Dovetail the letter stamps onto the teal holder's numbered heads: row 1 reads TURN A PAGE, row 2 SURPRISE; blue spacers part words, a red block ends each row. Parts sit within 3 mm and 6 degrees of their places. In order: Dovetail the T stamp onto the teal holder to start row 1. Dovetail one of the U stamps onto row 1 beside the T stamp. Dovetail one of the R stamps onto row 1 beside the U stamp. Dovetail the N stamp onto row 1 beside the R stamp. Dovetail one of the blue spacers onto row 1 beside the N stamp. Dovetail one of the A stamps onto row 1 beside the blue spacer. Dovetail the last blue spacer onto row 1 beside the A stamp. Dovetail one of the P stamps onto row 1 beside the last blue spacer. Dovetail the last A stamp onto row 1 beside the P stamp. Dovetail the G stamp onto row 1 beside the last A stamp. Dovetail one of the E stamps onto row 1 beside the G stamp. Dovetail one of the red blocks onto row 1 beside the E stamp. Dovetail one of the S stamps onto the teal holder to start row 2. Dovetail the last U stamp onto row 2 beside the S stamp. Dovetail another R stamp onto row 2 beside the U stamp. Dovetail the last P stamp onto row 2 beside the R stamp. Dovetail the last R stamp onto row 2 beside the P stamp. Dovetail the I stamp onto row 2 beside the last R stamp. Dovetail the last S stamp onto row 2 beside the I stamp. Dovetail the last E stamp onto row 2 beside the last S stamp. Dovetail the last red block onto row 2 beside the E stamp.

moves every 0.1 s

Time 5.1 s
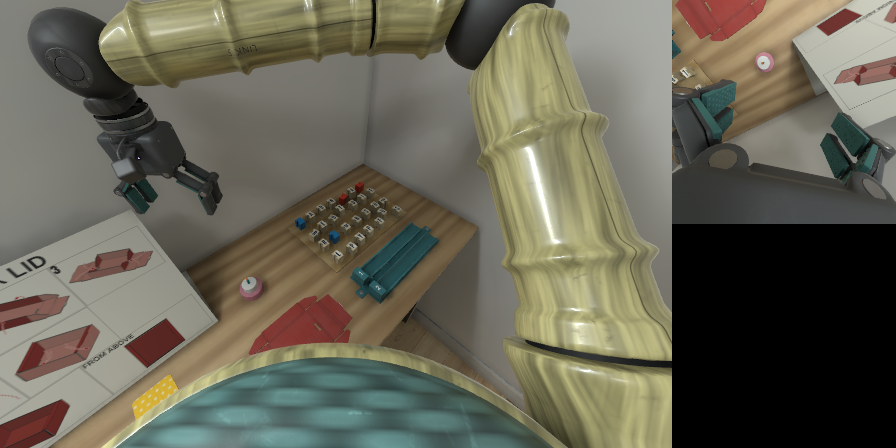C548 R430577332500600500400500502112e549511347

hold
B495500500
B482500500
B467500500
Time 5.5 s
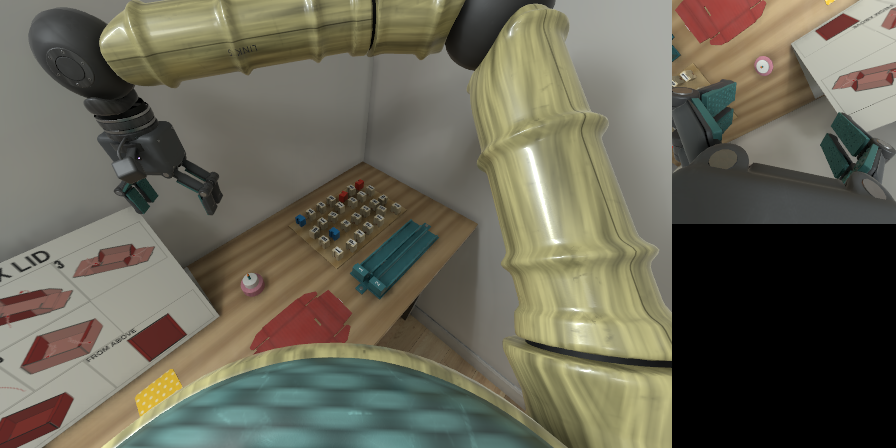C548 R430577331500600499400500502112e549511348

B456500500
B452500500
B456500500
B466500500
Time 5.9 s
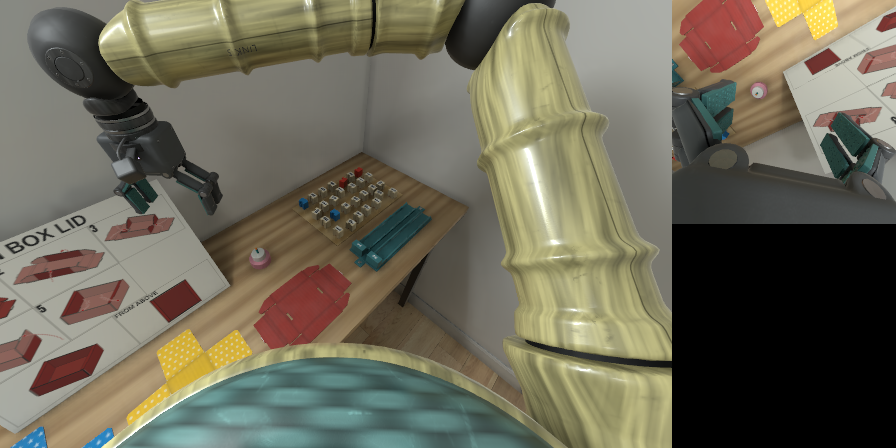C548 R430577332500600500400500502112e549511349

B482500500
hold
hold
hold
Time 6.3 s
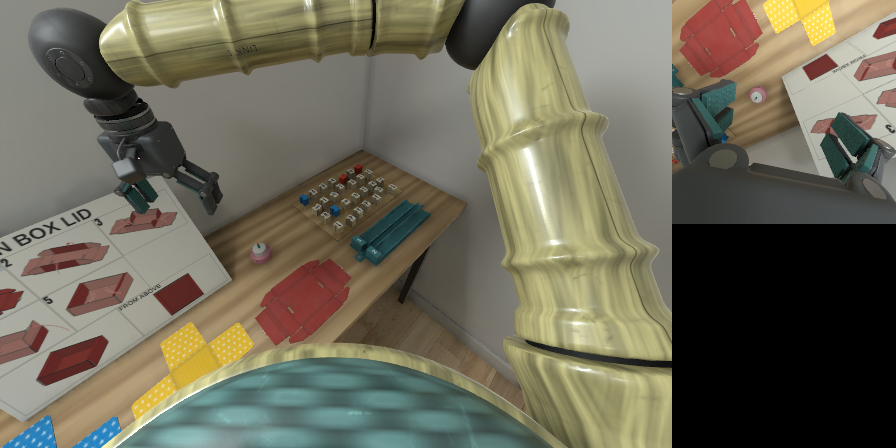C548 R430577332500600500400500502112e549511346

hold
R500500500
R502504509501502500500
R507509523502506499500
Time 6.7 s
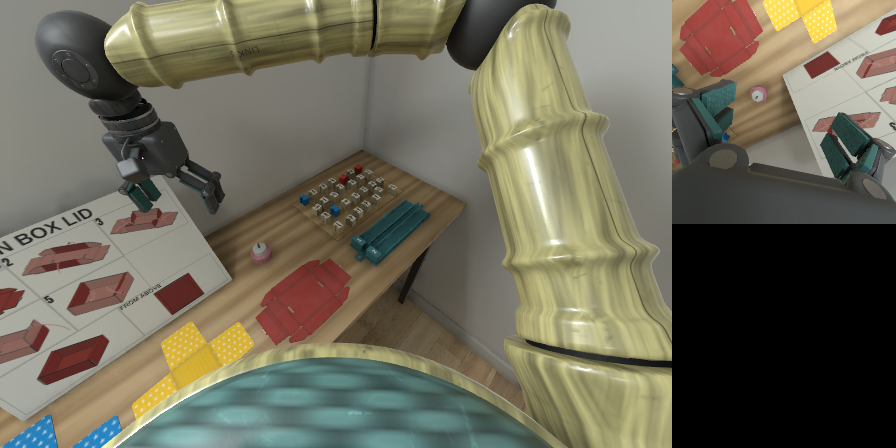C548 R431578334500600501400500505112e550511347

R515515539503510499500e514501501
R525523558505514499500e522502502
R536529573507518498500e527503502
R548534583508521497500e531504501
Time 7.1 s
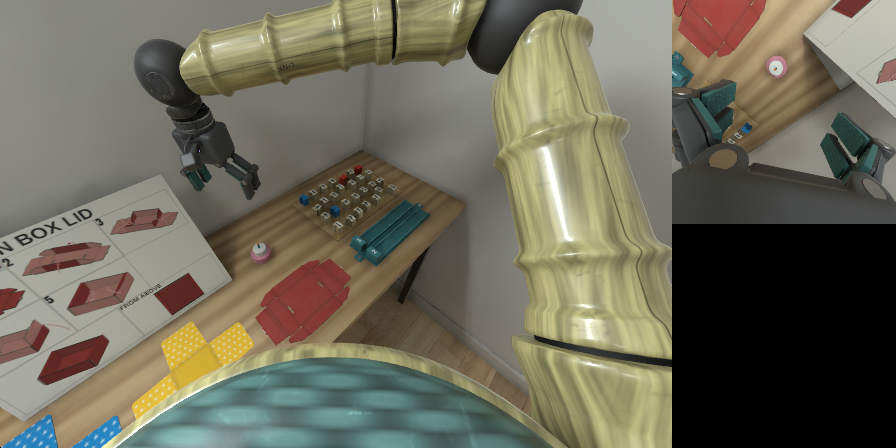C548 R443589361504600508404502528112e558512348

R560537588509522497500e535504500
R572537589510523496500e536504499
R580536584510522495500e536504498
R583534574510520495500e534505497
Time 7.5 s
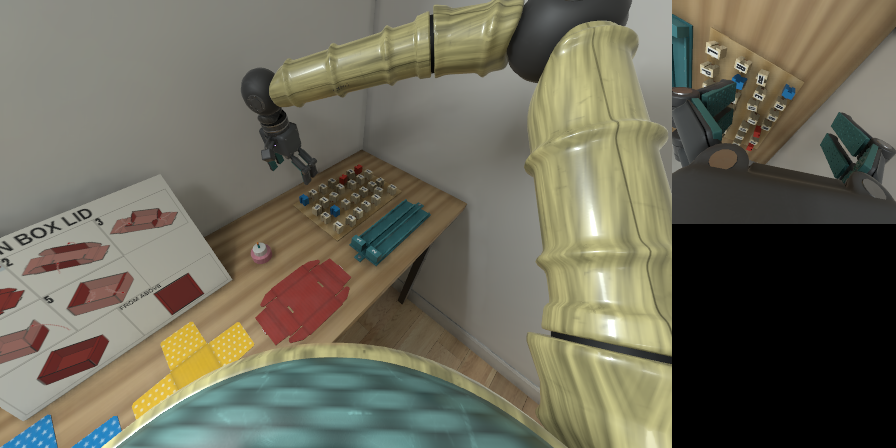C548 R475605399515597517419502558112e573515348

R580530562509518495500e531504496
R572525549508515495500e525503496
R559519537507511495500e519502497
R540512522505507496500e512501498
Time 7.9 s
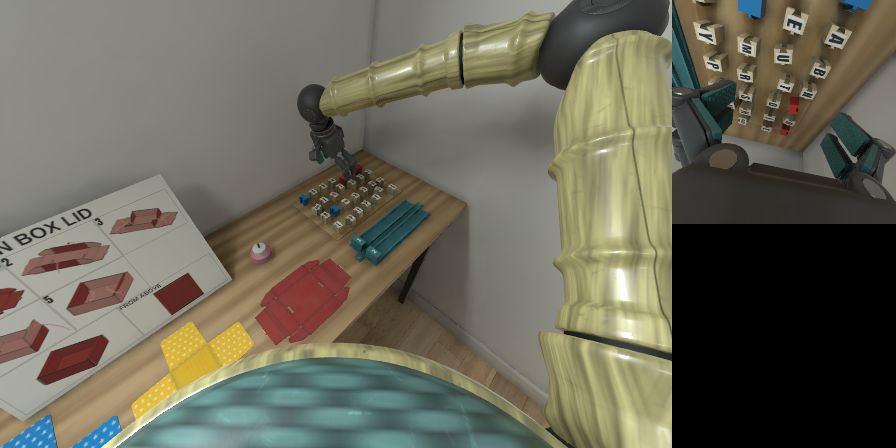C548 R504616418525594523432500573112e585517347

R520505510503504498500e505500499
R506500503
hold
hold
hold
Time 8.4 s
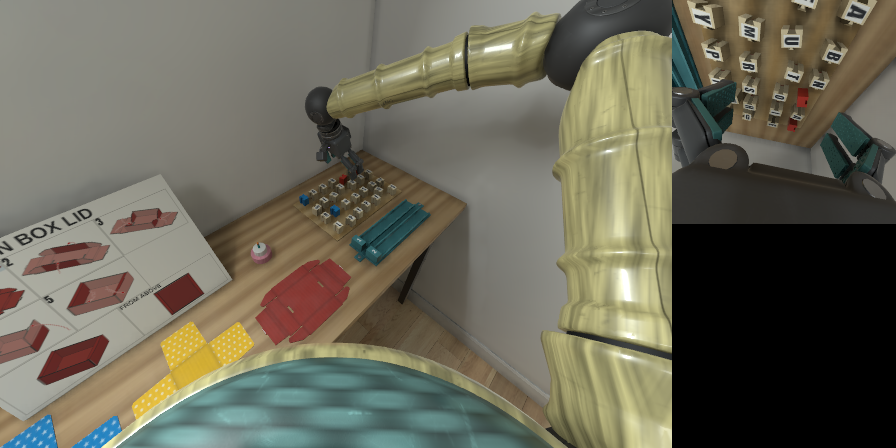C548 R508616420527593524434500575112e587517346

hold
R499500499
hold
R499499499
hold
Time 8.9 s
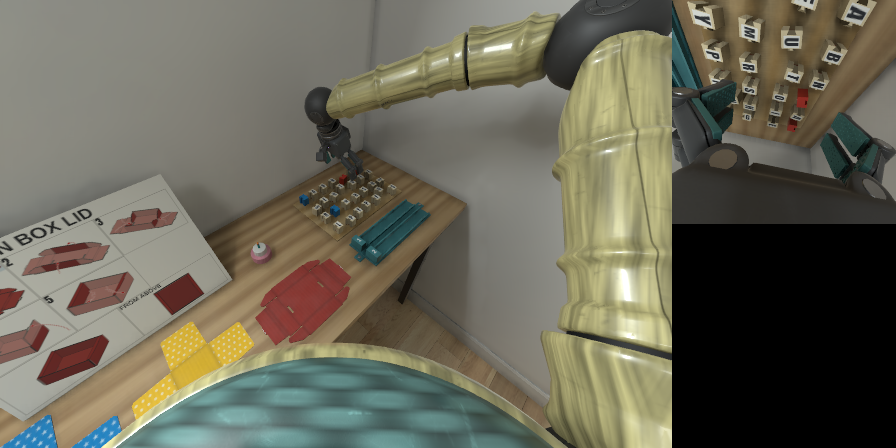C548 R507616419527593524434500575112e587517346

R499500500
hold
R500500500500500500460
R500503500500500500460
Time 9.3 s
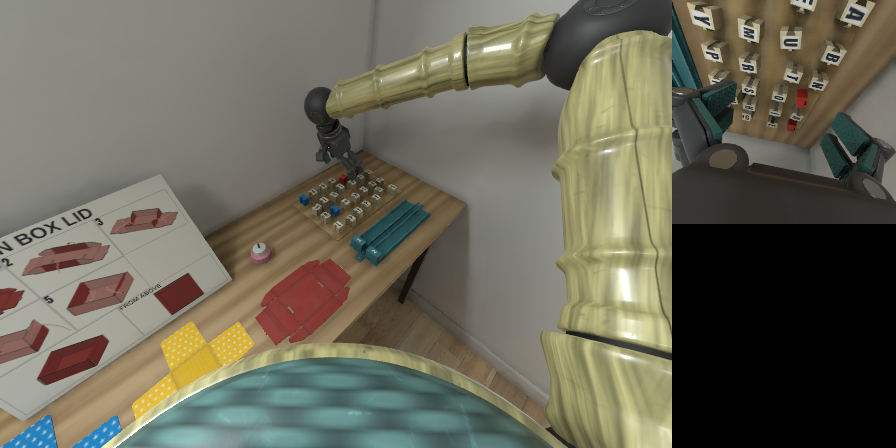C548 R507617420527593524434500575107e587517346

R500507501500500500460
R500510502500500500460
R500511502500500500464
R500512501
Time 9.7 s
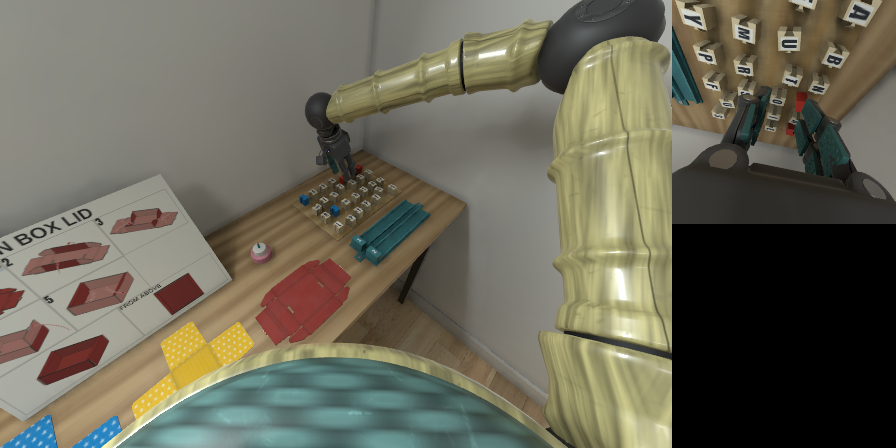C548 R507620420527593524434500575032e586519348

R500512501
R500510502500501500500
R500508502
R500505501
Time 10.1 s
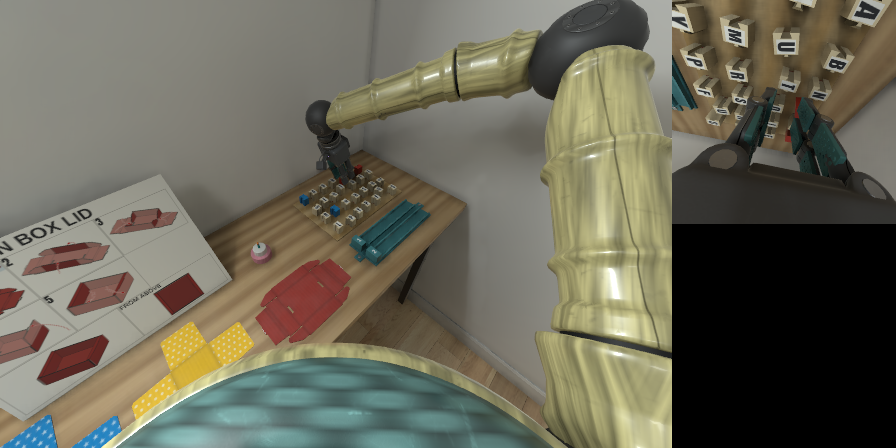C548 R507625421527593524434500575031e585522349

hold
R500500500
hold
hold
R500499498498502501500
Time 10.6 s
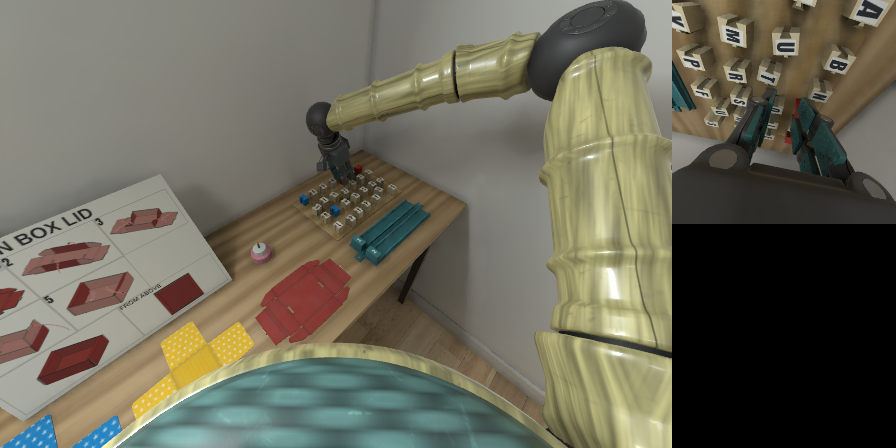C548 R507626421527593524434500575031e585522349

R500498497496504503500
R500499496495506506500
R500500494493509508500
R500500492491511509500
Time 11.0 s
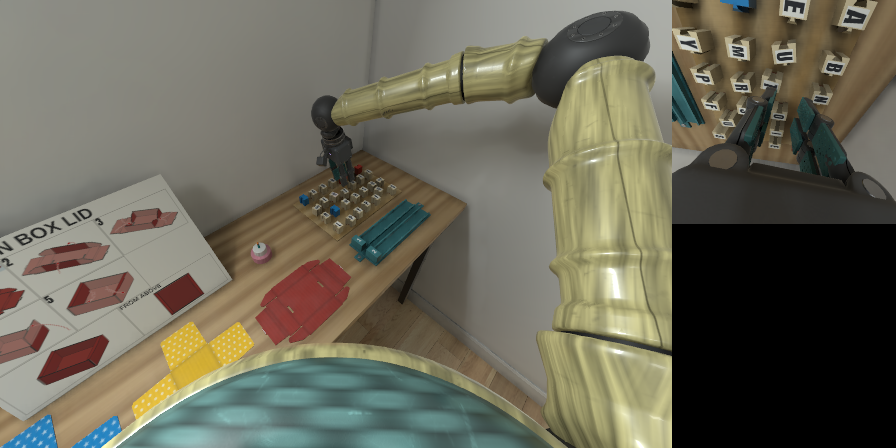C548 R507625419519597512443501582031e589525349

R500500492490511509500
R500500492490511509500
R499500493491510508500
R500500495493508506500
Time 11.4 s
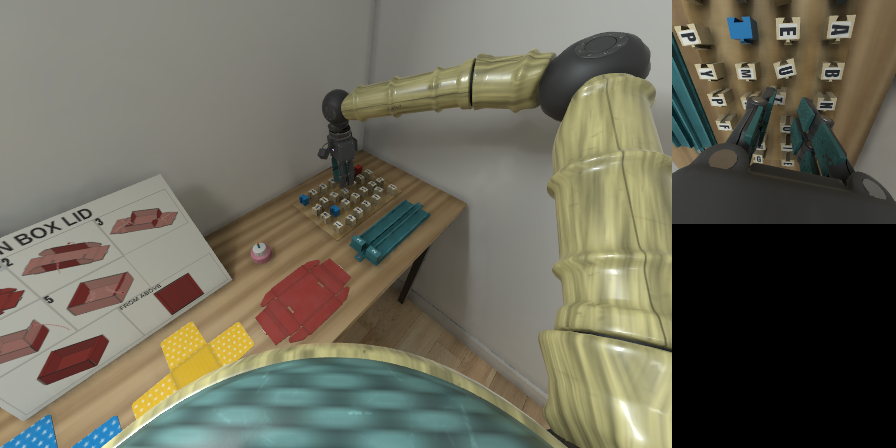C548 R507625416508600496457507590031e594530350

R500500496496507503500
R500500498498513501500
R499500499500521499500
R500500500502531498500
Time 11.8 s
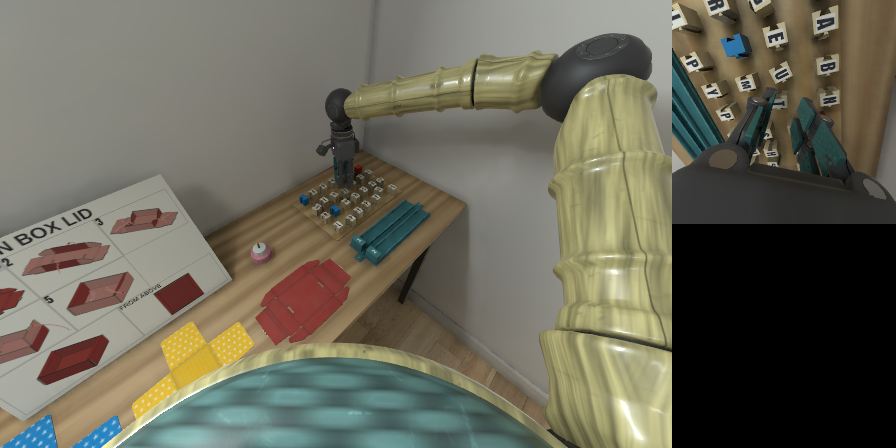C548 R507625415505600492475509596031e595530350

R499500500502539497500
R499499500502542497500
R500499500502543497500
R501500500502543497500
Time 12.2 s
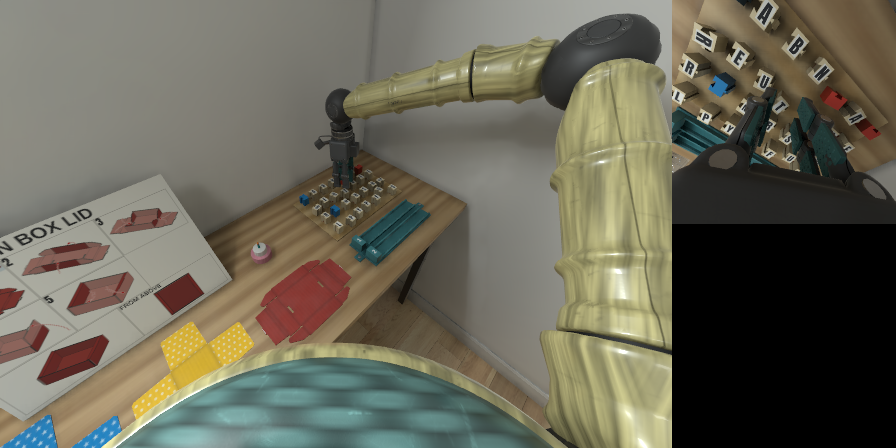C548 R507625415505600492544505590031e592525349

R500499500503541497500
R499500500502534498500
R499500500502526499500
R500505500501515499500
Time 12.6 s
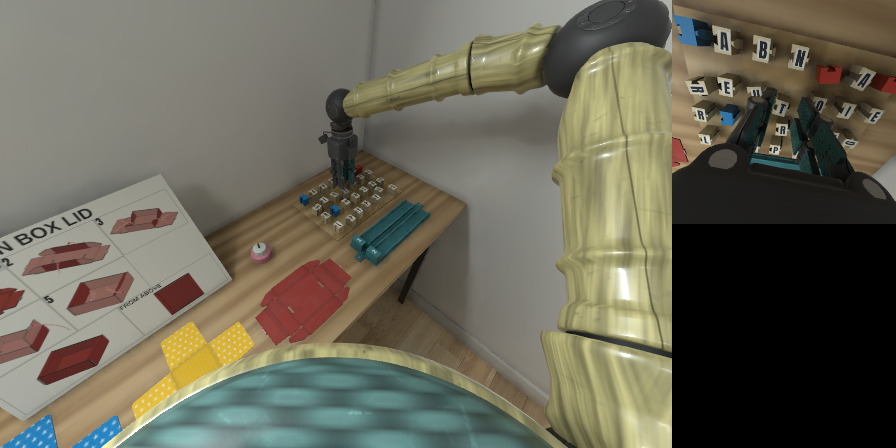C548 R507626415505600493580500561031e589520347

R500510499e495500502
R500508500
hold
hold
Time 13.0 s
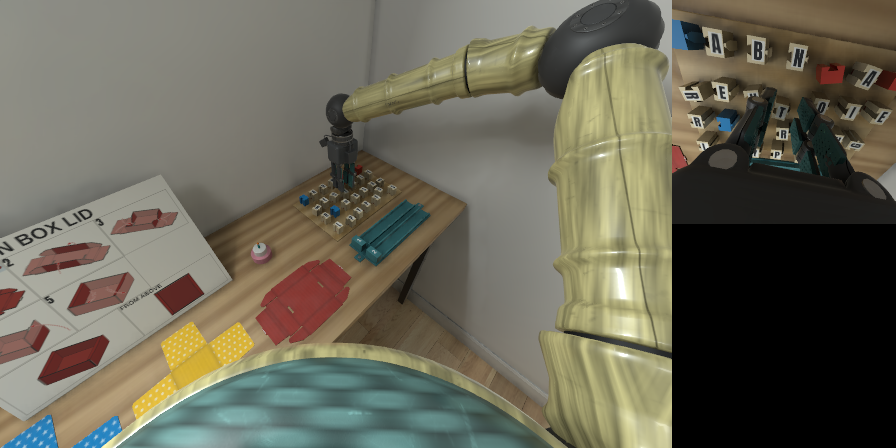C548 R507629415505600493580500559031e588521348

hold
hold
R500506499
R500512499
R500516500
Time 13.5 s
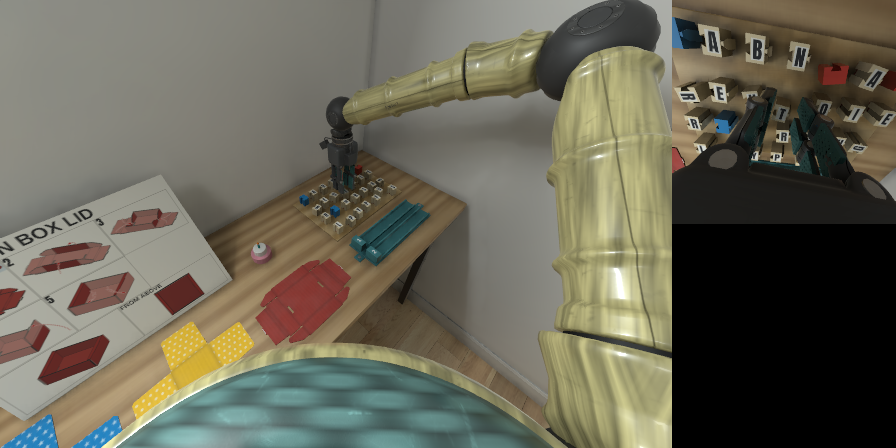C548 R507631415505600493580500559031e588522349

R500516500
R500512500
R500508500
hold
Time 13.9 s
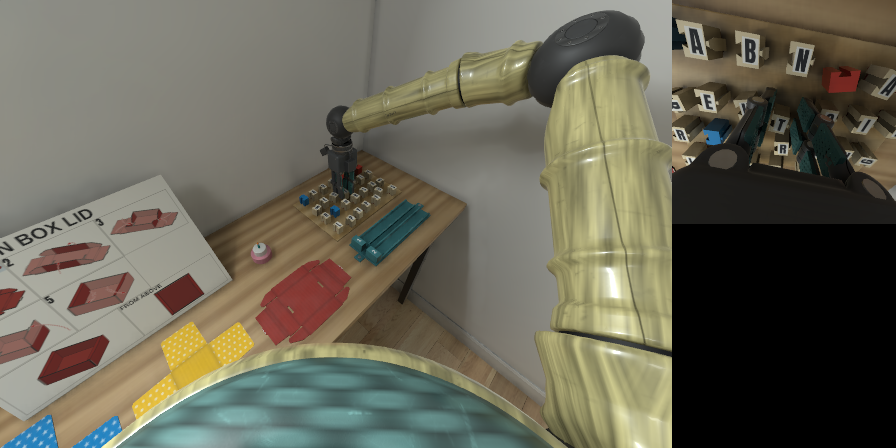C548 R507637415505600493580500560031e587525350

hold
R499500500500500500484
hold
hold
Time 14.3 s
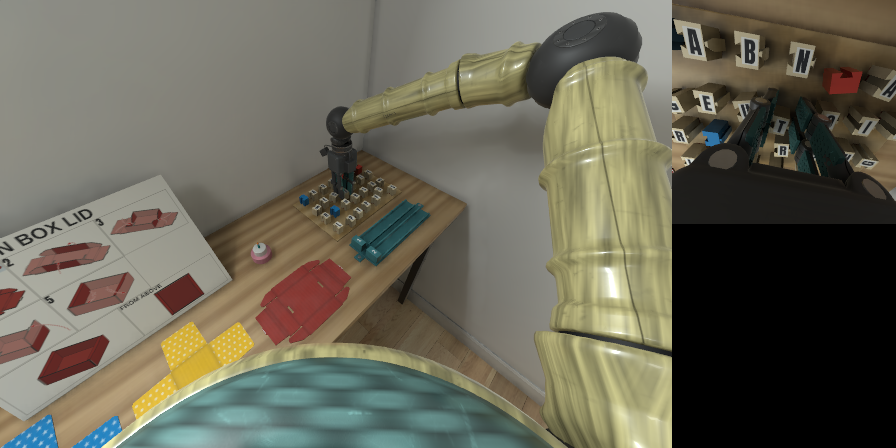C548 R507637415505600493580501560023e587525350

hold
R500499500
R500497500500499500500
R499496502500497500500
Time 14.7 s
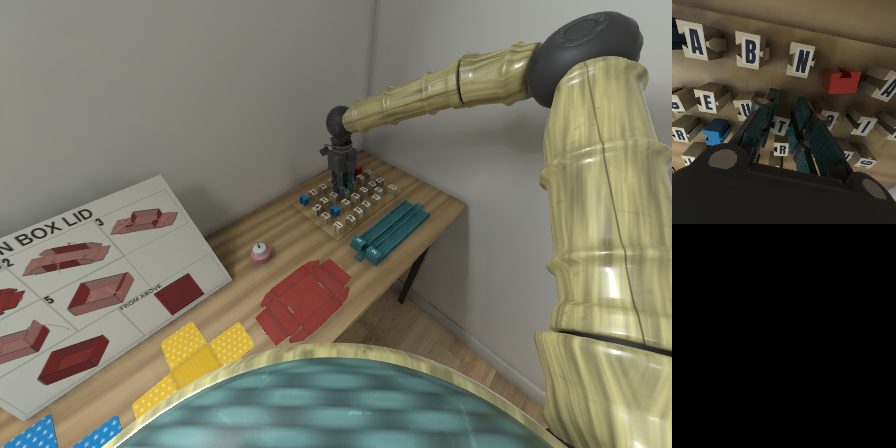C548 R507636415505600493580501561023e587525350

R497497505500495500500
R495499507500494500500
R494501508500493500500
R495502506501494500500
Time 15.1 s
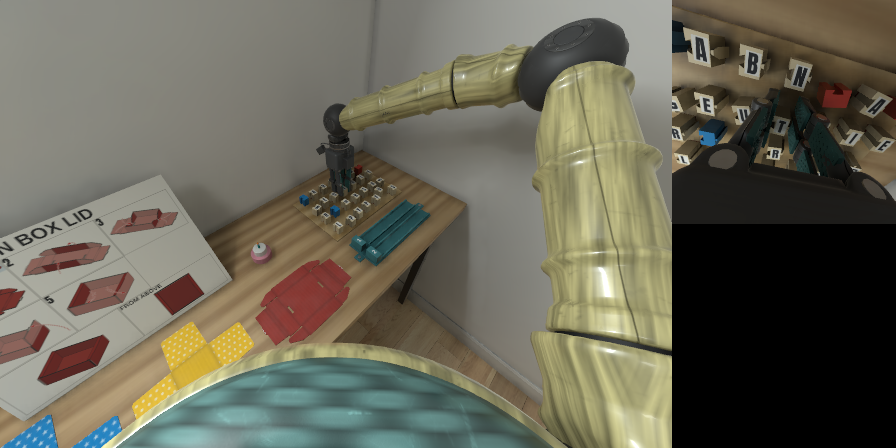C548 R505636418505600493573501568023e585527351

R498503503501496500500
R499502501
hold
hold
hold
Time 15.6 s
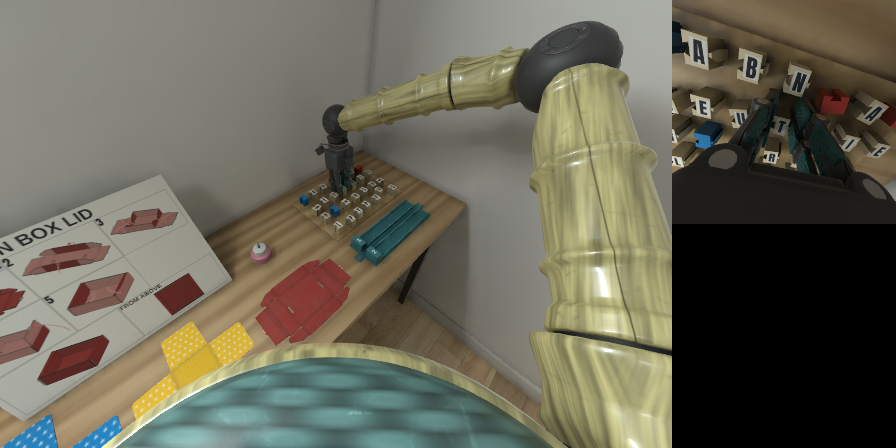C548 R505637419506600494572500569023e585528352

R500500499500500500510
R500500500500500500507
R500500500
hold
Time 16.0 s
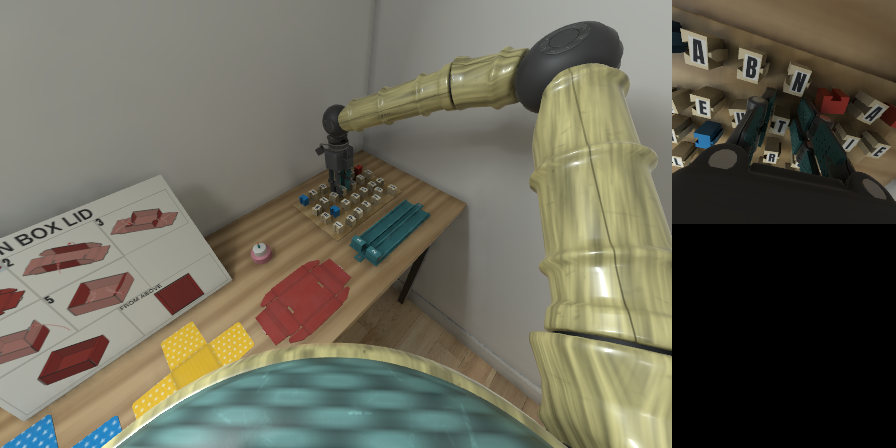C548 R505637419506600494572500569030e585528352

R500496499
R500489500
R499482500
R499480500
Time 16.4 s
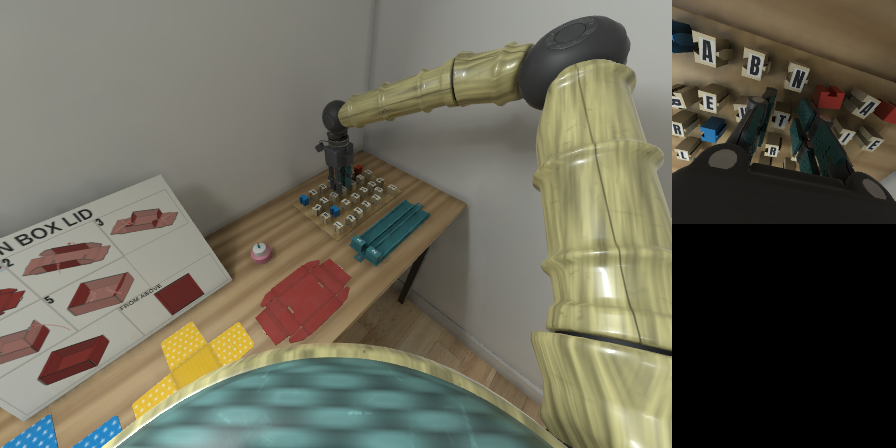C548 R505633419506600494572500570030e585526351

R501482499500499499503
R502487500502497498500
R502492500505495496500
R503496500507492495500
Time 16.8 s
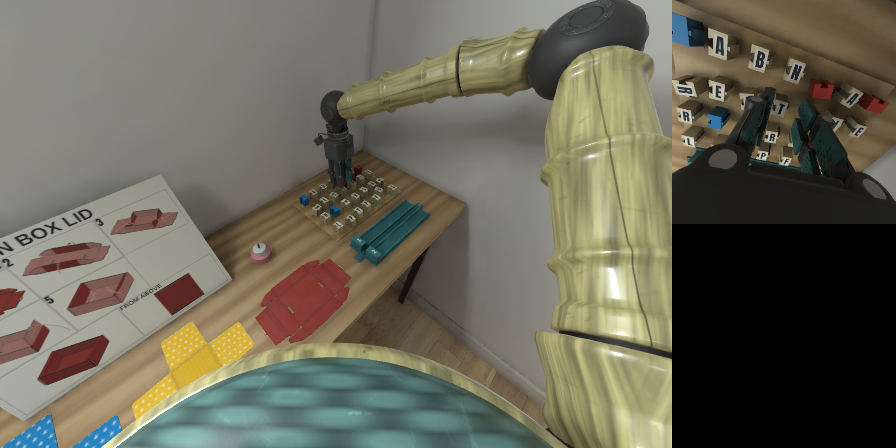C548 R506627419509600498569495573033e585521349

R504498500509490493500
R505500499510488491500
R504499499510488491500
R504499499509489492500
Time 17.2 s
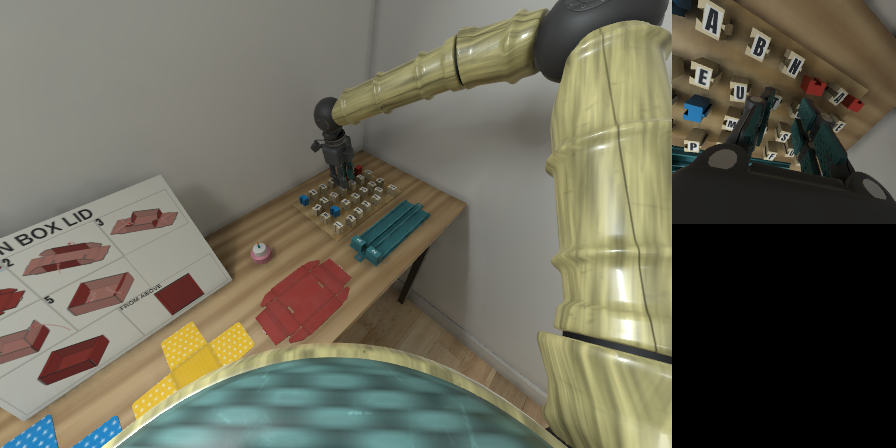C548 R507627419518598512556480580033e581514346

R503499500507491493500
R502500500505494494500
R501500500501491495500
R501500500497482494500
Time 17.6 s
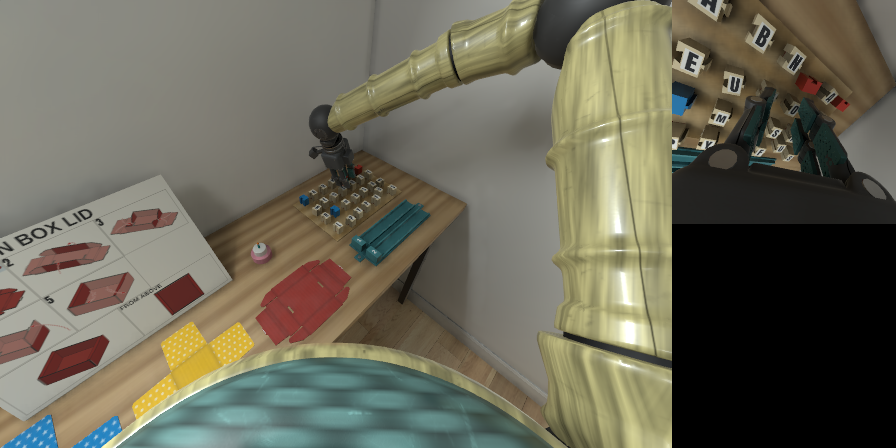C548 R509627419526594524540467586033e578510345

R501500500492470492500
R500500500489460489500
R500500500488455487500
R499499499487453487500
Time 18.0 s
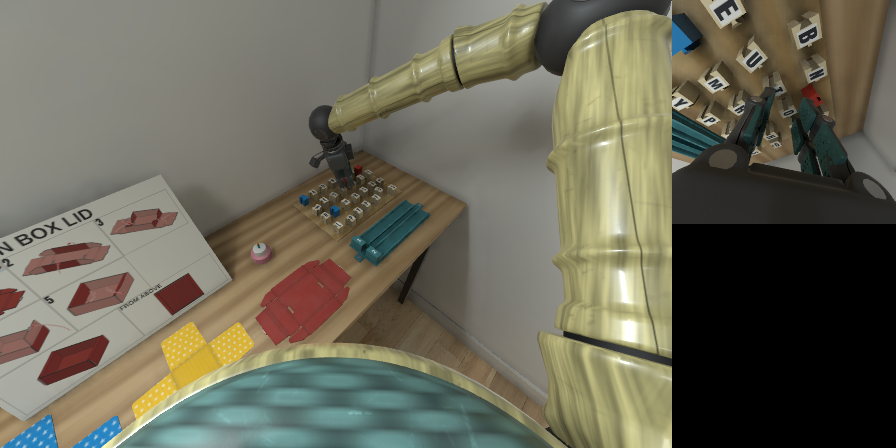C548 R509627419526593525483479596033e581513346

R500500499487456488500
R500500500490463490500
R500500501493474493500
R500500500497488497500
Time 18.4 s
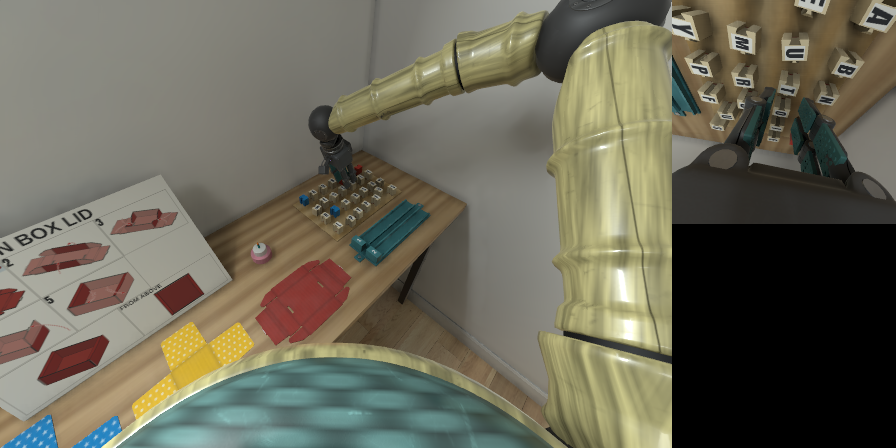C548 R509627419526593525432499574033e583515346

R500501500
R500501500500500500500
hold
hold
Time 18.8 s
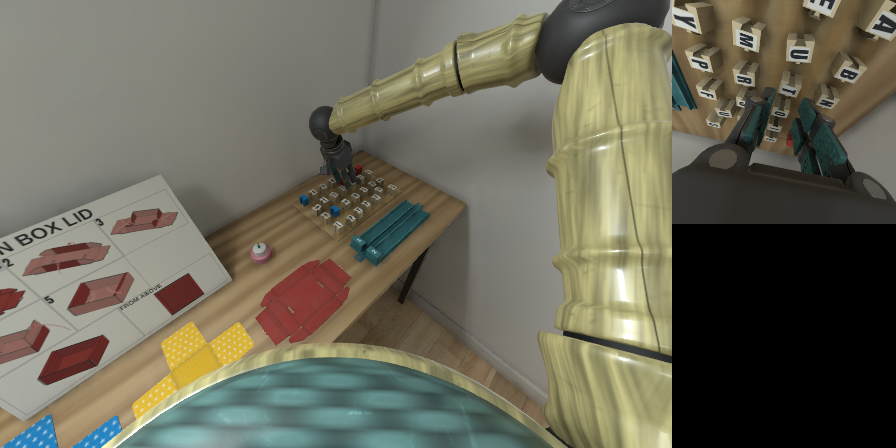C548 R509627419526593525431500572033e583515347

R500503500
R500506500
R500509500
R500510500
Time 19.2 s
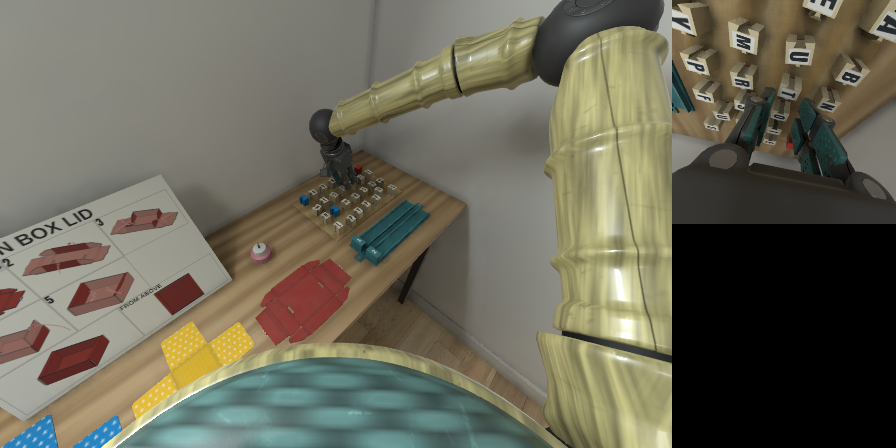C548 R509629419526593525431500572033e582516347

R500508500
R500505500
hold
hold
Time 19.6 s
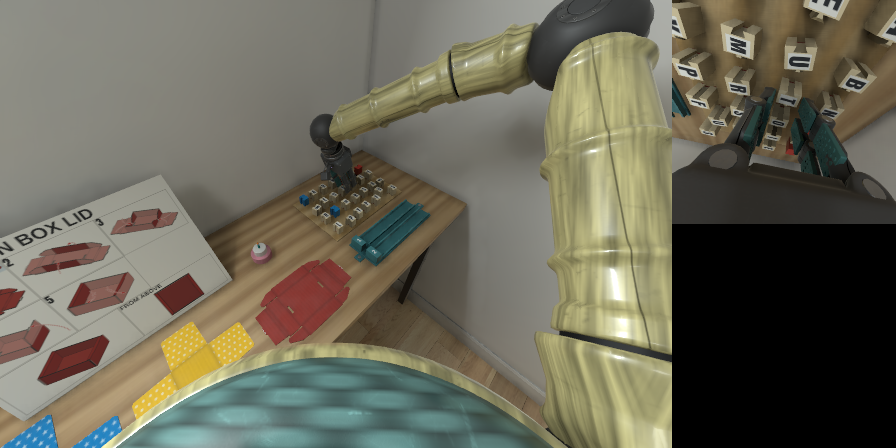C548 R509632419526593525431500572033e582518348

R500500499500500500484
hold
R500500500
hold
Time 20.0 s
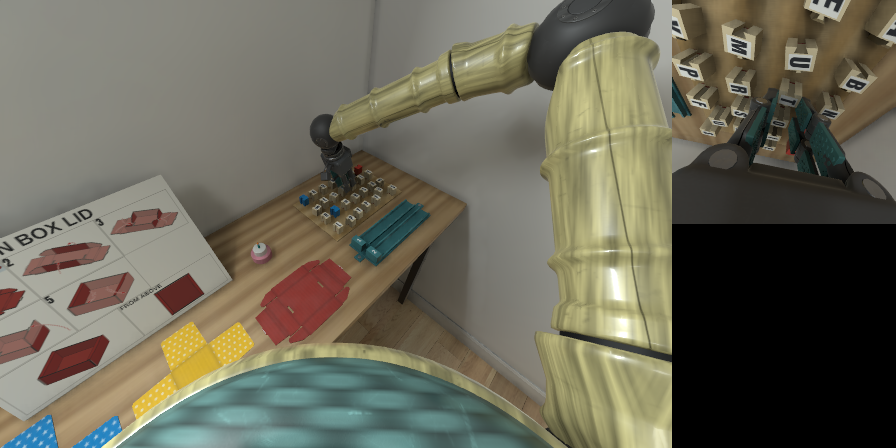C548 R509632419526593525431500572025e582518348

R500498500
R500491500
R499483500500500500490
R500478498e501487493
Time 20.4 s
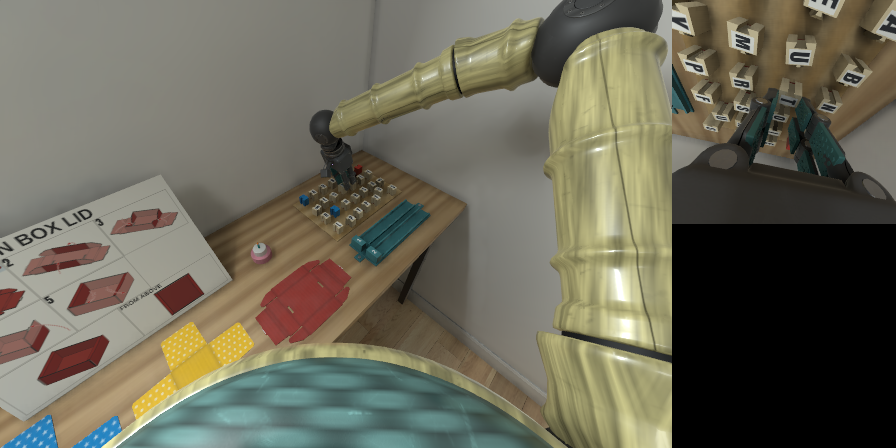C548 R509628419526593525431500572025e583516347

R501477496
R502481489
R505488481
R508494471
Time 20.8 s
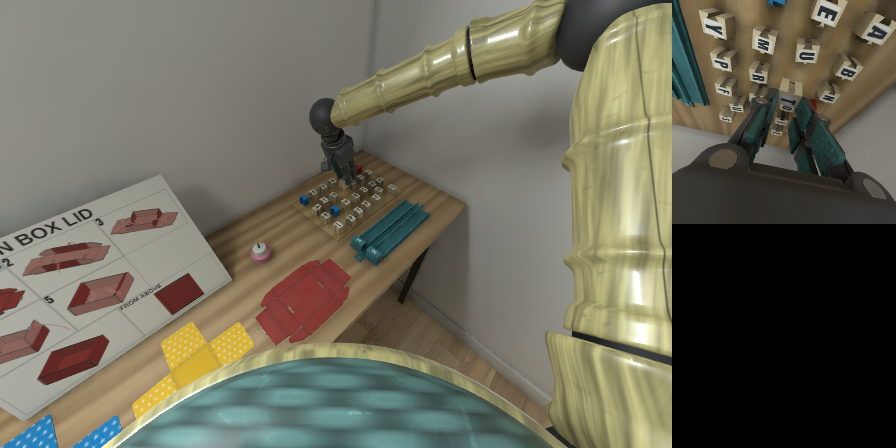C548 R510620414526593525431500572025e586510343

R510498462
R511500456
R512500453
R512500453
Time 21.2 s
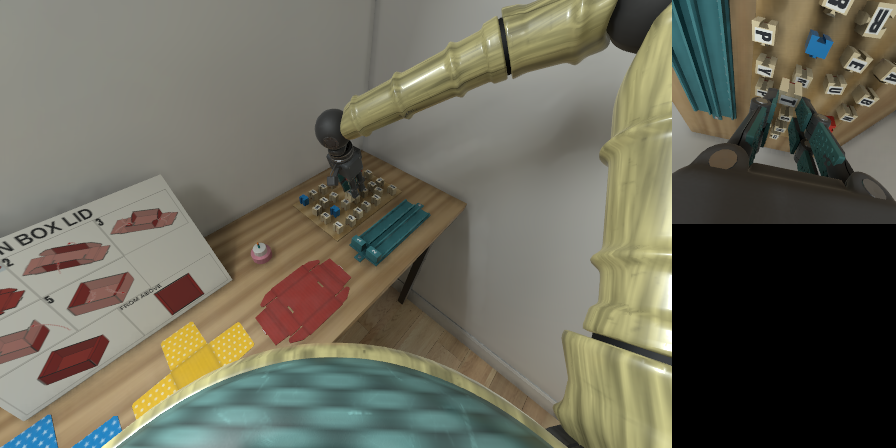C548 R515620396526593526430500572025e593503336

R512500452
R511500454
R510500457
R509500463
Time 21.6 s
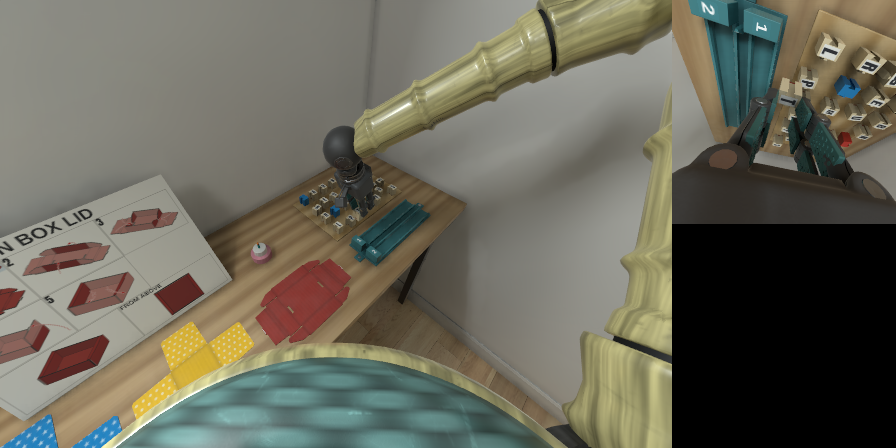C548 R520620378526593526430499572025e600498330

R507501470
R505502479
R504504487
R502505492
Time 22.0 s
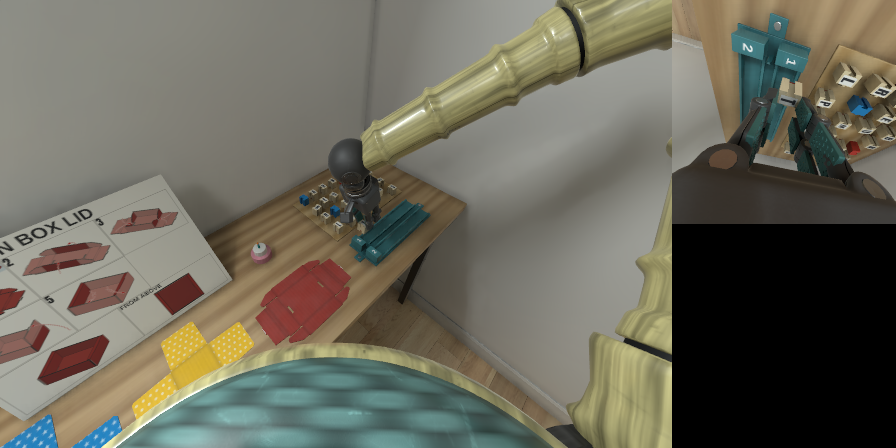C548 R523621366526593525431500572025e602496327

R501505496
R500504499
R499504500
hold
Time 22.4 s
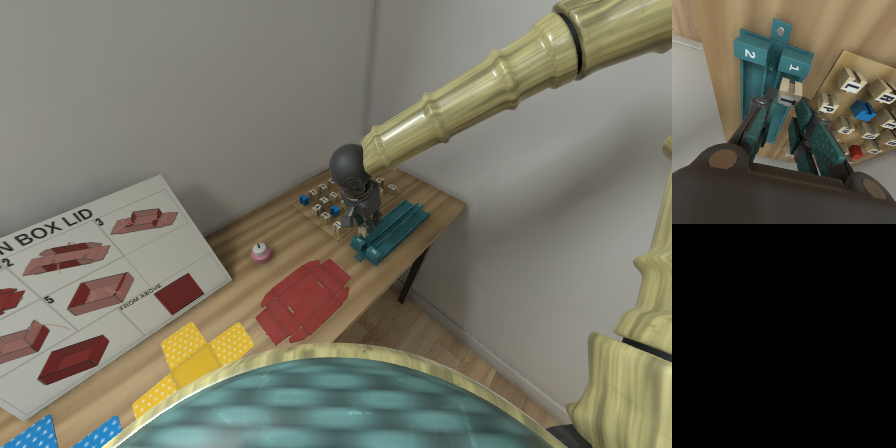C548 R523623365526593525431500572025e602496328

R500501499
hold
hold
hold
R500501500
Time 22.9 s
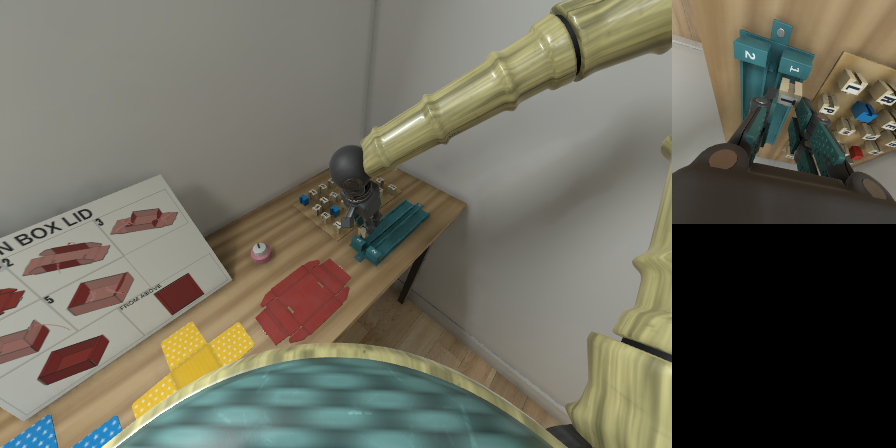C548 R523623364526593525431500572025e602497328

R501502499
R501503499
R500504499
R500505500
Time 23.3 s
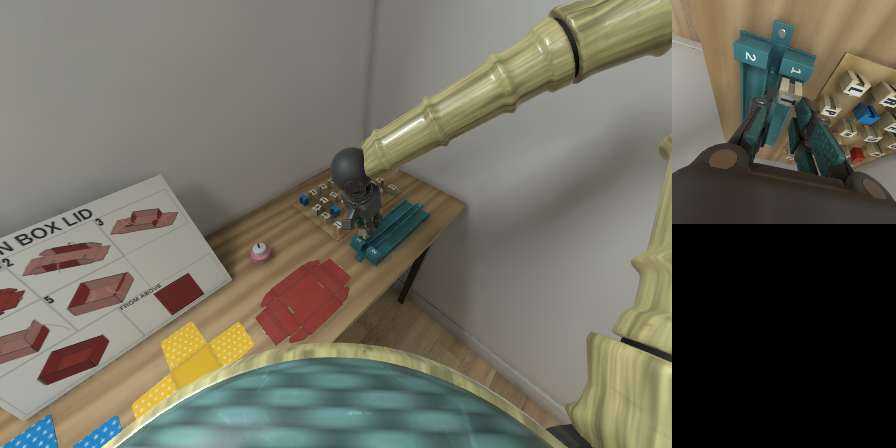C548 R524624364526593525431500572025e602497328

R500505500
R500504500
R499504500
R499504500
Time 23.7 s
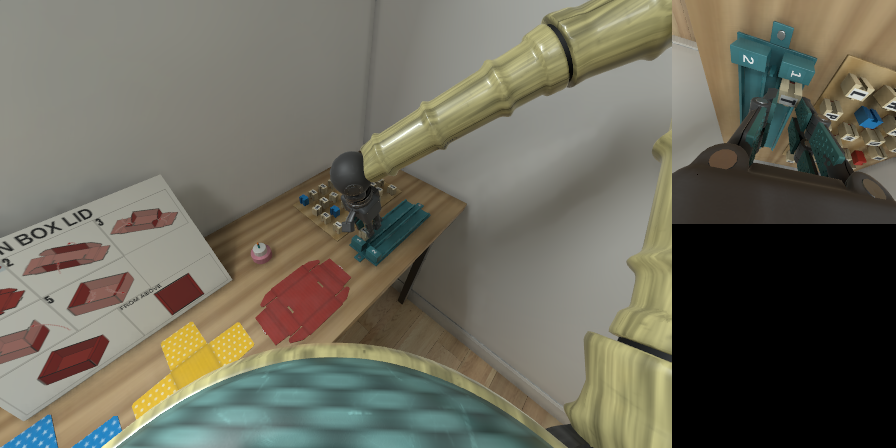C548 R524627364526593525431500572025e601498329

R499505499
R500505499
R500505499
R499505500
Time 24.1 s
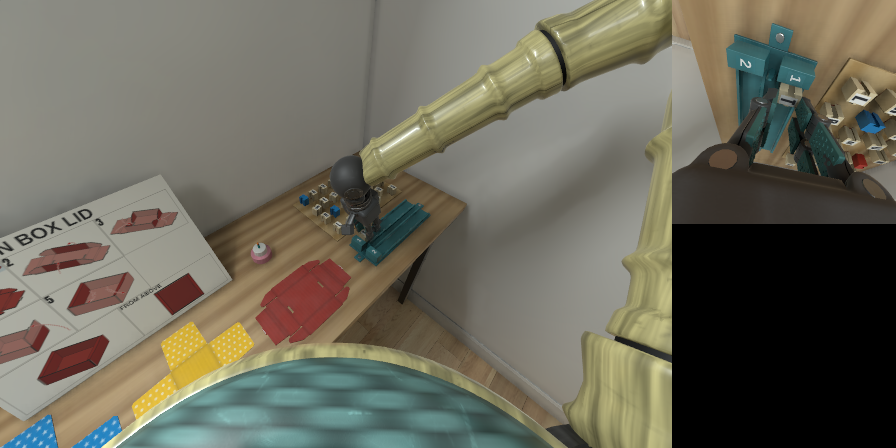C548 R523629364526593525431500572025e600499330

R499505500
R500505500
R500504499
R500504499
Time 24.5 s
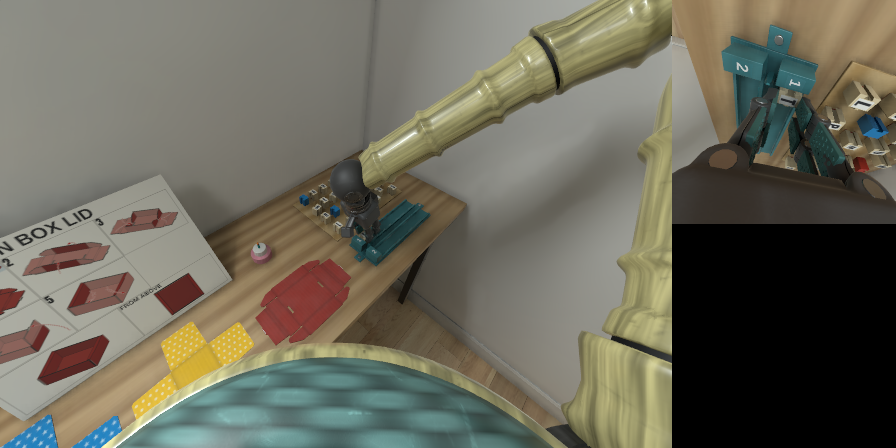C548 R523631364526593525431500572025e600500332

R500503500
R500502500
hold
hold
hold
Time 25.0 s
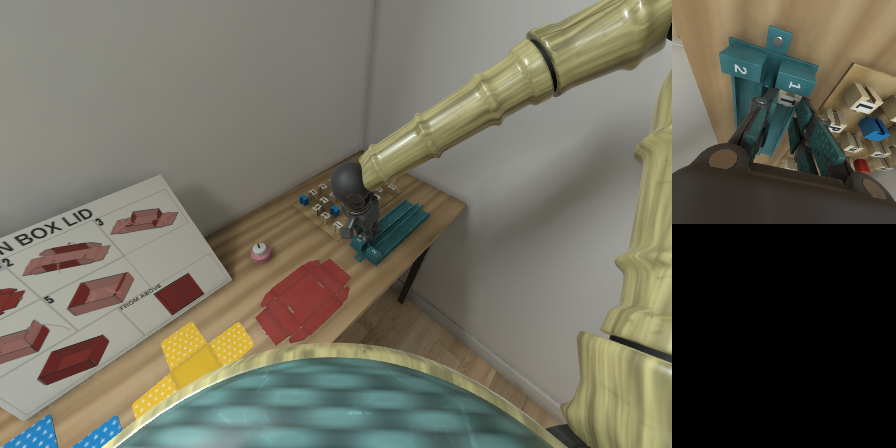C548 R524632364526593525431500572025e599501332

R499500499500500500510
R499500499500500500508
hold
hold
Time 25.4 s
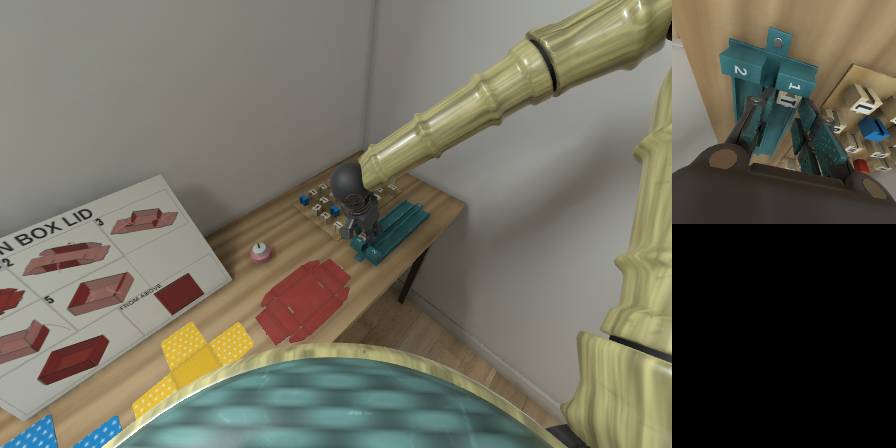C548 R523632364526593525431500572033e599501332

R500496500
R500488500
R498483503500499500500
R495483509
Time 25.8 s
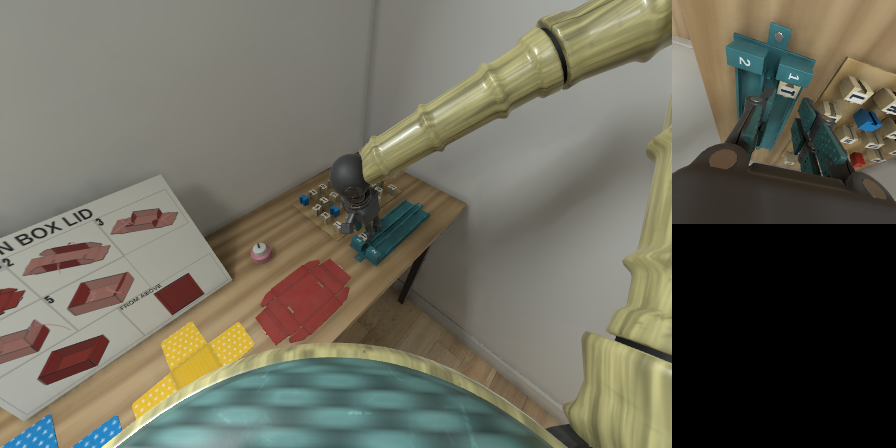C548 R523627365526593525430500571033e600499330

R491486518500498500500
R487491527500496500500
R484495533500495500500
R481498539500494500500
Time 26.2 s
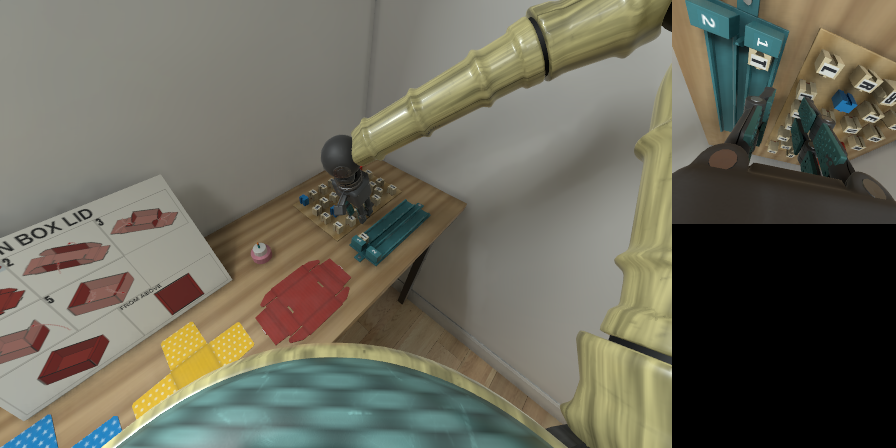C548 R517623377524593526426500567033e597499332

R479500542500493500500
R478500543501493500500
R479499542501494500500
R480499541501494500500
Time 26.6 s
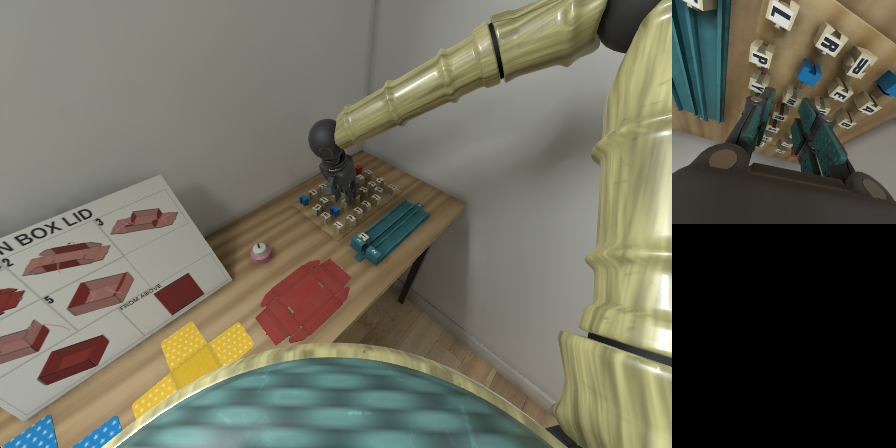C548 R508623396522593528420501560033e590504338

R482501537501494500500
R485503531501495500500
R488504523501496500500
R492505516501497501500
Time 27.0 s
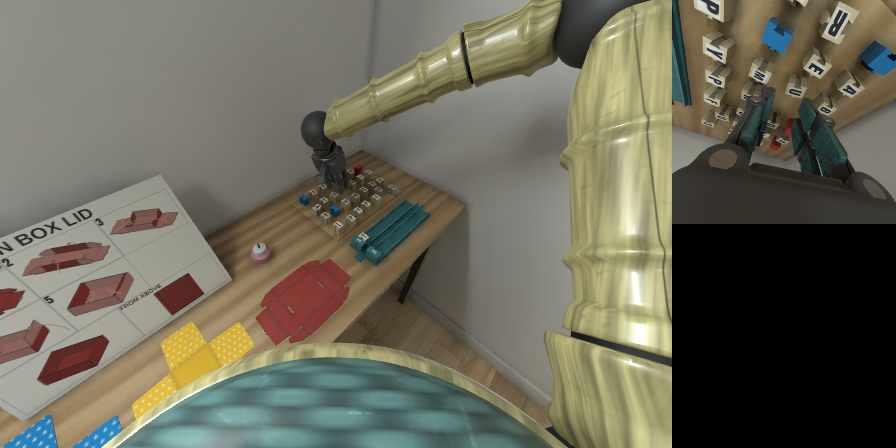C548 R502625408520593530416501554033e583510343

R495505509
R498504504
R499503501
R500502500
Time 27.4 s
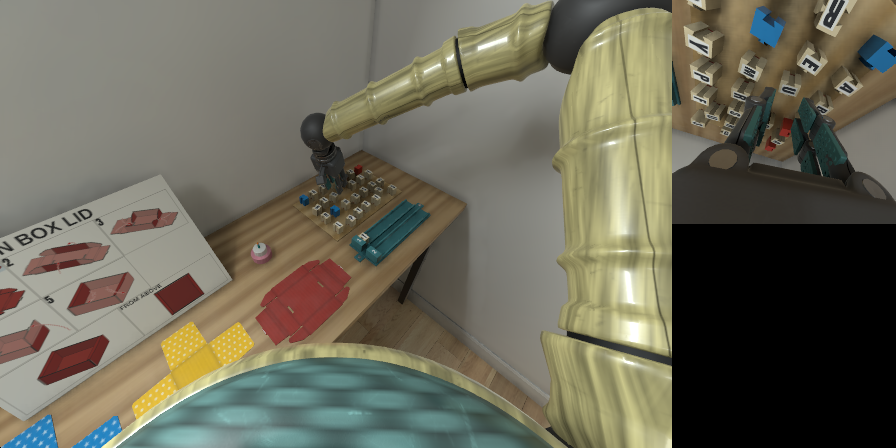C548 R501627410519593530416500554033e582512345

R500501500
hold
hold
R500503500
R501507500
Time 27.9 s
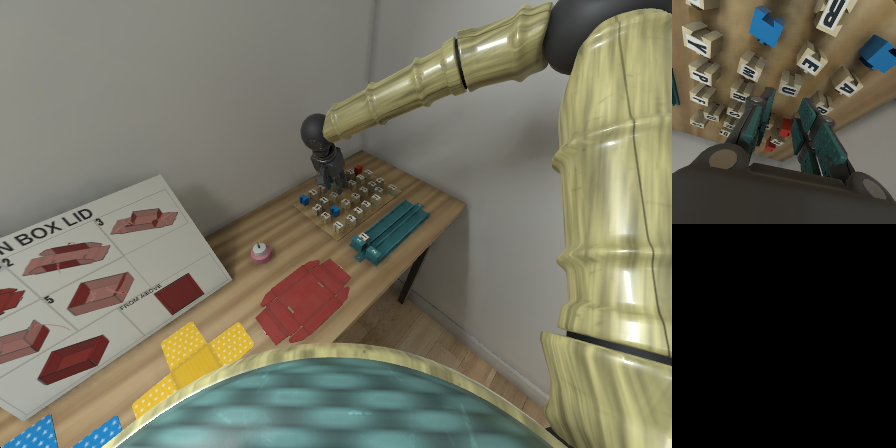C548 R501627410519593530416500554033e582512345

R501510500
R500510500
R500508500
R500505500
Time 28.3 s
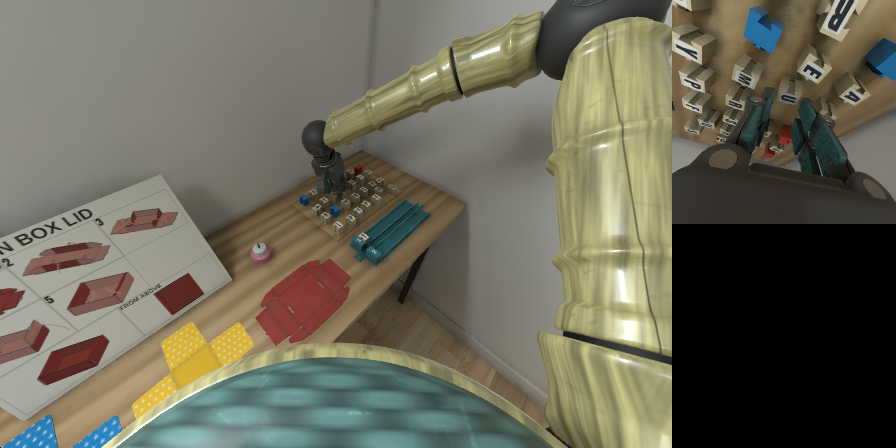C548 R501631410519593530416500554033e582514346

R500503500
hold
hold
R500499500500500500484
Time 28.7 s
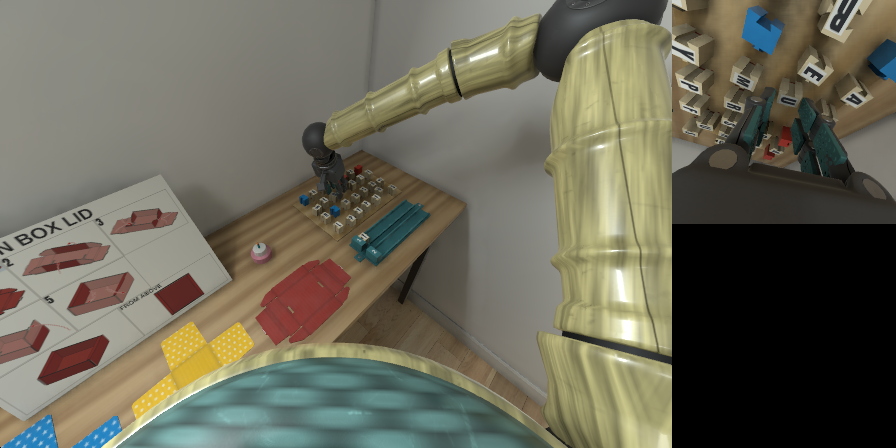C548 R501632410519593530416500554033e581515346

hold
hold
hold
R499498499
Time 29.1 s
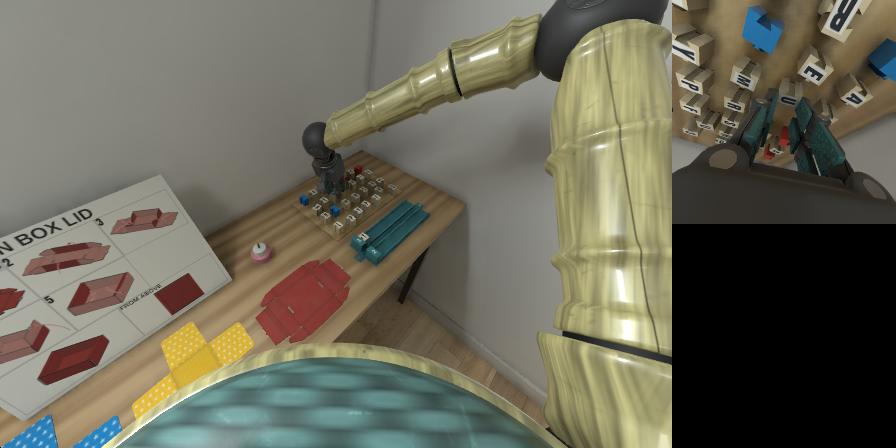C548 R501632411519593530416500554025e581514346

R499492499
R500484500
R501478499
R502477497
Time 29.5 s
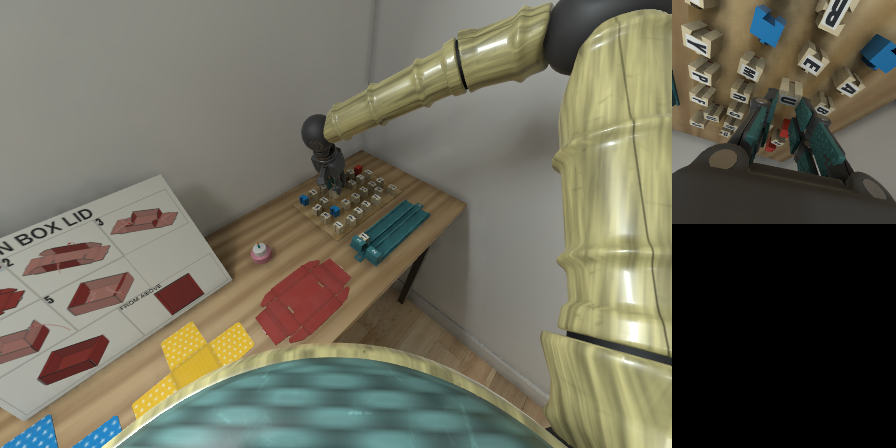C548 R501627410519593531416500553025e583511344

R504481491500501499500
R508487485500503499500
R514494477500504500500
R519498470499505500500
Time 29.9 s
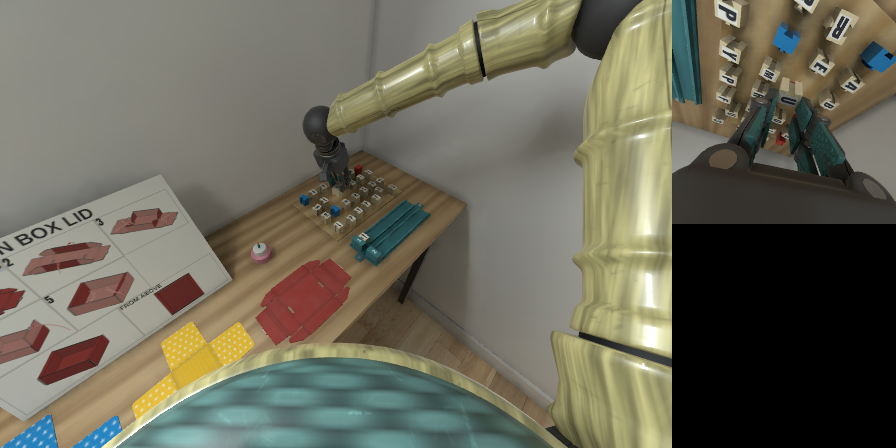C548 R505620404520593530417500556025e587506340

R522500465499505500500
R522500463499506500500
R523500462499506500500
R523500462499506500500
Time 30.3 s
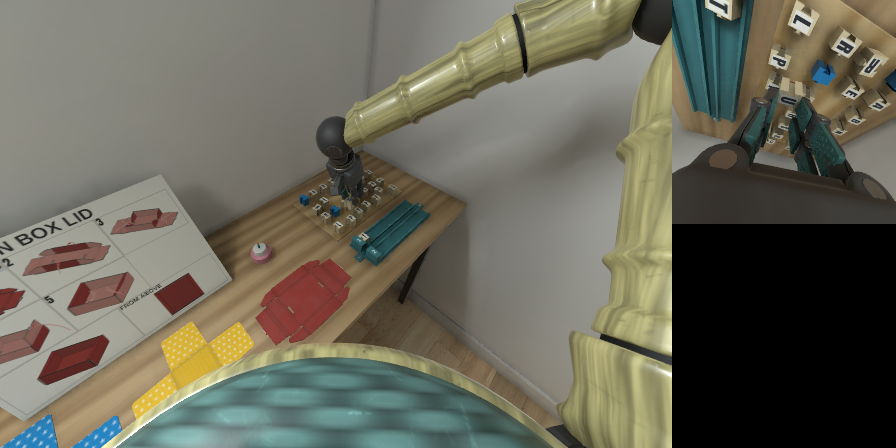C548 R515620388522593528422500563025e596501333

R522500464500506499500
R520500466500506499500
R517500471499505500500
R514501477499504500500
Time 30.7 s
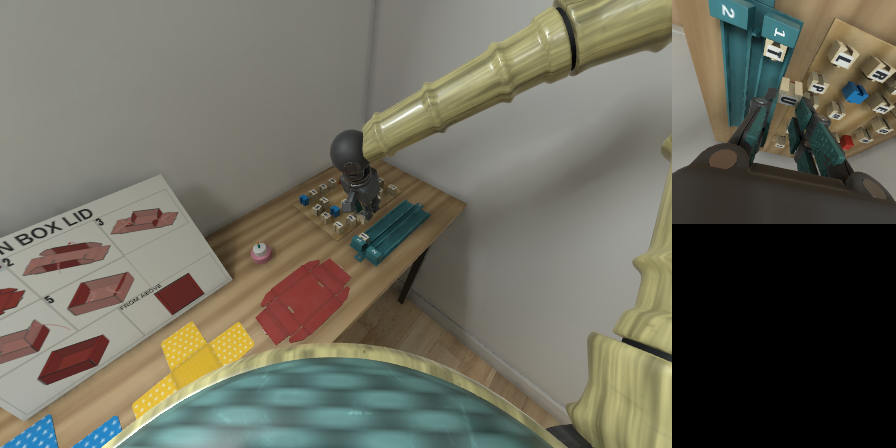C548 R524620373525593526428500569025e603497327

R510503484499503500500e509501495
R506504489499502500500e506502498
R504504494e502502500
R502504497500501499500e500502502
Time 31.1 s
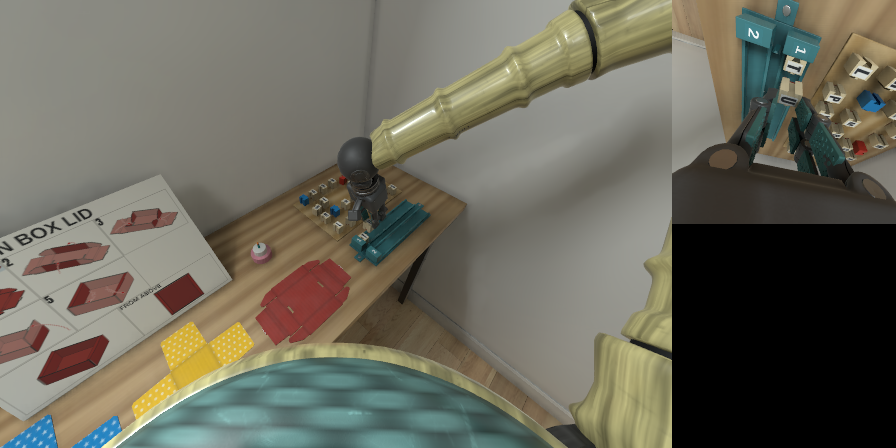C548 R527621368525594525430500571025e606497326

R500504499e499503503
R500504500e499501502
hold
R500501499
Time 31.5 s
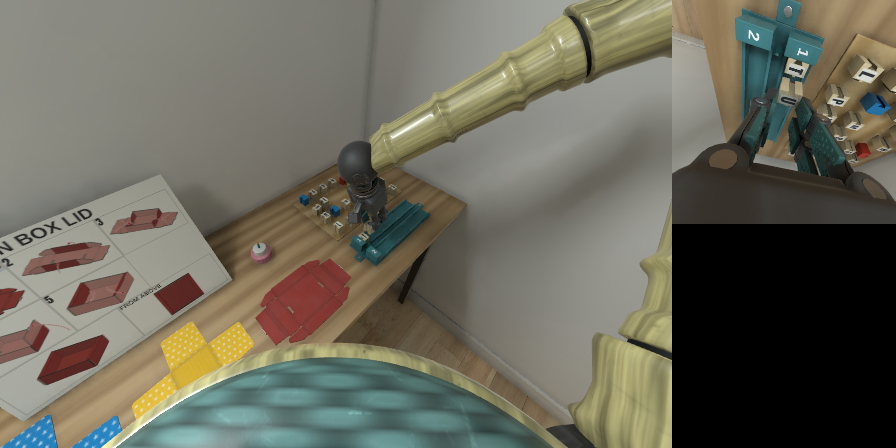C548 R527623368526593525430501572025e605497327

hold
hold
hold
R499501500
R499503501
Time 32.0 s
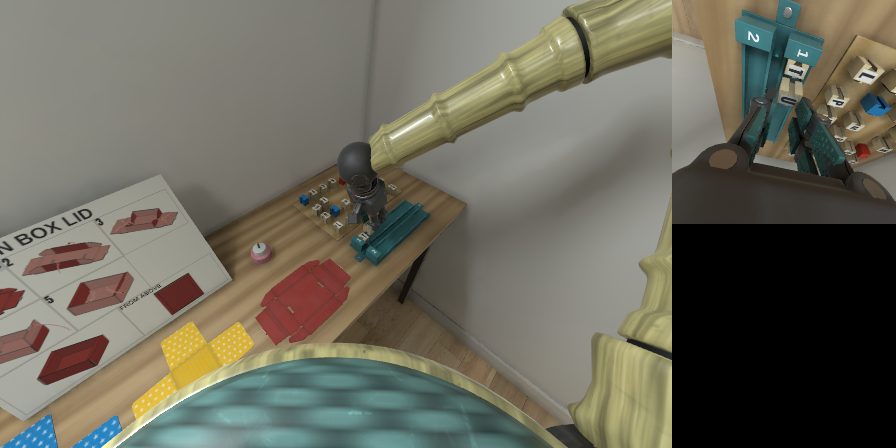C548 R527623368526593525431501572025e605498327

R500504501
R500505500
R500505499
R500504500
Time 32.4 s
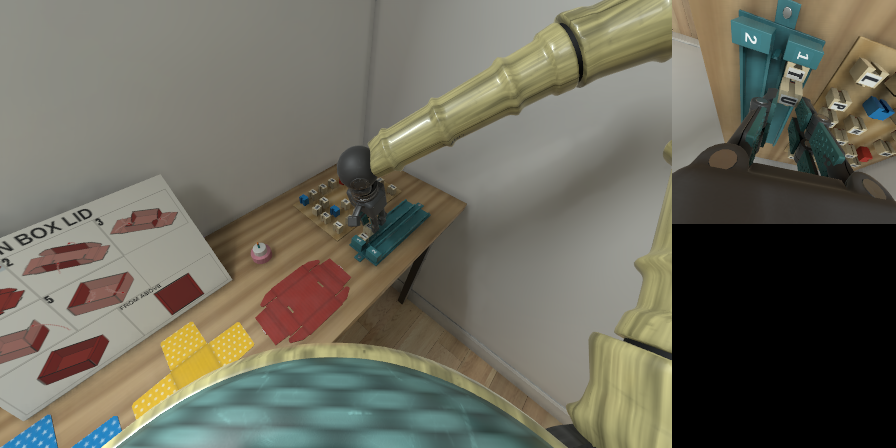C548 R527626368526593525430501572025e605499328

R499504500
R499505500
R500505500
R500504500
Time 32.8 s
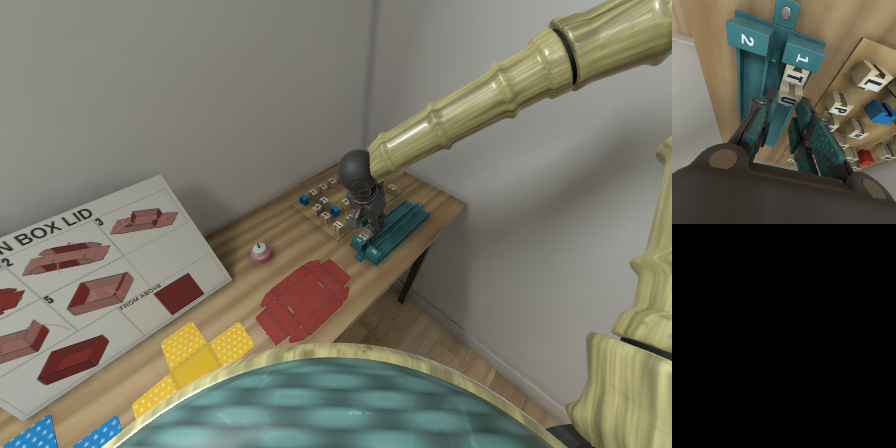C548 R527628368526593525431501572025e604500329

R499504500
R499505500
R499505500
R500505499
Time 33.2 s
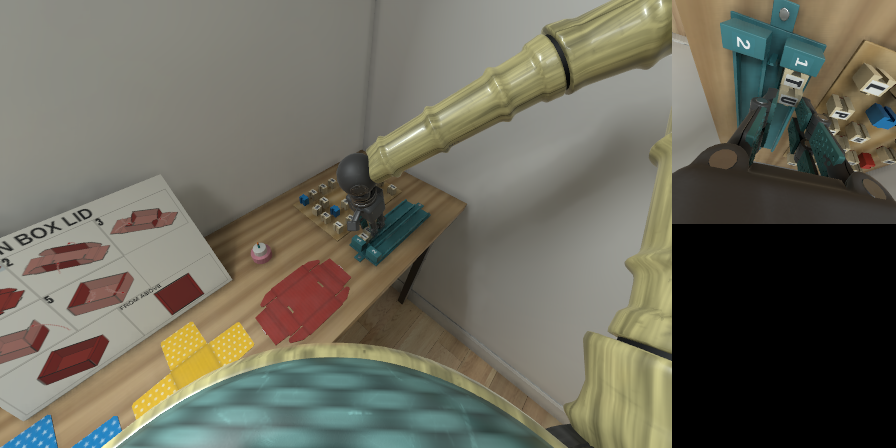C548 R527630368526593525431501572025e603501330

R500504499
R500504500
R500504500500500501500
R500504500
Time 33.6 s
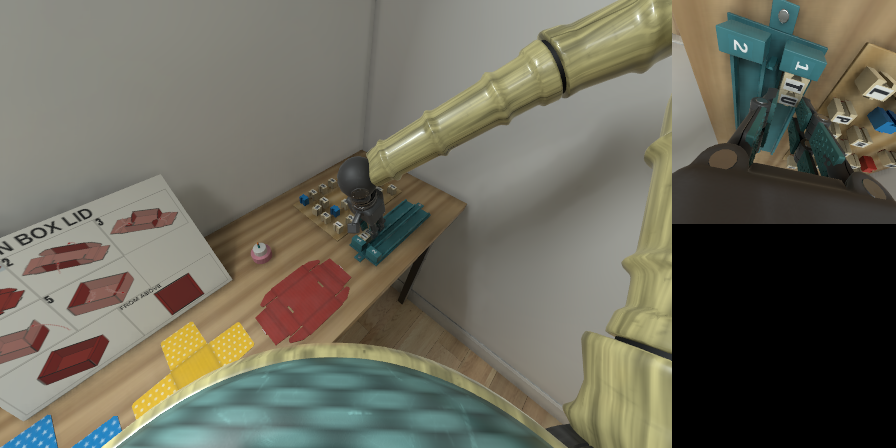C548 R527632368526593525430500572025e603502331

hold
hold
R499501500500500499510
R500501500500500500508
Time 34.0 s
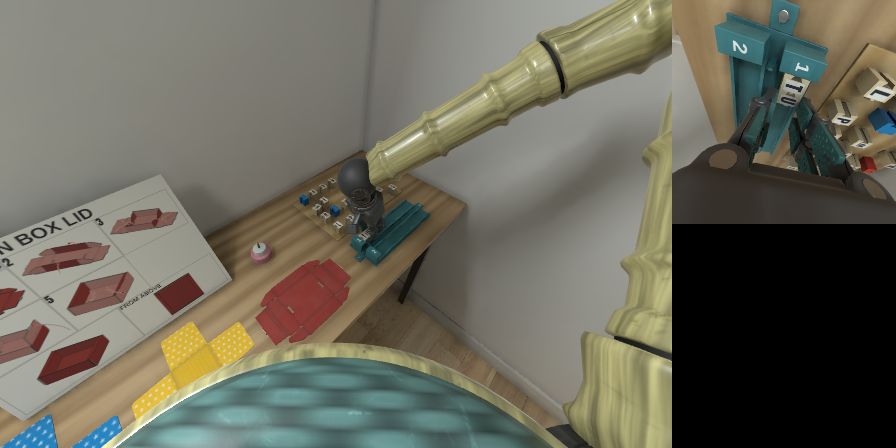C548 R527632368526593525430500572033e603502331

R500500500500500500500
hold
R499498500
R499492500
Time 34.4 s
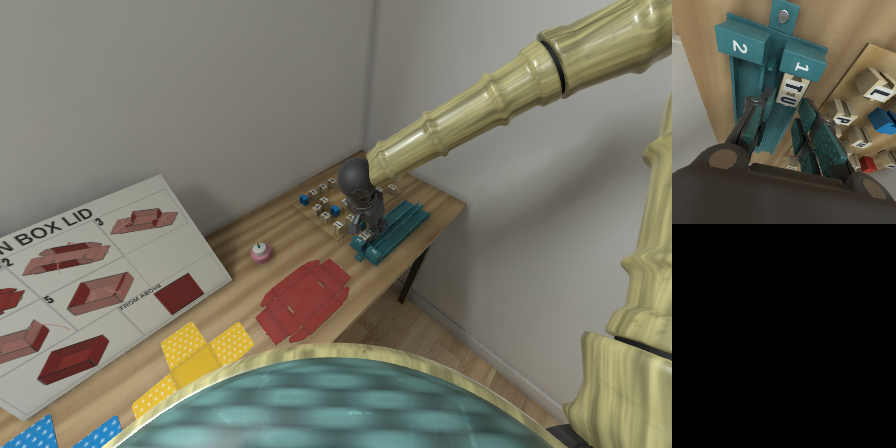C548 R527632368526593525430500572033e603502331

R499485500
R495483502
R488485506
R480489511
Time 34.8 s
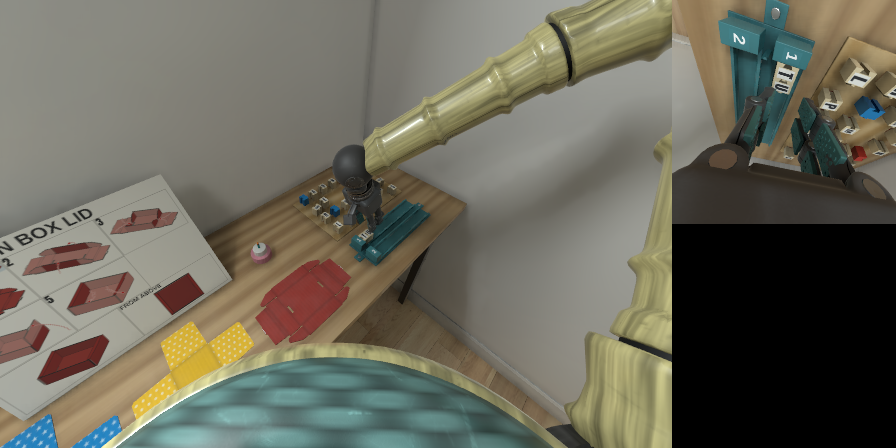C548 R524625370526593525430500572033e602499329

R473492515
R467496518
R464499520
R464500519
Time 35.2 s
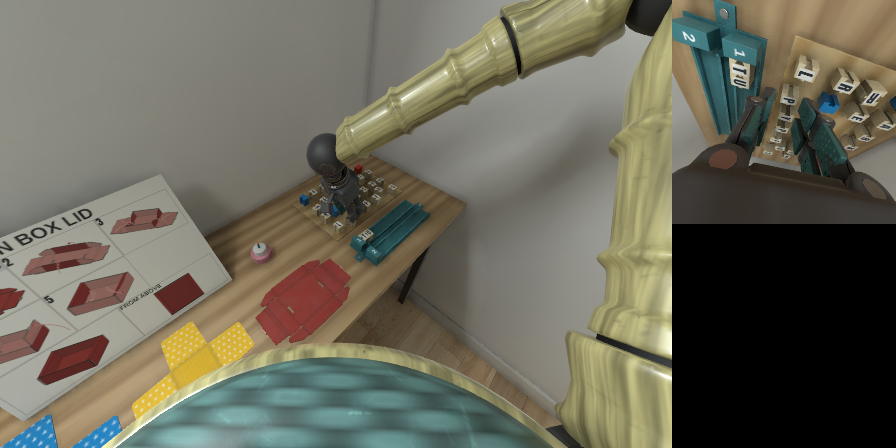C548 R509623378526593524431501572033e590499335

R466500519
R470502516
R476503513
R483504509
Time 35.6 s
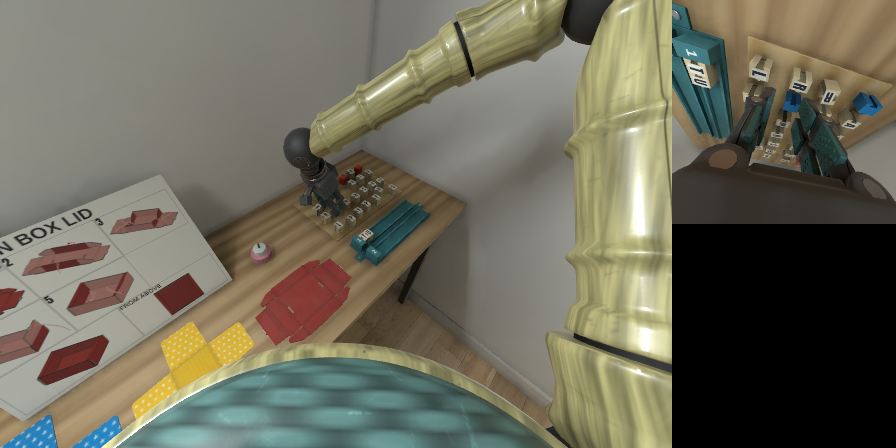C548 R497624384526593524431501572033e578502340

R489505506
R495505503
R498504501
R499503500
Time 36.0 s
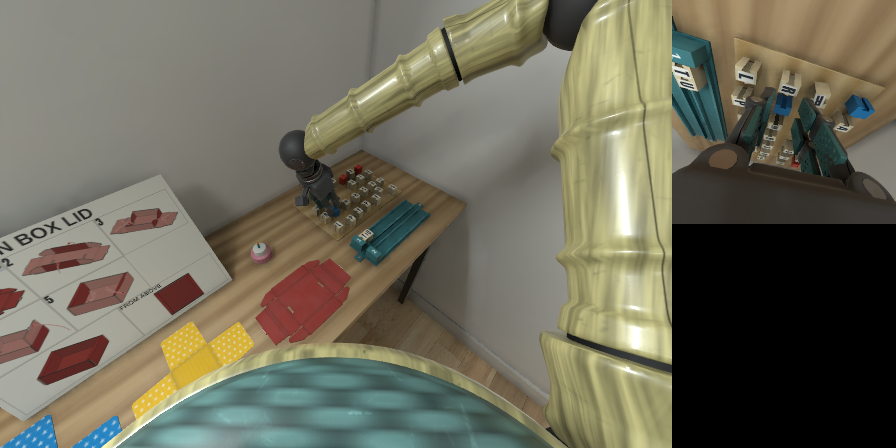C548 R495626386526593525431500572033e575504342

R500502500
hold
hold
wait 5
R501503500
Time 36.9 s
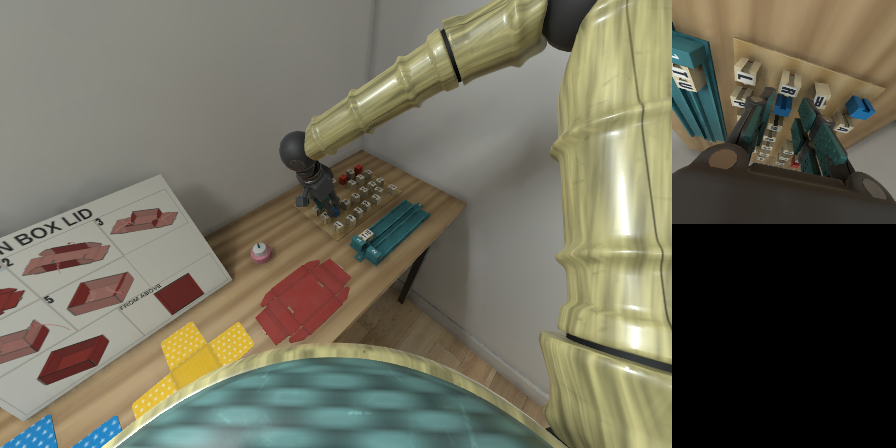C548 R495627386526593525430500572033e575505342

R501506499
R500509499
R500510500
R500508500
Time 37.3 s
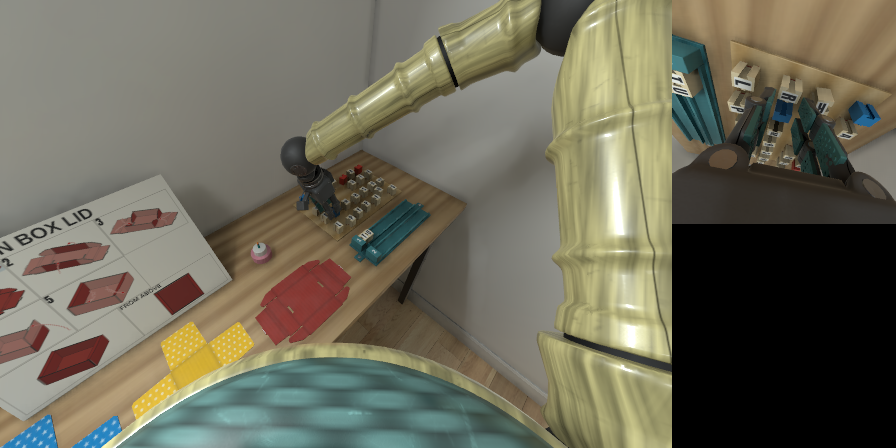C548 R495631385526593525430500572033e574506343

R500504500
R500501500
hold
R499500500500500500484
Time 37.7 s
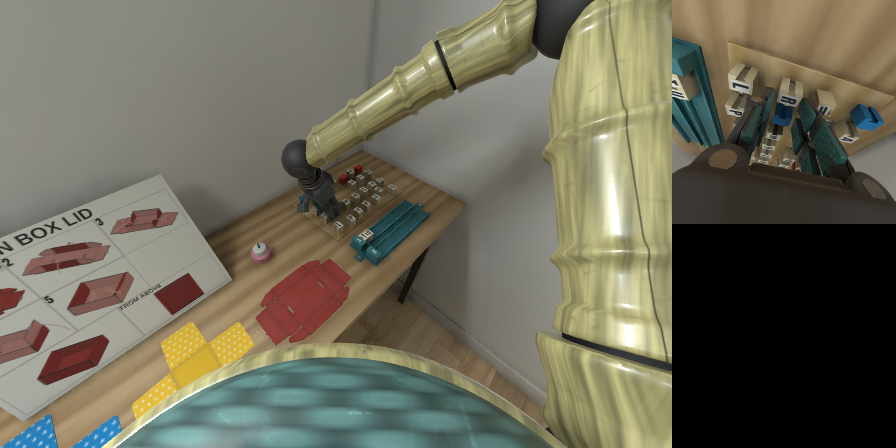C548 R496632385526593525430500572033e574507344

hold
hold
hold
R500495500
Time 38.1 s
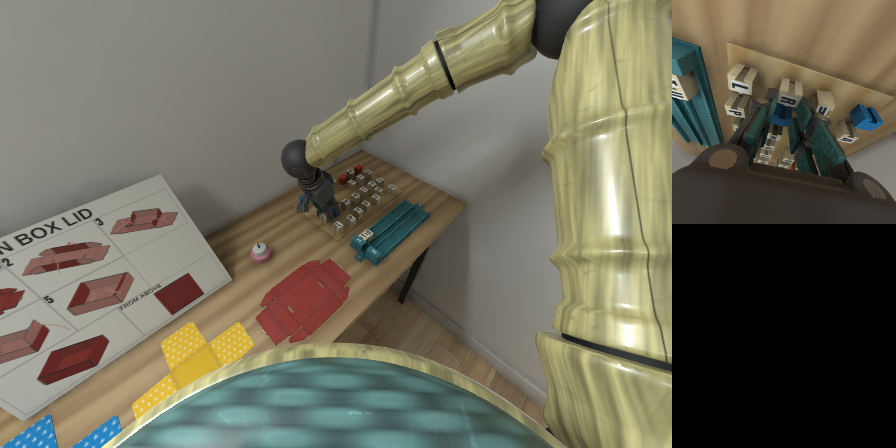C548 R495632385526593525430500572025e574507344

R500487500
R501481499
R501477499
R505479498
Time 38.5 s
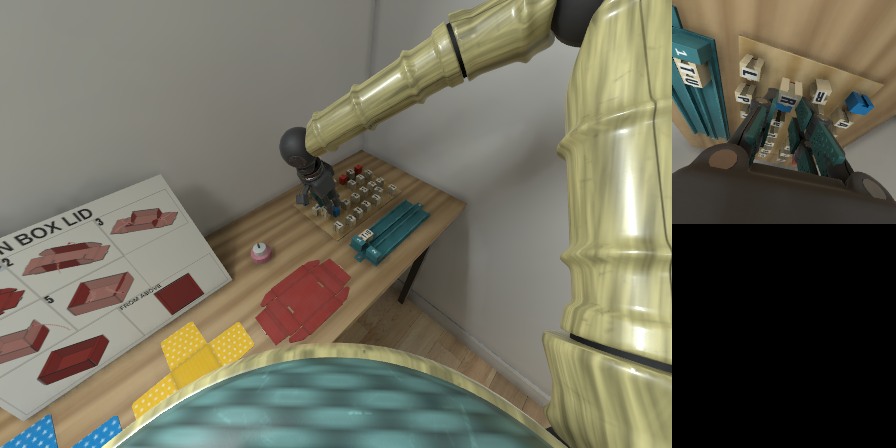C548 R496623385526593525430500572025e576503341

R512484495
R520491492
R528497489
R534499486
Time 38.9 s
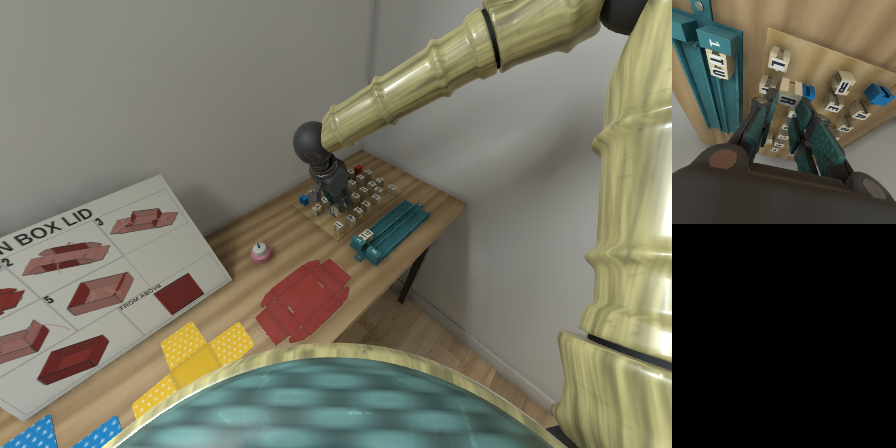C548 R504620382526593525430500572025e585499336

R537500484
R537500485
R536500486
R532500487
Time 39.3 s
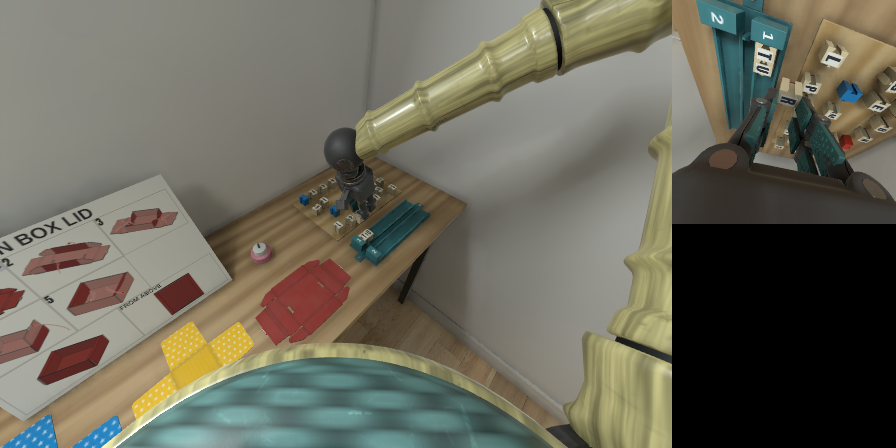C548 R522620375525593525430500572025e600498329

R527499489
R521501491
R514504495
R508506497
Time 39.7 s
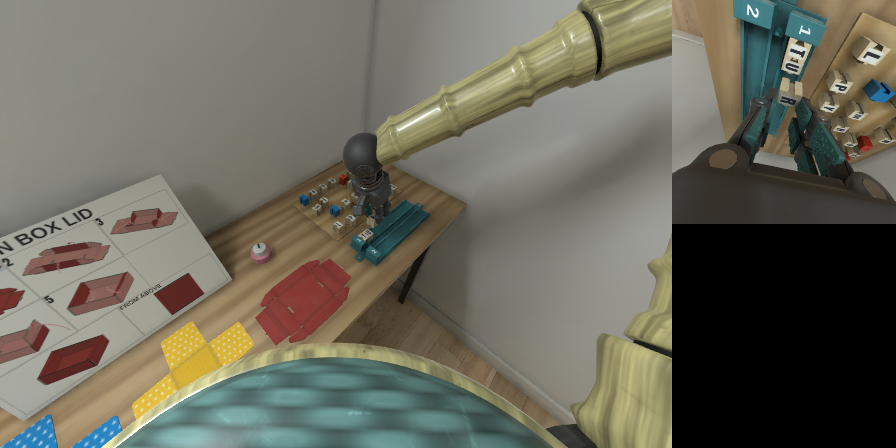C548 R530621372526593525430500572025e608497325

R504505498
R501504499
R500503500
R500503500
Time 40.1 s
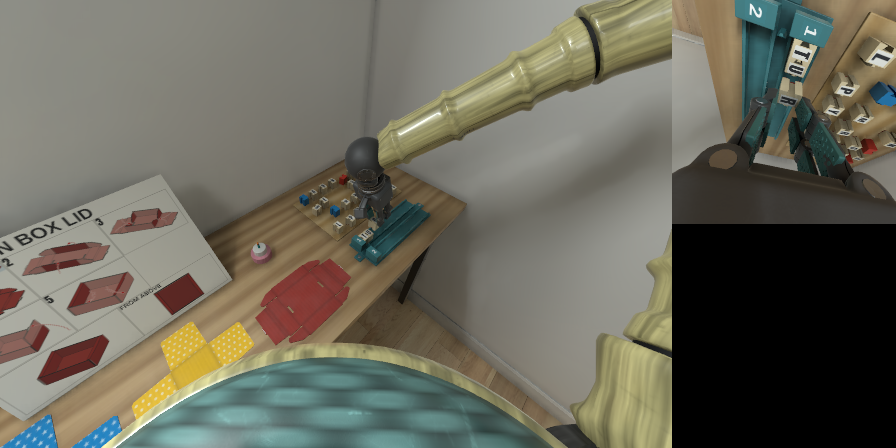C548 R531623371526593525430500572025e608498325

hold
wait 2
R499501500
R499504500
R500505500
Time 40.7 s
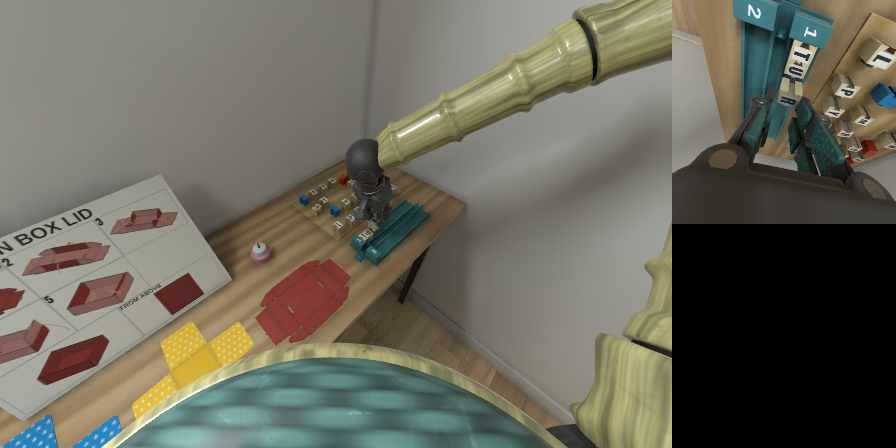C548 R531624371526593525430500572025e608499326

R500505500
R500505500
R500505500
R500504500
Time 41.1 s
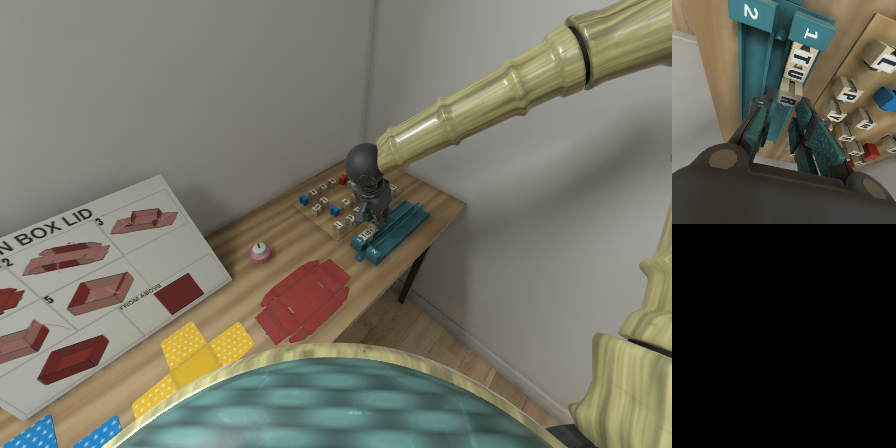C548 R531626371526593525430500572025e608500327

R499504500
R499505500
R500505500
R500505500
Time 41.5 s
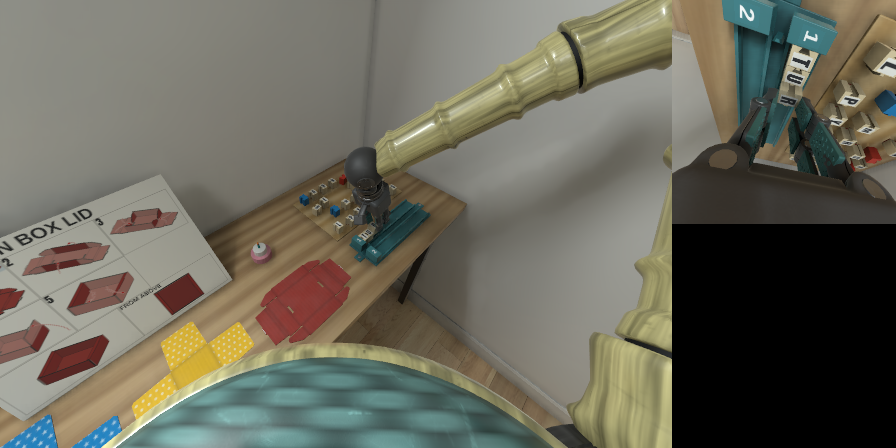C548 R531628371526593525430500572025e607501328

R500505499e502505503
R499504499
R499505500
R500505500
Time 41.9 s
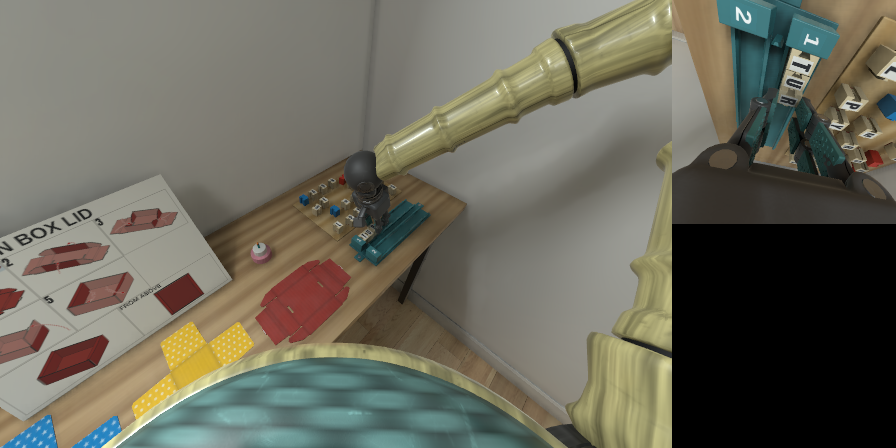C548 R531630371526593525430500572025e607502330

R500505500
R500504500
R500503500
R500502500
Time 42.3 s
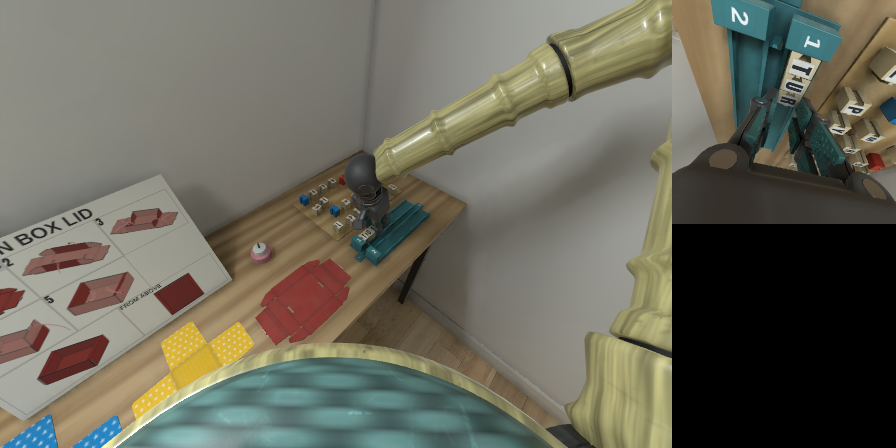C548 R531632371526593525430500572025e607503330

hold
hold
R500500500
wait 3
R500500500500500500510
R500500500500500500508
hold
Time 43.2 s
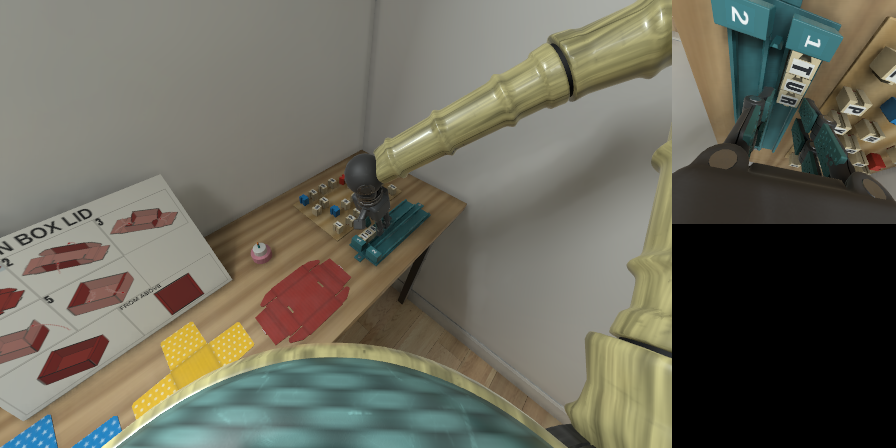C548 R531632371526593525430500572033e607503330

hold
R499497500
R499491500
R498486502
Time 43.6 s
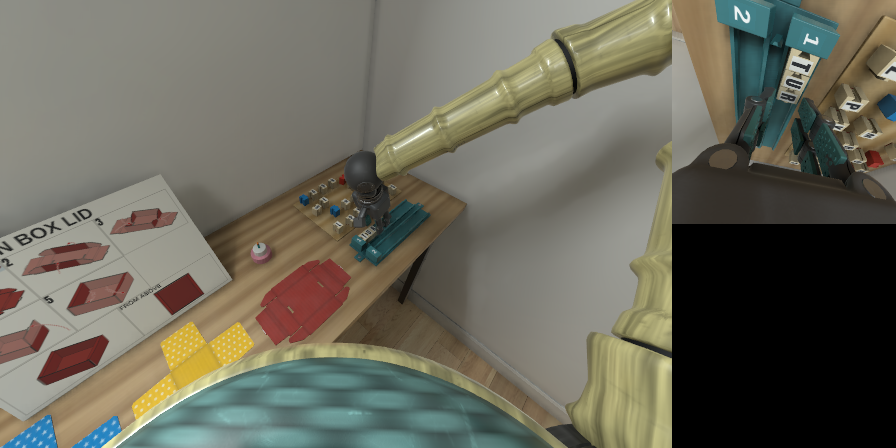C548 R531630371526593525430500572033e607502330

R495484507
R491485515
R486490526
R482494533
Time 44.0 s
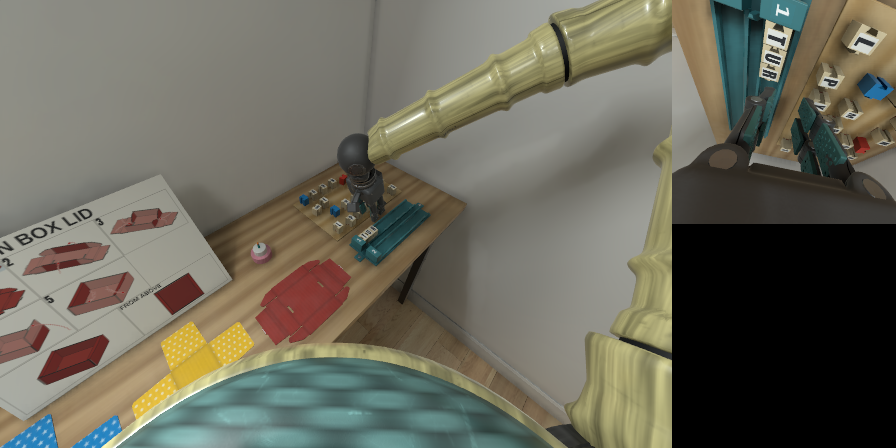C548 R526624380526593525430500572033e604501330

R479498539
R477499543
R476500544
R476500545
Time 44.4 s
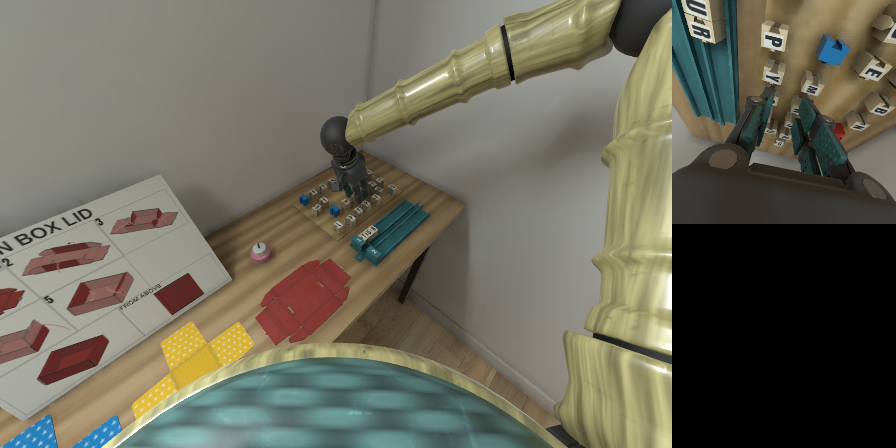C548 R516624399526594524431501572033e594505337

R476500544
R476499544
R476499543
R479500539
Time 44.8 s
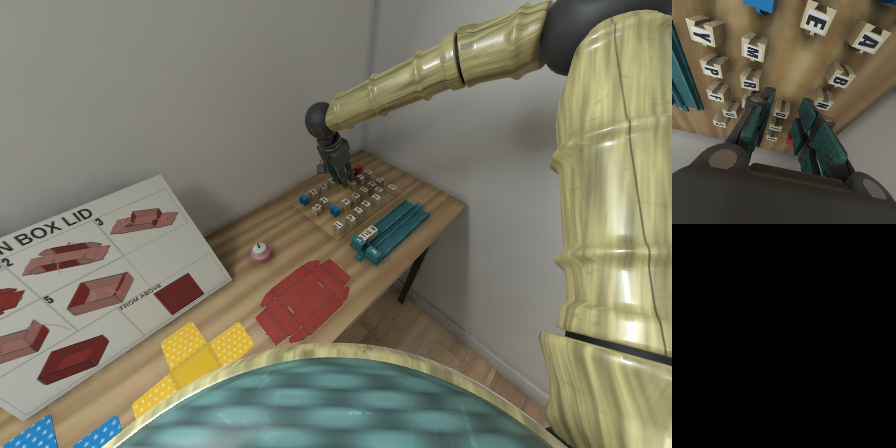C548 R506624418526594524431501572033e582512345

R482502533
R486503526
R490504518
R494505511
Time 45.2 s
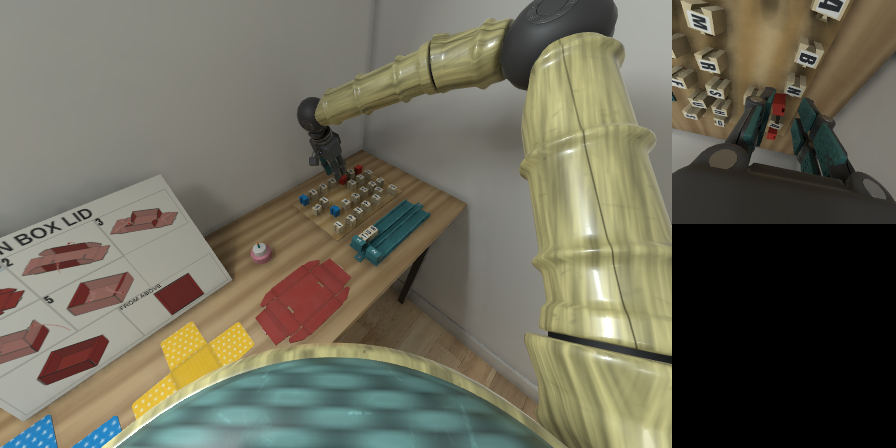C548 R500626428526593524431501572033e574518350

R498504506
R499503502
R499502500
R500502499
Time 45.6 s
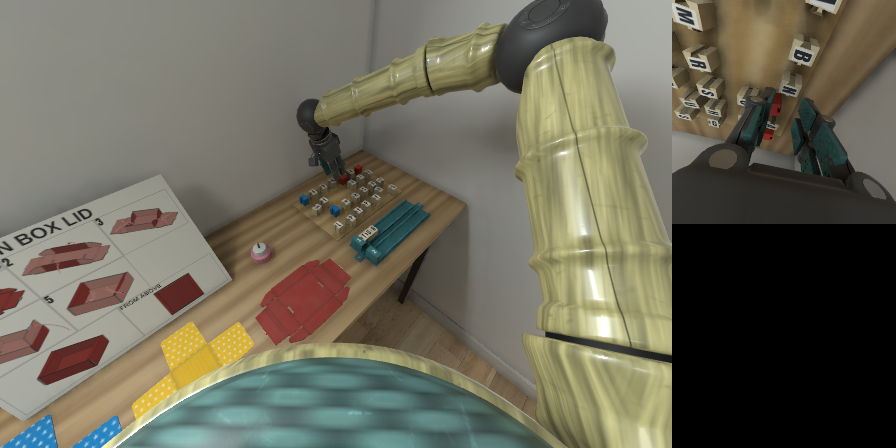C548 R500627429526593525430500572033e572520351

R500501499
hold
hold
R500503500
R500506500
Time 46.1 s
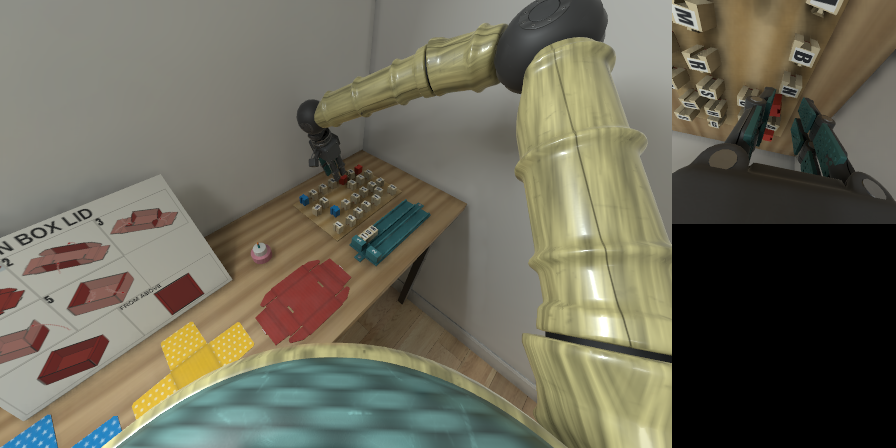C548 R500627429526593525430500572033e572520351

R500509500
R500510500
R500508500
R500505500
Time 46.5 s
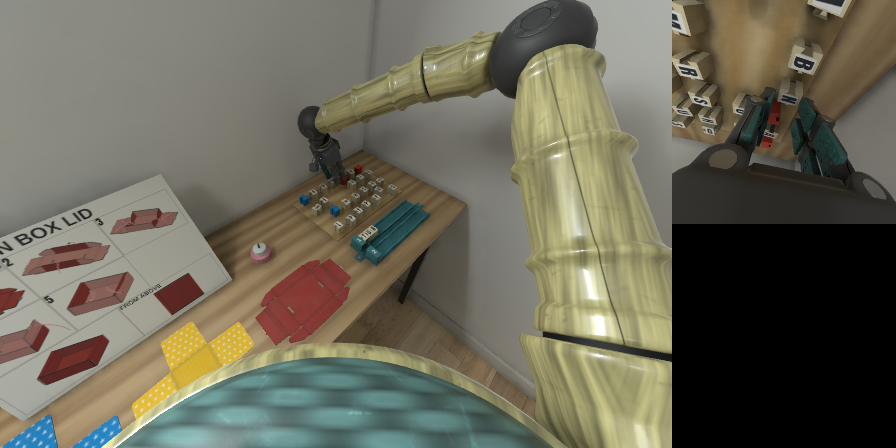C548 R500631429526593525430500572033e572522352

hold
hold
R500500500500500500484
hold
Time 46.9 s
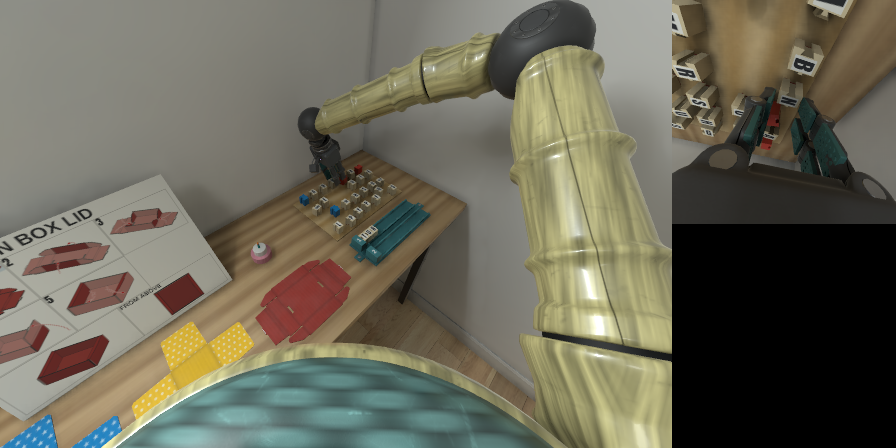C548 R500632429526593525430500572033e572522352

hold
hold
R500498500
R500492500
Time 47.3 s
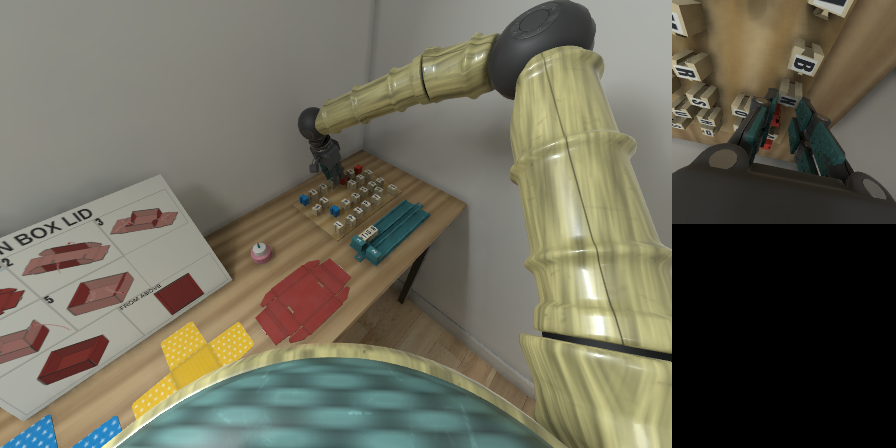C548 R500632429526593525430500572025e572522352

R500484499
R500478498
R501476497
R505481491500500500500
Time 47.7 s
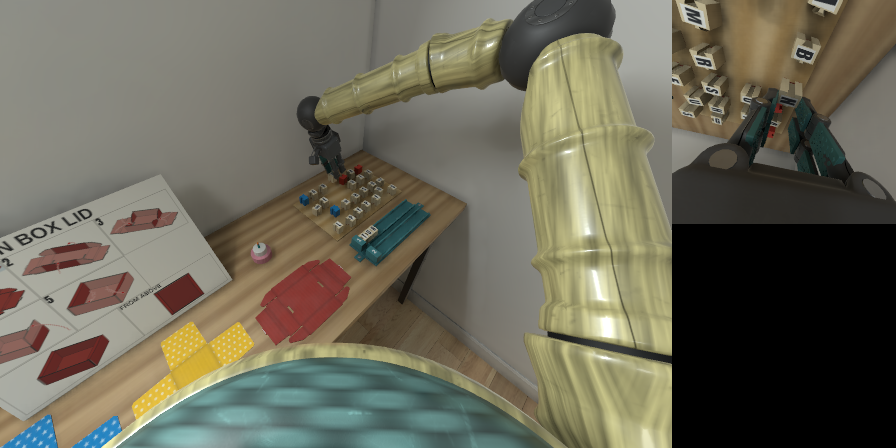C548 R500623428526593525430500572025e574518350

R510487484
R516493475
R521498468
R524500463
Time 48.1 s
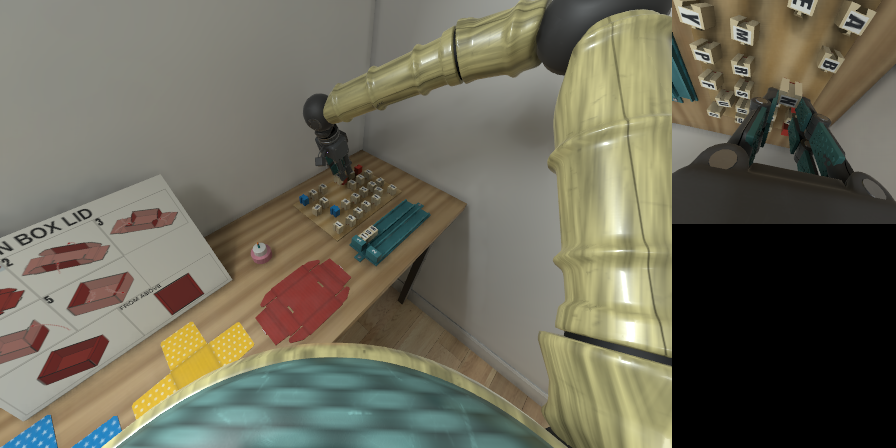C548 R507620418526593526430499572025e582511345

R525500461
R525500460
R525500460
R525500460
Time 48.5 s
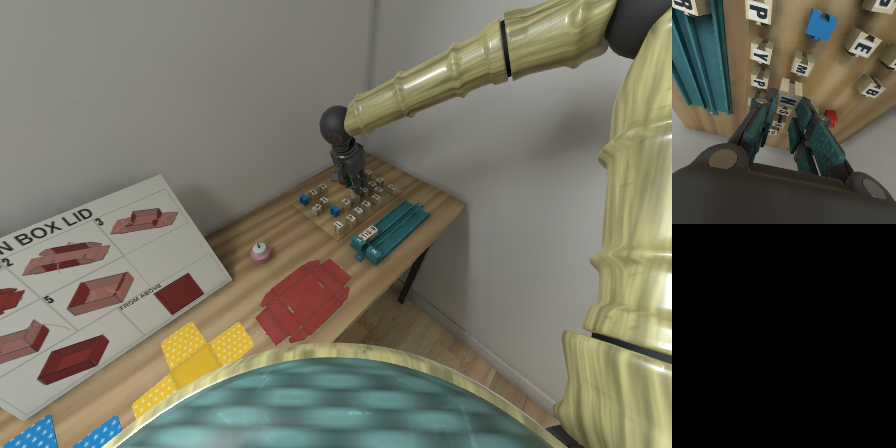C548 R518620401525593526430499572025e595505337

R525500460
R525500461
R523500464
R519500470
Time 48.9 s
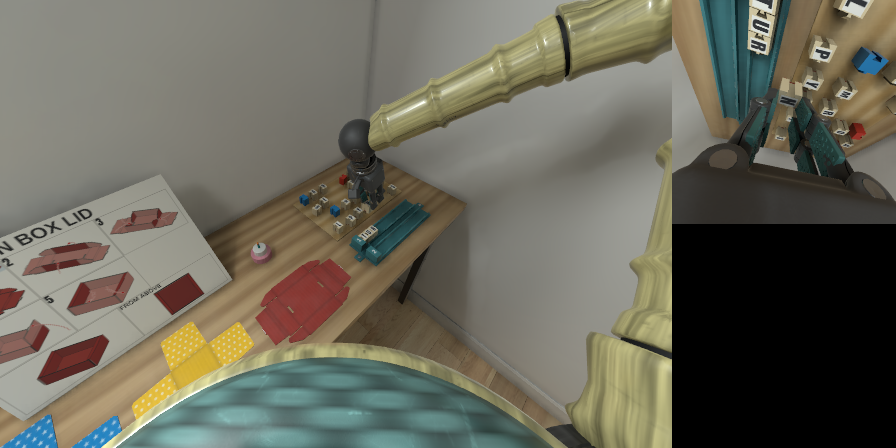C548 R529620384525593526430499572025e607500328

R515501476
R511503482
R508504488
R504505494
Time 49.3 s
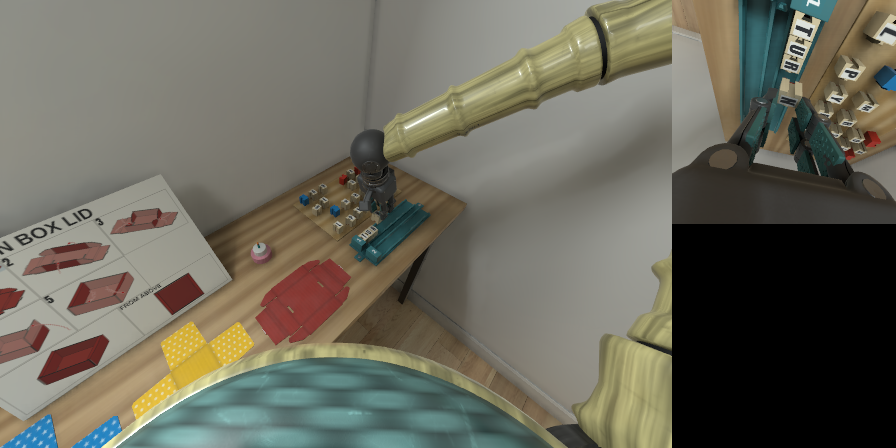C548 R534621376526593525430500572025e612499324

R501505497
R500504499
R500503499
R500502499
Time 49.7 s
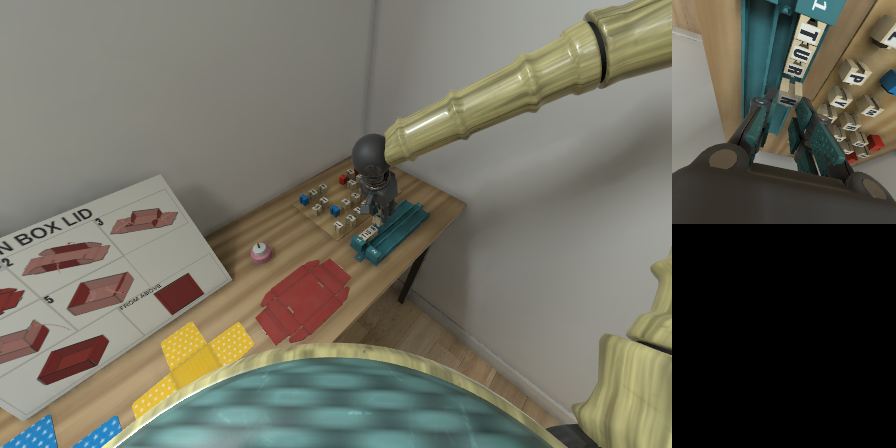C548 R534623375526593525430500572025e612500325

hold
hold
R500501500
R500503500
R500504500
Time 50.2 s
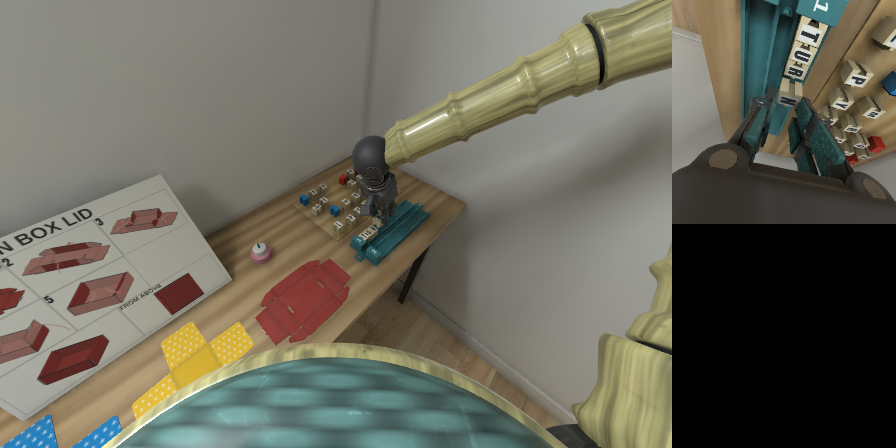C548 R535624375526593525430500572025e612500325

R500504500
R500505500
R500505500
R500505500
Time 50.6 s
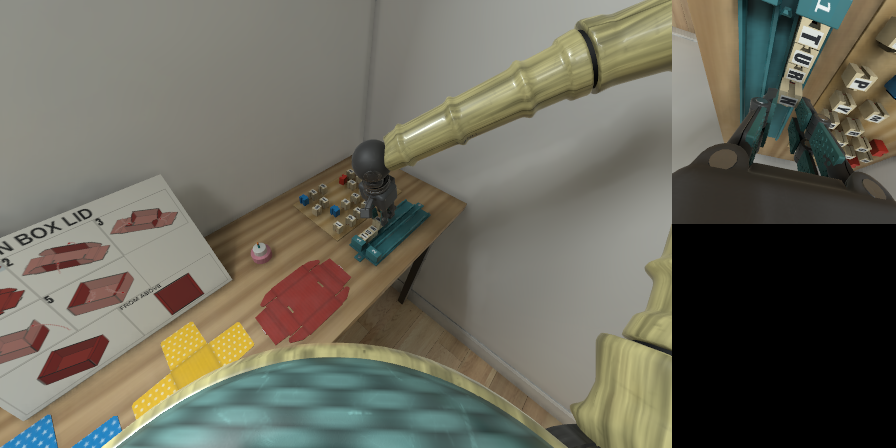C548 R535626375526593525430500572025e611501326

R499504500
R499504500
R499505500
R500505499
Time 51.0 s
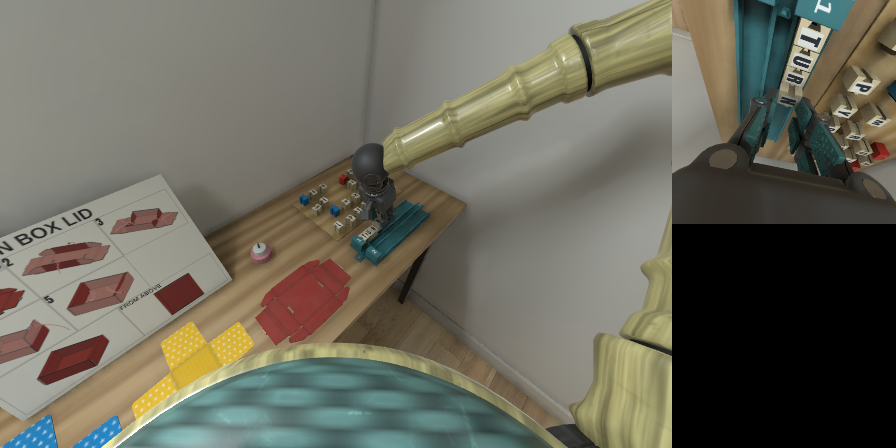C548 R535628375526593525430500572025e611502327

R500505499
R499504500
R499504500
R500505500
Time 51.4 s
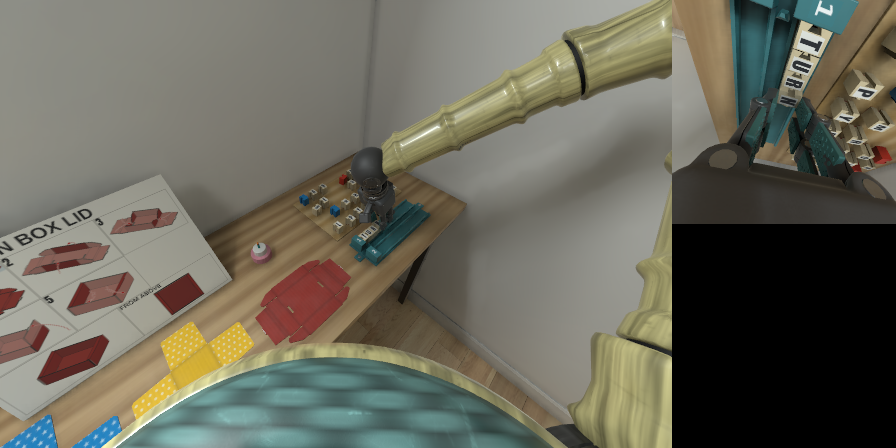C548 R534630374526593525430500572025e610503329

R500505500
R500504500
R500504499
R500503499
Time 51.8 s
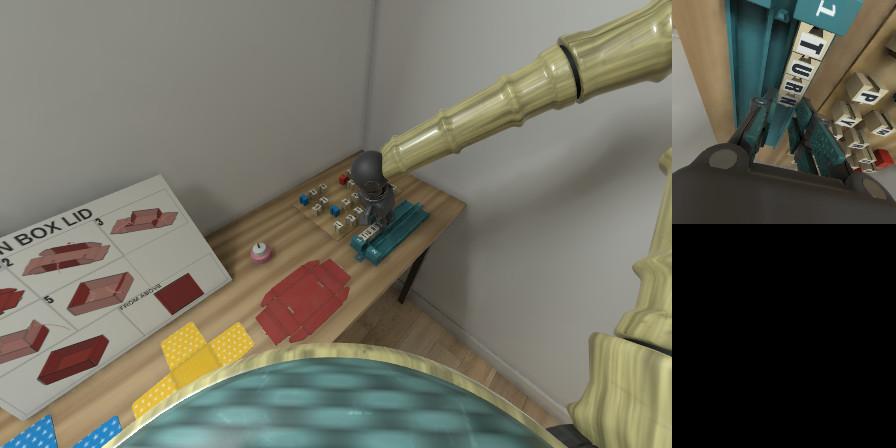C548 R534632375526593525430500572025e610504329

R500502499
hold
hold
R500500500
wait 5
R500500499500500500510
R500500499500500500508
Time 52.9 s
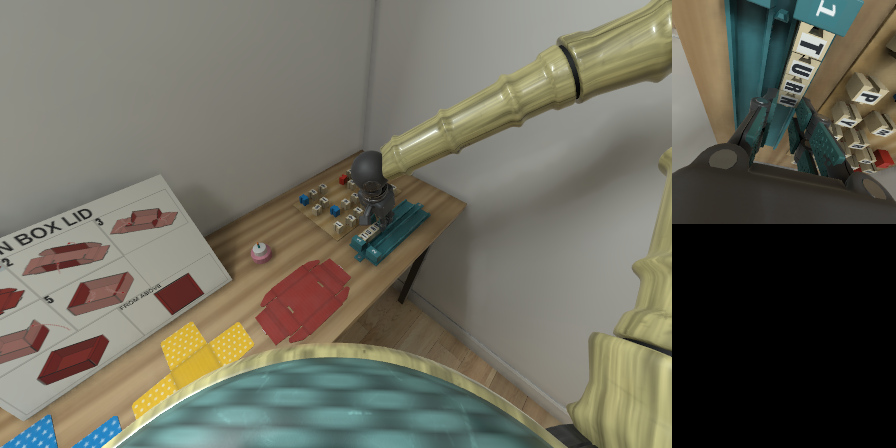C548 R534632375526593525430500572027e610504329

hold
hold
R499495500
R499488500
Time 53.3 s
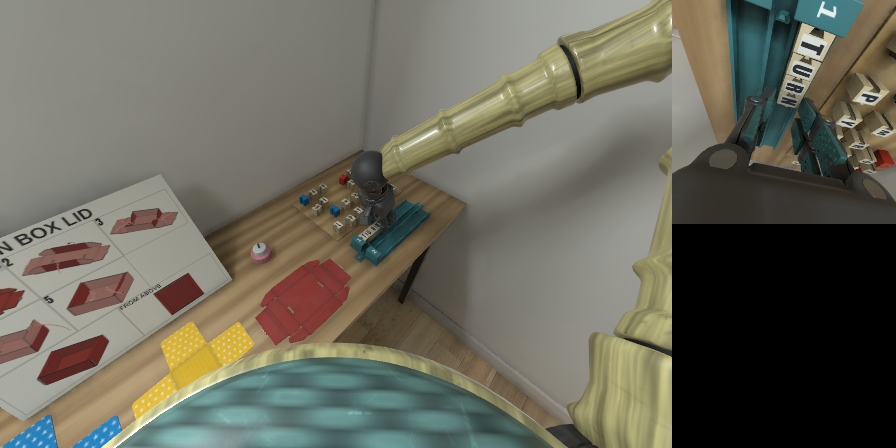C548 R534632374526593525430500572033e610504329

R497483501
R492483504
R485486509
R477491514
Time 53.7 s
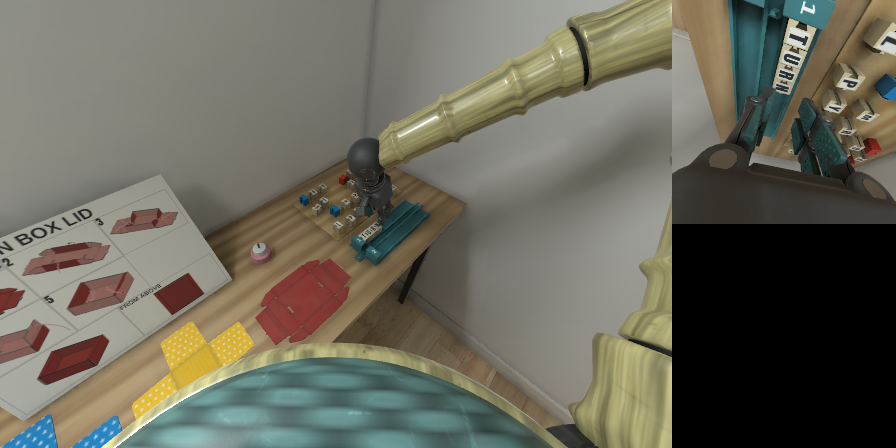C548 R532625376525593525430500572033e608501328

R470495517
R465498520
R464500521
R464500520
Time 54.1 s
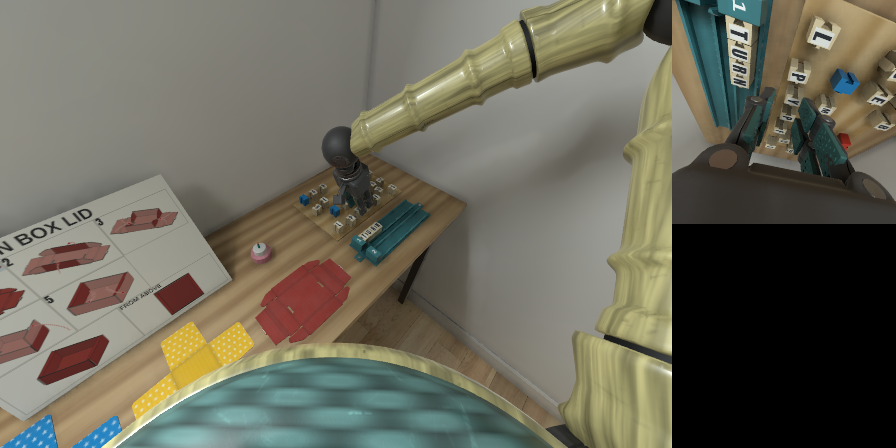C548 R519623384526593525430500572033e595502335

R468501518
R473502516
R480505512
R487506507
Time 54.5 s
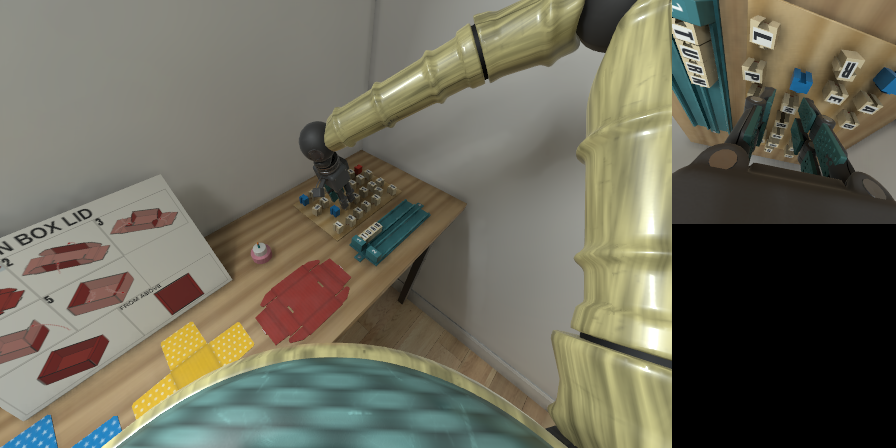C548 R505625392526593525431500572033e584505340

R492505504
R496504502
R499503501
R500502500
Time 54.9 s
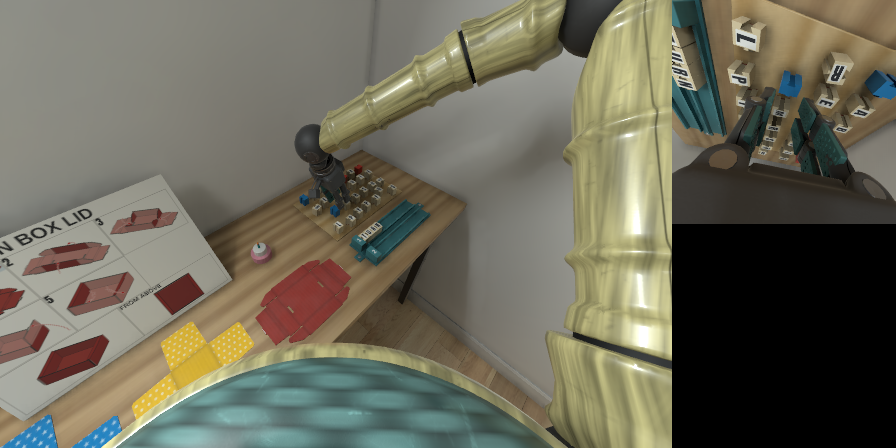C548 R503627393526593525430500572033e581506342

hold
hold
hold
R500503500
R500507500
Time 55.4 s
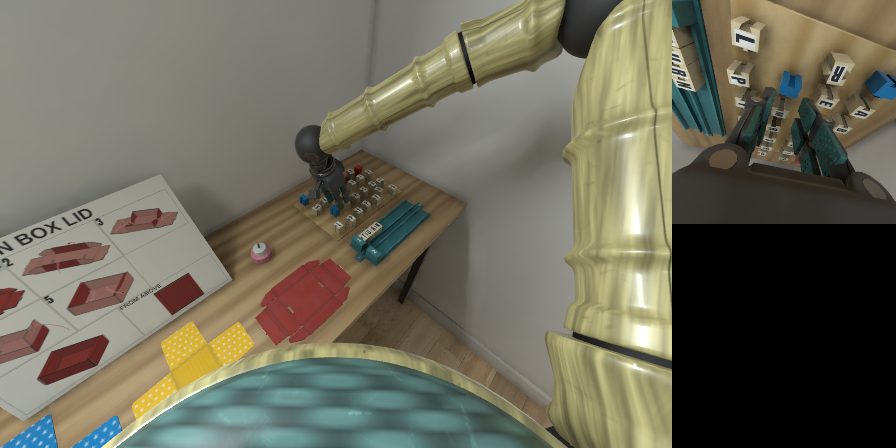C548 R503627393526593525430500572033e581507342

R500509500
R500509500
R500508499
R500505500
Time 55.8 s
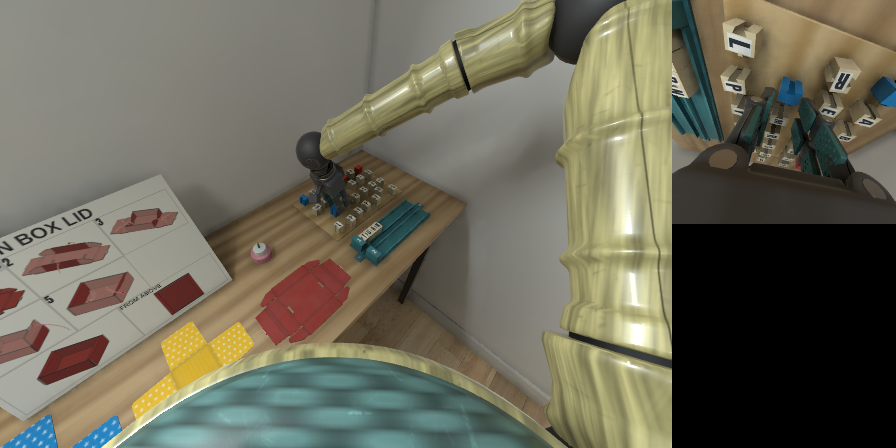C548 R503631393526593525430500572033e580508343

R499502500
hold
R500500500500499500484
R500500500
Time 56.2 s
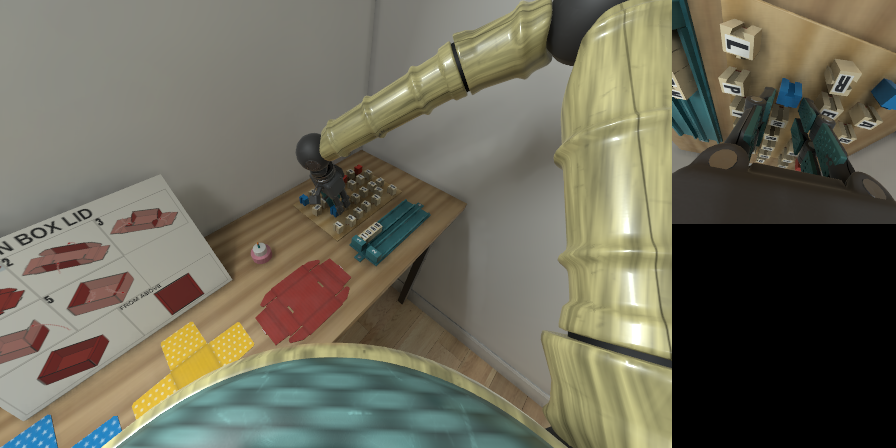C548 R503632393525593525430500571033e580509344

hold
hold
R500499500
R500492500
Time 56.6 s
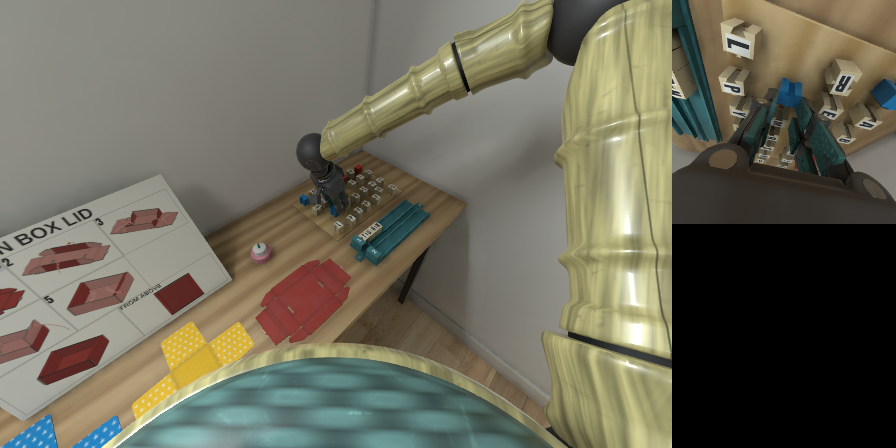C548 R503632393525593525430500571025e580509343

R500483499
R500477499
R502477499
R509482497
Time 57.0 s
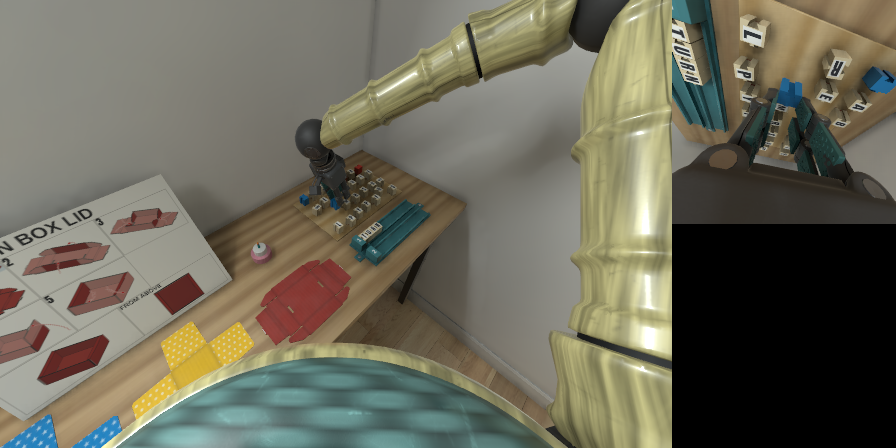C548 R504622393525593525430500571025e583504340

R516487493
R524493489
R531498487
R535500485
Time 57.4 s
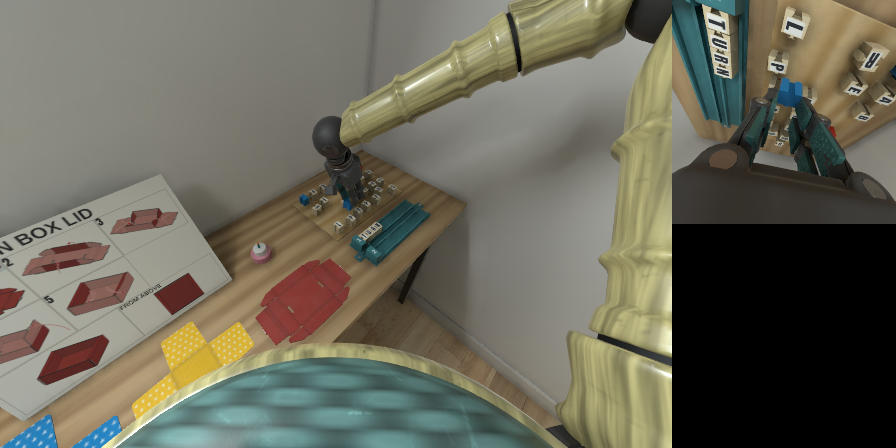C548 R515620388525593526430499571025e593501335

R538501484500501499500
R537500484
R534499485
R529500487
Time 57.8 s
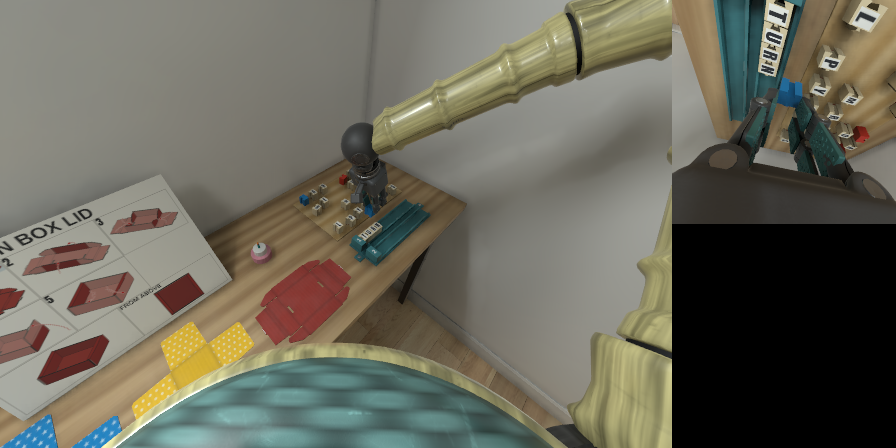C548 R531620381526593526430499572025e606499328

R524501490
R516503493499501500500
R510504496
R506505497
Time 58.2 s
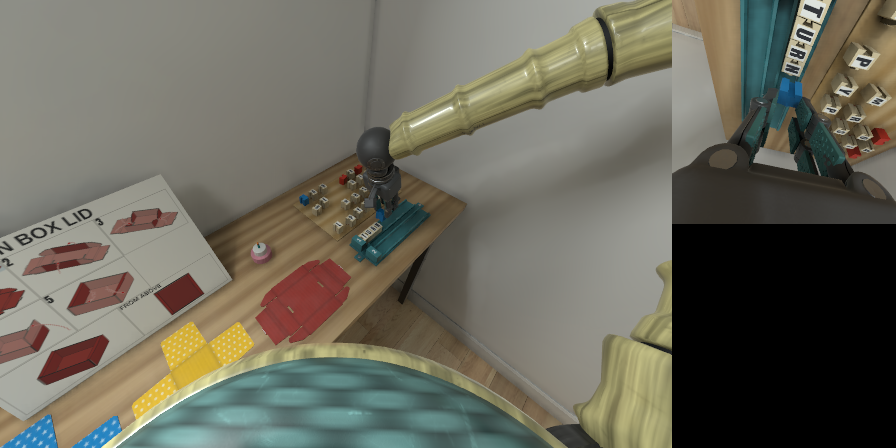C548 R537621378526593525431500572025e614500324

R503505498
R501504500
R500503500
R499502500
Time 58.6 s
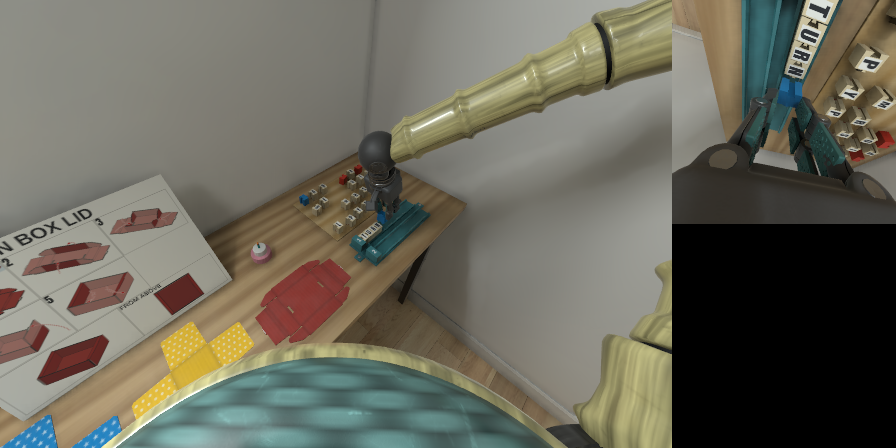C548 R538623378526593525431500572025e614500324

hold
R500500500
R500500500
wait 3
R500501500
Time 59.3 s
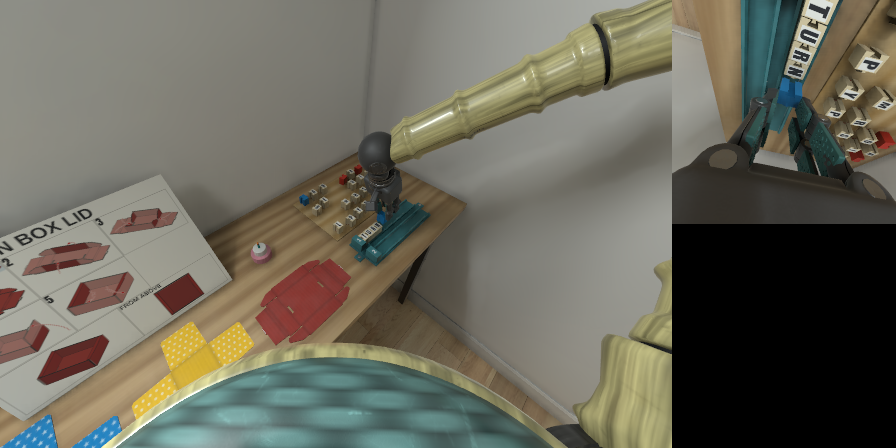C548 R538623378526593525431500572025e614501324

R500503500
R500504500
R500504500
R500504500
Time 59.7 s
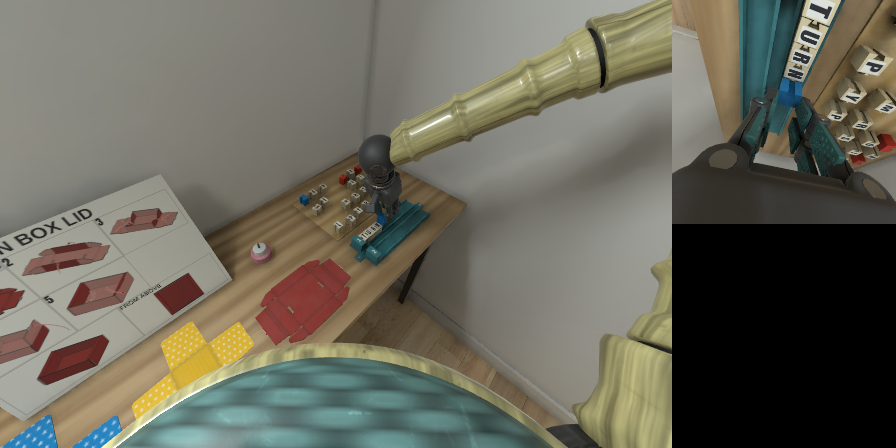C548 R538625378526593525431500572025e614501325

R500505500
R499505500
R499504500e501505503
R499504499
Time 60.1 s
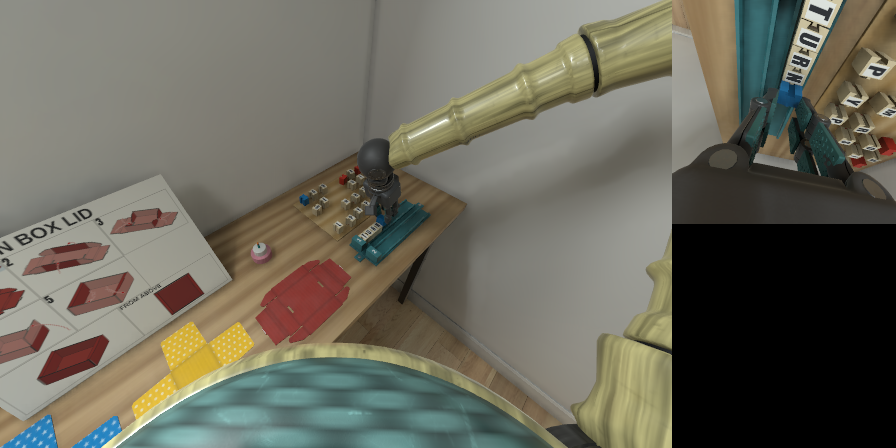C548 R538627378526593525431500572025e613503326

R500505499
R499505499
R499505500
R499505500
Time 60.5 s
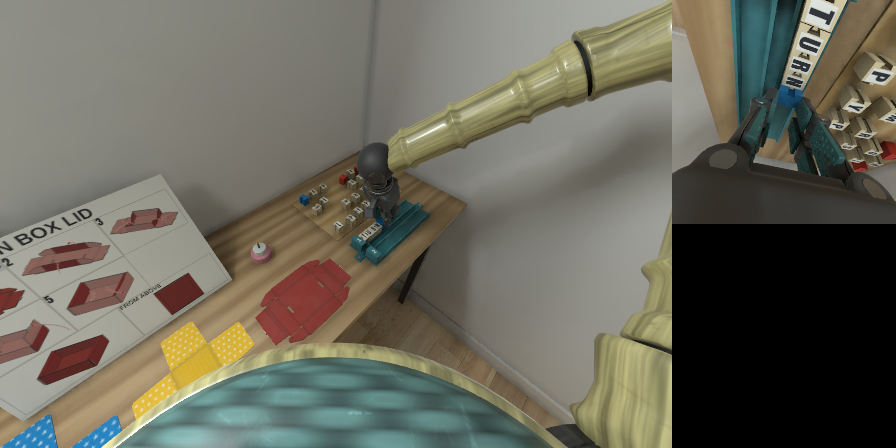C548 R538630378526593525431500572025e613504327

R500504500
R500504500
R500504500
R500504500
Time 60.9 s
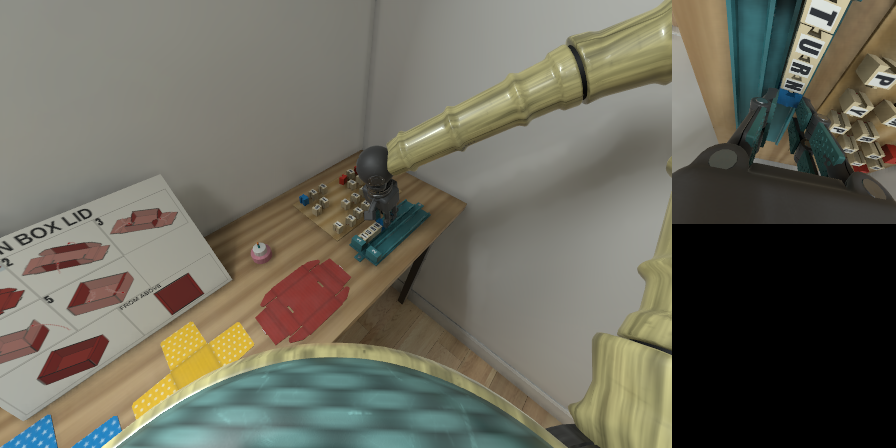C548 R538632378526593525431500572025e613505328

hold
hold
hold
R500500499500500500510
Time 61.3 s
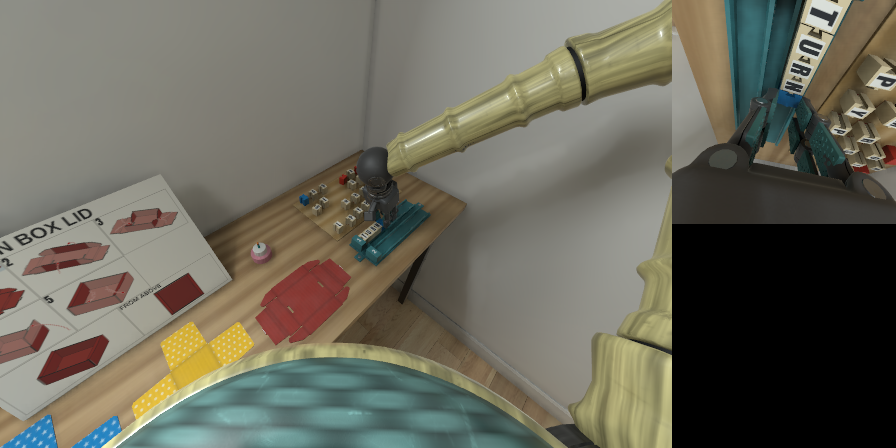C548 R538632378526593525431500572025e613505329

R500500499500500500508
hold
hold
R499496500
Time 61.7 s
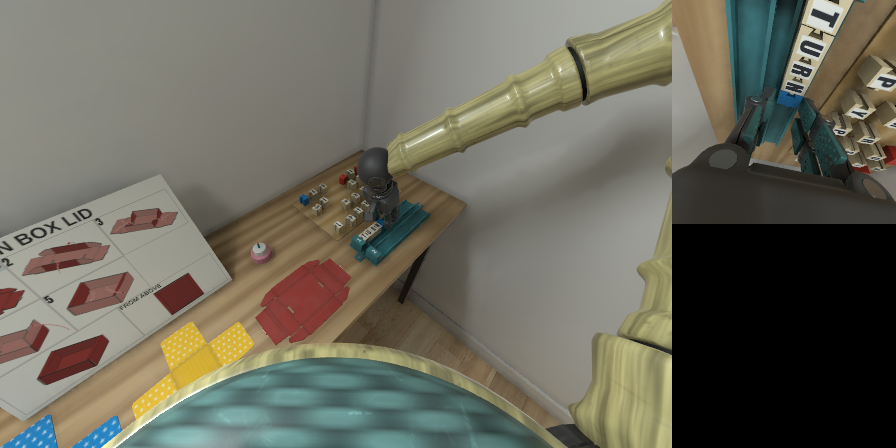C548 R538632378526593525431500572033e613505328

R499488500
R496483502
R491482506
R483486511
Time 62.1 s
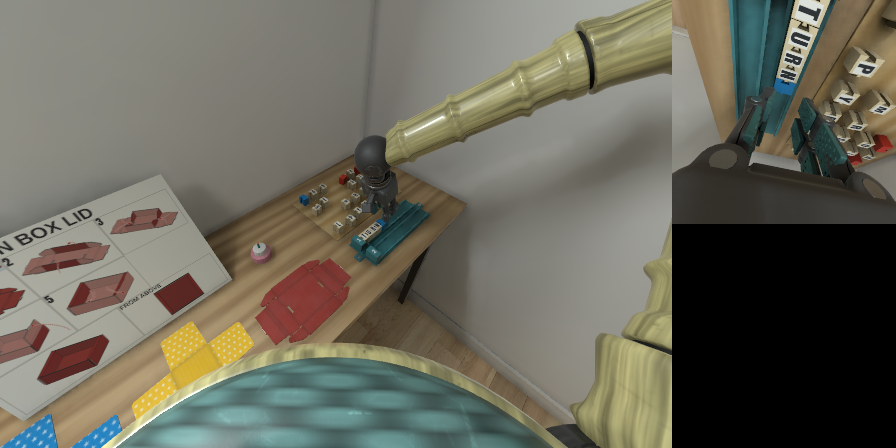C548 R535625380526593525431500572033e612502327

R474491517
R467496521
R461498524
R460499526
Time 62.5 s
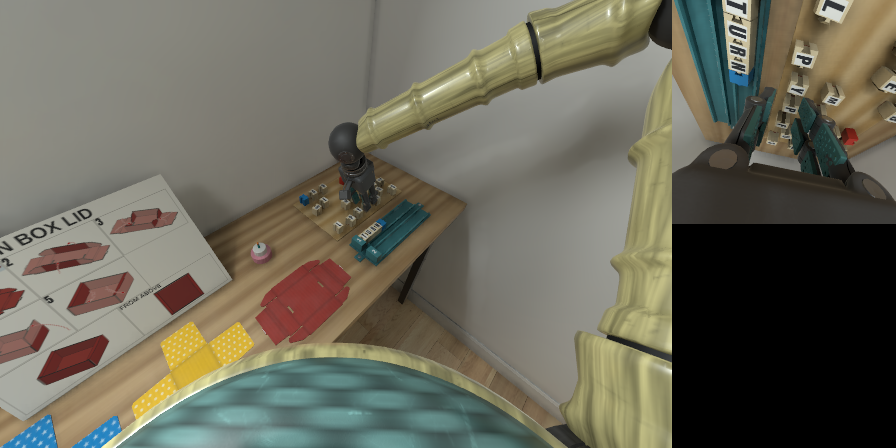C548 R520623389526593525431500572033e599503333

R459500527
R459500527
R457500527
R458499527501499500500
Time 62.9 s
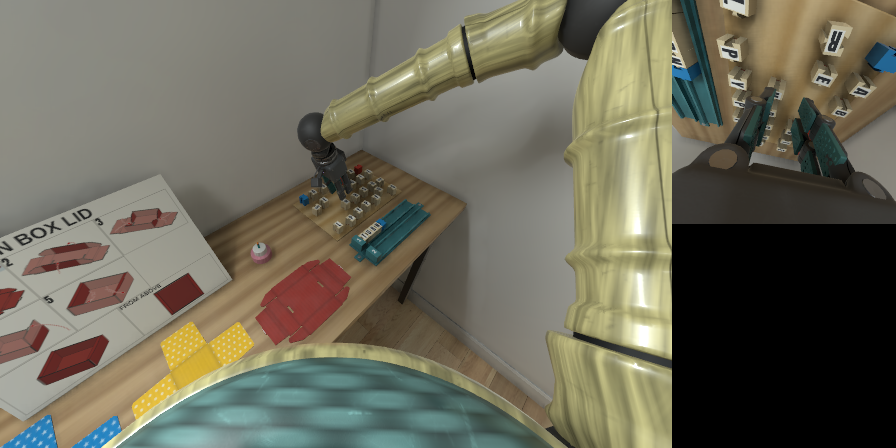C548 R502623401526593524431501572033e582507342

R460500525
R465501523
R471504519
R478505515
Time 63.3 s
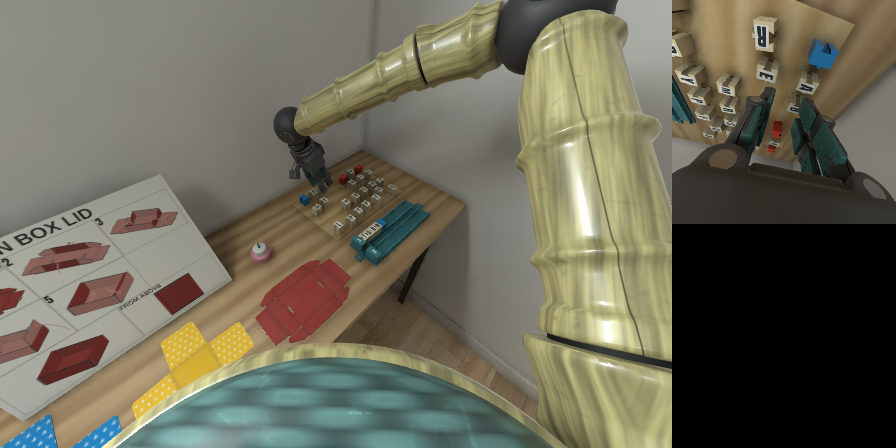C548 R487624411526593525430501572033e568512348

R485506510
R492505505
R496504502
R499503501
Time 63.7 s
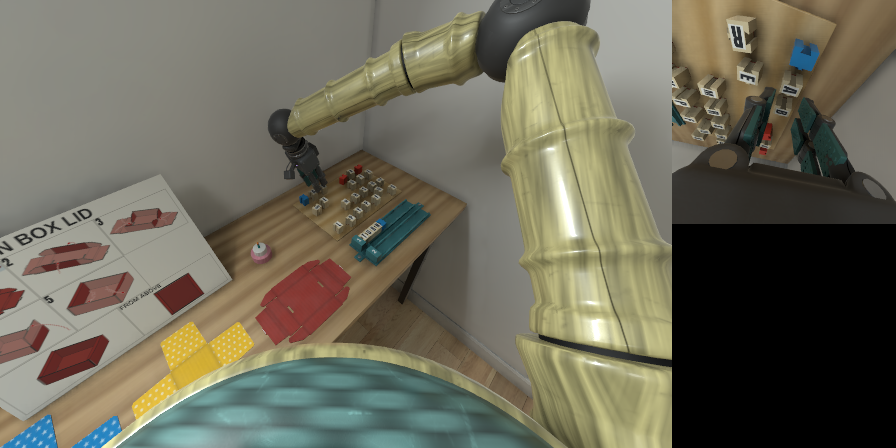C548 R484627413526593525430500572033e563515349

R500502500
R500501500
hold
hold
R500503499
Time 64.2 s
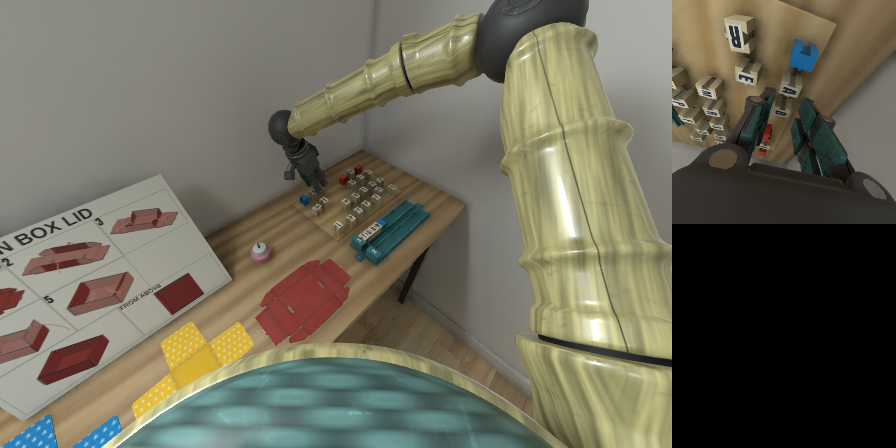C548 R484627413526593525430500572033e563516350

R500507500
R499509500
R499509500
R500507500
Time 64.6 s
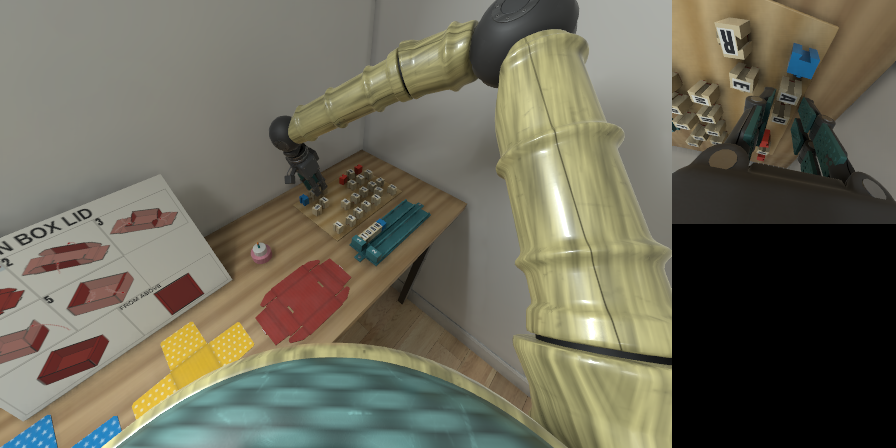C548 R484631413526593525430500572033e562518351

R500505500
hold
hold
R500500500500500500484
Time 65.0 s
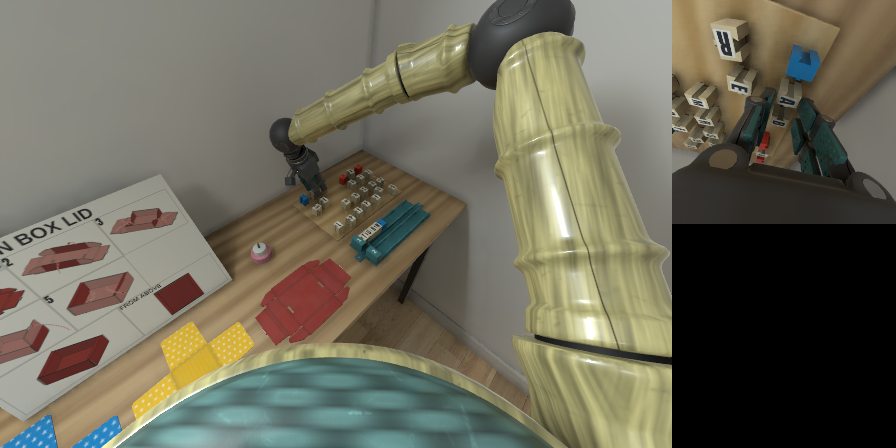C548 R484632413526593525430500572033e562518351

hold
hold
hold
R500498500
R500491499
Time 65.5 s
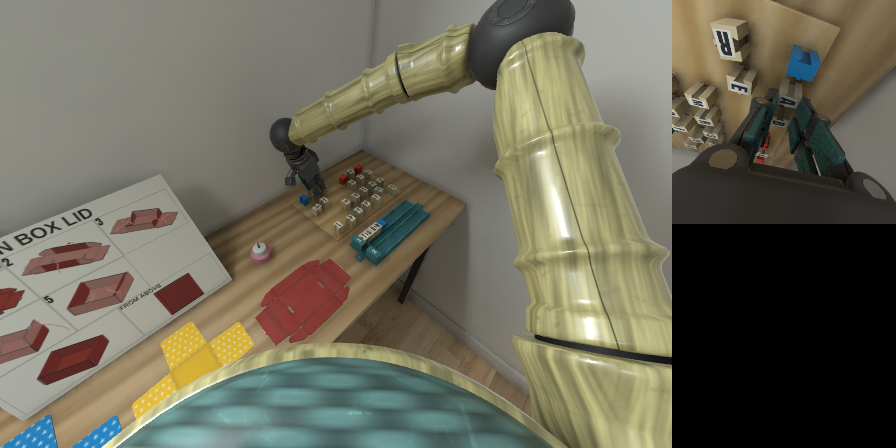C548 R484632413526593525430500572025e562518351

R500483499
R501478499
R503477498
R509482495
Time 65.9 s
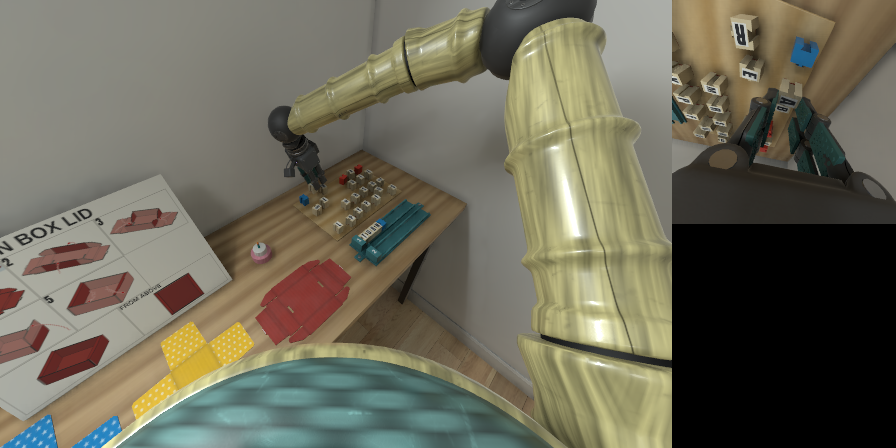C548 R484623413526593525430500572025e564514349

R517488491
R527493486
R535498481
R540500478
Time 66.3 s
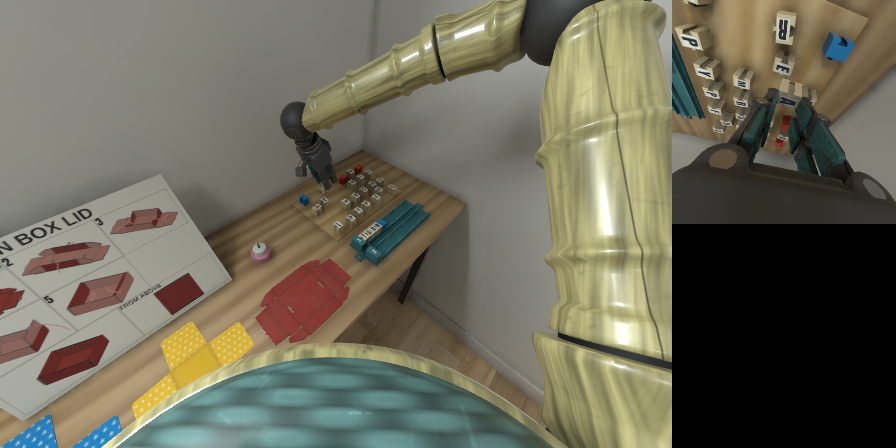C548 R495620407526593526430499572025e575509344

R542500477499500500500
R542500477
R542500476
R542500476
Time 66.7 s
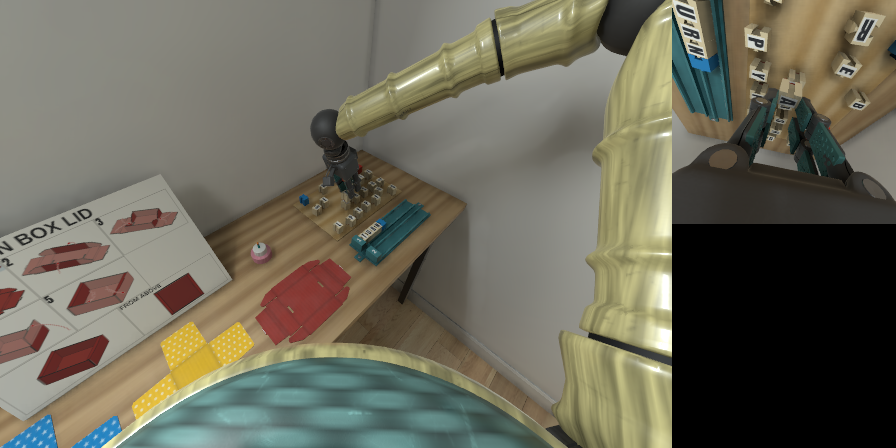C548 R514620397525593526430499571025e593504337

R542499477
R540500479
R537500480
R531500482
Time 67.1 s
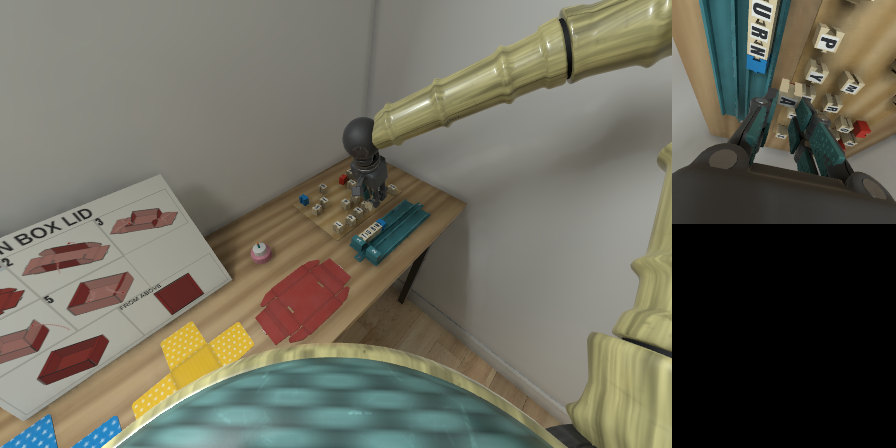C548 R532620387525593525430499571025e609502328

R526500485
R518502489
R512504494
R507505497
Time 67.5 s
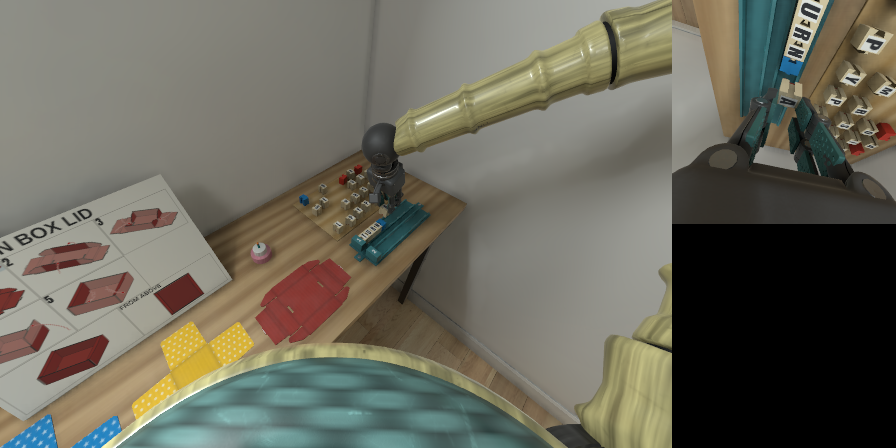C548 R540621382525593525430500571025e617502323

R503505498
R501504499
R500503500
hold
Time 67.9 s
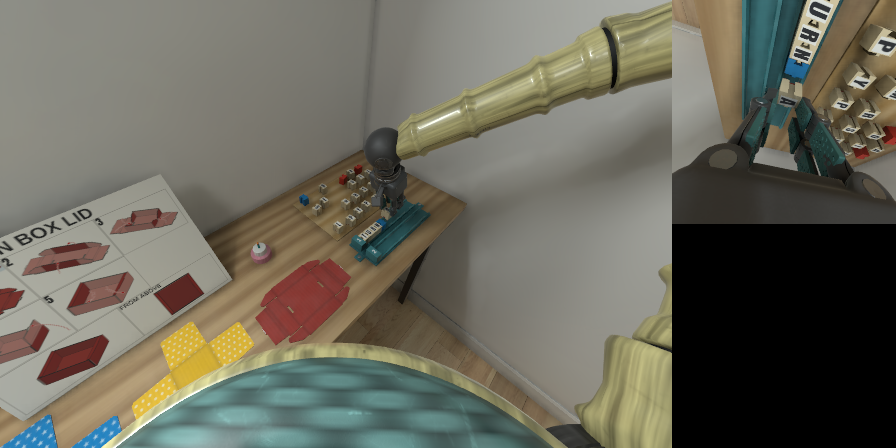C548 R542623381526593525430500572025e617503323

R499501500
hold
hold
hold
R500500500
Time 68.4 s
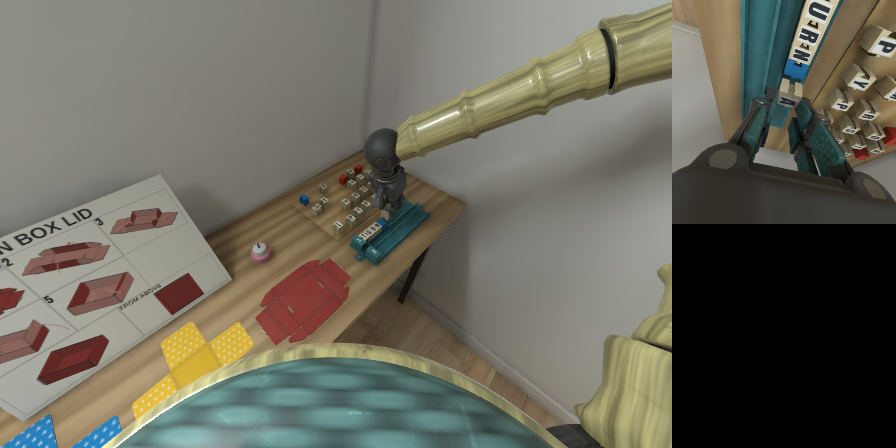C548 R541623381526593525430500572025e617503324

R499502500
R499504499
R499505500
R499505500
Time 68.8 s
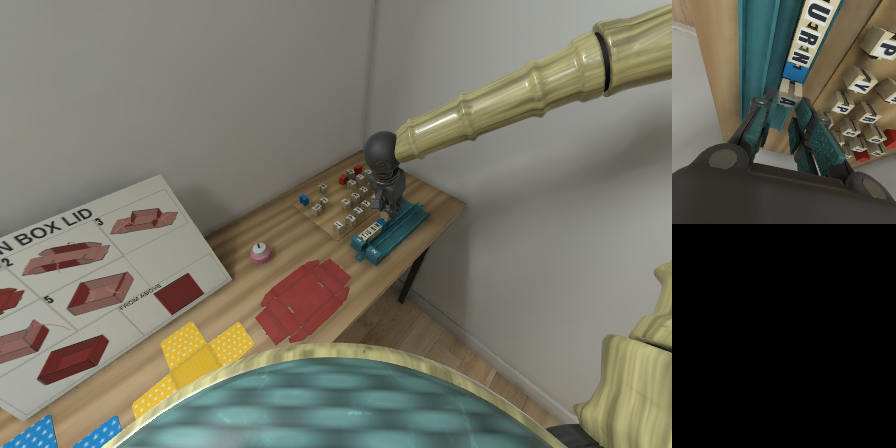C548 R541625382526593525430500572025e617503325

R500505500
R500505499
R500505499
R500504500
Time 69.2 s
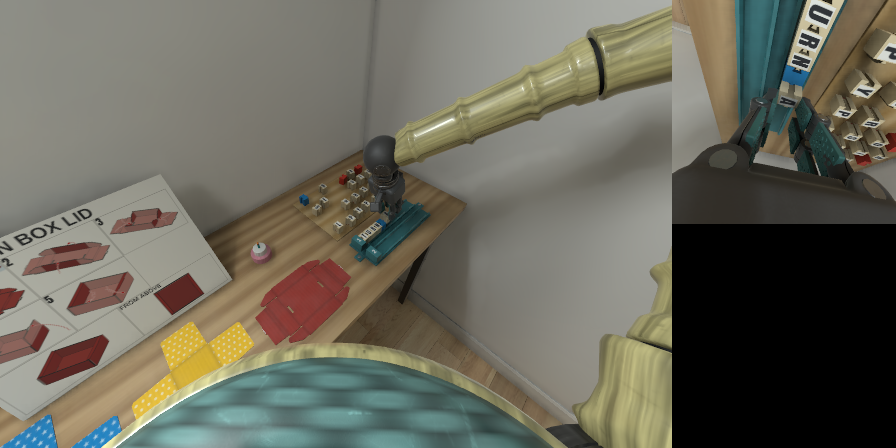C548 R541627381526593525430500572025e616504326

R499504500
R499505500
R500505500
R500505500
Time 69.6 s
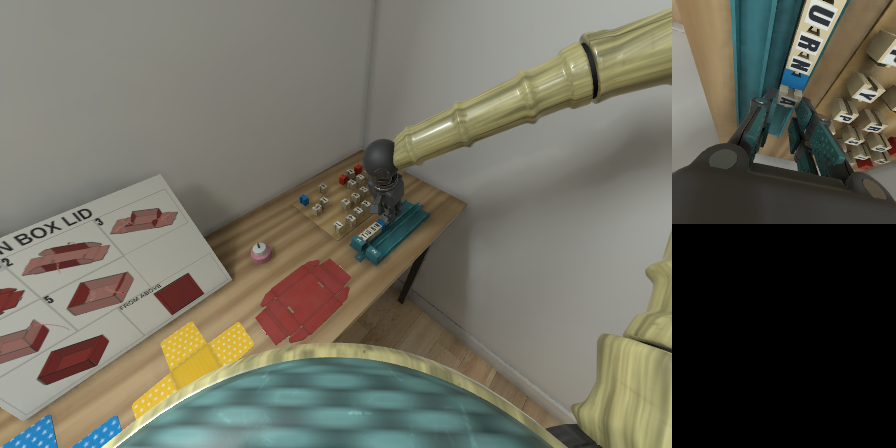C548 R541629381526593525430500572025e616505327

R500504500
R499504500
R499505500
R500504500
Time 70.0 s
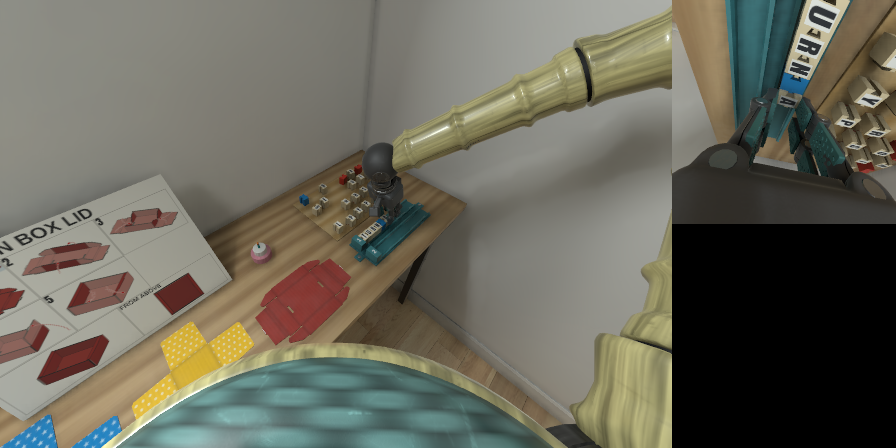C548 R541631381526593525430500572025e615506328

R500503500
R500502499
hold
hold
R499501500500500500510
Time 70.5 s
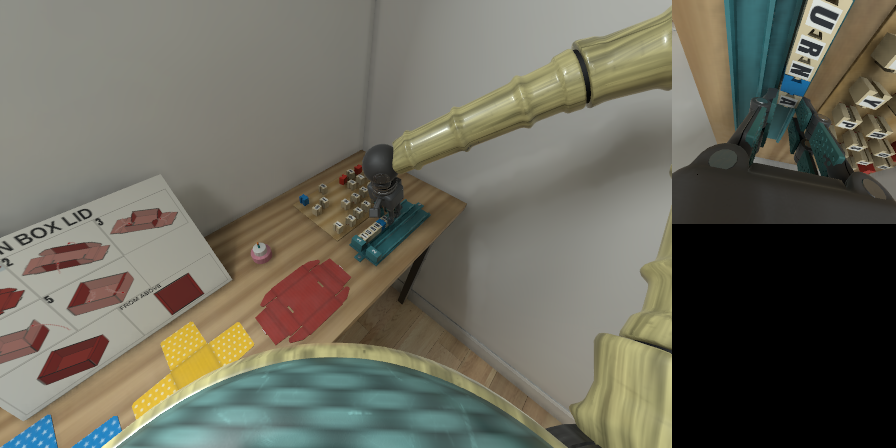C548 R541632381526593525430500572025e615507328

R499501500500500500508
hold
hold
R500495500
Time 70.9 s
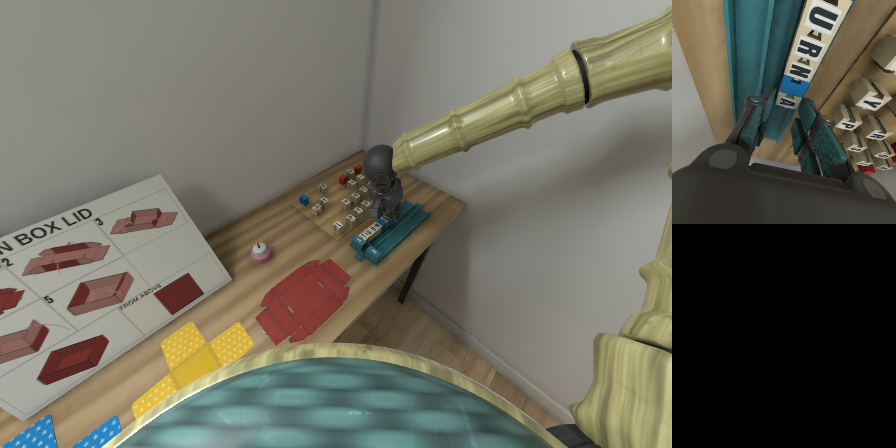C548 R541633381526593525430500572033e615507328

R500488500
R496483501
R489483503
R479486508
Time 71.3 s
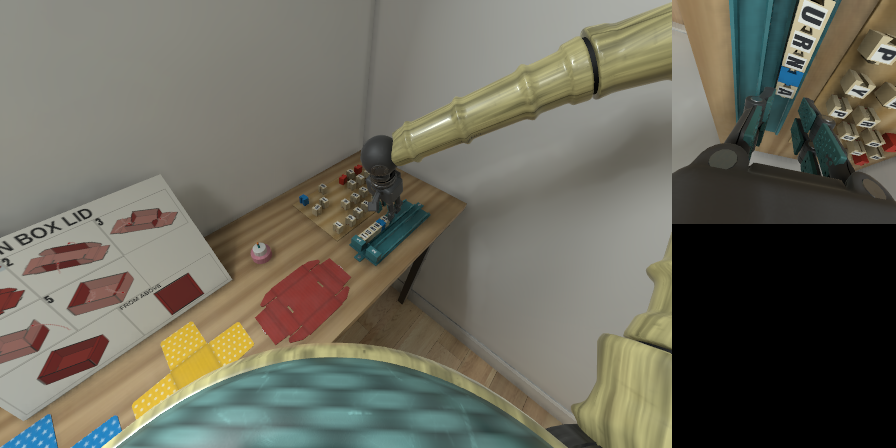C548 R540627382525593525430500572033e614504327

R469491512
R461495515
R454498518500499500500
R451499519
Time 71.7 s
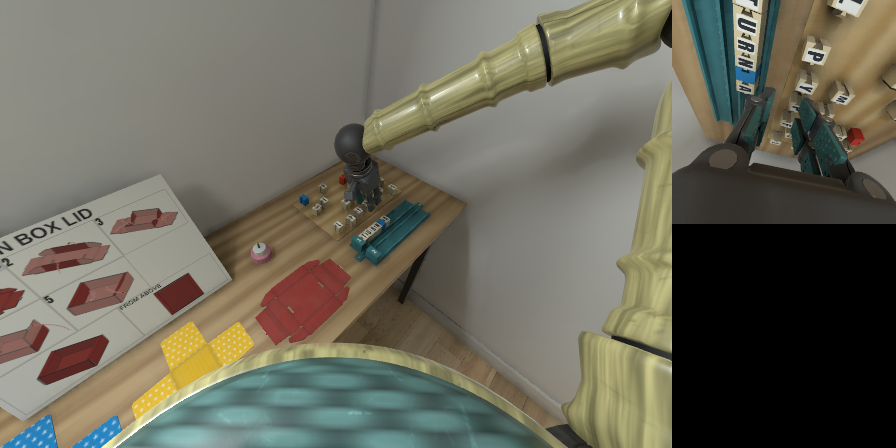C548 R523624389526593525430500571033e600503334

R450500519
R450500519
R449500519
R451500519501499501500
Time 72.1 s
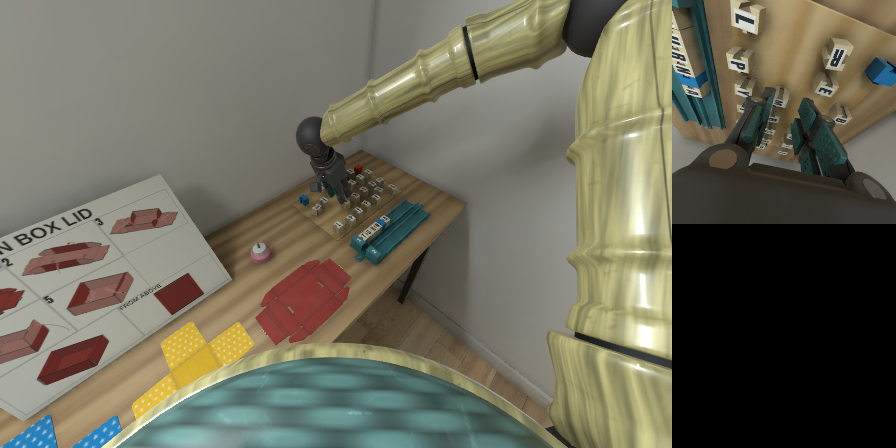C548 R501624397526593525430501571033e580507342

R452500518
R458500516501499500500
R464502514
R473504511
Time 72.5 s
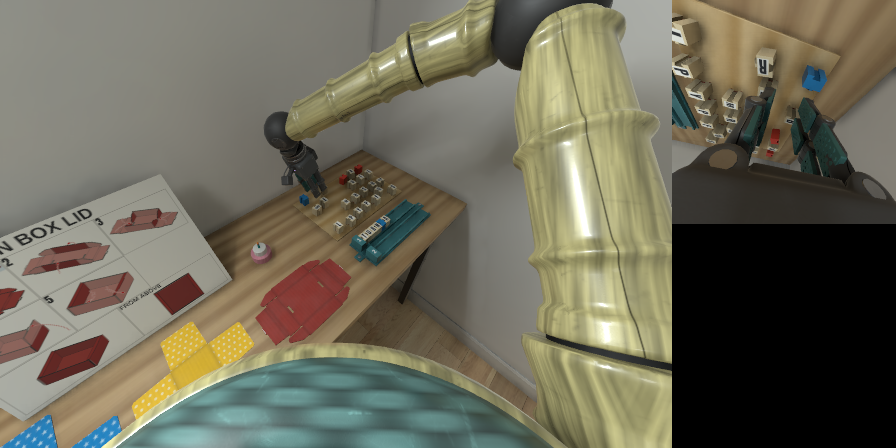C548 R482624404526593525429500571033e564512347

R483505507500499501500
R490505504
R495503502
R498503500
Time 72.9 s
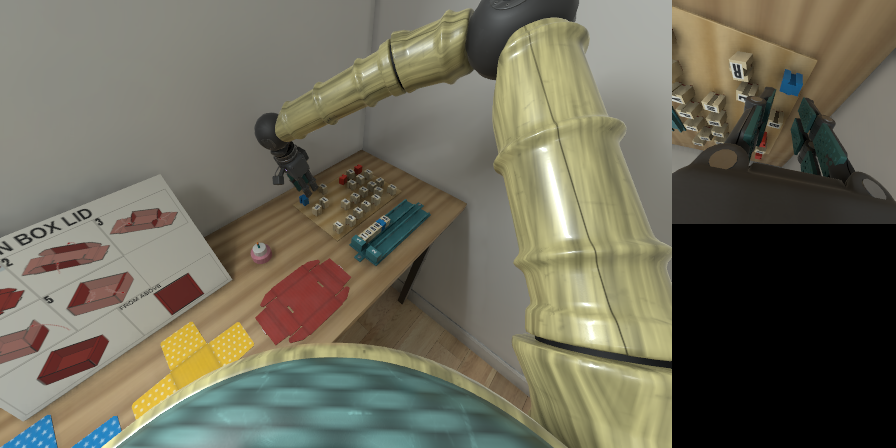C548 R476626407525594525429500570033e559515349

R500502500
R500502500
hold
R500500499
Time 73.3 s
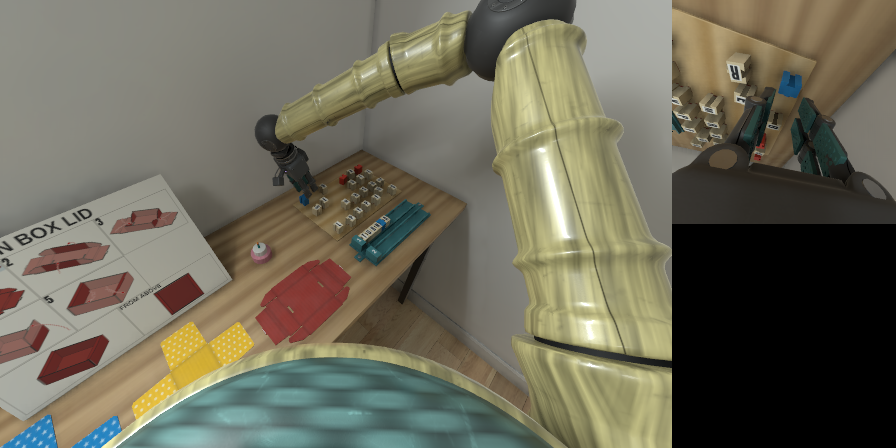C548 R476627407525594525428500570033e559515349

hold
hold
R500503500
R499506500
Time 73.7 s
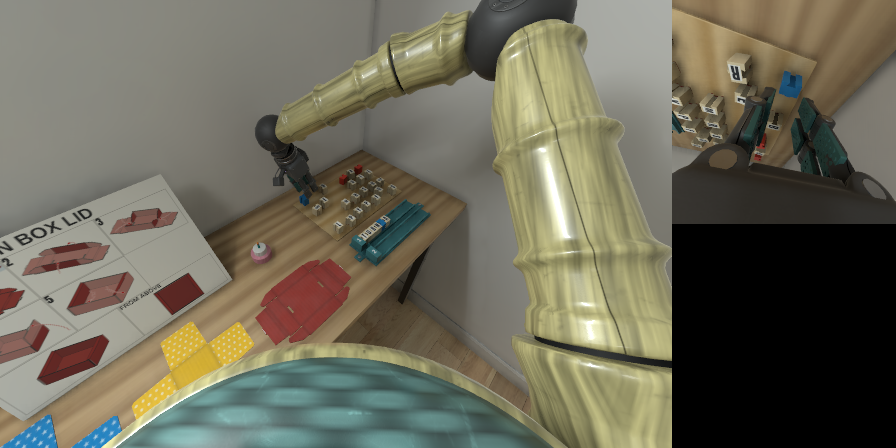C548 R477628407525593525428500570033e559515350

R499509499
R500509499
R500507500
R500505500
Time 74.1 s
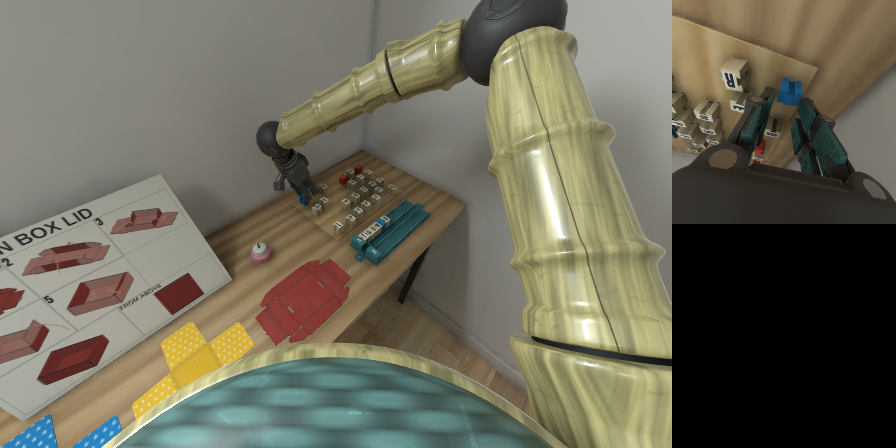C548 R476631406525594525428500570033e558517350

hold
hold
R500499500500500499484
hold
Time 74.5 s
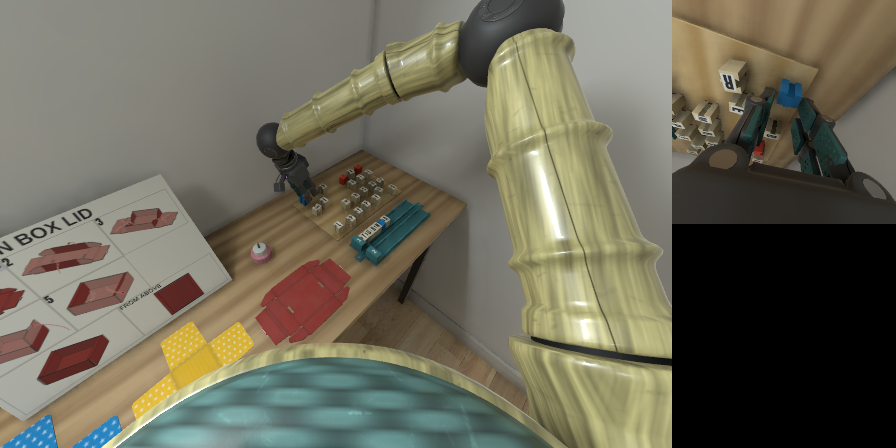C548 R476632406525593525428500570033e557517351

R500500500
hold
R500499500
R500492500
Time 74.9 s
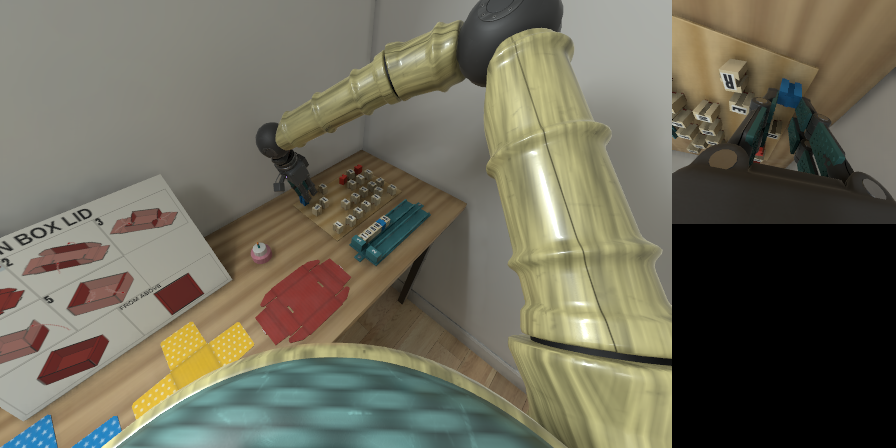C548 R476631406525593525428501570025e557517351

R500483500
R501477499
R503477498
R511482496
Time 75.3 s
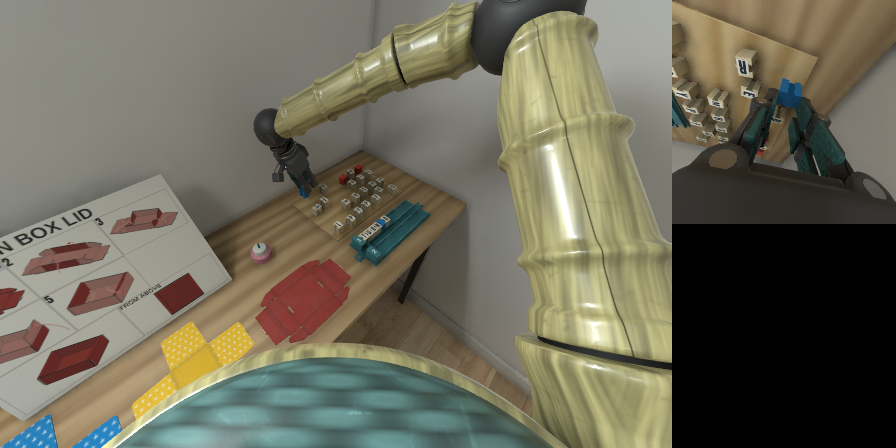C548 R478622406525593526428500570025e560513348

R520488494
R532494491
R541498487500501500500
R547499485
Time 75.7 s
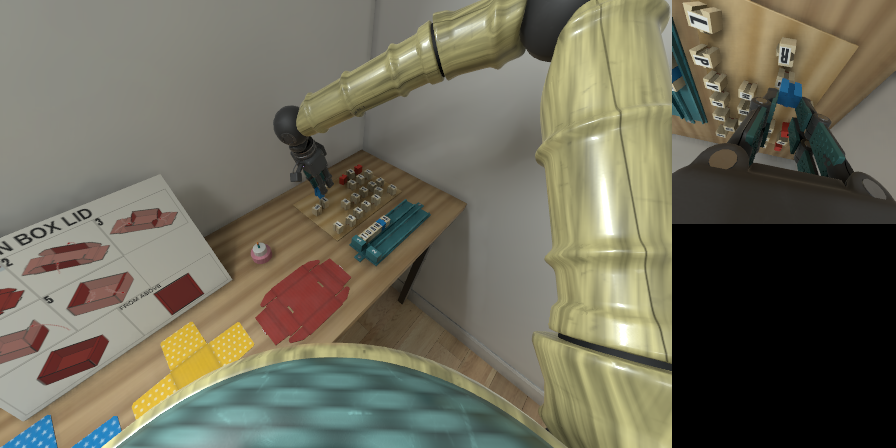C548 R493620401525593526429500570025e572508344

R550500484
R550500485500501500500
R550500484
R551499484
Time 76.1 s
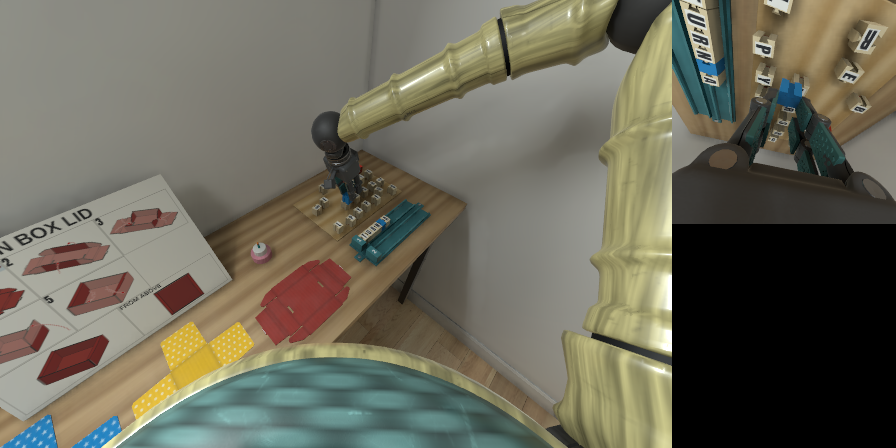C548 R512620395525593526429499571025e592504337

R550499485499501500500
R548500485
R544500486499501499500
R538500488
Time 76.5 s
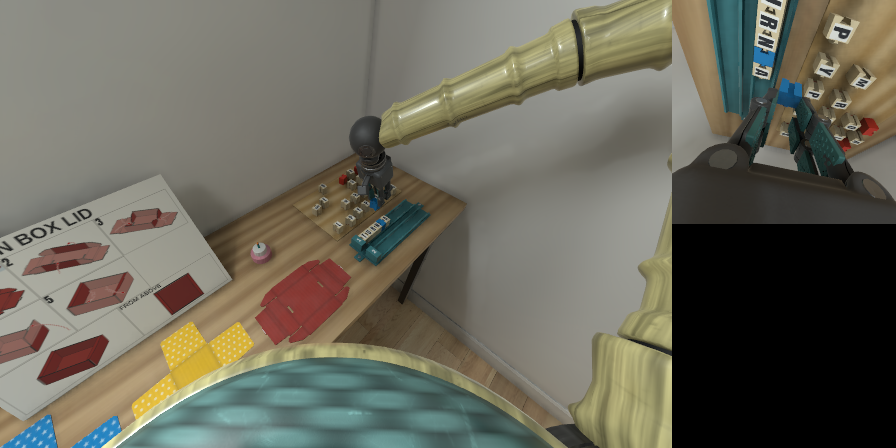C548 R535620388525593525430500571025e610503328

R531500491
R522502493
R515504495
R508505498
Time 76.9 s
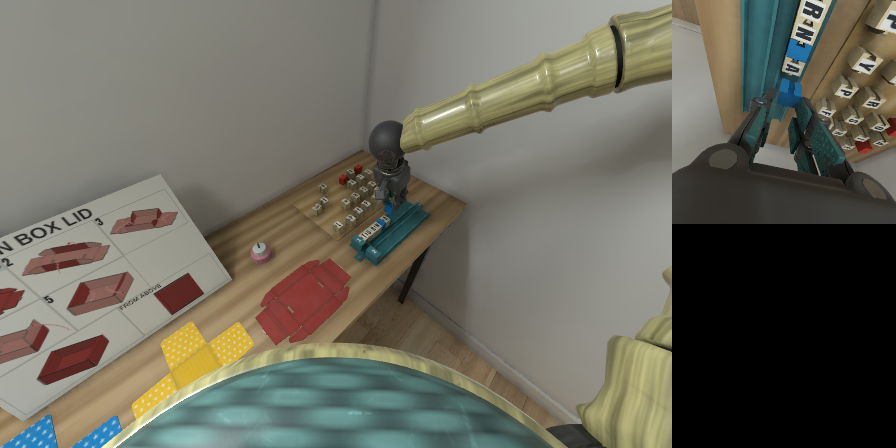C548 R545621385526593525430500572025e619503323

R503505499
R501504499
R500503500
hold
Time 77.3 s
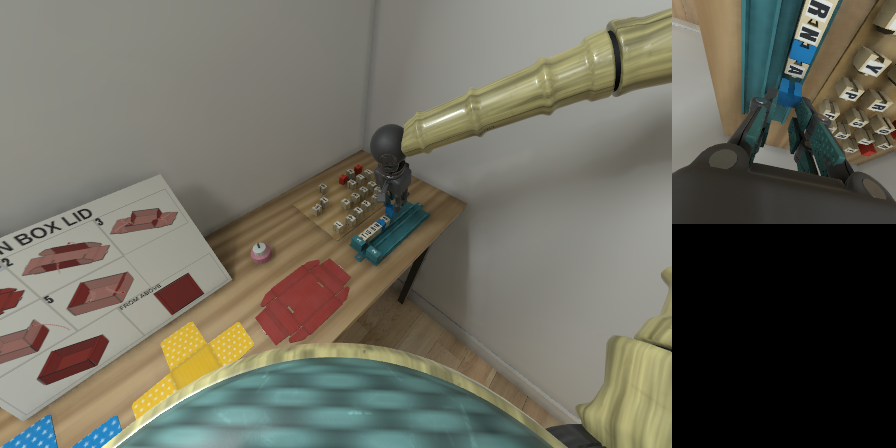C548 R545623385526593525430500572025e620504323

R500501500
hold
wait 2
R499500500
R498501499
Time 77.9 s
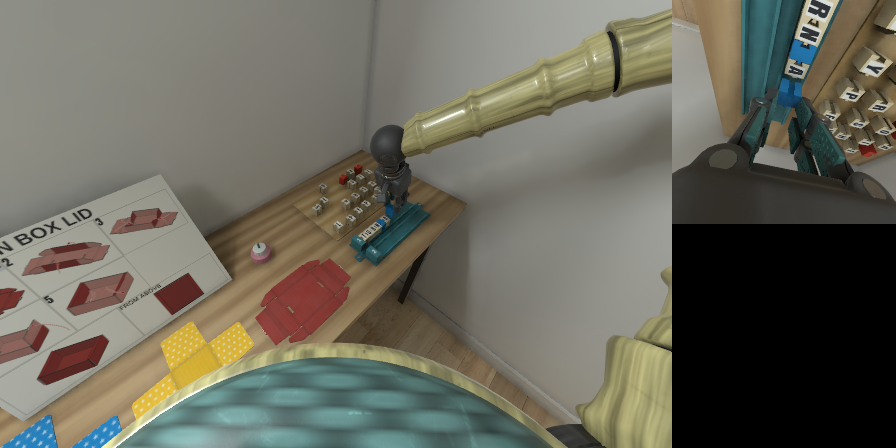C548 R545623385526593525430500572025e620504323

R499503499
R499504499
R499505499
R500505500
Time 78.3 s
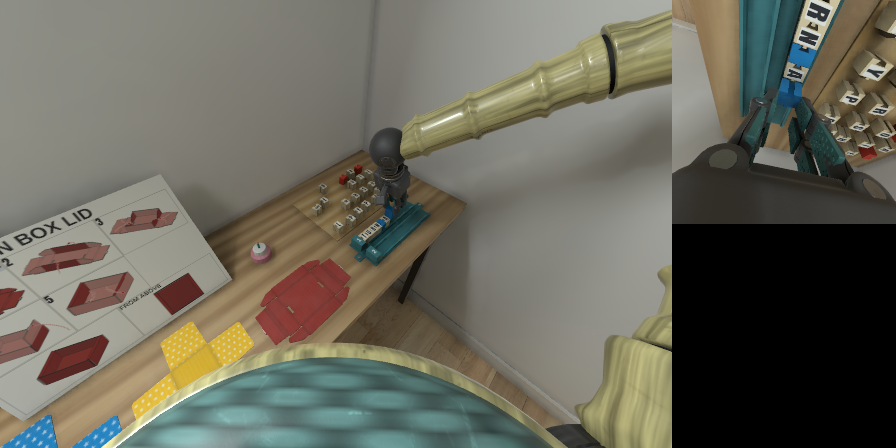C548 R545625385526593525430500572025e619505324

R500505500
R500505500
R499505499
R499504499
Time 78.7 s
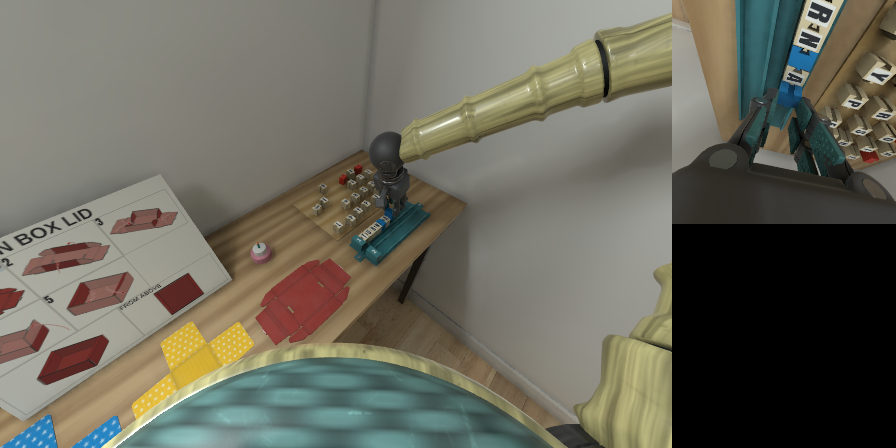C548 R545627385526593525430500572025e619506325

R499504500
R500505500
R500505500
R500504500
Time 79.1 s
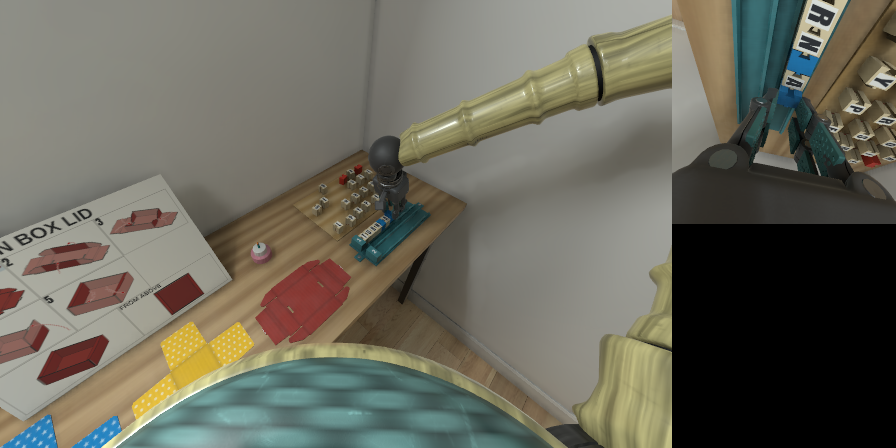C548 R545629385526593525430500572025e618507326

R499504500
R499505499
R500505499
R500503500
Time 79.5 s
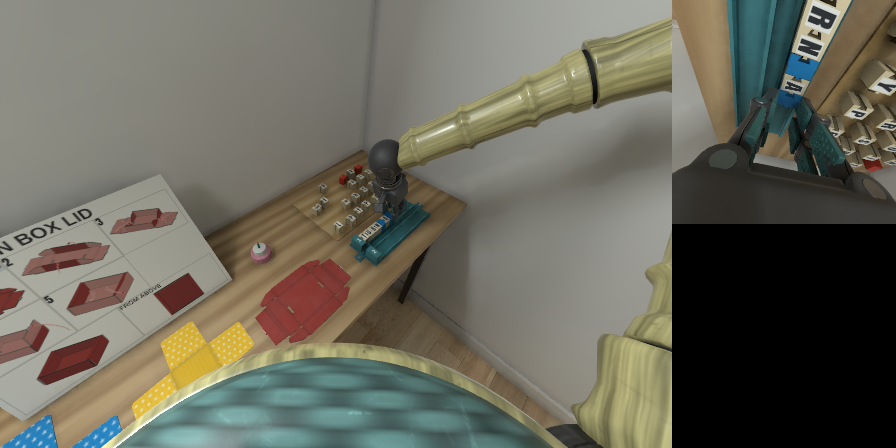C548 R545631385526593525430500572025e618508327

R500502500
hold
hold
R500500500500500500510
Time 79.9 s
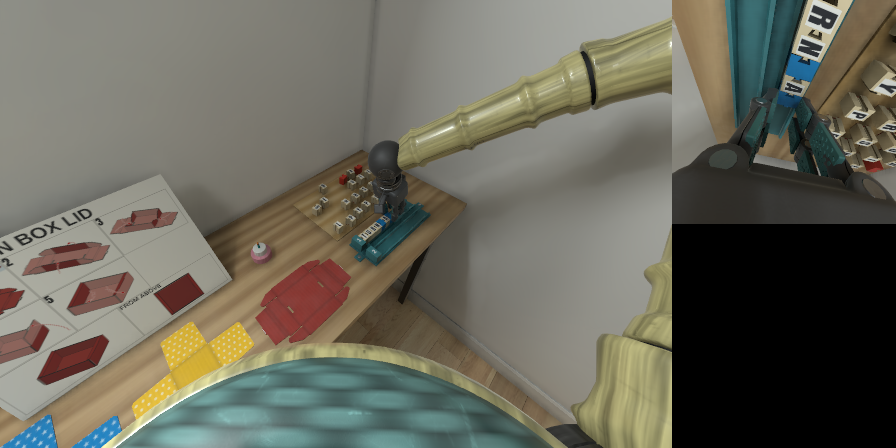C548 R545632385526593525430500572025e618508327

R500500500500500500508
hold
hold
R499498499
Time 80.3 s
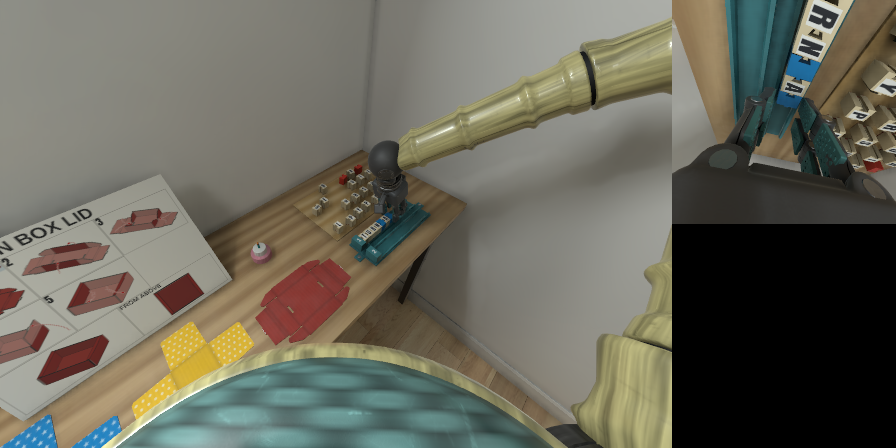C548 R545632385526593525430500572033e618508327

R499492499
R499485501
R494483505
R488484510
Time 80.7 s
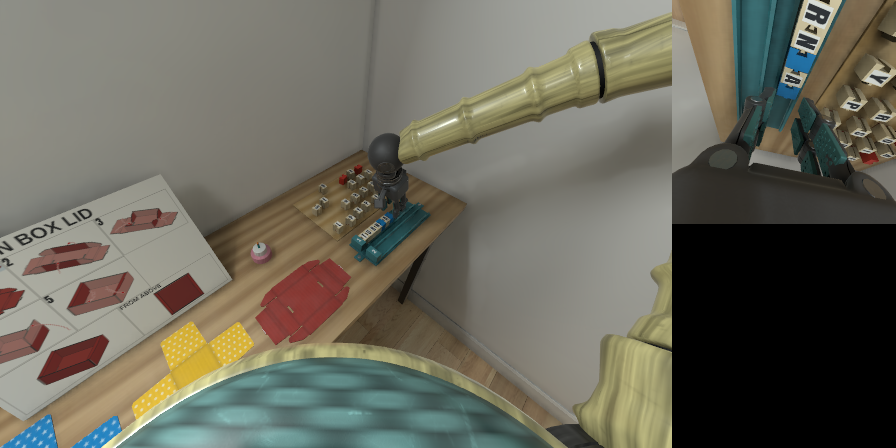C548 R544627386526593525430500572033e618506326

R479488516500499500500
R473493521500498500500
R473499522500498500500
R476504521501498500500
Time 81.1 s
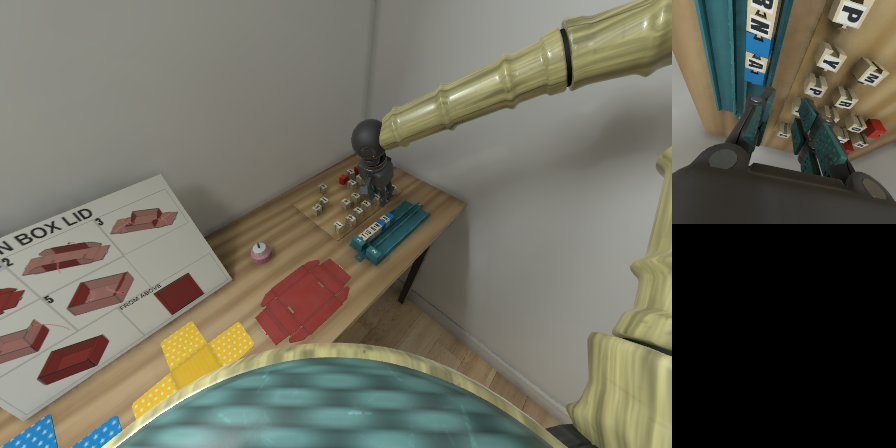C548 R534624394525593525429501570033e609505331

R482506515e486509513
R489505509e492507509
R495504504500499500500
R497503501
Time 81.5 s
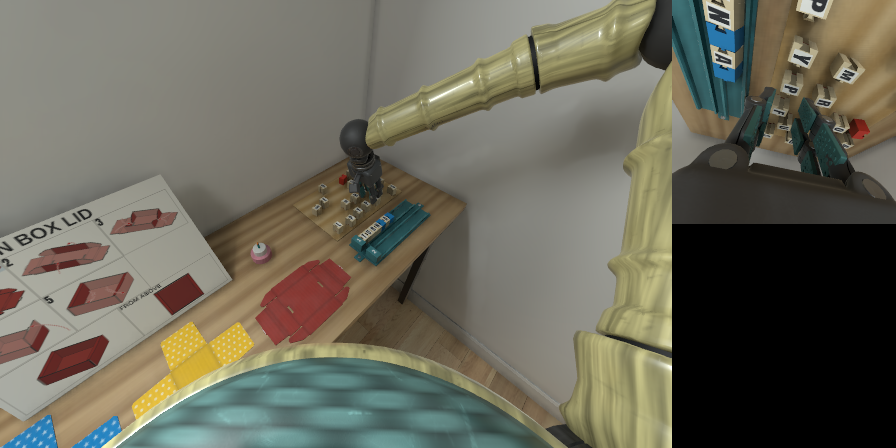C548 R528626399525593526428500569033e603508335

R498503500
R500502500
hold
hold
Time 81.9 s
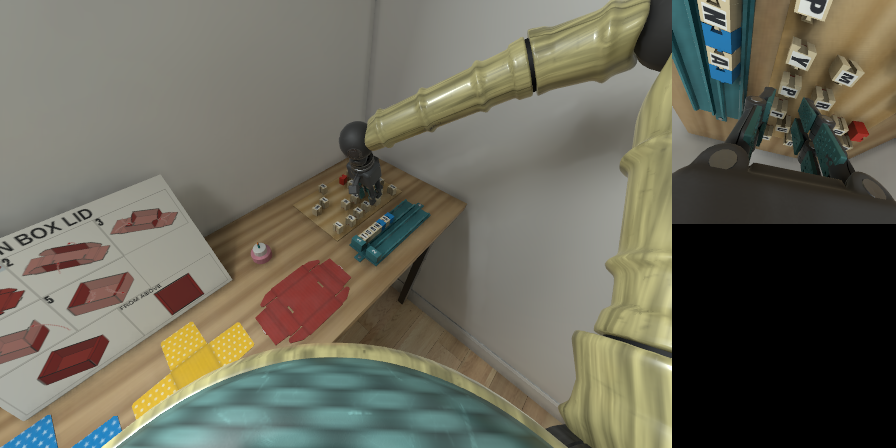C548 R528627399525593526428500569033e603509336

hold
R500503500
R501506501
R501509501
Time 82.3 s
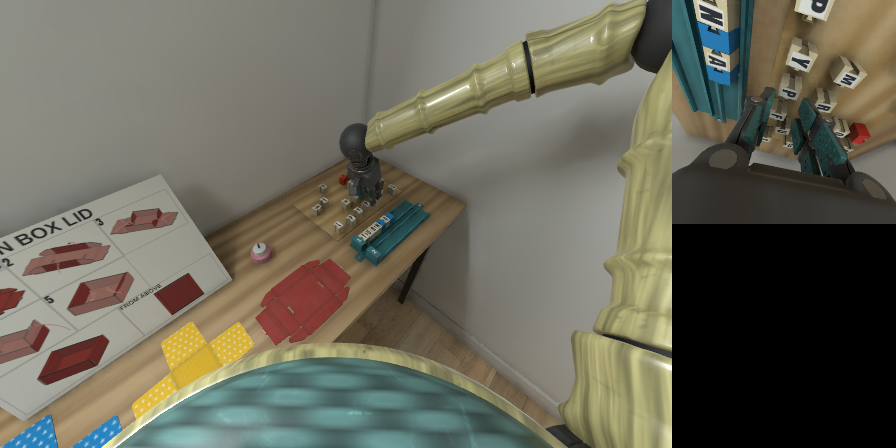C548 R528628399525593526427500569033e603509336

R501510500
R500508499
R500505500
R500502500
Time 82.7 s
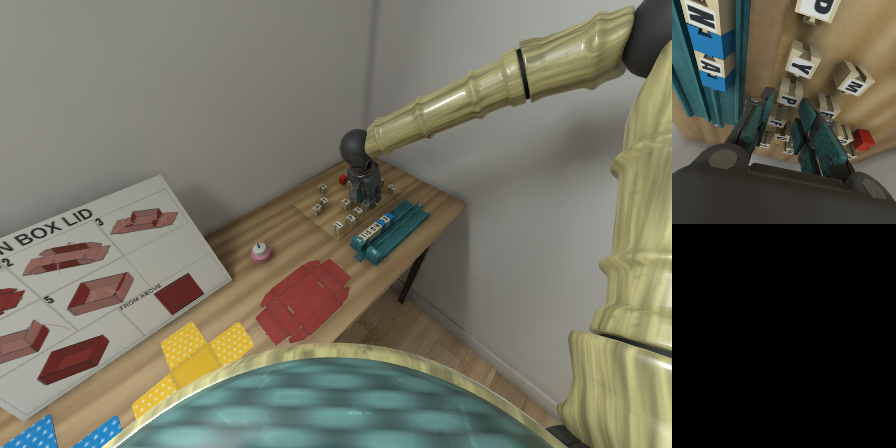C548 R528632399525593526428500569033e603511337

hold
R499499500500500500484
hold
hold
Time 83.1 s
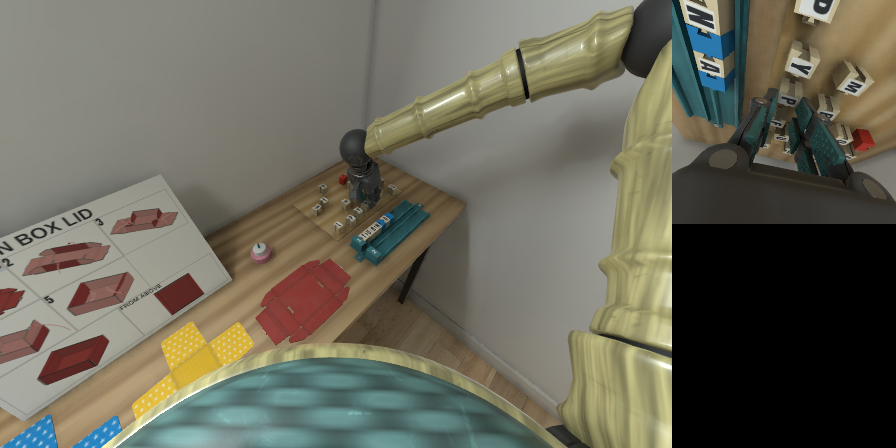C548 R528632399525593526428500569025e602511337

hold
R500499500
R500492499
R500483499500500500490
R501478499
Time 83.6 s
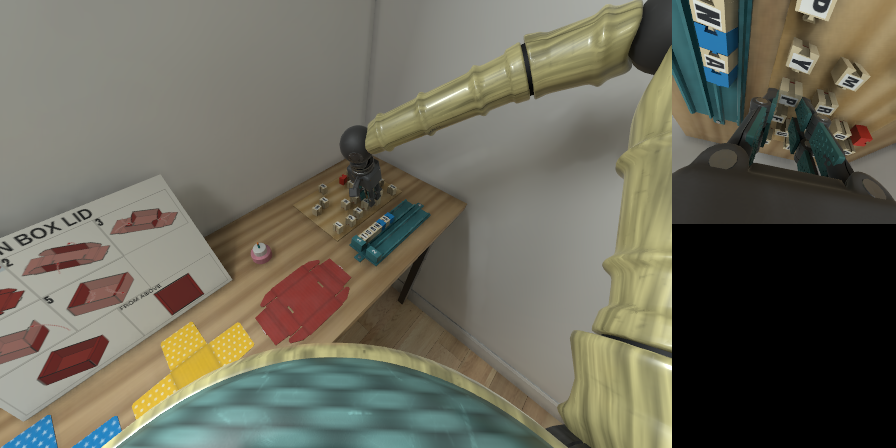C548 R528630399525593526427500569025e603509336

R502477498
R508481496
R516488492500501500500
R526494487500502500500
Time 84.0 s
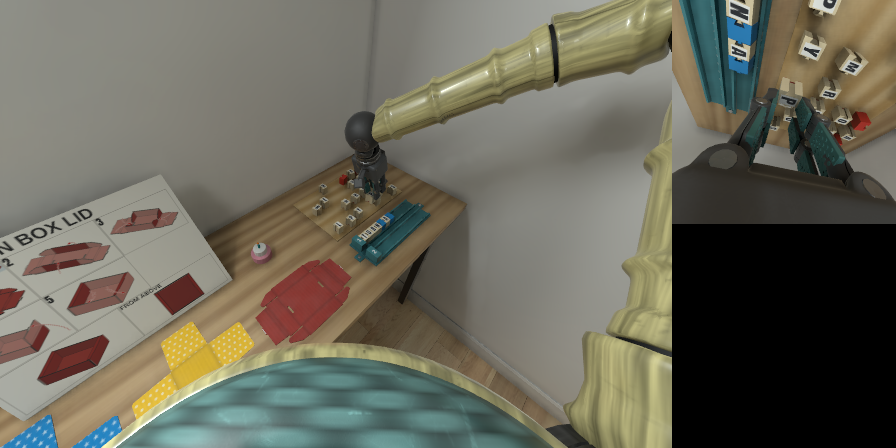C548 R532621397525593526428500569025e608505331

R532498484500502500500
R531500484500502500500
R526500487500502500500
R518503491
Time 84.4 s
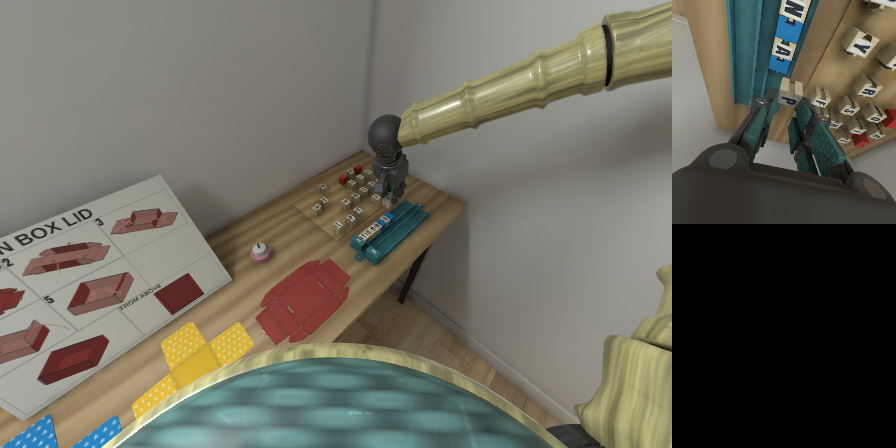C548 R545620391525593526430499571025e619504323

R511504494
R506504497
R503505498500501500500
R501505499
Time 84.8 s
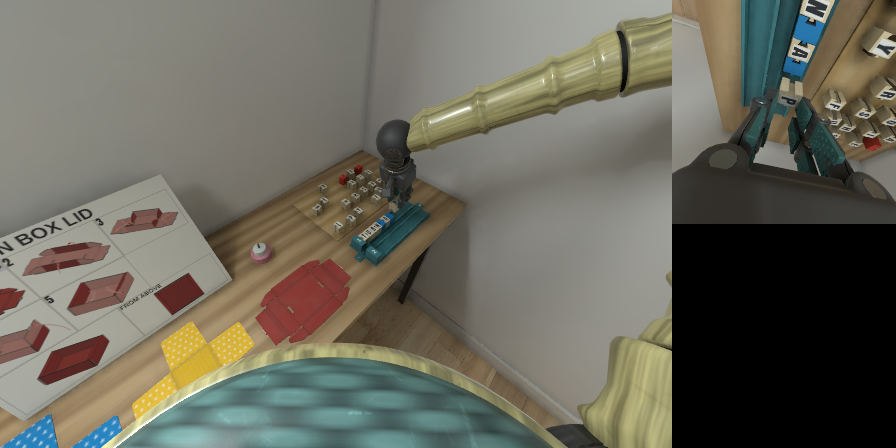C548 R549622389525593525431499572025e622505322

R500503500
R500501500
R500501500
hold
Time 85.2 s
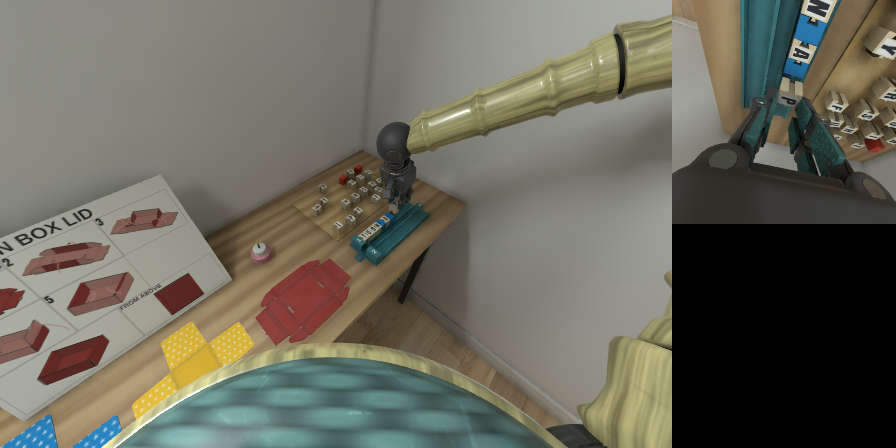C548 R549623389526593525431499572025e622505322

R499500500
hold
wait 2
R500501500
R499503500
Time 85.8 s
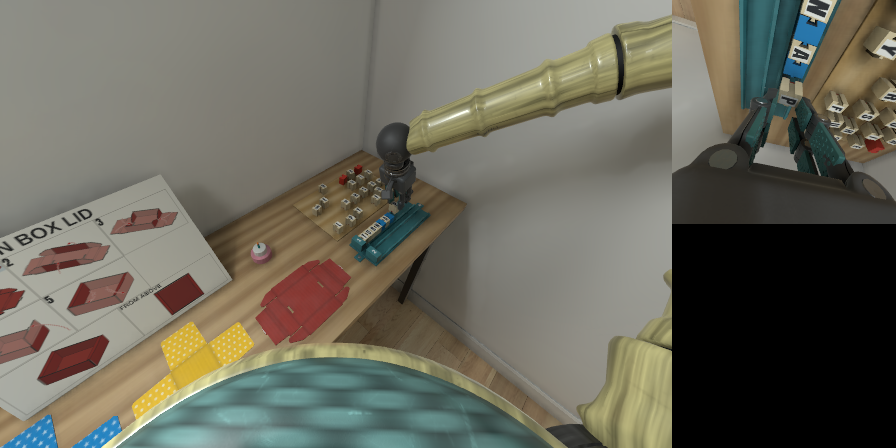C548 R549624389525593525431499572025e622506322

R499504500
R500505500
R500505500
R500505500
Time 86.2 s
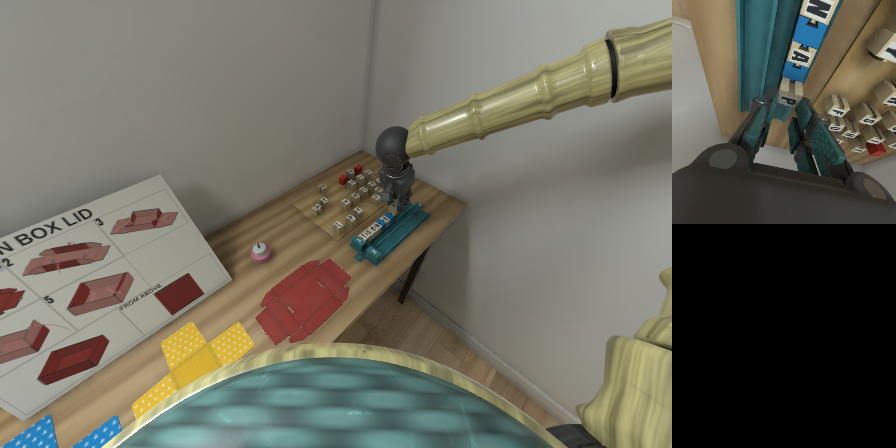C548 R549626389525593525431499572025e622506323

R499504500
R499504500
R500504500
R500504500
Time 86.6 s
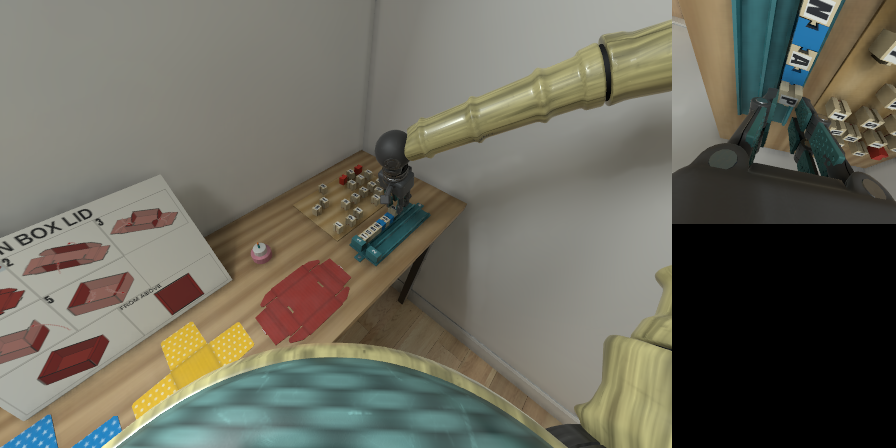C548 R549628389526593525431499572025e621507324

R500505500
R499505500
R499504500
R500504500
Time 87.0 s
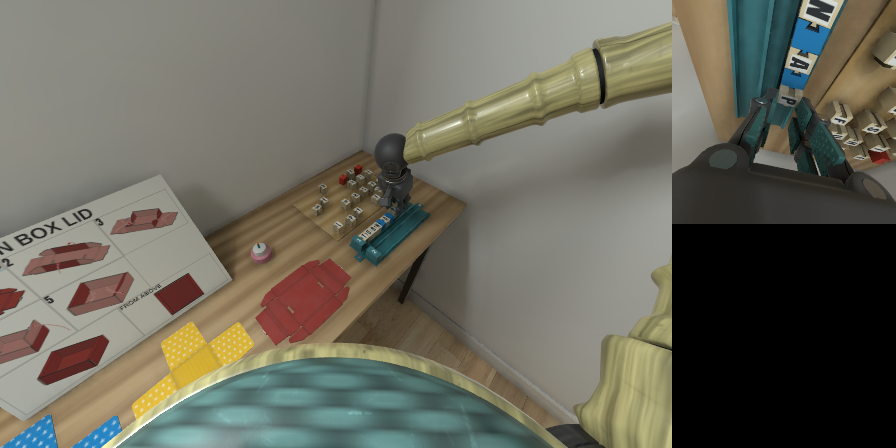C548 R548630389526593525431499572025e621508325

R500505499
R500505499
R499504500
R499503500
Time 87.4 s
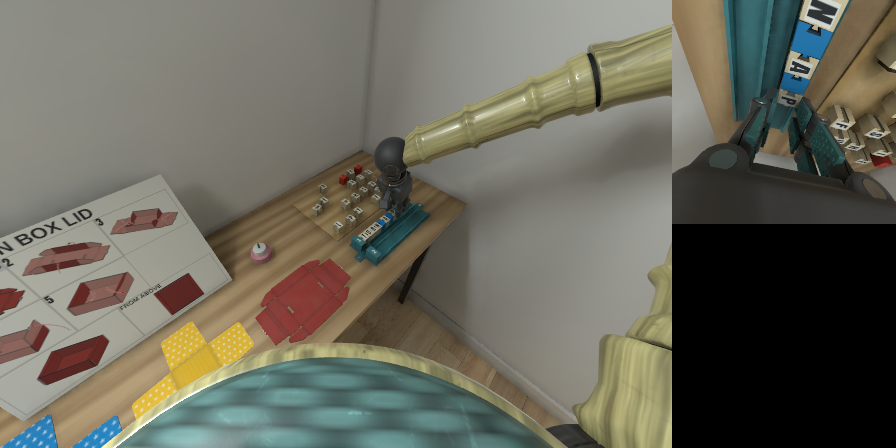C548 R548632389526593525431499572025e620509326

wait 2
R500500500
hold
R500500500500500500510
R500500500500500499508
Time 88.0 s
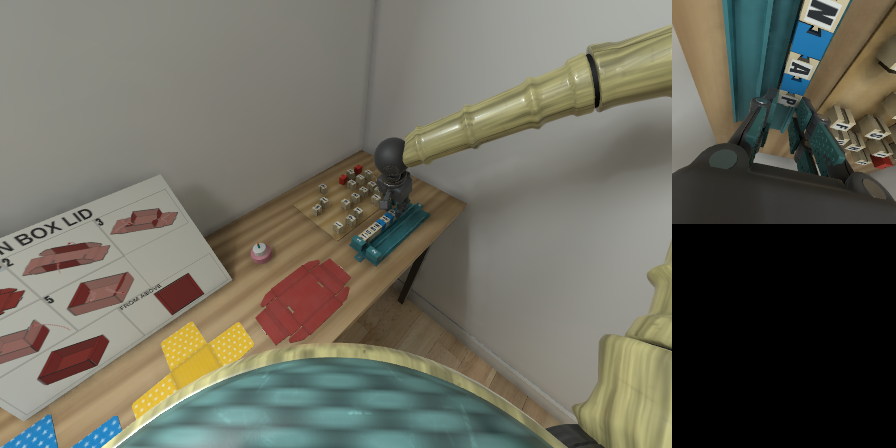C548 R548632389526593525431500572028e620509326

hold
R499500500500500500500
R500498500
R500492500
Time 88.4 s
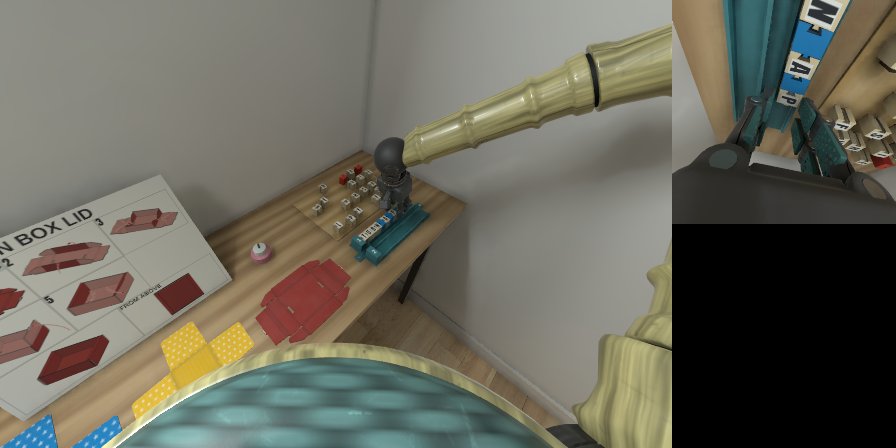C548 R549632389526593525431500572033e620509326

R499485501
R496482505e501496496
R492484512500501500500
R488489522500502500500
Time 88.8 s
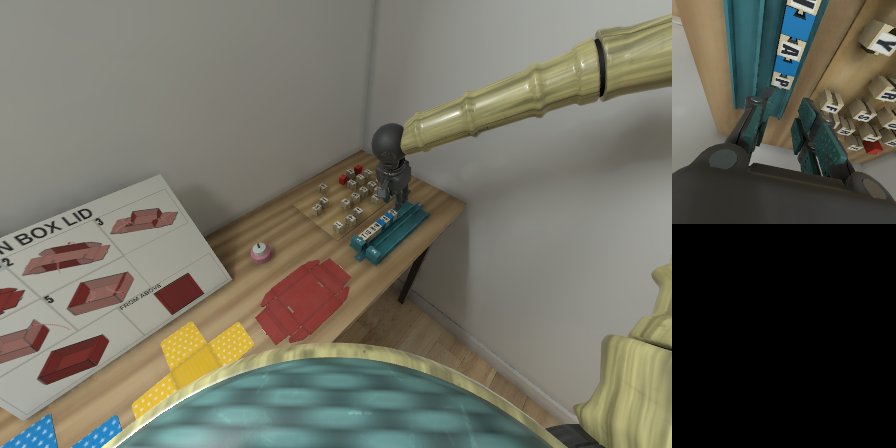C548 R546625393526593525431500573033e620507325

R483493529500502500500
R479496535500502500500
R477499539500503500500
R476500541500504500500
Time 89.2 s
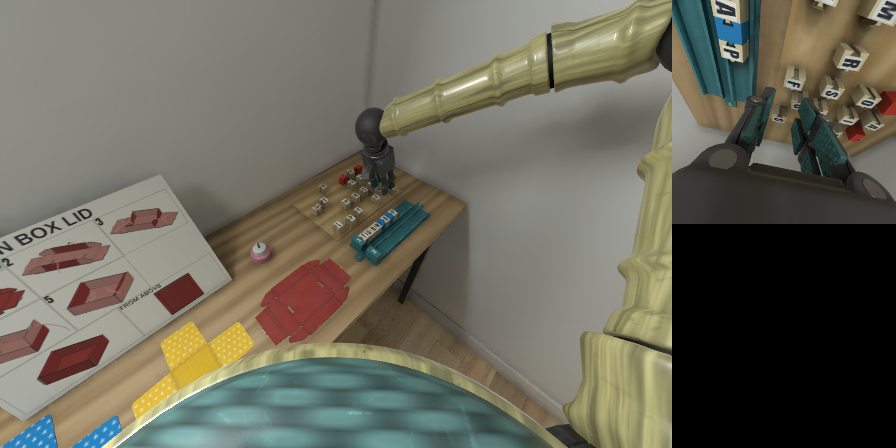C548 R537624409527593523435500576033e609509333

R475500541500503500500
R476499541501503500500
R476500541501503500500
R476500540501503500500
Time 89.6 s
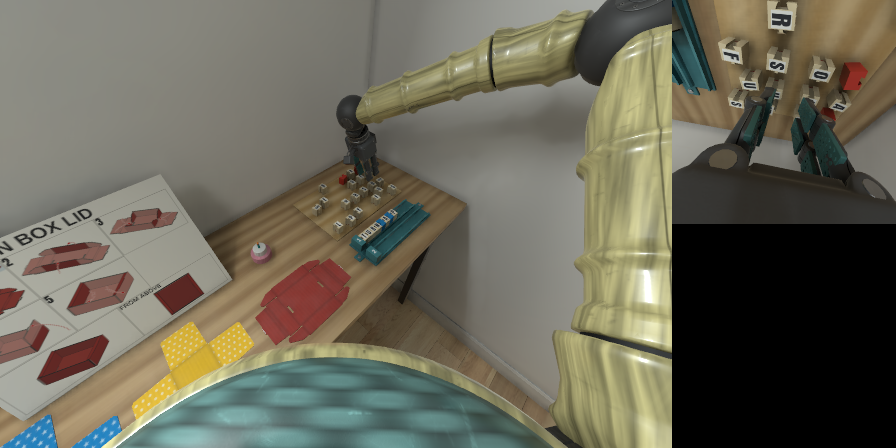C548 R527624427528594521439501579033e594515343

R478500538501503500500
R481502532501502500500
R485504526501502500500
R489505519
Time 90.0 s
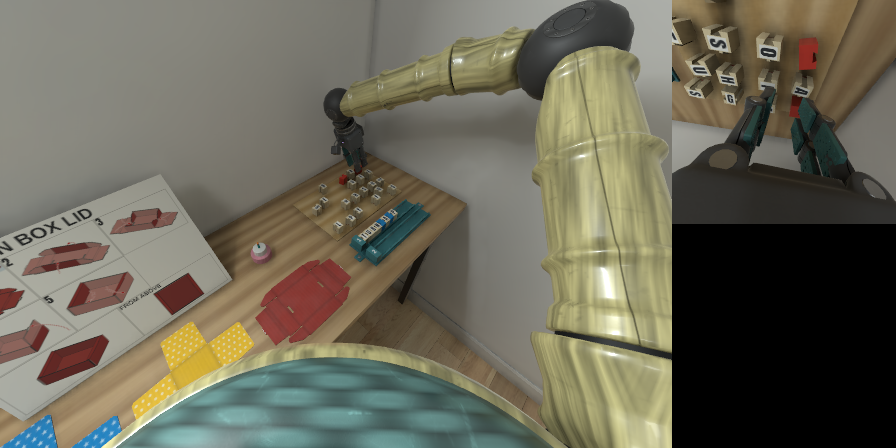C548 R519625440529594520442501581033e582522350

R493505512
R497504506501500500500
R499504502
R500503501
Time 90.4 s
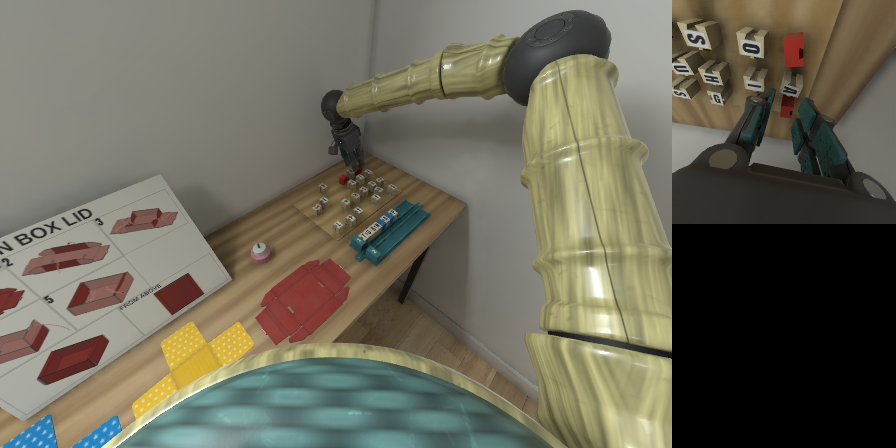C548 R518627442529593521442500581033e579525352

hold
R500500500
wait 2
R500503500
R499506500
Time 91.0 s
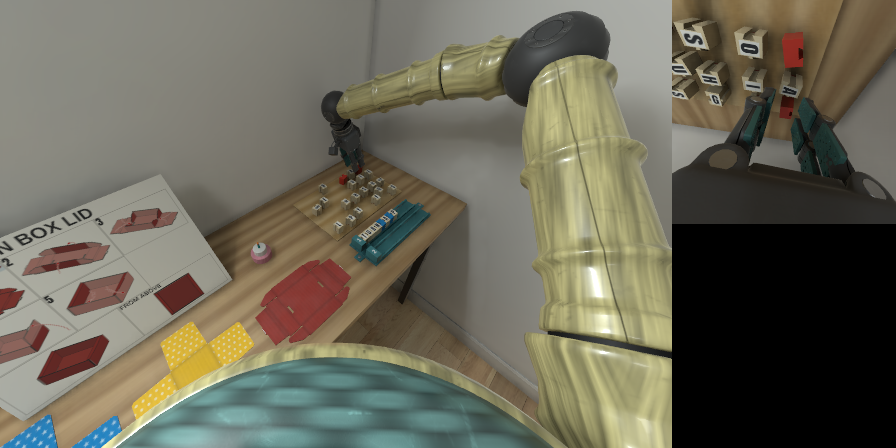C548 R518628443529593521442500581033e579525352

R499508501
R500509501
R500508500
R500505499
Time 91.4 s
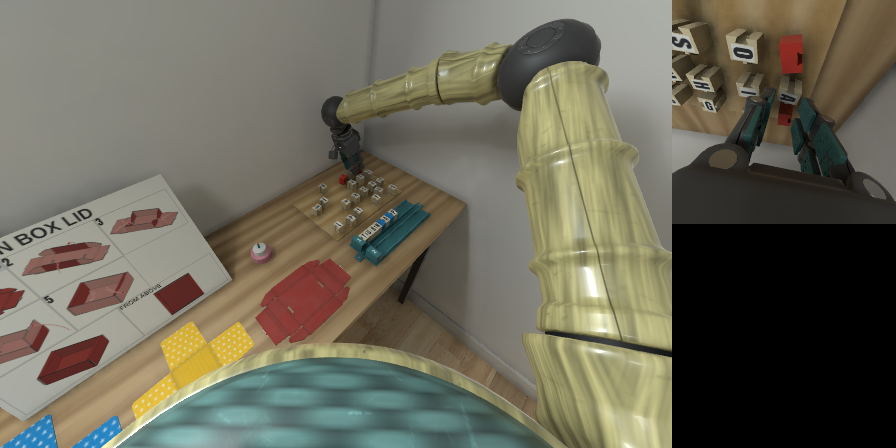C548 R518631443529593521442500581033e578527353

R500502499
hold
R500500500500500500484
hold
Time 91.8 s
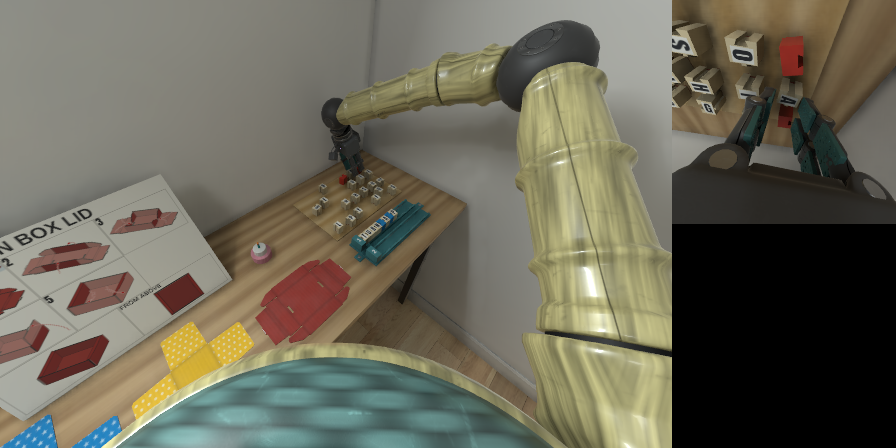C548 R518632443529593521442500581030e578528353

hold
hold
R499498500
R500491500
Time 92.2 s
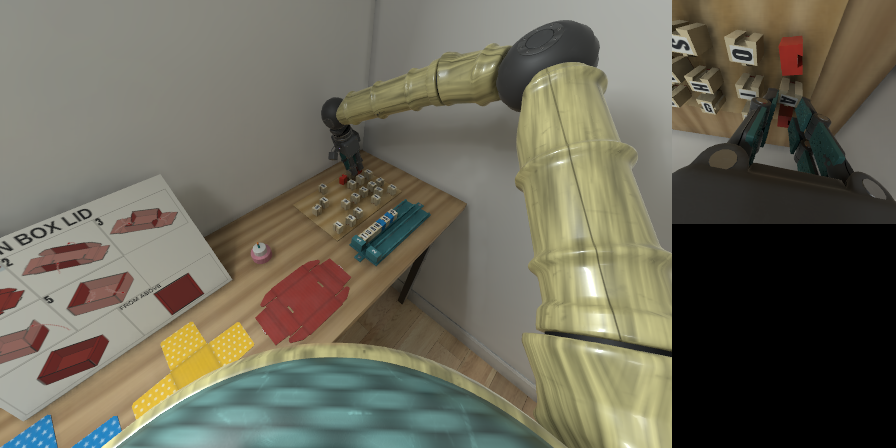C548 R517631443529593521442500581025e578528353

R500484500
R500478498
R502476497
R507480490
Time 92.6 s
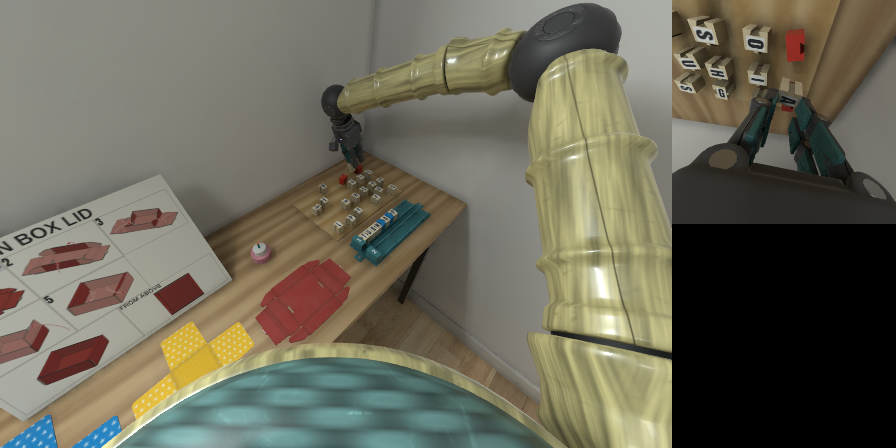C548 R518622442529593521442500581025e580523351

R512488481500499500500
R519494472500497500500
R525498464499497500500
R528500459499497500500
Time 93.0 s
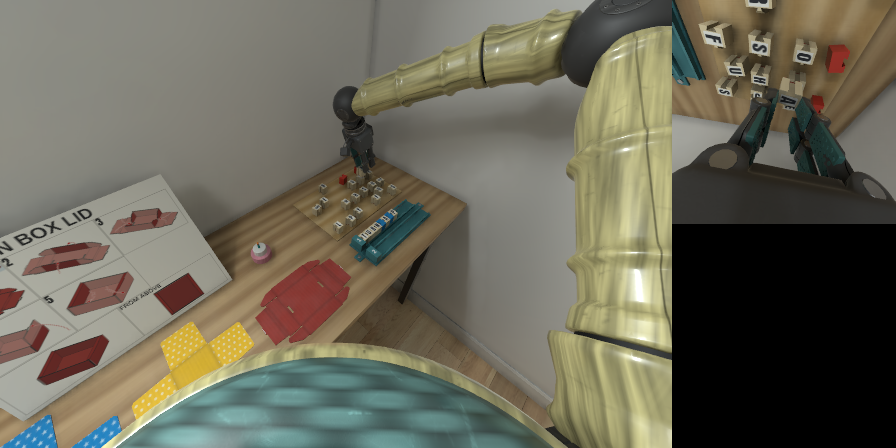C548 R527620428528593523439500579025e591516344

R529500457499496500500
R530500456499496500500
R531500456499497500500
R529500457499497500500
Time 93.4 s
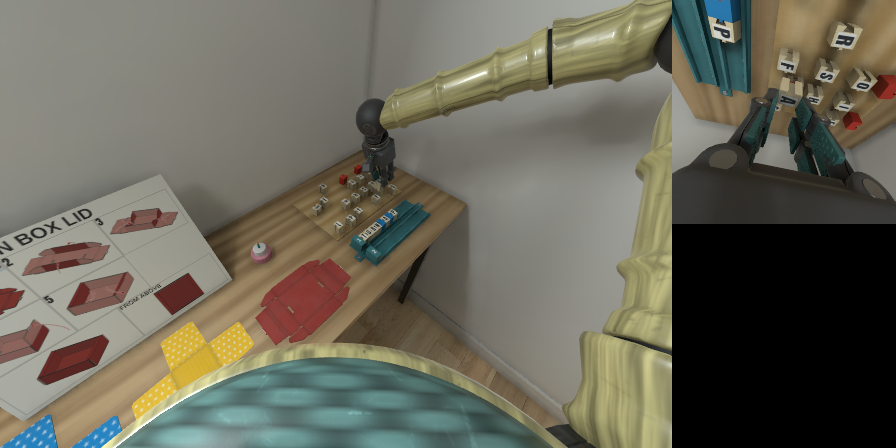C548 R541620409527593524434499575025e609509333

R527500460499497499500
R523500466499497499500
R518500473
R513503481499499500500
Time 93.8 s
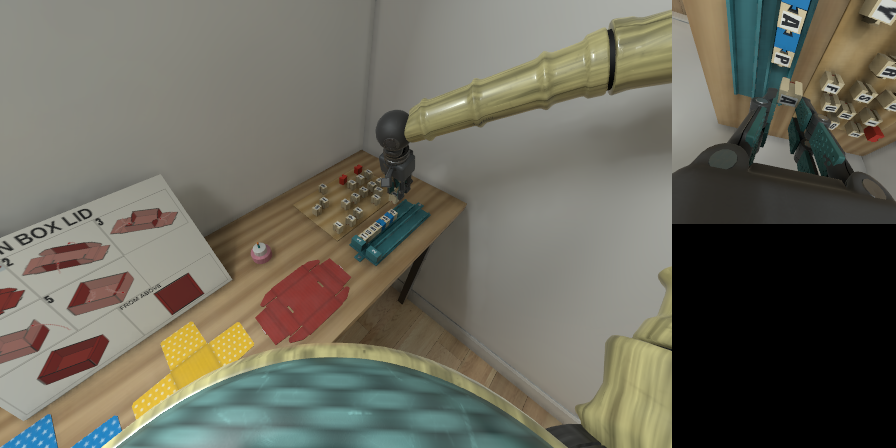C548 R550620395526593525431500573025e621506324

R509504487
R505505492
R503505496
R501504499
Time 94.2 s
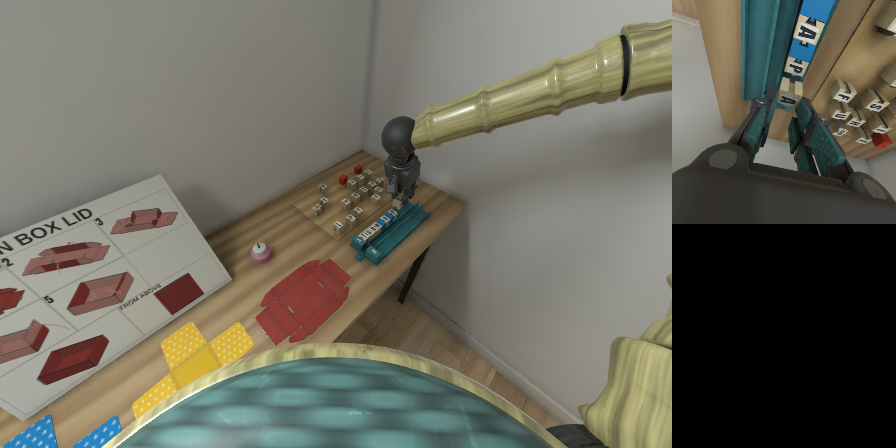C548 R552622392526593524431500572025e624507322

R500503500500499500500
R500502500
hold
hold
R499500500
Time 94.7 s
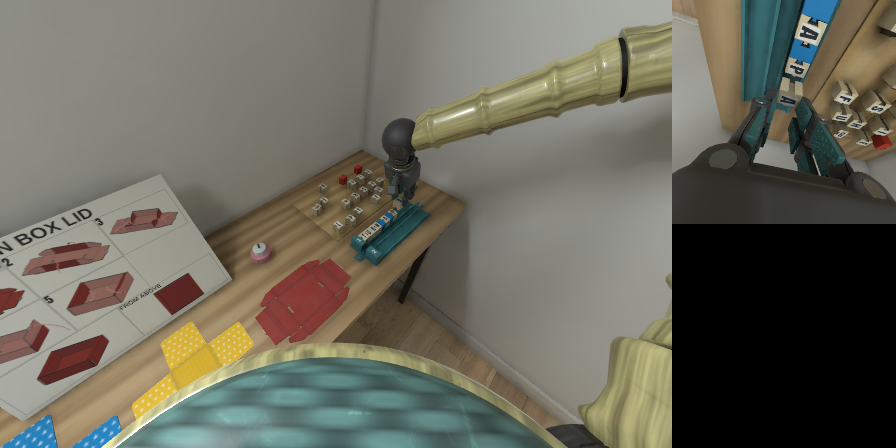C548 R552623392526593525430500572025e625507322

hold
hold
hold
R499502500
R499503500
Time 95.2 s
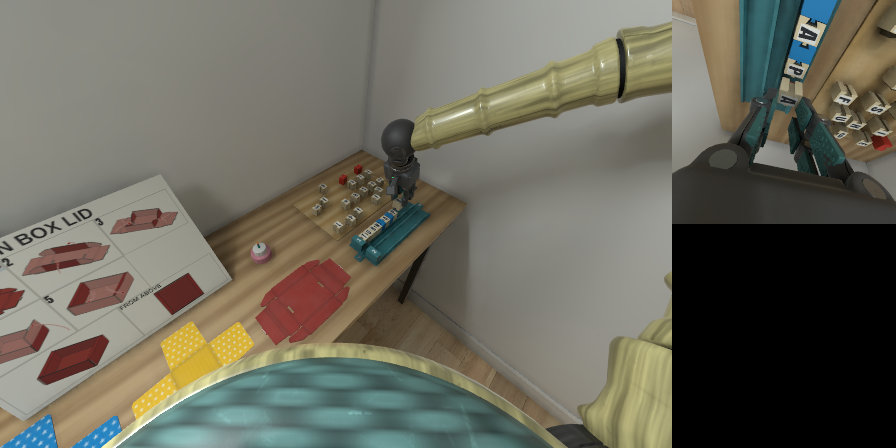C548 R552624392526593525430500572025e624508322

R499504500
R499504499
R500505499
R500505500
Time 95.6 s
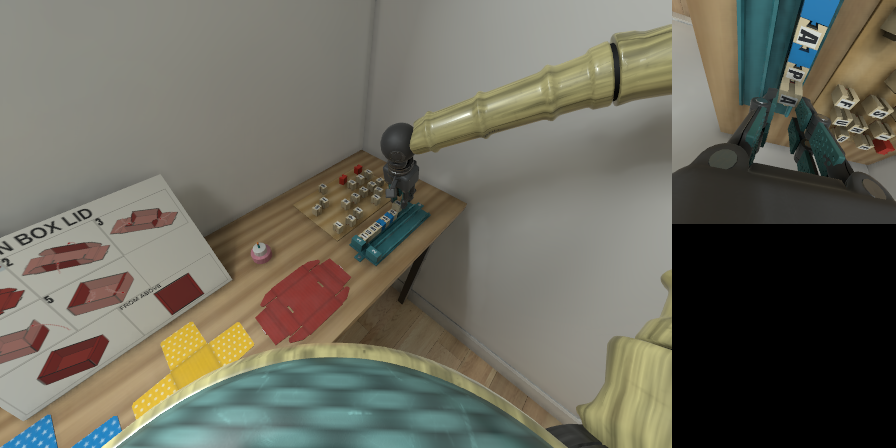C548 R552626392526593525430500572025e624508323

R500504500
R499504500
R499504500
R500505500
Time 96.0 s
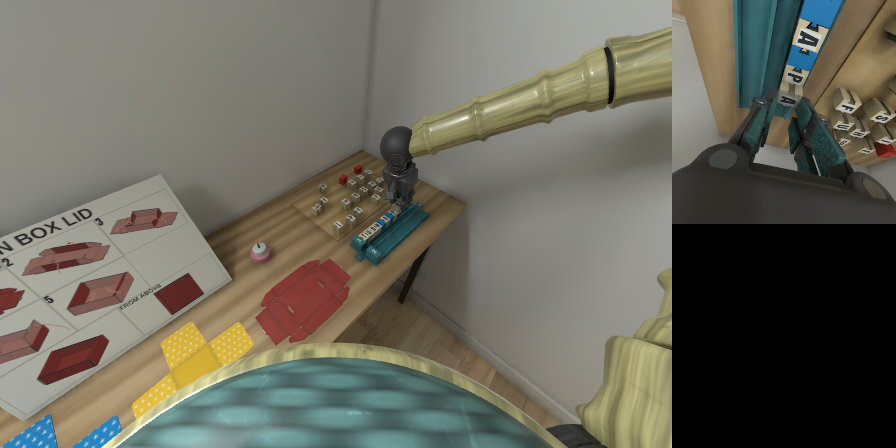C548 R552628392526593525430500572025e624509324

R500505500
R500505499
R499504499
R499504500
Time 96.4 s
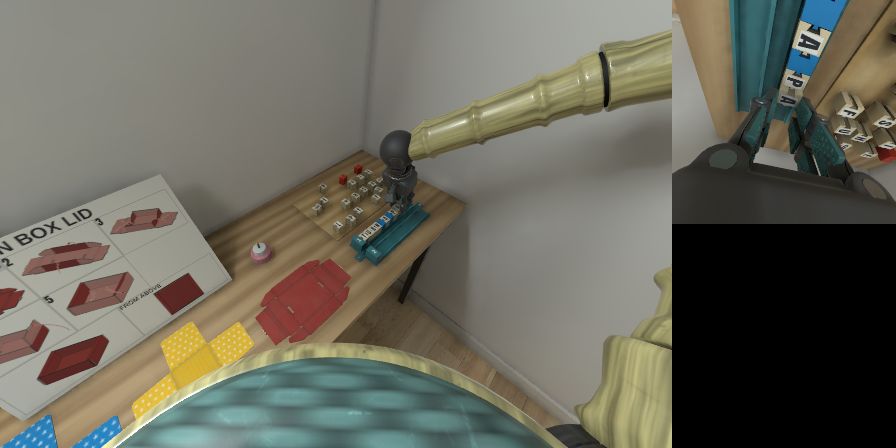C548 R552630392526593525430500572025e623510325

R500505500
R500505500
R500503500
R499502500
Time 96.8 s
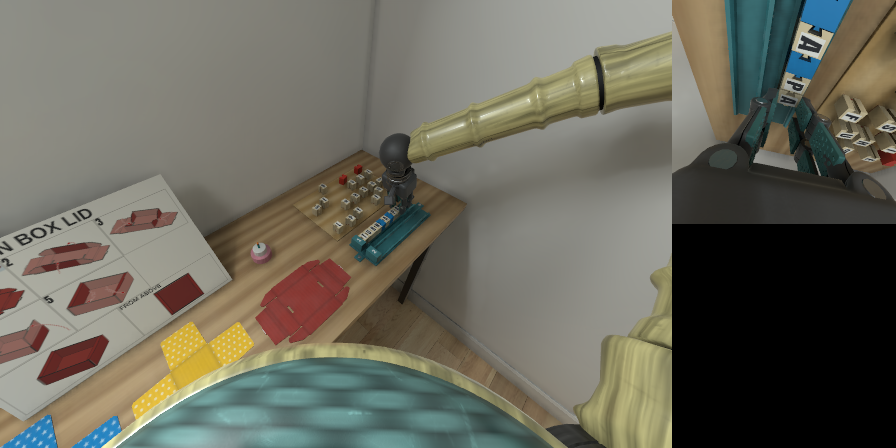C548 R552632392526593525430500572025e623511326

hold
R500501500
hold
hold
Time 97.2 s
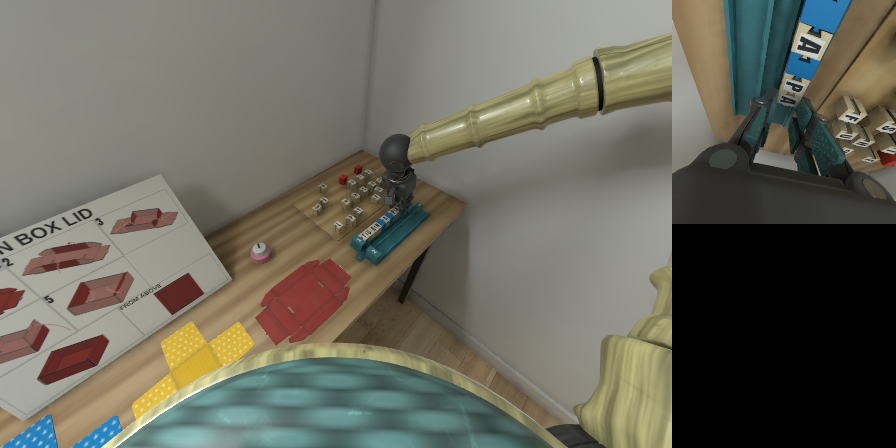C548 R552632392525593525430500572025e623511326

R500500500500500499510
R500500500500500499508
hold
hold
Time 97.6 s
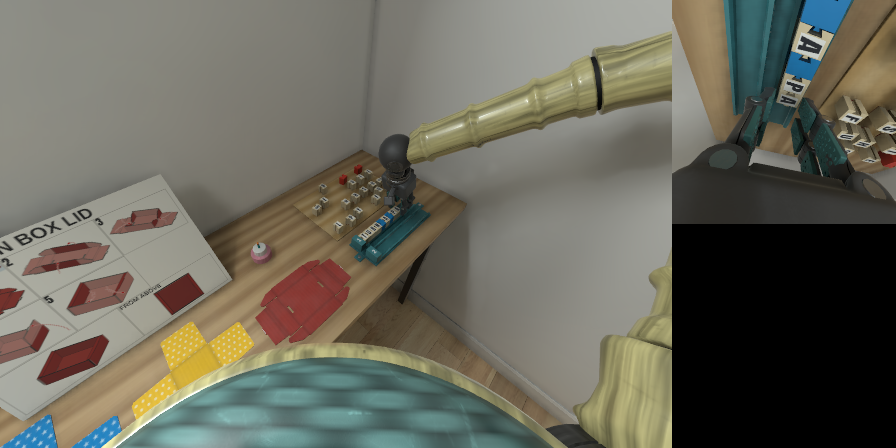C548 R552632392526593525430501572033e623511326

R500496500
R499489500
R499484503500500501500
R498485508499501502500
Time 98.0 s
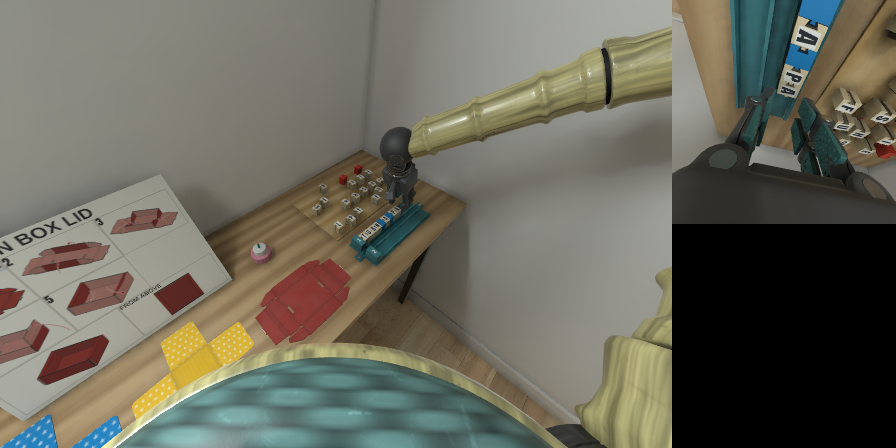C548 R552627393525594525430500572033e623509325

R496491517498501503500
R494496527496501504500
R493500533495502505500
R492500537495502506500
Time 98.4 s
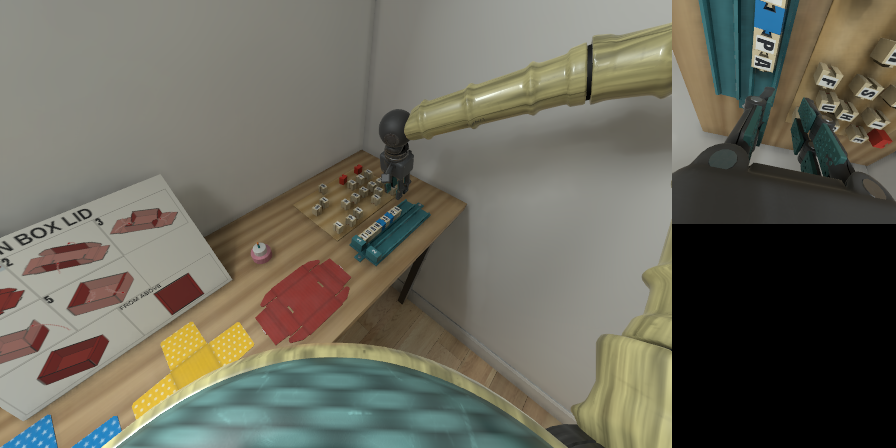C548 R549626405520596518432500574033e622513328

R492500540495502506500
R492500541495502506500
R492500539496502506500
R492500535496502506500
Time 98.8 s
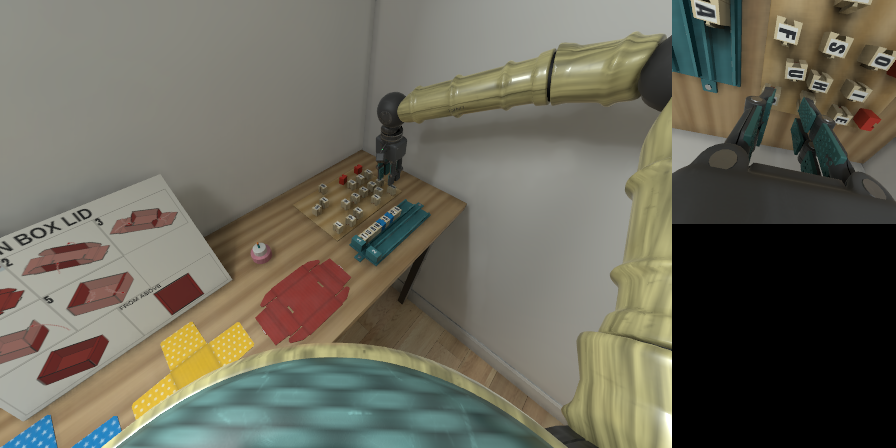C548 R546626423511599509435500576033e616521336

R494503528497502505500
R495508520498501503500
R497509512
R499504505500500501500
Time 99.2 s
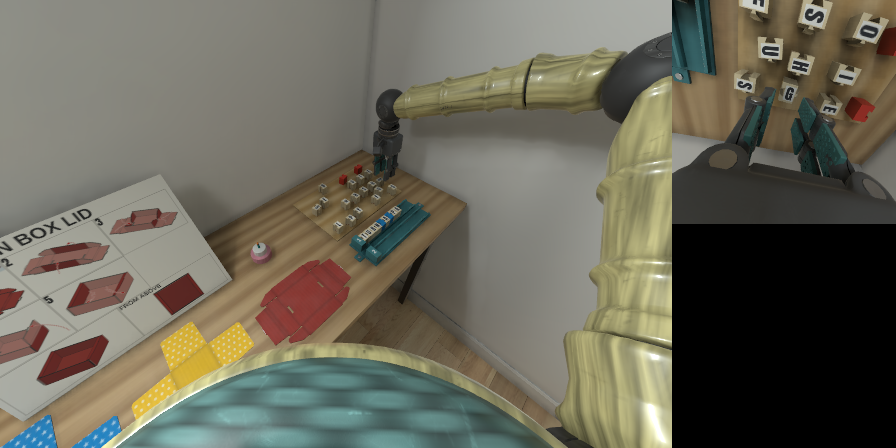C548 R544629431507600505436500577033e612528341

hold
hold
hold
hold
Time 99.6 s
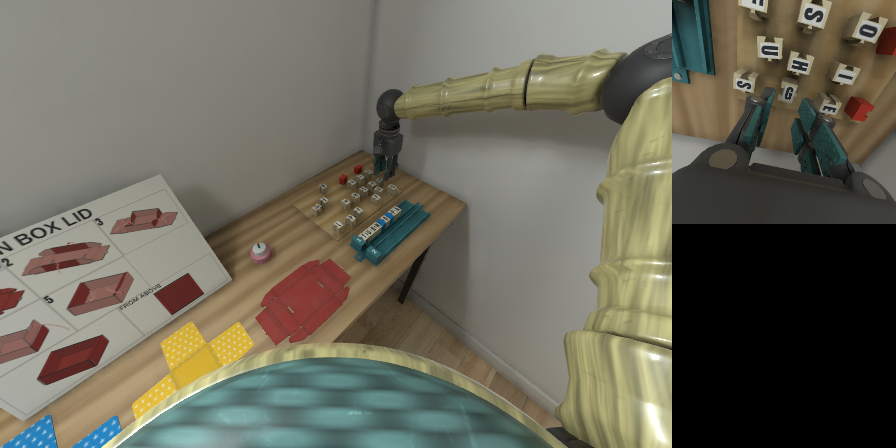C548 R544629431507600506436500577033e613528341

R500505500
R500510500
R500514500
R499514500
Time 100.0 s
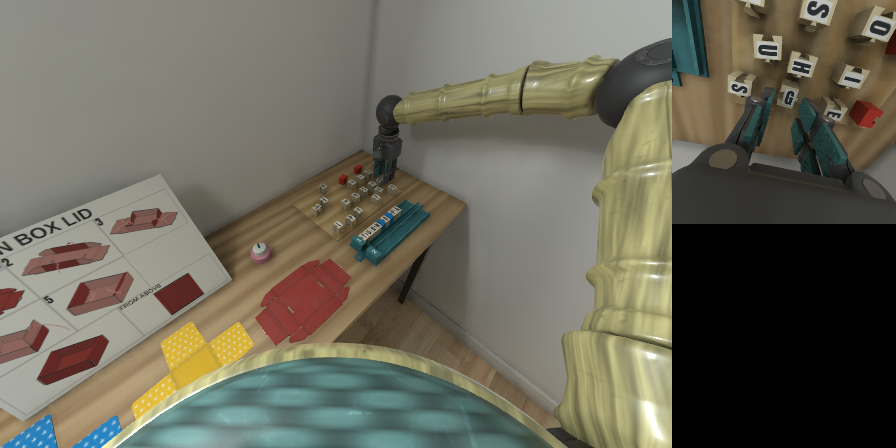C548 R544634431507600506436500577033e612530342

R499511499
R500507500
R500504500
hold
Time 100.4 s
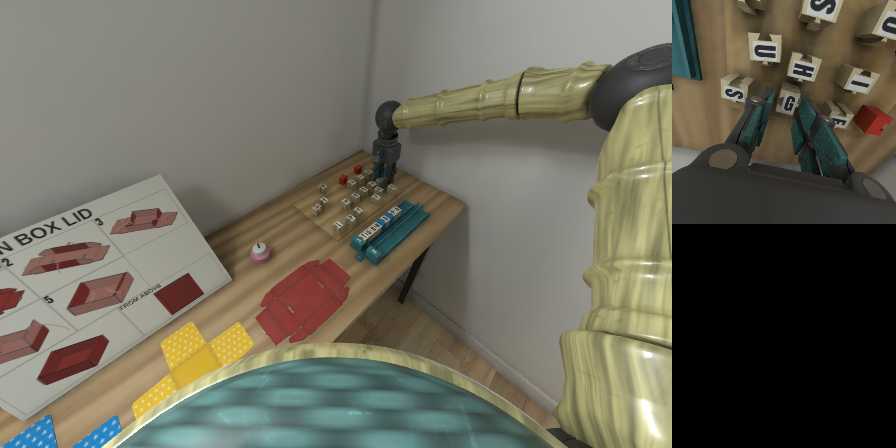C548 R544636431507600506436500577033e612532343

hold
R500499500500500499482
hold
R499500500500500500500
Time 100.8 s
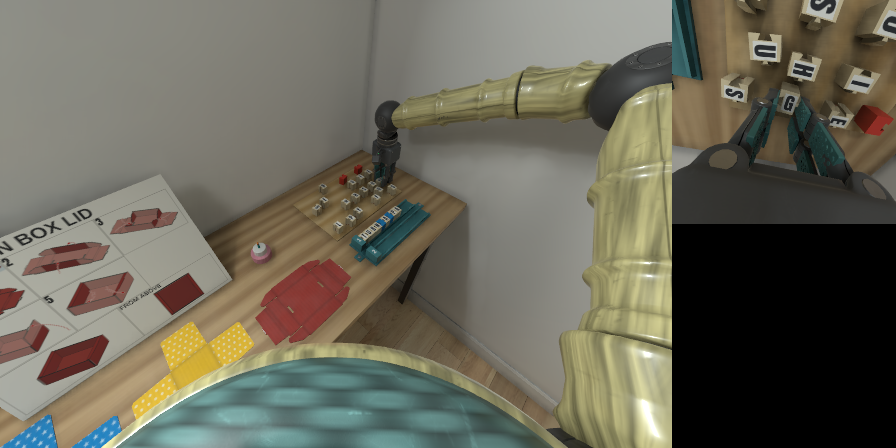C548 R544636431507600506436500577023e612531343

hold
R500498499
R500491499
R500483500
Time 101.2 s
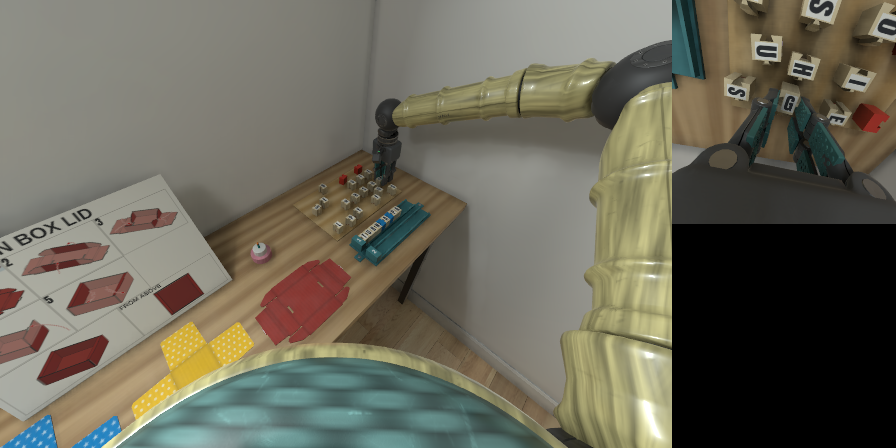C548 R544634431507600506436500577023e612531342

R499478500
R499477500500501500500
R500481500500503500500
R501487500500505500500
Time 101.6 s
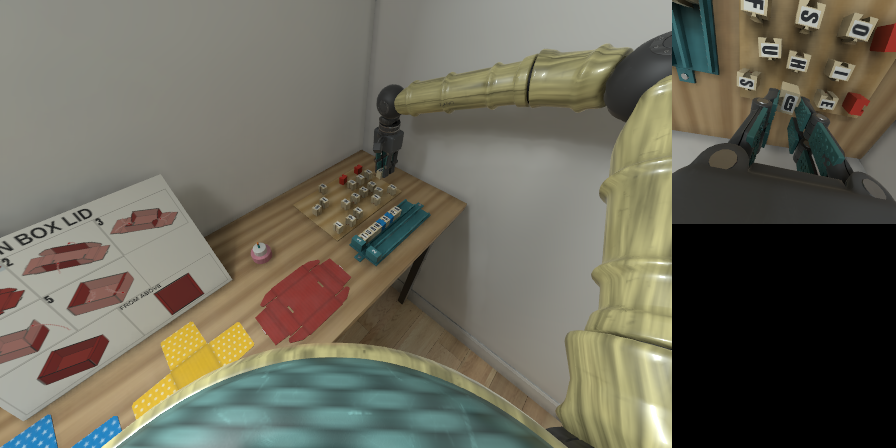C548 R544625431507600506438500579023e613527341

R501494500500509500500
R501498500500513500500
R500500501500516500500
R500499501500517500500
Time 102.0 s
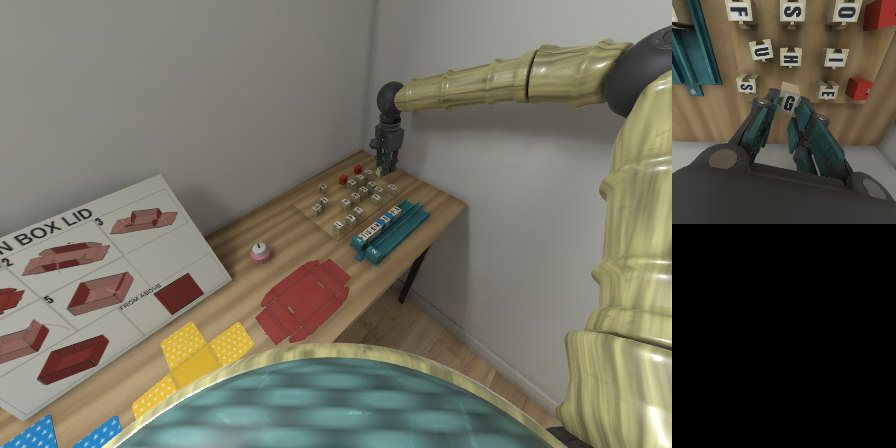C548 R545624431508600504456500590023e611525341

R501500500500516500500
R501501500500514500500
R501506500500511500500
R500512500500507500500
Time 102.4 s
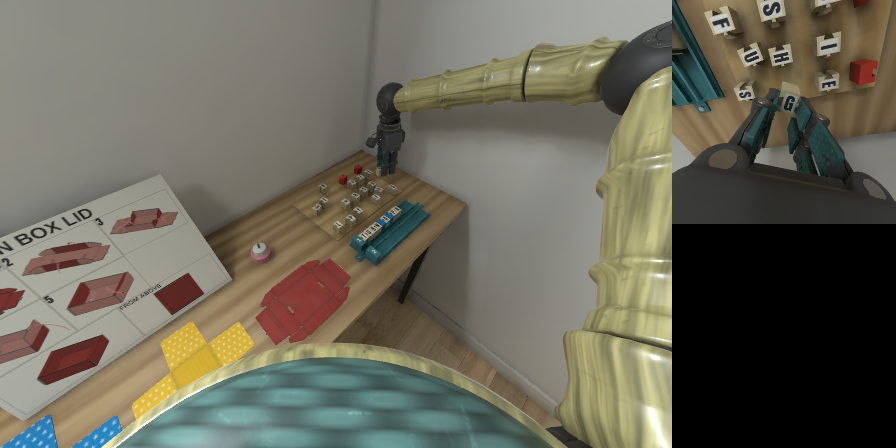C548 R545626431509600502474500597023e610525341

R500519500500503500500
R500523500500501500500
R500521500
R500515500
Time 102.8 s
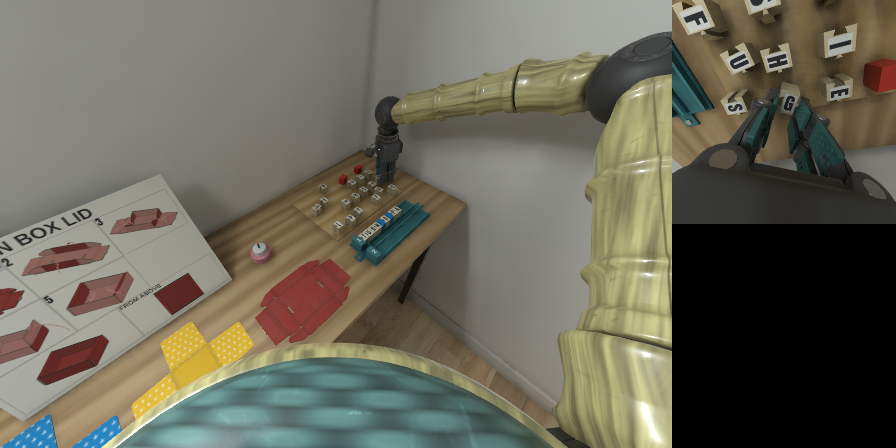C548 R545635431509600502476500597023e609529343

R500507500
hold
hold
R500500500500500500510
hold
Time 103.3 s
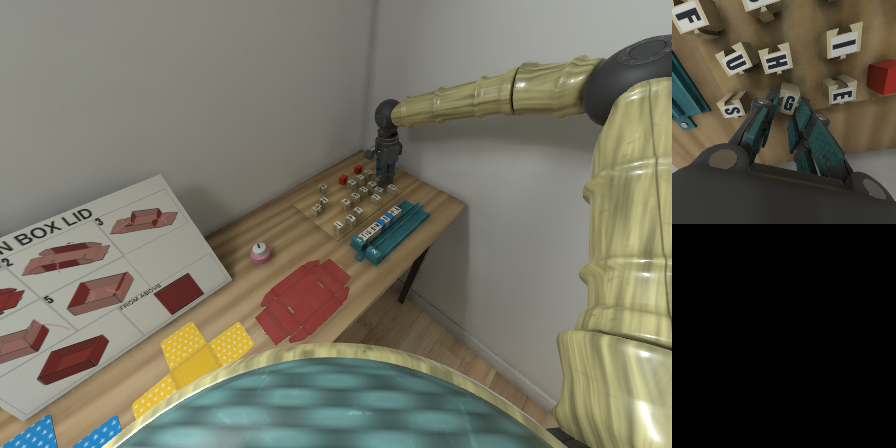C548 R545636431509600502476500597023e609530344

hold
hold
R499496499
R499489499
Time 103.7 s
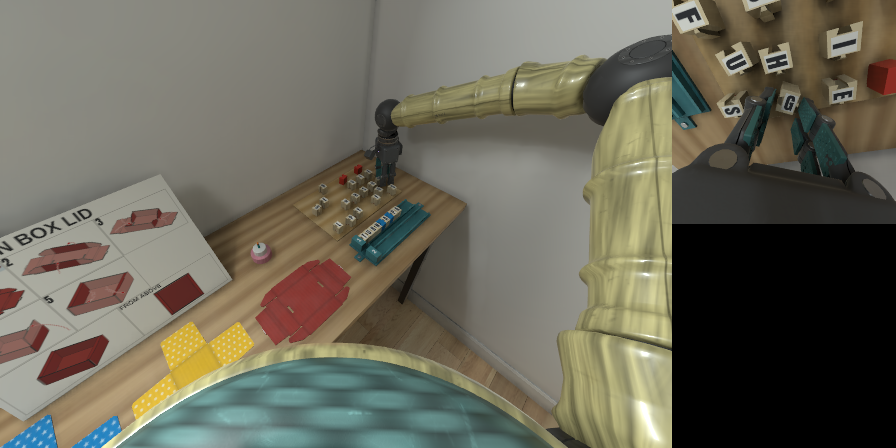C548 R545636431509600502476500597033e609529344

R500484500
R500482500
R499484500501499500500
R498487500502497501500
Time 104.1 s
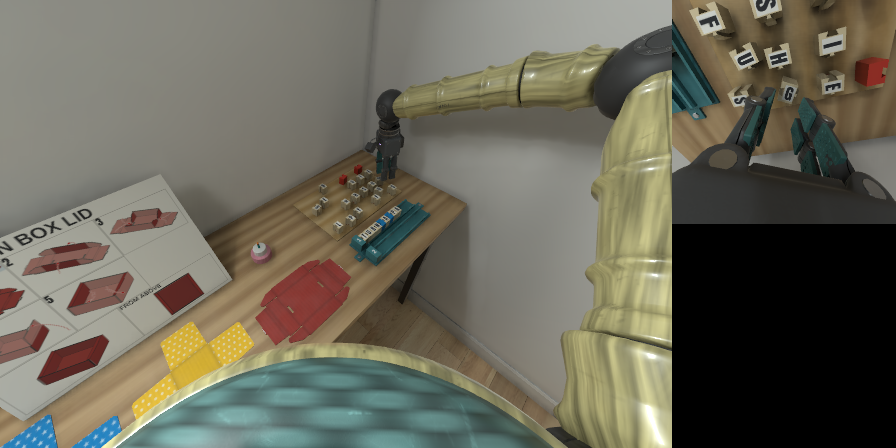C548 R545629431509600503475499597033e610526342

R496492500505495503500
R495496501508492504500e511494492
R494499502511489504500
R493500502512488504500
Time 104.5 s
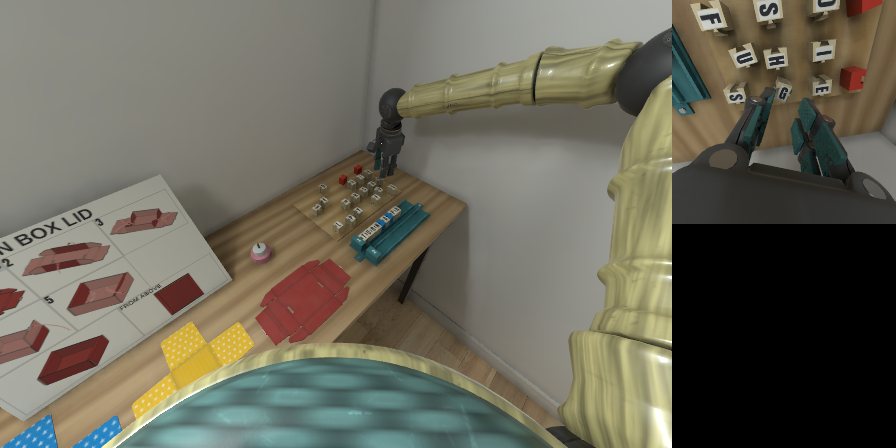C548 R543627432503599515464487593033e614524339

R493500501512488504500
R494499502512489504500
R495499501510491503500
R496499500507494502500
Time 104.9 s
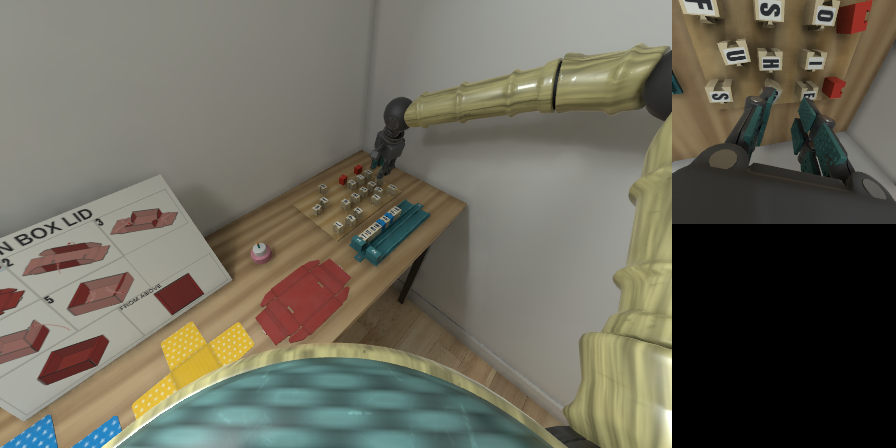C548 R541627433494595531451470582033e620524335

R498500501505490499500
R499500500504481494500
R499500500503471489500
R499500500503461485500
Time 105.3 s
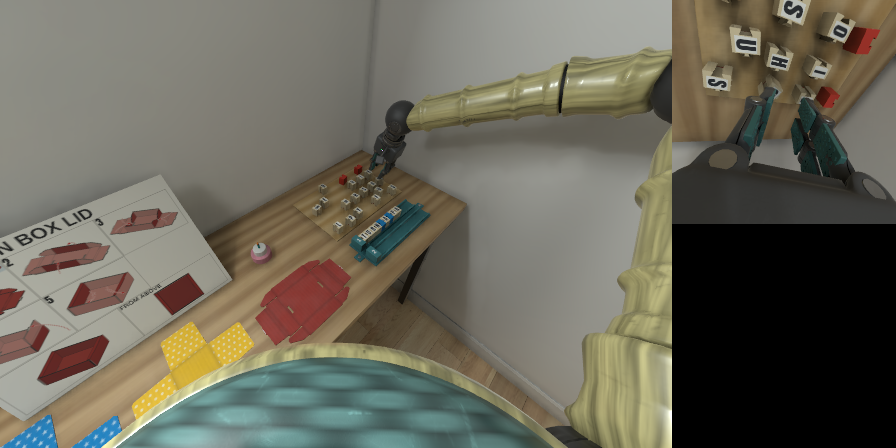C548 R540627433492593535433469567033e622525334

R500500500504455483500
R500499500505452483500
R500499500504456484500
R500500500503464486500
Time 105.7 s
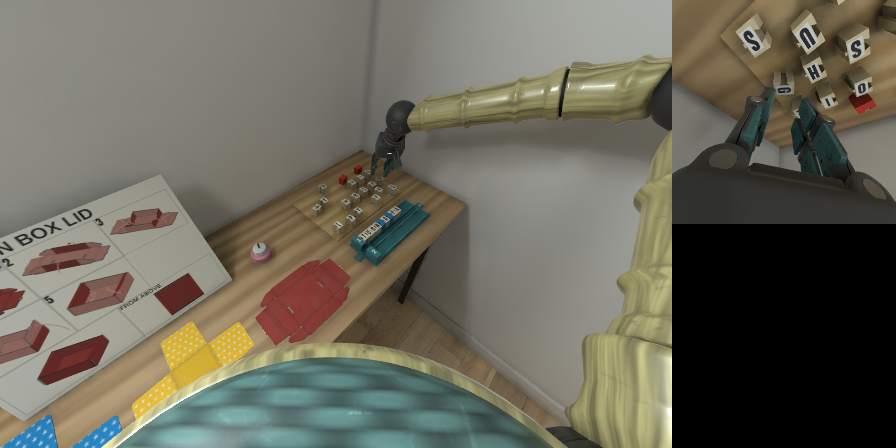C548 R540627433491593535400491499033e624527334

R499501500503474490500
R500501499502487495500
R500501499
hold
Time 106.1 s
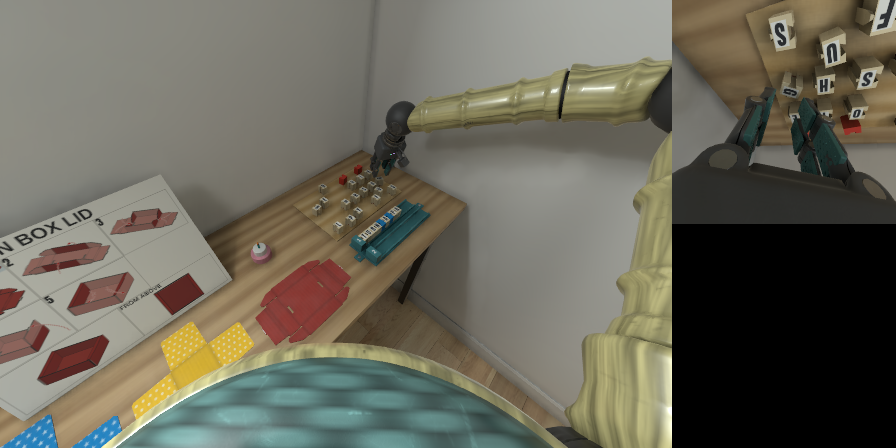C548 R540627433491593535403500476033e625528334

hold
hold
R499503500
R498506501
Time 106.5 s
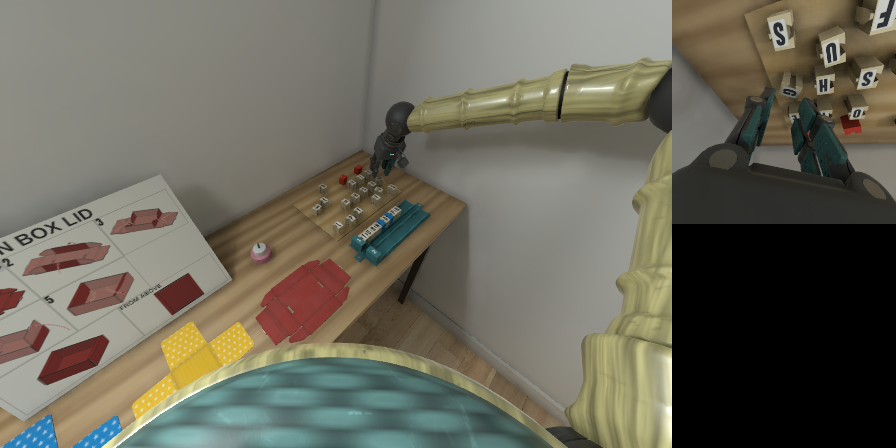C548 R540628433491593535403500476033e624528334

R498508501
R499509500
R500507500
R500505500
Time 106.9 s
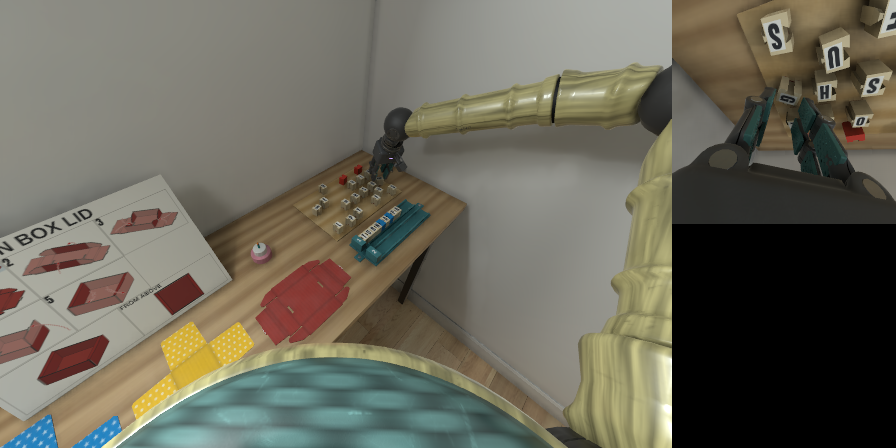C548 R540632433491593535403500476033e624530335

hold
hold
R500499499499500500484
hold
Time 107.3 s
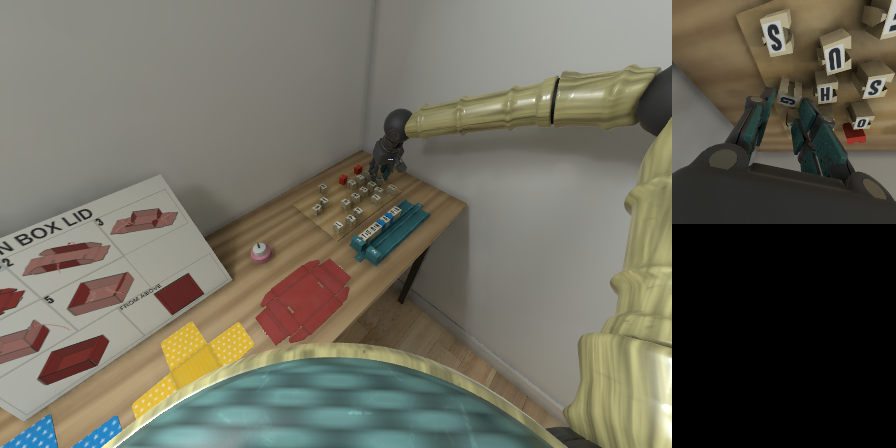C548 R540632433491593535403500476033e624530336

hold
hold
R499499500
R499492500
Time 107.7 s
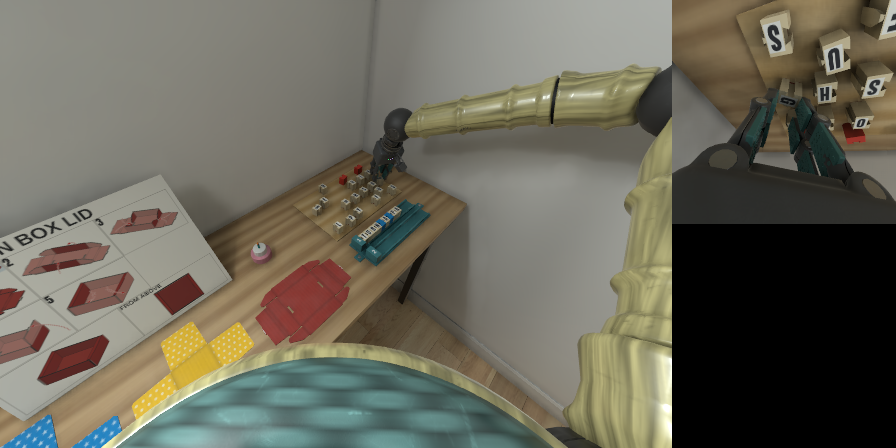C548 R540632433491593534403500476025e624530335

R500483500
R500477499501501500500
R500476498
R501481496500504500500
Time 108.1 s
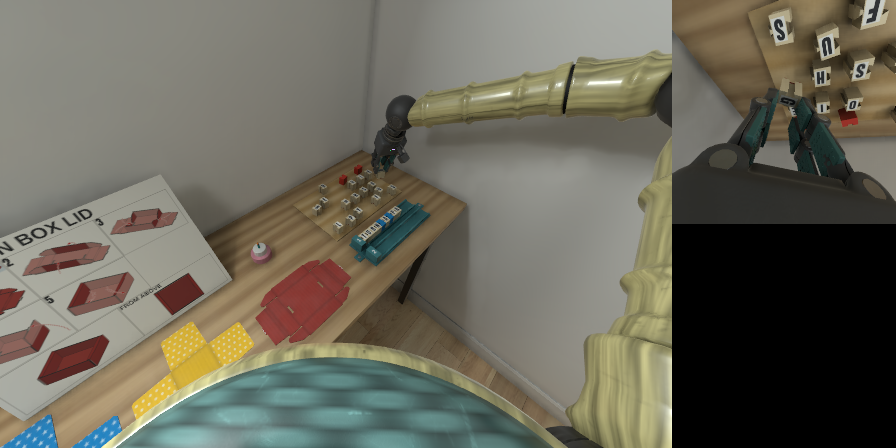C548 R540622432492593536403500478025e625526333

R503488492499507500500
R505494487499510500500
R507498483500513500500
R508500481500515499500
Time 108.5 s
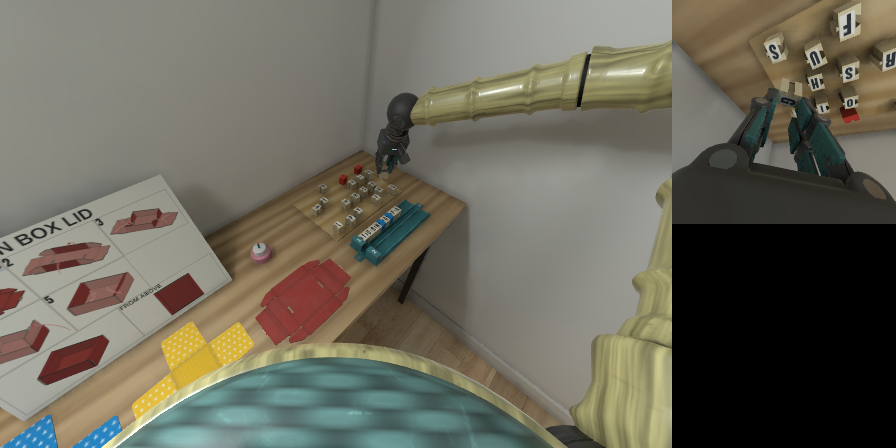C548 R543620426498593536400500495025e626521330

R508500479500517499500
R508500479500517500500
R509500479499517500500
R509500480499516500500
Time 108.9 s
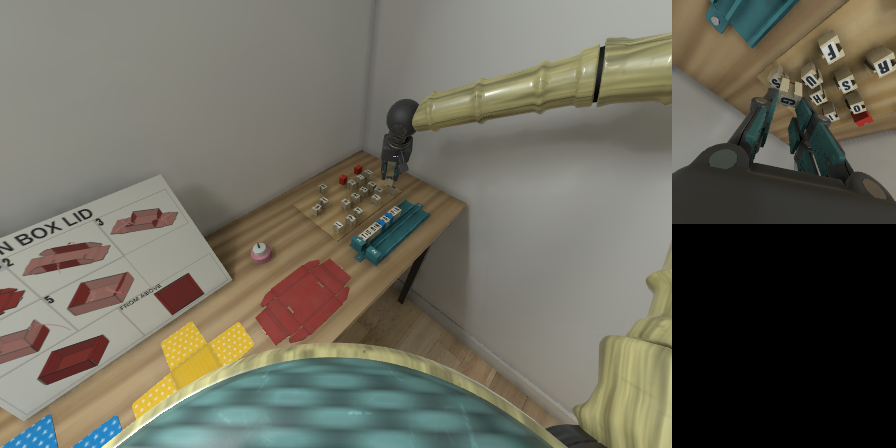C548 R547620417507593536402500520025e626516327

R508500480499516500500
R508500479500517500500
R508499479500517500500
R508499479499516499500
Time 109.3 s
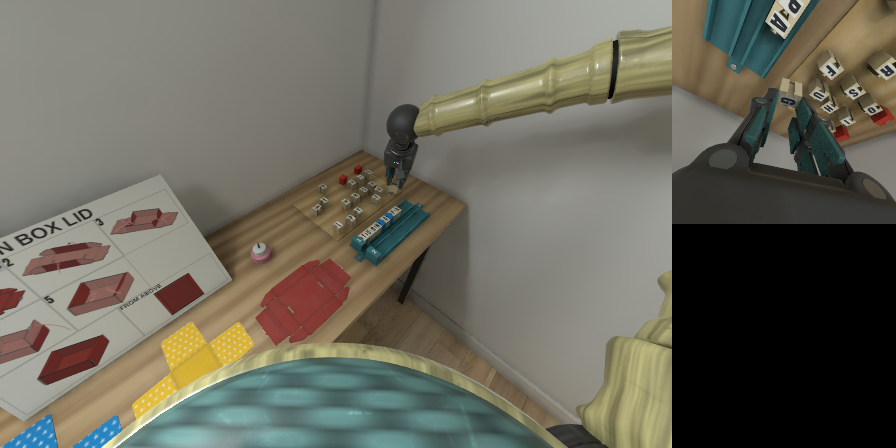C548 R550620408516593533410499544025e626512324

R509500479499516499500
R508500480500516500500
R507500481500515500500
R507499484499513500500
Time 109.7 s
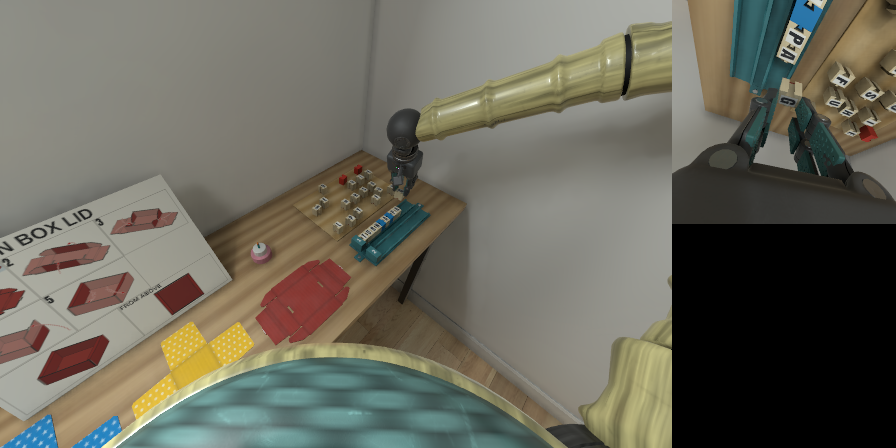C548 R554620400523593528423500564025e626508321

R505501487499510500500
R504503491500507500500
R502504494500505500500
R501504497499503500500
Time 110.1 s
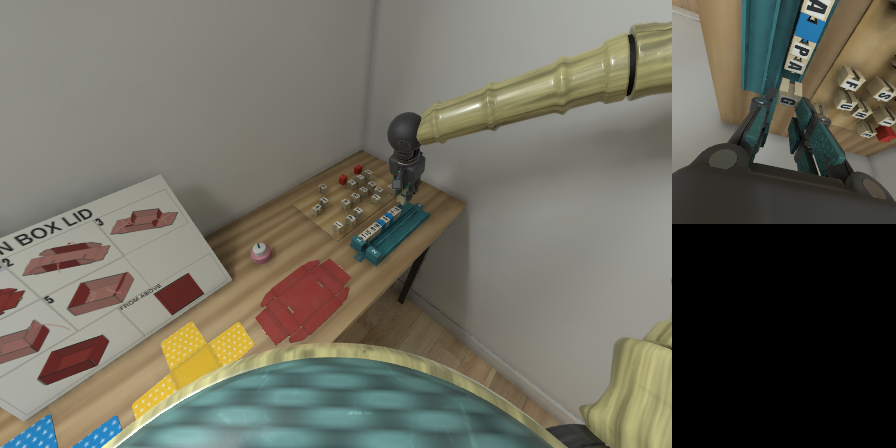C548 R556621396525593525430500571025e626507321

R500505499
R499504499
R499503499
hold
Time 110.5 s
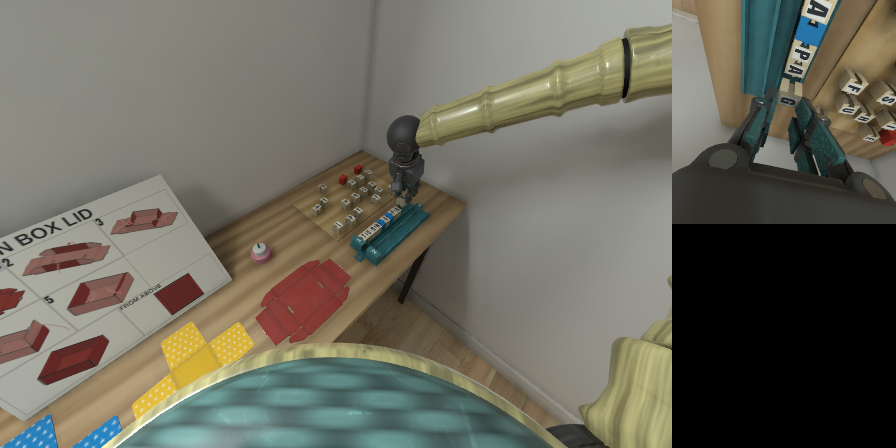C548 R556623396526593525430500572025e626508321

R500501500
hold
R500500500501501500500
hold
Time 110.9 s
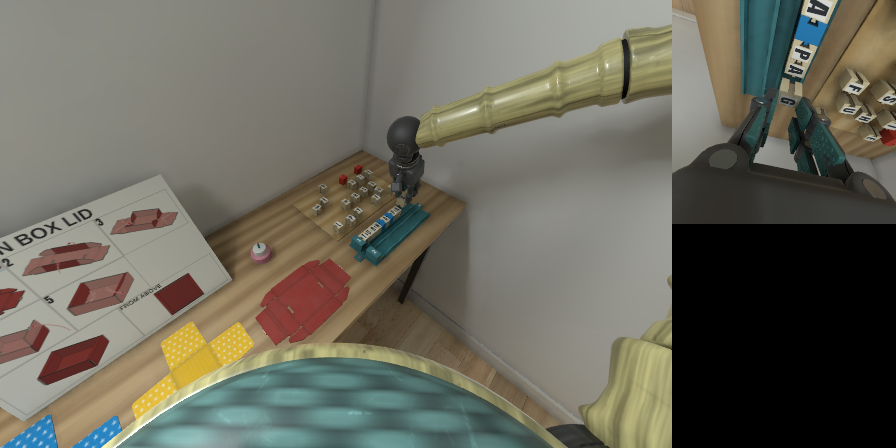C548 R556623396526593525431500572025e626508321

R499500500500500500500
hold
hold
R499501499
R499502499
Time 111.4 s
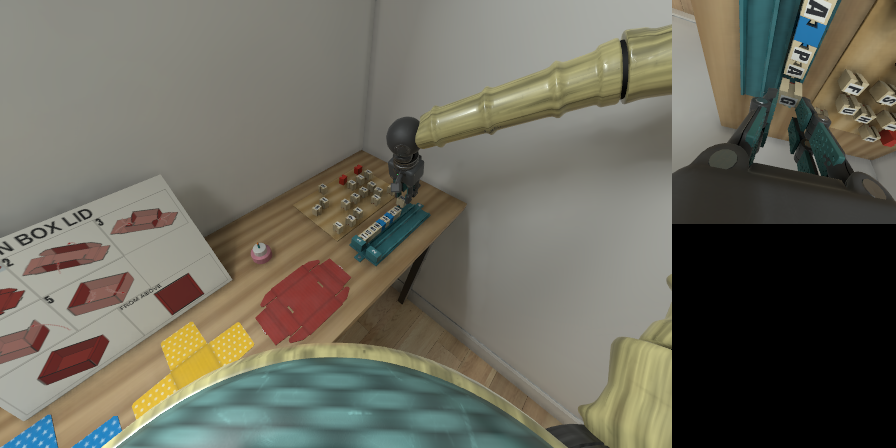C548 R556624396526593525431500572025e626508322

R499504500
R499504500
R500504500
R500504500
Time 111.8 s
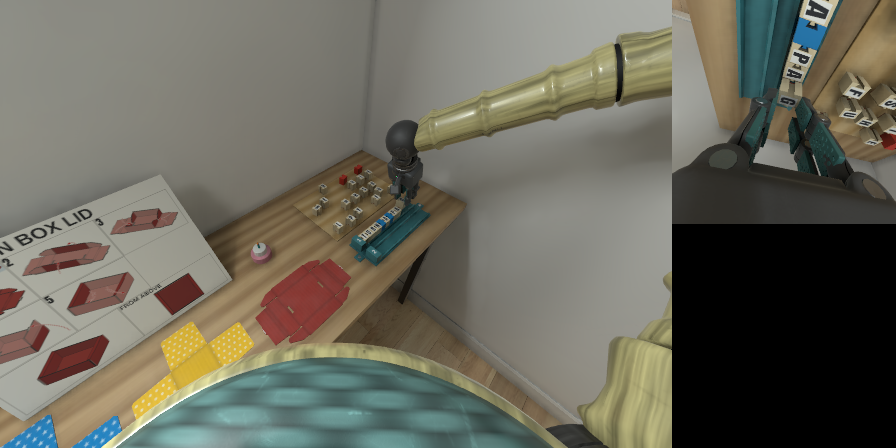C548 R555626396526593525431500572025e625509322

R500505500
R500505500
R500505499
R500504499
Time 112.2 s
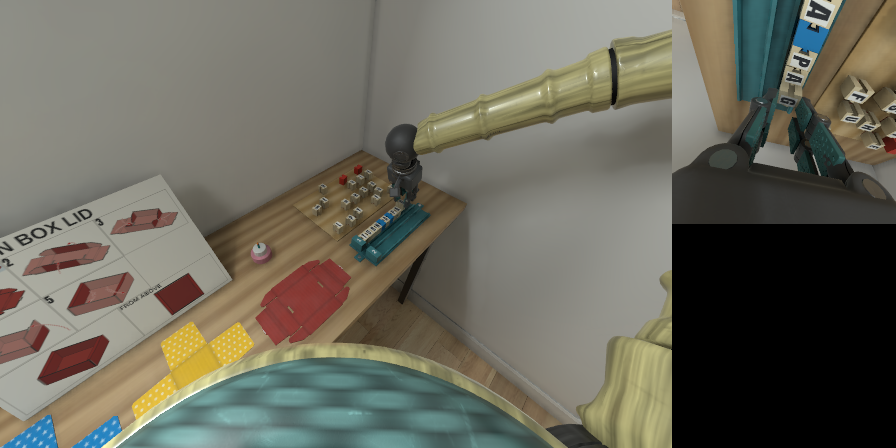C548 R555628395526593525431500572025e625510323

R499505500
R499505500
R500505500
R500504499
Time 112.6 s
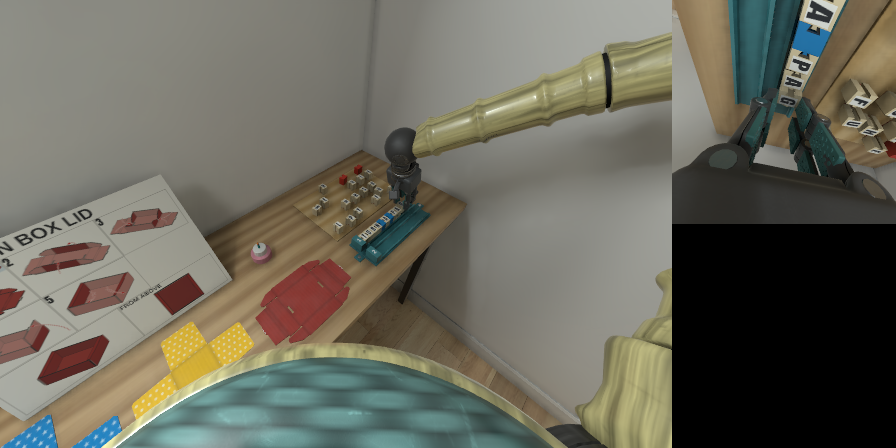C548 R555630396526593525431500572025e625511324

R500504499
R500505500
R499504500
R499502500
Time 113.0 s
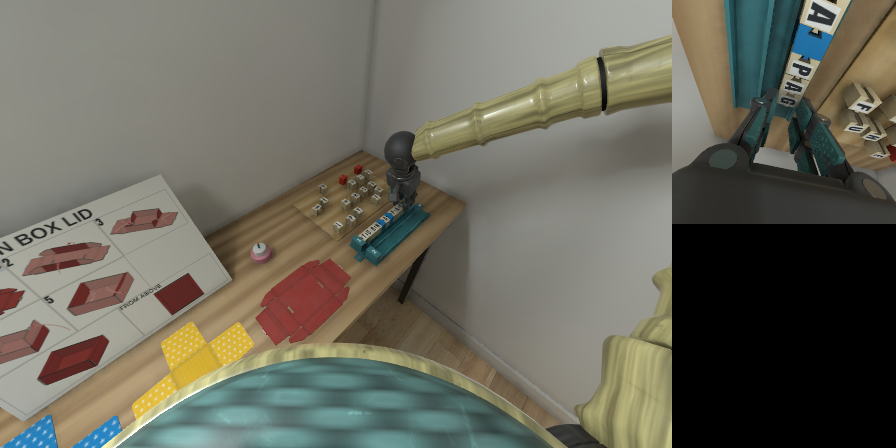C548 R555632395526593525431500572025e624512325

R500501500
R500500500
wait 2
R500500500500500499510
R500500500500500500508
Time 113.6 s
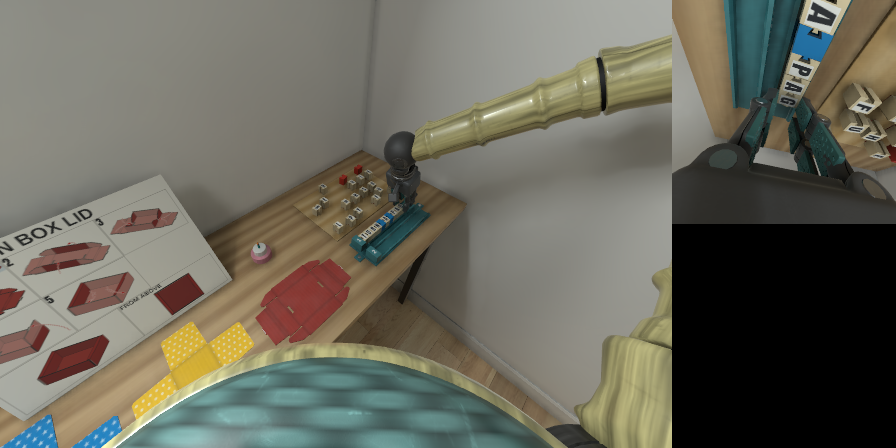C548 R555632395526593525431500572025e624512325

R500500500500500500500
hold
R499496500
R499488500
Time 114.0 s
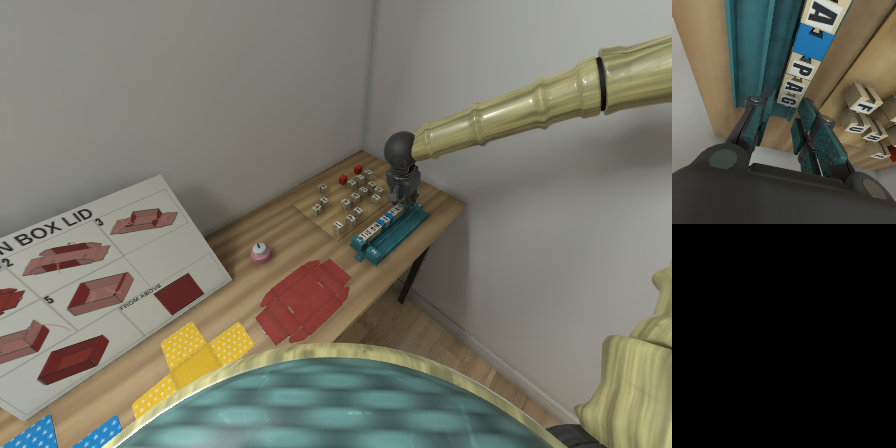C548 R556632395526593525431500572033e624511325

R498483503
R495482509
R491486518
R488491526
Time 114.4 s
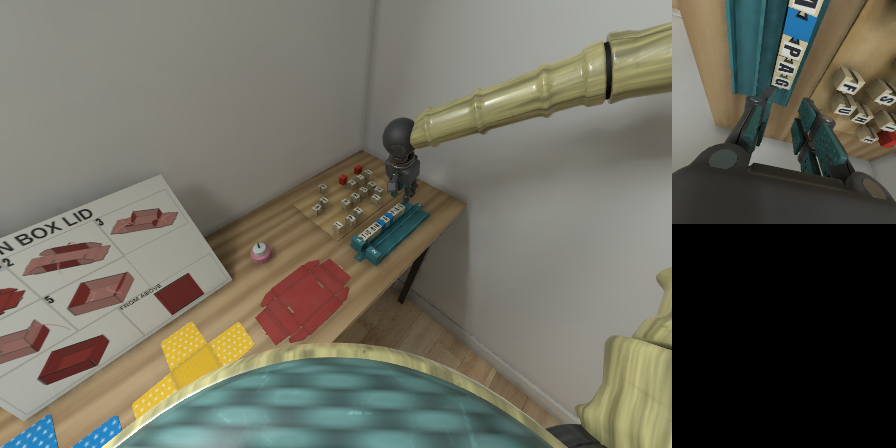C548 R553625400526593525431500572033e622509325

R484495534
R481498539
R480499542
R479500544
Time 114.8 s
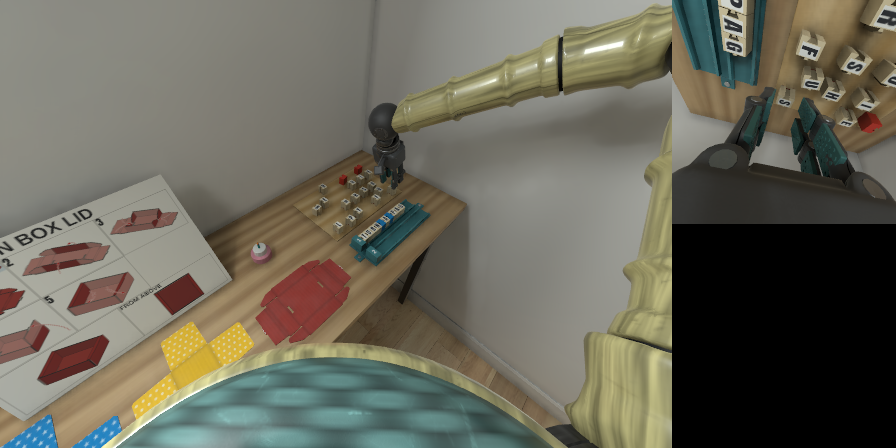C548 R546623416526593524431501572033e611512333

R480500543
R481500542
R483501537
R485503531
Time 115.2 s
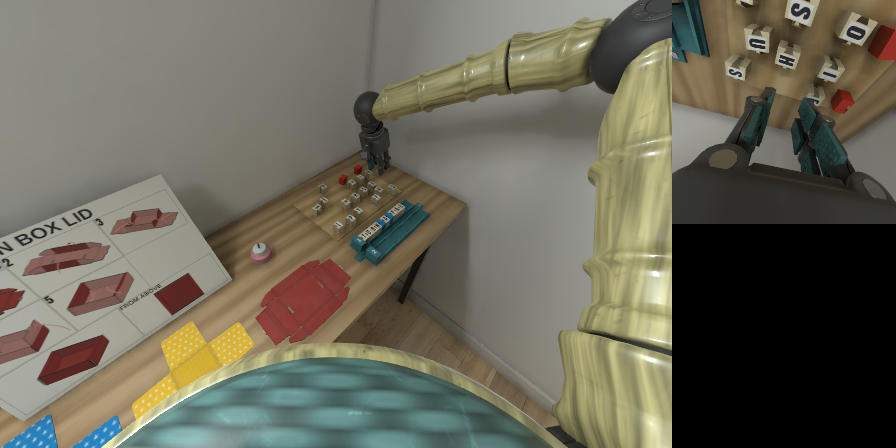C548 R538624434526594524431501572033e599518343

R488505523
R493505515
R496504509
R498504504
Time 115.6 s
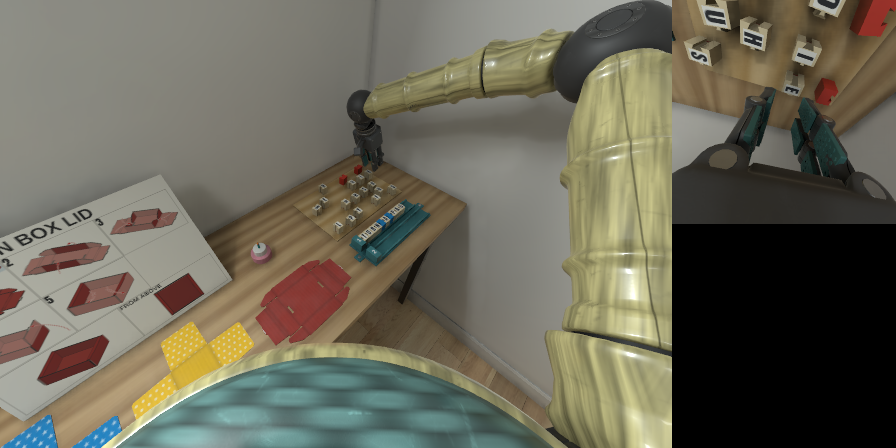C548 R534626442526593524431501572033e593522347

R499504502
hold
R500501500
hold
hold
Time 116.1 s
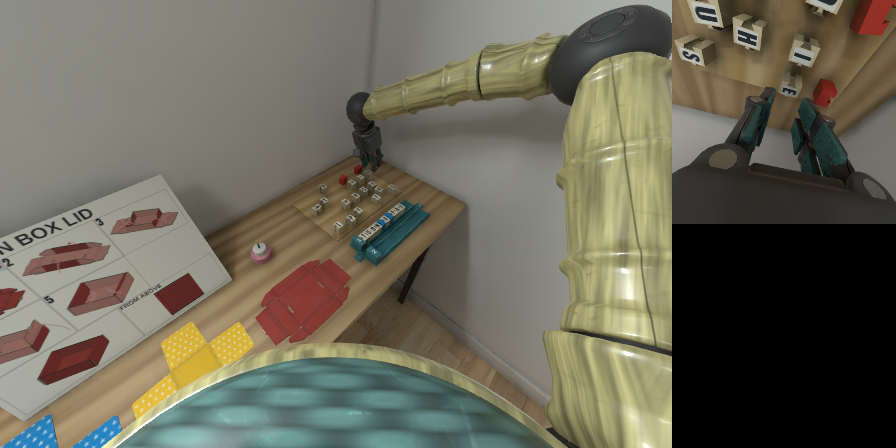C548 R534627442526593525431500572033e593523347

hold
R500503500
R500506500
R500509500
R499509500
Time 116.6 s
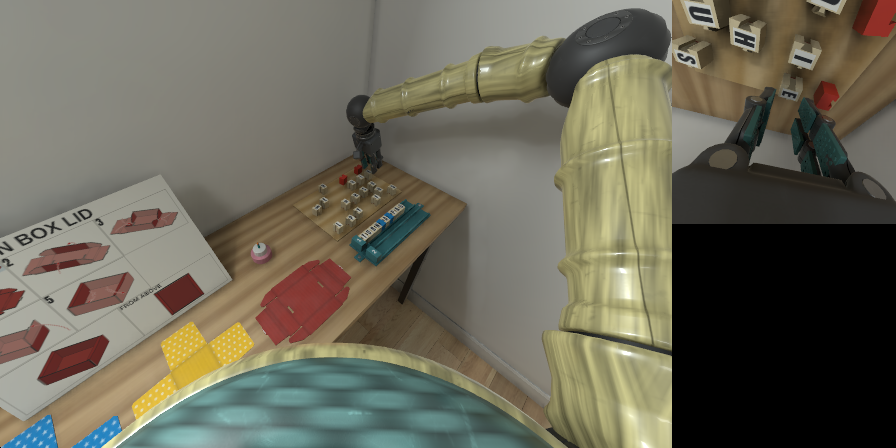C548 R534629442526593525431500572033e593524348

R499507500
R500505500
hold
hold
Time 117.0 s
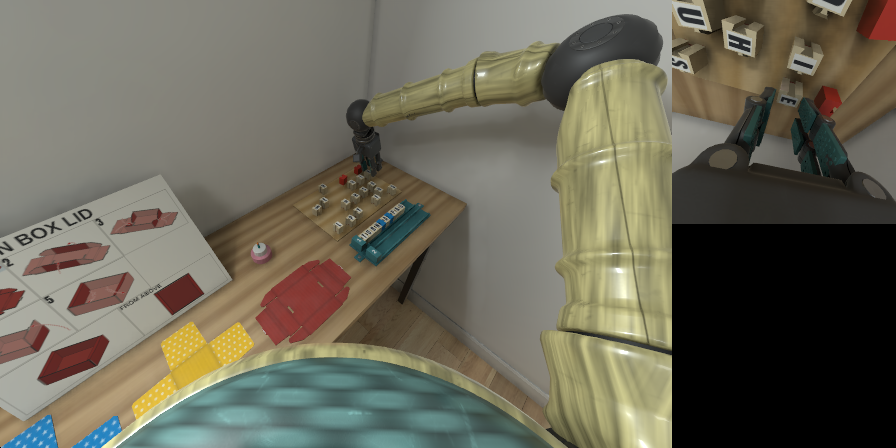C548 R534632442526593525431500572033e593525348

R499500500500500500484
hold
hold
hold
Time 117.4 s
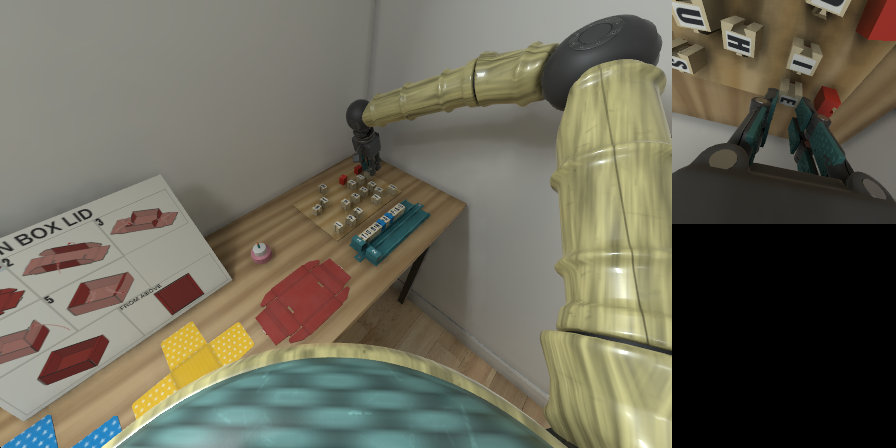C548 R534632443526593525431500572025e593526349

R500498500
R500491499
R500483499500500500490
R500478499
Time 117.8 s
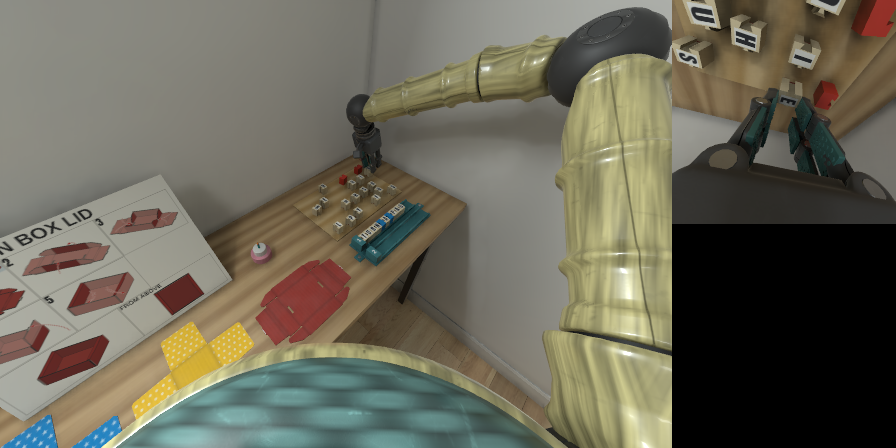C548 R534627442526593525431500572025e593524348

R501477498
R505481492
R510488484
R515494476
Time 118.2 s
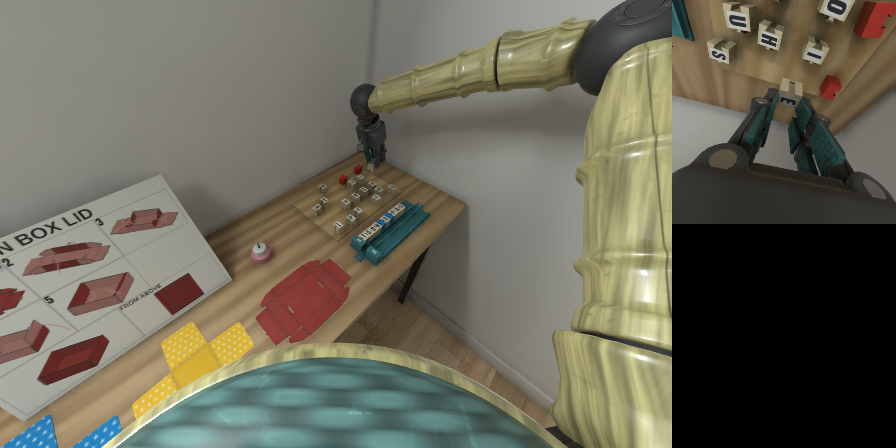C548 R537620437526593525430500572025e597518344

R518498469
R520499465
R521499462
R522500462
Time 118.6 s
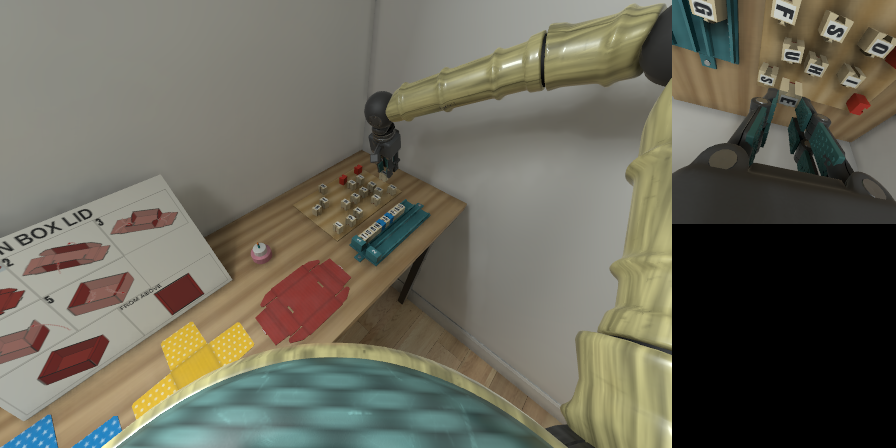C548 R546620422526593526430500572025e609513335

R522501462
R521500463
R520499466
R517500471
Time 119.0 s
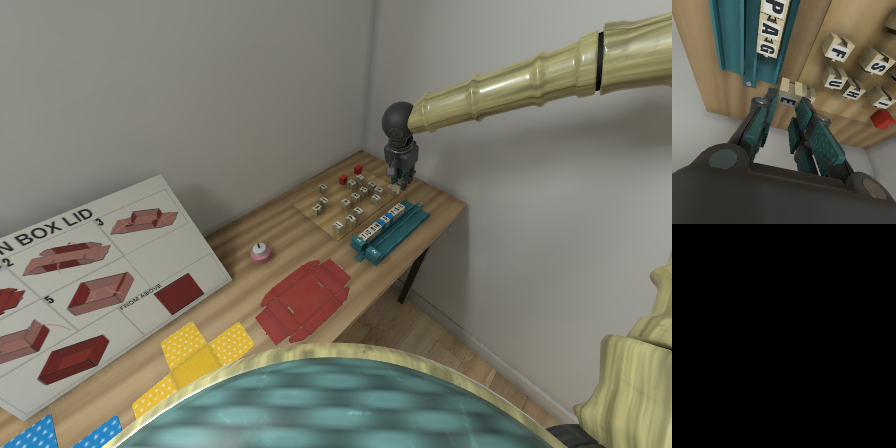C548 R555620406526593525430500572025e621509326

R514501477
R510502483
R506503489
R503505494
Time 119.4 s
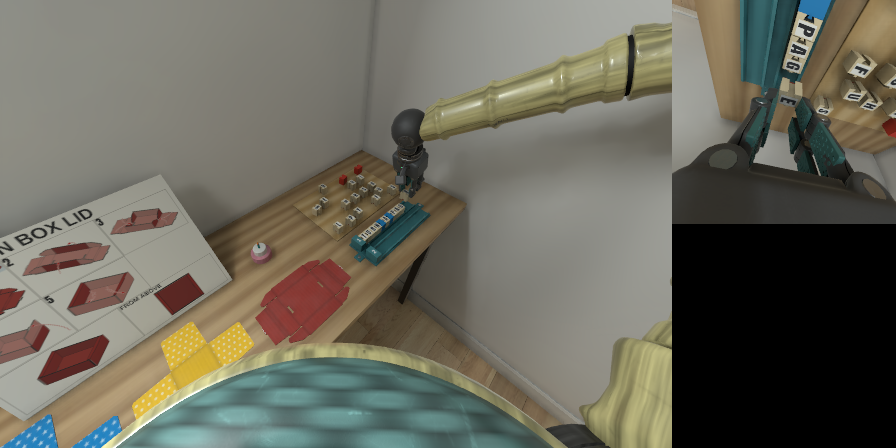C548 R559621400526593525431500572025e627508321

R501505497
R500504499
R500503499
R500502500
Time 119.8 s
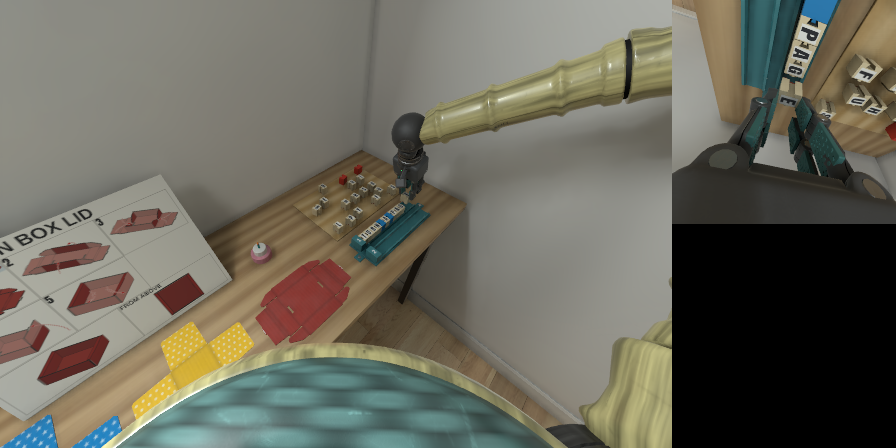C548 R559623399526593525431500572025e627509321

R500501500
hold
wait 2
R500502500
R500504500
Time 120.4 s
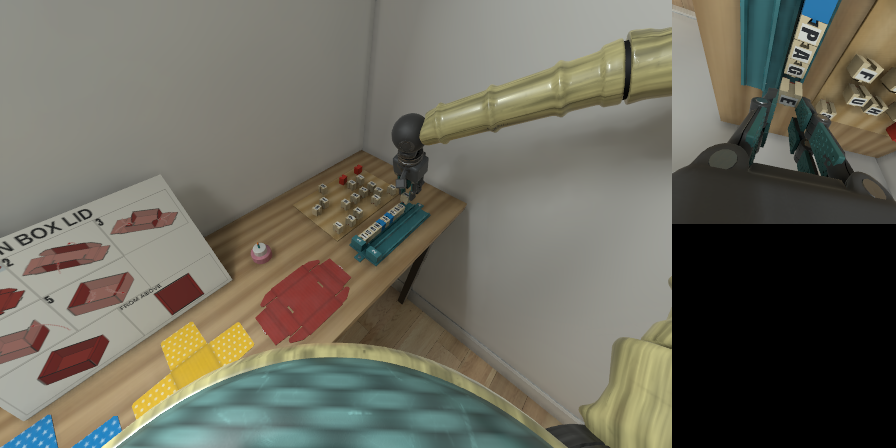C548 R559624399526593525431500572025e627509321

R500505500
R500505500
R499505500
R499504500
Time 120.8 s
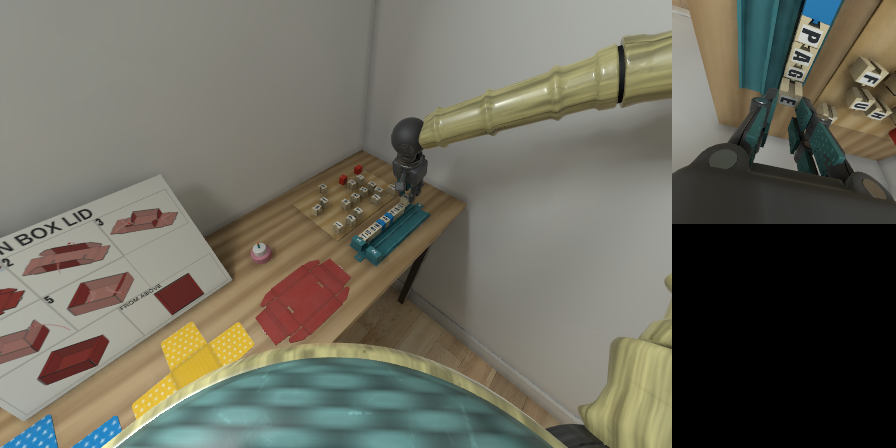C548 R559626399526593525431500572025e627510322

R500504500
R500505499
R499505499
R499505500
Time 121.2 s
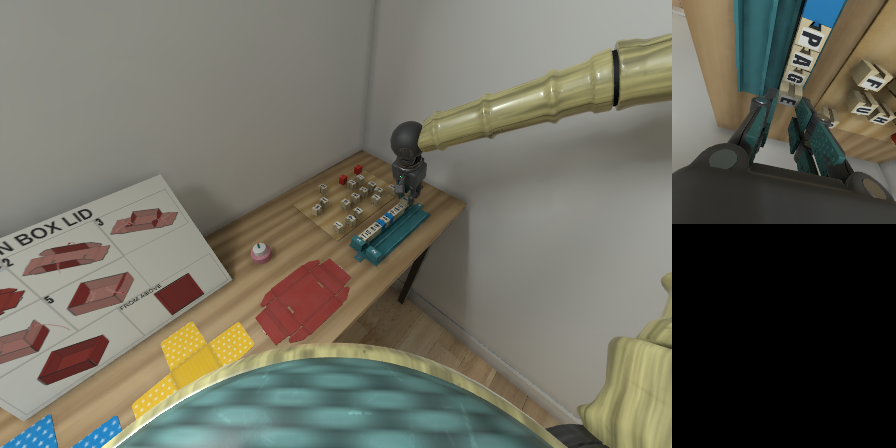C548 R559628399526593525431500572025e626511323

R499504500e502505502
R499504500
R500505500
R500505500
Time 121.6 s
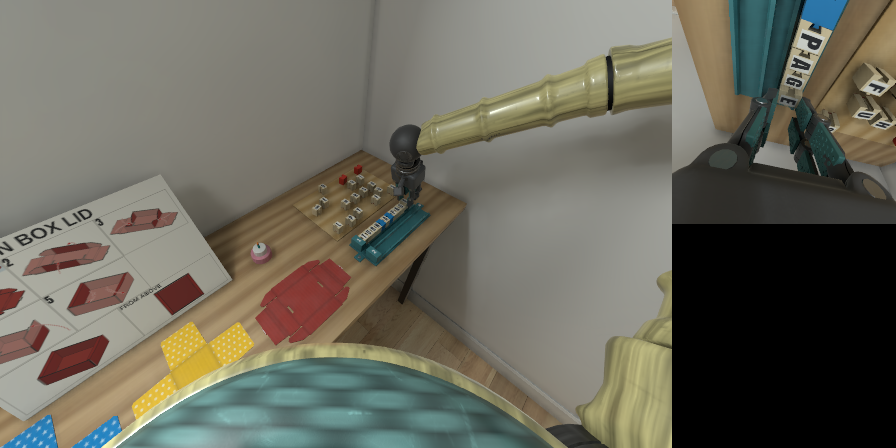C548 R559630399526593525431500572025e627513324

R500504499
R500504499
R499504500
R499503500
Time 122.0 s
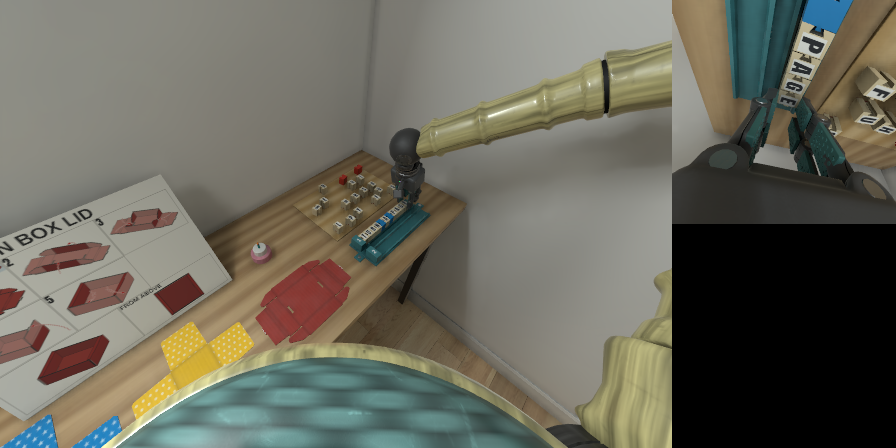C548 R559632399526593525431500572025e626514325

hold
R500501500
hold
hold
R500501500500500500510
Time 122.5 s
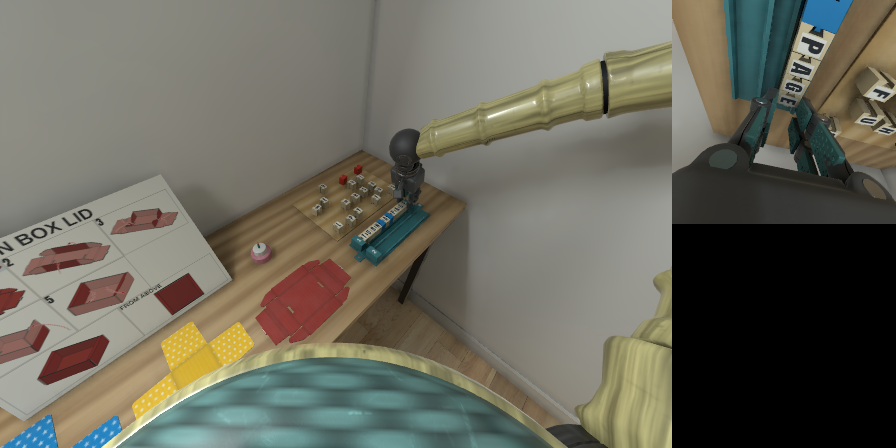C548 R559632399526593525431500572025e626514325

R500501500500500500508
hold
hold
R499495500
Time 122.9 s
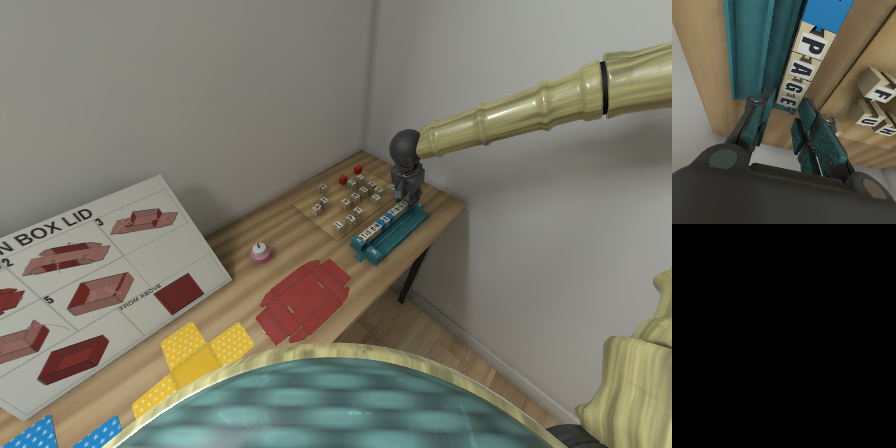C548 R559633399526593525431500572033e626514325

R499488500
R498484501500501501500
R494485503501503502500
R490490506501507503503
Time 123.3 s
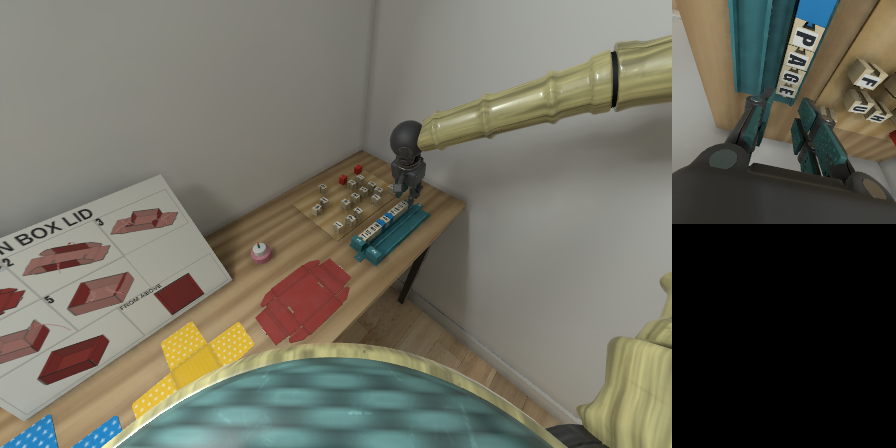C548 R558627400525594525432498573033e627511323

R485495510501510505500
R480499513501512506500
R477500514501515507500
R476500515501516508500
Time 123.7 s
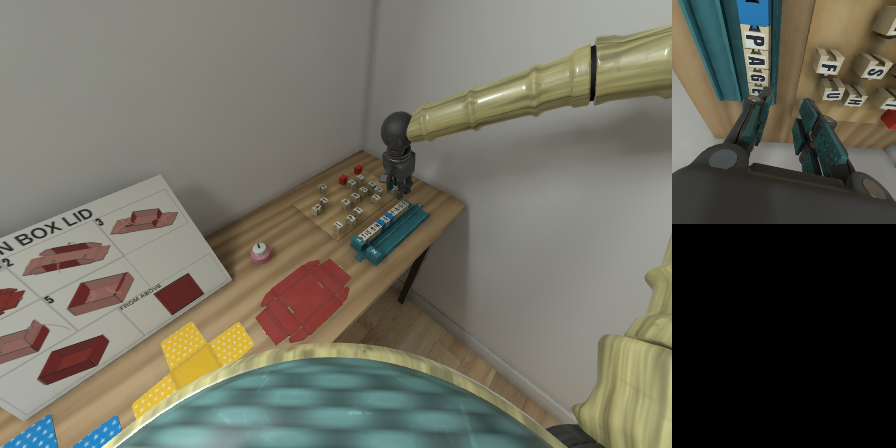C548 R550626405521595522448492585036e621513328

R476500516500516508500
R476500516500516508500
R475500515500516508500
R476500515500516508500
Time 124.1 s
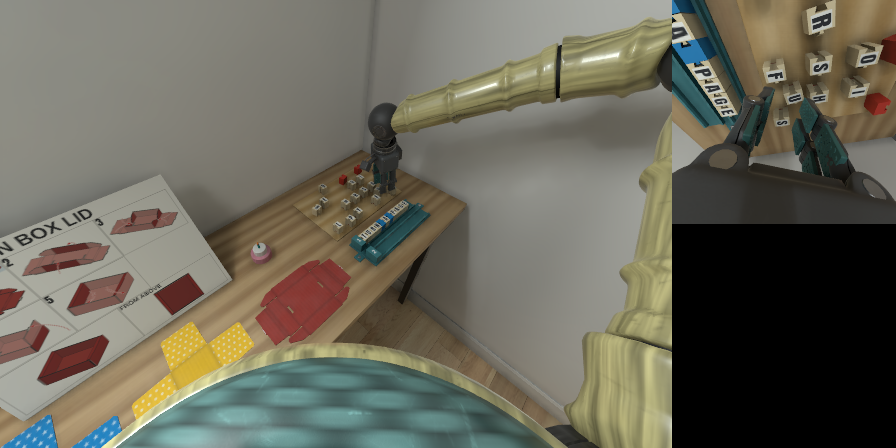C548 R540626412515597517472488595036e615515334

R476499515500516507500
R476499515500516507500
R476500515500516507500
R476500515499516507500
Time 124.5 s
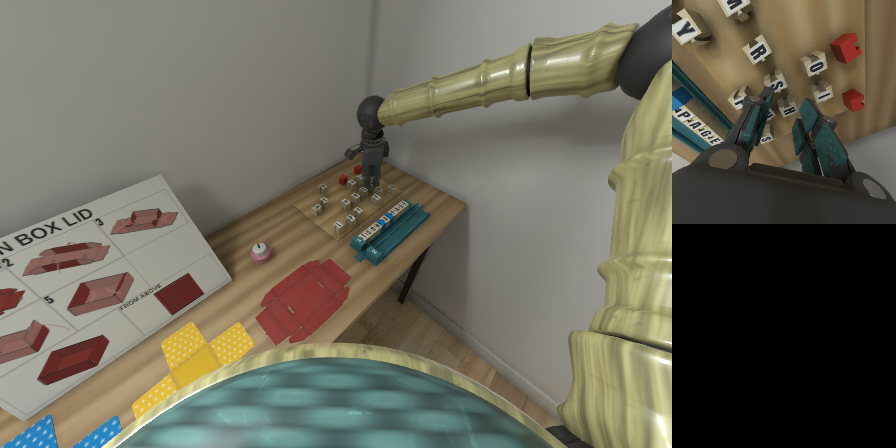C548 R529626419508599514497487599036e608519339

R476500516499516507500
R476500516498517506500
R476500515498517506500
R476499515498516506500
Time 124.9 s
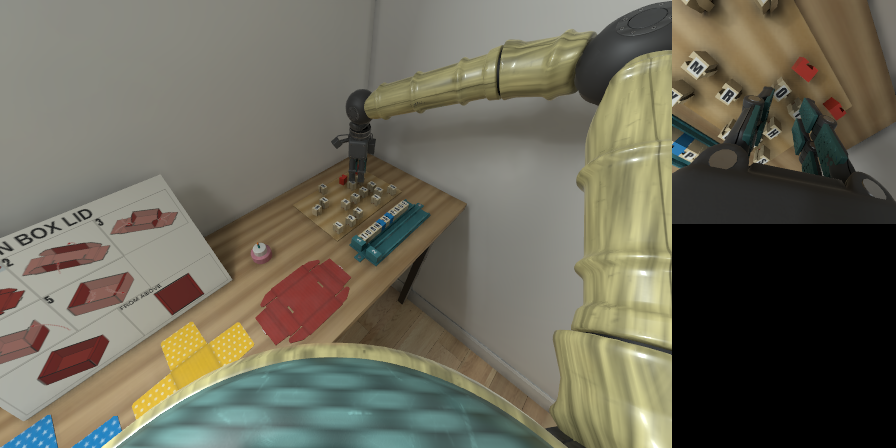C548 R518626426502600509524491597036e599522345

R476500515498516506500
R477500515498516506500
R479500513498514505500
R484502510498512504500
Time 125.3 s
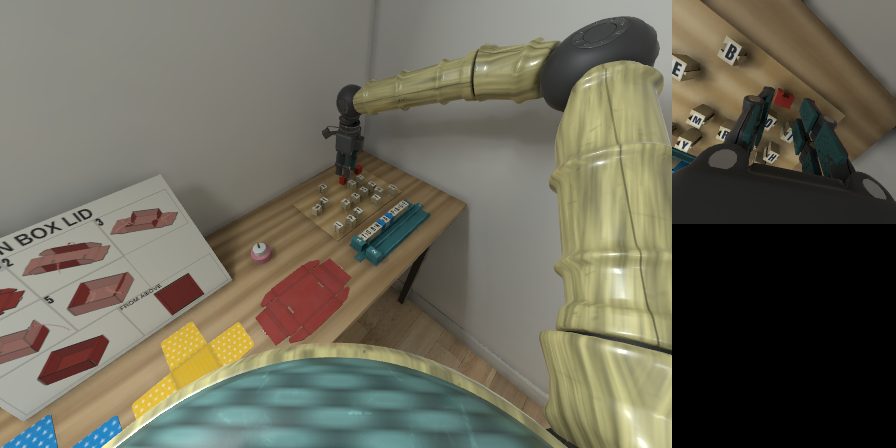C548 R509626432495600506546497589036e592526349

R488506508499509503500
R493508505499505502500
hold
R499500500
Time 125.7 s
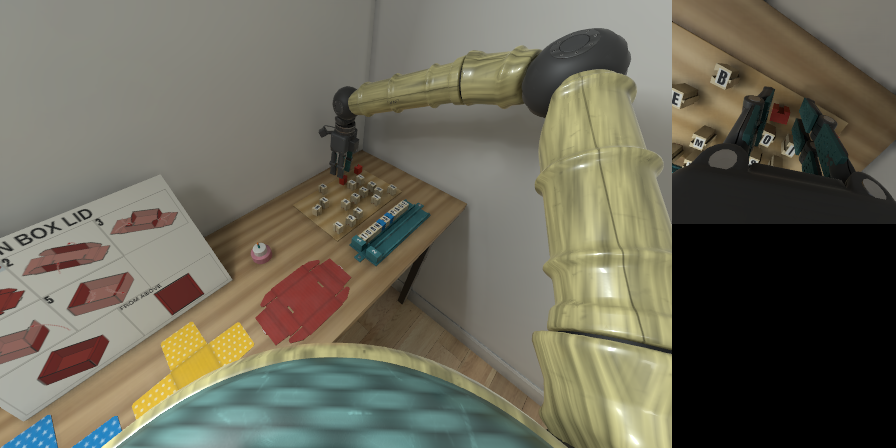C548 R505629434493600504554500584036e588529351

hold
hold
hold
hold
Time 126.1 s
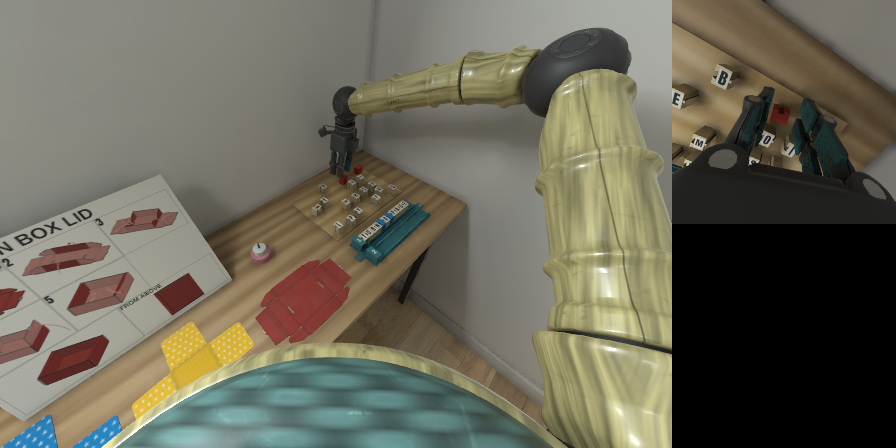C548 R505628435493600504554500584036e588529351

R499503499
R499506499
R499509499
R500510500
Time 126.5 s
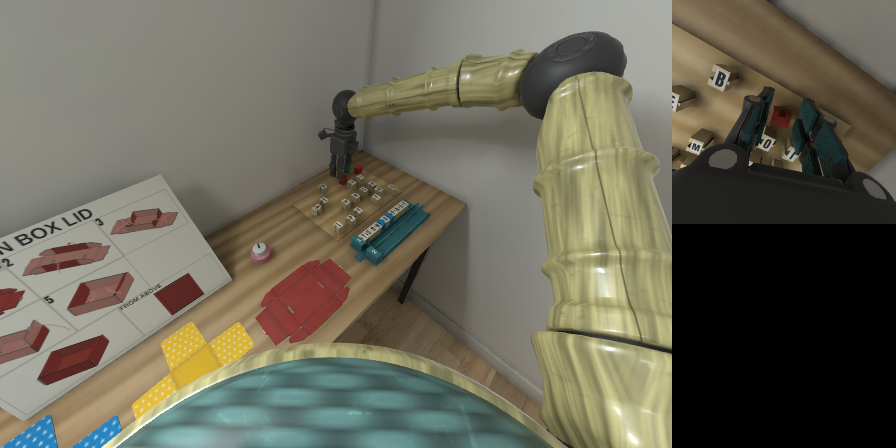C548 R505631434493600504554500584036e588530352

R500508500
R499505500
hold
hold
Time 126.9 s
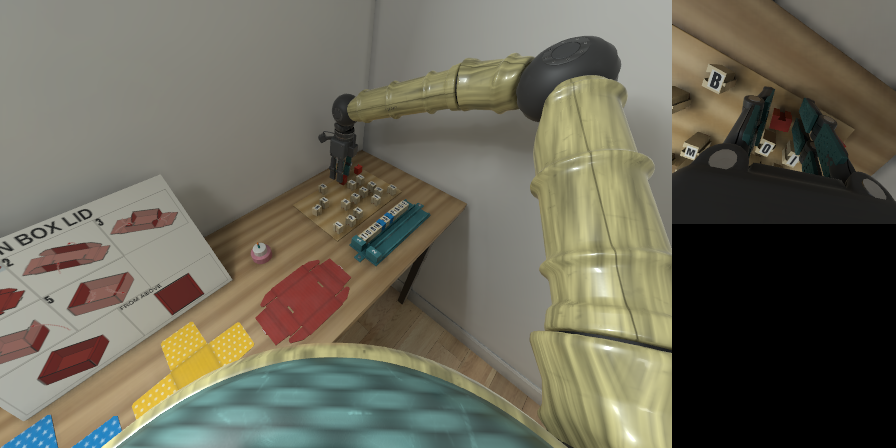C548 R505633434493600504554500584036e588532352

R500500500500500500481
hold
hold
hold
R500498499
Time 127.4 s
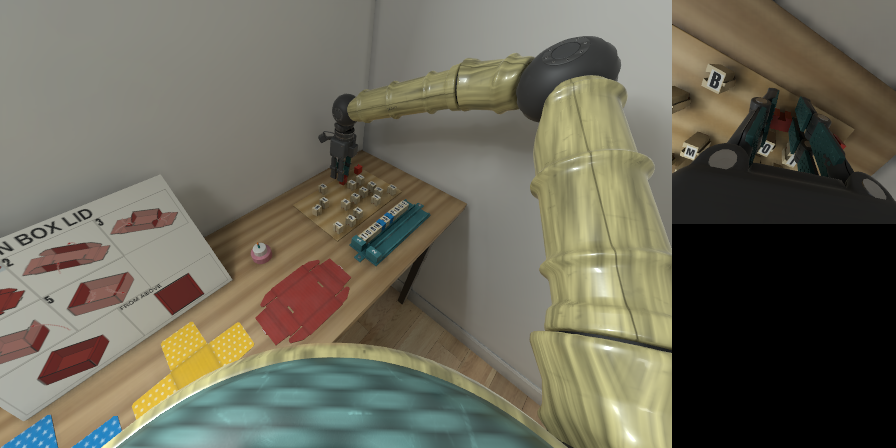C548 R505633434493600504554500584025e588532352

R500491499
R500483500
R500478500
R500477500500499500500
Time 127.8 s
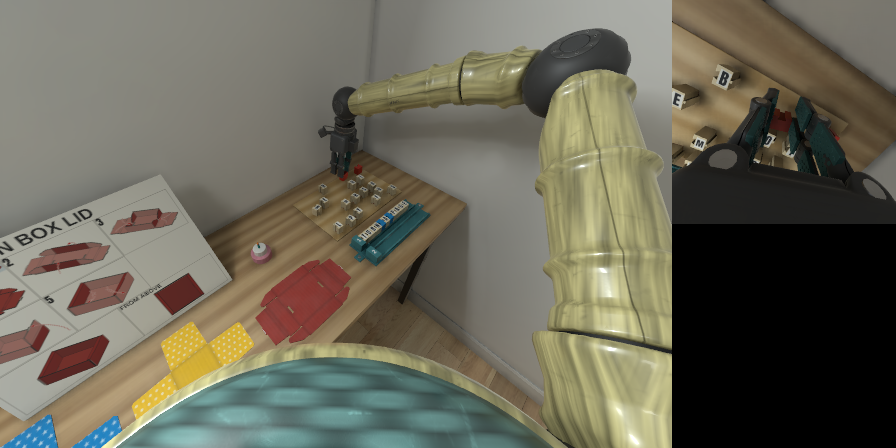C548 R505627434493600505554500584025e589529351

R499481498499498500500
R499487496497496499500
R500494495495492499500
R500498494494490499500
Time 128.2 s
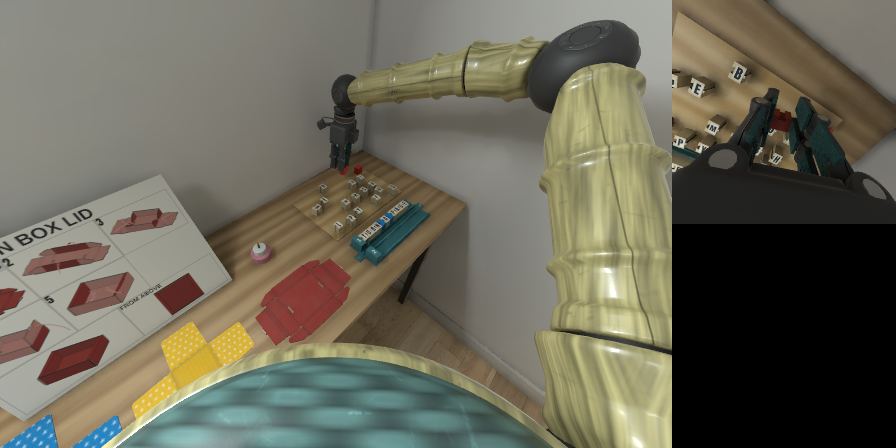C548 R505621433493600500548503588025e589528351

R500501495495492500500
R499500496497493500500
R499499498499485500500
R499499499501475501500
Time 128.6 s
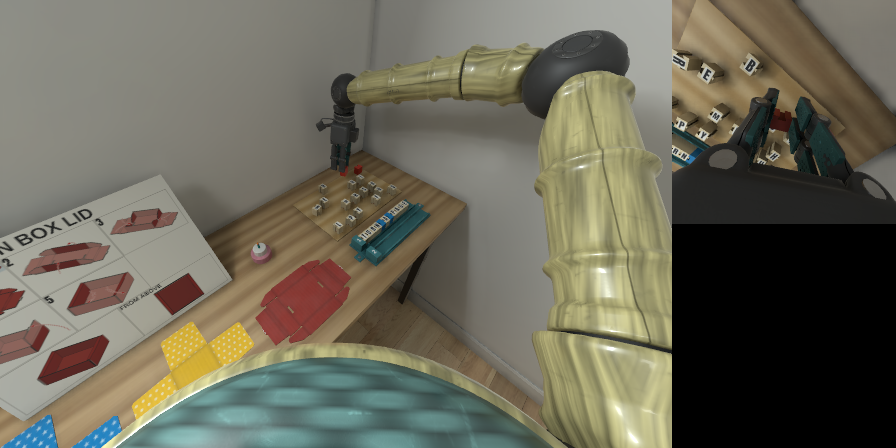C548 R504621431494600494532507594025e589530352

R500501500502464502500
R500501500503455503500e507512502
R500500500503452503500
R500499499503452502500
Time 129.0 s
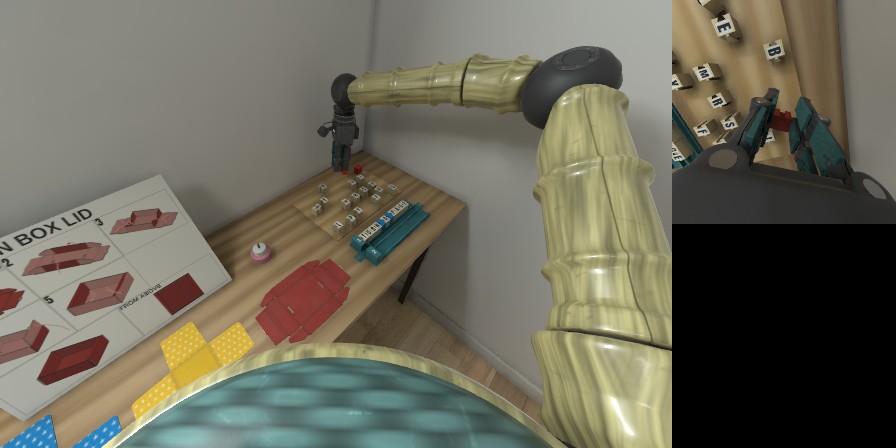C548 R504621431494600494470504595025e592535352

R500500500503460502500
R500501500502470502500
R500506500501483501500
R499511500
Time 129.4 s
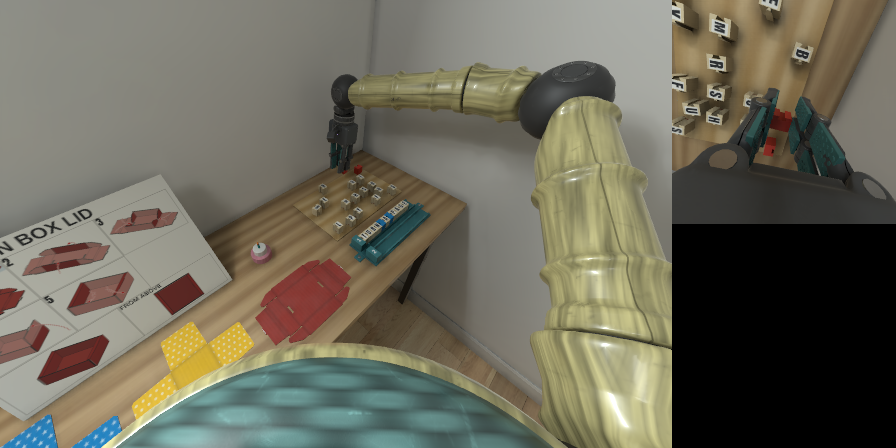C548 R504622431494600494431500572025e593540353

R499519500
R500524500
R500521500
R500514500
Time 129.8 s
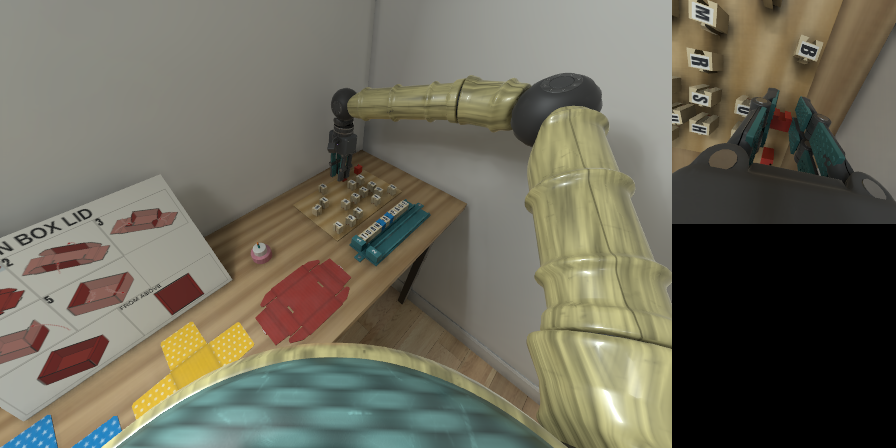C548 R504631431494600494430500572025e593544354

R500507499
hold
R500500500
hold
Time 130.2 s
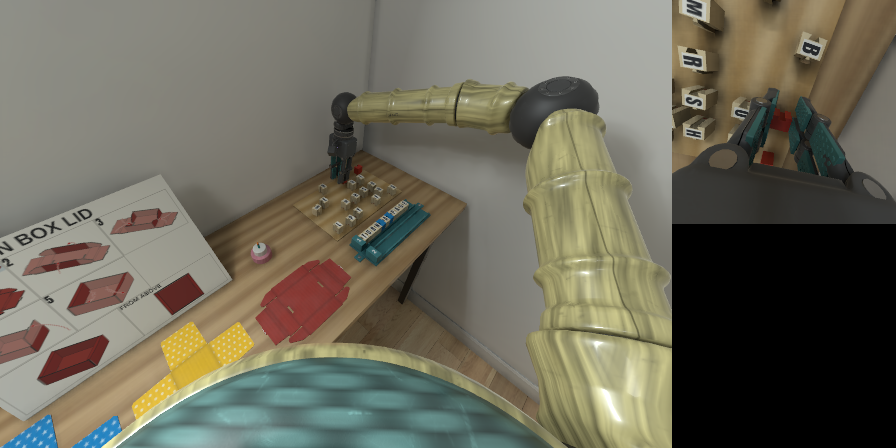C548 R504633431494600494430500572025e593545355

R499500500500500500510
hold
hold
hold
R500498500
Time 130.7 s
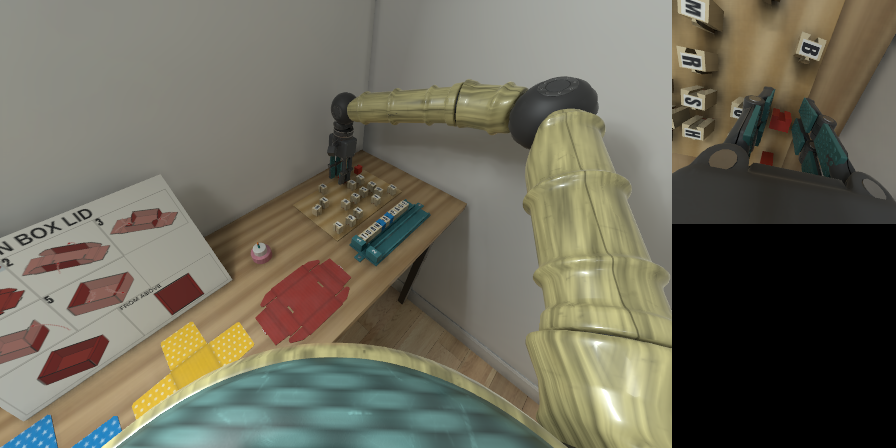C548 R504633431494600494430500572035e593545355

R500491500
R500484500
R501483500502500498500
R502486502504500496497
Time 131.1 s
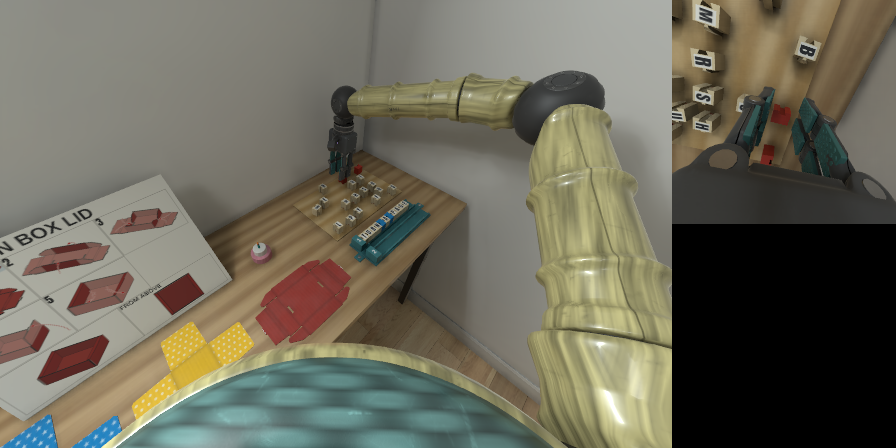C548 R505628431495600496431500572035e593542354

R503492503506500493500
R504498504509500490500
R505500506511500488500
R506499506512500488500
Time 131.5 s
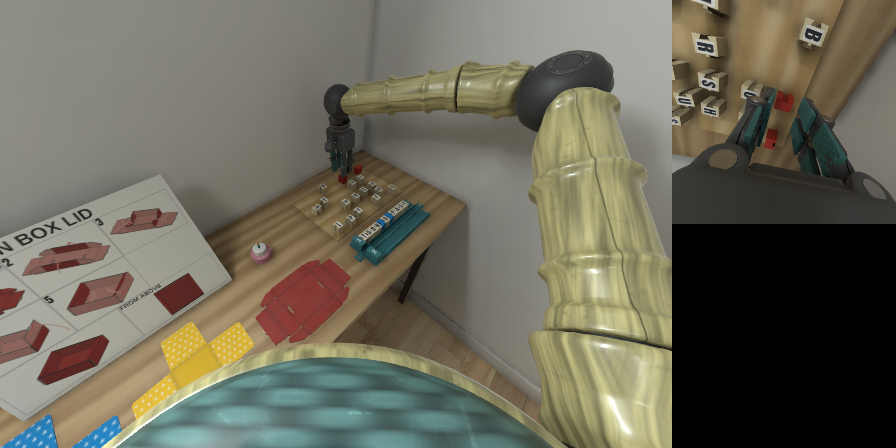C548 R506626433506600506430500572032e589535353

R506499506512500488500
R505500505510500489500
R503501503508500492500
R502503502505500495500
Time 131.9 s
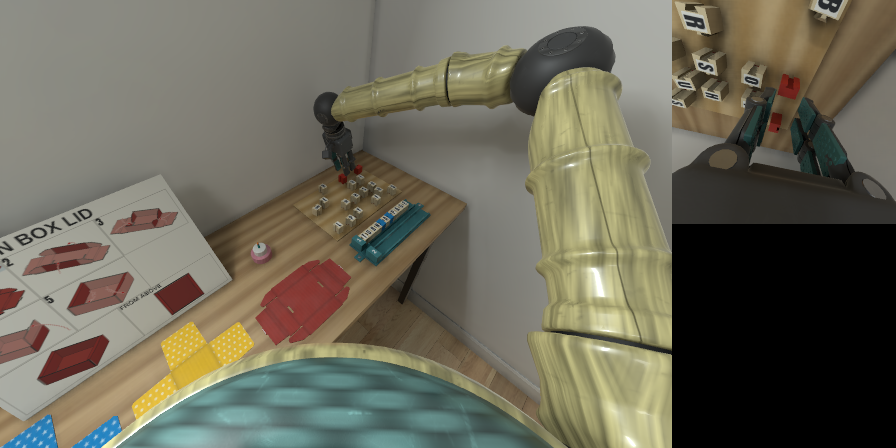C548 R509627436523595523431500572032e584529352

R501502501503500497500
hold
hold
hold
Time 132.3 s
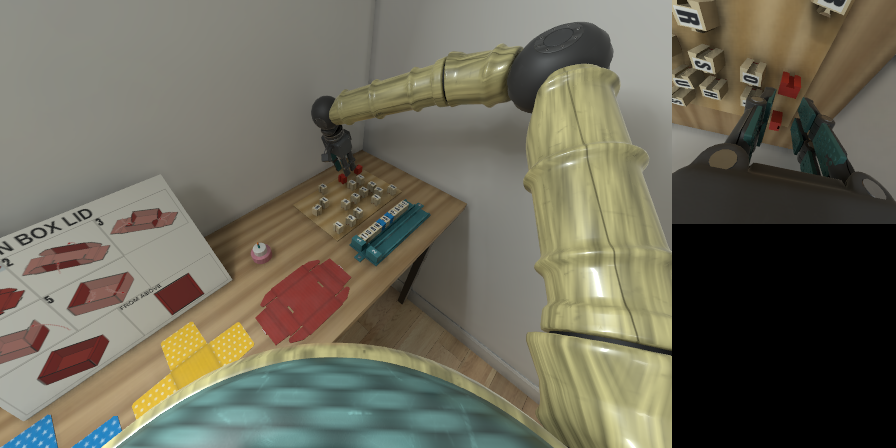C548 R509627436526593525430500572032e582528352

R501503501
R502506501
R501509501
R500509501
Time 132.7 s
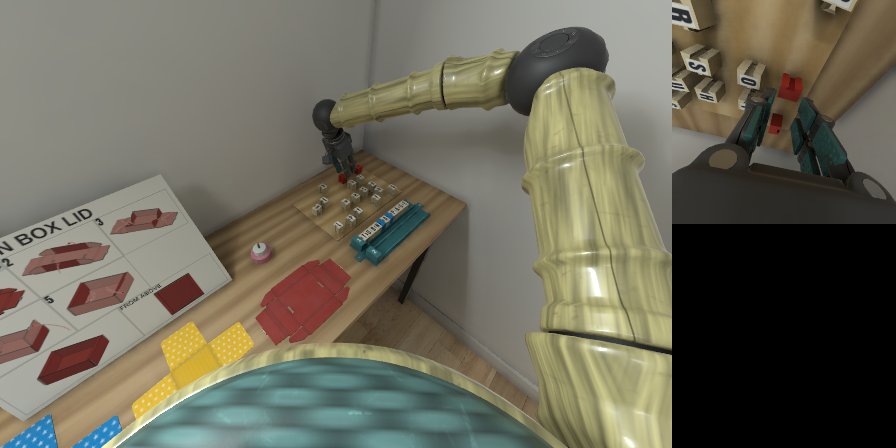C548 R510630436526593525431500572032e582529353

R500507500
R500505500
hold
hold
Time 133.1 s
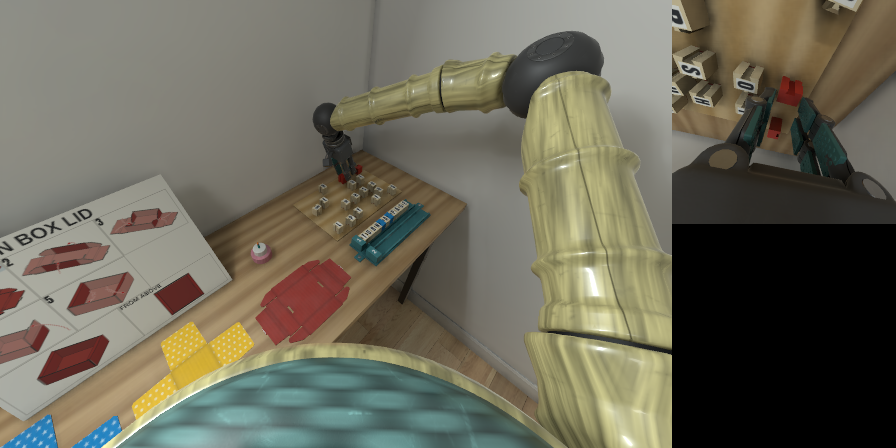C548 R510632437526593525431500572032e582530353

R499500499499500500485
hold
hold
R500500500
R500499500
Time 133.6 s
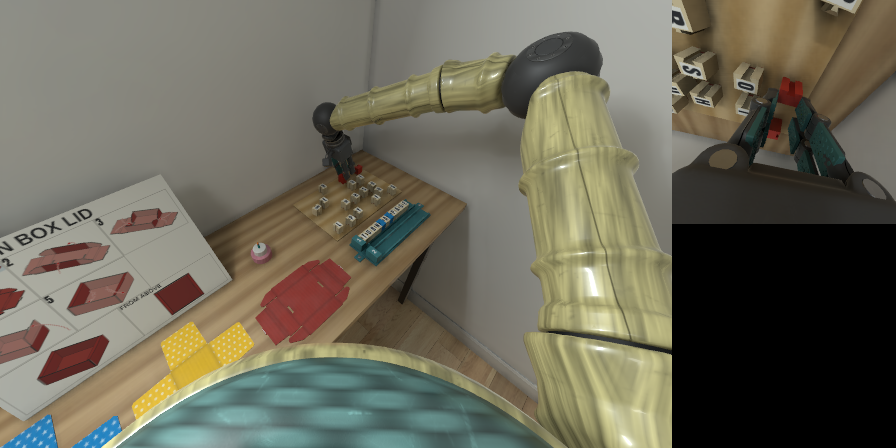C548 R510632436526593524431500572025e582531353

R500492500
R500483500500500500490
R500477499
R502476498
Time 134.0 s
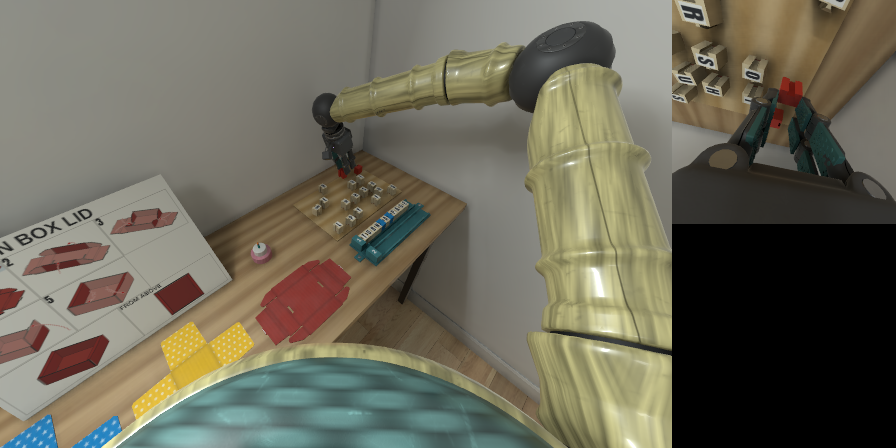C548 R510624436526593525430500572025e583528352

R509481494
R516488490e515486490
R525494484
R532498480
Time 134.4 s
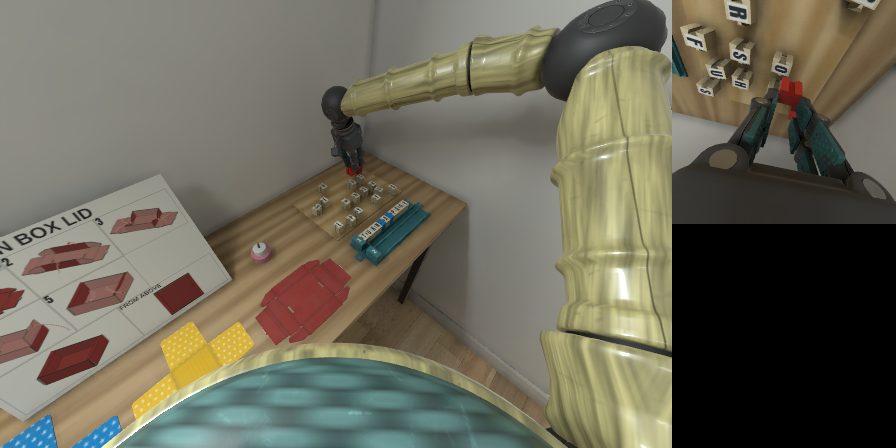C548 R519620431526593525430500572025e590522348

R536499477
R538500476
R539500475
R539500475
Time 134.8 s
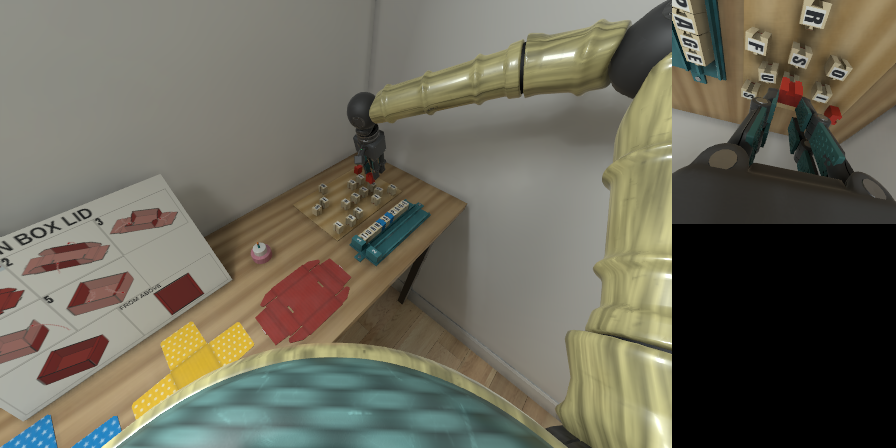C548 R535620420525593525430500572025e606518340

R539500475
R539500475
R537499477
R534500478
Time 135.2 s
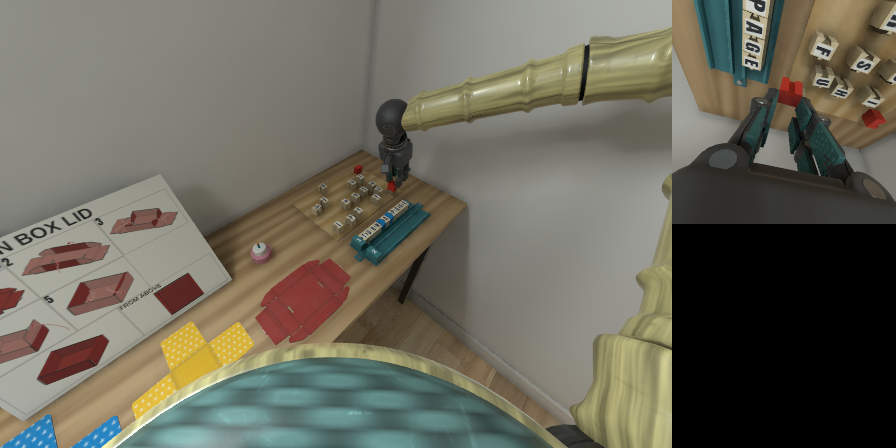C548 R552620410525594525430500572025e622516329

R529500482
R524500485
R517502489
R511504492
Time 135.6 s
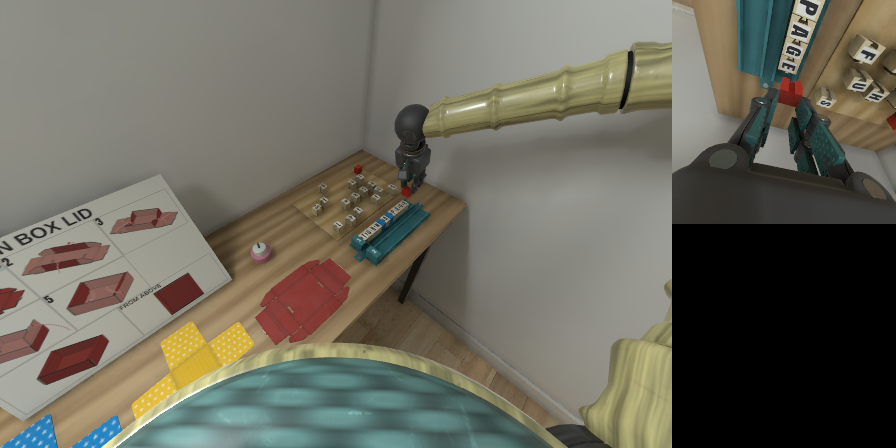C548 R562621403525594525430500572025e632516322

R506505496
R503505499
R501504499
R500503499
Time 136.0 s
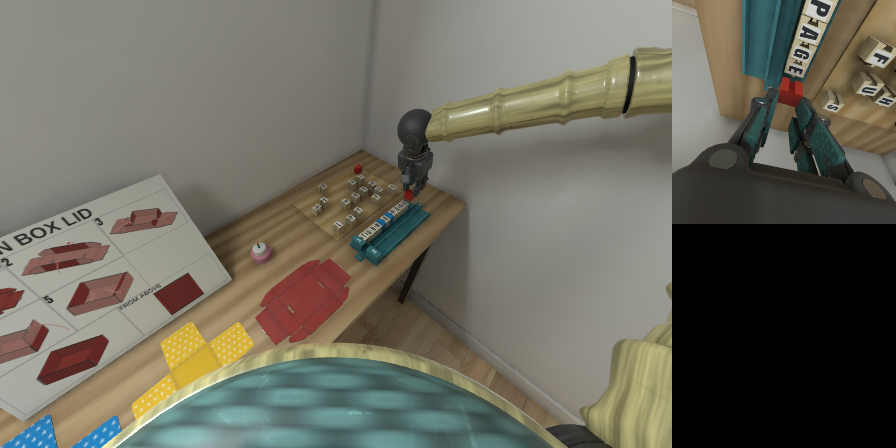C548 R563623403526594524431500572025e634517321

hold
R499501500
hold
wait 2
R500500500
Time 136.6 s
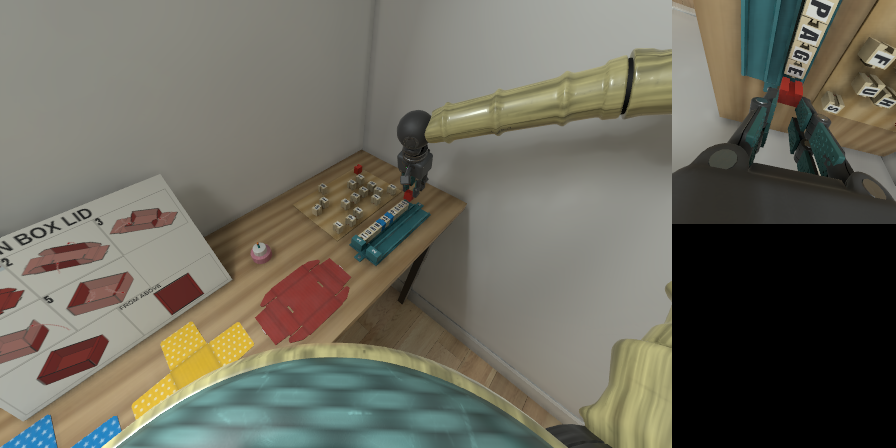C548 R563623403526594524431500572025e633517321

R500502501501500500500
R499503501
R499504500
R500504499
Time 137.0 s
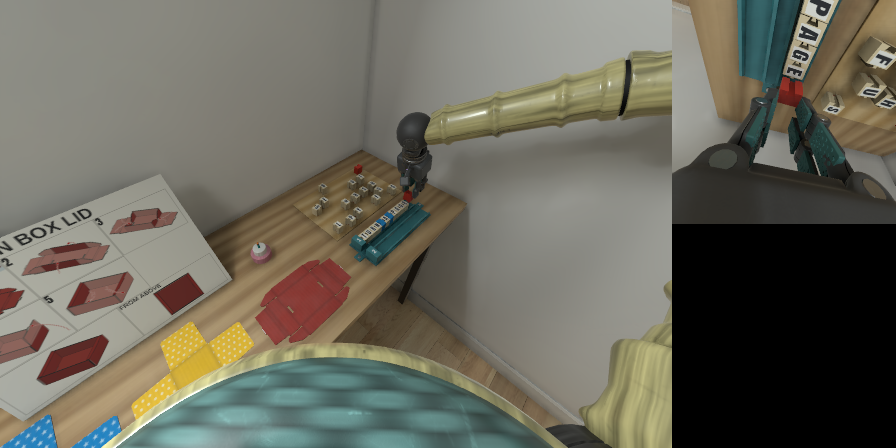C548 R563624403526593525431500572025e633517322

R500505499
R499505500
R499505500
R500504500e502505502
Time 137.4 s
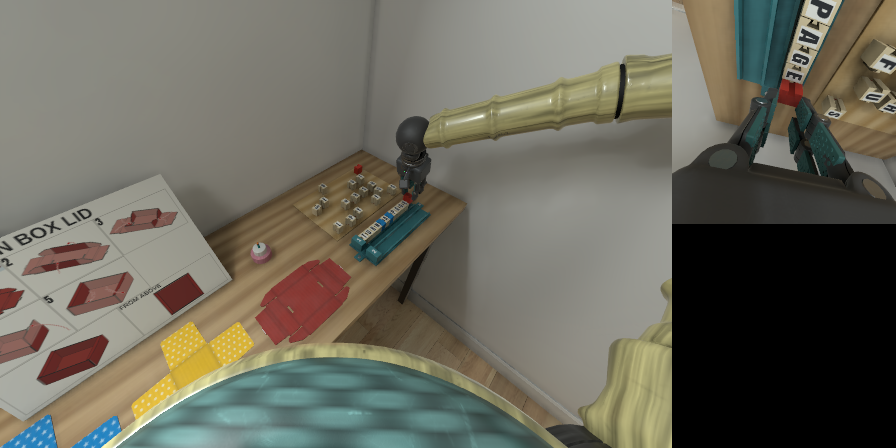C548 R563627403526593525431500572025e633518322

R500504499
R499505499
R499505500
R499504500
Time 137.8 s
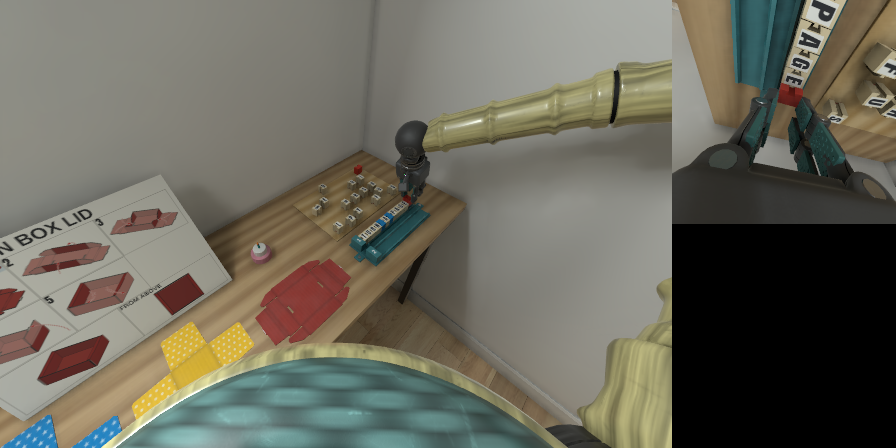C548 R563629403526593525431500572025e633520323

R500504500
R500505500
R500505500
R499504500
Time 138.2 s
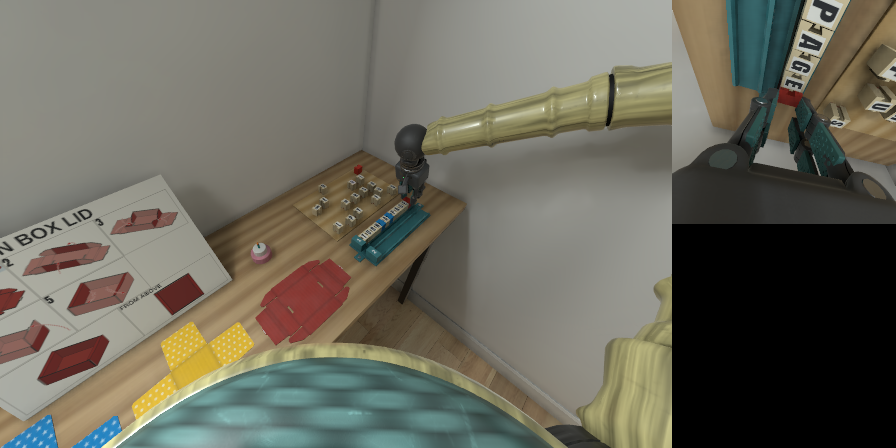C548 R563631403526593525431500572025e633521324

R499503499
hold
R500501500
hold
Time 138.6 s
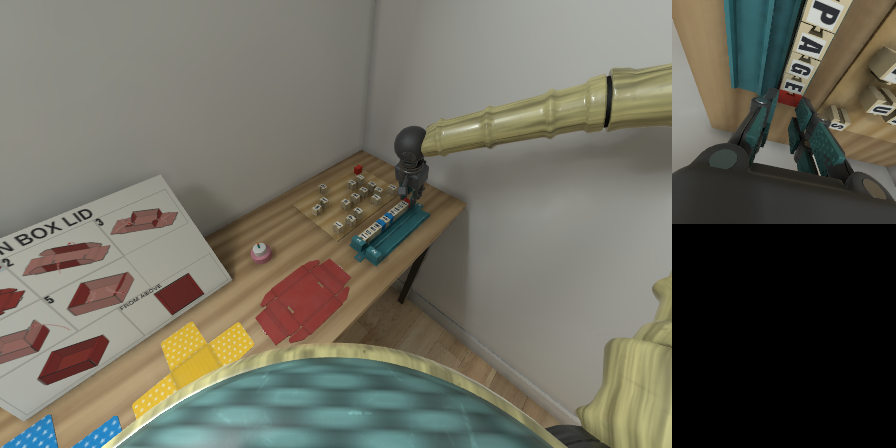C548 R563632403526593525431500572025e633522324

hold
R500501500500500500510
R500501500500500500508
hold
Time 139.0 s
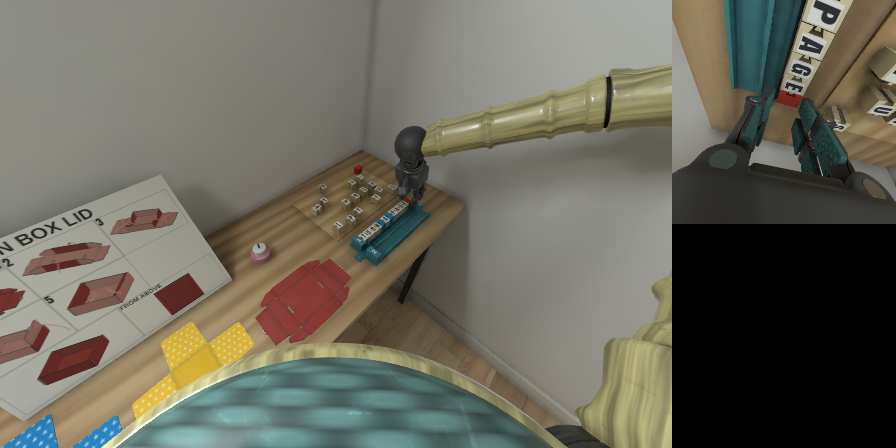C548 R563633403525593525431500572033e633522324

R499499500
R499495500
R499488500
R497483501
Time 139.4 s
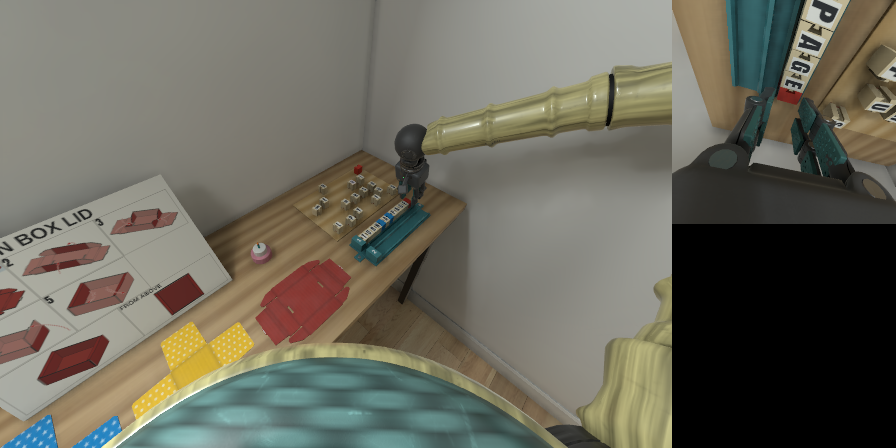C548 R563631403526593525431500572033e633521324

R491482503
R482485506
R474491510
R468495513
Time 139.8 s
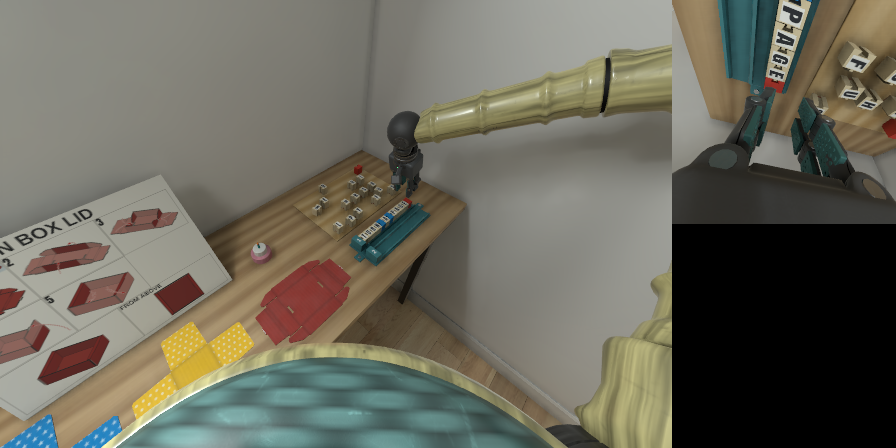C548 R556624405526593525431500572033e628517326

R462498515
R460499516
R460500515e468504521
R464501514
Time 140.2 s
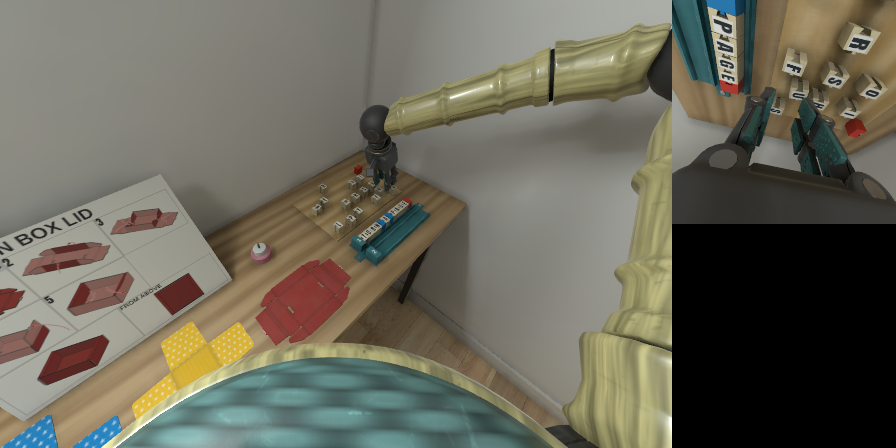C548 R539624412526593525431500572033e613517336

R471503512
R477504509
R485505506
R491505503
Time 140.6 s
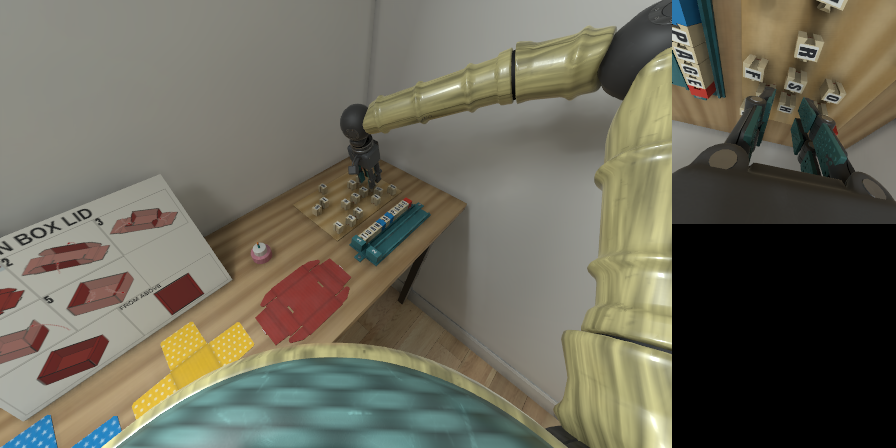C548 R529625416526593525431500572033e604519341

R496505501
R499503500
R500502500
hold
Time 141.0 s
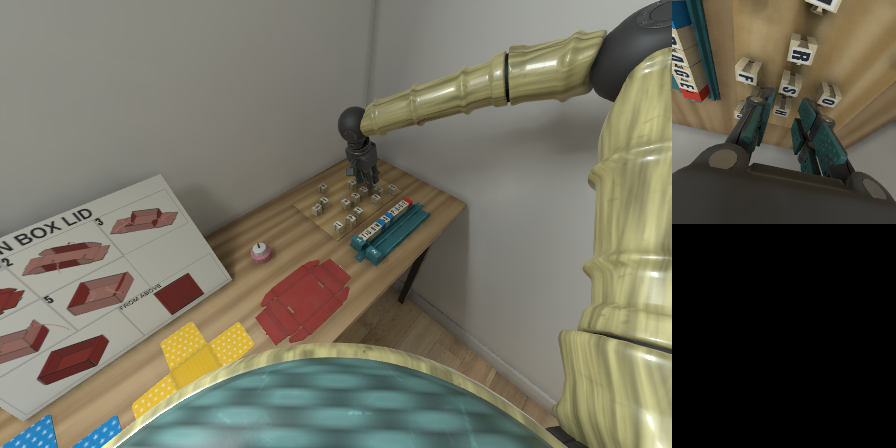C548 R528627417526593525431500572033e603520342

hold
hold
R500503500
R500506500500499500500
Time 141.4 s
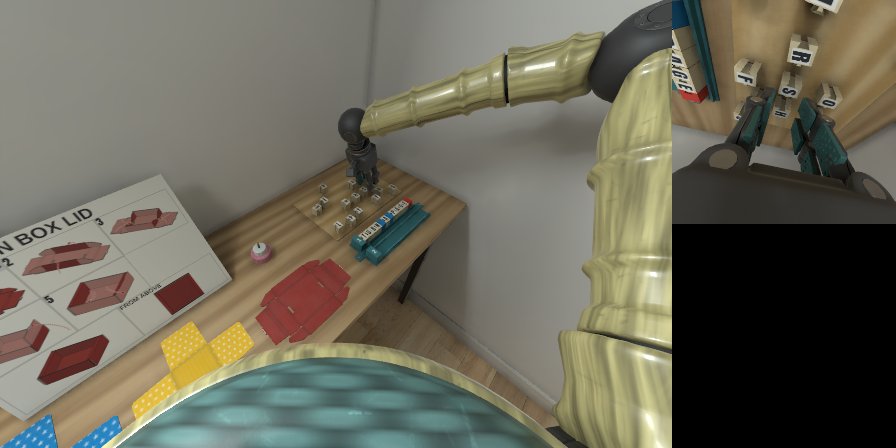C548 R528628417526593525430500572033e603520342

R500509500
R499509500
R499508499
R500505499
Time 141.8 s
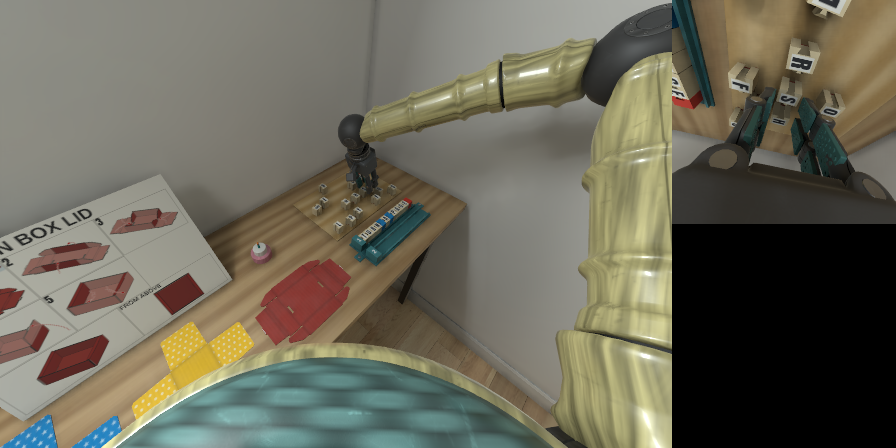C548 R528632417525593525430500571033e602522343

R500502500
hold
R499500500500500500484
hold
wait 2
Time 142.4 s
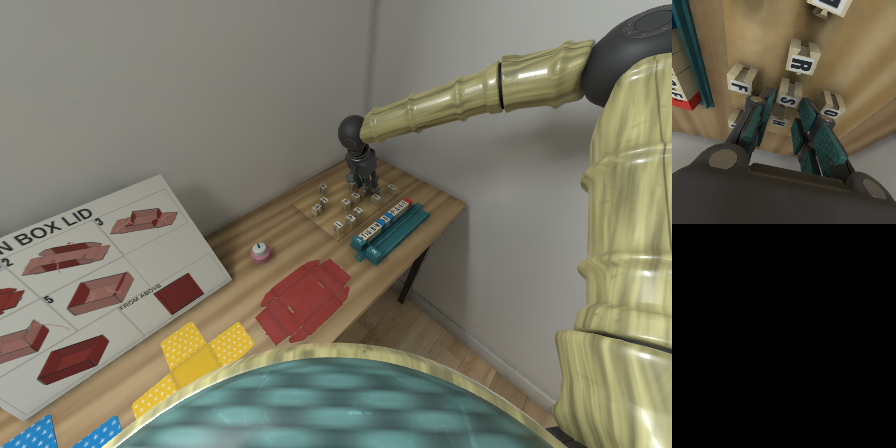C548 R527632417525593525430500571033e602522344

hold
hold
hold
hold
R500498500
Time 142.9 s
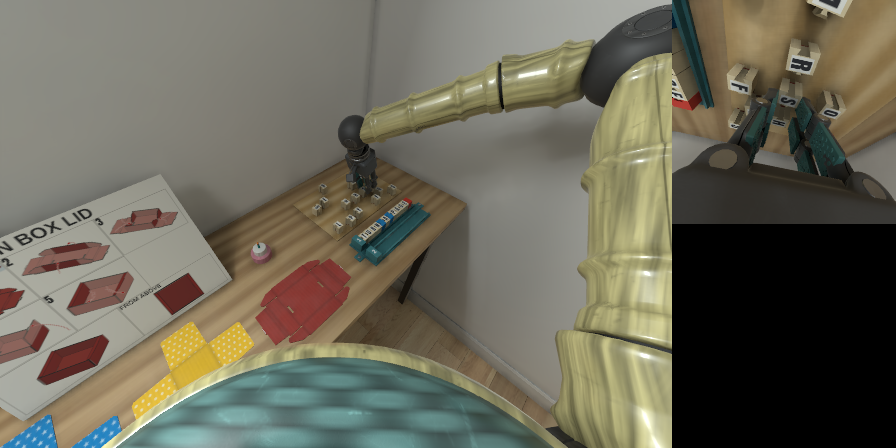C548 R527632417525593525430500571025e602522344

R500491500
R500484499
R500478498
R500476497
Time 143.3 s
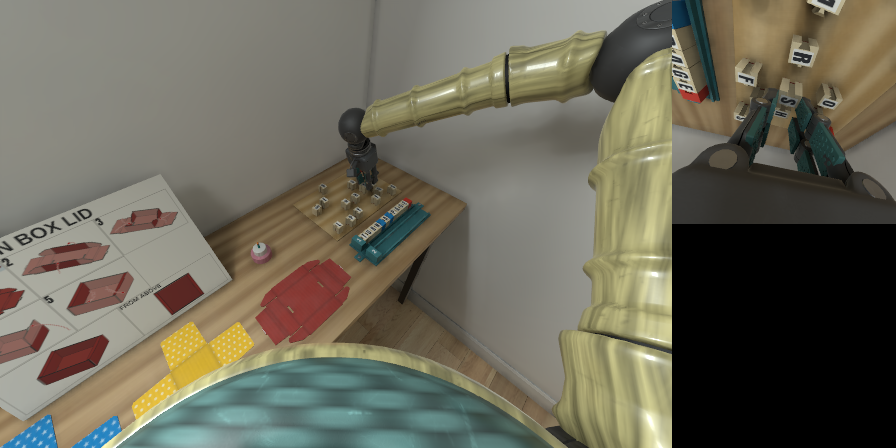C548 R528626417525593525430500571025e603519342

R500481490
R501488481
R502494471
R504498463
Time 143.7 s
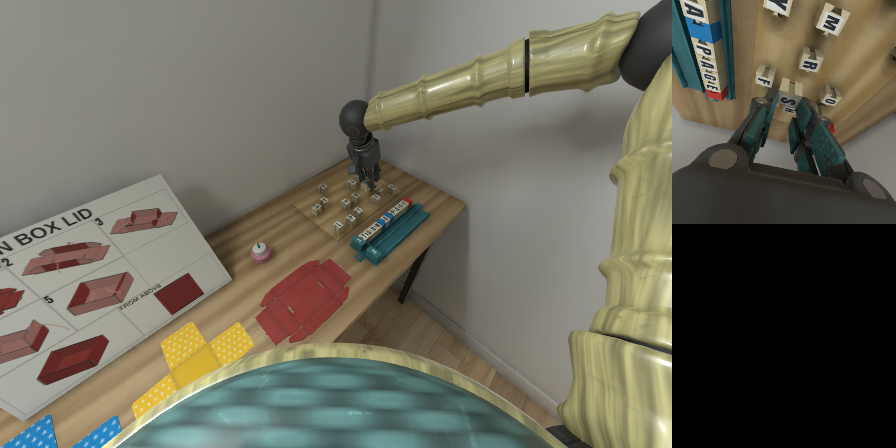C548 R528620409525593525430500571025e607514337

R504499458
R504500455
R504500454e514493488
R504501453e512495489
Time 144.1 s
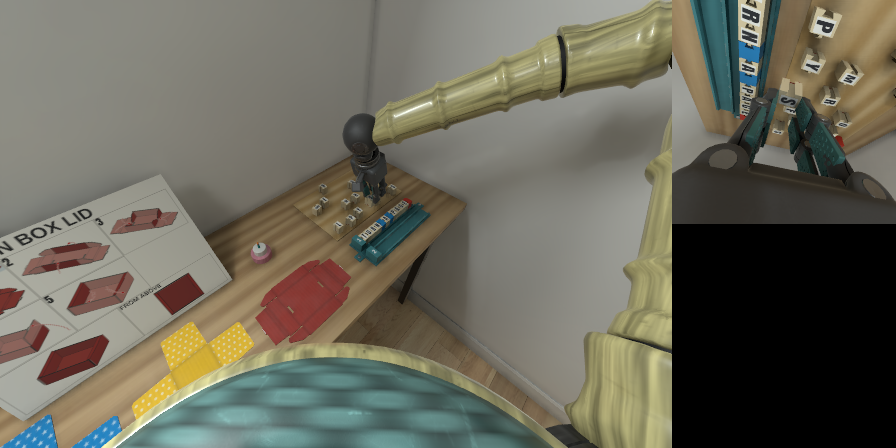C548 R530620389525593526430499571025e613510331

R504501454e511493488
R504500454e509492488
R504500456e509493489
R504500459e507494491
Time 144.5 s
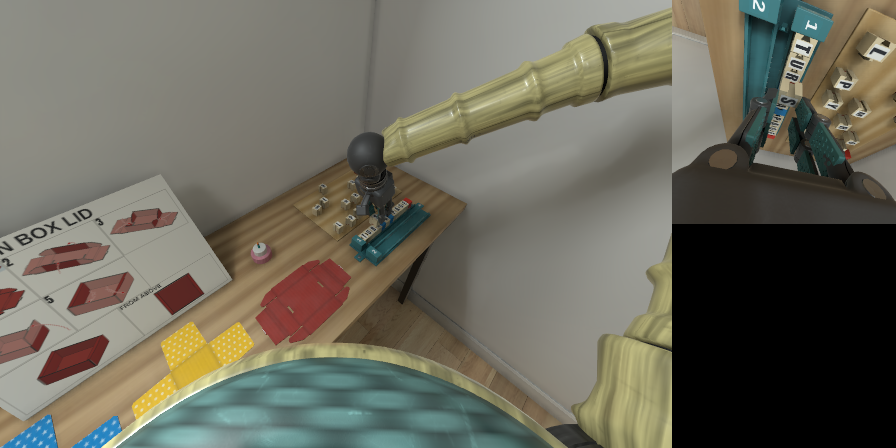C548 R532620369525593526430499571025e618506326

R503501465e505495493
R502500472e502496494
R501502480e502499497
R501504487e501501500
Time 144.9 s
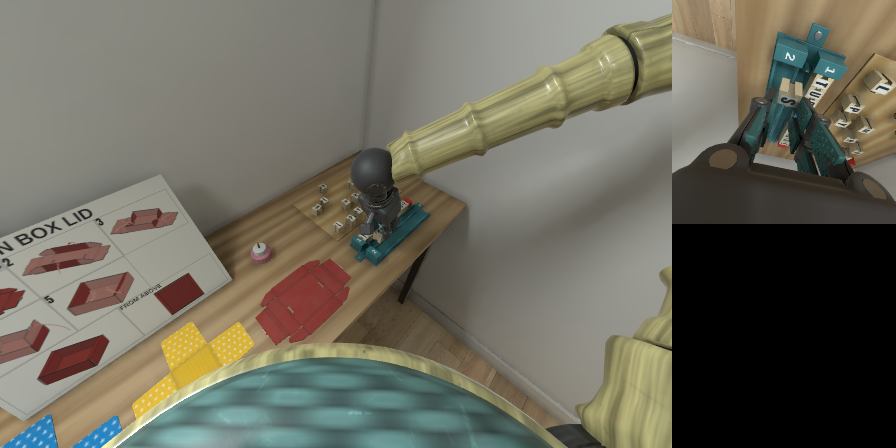C548 R533620358525593526430500571025e620505323

R501506492e499502502
R500506496e499503502
R499504498e498503502
R500503500e499502502
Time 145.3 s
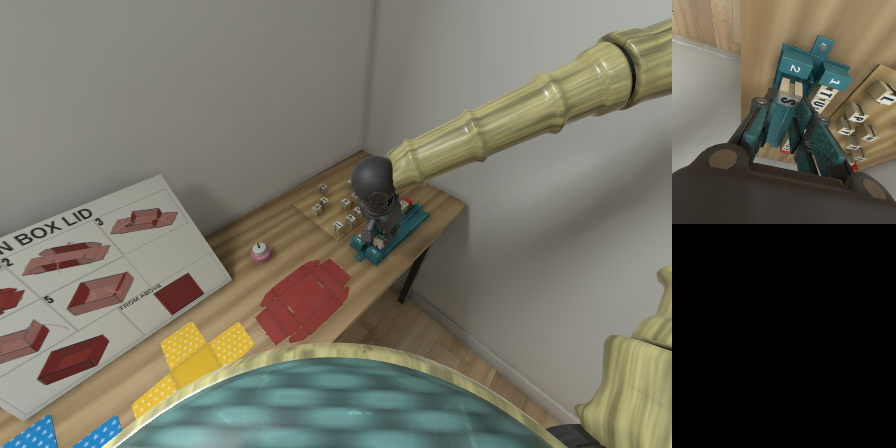C548 R533623354525593525430500571025e620505324

R500501500e499501501
Re499501500
R499500500
hold
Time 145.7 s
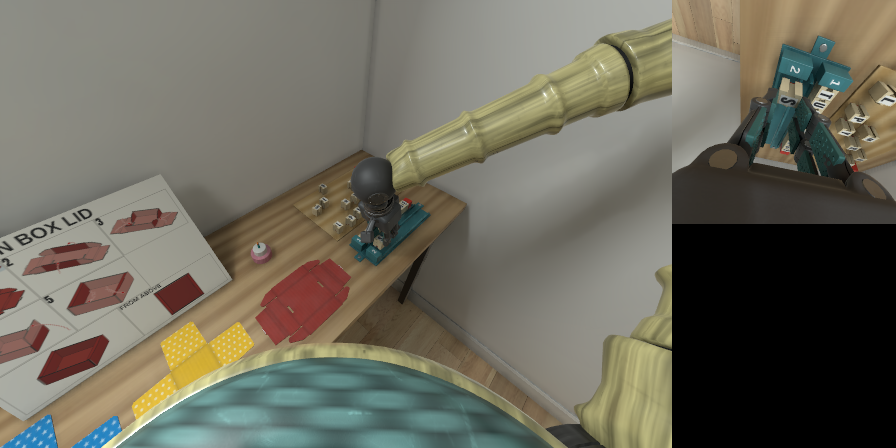C548 R533623354525593525430500571025e620506324

R500500500
hold
hold
R500501500
R500503500
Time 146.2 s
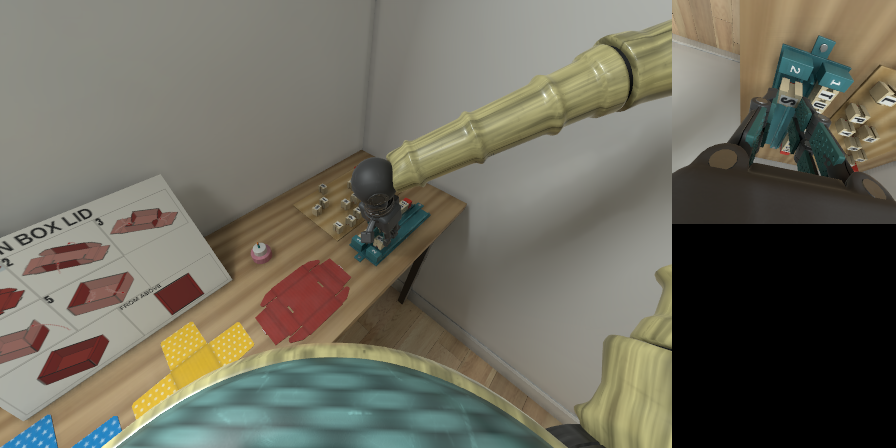C548 R533623354525593525430500571025e620506324

R500504500
R500504500
R500505500
R500505500
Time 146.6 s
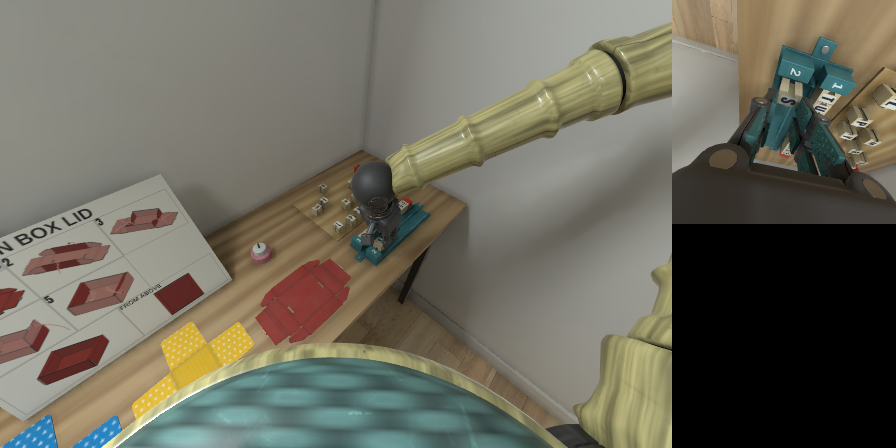C548 R533625354525593525430500571025e619507325

R500505500
R500505500
R499505499
R499504499
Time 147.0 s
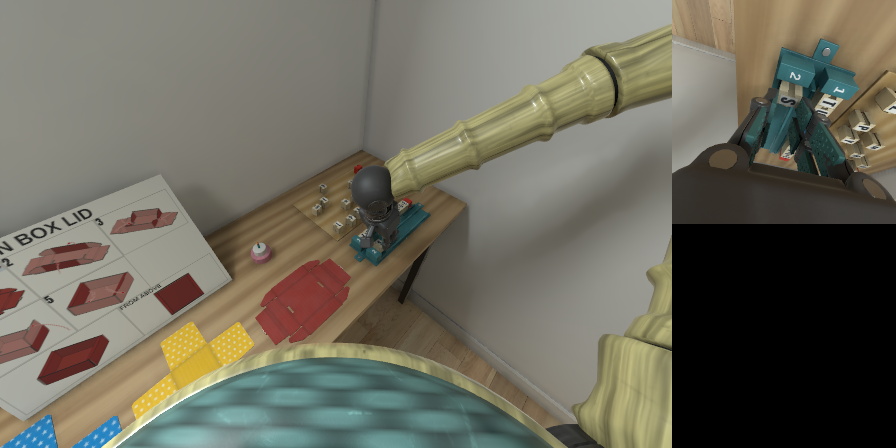C548 R533628354525593525430500571025e619508326

R499504500
R499505500
R500505500
R500505500
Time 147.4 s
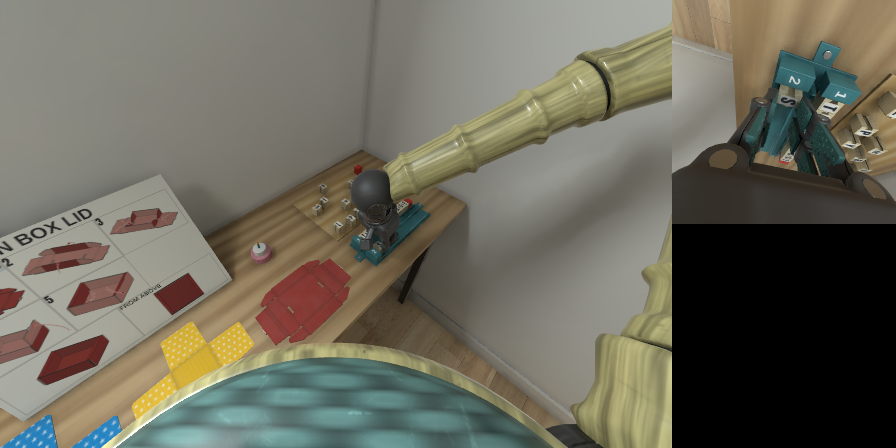C548 R533630354525593525430500571025e618509328

R500504500
R499504500
R499504500
R500503499
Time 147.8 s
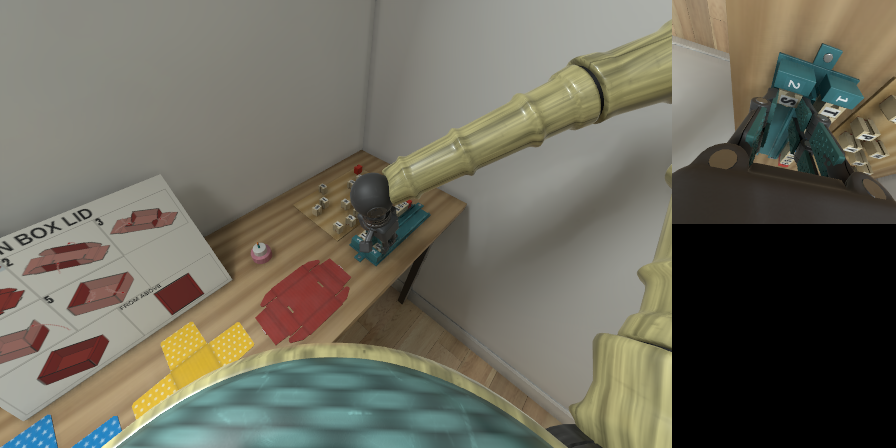C548 R533632354525593525430500571025e617510329

hold
hold
R500500500500501499510
R499500500500501499508
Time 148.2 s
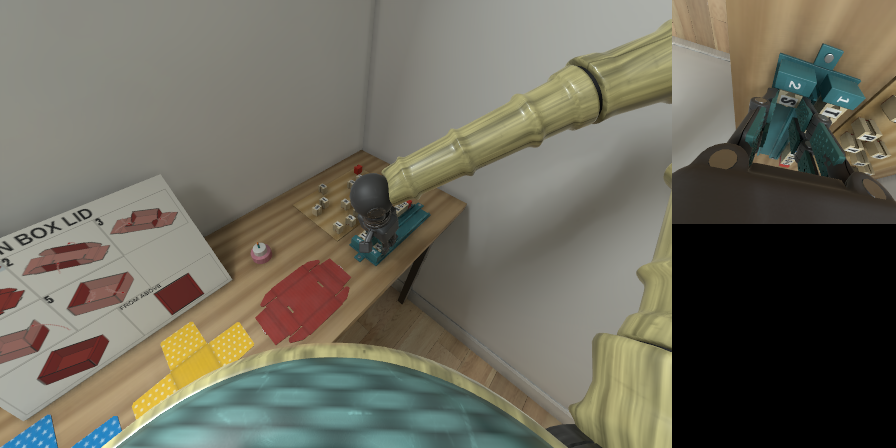C548 R533632354526593525431500572033e617510329

R499500500500500500500
R500500500
R500496500
R500489500
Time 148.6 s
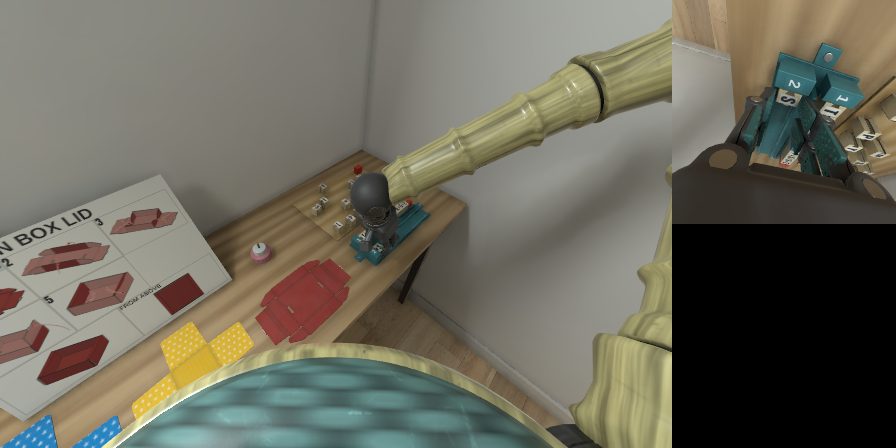C548 R533631354526593525430500572033e617509329

R500485503499500501500
R500485509497499502500
R500490517494499504500e516507494
R501496526492499507500
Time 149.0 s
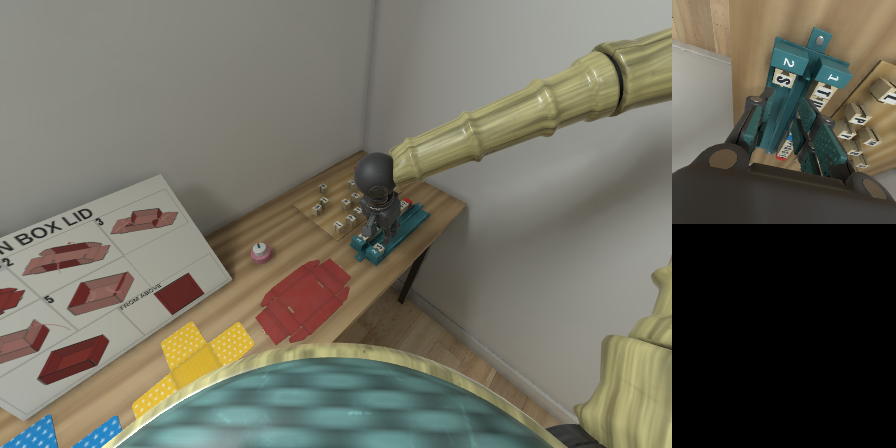C548 R533626360521596519430501571033e622509325

R502500533490498509500
R502500538488497510500
R501500540488497510500
R501500541488497511500
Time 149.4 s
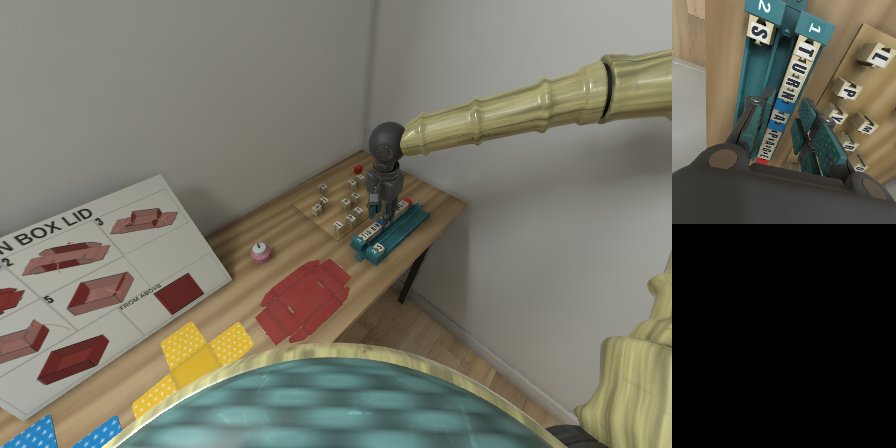C548 R534626376506600502427503568033e629519326

R501500540488497511500
R501500541488497511500
R501500540488498511500
R501500540489498512500
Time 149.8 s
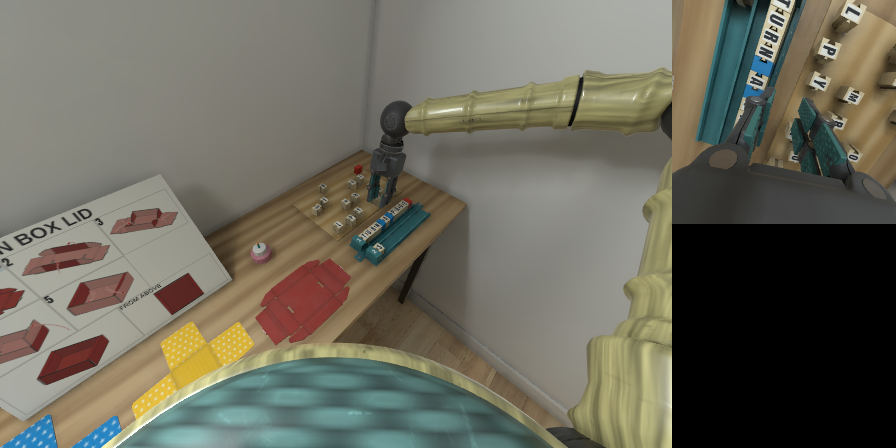C548 R535626394489598482424503564033e630531331

R501500538490498511500
R501500535490498510500
R500502528492498508500
R500505520495499506500
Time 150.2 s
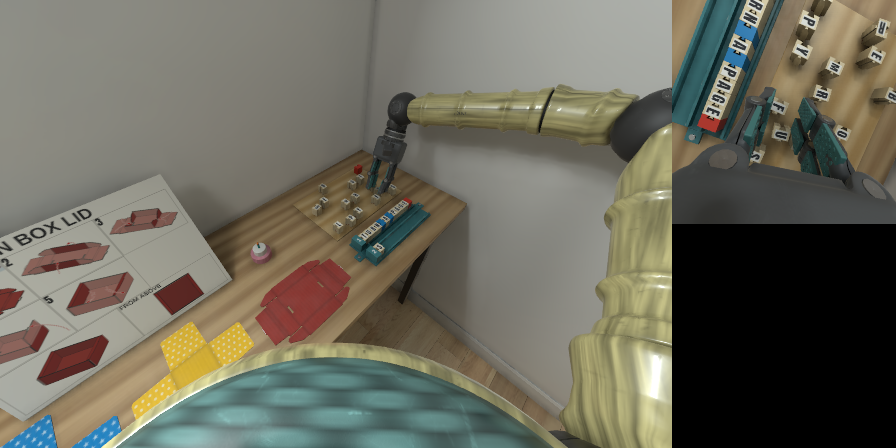C548 R535626408476592468421501562033e626543338

R500505512497499504500
hold
hold
hold
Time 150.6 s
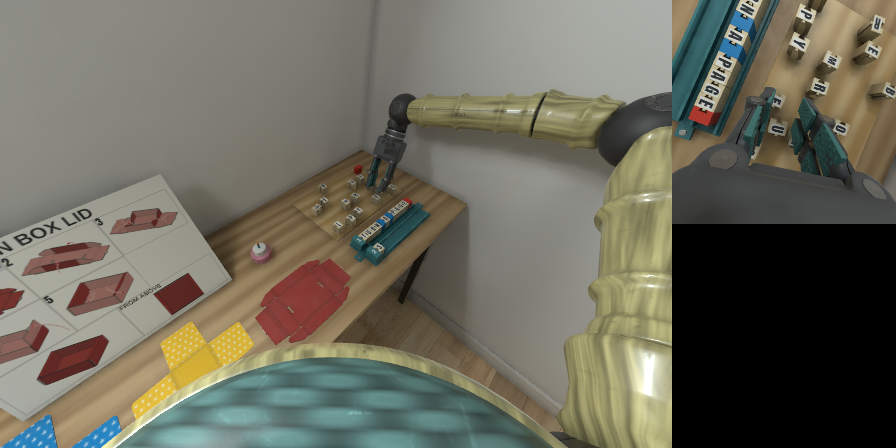C548 R535627411474590466421500561033e625546340

hold
hold
R499502499
R498504498
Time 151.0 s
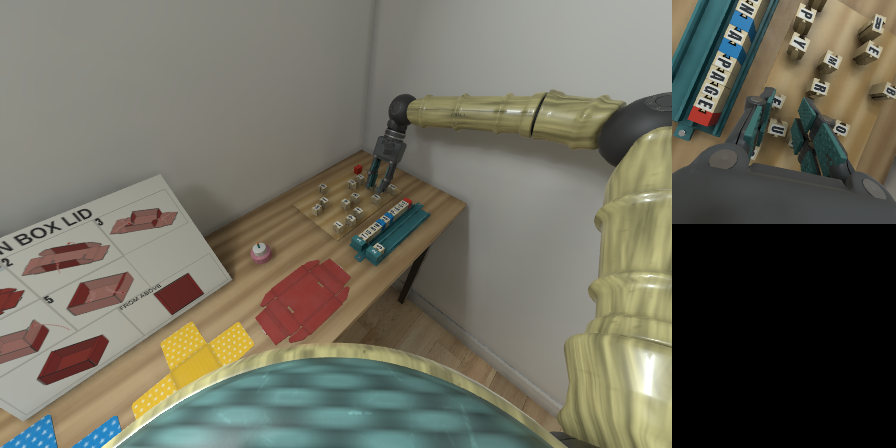C548 R535628410474591466421500561033e625546340

R498508498
R499509499
R500508500
R500504500
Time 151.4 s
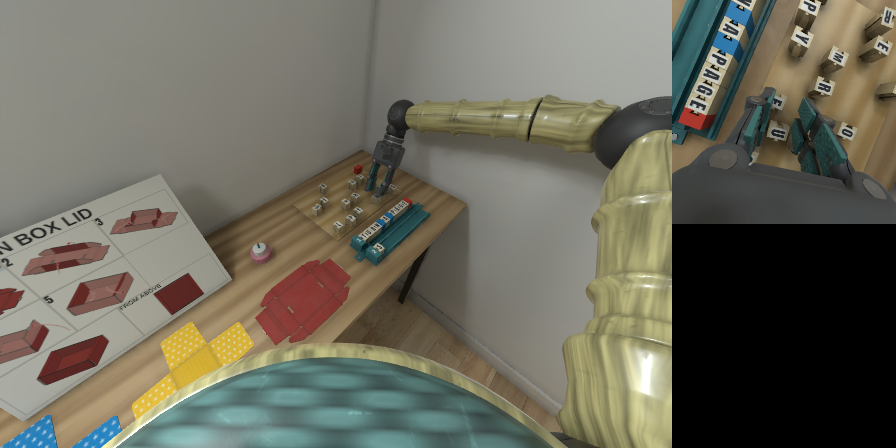C548 R535631410474591466421500561033e625548341

hold
R499500500500500500484
hold
R500500500
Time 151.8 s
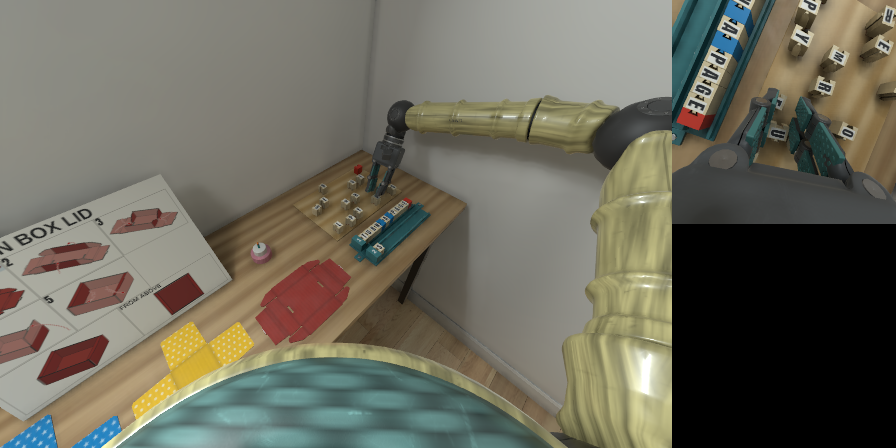C548 R535632410474591466421500561025e625548341

hold
R500498500
R499491500
R499483499
R500478499
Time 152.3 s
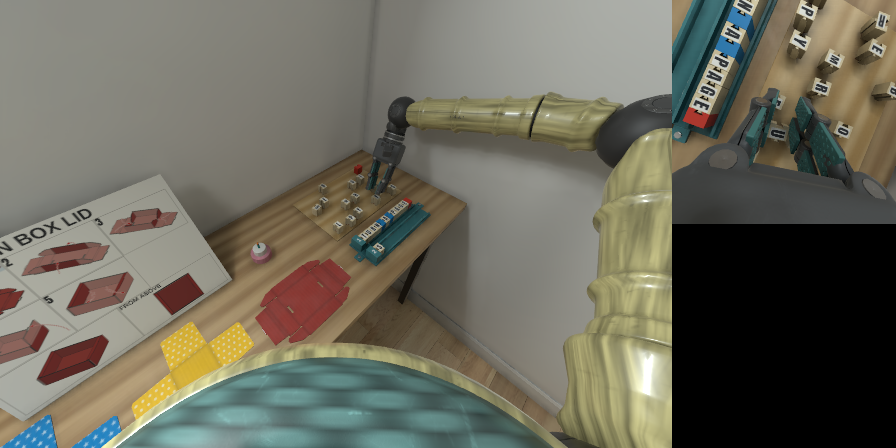C548 R535628410474591466421500561025e625546340

R500477500
R502482500
R505488499
R508494498
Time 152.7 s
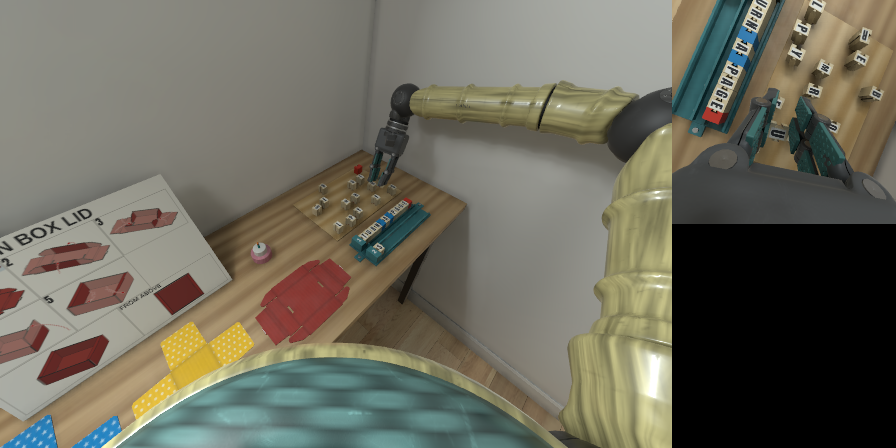C548 R536620410474591466421500561025e626543339

R510499498
R509506499
R506512499
R502519499
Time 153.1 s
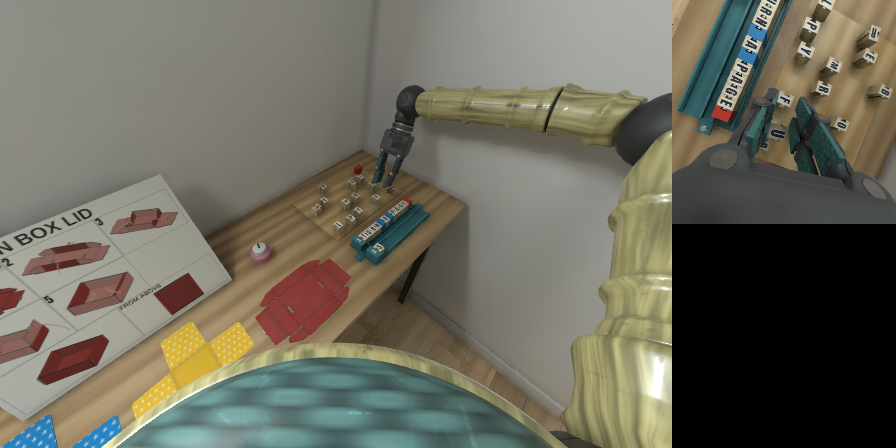C548 R539622409474590466421500561025e628544337

R500523500
R500521500
R500515500
R499507500
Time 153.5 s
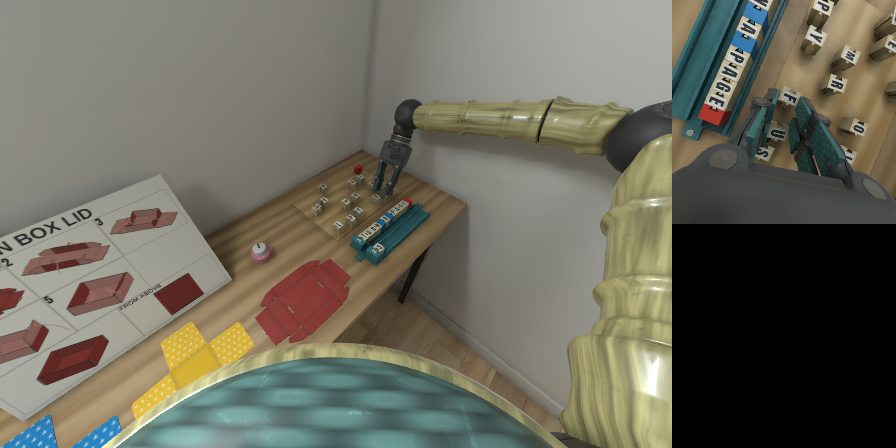C548 R540631409474590466421500561025e628548338

hold
hold
hold
R500500500500500500510
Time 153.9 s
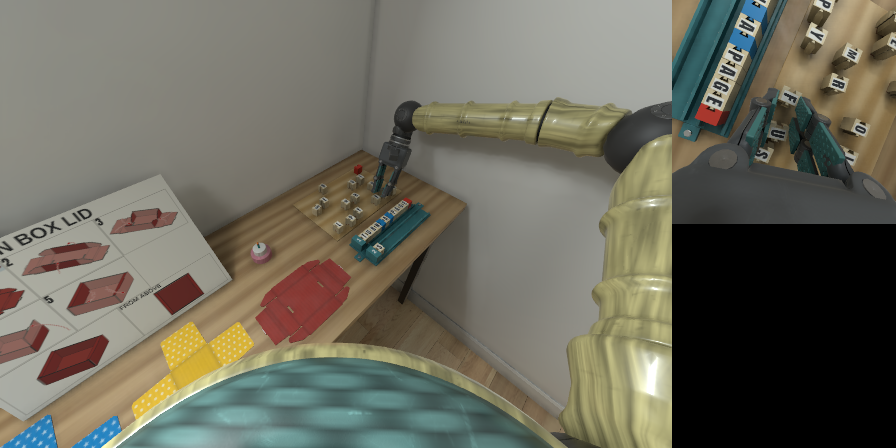C548 R540632409474591466421500561025e628548339

hold
hold
hold
R499498499
R499491499
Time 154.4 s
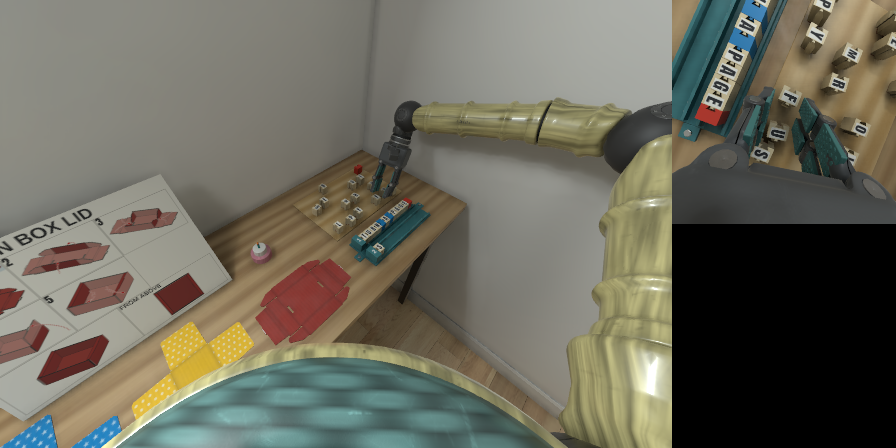C548 R540632409474591466421500561035e628548338

R500484500501500499500
R500483501503500498500
R501487501504500497497
R502493502507500495500
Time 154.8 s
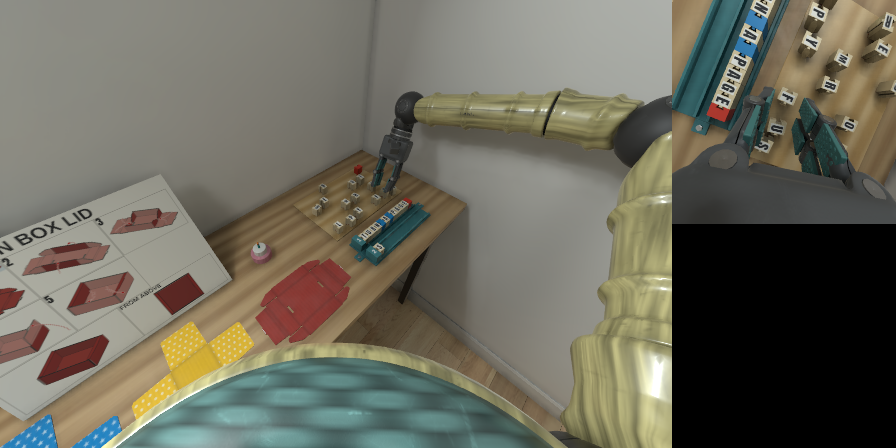C548 R540625410477592470421500561034e629544337

R502498504509500492500
R503500504511500491500
R503500505513500490500
R504499504514500490500
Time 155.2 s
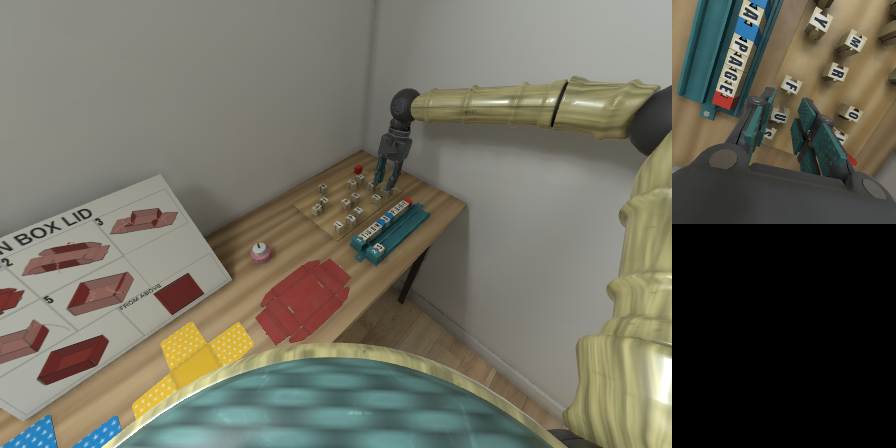C548 R541625412489598486421500561032e628537335

R503499504513500490500
R503499505513500489500
R503500505513501489500
R503499505514500490500
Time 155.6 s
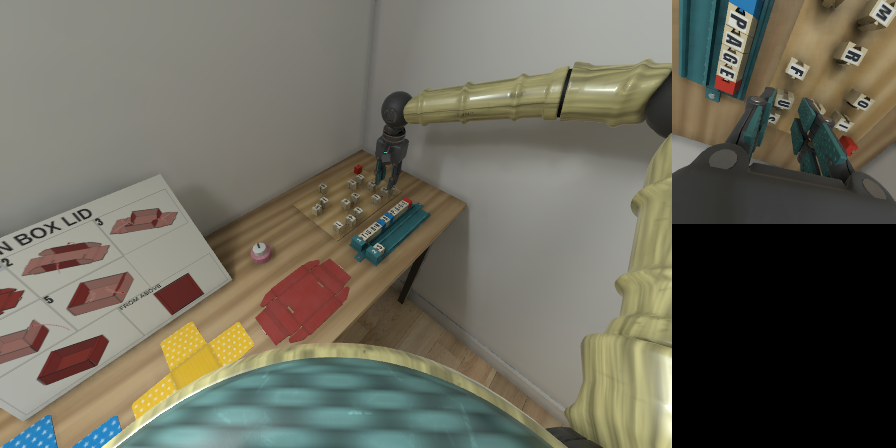C548 R543625414505600505421500562032e625529334

R503499504513500490500
R503499504512500490500
R503500504511500492500
R502504503508500494500
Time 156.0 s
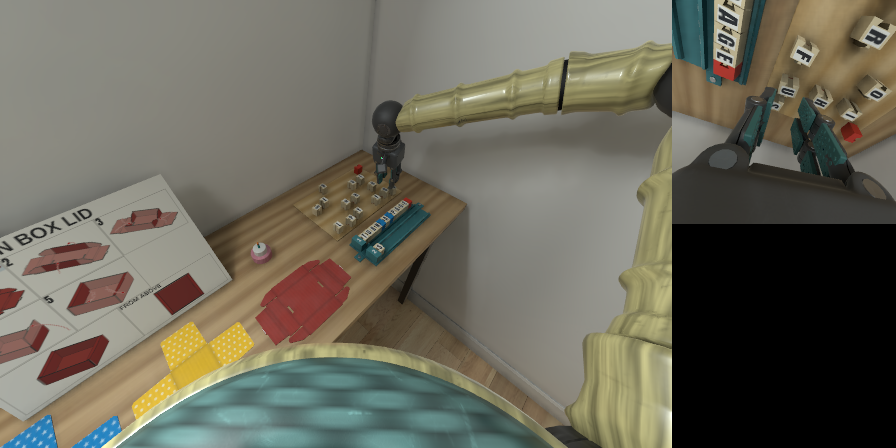C548 R545625416518595524421500561032e621522333

R502507502505500496500
R500506501503500498500
R500502500501500499500
hold
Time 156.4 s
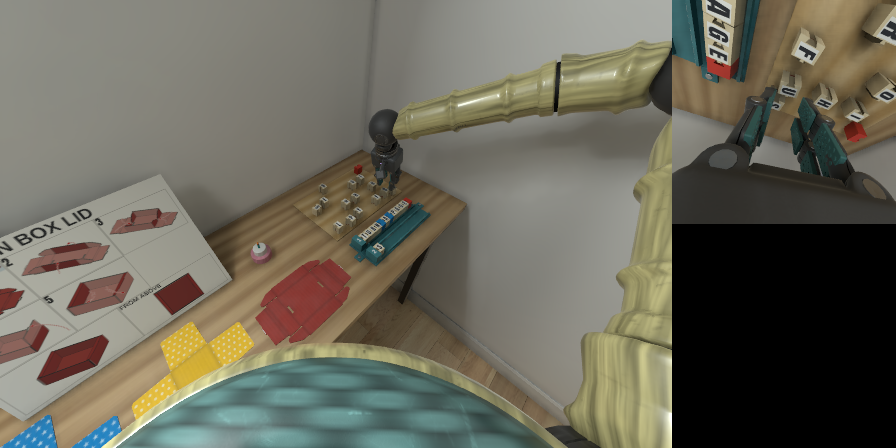C548 R545627416522593529421500561032e619522334

hold
hold
R500503500
R500506499
R500508499
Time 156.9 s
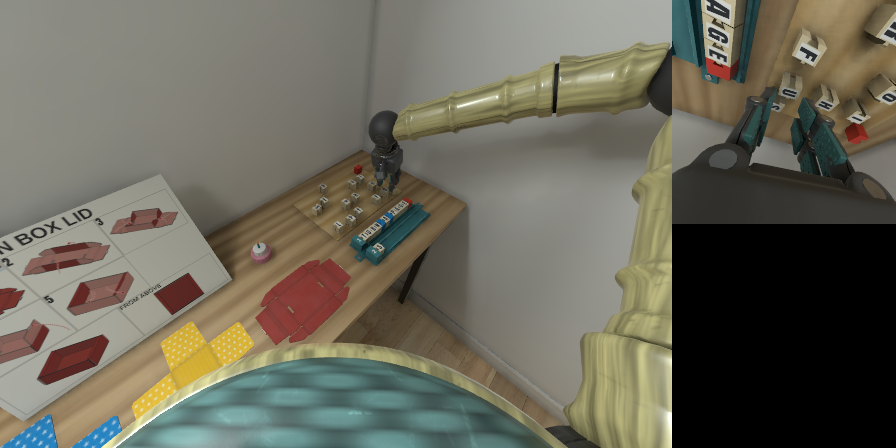C548 R545628416522593528421500561032e619522335

R500509500
R500508500
R500505500
hold
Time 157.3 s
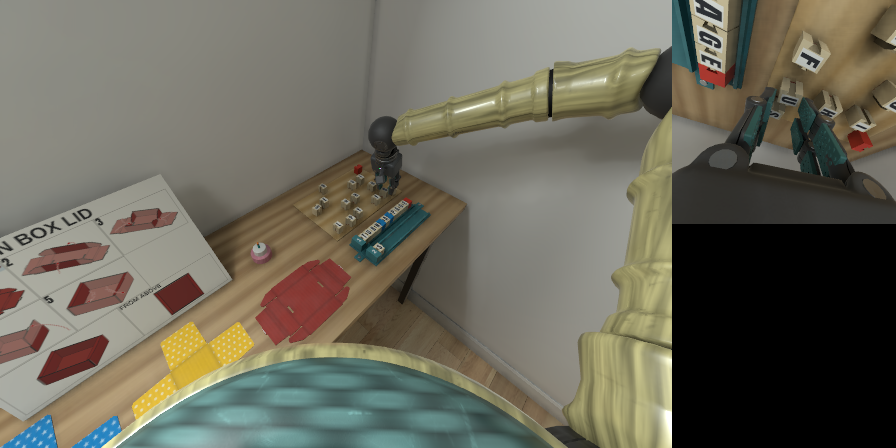C548 R545632416522593528421500561032e619524336

hold
R499500500500500500485
hold
hold
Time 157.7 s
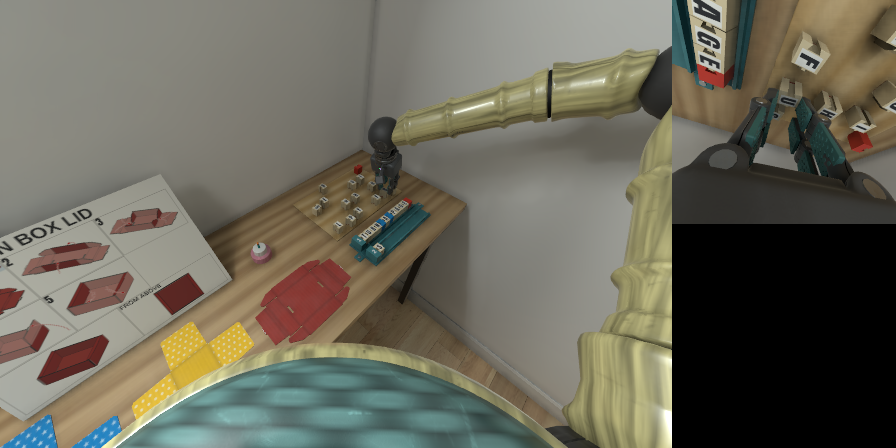C548 R545632416522593528421500561025e619524336

hold
R500498499
R500491499
R500483500500500500490
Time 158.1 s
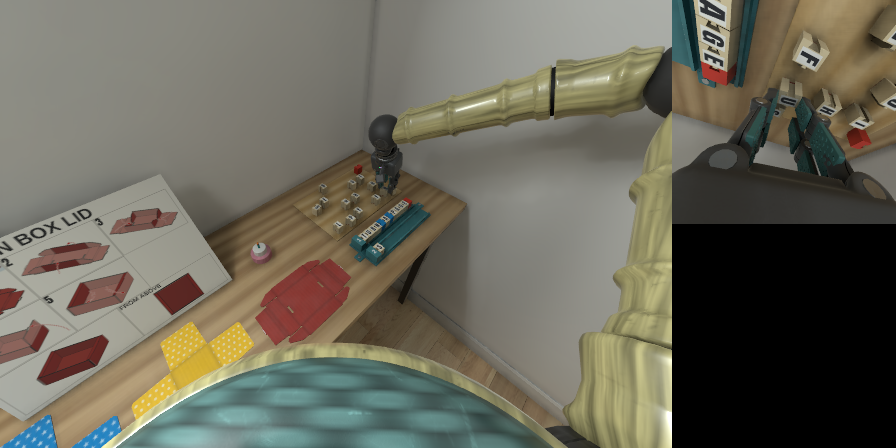C548 R545629416522593528421500561025e619523335

R500478499
R499477496
R498481489
R497487479500501499500
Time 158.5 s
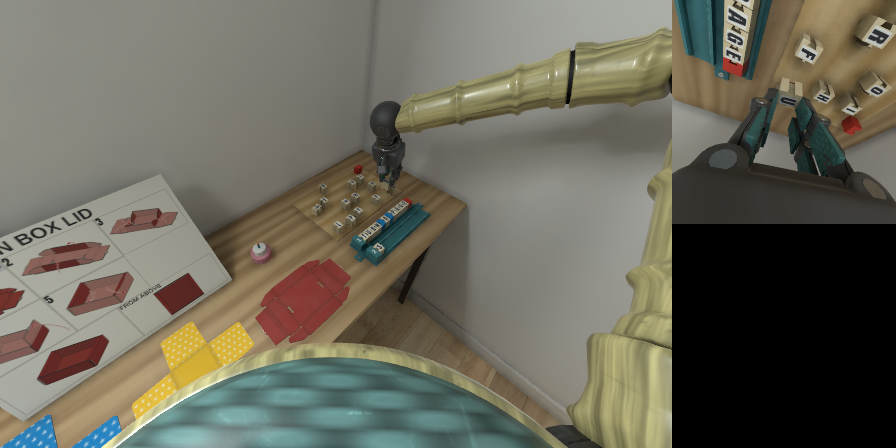C548 R545621414522593528421500561025e621518332

R495494467500503499500
R493498458500503500500
R493500453500503500500
R493500450499504500500
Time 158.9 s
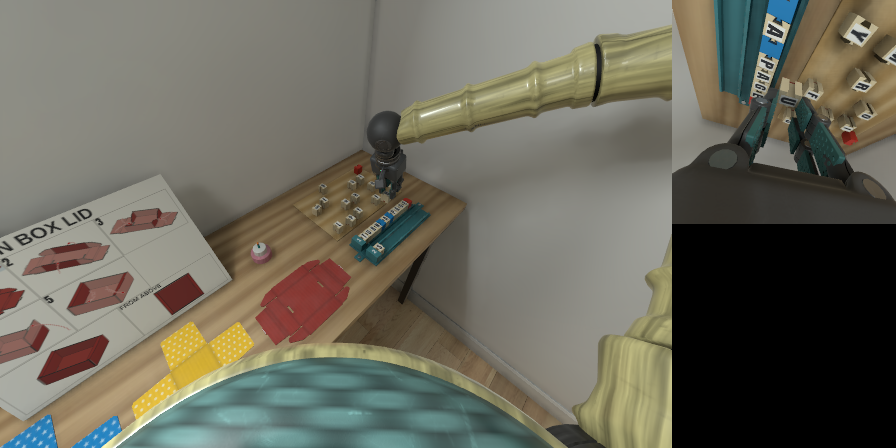C548 R542620397524593529424500564025e623513327

R492500449499504500500
R492501449499504500500
R493501451499504500500
R493501454499504500500
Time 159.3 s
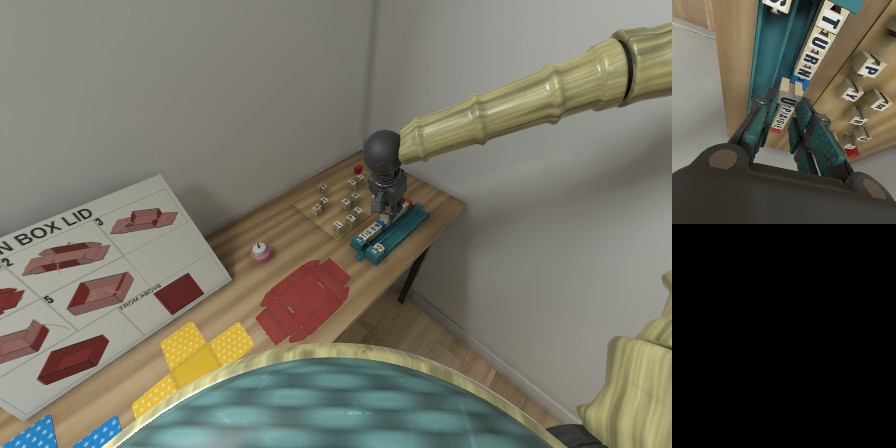C548 R539620372525593527428500569025e624508323

R494500461499503500500e501495496
R495500468499502500500
R496503477499502500500
R497505485
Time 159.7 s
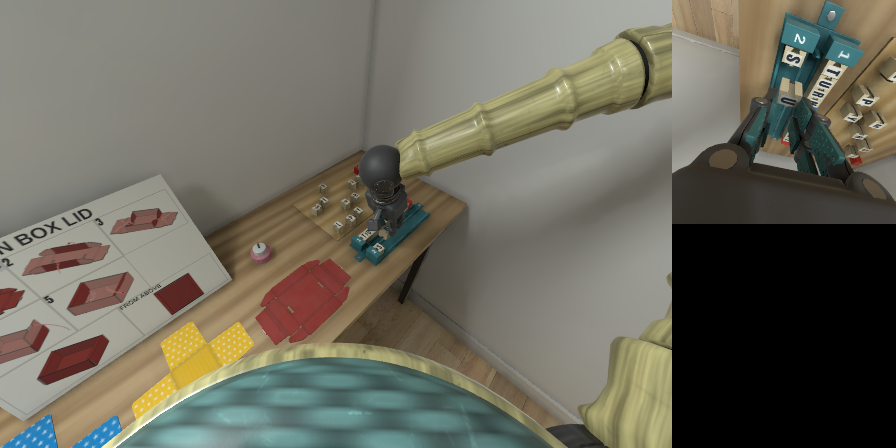C548 R537621360526593526430500572025e623506322

R498505492
R499505496
R500504498
R499503499
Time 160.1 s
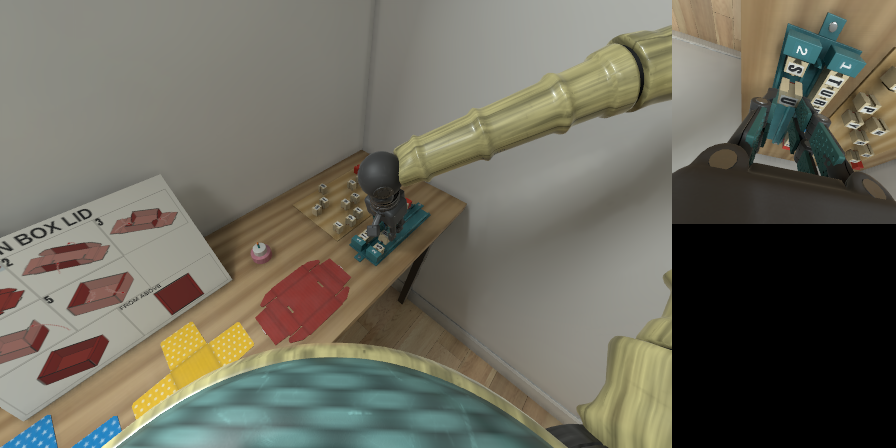C548 R537623358526593525430500572025e623506322

R499502499
hold
R500500500
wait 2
R500500500
R500502500
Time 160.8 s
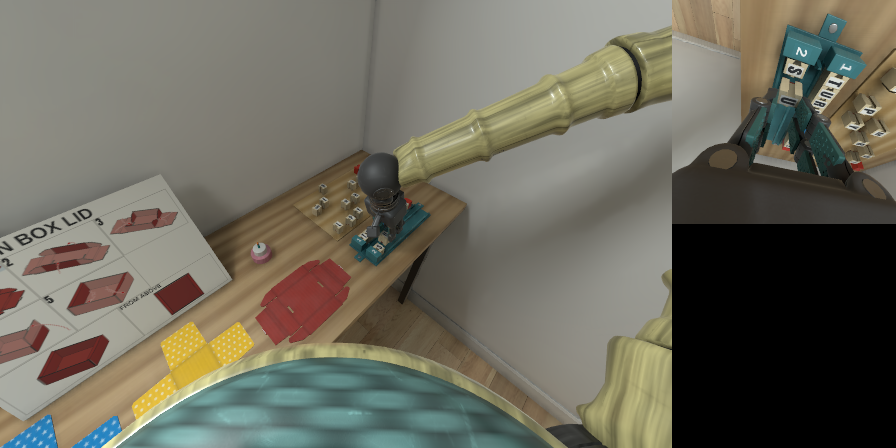C548 R537623358526593525430500572025e623507323

R501503500
R500504500
R500504500
R500505500
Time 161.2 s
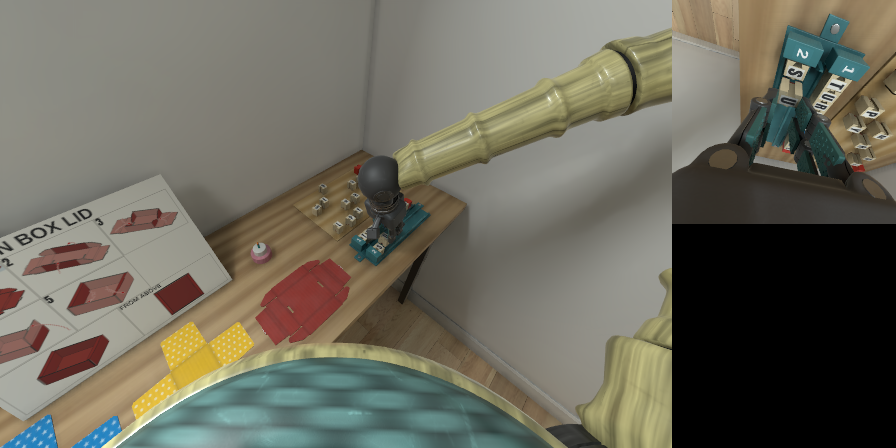C548 R537625358526593525430500572025e622507324

R500505500
R499505500
R499504500
R499504499
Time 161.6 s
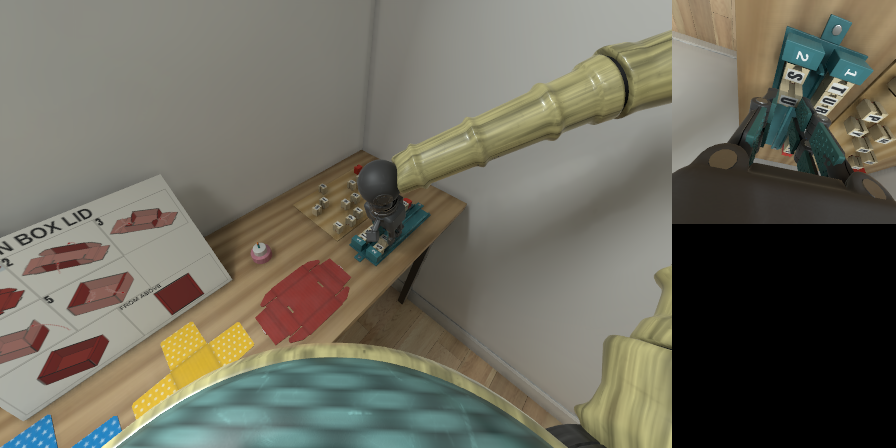C548 R537627358526593525430500572025e622508325

R499505499
R499505500
R499504500
R500504500
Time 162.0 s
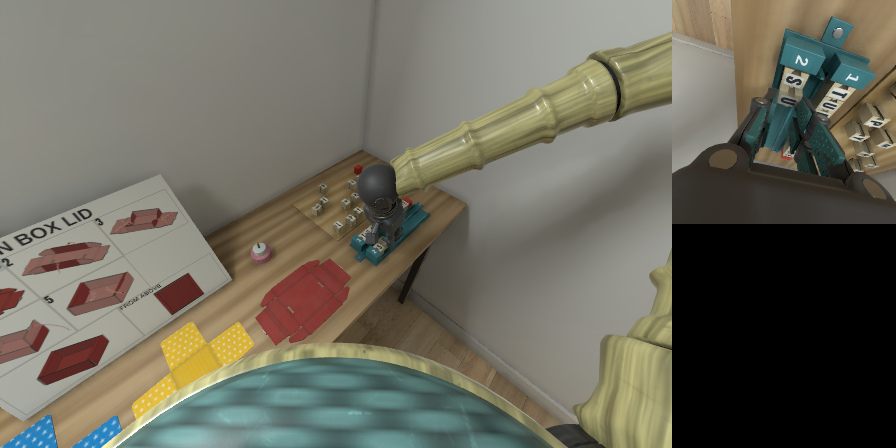C548 R537629358526593525430500572025e621509326

R500505500
R500505500
R500505500
R500504499
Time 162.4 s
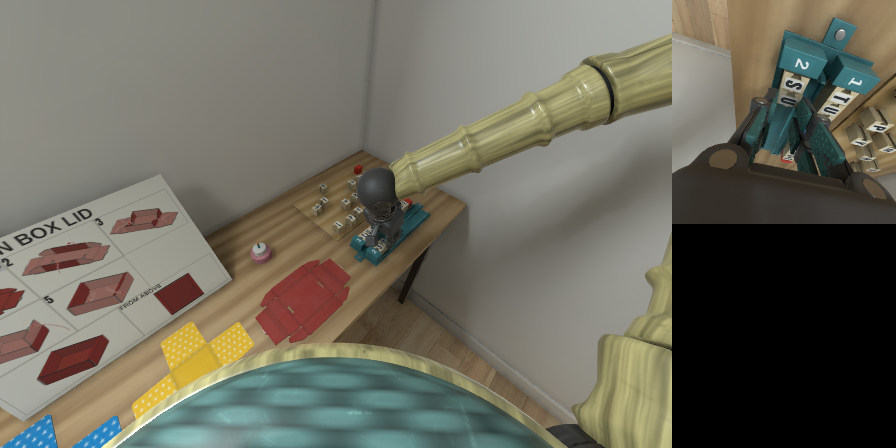C548 R537631358526593525430500572025e621510327

R499503499
R499501500
hold
hold
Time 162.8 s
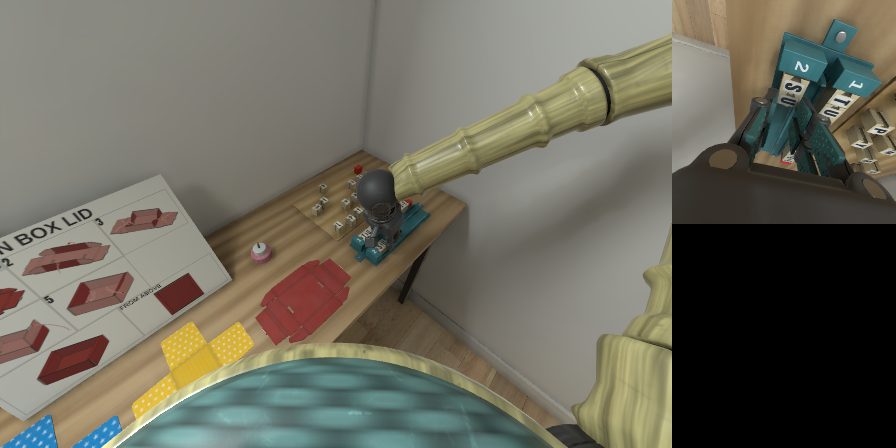C548 R537632358526593525430500572025e620511327

R500500500500501500510
R500500500500501500508
hold
hold
R500499500
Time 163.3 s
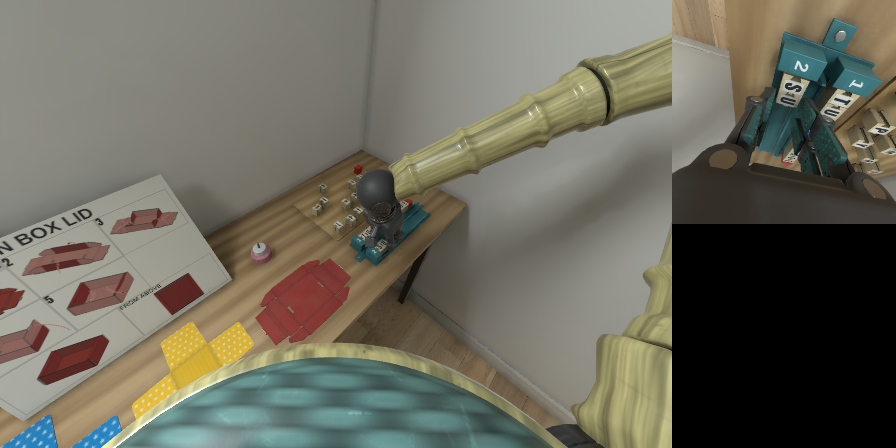C548 R537632358526593525431500572033e620511327

R500492500
R499485501e506495493
R497483506500499500500
R495484514
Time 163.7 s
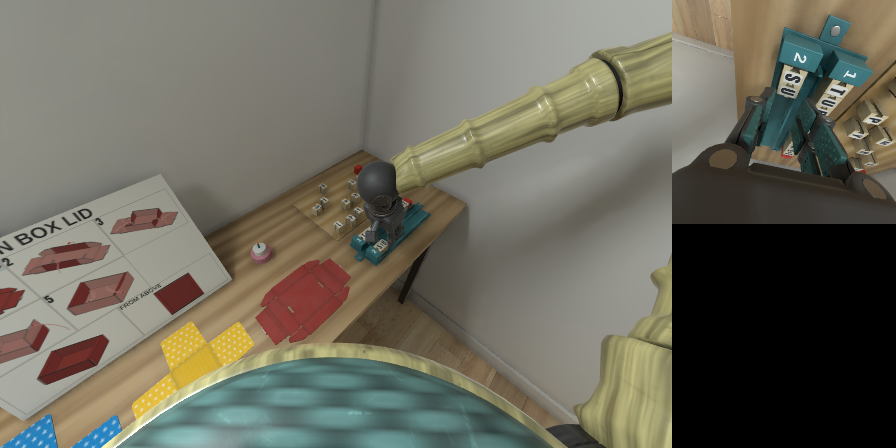C548 R536627359526593525430500572033e622509325

R491488525500499500500
R488493533500498500500
R486497540500497500500
R485499545500497500500
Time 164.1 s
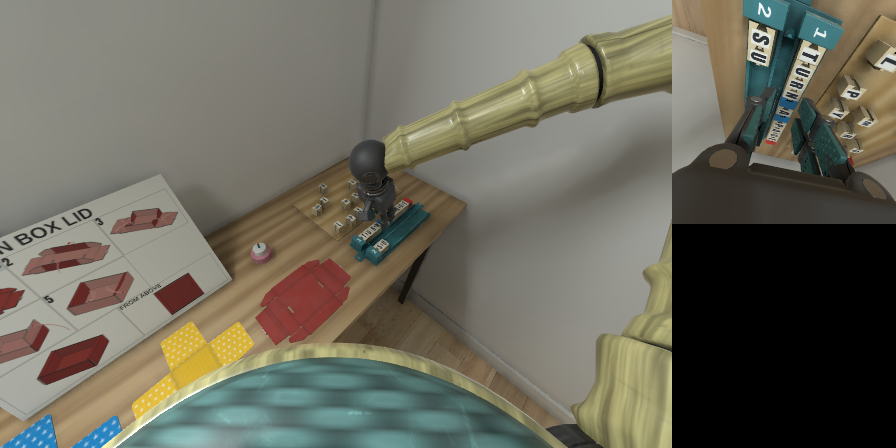C548 R532623373525593525428501570033e617508328

R484499547501497500500
R483499548501497500500e483510517
R483499547501497500500
R485501544501497500500
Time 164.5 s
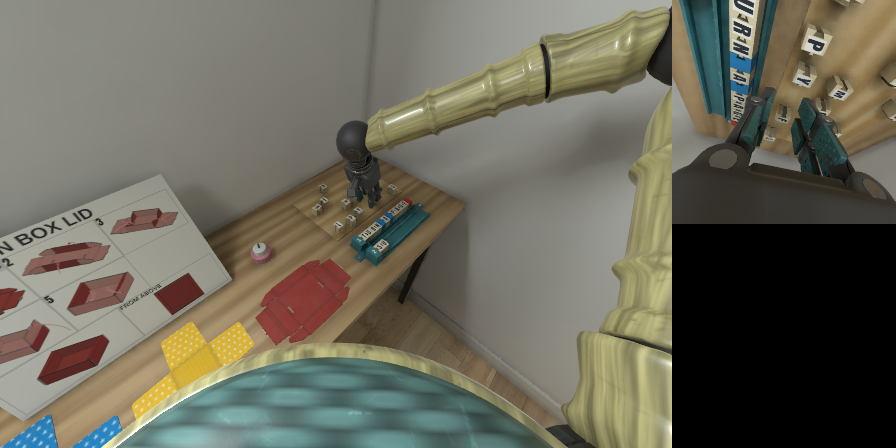C548 R525623393525593526426501567033e608513336

R487502538501497501500
R489504530
R493505521501499500500
R495506513501499500500
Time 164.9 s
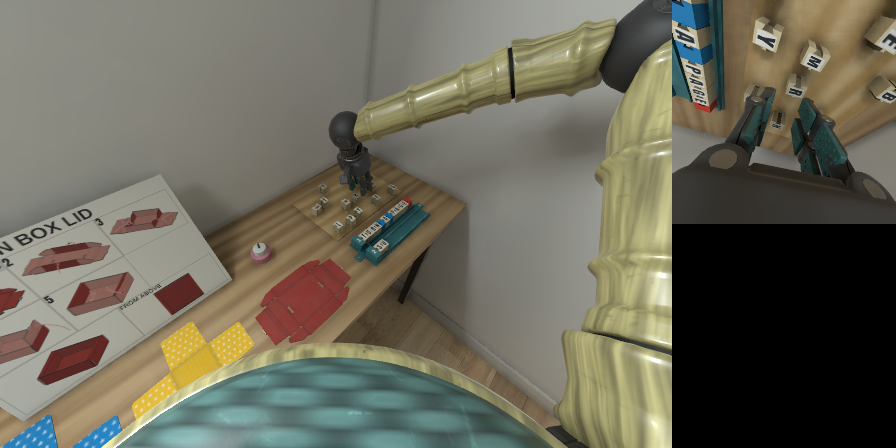C548 R520625407523593527424501565033e602517341

R497505507
R499503503
R500502501
R499502500
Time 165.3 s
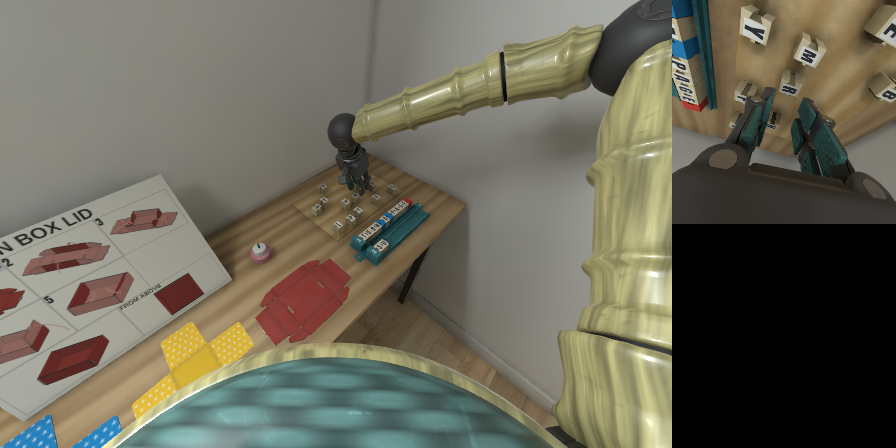C548 R520627409523593528423500564033e601518342

hold
hold
hold
R500503499
R500506499
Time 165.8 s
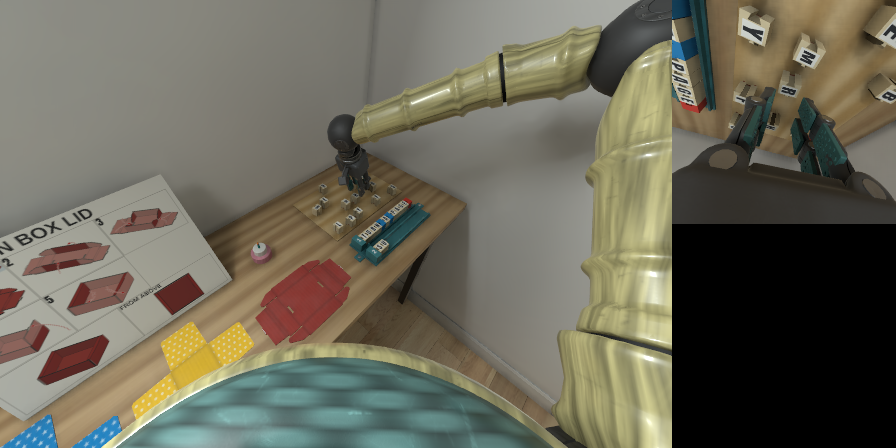C548 R519628409523593528423500564033e600518342

R499509499
R499510500
R500508500
R500505500
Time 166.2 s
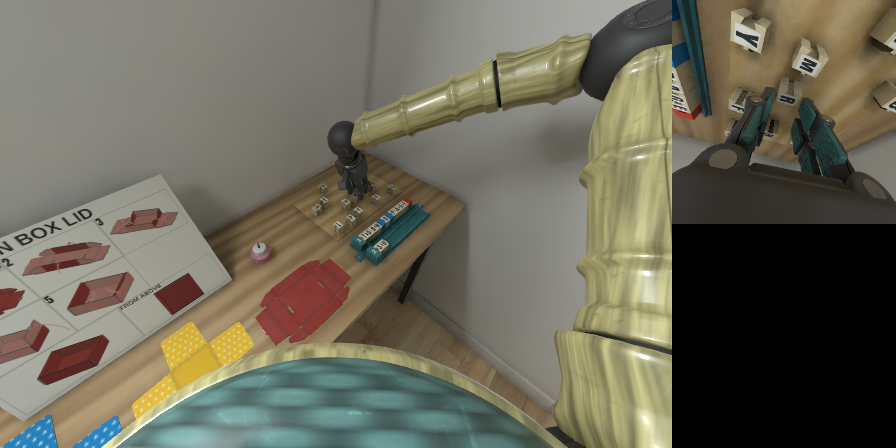C548 R519632409523593528423500564033e600520343

hold
hold
R500500500500500500484
hold
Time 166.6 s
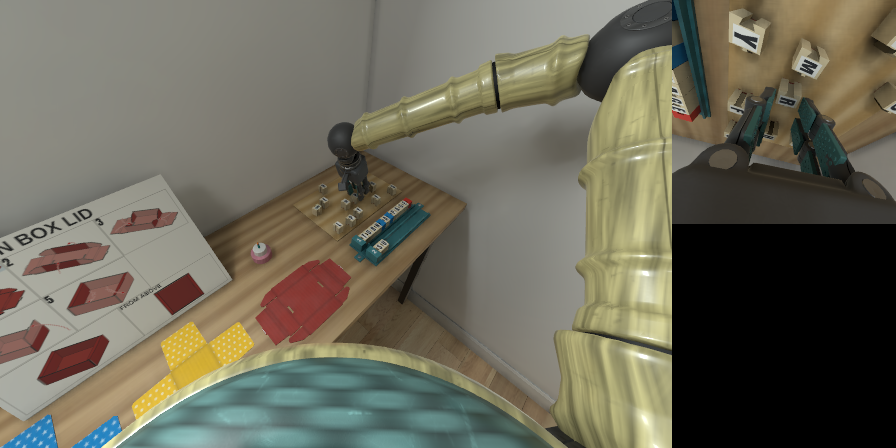C548 R519632409523593528423500564029e600520344

hold
hold
R499498499
R499491499
R500483500
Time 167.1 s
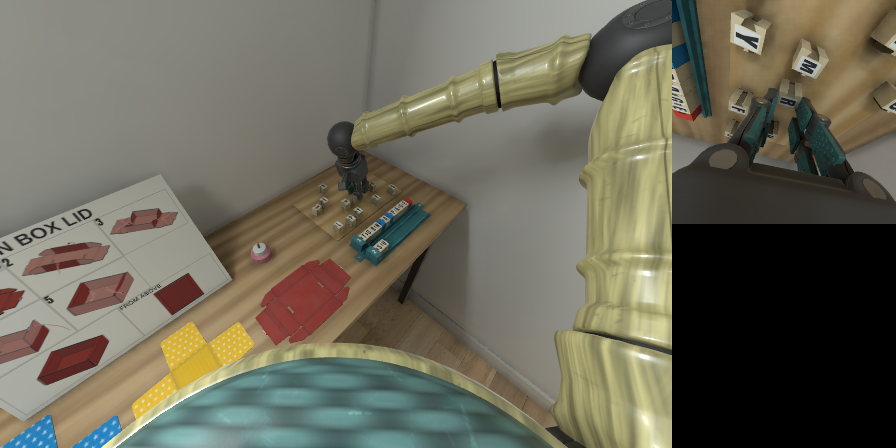C548 R519631409523593528423500564025e600519343

R500478499
R501477497
R504481491
R508487483500501500500
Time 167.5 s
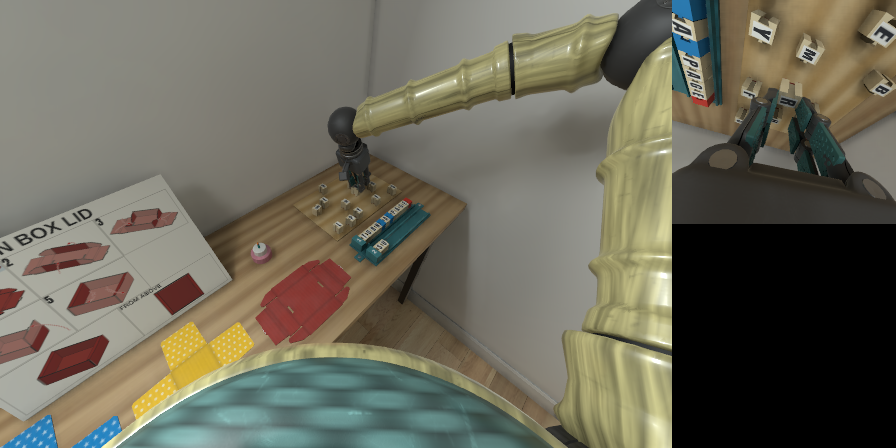C548 R520622407523593528423500564025e602515340

R512494473500502500500
R515498466499502500500e520494487
R517500462499503500500e522495486
R518500459499503500500e521493484
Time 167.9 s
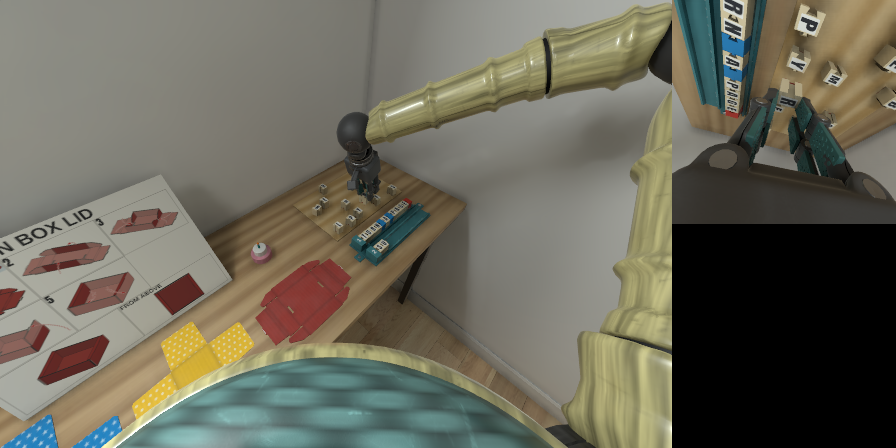C548 R526620393523593527425499567025e611511334

R518500458499503499500e521493483
R518500458500503499500
R518501460500503500500
R517500463499503500500
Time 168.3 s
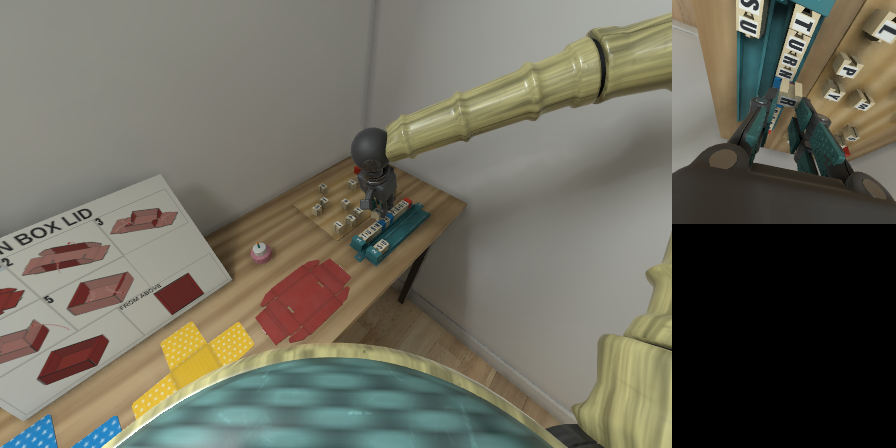C548 R534620375525593527428499570025e620508326

R514500468
R511500474499502499500
R508502482
R505504488
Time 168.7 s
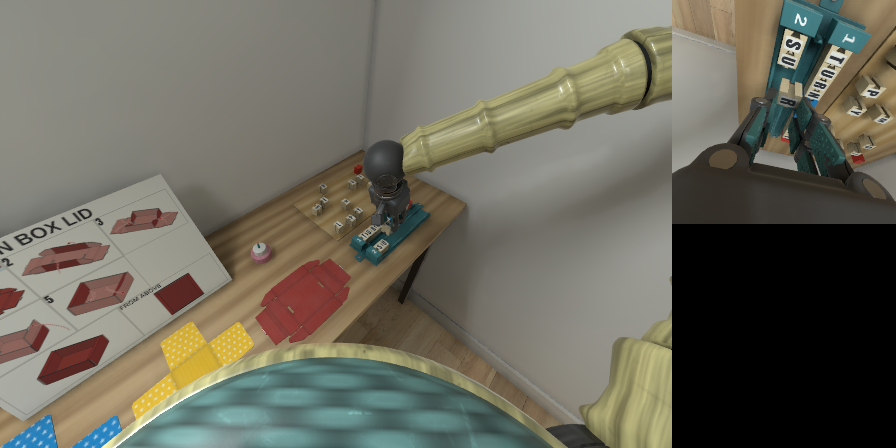C548 R540620363526593525430500571025e625506321

R503505493
R501504496
R500504498
R499503500
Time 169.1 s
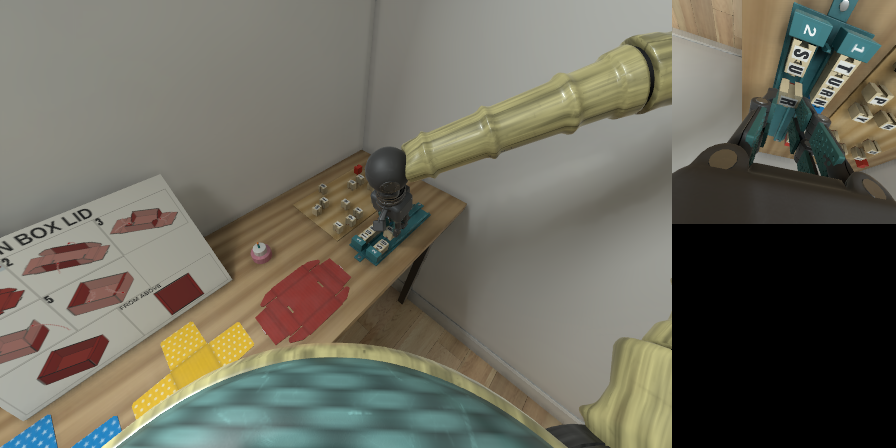C548 R541622361526593525430500572025e626507321

R499502500
R500501500
hold
hold
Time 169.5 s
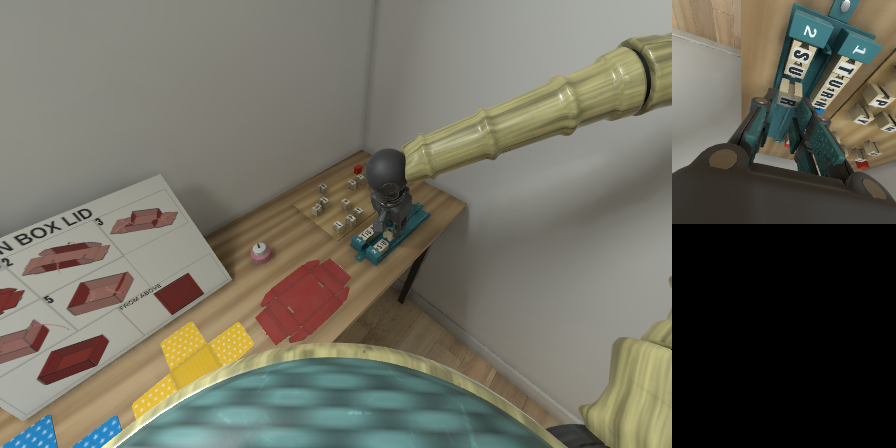C548 R541623361526593525430500572025e626507321

hold
R500501500
R500503500
R500504500
R500505500
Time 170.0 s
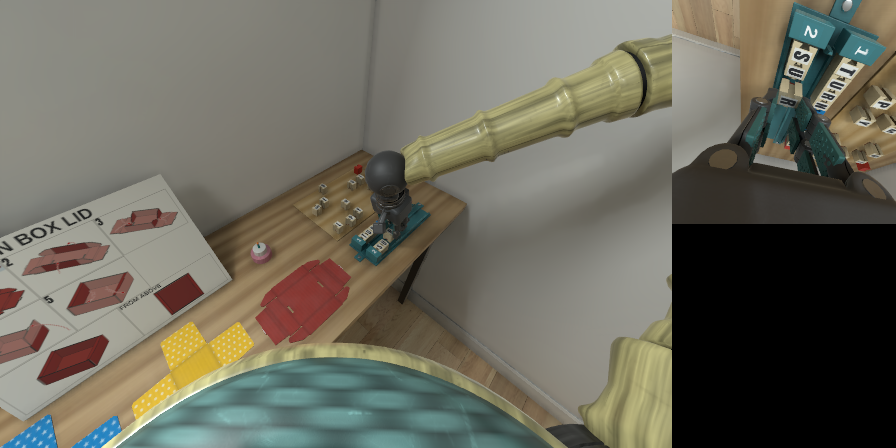C548 R541624361526593525430500572025e626508322

R500505500
R500505500
R499504499500501501500
R499505499
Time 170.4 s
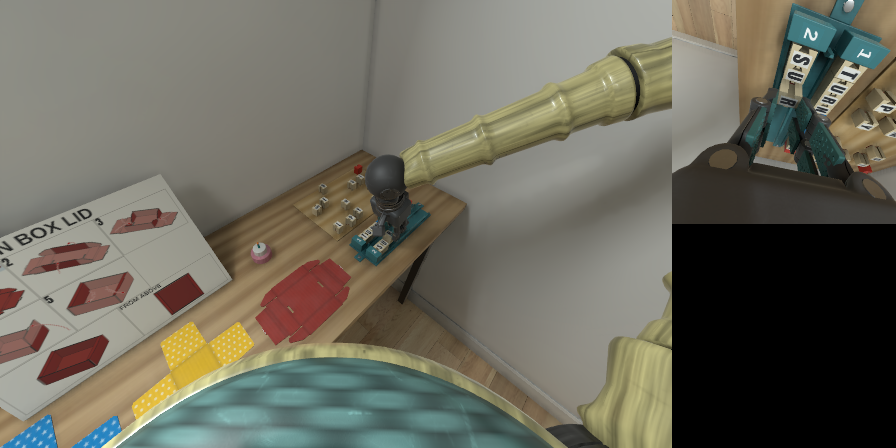C548 R541627361526593525431500572025e625509323

R499505500500500500500
R499505500
R499505499e501505503
R500505499
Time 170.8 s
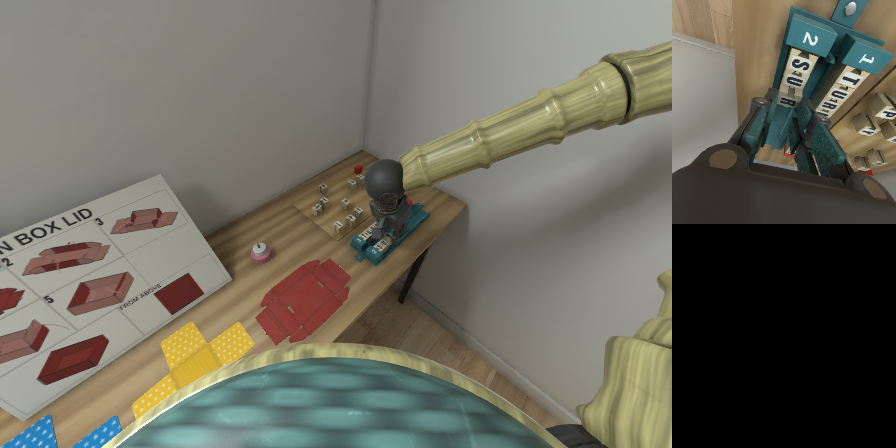C548 R540629361526593525431500572025e625510324

R500504500
R499504500
R499505500
R500505500
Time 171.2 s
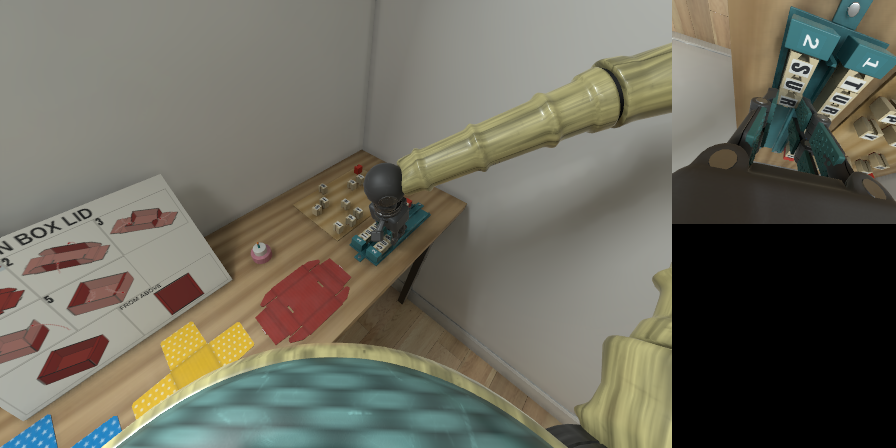C548 R540631361526593525431500572025e625512325

R500504500
R500503500
R500502500
hold
hold
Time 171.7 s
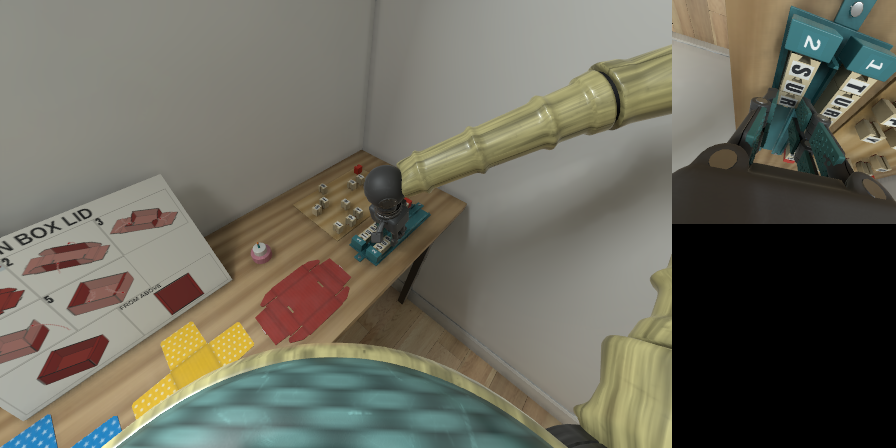C548 R541632361526593525431500572025e624512326

R499501500500500500510
R499501500500500500508
hold
hold
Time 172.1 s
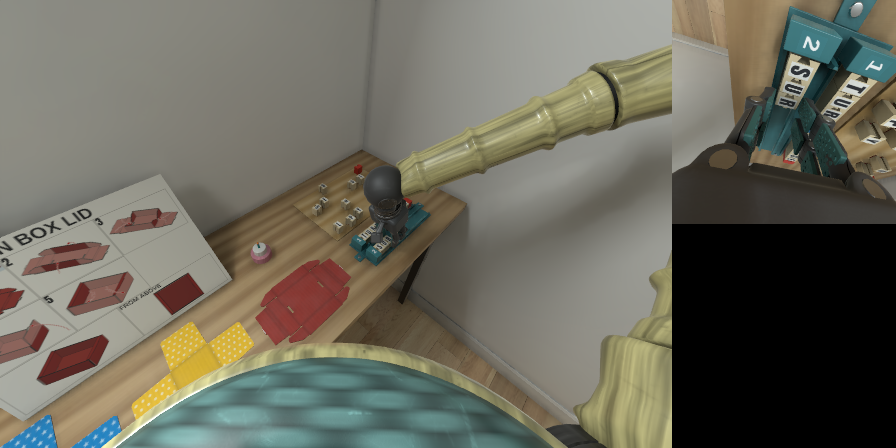C548 R540633361526593525431500572033e624513326

R500495499
R500488499
R497483502
R491483507500499500500
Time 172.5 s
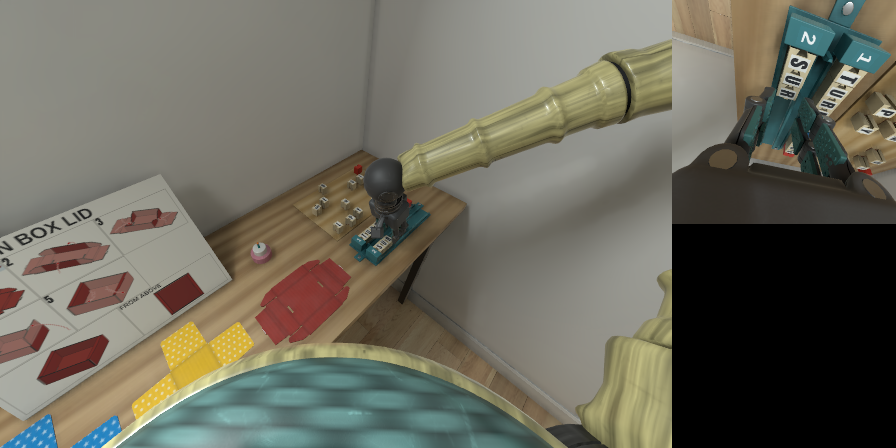C548 R539627362525593525430500572033e625510324

R483486514500498500500
R475491521500498500500
R468495527500497500500e471499519
R464498529500496500500e468504522
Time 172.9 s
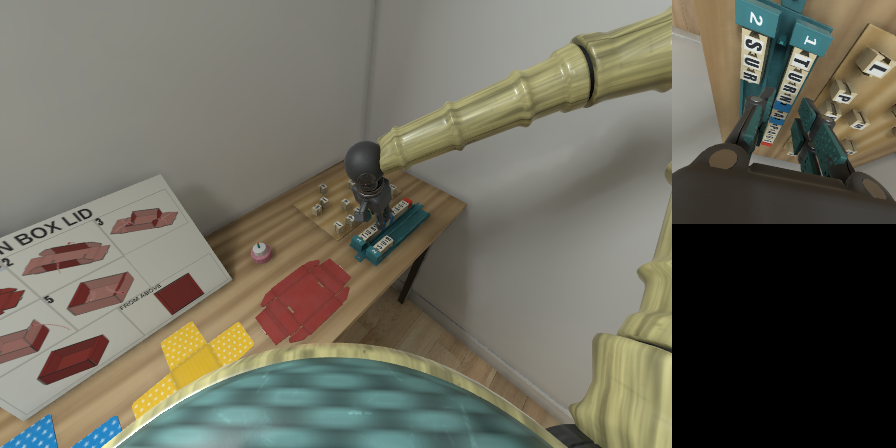C548 R528624372525594526428500569033e616508329

R465500528500496500500e469505521
R471503524500497500500e473506518
R478504519501498500500
R485505512
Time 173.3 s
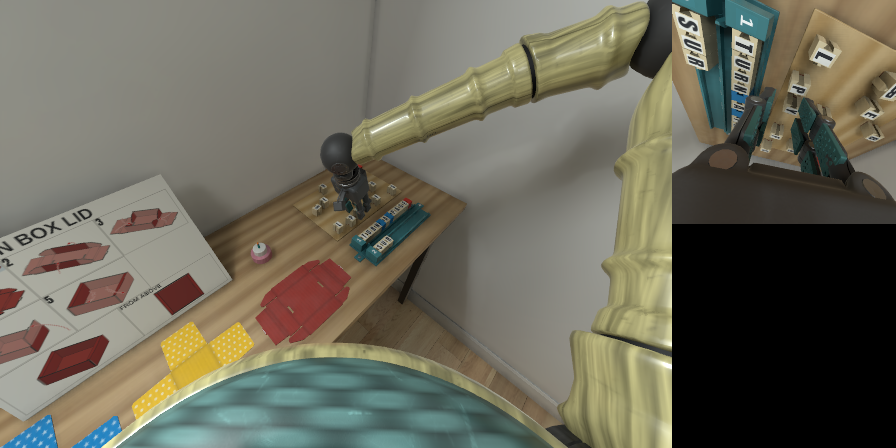C548 R516625381524593526425501566033e603511337

R491504507501499501500
R496504503
R499504501
hold
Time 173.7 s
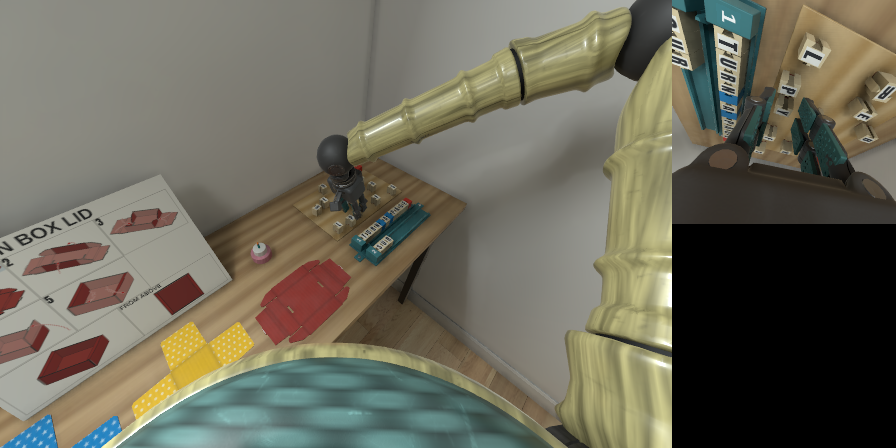C548 R514627383523593527425500566033e601512339

R500501500
hold
hold
R500503499
R500506499
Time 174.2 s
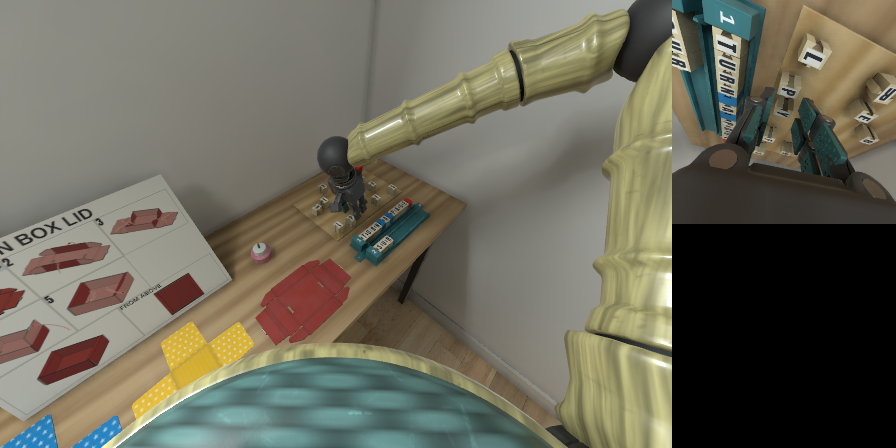C548 R515628383523593527425500566033e601512339

R500509500
R500509500
R500507500
R499504500
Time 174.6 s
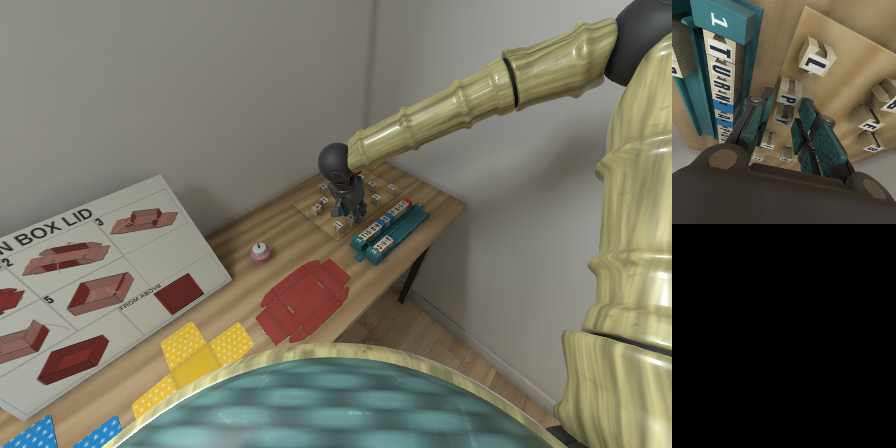C548 R515632383523593527425500566033e600514340

R499502500
hold
R500500499500500499484
hold
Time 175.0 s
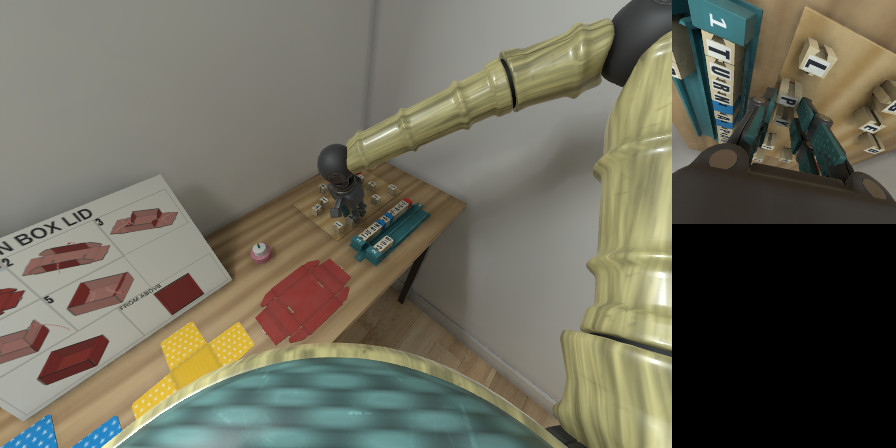C548 R515632383524593527425500566025e600514341

hold
hold
R500498500
R500492500
R499484500
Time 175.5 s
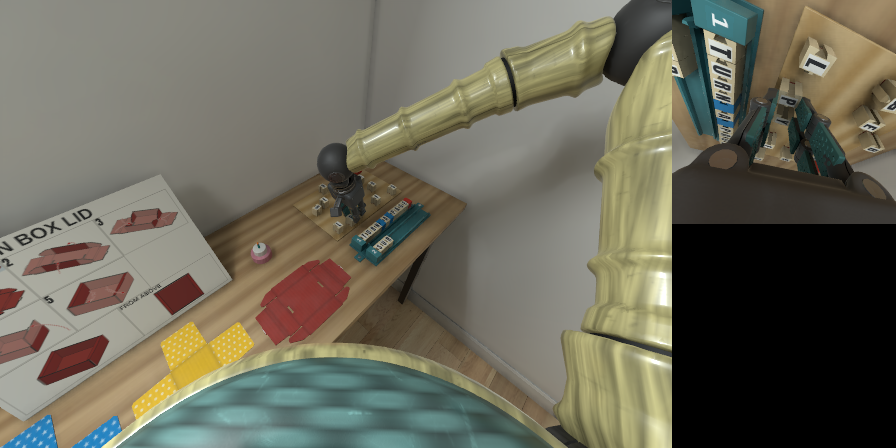C548 R515631383524593527425500566025e600513340

R500478499500500500490
R503476498
R510481494
R517487490500501500500
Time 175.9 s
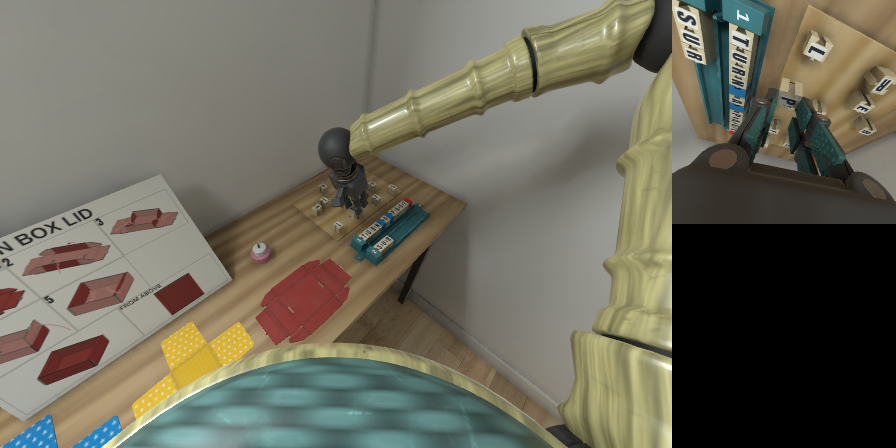C548 R516622382524593527425500566025e604508335

R526494484500503500500
R534498480500503500500e533500482
R538501477499503500500
R537501477499504500500
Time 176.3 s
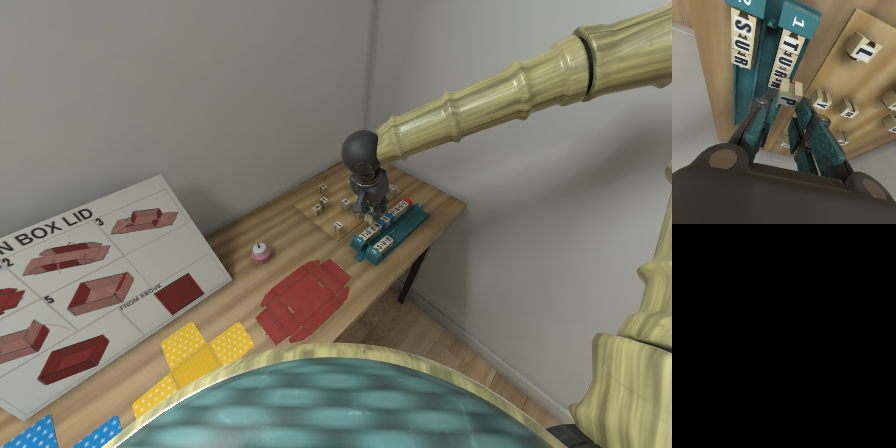C548 R530620373524593526427499569025e617508327

R532500480
R525500484500502499500
R518501489500502499500
R512504493
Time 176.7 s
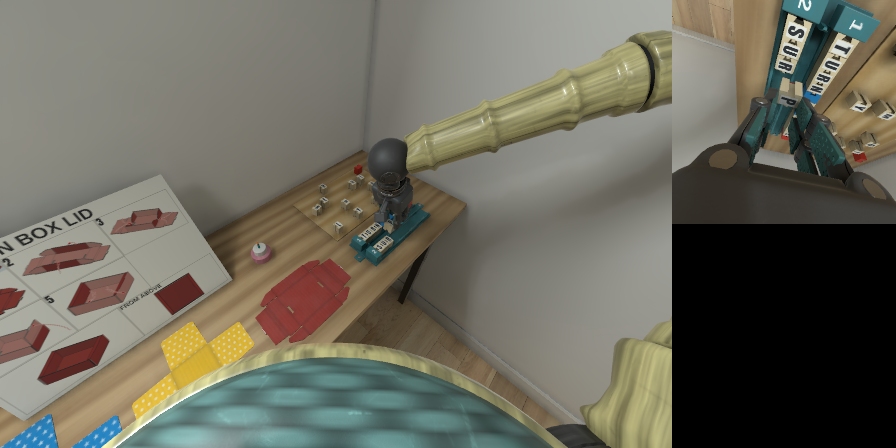C548 R542620366525593526430500571025e628508320

R506505496
R503505498
R501504499500501500500
R500503499
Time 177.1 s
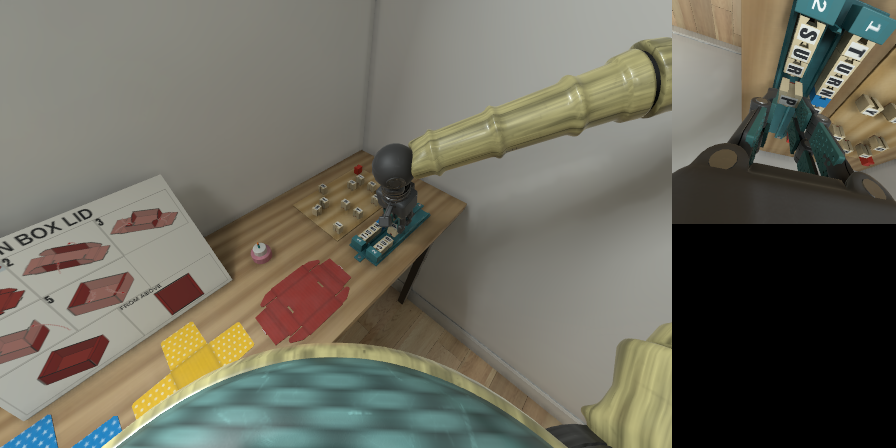C548 R544623365526593525431500572025e629509319

R500502500
hold
hold
hold
R500501500
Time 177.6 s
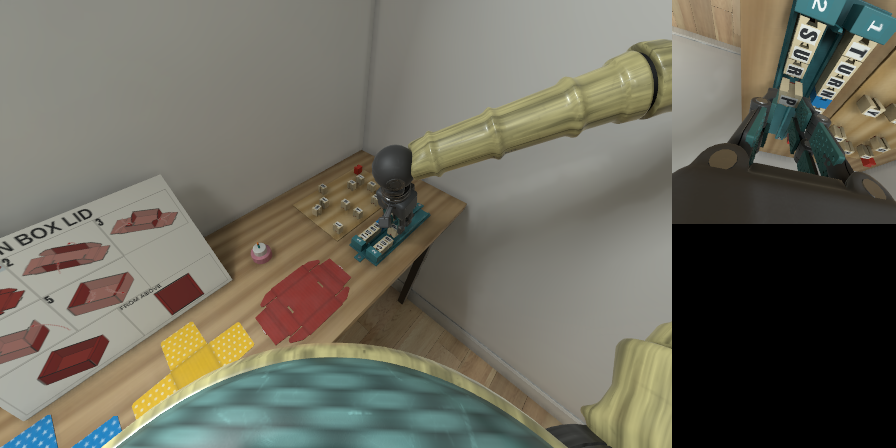C548 R544623365526593525431500572025e629509320

R500503500
R501504501
R500505501
R500505500
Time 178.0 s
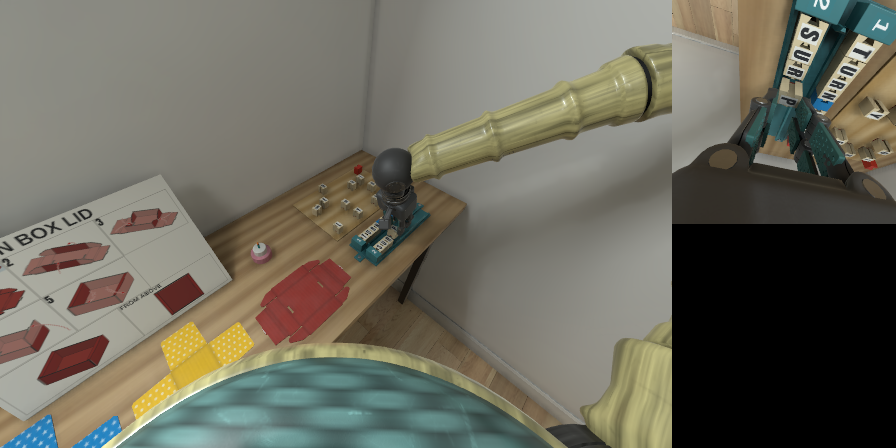C548 R544625365526593525431500572025e629510320

R499505499
R499504500
R499504500
R499505500
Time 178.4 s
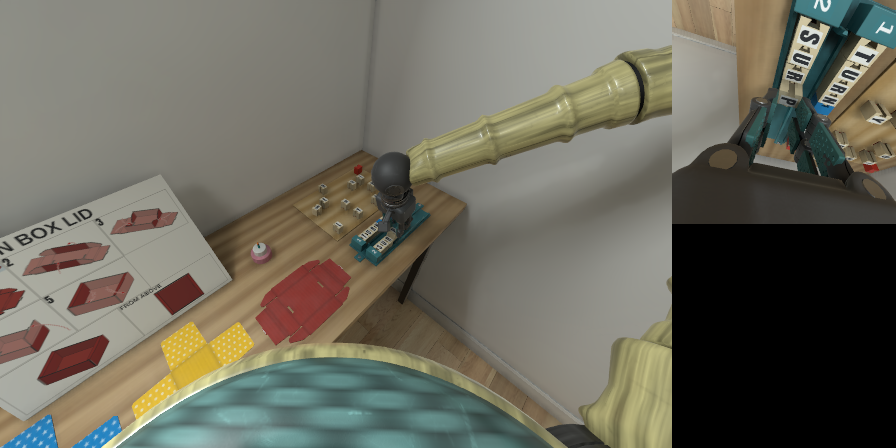C548 R544627365526593525431500572025e628511321

R499505499
R499505499
R500505499e501506503
R500505500
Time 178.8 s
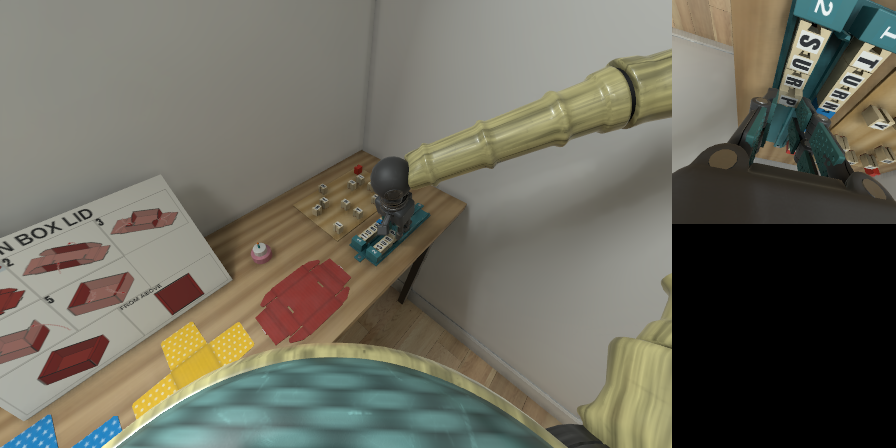C548 R544630365526593525431500572025e628512323

R500505500
R499504500
R499504500
R500504500
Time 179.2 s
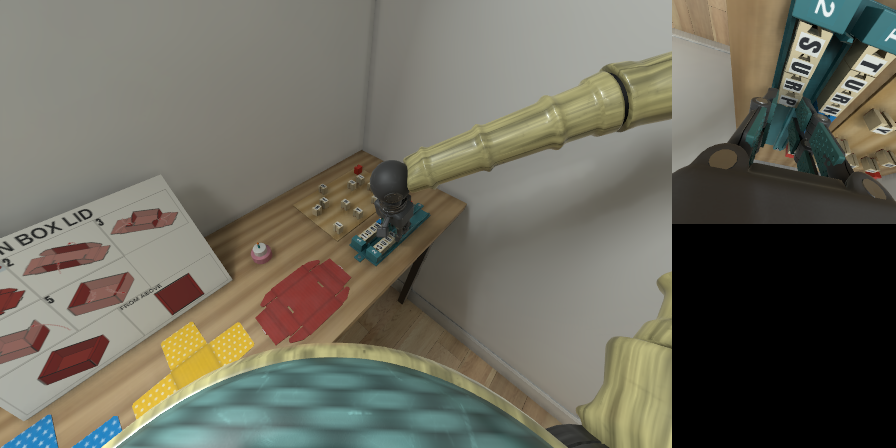C548 R544632365526593525431500572025e628514324

R500504500
hold
hold
R500500500
hold
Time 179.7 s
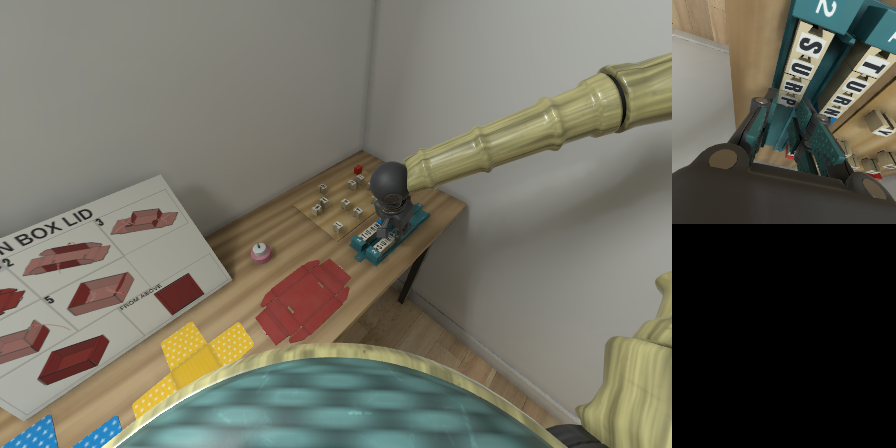C548 R544632365526593525431500572025e628514324

hold
hold
R499500500500500500510
R499500500500500500505
hold
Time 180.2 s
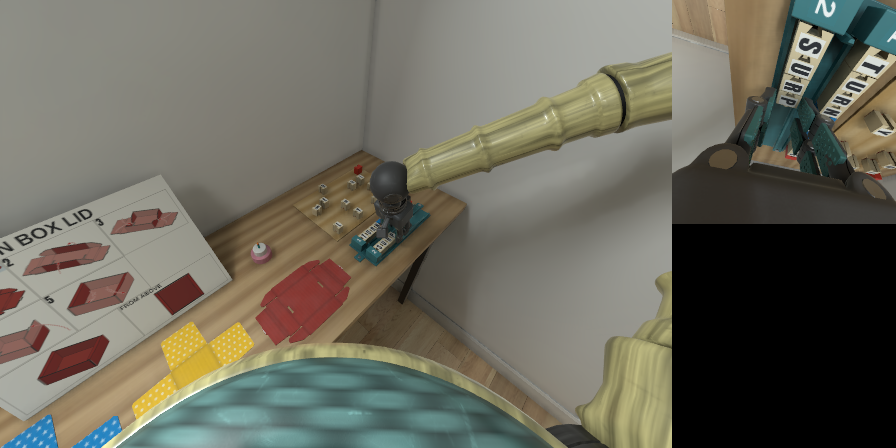C548 R544632365526593525431500572035e627514324

hold
R500497500
R500490499
R499485500
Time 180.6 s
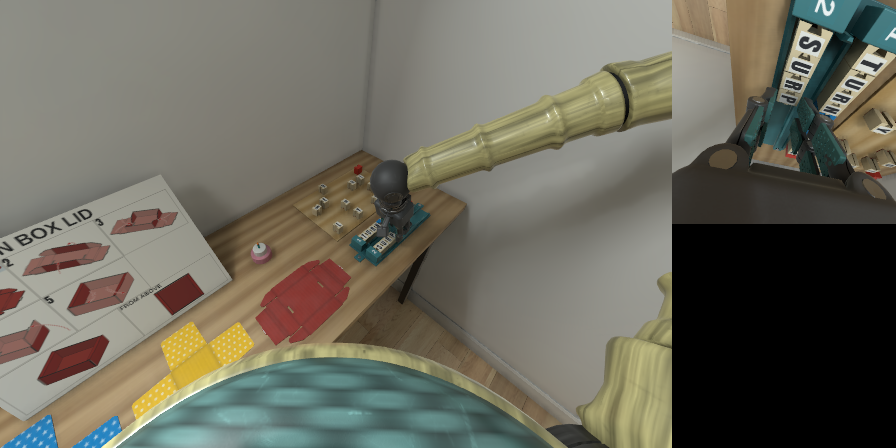C548 R544631365526593525431500572030e628513323

R495483502500503500500
R490485504500507500500
R484490507500510500500
R481495509500514500500
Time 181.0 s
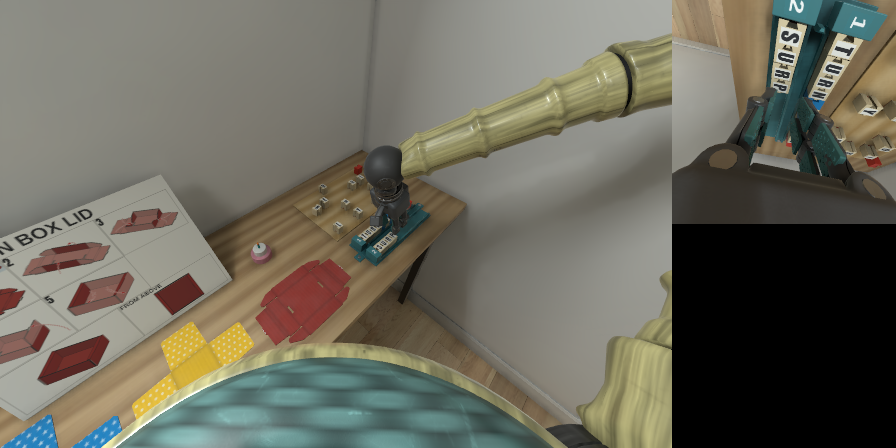C548 R540625367528593523438500578030e623509324

R478498511500516500500
R475499511500517500500
R474499511500518500500
R474500511500518500500
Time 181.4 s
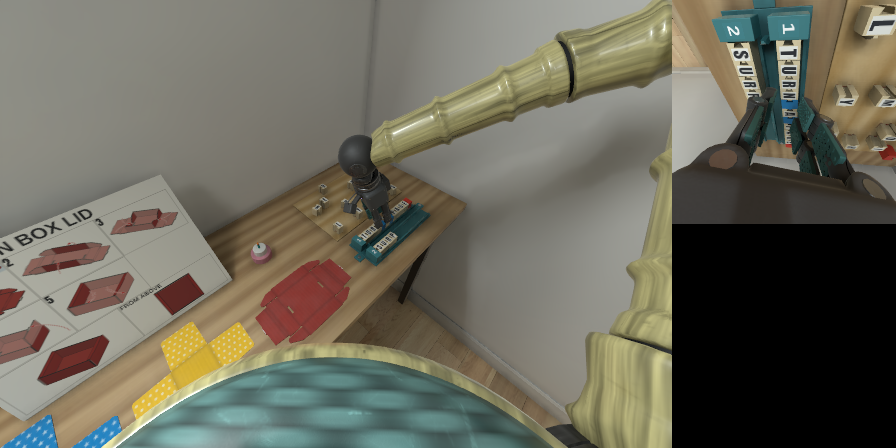C548 R531624371532593516457500590030e610508332

R474500512500518500500
R474500512500519500500
R474500512500519500500e473507515
R474500511500518500500
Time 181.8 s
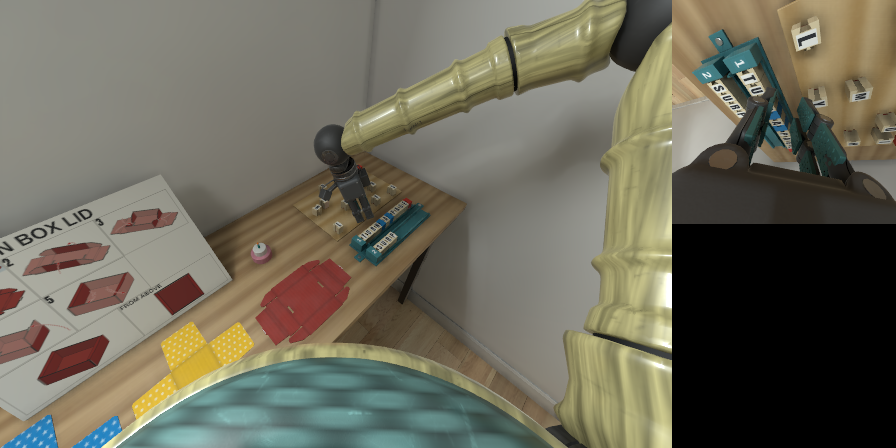C548 R519624377536593504488500599030e596510339

R474500512500518501500
R474500512500518500500
R474500512500518500500
R474500512501518500500
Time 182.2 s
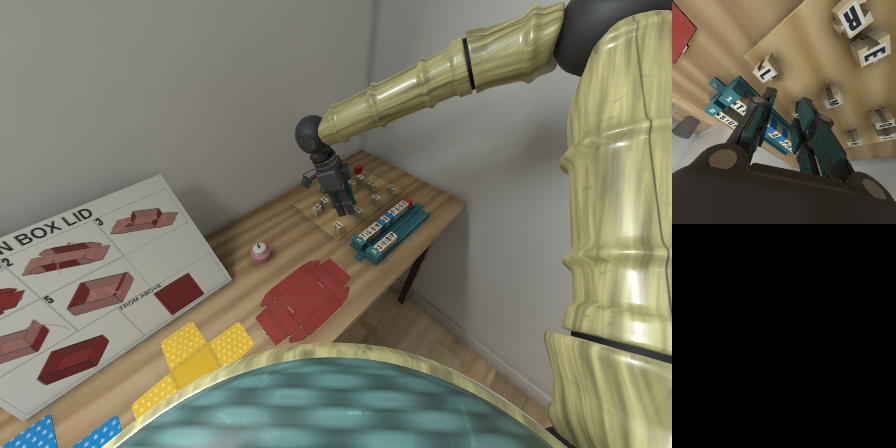C548 R507624382536593494516501599030e584512345

R475500511501518500500
R475500511500518501500
R475499511500517501500
R477500510500516500500
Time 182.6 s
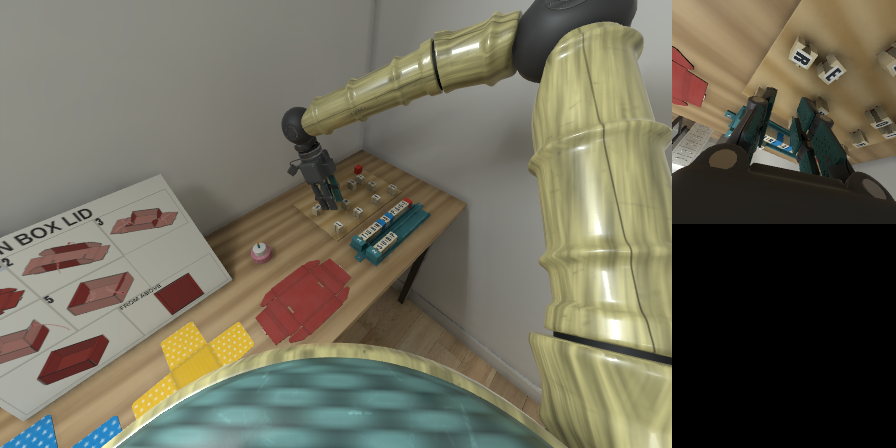C548 R496624387532593484542501591030e574516348

R481502508500514500500
R485504507501510500500
R490505505501507500500
R494505502500505500500
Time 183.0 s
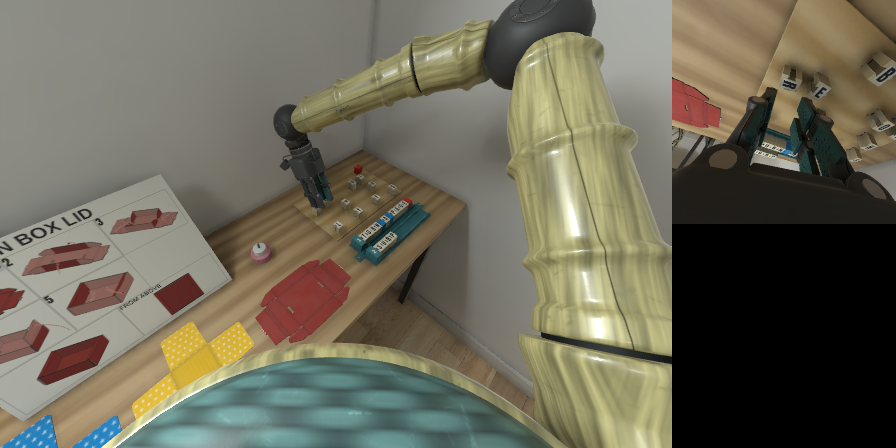C548 R489625390530593480556500583030e567519351

R497505501
R499504500
R500502500
R500501500
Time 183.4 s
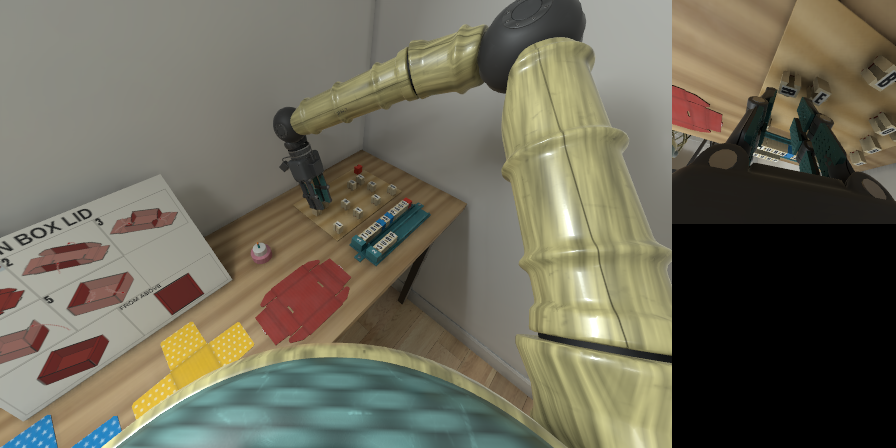C548 R488627391529593479558500581030e566520351

hold
hold
hold
R500502499
R500506499
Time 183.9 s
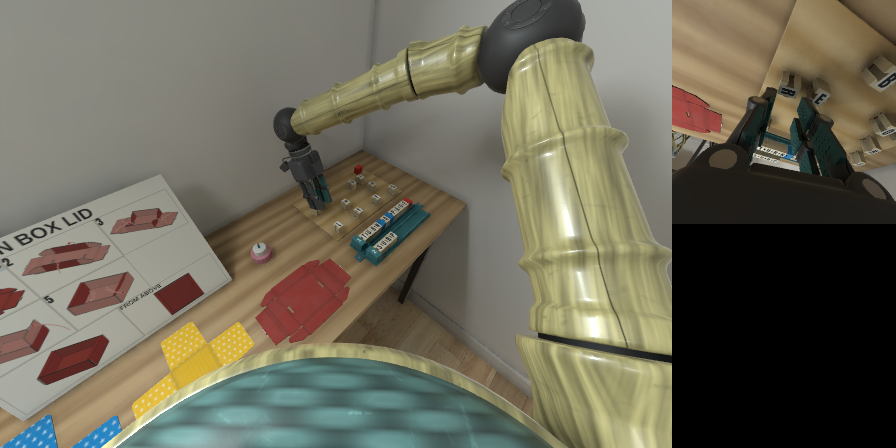C548 R488628391529593479558500581030e567520352

R500509499
R500509499
R499507500
R499505500
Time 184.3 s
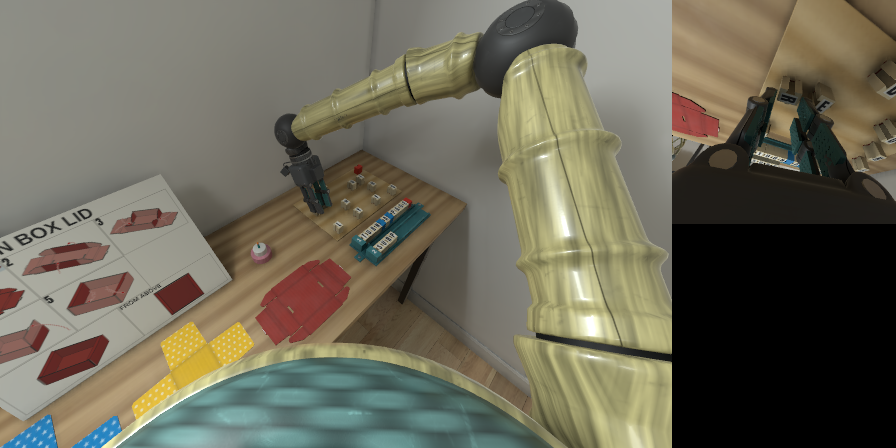C548 R488631390529593479558500581030e566522352

R500503500
hold
R500500500501500501487
hold
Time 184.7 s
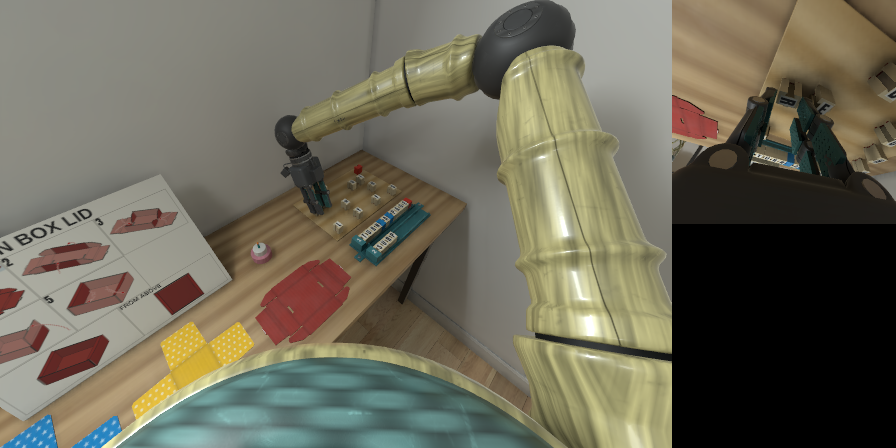C548 R488632390529593479558500581029e566522352

R500499500500500500500
hold
R500498500
R500492499
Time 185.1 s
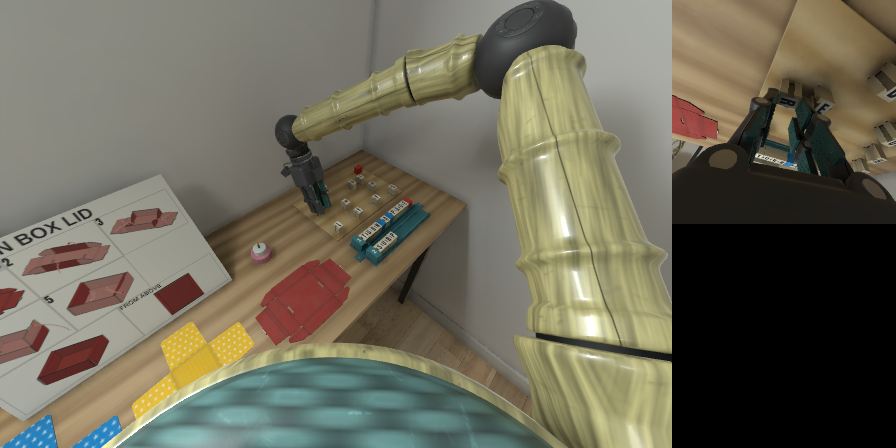C548 R488632390529593479558500581025e566522352

R500484499
R500478499
R501476499500499500500
R506481498500496500500
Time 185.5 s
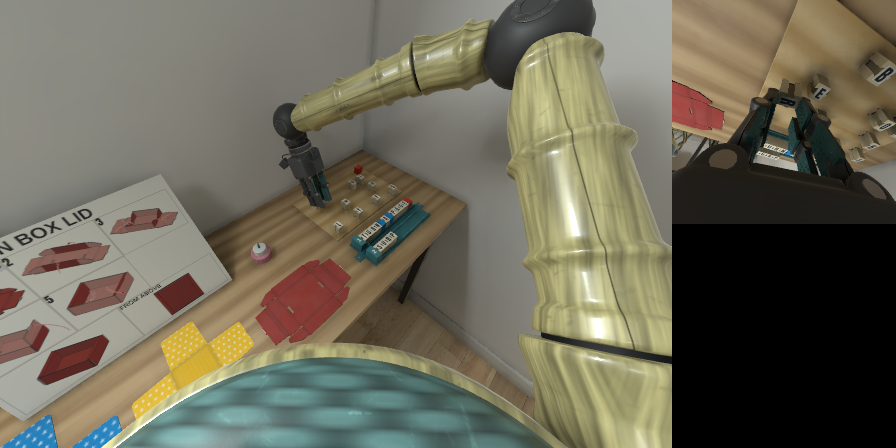C548 R488624390529594479558500581025e568518350

R511488496500493499500
R517494494500489499500
R522498492499486500500
R525500491499484500500
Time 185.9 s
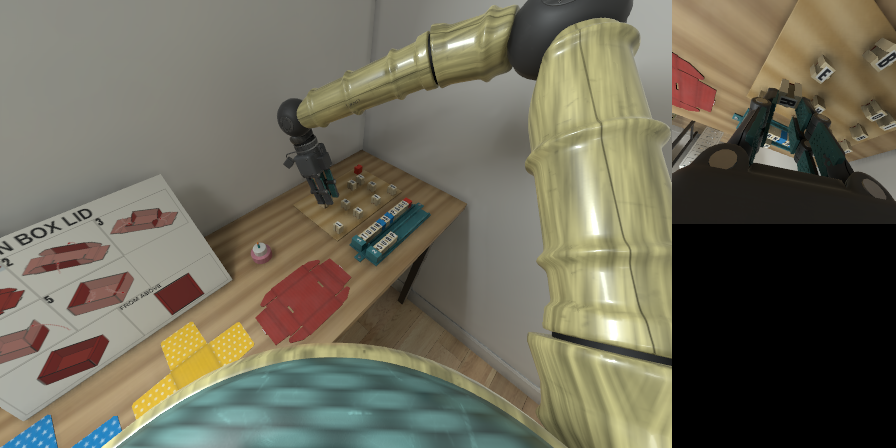C548 R496620388532593484544500590025e575514348

R526500491500483500500
R526499490500482500500
R526499490500482499500
R526500490500482499500
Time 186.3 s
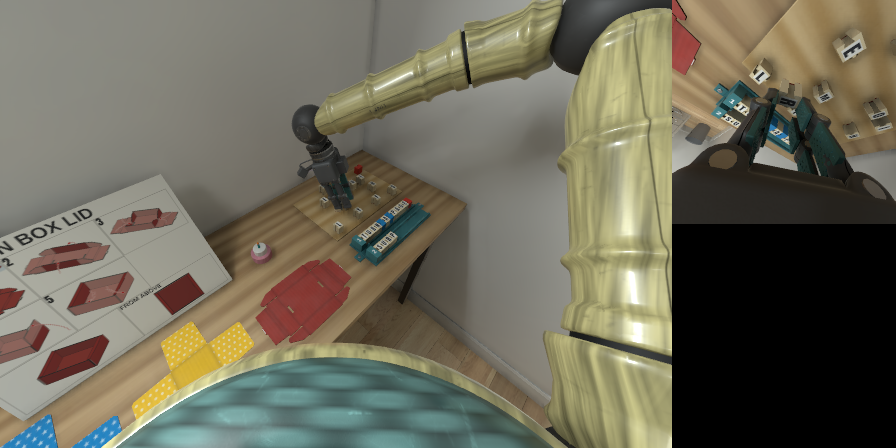C548 R507620383535593494518500598025e585511344

R526500490500482500500
R526499490500483500500
R527499490500483500500
R526500491500482500500
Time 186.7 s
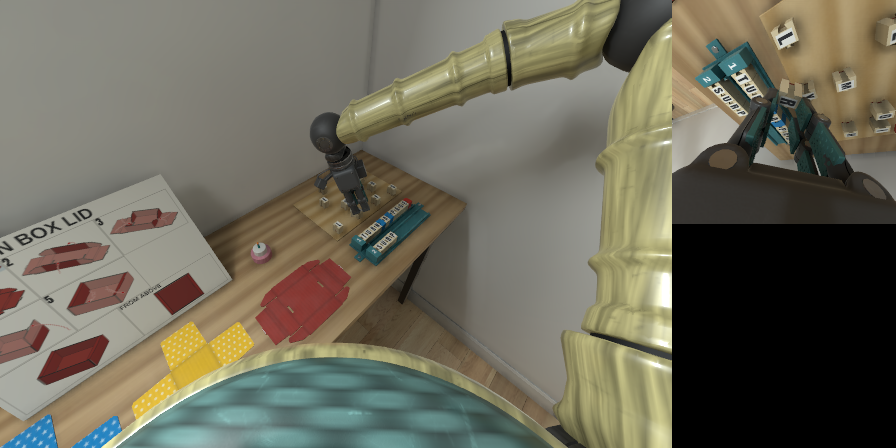C548 R519620379535593503491500600025e598509338

R526500491500482500500
R526500490499483499500
R526500489499483499500
R525500490500482500500
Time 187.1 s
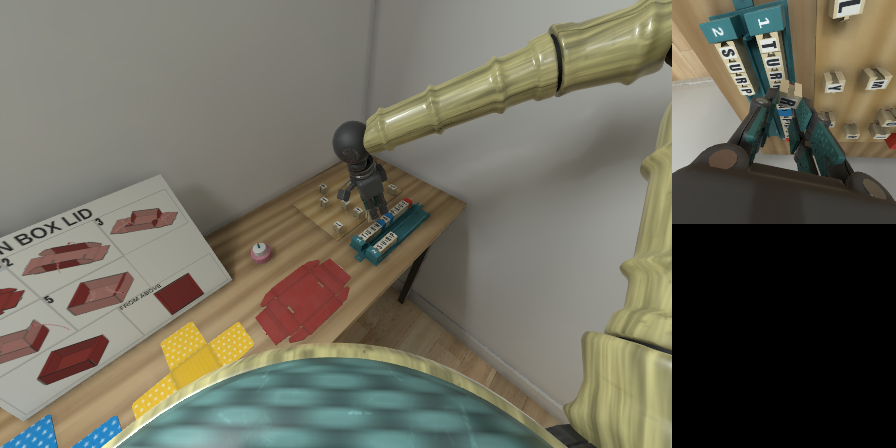C548 R531620375533593512465500593025e611509332

R526499490500482500500
R525499490500484500500
R523500491500485499500
R519500493500487499500
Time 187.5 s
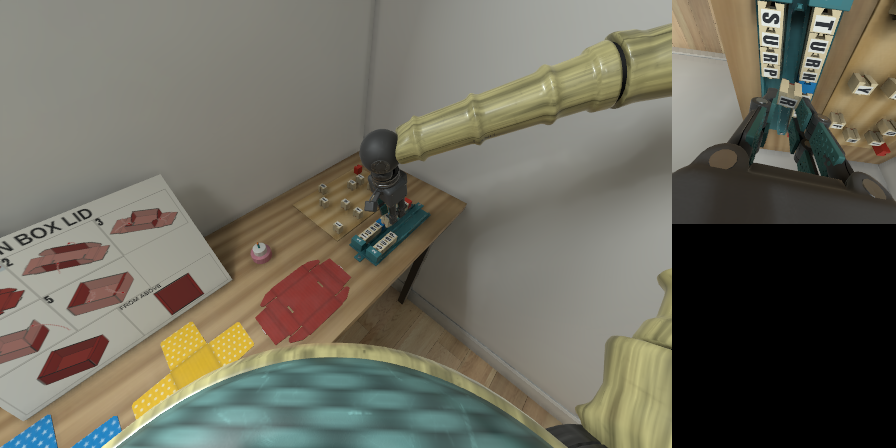C548 R542620371529593521442500581025e625509323

R516500494500489500500
R511502496500492500500
R507504497500495500500
R504505498500497499500
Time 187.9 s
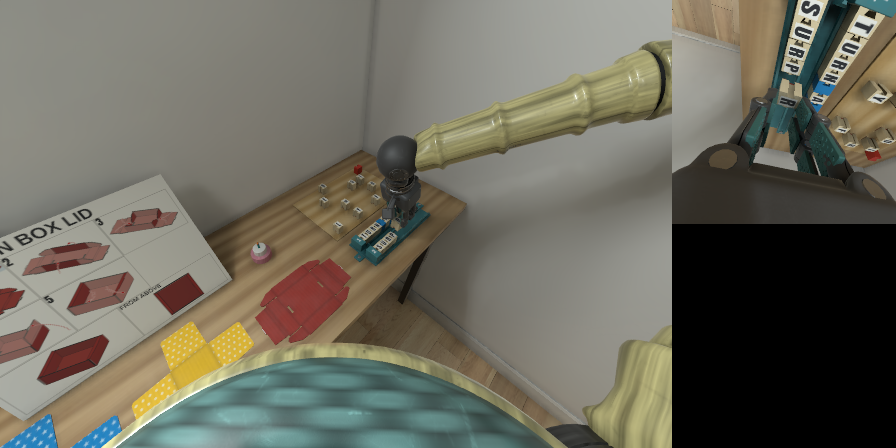C548 R547621369526593525432500573025e632511318

R502505499
R500504500500499500500
R500503500
hold
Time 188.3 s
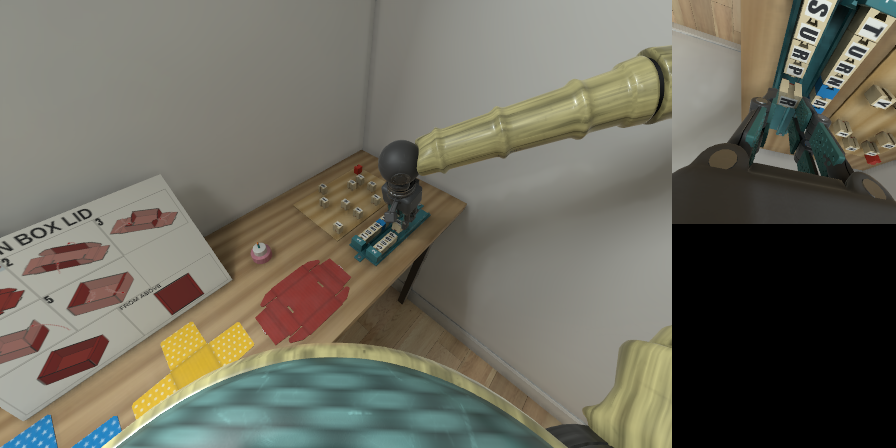C548 R548623368526593525430500572025e633512318

hold
R499500499
hold
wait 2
R499501500
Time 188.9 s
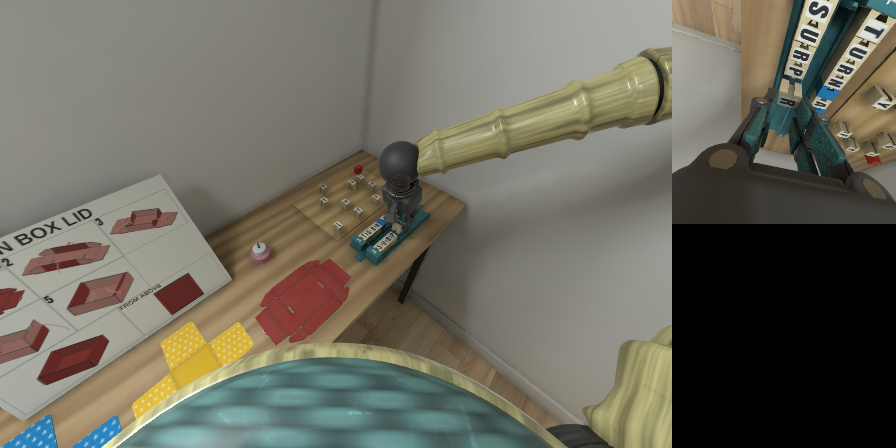C548 R548623368526593525430500572025e633512318

R499503500
R499505500
R499505499
R499505499
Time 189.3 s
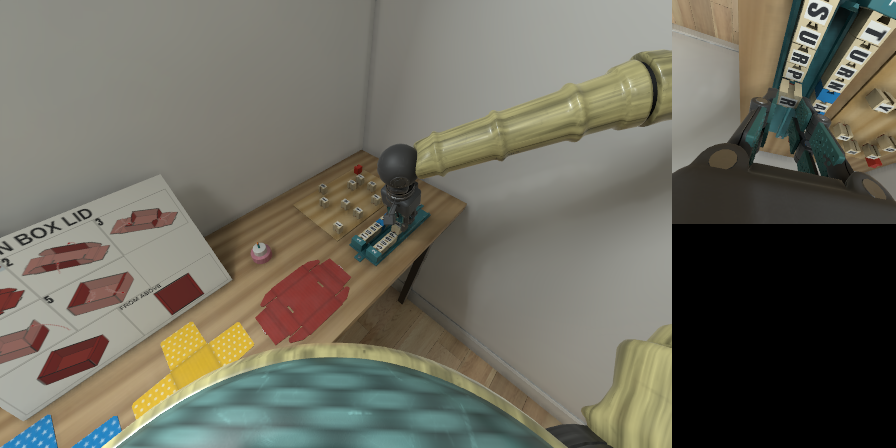C548 R547625368526593525430500572025e632512319

R500504500
R500504500
R500505500
R499505500
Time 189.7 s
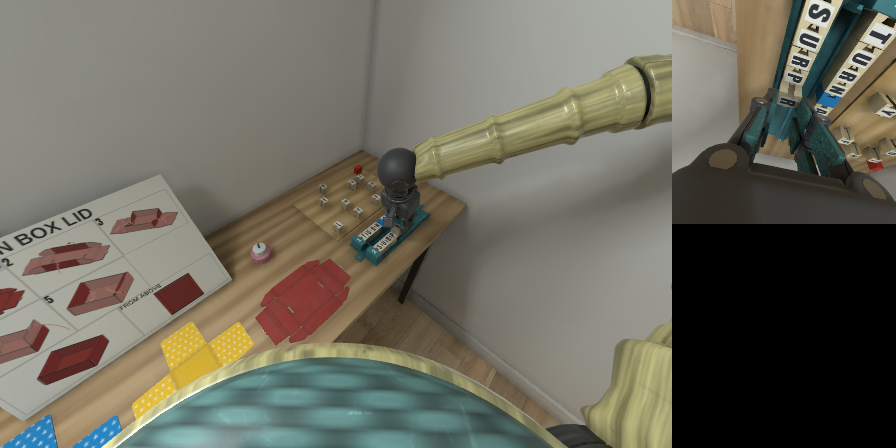C548 R547627368526593525430500572025e632513320

R499505499
R499504499
R499504500
R500504500
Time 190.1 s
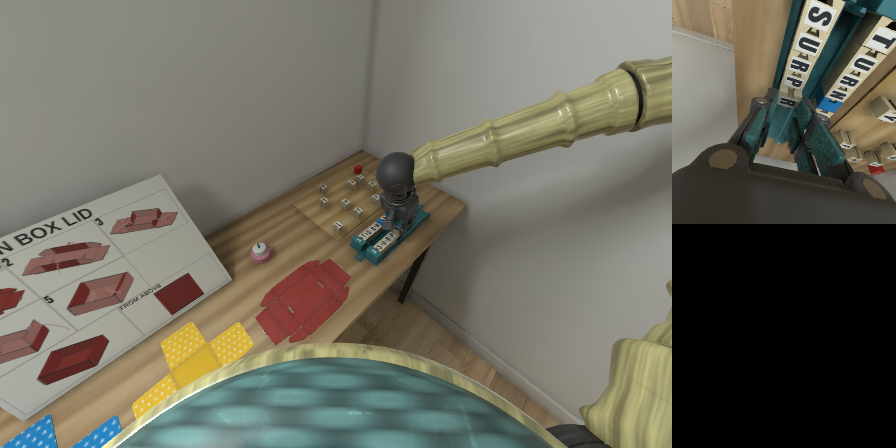C548 R547629368526593525430500572025e631514321

R500505500
R500505499
R499505500
R499504500
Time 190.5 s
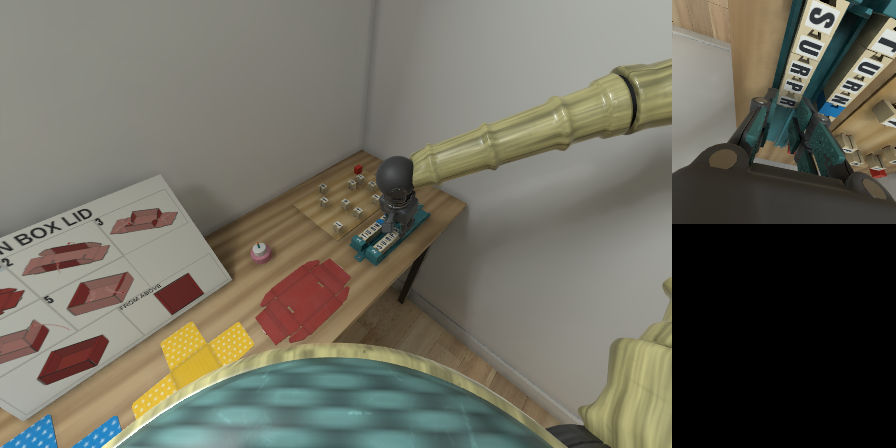C548 R547631368526593525430500572025e631515322

R500503500e502505502
R500502499
hold
hold
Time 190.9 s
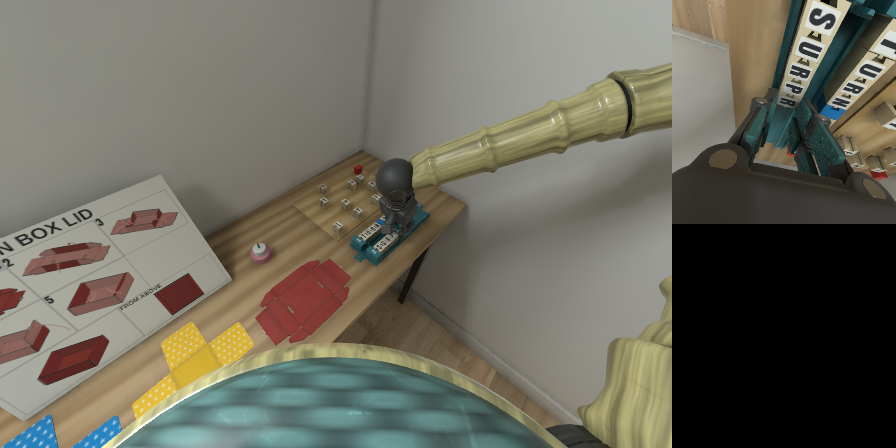C548 R547632368526593525430500572025e631517323

R499501500500500500510
R500501500500500500508
hold
hold
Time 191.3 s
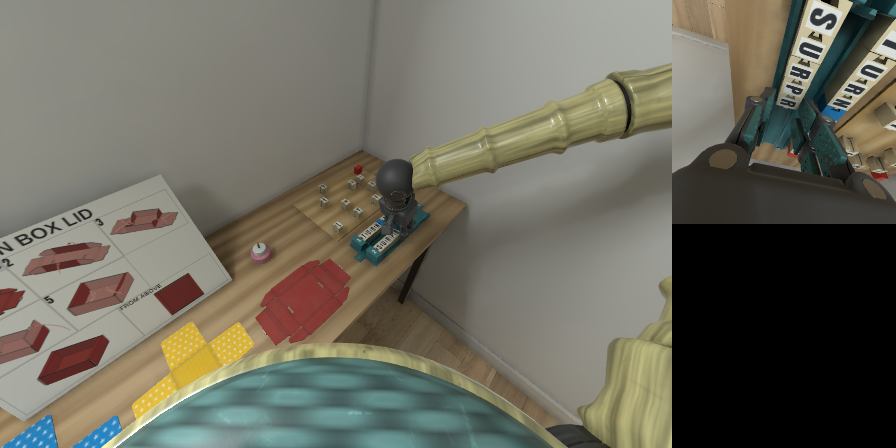C548 R547633368526593525430500572033e631517323

R499495500
R499487500
R498483504
R496483510
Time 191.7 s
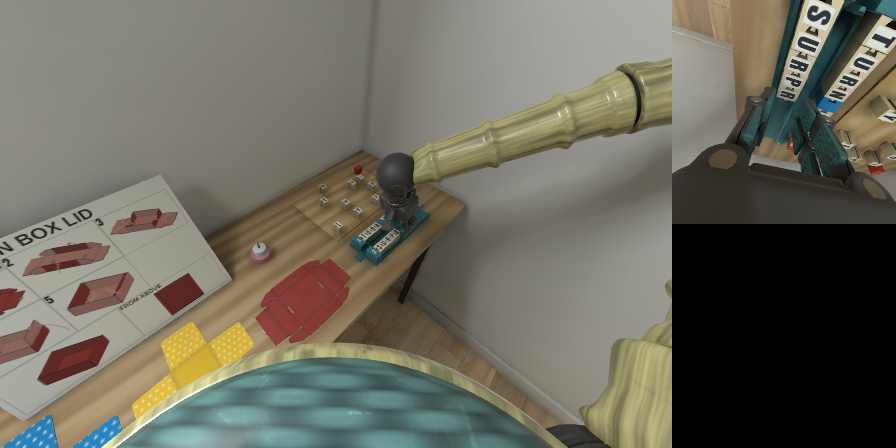C548 R547629368526593525430500572033e631514321

R493486521
R490490532
R487495540
R484498546500500500500e479506520
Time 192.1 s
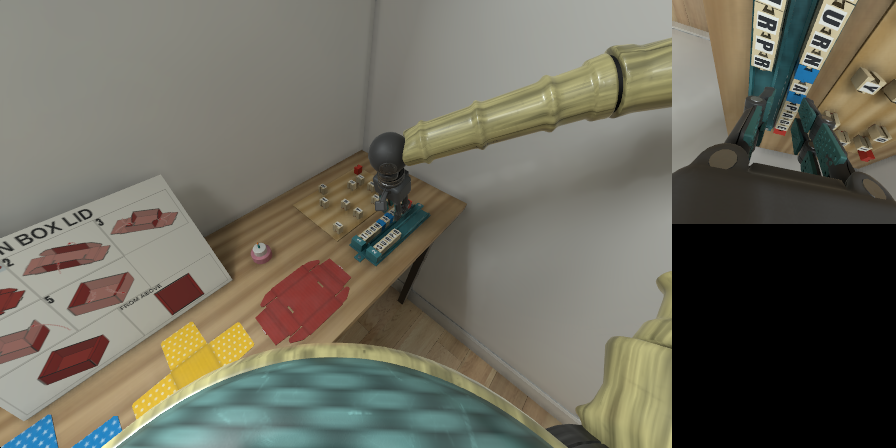C548 R543624381526593525430500572033e626513325

R483499550e477509522
R484500551
R483500552
R482500552
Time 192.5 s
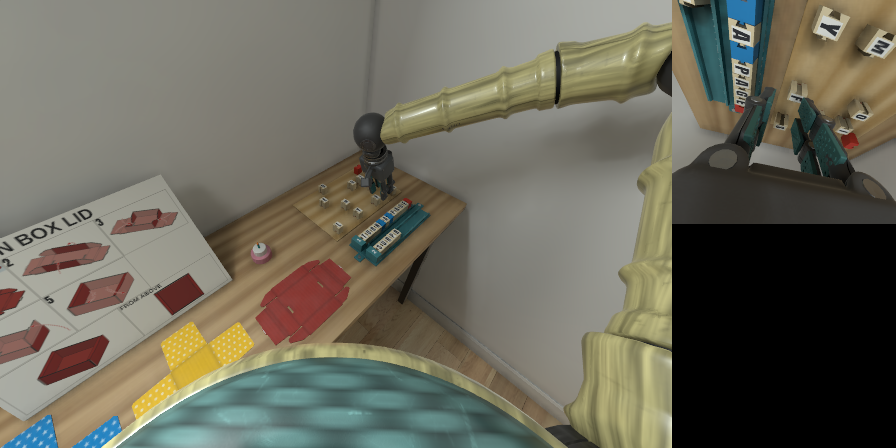C548 R536624404526594524431501572033e614517335

R483500551
R484500549
R486500545
R488503537
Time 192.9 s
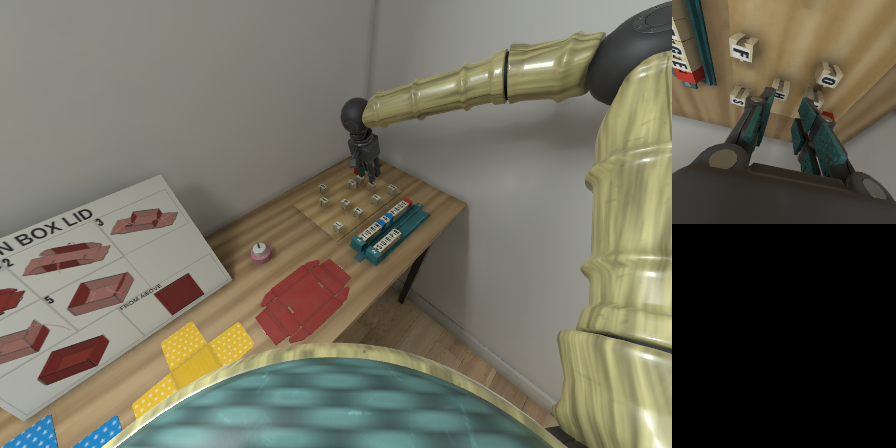C548 R530624423526594524431501572033e602522344

R491504528
R494505518
R496505510
R498505505
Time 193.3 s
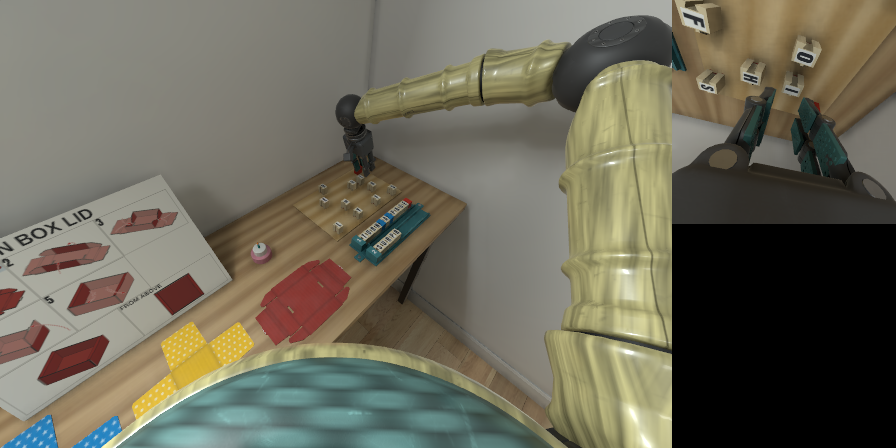C548 R526626434526593524431500572033e596526348

R500504502
R500502500
hold
R500500500
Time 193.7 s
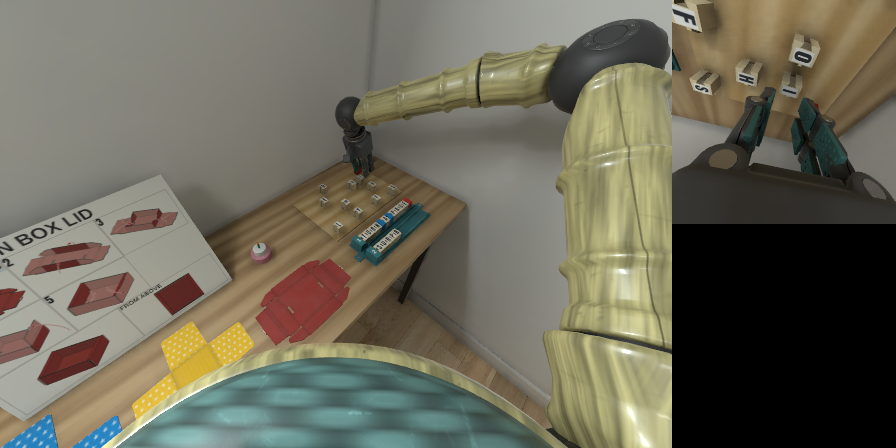C548 R526627434526593525430500572033e596526348

R500500500
hold
hold
R500503500
R500506501
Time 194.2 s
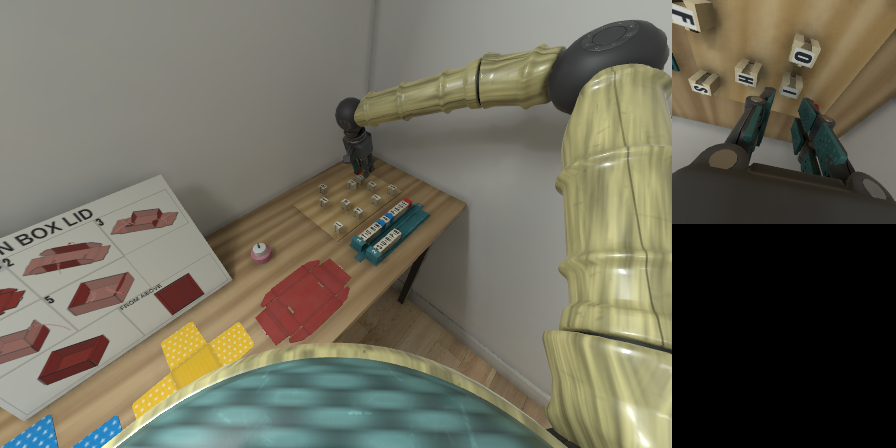C548 R526628435526593525430500572033e596527348

R500509501
R499509500
R499507499
R500505500
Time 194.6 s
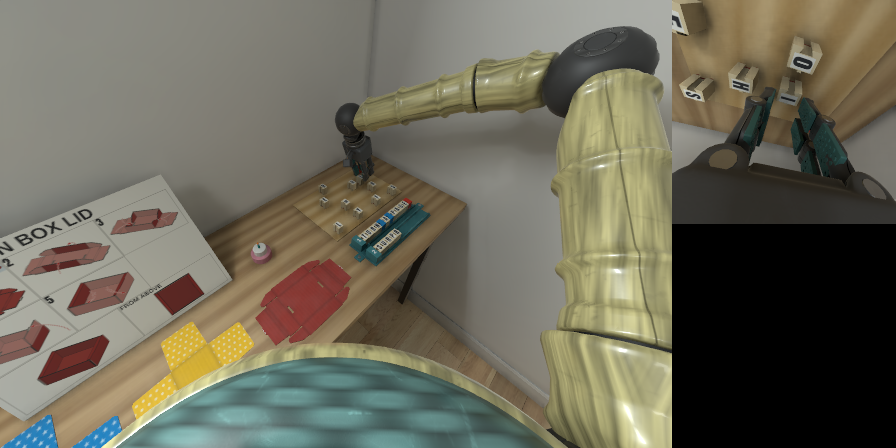C548 R526632435526593525430500572033e595528349

hold
hold
R499499499500500500484
hold
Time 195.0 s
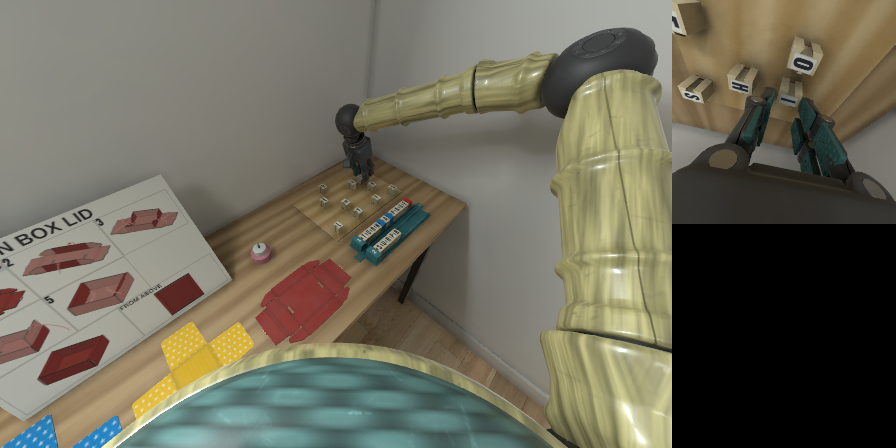C548 R526632435526593525430500572027e595529349

R500500500
hold
R500499500
R500492500
R500483500500500500490
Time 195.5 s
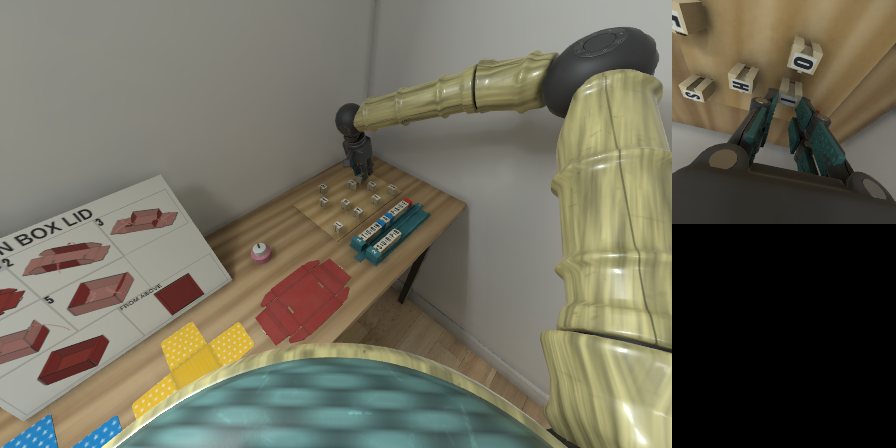C548 R526631435526593525430500572025e595528349

R500477498
R501476496
R504482490
R507488481
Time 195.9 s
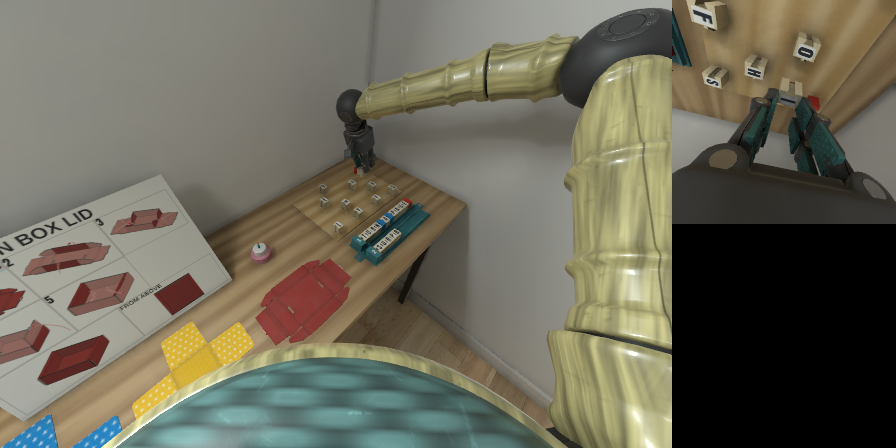C548 R527622433526593525430500572025e598523346

R512494471
R515498462e527491484
R517500457
R518500455
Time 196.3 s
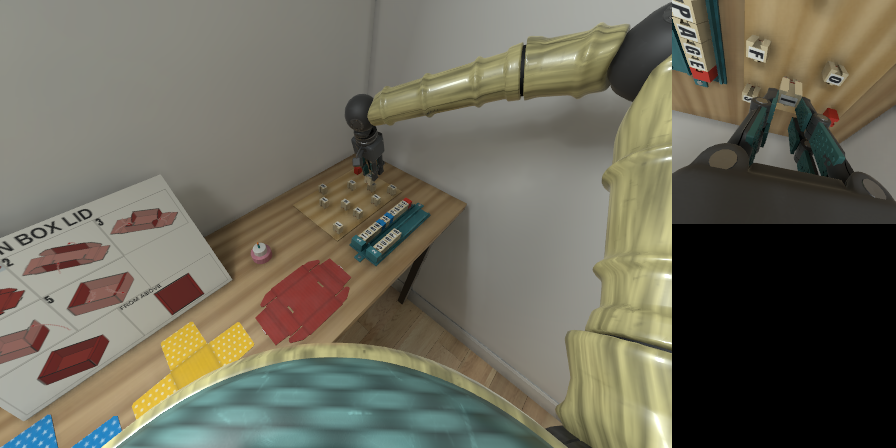C548 R533620417525593526430499572025e608518339

R519500454
R518499453
R518500453
R518501454
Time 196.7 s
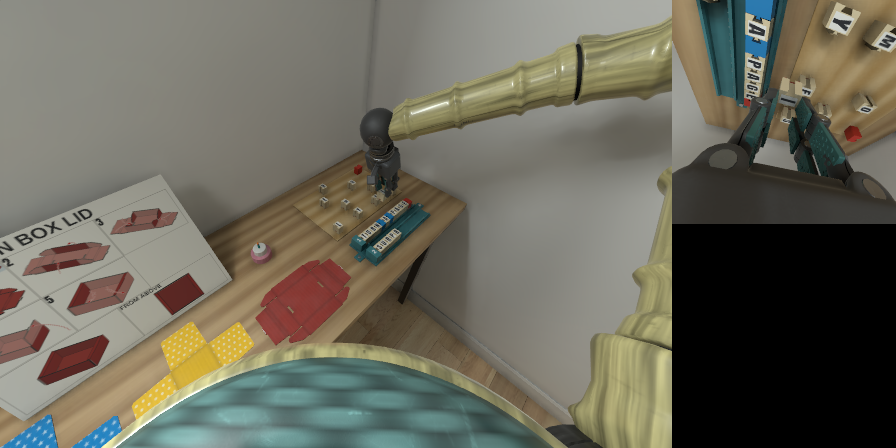C548 R541620397525593526430499572025e621514329

R518500456e527497479
R517500459e526499480
R514501464
R511501471
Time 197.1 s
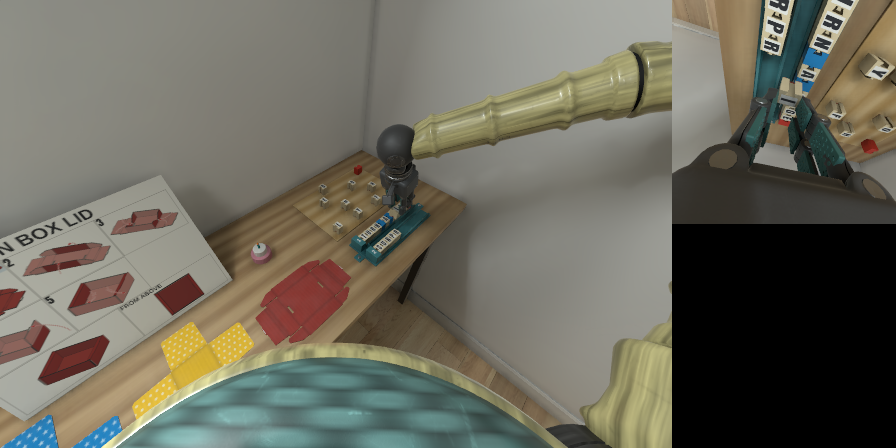C548 R548621379525593525430499572025e632513320

R508501480
R505504486
R503505492
R501505497
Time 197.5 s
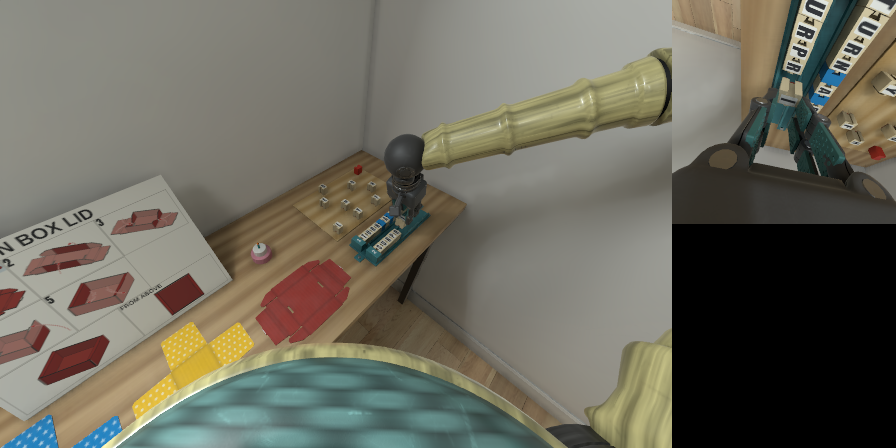C548 R551622372526593525430500572025e635513317

R500504499
R500503499
R500502499
hold
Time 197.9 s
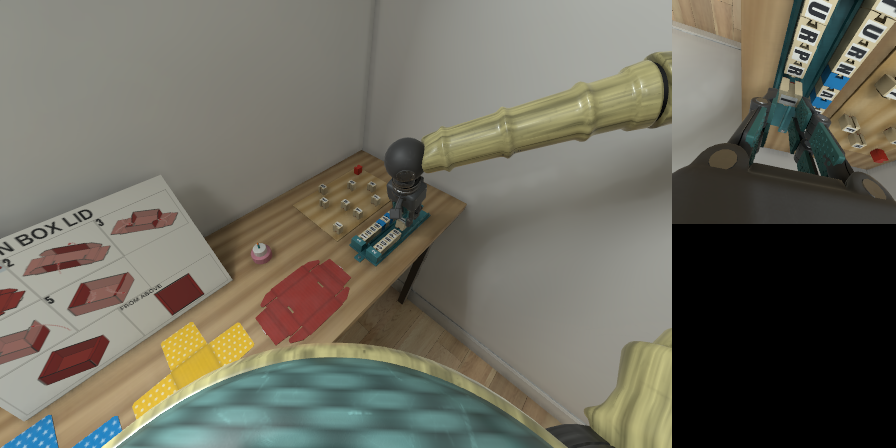C548 R551623372526593525430500572025e635513317

hold
hold
R500501500
R500503500
R500504500
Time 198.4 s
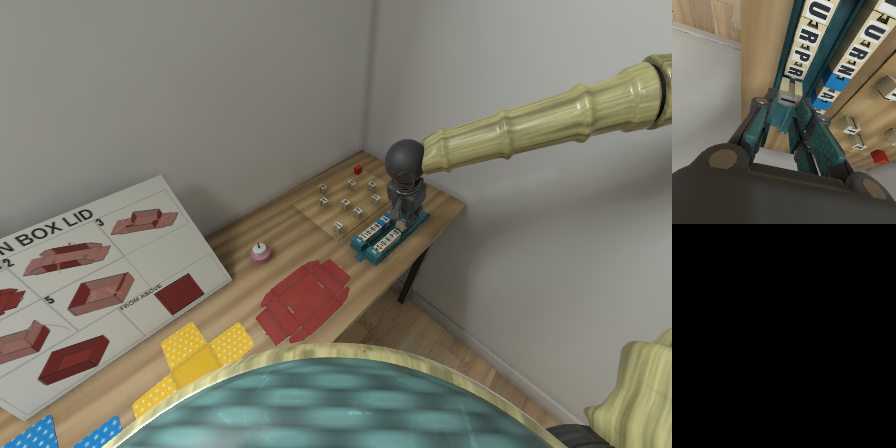C548 R551624372526593525430500572025e635514317

R499504500
R499504500
R500505500
R500505500
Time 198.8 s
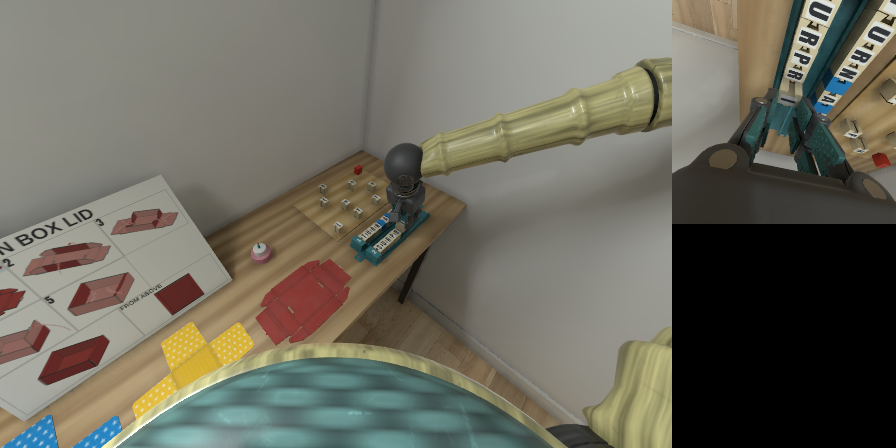C548 R551627372526593525430500572025e635515318

R500504500
R499504499
R499505499
R500505500
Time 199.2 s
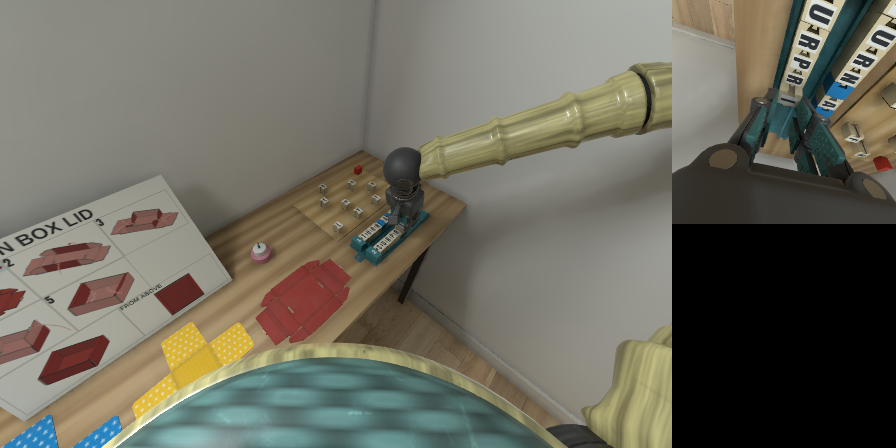C548 R551629371526593525430500572025e634515319

R500504500
R499504500
R499505500
R500505500
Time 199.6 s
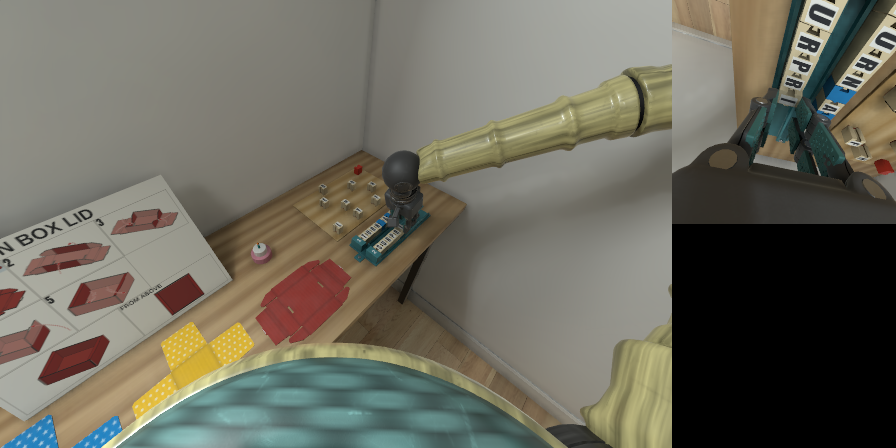C548 R551630372526593525430500572025e634516320

R500505499
R500504499
R500503500
R500502500
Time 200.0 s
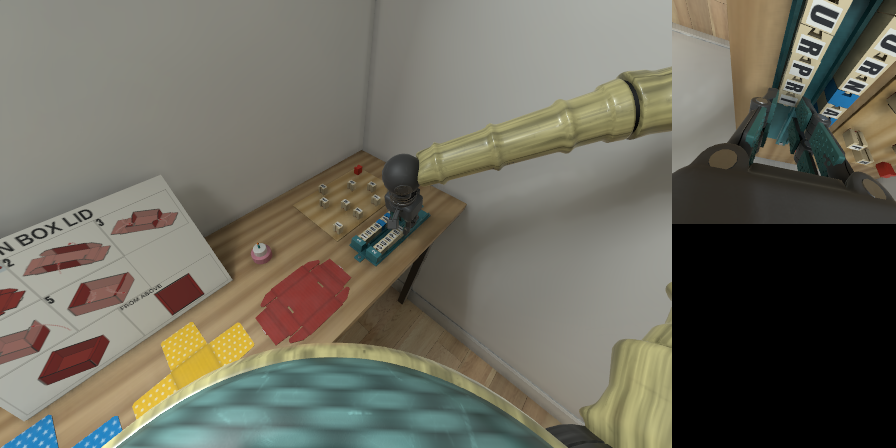C548 R551632372526593525430500572025e634517321

hold
hold
R500501500500500500510
R500501500500500500508
hold
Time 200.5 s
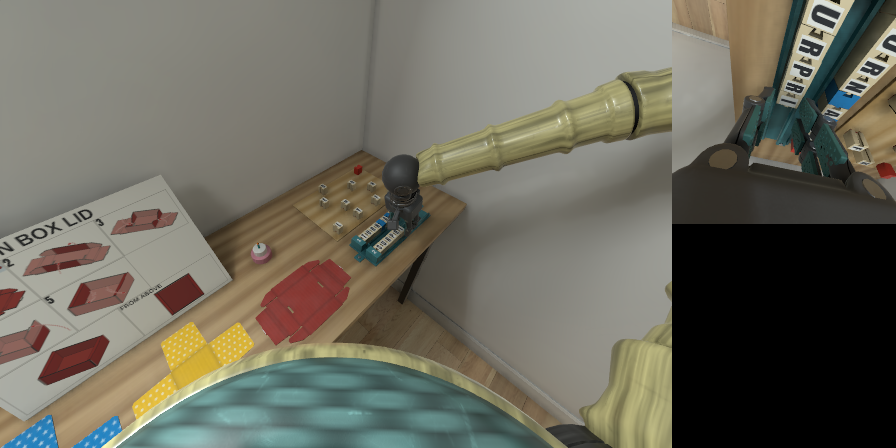C548 R551633371526593525430500572035e634517321

hold
R499495500
R499488500e503497495
R500483503
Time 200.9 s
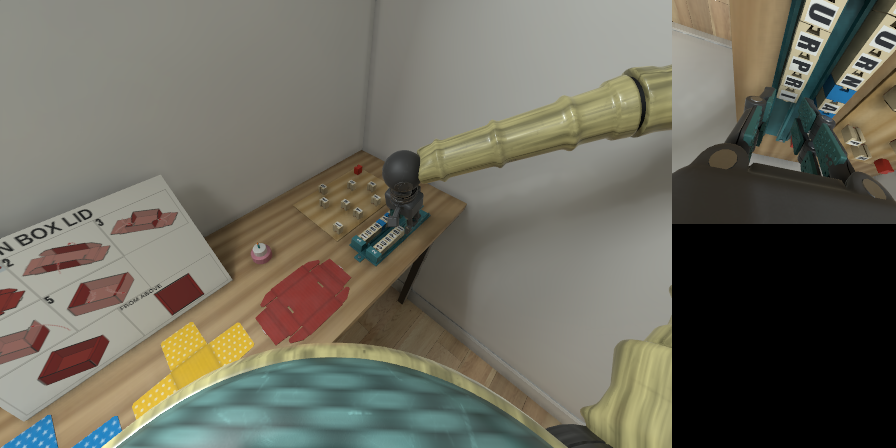C548 R551629372526593525430500572033e634516320

R500483509
R500486518
R500491527500501500500
R501495535
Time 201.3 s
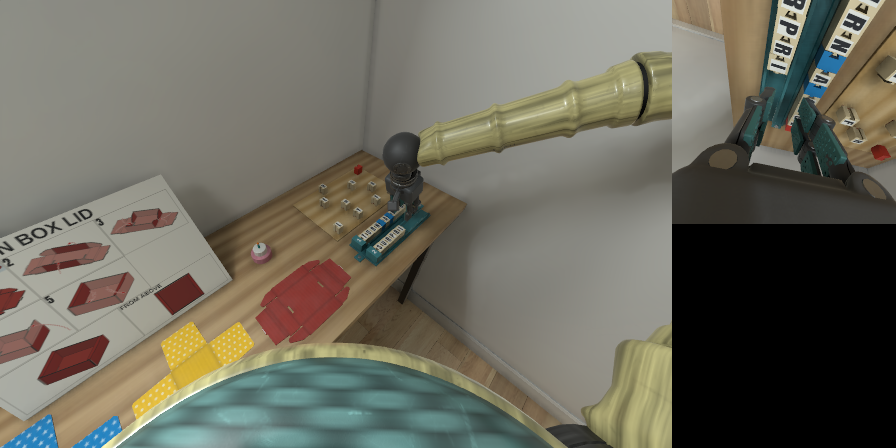C548 R551624381526593525431500572033e633514320

R501498541500501500500
R501499544500501500500e488508515
R501500545500501500500e487509516
R502500544501501500500e487508515
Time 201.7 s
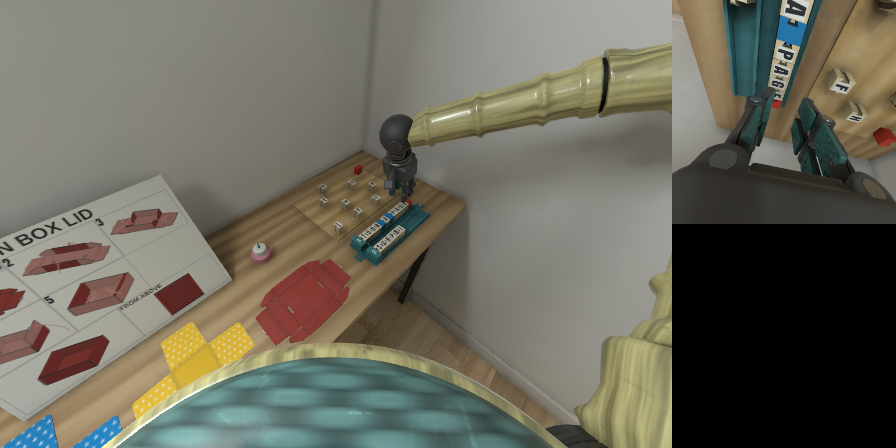C548 R552624400526594523432501574033e628517326

R501499542501501500500e486508515
R501500538501501500500
R500503533
R500505525
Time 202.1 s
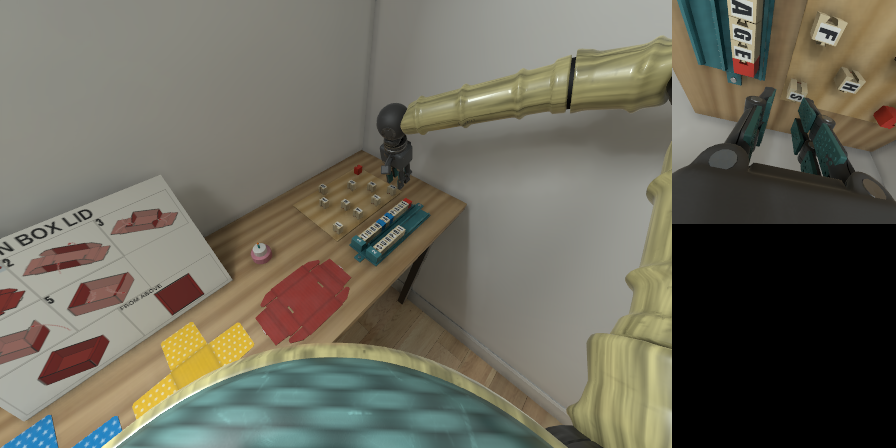C548 R553625416526594523433500575033e622521332

R500506516
R500505509
R500504504
R500503501
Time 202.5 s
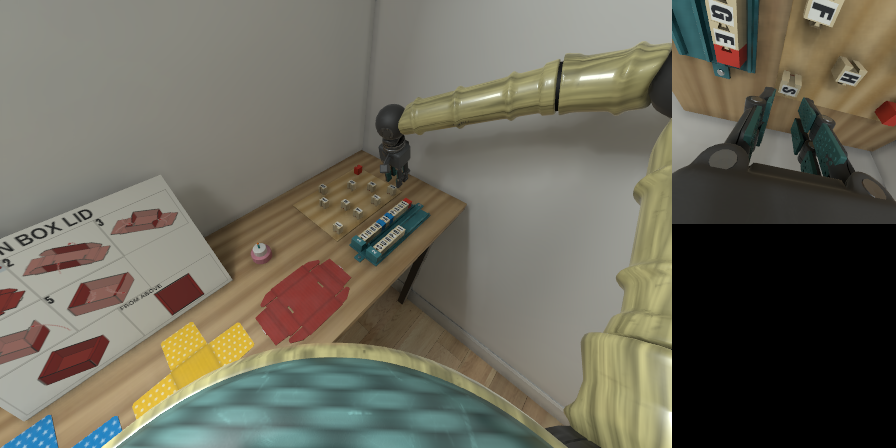C548 R553627420526594524433500574033e620523334

R500502500
R500501500
R500500500500501500500
hold
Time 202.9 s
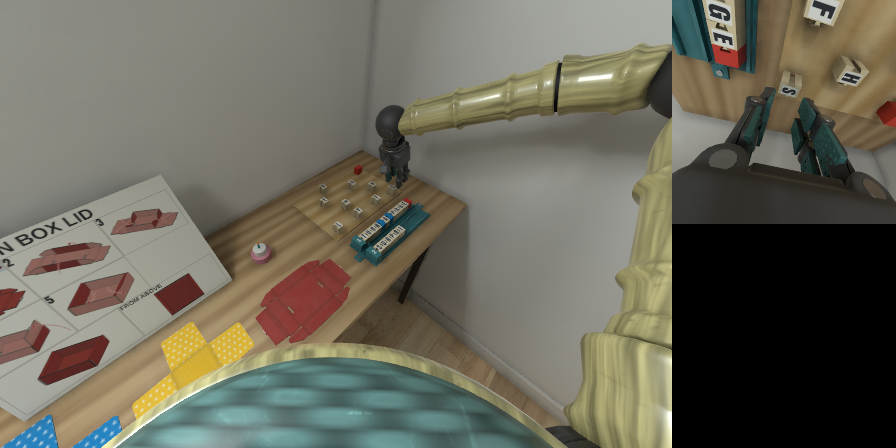C548 R553627420527593524434500575033e620523334

hold
R500503500
R500506500
R500509500
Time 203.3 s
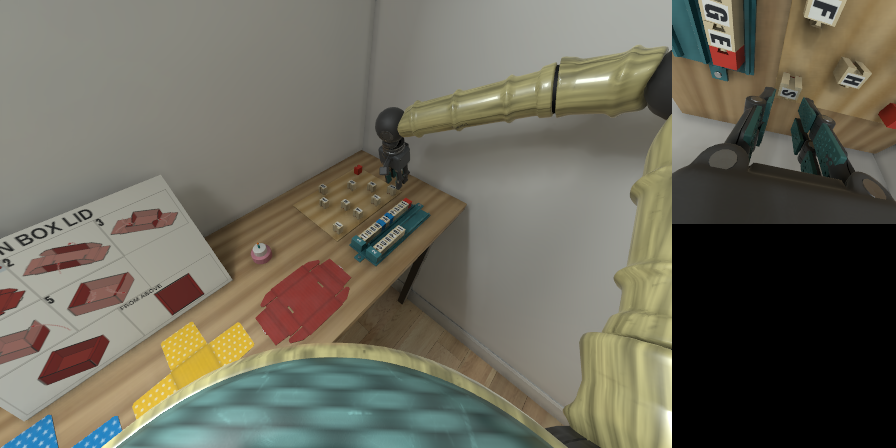C548 R553629420527593524434500575033e620523335

R500509500
R500507500
R499504500
R499502499
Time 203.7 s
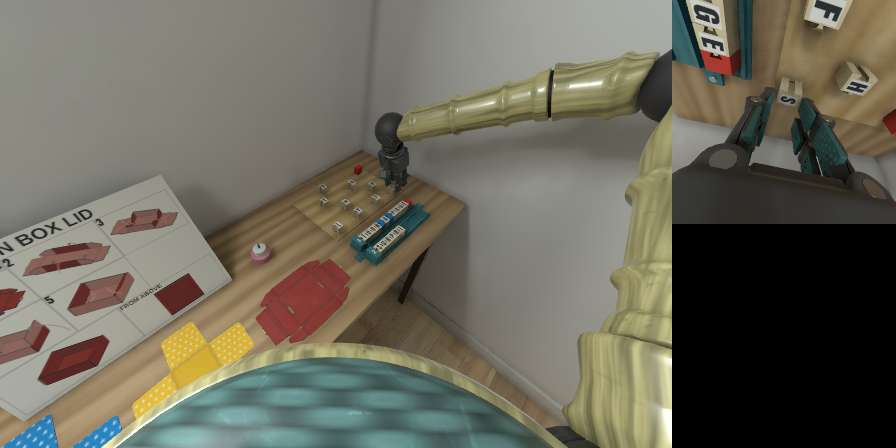C548 R553632420527594523434500575033e620525336

hold
R500500500
R500500500500500500484
hold
R500499500
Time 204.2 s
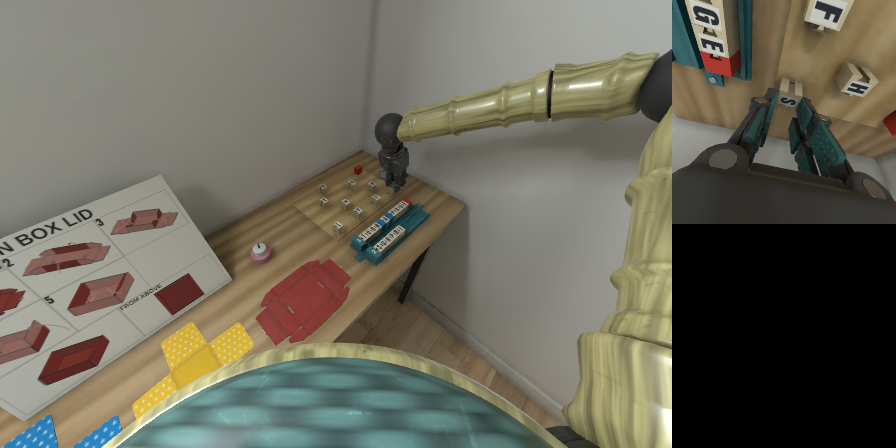C548 R553632420527594523434500575025e620525336

hold
R500498500
R499492500
R499484500
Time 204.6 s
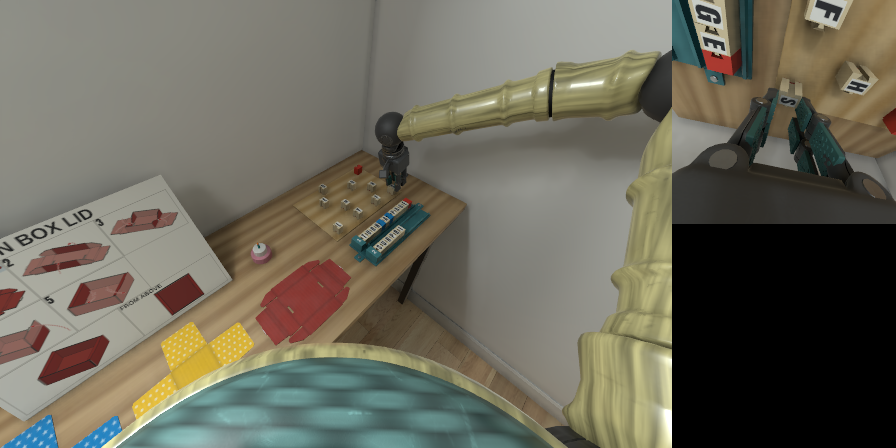C548 R553631420527593524434500575025e620524335

R500477498
R500476496
R500481489
R500488480
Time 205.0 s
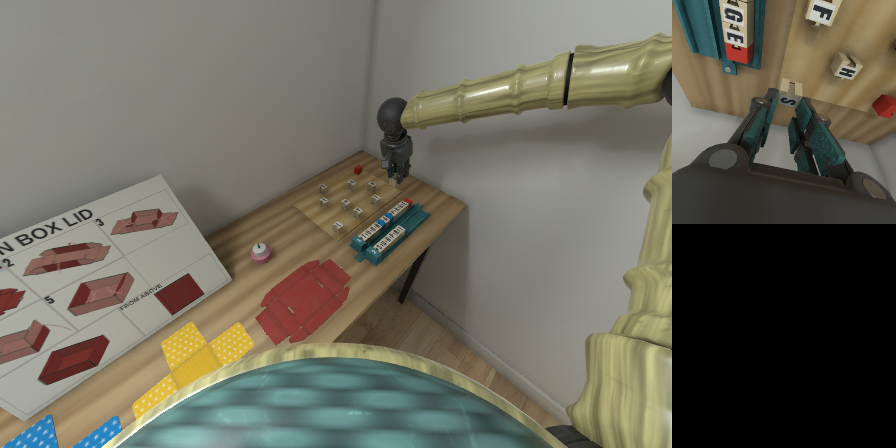C548 R553622418526593524434500575025e622520332

R501494469500499499500
R501498460e517494484
R502500454500499500500
R502500453499498500500
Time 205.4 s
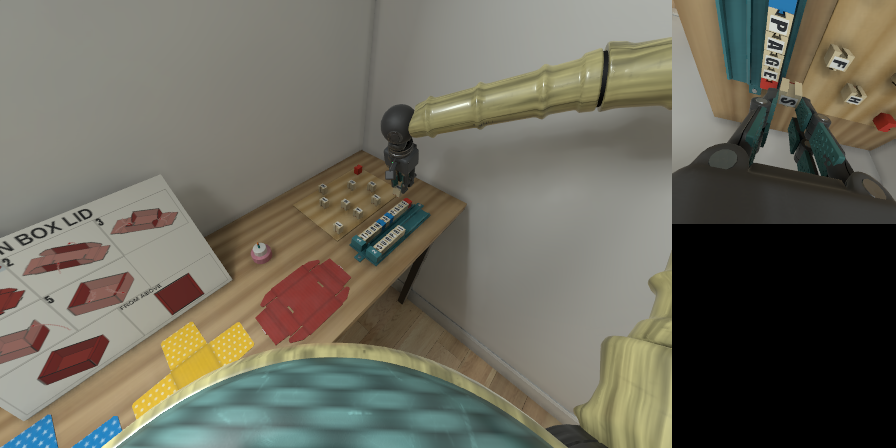C548 R554620401527593525433499574025e629516325

R501500453
R501500456499499500500
R501501462
R501501470
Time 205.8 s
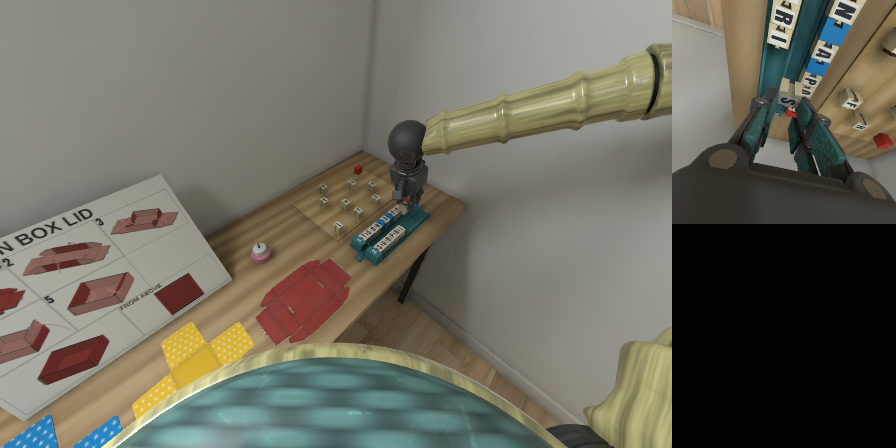C548 R554620383526593525431499572025e635513317

R501503478499499500500
R500504486
R500505492
R500505496
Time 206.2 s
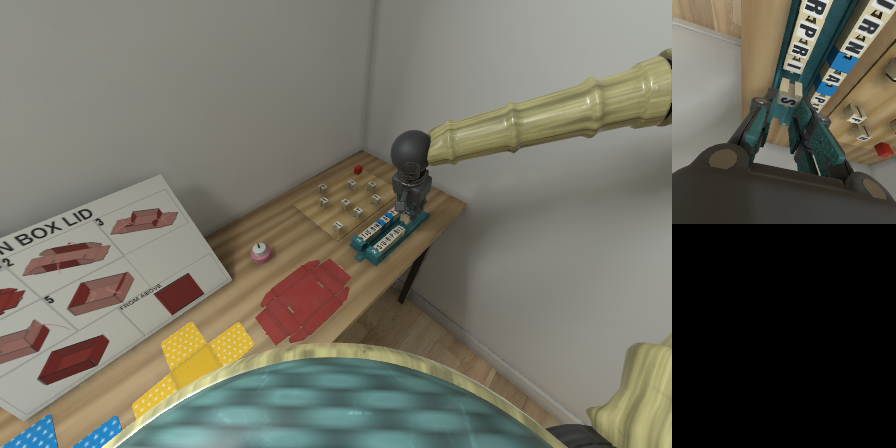C548 R555622375526593525430500572025e637513315

R499504498e502505502
R499503499
R500502500
hold
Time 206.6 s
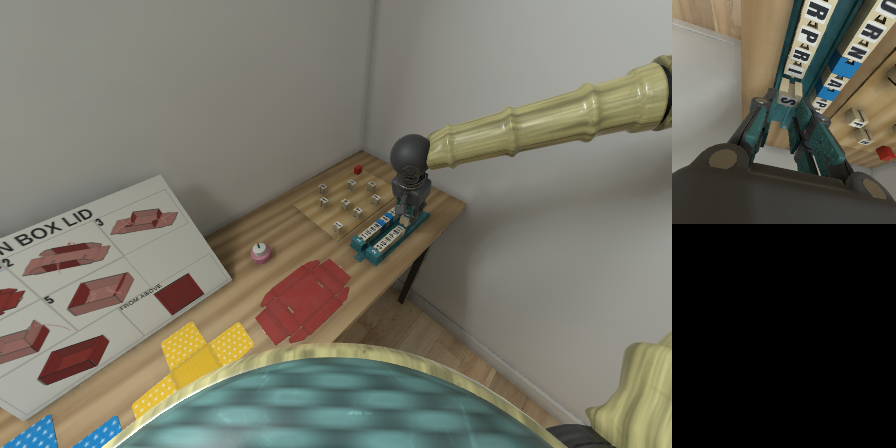C548 R555623375526593525430500572025e638515316

hold
R500501500
R500503500
R500504501
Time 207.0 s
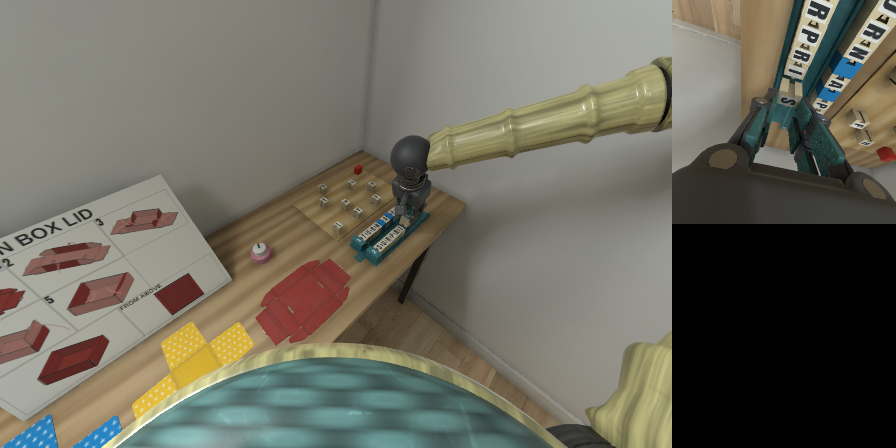C548 R555624375526593525430500572025e638515316

R500504501
R500505500
R499505499
R499505500
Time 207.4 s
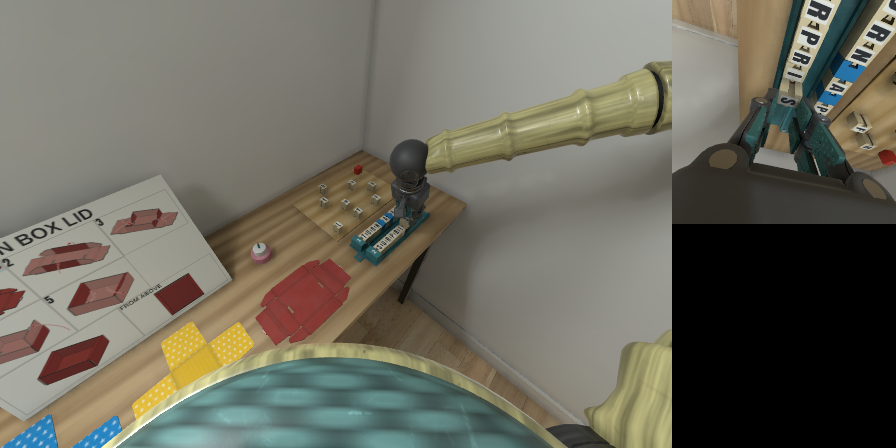C548 R555626375526593525430500572025e637516317

R500504500
R500504500
R500505499
R499505499
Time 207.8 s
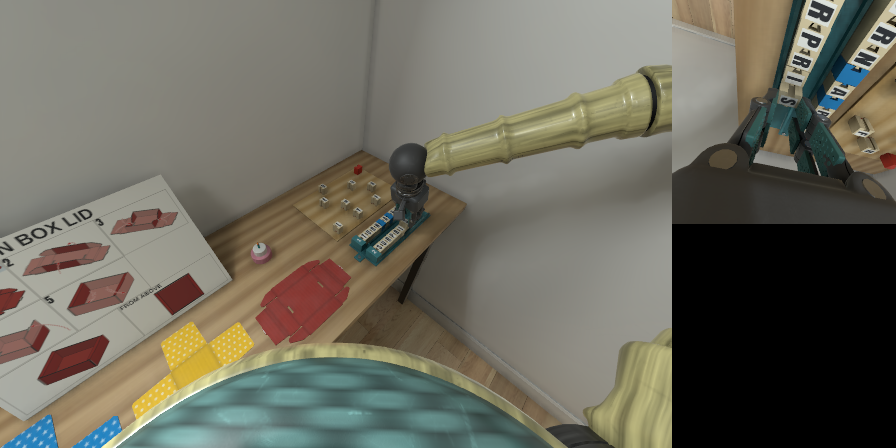C548 R555629375526593525430500572025e637517318

R499505500
R499505500
R499505500
R500505499
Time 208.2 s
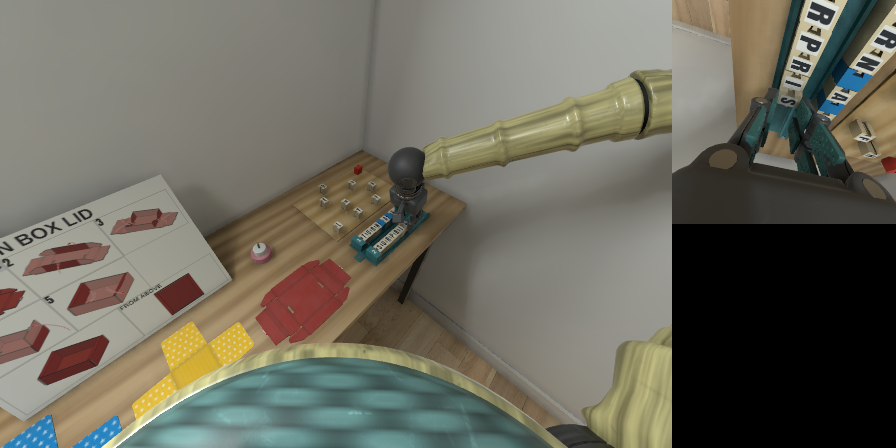C548 R555631375526593525430500572025e636518319

R500504500
R499504500
R499504500
hold
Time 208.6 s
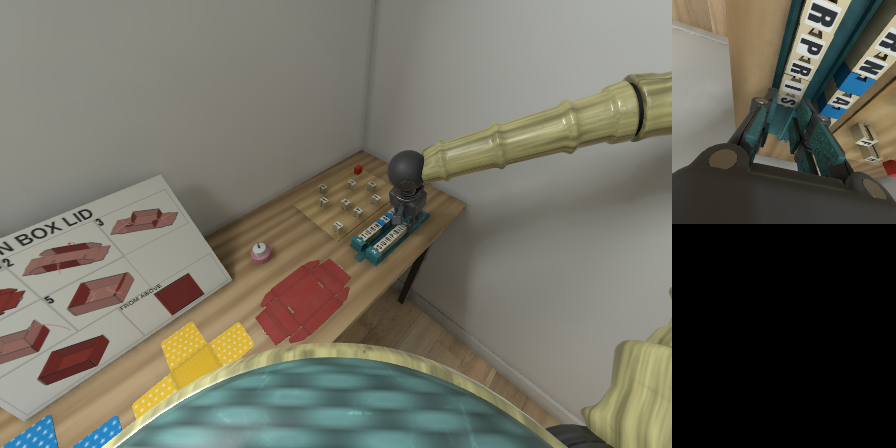C548 R555632375526593525430500572025e636519320

R500502500
hold
R500500500
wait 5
R500500500500500500510
R500500500500500500508
hold
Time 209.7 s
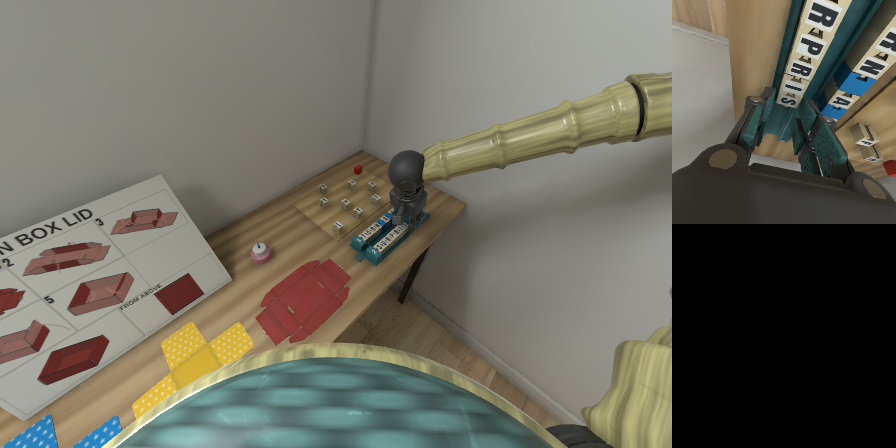C548 R555633375525594525430500572033e636519320

hold
R499498500
R499492500
R498485500
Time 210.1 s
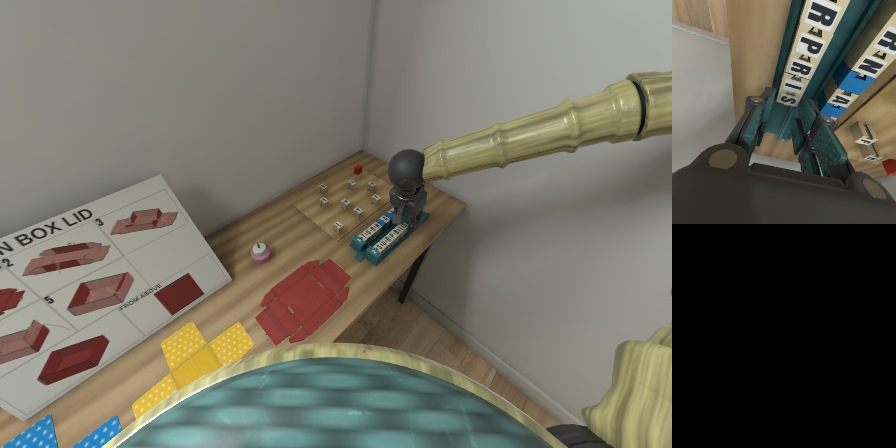C548 R555631375526593525430500572033e636518319

R493483502
R486484506
R475489511
R467493516
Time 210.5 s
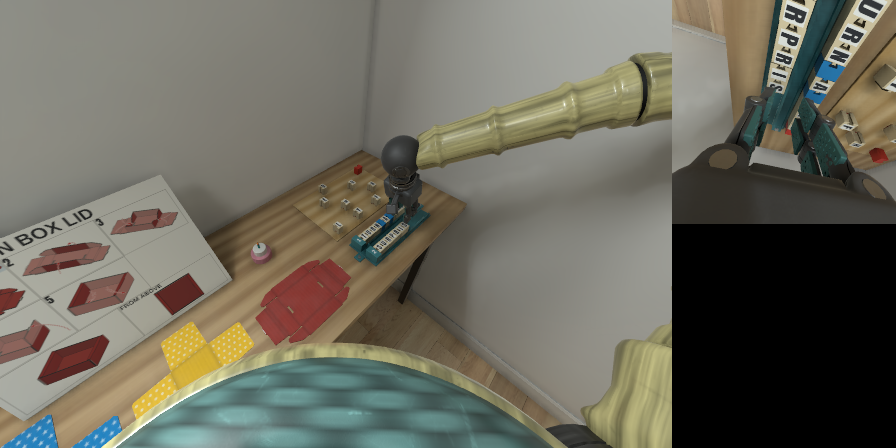C548 R548625378525593525430500572033e631514321

R459496519
R455498521e459500528
R453500521e458502528
R453500522501500500500e456503527
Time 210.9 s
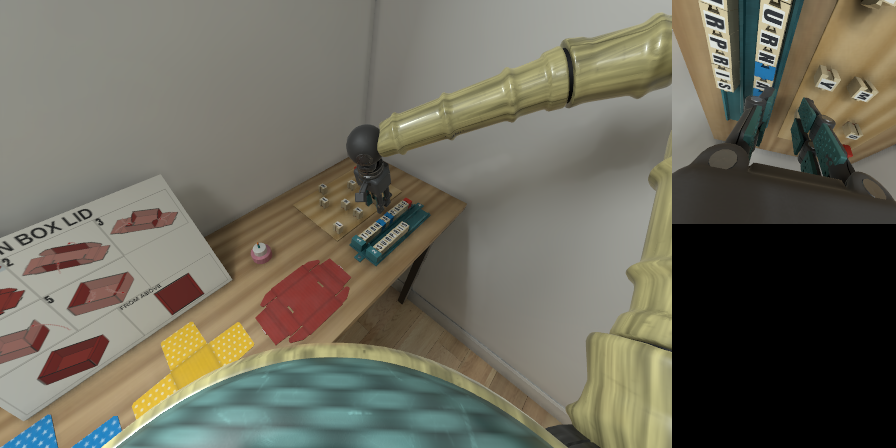C548 R529624387526593524431501572033e613513333

R453500522
R453500521
R454500520
R456500520
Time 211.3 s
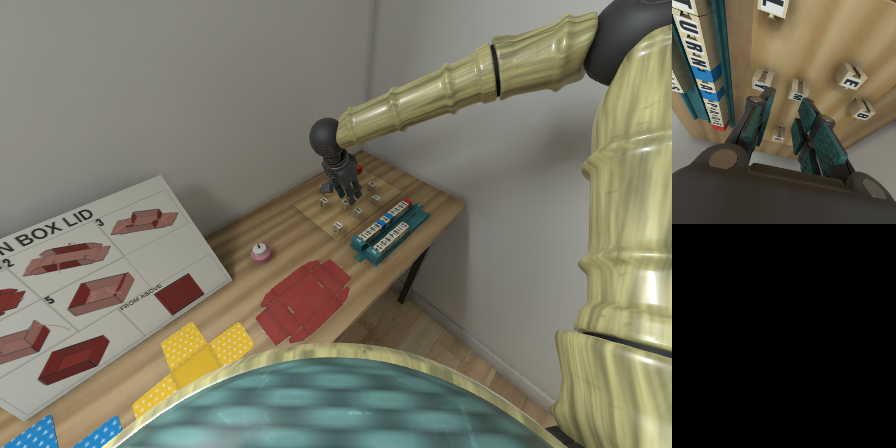C548 R509624396526593525431501572033e593515343

R463502517
R470503514
R480505509
R487506506
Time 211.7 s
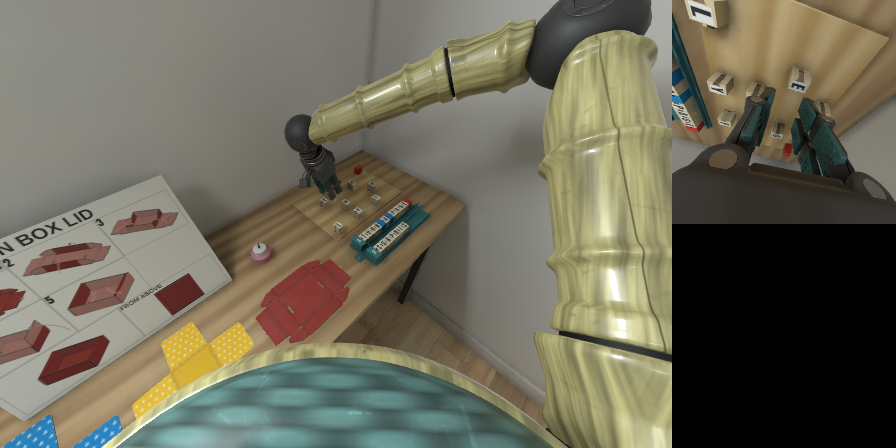C548 R496625402526593525431500572033e580518348

R494504503
R497504501
hold
R500502500
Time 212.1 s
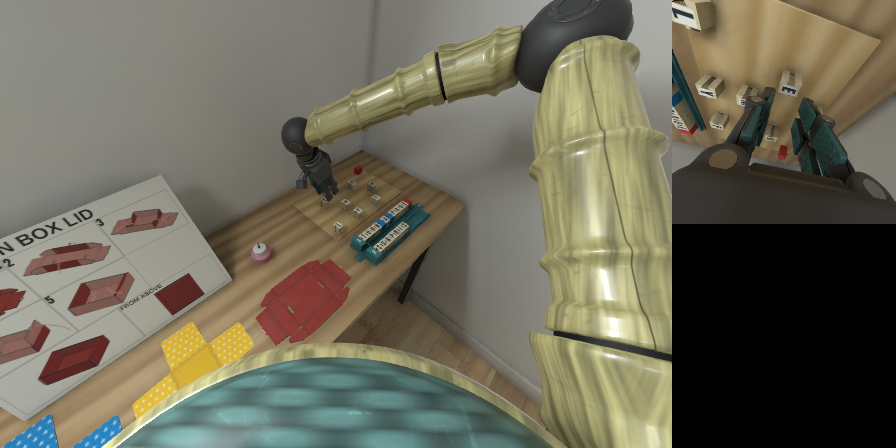C548 R493627403526593525431500572033e578519349

hold
hold
hold
R500503500
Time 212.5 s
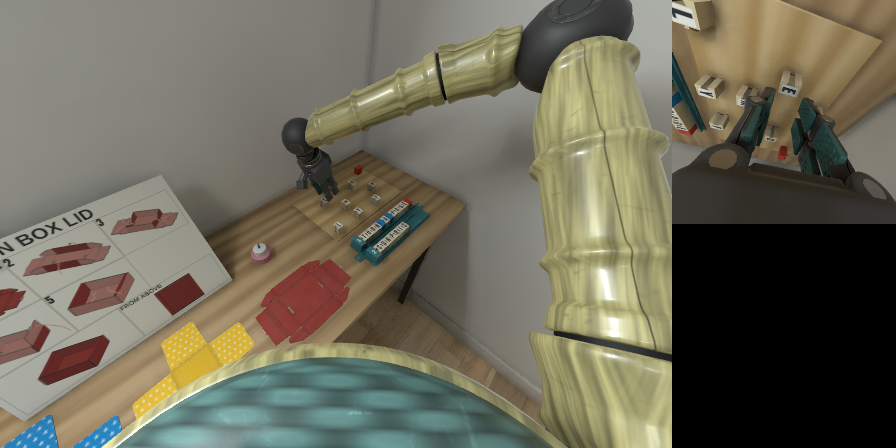C548 R494628404526593525431500572033e579519349

R500507499
R500509499
R500509500
R500507500
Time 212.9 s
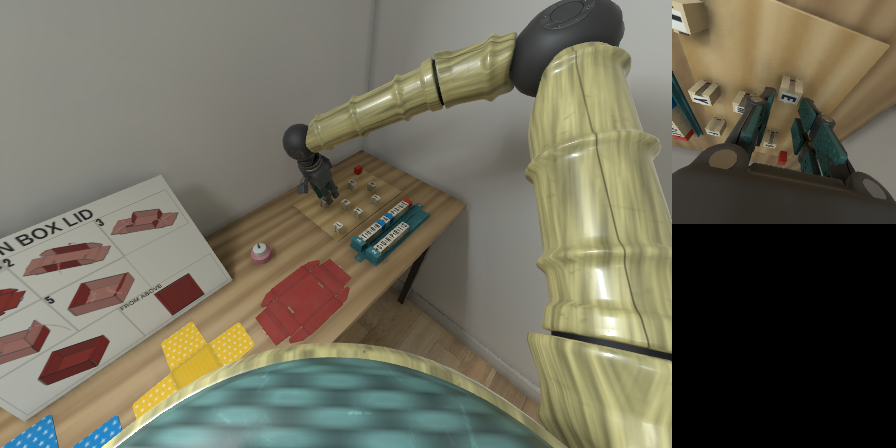C548 R494631403526593525431500572033e578521350

R500505500
hold
hold
R499499500500500500484
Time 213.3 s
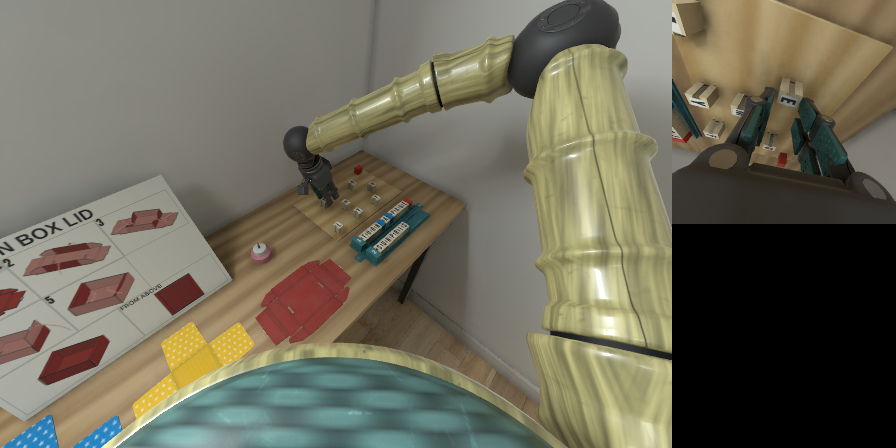C548 R494632403526593525431500572033e578522351

hold
R500500500
hold
R500499500
R500492500
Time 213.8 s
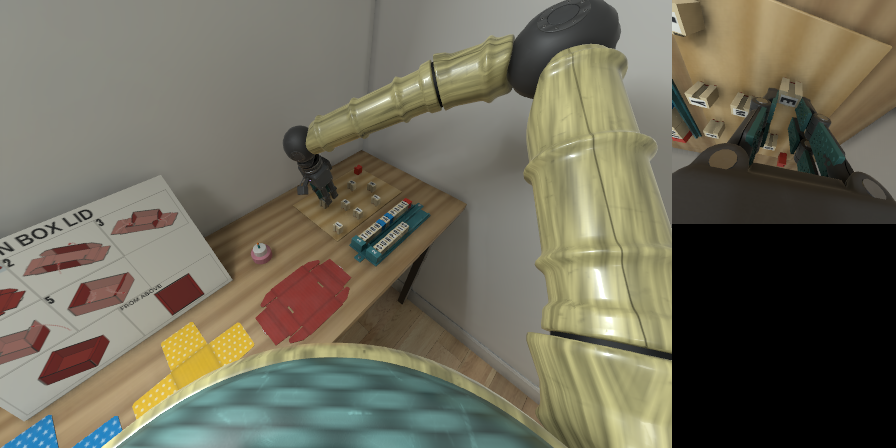C548 R494632403526593525431500572025e578521350

R500483499
R501477499500500500490
R503477498
R510482496
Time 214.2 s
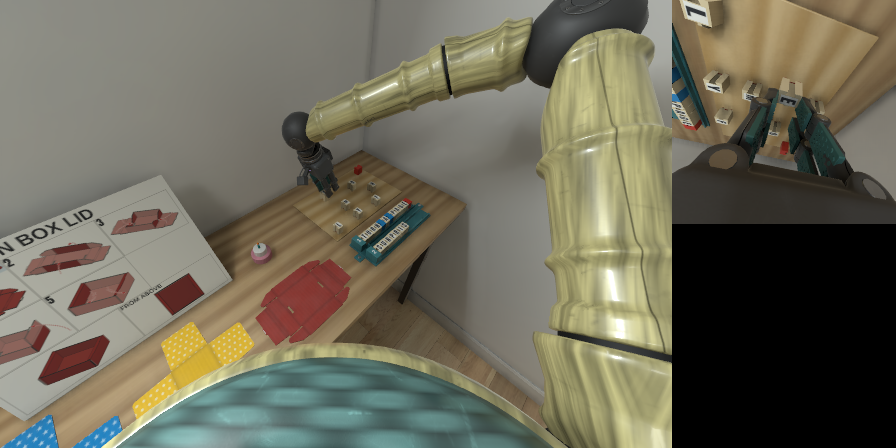C548 R495623403526593525430500572025e580517348

R519487493
R530494488
R539498485
R544500484e542497484
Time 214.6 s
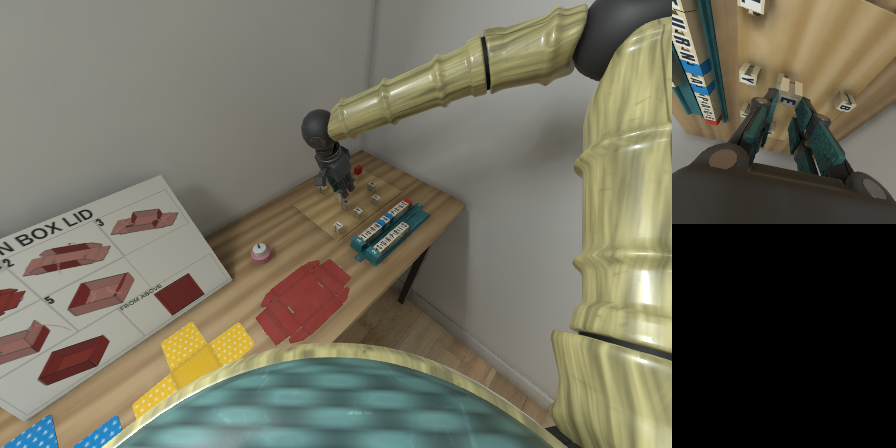C548 R507620398526593526430500572025e592513343

R547500482e545499482
R548500482
R547499482
R547500481
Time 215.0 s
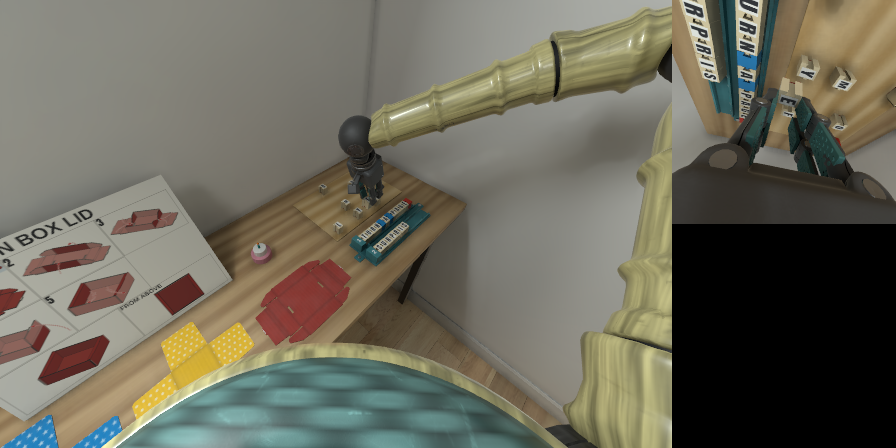C548 R530620389525593526430499572025e612512334

R547500482
R546500483
R543500484
R536500486e532506477
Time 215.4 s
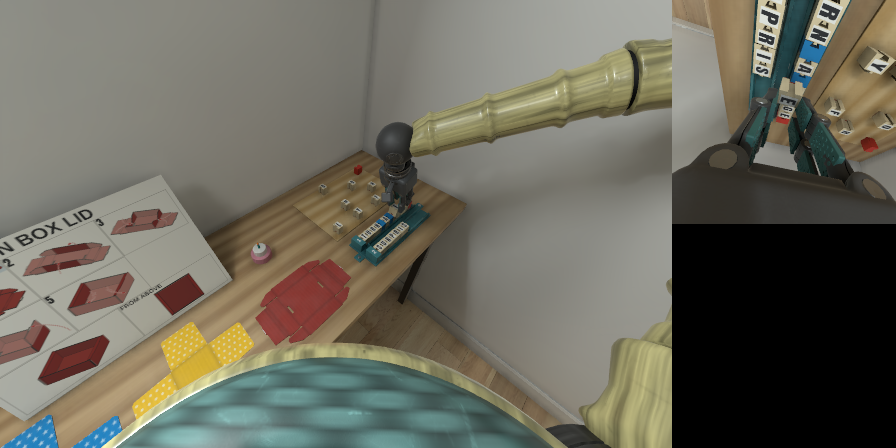C548 R550621382525593525430499572025e630513321

R529500489e526506480
R520502492e517505487
R513504495
R507505497
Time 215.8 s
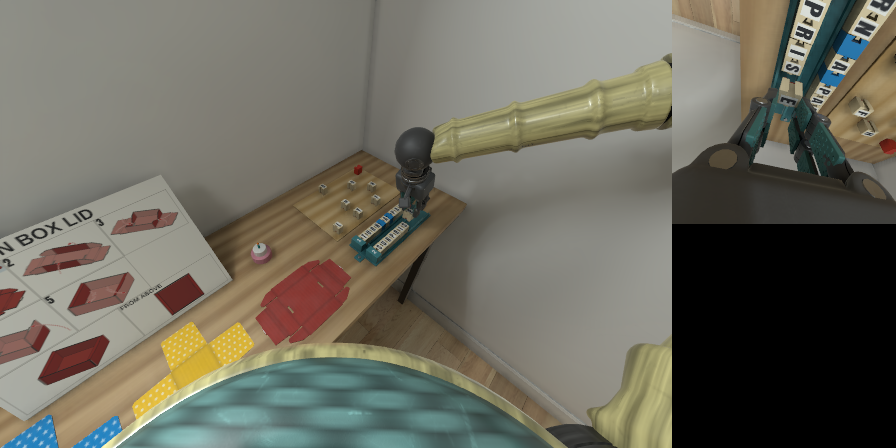C548 R558622379526593525431500572025e639515315

R503505499
R501504500
R500503500
hold
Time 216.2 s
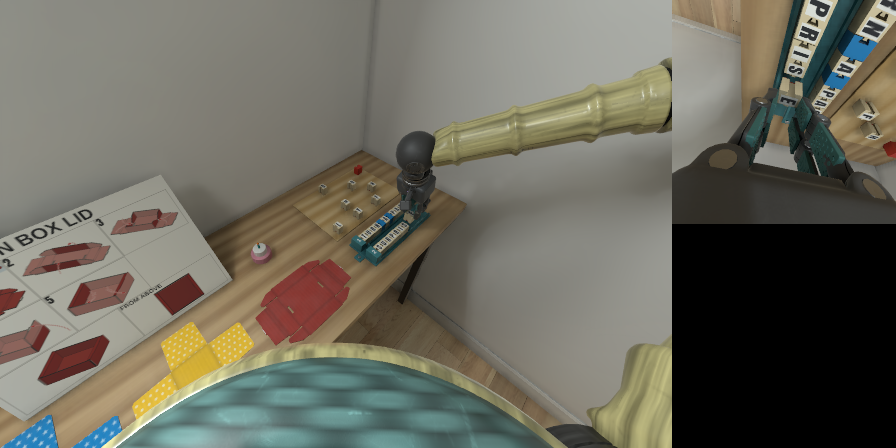C548 R558623379526593525430500572025e639516315

R499501499
hold
R500500500
hold
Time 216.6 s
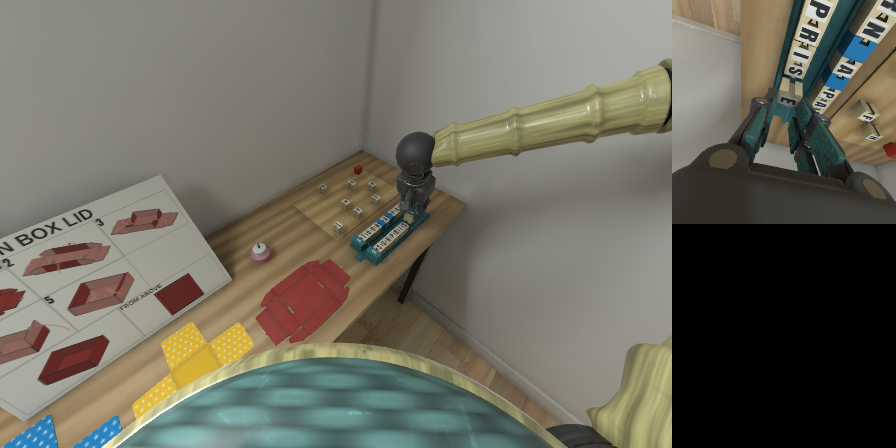C548 R558624379526593525430500572025e639516315

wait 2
R499501500
R500503501
R500504501
R500504500
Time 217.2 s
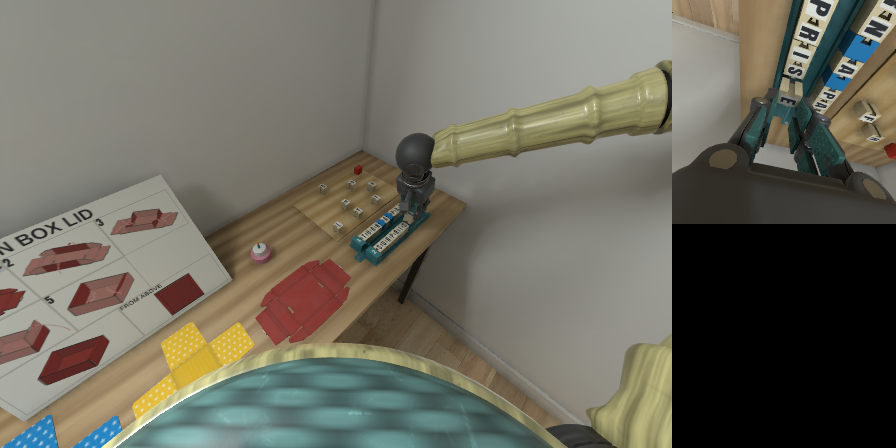C548 R558625379526593525431500572025e639516315

R500504499
R499505499
R499505500
R499504500
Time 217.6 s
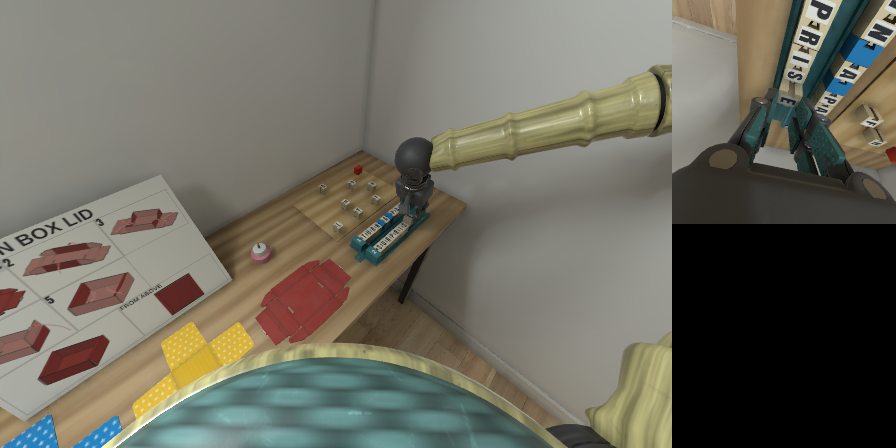C548 R558627379526593525431500572025e639517316

R500504500
R500504500
R499505500
R499505499
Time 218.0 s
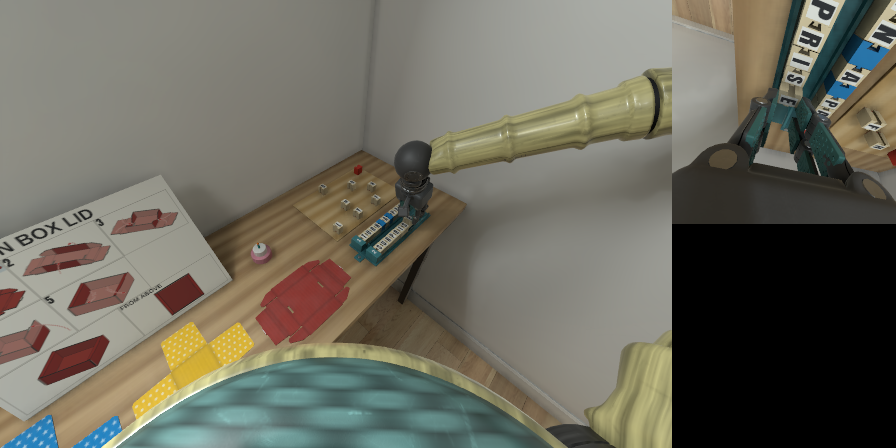C548 R558629379526593525431500572025e638518317

R499504499
R499504500
R499505500
R500505500
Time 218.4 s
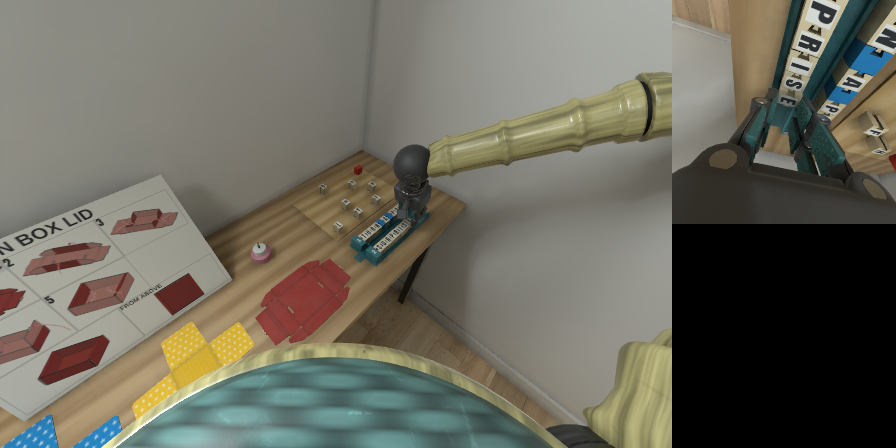C548 R558631379526593525431500572025e638519318

R500504500
R500502500
hold
hold
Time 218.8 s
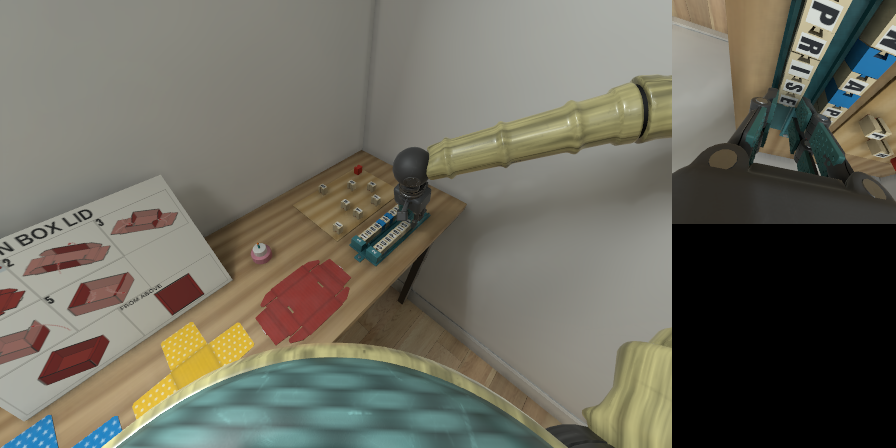C548 R558632379526593525431500572025e638519319

R500500500500500500510
R500500500500500500508
hold
hold
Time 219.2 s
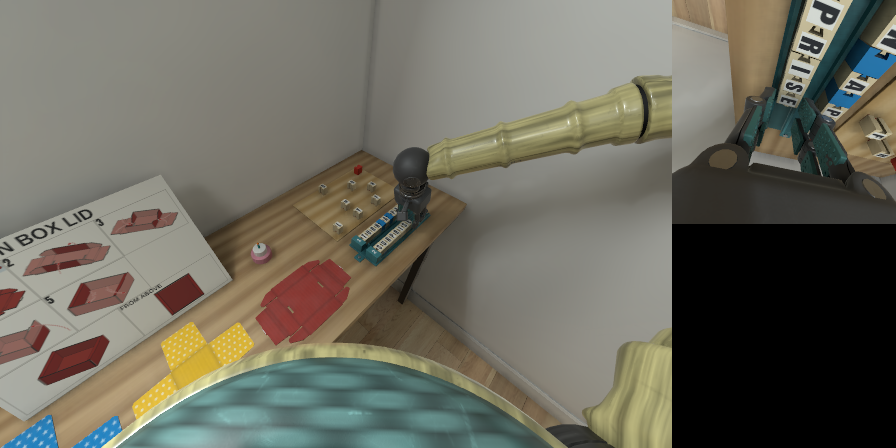C548 R558633379526593525431500572033e638520319

R499496500
R499488500
R498483501500501500500
R497482505499504500500
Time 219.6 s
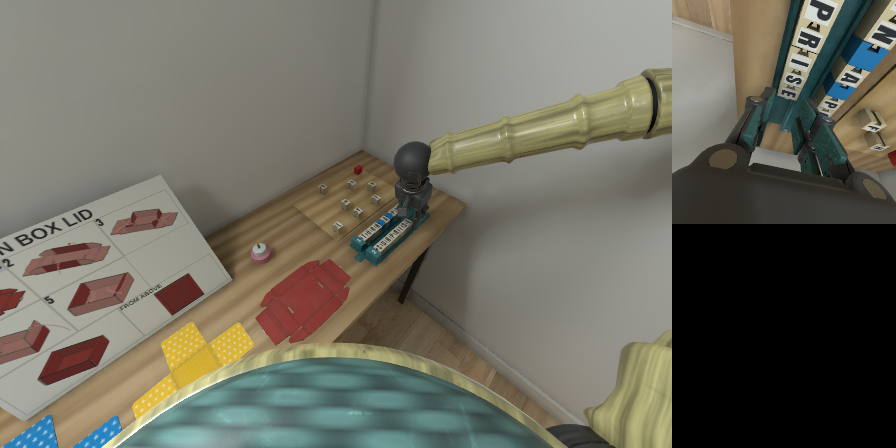C548 R558628379526593525431500572033e638517317

R494486511499508501500
R491491517499511502500e488499510
R490496521498514502500e484502516
R488498525498517502500e479503520
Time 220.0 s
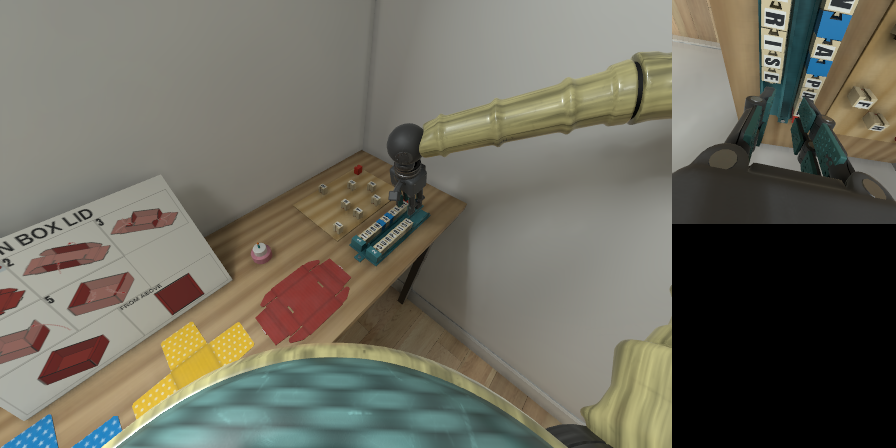C548 R555624386527594519443500582033e633516321

R487500527499518502500
R486500527499518503500
R486499527499518503500
R487500527500518503500
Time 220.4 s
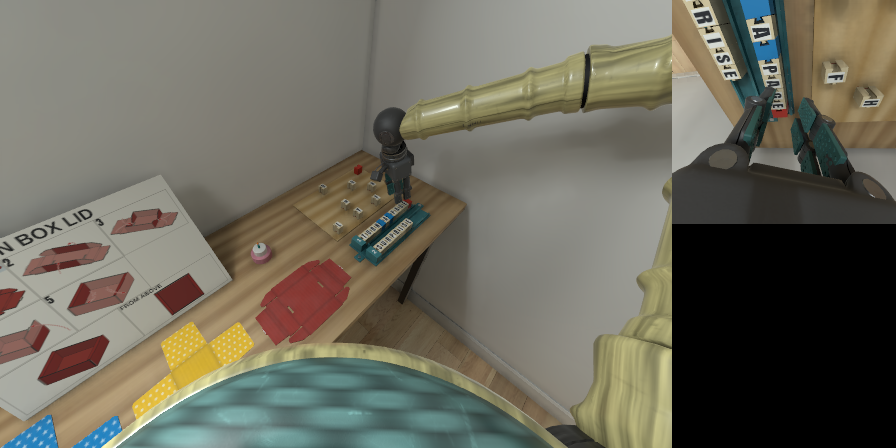C548 R549624398527596508469501595033e623518330

R487500527500518503500
R486499527500518503500
R486500527500519503500
R486500527500518503500
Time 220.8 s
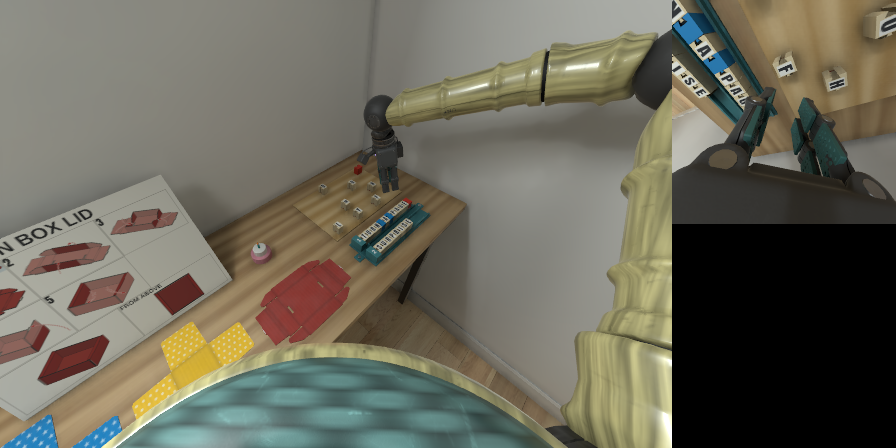C548 R543624410524597500497501600033e614521338

R487500528501518503500
R487500528501519503500
R486500527501518504500
R486500527502518503500
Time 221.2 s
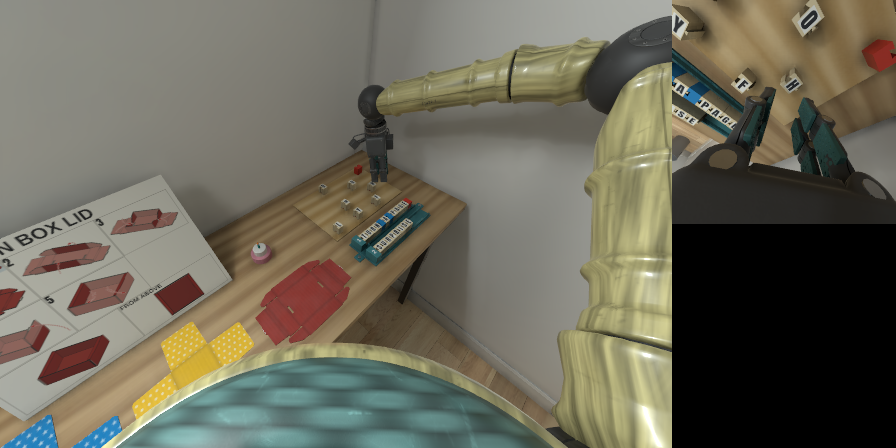C548 R537624422519598494525501597033e605525344

R487499528502518503500
R486500528502518503500
R487500527502518503500
R487501526502518503500
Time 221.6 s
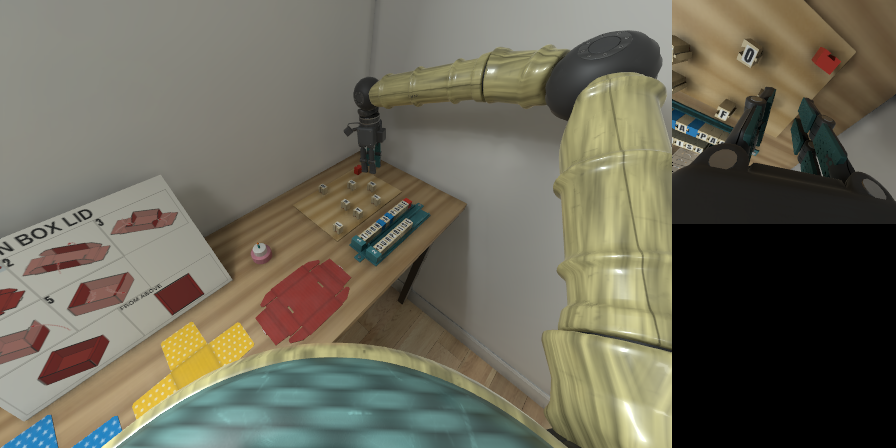C548 R531624434513599492551501586033e596530349

R488503523502516502500
R490506519502513501500
R493508514502509501500
R496506510502506501500
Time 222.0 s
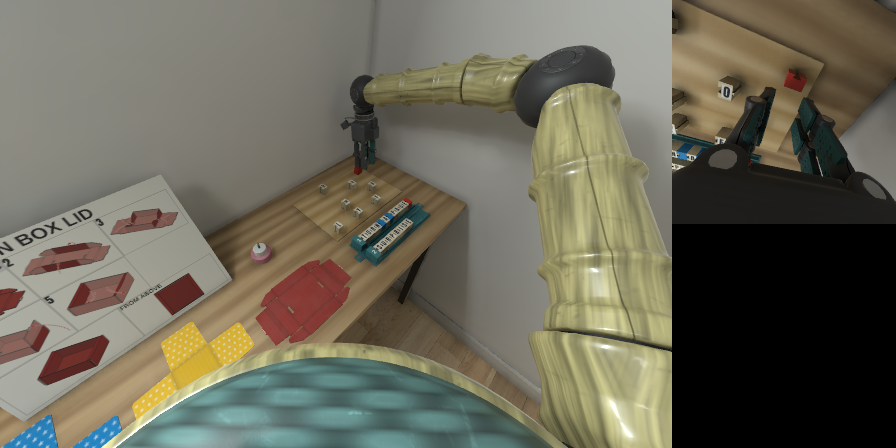C548 R527626443509599491567501574033e589535353

R497505506501504501500
R498505503
R499504501
R500502500501500500500
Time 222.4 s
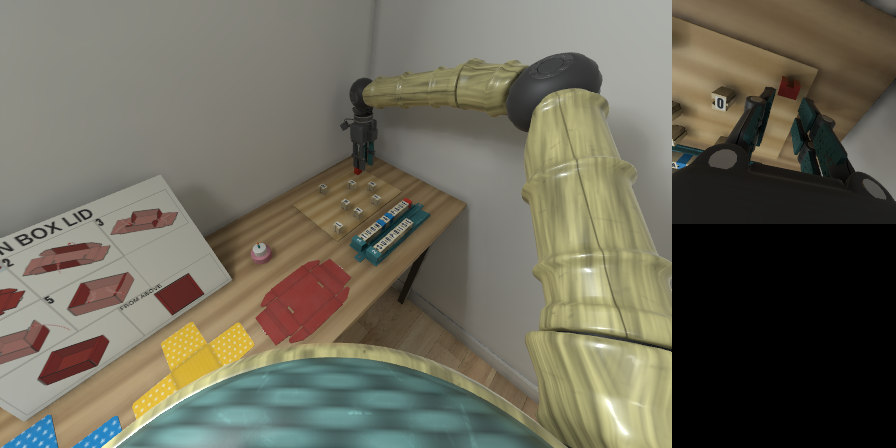C548 R526629445507599492570501571033e587537354

hold
hold
hold
R499503500
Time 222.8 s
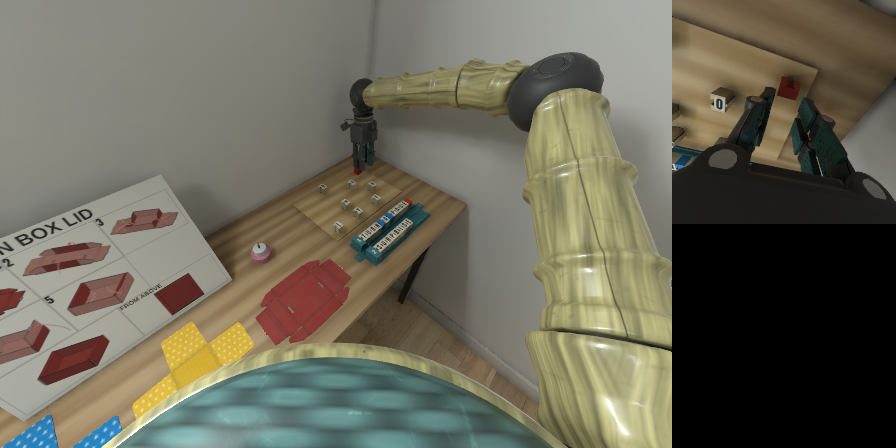C548 R526629445507599493570500571033e588537354

R499506500
R499508500
R500509500
R500508500
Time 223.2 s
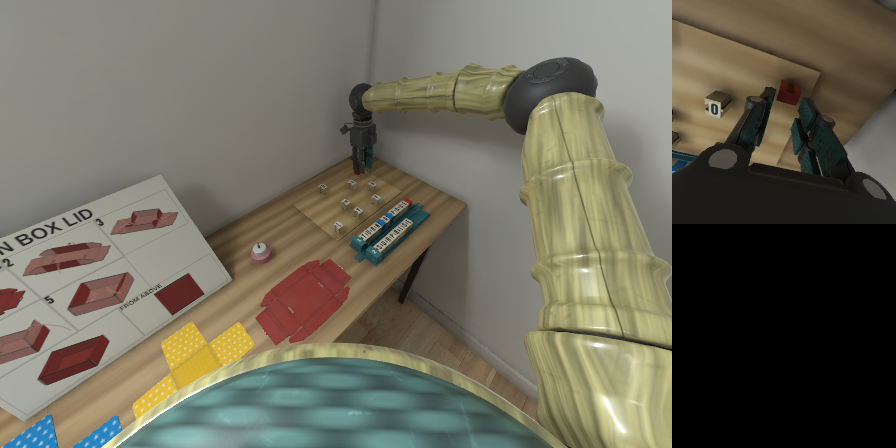C548 R526633445507599492570500571033e587539355

R500505500
hold
hold
R500500499500500500484
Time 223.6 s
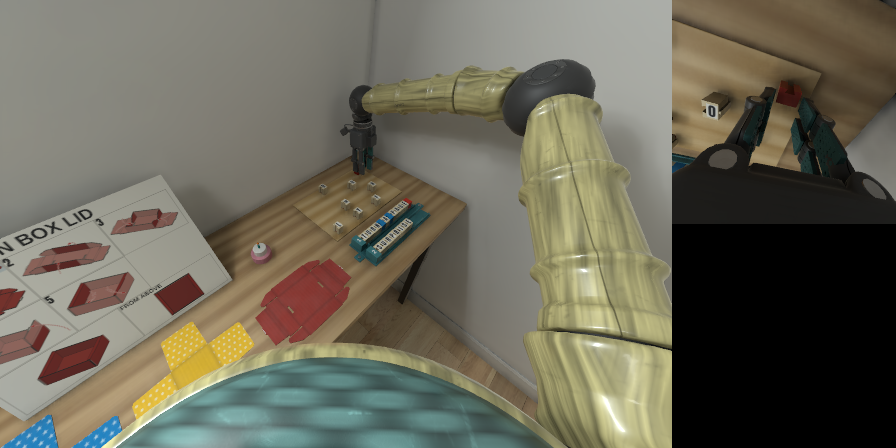C548 R526633445507599493570500571033e587539355

hold
hold
R499500500
R499496500
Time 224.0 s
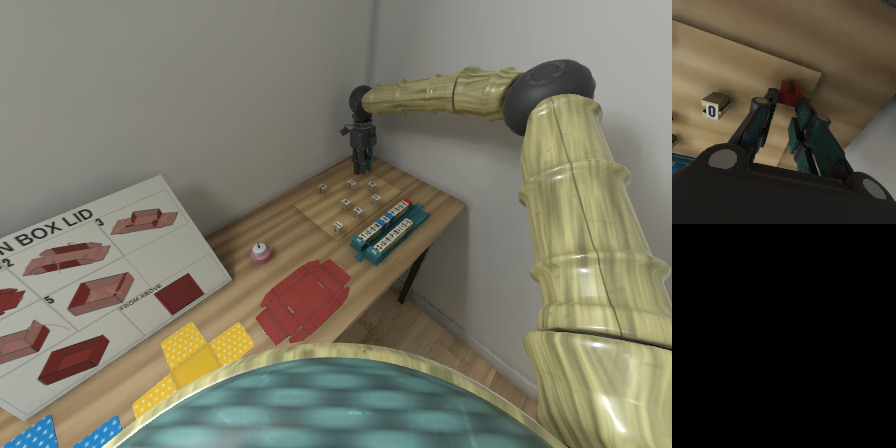C548 R526633445507599492570500571025e587539355

R500488500
R500480499
R500476499
R502478497500498500500
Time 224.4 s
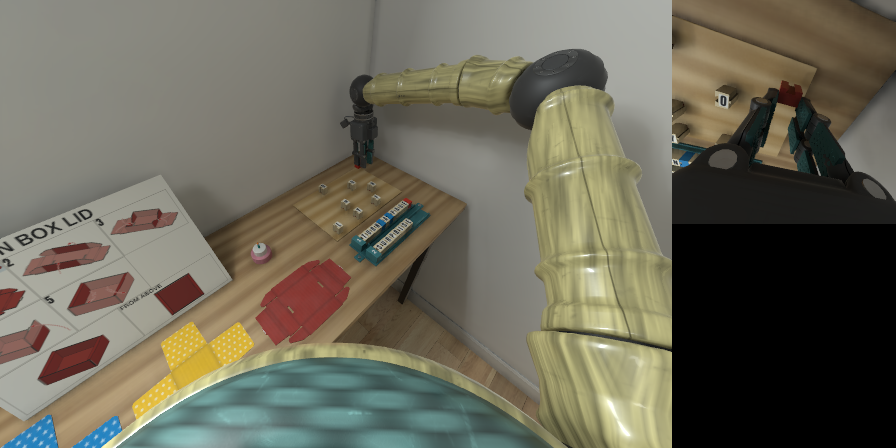C548 R526625445507599493570500572025e588536354

R504483492500494500500
R508491486500490500500
R511495482500487500500
R513499478499485500500
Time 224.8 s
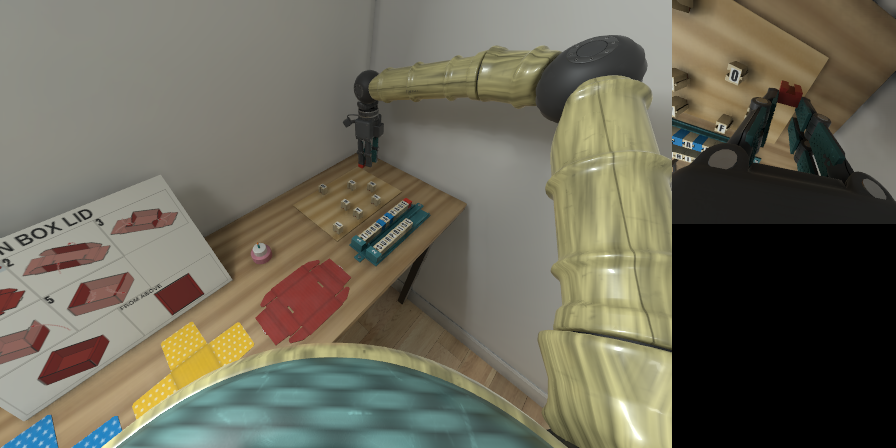C548 R530621438509599494557500582025e594531350

R515500476499483500500
R515500475499482500500
R515499475500482500500
R514500475500482500500
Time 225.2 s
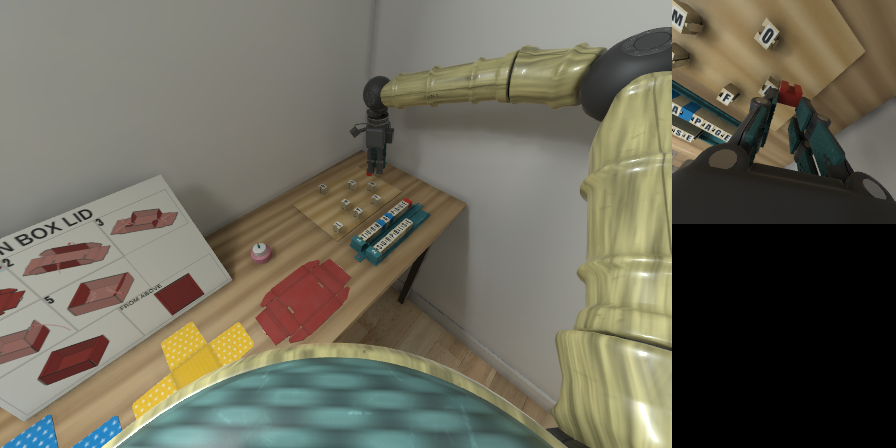C548 R537622427510599497532500595025e606528344

R515499475500482499500
R515500475499482499500
R515500475499482500500
R515500475499483500500
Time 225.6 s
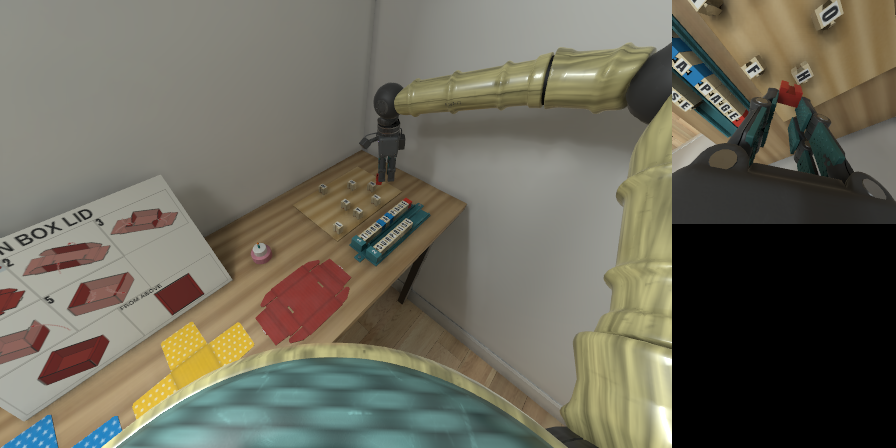C548 R544622416511599500505500600025e618526337

R515499475499483500500
R514500475500482500500
R514500475500482500500
R515500475499482500500
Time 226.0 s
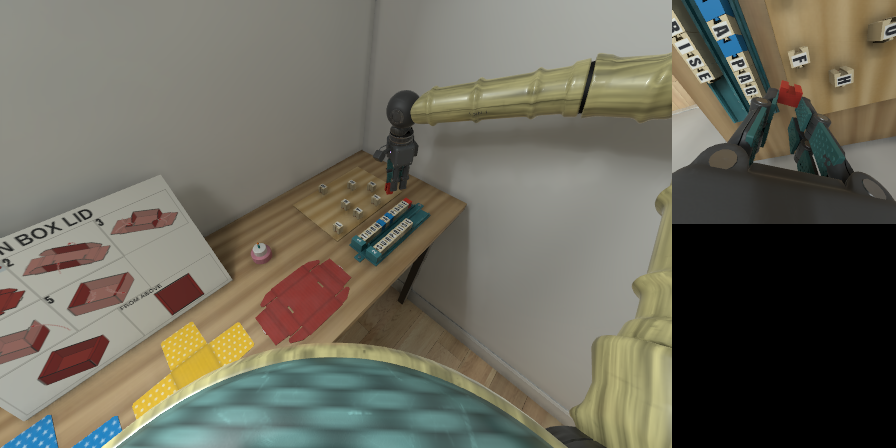C548 R549622406510599503481499598025e629525330

R515499475499482500500
R514500475500482499500
R514500475500482499500
R514499475499483500500
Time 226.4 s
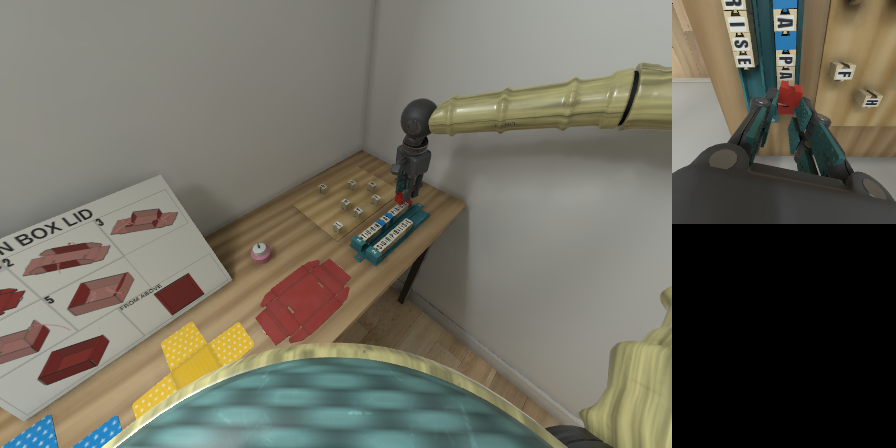C548 R557622394510599506452500588025e640526321

R514500476499484500500
R512500479499485500500
R510500483500487500500
R508501487500491500500
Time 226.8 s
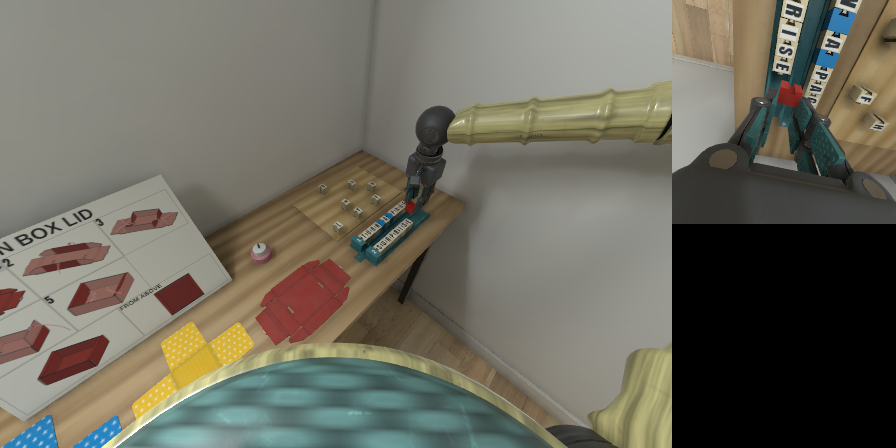C548 R562622386508599508434499575025e648528313

R505503491499494500500
R503505495499496499500
R501506497500498499500
R500505498
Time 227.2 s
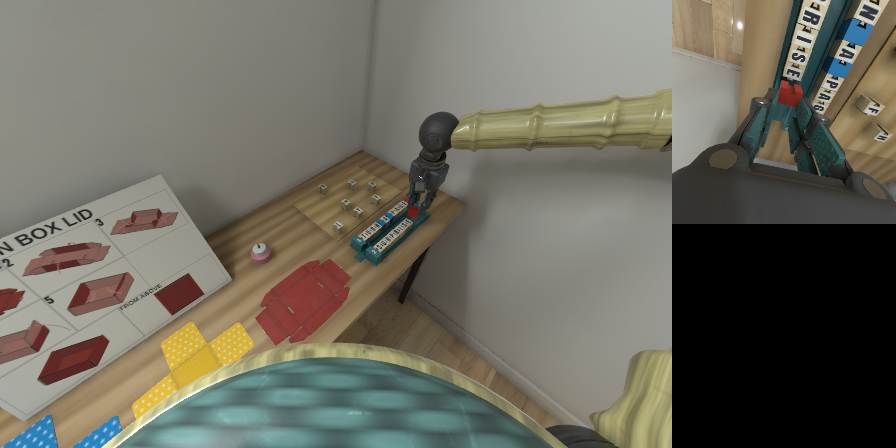C548 R563624383508599507431500572025e650529311

R500503499
R499502500
R499501500
hold
hold
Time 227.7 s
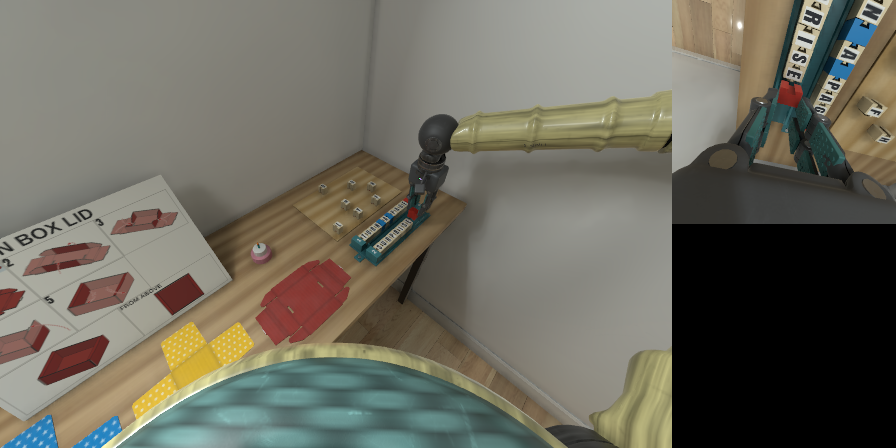C548 R563625383508599507431500572025e650529311

R499501500
R499503500
R499504500500499500500
R499504500
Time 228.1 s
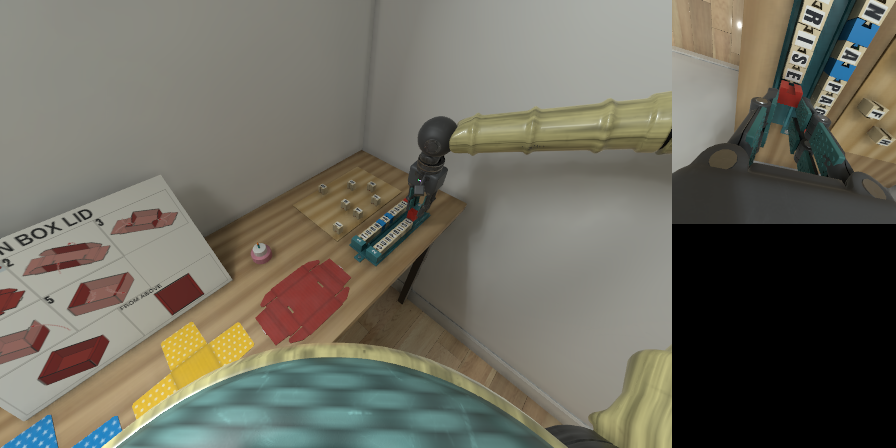C548 R563626383508599507430500571025e650530311

R499504500
R499504500
R499504500
R500504500
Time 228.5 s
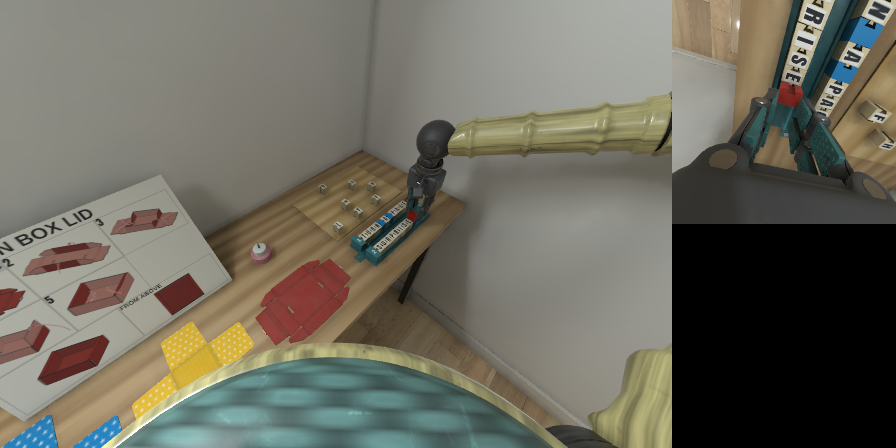C548 R563628383508599507430500571025e650530312

R500505499
R500505499
R499505500
R499504500
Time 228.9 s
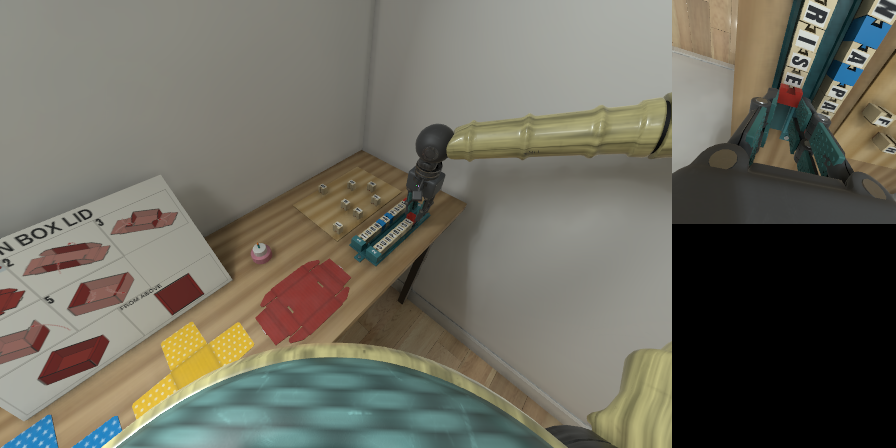C548 R563630383508599507430500571025e650531313

R499504500
R499505499
R500505499
R500505500
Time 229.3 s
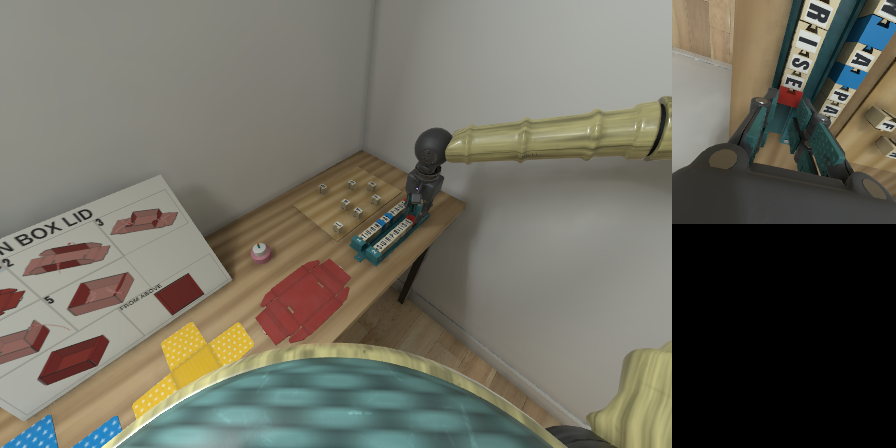C548 R563633383508599507430500571025e650532313

R500504500
R500503500
hold
hold
R499501500500500500510
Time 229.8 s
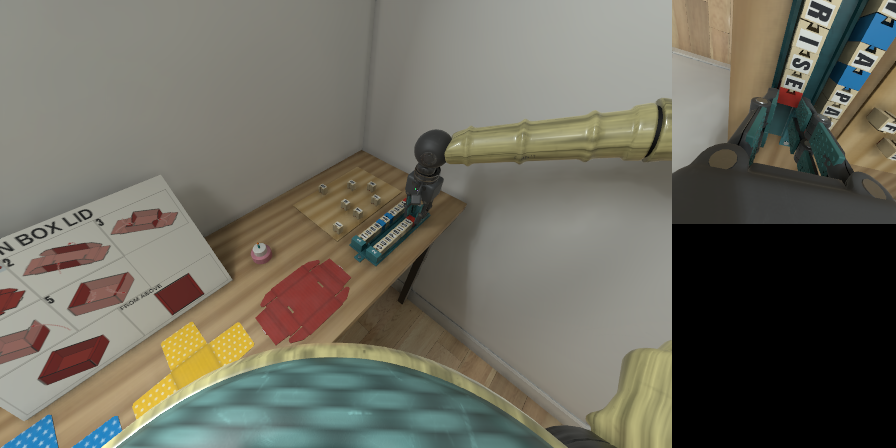C548 R563633383508599507430500571025e650533314

R499501500500500500508
R500501500
hold
R500495499
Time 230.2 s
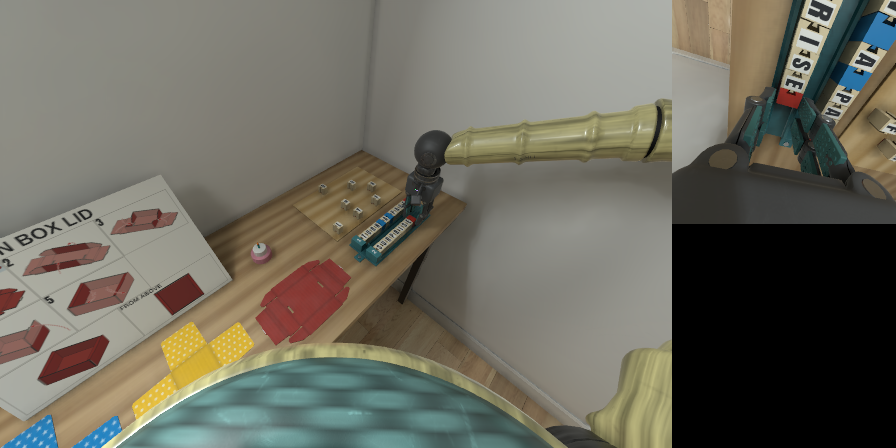C548 R563634383508599507430500571033e650533314

R499486500
R495478498501500499500
R488472493502500498500
R479470487503500497540
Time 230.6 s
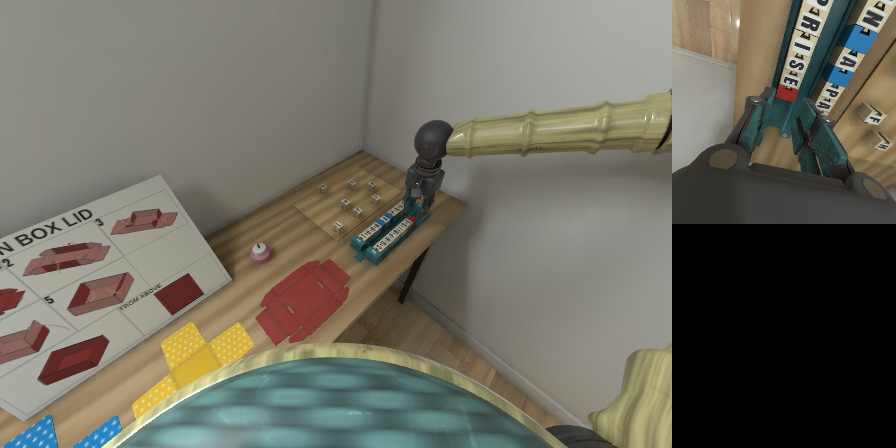C548 R560626382509599509430500571033e649528312

R470468482505500495540
R462470478506500494540e475472510
R458472475506500493540e468470513
R460477475506500493540e464469513
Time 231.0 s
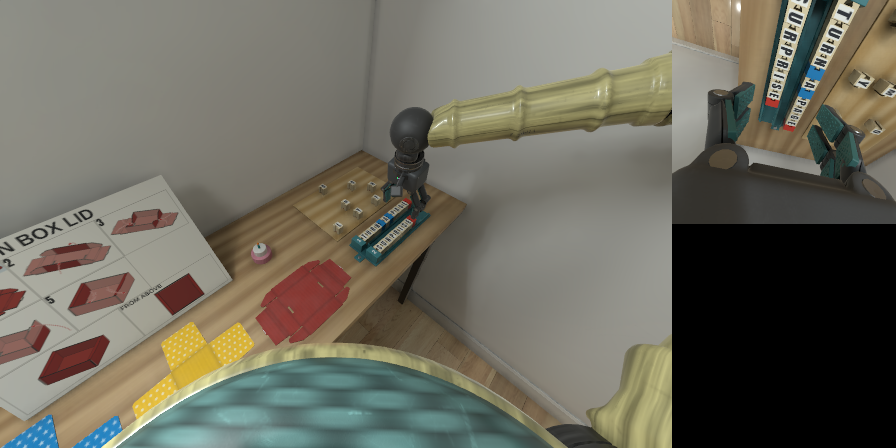C548 R545612373517597518430500571087e639516316

R464481477506500493525e463472513
R471486483505500495500
R480491489503500497500
R489496493
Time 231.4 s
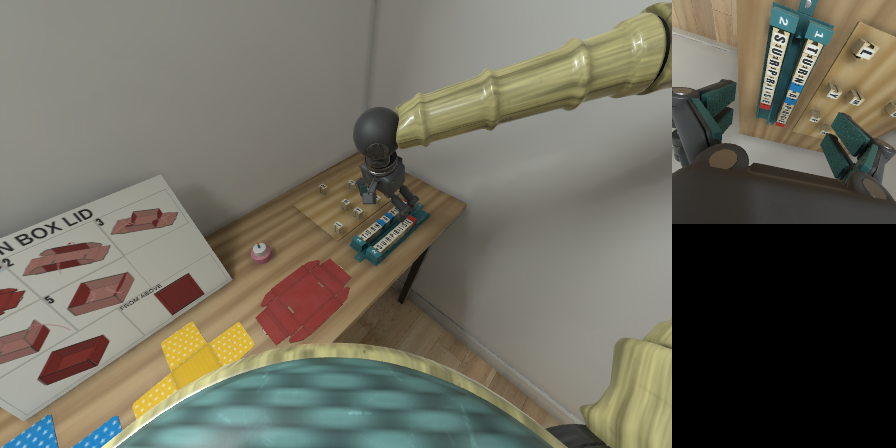C548 R533606365525593525430500572112e625506320

R496499497500500500500
R499500500
hold
hold
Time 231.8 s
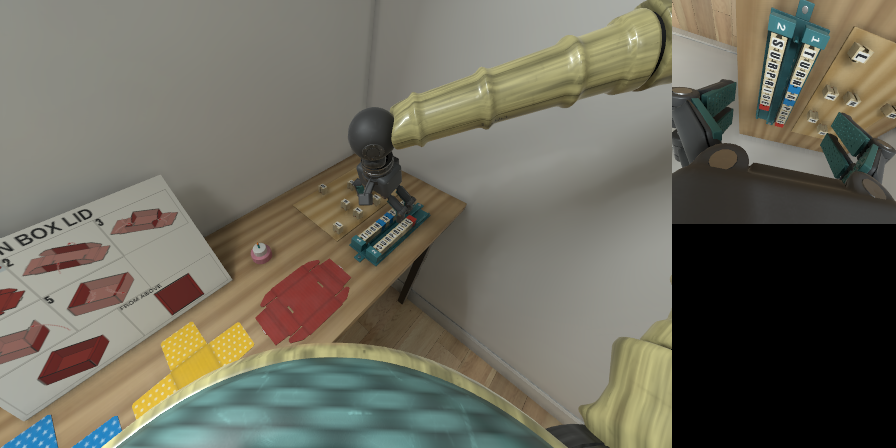C548 R531605364525593525430500572112e624505321

hold
hold
hold
hold
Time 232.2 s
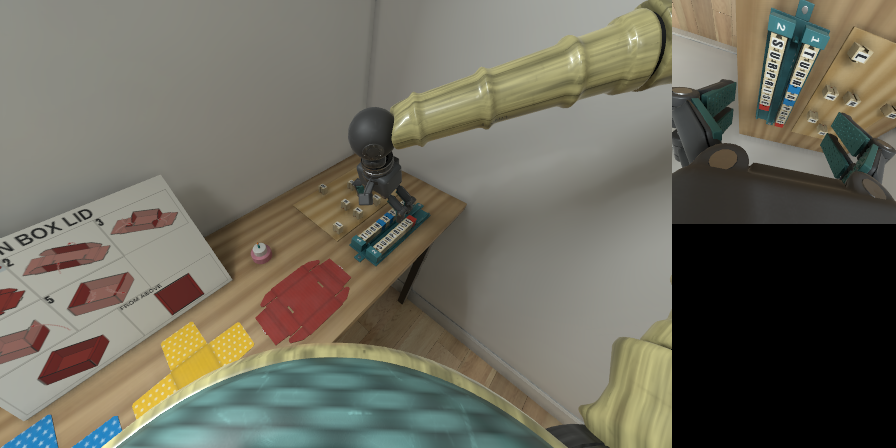C548 R531605364525593525430500572112e624505321

hold
hold
hold
hold
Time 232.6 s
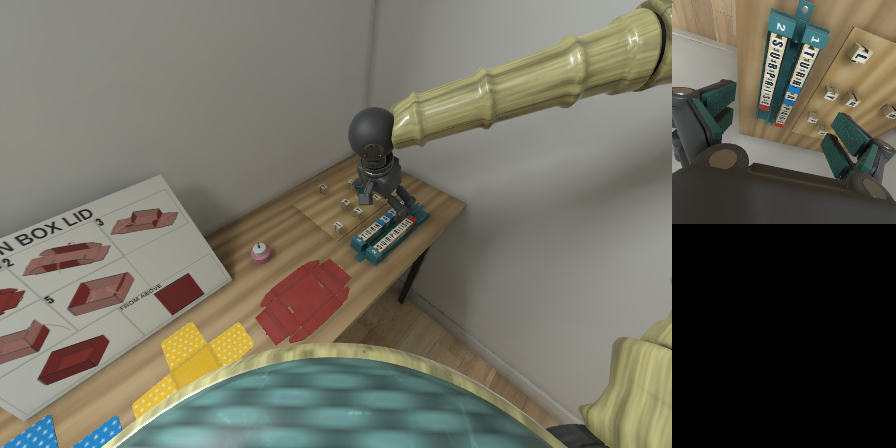C548 R531605364525593525430500572112e624505321

done
